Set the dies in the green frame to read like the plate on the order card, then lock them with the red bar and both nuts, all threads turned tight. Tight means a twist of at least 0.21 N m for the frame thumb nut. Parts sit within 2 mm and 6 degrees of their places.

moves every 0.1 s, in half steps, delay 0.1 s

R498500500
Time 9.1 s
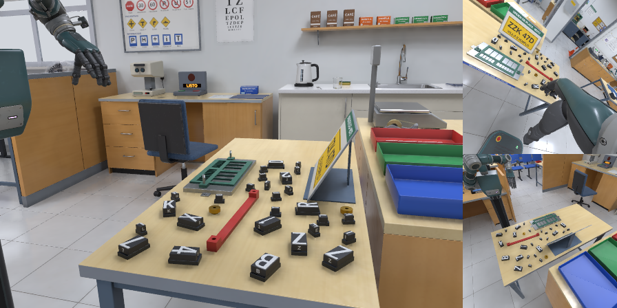C515 R399514514500600500591500458096t515488623i521606624m504606625r487607622l472604602e389454445

Rm500498500
Ri498500500m500481499r500489501l500498501
Ri496500500m500456485r500458494l502476507
Ri495500500m502445462r502437467l506446496
Rm502459456r503449447l507439468
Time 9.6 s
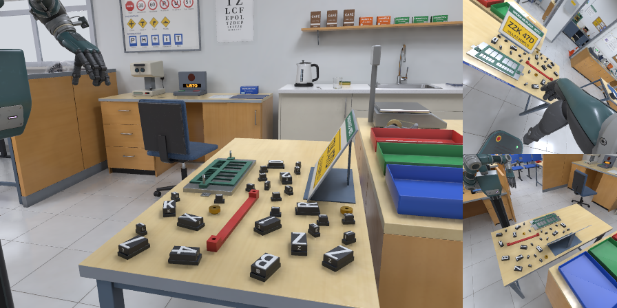C515 R399514514500600500591500458086t515488623i518605624m504573618r487578620l473590608e389454445

Ri498500500m502482469r502476456l505461455
Rl501489465
Rm500499493r500500496l500501483
Rr500500498
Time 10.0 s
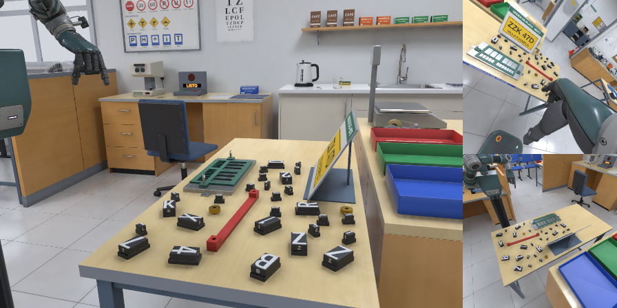C515 R399514514500600500591500458072t515488623i516605624m506544579r490539570l478539564e389454445

Rr500501496l501500497 B501503501
B505510503
Rr500500498 B510521507
Rr500500499 B515533510
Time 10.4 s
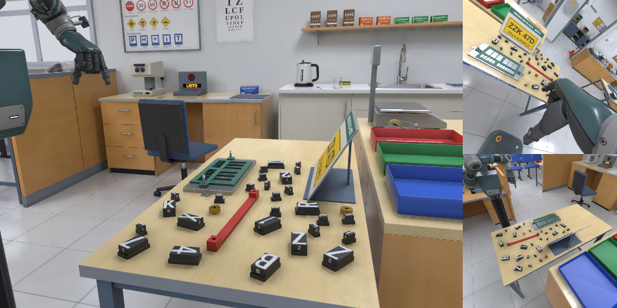C515 R400513516500600500591500458072t515488623i516605624m506544575r490540567l479539560e391454446

B519542514
B522550516
B524555518
B525558518
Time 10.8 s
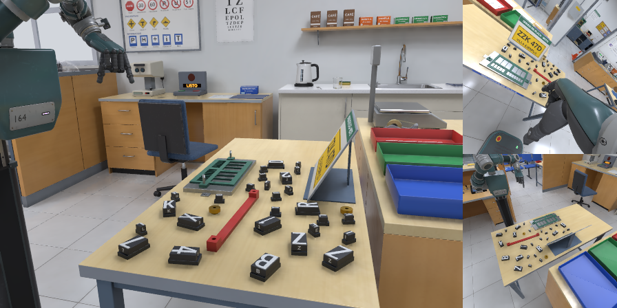C515 R414514532500600500593500462072t515488623i516605624m506544575r490540566l479539560e405454460

B526559519
B525559519
B524556518
B522551516
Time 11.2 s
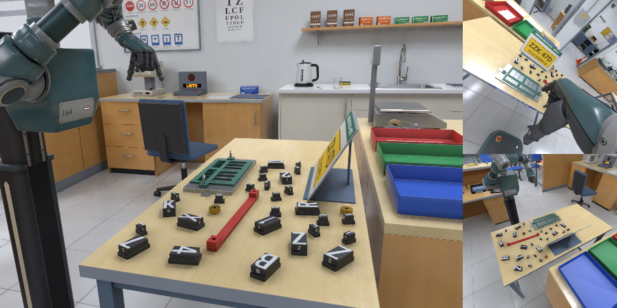C515 R431514555500600500594500467072t515488623i516605624m506544575r490540566l479539560e426454482

B520543514
B516535511
B511525508
R494498496 B506515505
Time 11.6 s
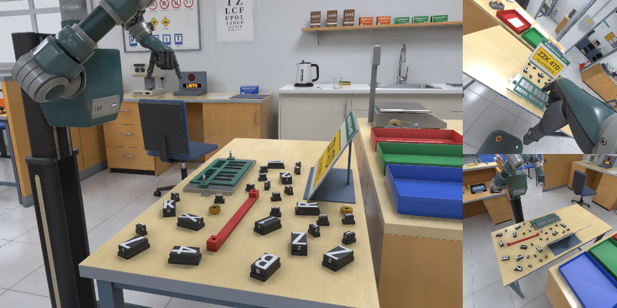C515 R442514572500600500596500471072t515488623i516605624m506543575r490540566l479539560e441454500

hold
hold
hold
hold
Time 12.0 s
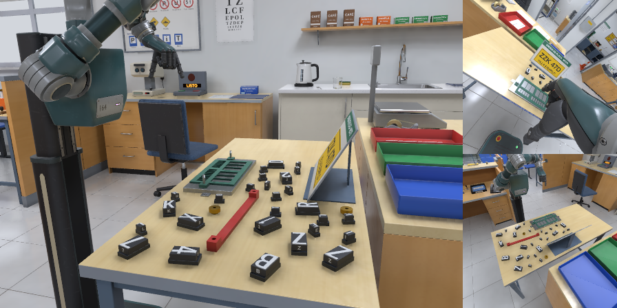C515 R443513574500600500596500471072t515488623i516605624m506543575r490540566l479539560e444454504

hold
hold
hold
hold
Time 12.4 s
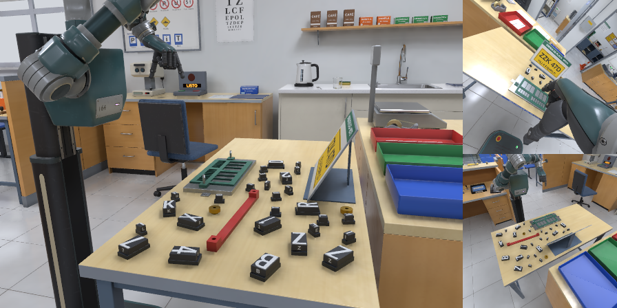C515 R443514574500600500596500471072t515488623i516605624m506543575r490540566l479539560e444454504

hold
R498500500
R500500500504502504500
R502500498509506511500e507504483
R506498497515512517500
R508496497520516522500e515508463
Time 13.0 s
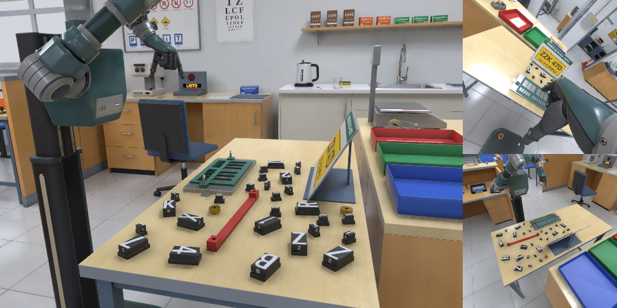C515 R443514574497600502595504470072t515488623i516605624m506543575r490540566l479539560e445454502

R510496497528520528500e518510451
R512492497533524535500e523516440
R516488497537528541500e526524432
R524484498542534548500e526530424
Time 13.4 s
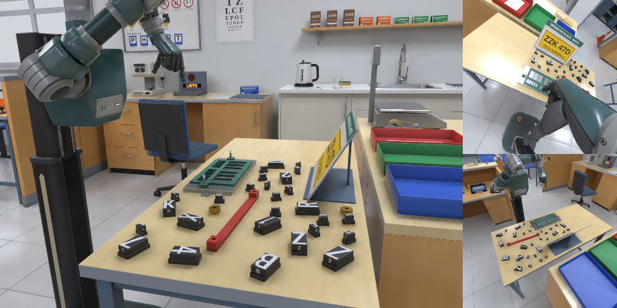C515 R445513574479595523587529460072t515488623i516605624m506543575r490540566l479539560e449457493

R532478497548540552500e525538414
R543470494553548557500e524548404
R557462489557554563500e519558397
R576456480561560567500e513566393
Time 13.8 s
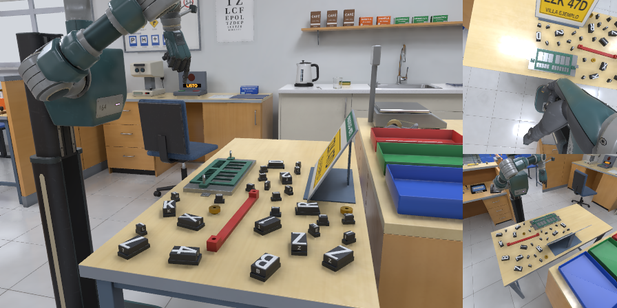C515 R451507575459569560555571456072t515488623i516606624m506543575r490540566l479539560e454464475

R599452466562566571500e505576390
R623454448564574578500e495584387
R647464424565580582500e483590388
R670480392567586584500e469596387
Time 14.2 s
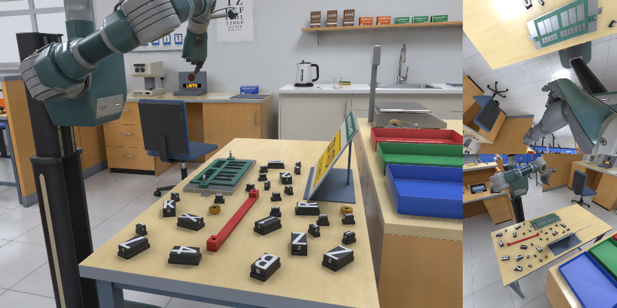C515 R473496570477514596493598484072t515488623i516606624m506543575r490540566l479539560e456479453

R689502355569592590500e455600390
R700526316574598599500e446606399
R697548284582602603500e437606410
R678568262588602604500e432594424
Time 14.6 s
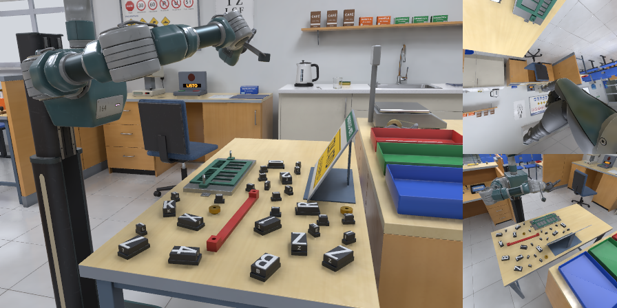C515 R514494540548473584446566552072t515488623i515606624m506543575r490540566l479539560e447499430

R651586256588600602500
R620594265587594594500
R594590287580586579500
R573578321571580566500
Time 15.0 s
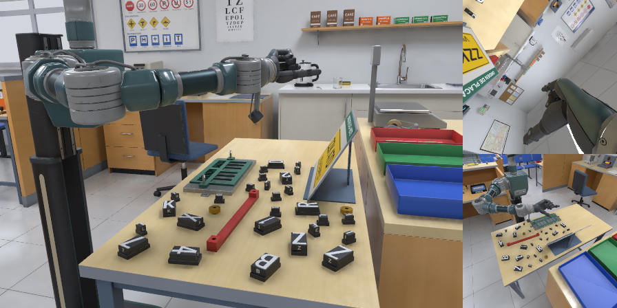C515 R550512487599501515485484598072t515488623i515606624m506543575r490540566l479539560e434515417

R558558360563572557500e505514506
R545542393556564551500e519504516
R533536420550558548500e528500522
R519534441546552546500
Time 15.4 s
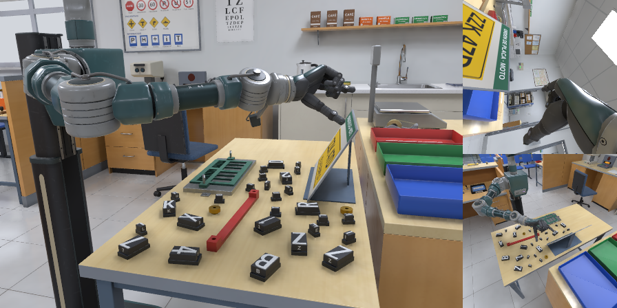C515 R562528452585547476548450572072t515488623i515606624m506543575r490540566l479539560e433519417

R505534458545548544500
R494536471541542544500
R485536485539536543500
R478532494535532541500
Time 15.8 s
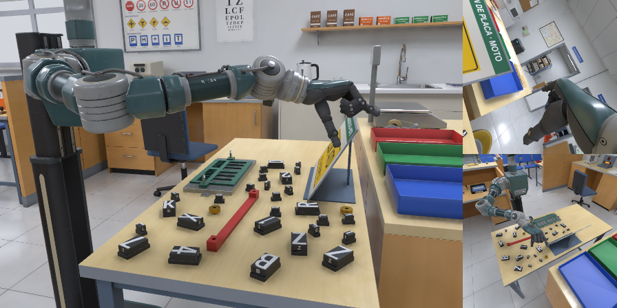C515 R563539441553580472584455532072t515488623i515606624m506543575r490540566l479539560e439517421

R474530504531528539500
R471526510529524535500
R471520514525520532500
R473516516522516528500
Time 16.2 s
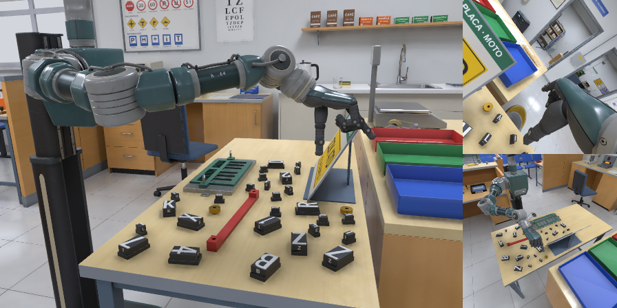C515 R557547441523596485597477504072t515488623i515606624m506543575r490540566l479539560e443515424

R475512516518514524500
R479508514512510519500
R483504511509506515500
R487502509507504511500
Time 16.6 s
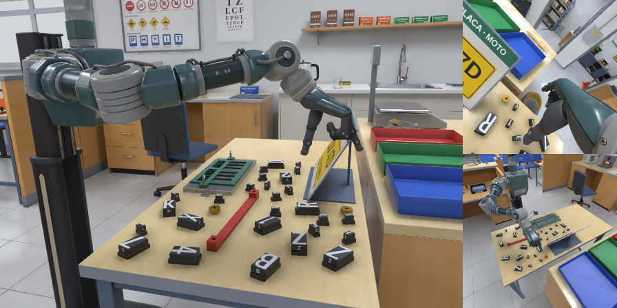C515 R551550443505600497600495492072t515488623i515606624m506543575r490540566l479539560e445514427

R493502507
hold
hold
R498498502
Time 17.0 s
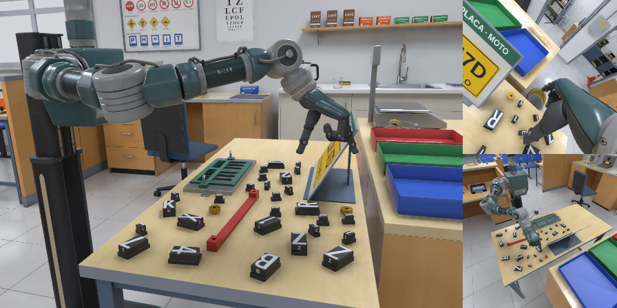C515 R550550445500600500599500490072t515488623i515606624m506543575r490540566l479539560e445514427

hold
hold
hold
R496496504
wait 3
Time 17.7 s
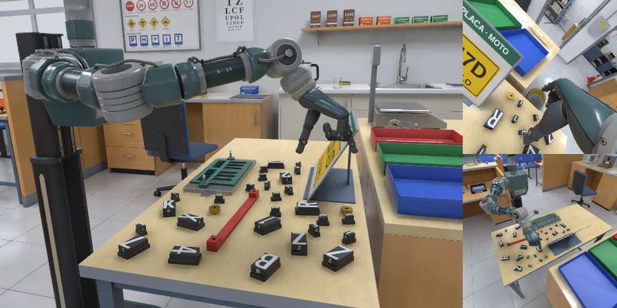C515 R549550445500600500599500490072t515488623i515606624m506543575r490540566l479539560e445514427

R498594504504500500500t500505501i500496501
R498676502508500501500t500510501i500490501e488584505
R496652498514500499500t500512501i500489501
R498556496520500496500t500513500i500487500
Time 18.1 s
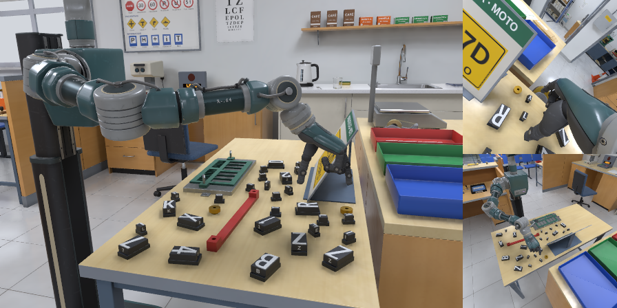C515 R549573445499600504599501490060t515495624i516598625m506544575r490540566l479539560e444523427

R496508498520500496500t500512500i500487500
R494512498518500498500t500513500i500487500
R498522500514500499500t500514500i500487500
R498534500508500499500t500512500i500488500
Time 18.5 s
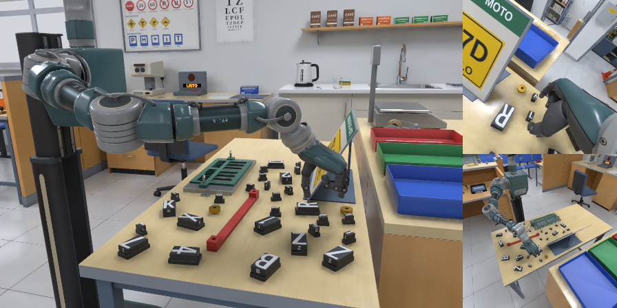C515 R549577444502598518600500490037t515510624i516582625m506543575r490540566l479539560e442528427

R498538502t500510500i500495500
R498536502t500501500i500496500
R498520504500500500500t500502500
R498506504i500497500
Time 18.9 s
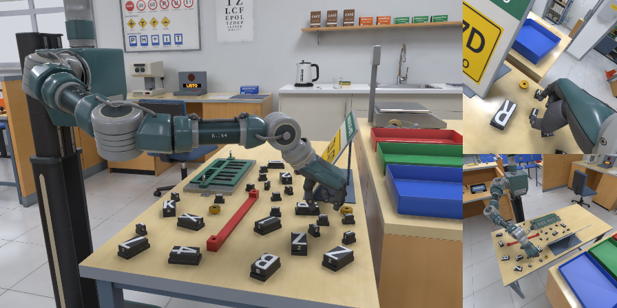C515 R549584444502598520600500490023t515520624i516573625m506543575r490540566l479539560e441533428

Rt501512498i501488498m500500498r500501498l500500498
Rt500502500i500499500m501500500r500501500l500500499
Rt500510498i500491498m500500498r500500498l500500499
R494502498500502500500t499495501i498505501m500500501r500500501l500500501
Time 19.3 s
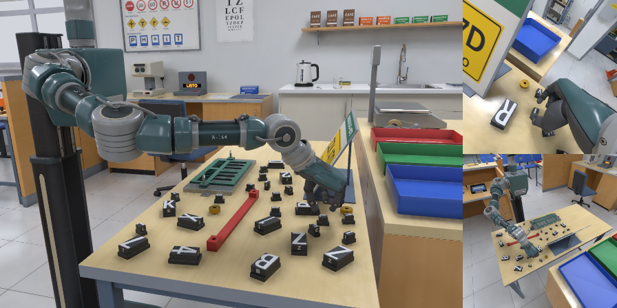C515 R549585444502598521600500490014t516526624i516567625m506543574r490541565l479539559e441533428

R493508493500504500500i499504501
R492520495500504500500r500500501
R496528500t500498500
R498520502
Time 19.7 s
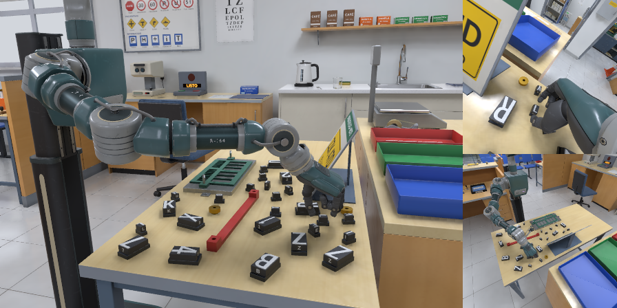C515 R548588443502598521599500488019t515522624i515571626m506543574r490540566l478539559e440534427

hold
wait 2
R498500502t500505500i500494500
hold
Rt500505500i500494500
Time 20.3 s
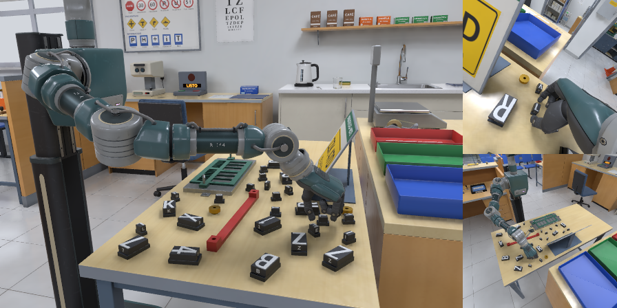C515 R548590443502598521599500488018t515523624i515570626m506543574r490540566l478539560e440535428

Rt500504500i500494500
Rt500503500i500494500
Rt500504500i500494500
Rt500501500i500498499
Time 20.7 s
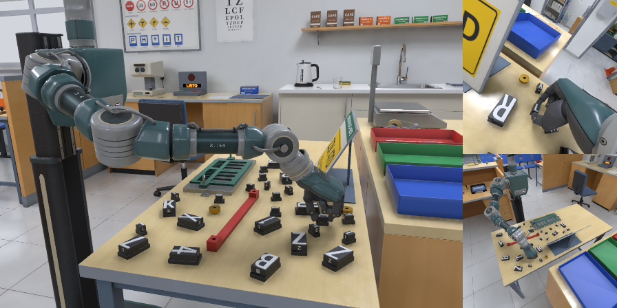C515 R548590443502598521599500488009t515529624i515563626m506543574r490540566l478539560e440535428

Rt500504499i501493498m500500499
Rt501510497i502488496m500500497r500500497l501500498
Rt501515496i502485495
Rm500500497r500500497l501501497
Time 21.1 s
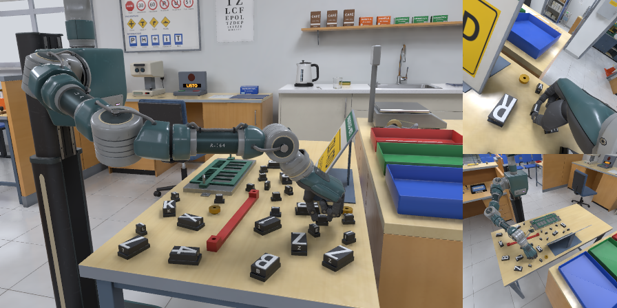C515 R548590443502598521599500488007t515529624i516560625m506544573r490540565l479539559e440535428

Rm500500497r500500497l501500497
Rm500500497l501500498
Rm500500497r500500497l500500498
hold
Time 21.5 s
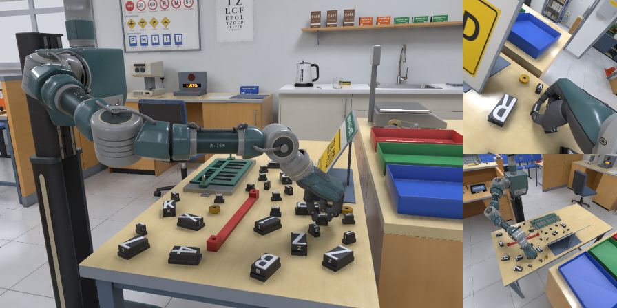C515 R548590443502598521599500488007t515530624i516560625m506544569r490540561l479539555e440535428

R498486504m500500497r500501497l500500498
R498462504
R493440511t502515495m500500497r500501497l500501498
R484430529500502500500e492468479
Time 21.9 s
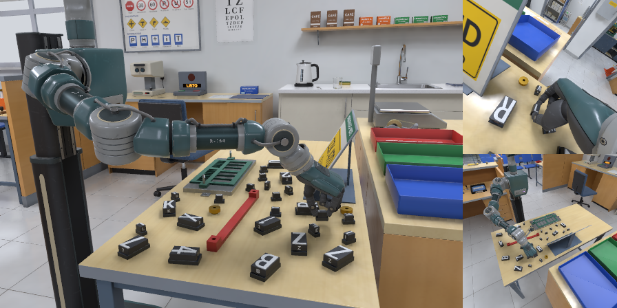C515 R548585443502598521599500488007t515530624i516560625m506544566r490541558l479540553e440534427

R467438555m500500497r500501498
R451456582500504500500t502514496m500501498l500501499
R441474601500504500500
R437484609500504502500r499501499l500501499
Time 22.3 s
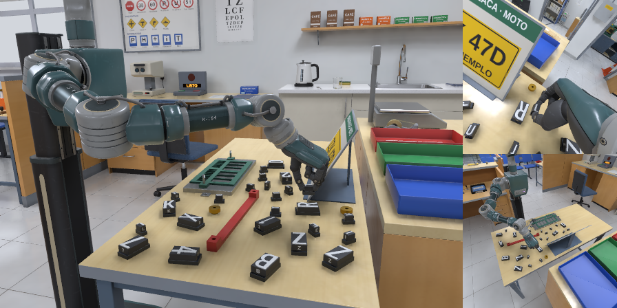C515 R541574456504598521599499486007t515530624i516560625m506545563r490542556l478541552e437529422

R436492613500504502500
R434494615500504500500
R434496615500504500500e511510513
R434498615500506502500e520510522
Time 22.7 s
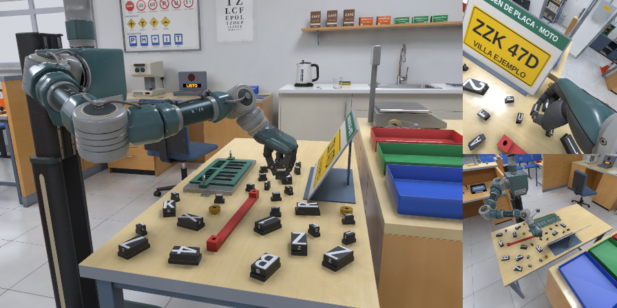C515 R527572479504598520598499482007t515530624i516560625m506545563r490543556l478542551e435531421

R436500615502506502500e526514528
R434500615506504504500
R435500611507504507500
R437498611509504507500
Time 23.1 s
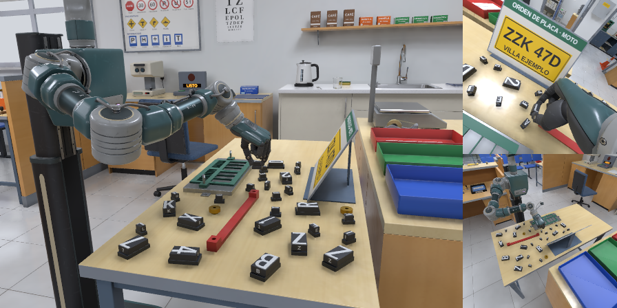C515 R513572502503597523598502479007t515530624i516560625m506545563r490543556l478542551e440534427

R436500613509504507500
R436500613507504507500e539520563
R437500611507504507500e540516572
R435502611507504507500e538520577
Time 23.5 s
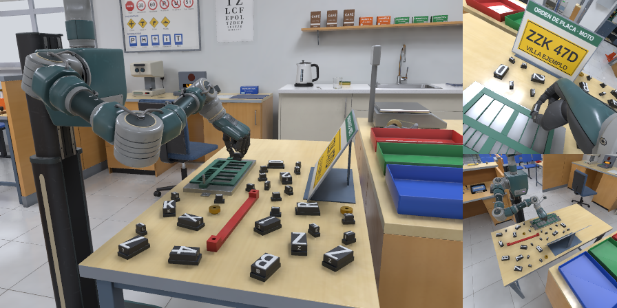C515 R500572525500596528597507475007t515530624i516560625m506545563r490543556l478542551e447539439

R439504605507506507500e532524579
R446504596509504507500e524524576
R458508575508502505500e515518559
R470514550e506516543
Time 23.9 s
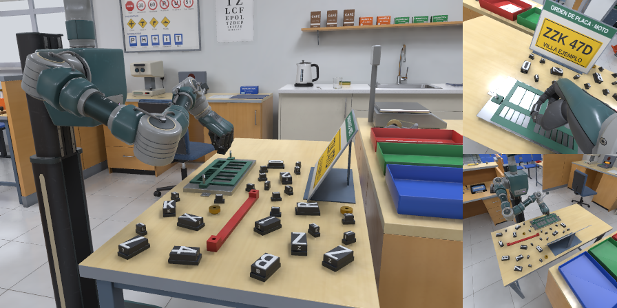C515 R488573546497594535595513473007t515530624i516560625m506545563r490543556l478542551e454544455

R484522527500502502500e500516524
R493530511e494518505
R498536504500500500500e490516497
R498536500e491514493
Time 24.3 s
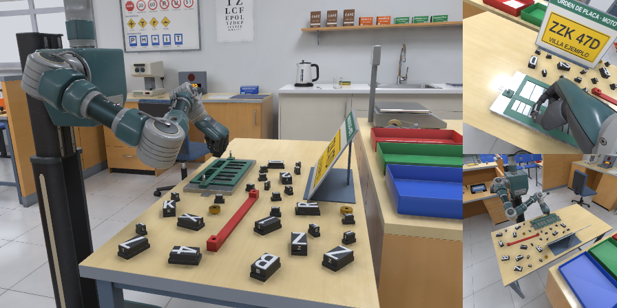C515 R485578551496594535595514472007t515530624i516560625m506545563r490543556l478542551e454547461

R498528500
hold
hold
hold
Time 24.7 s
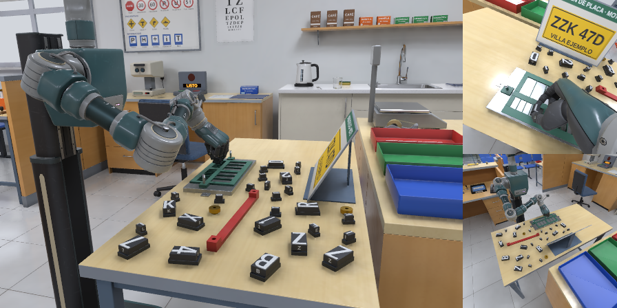C515 R485583551496594535595514472007t515530624i516560625m506545563r490543556l478542551e453550460

R500502502500502500500
R500508502500504500500
R500510502500504500500
R500508502
R500504500
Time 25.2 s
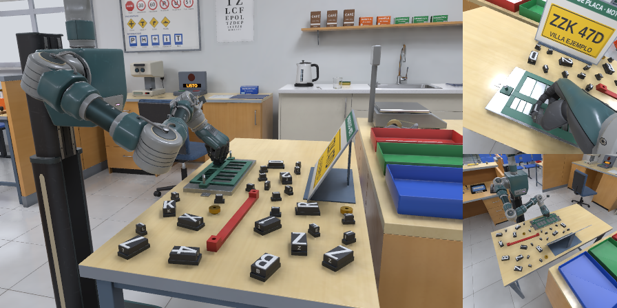C515 R485584551497594535594514470007t515530624i516560625m506545563r490543556l478542551e452551461

R500504498
R500504498498500498500
R498504500494502496500
R498504504489502493500
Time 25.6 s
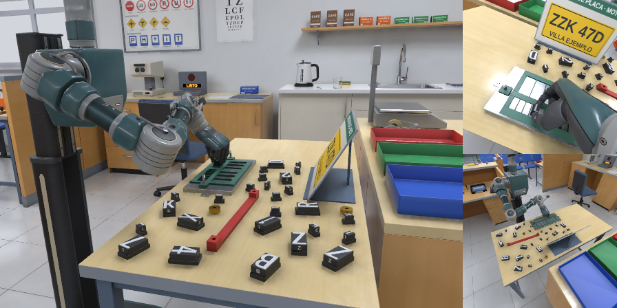C515 R485585551498594535594513470007t515530624i516560625m506545563r490543556l478542551e452551460

R495506508481500488500
R495508512477500486500
R495506510483500489500
R496504504490500495500
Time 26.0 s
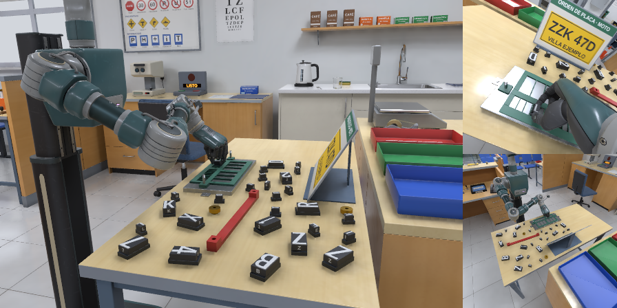C515 R485586552506597522595501469007t515530624i516560625m506545563r490543556l478542551e455550466

R498504502
hold
Rt501513496i502488496
Rt501506499i501495499
Rt500499500i500501500
R498502502t500499500
R498500502t500498500i500502500
R498486502t500498500i499502500
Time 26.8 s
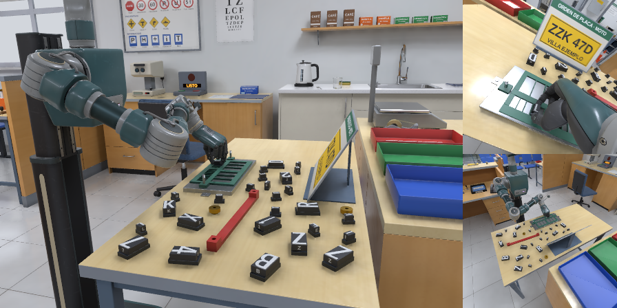C515 R485587552507598520595499469010t515528624i516561626m506545563r490543556l478542551e455549468

R498470502t500497500i499504500
R498444502t500493500i499509500m500498503r500500503l501498504e514472501
R498422502t500496500i500508500m500497505r500499504l500499503e520462504
R498434502m500500506r500498507l501498506
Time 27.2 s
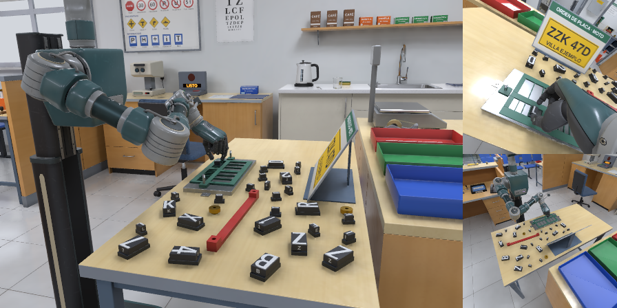C515 R485581552507598520595500469015t515524624i515566626m506544564r490542556l478541552e457546468

R498470502m500500506r500499504l500500503
R498494500m500501506r500500504l500500503
Rr500500502l500500502
Rr500500502
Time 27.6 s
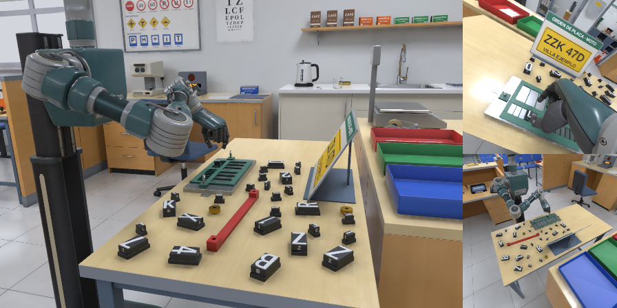C515 R485572552507598520595500469020t515522624i515571626m507543571r490541563l478540557e459543469

Rm500500501r500500502
Rl501500501
R500502502r500499501
Rr500499501
Rl500499501
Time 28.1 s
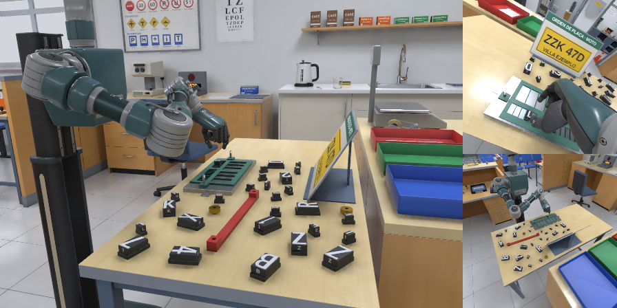C515 R485572552507598520595500469020t515522624i515571626m507543574r490540566l479540559e459543469

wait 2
B501499500
R498500500 B507496500
B514492501
B517491501
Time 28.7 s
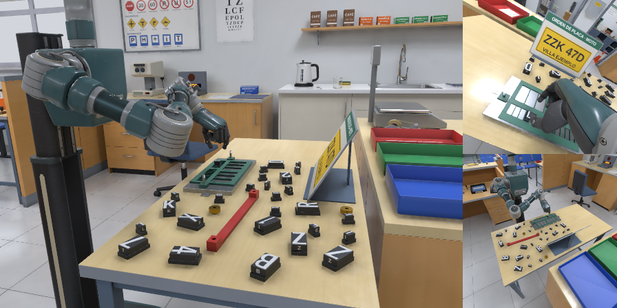C515 R486572551507598520595499469020t515522624i515571626m507543574r490540566l478539560e459543468

hold
hold
hold
hold
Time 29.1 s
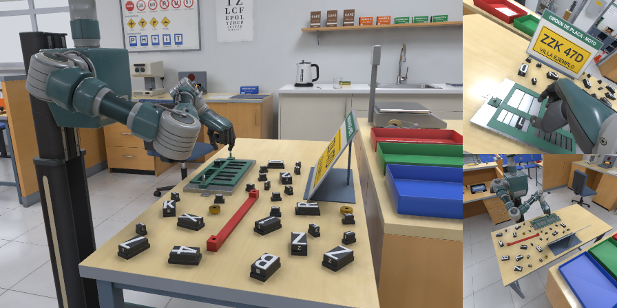C515 R489572547507598520595500469020t515522624i515571626m507543574r490540566l478539560e463543465

hold
hold
hold
hold
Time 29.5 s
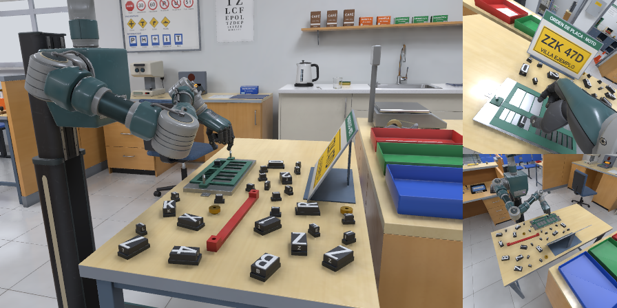C515 R489573548507598520595500469020t515522624i515571626m507543574r490540566l478539560e463543465

hold
R505508484498502500500
R515516465496506502500
R527512438492512503500
R535504421490514505500
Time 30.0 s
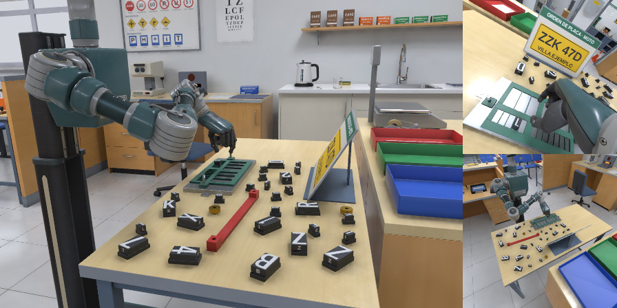C515 R491575543506598518594500466020t515522624i515571626m507543574r490540566l478539560e462543462

R542500407488516505500e491476439
R542500403488518505500e496454433
R544500401488518505500e493452437
R544502401487518507500e488466447
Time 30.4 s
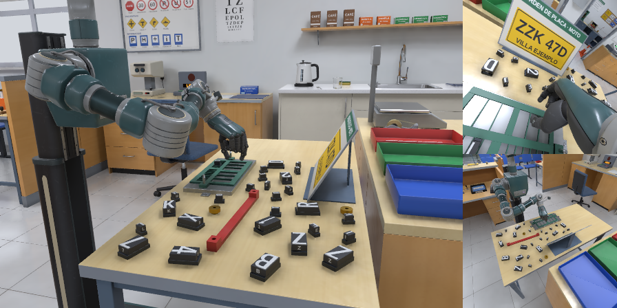C515 R500575523505600509589500455020t515522624i515571626m507543574r490540566l478539560e461538451

R540506411489516507500e484482454
R534510425492514505500e485490465
R522522448494510503500
R513532467494506501500
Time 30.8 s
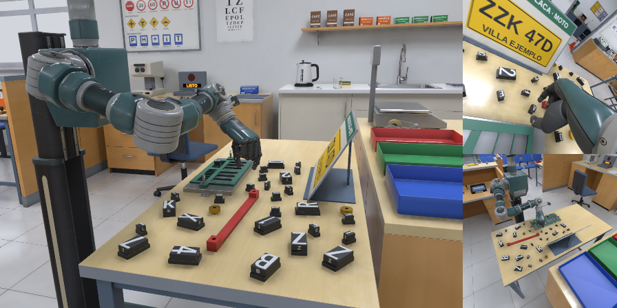C515 R509577504501600502584501445020t515522624i515571626m507543574r490540566l478539560e458533441

R505538486
R502534498
R500522504500500500500
hold
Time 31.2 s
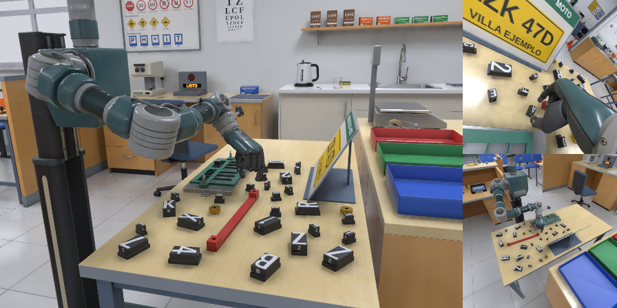C515 R510584501500600500583500444020t515522624i515571626m507543574r490540566l478539560e456536439

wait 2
R498500502
R498502502t500503500i500496500
R498520498500502500500t500505500i500494500
R498536496500504500500i500494500
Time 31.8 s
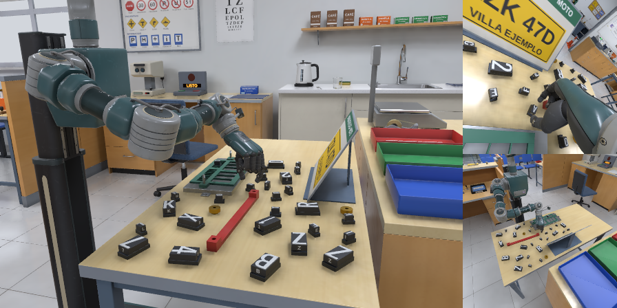C515 R510585502500600500583500444019t515523624i515571626m507543574r490540566l478539560e456537439

R498528498t500504500i500494500
R498510500t500504500i500494500
Rt500504500i501494500
Rt500504500i501493500
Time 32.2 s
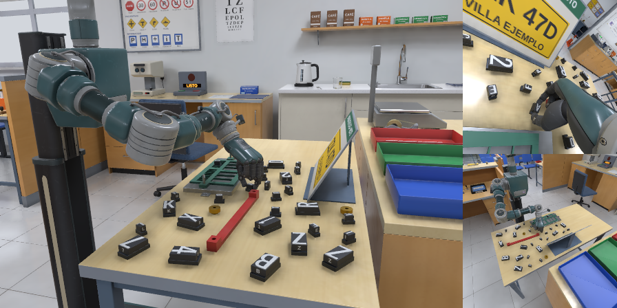C515 R510590501500600500582500443010t515528624i515563626m507543574r490540566l478539560e455539439

Rt500502500i501496499
Rt500507498i501491497m500500499r500501498l501501498
Rt501513496i502487495m500500497r500500497
Rt501515495i502486495l501501497
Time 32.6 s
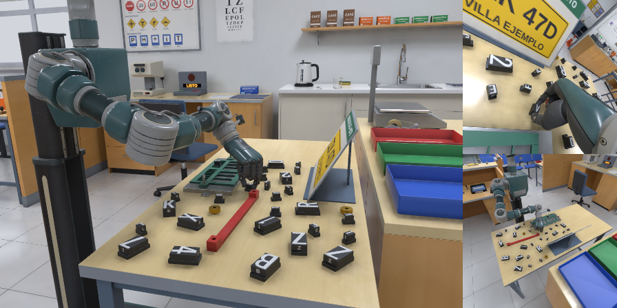C515 R510590501500600500582500443008t515529625i516560626m507543574r490540566l478539560e454539439

Rt501516495i502485495m500500497r500500497
Rm500500497r500500497l501500498
Rt502515496m500500497r500500497l500500498
Rm500500497r500500497l500500498
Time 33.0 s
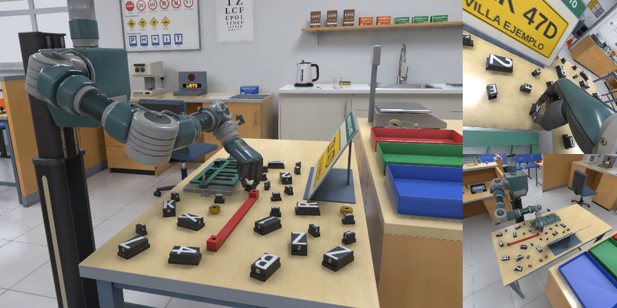C515 R510590501500600500582500443006t515530624i516560626m507544570r490540562l479540556e454539439

R500496502
R500476502m500500497r500501497l500501498e506484499
R498452504e510472497
R495436510500490500500
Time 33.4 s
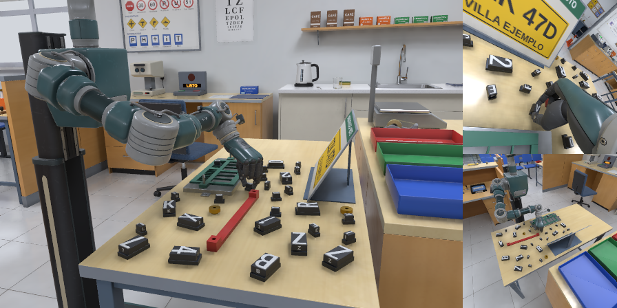C515 R510588501500600500582500443007t515530624i516560626m507544567r490540559l479540554e455538439

R493432515500476500500m500501498r500501498l500501498
R488446523500458500500
R484464529500442500500
R481480535500434500500m500501498r500501499e485476467
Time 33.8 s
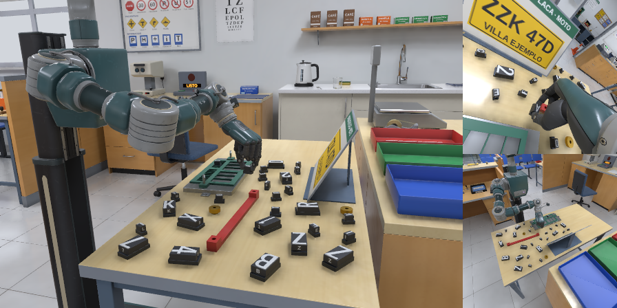C515 R508576503500600500590500457007t515530624i516560626m507545564r490541557l478542552e456531436

R481488537500430498500e484478471
R481492539500428500500e482484470
R481496539500428500500e484492477
R481496539500428500500e486488477
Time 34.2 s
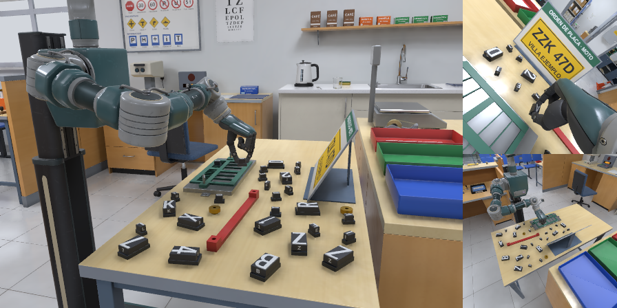C515 R505573510500600500600500505007t515530624i516560626m507546562r490542556l478542551e453527430

R481498539502428500500e489488483
R481498537502430500500e493490489
R481500537502430500500e498490496
R481500539502428500500e504486500
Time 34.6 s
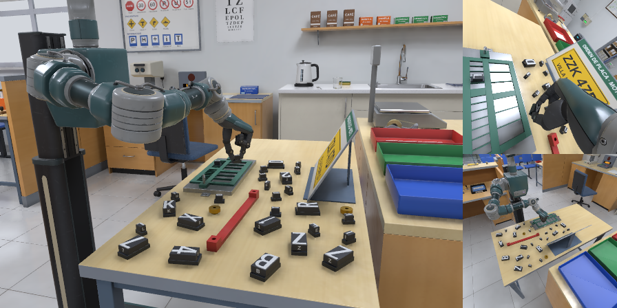C515 R501572518500600499584501554007t515530624i516560626m507546562r490542556l478542551e451525427

R481500539502428500500
R481500539500428500500
R481500539500428500500
R481498539500428500500
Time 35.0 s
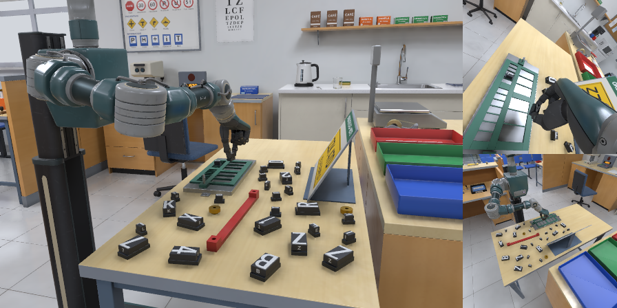C515 R497572525500600500546501589007t515530624i516560626m507546562r490542556l478542551e453522429

R481500537500428500500
R481498539498428498500
R479500540494428498500
R479500540490428497500
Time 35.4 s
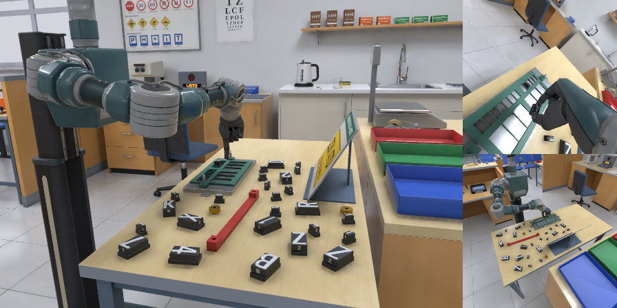C515 R493572532501600499497501600007t515530624i516560626m507546562r490542556l478542551e458525437

R479500540488430497500e538488577
R481498539488430497500
R481500539488428499500
R479502540488428501500
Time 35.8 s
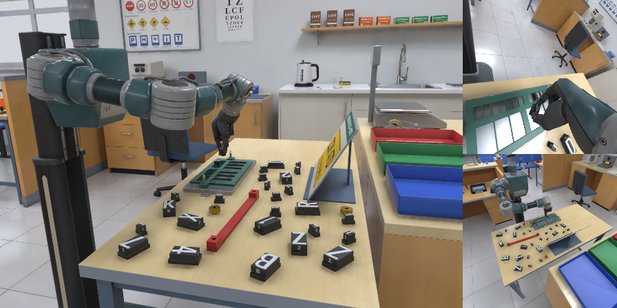C515 R489572540505600493448509585007t515530624i516560626m507546562r490542556l478542551e466523453

R479502540486430503500
R481502535486438503500e516482594
R483506531488446501500
R488512521492462501500
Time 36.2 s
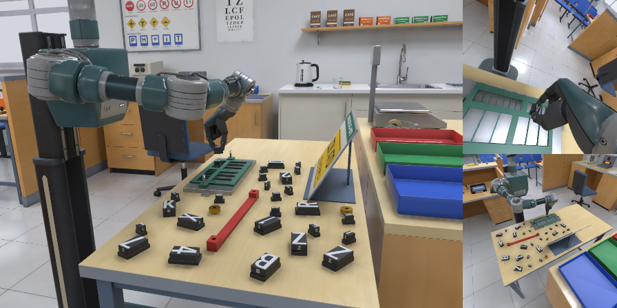C515 R485573548508599487414514549007t515530624i516560626m507546562r490542556l478542551e470521473

R491518511496476502500
R496528504498490502500
R498532502
R498522500
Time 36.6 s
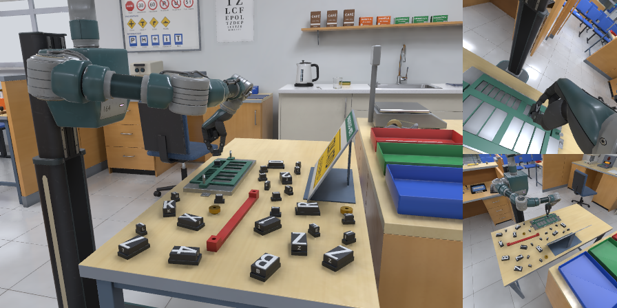C515 R484576551510598485406514530007t515530624i516560626m507546562r490542556l478542551e470522482

R498506500500500498500
hold
hold
hold
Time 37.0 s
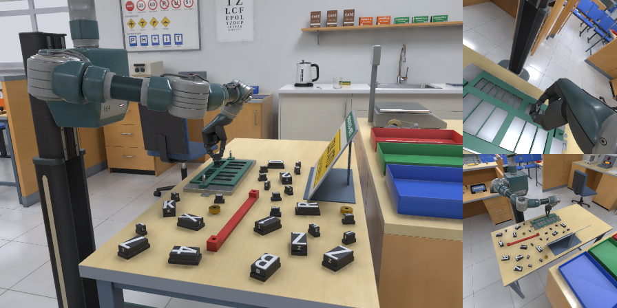C515 R484579551510598484406514530007t515530624i516560626m507546562r490542556l478542551e470523482

R498500500
R496504500
R494508500
R494510498498498500500
R494510498
R492510497
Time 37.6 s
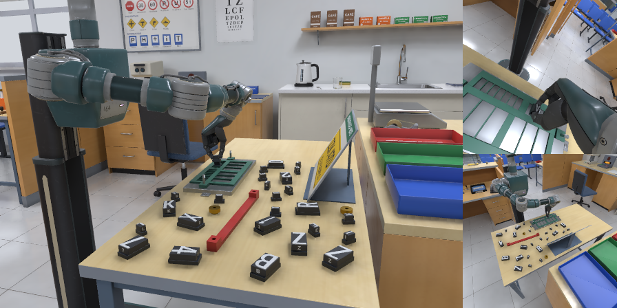C515 R483581550510598484405515529007t515530624i516560626m507546562r490542556l478542551e470524482

R494510498
R496510498
R498510498
R498508500
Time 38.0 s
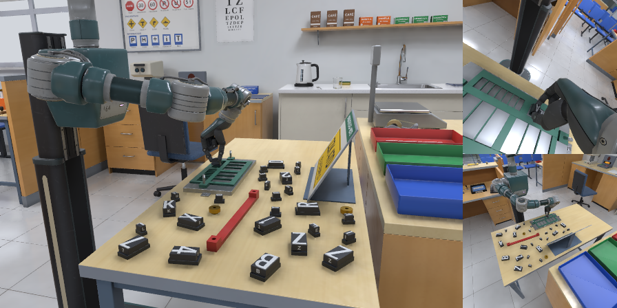C515 R483583550510598484405515529007t515530624i516560626m507546562r490542556l478542551e470526482

R498506502
R496504504
R496502504
R498502502504500502500
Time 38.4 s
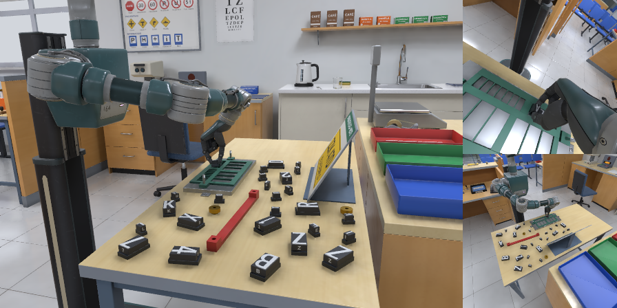C515 R483585550510598484405515529007t515530624i516560626m507546562r490542556l478542551e469526482

R500504498510500505500
R500506494517500509500e496516478
R503508492523500514500
R503508492521500514500
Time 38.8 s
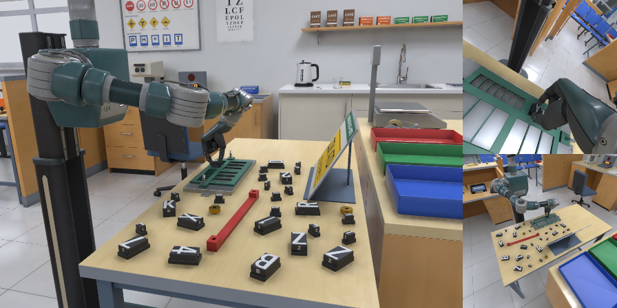C515 R483586550507599490405509529008t515530624i516559626m507546562r490542556l478542551e469528480

hold
hold
hold
Rt501509498i501492498
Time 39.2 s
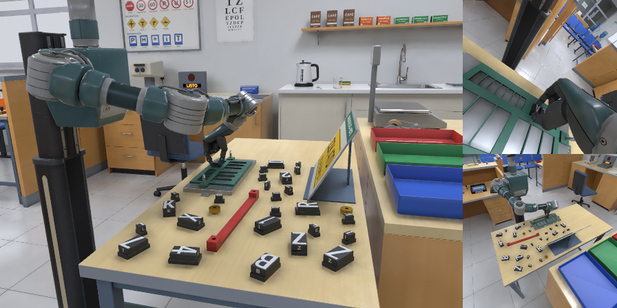C515 R483586549500600499405500530009t515529625i515560626m507546562r490542556l478542551e468531477

R498500500t500501500i500499500
Rt500499500i500501500
R498496500t500499500i500501500
R498482500t500498500i500502500
R500466500t500498500i499502500
R504456496500510500500t500492499i499510499m500500502r500498502l500499501
R511456493500524502500t500494499m500497505r500498506l500500503e504478476
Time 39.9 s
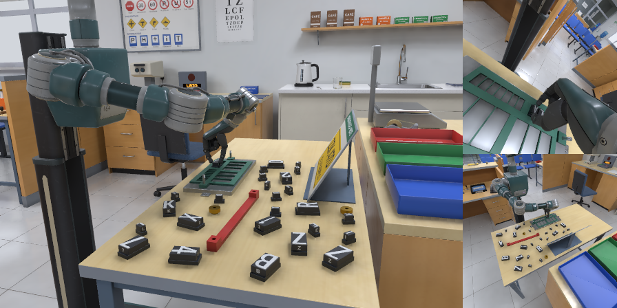C515 R483583549500600499405501530012t515527625i515562626m507546562r490542556l478542551e469530476

R519468486500542502500t500497500m500498508l500499503e498484454
R526478480500556500500i500503500m499498508l501498506e495494443
R530488476500564500500m499500506r500500502e489500435
R532492477500568500500m500501503r500500502l500500503e486502433
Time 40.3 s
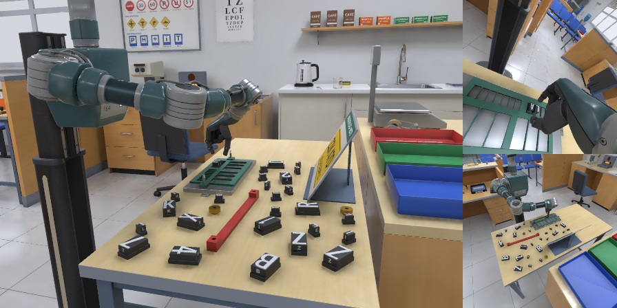C515 R487576547500600499416500555021t515522624i515571625m507543570r490540562l478540555e469527468

R534496477500570498500m500501502r500500502l500500502e483502434
R534496477500570498500i500499500m500501502r500500502e481500436
R532498479502568500500r500500502e481496440
R532500479502568500500m500500501r500500502
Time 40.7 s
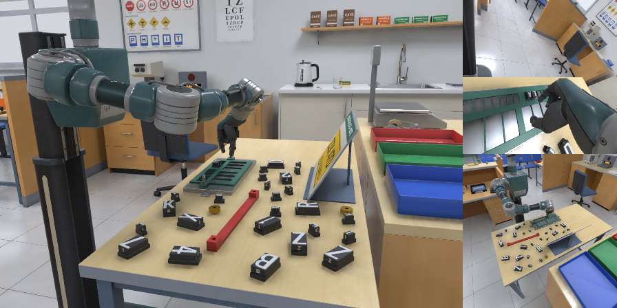C515 R495575542500600499453501588021t515522625i515572625m506544573r490540564l478539559e465527454

R532500477500570500500
R532498477500570498500
R534498479500570498500
R534500479500570500500e489474469
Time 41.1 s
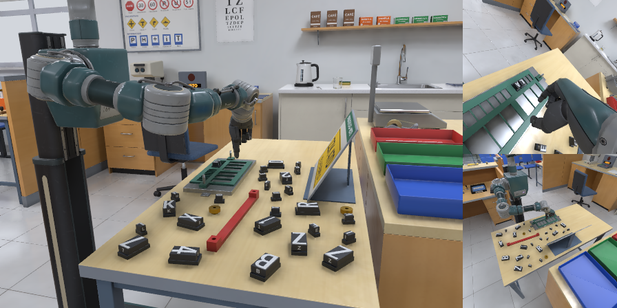C515 R502575537500600500501500600020t515522625i515572625m506543574r490540566l478539559e462525443

R534502479500570500500
R534500479500570500500
R532500479500570500500
R532500479500570500500
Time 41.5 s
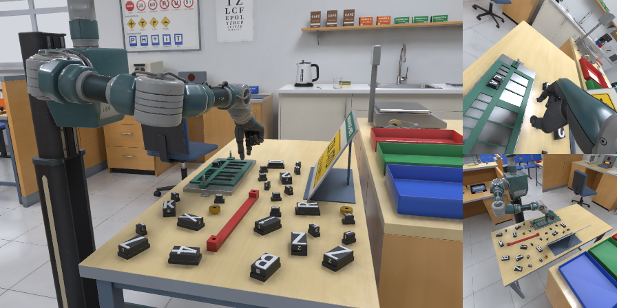C515 R509575532500600500549500587020t515522625i515572625m506543574r490540566l478539559e460519438

R534502479500570500500
R534504481498568500500
R530506482498562500500
R525510486500554500500
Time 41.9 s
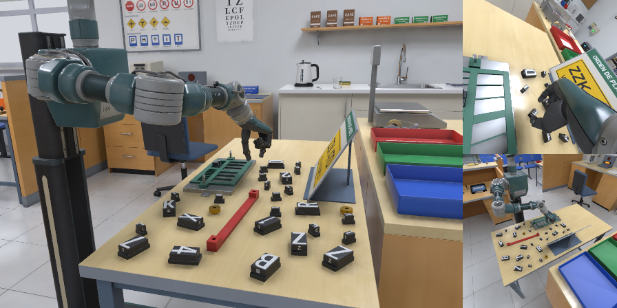C515 R516575527500600500585500553020t515522625i515572625m506543574r490540566l478539559e460519439

R519522490500540500500e508510519
R510532495498526500500e507512517
R504538498498512500500
R500536500
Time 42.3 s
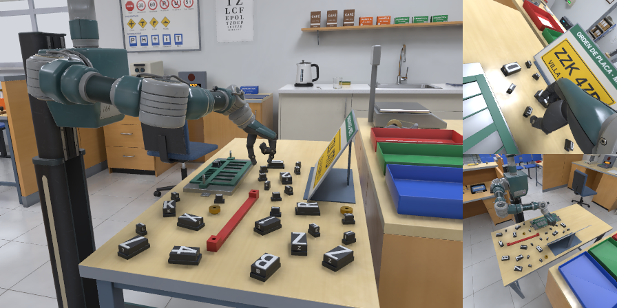C515 R521579524500600500597500525020t515522625i515572625m506543574r490540566l478539559e462522442

R498522502
hold
hold
hold
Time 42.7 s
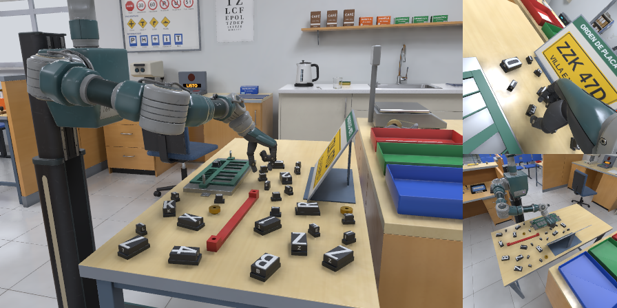C515 R521584524500600500597500524020t515522625i515572625m506543574r490540566l478539559e461525443

R500500502
hold
R500510502t500506500i500495500
R500530502500504498500
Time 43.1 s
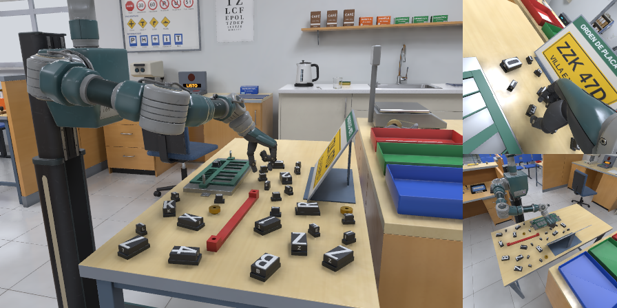C515 R521585524500600500597500524020t515522625i515571625m506543574r490540566l478539559e461525443

R500536502i500495500
R498520502500502500500t500505500i500495500
Rt500505500i500495500
Ri501494500
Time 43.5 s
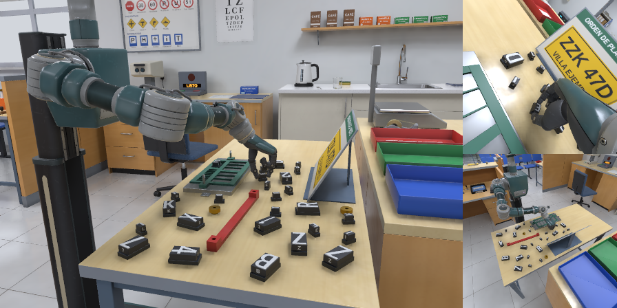C515 R521590524500600500598500522010t515529625i515565626m506543574r490540566l478539559e461528444

Rt500505500i501494500
R500500502t500503499i500496499
Rt501509497i501491497m500500498r500500498l501500499
Rt501514495i502487495m500500497r500500497l501500497
Rt501515495i502487495m500500497
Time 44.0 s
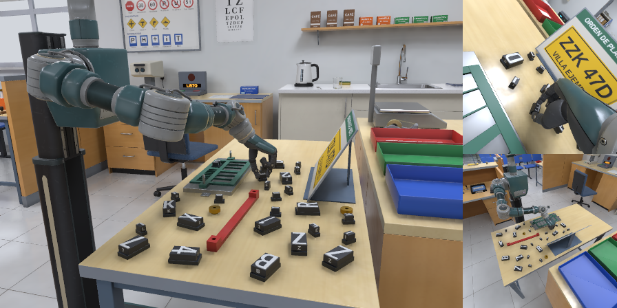C515 R521590524500600500598500522007t515531625i515562626m506544574r490540566l479539559e461528444

Rt501516495i502486495m500500497r500500497l501500497
Rm500500497r500500497l501500498
Rt501515496m500500497l500500498
Rm500500497r500500497l500500498
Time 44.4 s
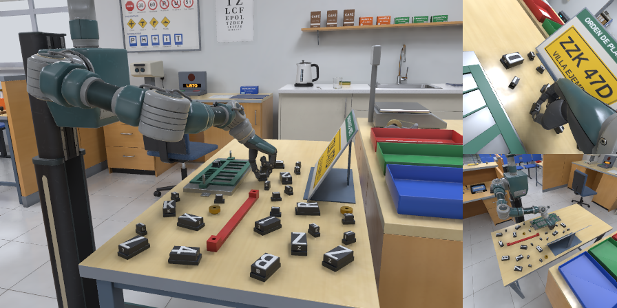C515 R521590524500600500598500522006t515532624i515562625m507544569r490540561l479539555e461528444

hold
Rm500500497r500501497l500501498
R500498504
Rt502515495m500500497l500501498
Rm500500497r499501499
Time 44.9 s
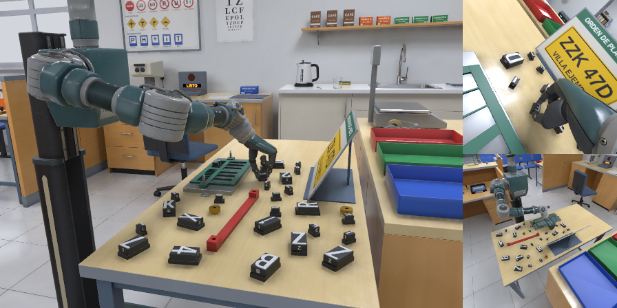C515 R521590524500600500598500522006t515532624i515562625m507544566r491541558l479540553e461528444

hold
hold
R498476502m500501499r500501499l500501499
R498450502500498500500
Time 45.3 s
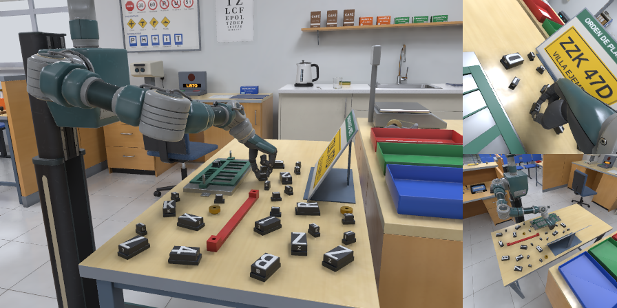C515 R521590524500600500598500522006t515532624i515562625m507544563r490541557l479541551e461528444

R492434503500488500500e503458488
R485434507500476500500e500454482
R477446512500460500500
R469464515500444500500
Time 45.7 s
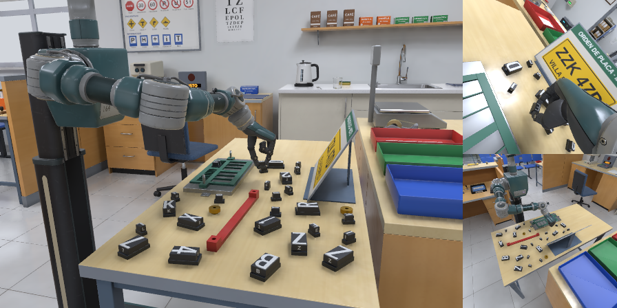C515 R520578524500600500595500530006t515532624i515562625m507545562r490542556l478542551e461521441

R464480517500434500500
R462488517500432500500
R462492519500430500500
R462494519500430500500
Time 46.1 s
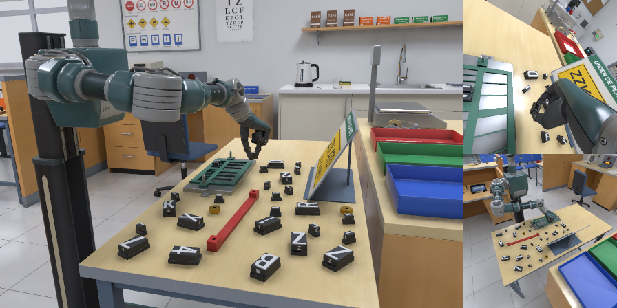C515 R513573527500600500573500568006t515532624i515562625m507545562r490542556l478542551e459517437

R462496519500430500500
R460500519500430500500
R460500519500428500500e508518519
R462500519500428500500e512518525
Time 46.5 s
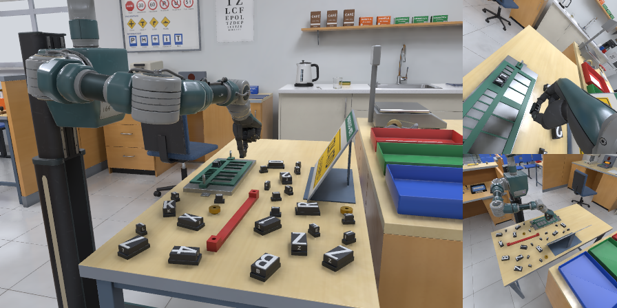C515 R505572531501600500532500595006t515532624i515562625m507545562r490542556l478542551e459519437

R462498519496430500500
R460500521492430497500
R460500521490428497500
R460500521488430499500
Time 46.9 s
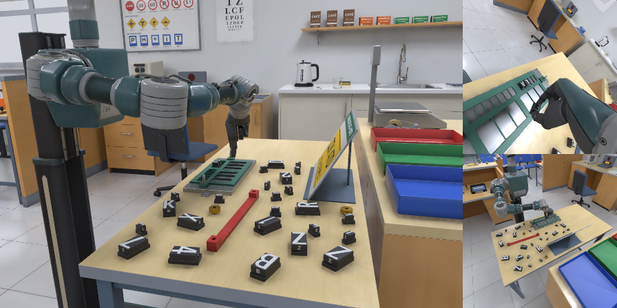C515 R498572534502600498481503598006t515532624i515562625m507545562r490542556l478542551e462522443

R460500521488430499500e525490560
R460500521488430499500e525486564
R460500519488430501500e521488564
R462502519486432503500e520490572
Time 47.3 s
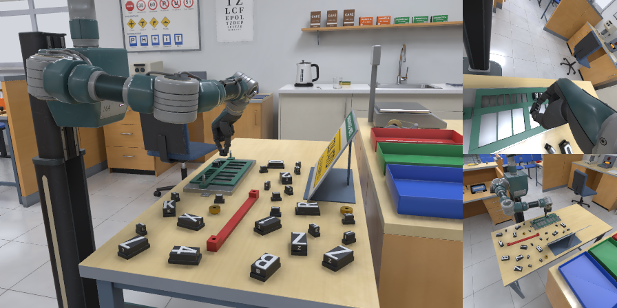C515 R490572538506599492435510576006t515532624i515562625m507545562r490542556l478542551e467520455

R464504517486438503500e516488568
R469506515486448503500
R477510510490462501500
R485516507496476502500
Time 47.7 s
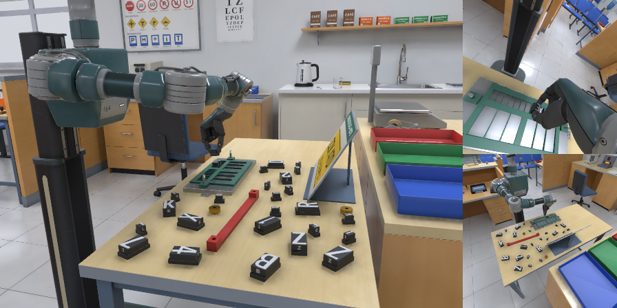C515 R483573541509598485409514539006t515532624i515562625m507545562r490542556l478542551e470518468

R494526503498490502500
R496534502
R498536500500500500500
R498532500
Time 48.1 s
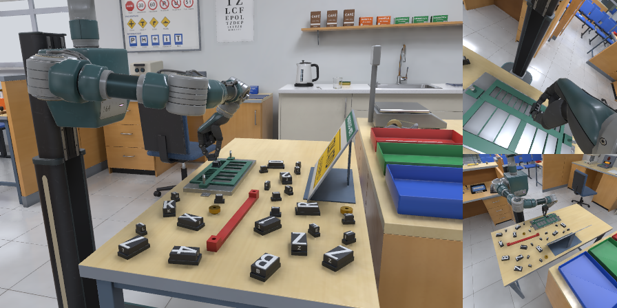C515 R481578542510598484405514528006t515532624i515562625m507545562r490542556l478542551e470521473

R498522500
hold
hold
hold
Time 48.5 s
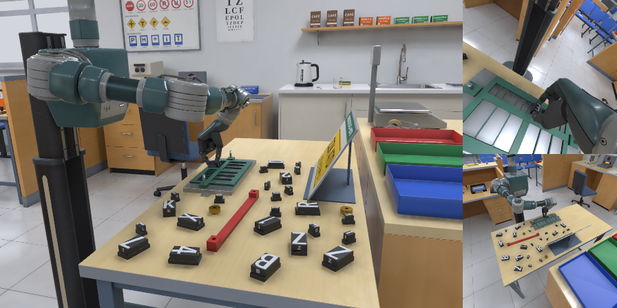C515 R481583542510598484405514528006t515532624i515562625m507545562r490542556l478542551e470524473

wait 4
R498500498
R498506496498498500500
R498508498
R498506502
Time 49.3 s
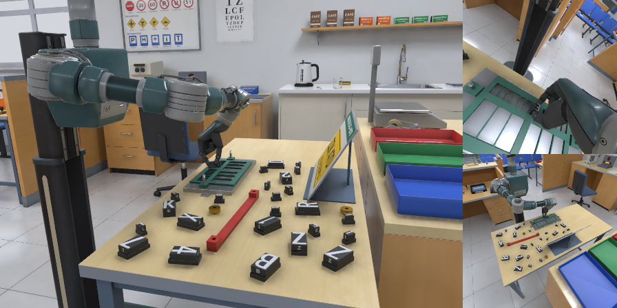C515 R481584541510598484405514528006t515532624i515562625m507545562r490542556l478542551e470524472

R498504504
R496504504
R496504502502500502500
R498504500508500505500
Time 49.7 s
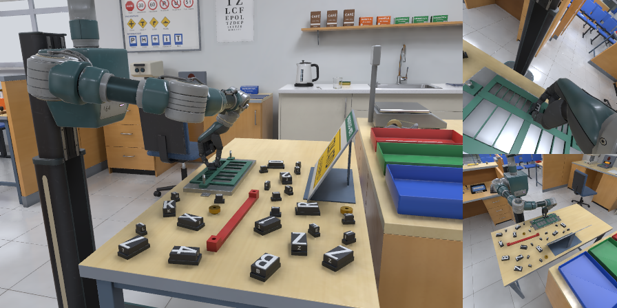C515 R481585542510598484405514527006t515532624i515562625m507545562r490542556l478542551e470525473

R502504496513500507500
R503506492519500512500
R503508492521500514500
R502506494515502509500
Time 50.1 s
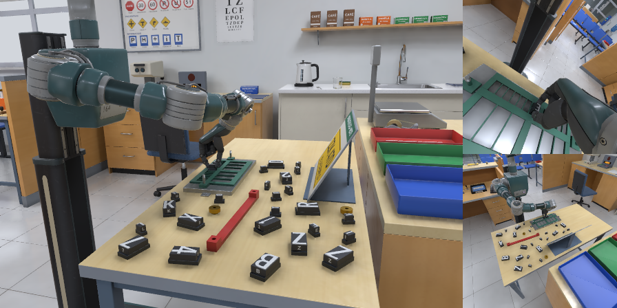C515 R481586541503600494404504528006t515532624i515562625m507545562r490542556l478542551e469528470

R500502498
R498500500502500500500
hold
Rt501512496i502488496r500501500
Rt501505499i501495499
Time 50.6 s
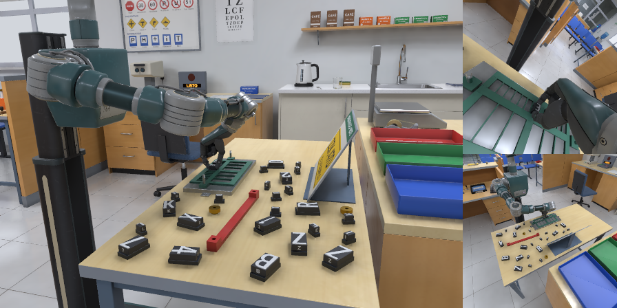C515 R481587540500600499404500529007t515531624i515562625m507545562r490543556l478542551e468531468

Rt500499500i500501500r500499500
R498498502t500499500i500501500r500499500
R498496502t500498500i500502500
R498484502t500498500i500502500
R500468500t500495500i500504500m500500501l500500501
R504458500500508500500t500493500i500507500m500499505r500498503l500499503
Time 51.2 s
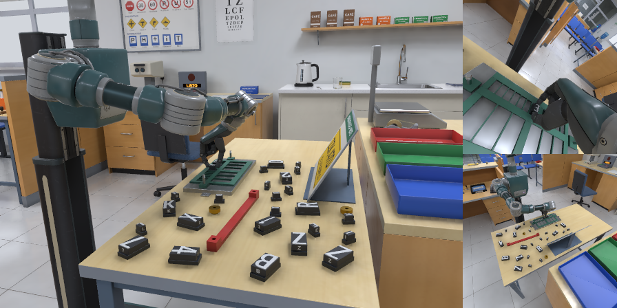C515 R481584541500600499404500529011t515529624i515565625m507545562r490542556l478542551e468530468

R512456501500522500500m500499506r500499506l501497504
R522464504500542500500m500500506r500499505l501498505
R532476503500558500500m499500506l500499503
R538488503500568500500m499500505r500500502l500500502
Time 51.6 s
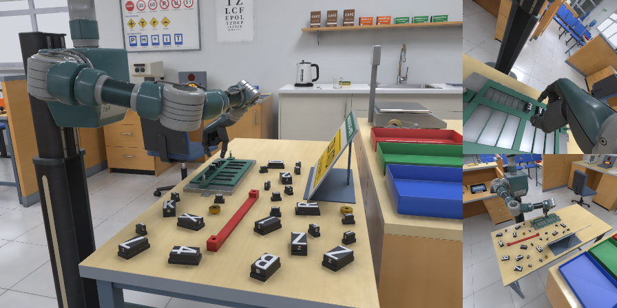C515 R485576541500600499413500549020t515523624i515571625m507544569r490540562l479539555e468527464

R540492503500572500500m500500502r500500502l500500502e489498459
R542494503500574500500m500500502r500500502e489494459
R542496503500574500500r500500502l501500502e489494461
R542500505502574498500r500500502e489496463
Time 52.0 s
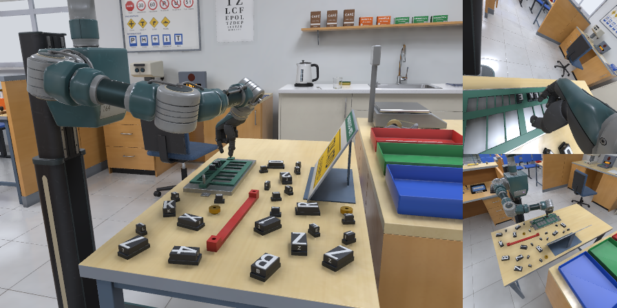C515 R494575541499600499449500586020t515522624i515572626m506544573r490540564l478539558e466526456

R542498505502574498500m500500501r500500502l500500502e489488463
R542498503500576498500l500500501
R542500503500576498500
R542500505500574500500
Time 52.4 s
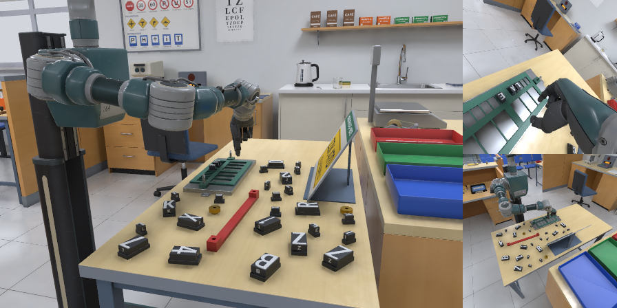C515 R503575542500600500501500600020t515522624i515572626m506544574r490540566l479539559e464524449

R542500505500574500500
R542500507500576498500
R542500507500576498500
R542502507500574500500
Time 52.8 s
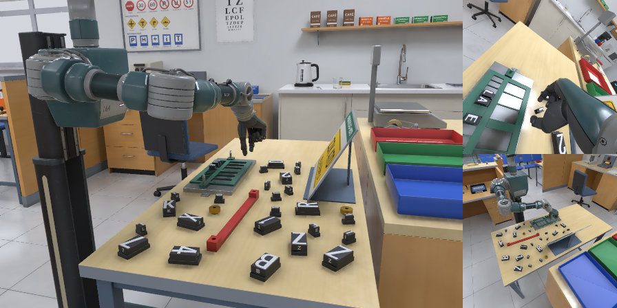C515 R512575543500600500552500585020t515522624i515572626m506544574r490540566l479539559e464519448

R542504505498574500500
R540506503498570498500e515500541
R534510505498562498500e513504541
R524520504500546500500e509512535
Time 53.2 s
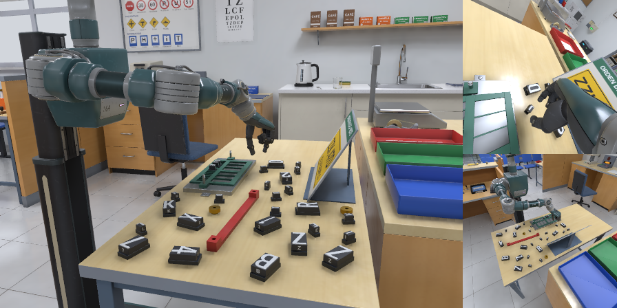C515 R521575544500600500587500549020t515522624i515572626m506544574r490540566l479539559e467517454

R514532503500530500500e506516527
R506538500498516500500e502520518
R502538500
R498526500
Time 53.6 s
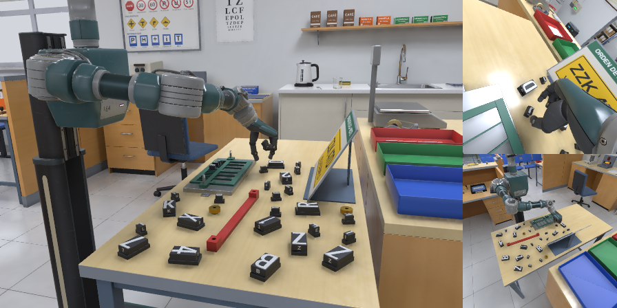C515 R524582544500600500595500532020t515522624i515572626m506544574r490540566l479539559e468520460

hold
R498500502
hold
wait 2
R498518502t500505500i500495500
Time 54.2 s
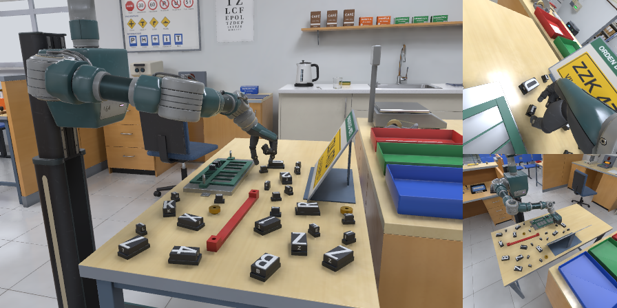C515 R524584544500600500595500532020t515522624i515572626m506544574r490540566l479539559e468522460

R498536502
R498532500t500505500i500495500
Rt500505500i500495500
Rt500504500i500495500
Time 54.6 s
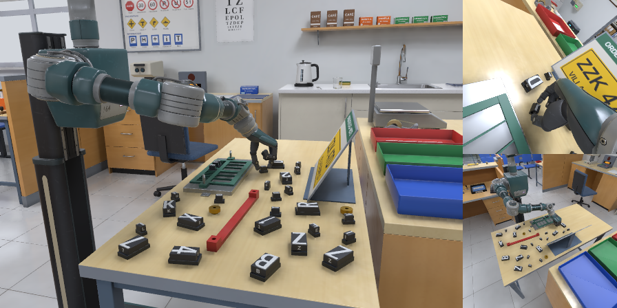C515 R524590544500600500595500532013t515527624i516567626m506544574r490540566l479539560e468525461

Rt500504500i500494500
Rt500504500i500494500
Rt500501499i500497499
Rt500506498i501493498m500500499r500500499l500500499
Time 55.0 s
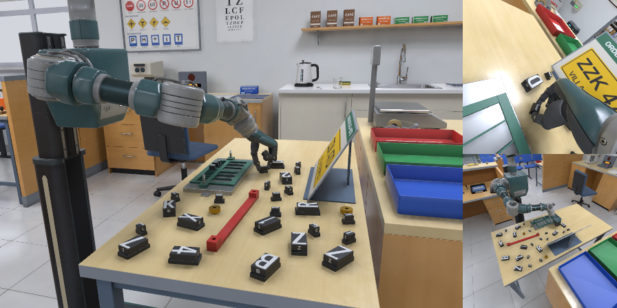C515 R524590544500600500595500532008t515530625i515563626m506544574r490540566l479539559e468525461

R498500502t501512496i502488496m500500497r500500497l501500497
Rt501516495i502486495
Rm500500497r500500497l501501497
Rm500500497r500500497l501500497
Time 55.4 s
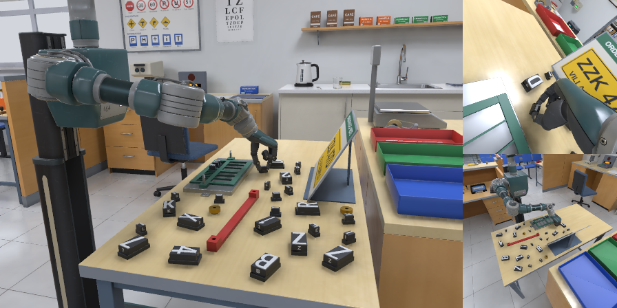C515 R524590544500600500595500532006t515531624i516561625m506544572r490540564l479539557e468525461

Rm500500497
R498494502m500500497r500500497l500500498
R498476502
R498452500500496498500m500500497r500501497l500501498
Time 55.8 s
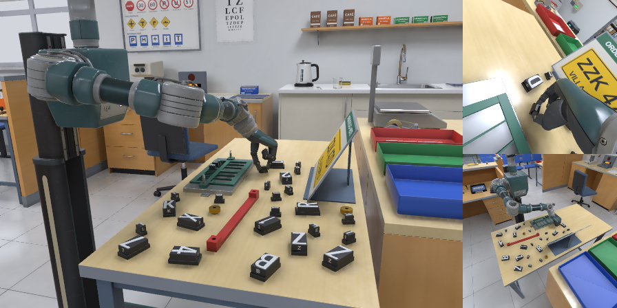C515 R524590544500600500595500532006t515531624i515561625m506544568r491540560l480539554e468525461

R492436499500486498500e501460482
R482432499500474500500e498454472
R470446496500458500500m500500497r499501498l500501499e493462461
R462466495500442500500
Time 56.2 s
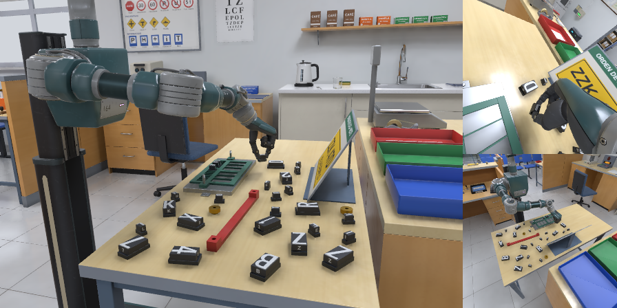C515 R522578544501600500591499541006t515531624i515561625m506544566r491541558l479540552e468518457

R456480494500432502500
R454486494500426502500m500501499r500502499l500501499
R452492494500424500500
R452496494502424500500
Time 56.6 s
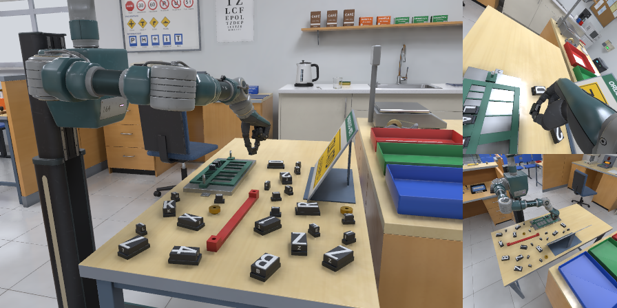C515 R514573542500600499563500577006t515531624i515561625m507544563r490542556l479541551e465515449

R452498496502426502500
R454500494500426502500
R452500496496424500500e501522510
R452500498492424497500e508510523
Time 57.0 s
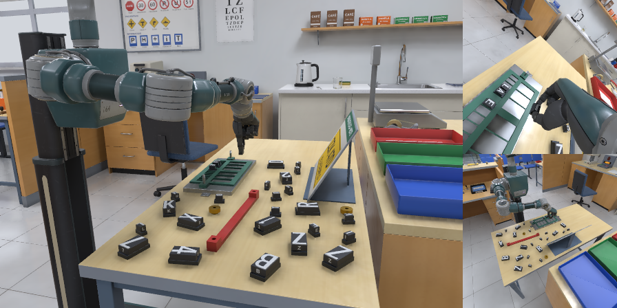C515 R505572541500600500515500599007t515531624i515561625m507545563r490543556l478542551e463519446

R452500498490424497500e512502529
R452500498488426499500
R452500498488426499500
R452500498488426501500
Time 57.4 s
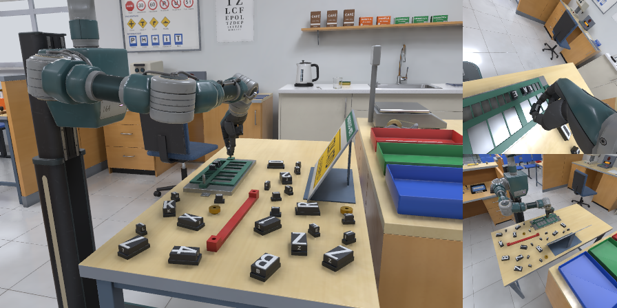C515 R495572539504600495462506592007t515531624i515561625m507545563r490543556l478542551e465520451

R452502496486426503500
R452502496484428503500e516488551
R456504496484434503500e514484549
R462506497486442503500e512486547
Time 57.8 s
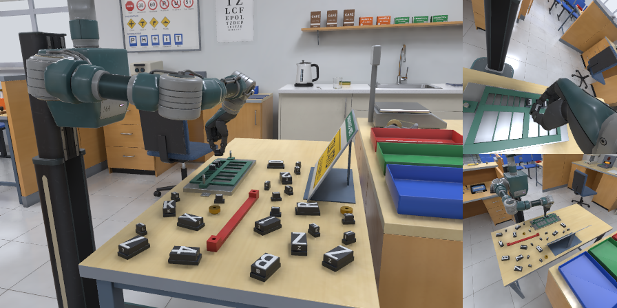C515 R485572538508599489420513559007t515531624i515561625m507545563r490543556l478542551e468519460

R472512498490458503500
R484518501494476503500
R492528499498490502500
R496534500
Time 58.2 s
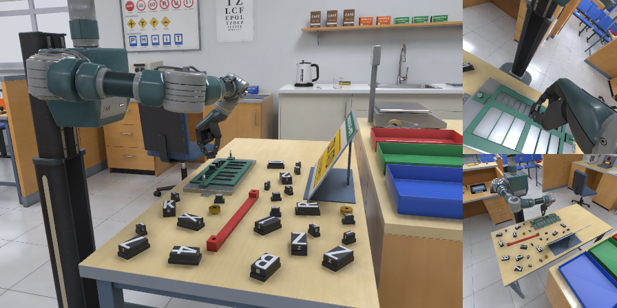C515 R480575537510598485406514530007t515531624i515561625m507545563r490543556l478542551e470518467

R498536500
R498532502e496530504
R498520502
hold
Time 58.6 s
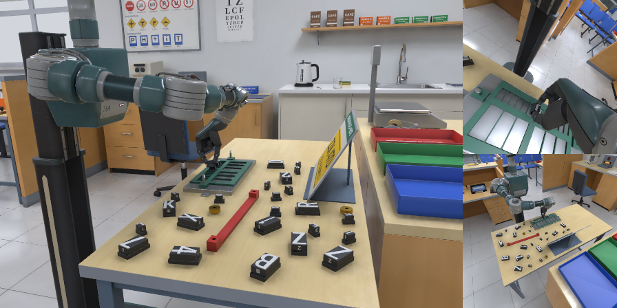C515 R479582537510598485405514529007t515531624i515561625m507545563r490543556l478542551e469523468

hold
hold
R498502500
R498506498500506498500
R498508498500508498500
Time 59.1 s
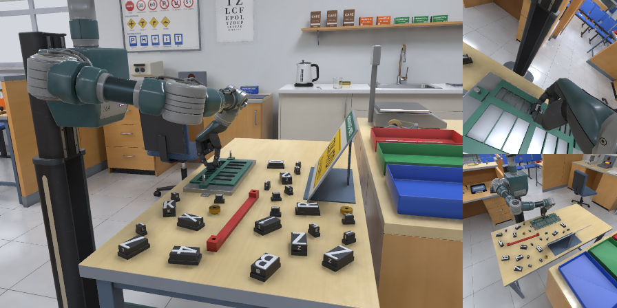C515 R479583537510598485406514529007t515531624i515561625m507545563r490543556l478542551e469525468

R498506500500506498500
R496506504
R496504506t502514496
R496504504502500502500
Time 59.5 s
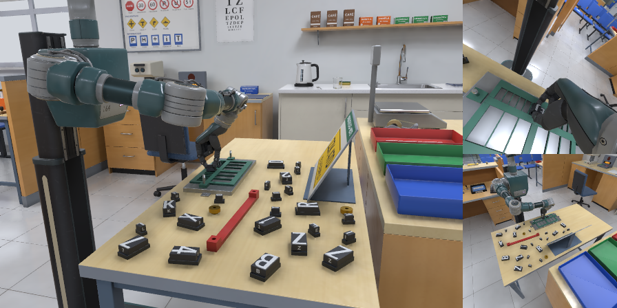C515 R479585537510598484407515533007t515531624i515561625m507545563r490543556l478542551e469525466

R500504500506500504500
R500504496511500507500
R502506494517500509500
R505508492523500514500
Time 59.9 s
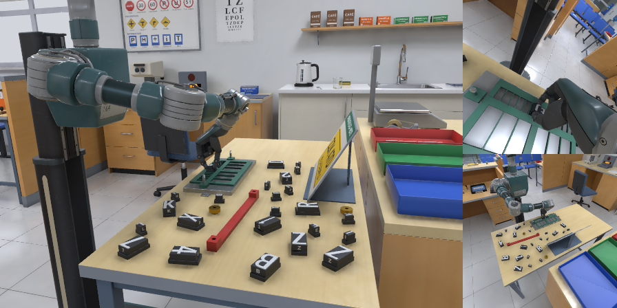C515 R479586537507599490406510534007t515531624i515561625m507545563r490543556l478542551e468527465

R502508494517500511500
R500504498508500505500
hold
hold
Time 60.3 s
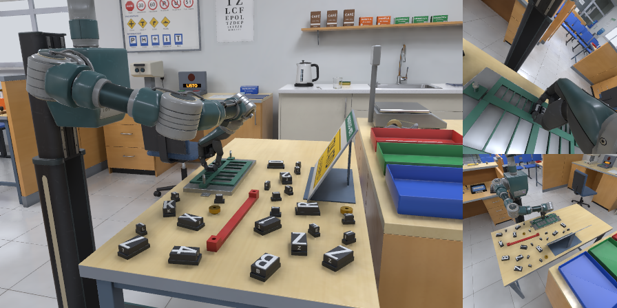C515 R480587537500600500406500534007t515531624i515561625m507545563r490543556l478542551e466532462

Rt501510498i501491498
R498500500t500502500i500498500
Rt500499500i500501500
R498496502t500498500
R498482502i500502499
R500466500500502500500t500498500i500502500
R505456490500512502500t501494500i500507500m500500502r500499502l500499501
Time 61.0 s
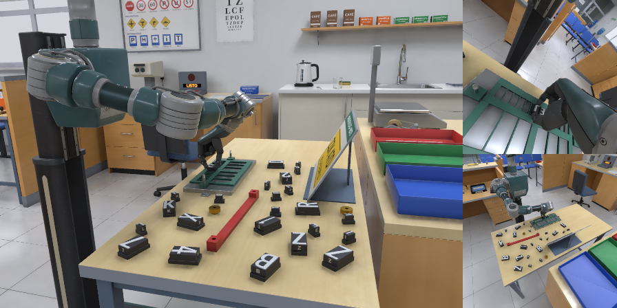C515 R480584536501600500406501534010t515529624i515563625m507545563r490543556l478542551e466531461

R512456479500524502500i500507500m500498506r500497503l501497503e497476466
R521468462498542502500t500495500m500499504r500499505l501498505
R528478448496556502500t500498500m500499507r500499503l500499504
R533488439498566502500m500500506r500501505l500500502
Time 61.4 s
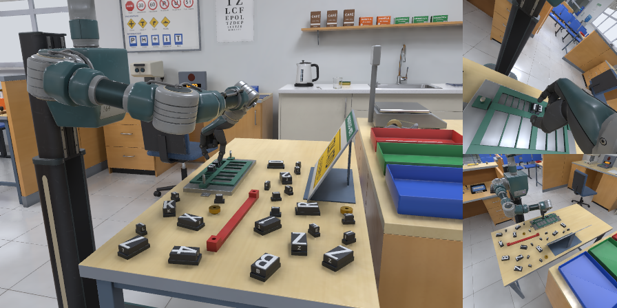C515 R483576531499600499416500554019t515523624i515570625m507544567r490541560l479539554e465527454

R535492437498570502500i500501500r500499505l500500503e461494414
R535496437498572502500e458494420
R535496437498572504500m500500502l500500503e456494426
R535498437500572504500r500500501e454498432
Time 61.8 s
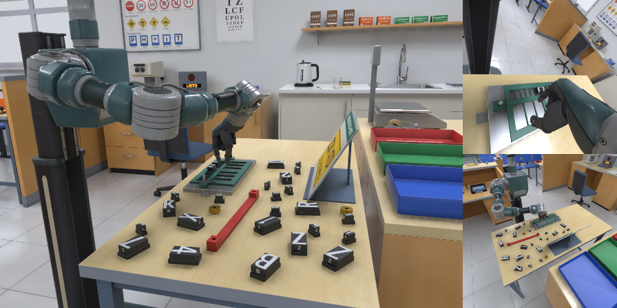C515 R491575517497600498453500588020t515522624i515572625m507544573r490540565l478539558e458526437

R537500437500572504500e451494436
R537500437500572504500e453490442
R535500437498570502500
R535498437500570502500
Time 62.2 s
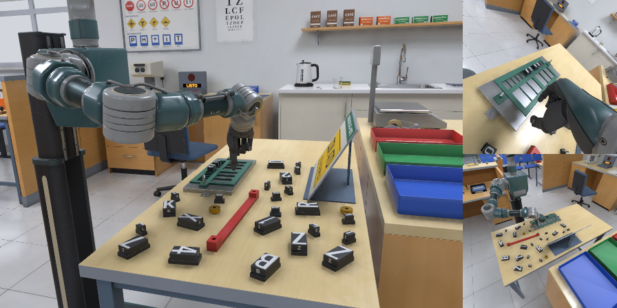C515 R499575503493600501504500600020t515522624i515572625m507543574r490540566l478539559e448524423

R535498437502572502500
R537500437502572504500
R535500437502572504500e463480467
R535498437502572502500
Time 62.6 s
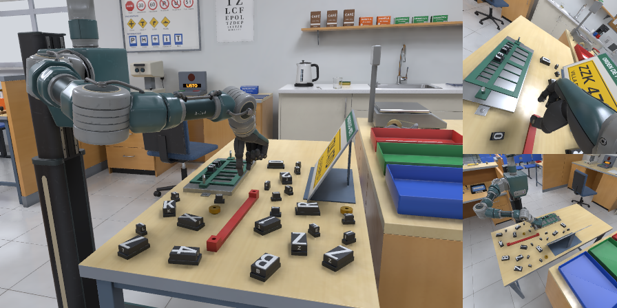C515 R507575490492600505553500585020t515522624i515572625m507543574r490540566l478539559e439522414

R535498437502572502500
R535500437502570502500
R535500437502572502500
R535500437502572500500
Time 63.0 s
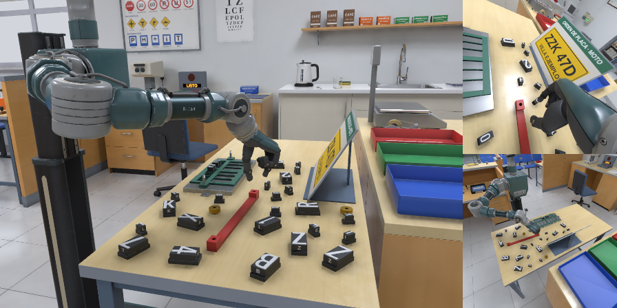C515 R515575476494599511588500548020t515522624i515572625m507543574r490540566l478539559e432518409

R535498437504572500500
R533498437504572500500e496498498
R533500437502572500500e508498505
R535500437502572500500
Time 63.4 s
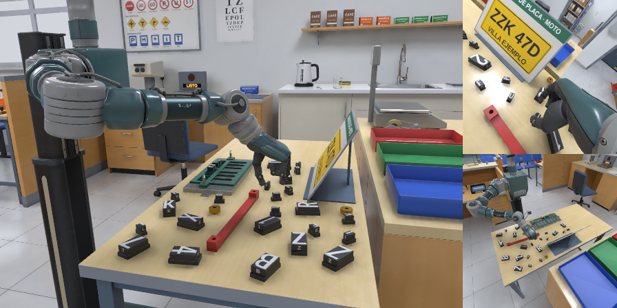C515 R522575462501599515600500498020t515522624i515572625m507543574r490540566l478539559e430518407

R535500439502572500500
R533500439502574498500
R533502439502574498500
R533502439502572498500e534506525
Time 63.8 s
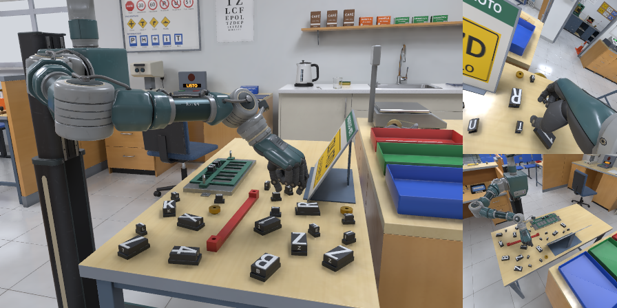C515 R530575449510598515585500448020t515522624i515572625m507543574r490540566l478539559e433519409

R533502441502570498500e540502529
R531506446502566498500e541506534
R526512454500556498500e537510533
R517522469500540500500
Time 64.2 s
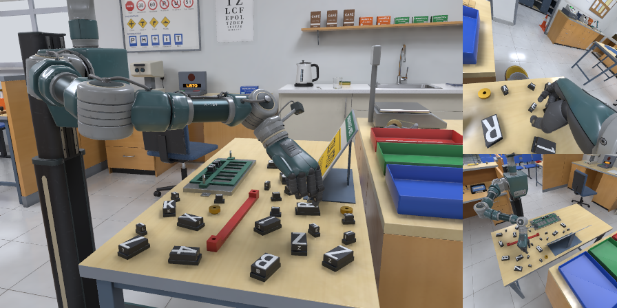C515 R538576436517598511551500414020t515522624i515572625m507543574r490540566l478539559e440520415

R509532483498526500500
R505536492
R500536500
R498520502500500500500
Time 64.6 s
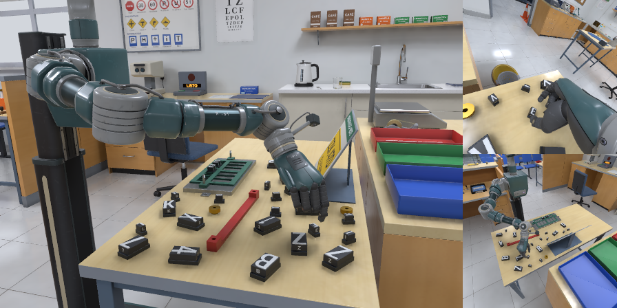C515 R540583432519598507537500407020t515522624i515572625m507543574r490540566l478539559e445524420

R498508504
hold
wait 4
R500496504
hold
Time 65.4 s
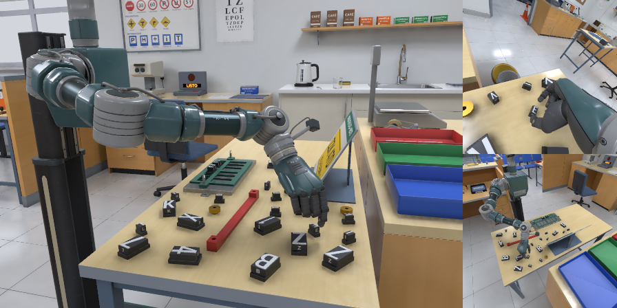C515 R540585432519598508537500407020t515522624i515572625m507543574r490540566l478539559e445525420

hold
hold
R496520500t500505500i500496500
R496538500
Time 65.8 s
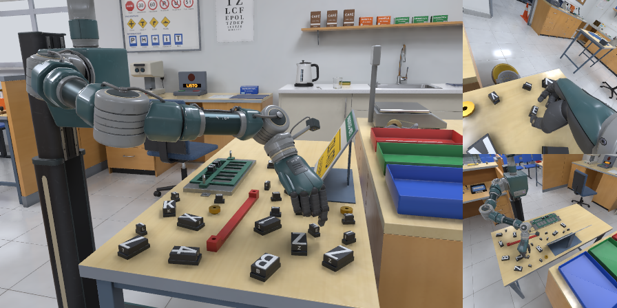C515 R540584432519598508537500407020t515522624i515572625m507543574r490540566l478539559e445525420

R496532502500502498500t500505500
Rt500504500i500496500
R498498502t500504500i500496500
Rt500504500i500496500
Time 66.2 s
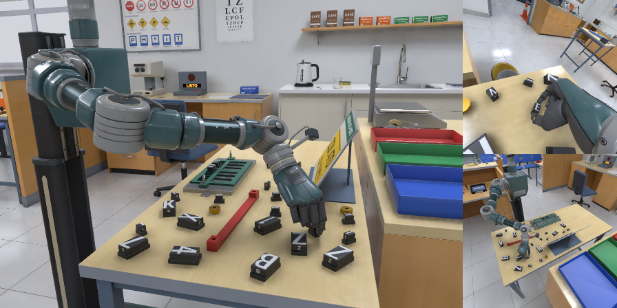C515 R540590432520598508536500407011t515529624i515567625m507543574r490540566l478539559e445528421

Rt500504500i500496500
Rt500504500i500496500
Rt500501500i500499500
Rt500506498i500495498m500500499r500500499
Rt501512496i502489496m500500497r500500497l501500497
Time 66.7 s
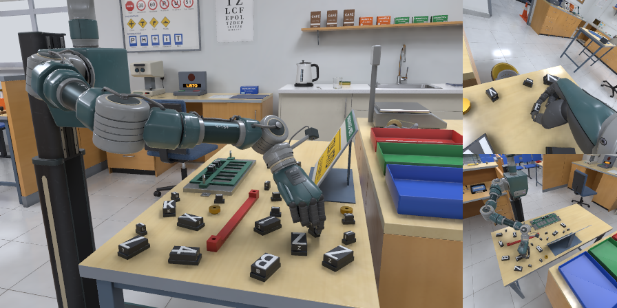C515 R540590432520598508536500407007t515531625i515564626m507543575r490540566l478539559e445528421

Rt501514495i502487495
Ri502487496m500500497r500500497
Rt501513496m500500497r500500497l501501498
R498494504m500500497l501501498
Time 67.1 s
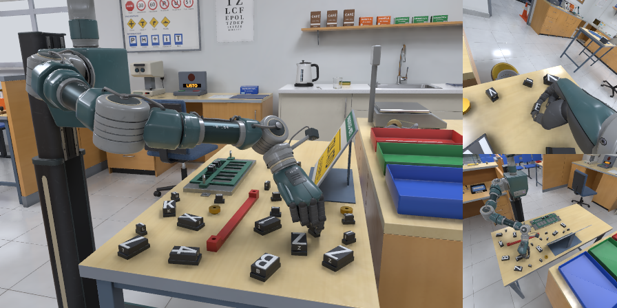C515 R540590432520598508536500407005t515533624i515563625m507544571r490540562l479539556e445528421

R498474502m500500497r500500497l500500498e500484496
R498452504500498500500m500500497r500500497l500500498e499476492
R488434519500494500500e497468488
R474432544500490502500m500500497r500501497l500501498
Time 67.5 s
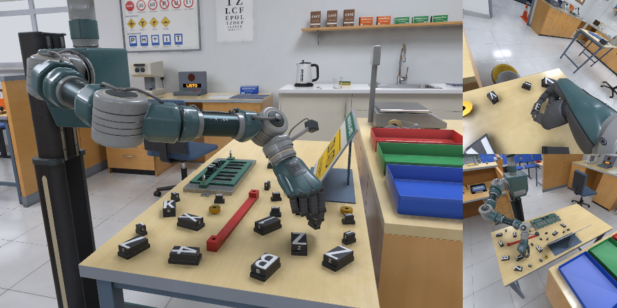C515 R540584432520598508537500407005t515533624i515563625m507544567r491540559l479540553e444525420

R456444571498482500500
R442464593500476500500m500500497
R433480607500472502500m500501498r499501499l500501499
R430488613500472502500e496494496
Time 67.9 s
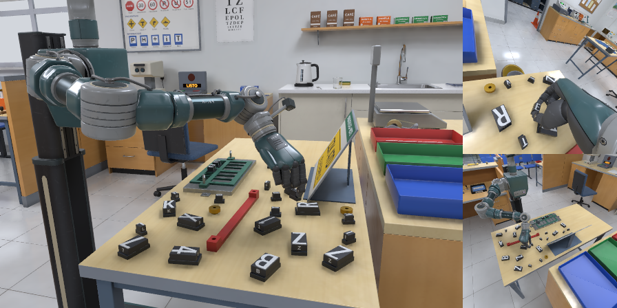C515 R530573448519598510549500413005t515533624i515563625m507544564r491541557l479541552e441521416

R430494617500470500500
R430496619502470500500m499500499r500502499
R428498616504470502500
R430498617508470505500e517504515
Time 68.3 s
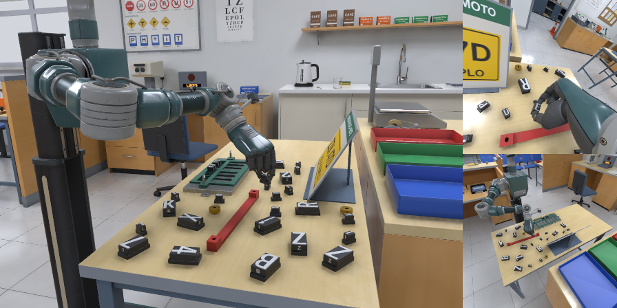C515 R515572471516598514566500425006t515533624i515563625m506545563r490543556l478542551e441521416

R430500615509468507500
R430500615509468507500
R430500615510470505500
R430500615510470503500e531516537
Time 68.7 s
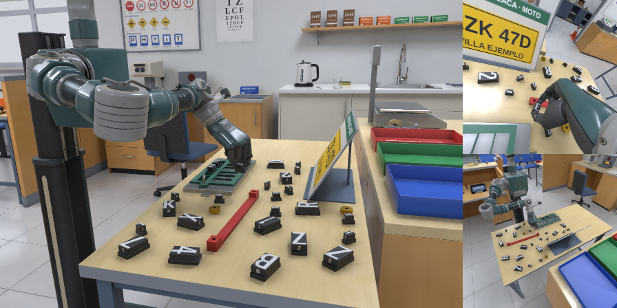C515 R500572495508597523581506442006t515533624i515563625m506545562r490543556l478542551e445523420

R430502615512470503500e533518543
R432502613512470503500e534518549
R437504603512474503500e532520551
R446506588510478503500
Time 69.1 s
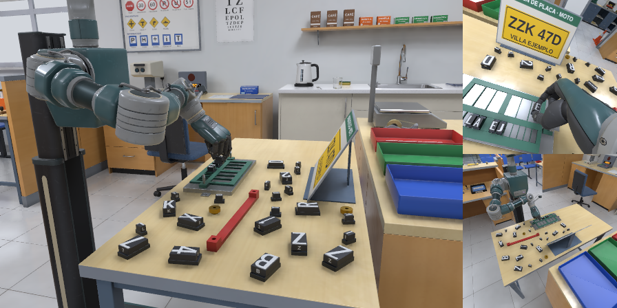C515 R486572519501595531591512461006t515533624i515563625m506545562r490543556l478542551e453527430

R461514563506484502500
R477520540504488500500
R488528519
R495534508
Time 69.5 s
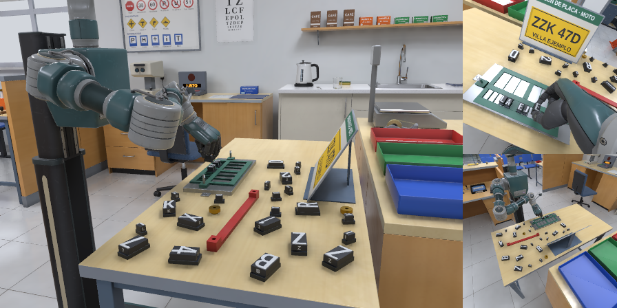C515 R478576530497594535595514472006t515533624i515563625m506545562r490543556l478542551e457531438

R498536502
R500532502
R500520502
hold
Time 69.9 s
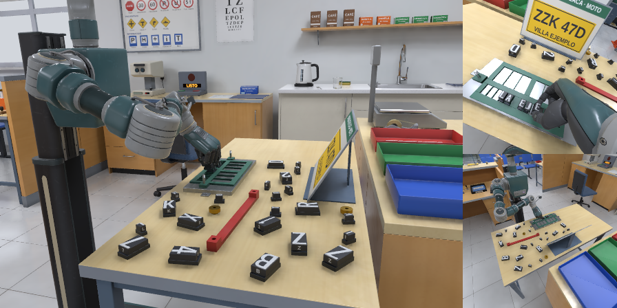C515 R478583531496594535595514472006t515533624i515563625m506545562r490543556l478542551e455535438

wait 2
R498502502
R500506502500502498500e500498498
R500508502
R500506502
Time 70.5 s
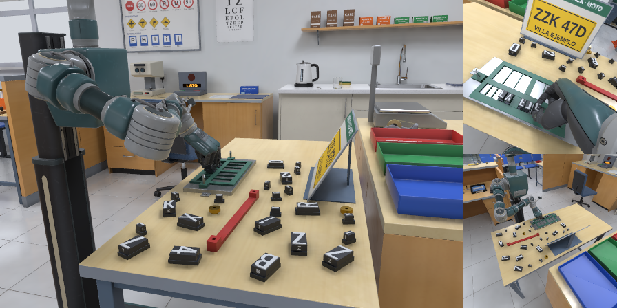C515 R478584530497593535595514471006t515533624i515563625m506545562r490543556l478542551e455536438

R500506500
R500504498
R500504500496500500500
R498504502492500495500
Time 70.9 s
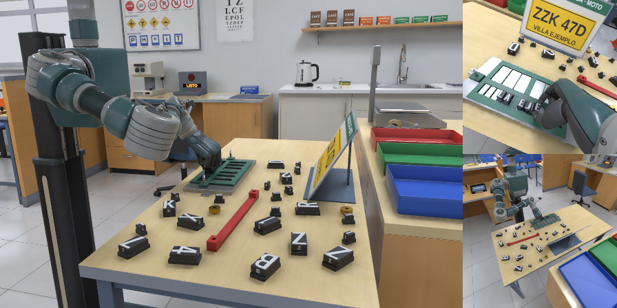C515 R479585530498593535595514471006t515533624i515562625m506545562r490543556l478542551e455536438

R498506506487500491500
R495508508481500488500
R495508510477500486500
R495506508483500491500
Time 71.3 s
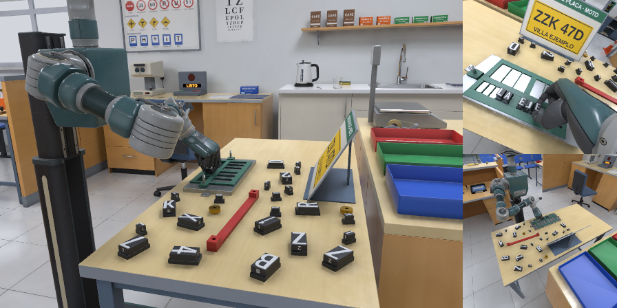C515 R478586531503596527595506470006t515532624i515562625m506545562r490543556l478542551e457536442

hold
hold
R498502502t501512497i502489497
Rt500505499i501496499
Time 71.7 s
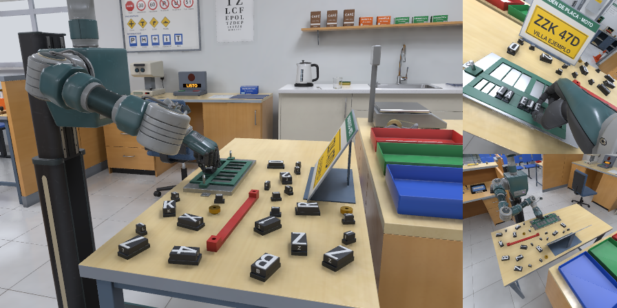C515 R478587531507598520595499470006t515532624i515562625m506545562r490543556l478542551e460536447

Rt500499500i500501500
R498498502t500499500
R498482502t500498500i500502500
R498466502t500498500i500502500e506480495
R494456498500490500500t500495500i500504500m500500501e505464484
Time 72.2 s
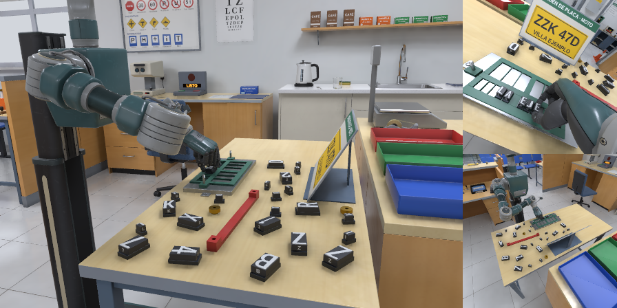C515 R478585531507598520595500470009t515530624i516564625m506545562r490543556l478542551e460536447

R493454489498476500500t500493500i500506500m500499505r500499502l500500503
R488464477496458502500m500499506r500498506l500499503
R485476469494446501500m500500507r500498504l501498506
R483486464494436500500i499501500m500500506r500498506l500499503e450454407
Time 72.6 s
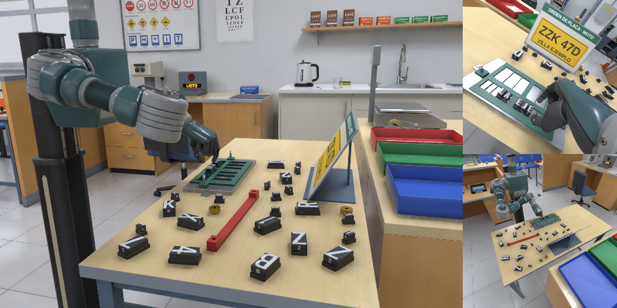C515 R477577528503598519599500486018t515524624i516570625m506544567r490542558l478541553e459528440

R481490464496432500500t500499500m500500505r500499505l500500503e440450407
R481494464496432500500m500500502r500499505l500500502e437450416
R479498464494432500500m500500502r500500502e438452427
R479500464494430498500r500500501e443448443
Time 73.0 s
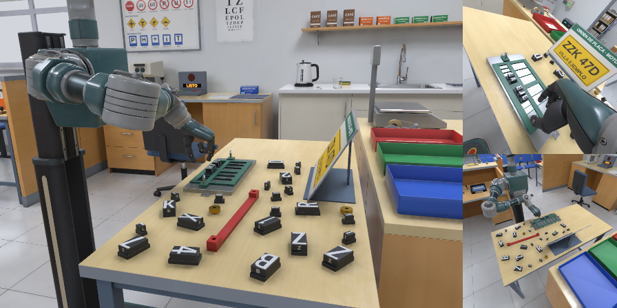C515 R473575520495599515595500533019t515523624i515571625m506543573r490540565l478540557e448517422

R479500462496430498500l500500501e448444449
R481498462496430498500
R481498464496432498500l500499501
R483500466498436496500e475438488
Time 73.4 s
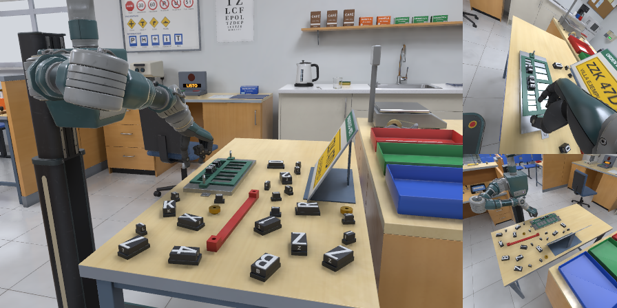C515 R468575512491599507567501574020t515523624i515571625m506543574r490540566l478540559e438506412

R483500466498438496500l501499501
R483500466498436496500
R479500466498432496500
R477500464500430494500
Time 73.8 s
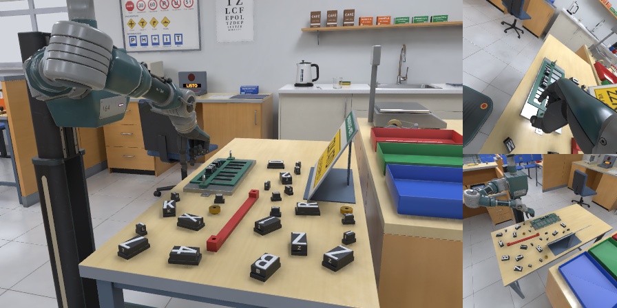C515 R465574504492600502527500596020t515523624i515571625m506543574r490540566l479539560e433498409

R477500462500430494500
R477502462500430494500e494520496
R479504462500430496500
R481506466500436496500
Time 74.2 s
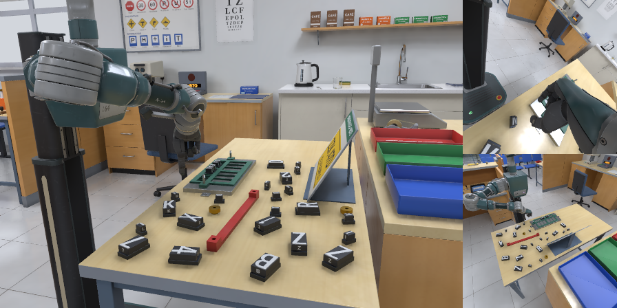C515 R461575495497600500478500598020t515523624i515571625m506543574r490540566l479539560e430504407

R482510470500442496500
R486520477500456496500
R491532485500472498500
R495540494500486500500e508516505
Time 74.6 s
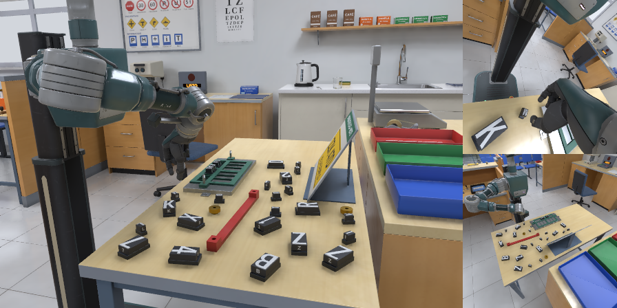C515 R458577489500600500441500581020t515523624i515571625m506543574r490540566l479539560e431508407

R496540500498494500500e509516507
R498528502e506512504
Re500506500
hold
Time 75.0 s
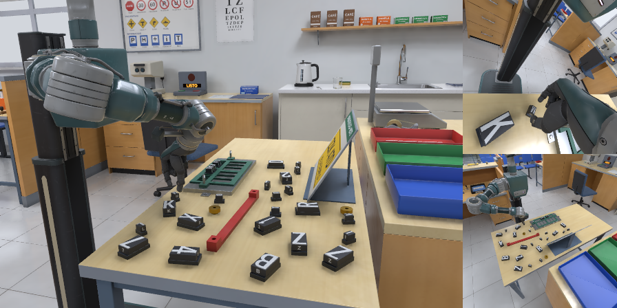C515 R457585487500600500436500577020t515523624i515571625m506543574r490540566l479539560e432511408

hold
R502518504t500501500
R502536504t500505500i500496500
R502530504
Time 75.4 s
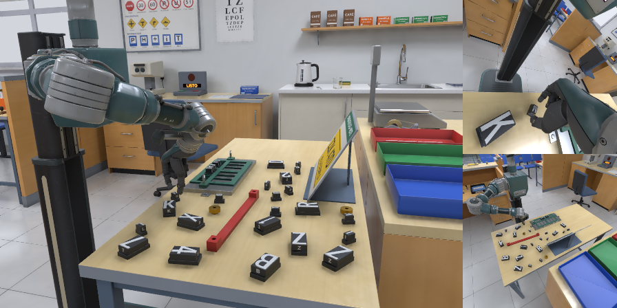C515 R457587488500600500436500577019t515523624i515571625m506543574r490540566l479539560e433512408

Rt500505500i500496500
R498500504t500504500i500496500
Rt500504500i500496500
Rt500504500i500496500
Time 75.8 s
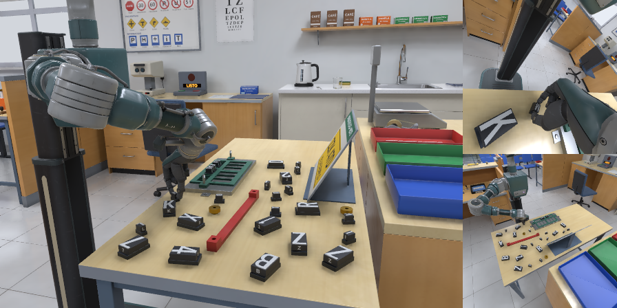C515 R457590488500600500436500577011t515529624i515567625m506543574r490540566l479539560e433514409

Rt500504500i500496500
Rt499504500i500496500
Rt500502499i500498499
Rt501507498i501493498m500500499r500500499l500500498
Rt501512496i502488496m500500497r500500497
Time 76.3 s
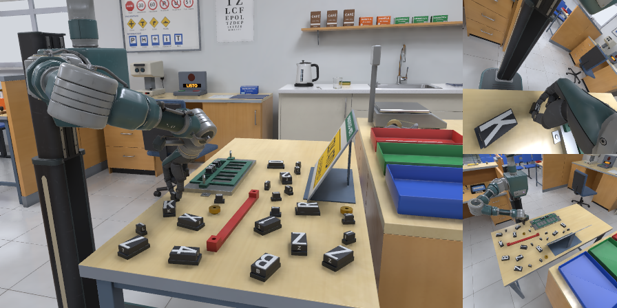C515 R457590488500600500436500577007t515532625i515564625m506543574r490540566l479539560e433514409

Rt501514496i502487496l501500497
Ri502487496m500500497r500500497
Rm500500497r500500497l501501497
Rm500500497r500500497
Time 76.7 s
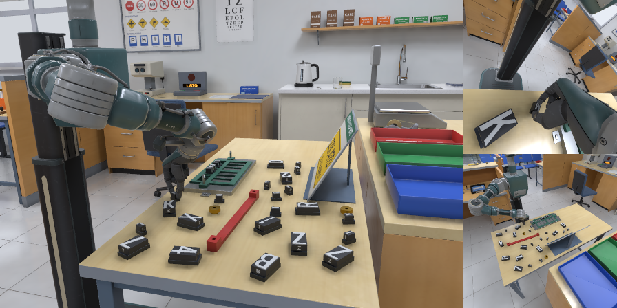C515 R457590488500600500436500577005t515533624i515563625m506544571r490540563l479539557e433514409

R500498502500502500500m500500497r500500497l500500498
Rm500500497r500500497l500500498
hold
R498500502m500500497r500501498l500501498
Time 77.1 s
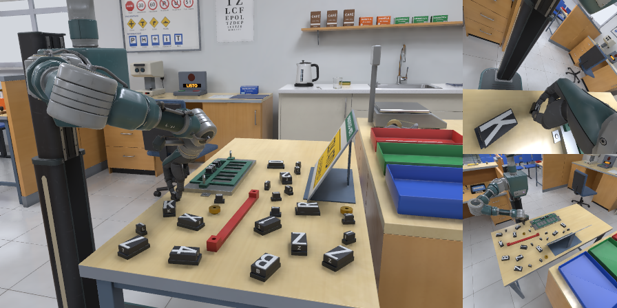C515 R457590488500600500437500577005t515533624i515563625m506544567r491540559l479540554e433514409

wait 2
Rm500501498r499501499l500501499
R498486504
R498464504494500498500e500472498
R503444514492496495500t502513496r500501499l500501499e515460507
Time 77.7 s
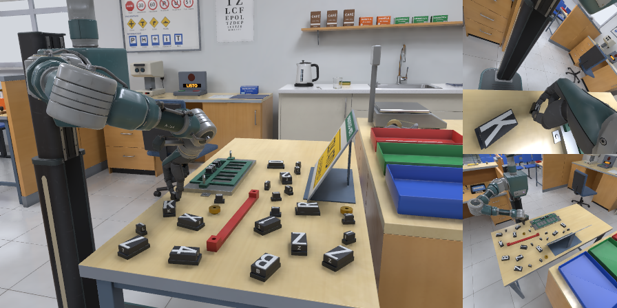C515 R457589488500600500437500577006t515533624i515563625m506544563r490541557l478541552e433514409

R511432533490488495500e534456523
R527438560490476495500e566462550
R541454588488466497500e601472591
R551472609488458499500e614486620
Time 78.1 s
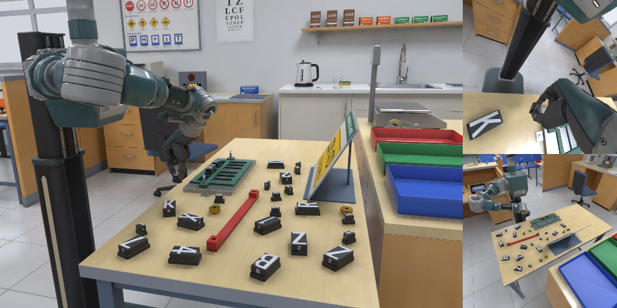C515 R460577494504600494430507571006t516533624i515563625m506545563r490542556l478542551e440505414

R554484619488454499500e607492637
R551492615488456499500e590496646
R545498604488460499500e569502640
R535506583492468499500e545504614
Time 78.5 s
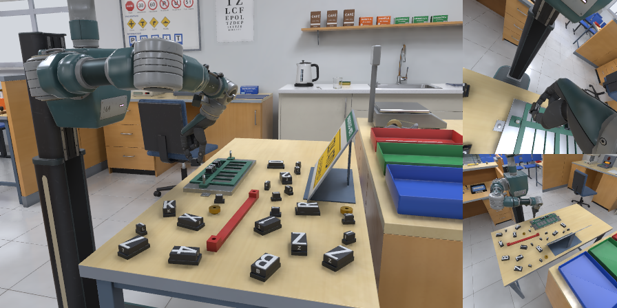C515 R471573517507599487412513545006t516533624i515563625m506545563r490542556l478542551e463503443

R524514554496480500500e526510578
R512522527498490500500
R503530510
R500536502
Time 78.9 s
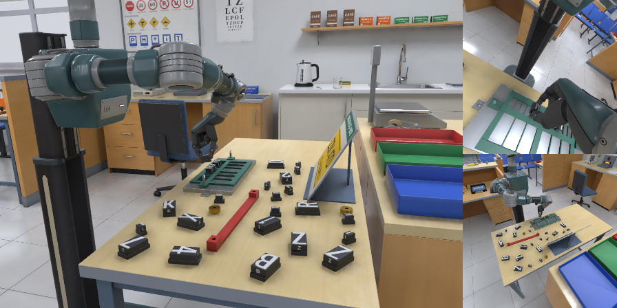C515 R477575529509598484406514530006t516533624i515563625m506545563r490542556l478542551e469505461

R498536500
R498528502
R498514502
hold
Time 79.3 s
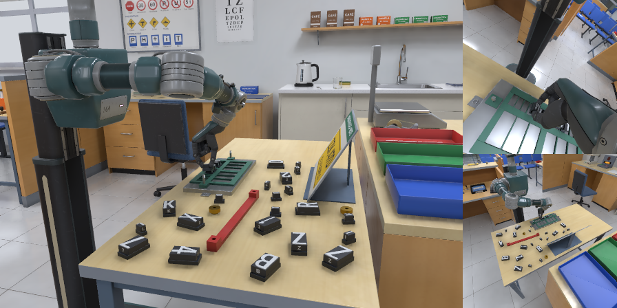C515 R477582529510598484405514529006t516533624i515563625m506545563r490542556l478542551e469509462

hold
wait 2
R498502500500498500500
R498506498
R498508498500498500500
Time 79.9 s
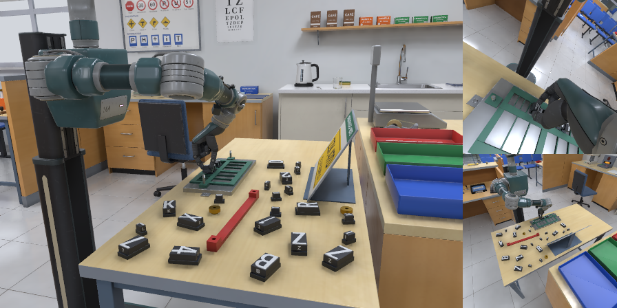C515 R477583529510598484405514529006t516533624i515563625m506545563r490542556l478542551e469510462

R498506500
R498504504
R498504506
R498504504502500500500
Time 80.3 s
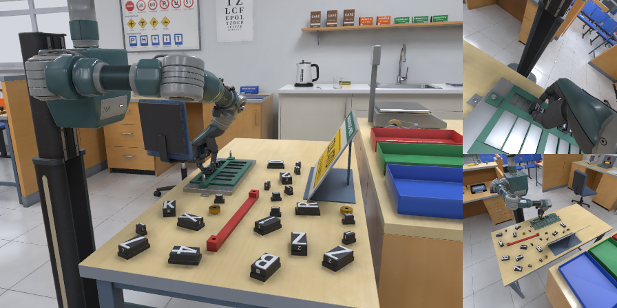C515 R477584529510598485405514528006t516533624i515563625m506545563r490542556l478542551e469511462

R498504500506500502500
R500504496513500507500
R502508494519500512500
R505508492523500514500e490530473
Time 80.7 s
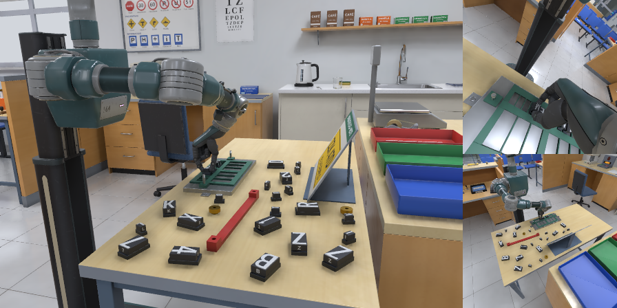C515 R477585529506599491405509529006t516533624i515562625m506545563r490542556l478542551e469513460

R502506494515500509500
hold
hold
R498500502500500500500t501512497i502489497r500501500
Rt500505499i501495499
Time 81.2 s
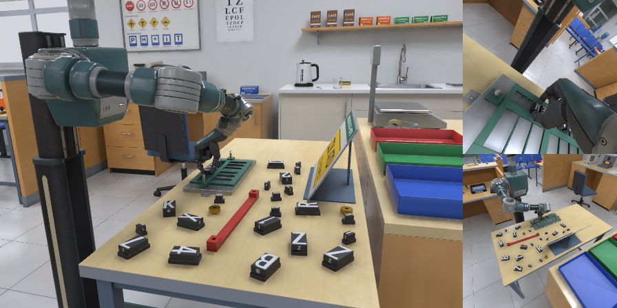C515 R478586528501600500404501529006t516533624i515562625m506545563r490542556l478542551e467517456

R498498502t500499500i500501500r500499500
R498496502500498502500t500499500r500499500
R500482502t500498500i500502500
R502466500500502500500t500498500i500502500
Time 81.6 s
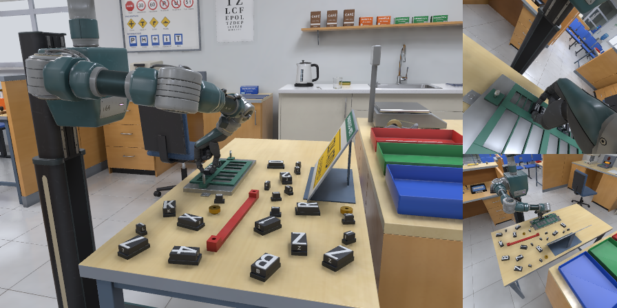C515 R478586528500600500404500529009t516531625i515564625m506545563r490542556l478542551e467517456

R515454491502508498500t500495500i500504500m500500501
R534456479504514498500t500493500i500506500m500499505r500498503l500499501e492476473
R563466463506526499500t500494500m500500506r500499506l501498505e491482469
R584478451506536497500m500500506r500499505l500498504e487494465
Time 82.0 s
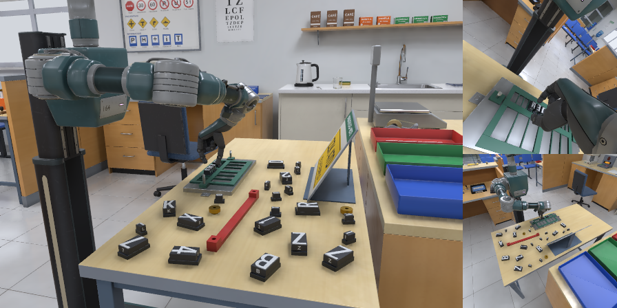C515 R483577525501600502407500536016t515525625i516569625m506544566r490540558l478541551e467513453

R597488440508540495500t500498500m500500506l501498506e485504463
R601492438508542495500m500499505r500500502e486508471
R603496438509544493500m500500502r500500502l501499504e490508479
R603498440507544493500m500500502r500500502l500500502e493506489
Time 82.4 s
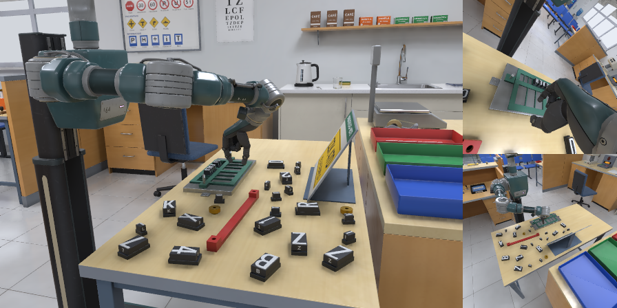C515 R504574513505600508421499562020t515523625i516571625m506543573r490540563l479539558e464513446

R603502440507544491500r500500502e498510498
R601502440507542491500r500500502e503514508
R593506446505540490500r500500502e509514517
R578514454503534492500
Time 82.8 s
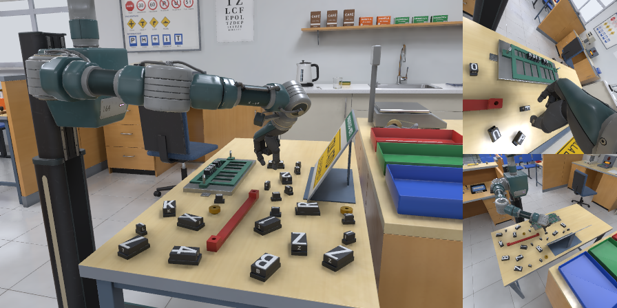C515 R526575500513599510444499583020t515522625i516571625m506544574r490540565l479539559e463514445

R557524471501524492500
R534534483500514494500
R514538495500506496500
R504534502
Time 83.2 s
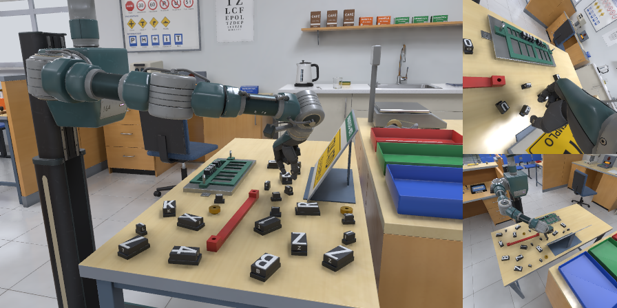C515 R537581493518598509457499591020t515522625i516571625m506544574r490540566l479539559e465518449

R498522504
hold
R498500502
hold
hold
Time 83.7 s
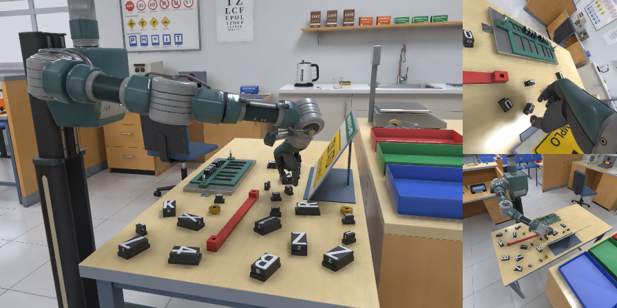C515 R537584493519598509458500591020t515522625i516571625m506544574r490540566l479539559e465521450

hold
hold
hold
R496500504
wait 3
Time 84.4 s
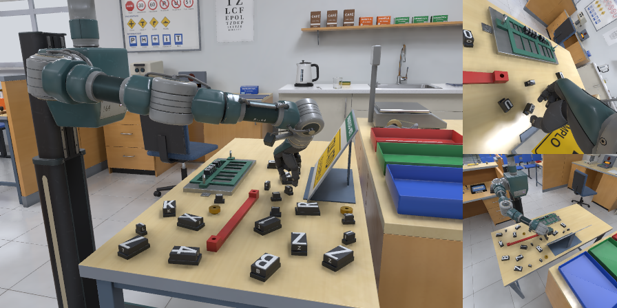C515 R537585494519598509458500591020t515522625i516571625m506544574r490540566l479539559e465521450

R496518502500504500500t500506500i500496500
R494534500500508500500
R494530500i500496500
Rt499505500i499496500
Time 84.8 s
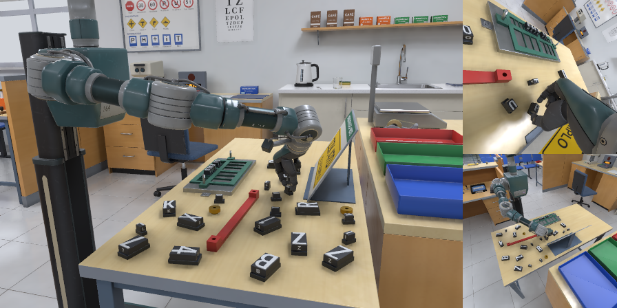C515 R537589493519598508461500592013t515527625i516568625m506544574r490540566l479539559e464524449

Rt499504500i499496500
Rt500504500i500495500
Rt500505500i500495500
Rt500501500i500499500
Rt501506498i501494498m500500499r500500499
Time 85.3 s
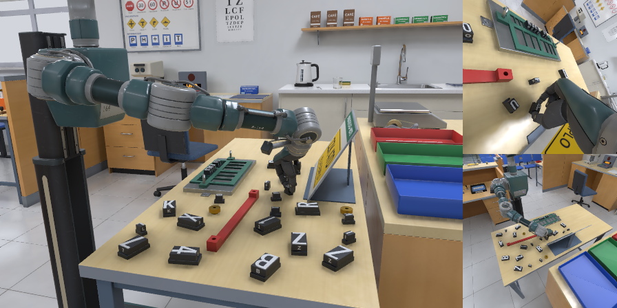C515 R537590493519598509461500592007t515532625i515564626m507544574r490540566l479539559e464524449

Rt501511496i502489496m500500497r500500497l500500498
Rt501515495i502486495l501500497
Rm500500497r500500497
Rm500500497r500500497l501501497
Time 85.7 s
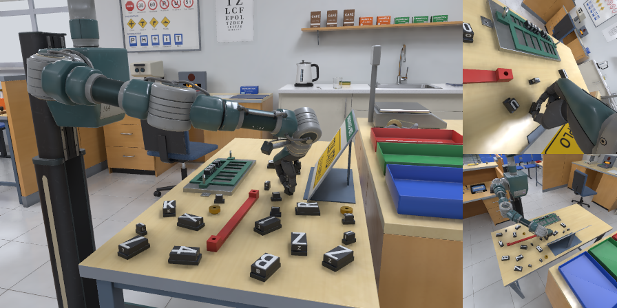C515 R537590493519598509461500592005t515533624i515562625m507544572r490540563l479539557e464524449

Rm500500497r500500497
R498494504m500500497r500500497l500500498
R498474502m500500497r500500497l500500498e502482498
R496452504498502500500e501468488
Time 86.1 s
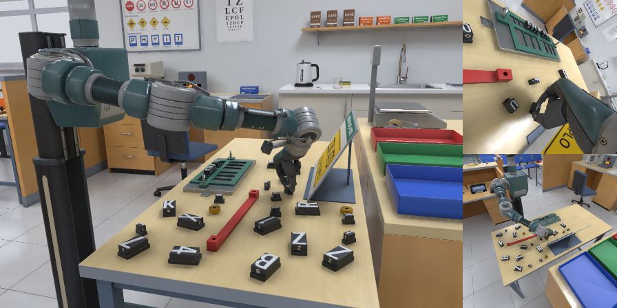C515 R537589494519598509461500592005t515533624i515562625m507544568r491540560l479540554e464524449

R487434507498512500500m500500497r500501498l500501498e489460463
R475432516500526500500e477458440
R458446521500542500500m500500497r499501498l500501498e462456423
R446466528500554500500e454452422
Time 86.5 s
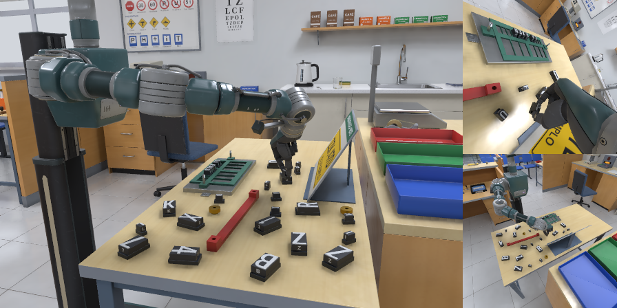C515 R534576495520598505473501596005t515533624i515562625m507544565r491541558l479540552e462516441

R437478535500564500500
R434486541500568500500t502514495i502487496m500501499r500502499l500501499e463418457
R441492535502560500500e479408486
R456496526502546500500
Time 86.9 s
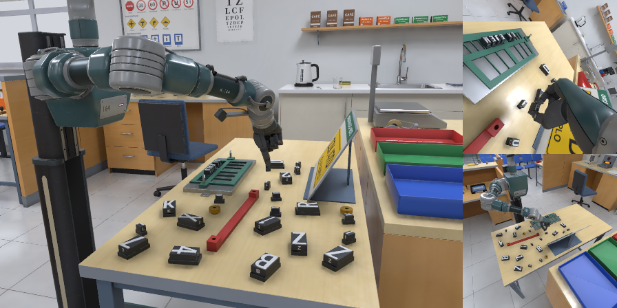C515 R521573501521598495518501598006t515533624i515562625m507545563r490542556l478541551e453502427

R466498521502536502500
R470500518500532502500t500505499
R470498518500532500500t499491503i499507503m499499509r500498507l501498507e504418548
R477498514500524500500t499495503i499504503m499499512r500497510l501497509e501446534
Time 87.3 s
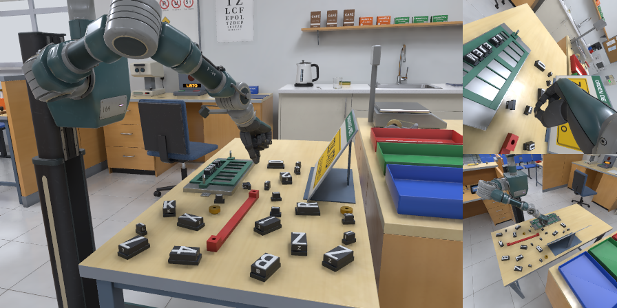C515 R514572504519598490543501590000t516542621i517554623m507545563r490543556l478542551e452484432

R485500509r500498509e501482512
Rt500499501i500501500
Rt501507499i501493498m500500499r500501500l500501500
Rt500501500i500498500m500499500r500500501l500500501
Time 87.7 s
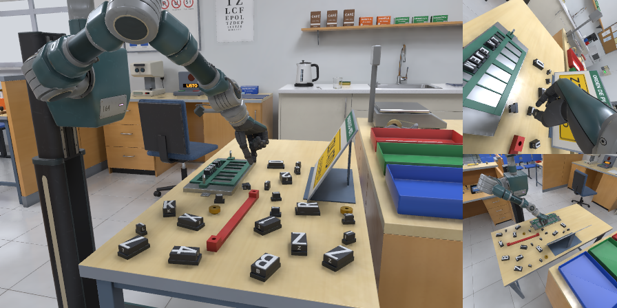C515 R512572505518598489549500587000t515537624i516558625m506544574r490540566l479539559e452477436

R500498504500500500500t501506498i501494498m500500499r500500499l500500499
Rt499497501i499502501m500500501r500500501l500500501
hold
Rt499493501i499506501
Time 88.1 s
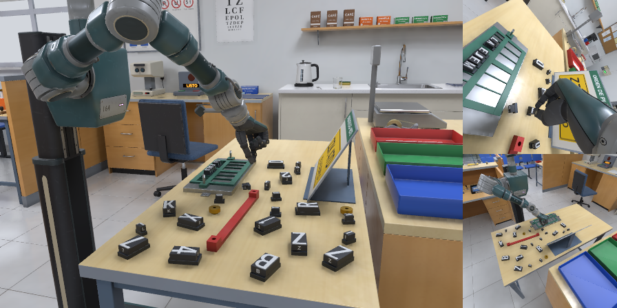C515 R512572505518598489549500587000t515539624i516555625m506544574r490540566l479539559e452477436

R496508504502492502500t500490500i499510500e501526484
R492516503504482504500t500486500i499514500e501554468
R490514501503470508500t500487500i499513500e496590450
R488504503503460510500e494602451
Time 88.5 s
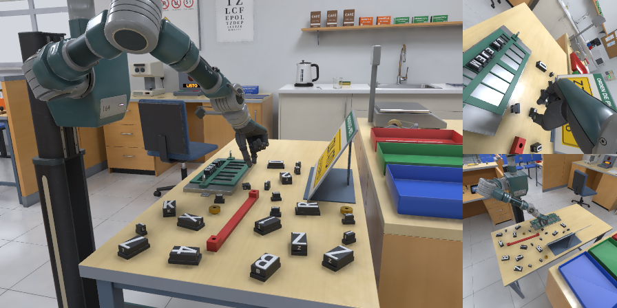C515 R511574506516598492542500591013t515527624i515567625m506544574r490540566l479539560e452481433

R486500503505450514500e497600466
R483500507505446516500
R485502507503446516500
R485504507501452514500
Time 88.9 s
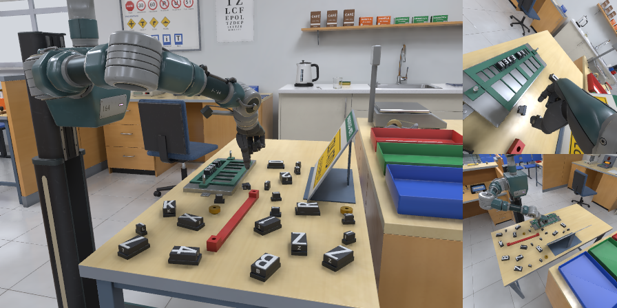C515 R508575506507600499508500600021t515521624i515572625m506544574r490540566l479539560e452500426

R490508505501464510500
R492516505500476506500
R496526504498488504500
R498532502e505514508
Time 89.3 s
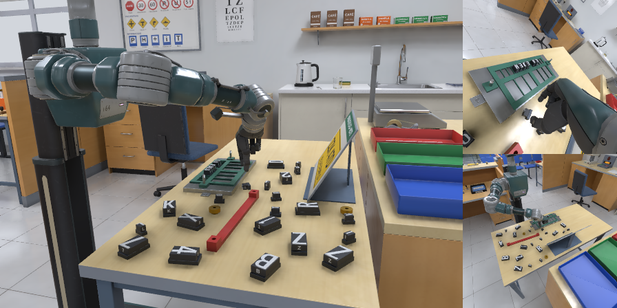C515 R506577507500600500484500599022t515521624i515572625m506544574r490540566l479539560e455509430

R498526502
hold
R500500502
hold
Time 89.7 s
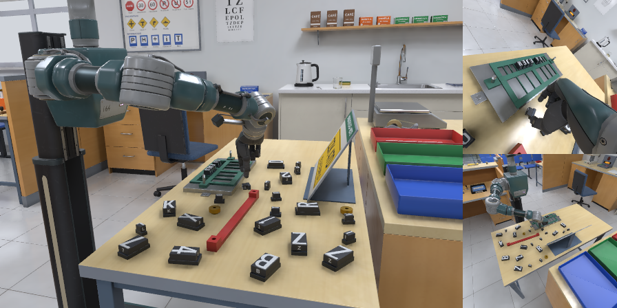C515 R506581507500600500484500599022t515521624i515572625m506544574r490540566l479539560e456511431

R500500502
hold
R500500502
R502500502
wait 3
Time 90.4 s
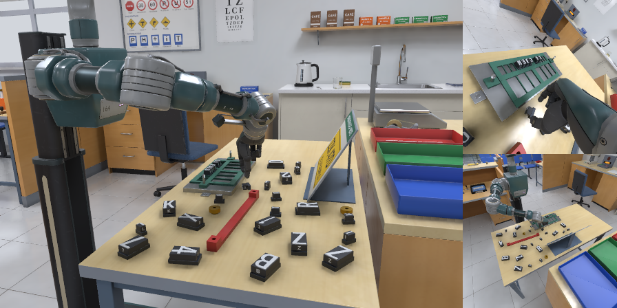C515 R507582507500600500484500599022t515521624i515572625m506544574r490540566l479539560e456511431

R496516502
R494530501
R496526502500502500500
hold
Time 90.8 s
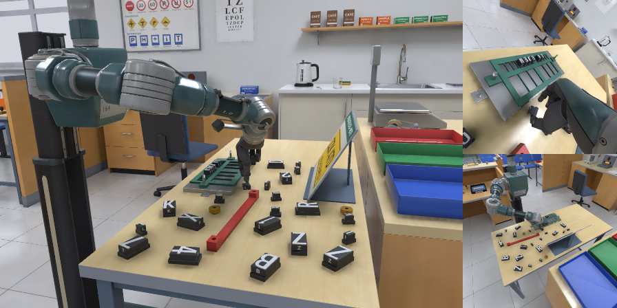C515 R506586507500600500484500599022t515521624i515572625m506544574r490540566l479539560e456513431

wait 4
R498498502
hold
hold
hold
R498502502
R498506502
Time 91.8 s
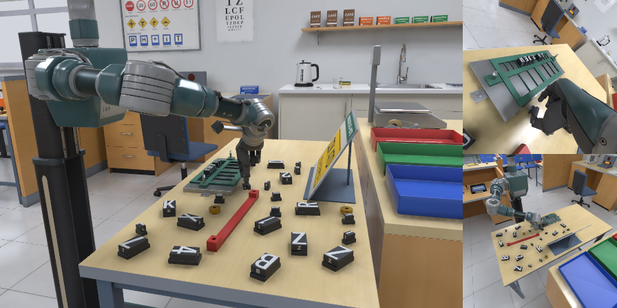C515 R506586507500600500485500599022t515521624i515572625m506544574r490540566l479539560e456513431

R498510502
R500512502
R500512504
R498512504
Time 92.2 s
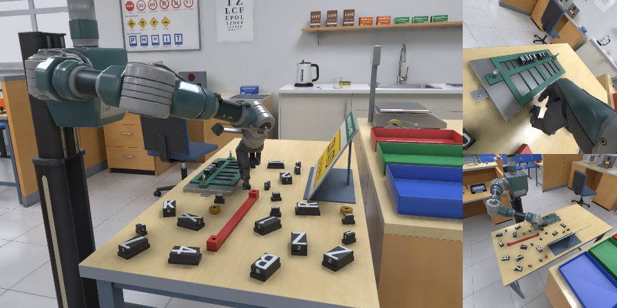C515 R506588506500600500485500599022t515521624i515572625m506544574r490540566l479539560e456515431

R498510502
R498510502
R500510502e500502502
R500512502e502504504
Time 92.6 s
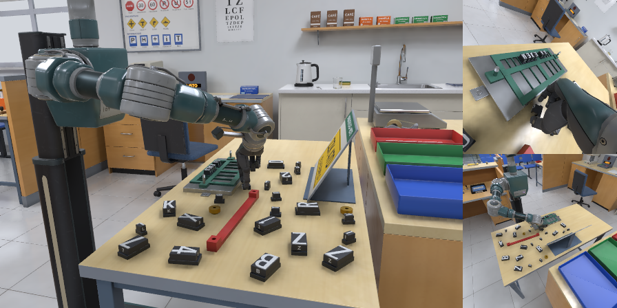C515 R506590507500600500485500599022t515521624i515572625m506544574r490540566l479539560e456516432

Re500506502
R498504502
hold
hold
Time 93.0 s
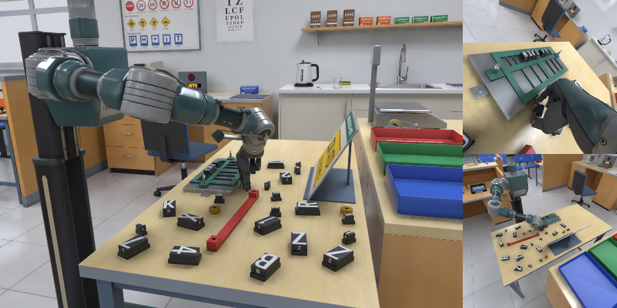C515 R506592507500600500485500599022t515521624i515572625m506544574r490540566l479539560e456517432

Rt500503500i500498500
Rt500506500i500496500
Ri500496500
Rt500505500i500496500
Rt500504500i500496500
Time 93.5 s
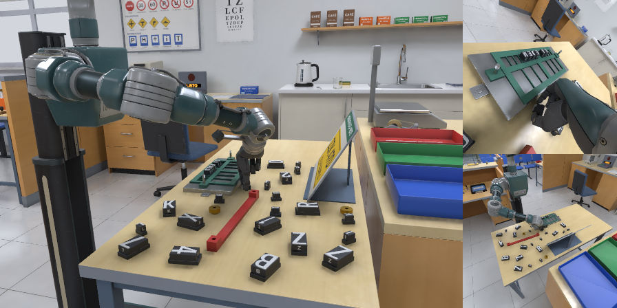C515 R506592507500600500485500599015t515527624i515569625m506543574r490540566l479539560e456517432

Rt500504500i500496500
Rt500504500i500496500
Rt500504500i500495500
Rt500504500i500495500
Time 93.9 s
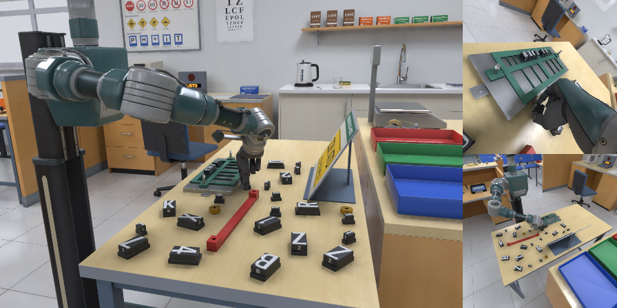C515 R506592507500600500485500599008t515531624i515565625m506543574r490540566l479539560e456517432

Rt500501499i500498499
Rt501507498i501493498m500500499r500500498l500500498
Rt501512496i502488496m500500497r500500497
Rt501514496i502487496l501500497
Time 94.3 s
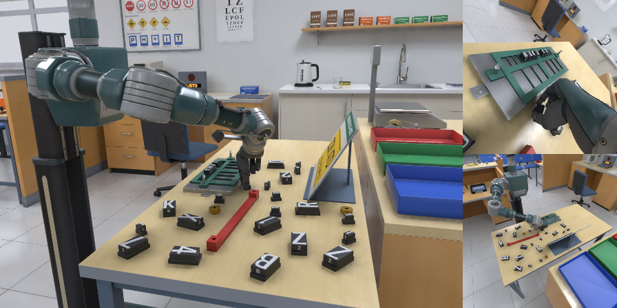C515 R506592507500600500485500599006t515532624i515563625m506544574r490540565l478539559e456517432

Rt501515496i502487496m500500497r500500497l501501497
Rt501514496m500500497r500500497
Rm500500497r500500497l501500498
Rm500500497r500500497l500500498
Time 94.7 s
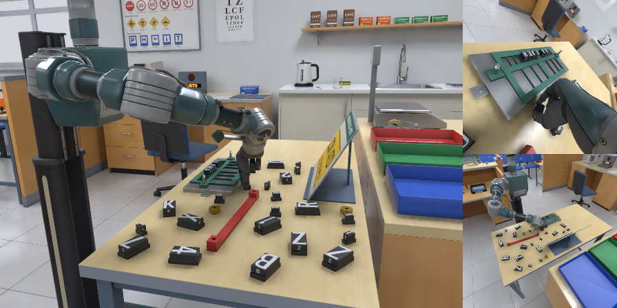C515 R506592507500600500485500599005t515533624i515562625m506544570r490541561l479540556e456517432

hold
Rm500500497r500501497l500500498
R498498502
R498488502m500500497r500501498l500501498
R498474502
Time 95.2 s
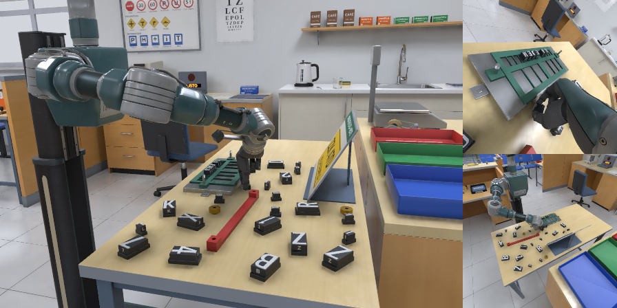C515 R506592507500600500485500599005t515533624i515562625m506544566r490541558l479540553e456517432

R498444504m500501498r499501498e497466492
R501418506e499452494
R520434524m500501499r499501499l500501499e513468517
R543472544e534496551
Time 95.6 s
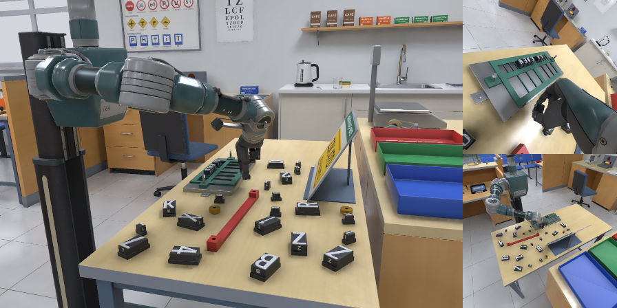C515 R506581507500600500485500599006t515533624i515562625m506545564r490542556l478541552e456510431

R555498557e542514570
R557506557e540518574
R535540537e526532554
R513576515500500498500e513550533
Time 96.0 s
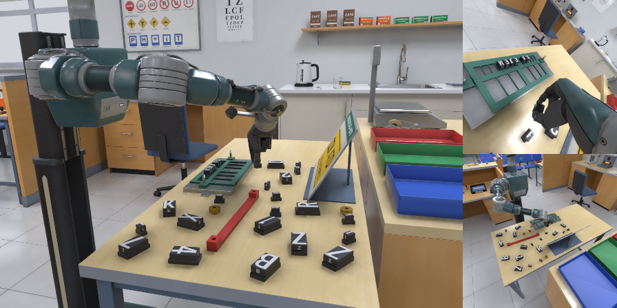C515 R516578517499600500485500599006t515533624i515562625m506545563r490542556l478542551e463511443

R500566502
hold
hold
hold
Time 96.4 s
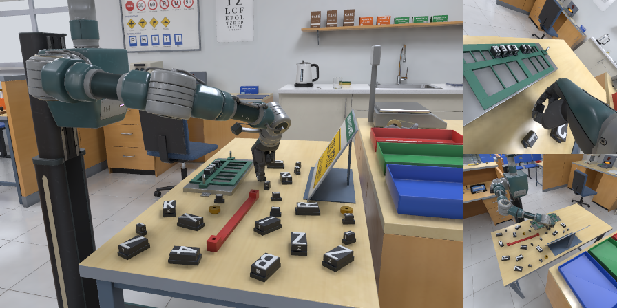C515 R518590518500600500485500599006t515533624i515562625m506545563r490542556l478542551e464518447

R498500502
R498506502
R498510502
R498510502
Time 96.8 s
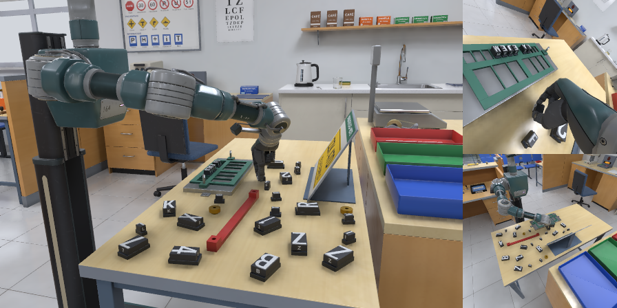C515 R518590518500600500485500599006t515533624i515562625m506545563r490542556l478542551e464518447

R498510502
R498510502
R500510502
R498498502
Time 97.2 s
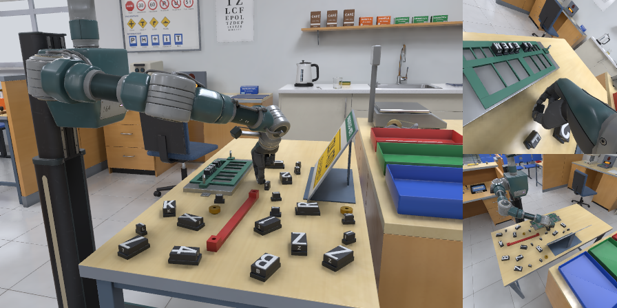C515 R518592518500600500485500599006t515533624i515562625m506545563r490542556l478542551e464520447

R498498502
hold
hold
hold
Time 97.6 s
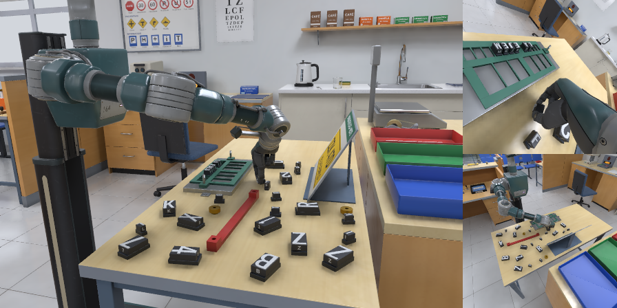C515 R518592518500600500485500599006t515533624i515562625m506545563r490542556l478542551e464520447

hold
Rt501508498i501492498
R500498502t500501500i500499500
R500496502t500499500i500501500
Rt500499500i500501500
R498496502t500498500i500502500
R498492502t500498500i500502500
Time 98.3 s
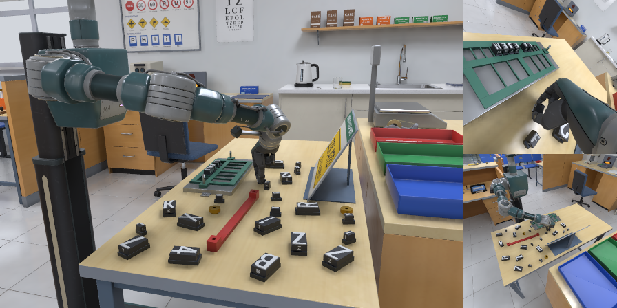C515 R518591518500600500485500599009t515531624i515565626m506545563r490542556l478542551e464520447

R498472502t500492500i500507500m500499503r500499502l500499502
R498454502t501492500r500499504
R498454502m500498508r501497505l501498505
R498468502t500497500m500499507r500499506l501499503
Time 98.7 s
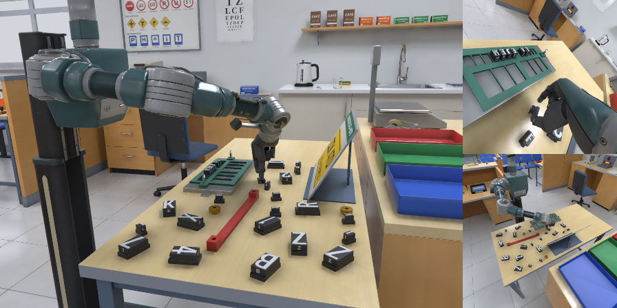C515 R518585518500600500485500599019t515523625i515571626m506544566r490541559l478541553e464517446

R498482502m500500506l501498504
Rm500500502r500501503
Rm500500502r500500502l501499503
Rr500500502l500500502
R500494504r500500502
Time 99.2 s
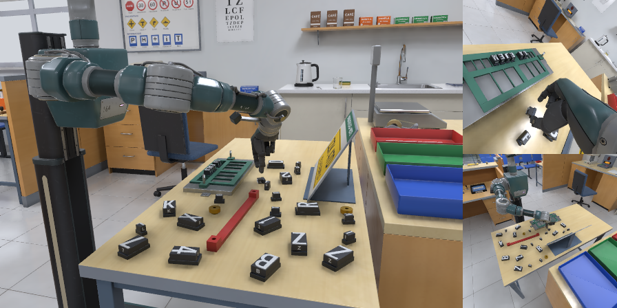C515 R518582518500600500485500599021t515522625i515572626m506543573r490540564l479539558e464515445

R500460504e500472500
R498430502e502456496
R498442502
R496480502
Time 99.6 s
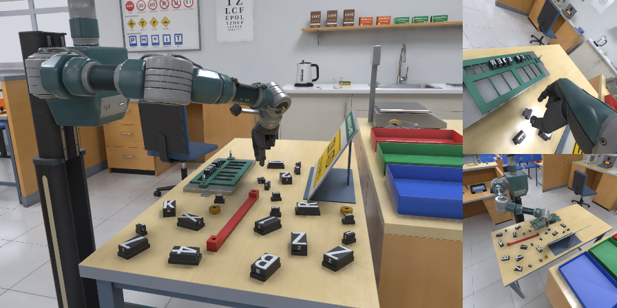C515 R519574518501600500485500599021t515522625i515572626m506543574r490540566l478539559e464509445

hold
hold
hold
hold
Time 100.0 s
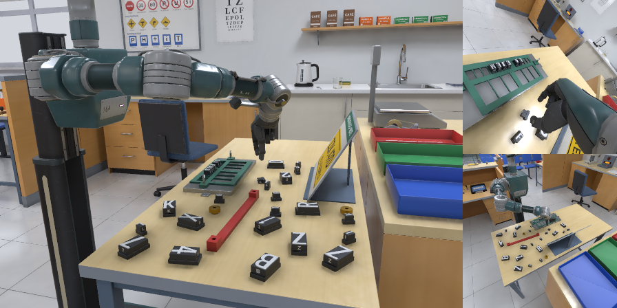C515 R518572518500600500485500599021t515522625i515572626m506543574r490540566l478539559e464508444

B503501500
B511505500
B522510500
B532515500
B540518499
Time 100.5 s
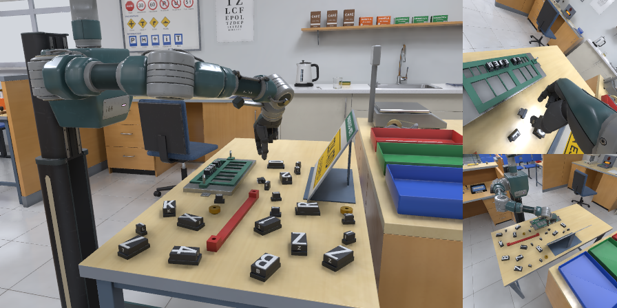C515 R522571519501600500485500599021t515522625i515572626m506543574r490540566l478539559e468508445

B544520499
B544519499
B540518500
B533514500
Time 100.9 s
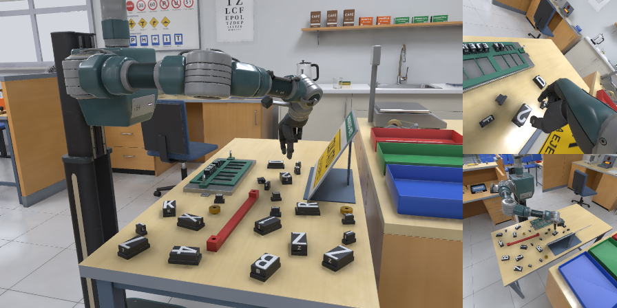C515 R542572521500600500485500599021t515522625i515572626m506543574r490540566l478539559e487508448

B523510500
B511505499
hold
hold
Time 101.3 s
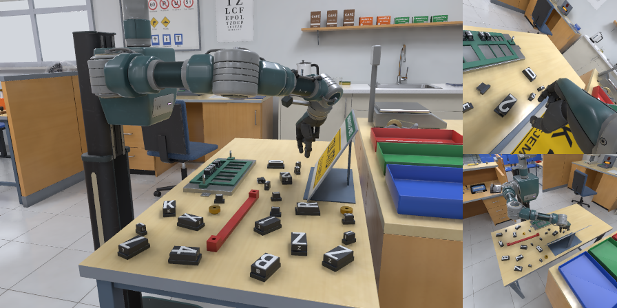C515 R554572523500600500485500599021t515522625i515572626m506543574r490540566l478539559e498508449

hold
hold
hold
hold
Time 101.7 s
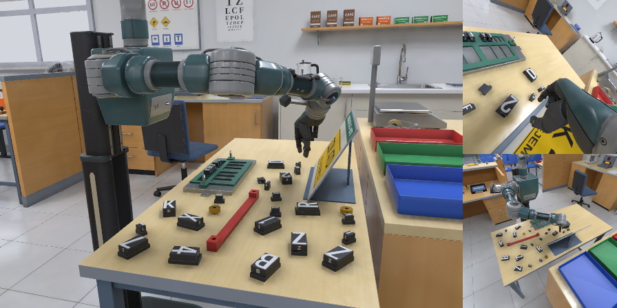C515 R552572522500600500485500599021t515522625i515572626m506543574r490540566l478539559e498508449

hold
hold
hold
R476508500
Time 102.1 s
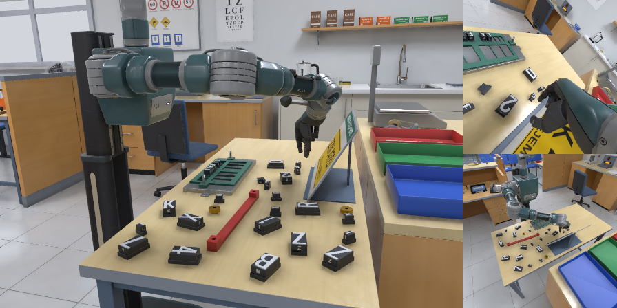C515 R553572523500600500485500599021t515522625i515572626m506543574r490540566l478539559e498508449

R448518498
R412516493
R388506491500498500500e459480434
R382502490e459472440
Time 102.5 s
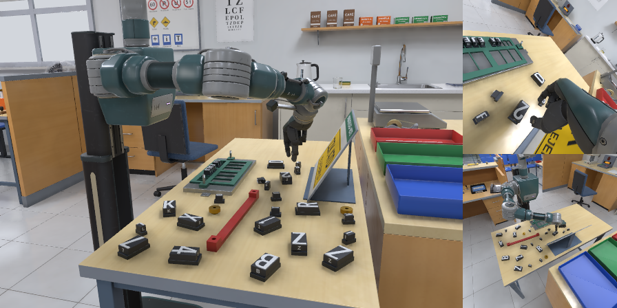C515 R540575521500600500485500599021t515522625i515572626m506543574r490540566l478539559e494508442

R392506493e464480453
R422514495
R452518498
R478530500
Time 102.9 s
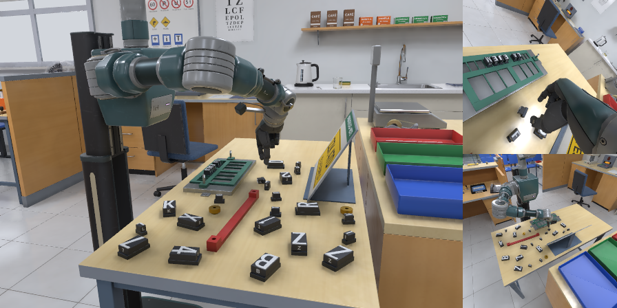C515 R521576519501600500485500599021t515522625i515572626m506543574r490540566l478539559e487503431

R492532501
R498522502
hold
hold
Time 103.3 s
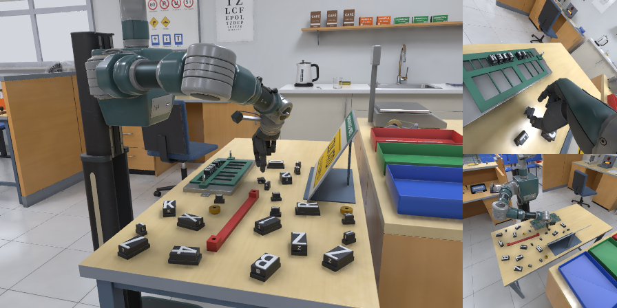C515 R519581519500600500484500599021t515522625i515572626m506543574r490540566l478539559e486506430

hold
R494504501502500480500
R488510499505500458500e478474478
R482510499506500452500e474464474
R484508501506500456500
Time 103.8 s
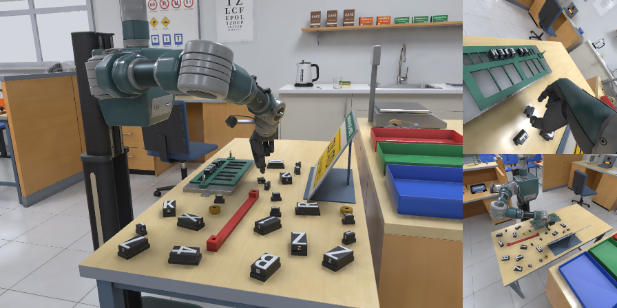C515 R519583519514599502484500599021t515522625i515572626m506543574r490540566l478539559e484504428

R486510503505500460500e483492485
R488510503507498462500e471540467
R488510503507498464500
R488510499507500460500e438622453
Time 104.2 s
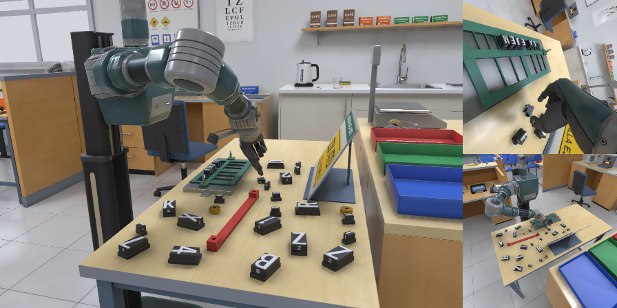C515 R517584519542591507484500599021t515522625i515572626m506543574r490540566l478539559e479503423

R488512499506502454500e423640459
R488514497506502448500
R488514499507500444500
R490514499506500454500
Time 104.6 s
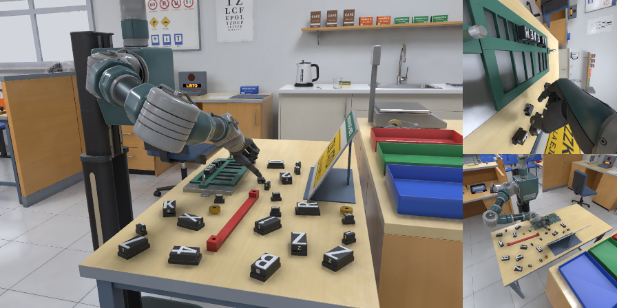C515 R515586519567573511485500599021t515522625i515572626m506543574r490540566l478539559e465529415

R494508501504500474500
hold
hold
hold
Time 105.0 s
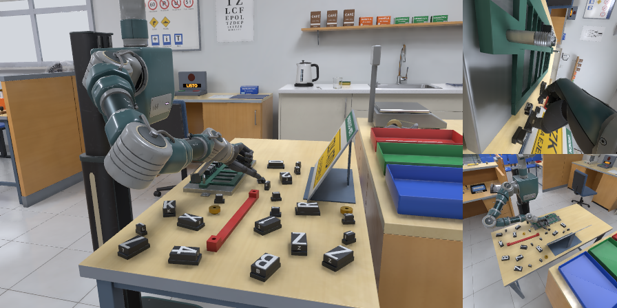C515 R514587518581557513484500599021t515522625i515572626m506543574r490540566l478539559e454542413

R500502502
R502506502
R504508502
R504510504
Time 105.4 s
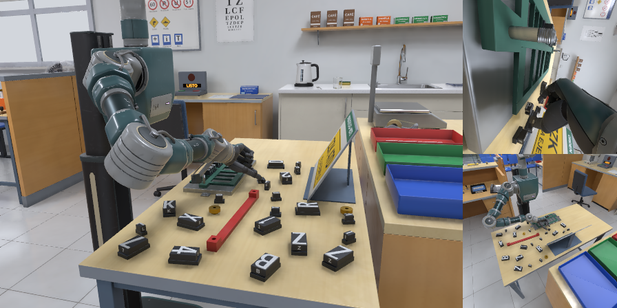C515 R515588518581557513484500599021t515522625i515572626m506543574r490540566l478539559e454542413

R504510504
R504510502
R506510502
R506510502
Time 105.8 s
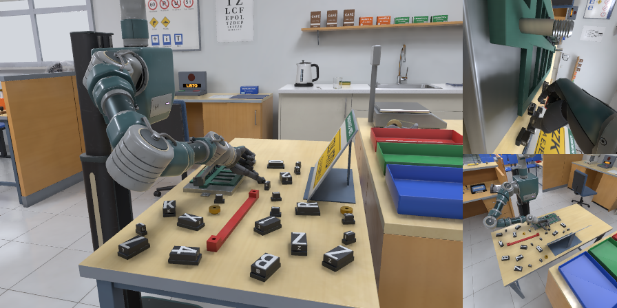C515 R516590519581557513484500599021t515522625i515572626m506543574r490540566l478539559e454543414

R504510502
R502506502
hold
hold
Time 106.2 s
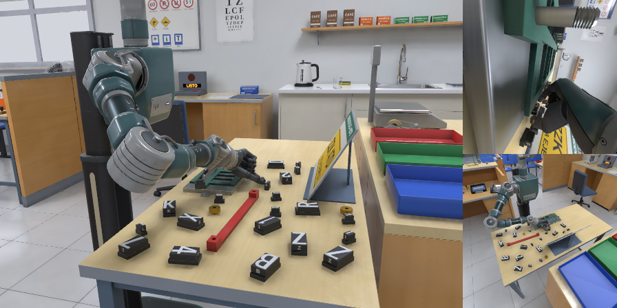C515 R517592519581557513484500599021t515522625i515572626m506543574r490540566l478539559e454544415

Rt500503500i500497500
Rt500506500i500494500
hold
Rt500505500i500494500
Rt500505500i500494500
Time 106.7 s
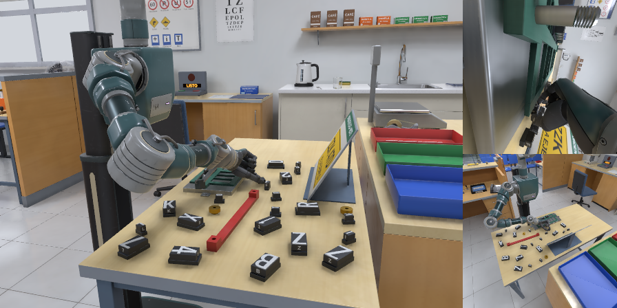C515 R517592519581557513484500599013t515527625i515567626m506543574r490540566l478539559e454544415

Rt500505500i500494500
Rt500504500i500494500
Rt500502499i500496499
Rt500507498i501491497m500500499r500500499l501500499
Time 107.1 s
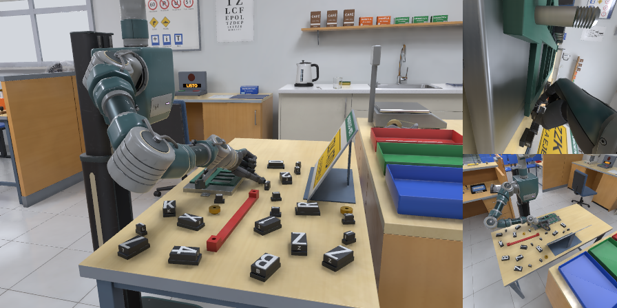C515 R517592519581557513484500599007t515530625i515562626m506543574r490540566l478539559e454544415

Rt501513496i502487495m500500497r500500497l501500497
Rt501516495i502486495
Rm500500497r500500497
Rm500500497r500500497l501501497
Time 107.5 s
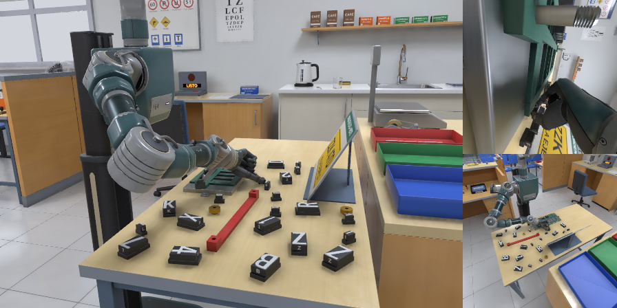C515 R517592519581557513484500599006t515531624i515560625m507543571r490540563l479539557e454544415

Rm500500497
Rm500500497r500500497
Rm500500497r500500497l500500498
hold
Rm500500497r500501497l500500498
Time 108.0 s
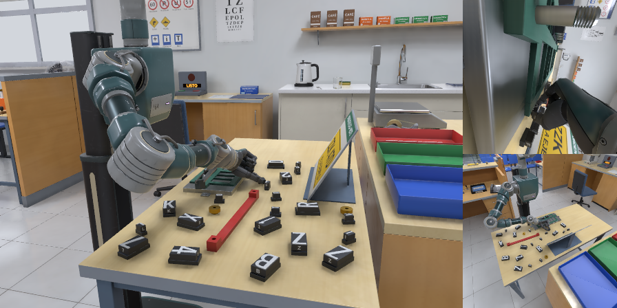C515 R517592519581557513484500599006t515531624i515561625m507544567r490540560l479540554e454544415

R498490502
R498474502498500500500
R500438502m500501498r499501499l500501499
R502410504500500504500
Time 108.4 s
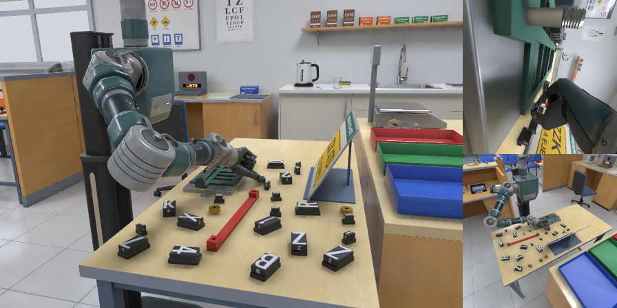C515 R517589519581557513484500599006t515531624i515561625m507544565r490541557l479540552e455543414

R505426512496500520500
R512466521493500540500m500501499r500502499l500501500
R518490526492500551500
R518494524492500553500
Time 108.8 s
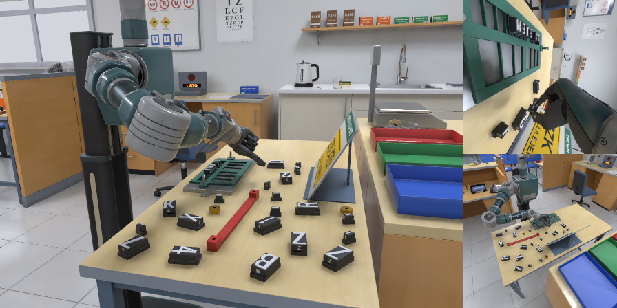C515 R518577520572568511484500599007t515531624i515561625m507545563r490542556l478541551e466527415

R516492523492500551500
R516494521492502549500
R518494522492502549500e546462548
R518496524494500552500e540510546
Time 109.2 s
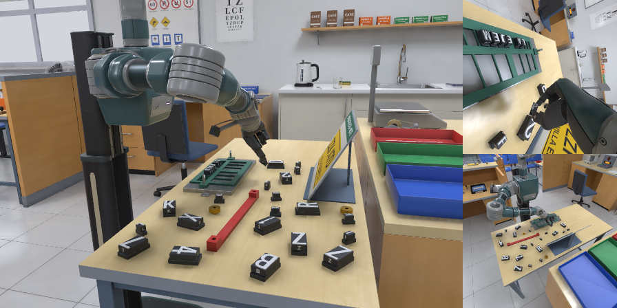C515 R521576525543590506484501599007t515531624i515561625m507545562r490543556l478542551e482504426

R516498527493500556500
R518496528493500556500
R518498528493500556500
R518500528492500553500
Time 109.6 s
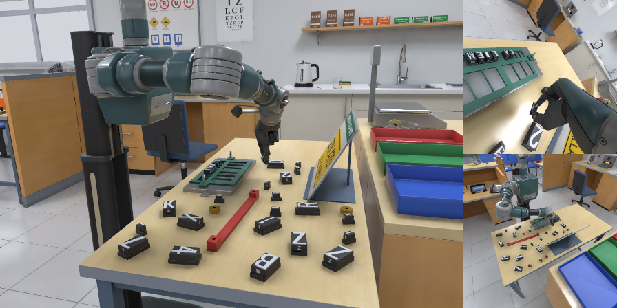C515 R524576529506600500485501599007t515531624i515561625m507545562r490543556l478542551e491508436

R520502528492500553500
R520502526492500553500
R520502524492500553500e535532591
R520504524492500551500e530538599
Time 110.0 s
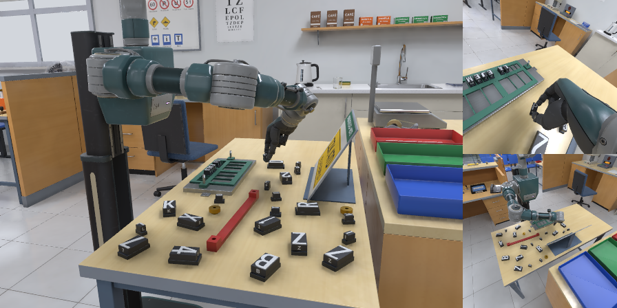C515 R527576534467594495484500599007t515531624i515561625m507545562r490543556l478542551e499515452

R514532519493500538500e515562584
R505574510497500518500e497588556
R498576502e490576529
R498540498
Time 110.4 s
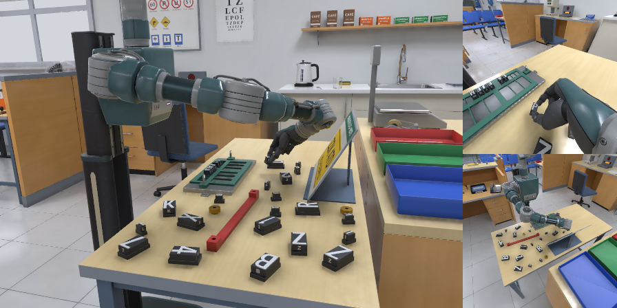C515 R529583538443582491484500599007t515531624i515561625m507545562r490543556l478542551e502528468

Rt503515496
hold
hold
R498502502
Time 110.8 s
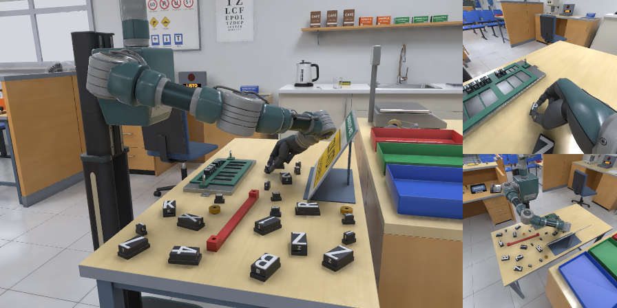C515 R529588537443582491484500599007t515531624i515561625m507545562r490543556l478542551e501532469

R498506502
R498510502
R498512500
R498512500
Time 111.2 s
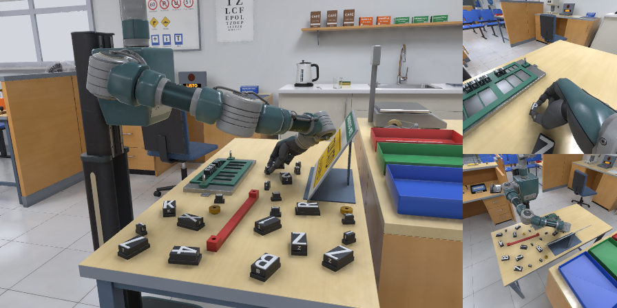C515 R529590537444582491484500599007t515531624i515561625m507545562r490543556l478542551e501533470

R498510502
R498498502
hold
hold
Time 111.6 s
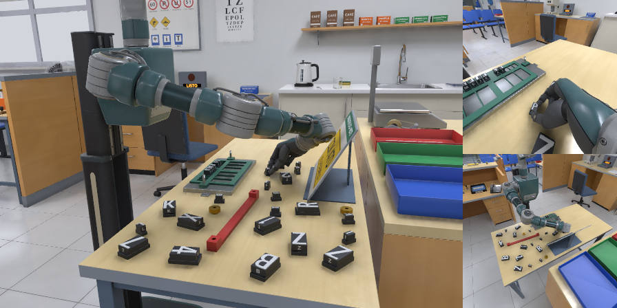C515 R529591537444582491484500599007t516531624i516560625m507545562r490543556l478542551e501534470

hold
hold
hold
Rt500511497i501490497
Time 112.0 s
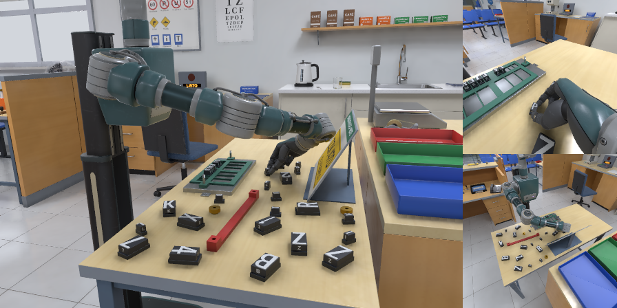C515 R529591537444582491484500599007t516531624i515560625m507545562r490543556l478542551e501534470

R498498502t500503499i500497499
R498496502t500499500i500501500
Rt501499500i500501500
R500496500t501498500i500502500
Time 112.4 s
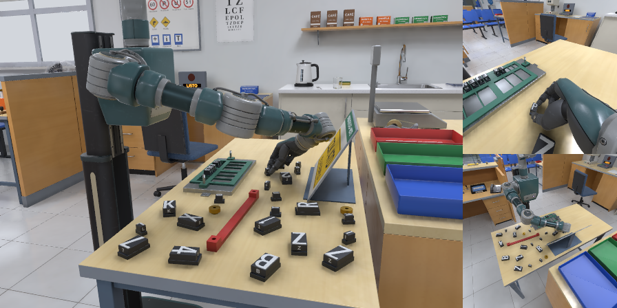C515 R529590537444582491484500599009t515529625i515562626m507545562r490543556l478542551e501534470

R500492500t501498500i500502500
R506476502t500494500i500506500m500500502r500499502l500499501
R510462503500500498500t499493500i499509500m500500504r500498504l500498504
R504466502503502484500i500507500m500498508r500497505l500499503
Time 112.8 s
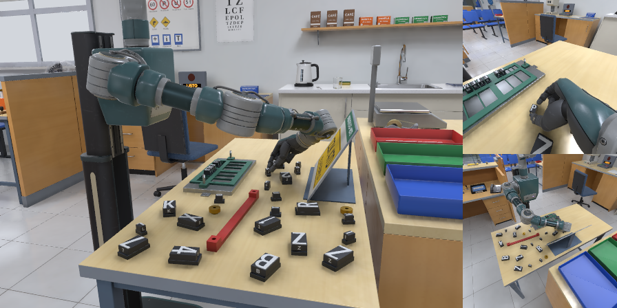C515 R530587537444582491484500599015t516525625i515566626m507545563r490543557l478541552e501533470

R492480501505502468500m499498508r500499506l501499505
R486488499505500460500i500501500m499499507r500500504e488476433
R486490499505500458500r500501503l501499504
R488492499505500458500r500500502
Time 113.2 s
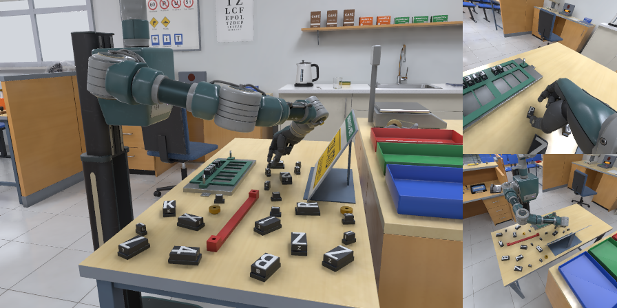C515 R530583537463593494485500599021t515521625i515572626m506543572r490541563l479540557e500528460

R488494499507500458500m500500501r500500502l500500502
R488494499507500458500
R488496499505500460500r500499501l500500501
R490496501504500476500e488486473
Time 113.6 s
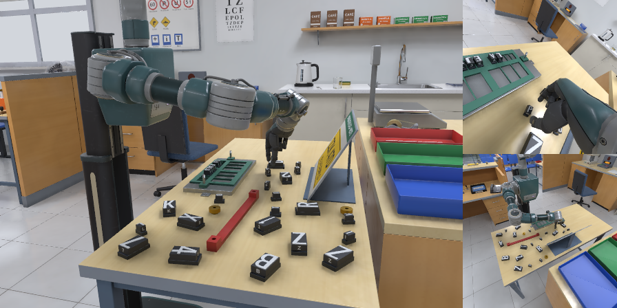C515 R529582537493600499485500599022t515521625i515572626m506543574r490541565l479539559e496524448

hold
R500500504500500498500
R500502502
hold
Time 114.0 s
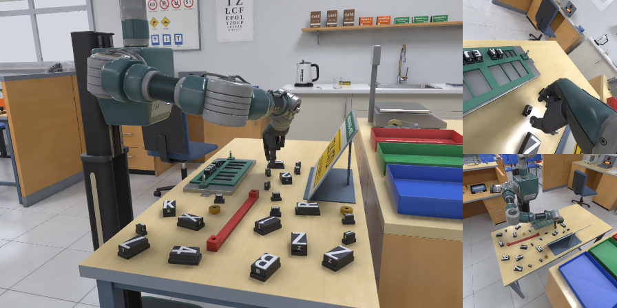C515 R529582537500600500485500599022t515521625i515572626m506543574r490540566l479539560e495522444

hold
hold
R498460502
R498426502
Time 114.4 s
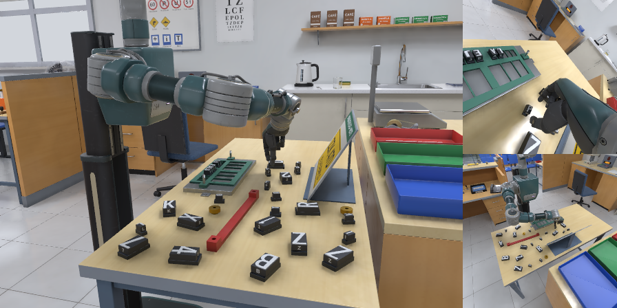C515 R529582537500600500485500599022t515521625i515572626m506543574r490540566l479539560e495522444

R498438504
R498478504
hold
hold
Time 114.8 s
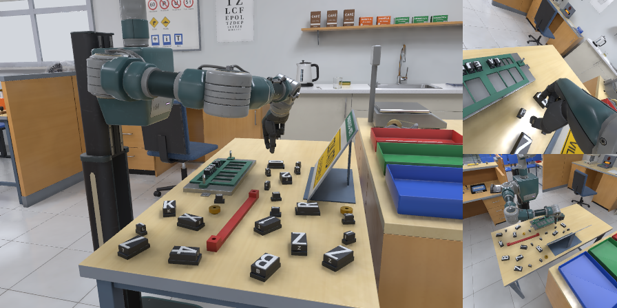C515 R528572537500600500485500599022t515521625i515572626m506543574r490540566l479539560e495517444

hold
hold
B496498500
B486493500
B471486500
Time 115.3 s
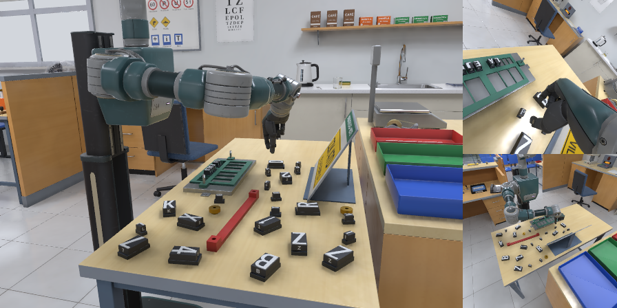C515 R528572537500600500485500599022t515521625i515572626m506543574r490540566l479539560e494518444

B458480500
B450476499
B449475499
B454477500
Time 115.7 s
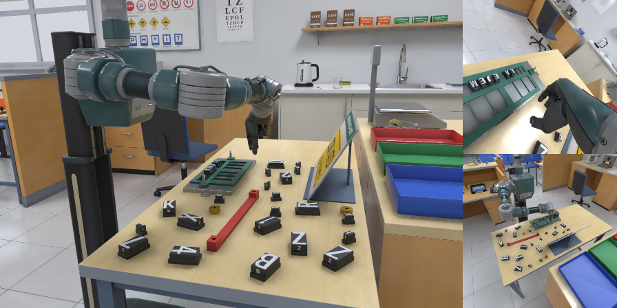C515 R511571535500600500485500599022t515521625i515572626m506543574r490540566l479539560e478517441

B465482500
B479489500
hold
hold
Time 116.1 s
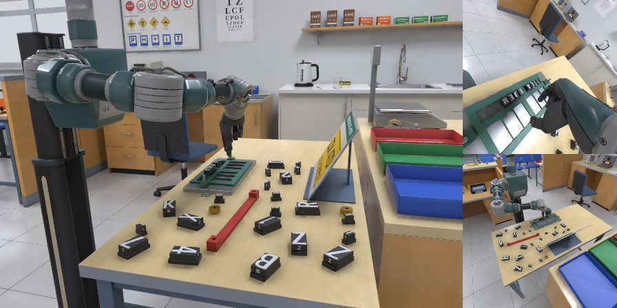C515 R493571531501600500485500599022t515521625i515572626m506543574r490540566l479539560e460518438

hold
hold
hold
hold
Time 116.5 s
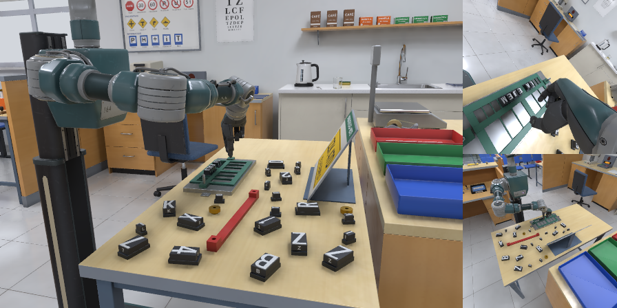C515 R495572531500600500485500599022t515521625i515572626m506543574r490540566l479539560e461518438

hold
hold
R522510506t500501500i500499500
R547520510
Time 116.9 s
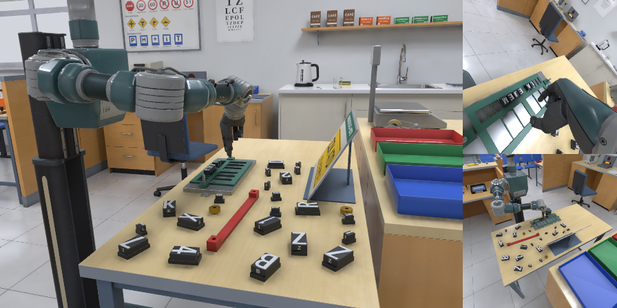C515 R494572531500600500485500599022t515521625i515572626m506543574r490540566l479539560e461518438

R583518517
R607510521
R613506521e533506591
R603512519e528502595
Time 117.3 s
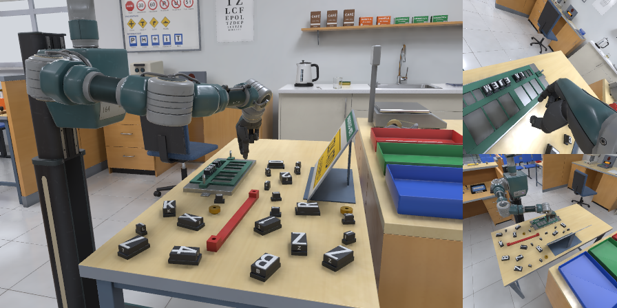C515 R510575534500600500485500599021t515522625i515572626m506543574r490540566l479539560e465521449

R573522514500502498500
R545534510
R520540504
R506536502
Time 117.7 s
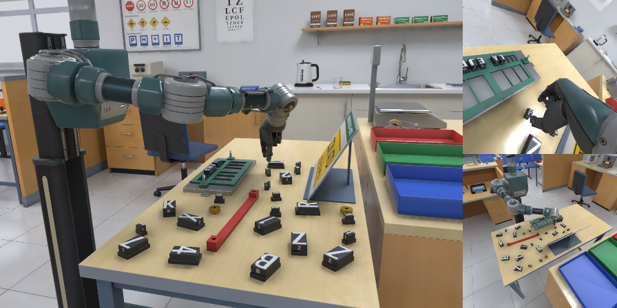C515 R527580537499600500485500599020t515522625i515572626m506543574r490540566l479539560e469523465

R498522500
hold
R498500500
hold
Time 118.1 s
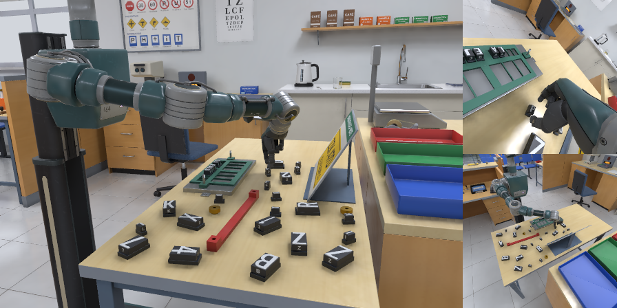C515 R528585537500600500485500599020t515522625i515572626m506543574r490540566l479539560e469526467

R498502502t500503500i500496500
R496518500t500505500i500494500
R494534498t500505500i500494500
R494528498t500505500i500494500
R496510500500498500500t499505500i500494500
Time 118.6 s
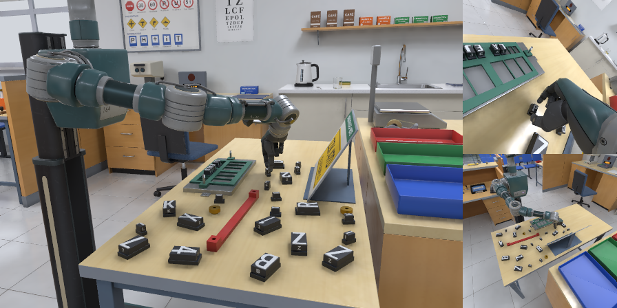C515 R527588536500600500486500599014t515526625i515567626m506543574r490540566l479539560e468528467

R498500502t499505500i500494500
Rt500505500i501493500
Rt500503499i500496499
Rt501508497i501491497m500500499r500500499l500500499
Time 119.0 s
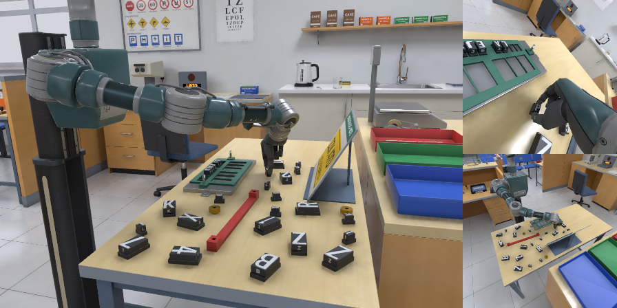C515 R527590536500600500485500599008t515530625i515562626m506543574r490540566l479539560e468529467

Rt501514496i502487495m500500497r500500497l501500497
Rt502516495i503486495
Ri503486495m500500497r500500497l501501497
Ri502486495m500500497r500500497l501500497
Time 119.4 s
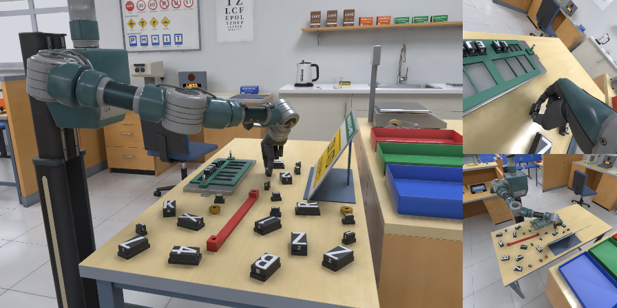C515 R527590536500600500485500599006t515531624i516560626m506543571r490540563l479539557e468529467

Rm500500497
Rm500500497r500500497l500500498
R498494500
R498476500m500500497r500501497l500500498
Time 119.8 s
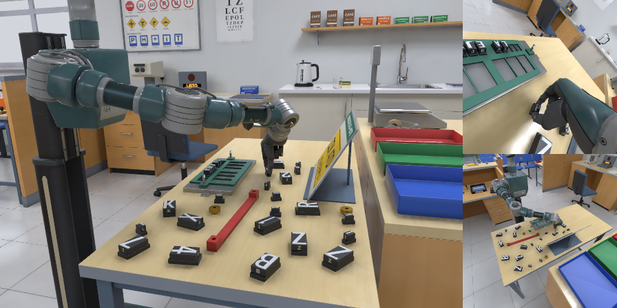C515 R527590536500600500485500599006t515531624i516560626m506544568r490540560l479539554e468529467

R496452500500502500500
R488434499500512500500m500500497l500501498e501460464
R478430494500524500500
R463444491498540500500m500501498r499501499
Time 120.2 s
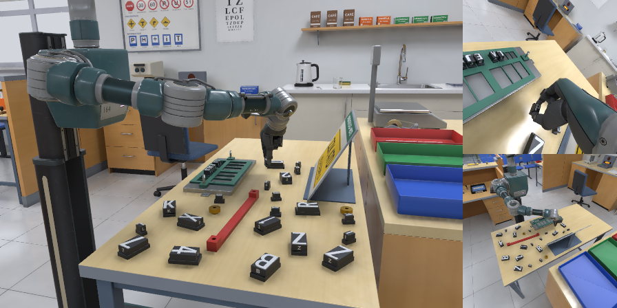C515 R526580536500600500490500600006t515531624i516560626m506544565r490541558l479540552e469525463

R451464488498554500500
R443480487500562500500
R443486487502564500500r500501499l500501499e476436432
R443492489502562502500e480432454
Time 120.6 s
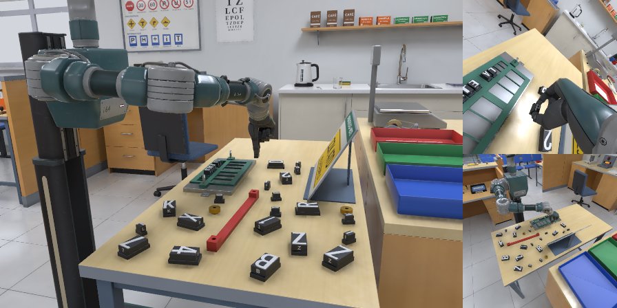C515 R516573533501600499529501596007t515531624i516560626m506545563r490541557l478541552e465515446

R443496489500560502500e479460460
R443498489502562504500e483492468
R445498487505566506500e483510468
R443500485507568507500
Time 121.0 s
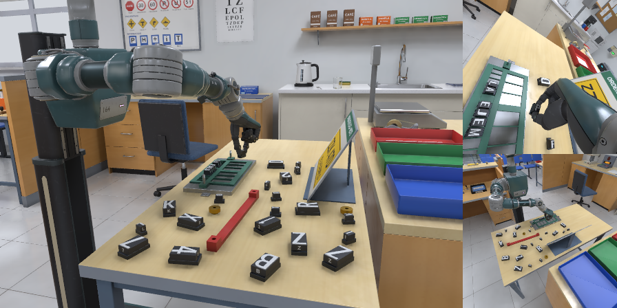C515 R504572530499600501567500574007t515531624i516560626m506545563r490542556l478542551e460506437

R443498485507568507500
R443498487505570508500
R443502485505570510500
R443502487503568512500e509516513
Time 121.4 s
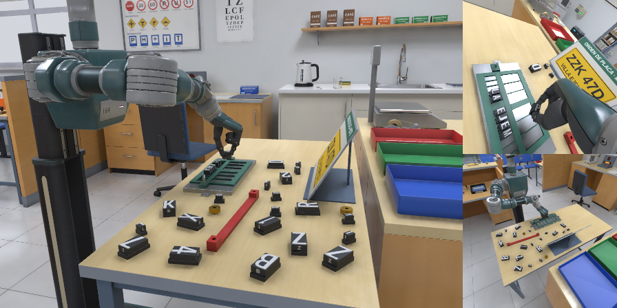C515 R492572527496600508594502533007t515531624i516560626m506545563r490542556l478542551e458510433

R441502485503568514500e512512521
R445504487503564514500e514514525
R451508488501556514500e514512525
R463512491499544512500e514502525
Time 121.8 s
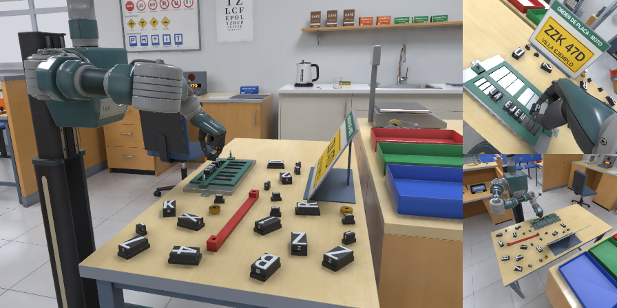C515 R481572523492599515599510488007t515531624i516560626m506545563r490542556l478542551e460513436

R474516496499530508500e510500521
R486526499498516506500
R494534501
R498530502
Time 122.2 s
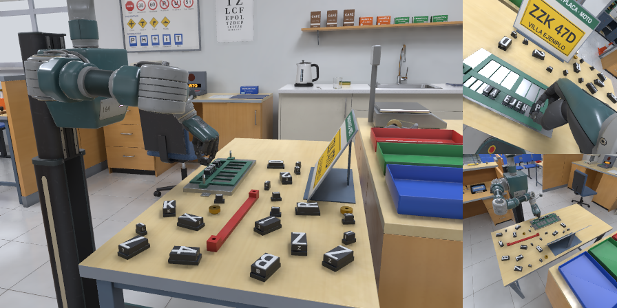C515 R476576522490598516594514469007t515531624i516560626m506545563r490542556l478542551e462515440

hold
R498502502
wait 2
R500502502
R500506504500500498500
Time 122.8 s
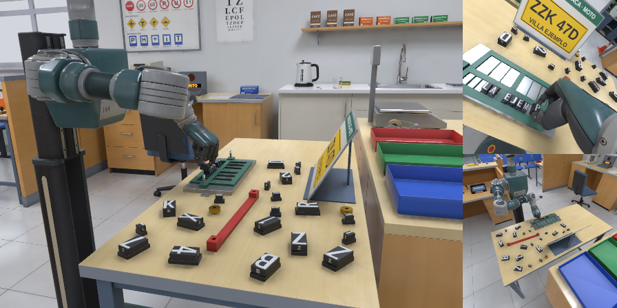C515 R476579522490598515594515469007t515531624i516560626m506545563r490542556l478542551e462517441

R498510504
R498512504500500498500
R500512502
R500512502500500498500
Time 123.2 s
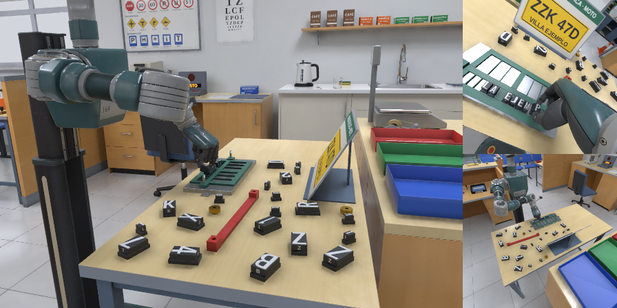C515 R476581522491598516594514469007t515531624i516560626m506545563r490542556l478542551e462518441

R500510502
R498510504
R498508504
R498506502
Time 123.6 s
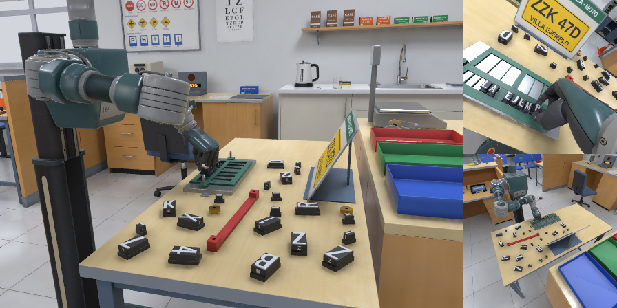C515 R476584522491598516594513470007t515531624i516560626m506545563r490542556l478542551e462520441

R500504500
R502504498
R500504500498500498500
R498504502494500496500
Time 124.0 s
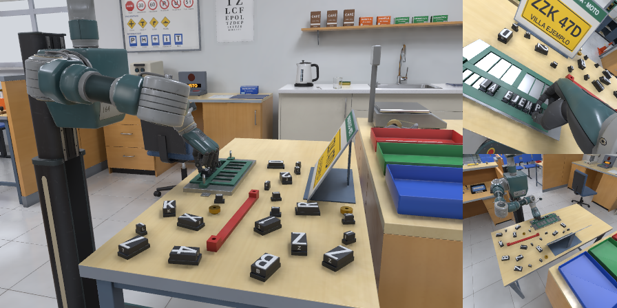C515 R477585522491598516594513470007t515531624i516560626m506545563r490542556l478542551e462521441

R496506506487500491500
R495508510479500488500
R493508511475500486500
R495506508
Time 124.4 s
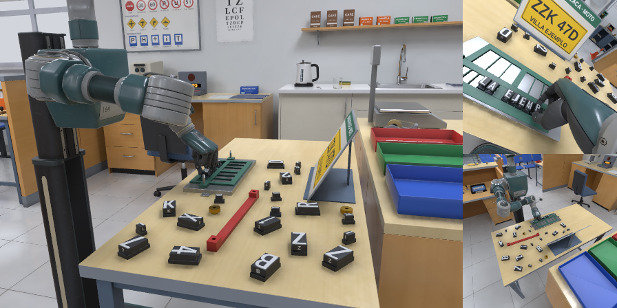C515 R476586522497600508595505469007t515531624i516560626m506545563r490542556l478542551e464521446

R498504504494500496500
R498504500498500500500
hold
hold
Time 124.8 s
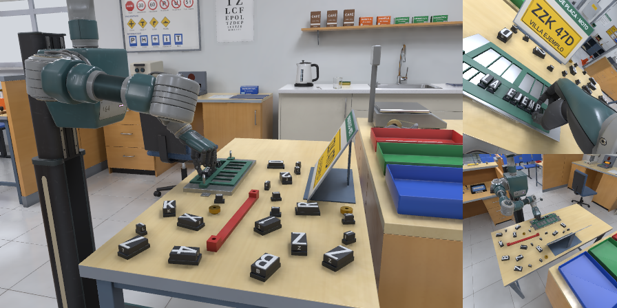C515 R476586523502600500595498469007t515531624i516560625m506545563r490542556l478542551e466521451

R500500502500500500500
hold
R498500502
hold
Rt502513497i502488496r500501500
R498502502t501505499i501495499
Rt500499500i500501500r500499500
Rt500499500r500499500
Rt500498500i500501500
R500502502t500498500i500502500
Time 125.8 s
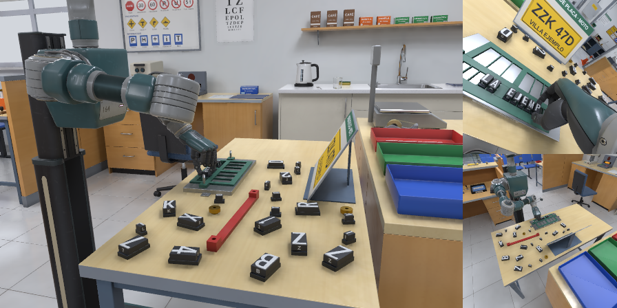C515 R476586523502600500595499469009t515529624i516562626m506545563r490542556l478542551e466521452

Rt500495500i499505500m500500501
Rt500492500i499510499m500499505r500498503l500499501
Rt500494500m500499504r500499506l500498505
Rt500498500i500504500m500499507r500499505l500499504
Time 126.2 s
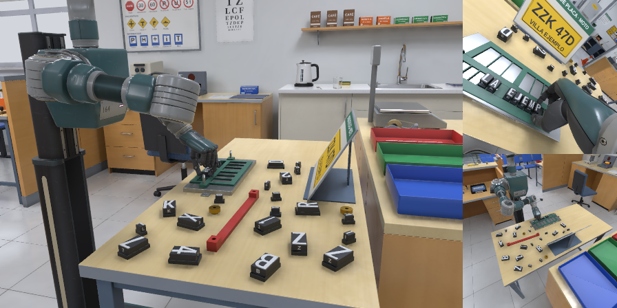C515 R476587523502600500595499469016t515525624i515567626m506544565r490541557l478541551e466521452

Rm500500506l501499506
Rm500500506r500500502
R498496502m500500502r500500502l501499504
R498484502m500500502r500500502l500500502
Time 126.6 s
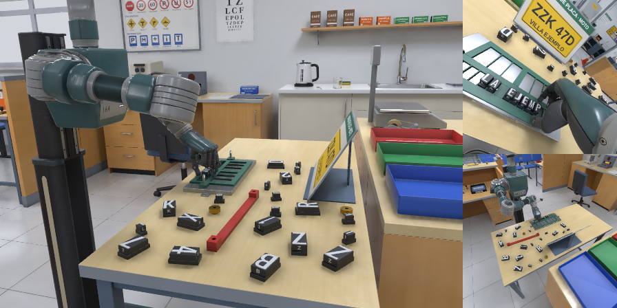C515 R476587523502600500595499469020t515522624i515572626m506543573r490540562l479539557e466521452

R500466502r500500502
R500440502r500500502
R498420502r500500502e503452492
R498438502
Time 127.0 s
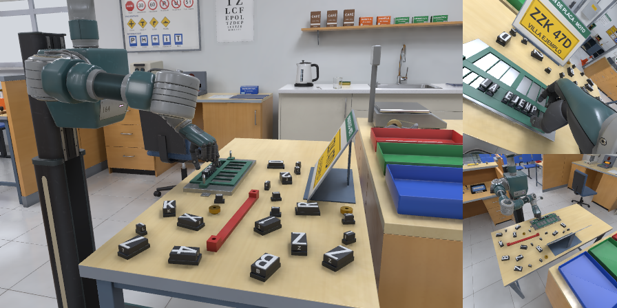C515 R476580523502600500595499469020t515522624i515572626m506543574r490540565l478539559e466518451

R498472502
hold
hold
hold
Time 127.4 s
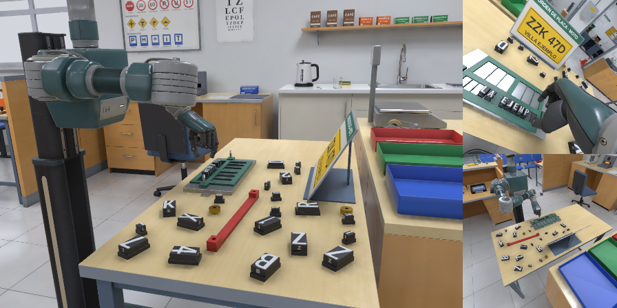C515 R476572523502600500595499469020t515522624i515572626m506543574r490540566l478539559e467513450

hold
hold
hold
R498502502
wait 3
R500496502
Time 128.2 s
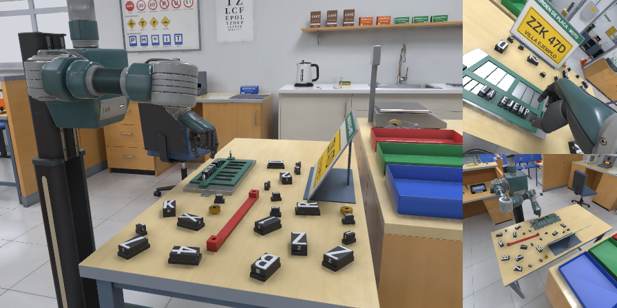C515 R476572523502600500595499469020t515522624i515572626m506543574r490540566l478539559e467513450

R500484502e498484498
R500468502e498468498
R498454502e498452500
R498450502e498448500
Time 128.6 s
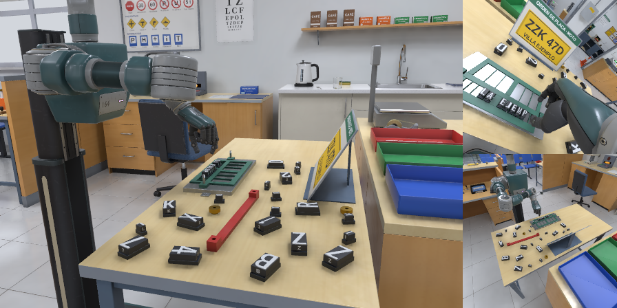C515 R476567523501600500595499469020t515522624i515572626m506543574r490540566l478539559e467510450

R498450502e498450500
R500458502e498458500
R500474502e498476498
Re500490498
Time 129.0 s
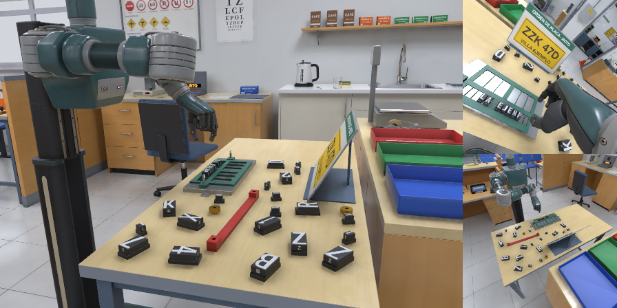C515 R476558523502600500595499469020t515522624i515572626m506543574r490540566l478539559e467499450

Re500500498
hold
hold
hold
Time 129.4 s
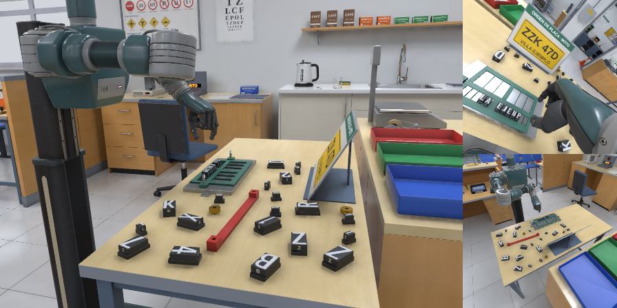C515 R476557523502600500595499469020t515522624i515572626m506543574r490540566l478539559e467498450

R493566491500488502500
R488620475500474502500e478552456
R480600452500458502500e464520425
R475538438502444500500e447472395
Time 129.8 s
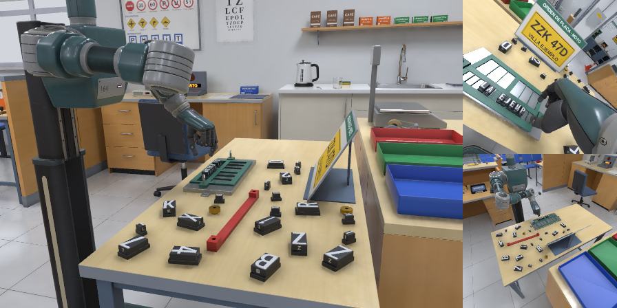C515 R475573519500600500598500481020t515522624i515572626m506543574r490540566l478539559e465504447

R470504427502434500500e426442373
R468498423500430500500e407438370
R468498425500428500500e392438381
R468498425500428500500e377444389
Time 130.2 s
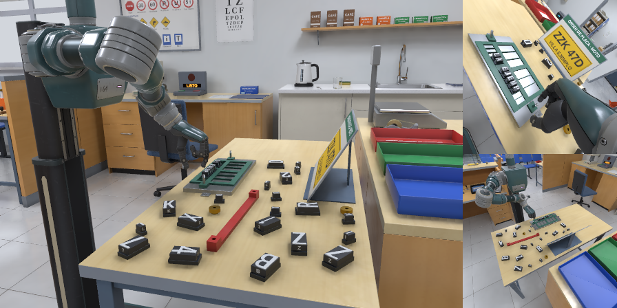C515 R469575504500600500596500527020t515522624i515572626m506543574r490540566l478539559e451495423

R468500425500426502500e371454407
R468500427500430502500e381456430
R478498446502446500500e419460461
R487498465502464498500
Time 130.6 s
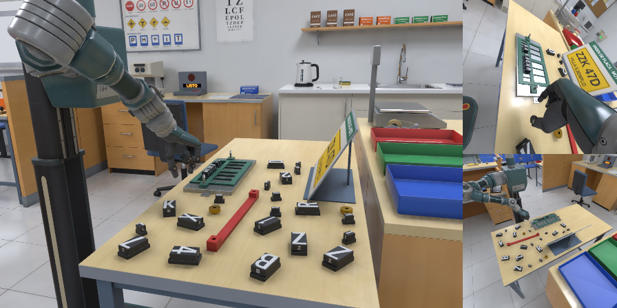C515 R463575488499600500571501571020t515522624i515572626m506543574r490540566l478539559e427485404

R490498475500472500500e484452501
R488500475498474502500e488458503
R488500473498476502500e480474496
R488500471500476500500e469494489
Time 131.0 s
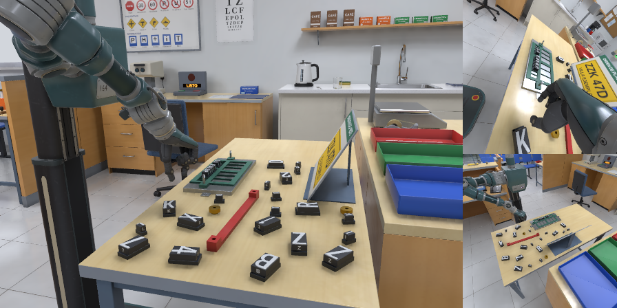C515 R460574482499600500555501584020t515522624i515572626m506543574r490540566l478539559e421477403

R488500473500474500500e469500487
R488500475500472500500e469508487
R488500477500472500500
R486498477500472500500
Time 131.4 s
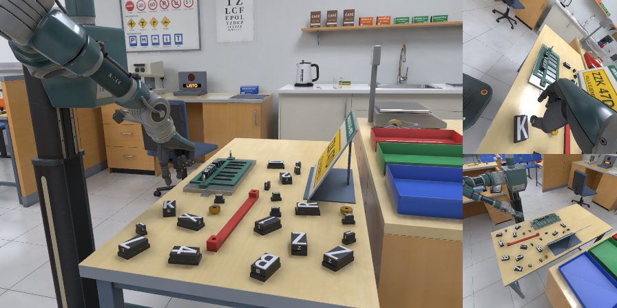C515 R459574475500600500539500592020t515522624i515572626m506543574r490540566l478539559e414477400

R485500469500466500500e448550478
R478500452500450500500e438564477
R471500433500436500500e443562483
R468498425500428500500e461548491
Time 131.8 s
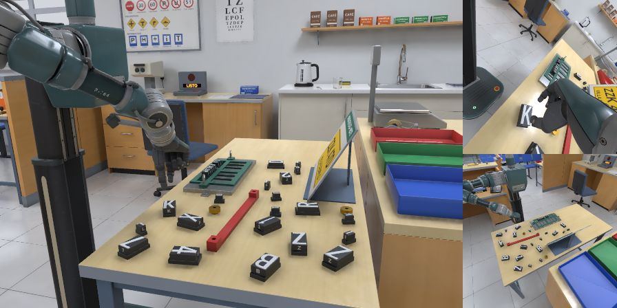C515 R455574467500600500510500600020t515522624i515572626m506543574r490540566l478539559e404486396

R470500425500426500500
R470502425500428500500
R472504427498430500500
R473508434498436500500
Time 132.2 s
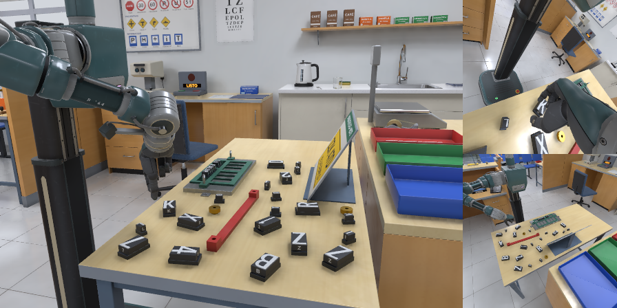C515 R449575450500600501460499591020t515522624i515572626m506543574r490540566l478539559e398493394

R478516446498446500500e516498503
R485528463498462500500
R492538477496476500500
R495540490
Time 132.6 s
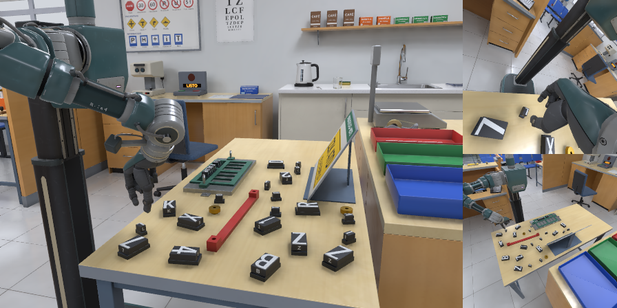C515 R445579440500600501432499573020t515522624i515572626m506543574r490540566l478539559e400493395

R496534500
R498520502
hold
hold
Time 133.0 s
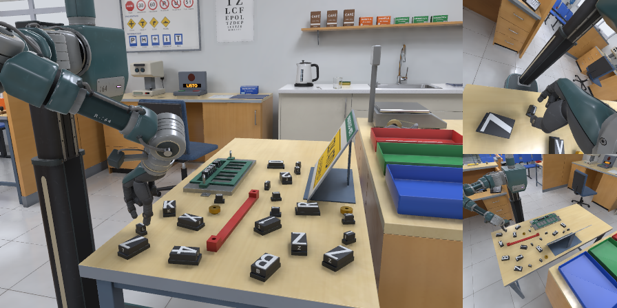C515 R444585439500600500430500571020t515522624i515572626m506543574r490540566l478539559e402495395

hold
hold
hold
R500496502
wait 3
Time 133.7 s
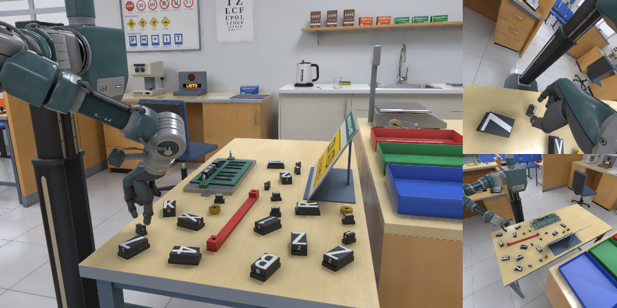C515 R445584439500600500430500571020t515522624i515572626m506543574r490540566l478539559e402495395

R498520504t500504500i500495500
R498536504t500505500i500494500
R498530504t500505500i500494500
R500510502500502500500t500505500i500494500
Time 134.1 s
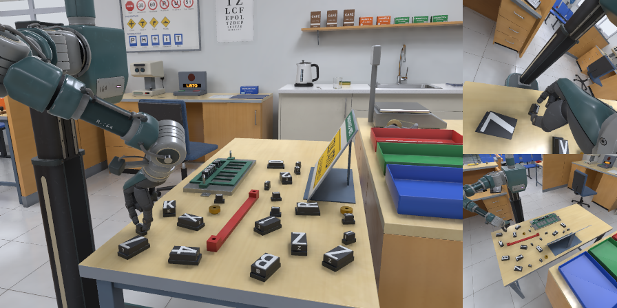C515 R444589439500600500430500571014t515526624i515567626m506543574r490540566l478539559e404497395

Rt500504500i500494500
Rt500504500i501494500
Rt500504500i500497500
Rt500504499i501495498
Rt500509497i501490496m500500497r500500498l500500498
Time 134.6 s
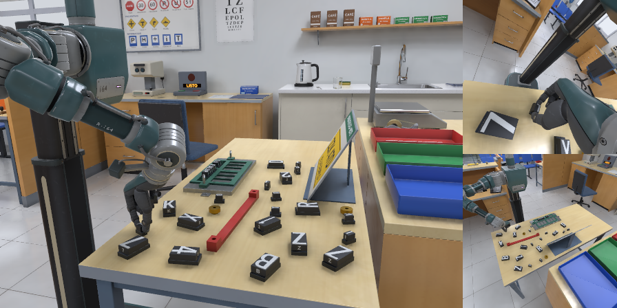C515 R444590439500600500430500572008t515530625i516562626m506543574r490540566l478539559e404497395

Rt501514495i502485494r500500497l501500497
Ri502486495m500500497
Rm500500497r500500497l501501497
Rm500500497r500500497
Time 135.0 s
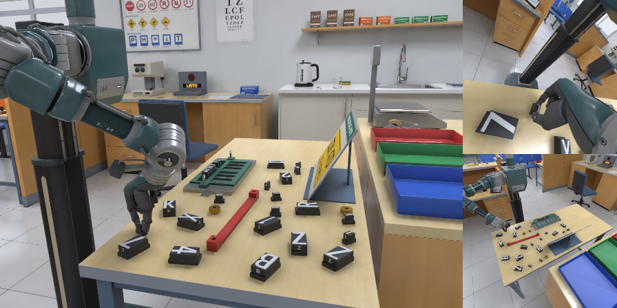C515 R444590439500600500430500572006t515531624i516560625m506544572r490540563l479539557e404497395

Rm500500497l500500498
R500496502m500500497r500500497l500500498
R500478502
R498456502t502514496m500500497r500501497l500501498e486482497
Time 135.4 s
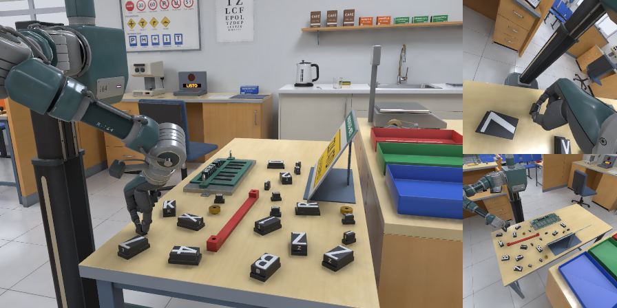C515 R444590439500600500430500572006t515531624i516560625m507544568r490540560l479540554e404497395

R498444504e482478495
R498440504m500500497l500501498e480476498
R500438502i502487496r499501499
R500442502
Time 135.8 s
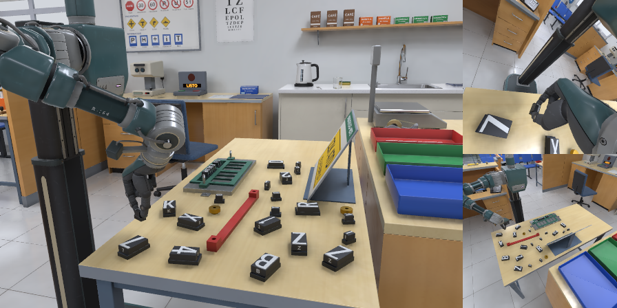C515 R444579439500600500430500572006t515531624i516560625m507544565r490541558l479541552e401493395

R498464502m500501498l500501499
R498486502r500501499
hold
hold
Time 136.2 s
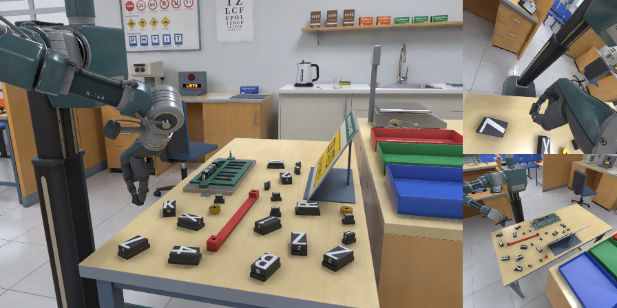C515 R444571439500600500430500572007t515531624i516560625m507545563r490542557l478542551e398491394

hold
hold
Re496510500
R500498504e492518499
Re488526499
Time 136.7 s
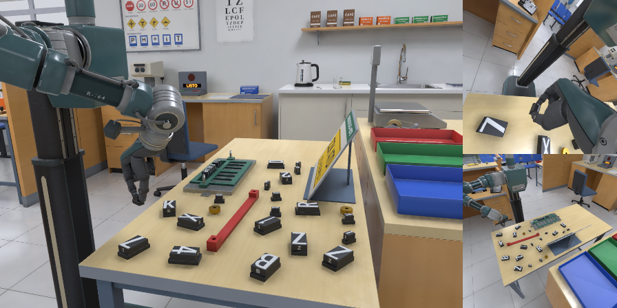C515 R445572439500600500430500572007t515531624i516560625m507545562r490542556l478542551e398492394

R498496502e486528499
Re486530499
Re490528501
Re490528499
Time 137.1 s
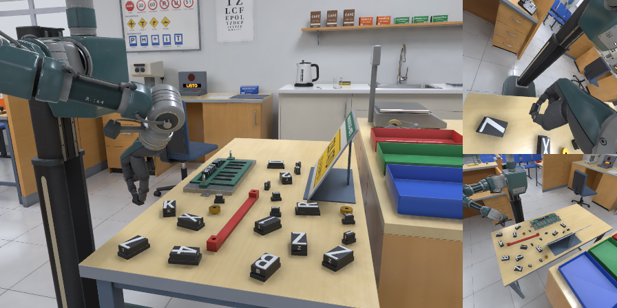C515 R444571439500600500430500572007t515531624i516560625m507545562r490542556l478542551e395497394

R500500502e492524499
Re496516500
Re496510500
hold
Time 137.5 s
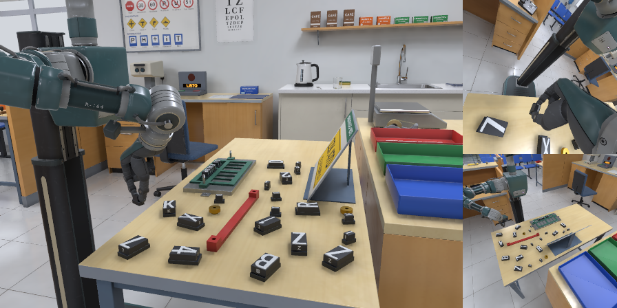C515 R445571439500600500430500572007t515531624i516560625m507545562r490542556l478542551e394502394

hold
hold
hold
R506500523500496500500
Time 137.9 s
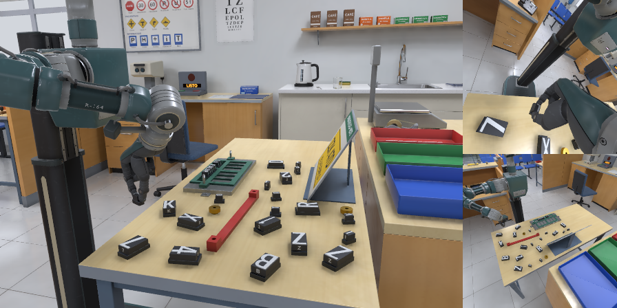C515 R445571439500600500430500572007t515531624i516560625m507545562r490542556l478542551e394502394

R514500547500490500500
R528500579498486500500
R536500601498482500500e600482522
R542498618496480498500e619478536
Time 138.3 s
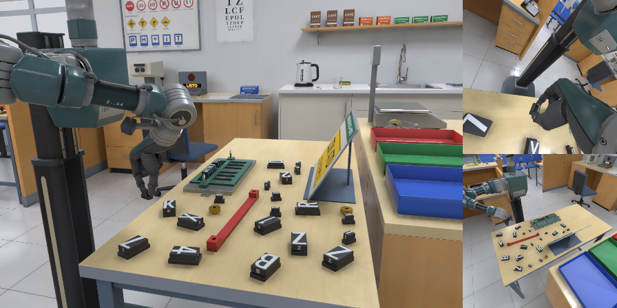C515 R449572450500600499425500566007t515531624i516560625m507545562r490542556l478542551e403501395

R544498624494478496500e628482551
R541498628492478495500e629482565
R541500628492478495500e628488579
R544500626492478495500e623490595
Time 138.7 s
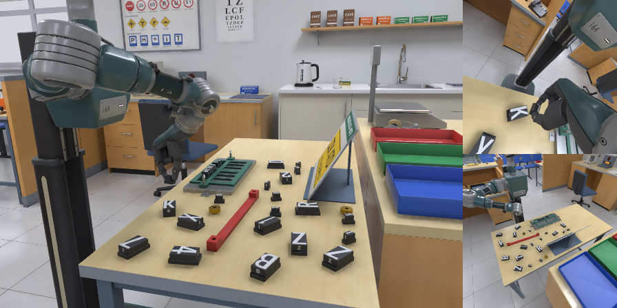C515 R458572476502600495416505553007t515531624i516560625m507545562r490542556l478542551e430497406

R544500626492478495500e615492610
R544500626490478495500e604496621
R542500626490480495500e590500626
R539504616490480495500e572508620
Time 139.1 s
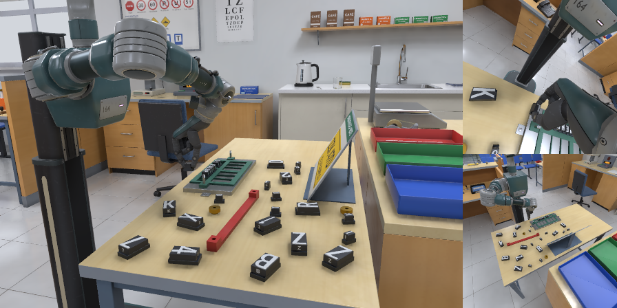C515 R467572502506599488408510539007t515531624i515560625m507545562r490542556l478542551e454495429

R532506597492482495500e553506609
R522512568496488498500
R514520543498494498500
R506530521
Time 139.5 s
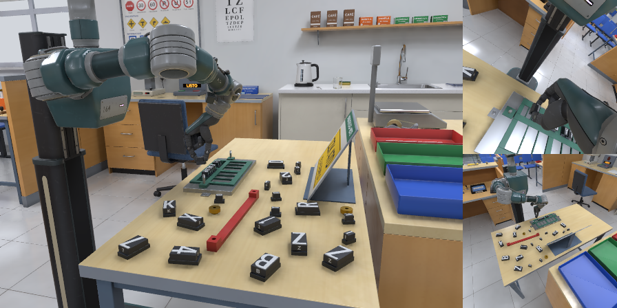C515 R474574520509598484405513528007t515531624i515560625m507545562r490542556l478542551e466496452

R501532506
R498520500
hold
R498500500
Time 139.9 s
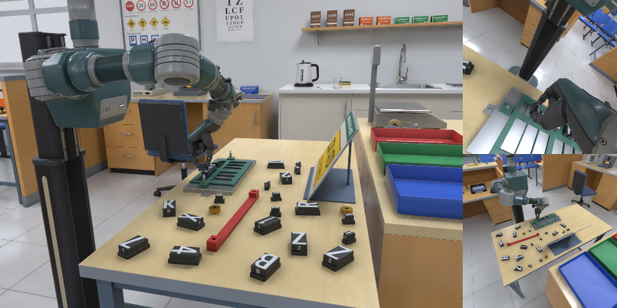C515 R474579521510598484405514528007t515531624i515560625m507545562r490542556l478542551e468500455

hold
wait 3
R498500500
hold
hold
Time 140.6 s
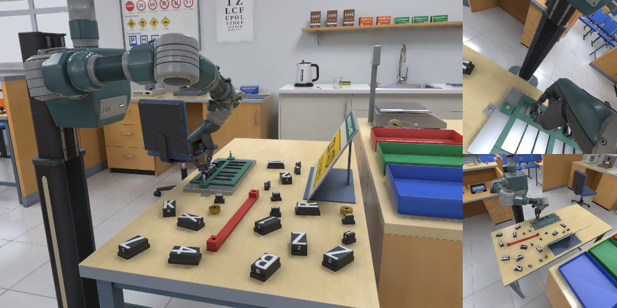C515 R474579521510598484405514528007t515531624i515560625m507545562r490542556l478542551e468501455

hold
R498502502
R500506502
R500510502
R498512500500502500500
R498512500
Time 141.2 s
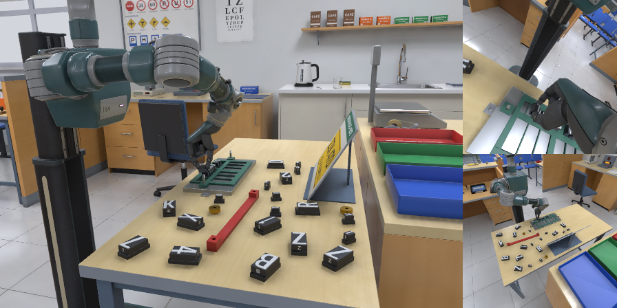C515 R474580521510598484405514528007t515531624i515560625m507545562r490542556l478542551e468501455

R498512500
R500510502e502504504
R500510502e502504504
R498508502500502500500e502504504
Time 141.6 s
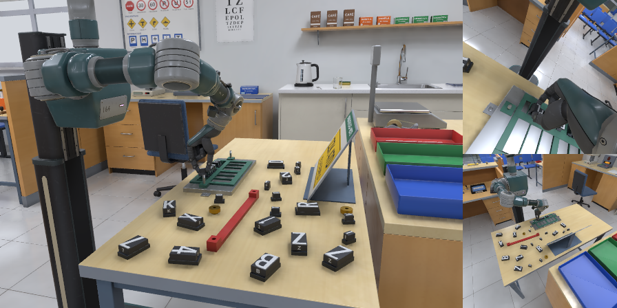C515 R474583520510598484405514528007t515531624i515560625m507545562r490542556l478542551e468503455

R496508504
R498504504500500500500
R498502504
R498504504502500502500
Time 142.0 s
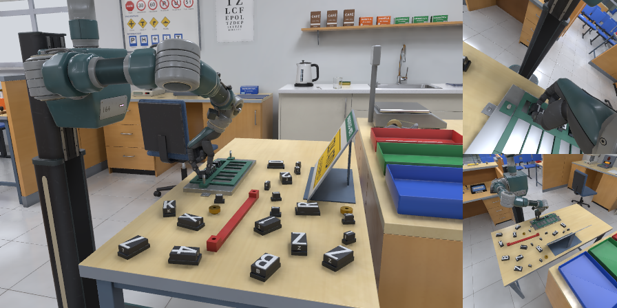C515 R474585521509598484405514529007t515531624i515560625m507545562r490542556l478542551e468503456

R498504502508500505500
R502506496515500509500
R503508492521500512500
R505508492521500514500
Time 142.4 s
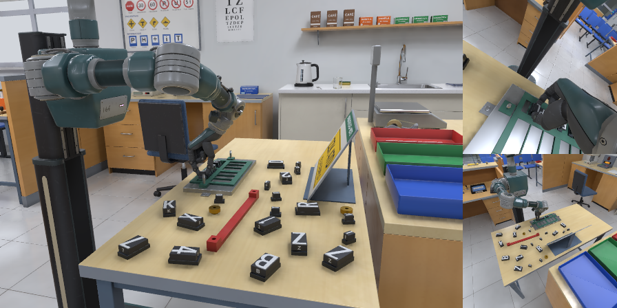C515 R474586521506599490405509530007t516531624i516560625m507545562r490542556l478542551e468506453

R502504496513500509500
hold
hold
Rt501510497i502491497r500501500
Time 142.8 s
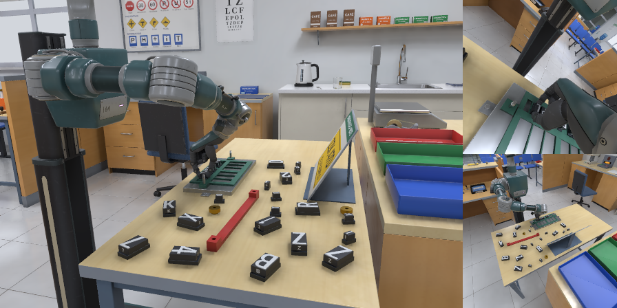C515 R475587520499600500405499530007t516531624i516560625m507545562r490542556l478542551e466511449

R498500502t500503499i500497499r500501500
Rt500499500i500501500r500499500
R498496502t500499500i500501500r500499500
R498480502t500498500i500502500e502482500
R500464500t500498500i500502500
R505456484500498498500t500494500i499507500m500500502r500500502l500499501
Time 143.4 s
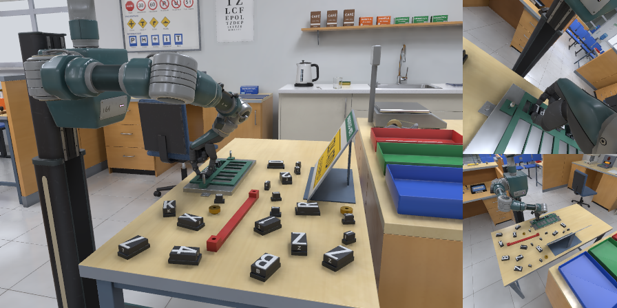C515 R475584520499600500405499530010t515528624i516563625m507545562r490542556l478542551e466510449

R511456463500494498500i500508500m500499505r500500504l500499503
R522464434500490500500i500506500m500499508r500499503l501498506
R529476412500486500500i500503500m500498508r500499506l500499504e479482458
R535488399500484500500m499500506l501497504e479486460
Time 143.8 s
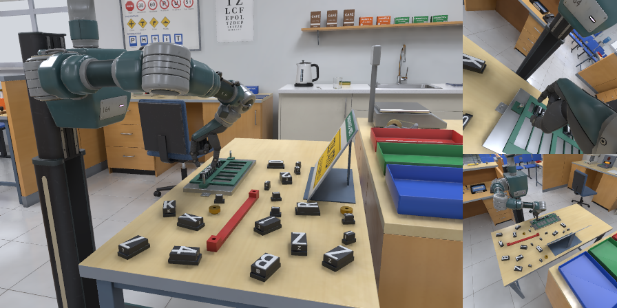C515 R478576510500600500403500525019t515523624i515571625m507544569r490541560l478540555e464505443

R535496395498482500500m499500504r500500504l501499503e477492460
R532504402498484500500r500500502e481504466
R527512416498486500500r500500502e484504475
R519526441498490500500l500500501
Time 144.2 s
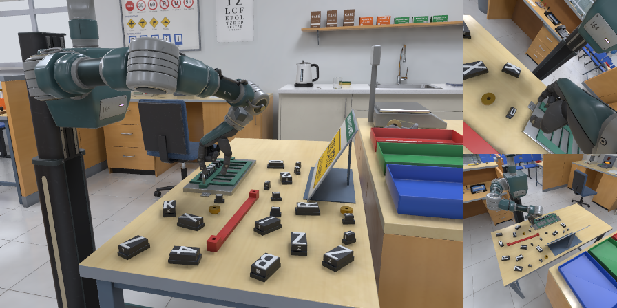C515 R486576488500600501401500513020t515523624i515572626m506543574r490541565l479539558e459503434

R513534465498494500500l500500501
R505540486
R500536498
R498522502
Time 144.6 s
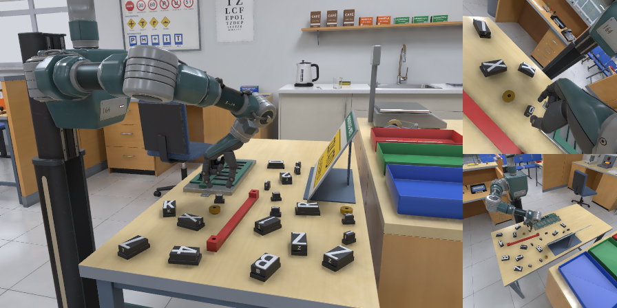C515 R488583481500600500400500510020t515523624i515572626m506543574r490540566l479539559e458507432

R498508502
hold
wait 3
R500498504
hold
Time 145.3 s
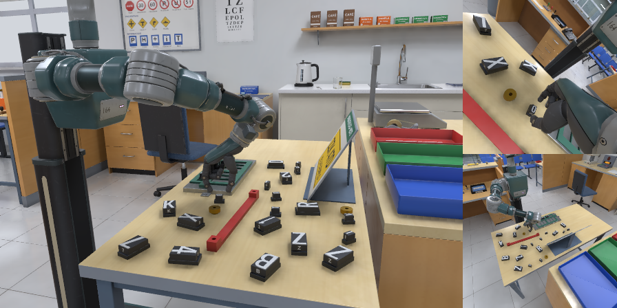C515 R488585481500600500400500510020t515523624i515572626m506543574r490540566l479539559e458508433

hold
hold
R498518502t500504500i500495500
R496534502500502500500e504514504
R496530502t500504500i500494500
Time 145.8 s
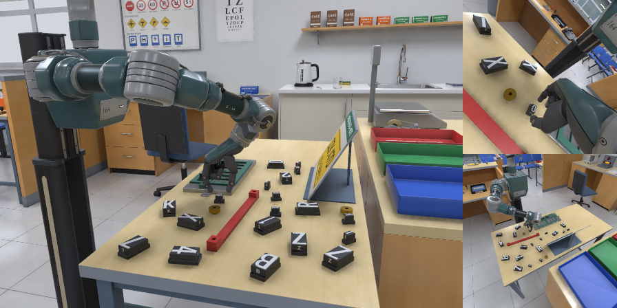C515 R488586481500600500400500510019t515523624i515571626m506543574r490540566l479539559e458509433

Rt500503500i500494500
Rt500503500i500494500
Rt499503500i500494500
Rt499504500i500494500
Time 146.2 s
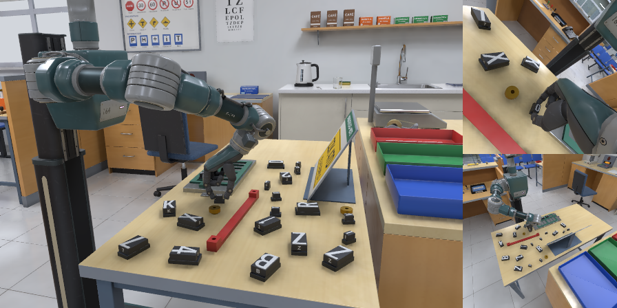C515 R488590481500600500401500510010t516528624i515564626m506543574r490540566l479539559e458510433

Ri500498499
Rt501504499i501494498
Rt501509497i502489496m500500497r500500497l500501498
Rt502514496i503485495l501500497
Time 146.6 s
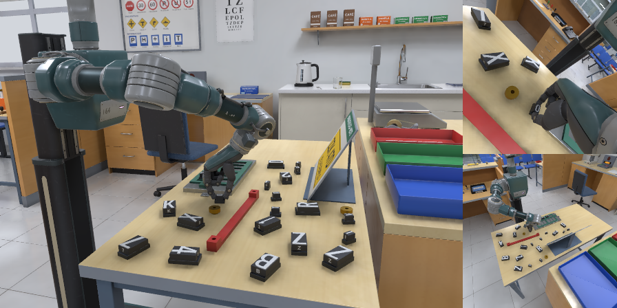C515 R488590481500600500401500510008t515529625i515561626m506544574r490540566l479539559e458510433

Ri502486495r500500497l501500497
Rt502514496i502486495m500500497r500500497l501500498
Rm500500497l500500498
R498494502m500500497r500500497l500500498
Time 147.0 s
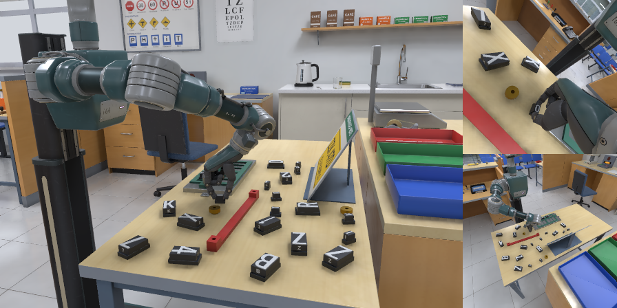C515 R488590481500600500401500510007t515530624i516559625m506544571r490540562l479539556e458510433

R498476502496500498500t501514496m500500497r500500497l500500498
R498454506492500495500
R490436521490502495500m500500497r500501497l500501498
R483430539492506495500e501454508
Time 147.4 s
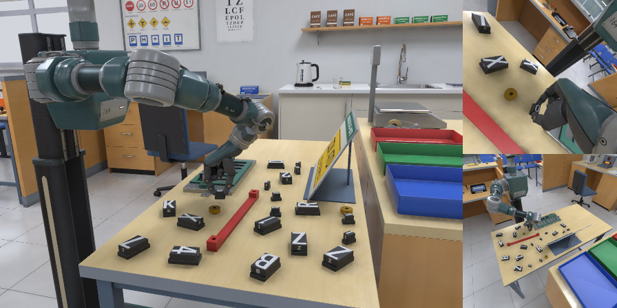C515 R488585482502600497401502510007t515530624i516560625m506544567r491540559l479539554e458507433

R472444566493510493500m500500497e508456521
R465464585493514493500r499501499l500501499
R458480599493516493500
R457488601493516493500m500501499r499501499l500501499e524488548
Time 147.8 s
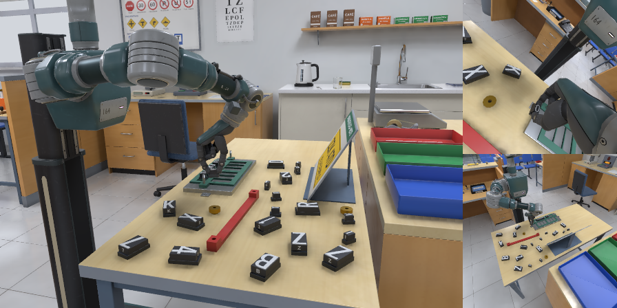C515 R483574493506599491402507517007t515530624i516560625m506544564r490541557l479541552e460499437

R458496595493516493500e524486552
R465502583493514493500e522490552
R475512558496510496500e515504535
R485520537500506498500e510512521
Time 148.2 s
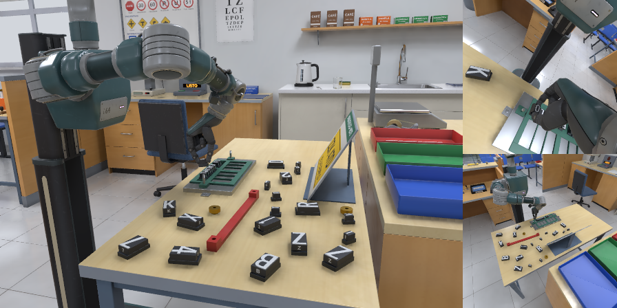C515 R475573512509598484405513527007t515530624i516560625m506545563r490542556l478542551e464496447

R493530515e507520511
R498534506e505520506
R498536502
R498532502
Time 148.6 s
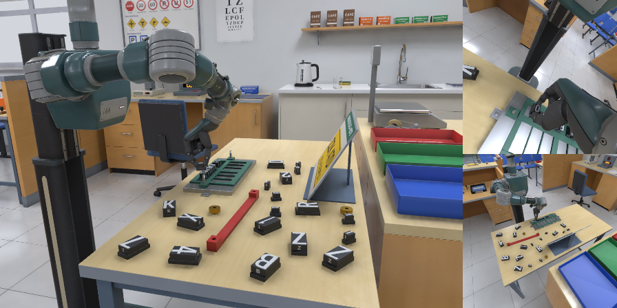C515 R473578517510598484406514529007t515530624i516560625m506545563r490542556l478542551e466499451

R498520502
R498508502
hold
hold
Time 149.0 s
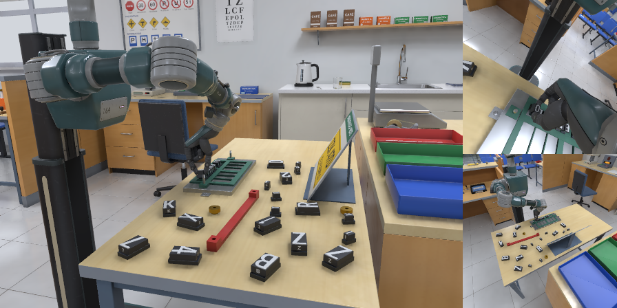C515 R473583517510598484405514529007t515530624i516560625m506545563r490542556l478542551e467502451

hold
R498502498t502515496i502487496r500501500
R498506496
R498508498
R498506502
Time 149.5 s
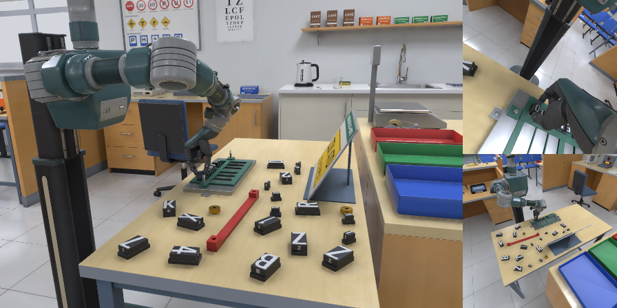C515 R473584516510598484405514529007t515531624i516560626m506545563r490543556l478542551e466503451

R498504506
R498504506500502500500
R498504504504502502500
R500504500510500505500
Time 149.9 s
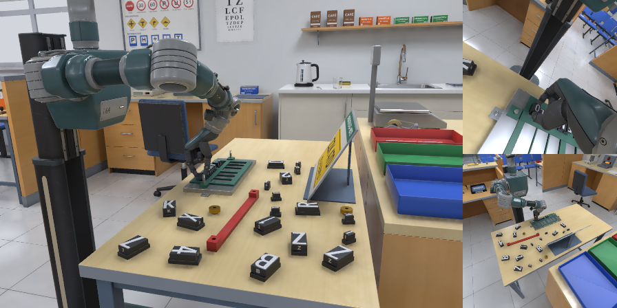C515 R473585517510598484406514530007t515531624i516560626m506545563r490543556l478542551e467503451

R500506496517500509500
R503508492521500514500
R502506494519500514500e490528473
R500504498511500507500
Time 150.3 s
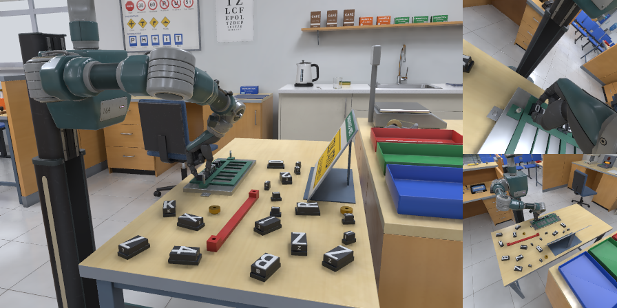C515 R473586516503600495405505531007t515530624i516560626m506545563r490543556l478542551e465509446

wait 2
Rt502511497i502489496
R498500502t501504499i501496499
Rt500499500i500501500
R498496502t500499500
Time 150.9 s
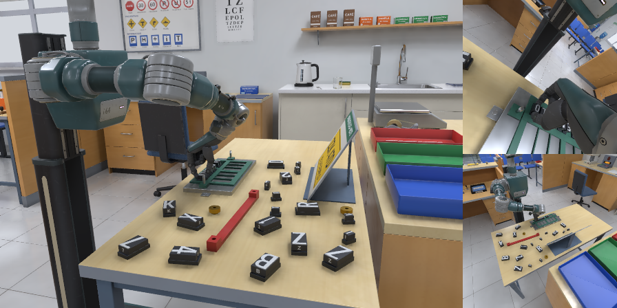C515 R473586516500600500405500531008t516529624i516560626m506545563r490543556l478542551e464510444

R500482502t500499500i499502500
R500466502t500498500i499502500
R498456502t500495500i499506500m500500501r500500501l500500501
R498458502t500493500i500509500m500498504r500499502l500499504e498476498
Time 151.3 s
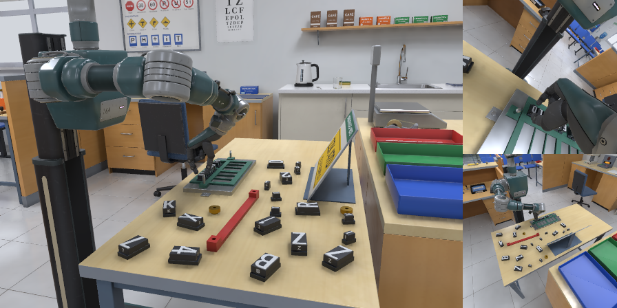C515 R473582516500600500405500531011t515527624i515563626m506545563r490543556l478542551e464508444

R500474502t500496500m500499507r500498506l500499503e500480502
R500490504m500500505r500499504l501498505
Rm500500506l500500503
Rm500500502r500498503l500500503
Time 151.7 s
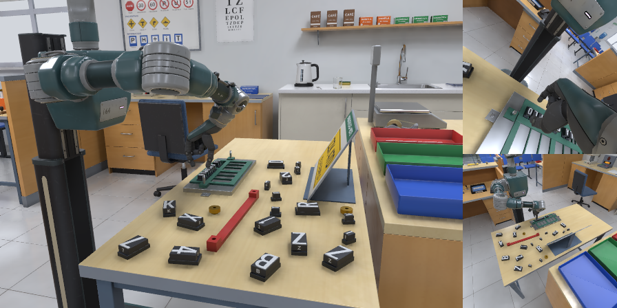C515 R473577516500600500405500531020t515522624i516571626m506544569r490541561l478540556e464505443

R496498498t500499500i500501500m500500502r500498503l500500502
R491492485500510500500t500493500i500507500m500500502r500499503
R487486465500526500500t499487500i499512500r500500502
R477486436500544500500t500486500i500514500m500500502l501500501
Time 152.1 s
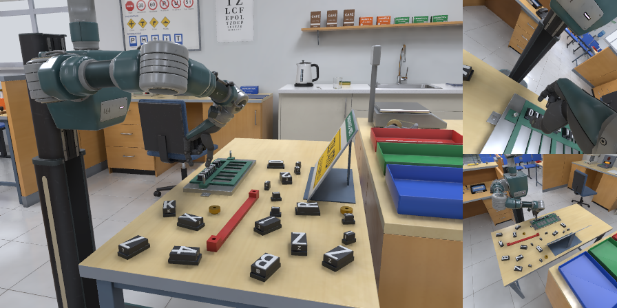C515 R472576514500600500407500536026t515519624i516575626m506543573r490540564l478540558e463504442

R469490413500558500500t500490500r500501501e419484387
R462494401500566500500m500500501r500501501e396482379
R460496396500570500500l500499501e377488383
R460500396500572502500e361496392
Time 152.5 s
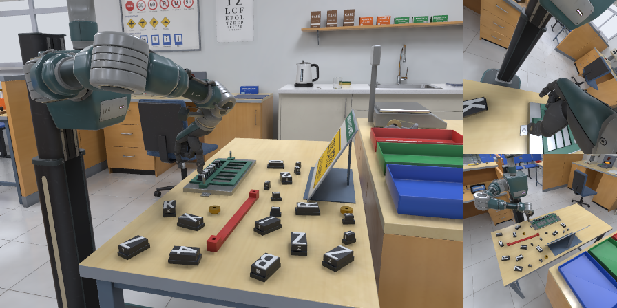C515 R466574495500600500430500571043t515507625i516587626m506543574r490540566l479540559e447501420

R462504399500572502500e349500407
R466508407500566500500e357508432
R470512421498556500500
R478524446498540500500
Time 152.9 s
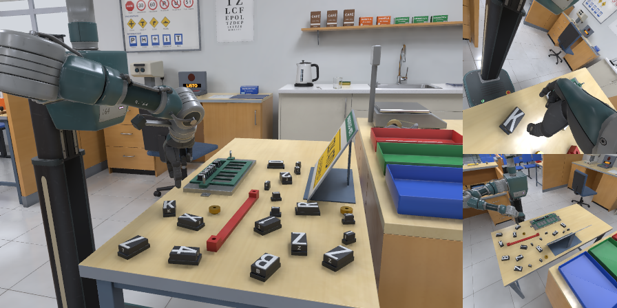C515 R459575474500600501473500596044t515506624i516587626m506543574r490540566l478539560e417501400

R487536467498524500500
R495540486
R500536496500502500500
R500522502500500500500
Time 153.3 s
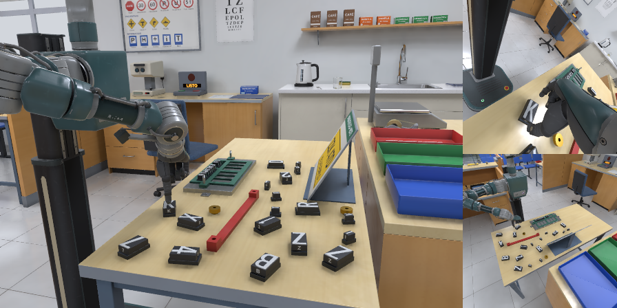C515 R457583467500600500488500599044t515506624i516587626m506543574r490540566l478539560e405505396

hold
hold
hold
R498520502500502500500t500502500
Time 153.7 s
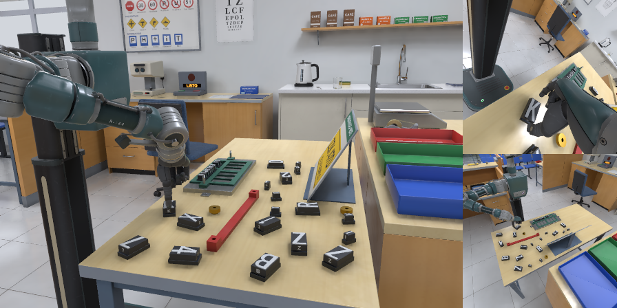C515 R457584467500600500488500599044t515506624i516587626m506543574r490540566l478539560e405506396

R498536502t500508500i499494500e508506501
R498530502t500511500i499490500e506508500
Rt500511500e502502500
Rt500509500i500490500
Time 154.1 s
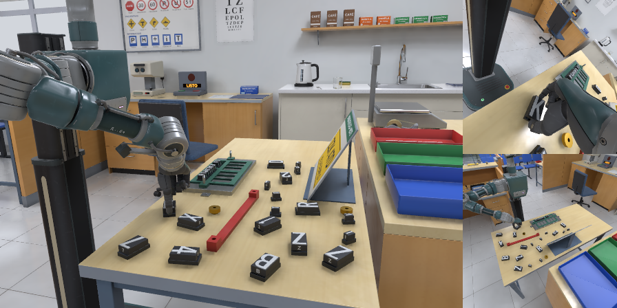C515 R456590467500600500489500599032t515514625i515580626m506543574r490540566l478539560e407507396

Rt500503499i501496499l501500499
Rt501510498i502488498m500500497r500500497l501500498
Rt501518496i502481496l501500497
Rt502519497m500500497r500500497
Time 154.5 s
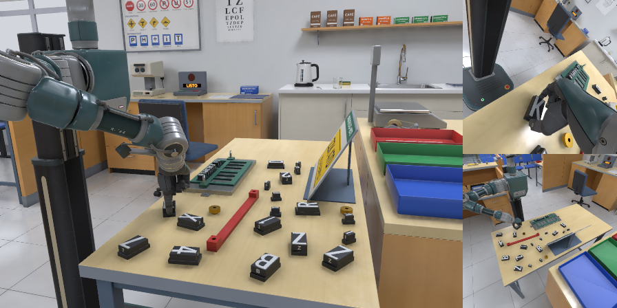C515 R456590467500600500489500599030t515516624i515578625m506543573r490540565l479539559e407507396

Rt502521496i502479496m500500497r500500497l501500497
Rm500500497r500500497
Rt501521496m500500497r500500497l501501498
Rm500500497r500500497l500500498
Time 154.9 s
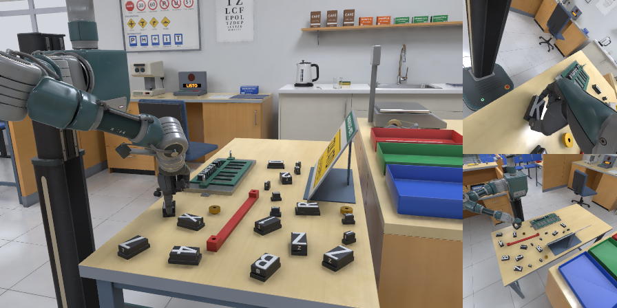C515 R456590467500600500489500599029t515516624i515578625m506543569r490540561l479539555e407507396

hold
R498494502m500500497r500501497l500500498
R498476502
R500452506500502500500t502521496m500500497
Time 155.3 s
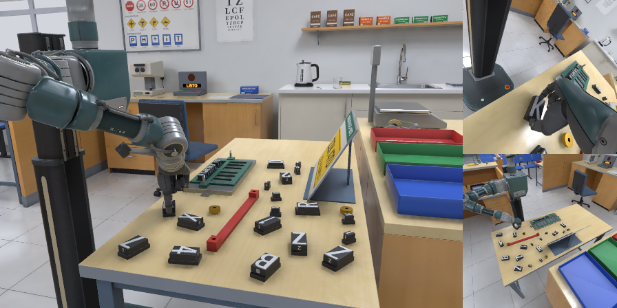C515 R456589467500600500489500599029t515516624i515577625m506544566r490540558l479539553e407507396

R508434519500512500500m500501498r499501499l500501499
R519426536500526500500
R531440559498544500500e517466507
R540462578498558500500r500501499l500501499e543454516
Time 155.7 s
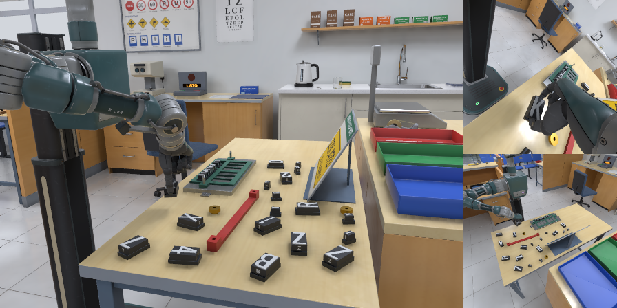C515 R459576472500600500502500600030t515516624i515577625m506544563r490541557l478540552e405503396

R540480578500556500500e558452525
R535488567500550500500
R529492559500546500500e556466529
R529494561502544498500e554492525
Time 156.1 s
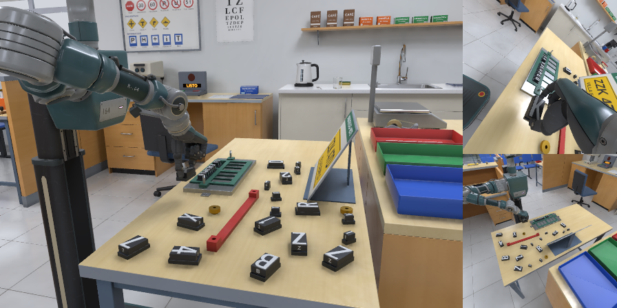C515 R467572486499600499539501592030t515516624i515577625m506544563r490542556l478541551e416493401

R531496563504546500500e556526523
R533498565504548500500e560552523
R538498571504556502500e572570530
R545496584504566502500e594570554
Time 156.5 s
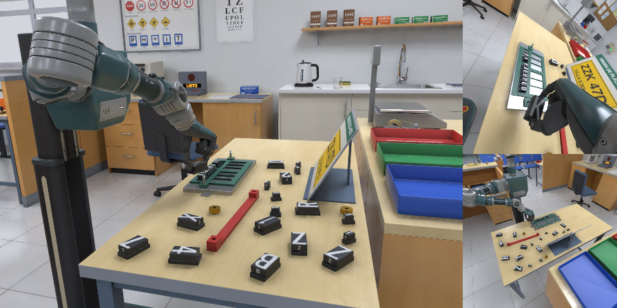C515 R474572499499600501567500574030t515516624i515577625m506544563r490542556l478541551e429496406

R552496595506574502500e611556586
R556498601506576502500e615540608
R556500599504576504500e610532626
R554500597503576506500e595522636
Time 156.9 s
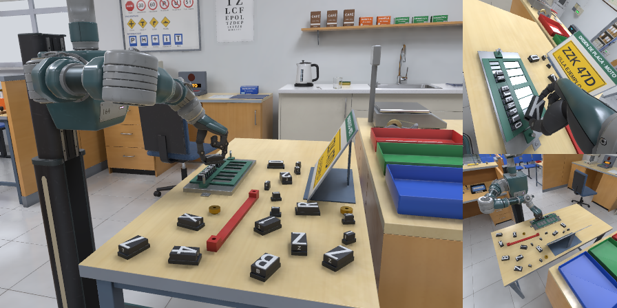C515 R485572518497600506595501531030t515516624i515577625m506544563r490542556l478541551e450508423

R548500592503572506500
R543504584503564508500
R533508565501550506500
R520514544500534504500
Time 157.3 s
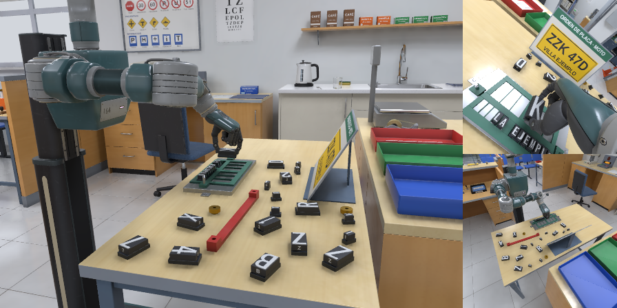C515 R495572537496599511598506483030t515516624i515577625m506544563r490542556l478541551e467513450

R510522523500518502500
R503530508500508500500
R498534500e500514504
R498534500
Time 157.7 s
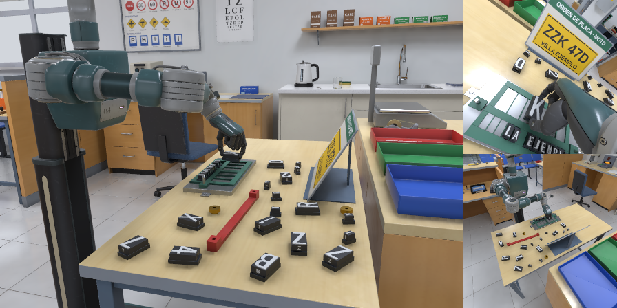C515 R497578541496599511595507471030t515516624i515577625m506544563r490542556l478541551e469517461

R498524500
R498512502
hold
hold
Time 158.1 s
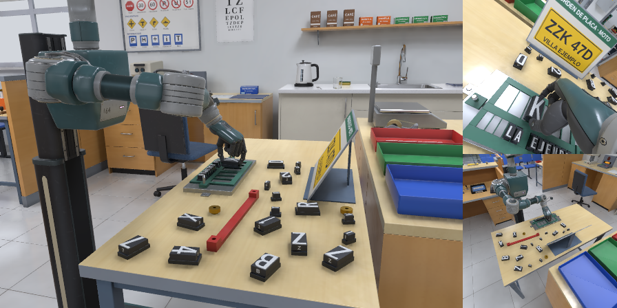C515 R497583541496599511595507471030t515516624i515577625m506544563r490542556l478541551e469520461

hold
hold
hold
R498498498
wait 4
R498502502500500498500
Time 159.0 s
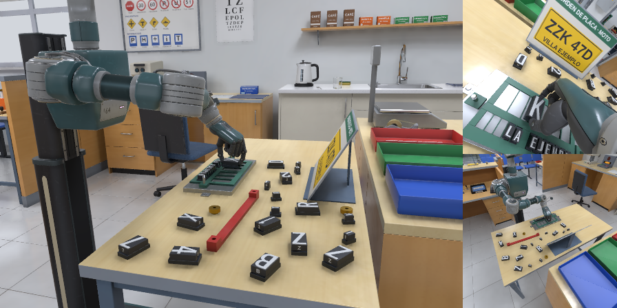C515 R497583541496599511595507471030t515516624i515577625m506544563r490542556l478541551e469520461

R498504504502500496500
R498506502
R500504500500500498500
R500502498
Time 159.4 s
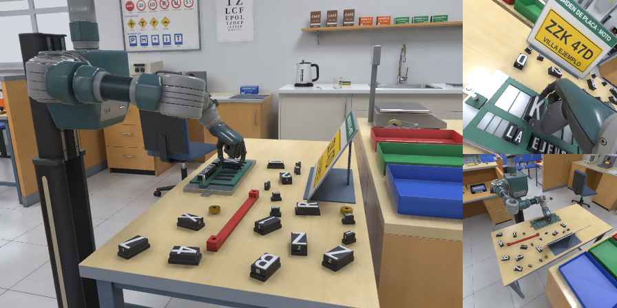C515 R497584541497599512596506471030t515516624i515577625m506544563r490542556l478541551e469521461

R500502498
R500502498496500498500
R498504502494500498500e500514506
R498506506488500495500t503522496r500501500e500524518
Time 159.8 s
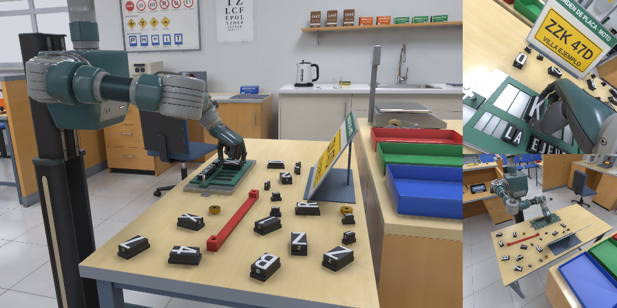C515 R497585541499599510596504471030t516516624i515577625m506544563r490542556l478541551e469521461

R498508506484500495500e502524528
R497506508484500495500e502520528
hold
hold
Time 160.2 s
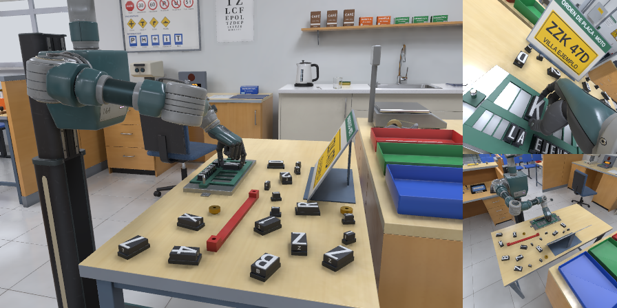C515 R497586541502600501596499471030t516516624i515577625m506544563r490543556l478541551e469526465

Rt502520497i501482497e498510500
R498502500500500502500t501509499i501492499e496518498
R498500500t500499500i500501500e494522496
R498496500e494522496
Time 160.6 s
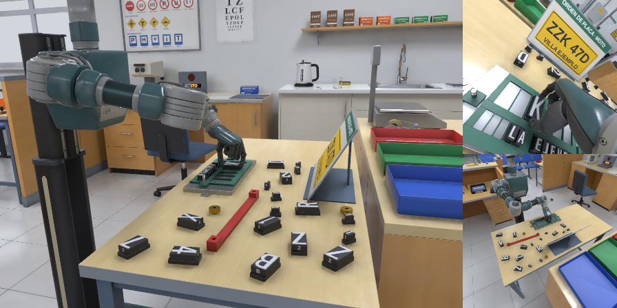C515 R497586541501600501596500471030t516516624i515578626m506544563r490543556l478541551e469528466

R498482502t500498500i500501500e494520496
R496466498t500498500i500502500e499502494
R494456481500500500500t500496500i500504500
R489454459500498500500t500492500i500508500m500499505r500498503l500500503
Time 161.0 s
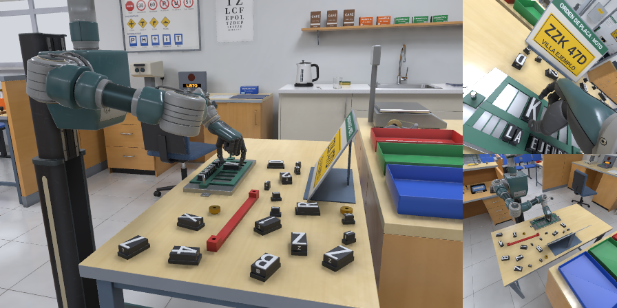C515 R497582541501600501596500471034t516513624i515580626m506544563r490543556l478541551e468531465

R486464427t499494500m500500506r500497504l500499503
R480478402500496500500m500500506r500498506l501498506e472482401
R477486386m500500506l500499504
R474490381500496500500m500499505r500500502l500500503
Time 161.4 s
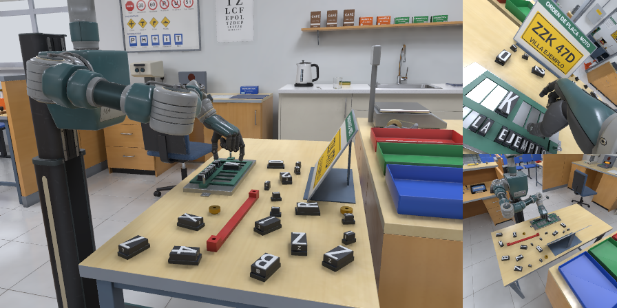C515 R494575524501600501596500473044t515507624i515587626m506544569r490540561l478540556e465527450

R474496379500496502500m500500504r500500502l500500502
R474498379498496502500r500500502
R476498382498496500500r500500502
R476500382498496500500r500500502l501500501
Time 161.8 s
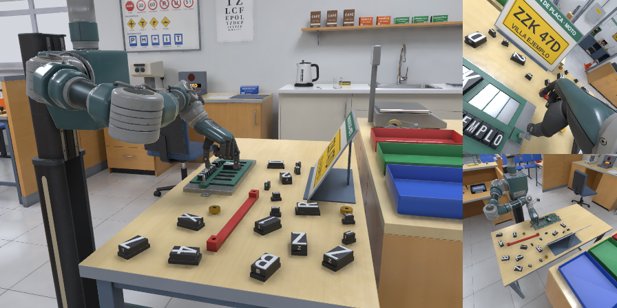C515 R489574498500600501597500476044t515506624i515587626m506544574r490540564l478540558e451525425

R476500382500496500500r500500502
R476498382500496500500e371474413
R476498382
R476498380498496502500
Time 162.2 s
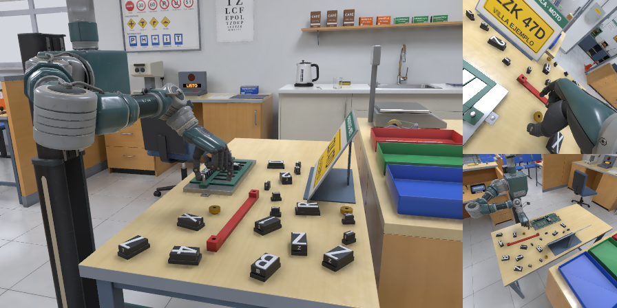C515 R484574473501600501598500479044t515506624i515587626m506544574r490540566l479540559e427522405

R474500379
R476500380500496500500
R476500382500496500500
R476500382500496500500
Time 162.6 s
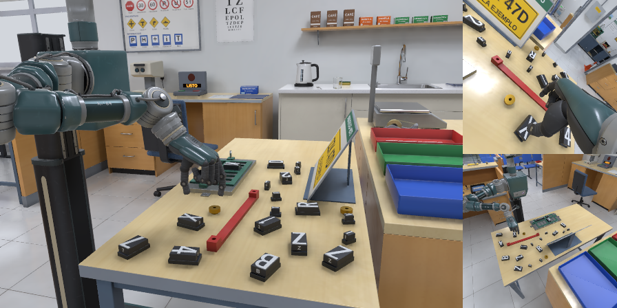C515 R479574447500600501598500482044t515506624i515587626m506544574r490540566l479540559e398517395

R476500382498496500500
R476502382498496498500
R479506392
R482510408500498500500
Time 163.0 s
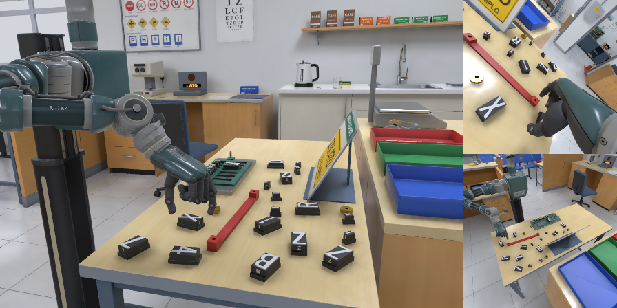C515 R474575422500600500599500484044t515506624i515587626m506544574r490540566l479540559e376513394

R487522437
R491534461
R495540484
R496536498
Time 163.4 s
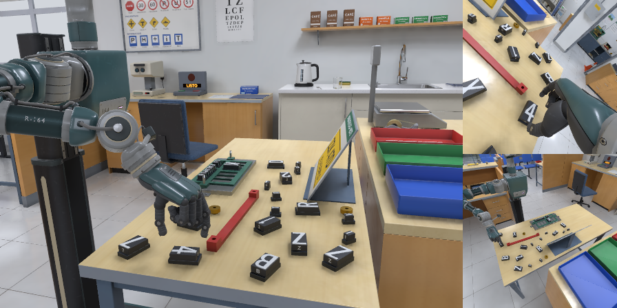C515 R472580409500600500599500485044t515506624i515587626m506544574r490540566l479540559e370512395

R498522504
hold
R500498502
hold
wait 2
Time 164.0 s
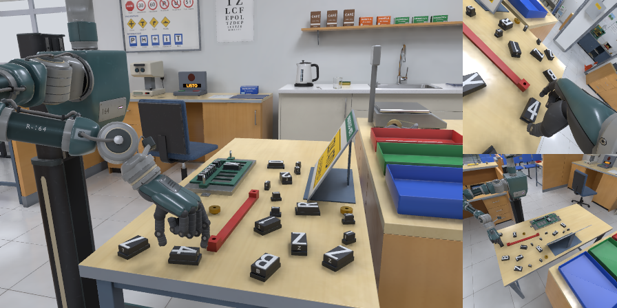C515 R472584409500600500599500485044t515506624i515587626m506544574r490540566l479540559e370513395

R500498504
hold
R500498504
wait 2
R500520504t500505500i500495500
R500536504500502500500t500510500i500489500
R500530502t500511500i500489500
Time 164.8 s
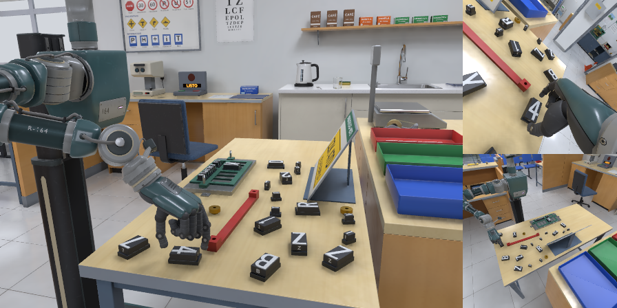C515 R472587409500600500599500485041t515509624i515585626m506544574r490540566l479540559e371513395

Rt500510500i500490500
R498500502t500502500i500497500
Rt501509499i501490499m500500497r500500497l500500498
Rt501517497i502482496
Rt501518497i502481496m500500497r500500497l501500497
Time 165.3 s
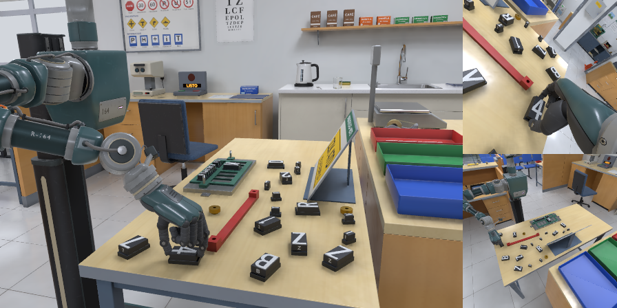C515 R472589409500600500599500484031t515515625i515578626m506544573r490540565l479540558e372514395

Rt501521496i502478495m500500497r500500497
Rm500500497r500500497l501500498
Rm500500497r500500497l500500498
Rm500500497r500500497l500500498
hold
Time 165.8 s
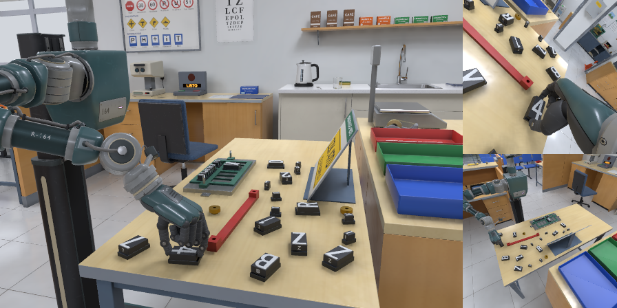C515 R472590409500600500599500484029t515516624i515577625m506544568r490540561l479540555e372514395

Rm500500497r500501497l500501498
R500496502
R498476502m500500497l500501498
R500452506498502498500
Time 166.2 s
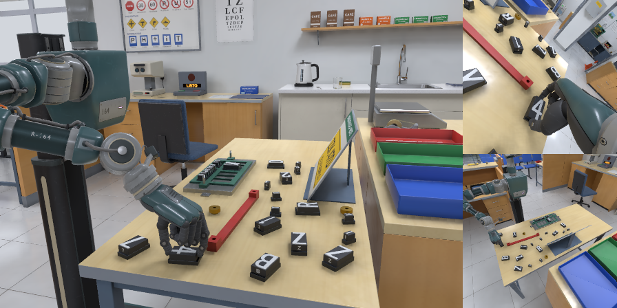C515 R472589409499600500599501484030t515516624i515577625m506544565r490541557l479541552e372514395

R504432524m500501498r499501499l500501499
R508426549
R512440577500502500500
R518460602t500521496r500502499e549500492
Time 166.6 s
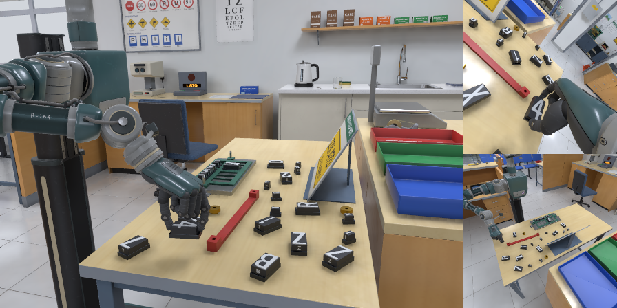C515 R473576415501600500599499483030t515516624i515577625m506545563r490542556l478542551e371513395

R520478618500502502500e573502490
R522486624500504502500
R520492626500504500500
R522492626
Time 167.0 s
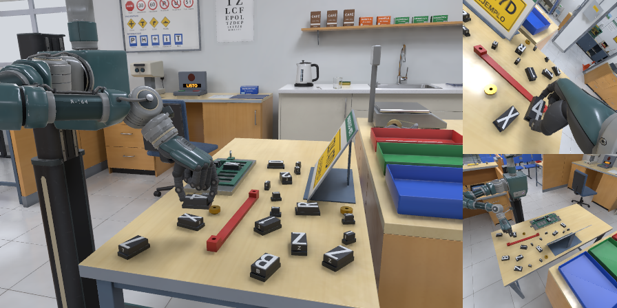C515 R478572439500600500598500481030t514516624i515577625m506545563r490543556l478542551e385514394

R522496626500502500500e627516519
R522496626500504500500e636514531
R520496626502504500500e635518545
R520498624506504502500e628520557
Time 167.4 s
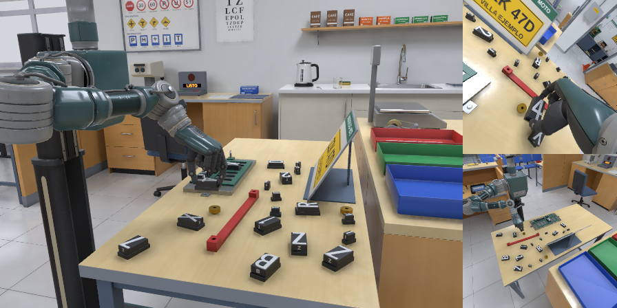C515 R482572465500600500598500478030t514516624i515577625m506545563r490543556l478542551e412517398

R520498624506502502500e623518568
R522498624506502502500e616516578
R522498624506504502500e609520591
R522498624506504502500e596522594
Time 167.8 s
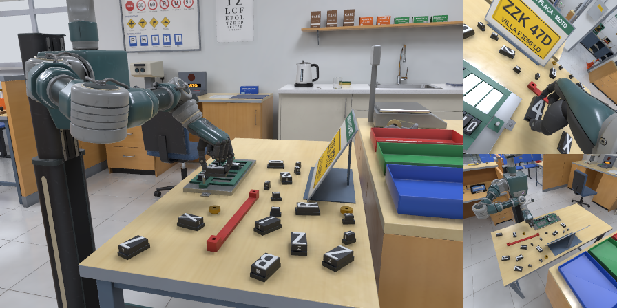C515 R487572491498600504597503476030t514516624i515577625m506545563r490543556l478542551e438521412

R520498624508502503500e584516599
R520500622508502503500e574512604
R519502612506504500500e560514599
R516504596506502500500e543514586
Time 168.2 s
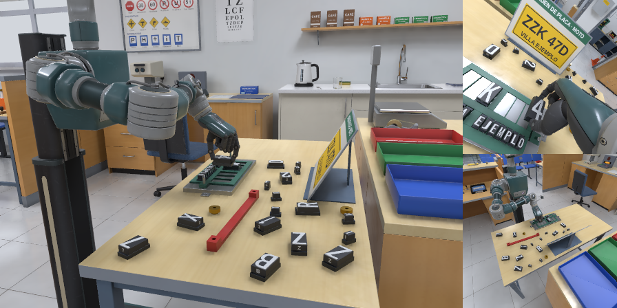C515 R491572517496600509596506474030t514516624i515577625m506545563r490543556l478542551e457525434

R510508567504502500500
R504514543t502521496
R500524520
R499532508
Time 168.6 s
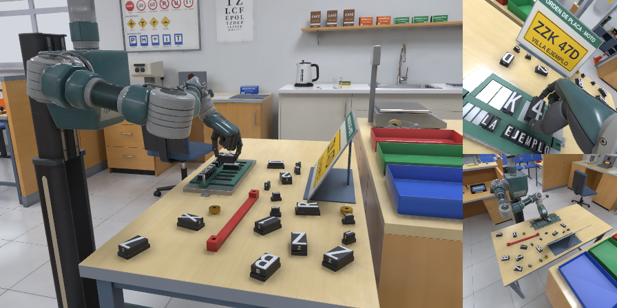C515 R493575530496599511596507473030t514516624i515577625m506545563r490543556l478542551e464528448

R500536500
R500532500
R498520500
hold
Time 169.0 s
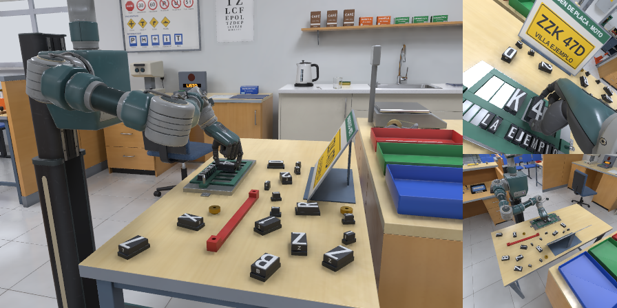C515 R493582530496599511596507473030t514516624i515577625m506545563r490543556l478542551e463532448

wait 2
R500498502
R500502502502502500500
R500504502
R500504500
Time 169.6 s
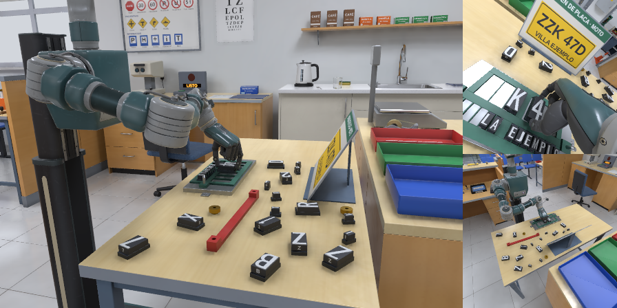C515 R493583530496599512596507473030t514516624i515577625m506545563r490543556l478542551e462533448

R500502500
R500502498
R498502500498500498500
R498504502496502498500
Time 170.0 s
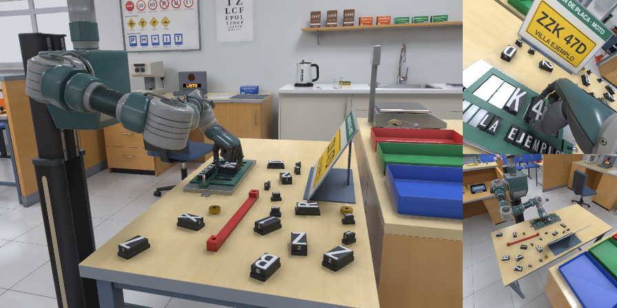C515 R494584529496599512596507472030t514516624i515577625m506545563r490543556l478542551e462534448

R498506506490500497500
R498508506486500495500e512490525
R496510506484500495500
R496508506488500497500
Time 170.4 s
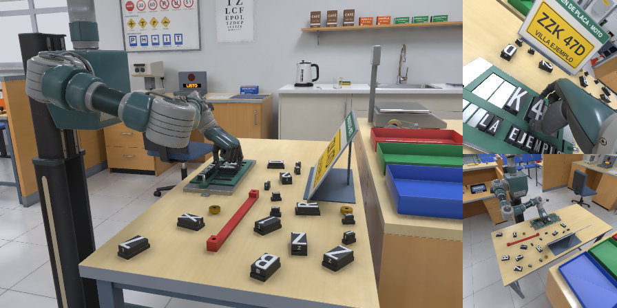C515 R494585530499600506596503472030t515516624i515577625m506545563r490543556l478542551e463533451

hold
R498500502
Rt503521496
R498502500t503519497i502481497
Rt501509499i501491499
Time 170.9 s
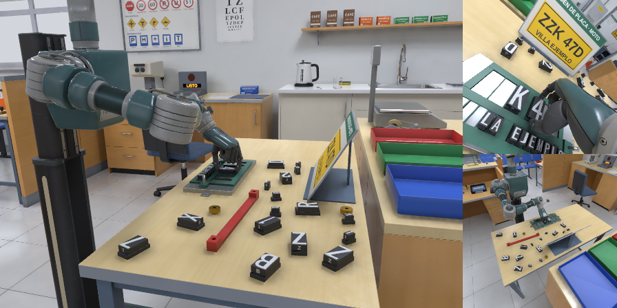C515 R494586530500600501596500472030t515516624i515577625m506545563r490543556l478542551e465532454

R498500502t499500500i500501500
Rt500499500
R500498502t500498500i500501500
R498486502t500498500i500501500
R498468500t500496500i500504500
R493458489500496500500t500492500i500508500m500499505r500498504l501498502
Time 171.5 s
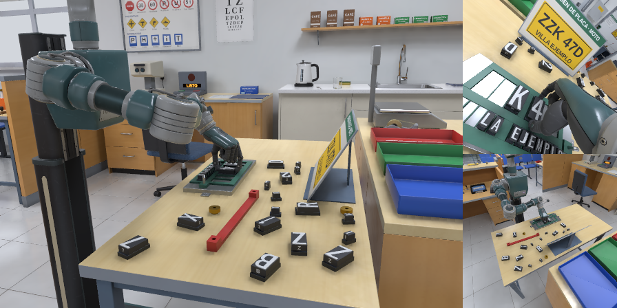C515 R494585530500600501596500472034t515513625i515579625m506545563r490543556l478542551e465532454

R484456471500490498500t500494500m500499506l501497503
R473464440502482498500m500500506r500498507l500498505e473470417
R461474414504474498500m500500506r500500504e448472379
R453484396506468500500m500500505r500500503l500500502e419474361
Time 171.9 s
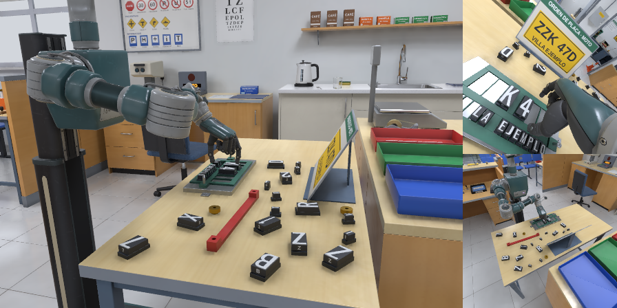C515 R491577524501600502598499478044t515506625i515587625m506544568r490541560l479539554e463527445

R449492389506464500500m500499504r500500502l501500502e390480352
R449494387506462500500r500500502e364476356
R449496389506462500500m500500501r500500502e342472370
R449498389506464500500r500500502l500500502e324470391
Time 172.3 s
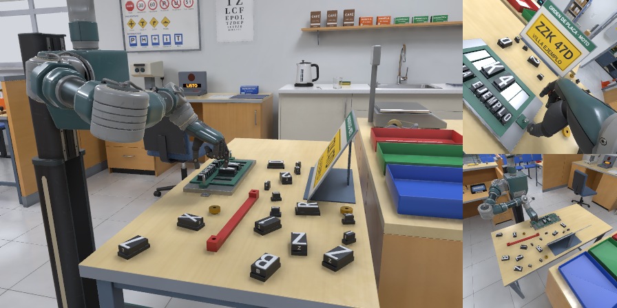C515 R481575501500600506600500503044t515506625i515587625m506543573r490541564l479539557e441522415

R449500387506464502500e313466414
R449500387504464502500r500499501e311466438
R451498388506464502500e320468465
R453498392506464502500
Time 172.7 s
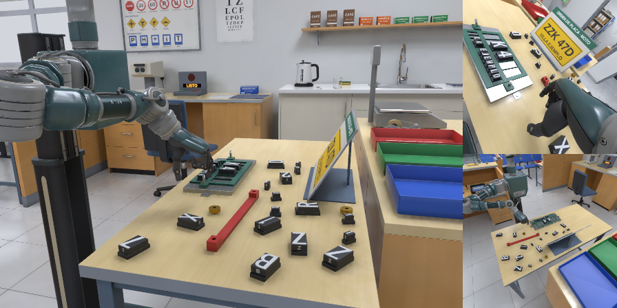C515 R470574477497599510596500530044t515506625i515587625m506544574r490541566l479539559e404515396

R457498394506466502500
R457500396504466502500
R455500396504464502500
R453502396504462504500
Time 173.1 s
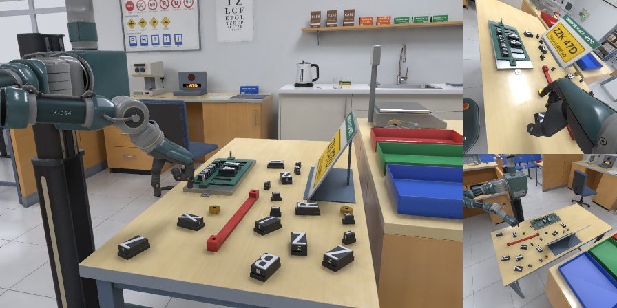C515 R461574454493599512586500552044t515506625i515587625m506544574r490540566l479539559e375512394

R451502394504462504500
R453504396504462504500
R456508406504466504500
R466516427504472504500
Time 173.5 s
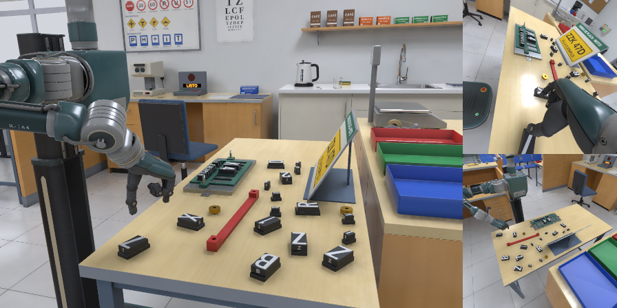C515 R451575431487598513570500572044t515506625i515587625m506544574r490540566l479539559e364511397

R476530452502480504500
R486538475
R495540490498496502500
R498530500
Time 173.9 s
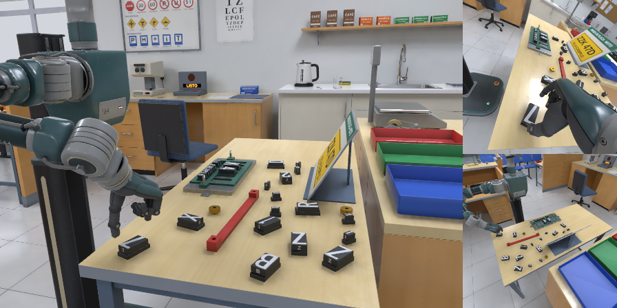C515 R446580419484598513559499581044t515506625i515587625m506544574r490540566l479539559e364511396

R498516504
hold
hold
R500498502
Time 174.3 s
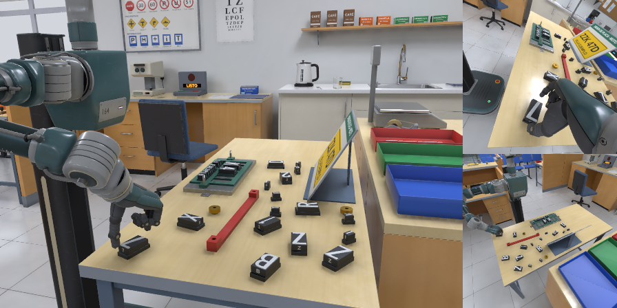C515 R445585419483598512558500581044t515506625i515587625m506544574r490540566l479539559e366512396

R500508502t500504500i500495500
R500526502t500509500i500490500
R500534502500502500500t500511500i500488500
R500520500t500510500i500490500
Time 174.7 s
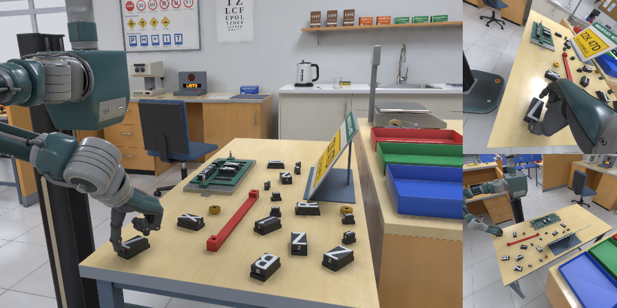C515 R445588418483598512558500581035t515512625i515580626m506544574r490540566l479539559e366512396

Rt500498500i500499500
Rt501504499i501492499m500500499r500500499l500500499
R498500502t501512498i502484497m500500497r500500497l501500497
Rt501518497i502480496
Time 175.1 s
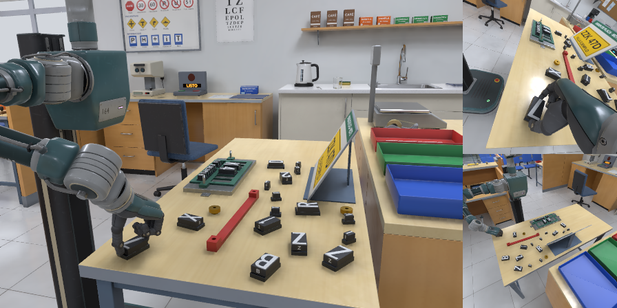C515 R446590418483598512559500581031t515514624i515577625m506544573r490540565l479539559e367512396

Rm500500497r500500497l501501497
Rt501521497i502479496m500500497r500500497l501500497
Rm500500497l500500498
Rm500500497r500500497l500500498
Rm500500497r500500497l500500498
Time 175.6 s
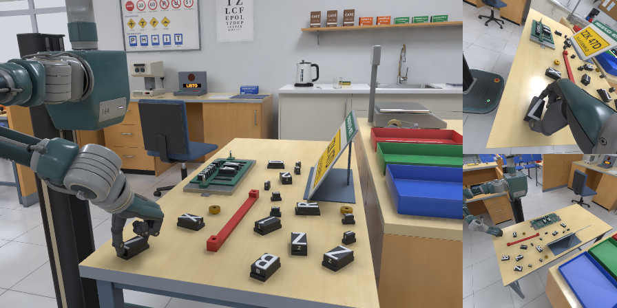C515 R445590418483598512559500581030t515515624i515576625m506544569r490540561l479539555e367512396

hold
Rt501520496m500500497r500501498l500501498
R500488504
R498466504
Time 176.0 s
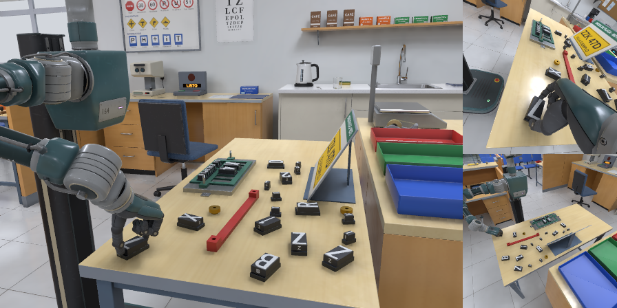C515 R445590418483598512559500581030t515515624i515576625m506544566r490540558l479540552e367512396

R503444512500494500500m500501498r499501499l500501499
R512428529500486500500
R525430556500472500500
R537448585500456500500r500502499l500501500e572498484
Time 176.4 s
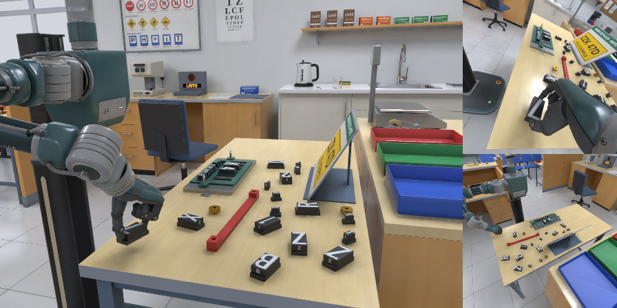C515 R446580421483598511555500583030t515515624i515576625m506545563r490541557l478541551e366512396

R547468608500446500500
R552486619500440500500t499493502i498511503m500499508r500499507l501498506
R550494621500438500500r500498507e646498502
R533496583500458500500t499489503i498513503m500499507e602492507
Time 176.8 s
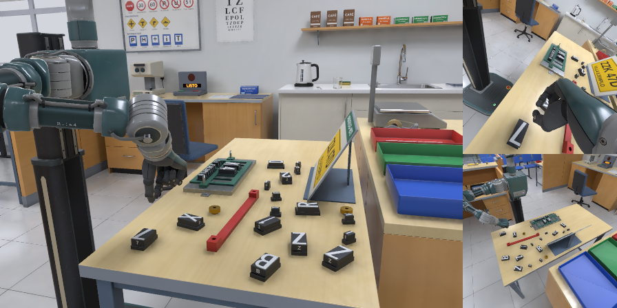C515 R455572441480598504522500598004t516532622i517559623m506544564r490542558l478541552e387512394

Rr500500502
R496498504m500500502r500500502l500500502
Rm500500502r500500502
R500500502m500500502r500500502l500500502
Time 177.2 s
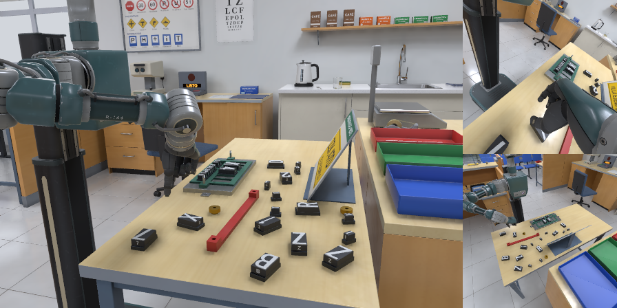C515 R460572451479598500503500600021t515521624i515572626m506543571r490541564l479539557e400511395

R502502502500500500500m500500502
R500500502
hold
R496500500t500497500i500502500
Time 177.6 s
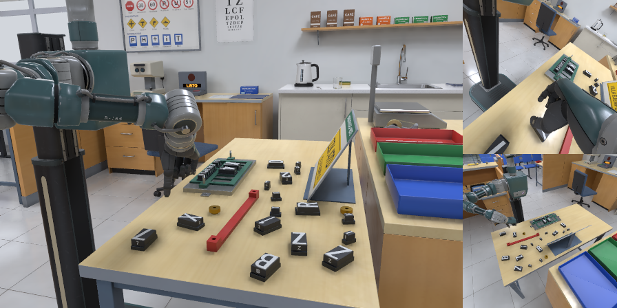C515 R460572451479598501503500600021t515521625i515572626m506543573r490541566l479539559e400511395

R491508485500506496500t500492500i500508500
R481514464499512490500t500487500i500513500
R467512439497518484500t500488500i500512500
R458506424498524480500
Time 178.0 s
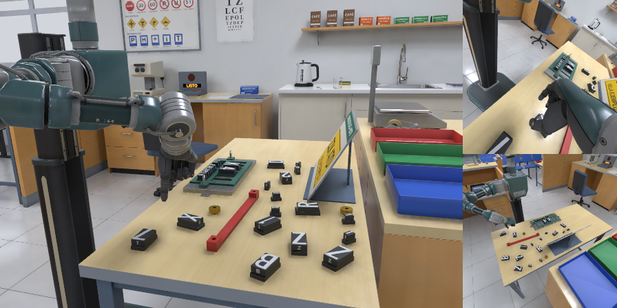C515 R458574447483598501507500600032t515514625i515580626m506543574r490541566l479539559e394512394

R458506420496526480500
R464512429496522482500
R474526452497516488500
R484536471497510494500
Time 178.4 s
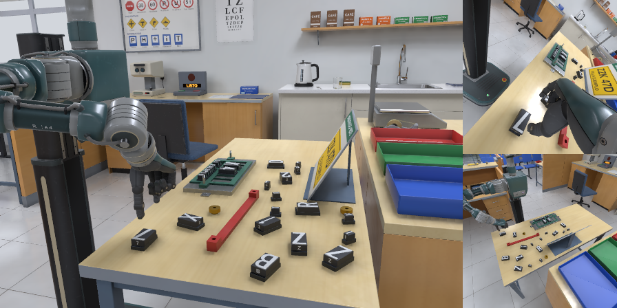C515 R451576431497600501524500597043t515507625i515587626m506543574r490541566l479539559e372511395

R493538487498504498500
R498534498
R500520504
hold
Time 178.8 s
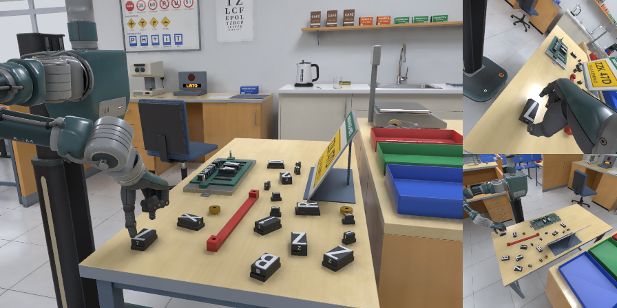C515 R449583427500600500528500596044t515506625i515587626m506543574r490541566l479539559e369512395

hold
R498498502
R498504502t500503500i500498500
R498522502500502500500t500509500i500493500
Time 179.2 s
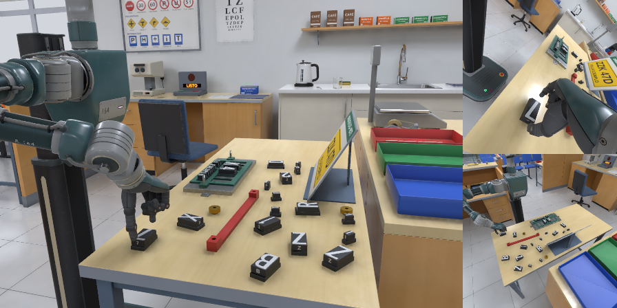C515 R449584427500600500528500596043t515506625i515587626m506543574r490541566l479539559e369512395

R498536502t500511500i500490500
R498526502t500511500i500490500
Rt501500500i500499500
R498500502498502498500t501505499i501493499m500500499r500500499l500500499
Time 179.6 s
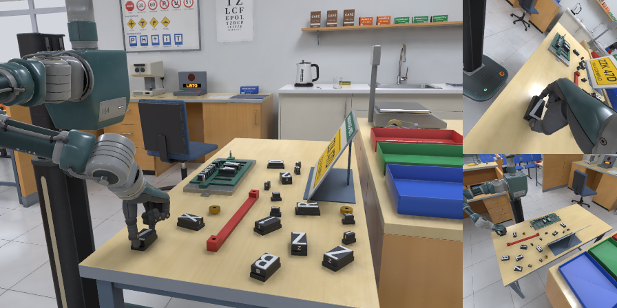C515 R449590427500600500529500596031t515516625i515579626m506543574r490541566l479539559e370513395

Rt501513498i501485498m500500497r500500497l501500497
Rt501518497i502481497
Rm500500497r500500497
Rt501521496i502478496m500500497r500500497l501500498
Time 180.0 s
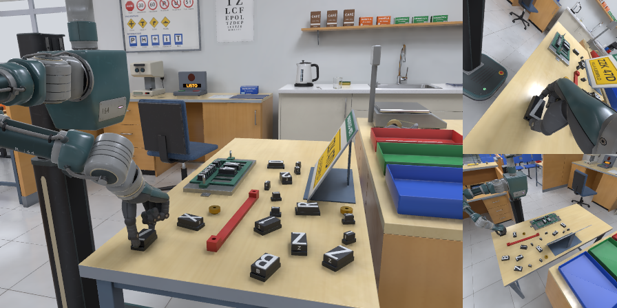C515 R449590427501600500530500595029t515516624i515578626m506543571r490541563l479539557e370513395

Rm500500497l500500498
Rm500500497r500500497l500500498
Rm500500497l500500498
Rm500500497r500501497l500501498
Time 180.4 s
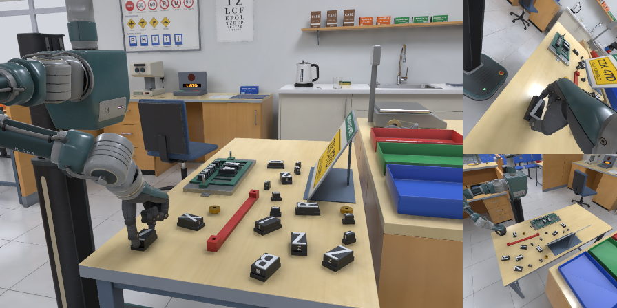C515 R449590427501600500530500595029t515517624i515578626m506543567r490540560l479539554e370512395

hold
R500494502m500501498r500501498l500501498
R500474502
R501450506500498500500
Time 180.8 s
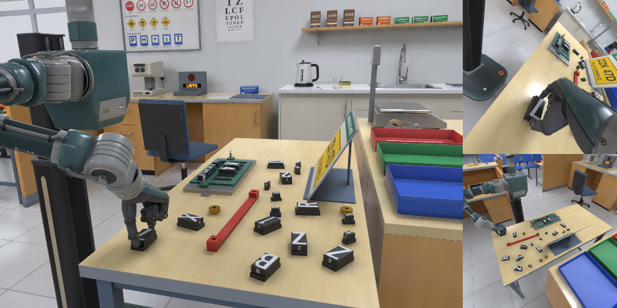C515 R449589426500600500530500595029t515516624i515578626m506544564r490541557l478541552e370512395

R508430527500490500500m500501498r499501499l500501499
R520426550500478500500
R535442581500462500500
R547464604500452500500e611498487
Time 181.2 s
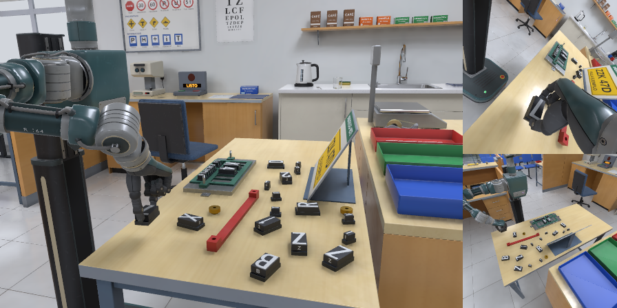C515 R452576433501600500519500598030t515516624i515577626m506545562r490542556l478542551e371512395

R552480619500444502500e639494494
R554486625500442500500e656494509
R554490627498440500500e662498526
R553492629494440498500e665500544
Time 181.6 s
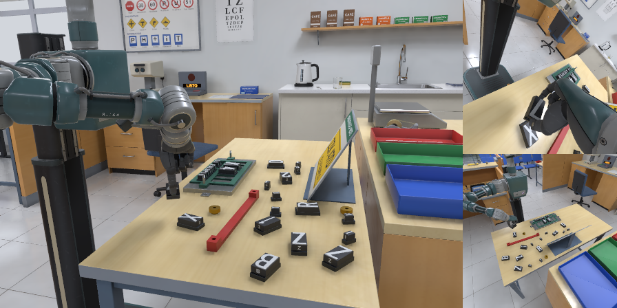C515 R463572458500600500479500598030t515516624i515577626m506545562r490542556l478542551e399511394

R553496629494442500500e665500564
R553496629494442500500e661498586
R553496629494440500500e654498605
R553496629494440500500e642500624
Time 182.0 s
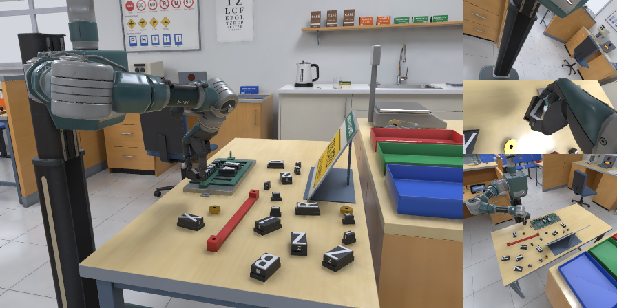C515 R474572484501600495440505580030t515516624i515577626m506545562r490542556l478542551e434511408

R553498629492442501500e627502639
R552500625492442501500
R544504616494448501500e584504650
R538506598494456501500
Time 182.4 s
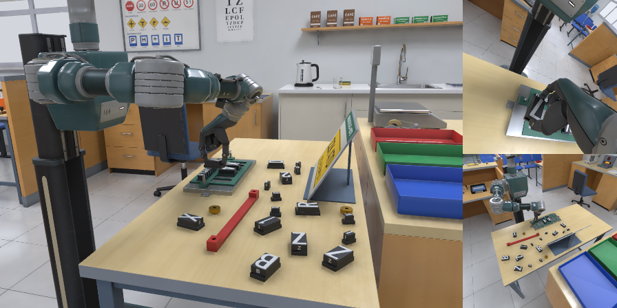C515 R486572510502600491412507547030t515516624i515577626m506545562r490542556l478542551e461511437

R526508568496468500500
R515516541498480500500
R507526517
R502534504
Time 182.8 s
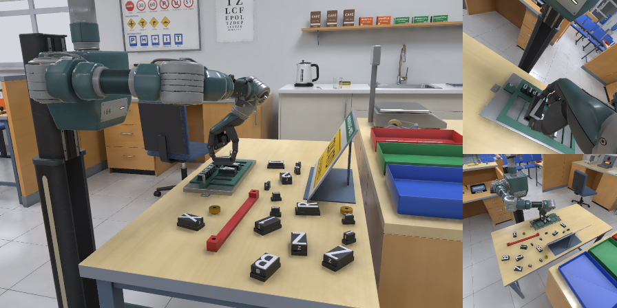C515 R491575523503599489404506528030t515516624i515577626m506545562r490542556l478542551e469513459

R500536500
R498530500e500514504
R496516502e500506502
R498504502e502498504
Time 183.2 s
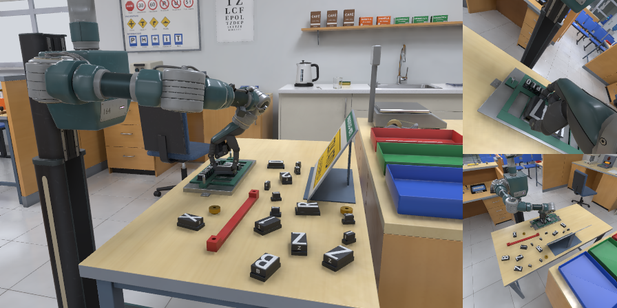C515 R491582523504599489404507528030t515516624i515577626m506545562r490542556l478542551e469517461

hold
hold
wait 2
R496498500
hold
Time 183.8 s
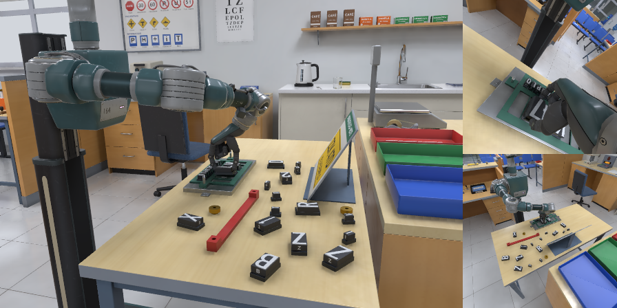C515 R491583523504599489404507528030t515516624i515577626m506545562r490542556l478542551e469517461

hold
R498498500
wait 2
R498500500
R498502498502500498500
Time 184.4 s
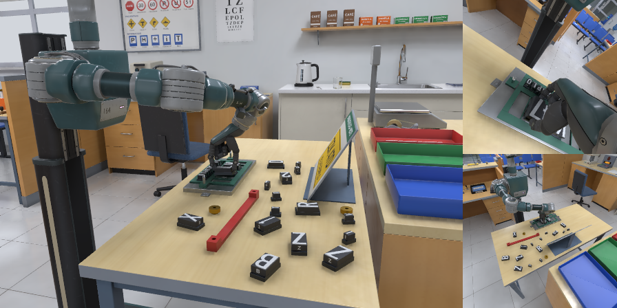C515 R491583522504599489404507528030t515516624i515577626m506545562r490542556l478542551e469517460

R498504498
R498504502
R498504506
R498502506
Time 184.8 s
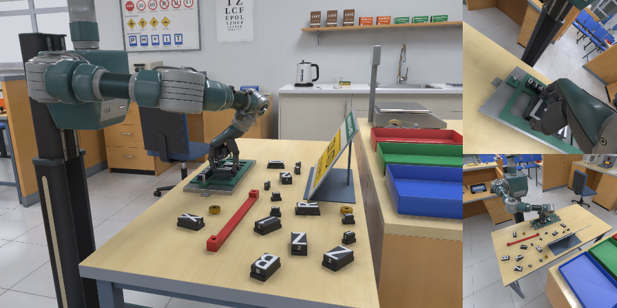C515 R491584522504599490404507528030t515516624i515577626m506545562r490542556l478542551e469518459

R496502504502500500500
R498502502506500502500
R498504498510500503500
R500508496514500505500
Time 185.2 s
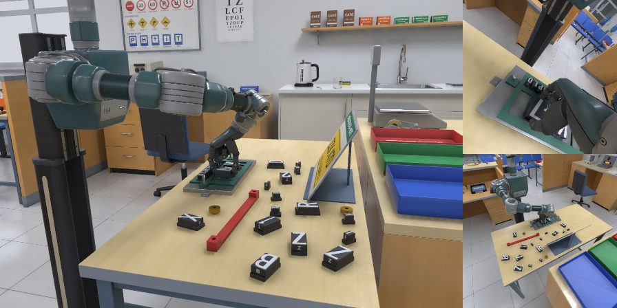C515 R491585523503600493404505528030t515516624i515577626m506545562r490542556l478542551e469519459

R500508496516500505500
R500506496
R498502498504500500500
hold
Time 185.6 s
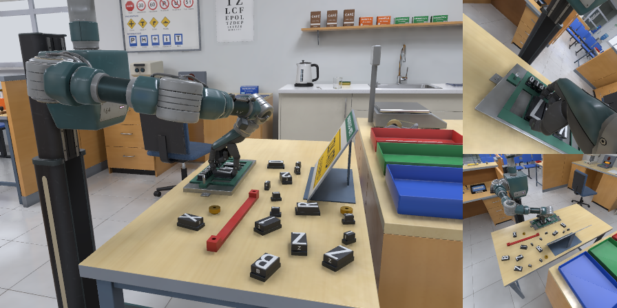C515 R491586522501600501404500529030t514516624i515577626m506545562r490542556l478542551e468522456

hold
Rt501513498i502487498
Rt500502500i500498500
R498500502t500499500i500501500
R500496502t500499500i500501500
R500482502t500498500i500502500
R498462502t500498500i500502500
R498436502t500493500i500507500m500499503r500499502l500499502e502464494
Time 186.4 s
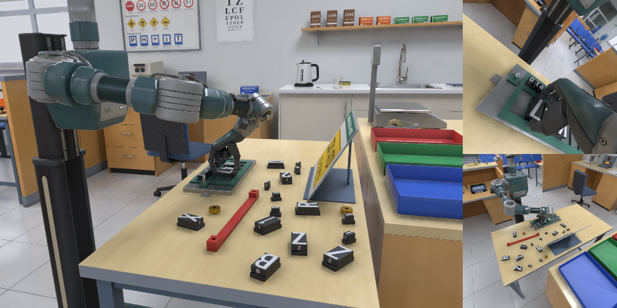C515 R491585522501600501404500529033t514514624i515580626m506545562r490542556l478542551e468522456

R498422502t501493500i501508500m500498507r500499504l500499503e502454494
R498442500i501505500m500499508l501497504
Rm500499507r500499506l501499505
Rm500500505
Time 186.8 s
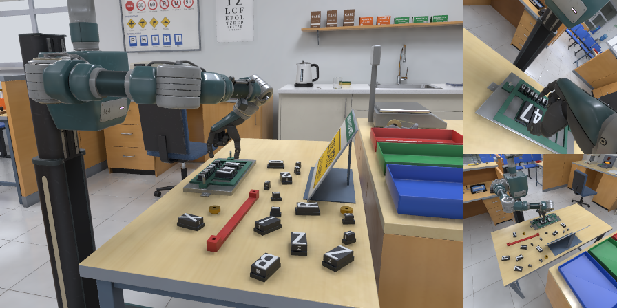C515 R491572522501600501404501529043t515507624i515587626m506543568r490541559l478540554e468514454

Rr500499505l500500503
Rm500500502r500500502
Rr500500502l500500502
R498500504
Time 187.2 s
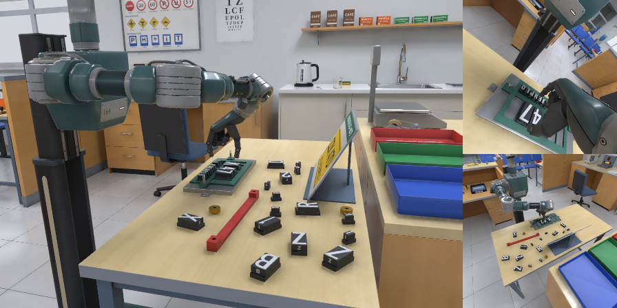C515 R491572522501600501404500529044t515506624i515587626m506543574r490540565l478539558e468514454

Rl501500501
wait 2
B500500501
B502497509
B505492525
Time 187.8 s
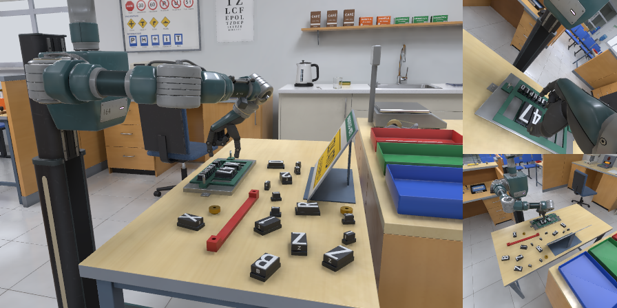C515 R491572522501600501404500529044t515506624i515587626m506543574r490540566l479539559e468514455

B509487543
B513483557
B515481565
B515480568
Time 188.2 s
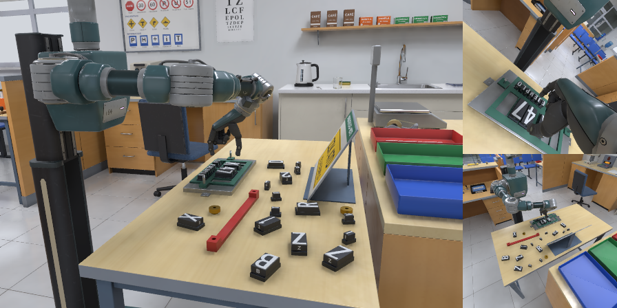C515 R492572528501600501402500518044t515506624i515587626m506543574r490540566l479539559e477514459

B514481565
B513483557
B510487544
B506492528
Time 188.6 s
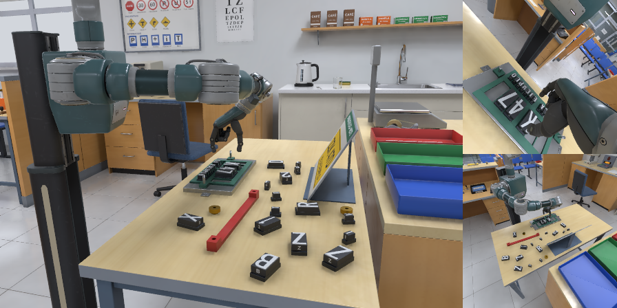C515 R493572539500600501400500499044t515506624i515587626m506543574r490540566l479539559e491514468

hold
hold
hold
hold
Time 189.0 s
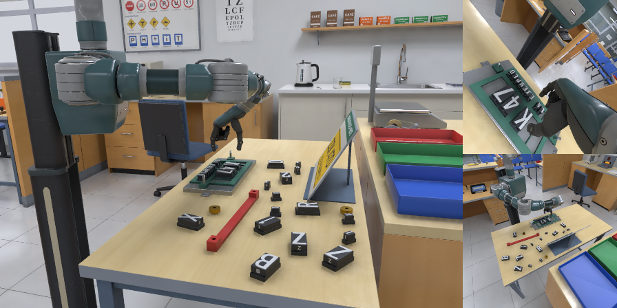C515 R493572542500600501400500494044t515506624i515587626m506543574r490540566l479539559e494514471

hold
R503510486500512500500t500503500i500497500
R509518469500526500500t500509500i500492500
R517514445500542500500t500511500i500489500
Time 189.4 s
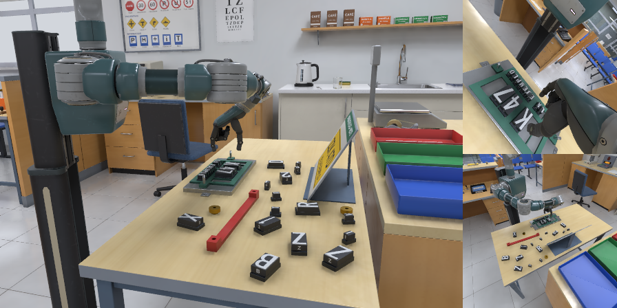C515 R493572541500600501400500497043t515507624i515587626m506543574r490540566l479539559e494514469

R524504428500556500500t500511500i500489500e491498393
R529498416500566500500t500509500i500495500
R533498414500570502500t500502500i500495500
R537500415500572502500t500502500
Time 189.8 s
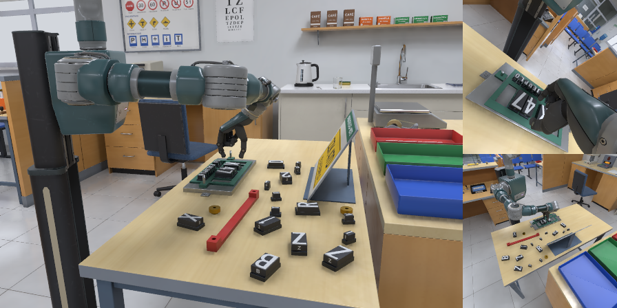C515 R499574527501600501406500535025t515519624i515575626m506543574r490540566l479539559e492515448

R539500417500572500500i500496499e457494392
R541498417500570500500t501508499i501490498m500500499r500500498l500500499e450486398
R543498419500570500500t500501500i500498500m500501500r501500500l500500501
R545500419500572500500t500506499i500494499m500500499r500500499l500500499
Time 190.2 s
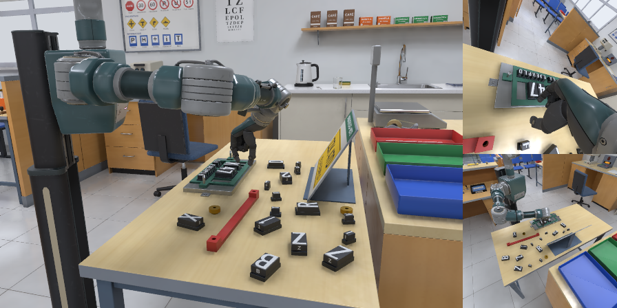C515 R507574509501600501436500577019t515522624i516569625m506543574r490540566l479539559e484514425

R547498422500572500500t499498500i499505501m500500501r500500501l500500501
R549500422500570500500e445488435
R553500424498570500500
R554500426498570500500
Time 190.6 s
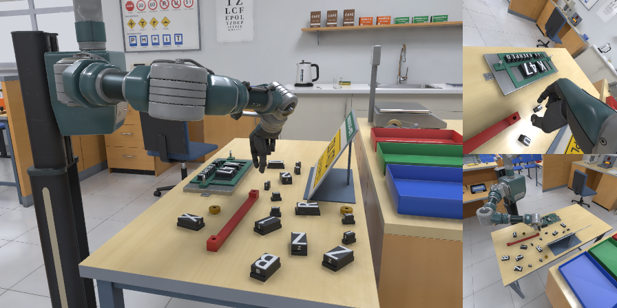C515 R517574492500600501483499598017t515524624i515570625m506543574r490540566l479539560e472512409

R556500428500570500500
R558498429500572500500
R560498429498572500500e474482480
R560498431498570500500e479478484
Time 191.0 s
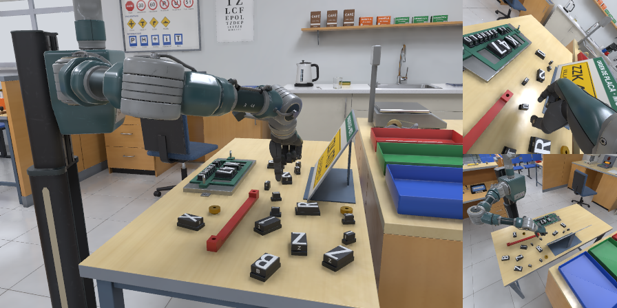C515 R530574476500600500534500594019t515523624i515571626m506543574r490540566l478539560e464510400

R564498433500570498500e491484493
R566500435500572498500e498482500
R565500437498572500500e507486507
R569500440498572500500e519486516
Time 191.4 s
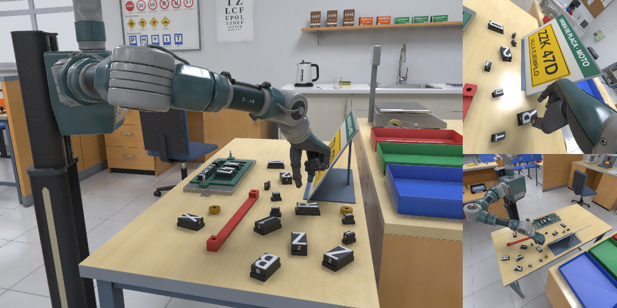C515 R543575462500600501576500565019t515523624i515571626m506543574r490540566l478539560e461506399

R569502442498570500500
R565506447498564500500
R556512456498556500500
R539524471498542500500
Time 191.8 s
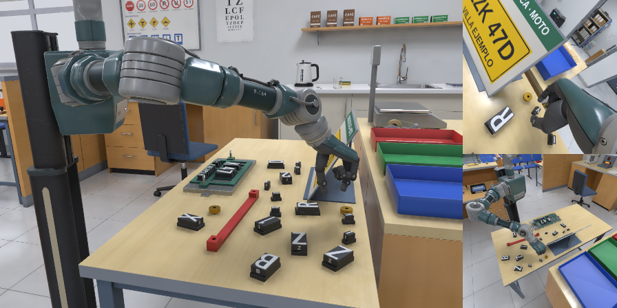C515 R558575449500600501598500521019t515523624i515571626m506543574r490540566l478539560e466504402

R523536484498526500500
R508540495
R502536500
R498520502500500498500
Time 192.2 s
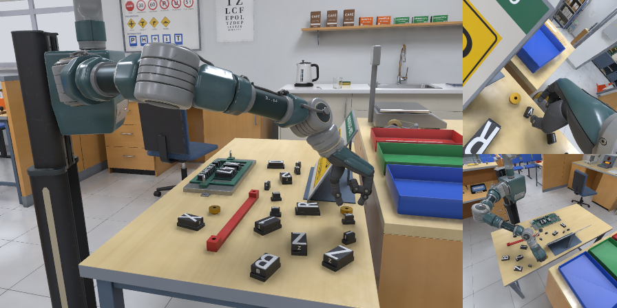C515 R564582444499600500600501500019t515523624i515571626m506543574r490540566l478539560e470507406

hold
hold
hold
hold
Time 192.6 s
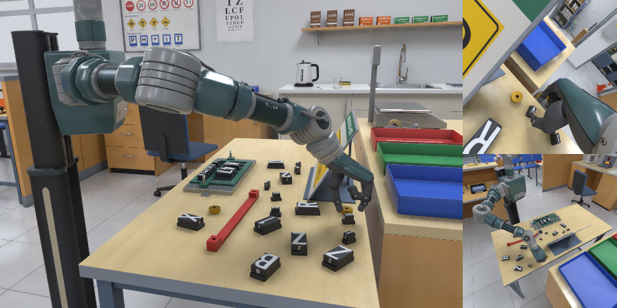C515 R564585444500600500600500500019t515523624i515571626m506543574r490540566l478539560e470508407

hold
hold
R498498504
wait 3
R496518502500502500500t500505500i500495500
R492534499
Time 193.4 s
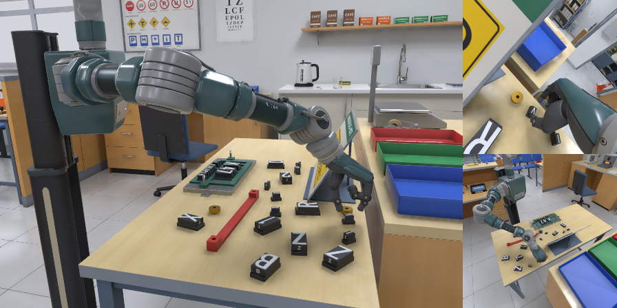C515 R564585444500600500600500500019t515523624i515571626m506543574r490540566l478539560e470508407

R492530499i500494500
R496508502500502500500t500503501i500494500
Rt500503501i500494500e506494504
Rt500504500i500494500
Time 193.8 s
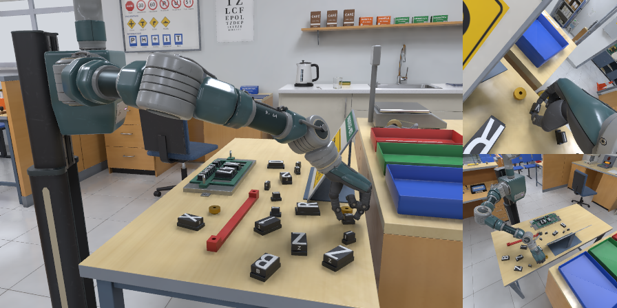C515 R564590444500600501600500499011t515528624i515565626m506543574r490540566l478539560e471511407

Rt500506500i501494500
R498500500t501505499i501496499
Rt501510497i502491497m500500498r500500498l500500498
Rt501515495i502486494m500500497r500500497l501500497
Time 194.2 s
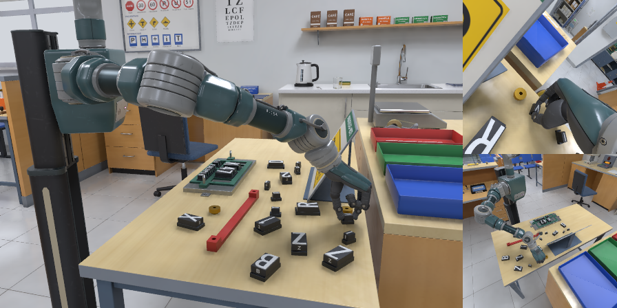C515 R564589444500600500600500499007t515530625i516561626m506543574r490540566l478539560e471510407

Rt501515495i502485494m500500497
Rt501516495i502485495m500500497r500500497l501501497
Rm500500497r500500497
Rm500500497l501500498
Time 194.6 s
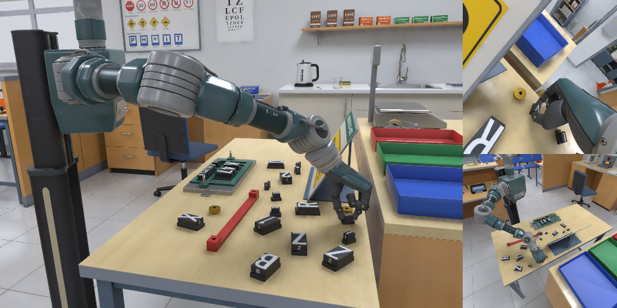C515 R564590444500600500600500499006t515531624i516560625m507544571r490540563l479539557e471510407

R498494502m500500497r500500497l500500498
R498476502
R496452506498498500500m500500497r500501497l500500498
R483434517498488500500
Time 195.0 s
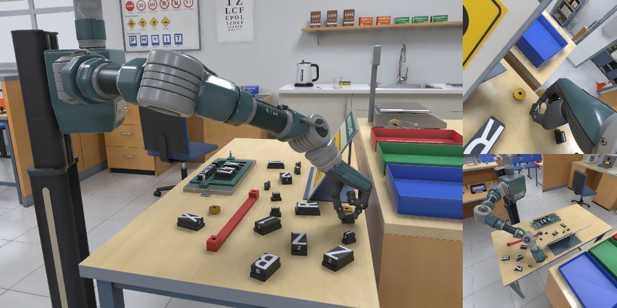C515 R564588444500600500600500499006t515531624i515561626m507544567r490540559l479540554e471509407

R467428533500476500500m500500497r500501498l500501498
R446442552500460500500
R430462572500444500500e472484478
R421480586500436500500i503484495m500501498r499501499l500501499e477494482
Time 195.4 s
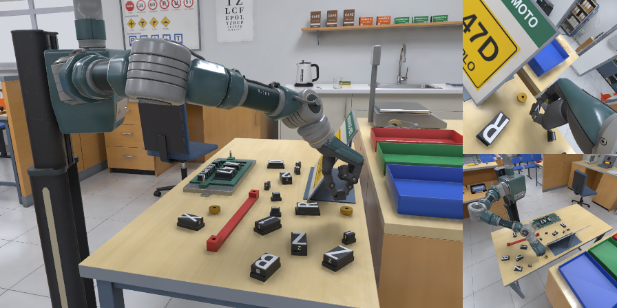C515 R558575450500600500599500515006t515531624i515561626m507544564r490541557l478541552e466504403

R418488591500432500500e485496489
R418494595500430500500
R420496598502430502500r500502499
R421496600502430502500
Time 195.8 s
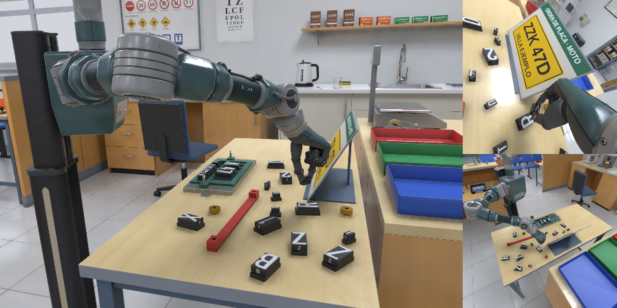C515 R541572468501600499581500559006t515531624i516561626m507545562r490542556l478542551e463503400

R423498602502430502500
R427500604500430500500e536508531
R429500606500430500500
R431498609500430500500t503515495
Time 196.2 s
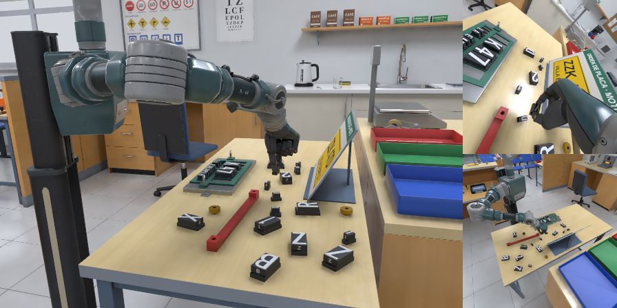C515 R526572488500600500542500591006t515531624i516561626m507545562r490543556l478542551e467505404

R435500609500430502500
R437500609498430500500e562512577
R439500611494430500500
R440498613490432497500
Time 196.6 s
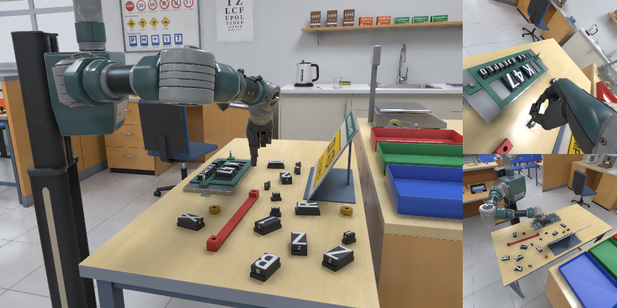C515 R512572511501600499493501600006t515531624i516561626m507545562r490543556l478542551e479507417

R442500614490432497500
R446500614490432499500e551508635
R450500616490432501500e541502654
R452500618488432501500
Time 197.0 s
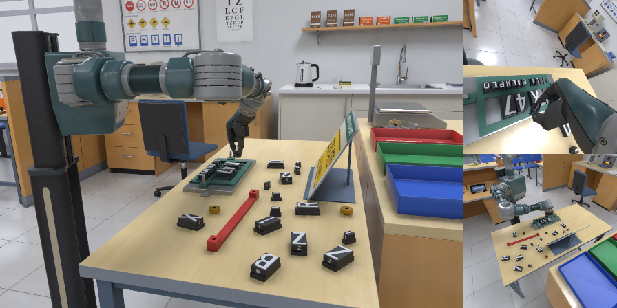C515 R501572534504600493446509584006t516531624i516561626m507545562r490543556l478542551e491509442

R454502617488432501500
R459502607488438501500
R466508592488448501500
R476512566492464501500e475552604
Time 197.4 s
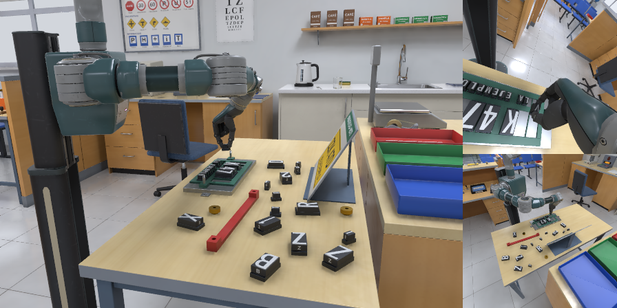C515 R492572557508599487413513548006t516531624i516561626m507545562r490543556l478542551e494511477

R487520541496478502500
R495530516498490500500
R498534504
R498536498
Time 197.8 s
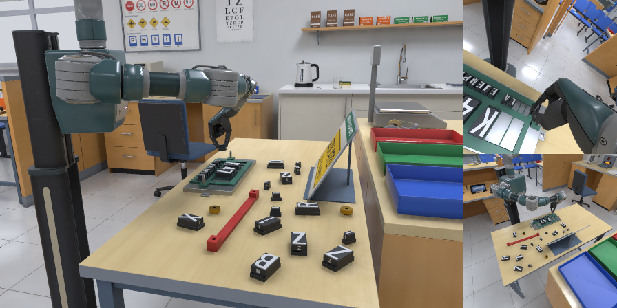C515 R488576567510598484406514530006t516531624i516561626m507545562r490543556l478542551e489519493

R498532498
R498520500
R498506500
hold
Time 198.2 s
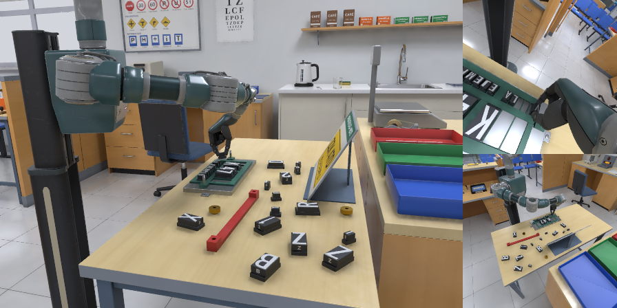C515 R488583567510598484406514530006t516531624i516561626m507545562r490543556l478542551e489523494

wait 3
R498500498
hold
R498500498
Rt503515496i502484494
hold
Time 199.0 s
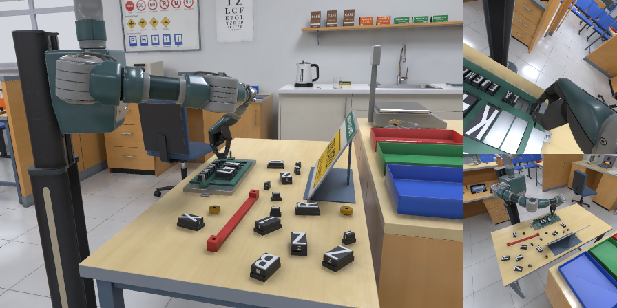C515 R488583567510598484406515530006t516531624i516561626m507545562r490543556l478542551e489523493

hold
R498500498
R496504498498502502500
R496506498
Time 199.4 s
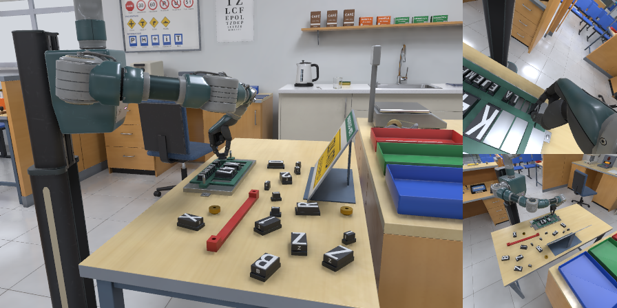C515 R488583567510598484406515530007t517530625i516560626m507545562r490543556l478542551e489523493

R496506502
R498504502
R496504504
R496504502502500500500
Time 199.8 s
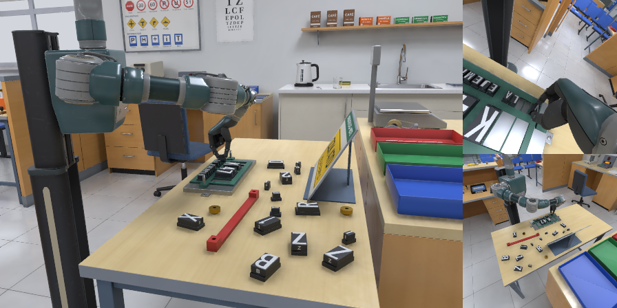C515 R488584567509598483406514530007t517530625i516560626m507545562r490543556l478542551e488524494

R498504500506500502500
R502504494513500507500
R503506492519500512500t501516496
R505508490523500514500
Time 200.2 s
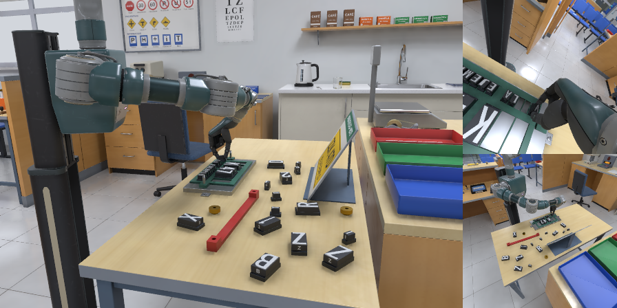C515 R488585567507599487405510531007t517530625i516560626m507545562r490543556l478542551e489526492

R503506492517500509500
hold
hold
Rt501513496i502487495
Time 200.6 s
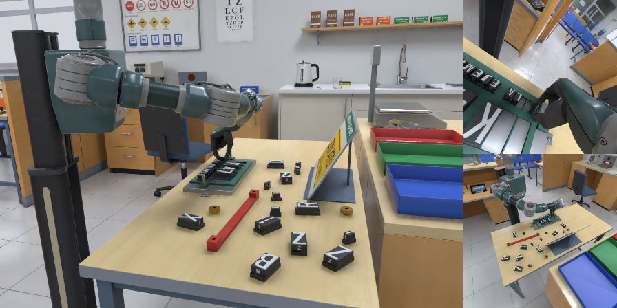C515 R489586566500600499405500531007t516531625i516560626m507545562r490543556l478542551e490530486

R498502500t500506499i500494499
Rt500499500i500501500
R498500500i500501500
Rt500498500i500502500
Rt500498500i500502500
Rt500496500i500505500m500500501
Rt500493499i500509499m500500502r500499502l500499501
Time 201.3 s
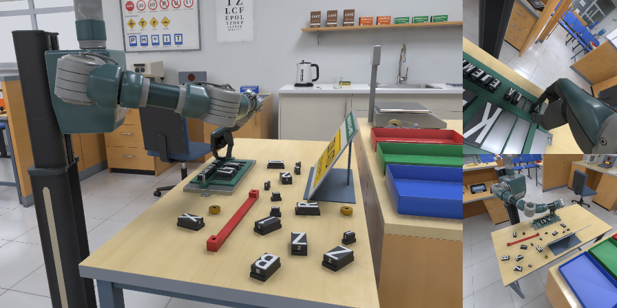C515 R489586566500600499405500531011t516528625i516563626m507545562r490543556l478542551e490530486

Rt499495499i499507499m500498507r500498506l501498505
Ri499504500m500498508r500498504l500498504
Rm499499507r500498507l501498504
Rm499501505r500499505l501498503
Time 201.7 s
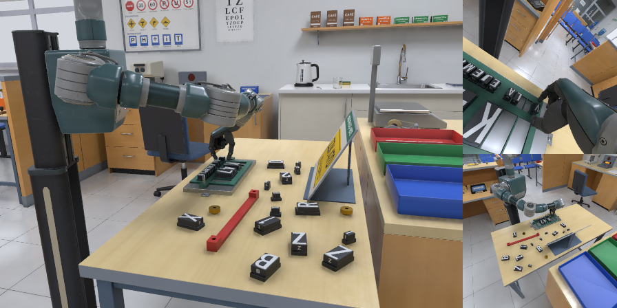C515 R489586566500600499405500531020t515522624i515571625m507543570r490541560l478540555e490530486

R498498500m500500502l501499503
R498484500m500500502r500500502
R498466500
R498440500m500501501r500500501l500501501
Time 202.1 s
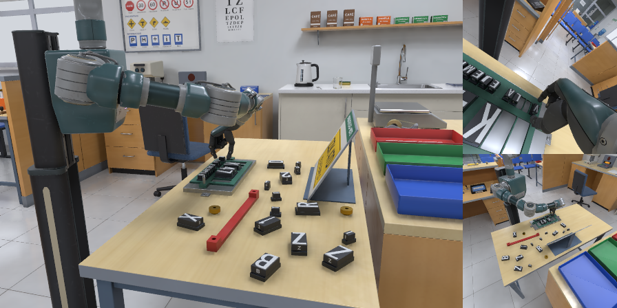C515 R489584566500600499405500531020t515522624i515572626m506543573r490540565l479538558e490529486

R498422500m500501501
R498438500l500501501
R498472500
hold
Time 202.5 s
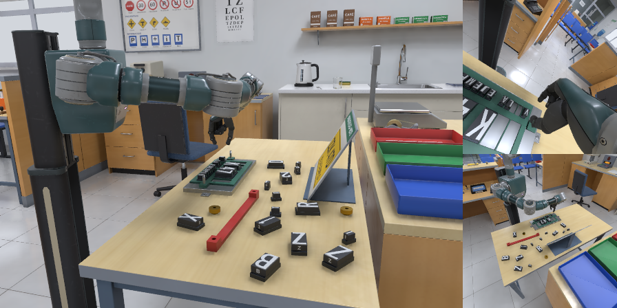C515 R489572566500600499405501531020t515522624i515572626m506544574r490540566l479539559e491523485

hold
hold
B496500500
B490499500
B488499500
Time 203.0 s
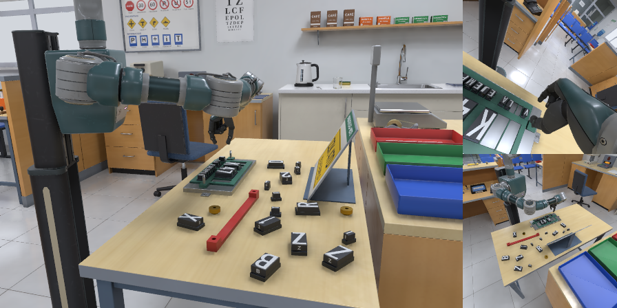C515 R489572566500600499405500531020t515522624i515572626m506544574r490540566l479539559e491523485

R494498500500500500500
hold
hold
hold
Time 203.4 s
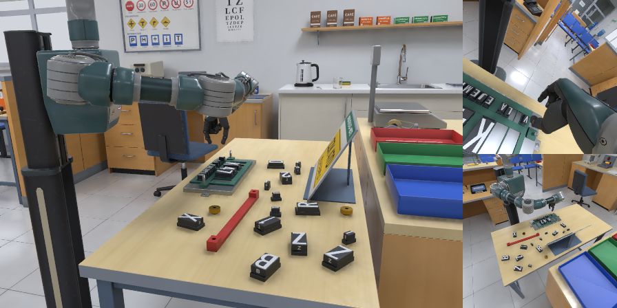C515 R485572566500600499405500531020t515522624i515572626m506544574r490540566l479539559e487523485

hold
hold
hold
hold
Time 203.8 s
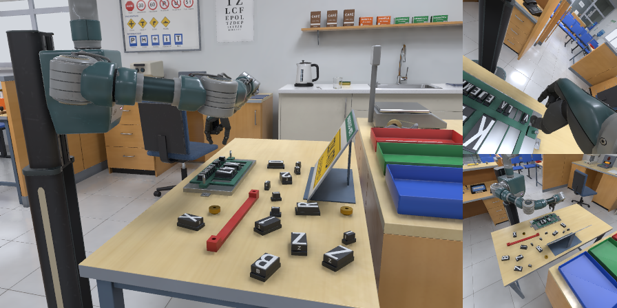C515 R485572566500600499405500531020t515522624i515572626m506544574r490540566l479539559e488523485

R508508481500510500500
R520516455500520500500
R537514423500534500500
R546504402500544500500e507506374
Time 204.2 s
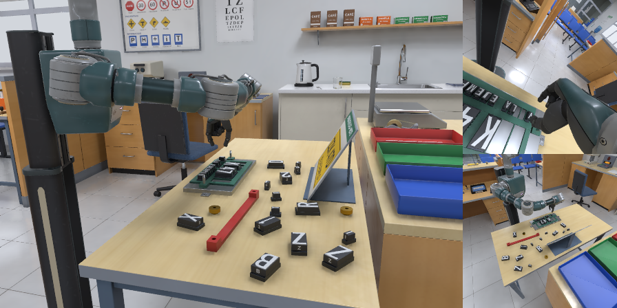C515 R487574562500600498407500538020t515522624i515572626m506544574r490540566l479539559e489525479

R554500386500552500500e498500359
R556500380500556500500e486498358
R556500378500556500500e473498361
R556500380500556500500e464498373
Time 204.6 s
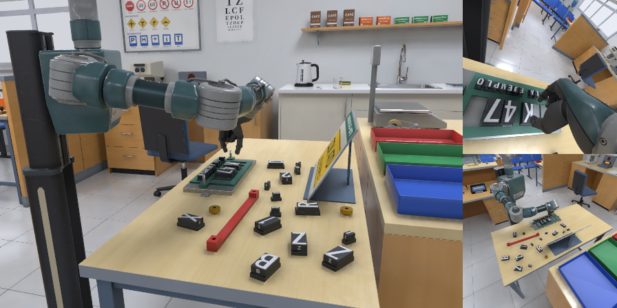C515 R499574539499600499427500568020t515522624i515572626m506544574r490540566l479539559e488525451

R558500380500556500500e456496382
R558500380500556500500e451494394
R558498380500556500500e448490403
R558500382500556500500e445490413
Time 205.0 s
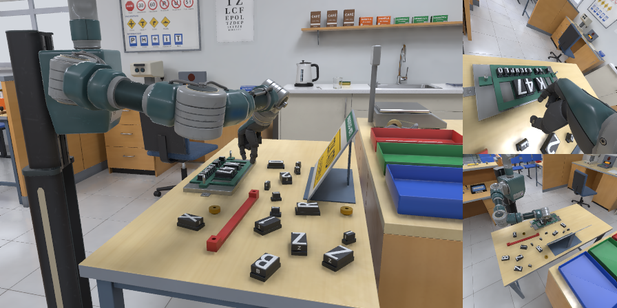C515 R511574514499600500460500592020t515522624i515572626m506544574r490540566l479539559e480524426

R558500382500556500500e446490425
R558500382498556500500
R558498380498556500500
R558500380498556498500
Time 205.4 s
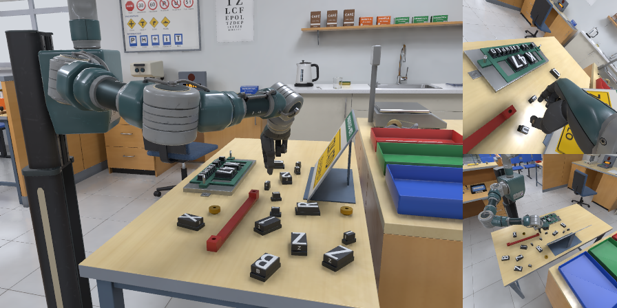C515 R524574488499600500500500600020t515522624i515572626m506544574r490540566l479539559e468522409

R558500380500556498500
R558500380500556498500e465486467
R558498382498556500500
R558498382498556500500
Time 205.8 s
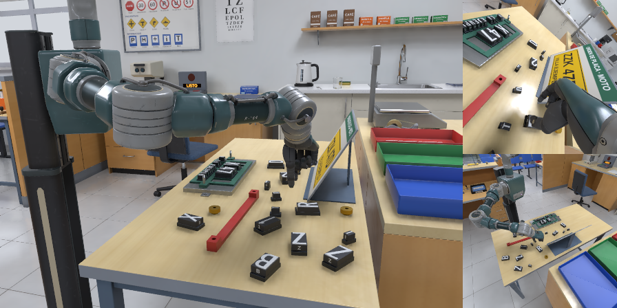C515 R537575463499600501540499592020t515522624i515572626m506544574r490540566l479539559e459520400

R556502382498556500500
R556504382498554498500
R551506394498550498500
R544510409500544500500e506498504
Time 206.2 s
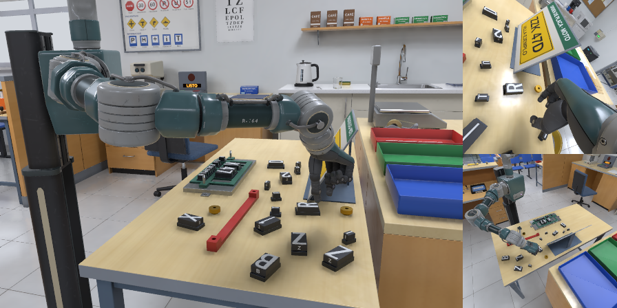C515 R549575437499600501573500569020t515522624i515572626m506544574r490540566l479539559e455519397

R531522436500532500500
R519534461498520498500
R507540487
R500536498
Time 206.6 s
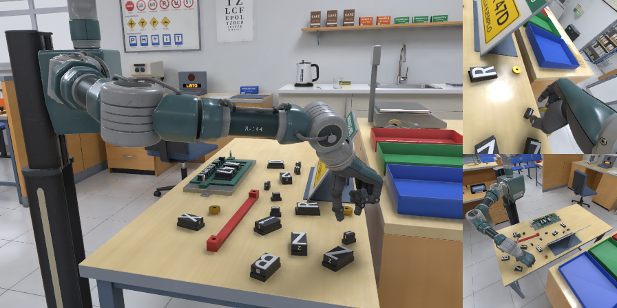C515 R557580422500600501587500549020t515522624i515572626m506544574r490540566l479539559e456520398

R498520504
hold
R498498504
hold
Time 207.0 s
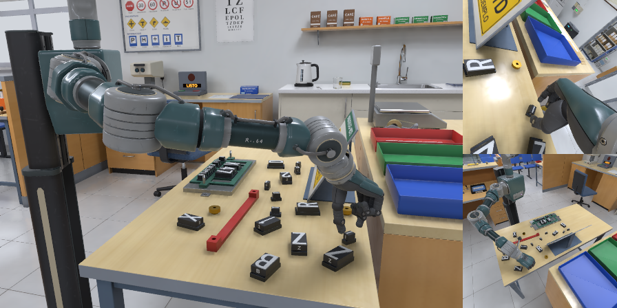C515 R557585422500600500588500548020t515522624i515572626m506544574r490540566l479539559e457522398

hold
hold
R498498504
R498496506
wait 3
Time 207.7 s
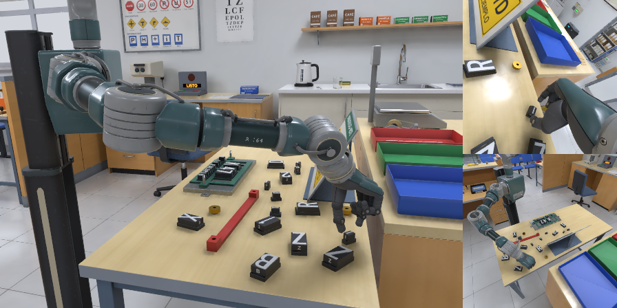C515 R557585422500600500588500548020t515522624i515572626m506544574r490540566l479539559e457522398

R496518500500502500500t500504500i500494499
R494534498
R494530500t500504500i500494500
Rt500503500i500496500
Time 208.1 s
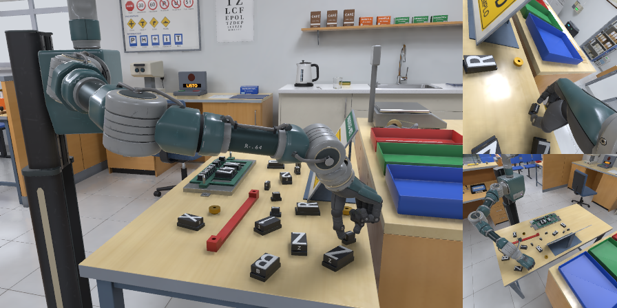C515 R557589422500600500588500547015t515525624i515567625m506544574r490540566l479539559e457524399

Rt500503500i500496500
Rt499503500i500495500
Rt499504500
Rt500504500i501495500
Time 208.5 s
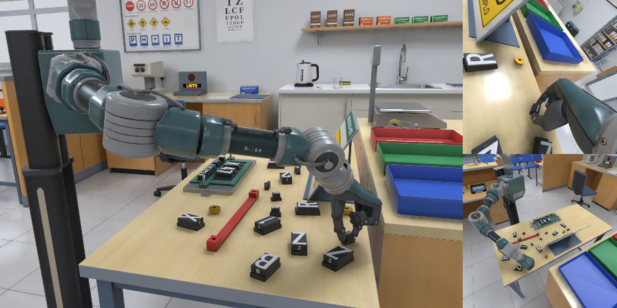C515 R557590422500600500588500548009t515529624i515562626m506544574r490540566l479539559e457524399

Rt500501500i500497499
Rt501506498i501492497m500500498r500500499l500500499
Rt501512497i502488496m500500497r500500497l501500497
Rt501514496i502487496m500500497
R498498502t501515496i502487496m500500497r500500497l501501497
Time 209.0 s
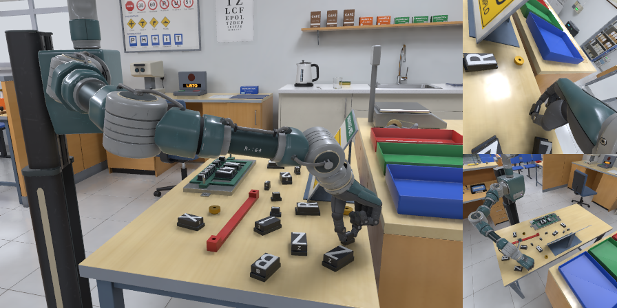C515 R557590422500600500588500548007t515529624i516560625m506544573r490540565l479539558e457524399

Rm500500497r500500497l501500498
R498494502m500500497l500500498
R498474502m500500497r500500497l500500498
R496450506500498500500
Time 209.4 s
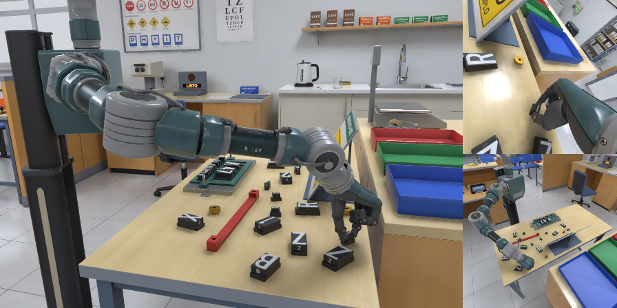C515 R557590422500600500588500548007t515530624i516560625m506544569r490540561l479540555e457524399

R488432521500490500500t502514496m500500497r500501497l500501498e495470492
R476430544500482500500e497474492
R464442573500468500500e493482493
R452462596500454500500m500500497r500501498l500501498
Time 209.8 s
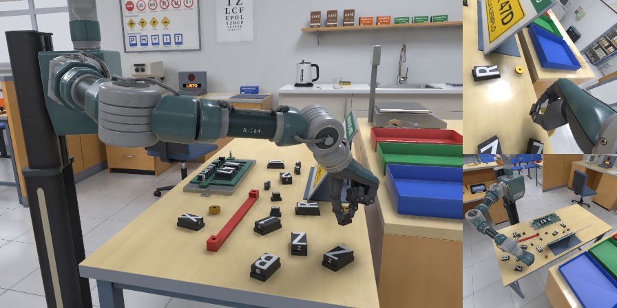C515 R555578426500600500585500553007t515530624i516560625m507544566r490541558l479540553e455519397

R444478614500446500500
R442486622500444500500
R440492621500444500500m500501499r499501499
R440494621500444500500e526504520
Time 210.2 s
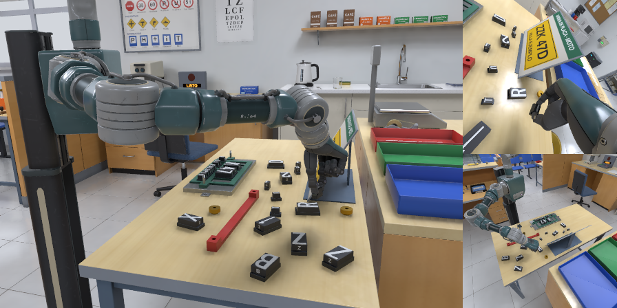C515 R544572447500600500561500580007t515530624i516560625m507544563r490542556l478541551e456519397

R440498621500442502500e536506529
R440498621500442502500e541508536
R440498621502442502500e545510542
R440496621502444500500e548510548
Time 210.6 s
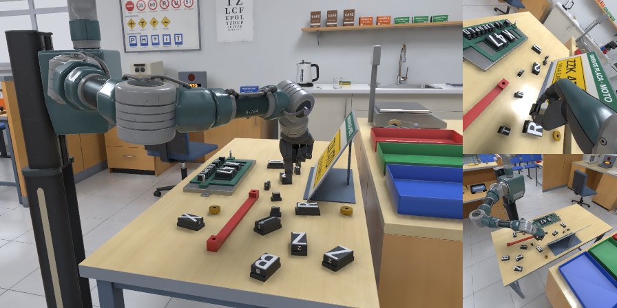C515 R532572472500600499523501597007t515530624i516560625m507545563r490542556l478542551e462520402

R440498621500444500500e551510556
R440500621500444500500e555512567
R440498621496444500500e558508579
R438498623492444497500e559506591
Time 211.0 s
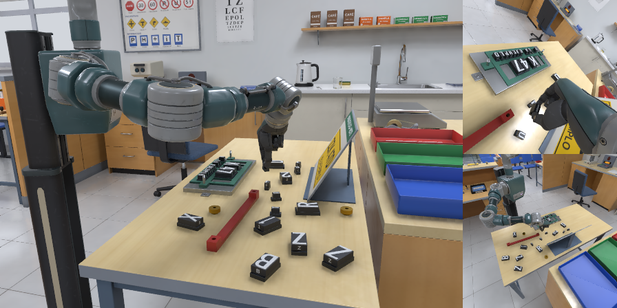C515 R519572497500600500482500598007t515530624i516560625m507545563r490542556l478542551e473522414

R438498623490444495500e558502603
R438500621490444497500e555494615
R440498621490444499500e548492626
R440500623490444499500e538494640
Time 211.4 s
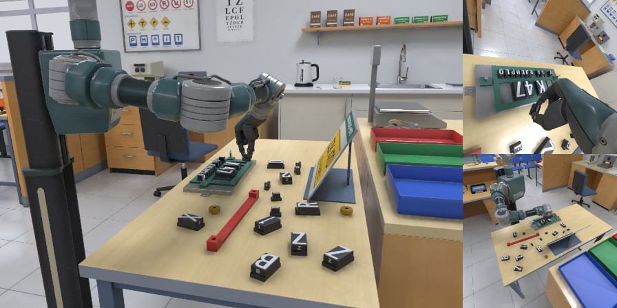C515 R507572523503600494444507583007t515530624i516560625m507545563r490542556l478542551e485521436

R440500623490444499500e526498649
R440502619488446501500e511494653
R443504610488450501500e499492654
R450506594490458499500
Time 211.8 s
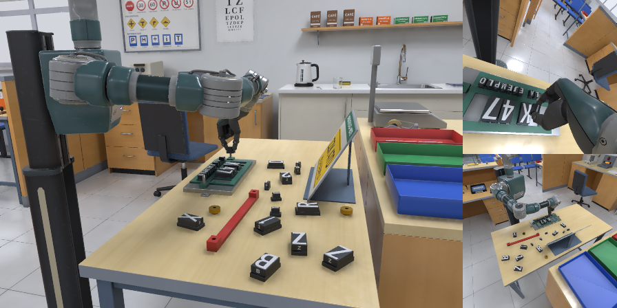C515 R495572548507599488416512553007t515530624i516560625m507545563r490542556l478542551e490520466

R464512567494470500500
R479520540496482502500
R491528517498490500500
R498532504
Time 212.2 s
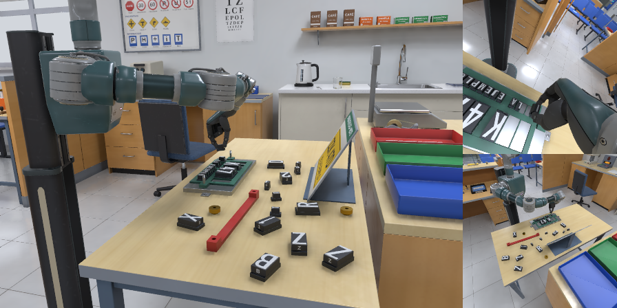C515 R487575563509598484406514531007t515530624i516560625m507545563r490542556l478542551e487521488

R498522498502500500500
R498508498
hold
hold
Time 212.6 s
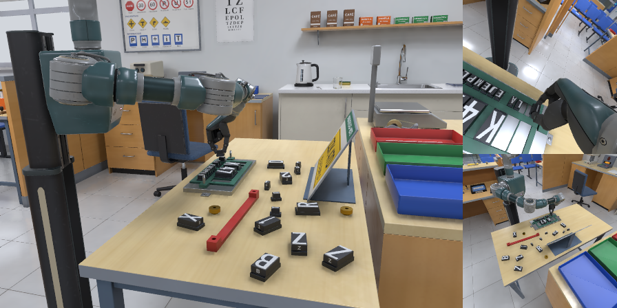C515 R487579563510598485406514530007t515530624i516560625m507545563r490542556l478542551e487523489

hold
hold
R498500498
hold
R498500498
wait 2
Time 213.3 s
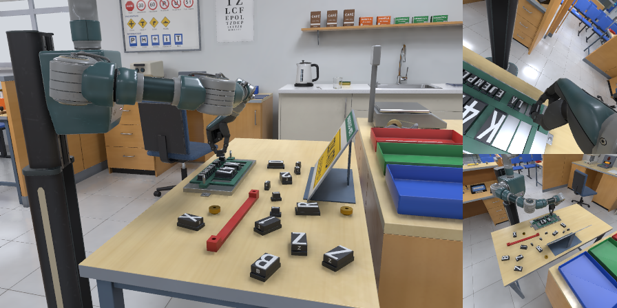C515 R487579563510598485406514530007t515530624i516560625m507545563r490542556l478542551e487523489

R498502500
R498506500498500500500
R498510500
R498510498498502500500
R498510498
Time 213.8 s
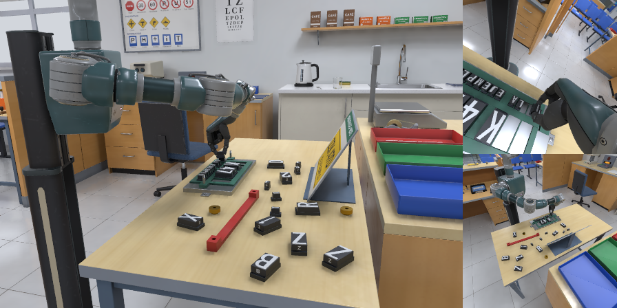C515 R487581563509598484406514530007t515530624i516560625m507545563r490542556l478542551e486524489

R498510498
R496512500
R496510498
R498508500498500500500
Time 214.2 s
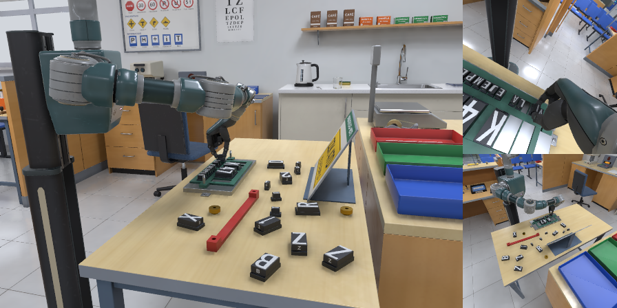C515 R487583563509598483406514531007t515530624i516560625m507545563r490542556l478542551e486525489

R498506500
R496504504
R496504504
R498504502504500500500
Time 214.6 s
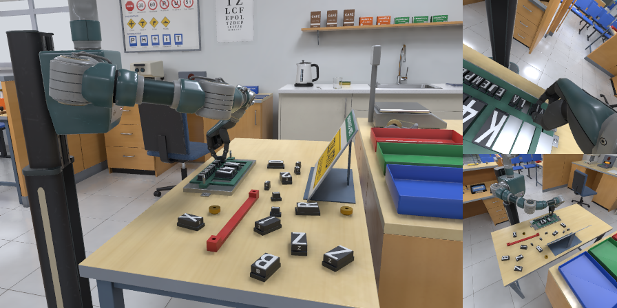C515 R487585563509598482406514531007t515530624i516560625m507545563r490542556l478542551e486526490

R500504498508500503500e503502490
R500504494513502509500
R503506492521502512500
R505508490523500514500
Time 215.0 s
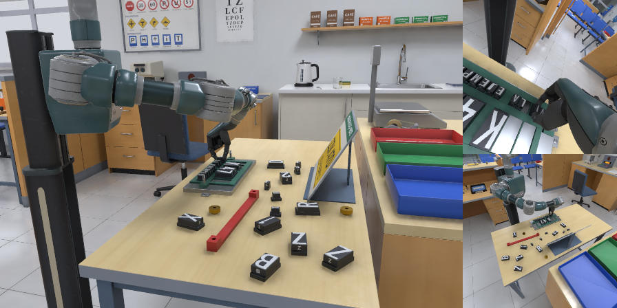C515 R487586562505599489406508532007t515530624i516560625m507545563r490542556l478542551e486527488

R502504494515500509500
hold
hold
Rt502511497i502490497r500501500
Rt500504499i500497499r500501500
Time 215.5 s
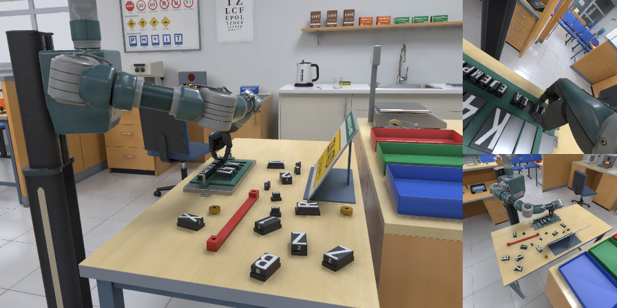C515 R487586562500600499405500532007t515530624i516560625m507545563r490542556l478542551e487531482

R498500500t500499500i500501500r500499500
R498496500t500499500r500499500
R498482500t500498500i500502500
R500466500t500498500i500502500
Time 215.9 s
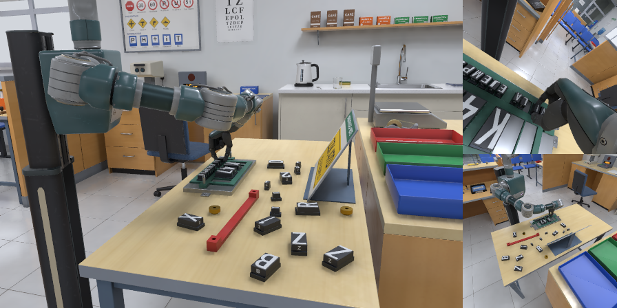C515 R487586562500600498405500532010t515528624i516562626m507545563r490542556l478542551e487531482

R514454499500512500500t500495500i500507500m500500502r500500501l500499501
R533454495500526500500t500494500i500509500m500501504r500498503l501497503
R561464491500544500500t500496500m500499504r500499506l501498505e509478469
R581478489502558500500m500498508e509482463
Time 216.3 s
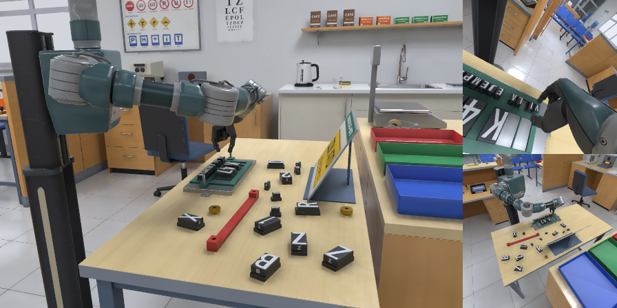C515 R492577561500600498410500544019t515523624i516569625m507546565r490540558l478539553e488527480

R596486486502568500500m500498507r500500503l500500502e507488458
R599492486500574500500r500500502l500501503e503494460
R599494486500576498500m499500503r500500502e505490466
R601496486500574498500r500500502l500500503
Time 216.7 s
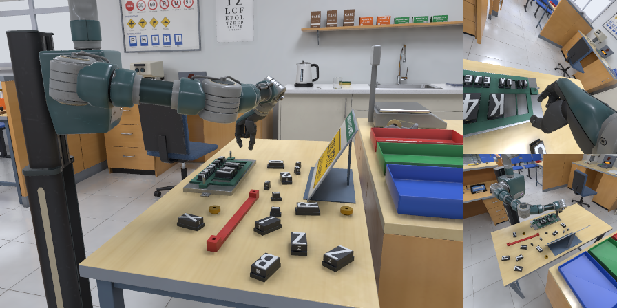C515 R512575559498600499442500582020t515522624i516572625m507543573r490540563l478539557e490525472

R601498486500574498500m500500501r500500502
R601502488500574498500r500500502
R601504486500574498500
R599504488500574498500e503482508
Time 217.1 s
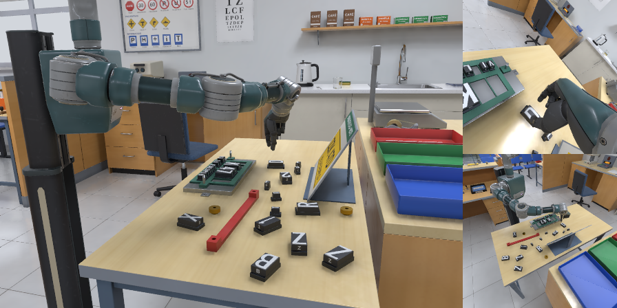C515 R534574556499600500492500600020t515522624i516572626m506543574r490540565l478539559e490523468

R589506489498568498500
R577510492498558496500
R553526494500542498500
R532536499500526498500
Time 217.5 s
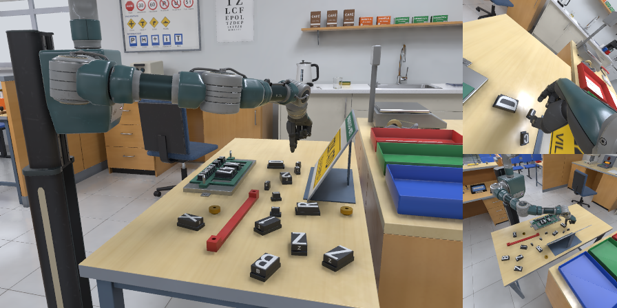C515 R553576553499600500537500593020t515522624i516572626m506543574r490540566l478539559e490520470

R512542499498512498500
R502536502
R498522502
hold
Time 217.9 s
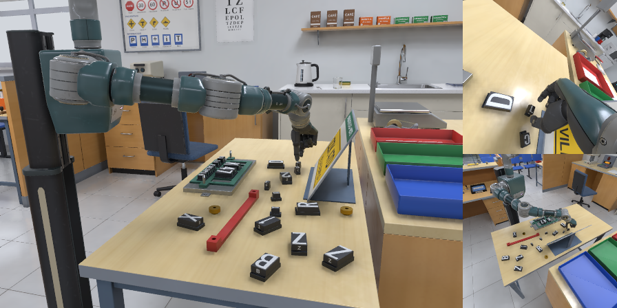C515 R556584553500600500545500589020t515522624i516572626m506543574r490540566l478539559e490523473

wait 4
R496498502
hold
hold
hold
R496520502500498500500t500505500i499495500
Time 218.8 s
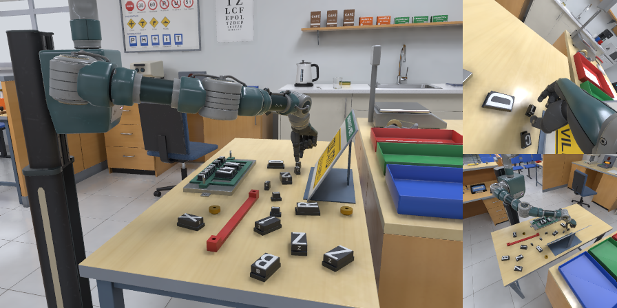C515 R556584553500600500545500590020t515522624i516572626m506543574r490540566l478539559e490524473

R494538501
R494532501500498500500i500495500
Rt500504500i500494500
Rt500504500i501494500
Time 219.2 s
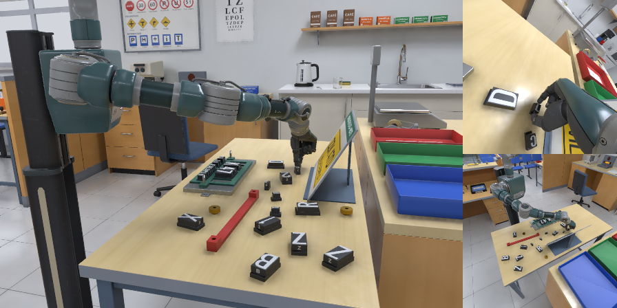C515 R555590553500600500543500590013t515527624i515567626m507543574r490540566l478539559e489527474

Rt500504500i500494500
Rt500504500i501494500
Rt500501500i500497499
Rt500507498i501492497m500500499r500500499l501500499
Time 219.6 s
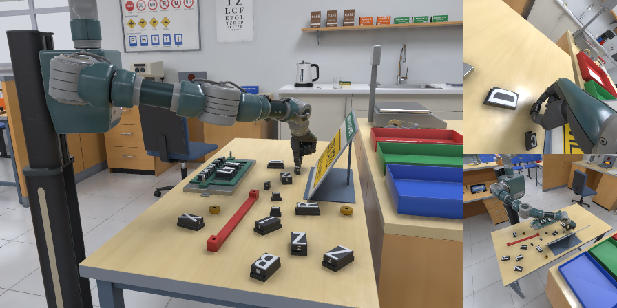C515 R555590553500600500543500590008t515530625i515562626m507543574r490540566l478539559e489527474

Rt501512496i502487495m500500497r500500497l501500497
Rt501515495i502486495
Rm500500497r500500497
Rm500500497r500500497l501501498
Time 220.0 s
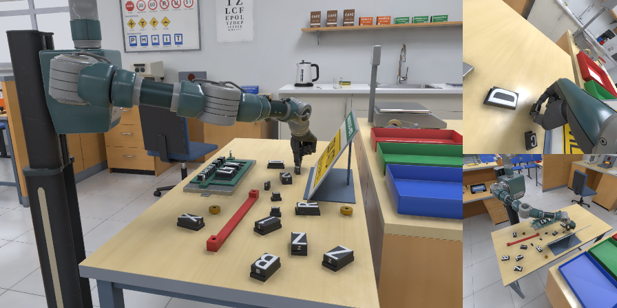C515 R555590553500600500543500590006t515531624i516561625m507544572r490540563l479539557e489527474

Rm500500497l501501498
R498494500m500500497r500500497l500501498
R498476500
R494452501500502500500m500500497r500501497l500500498e505468488
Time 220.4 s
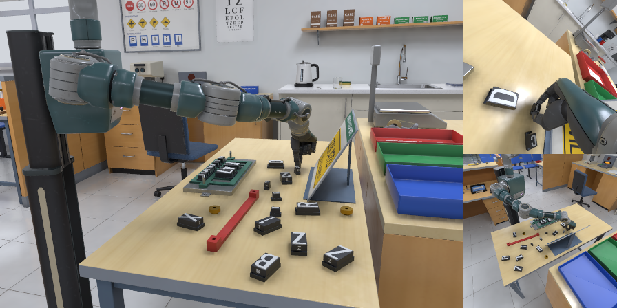C515 R555590553500600500543500590006t515531624i515561625m507544568r490540560l479540554e489527474

R478432502500512500500
R456428502500524500500m500500497r500501498l500501498
R434446502502536502500
R419470503504544504500
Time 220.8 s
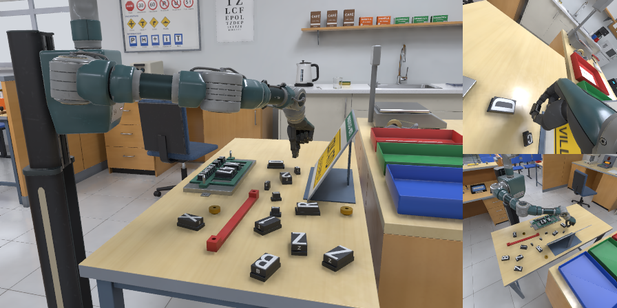C515 R551578553500600500551500586006t515531624i515561625m507544565r490541558l479541552e491517467

R413484505505550506500m500501498r499501499l500501499
R409486506505554506500e498500472
R405490506505556508500
R397494505505562510500
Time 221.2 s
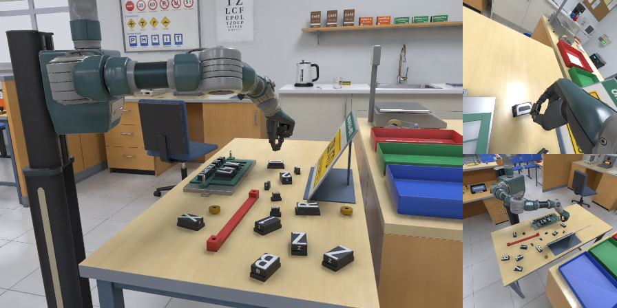C515 R534573554498600504577499564007t515531624i515561625m507545563r490542556l478542551e491508458

R385494508505568510500
R375498510503572512500e504504547
R375502510503574514500e503504562
R385504506501570516500
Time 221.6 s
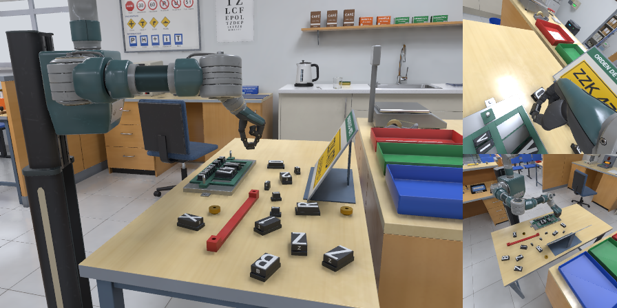C515 R511572555494599510597503522007t515531624i515561625m507545563r490542556l478542551e491510462

R395506505501560516500
R419512505499546512500
R446520503497530508500
R470528503498516506500
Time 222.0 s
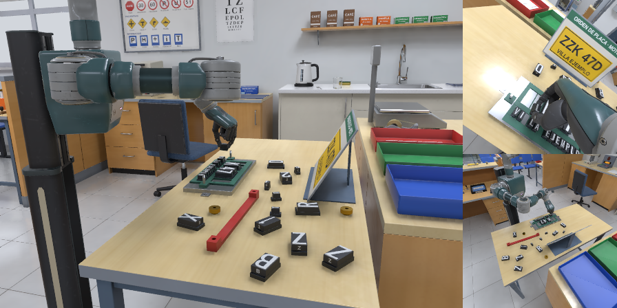C515 R490573556491598516597512480007t515531624i515561625m507545563r490542556l478542551e491514474

R488534501
R496526500
R498512500
hold
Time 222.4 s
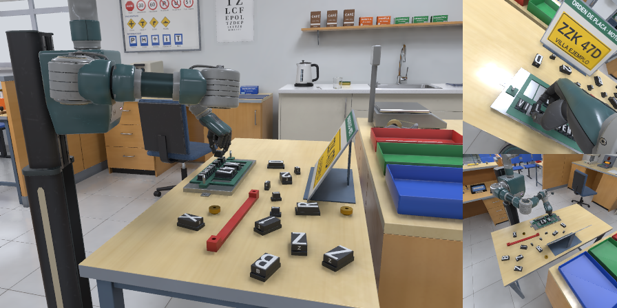C515 R486579556490598516595514473007t515531624i515561625m507545563r490542556l478542551e490518477

hold
hold
R498502502
R500506502500502498500
R498510500
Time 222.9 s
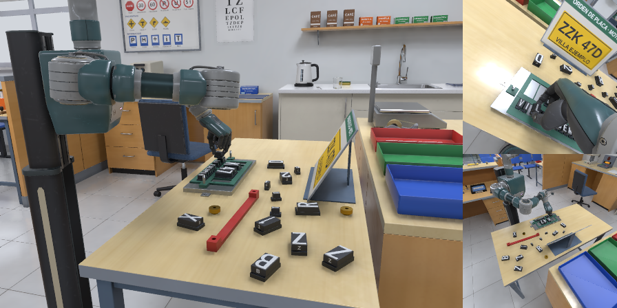C515 R486580556490598516595514473007t515531624i515561625m507545563r490542556l478542551e490519477

R498512500
R498512500e500500500
R500512502500502498500
R498510502
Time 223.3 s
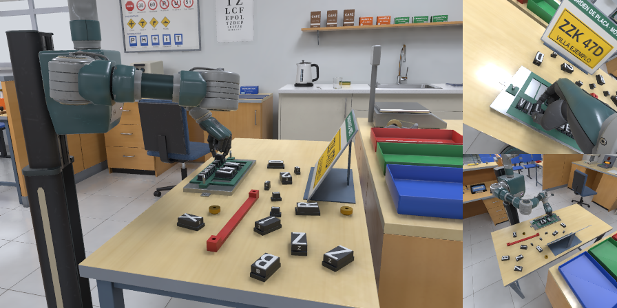C515 R487582556491598516595513472007t515531624i515561625m507545563r490542556l478542551e490520477

R498510502
R498508500
R498506498
R498504498
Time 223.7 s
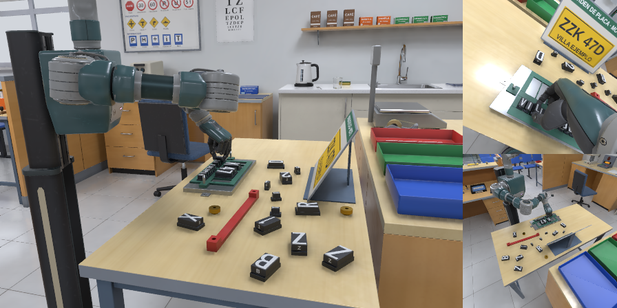C515 R487584556492598516595513472007t515531624i515561625m507545563r490542556l478542551e489520478

R500504498
R500504498498500498500
R498504502492500495500e497510512
R496506506487500491500e494516528
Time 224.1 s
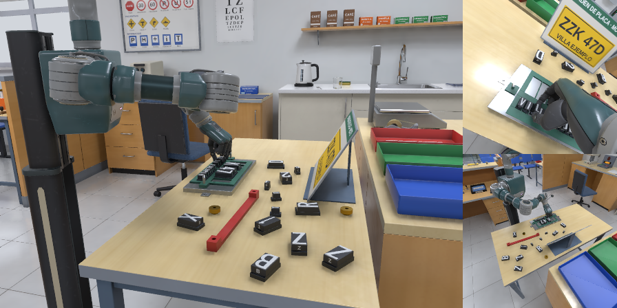C515 R487585556492599515595512471007t515531624i516560625m507545563r490542556l478542551e489521478

R493508507479500488500e488522543
R493508509477500486500e486522549
R495504508485500491500e489516533
Re497504512
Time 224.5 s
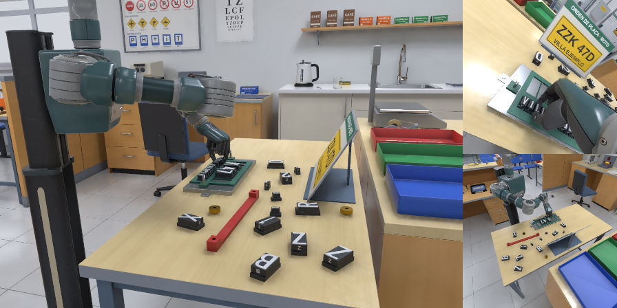C515 R486587557501600501596500471007t515531624i515561625m507545563r490542556l478542551e487525485

hold
hold
Rt502510497i502490497r500501500e498510498
Rt501504499i501496499
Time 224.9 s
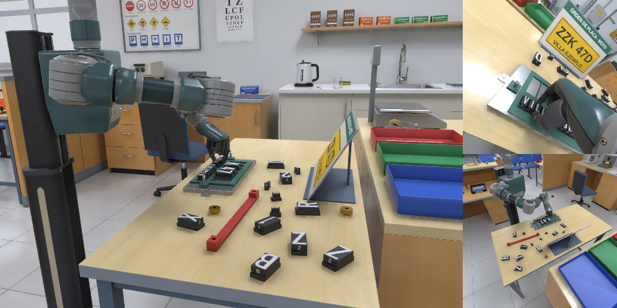C515 R486587557501600500596499471007t515531624i516561625m507545563r490542556l478542551e487525487

R498500500t500499500i500501500r500499500e496522496
R498496500t500499500r500499500e497522494
R498482500t500498500i500502500
R498466500t500498500i500502500
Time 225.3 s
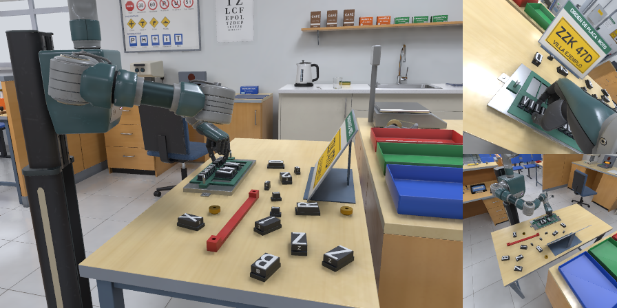C515 R486586557501600500596499471010t515529624i516563625m507545563r490542556l478542551e486529486

R498456500t500494500i500507500m500500502r500500501l500499501
R498458500i499507500r500498503l500500503
R498472500i499506500m500498507r500499506l500499504
Rm500498508l501498506
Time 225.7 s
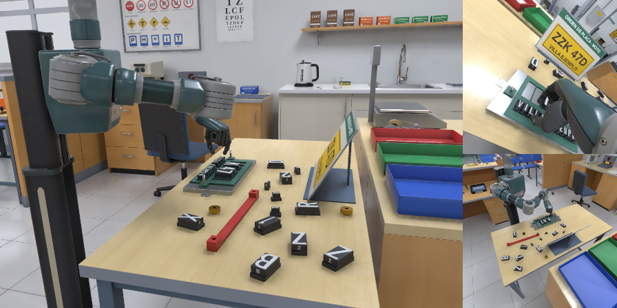C515 R486578557501600500596499471018t515524624i515569625m507545564r490540558l478542553e487526486

Rm499499507r500500503
Rm499501505r500500502l500500502
Rm500500502r500500502l500500502
Rm500501502r500500502
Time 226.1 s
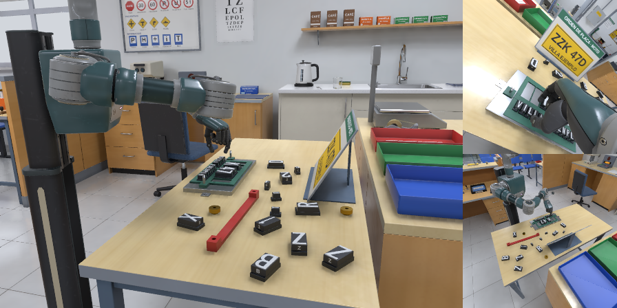C515 R486577557501600500596499471019t515523624i515571625m506543573r490540563l478540558e487525486

Rr500500502l501499502
R498500500r500500502
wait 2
R506492478500492500500t500494500i500506500
R514486453502484502500t500488500i500511500e517472435
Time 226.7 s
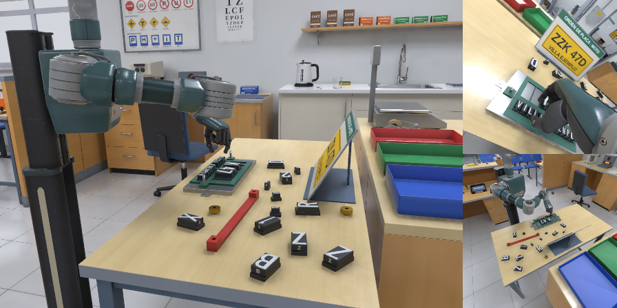C515 R486577557501600500596499471020t515523624i515572625m506544574r490540566l479539560e487525486

R525486420502474502500t500484500i500515500e523440394
R531490396500464500500e516438361
R534492378500458500500t500494500e498454331
R535496372500456500500e476480311
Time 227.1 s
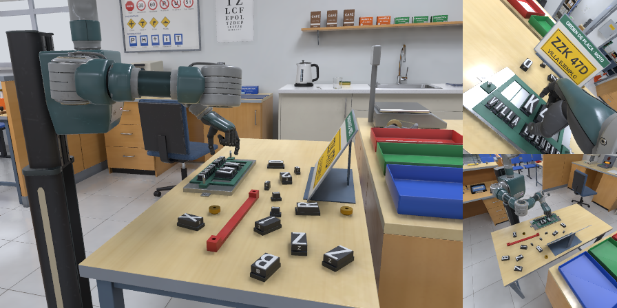C515 R492575539500600501600500492043t515507624i515587626m506544574r490540566l479539560e491516466

R537496371500454500500e450490309
R537500373498454500500e427490311
R539500373498454500500
R539500373500454500500e391480342
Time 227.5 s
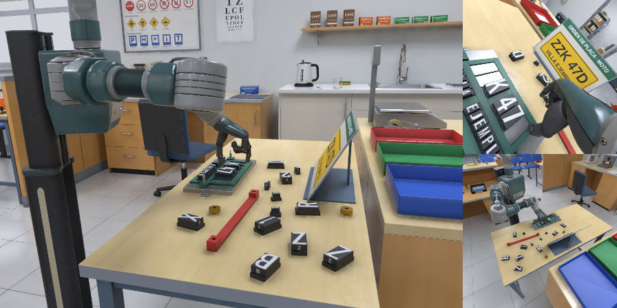C515 R500575512500600500597500525044t515506624i515587626m506544574r490540566l479539560e482512427

R539498373500454500500
R537498375500454500500
R536498383500458498500
R535498391500460498500
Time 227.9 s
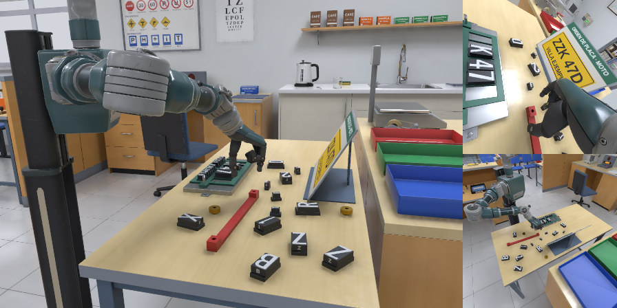C515 R508575485499600500583501555044t515506624i515587626m506544574r490540566l479539560e459509399

R533500394500460500500
R531498398500462500500
R529500398500462498500
R531500392500460498500
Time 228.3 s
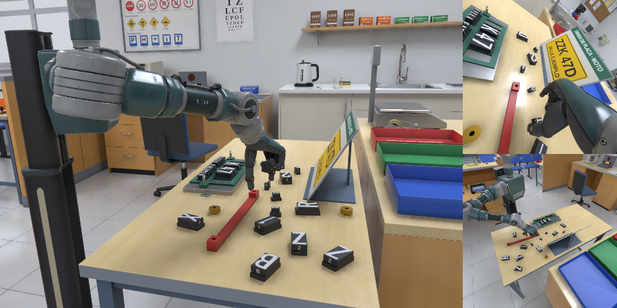C515 R516575463499600501565500576044t515506624i515587626m506544574r490540566l479539560e444508389

R533500388500458500500
R536500383498454500500e510506503
R536502381498454498500e525504510
R533504388500456498500e537504517
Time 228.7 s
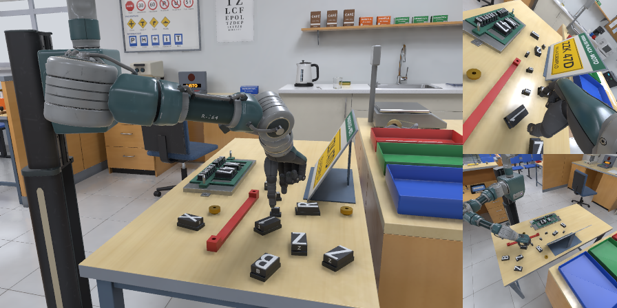C515 R523575438500600500540500592044t515506624i515587626m506544574r490540566l479539560e441510388

R528510402500462500500
R520520429498472500500
R512532457498482500500
R506538480
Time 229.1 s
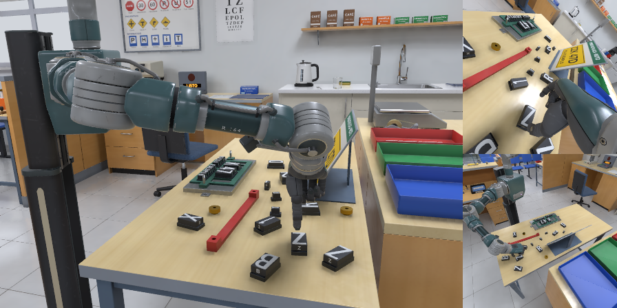C515 R529579419500600501517499599044t515506624i515587626m506544574r490540566l479539560e449512392

R500538494
R498524500
R498508502
hold
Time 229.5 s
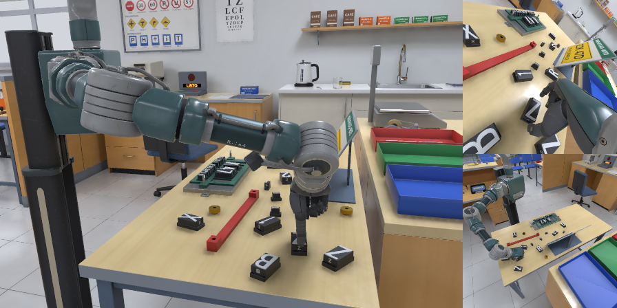C515 R530585417500600500515500599044t515506624i515587626m506544574r490540566l479539560e452515394

hold
hold
hold
R496496504
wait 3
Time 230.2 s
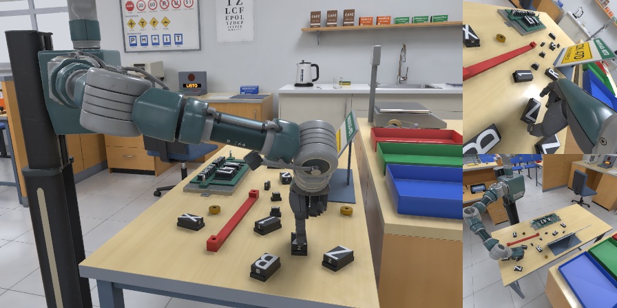C515 R530585418500600500515500599044t515506624i515587626m506544574r490540566l479539560e452515394

R500518502t500507500i500496500
R500534502t500512500i500490500
R498530502500502500500t500513500i500489500
Rt500509500i500489500
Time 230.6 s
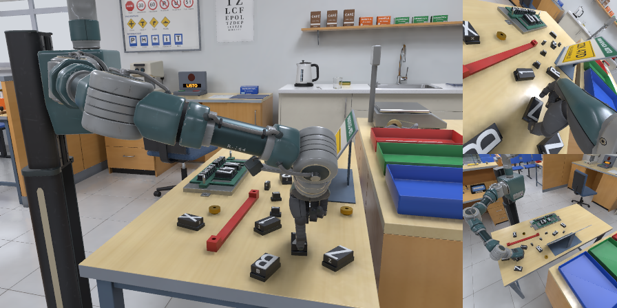C515 R530588418499600500515500599036t515512624i515583626m506544574r490540566l479539560e452516395

Rt501503500i501496500m500500499l500500499
Rt502510499i502489499m500500497r500500497l500500497
Rt502518497i502482497l501500497
Rm500500497r500500497
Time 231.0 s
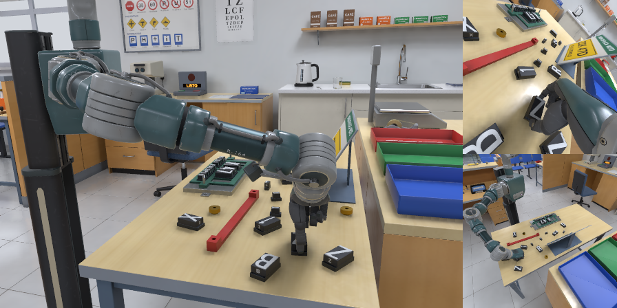C515 R530590417500600500516500599030t515516624i515579626m506544573r490540565l479539559e452517395

Rt502522496i502478496m500500497r500500497l501501497
Rm500500497
Rm500500497r500500497
Rm500500497r500501497l500500498
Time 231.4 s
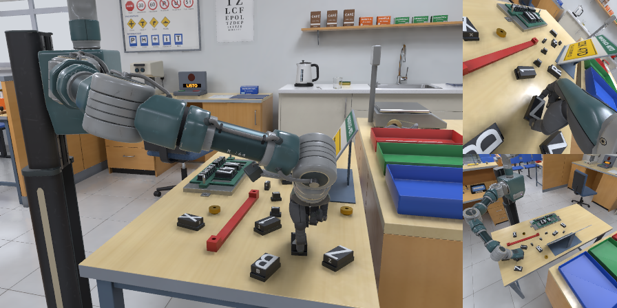C515 R530590417500600500516500599029t515517624i515578626m506544569r490540561l479540555e452517395

hold
Rm500500497r500501497l500500498
R498494502
R498474502m500500497r500501498l500501498
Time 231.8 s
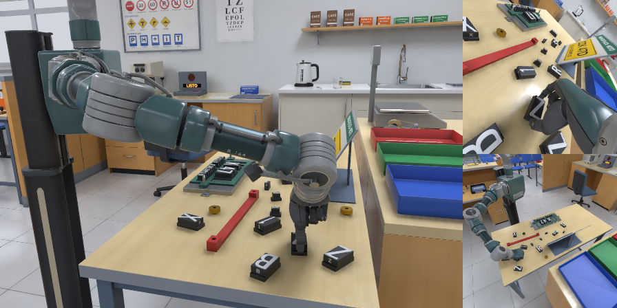C515 R530590417500600500516500599029t515517624i515578626m506544566r490541558l479540553e452517394

R498452506
R494432524500506498500e485468489
R488426547500516500500m500501499r499501499l500501499e473464482
R481438581500528500500
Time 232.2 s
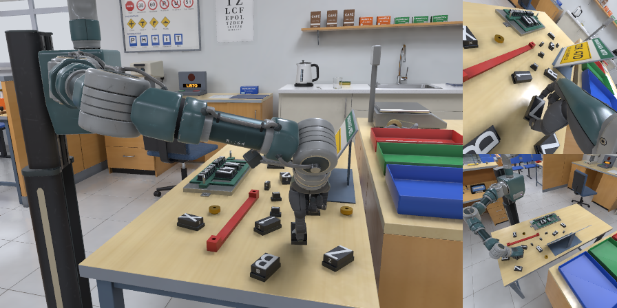C515 R530582419500600500517500598029t515517625i515578626m506544563r490542556l478541551e450514393

R477462606500536500500
R474476622500542500500
R473484628500544500500
R473490628502544500500e504484502
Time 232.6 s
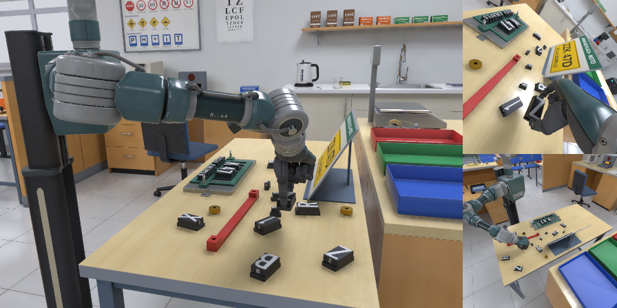C515 R526573439500600499540501592030t515517625i515578626m506545562r490542556l478542550e443509389

R474494624502542500500e521476512
R476494618502542500500
R476496614500540500500
R474496614500540500500e554514531
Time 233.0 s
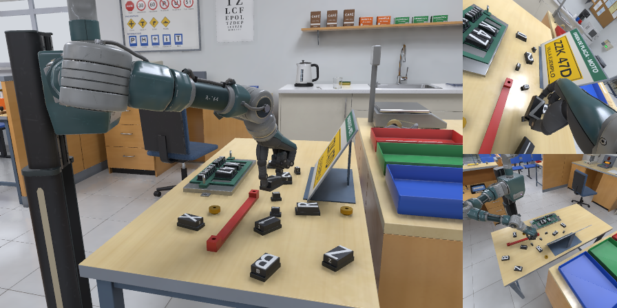C515 R521572464500600500566500575030t515517625i515578626m506545562r489542556l478542550e447505391

R474496622500544500500e570534546
R473498628502546500500e587528567
R475496632504546500500e595516584
R475496632506548502500e598514603
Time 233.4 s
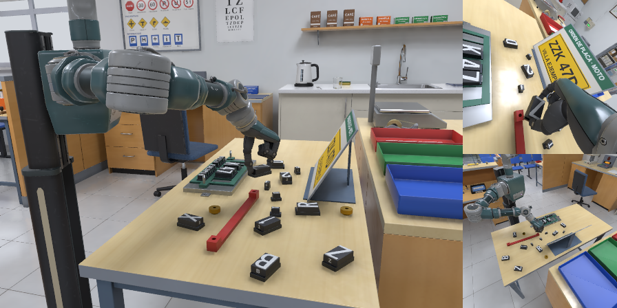C515 R515572489500600500585501553030t515517625i515578626m506545562r489542556l478542550e462508402

R475498630508548503500e594514620
R473500630506546502500
R473498630506546504500
R471498630506546504500e557520653
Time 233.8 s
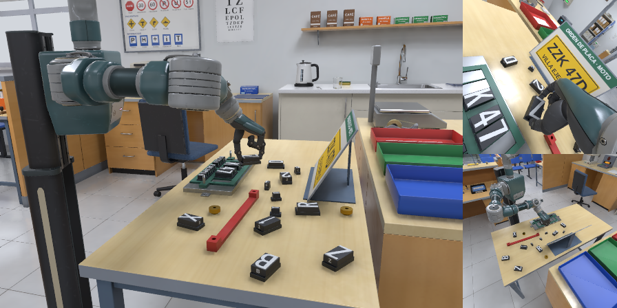C515 R510572517498600504598501522030t515517625i515578626m506545562r489542556l478542550e482511427

R473498630506546504500e541518660
R474500624506542504500e523518654
R477502612505538506500e509518637
R479506589504532504500
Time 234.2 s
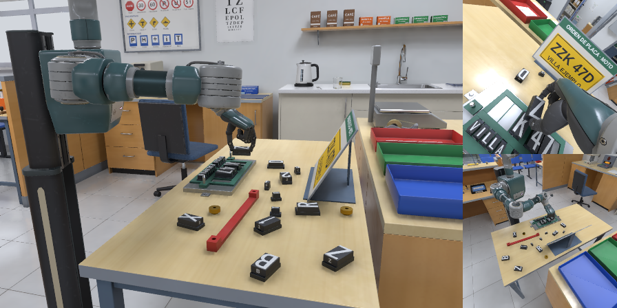C515 R505572544497600509599504489030t515517625i515578626m506545562r489542556l478542550e491516460

R485512559502522502500
R491520531500512500500
R497528512500504500500
R500532502
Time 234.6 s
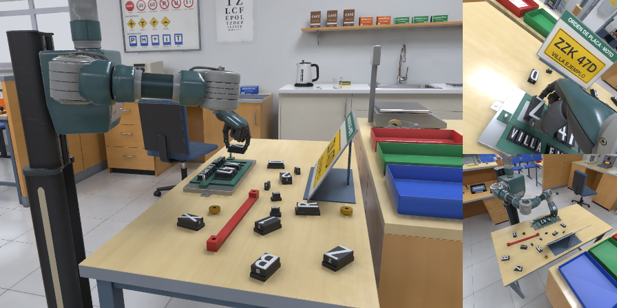C515 R502575558496599511596507472030t515517625i515578626m506545562r489542556l478542550e490519477

R498534500
R498528500
hold
R498500500
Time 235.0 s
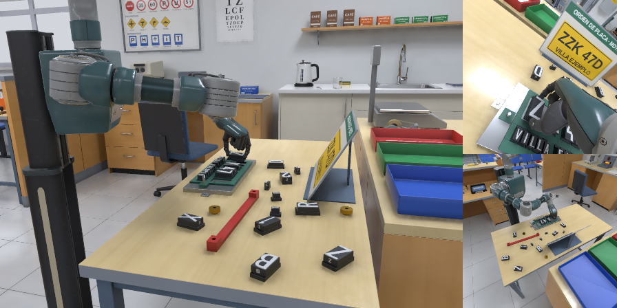C515 R502582558496599511596507472030t515517625i515578626m506545562r489542556l478542550e489524478

hold
R498498500
hold
hold
R498498500
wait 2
R498500498
R498504498500502500500
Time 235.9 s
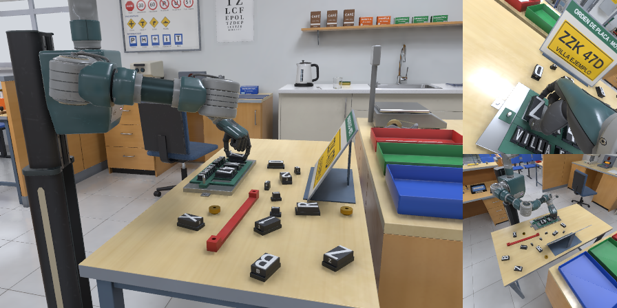C515 R502583558496599511596507472030t515517625i515578626m506545562r489542556l478542550e489524477

R498506498502504498500
R498504498
R500502498
R500502496
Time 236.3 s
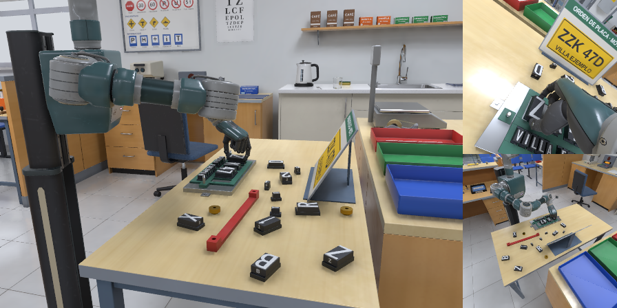C515 R502584557497599512595506471030t515517625i515578626m506545562r490542556l478542550e489525477

R500504496498500500500
R500502498494500500500
R498504502490500497500e495512516
R498506504486500495500e492520525
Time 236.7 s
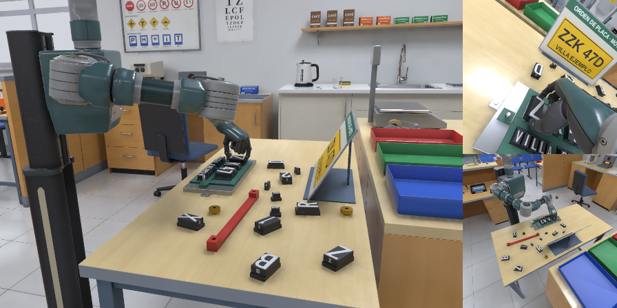C515 R502585557497599510596505471030t515516625i516577626m506545562r489542556l478542550e489525477

R496510506484500495500e489526531
R496506504488500495500
hold
hold
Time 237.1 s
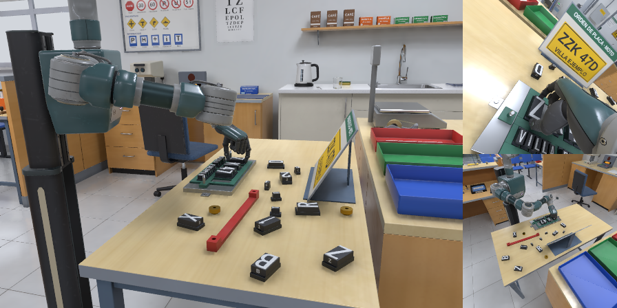C515 R502586558501600501596499471030t515516625i516577626m506545562r489542556l478542550e487529483

R498498500
hold
hold
hold
R498498500
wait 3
R498500500t501519497i501483497r500501500
R498504498t500508499i500493499
R498502498500500502500t500499500i500501500r500499500
R498498498t500499500r500499500
R498484500t500498500i500501500
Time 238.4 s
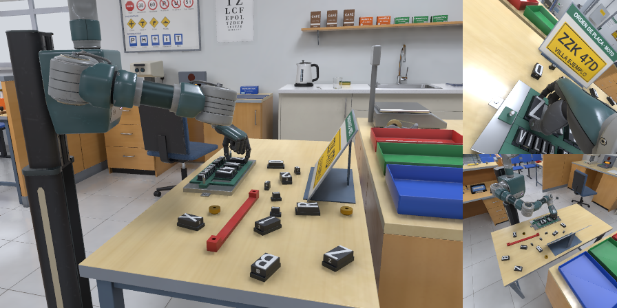C515 R502586558501600501596500471031t515516625i515579626m506545562r490543556l478542550e487529483

R498466496t500498500i500502500
R504454480500498498500t500495500i500504500m500500501l500500501
R509456459500494500500t500491500i500508500m500499505r500500503l500500503
R518466427500488500500t500493500m500499506r500499504l500499503e515470415
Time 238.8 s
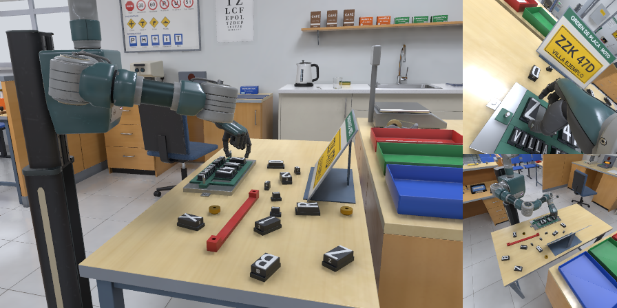C515 R502581556500600501596500472036t515512625i515581626m506545563r490542556l478542551e488526481

R524478404500482500500i500504500m500500506r500498507l501498505
R530486386500478500500t500499500m500500506l501499503
R532490382500478500500m500500505r500500504l501498504
R530494380498478500500t500501500m500499504r500500502e474482357
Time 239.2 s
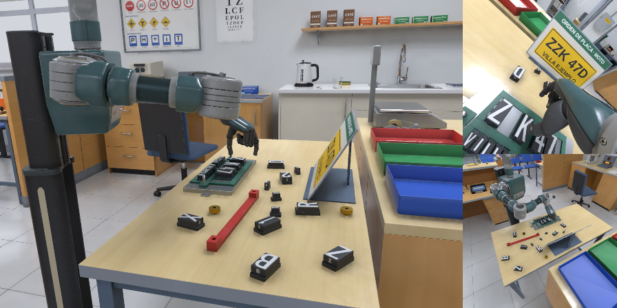C515 R508575538500600501599500483045t515506625i515588626m506544570r490540562l478540556e490521459

R530498382498478500500r500500502l501499503e462480360
R530498382500478500500m500500501r500500502e449480367
R532498382500480500500e438482372
R532498382500480500500l500500501e428486380
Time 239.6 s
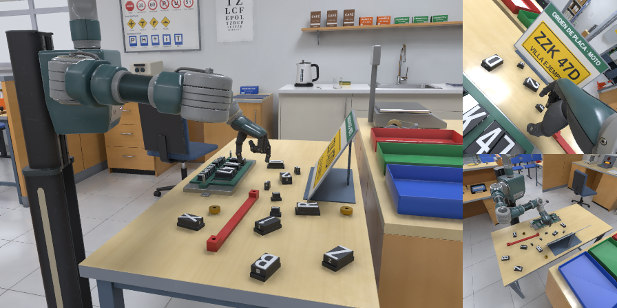C515 R515575512500600501600500499044t515506625i515588626m506543574r490540565l479539559e483518430

R530500382500478500500e421490393
R530498382500478500500e416488403
R532498380498478500500e417486417
R532498380498478500500e418486427
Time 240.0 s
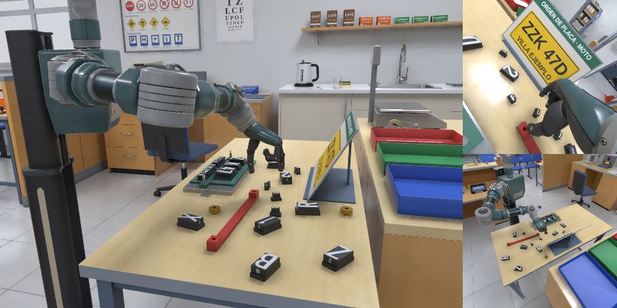C515 R522575487500600501599500514044t515506625i515588626m506544574r490540566l479539560e467515406

R532498382500478498500e423490441
R532498382500478498500e430492452
R532498382500478500500
R530500382500478500500
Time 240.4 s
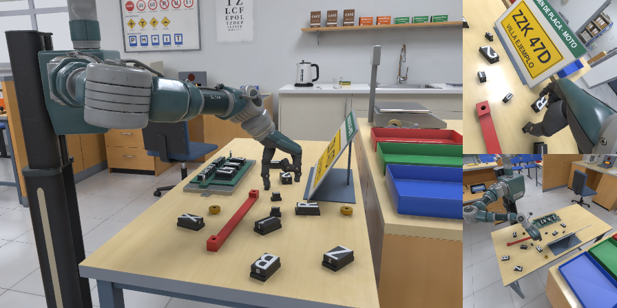C515 R529574462500600500595500530044t515506625i515588626m506544574r490540566l479539560e451512393

R532498382500478500500
R532500380498478498500
R532500382498478498500
R530502382500478500500
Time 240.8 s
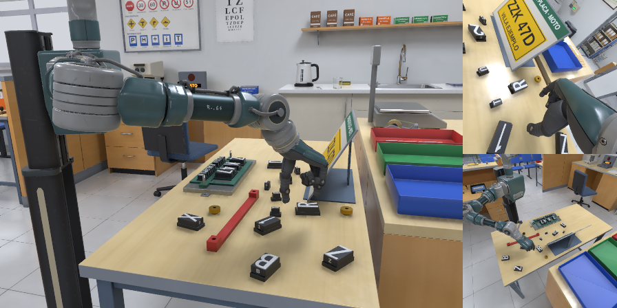C515 R536575437500600500590500544044t515506625i515588626m506544574r490540566l479539560e443512389

R530502384500478500500
R527506396498478498500e525510512
R523510412498482498500e531512517
R515520439498486498500e529514516
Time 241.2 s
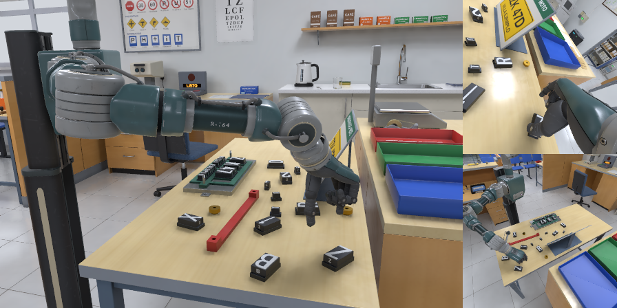C515 R543576412500600501582500558044t515506625i515588626m506544574r490540566l479539560e444514390

R507534462
R501538484498496500500
R500534496
R498520502
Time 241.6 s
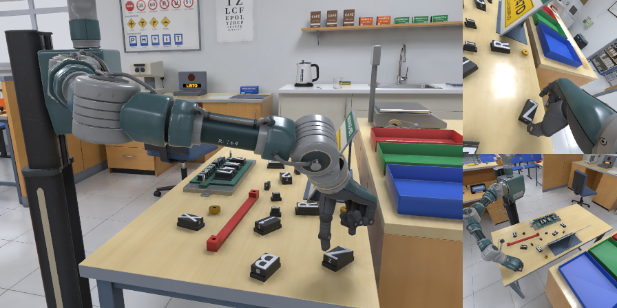C515 R545582402500600500578500563044t515506625i515588626m506544574r490540566l479539560e449517392

hold
hold
hold
hold
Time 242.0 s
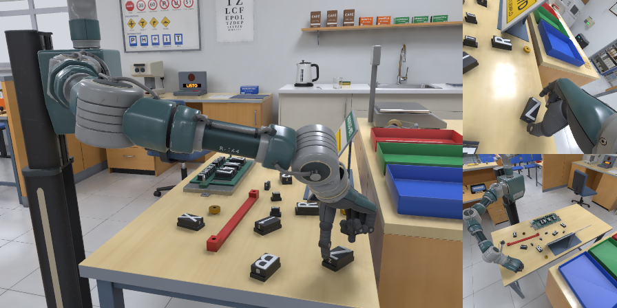C515 R546585402500600500578500563044t515506625i515588626m506544574r490540566l479539560e449519393

hold
R498498504
R498496506
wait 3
R498518500t500504500i500496500
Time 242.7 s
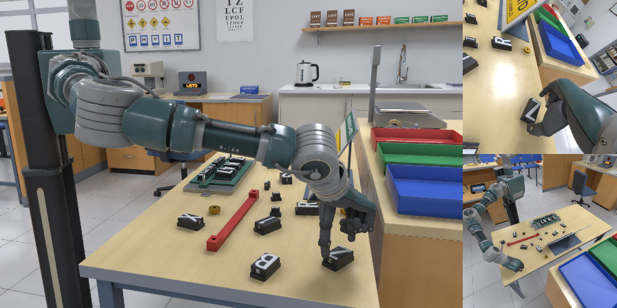C515 R546585403500600500578500563044t515506625i515588626m506544574r490540566l479539560e449518393

R498536500t500509500i500491500
R498530502t500510500i500490500
Rt500510500i500490500
Rt500498500i500499500
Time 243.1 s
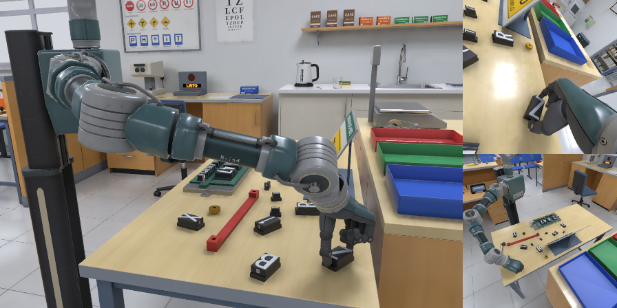C515 R546590402500600500578500563033t515514625i515580626m506544574r490540566l479539560e450521393

Rt500504499i500493499m500500499r500500499l500500499
Rt501512498i501485497m500500497r500500497l501500497
R498498502t501518497i502481496
Rm500500497r500500497l501501497
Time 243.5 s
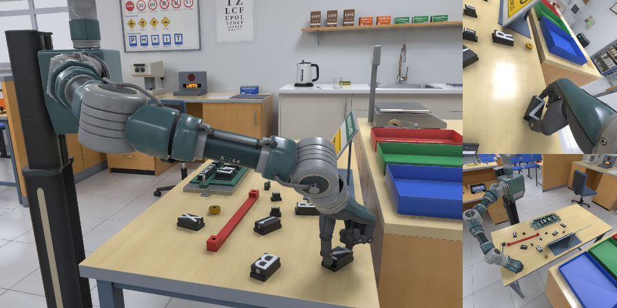C515 R546590402500600500578500563030t515515624i515577625m506544572r490540564l479539558e450521393

Rt501521496i502479496m500500497r500500497l501501497
Rm500500497
Rm500500497r500500497l500500498
Rm500500497r500501497l500500498
hold
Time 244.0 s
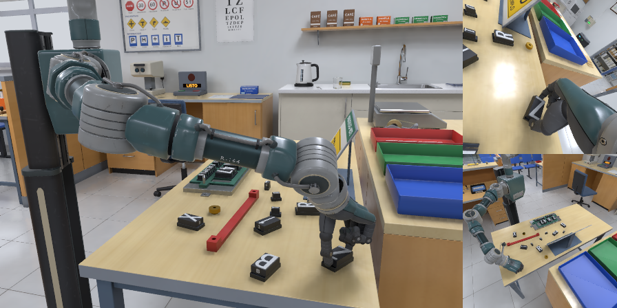C515 R546590402500600500578500563029t515516624i515577625m506544568r490540561l479540554e450521393

R498494502m500500497r500501497l500501498
R498474502
R496450506
R490430523500492500500m500501498r500501499l500501499
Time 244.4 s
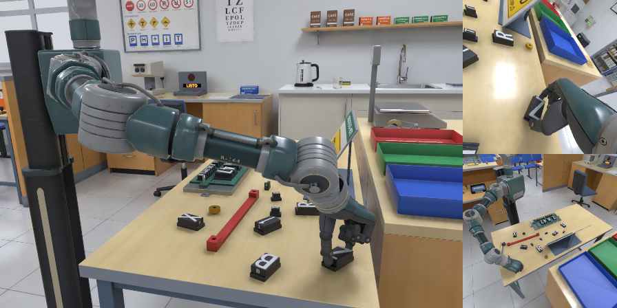C515 R546589402500600500578500563030t515516624i515577625m506544565r490541557l479541552e450520393

R484424547500482500500e495472494
R475438578500468500500e498478498
R467460604500458500500e502488500
R462478619500450500500e510496505
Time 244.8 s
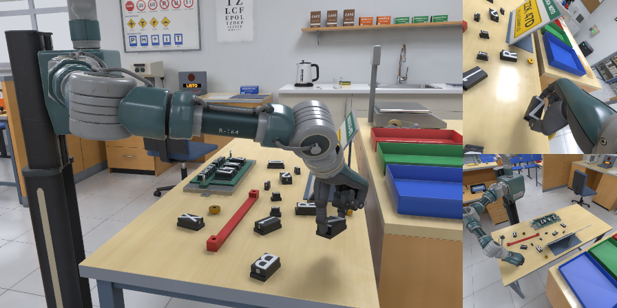C515 R543575411500600500569500572030t515516624i515577625m506545563r490542556l478541551e447515391

R461486625500448500500e523502512
R461488629502446500500e527500516
R459492629502446502500
R459494627500448502500
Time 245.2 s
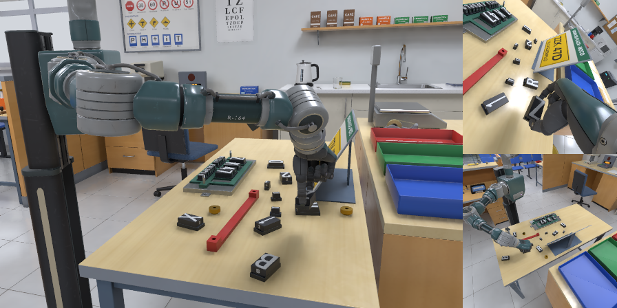C515 R535572436501600500538500592030t515516624i515577625m506545563r490542556l478542551e450514393

R459494627500448500500
R459498627500448500500
R459496627502448500500e556506547
R461496627502446500500e563502557
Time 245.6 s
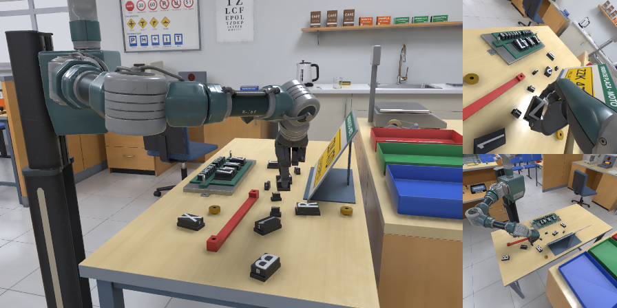C515 R527572463500600499501501600030t515516624i515577625m506545563r490542556l478542551e459516400

R461496627500446500500e565502566
R459498627498448500500e564504574
R459496629496448500500e565504586
R459498629494448500500e566504600
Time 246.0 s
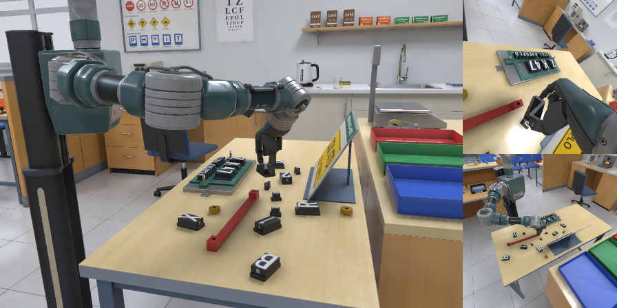C515 R519572489500600499463501593030t515516624i515577625m506545563r490542556l478542551e473516413

R459498629494448500500e563502612
R459496627494448500500e556500621
R459498627494448500500e547500630
R459498627492448499500e538496644
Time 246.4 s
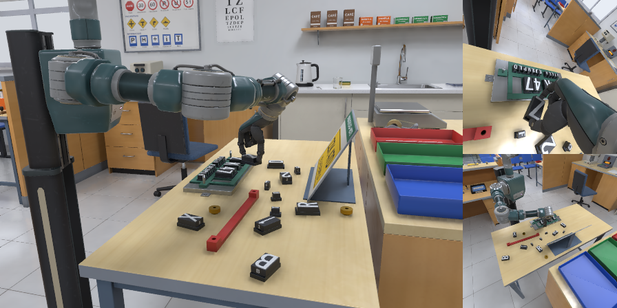C515 R511572516501600495431504572030t515516624i515577625m506545563r490542556l478542551e485517436

R459500627492448501500e525500655
R462500615494454501500e512502647
R468504600494460501500e497502630
R476510570496472500500e494502600
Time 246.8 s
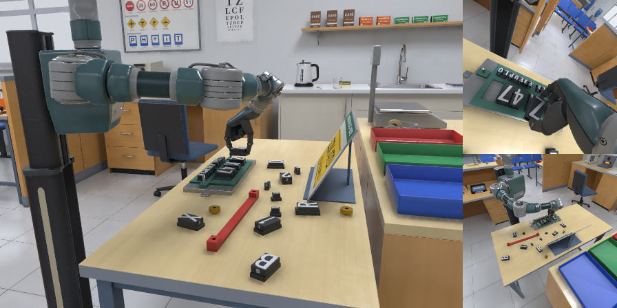C515 R503572541503600491410507542030t515516624i515577625m506545563r490542556l478542551e491516466

R484518543498482500500
R493524517500492500500
R498532504
R498536500
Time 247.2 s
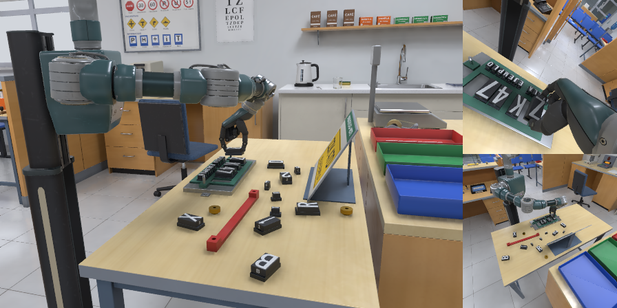C515 R500576552504599489404507528030t515516624i515577625m506545563r490542556l478542551e489518481

R498532500
R498518500
hold
R498498500t500520496r499501499
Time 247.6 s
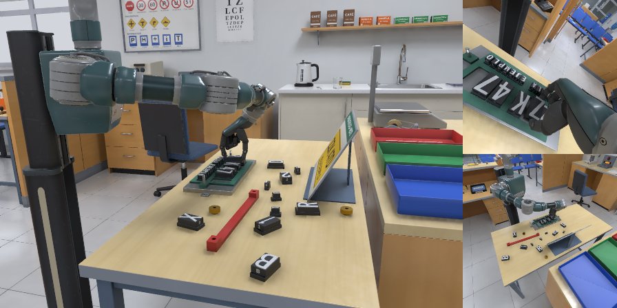C515 R500583552504599489404507528030t515516624i515577625m506545563r490542556l478542551e489522482

hold
hold
hold
hold
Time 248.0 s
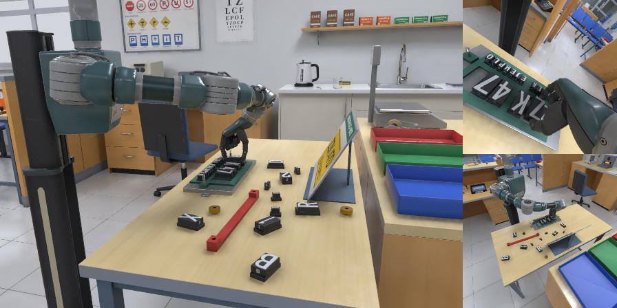C515 R500583552504599489404507528030t514516624i515577625m506545563r490543556l478542551e489522482

R498498498
hold
hold
hold
R496500500
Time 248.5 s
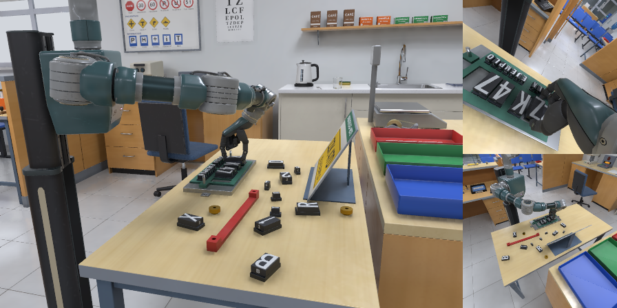C515 R500583551504599489404507528030t514516624i515577625m506545563r490543556l478542551e489522481

R496504498498502500500
R496506496
R496504498500502500500
R496502502
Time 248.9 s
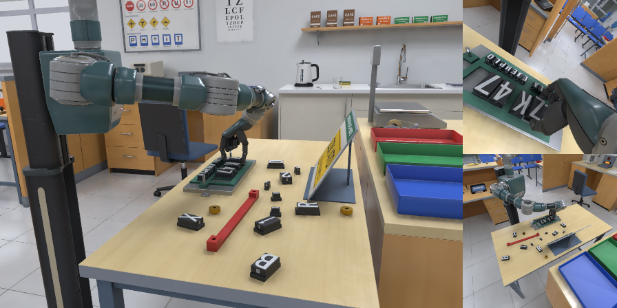C515 R500584551504599488405507529030t514516624i515577625m506545563r490543556l478542551e489523481

R496502504
R496502504
R496504502504500500500e498520500
R498504500508500503500t502521496
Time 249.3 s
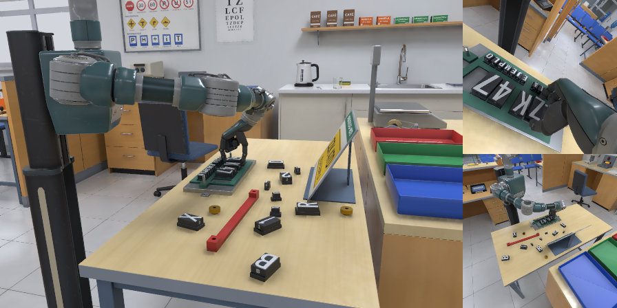C515 R499585551504599489405507529030t514515624i515576625m506545563r490543556l478542551e489523481

R498508496512500503500
R500510496516500503500
R500510496514500505500
hold
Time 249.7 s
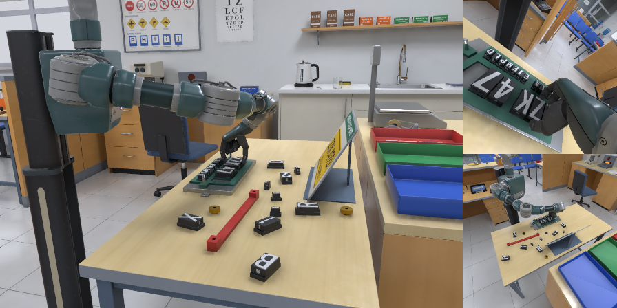C515 R499586551501600498404501530030t514515624i515576625m506545563r490543556l478542551e488528477

hold
hold
R498498502
hold
hold
Rt503522496
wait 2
R498498500
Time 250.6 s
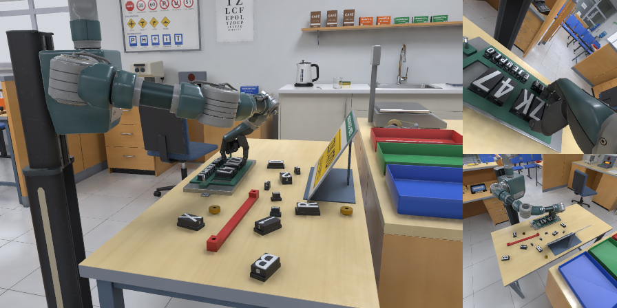C515 R499586551500600500404500529030t515515624i515576625m506545563r490543556l478542551e488529476

hold
R498500500t502516498i502486498
Rt500505500i500496500
R498502498t500499500i500501500
Rt500499500i500501500
R498496500t500498500i500501500
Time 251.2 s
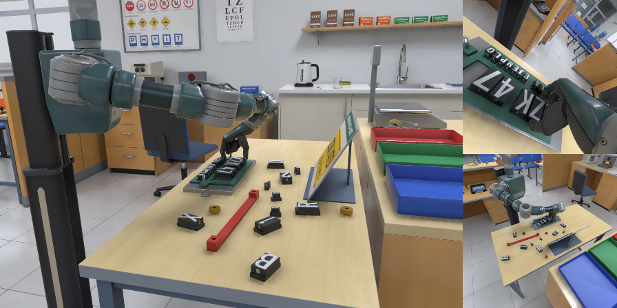C515 R499586551500600500404500529032t515514624i515577626m506545563r490543556l478542551e488529476

R498480500t500498500i500502500
R498462500500504500500t500494500i500507500m500499502r500499502l500499501
R502454500500514500500t500493500i500509500m500499506r500499504l500499504
R510454503500526500500t500495500l500499503
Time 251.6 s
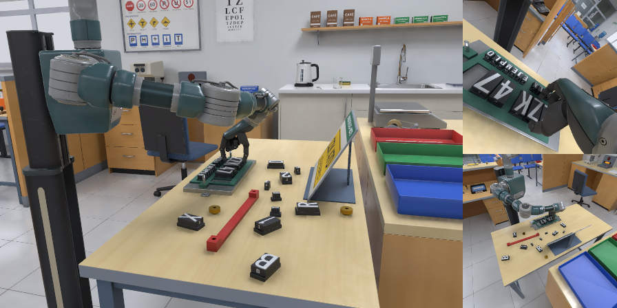C515 R500583551500600500405500530037t515511624i515581626m506545563r490542556l478541551e489527475

R518464505500544500500i500503500m500500506r500499506l501499505
R524478504500558500500m500500506e504490456
R526488504500568500500r500501503l500500503e502490448
R528492504500572500500m500500503r500500502l500500502e501490446
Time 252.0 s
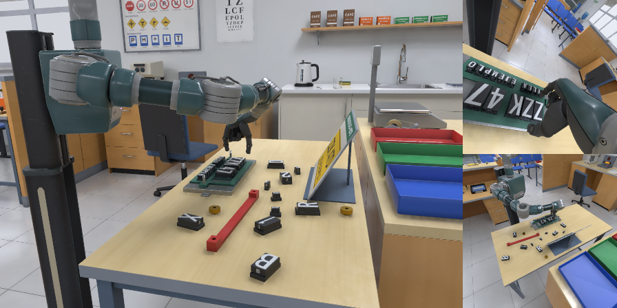C515 R503576551500600500418500557045t515506624i515587626m506544571r490541563l478540556e490524469

R528494506500572500500r500500502
R530496506500572500500r500499502
R529498508500572498500l501500501
R528500506500572498500r500499501e499478466
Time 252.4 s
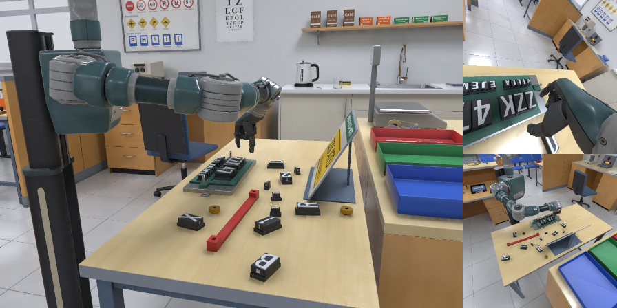C515 R510574552499600499457500590045t515506624i515587626m506544574r490541565l478540558e490522458

R528500506500574500500e500466474
R528498506500574500500l500499501e501458484
R527498508500572500500
R527500508500572498500
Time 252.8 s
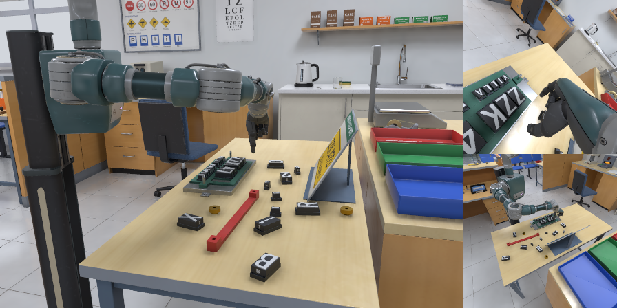C515 R516574553500600499508501600045t515506624i515587626m506544574r490540566l479539559e490515453

R527500508500574498500
R527500508500574500500
R528500506500574500500
R530500506500574500500
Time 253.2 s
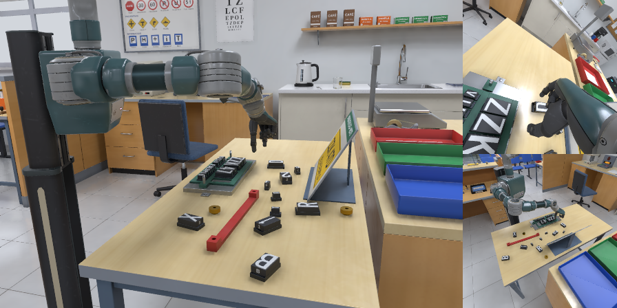C515 R522574555500600500557500582045t515506624i515587626m506544574r490540566l478539560e490508456

R530500506500574500500e504498550
R530502506500574500500e503498560
R530502506498574498500
R528504506498572500500
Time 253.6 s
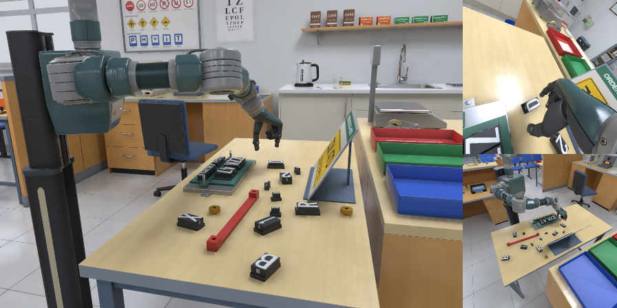C515 R529574556499600501591500542045t515506624i515587626m506544574r490540566l478539560e491507465

R523506508500566500500
R520514506500556500500
R514524503498538500500e494544546
R508534501498524500500e494558528
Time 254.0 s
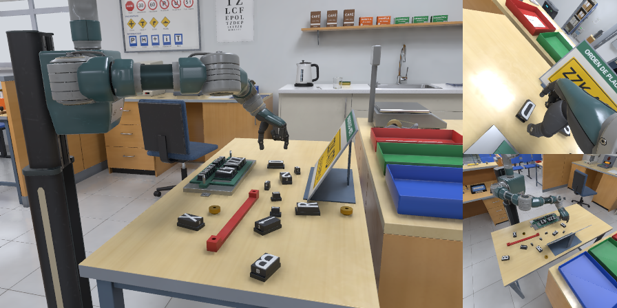C515 R535576557500600501600500497045t515506624i515587626m506544574r490540566l478539560e490510477

R502540500e493562511
R498536500e494550503
R496522500
hold
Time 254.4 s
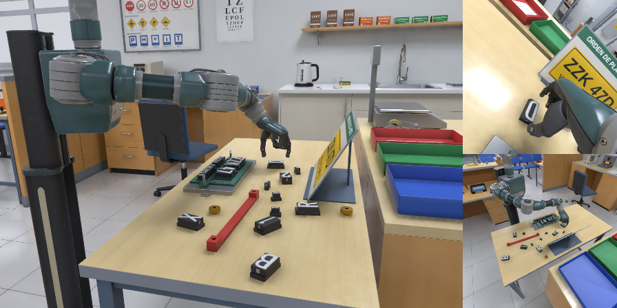C515 R536583557500600500599500486045t515506624i515587626m506544574r490540566l478539560e489521481

hold
R498502502i500501500
R500520502500502500500t500506500i500495500e495524508
R498536502t500511500i500490500e491544507
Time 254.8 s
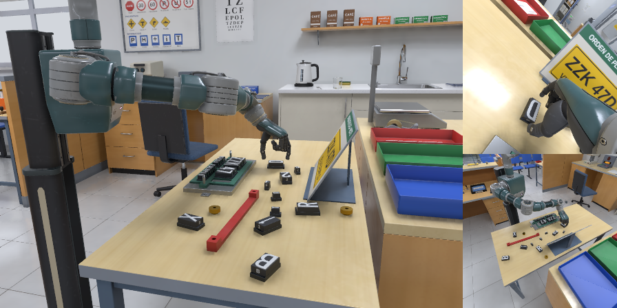C515 R536585557500600500599500486045t515506624i515588626m506544574r490540566l478539560e489523481

R498530502500502500500t500511500i500490500e492536505
R498510500t500510500i500489500
Rt501500500i501498500l501500499
Rt501507499i501491499m500500498r500501498l501501498
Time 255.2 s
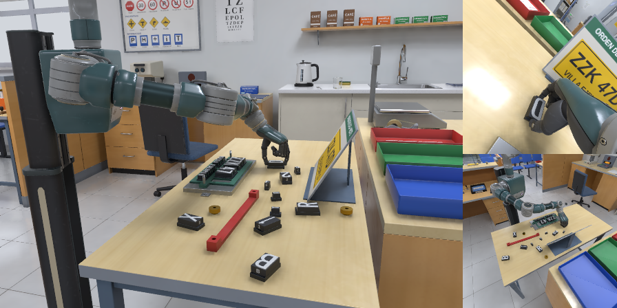C515 R536590557500600500599500485031t514515625i515579626m506544574r490540566l478539560e487528481

Rt502515498i502484497m500500497r500500497l501500497
Rt501518497i502481496m500500497r500500497l501500497
Rt501521496i502478495m500500497r500500497l501500497
Rt501522496m500500497r500500497
Rm500500497r500500497l500500498
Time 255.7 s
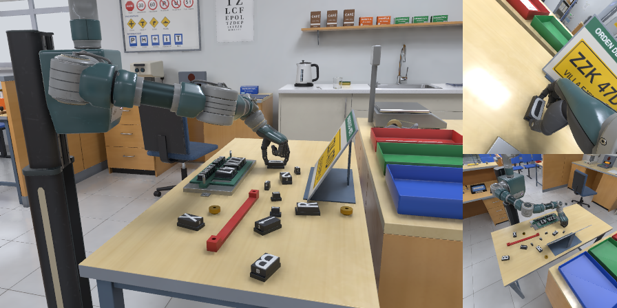C515 R536590557500600500599500485029t515516624i515577625m506544570r490540562l479539556e487528481

Ri502479496m500500497r500500497l500500498
hold
Rm500500497r500501497l500501498
R498494500
R498476500m500500497l500501498
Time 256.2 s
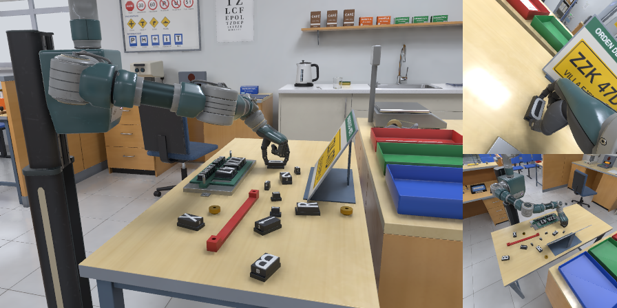C515 R536590557500600500599500485029t515516624i515577625m506544566r490540559l479540553e487528481

R498452500500498500500
R492432495500488500500m500501498r500501499l500501499
R483426489500474500500
R474440476500456498500e514466433
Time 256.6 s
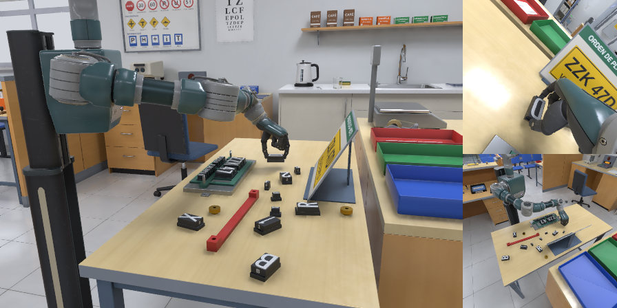C515 R535582557500600500599500488029t515516625i515577625m506544563r490541557l478541551e489525479

R466460469500442500500r499501499l500501500e509472414
R461478465500434500500e502486406
R459484464500428500500e494496401
R459490464500426500500e490496407
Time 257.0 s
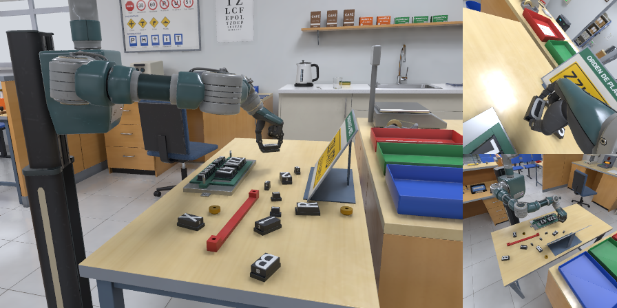C515 R529573551500600500597500526030t515516625i515577625m506545562r490542556l478542551e490519462

R459494464502426500500e485496412
R459496466502426502500e484494426
R457498466500426502500e483496436
R459496466500426500500e483498444
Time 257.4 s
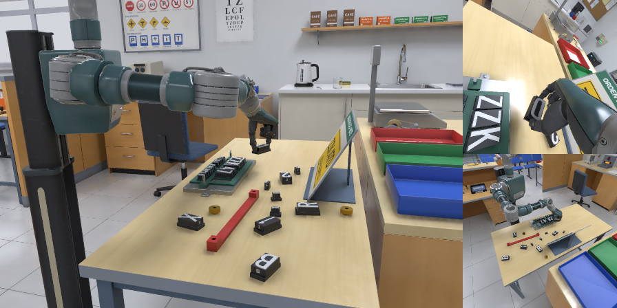C515 R521572543500600500570500571030t515516625i515577625m506545562r489542556l478542551e488518444

R459498466500426500500e482504450
R459498466502426500500e485506463
R457500466500426502500e486516471
R459498466498428502500e491520485
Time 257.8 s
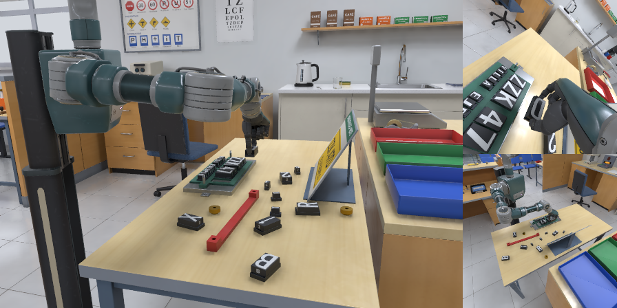C515 R513572536501600500524500597030t515516625i515577625m506545562r489542556l478542551e485518434

R459498466496426502500e496516496
R459498466494426501500
R456498468492426501500
R456500468492426501500
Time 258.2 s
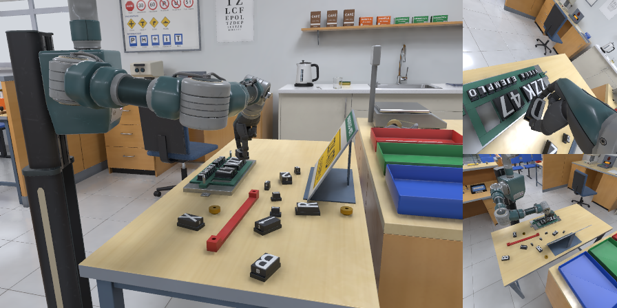C515 R505572528502600498472503596030t515516625i515577625m506545562r489542556l478542551e483521432

R456500468492426503500
R456500468492426505500e510498525
R458502468490428505500e512490527
R462502471490434503500
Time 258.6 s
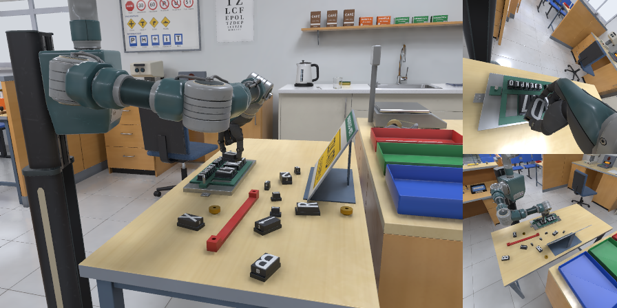C515 R496572521503600494427506568030t515516625i515577625m506545562r489542556l478542551e485522435

R466504475490442503500
R473510482494458505500
R483518491496474504500
R492526495
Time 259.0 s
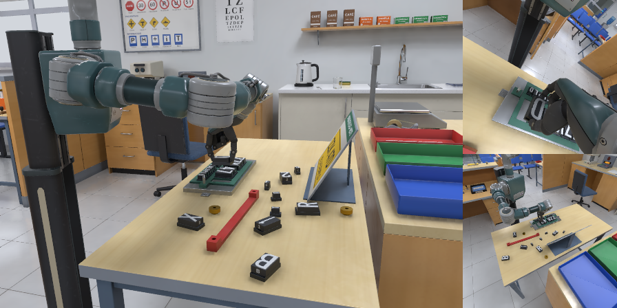C515 R490573515504599490406507533030t515516625i515577625m506545562r489542556l478542551e486522440

R496532500
R498534502
R498532504
R498520502
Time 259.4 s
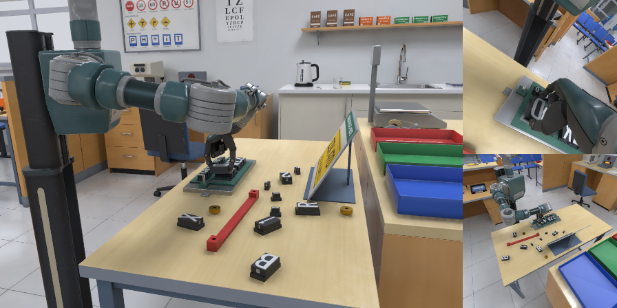C515 R489580514504599489404507529030t515516625i515577625m506545562r489542556l478542551e486525440

hold
hold
R498496502500498500500
hold
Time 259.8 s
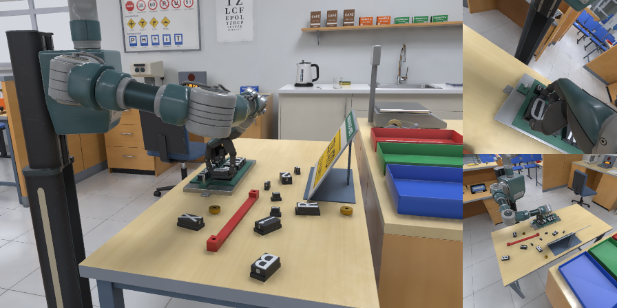C515 R489583514504599489404507529030t515516625i515577625m506545562r489542556l478542551e486527441

hold
hold
hold
R498498504
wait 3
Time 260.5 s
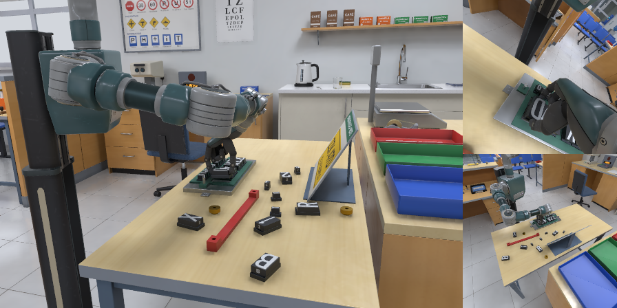C515 R489582514504599489404507528030t515516625i515577625m506545562r489542556l478542551e486527441

hold
R496502502496500500500
R496508500494502500500e503492506
R496508502494502500500e503496508
R498504502e501502506
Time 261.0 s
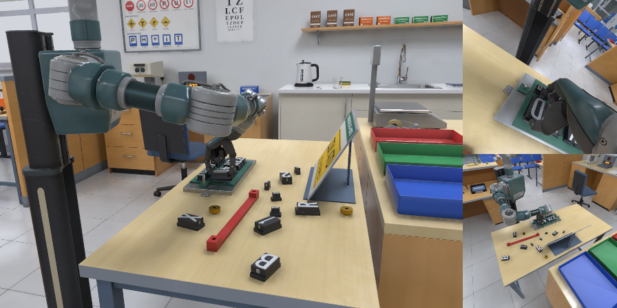C515 R489584514504599486404508529030t515516625i515577625m506545562r489542556l478542551e486526442

R496502504e500504502
R496502504
R496502504502500500500
R498502504504500500500
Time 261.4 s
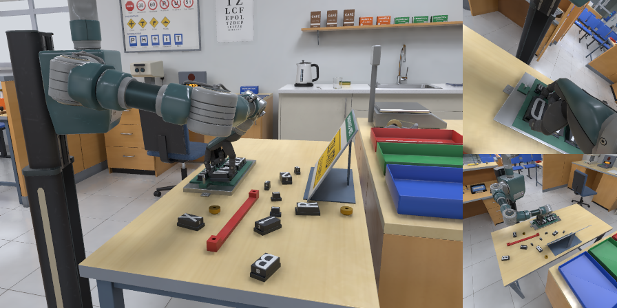C515 R488585514504599486405508529030t515516625i515577625m506545562r489542556l478542551e486527442

R498504500510500503500
R498508496514500505500
R498510496516500505500
R500504498512500503500
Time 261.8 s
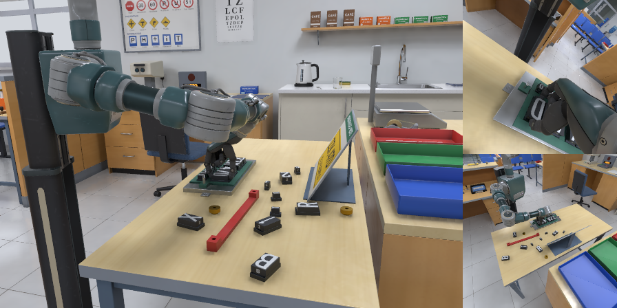C515 R488586514501600493404503529030t515516625i515577625m506545562r489542556l478542551e485529440

R498502500
hold
hold
R498500502
R498494502496500500500
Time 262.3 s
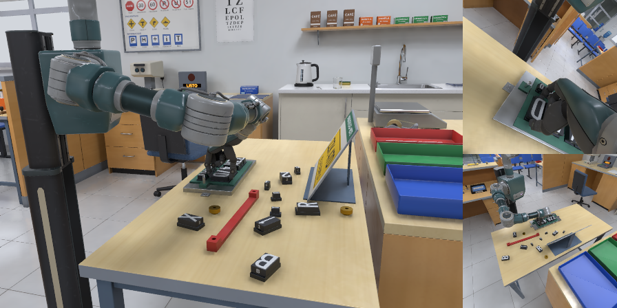C515 R488586514501600497404501529030t515516625i515577625m506545562r489542556l478542551e484530438

R498484504486500497500
R498474506479500492500
R498478506483498493500
hold
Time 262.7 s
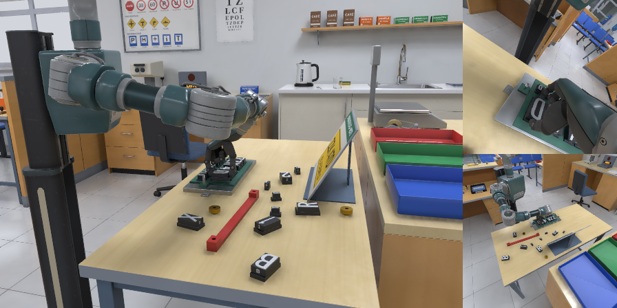C515 R489583514504599487404507529030t515516625i515577625m506545562r489542556l478542551e485527441

R498496500498500500500
hold
R498498502498502500500
R498500504490502501500
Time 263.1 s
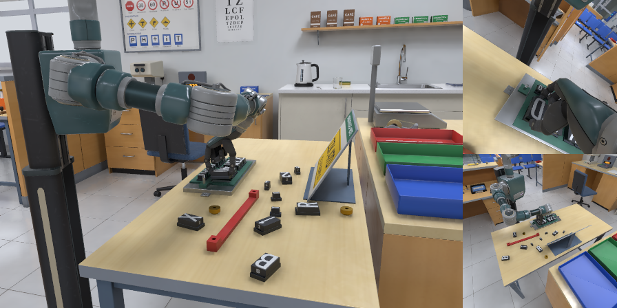C515 R489583514504599486404508528030t515516625i515577625m506545562r489542556l478542551e486526442

R498504504484502503500
R498504504488502501500
R498504504
R496502504
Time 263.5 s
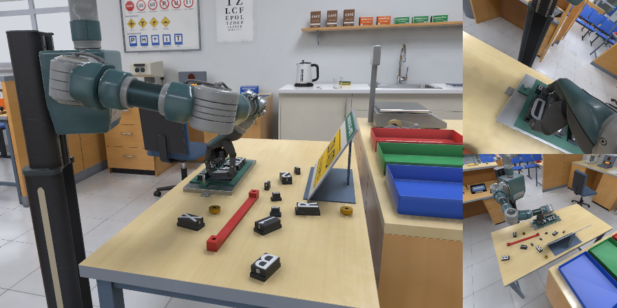C515 R489584514503597478405510529030t514516625i515577625m506545562r489542556l478542551e487526445

R496502506
R498502504502500500500
R498504502506500502500
R498504496512500505500e495506486
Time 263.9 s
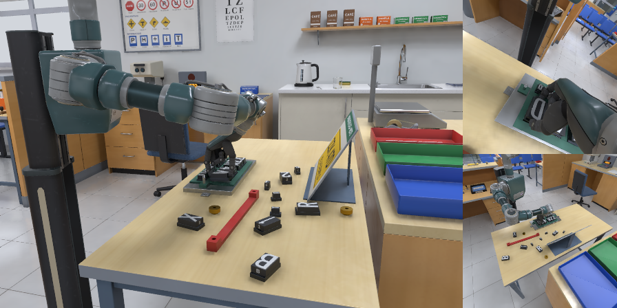C515 R488585514503598479405509529030t514516625i515577625m506545562r489542556l478542551e487527446

R500506494516500505500
R500508494514500505500
R498506496508500503500
hold
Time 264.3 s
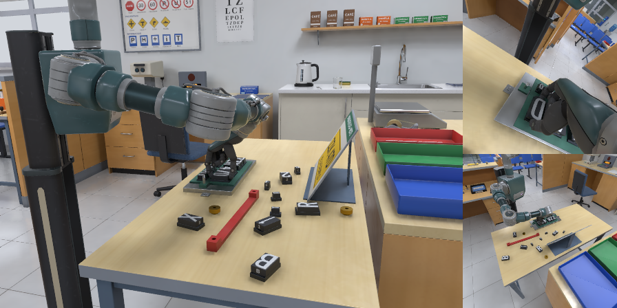C515 R488586514499599488405503530030t514516625i515577625m506545562r489542556l478542551e486528442

R498500502
hold
R498498502
R498488502500500502500
R498476502502500504500
R498464502
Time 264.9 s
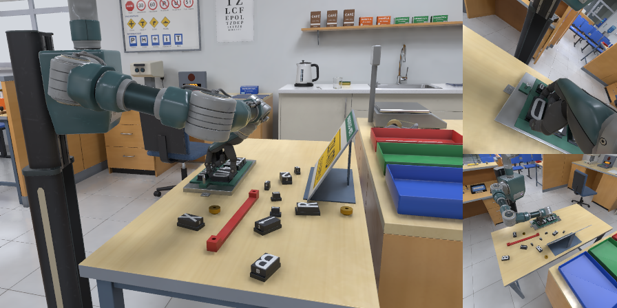C515 R488586513498599489405502530030t514516625i515577625m506545562r489542556l478542551e485529441

R496456496
R490452481
R479454460502500500500e486476451
R467464433506500499500e470478421
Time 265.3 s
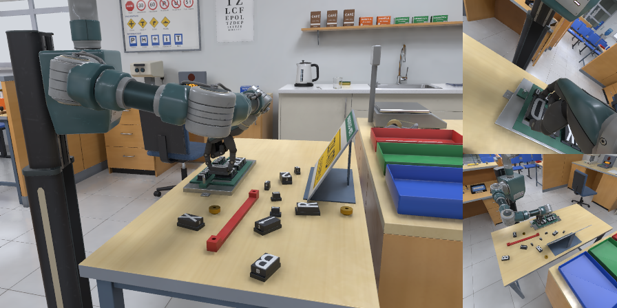C515 R488578512497599489405500530030t514516625i515577625m506545562r489542556l478542551e485526439

R457476414508500497500t503522496r500501500e454488402
R450490401508500497500e439494393
R450500401506498499500e430496396
R455510410506500499500e427502410
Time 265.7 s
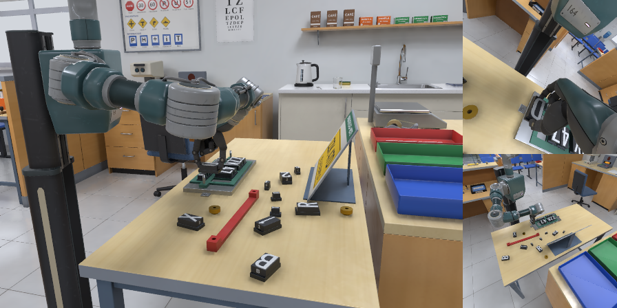C515 R480573495499600495405501530030t515516625i515577625m506545562r490543556l478542551e476522419

R464524427506500499500e434504428
R474550450e452512454
R482564470
R491558489
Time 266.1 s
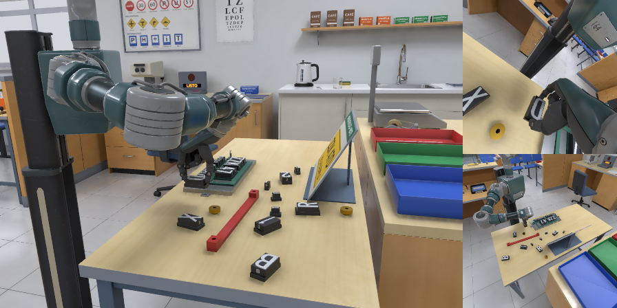C515 R473578479501600500405501530030t515516625i515577625m506545562r490543556l478542551e463523404

R498538498500500500500
R498518502
hold
hold
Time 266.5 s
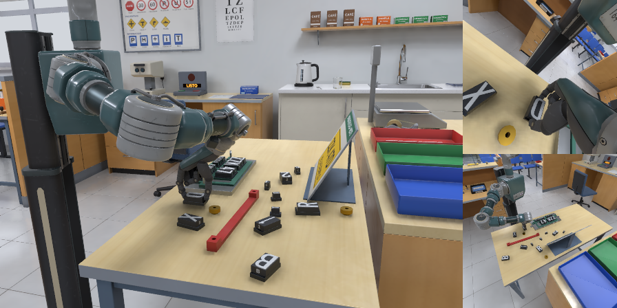C515 R472588477500600500404500530030t515516625i515577625m506545562r490543556l478542551e461527403

hold
hold
R500502502
R500506502
R498508502
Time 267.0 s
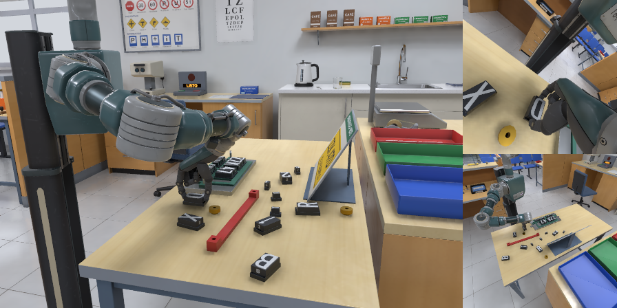C515 R472588477500600500404500530030t515516625i515577625m506545562r490543556l478542551e461527403

R498506502
R498504502
R498504502
R498506502
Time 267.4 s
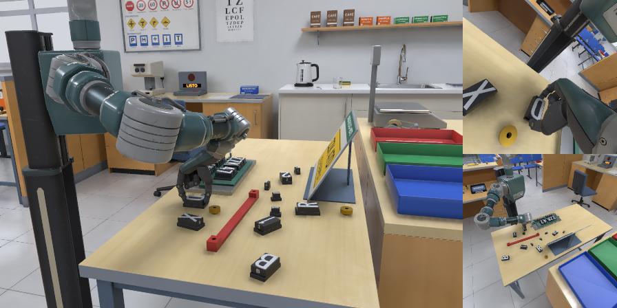C515 R472590477500600500404500530030t515516625i515577625m506545562r490543556l478542551e461528403

R498498502
Rt501521496
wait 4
Rt500517497i502484497
Rt500506499i501495499
Rt500499500i500501500
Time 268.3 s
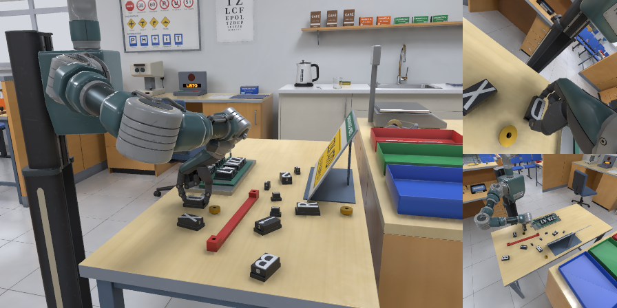C515 R472590477500600500404500530030t515516625i515577625m506545562r490543556l478542551e461528403

Rt500499500i500501500
Rt500498500i500501500
Rt500498500i500502500
Rt500495500i500505500m500500502r500499501l500499501
Rt500492500i500508500m500499506r500500503l500500503
Rt500494500m500498507r500499504l500499504
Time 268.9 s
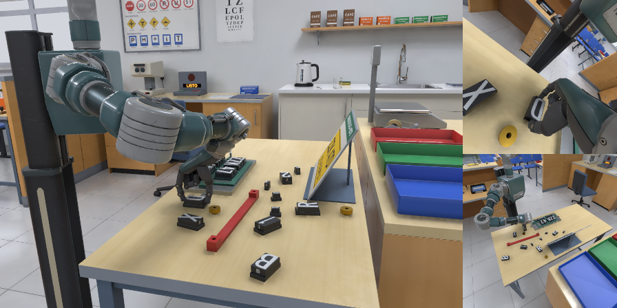C515 R472590477500600500404500530038t515511625i515582625m506545564r490542557l478542552e461528403

Rm500499507l501498506
R498498502m500500506r500497504
Rr500498504l501500502
R498494500l500500502
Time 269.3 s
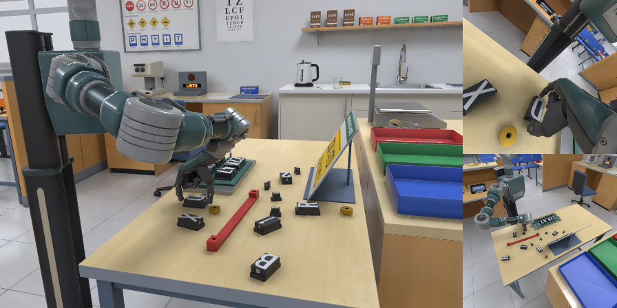C515 R472590477500600500404500529044t515506625i515587625m506543572r490540562l478540558e461528403

R498476500m500500501r500500502
R498458502r500500502
R498468502l501499501
R498488502
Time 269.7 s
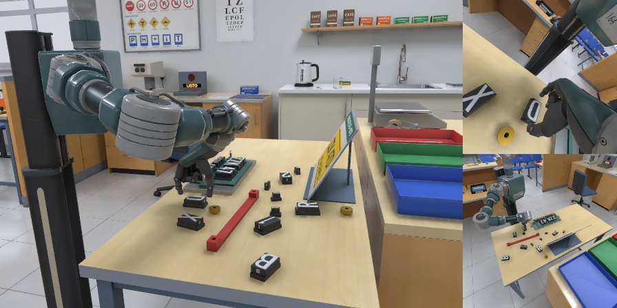C515 R472584477500600500404500530045t515506625i515587625m506543574r490540565l478540559e461526403

hold
hold
R500522504t500505500i500495500
R502542504500502500500t500510500i500489500
R500534504t500511500i500488500
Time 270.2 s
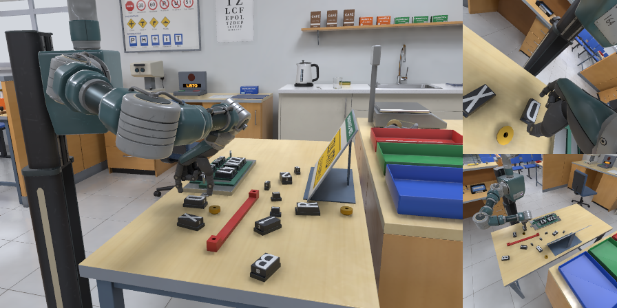C515 R472585477500600500404500530043t515506625i515587625m506543574r490540566l479539560e461527403

R500512502t500510500i500490500
Rt500499500i500498500
Rt500505499i501491499m500500498r500501499l500500498
Rt501513498i502484497m500500497r500500497
Rt501518497i502481496m500500497l501500497
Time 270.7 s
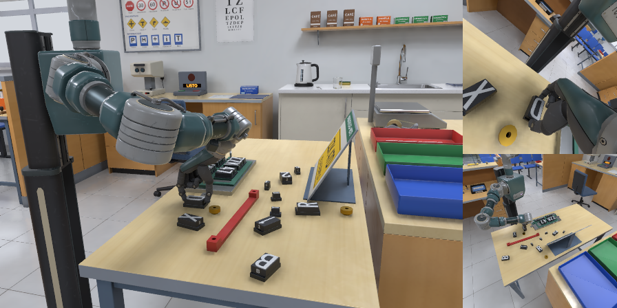C515 R472590477500600500405500530032t515514625i515578626m506543574r490540565l479539559e461529404

Rt501521496i502479495m500500497r500500497l501501497
Ri502479496m500500497r500500497
Rm500500497r500500497l501500498
Rm500500497r500500497l500500498
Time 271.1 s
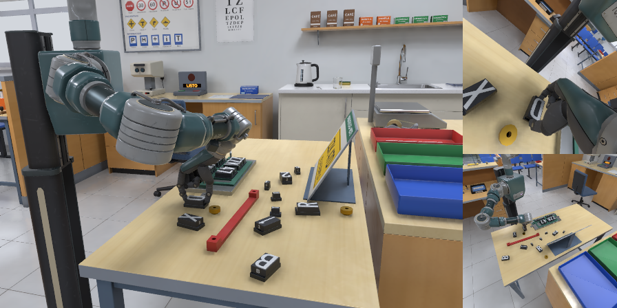C515 R472590477500600500405500530029t515515624i515576625m506543569r490540562l479540556e461529404

hold
Rm500500497r500501497l500500498
R498496502
R498476502498500498500m500500497l500501498
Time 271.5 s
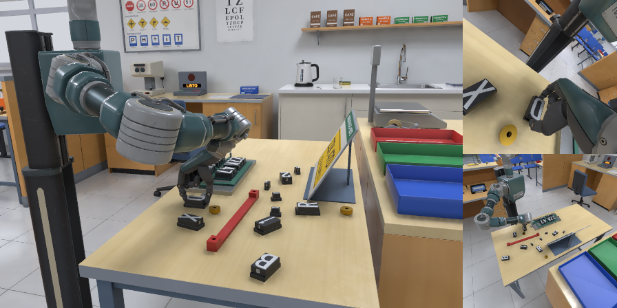C515 R472590477500600500405500530029t515515624i515577625m506543566r490540558l479540553e461529404

R498454506494500498500
R504434520494500498500m500501498r500501499
R515428541494500498500e540470531
R528440569494498498500m500501499r500502499l500501499e561476559
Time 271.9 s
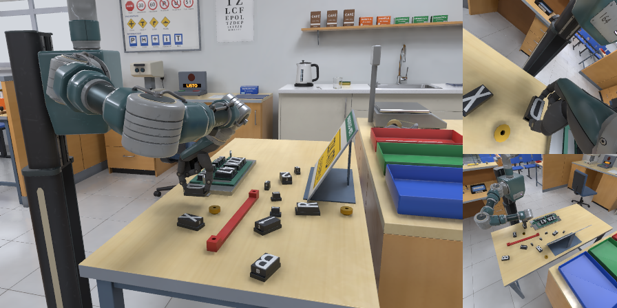C515 R473580480501600497405502530030t515515624i515577625m506544563r490541557l478541552e463526404

R537460589492498499500e572488580
R543478604494498500500e572496596
R545486606494498498500e566496604
R540496598494500498500e554498601
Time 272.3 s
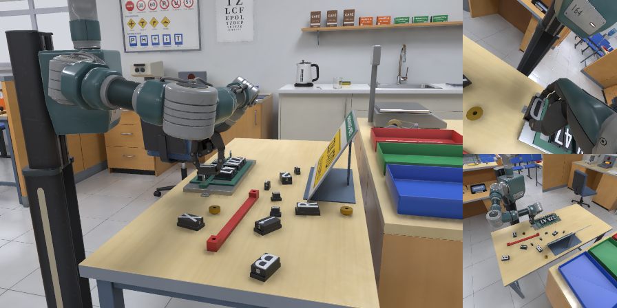C515 R482573498502600492404504529030t515515624i515577625m506545562r490542556l478542551e477522420

R533502585494500496500e541498590
R523508560
R513516537
R505526516
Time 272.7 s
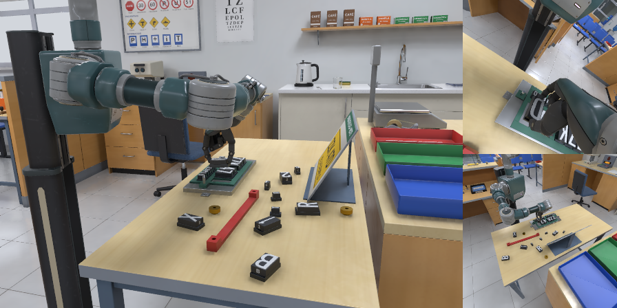C515 R488574514504599489404507528030t515515624i515577625m506545562r490543556l478542551e486522439

R501534506500500500500
R500534502
R498532502
R498520502
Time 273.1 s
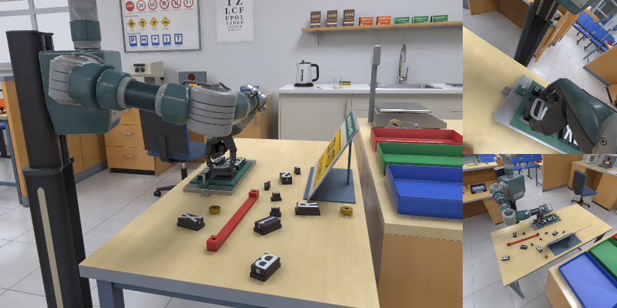C515 R489581515503599489404507528030t515515624i515577625m506545562r490543556l478542551e486526441

hold
hold
hold
R496498502
R494502500496500500500
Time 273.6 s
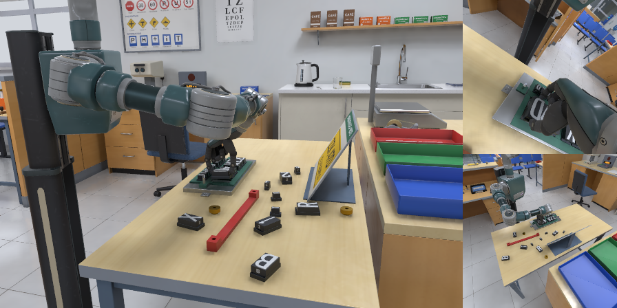C515 R489583515504599489404507528030t515515624i515577625m506545562r490543556l478542551e486527442

R494506501494500501500
R496506504
R498504504
R496502504
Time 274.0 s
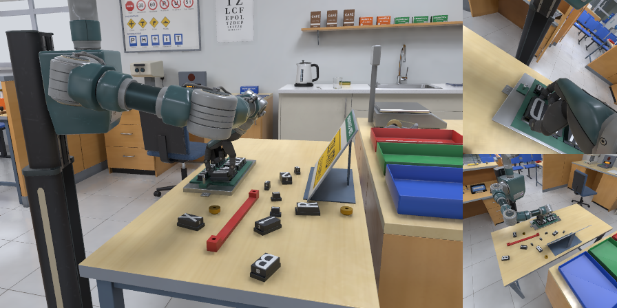C515 R488584515503599486404507528030t515515624i515576625m506545562r490543556l478542551e486528443

R496502504502500500500
R496504504504500500500
R498506502510500503500
R500510498514500503500
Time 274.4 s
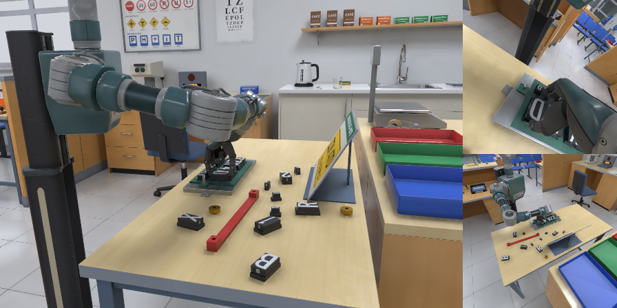C515 R488585515502599488404506528031t515514624i515575625m506545562r490543556l478542551e486529442

R500512496516500505500
R500510498512500503500
Re499498494
Rt501523496r499501500
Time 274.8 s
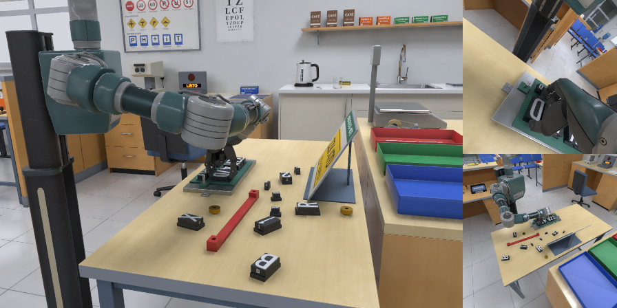C515 R488586514499600498404500529031t515514624i515575625m506545562r490543556l478542551e484532438

hold
Rt501522497
R498500502
R498496502498500500500
R498486504488500497500
R498476506479500492500
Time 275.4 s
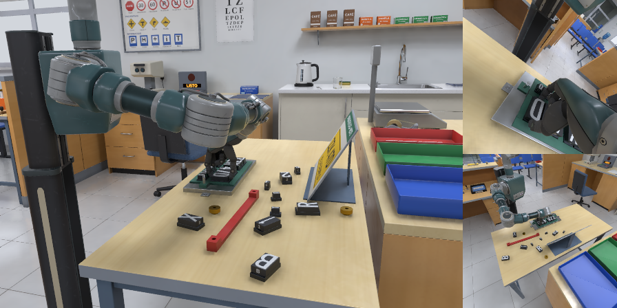C515 R488586514500600497404500529031t515514625i515575625m506545562r490543556l478542551e484531438

R497476508481500492500
hold
hold
hold
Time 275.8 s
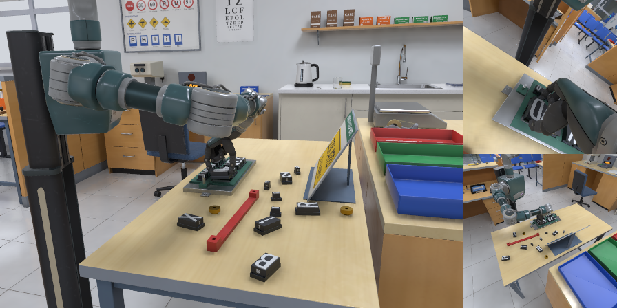C515 R488583515503599486404507528031t515514625i515575625m506545562r490543556l478542551e486527443

hold
R498500504488502503500
R498502504473504506500
R498502506476504504500
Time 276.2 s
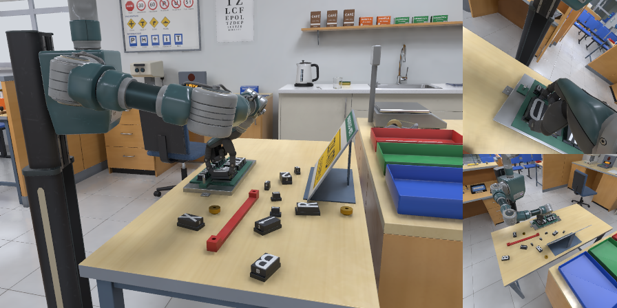C515 R488583514502599483404507529031t515514625i515575625m506545562r490543556l478542551e486527444

R498502504488502501500t502522496
R496502502
R496502504
R496504504502500500500
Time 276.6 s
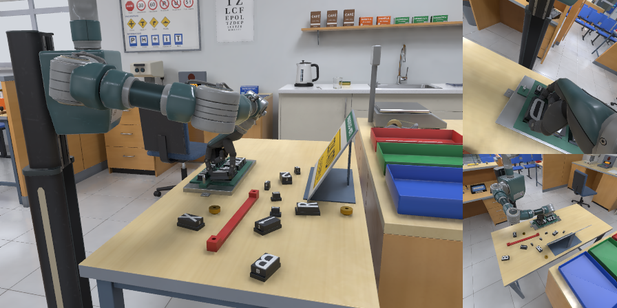C515 R488584514500596473405508529031t515514625i515575625m506545562r490543556l478542551e488526448

R498504502506500500500
R498504498510500503500
R500506496514500505500
R500508496516500505500
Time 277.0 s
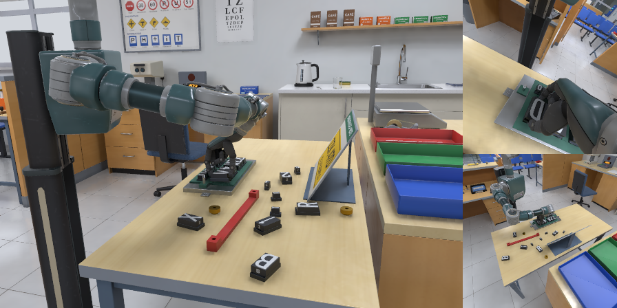C515 R488585515499597476405507530031t515514625i515575625m506545562r490543556l478542551e487528447

hold
hold
R498504500500500500500
hold
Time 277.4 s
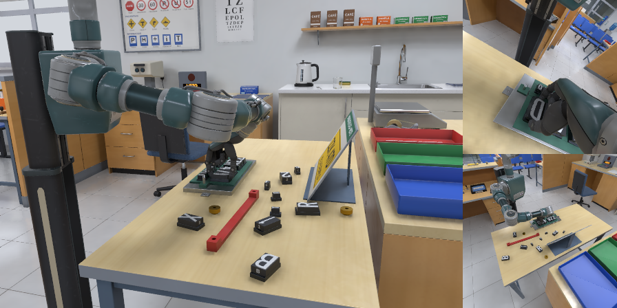C515 R488586514497599483405502530031t515514625i515575625m506545562r490543556l478542551e486530444

hold
R498494500500500502500
R498482500500500504500e502488498
R498468500e504480498
R496458500
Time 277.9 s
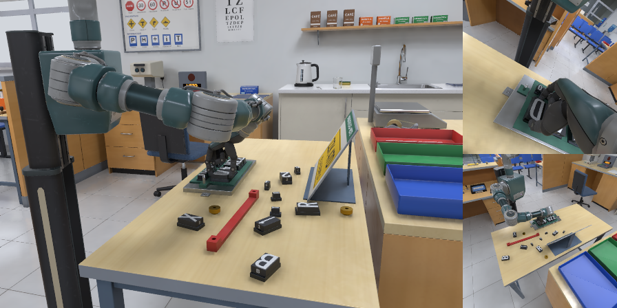C515 R488584514495599484405500530031t515514625i515575625m506545562r490543556l478542551e486529444

R489452485502500498500
R481452464504500498500
R469462437508500497500
R459476416510500497500e458488400
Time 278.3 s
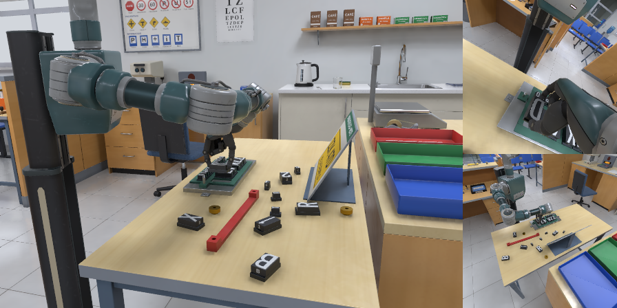C515 R487576510496599485405500530031t515514625i515575625m506545562r490543556l478542551e485525439

R452490402512500497500e441492387
R450498400512500497500e429496388
R454508408510500497500e424502399
R460520420508500497500e428504420
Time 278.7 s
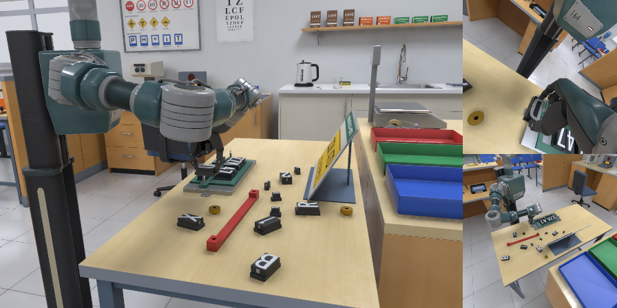C515 R478573491498600494405500530031t515514625i515575625m506545562r490543556l478542551e474523416

R473544444506498499500e444510445
R483564466504498500500
R491560487
R496544498
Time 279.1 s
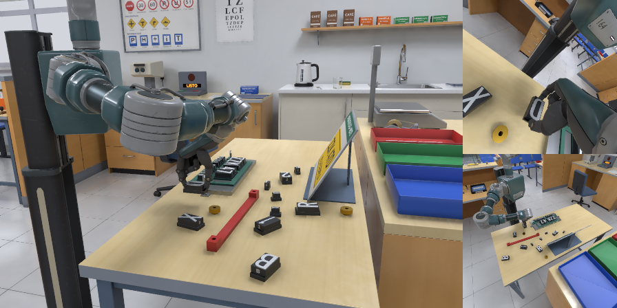C515 R472582478500600500404500529031t515514625i515575625m506545562r490543556l478542551e462525403

R498520502
hold
hold
R498498502
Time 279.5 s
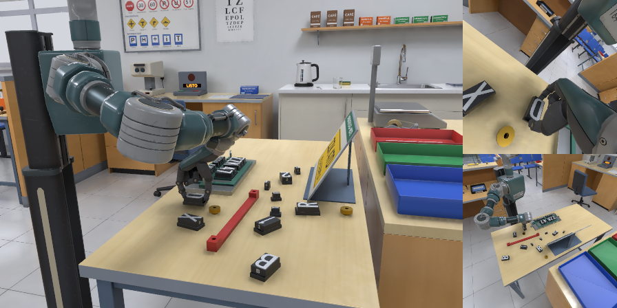C515 R471588478500600500404500529031t515514625i515575625m506545562r490543556l478542551e461528404

R498502502
R498508502
R500508502
R498506502
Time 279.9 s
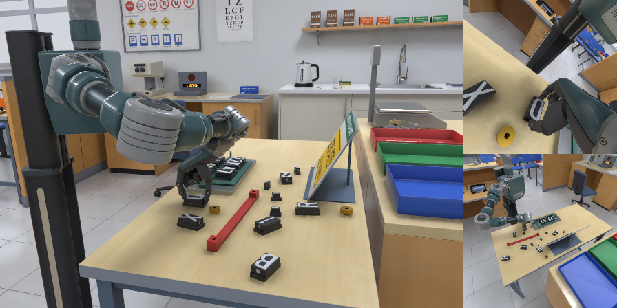C515 R472589478500600500404500529031t515514625i515575625m506545562r490543556l478542551e461528404

R498504502
R496504502
R498498502
hold
R498498502
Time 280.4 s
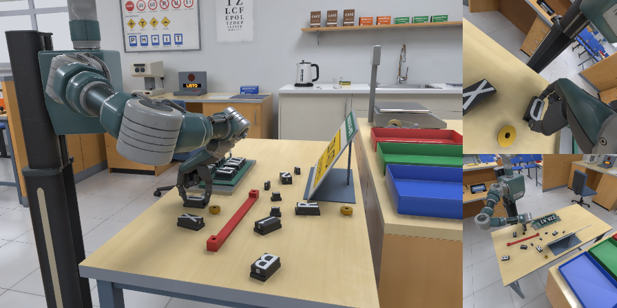C515 R472590478500600500404500529031t515514625i515575625m506545562r490543556l478542551e461529404

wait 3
Rt500513498i502488498
Rt500502500i500498500
Rt500499500i500501500
Rt500499500i500501500
R498498502t500498500i500502500
Rt500498500i500502500
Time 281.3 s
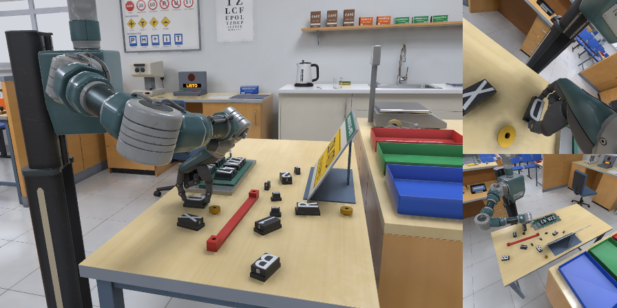C515 R472589478500600500404500529034t515512625i515578626m506545562r490543556l478542551e461529404

Rt500493500i500508500m500499503r500498502l500499502
Ri500509500m500499506r500499503l500499503
Rt500496500r500498507l501497504
Rm500500506r500500505l501499505
Rt500501500m500500506r500500503
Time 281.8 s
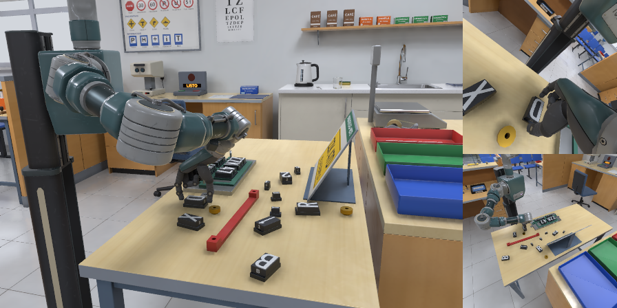C515 R472589478500600500404500529044t515506625i515586626m506544567r490542559l478540554e461529404

R498498502m500500505r500500502l501500503
R498490502m500500503r500500502l500500502
R498470502
R498460502m500500501r500500502l500500502
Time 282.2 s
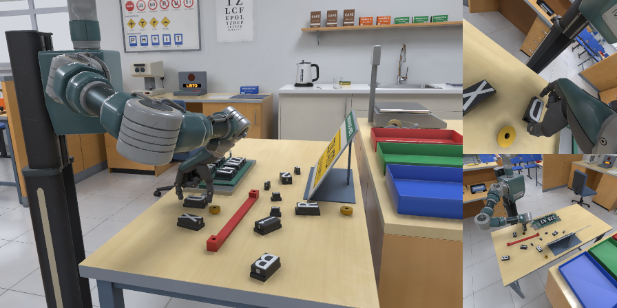C515 R471589478500600500404500529044t515506625i515587626m506543573r490541564l479539558e461529404

R498472500r500499501
Rl501500501
Rr500499501
hold
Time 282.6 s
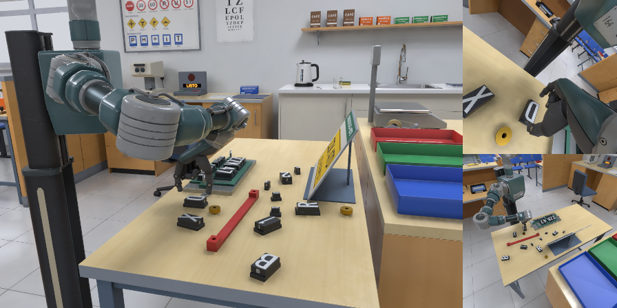C515 R471583477500600500404500529044t515506625i515587626m506543574r490541565l479539560e461527403

hold
R498496504
R498498504500498500500
R498506502
R498512502
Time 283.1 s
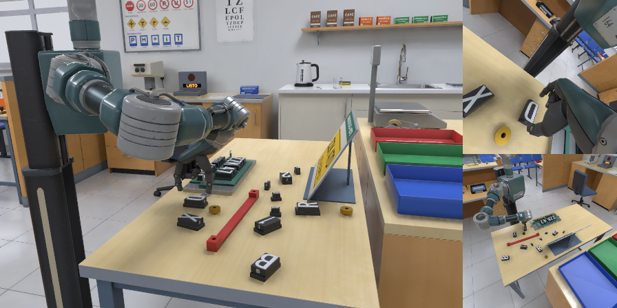C515 R471583478500600500404500528044t515506625i515587626m506543574r490540566l479539560e462527403

R498508502
hold
hold
R502518500t500503500i500497500
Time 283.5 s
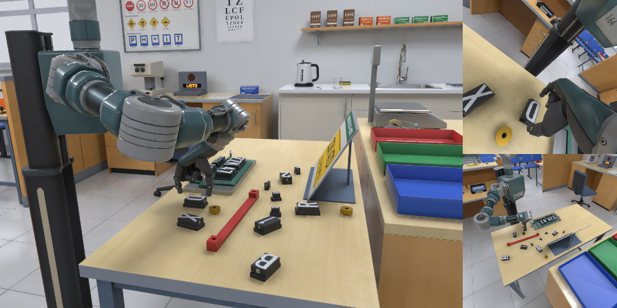C515 R471585478500600500404500528044t515506625i515587626m506543574r490540566l479539560e462527403

R504536498500502498500t500509500i500491500
R502530498t500510500i500489500
Rt500510500i500489500
R498498502500500500500t500499500i501499500
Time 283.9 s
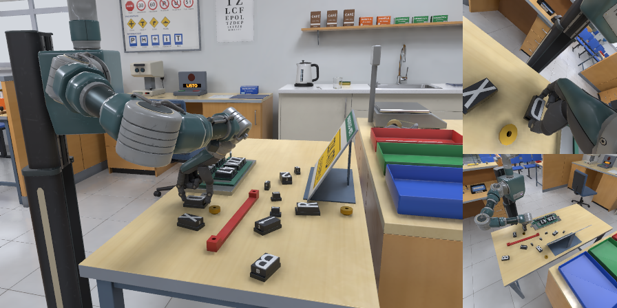C515 R472590477500600500404500529032t515515625i515579626m506543574r490540566l479539560e461529404

Rt500504499i501492499m500500499r500500499l500500499
Rt501512498i502485497m500500497r500500497l500500497
Rt501519497i502480496
Rm500500497r500500497l501500497
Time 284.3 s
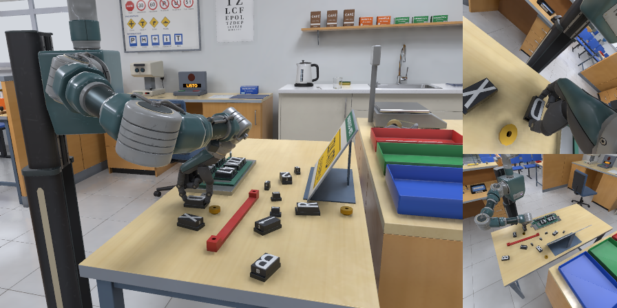C515 R472590477500600500404500529030t515515624i515577625m506544572r490540564l479539558e461529404

Rt501522496i502479496m500500497r500500497l501501497
Rm500500497
Rm500500497r500500497l500500498
Rm500500497r500501497l500500498
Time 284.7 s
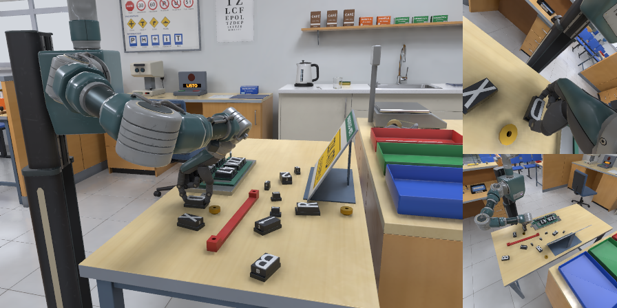C515 R472590477500600500404500529030t515515624i515576625m506544569r490540561l479540555e461529404

hold
R498496502t502521496m500500497r500501497l500501498
R498476502496500500500
R500452506494500498500
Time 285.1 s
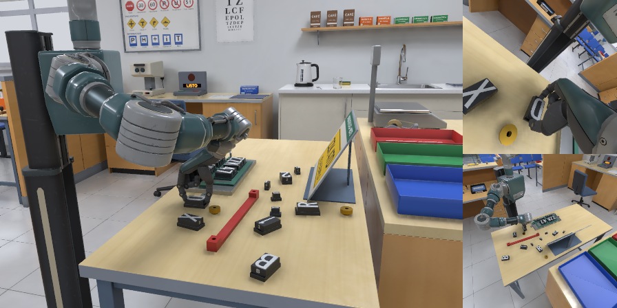C515 R472589477500600500404500529030t515515624i515576625m506544565r490541558l478541553e461529404

R506434521494500498500m500501498r500501499l500501499e523472514
R515428541494500498500e538470527
R526440568494500498500e558480555
R537462589494500498500r500501499e570490580
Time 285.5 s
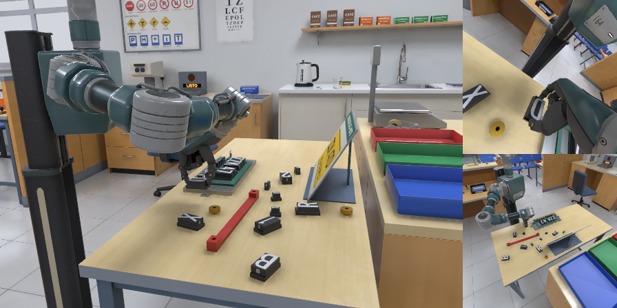C515 R475576483502600496404503529030t516515624i515576625m506545563r490542556l478542551e466525407

R541478604492500499500
R543486606492500497500
R540494600494500498500
R533502585496500498500
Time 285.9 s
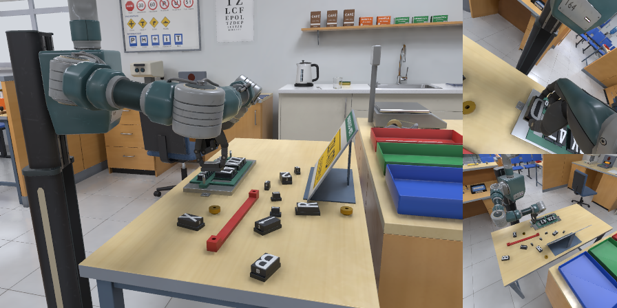C515 R484572504503599490404506529030t516515624i515576625m506545563r490543556l478542551e480523426

R523510560e523500558
R513518535
R505526516500500498500
R501534506
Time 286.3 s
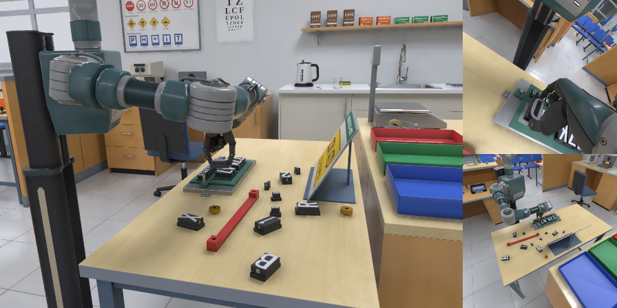C515 R488575515503599489404506529030t516515624i515576625m506545563r490543556l478542551e486524440

R500536502
R498532502
R498518502
hold
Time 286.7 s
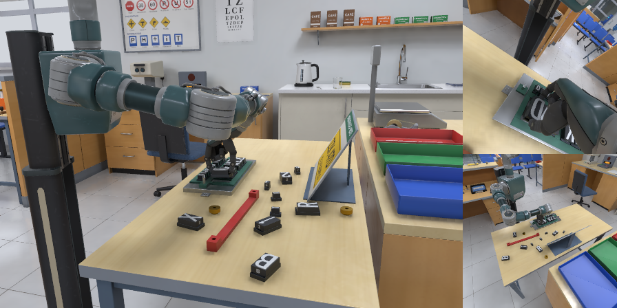C515 R489583515504599489404507529030t516515624i515576625m506545563r490543556l478542551e486528441

R498498502
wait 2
R498502500498500500500
R498506498494498500500
R496508500
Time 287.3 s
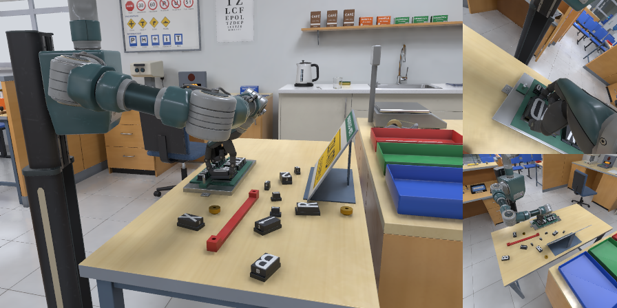C515 R489583515504599489404507529030t516515624i515576625m506545563r490543556l478542551e485528441

hold
R496502504
R498502506
R498504504502500502500
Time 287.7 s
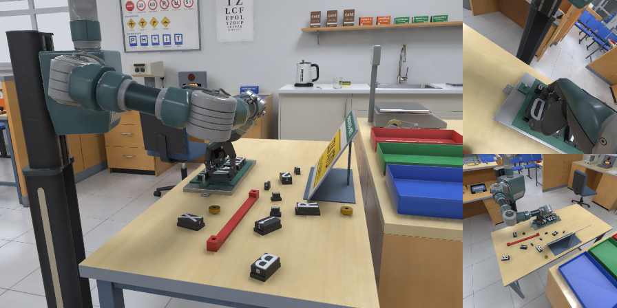C515 R488585514504599487404508528030t516515624i515576625m506545563r490543556l478542551e486529442

R498504502504500502500
R498504498510500503500
R498506496514500503500
R500508496516500505500
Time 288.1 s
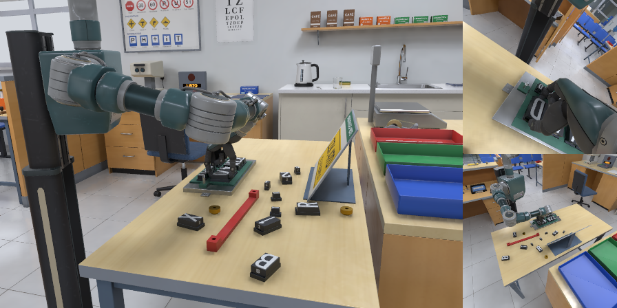C515 R488586515502599490404505528030t516515624i515576625m506545563r490543556l478542551e485530441

R500506498
R500504500504500500500
hold
hold
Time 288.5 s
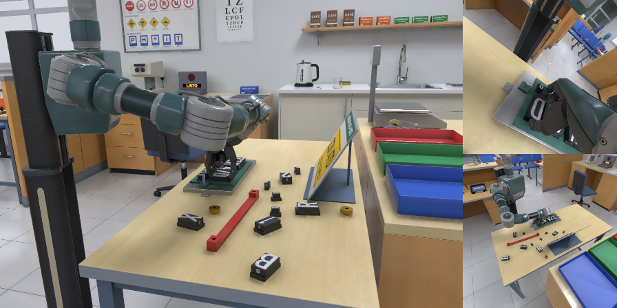C515 R489586514500600498404501528030t516515624i515576625m506545563r490543556l478542551e483532438

R498502502
R498496502496500500500
R498486504486500497500
R498476506477500492500e518468530
R496478506483500493500e514468521
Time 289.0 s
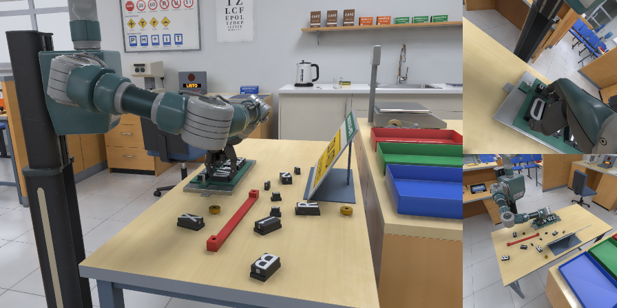C515 R489586514500600494404502528030t516515624i515576625m506545563r490543556l478542551e484531439

Re505486508
hold
hold
R500500502498500500500
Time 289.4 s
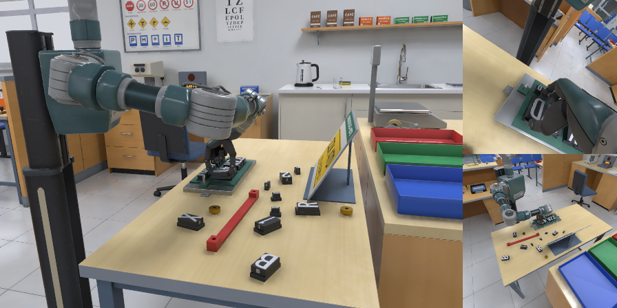C515 R488583514504599487404507527030t516515624i515576625m506545563r490543556l478542551e486528442

R500502502488502503500
R500504504479502506500
R498504506
R498504504494500501500
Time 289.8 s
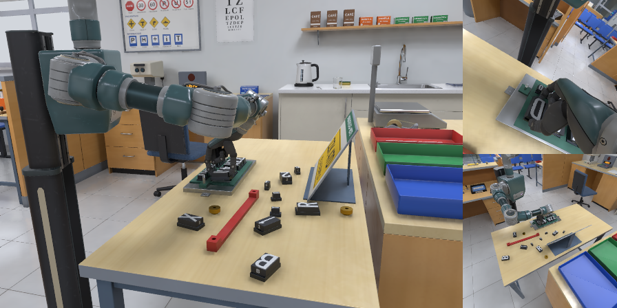C515 R489584514501598479404507528030t516515624i515576625m506545563r490543556l478542551e487528446

R496502502
R496502504
R496502504502500500500
R498504502506500502500
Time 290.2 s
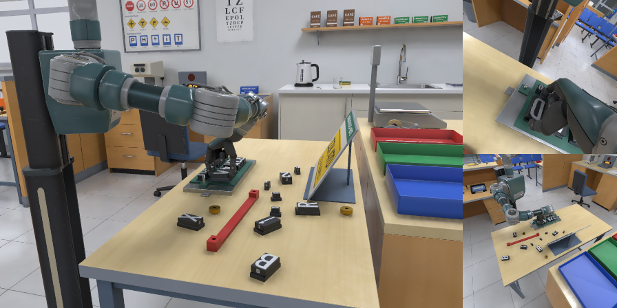C515 R488585514501597477404507528030t516515624i515576625m506545563r490543556l478542551e487528447

R500506498512500503500
R500508496516500505500
R500510494514500503500
R500508496508500503500
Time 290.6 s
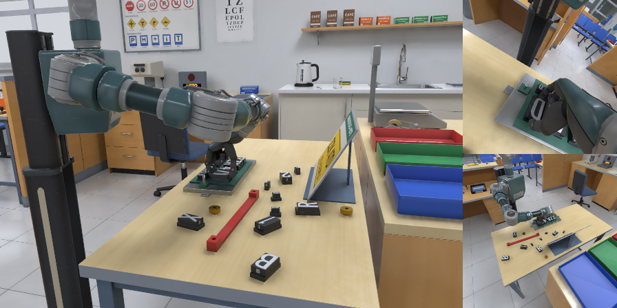C515 R488586514498599484404502528030t516515624i515576625m506545563r490543556l478542551e486530444

R498498504498500500500
R498498504
hold
hold
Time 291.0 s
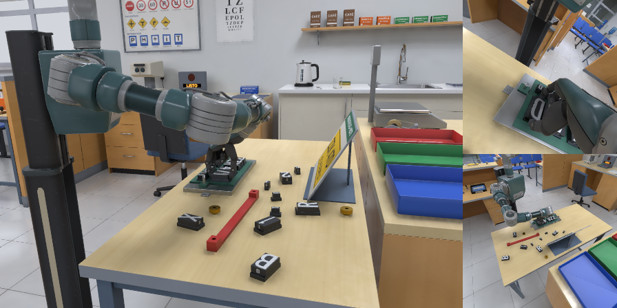C515 R489586514497599486404501528030t516515624i515576625m506545563r490543556l478542551e486531444

hold
hold
R498490502t500520497
R498478502
R498466502
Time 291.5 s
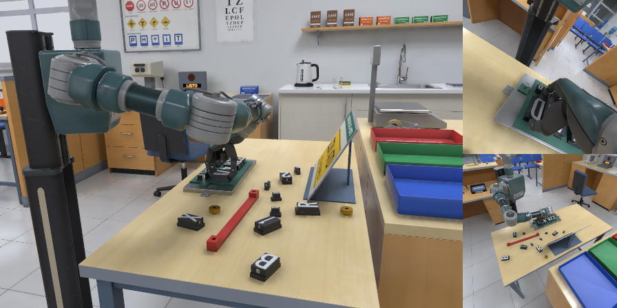C515 R488585514497599486404501528030t516515624i515576625m506545563r490543556l478542551e486530444

R496458500t501521496
R489452487
R481454466502500498500
R469464437506500499500e476482426
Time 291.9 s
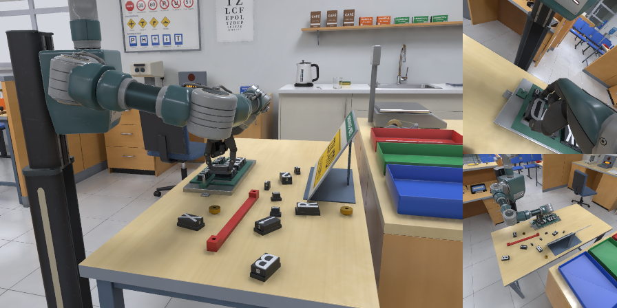C515 R488578513497599486404501528030t514515624i515576625m506545563r490543556l478542551e486527442

R459474416508500499500e460486402
R452486402510500499500e445490391
R450496400510498497500
R456508408508500499500t502521496
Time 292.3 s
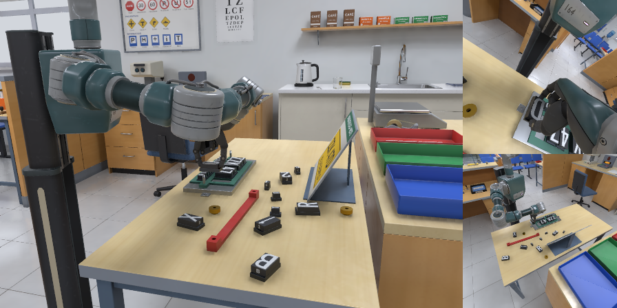C515 R481572497499600492404501528030t514515624i515576625m506545563r490543556l478542551e478524423

R460520420506500499500
R473544444
R483562466502500500500
R491560485
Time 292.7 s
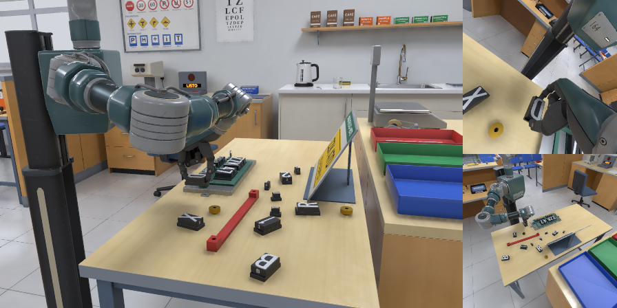C515 R473577480501600497404501528030t515515624i515576625m506545563r490543556l478542551e464525406

R496544496
R498520502e498500498
hold
R498496502
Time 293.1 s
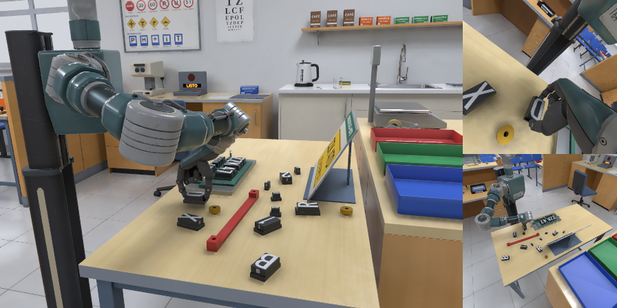C515 R472587478500600498404500528030t515515624i515576625m506545563r490543556l478542551e462529404

Rt503521496
R498500502
R498502502
R498506502
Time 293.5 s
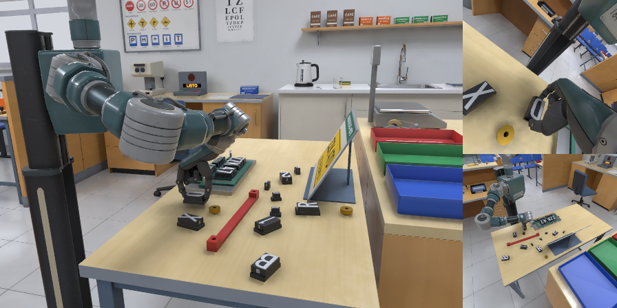C515 R472587478500600498404501528030t516515624i515576625m506545563r490543556l478542551e462528404

R498508502
R498506502
R500504502
R500504502
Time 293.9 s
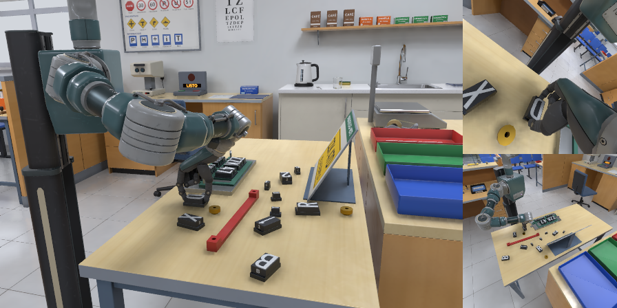C515 R472589478500600498404501528030t516515624i515576625m506545563r490543556l478542551e462529404

R498504502
R498504502
R498498502
hold
hold
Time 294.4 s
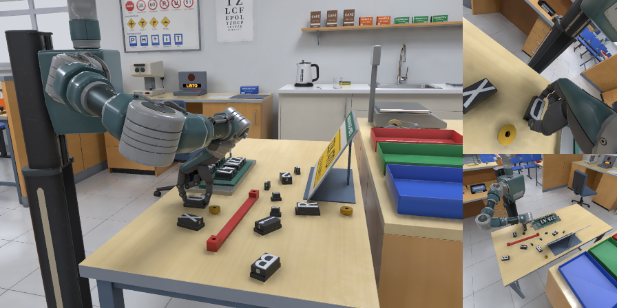C515 R472590478500600498404501528030t516515624i515576625m506545563r490543556l478542551e462530405

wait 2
Rt500521496
R498500502t500519497i502482497
Rt500509499i501492499
R498498502t501500500i500501500
R498496502t500499500
R498496502t500498500i500501500
R498482502t500498500i500502500
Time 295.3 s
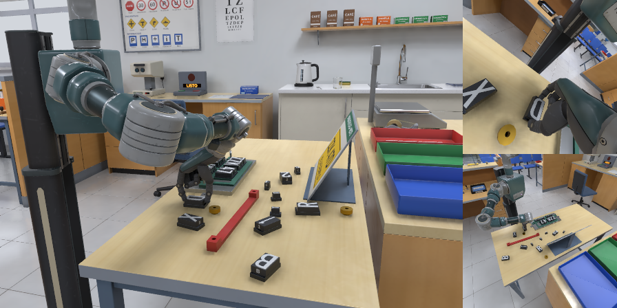C515 R472589478500600498404501528033t516513625i515578625m506545563r490543556l478542551e462530405

R498462502t500497500i500504500
R498462502t499492500i500509500m500499505r500500503l501498502
Rt499494500m500498507r500499504l501498503
Rt499497500m500498507r500498507l500498506
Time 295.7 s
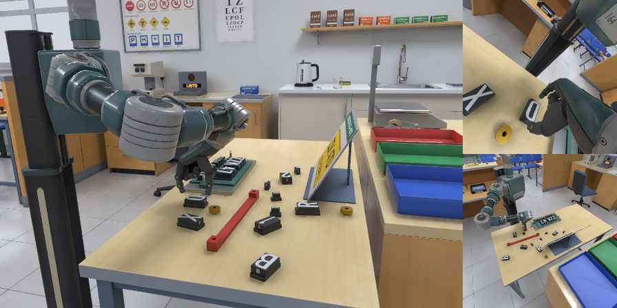C515 R472584478500600498404501528041t516508625i515585626m506544566r490542557l479541552e462528404

Rm500500506r500499504l500499505
Rt499501500i500499500m500501505r500499506l500500505
R500516500502500500500t500507500i500494500
R500538500504502498500t500511500i500489500
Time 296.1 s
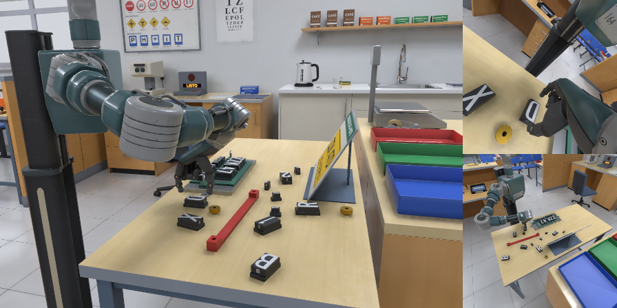C515 R472584478500600498404501528043t515507625i515587626m506543573r490540564l478539559e462527404

R500538498504504498500t500510500i500489500
Rt500510500i500495500
Rt500499500
Rt501506499i501489499m500500498r500500498l501500499
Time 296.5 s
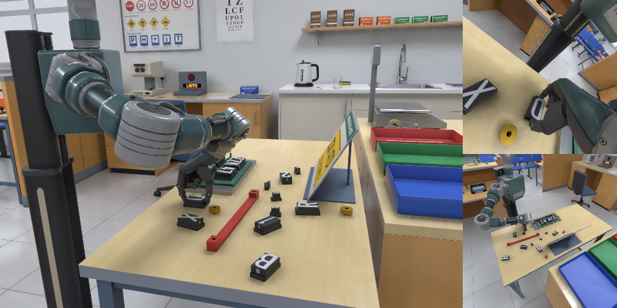C515 R472590477501600500404500530031t515515625i515579626m506544574r490540566l478539560e461530403

Rt501514498i502481497m500500497r500500497l501500497
Rt501518497i502479496m500500497
Rt502522496i503478495m500500497r500500497
Rm500500497r500500497l500500498
Rm500500497l500500498
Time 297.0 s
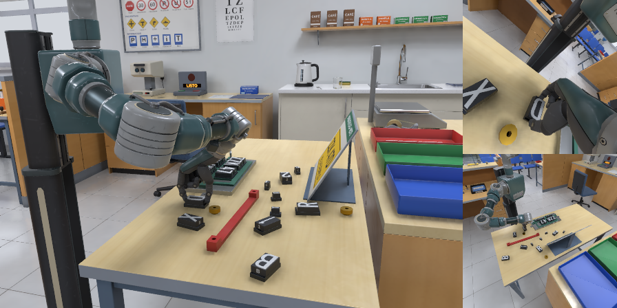C515 R472590477501600500404500530030t515515625i515576625m506544570r491540562l479540557e461530403

Rt501521496m500500497r500500497l500500498
R498500502m500500497l500501498
Rm500500497r500500497l500501498
hold
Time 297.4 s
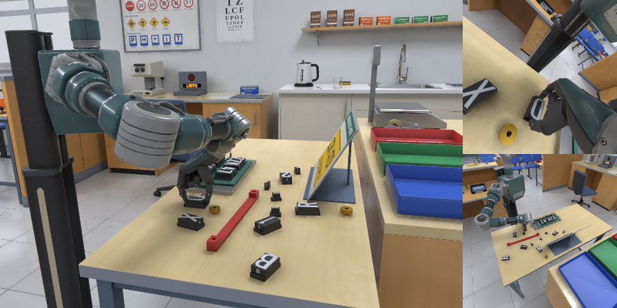C515 R472590477501600500404500530030t515515624i515576625m506544567r491540559l479540554e461530403

R498484502498500500500m500500497r499501498l500501498
R498460504496500500500
R503438516494500498500
R511426535494500498500m500501499r500502499l500501499e536472527
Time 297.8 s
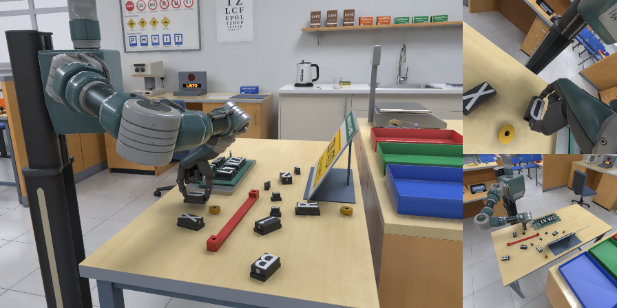C515 R472585477501600499405501530030t515515625i516576625m506544563r490541557l478541552e461529403

R523434560492498497500e556476549
R535454583e570486576
R542474600494500500500e573494592
R543484608494500498500e568494600
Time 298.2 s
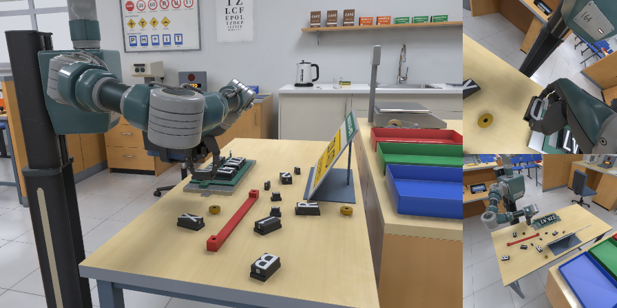C515 R478573491502600494404504529030t515515625i516576625m506545563r490543556l478542551e472525413

R540492602492500497500
R535498591494500498500
R526508568496500498500
R516516544
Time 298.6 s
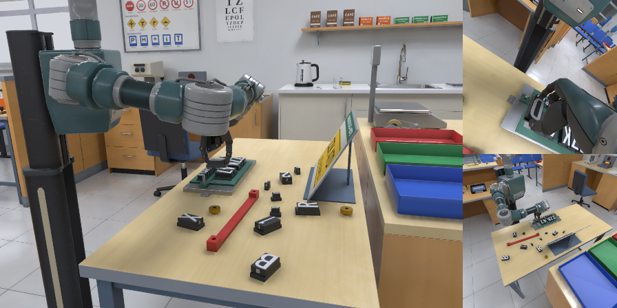C515 R487572511503599489404506529030t515515624i516576625m506545563r490543556l478542551e484524435

R506526521t503521496
R501532508
R498534502
R498534502
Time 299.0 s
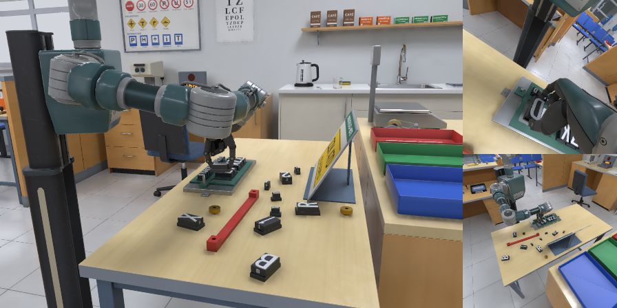C515 R489578515504599489404507529030t516515625i516576625m506545563r490543556l478542551e486527441

R498524502
hold
hold
hold
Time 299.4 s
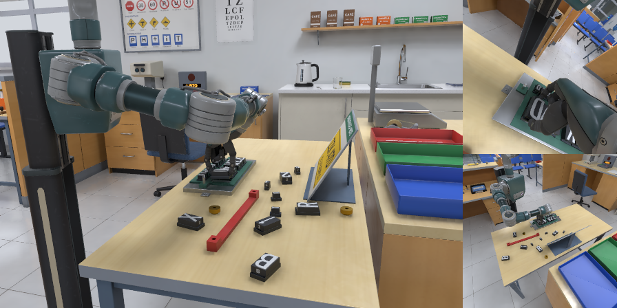C515 R488583515504599489404507529030t516515625i516576625m506545563r490543556l478542551e485530441

R498498502
R498502500496498500500
R498506500494498500500
R498506502
R496504504e502498504
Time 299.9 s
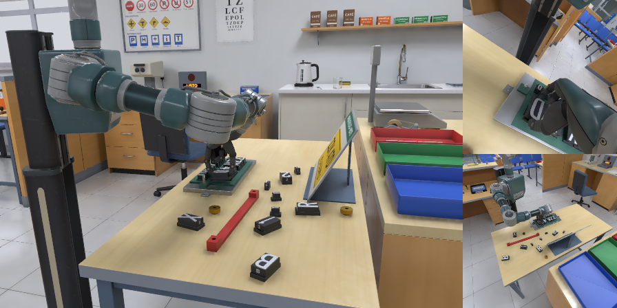C515 R489584514504599487404508527030t516515625i516576625m506545563r490543556l478542551e485530442

R496504506e502498504
Re502498504
R498502502504500500500
R498504500508500503500
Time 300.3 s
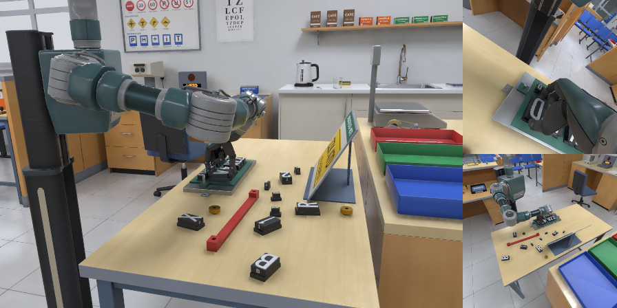C515 R488585515504599487404508527030t516515625i516576625m506545563r490543556l478542551e486529443

R498506498512500505500
R500508496516500505500
R500508496514500503500
hold
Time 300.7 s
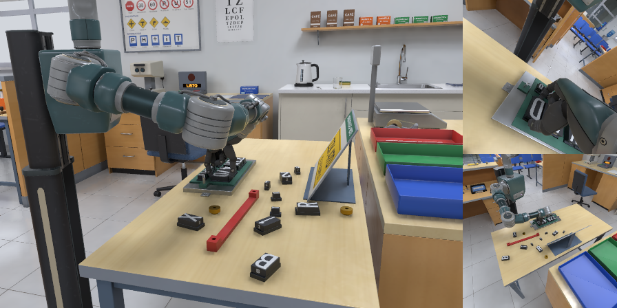C515 R488586514501600496404502528030t517515625i516576625m506545563r490543556l478542551e484532439

hold
R500500502
R498496502498500500500
R498486504486500497500
R498476506477500492500
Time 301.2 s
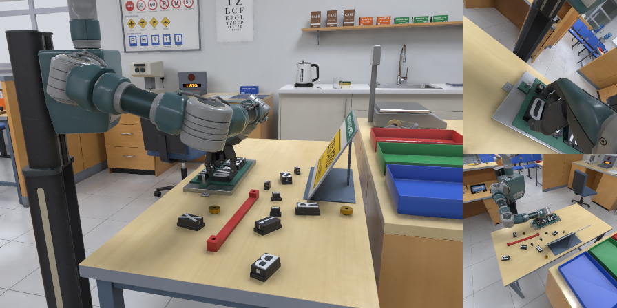C515 R488586514500600498404501528030t516515625i516576625m506545563r490543556l478542551e483532438

R498478506483500493500
R496490504492500497500
hold
hold
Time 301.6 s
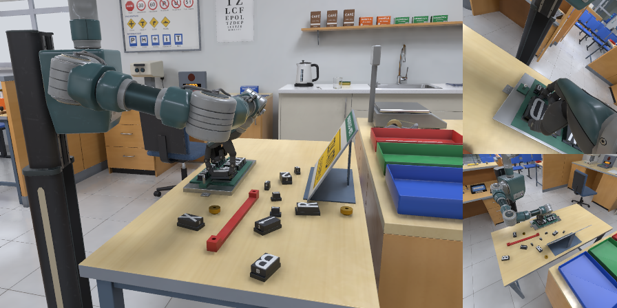C515 R488583515504599487404508527030t516515625i516576625m506545563r490543556l478542551e485529442

R498498502498500500500
R498500504492500503500
R498502506486502505500
R497504508488502503500t500521496
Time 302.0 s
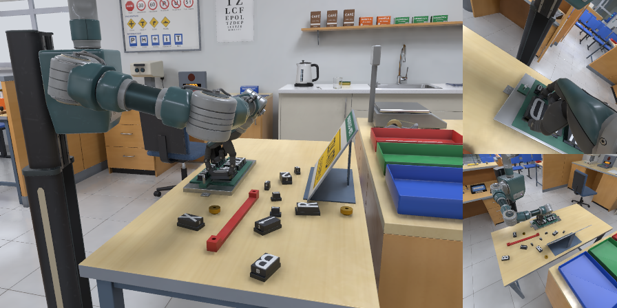C515 R488583514503599484404507527030t516515625i516576625m506545563r490543556l478542551e486529443

R498504506
R496502504
R496502504
R496502504502500500500
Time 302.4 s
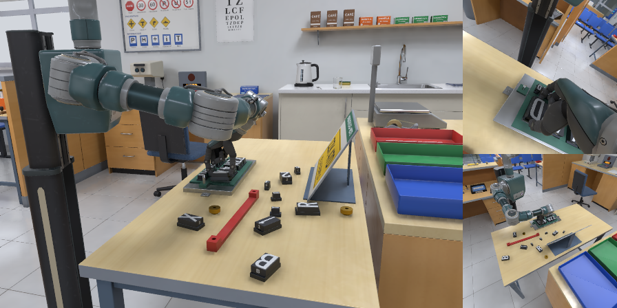C515 R488584515502598479404508528030t515515624i516576625m506545563r490543556l478542551e487529446

R498504502506500502500
R498506498512500505500
R498508496516500505500e492510479
R498506496516500505500e494508481
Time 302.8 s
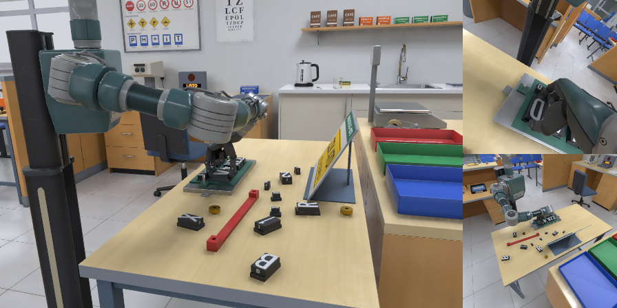C515 R488586515500599483404505528031t515514624i516575625m506545563r490543556l478542551e486531445

hold
hold
hold
R498502502t501514498i501488498
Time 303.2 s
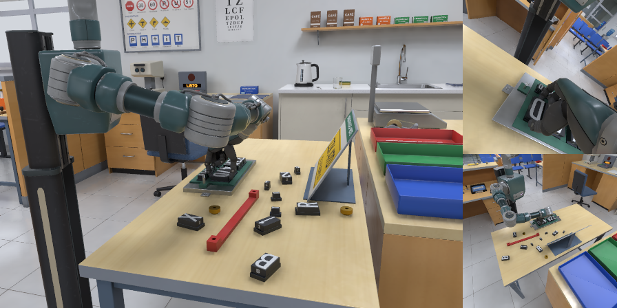C515 R488586514498599490404501528031t516514624i516575625m506545563r490543556l478542551e485532442

Rt500502500i500498500
Rt500499500i500501500
R498498502t500499500i500502500
R498482502t500499500i500502500
R498460502t500498500i500502500
R498434502t499494500i500508500m500499503r500499502l500499502
R498420500i499509500m500499506r500499504l500499503
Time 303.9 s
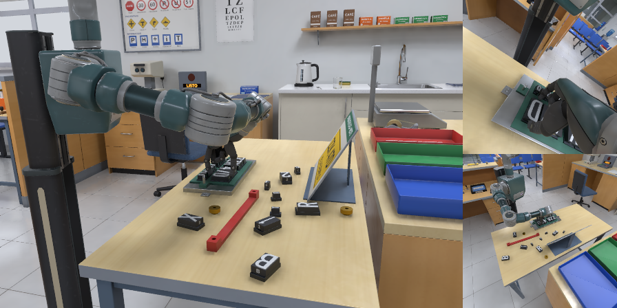C515 R488583515497599490404500528035t516511624i516578625m506545563r490543556l478542551e485530442

R498442500t499496500r500497505l501498505e506468499
Rm500500506r500499506l500499503
R500498502i500501500m500500506l501498504
Rt500501500r500501503
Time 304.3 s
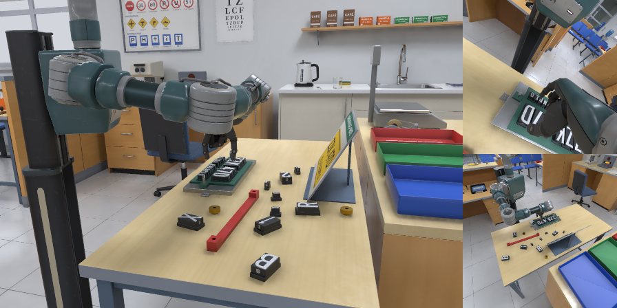C515 R488571514498599490404501528044t515506625i515587625m506544569r490540562l478540556e486524441

Rm500500503r500500501l500500501
Rt500499500i500503500
Rt500493500i500509500r500499501
Rt500486500i500515500l500500501
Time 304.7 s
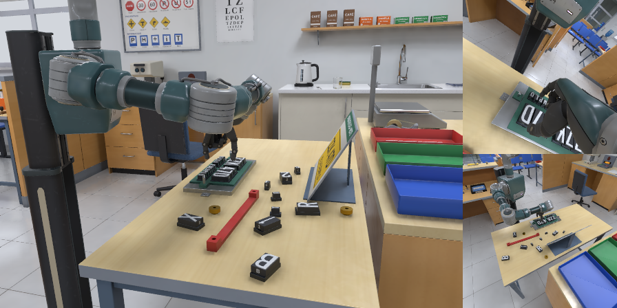C515 R488571514497599490404500528045t515506625i515589625m506543574r490540564l478540557e486524441

Rt500484498i500515498
Rt500489498r500501501
Rl501500501
hold
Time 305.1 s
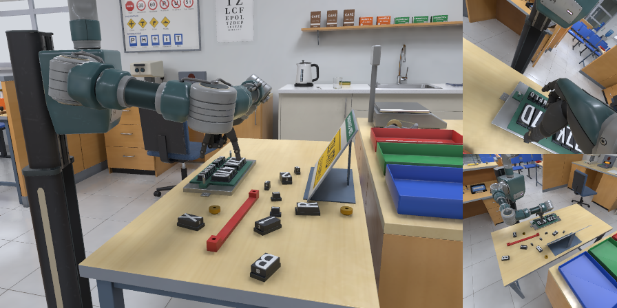C515 R488572514497599490404500528070t515489623i515605624m506543574r490540566l478540558e486524441

hold
Rl500499501
hold
R498502498t500508502i500491502
R502510478t500514502i500485502
R506516450502500500500t500515500i500484497
R513512417504502498500t500512495i500488492
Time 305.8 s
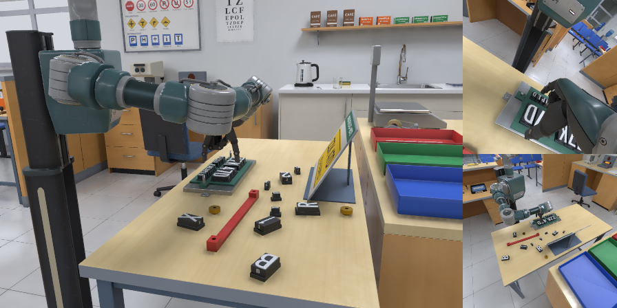C515 R489573511497599490404500528055t515498625i515594626m506543574r490541566l478539560e486525440

R517504391506504499500t500509490i500489485e459496410
R521500373506506499500t501511484i501489486e448490401
R521502367506504499500t501509487i502490491e442490405
R521504367506504497500t501510491i501497496e439490415
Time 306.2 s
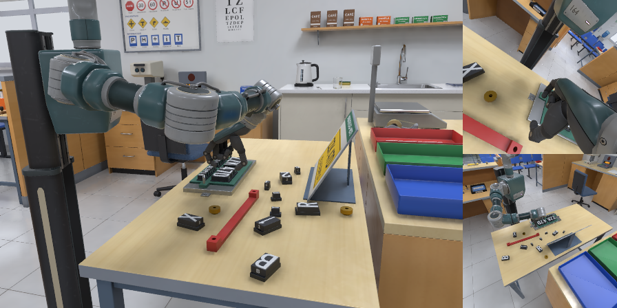C515 R493574488498600495405500531032t516513612i516577609m506543574r490541566l478539560e477525422

R521508371504504496500t500504497i500497499e440492427
R520516383504504498500t500503499i500498500e449494444
R516528401504504498500i500498500
R512552431t500505499i501495499m500500498r500500498l500501498
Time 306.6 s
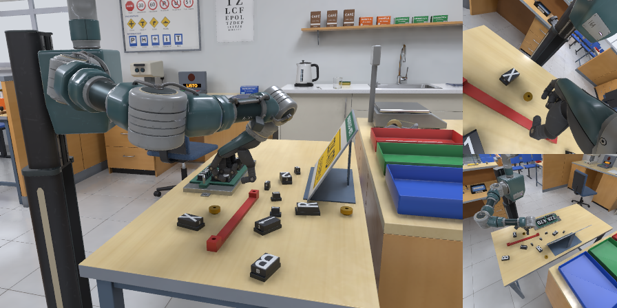C515 R498577462499600499406500534024t516519607i516573608m506543574r490541566l478539560e465523405

R505570460t500500499i500499500m499500500r500499500l501500500
R501564484t500503499i500496499m500500499r500500499l501500499
R500544498t500499500i499502500m500500501r500500501l500500501
R498522502
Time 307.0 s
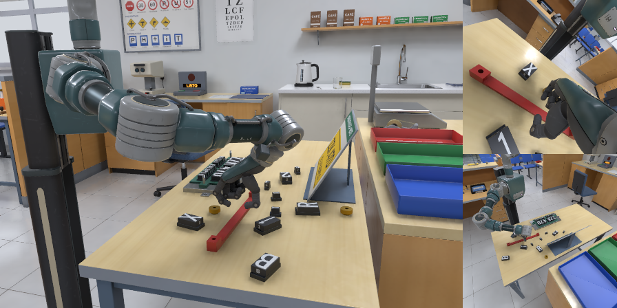C515 R499590454500600500406500535019t516522606i517570607m506543573r490540565l479539559e461527403

Rm500500501
Ri500501501
hold
hold
R498504504
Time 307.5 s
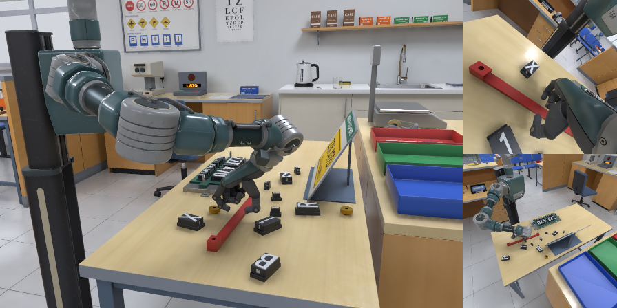C515 R499591454500600500406500535022t516521606i517572608m506543574r490540566l478539560e461528403

R498508504500502500500
R498510504
R498510504
R498510504
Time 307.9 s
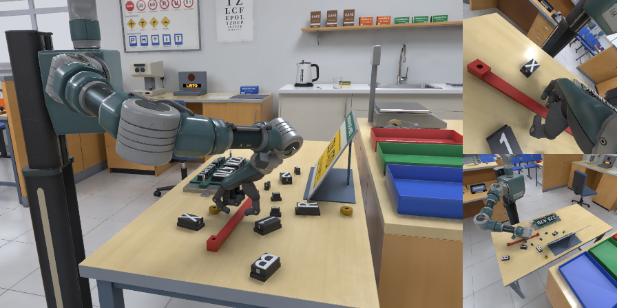C515 R499593454500600500406500535022t516521606i517572608m506543574r490540566l478539560e461529403

R498510502
R498512502
R498512502
R498510502
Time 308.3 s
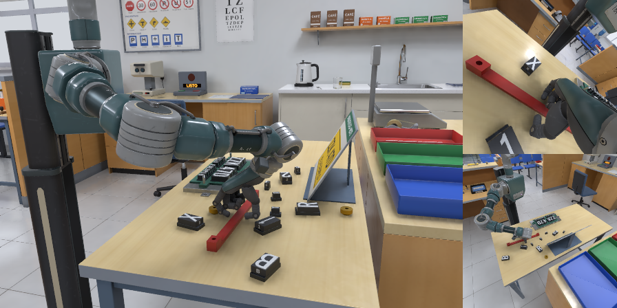C515 R499596454500600500406500535022t516521606i517572608m506543574r490540566l478539560e461530403

R498508502
hold
R500498500
hold
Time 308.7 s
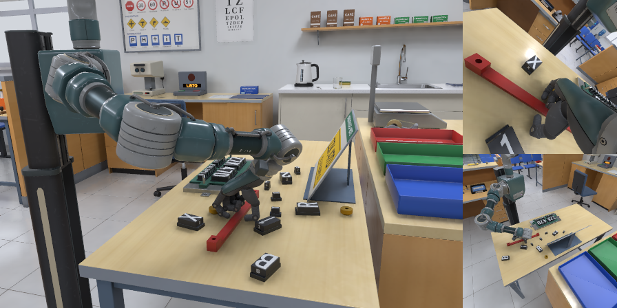C515 R499597454500600500406500535021t516521606i517572607m506543574r490540566l478539560e461530404

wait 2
Ri499501500
hold
Rt501505500i501495500
Rt501510500i501489500
Rt501511500i501488500
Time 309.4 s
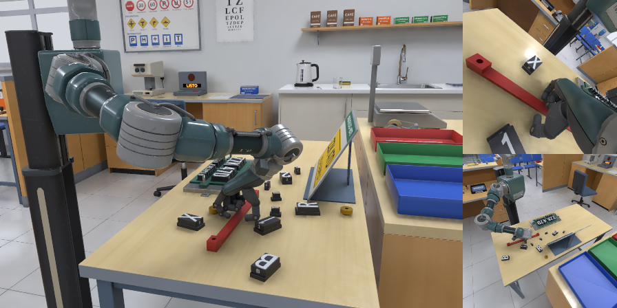C515 R499597454500600500406500535018t517523606i517570608m506543574r490540566l478539560e461530404

Rt500508500i501490500
Rt500502501i500499500
Rt500497499i501497498m500500499r500500499l501500499
Rt500501497i501493496m500500497r500500497l501500497
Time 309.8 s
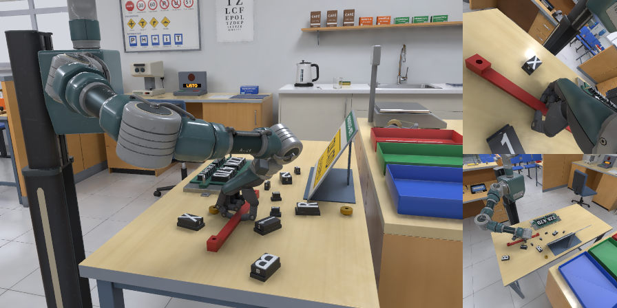C515 R499596454500600500406500535009t517530607i518563609m506543574r490540566l478539560e461530404

Rt501505496i502490494
R498500502i502492496m500500497r500500497l501500497
Rt501510496i502489495m500500497r500500497l500500498
R498502502i502488495m500500497l500500498
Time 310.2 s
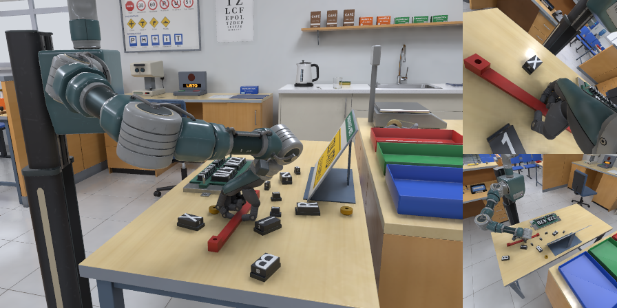C515 R499597454500600500406500535008t518529606i519562607m506543571r490540562l479539556e461530404

Rm500500497r500500497l500500498
R498502502m500500497r500500497l500501498
hold
Rm500500497r499501498l500501498
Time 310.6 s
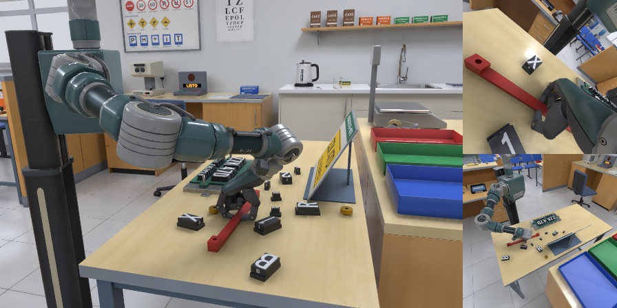C515 R499597454500600500406500535008t518530606i518562608m506544567r491540559l479540554e461530404

hold
hold
R498494502m500501498r500501499l500501499
R496482502
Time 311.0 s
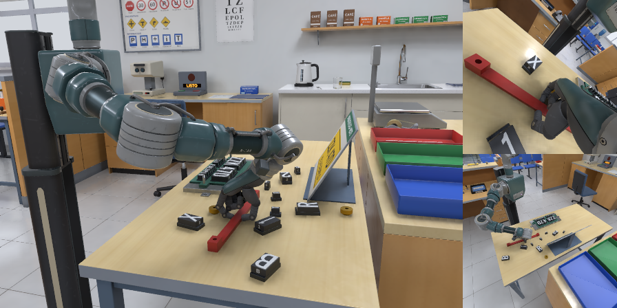C515 R499596454500600500406500535008t518530607i518562608m506544564r490541558l478541552e461530404

R498468502
R498454506r500501499
R494434522
R492420546
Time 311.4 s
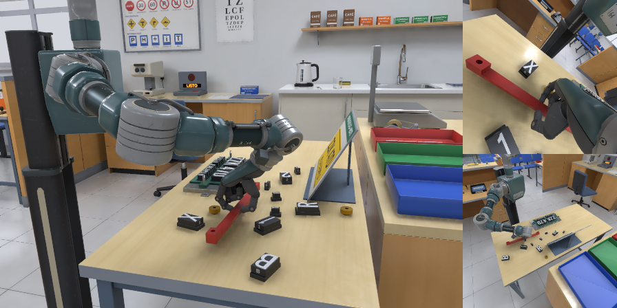C515 R499590455500600500407500536008t518530607i518562609m506545563r490542556l478542551e461528403

R489432579500498500500
R485456607e543494540
R482476623500496500500e552500554
R481484627e555504565
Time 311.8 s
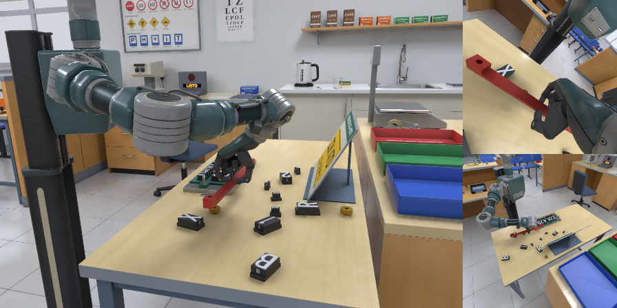C515 R497578472500600500406500534008t518530607i518562609m506545563r490542556l478542551e466526407

R481488631e554510573
R481492631502498500500e551514581
R481496631502496500500e549512588
R481498629e546508596
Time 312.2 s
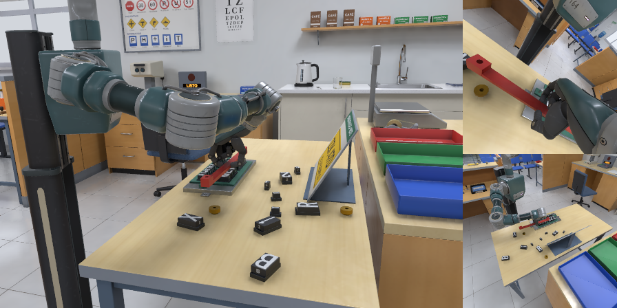C515 R493576499500600500405500532008t518530607i518562609m506545563r490542556l478542551e478527423

R481498631500498500500e540510602
R481498629e533508605
R484502617502498498500e526506600
R486506599502498498500e517506588
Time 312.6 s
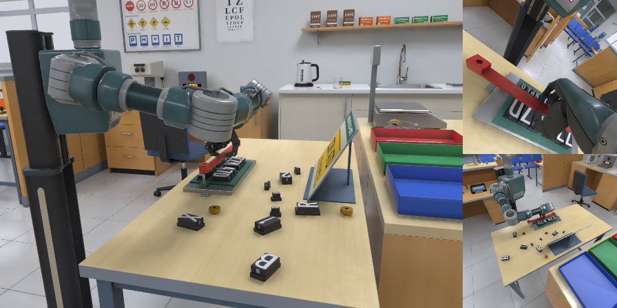C515 R490576526500600499405500531008t518530607i518562609m506545563r490542556l478542551e486529445

R488514571e507512563
R492522544e502512542
R496522520
R498518506
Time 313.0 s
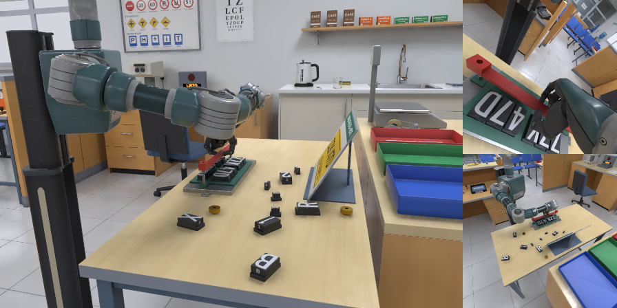C515 R488580539500600500405500530008t518530607i518562609m506545563r490542556l478542551e488531459

R498510502500498500500
hold
hold
R498498500
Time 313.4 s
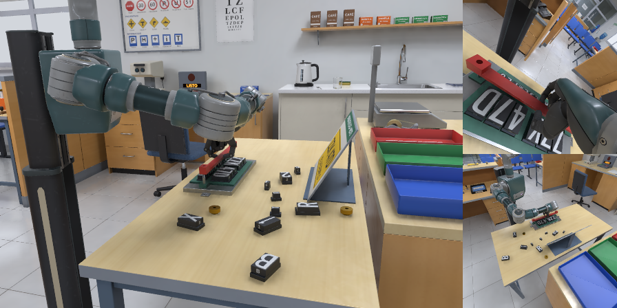C515 R488582540500600500404500529008t518530607i518562609m506545563r490542556l478542551e488532460

hold
hold
R498500500
R498504500498498500500
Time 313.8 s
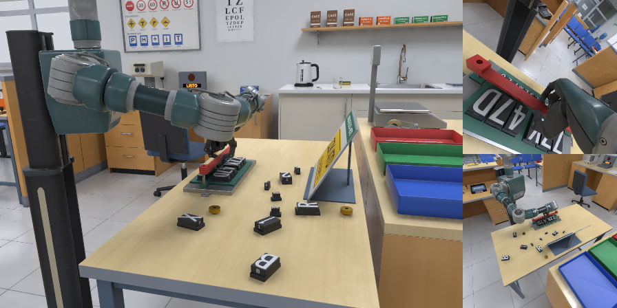C515 R488582539500600500404500529008t518530607i518562609m506545563r490542556l478542551e488532460

R498508500498496500500
R498510502
R498510502
R496506502
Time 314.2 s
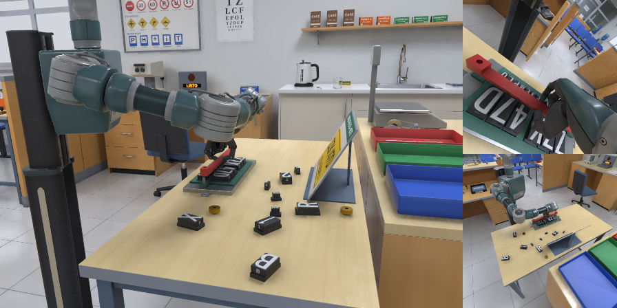C515 R488584539500600499404500527008t518530607i518562609m506545563r490542556l478542551e488533460

R494502501
R492504503
R492504503
R492504503
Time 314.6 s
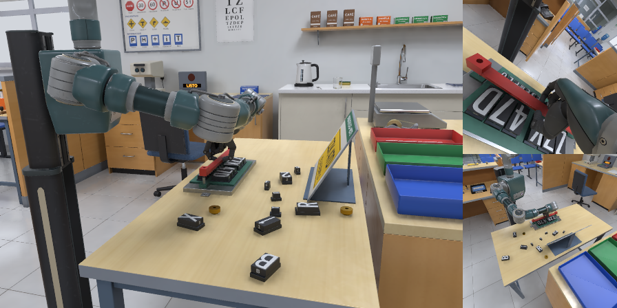C515 R487584540500600500404500528009t518530607i518562608m506545563r490542556l478542551e488533460

R494506503
R496504502
R498506500
R500506500
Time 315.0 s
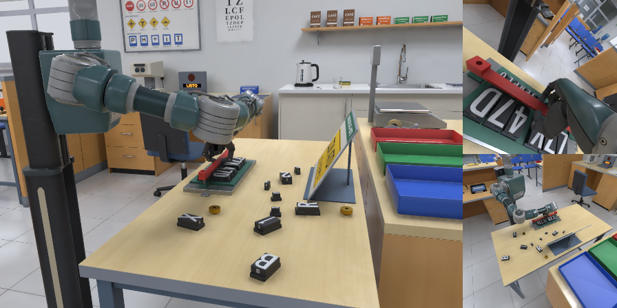C515 R486585540500600499404500527008t518530607i518562609m506545563r490542556l478542551e487534461

R500508502
R498508502
R498506502
hold
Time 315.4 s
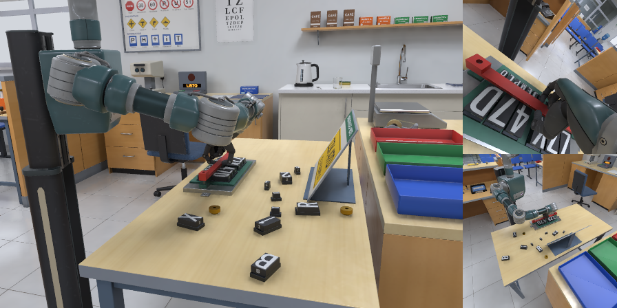C515 R487587540500600499404500527008t518530607i518562609m506545563r490542556l478542551e487535461

R498502502
hold
hold
R498498502
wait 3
R498500502t500506497i501491496
Rt500502499i500497499
R498502500t500499500i500501500
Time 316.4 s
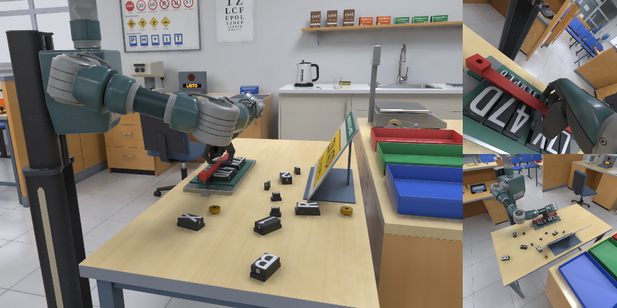C515 R487587540500600499404500527008t518530607i518562609m506545563r490542556l478542551e487535461

Rt500498500
Rt500497500i500502500
Rt500497500i500503500
Rt500497500i500504500
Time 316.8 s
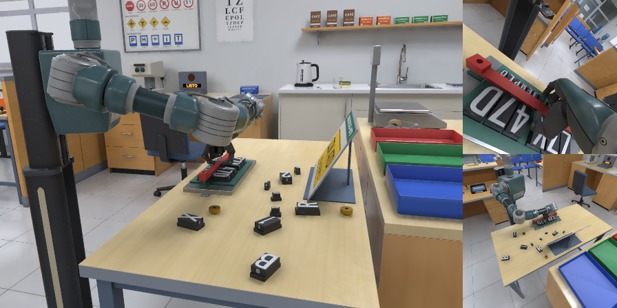C515 R486587540500600499404500527012t518527607i518564608m506545563r490542556l478542551e487535461

Rt500499500
Ri500503501
R498500502t500501500i499503501
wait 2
R498498502
hold
Ri500501501
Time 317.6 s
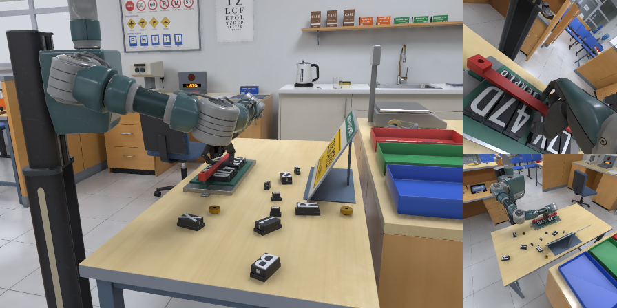C515 R487587540500600499404500527015t518526607i518568608m506545563r490542556l478542551e487535461

Ri500500501
hold
Ri500499501
R504502500
R508502499
R508502499
R506502499i501499500
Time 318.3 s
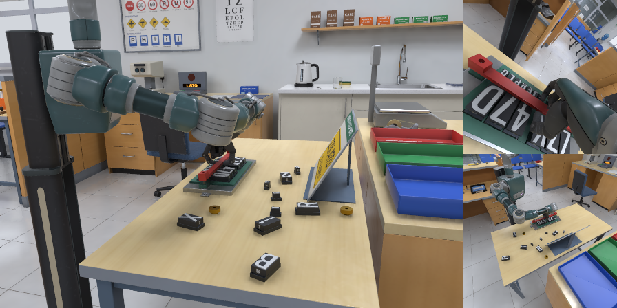C515 R487587539500600499404500528015t518526607i518568609m506545563r490542556l478542551e487535461

R500504500
R492504503
R486502505i500497500
R482502504i500498500
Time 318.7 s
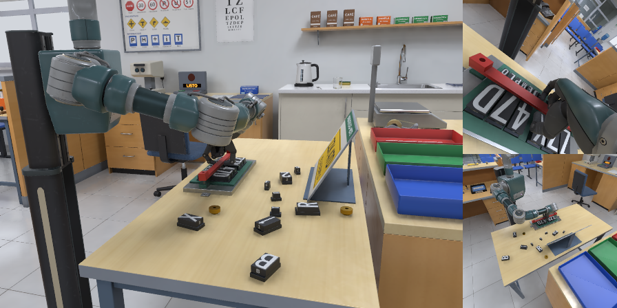C515 R487587540500600499404500528014t518526607i519568609m506545563r490542556l478542551e487535461

R484502505
hold
R500500502i499501500
R506500499i499502500
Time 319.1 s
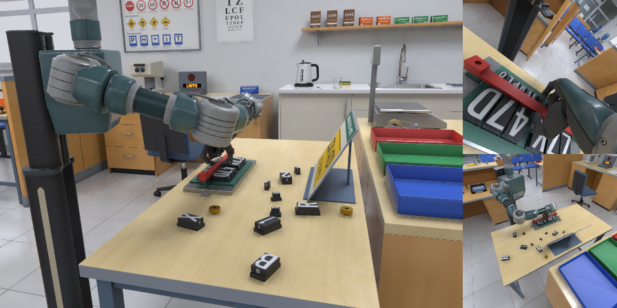C515 R485587540500600499404500528014t518525607i519565608m506545563r490542556l478542551e487536461

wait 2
Ri500501501
R500500502
R498500502
R494502503
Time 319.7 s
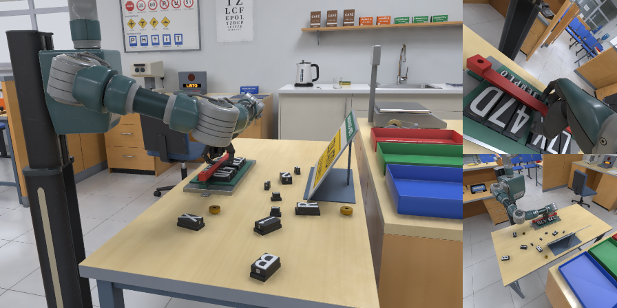C515 R486587540500600499404500527014t518526607i518567608m506545563r490542556l478542551e487536461

R488502505
R486502505
hold
R498502502i500502501
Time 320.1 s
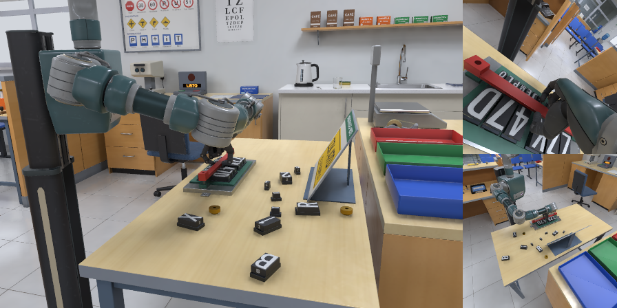C515 R485587540500600499404500528015t518526607i518566608m506545563r490542556l478542551e487536461

R504502500
R512502497t500501499
R516502495
R516502495
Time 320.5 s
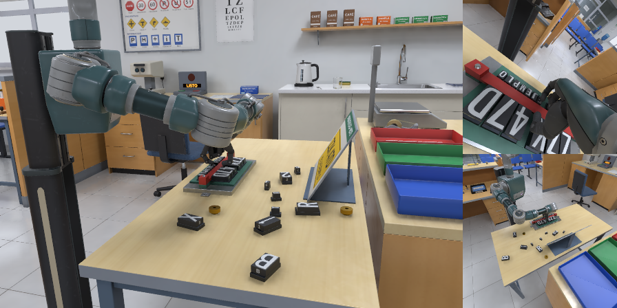C515 R486587540500600499404500527015t518526607i518568608m506545563r490542556l478542551e487536461

hold
R496502502
R486502505i500500501
R486502505
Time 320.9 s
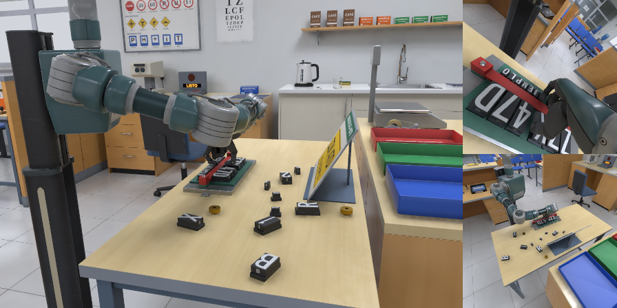C515 R488587539500600499404500527015t518526607i518567608m506545563r490542556l478542551e487536461

Ri500501502
hold
hold
R500480502e506484502
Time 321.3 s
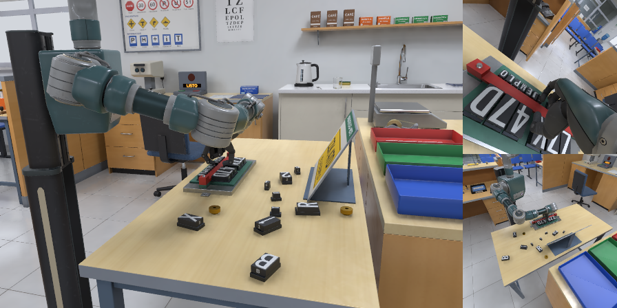C515 R486587540500600499404500527014t518526607i518566608m506545563r490542556l478542551e487536461

R500456502i499503501e508472499
R498428502i499502499m500499503r500499502l500499501e510462499
R496416500t499500500i499500498m500499506r500497503l500499504
R498440500m500500507r500499506l500499503
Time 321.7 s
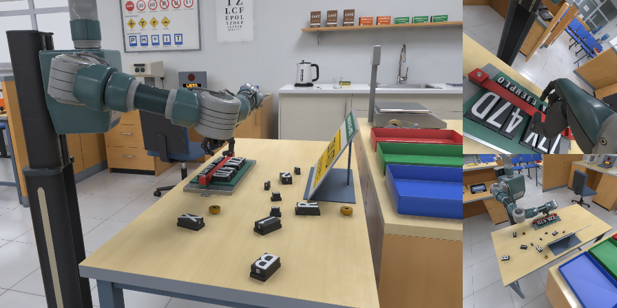C515 R487577540500600499404500527015t518526607i517568609m506544564r490542557l478541552e488531460

Ri500499499m500500506r500499504l501499506
R498498502m500500505r500500503l501499504
Rm500500504r500500502l501499504
Rr500500502l500500501
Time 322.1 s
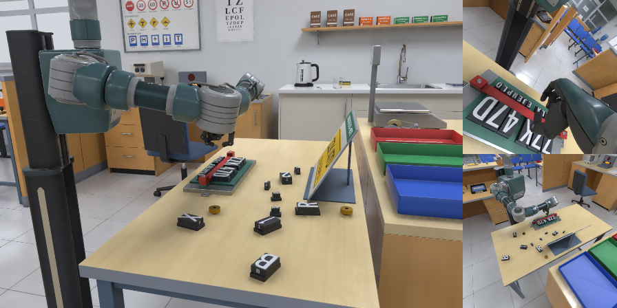C515 R487572540500600499404500528014t517526607i517567608m506543572r490540562l479539558e489528460

Rt501498504i499503506
Rt501488514i498515515r500500502
Rt500474517i498529516
Rt500470512i499532508l500500501
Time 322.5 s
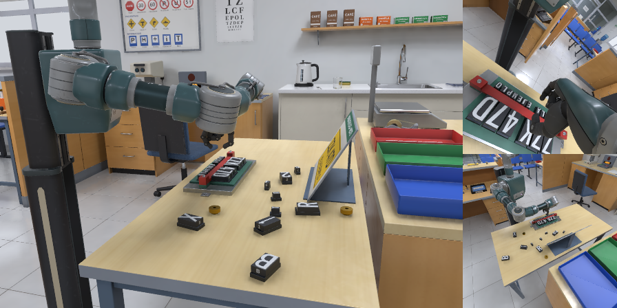C515 R486572540500600499404500528026t518519616i515578620m506544574r490540565l478540559e489528460

Rt499474503r500500501
Rt498485499i501509499
Rt497493499
Ri500501500
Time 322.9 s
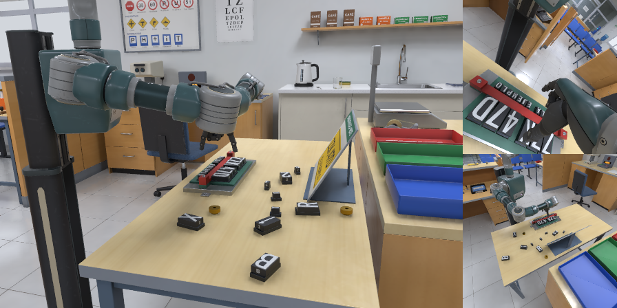C515 R486572540500600499404500528071t516489623i515606624m506544574r490540566l478539559e489528460

hold
R498502498t500503501i500498501
R496510482500506500500t500508502i500492502
R493516459500514500500t500511501i500489501
R490512427500524500500t500512501i500488501
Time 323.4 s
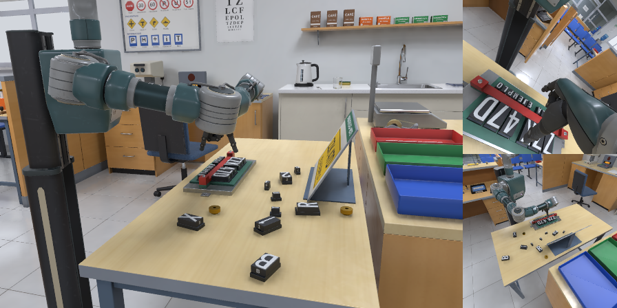C515 R486572538500600499404500529067t515491624i515603625m506544574r490540566l478539559e489529458

R490504401500534500500t500510500i500489500e470504377
R492500385500540500500t500510500i500488500e456496360
R494500379500540500500t500510500i500489500e441492361
R500500378500542502500t500510500i500489500
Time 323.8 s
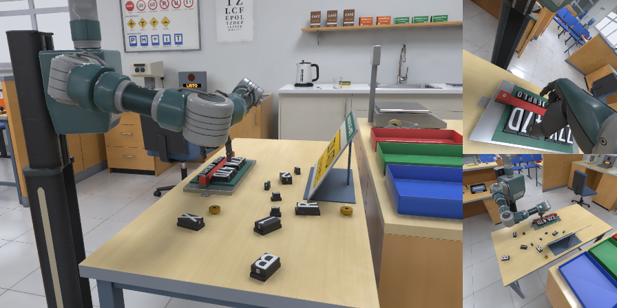C515 R485574519500600500413500550045t515505625i515587626m506544574r490540566l478539559e483530434

R508500380500542502500t500509500i500495500
R516500381498542500500t500498500i500499500
R526500384498540500500t500503499i500493499m500500499r500500499l501500499
R538500387500540500500t500500499i500498500m500500501r499500500l501500500e422476425
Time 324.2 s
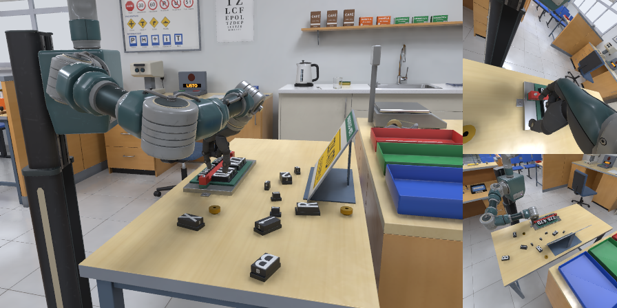C515 R487574493500600500432500573031t515515625i515578626m506544574r490540566l478539559e466528408

R551500392500542500500t500504500r500500501
R567500399498542500500t500505500i500497500m500500501r500501500
R578498410498542500500t500502500i500501500r501500500
R593498425500542500500
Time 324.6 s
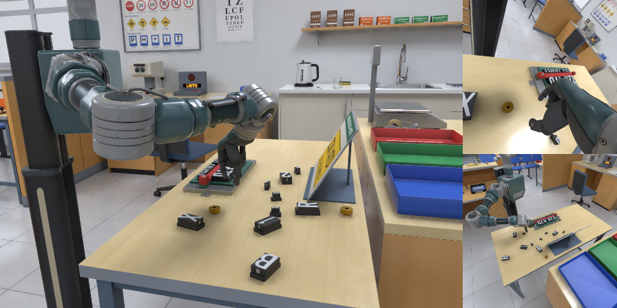C515 R498574470500600500457500590027t515517625i515575625m506544574r490540566l479539559e452524395

R603498438500542500500
R612500457498540500500r499500500e534498523
R617498472498540498500e546498532
R620498484498542498500e555504543
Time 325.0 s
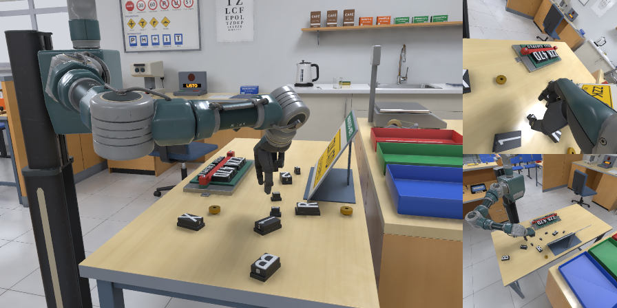C515 R519574456499600500486499599027t515517624i515576625m506544574r491540566l479539559e454524397

R621500494498542498500e562506553
R624502506498542498500e567500564
R621504514498542498500e568496572
R611506517498538498500
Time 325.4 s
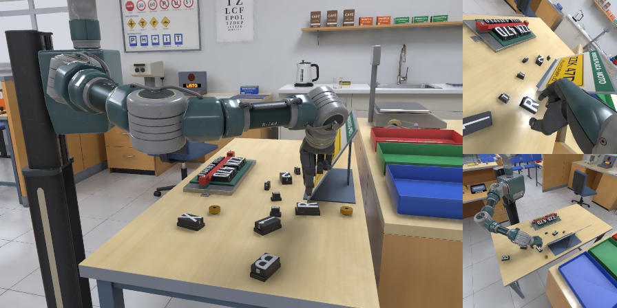C515 R545575453499600500516500599027t515517624i515576625m506544574r490540566l479539559e467524407

R593514520498532498500
R565530517498522496500
R541544515500514496500
R517546509500508498500
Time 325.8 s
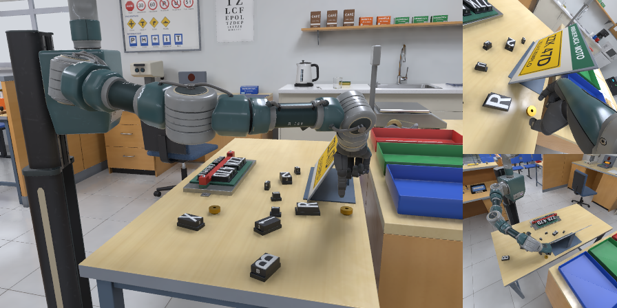C515 R565578456499600500539500592027t515517624i515576625m506544574r490540566l479539559e478524422

R505538506
R498522504
hold
hold
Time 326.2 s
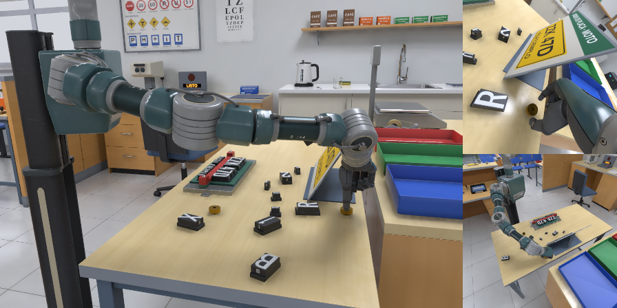C515 R567587457499600501542500591027t515517624i515576625m506544574r490540566l479539559e480528427

hold
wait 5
R494516503t500505500i500495500
R494534503t500511500i500489500
R494530501t500512500i500488500
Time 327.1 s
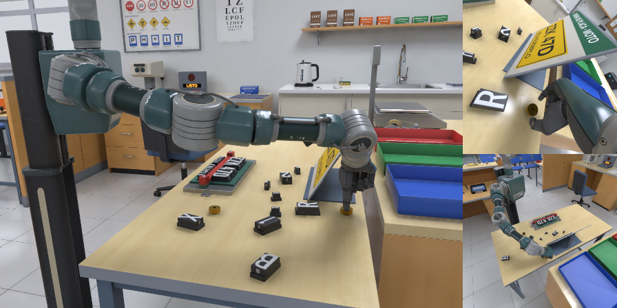C515 R567588457500600500542500591026t515518624i515575625m506544574r490540566l479539559e479529427

Rt500511500i500492500
Rt500499500i500499500
Rt500504498i501493498m500500499r500500499l500500499
Rt501511497i502486496m500500497r500500497l500500497
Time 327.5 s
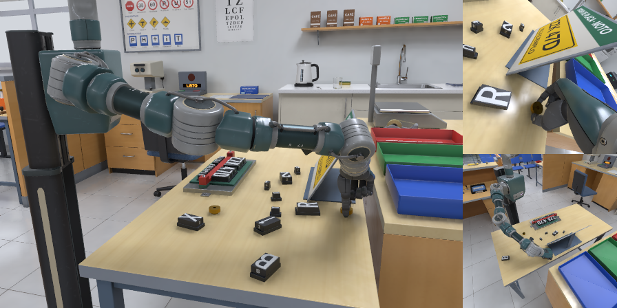C515 R567591457500600500542500591013t515527625i515567626m506544574r490540566l479539559e479531428

Rt501517495i502483494
Rm500500497r500500497
Rt502518495i502484495m500500497r500500497l501501498
Rm500500497l501501498
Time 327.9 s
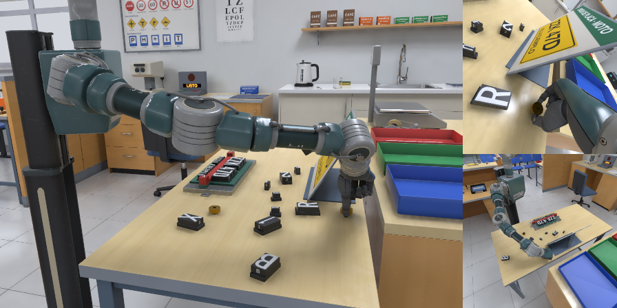C515 R567592457500600500542500591012t515527624i515564625m506544572r490540563l479540557e479531428

Rm500500497r500500497l501501498
Rm500500497r500501497l500500498
hold
R496494504m500500497r500501497l500500498
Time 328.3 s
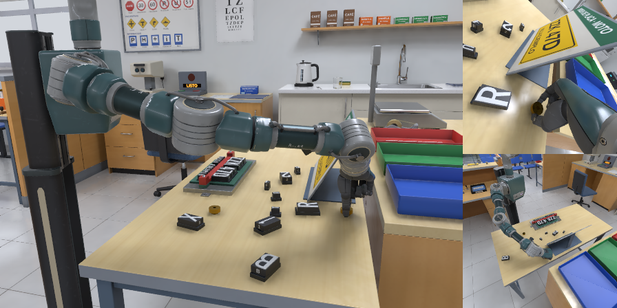C515 R567592457500600500542500591012t515527624i515565625m507544568r490540560l479541554e479531428

R496478504
R494458501m500500497r500501498l500501498
R476434500498496500500e487470465
R454422500498492500500e471464441
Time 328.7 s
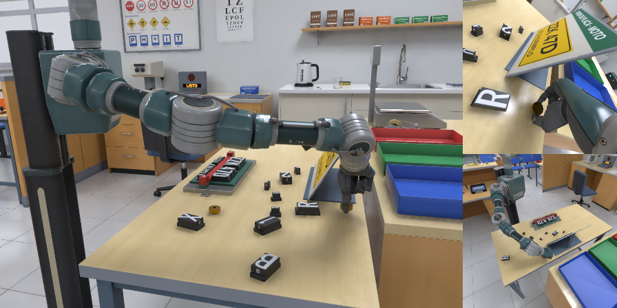C515 R567588457500600500542500591012t515527624i515565625m507544565r490541557l478541552e479529426

R421432503500486500500m500501499r500502499e452474424
R395456507502480500500e439488419
R380476514500478500500
R376486524500478502500
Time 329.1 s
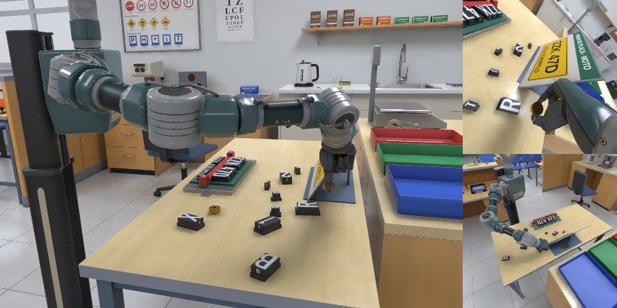C515 R552575457501600500533500594012t515527624i515565625m507545563r490543556l478542551e469523410

R376492538500476502500
R380494548500476502500
R387498561500476502500e464496473
R394498571502476502500e479494484
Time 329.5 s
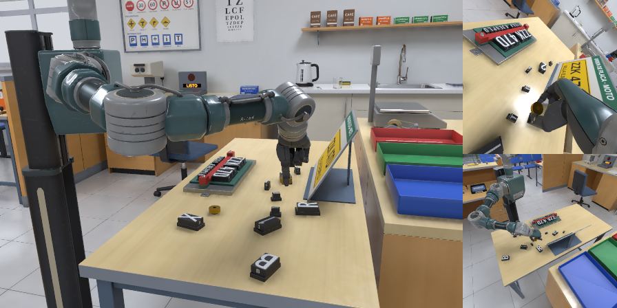C515 R527573464501600499517501599012t515527624i515565625m507545563r490543556l478542551e456523398

R404500586502476502500
R416500595500476502500
R429500606500476502500
R438498613500476500500
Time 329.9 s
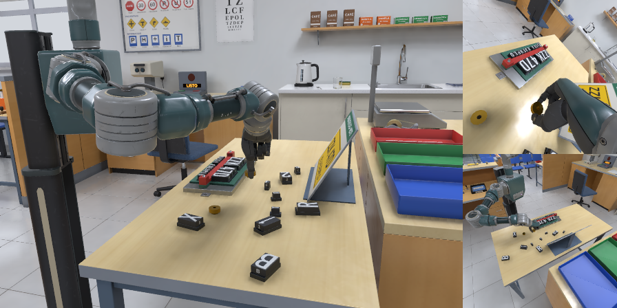C515 R507572480500600499500501600012t515527624i515565625m507545563r490543556l478542551e455523397

R450500618502476500500e562508555
R460498621502476500500e569506568
R472498624500478500500
R478498625500478500500
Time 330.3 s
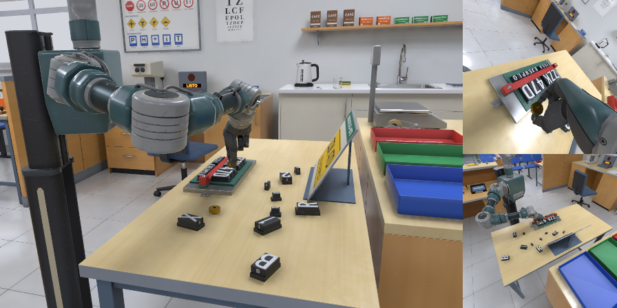C515 R496573504500600500482500598012t515527624i515565625m507545563r490543556l478542551e468525409

R486500625500476500500
R491500626500476500500
R495500628502476500500e552508623
R499498628502478500500e542502624
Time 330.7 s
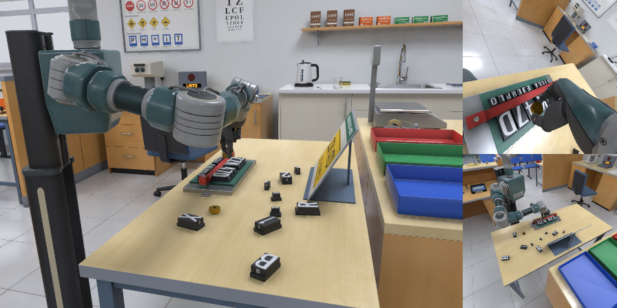C515 R493573531500600499466501594012t515527624i515565625m507545563r490543556l478542551e482528432

R505498627502478498500e533498633
R510500623500478498500
R511502613500480498500
R508502597502482500500
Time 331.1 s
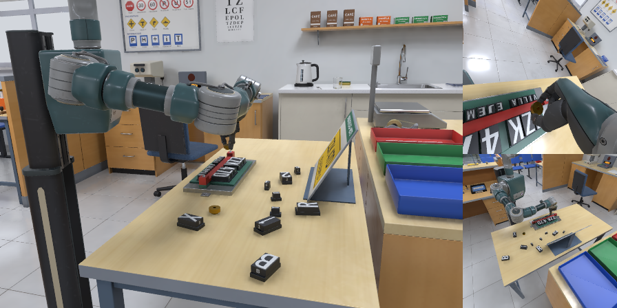C515 R495573557500600499451500587012t515527624i515565625m507545563r490543556l478542551e489528459

R506506569502486500500
R504510543500492498500e497488554
R502516518e500486522
R500518504e501492506
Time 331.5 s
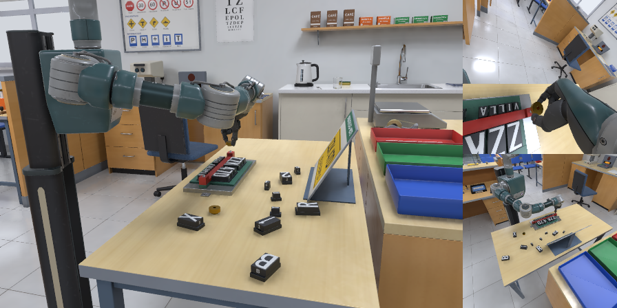C515 R496574573499600499442500581012t515527624i515565625m507545563r490543556l478542551e488528478

R498514498502500500500e500500498
hold
hold
hold
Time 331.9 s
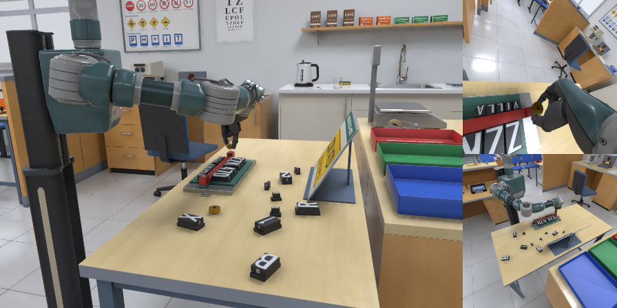C515 R497577573500600500442500581012t515527624i515565625m507545563r490543556l478542551e488526478

hold
hold
R498500500
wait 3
R500500498
R500504498
R500506498
R498508500
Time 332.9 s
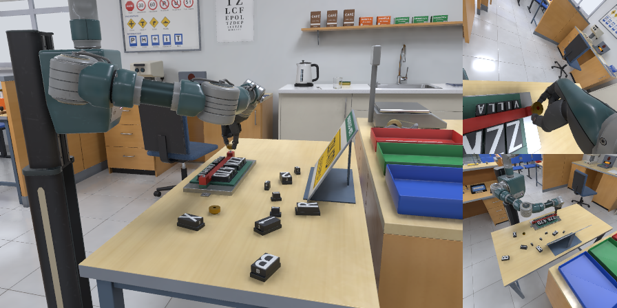C515 R497578573500600500442500581012t515527624i515565625m507545563r490543556l478542551e488527478

R498508500
R498510502
R498508500
R498498500
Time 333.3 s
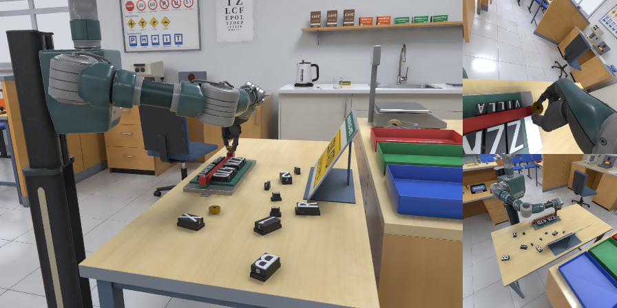C515 R497579573500600500442500581012t515528624i515565625m507545563r490543556l478542551e488528478

hold
hold
hold
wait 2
R498500498500522500500
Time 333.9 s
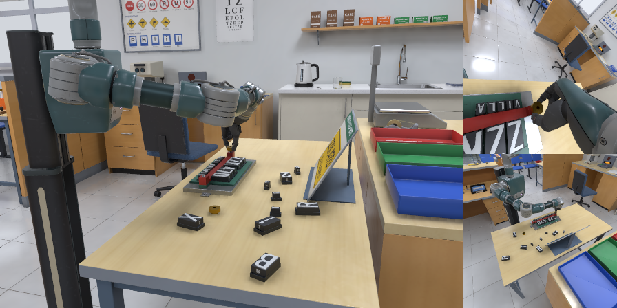C515 R497579573500600500442500581012t515528624i515565625m507545563r490543556l478542551e488528478

R498500498500546500500
R498500498498566498500
R500500498498576498500e509464459
R498500498500580500500
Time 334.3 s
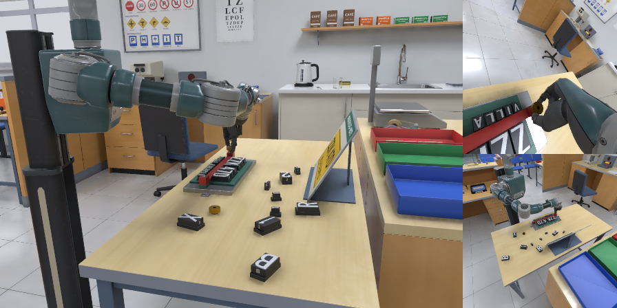C515 R497579573500600499467501594012t514528624i515565625m507545563r490543556l478542551e489526472

R498502498502580500500e500502474
R498502498500580500500e491550485
R498502498500584500500
R498502498498590500500
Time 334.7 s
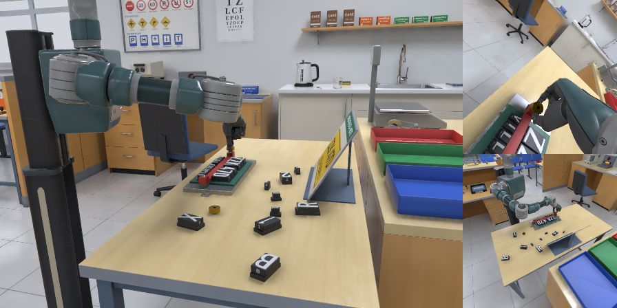C515 R497579573500600500523500597012t514529624i515566625m507545563r490543556l478542551e489526467

R498502498498594498500
R496502500498596498500
R496500500498590498500
R498502500498576500500
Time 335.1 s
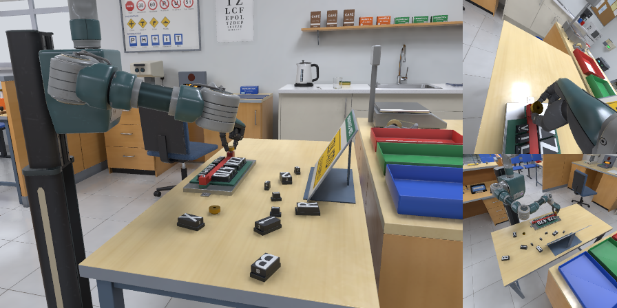C515 R496579572500600500577500563012t515529624i515566625m507545563r490543556l478542551e488531473

R498500500498554500500
R498494498498534500500
R498492498498518500500
hold
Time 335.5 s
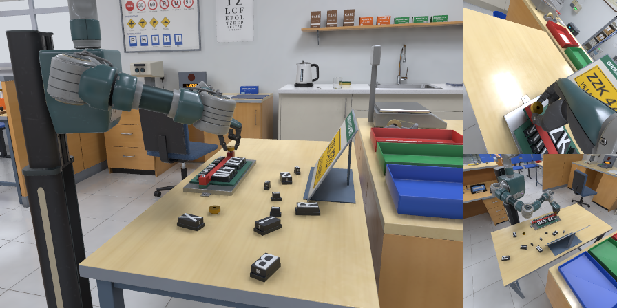C515 R496579572500600500596500526012t515528624i515566625m507545563r490543556l478542551e486534483

hold
R496498498t501513497i502486496
R496504500t501505499i501494499
R496504502t500499500i500501500
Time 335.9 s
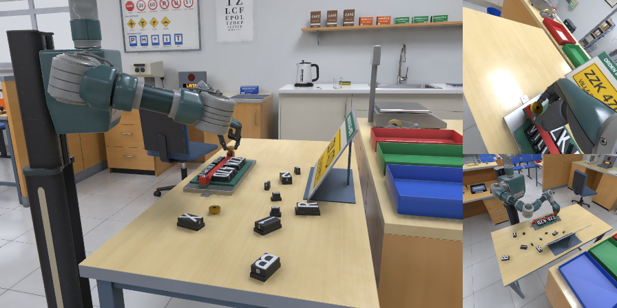C515 R496579572500600500597500524012t515528624i515566625m507545563r490543556l478542551e485534484

R496504506t500499500i500501500
R492504521t500498500i500501500
R487502535500498500500t500497500i500501500
R470500524500492500500t500495500i500504500m500500501r500499501l500500501
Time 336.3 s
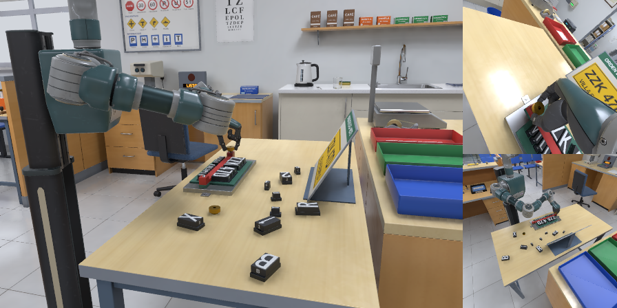C515 R496580574500600499597500523015t515527624i515568626m507545563r490543556l478542551e485534486

R462500493500488500500m500499505r500498504
R484500447502484500500m500499506l501498505e515498439
R521500421502484500500m500500506r500499507l500499503e522490404
R559502443498486500500m500500506r500499505l501498505
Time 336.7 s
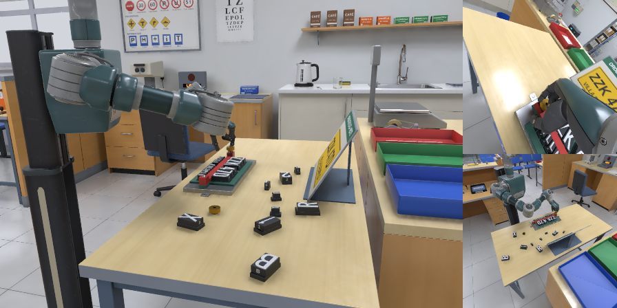C515 R490580575500600501595500532022t515522624i517575626m507544567r490541559l478541553e485535484

R567500490498486500500i498488498m500500505r500499504l500499504
R530498555500484500500i500496499l501499504
R477498580500482500500i500499500r500500502
R438500547500482500500i500501500
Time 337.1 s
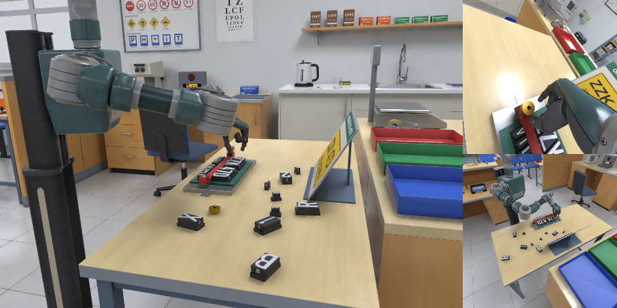C515 R501580571500600500591500542021t513521624i515571625m507544573r490540564l479539559e487533478

R430500494502484498500t509507500m500500501e501504484
R475500440500484498500e512496431
R529498422500484500500t501501500e514488409
R568500457498486500500
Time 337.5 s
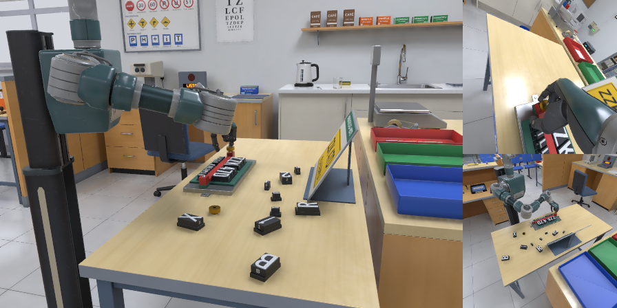C515 R490580573500600501584499554023t516521624i517575625m507544574r490540566l479539560e487533477

R568500508500486502500t499500500i498488499
R515498561500484500500
R460500573500484500500i500499500
R429500530500484498500
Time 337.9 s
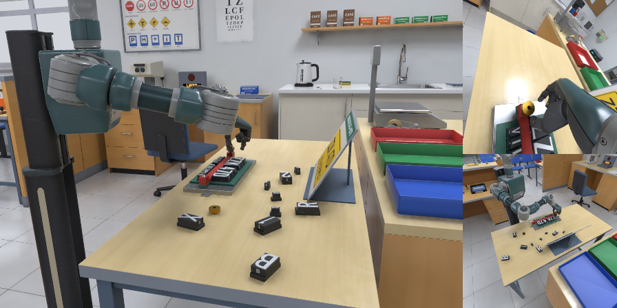C515 R502580572500600500578500563022t514521624i515572625m507544574r490540566l479539560e488531474

R436500477502484498500t509507500e503502468
R491500435500484500500t503503500e508490426
R546500432500484500500
R574500474498486500500t499500500
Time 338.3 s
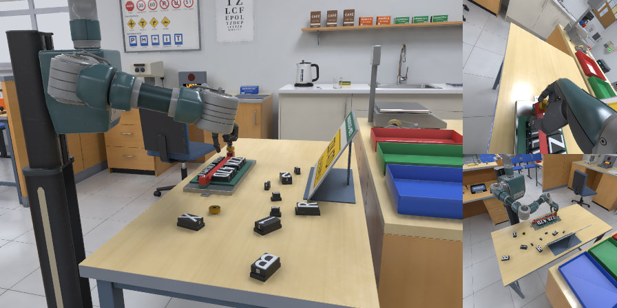C515 R491580572500600501569500573023t516521624i517575626m507544574r490540566l479539560e488531471

R560500525500486502500i498489499
R498498566500484500500
R445500564500482498500i500499500
R425500512500482500500i500501500
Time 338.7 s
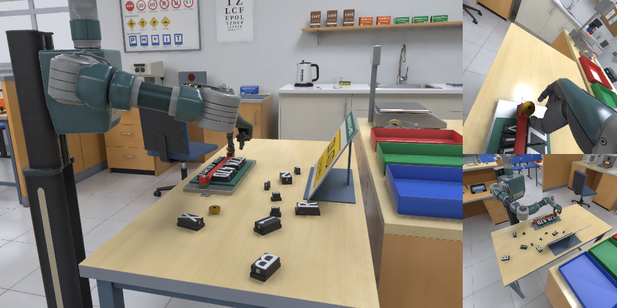C515 R501580573500600500560500580022t513521624i515572625m507544574r490540566l479539560e488530471

R441500461502484500500t509507500e502500454
R507502434500486500500
R559500445500484500500t501501500
R579500493498486500500i498496500
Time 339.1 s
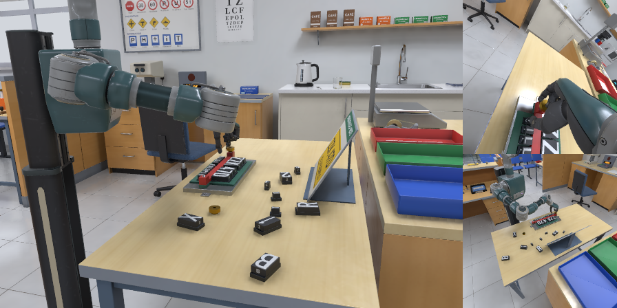C515 R491580571500600501549500587023t516521624i517576626m507544574r490540566l479539560e489530466

R553500541500486500500i499488499
R485498563500484500500t499500500i499496500
R432500546500484500500i500499500e499500538
R424500494500482498500i500501500e501498486
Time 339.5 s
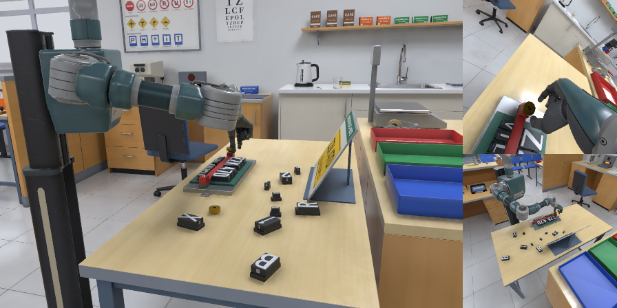C515 R501580575500600500539500592022t513520624i515571625m507544574r490540566l479539560e489528470

R452500450502482498500t508507500
R521500438500484500500
R569500462500484502500t501501500
R577502512498486500500
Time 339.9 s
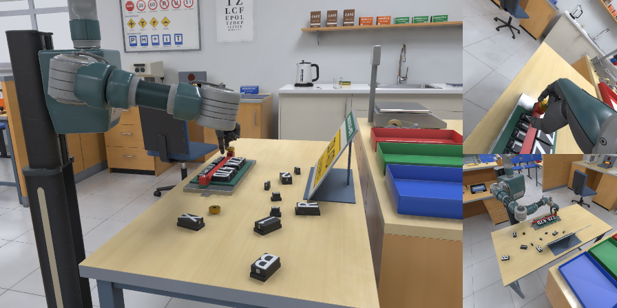C515 R492580569500600501526499596023t515522624i517576626m507544574r490540566l479539560e489528463

R544502550498486500500i498489499
R469500558500484500500i499496500
R421498530500484498500i500499500e500496522
R428498476500484500500i500501500
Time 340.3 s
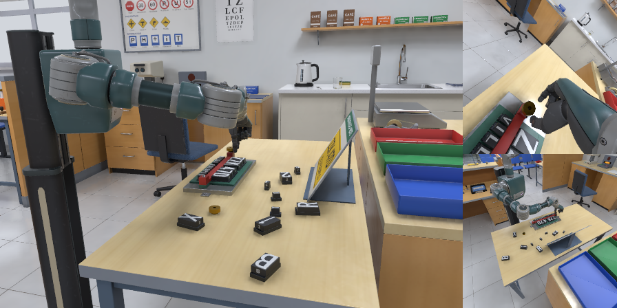C515 R500580576500600500515500599022t513520624i515571625m507544574r490540566l479539560e489528470

R467498441502484500500t507507500
R537500445500484500500
R576500480500484500500t500501500
R572502530498486500500
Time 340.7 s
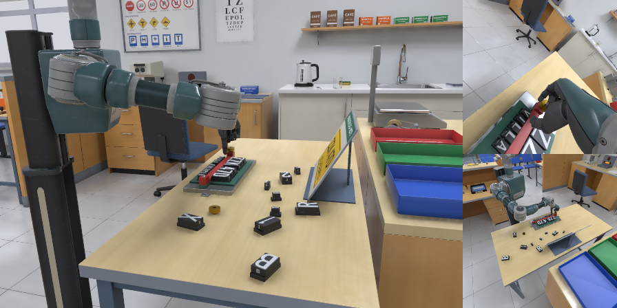C515 R493580568500600500503500600023t515522624i516576626m507544574r490540566l479539560e489527463

R527504558498486500500i499490499
R456500550500484500500e498500548
R417498511500484498500i500499500e500498500
R435498458500484500500t503501500e502502456
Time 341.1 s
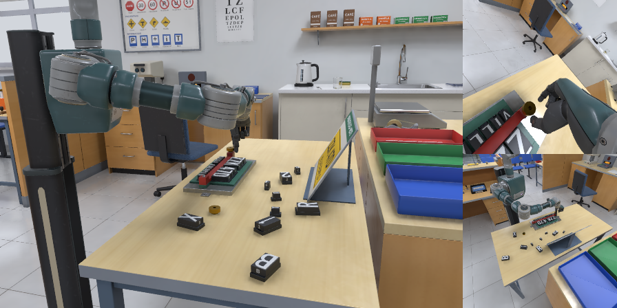C515 R499580577500600499491500600023t512520624i515572625m507544574r490540566l479539560e489528472

R479498434502482500500t509506500e499510440
R548500456500484500500t503503500e498508472
R580502501500484502500e498508528
R562502549500484500500t499500500e496506570
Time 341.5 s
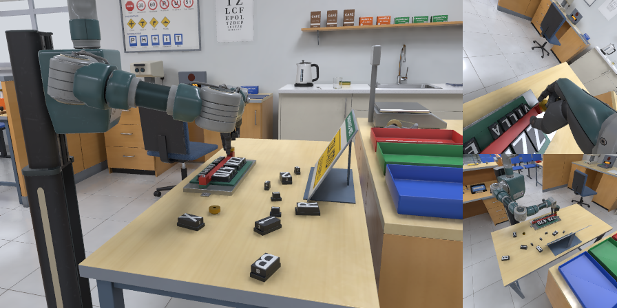C515 R494580567500600500479500598023t516521624i517575626m507544574r490540566l479539560e489529464

R513502565498486500500i499490499e494500578
R445498538498484498500i500497500e497500536
R419496489500484498500e502502480
R449498444500484500500e503508444
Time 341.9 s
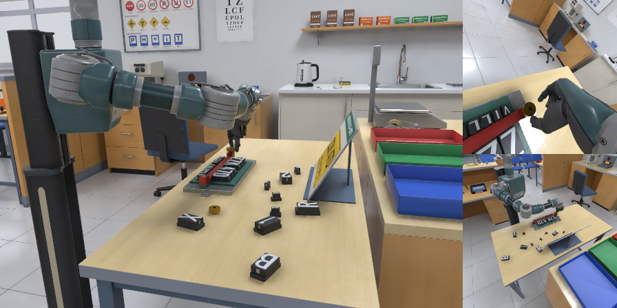C515 R498580577500600499467501594023t512520624i515572625m507544574r490540566l479539560e488529477

R498500434500484500500t508507500i500501500e500508448
R557502469500484500500e498506496
R577502520500484502500t501501500e497500562
R547502562500486500500e493496590
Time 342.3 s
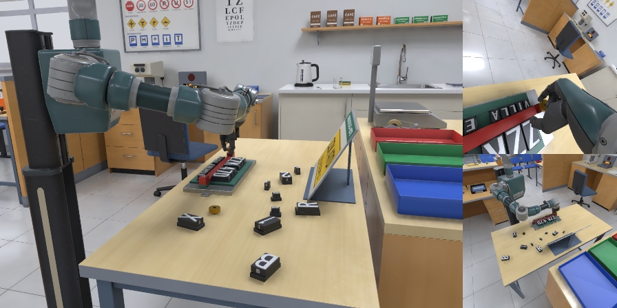C515 R495580567500600500456500590023t516521624i517575626m507544574r490540566l479539560e488531469

R495502566498486500500t499500500i498489499
R438498525500484498500i499496500
R424496476500484498500i500499500
R469498461500490500500t504502500
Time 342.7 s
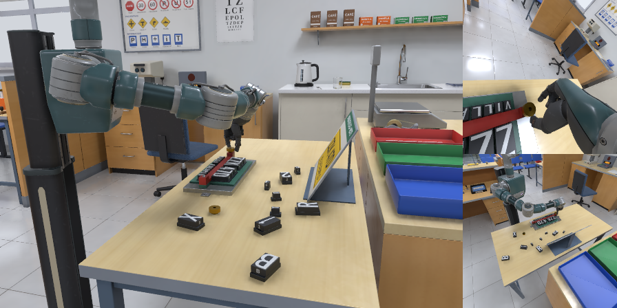C515 R497580578500600500446500584023t511519624i515572625m507544574r490540566l479539560e487530482

R518498481t509508500
R532500497
R516502501t501501500
Rt499500500
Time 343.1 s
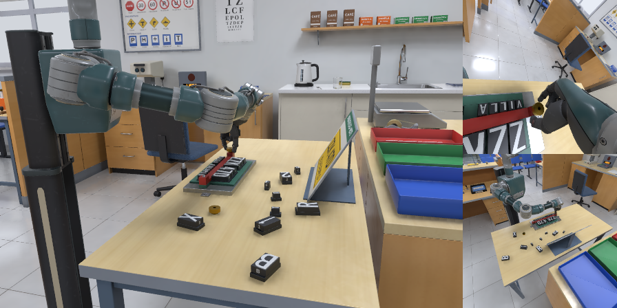C515 R496580572500600500442500581021t516522624i515572625m507544574r490540566l479539560e487531478

Rt499499500
R494498498
R481500488
R470500475e505498464
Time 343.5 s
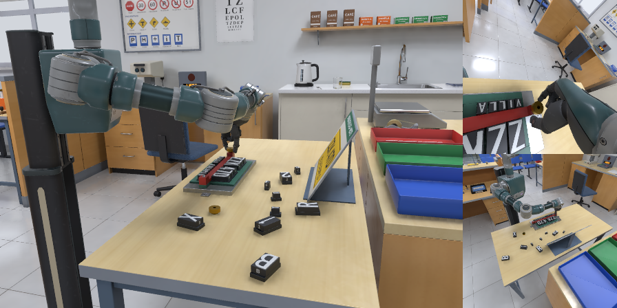C515 R497580572500600500442500581021t515521624i515572625m507544574r490540566l479539560e487531478

R485500467
R515498469
R548500504
R563500541
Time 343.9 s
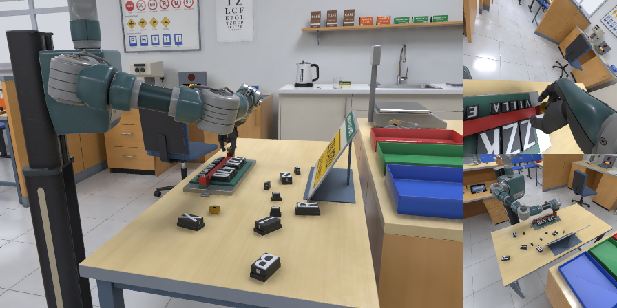C515 R495580567500600500442500581022t515521624i515572625m507544574r490540566l479539560e488531471

R538500569i499498499
R491502565i499489499
R436500521i499496500e500500494
R422498467i499499500e509504439
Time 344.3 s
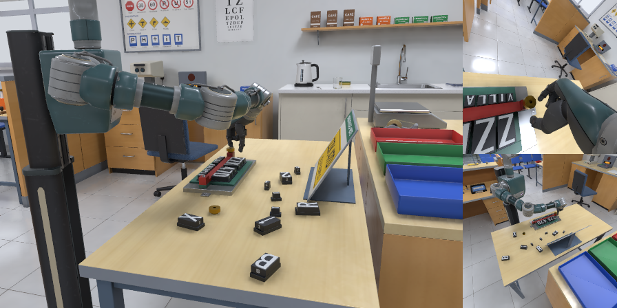C515 R501581577499600499442500581022t515521624i516573625m507544574r490540566l479539560e486531485

R463498433i499501500e510504423
R509498435t509507500
R560498481t503503500
R572502532t500501500
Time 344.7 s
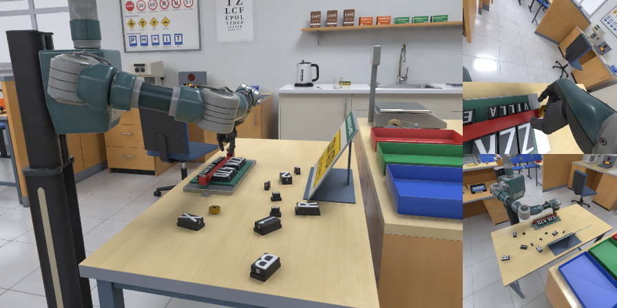C515 R494580568501600500442500581022t515520624i515572625m507544574r490540566l479539560e488531472

R538502569
R492502568i498489499
R436500521e501500492
R425496466i500499500e511502439
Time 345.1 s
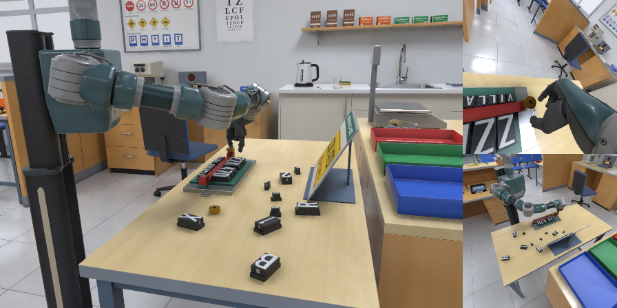C515 R500581578499600499442500581022t515521624i515573625m507544574r490540566l479539560e486531485

R464496431e511504421
R510498433t512506500e505504440
R560500481t504503500e498498498
R571502534t501501500
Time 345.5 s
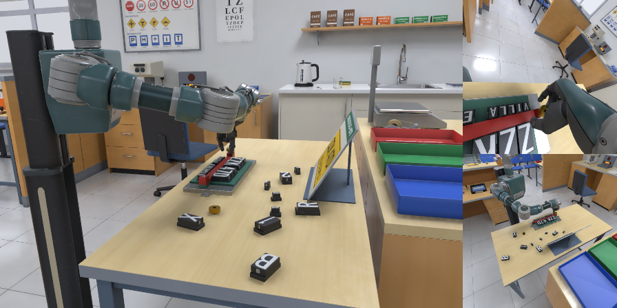C515 R494580567501600500442500581022t515521624i515572625m507544574r490540566l479539560e488531472

R538502569t499500500
R506502577
R444502525
R426496472e511502443
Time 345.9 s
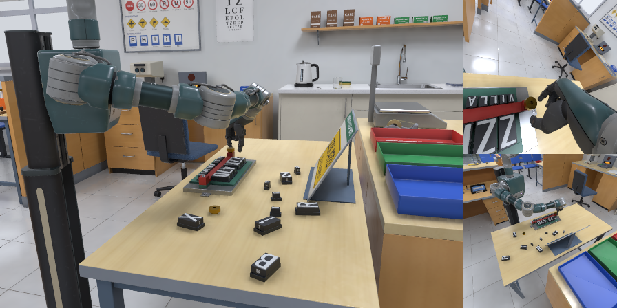C515 R500581577499600499441500581022t515521624i515573626m507544574r490540566l479539560e486530485

R467496457
R512496473t514502502
R525496494t514505501
R514500501t504502500
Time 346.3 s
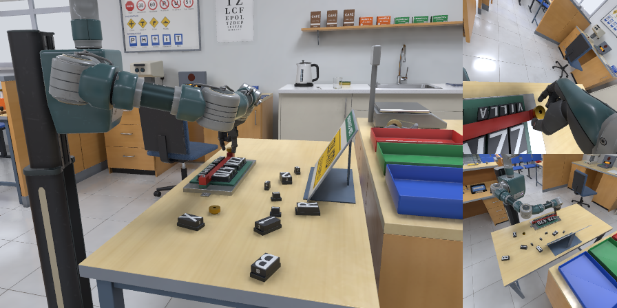C515 R495580572500600500442500581023t513520624i515572625m507544574r490540566l479539560e488530478

Rt500501500
R500500500t498500500
Rt498499500
hold
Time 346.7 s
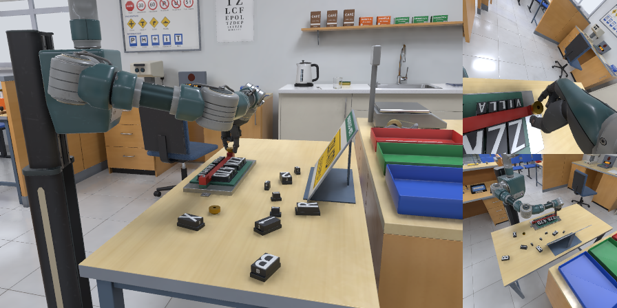C515 R497580573500600500442500581021t516522625i515572625m507544574r490540566l479539560e488530478

Rt499506500i500494500
Rt499511500i500489500
Rt500509498i501491498m500500499l500500499
R500500500t502518494i503481494m500500497r500500497l500500498
Rt503530488i505470487l500500497
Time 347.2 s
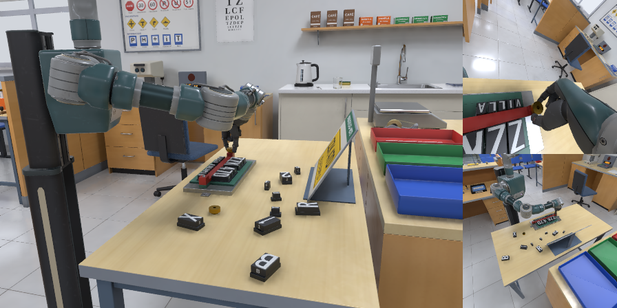C515 R497580573500600500442500581014t515527625i515568626m507544574r490540566l479539559e488530478

R498500500t504532487i505468486m500500497l501500497
Rt504532487i504467485m500500497r500500497
Rt504528489i499471488m500500497l501501498
Rt506532487i503468486m500500497r499500497l500500498
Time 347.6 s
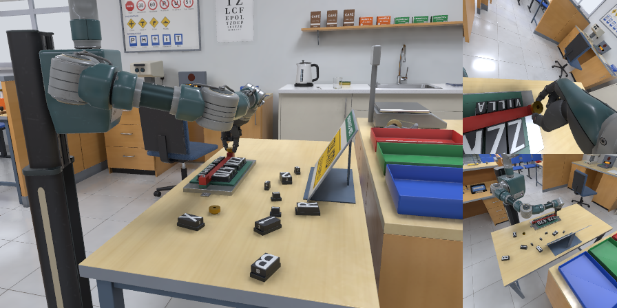C515 R497581573500600500442500581011t514529624i518566625m507544570r491540562l479539556e487530478

Rt508532486i505469486m500500497r499500497l500500498
Rt508532487m500500497l500500498
Rm500500497r500501497l500501498
hold
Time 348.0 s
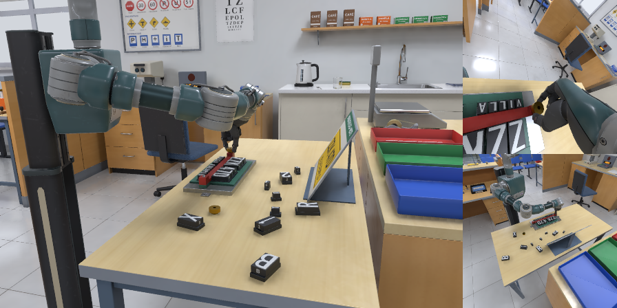C515 R497581572500600500442500581011t513529624i516566625m507544566r490540559l479539554e487530478

Rm500501497l500501499
hold
Rt509532486r500501499l500501499
hold
hold
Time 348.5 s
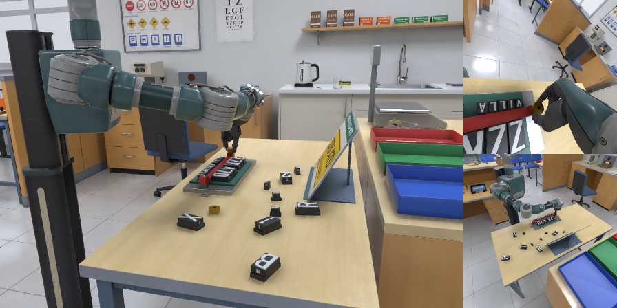C515 R496581573500600500441500581012t513529624i516566625m507545563r490541557l478541551e487530479

R502498502502518500500r500502499
R502498502502534500500
R502498500500540498500
R496500498500540500500
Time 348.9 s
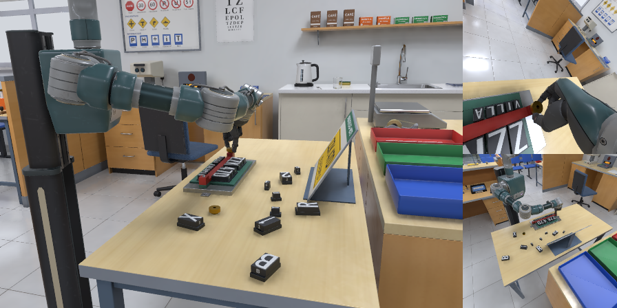C515 R497581573500600500454500589011t514530623i515566625m507545563r490543556l478541551e488531476

R494498498500540500500e506484472
R494498498500540500500
R496498500500540500500t512531487i506470487
R496500498500540500500
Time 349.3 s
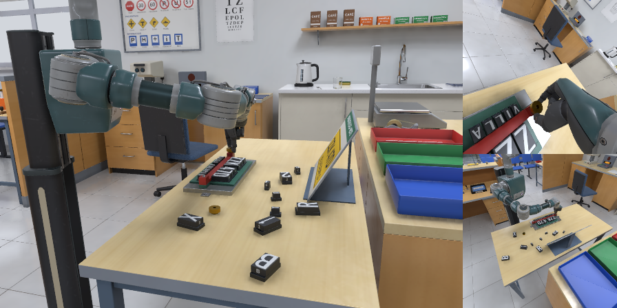C515 R497581573500600500479500598010t510530623i515565624m507545563r490543556l478541551e489528470

R496500500500540500500
R498500500500542500500
R498500498500542500500
R498500498498540500500t515532487
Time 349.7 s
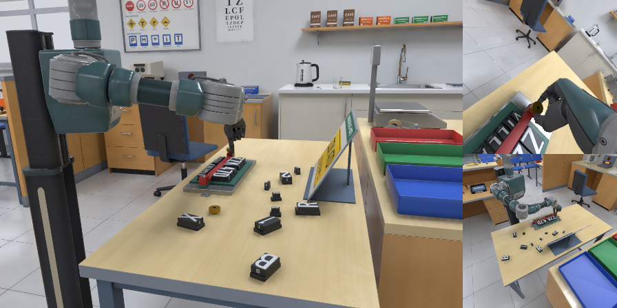C515 R497581573500600501508500600010t509530623i515565624m507545563r490543556l478541551e490525467

R500500498498540500500
R496500498500540500500e502492504
R486500503500530500500t512529487i505472488
R486498505500518500500t512527488
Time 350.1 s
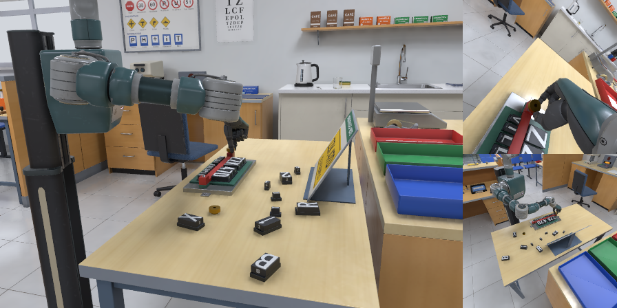C515 R499581572501600500535499594006t513533623i515564624m507545562r490543556l478541551e490523466

R486498505500512500500t513526488i505473489
R486500505500512502500
R486500505500512502500t513527488i504472488
R486500505500514502500t514526488i505473489
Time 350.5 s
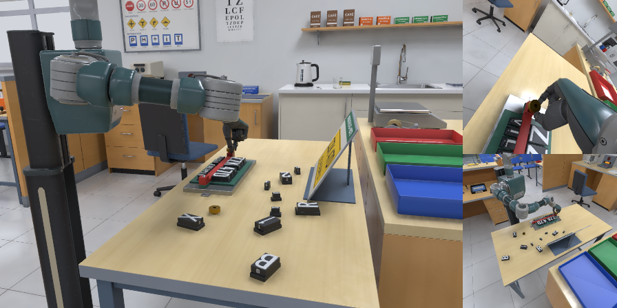C515 R498581572501600500544499590006t512534623i515564624m507545562r490543556l478541551e490523467

R486500505500522502500
R481498508500532502500t513524489i504477490
R479496512500536500500t511520491i504481492
R479496514500536500500t503517493
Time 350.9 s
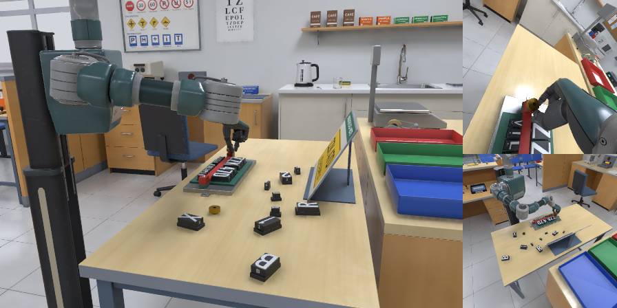C515 R499581570501600500561500579001t514536622i516560624m507545562r490543556l478541551e490525468

R481498512500536502500
R481498512502536502500t505516494e497502532
R481498512502536502500t506516494i501482492e495506536
R481496512500536502500
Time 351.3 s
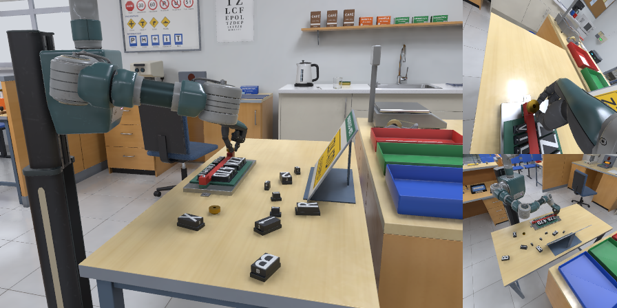C515 R499581571501600500580499559000t510537621i518560624m507545562r490543556l478541551e489526473

R481496512500536502500e489528537
R483498511500536500500t510513495i503483493e487534535
R483498511500536500500t511512496i503484494e487530537
R485496511500538502500t511510497i502485494
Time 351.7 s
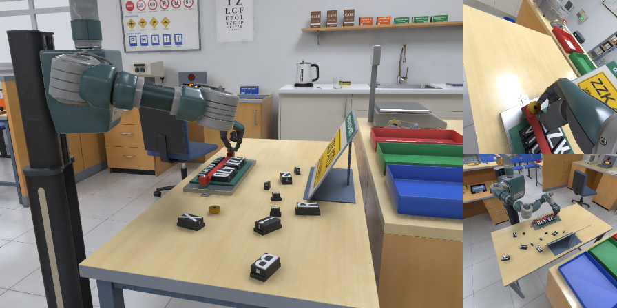C515 R498581571501600500594499535000t505539620i517560624m507545562r490543556l478541551e487531479

R485496511500538502500
R483498511500534502500t512512497i503482494
R483498509500522502500t511507499i503483494
Ri502483494
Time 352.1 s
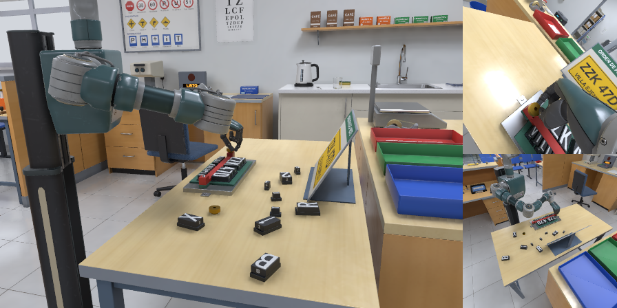C515 R498581571501600501600499510000t505546618i518560624m507545562r490543556l478541551e485534486

Rt511503500i501485494
R485500509t511499501i501488496l500501500
R498500502500500500500t510496503i501492498
R498500504
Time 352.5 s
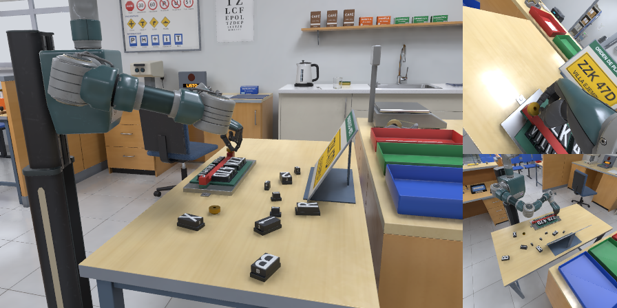C515 R498580571501600501600499507000t506545619i516559624m507545562r490543556l478542551e485534487

Rt509499502i501492498
Rt508501501i501493498
Rt508502501
R489502511t508501501i501494498
R485500515500496502500t508493502i500502500m500499503r500499502l500499501
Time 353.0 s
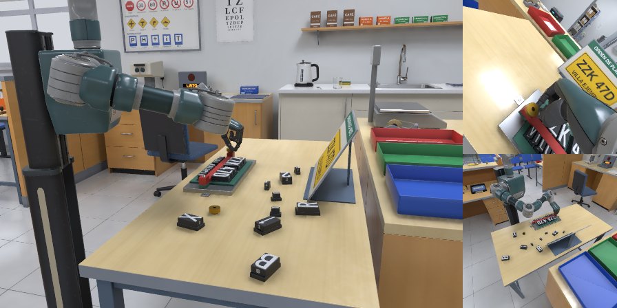C515 R499580570501600501600499507000t507544621i516555624m507545562r490543556l478542551e485534486

R481500516498494502500t507481503i499514501m499499507r500498506l501498505
Rt506474503i499519501m500498509r500496508
R483500515t506471504i499518501m500500508r500498508
Rt508468505i499509501m500500505l500500502
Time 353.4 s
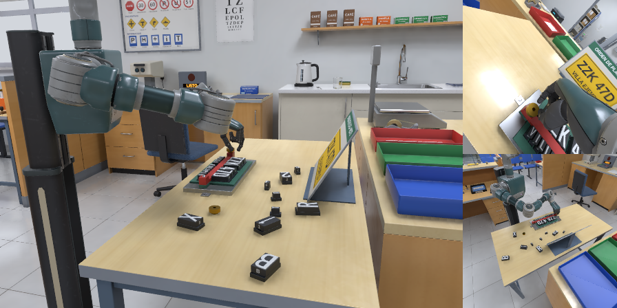C515 R499580571502600500600498508002t506540619i515571625m507543570r490540562l478540556e485534487

Rt510466505i500503500l500500502
R477502512t512463505
Rt514460504m500500501l500500502
Rt520457503
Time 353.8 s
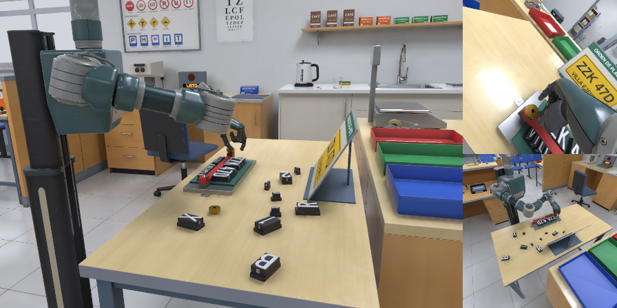C515 R500580571502600500600498508011t506534620i515576625m506543574r490540566l478540558e485533487

R485504509500500502500t514480500
Rt501510501l500499501
Rt493519501l501499501
Rt494516500
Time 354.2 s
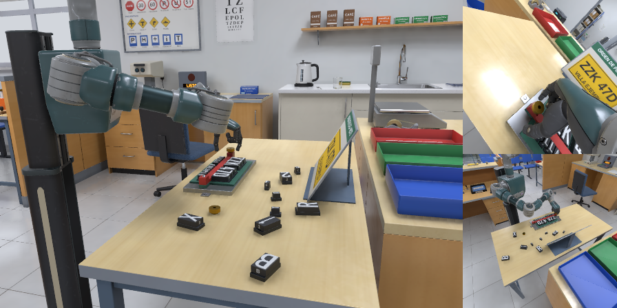C515 R496580573500600500600500509040t521505624i515577625m506543574r490540566l478540559e484534488

Rt496508500
hold
hold
hold
Rt500501500
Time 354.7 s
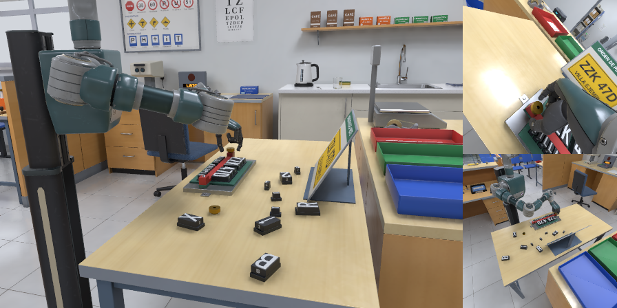C515 R496580572500600500600500509028t515517625i515577625m506543574r490540566l479539560e484534488

hold
R498500500
hold
R498500500500488500500
R496500502500454500500
R496500502500422500500e519480435
R498500500500406500500
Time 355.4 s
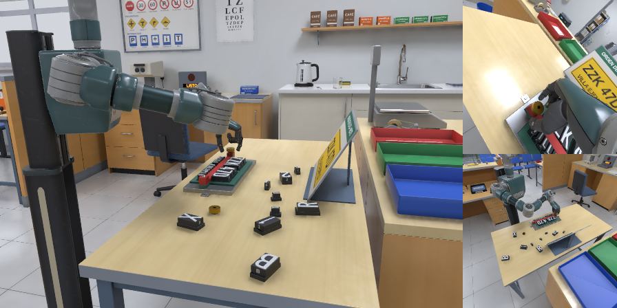C515 R496581573500600500597500522028t515517625i515577625m506543574r490540566l479539560e485534484

R498500498500402500500
R498498500502402500500
R498498502502404500500e508476452
R500498502502410500500e508464473
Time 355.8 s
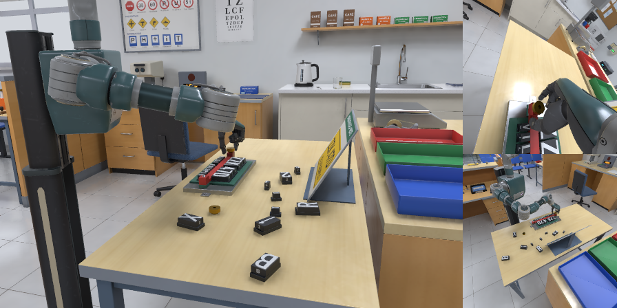C515 R496581573500600499561501579028t515517625i515577625m506543574r490540566l479539560e489530471

R500498502502416500500
R502496502502420500500
R500498502502420502500
R498498502502418502500
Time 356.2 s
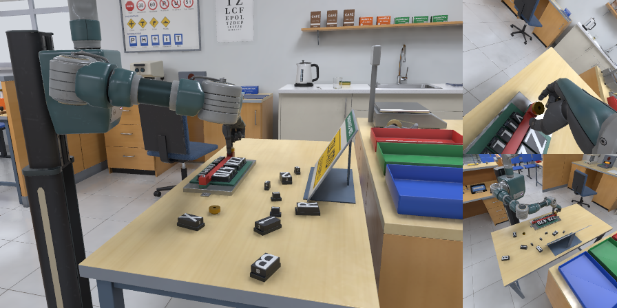C515 R496581573501600499504501600028t515517625i515577625m506543574r490540566l479539560e490525468

R498500502502412500500
R498498504502420500500e493508562
R496498504502452500500
hold
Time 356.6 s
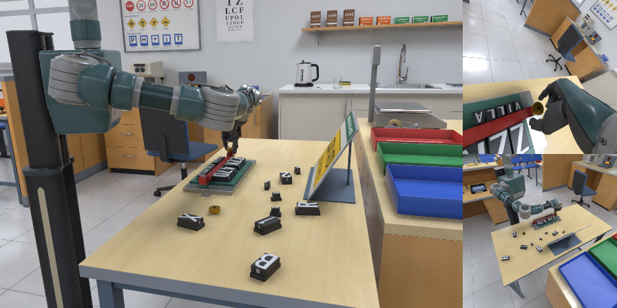C515 R496581573500600500448500585028t515517625i515577625m506543574r490540566l479539560e488529477

R498500498
hold
hold
hold
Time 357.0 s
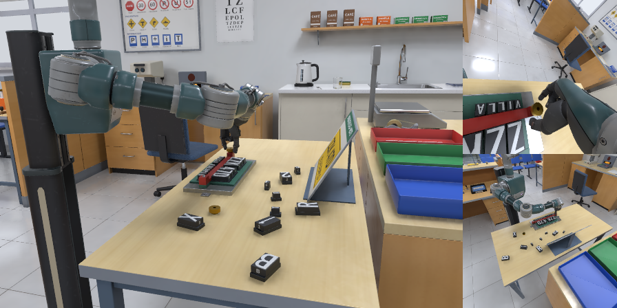C515 R496580573500600500442500581028t515517625i515577625m506543574r490540566l479539560e488529478

R500500500
R500502500
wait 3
Rt500505500i500496500
R498498500t500510500i500491500
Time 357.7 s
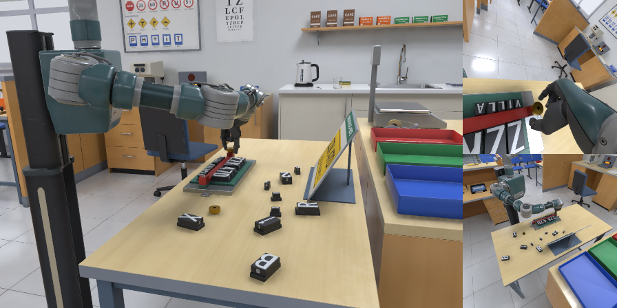C515 R497581573500600500442500581028t515517625i515577625m506543574r490540566l479539560e488529478

R498498500498500500500t500512500i500489500
Rt500511500i500489500
Rt500505498i500496499m500500499
Rt501516494i502486495m500500497r500501498l500500498
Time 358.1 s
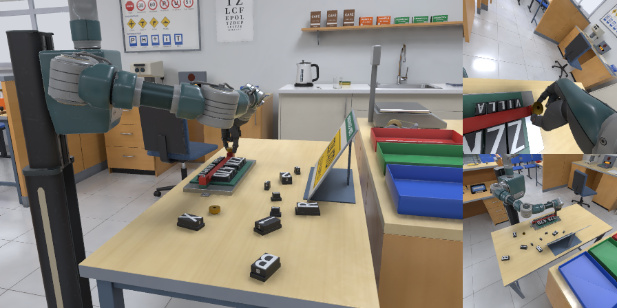C515 R497581573500600500442500581014t515526625i515567626m506543574r490540566l479539560e488529479

Rt503529488i504474489r500500497
Rt504532487i505471487m500500497l501500497
Rt505534487i506469487m500500497r500500497
Rm500500497r500500497l501500497
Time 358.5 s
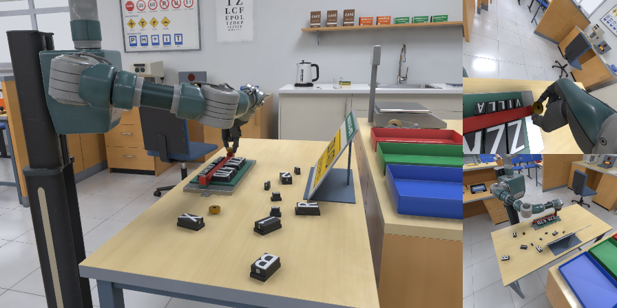C515 R497581573500600500442500581012t515528624i515566624m507544571r490540563l479539557e488529479

Rm500500497
Rt504533486m500500497r500500497l500500498
Rm500500497l500500498
hold
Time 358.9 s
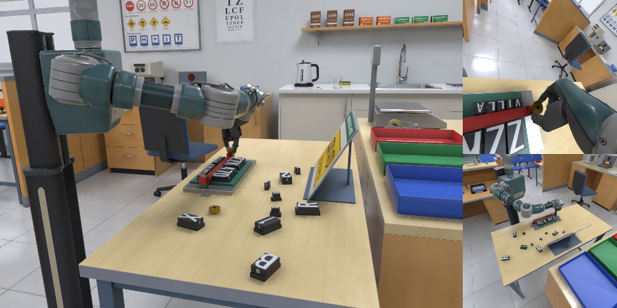C515 R497581573500600500442500582011t515528624i515565625m507544568r491540560l479539555e488529479

Rm500500497r499501498l500501498
hold
hold
Rm500501499r500501499l500501499
hold
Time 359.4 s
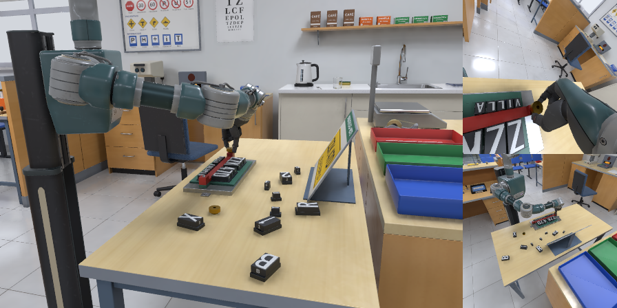C515 R497581573500600500442500582011t515528624i515565625m507544563r490541557l479541552e488529479

hold
R494498500500514500500r500501499l500501499
R494498500500530500500
R494498500500538500500e505492468
R496498500502540500500
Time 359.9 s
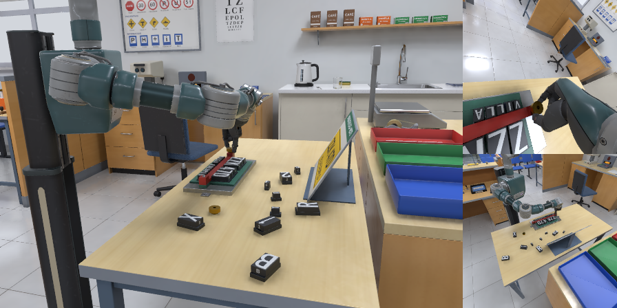C515 R497581573500600500454500589011t512529624i515565625m507545563r490542556l478542551e488529476

R496498500500540500500
R496498500500540500500t510532487r499501500e506478478
R496498500500540500500
R496498500500538500500t514532487
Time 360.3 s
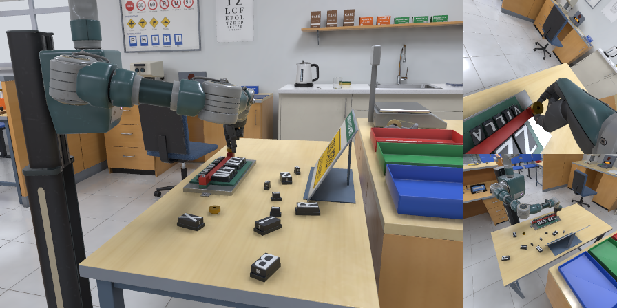C515 R497581573500600500480500598010t508530623i515564624m507545563r490543556l478542551e489525470

R496498500500530500500
R496498500500520500500t516532487i505472488
R496498500500516500500
R498498500500514500500t516531487i504473488
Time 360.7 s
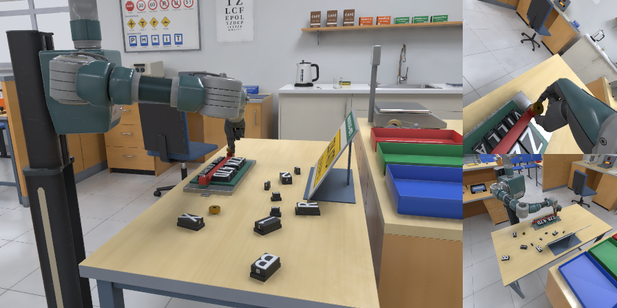C515 R497581573500600500498500600010t508529623i516564625m507545563r489543556l478542551e490522468

R496498500500514500500
R494498500498516500500t516532487i502471487
R492498501500524500500t516532486i500470485
R492500499500532500500e502484502
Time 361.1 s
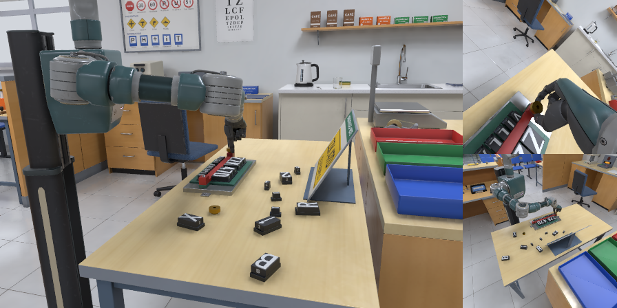C515 R497581573500600500509500600009t509530623i520564625m507545563r489543556l478542551e490521467

R496500500500538500500
R498500500498540500500t518532486i503471487
R500500500500492500500t520533485
hold
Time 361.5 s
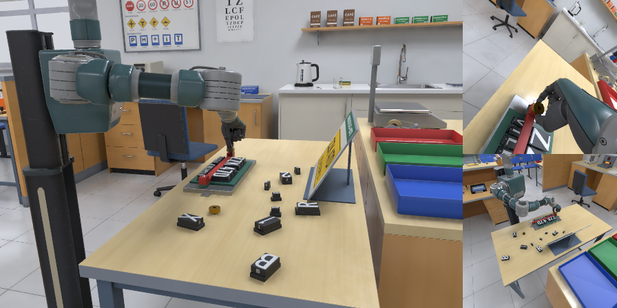C515 R496581573500600500531500595009t507530623i518564625m507545563r489543556l478542551e490519468

hold
Rt518533485
hold
Rt513524492i500478492
Rt504507498i499493498
R496498500t500499500i501500500
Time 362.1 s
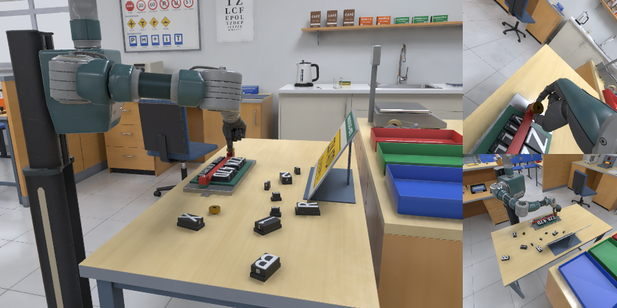C515 R497581573500600500520500598010t511529623i518565625m507545563r489543556l478542551e491518467

R498498500t501499500i501501500
Rt501499500i501502500
Rt501498500
Rt502492500i500506500m500499502r500499502l500499501
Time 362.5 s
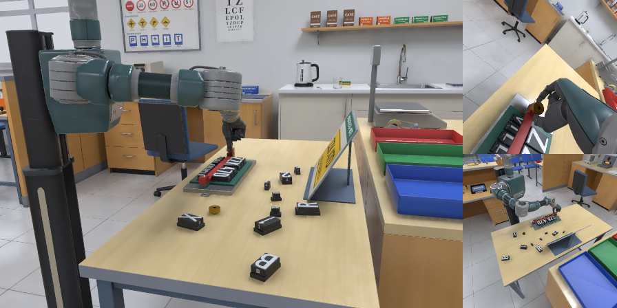C515 R496581573500600500520500598014t510527624i518568625m507545563r489543556l478542551e491518467

Rt503489500i498512500m500499506r501497503l500498504
Rt503492500i497509500r500498506l501497504
Ri498504500m500500506r500499505l501499505
Rt502500501i499499500m499500505
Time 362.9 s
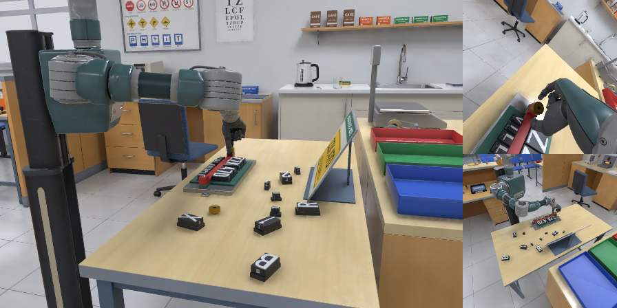C515 R496581573500600500521500598029t513517624i516578625m507544569r490540561l478539555e491518467

Ri499498500m499500505r500500502l500500503
R498494502r500500502
R498478502r500500502l500500502
R498464500r500500502
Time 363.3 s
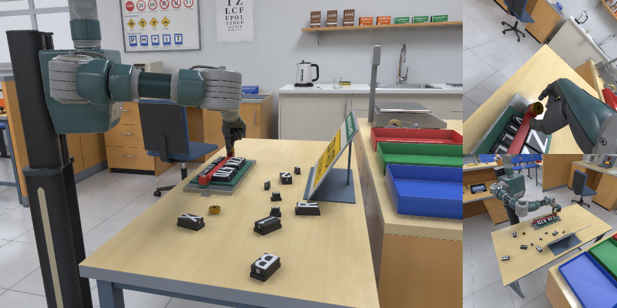C515 R496580573500600500521500598027t515517625i515576625m506543574r490540564l478539558e491518467

R498458500r500500502l501500501
R498462500
R498478502
R498492502
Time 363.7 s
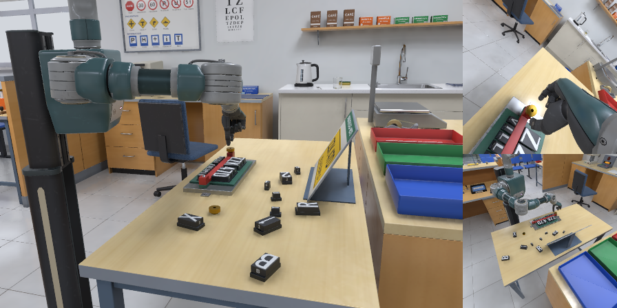C515 R496572573500600501521499598027t515517625i515576625m506543574r490540566l479539559e491514467

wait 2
R498500500
hold
R498496500
R498484500e500484500
R498468502e500468500
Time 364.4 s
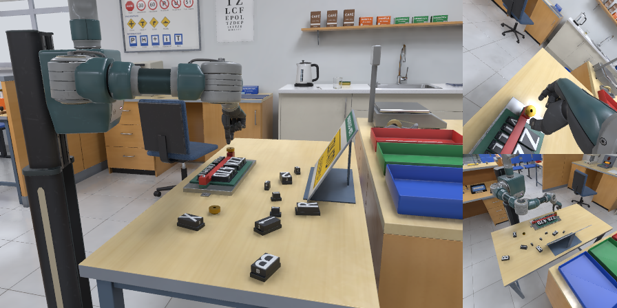C515 R496571573500600500521500598027t515517625i515576625m506543574r490540566l479539559e491514467

R498454502e500458500
R496448502e500456500
R498448500e500454500
R498452500e500454500
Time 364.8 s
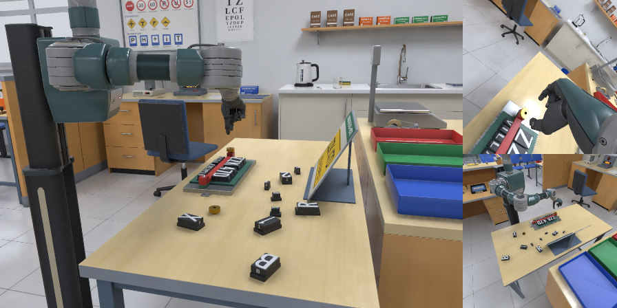C515 R496561573500600500521500598027t515517625i515576625m506543574r490540566l479539559e491505467

R498458502e500458500
R498460502e500462500
R498464502e500468502
R498462500e500464500
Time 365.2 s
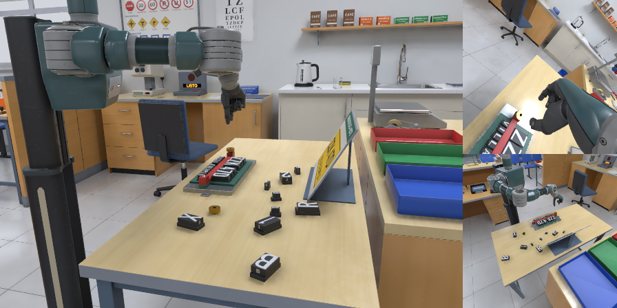C515 R496552573500600500521500598027t515517625i515576625m506543574r490540566l479539559e491496467

R496466500e500466500
R498468502e500468502
R498480502e500474502
Re500486502
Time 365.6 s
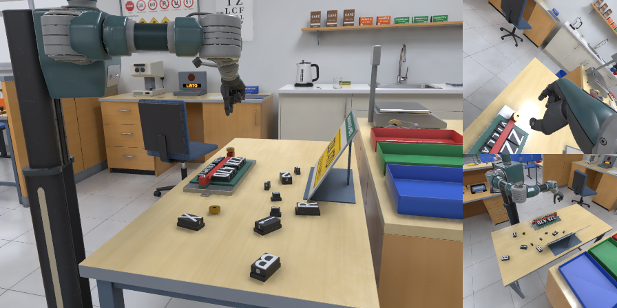C515 R497545573500600500521500598027t515517625i515576625m506543574r490540566l479539559e491489467

hold
hold
hold
hold
R498610482500494500500
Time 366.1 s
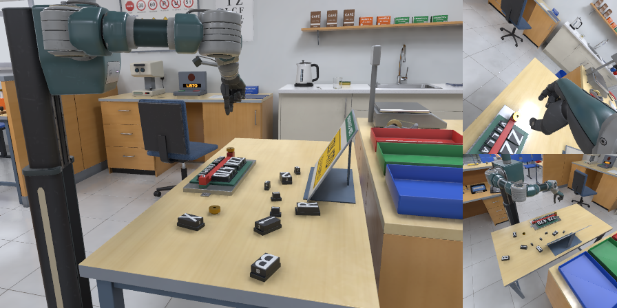C515 R496545573500600500521500598027t515517625i515576625m506543574r490540566l479539559e491487467

R494704457500484500500e484618473
R486674423498474500500e483590442
R486564399500464498500e489520417
R484506382500458498500
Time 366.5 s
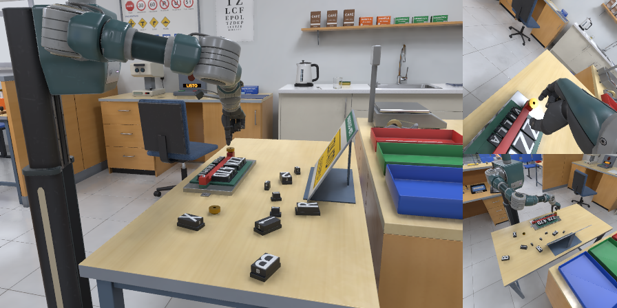C515 R495573564499600500510500599027t515517625i515576625m506543574r490540566l479539559e489502461

R482498378500456500500
R482500376500456502500
R484500378500456502500
R484500378500454502500e461504410
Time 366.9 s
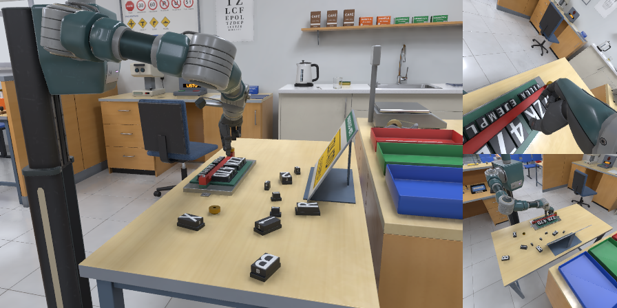C515 R493574539501600500480500598027t515517625i515576625m506543574r490540566l479539559e485502440

R482498378498454500500e461496418
R482498376498454500500e458496424
R482500376498454502500e457496432
R482500376498454502500e457494438
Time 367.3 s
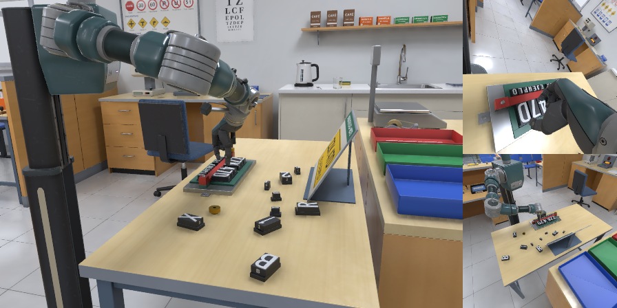C515 R490574513501600500450500586027t515517625i515576625m506543574r490540566l479539559e476502422

R482500378498454502500e458490444
R484502378498454502500e460486449
R484504378498456502500e462486455
R485508388498460502500e463490461
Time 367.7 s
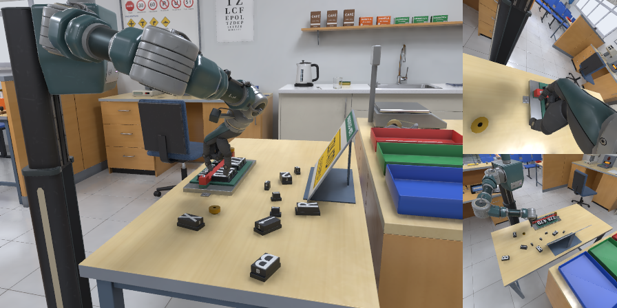C515 R487575487501600501425500566027t515517625i515576625m506543574r490540566l479539559e467500409

R486514404498464500500e470494471
R490530433498474500500e481504484
R494544457498484502500e494512498
R498548482
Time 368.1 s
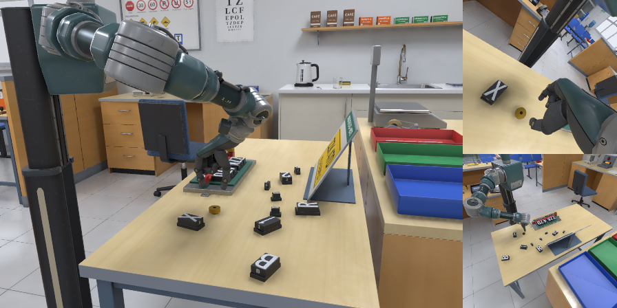C515 R484578467501600501411500545027t515517625i515576625m506543574r490540566l479539559e461499402

R498540496
R498522502
hold
hold
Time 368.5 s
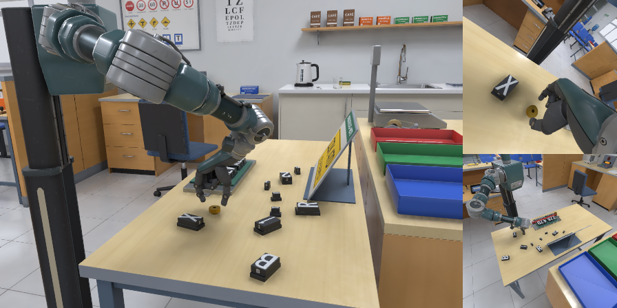C515 R484586465499600500410499543027t515517625i515576625m506543574r490540566l479539559e461502404

hold
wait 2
R498496504
hold
hold
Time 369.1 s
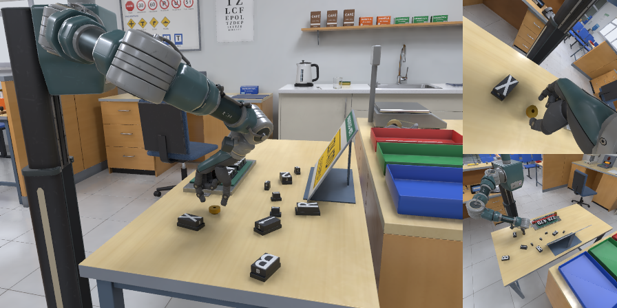C515 R484586465500600500410500543027t515517625i515576625m506543574r490540566l479539559e461502404

hold
R504506500
R506514499
R504524500
R500528500
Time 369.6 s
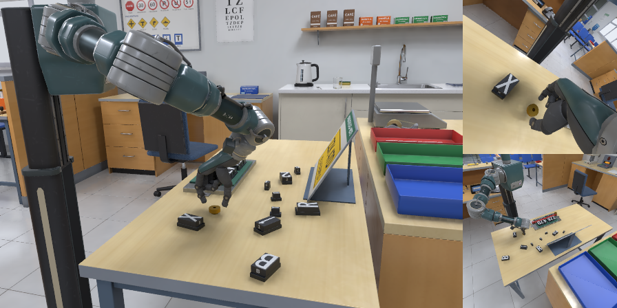C515 R485587465500600500410500543027t515517625i515576625m506543574r490540566l479539559e462503404

R498520502
hold
R498500502
hold
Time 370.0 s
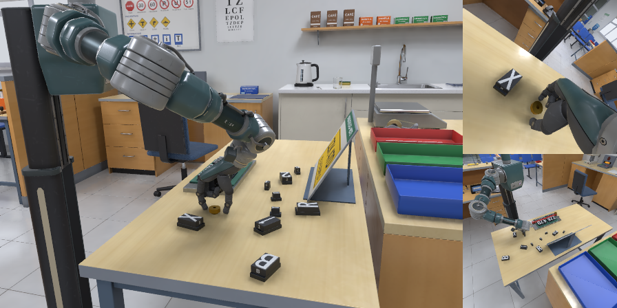C515 R485592465500600500410500543027t515517625i515576625m506543574r490540566l479539559e462505406

Rt500503500i500498500
Rt500509500i500492500
Rt500512500i500489500
Rt500512500i500489500
Rt500502499i500498499
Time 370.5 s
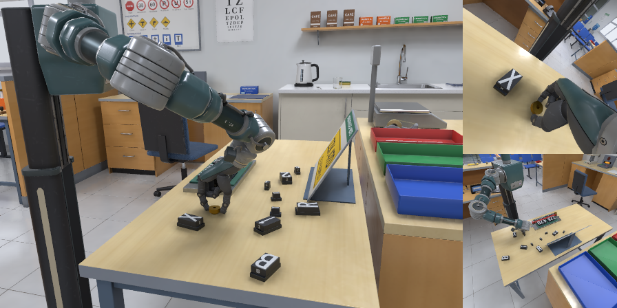C515 R485592464500600500410500543015t515526625i515569625m506543574r490540566l479539559e462505405

Rt501507498i501493498m500500498r500500498l500500499
R500500502t502513496i502487496m500500497r500500497l500500497
Rt502516495i502485496
R498498502500498498500t501516495i502484496m500500497r500500497
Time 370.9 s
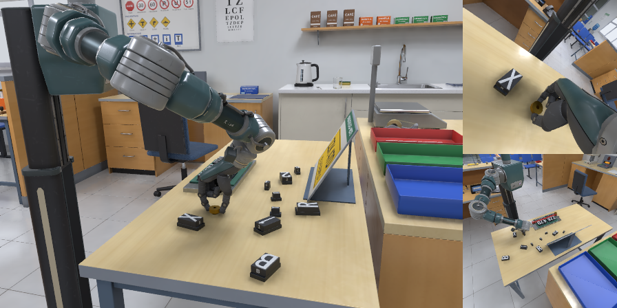C515 R486592464500600500410500543012t515528624i515567625m506544572r490540564l479539558e462505406

R498498502m500500497r500500497l501501498
Rt501512497i502486497m500500497l501501498
Rt500507499i501492498m500500497r500500497l501501498
Rt501505499i501493498m500500497l500500498
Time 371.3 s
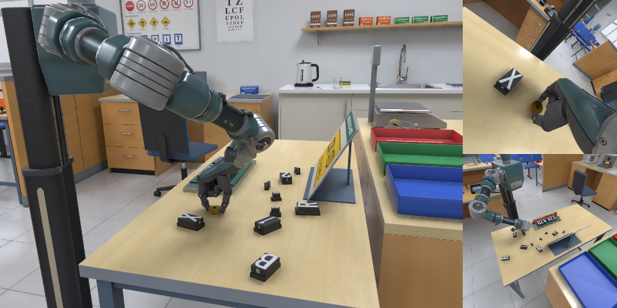C515 R486592464500600500409500542012t515529624i515567625m506544568r490540561l479540555e462505405

Rm500500497r500501497l500500498
Rt501507498i501494498m500500497l500500498
R498496502m500501498l500501498
R498480502
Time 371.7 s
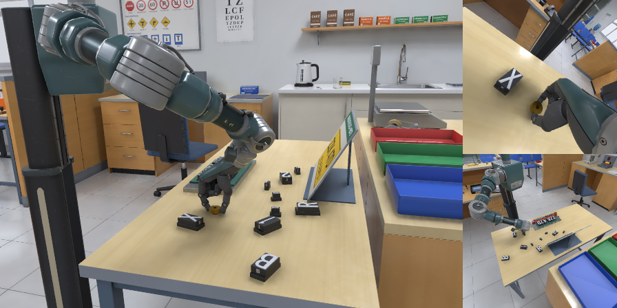C515 R486592464500600500409500542013t515527624i515567625m506544565r490541558l479540552e462505405

R498458504r500501499
R494434520498494500500e506470497
R488424543498484500500
R482436575500474500500t500508499i501492499r500501499
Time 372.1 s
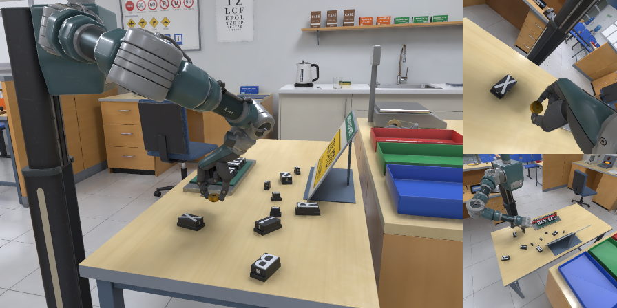C515 R485582467501600500408501539013t515528624i516567625m506545564r490542557l478541551e462501404

R476458598500466502500t500509498i501491498m500500499
R475476612500460502500t500511497i501489497e569506584
R474484616500458500500t501513497i501487497e570506598
R473492608500460500500t502514496i502486496e560510599
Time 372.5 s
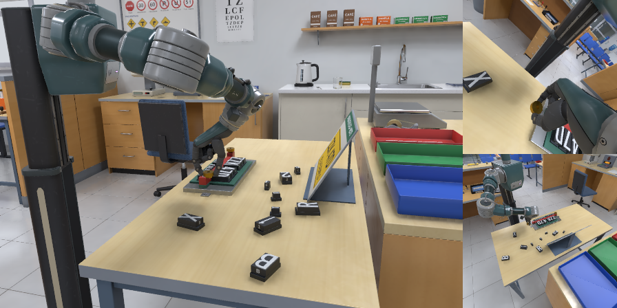C515 R481574487500600500401500515012t515528624i515567625m506545563r490543556l478541551e473500416

R476498592500466500500t502516496i503485496e546512592
R483506565500476500500
R489510541500486500500t501510497i501490497l500501499
R492518519t500505499i500494499
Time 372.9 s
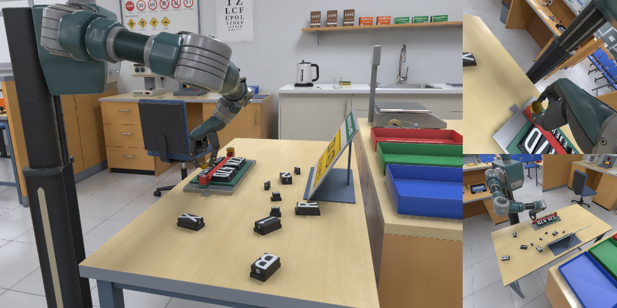C515 R477574504500600499400500493012t515529624i516567625m506544563r490543556l478541551e483502435

R497520508502498500500
Rl500500501
R498504502t501508498i501492498
hold
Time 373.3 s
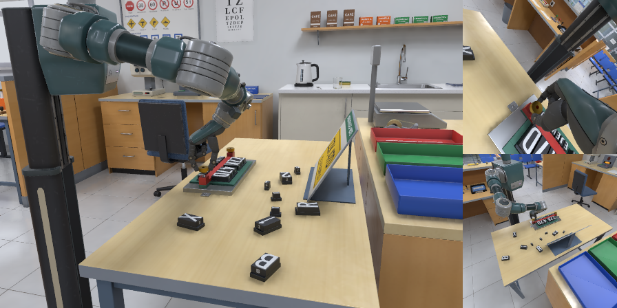C515 R476577506500600500400500491013t515528624i515567625m506544563r490543556l478542551e483505438

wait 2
R498502500
R498506500
R498510502
R498510502
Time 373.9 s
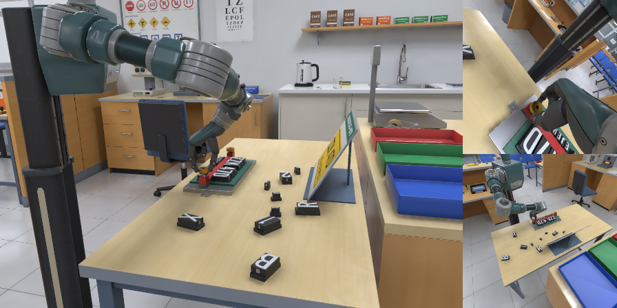C515 R476578505500600500400500491013t515528624i515567625m506544563r490543556l478542551e483505437

R498508502
R498508502
R498500502m500500501l501499500
Rt501509498i501491498
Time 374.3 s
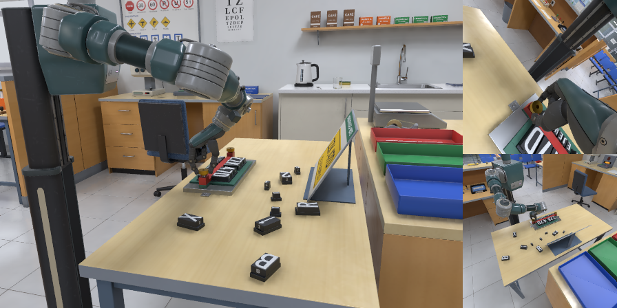C515 R476580506500600500400500491012t515528624i515566625m506544563r490543556l478542551e483506438

Rm500501500
hold
Rl500501499
hold
Rt501507499i501493499
R498498502498516500500
R498498502498538500500l500499501
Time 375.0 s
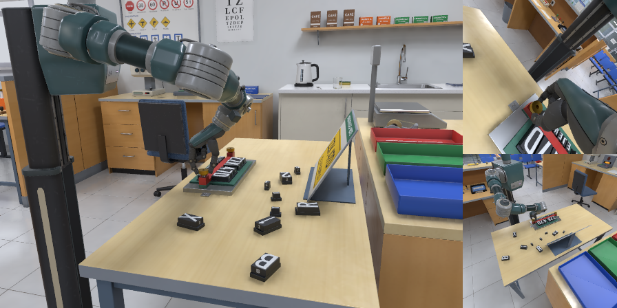C515 R476579506500600500400500491013t515528624i515567625m506545563r490543556l478542551e483506438

R498500502500564498500t501508498
R498500500500584498500i501493498e466502431
R498500500500598500500t502511498i501492498
R498500500500606500500t503512497i501490497
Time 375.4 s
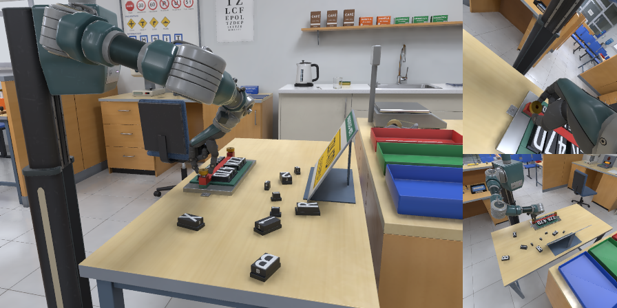C515 R476579506501600499405501532013t514528624i515566625m506545563r490543556l478541551e479507428

R496500500500608500500t504514496i501489497e445494417
R496500500502608500500t505516495i502487496l501501499
R494500500502602498500t505518495i502485496
R492498501502594500500e444514449
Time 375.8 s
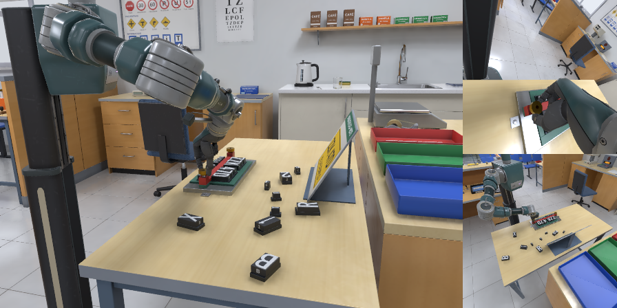C515 R477579505500600499454501589012t513528624i515565625m506545563r490543556l478541551e468506412

R492498503502584500500e439542461
R492498503500570500500t505517495e446550473
R492496503500552500500
R492492505500534498500
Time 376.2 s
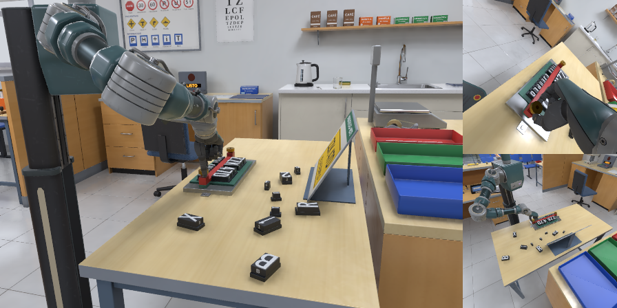C515 R477579505500600499512501599012t512529624i515565625m506545563r490543556l478542551e457512404

R494490505502518498500
Rt507518495
hold
R493492507500500500500
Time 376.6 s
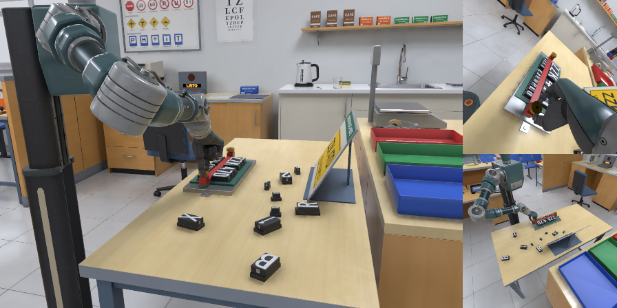C515 R477579504500600500529500596012t512529624i515565625m506545563r490543556l478542551e454515403

hold
hold
R492496505t504510498i501492498
R492500503500498500500t500501500i500499500
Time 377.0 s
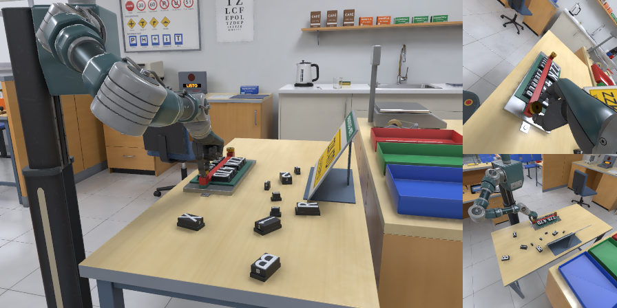C515 R477579504500600500529500596012t513529624i515565625m506545563r490543556l478542551e454515403

R490500503t500499500i500501500
R486500505t500498500i500501500
R471500510t501498500i500501500
R461500511t501498500i500501500
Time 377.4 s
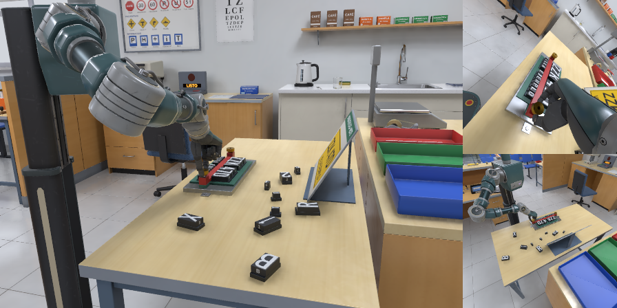C515 R475579505500600500529500596016t512526624i514569626m506545563r490543556l478542551e454515402

R469500491500494500500t501495500i500504500m500500502r500498502l500499501
R489500469500486500500t502496500m500497505r500499504l501498505
R535502463500482500500t502497500m500499504l500498504
R574502480500482500500m500499508r500499506l501498504
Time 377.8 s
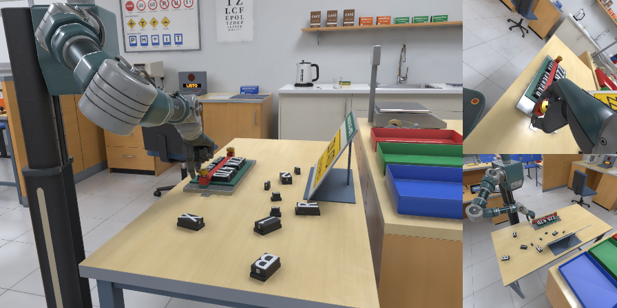C515 R471579501500600500522500597021t514522624i515572626m506544566r490541559l479540553e451514400

R576500522498484498500i499499499l500499505
R542500556498486500500i499490499m500500505r500499505e558506551
R469500558500484500500i500496499m500500502r500500502e535514537
R422498526500484498500i500499500r500500502
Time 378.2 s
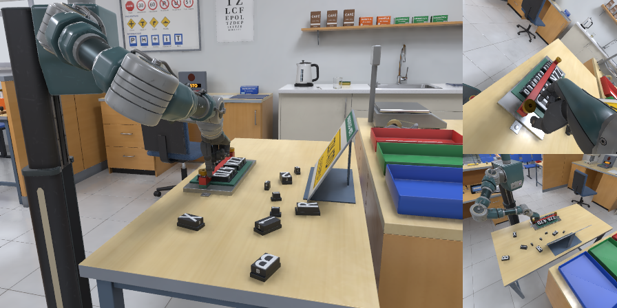C515 R481579507499600500510500599022t514521624i515573625m506543573r490540565l479539559e459511405

R426498472500484500500t503501500m500500501
R465498441500484500500t510508500
R538500451500484500500
R579502491500484500500t501501500
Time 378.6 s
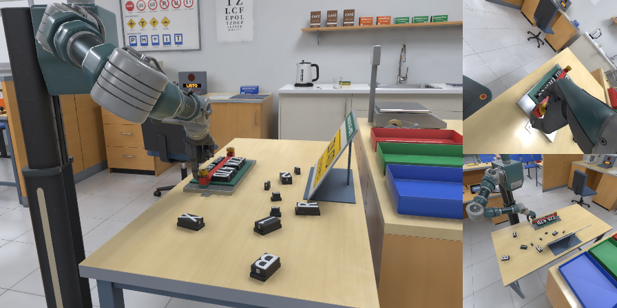C515 R471579500501600500498500600022t515521624i515572625m506543574r490540566l479539559e456510402

R571500540500484498500
R527502564498484500500i498490499
R454500548498484500500t499500500e526510528
R417498505498484498500i500499500e491498489
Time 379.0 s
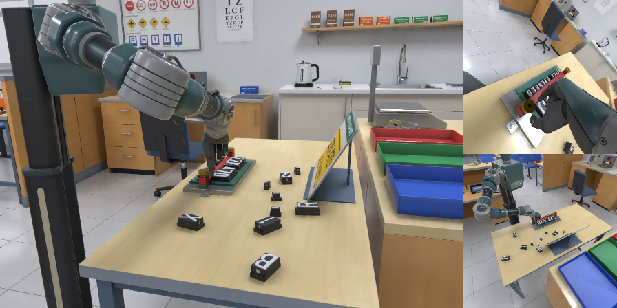C515 R481580509500600500486500599021t516521624i515572625m506543574r490540566l479539559e464510409

R435498456500484500500e467484461
R481498436502484502500t510507500
R549498462500484500500t504504500
R582500509500484500500t501501500
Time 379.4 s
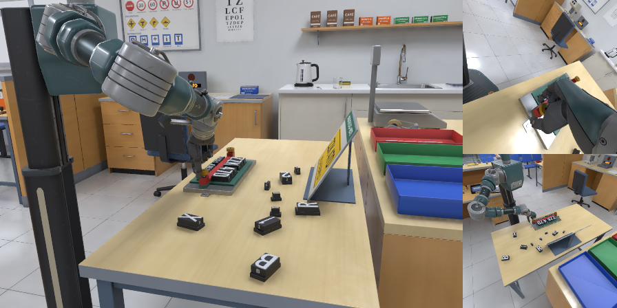C515 R472579500501600500474500597022t515521624i515572626m506543574r490540566l479539559e460507404

R560500555500484500500t499500500
R508502569498484500500i499490499
R443502535498484500500i499497499
R417498485500484498500e482492476
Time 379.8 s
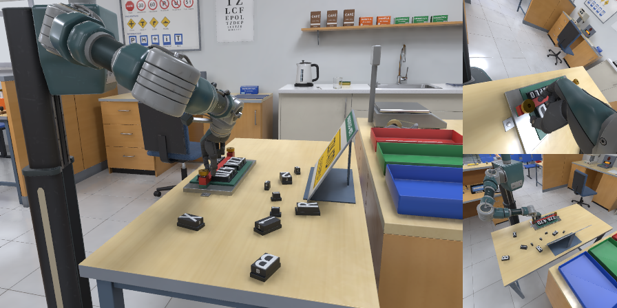C515 R480580510500600500462500593021t515522624i516572625m506543574r490540566l479539559e468509413

R449498442500484500500i500501500
R499498436500484502500t510507500
R558500477500484500500
R576500528500484500500t501501500
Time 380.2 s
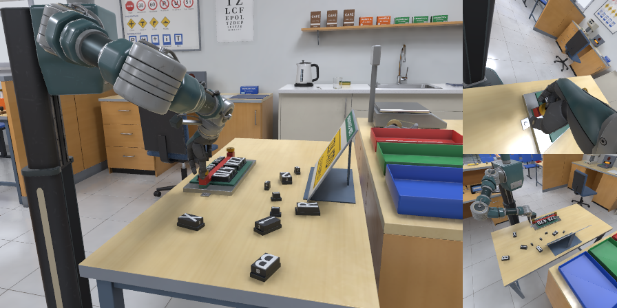C515 R474579499500600500452500588022t515521624i516572625m506543574r490540566l479539559e463507407

R544500568500484498500t499500500
R492502568498484500500i499491499
R436500521500484500500i499497500e505502508
R423498465500484498500e477488464
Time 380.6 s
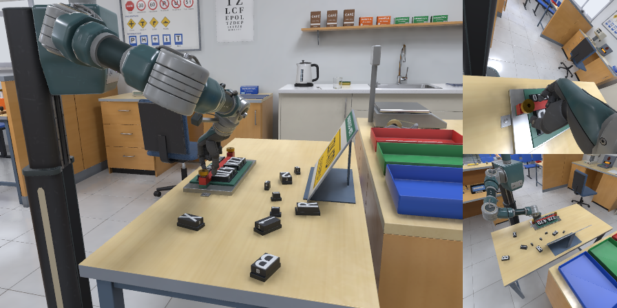C515 R478580511499600500441500581021t515521624i516572625m506543574r490540566l479539559e471510418

R465498433500484500500
R515500437500484502500t510508500
R563498491500484500500t504504500
R568500548498484500500t501501500
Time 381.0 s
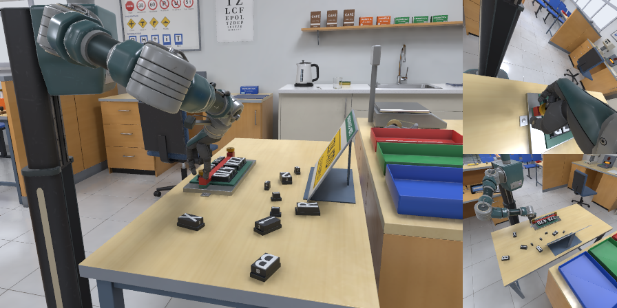C515 R475580498500600500432500573022t515521624i515572626m506543574r490540566l479539559e467508411

R528500577500484498500t499500500
R475502564498484498500i499491499e530504547
R431500504500484500500
R434496448500484498500i500499500
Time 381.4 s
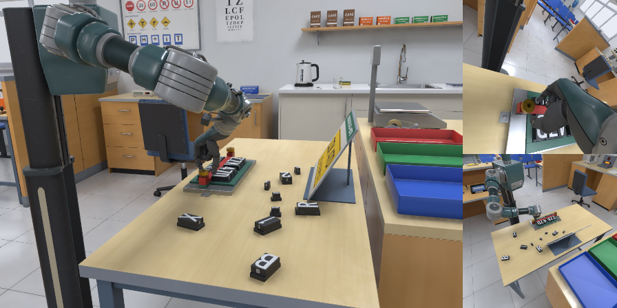C515 R477580511500600499423500564021t515522624i515572625m506543574r490540566l479539559e475510424

R484500426500484500500
R531500444500484502500t510507500
R564498507500484500500t504504500
R555500563498484502500t501501500e550504578
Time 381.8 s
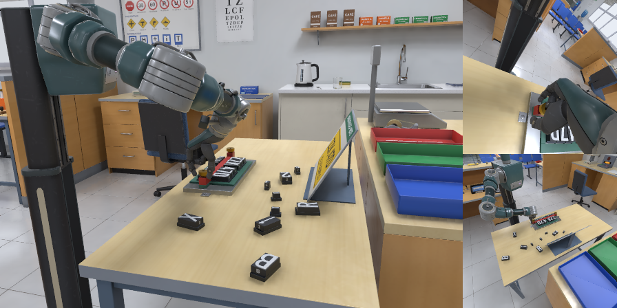C515 R477580499500600500416500555022t515521624i515572626m506543574r490540566l479539559e471508416

R509500581500484498500i499498499
R461500555498484498500i499491499
R433500486500484498500i500498500
R447498433500484498500
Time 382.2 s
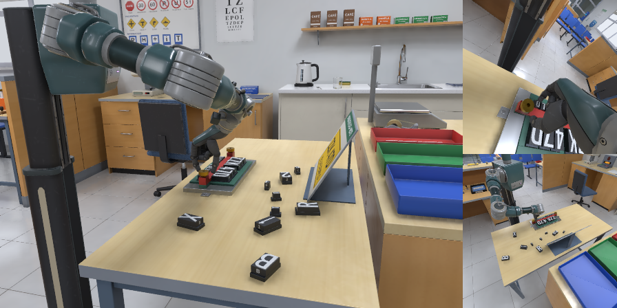C515 R475580511500600499410500543021t516522624i515572625m506543574r490540566l479539559e478510429

R500500426500484500500t502500500e481484458
R544502455500484502500t509507500
R562500523500484502500t503504500
R540500574498484502500t501501500
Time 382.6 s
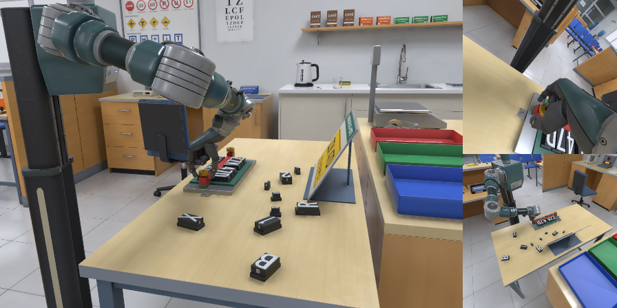C515 R478580499500600500406500533022t515521624i515572626m506543574r490540566l479539559e475507422

R489498579500484498500t499500500
R448500542498484498500i499491499e512502527
R436500473500484498500e490492473
R466498425500484498500i500499500e477486442
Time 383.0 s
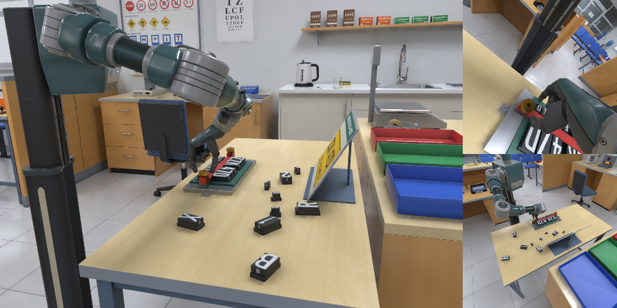C515 R474580511500600499402500520021t515521624i515572626m506543574r490540566l479539559e481510435

R520498429500484500500e487486463
R555500468500484502500t510508500
R555498537500484500500t504504500
R521500584498484500500t501501500
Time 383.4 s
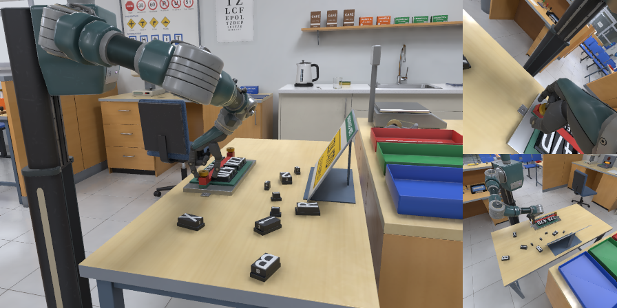C515 R479580500500600500400500509022t515521624i515572626m506543574r490540566l479539559e479507428

R470500576500484498500t499500500i498498499
R439500529500484498500i499490499e505502516
R445500459500484500500i499497499e489490463
R482498422500486500500i500499500e483484442
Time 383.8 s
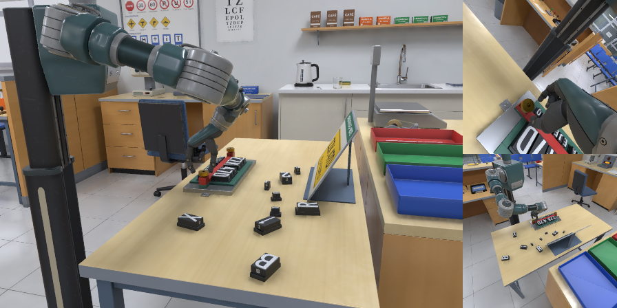C515 R473580510500600500400500496021t515521624i515572625m506543574r490540566l479539559e483509440

R514500457500490500500
R523500510t509508500i500501500
R519498532t506508500
Rt502503500
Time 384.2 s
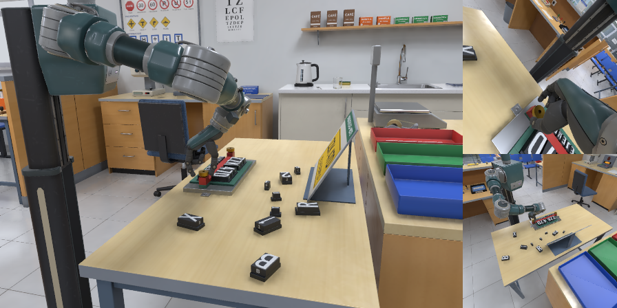C515 R476580504500600500400500490022t515521624i515572625m506543574r490540566l479539559e482507436

R500500504t499500500
hold
hold
hold
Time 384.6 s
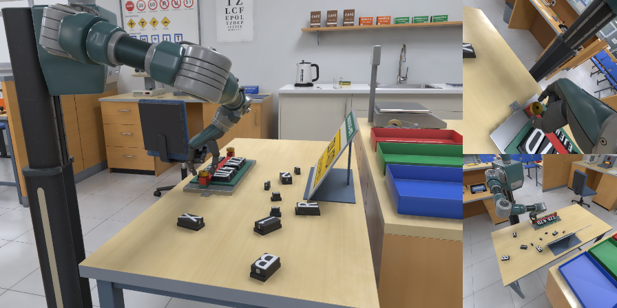C515 R476580505500600500400500490021t515522624i515572625m506543574r490540566l479539559e483507437

hold
R498502502
hold
hold
hold
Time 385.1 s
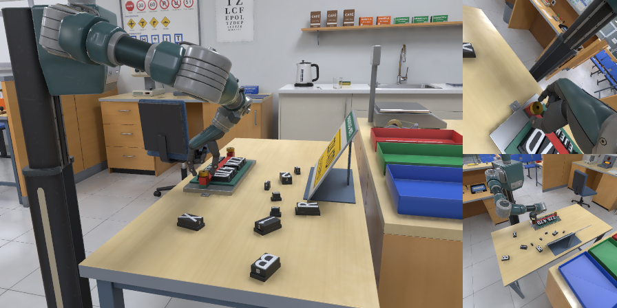C515 R476580505500600500400500491021t515522624i515572625m506543574r490540566l479539559e483508438

R500498480
R505498462
R521500470
R532500499
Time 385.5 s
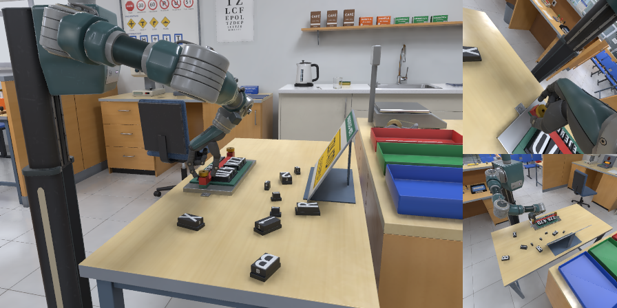C515 R477580500500600500400500491021t515522624i515572625m506543574r490540566l479539559e481507434

R522500548e518502548
R497500580e522506568
R460498571
R436500525i499488499
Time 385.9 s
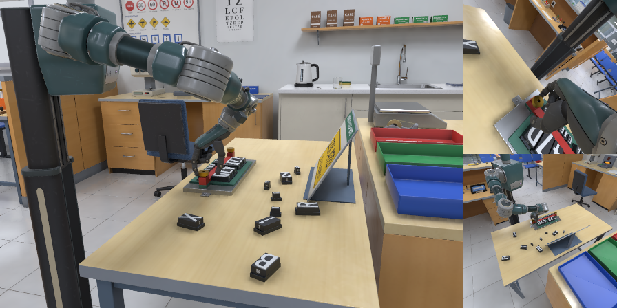C515 R479580509500600500400500490024t515522624i515577626m506543574r490540566l479539559e484507441

R448500455i500496500
R489498419i500499500
R537498439e489484461
R566500477t515504501e506486504
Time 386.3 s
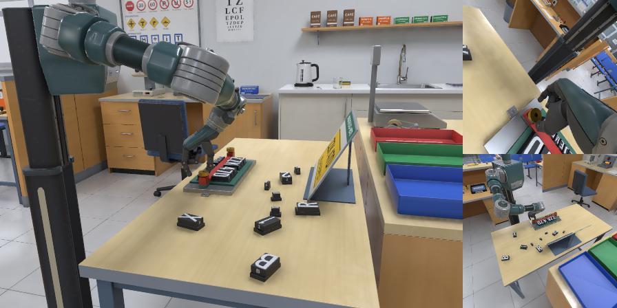C515 R473580502501600501401501490026t500516623i515572625m506543574r490540566l479539559e481508435

R547500540t511505500e518502548
R507500583t503501500e522512570
R458498573t500500501e512512545
R435496539t498500500i495491499e498506500
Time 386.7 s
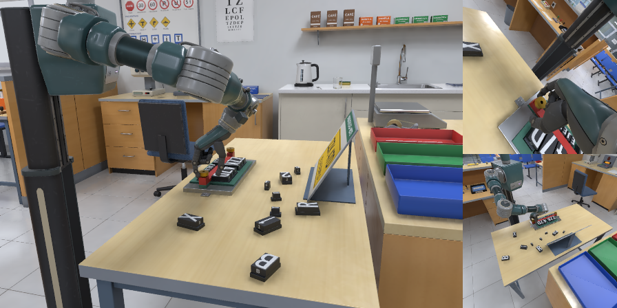C515 R479581507500600500401500490025t517522624i517580626m506543574r490540566l479539559e483508440

R449500462500502500500e482498446
R489500419e474488422
R537500437t501500500i499500500e486488455
R562500477t514505501e504492504
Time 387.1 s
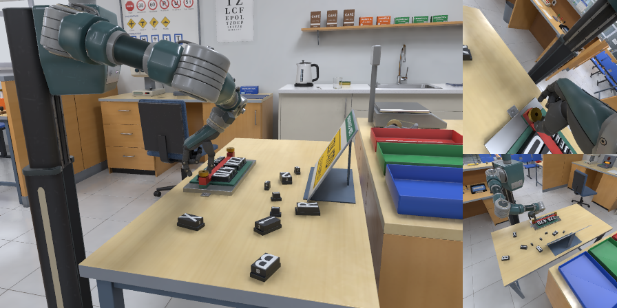C515 R473580502501600500401501490027t505515624i515572625m506543574r490540566l479539559e482507435

R547498542e518502548
R507500585t501501500e522512572
R458500573i499497500e510514543
R435498531i498489499e496510498
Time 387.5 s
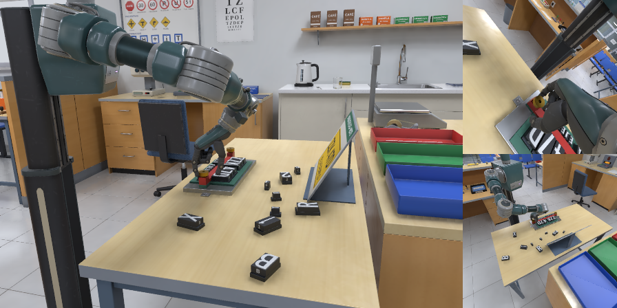C515 R479581509500600500400500490024t516521624i515578626m506543574r490540566l479539559e484507440

R449500458i500497500e483496444
R485498420
R516498457
R526500506t513506501
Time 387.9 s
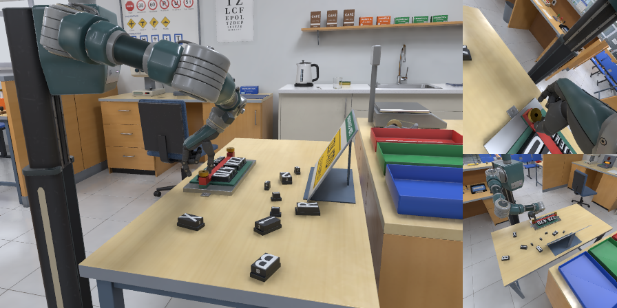C515 R473580503501600501401501490029t502514624i515572626m506543574r490540566l479539559e482507435

R520500528t510509500
Rt503503500
R500500506t500501500
Rt498499500
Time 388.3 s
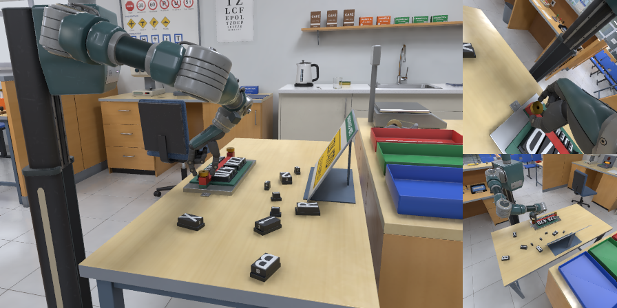C515 R476580505500600500400500491020t517522625i515572626m506543574r490540566l479539559e483508438

Rt498502500i500496500
Rt499508500i500494500
Rt500505500i500494500
Rt500505500i500493500
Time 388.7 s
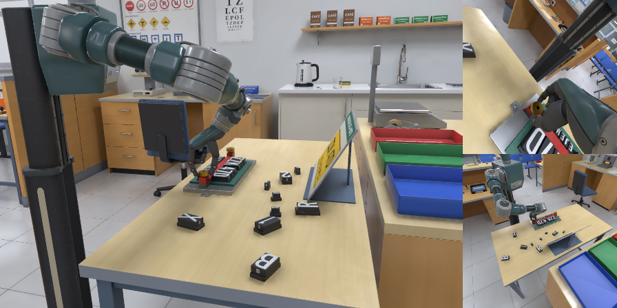C515 R476580505500600500400500491015t515526625i515568626m506543574r490540566l479539559e483508438

Rt500501499i500497499
Rt501514496i502486496m500500499r500500499l500500499
Rt502527491i504475490m500500497r500500497l500500497
Rt504535486i506467485l501500497
Rm500500497r500500497
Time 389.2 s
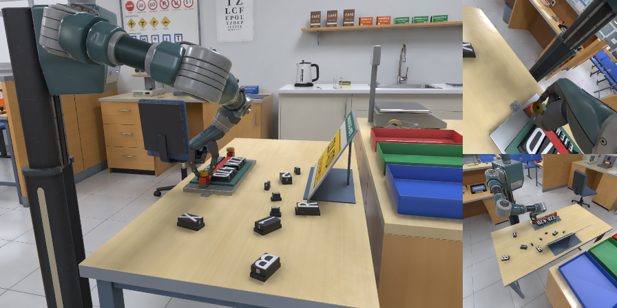C515 R476581505500600500400500491011t515528624i515565625m506543572r491540564l478539557e483508438

Rt504534485i506467485m500500497r500500497l501501498
Rm500500497l500501498
Rt504533486m500500497r499500497l500500498
Rt504532487i505468486m500500497r499500497l500500498
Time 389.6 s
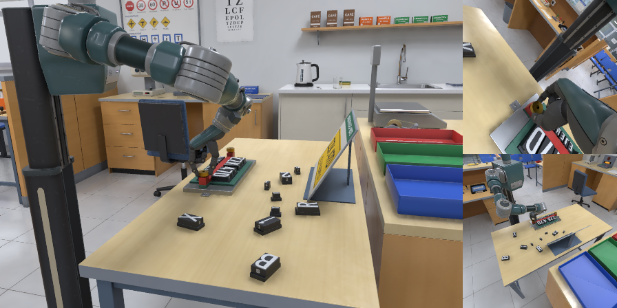C515 R476581505500600500400500491010t515529624i516565625m506544569r491540561l479540555e483508438

hold
Rt504530488i505470487m500500497r500501497l500501498
Rt503529489i505471488m500500497l500501498
Rt503528489i505472489
Rt503527490i505473490m500501498r500501499l500501499
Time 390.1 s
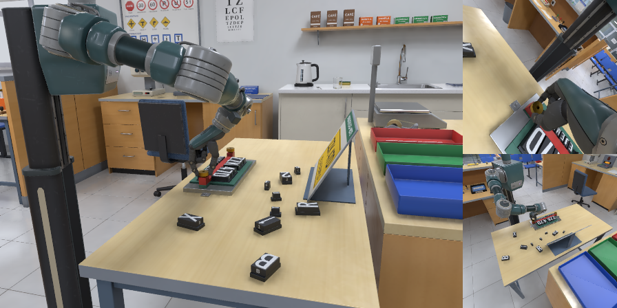C515 R476581505500600500400500491010t515529624i515565625m507544565r490541557l478541552e483508438

hold
Ri502473489m500501499r500502499
Rt502530488i499470486
R498500496500502500500t503533486i496467484
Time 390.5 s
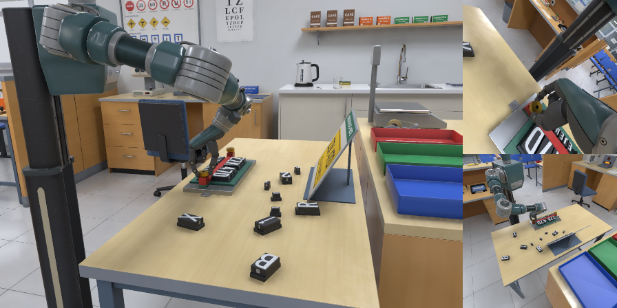C515 R476580506500600500400500491011t517529624i525565626m506545563r490542556l478542551e483508438

R498500496500514500500t507534485i493468484
R498498504500530500500t512534485
R497498508500538500500t515532487i503469486
R497498508500538500500t516531488i502472488e488496471
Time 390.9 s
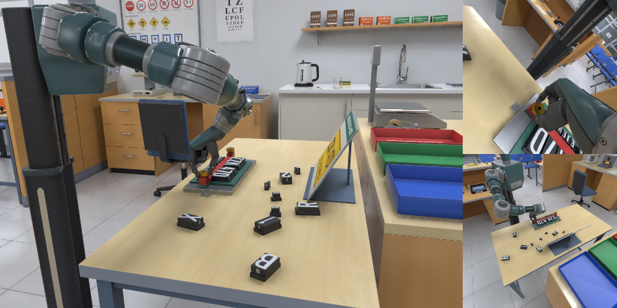C515 R476581504500600500400500501010t508530623i518564625m506545563r490543556l478542551e481508435

R500498506500530498500t516529489i502474489e490498477
R500498506500520498500t516527490i502476491
R498498502500516500500t516526490i498475489
R498498498500514500500t514531486i496469484
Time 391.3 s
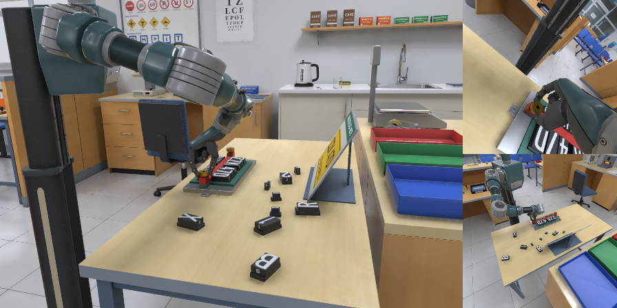C515 R476581505500600499402501521009t512530624i525564626m506545563r490543556l478542551e480508431

R498498502502516500500t516532486i500469485
R498498502500516500500i500470486
R498500502500496500500t518532486i502471487
R500500504i503472488
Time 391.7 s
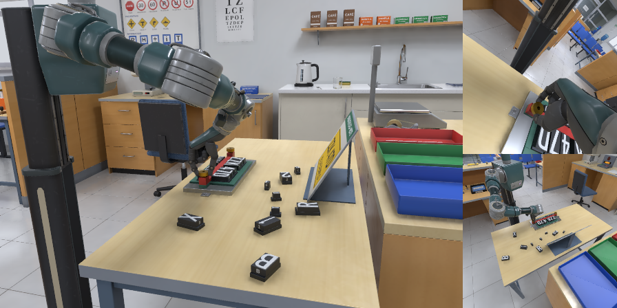C515 R476581505500600500405500530011t510529624i518564625m506545563r490543556l478542551e478509428

hold
Rt518533486i505474489
hold
Rt512522493i503482494
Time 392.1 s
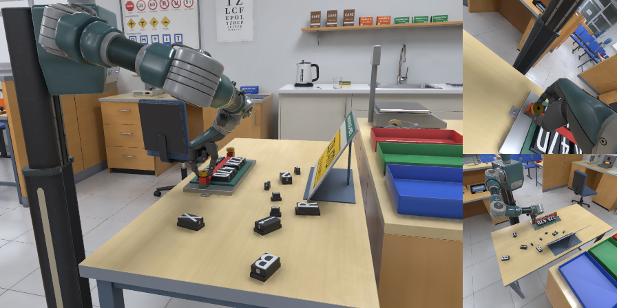C515 R476581505500600500403500525012t512528624i515564625m507545562r490543556l478542551e479509429

R500498502t502505499i500495499
Rt499499500i499500500
Rt499498500i499501500
Rt501498500i500501500
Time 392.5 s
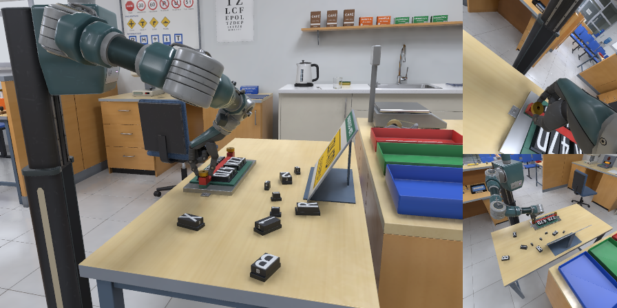C515 R476580505500600500403500525014t511527624i515567626m507545562r490543556l478542551e479509429

Rt501497500i500501500
Rt502493500i500505500m500499503r500499502l500499501
Rt502489500i500512499m500499507r500497503l501497503
Rt502486500i500517499m500499509r500498506l500499504
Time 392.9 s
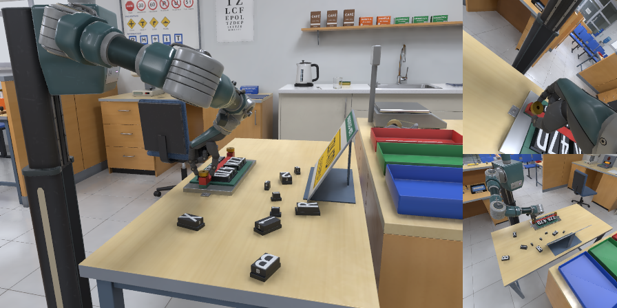C515 R476580505500600500403500526021t513522624i515571626m507544564r490542557l478541552e479509429

Ri500512500r500499504l500499503
Ri500505500m500500505l500500502
Rr500500502l500500503
Rt501499500
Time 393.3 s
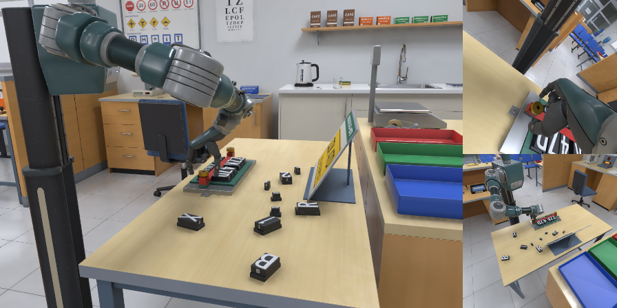C515 R476580505500600500404500526039t514510624i515585625m507543573r490540561l478539555e479509429

Rr500500502l500500503
R498498502r500500502l501500502
Rr500500502
R498492502r500500502l501500501
R498478502
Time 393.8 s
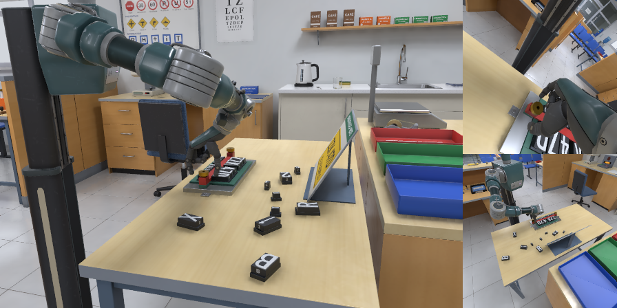C515 R476580505500600500404500526040t515509624i515584625m507543574r490540564l479540559e479509429

R498458502
R498436502
R496422502e507458491
R490414501
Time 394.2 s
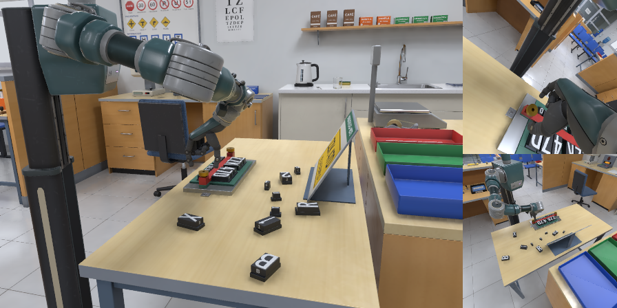C515 R476572505500600500404500526040t515509624i515584625m507543574r490540566l479540559e479505428

R484416501498500500500
R478426500
R478442502
R484468503
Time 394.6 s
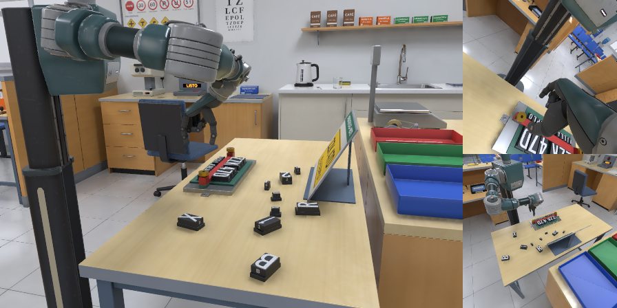C515 R474555505500600499404501526040t515509624i515584625m507543574r490540566l479540559e480497425

hold
R498500502
hold
hold
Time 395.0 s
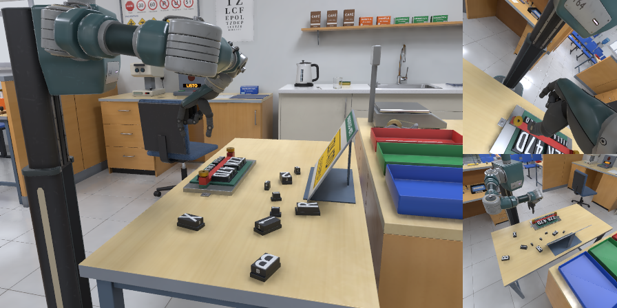C515 R472551505500600499404500526040t515509624i515584625m507543574r490540566l479540559e480495425

hold
hold
hold
hold
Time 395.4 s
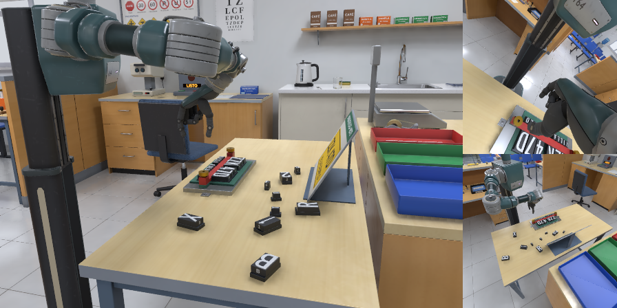C515 R472551505500600499404500526040t515509624i515584625m507543574r490540566l479540559e480495425

hold
hold
hold
hold
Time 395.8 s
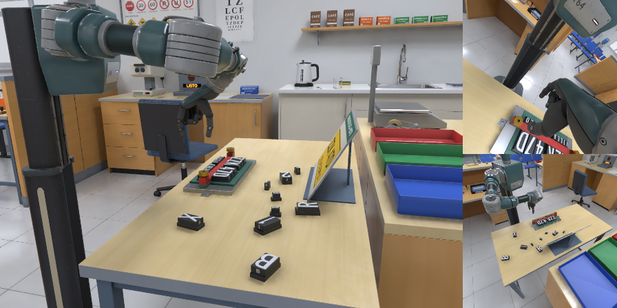C515 R472551505500600499404500526040t515509624i515584625m507543574r490540566l479540559e480495425

done
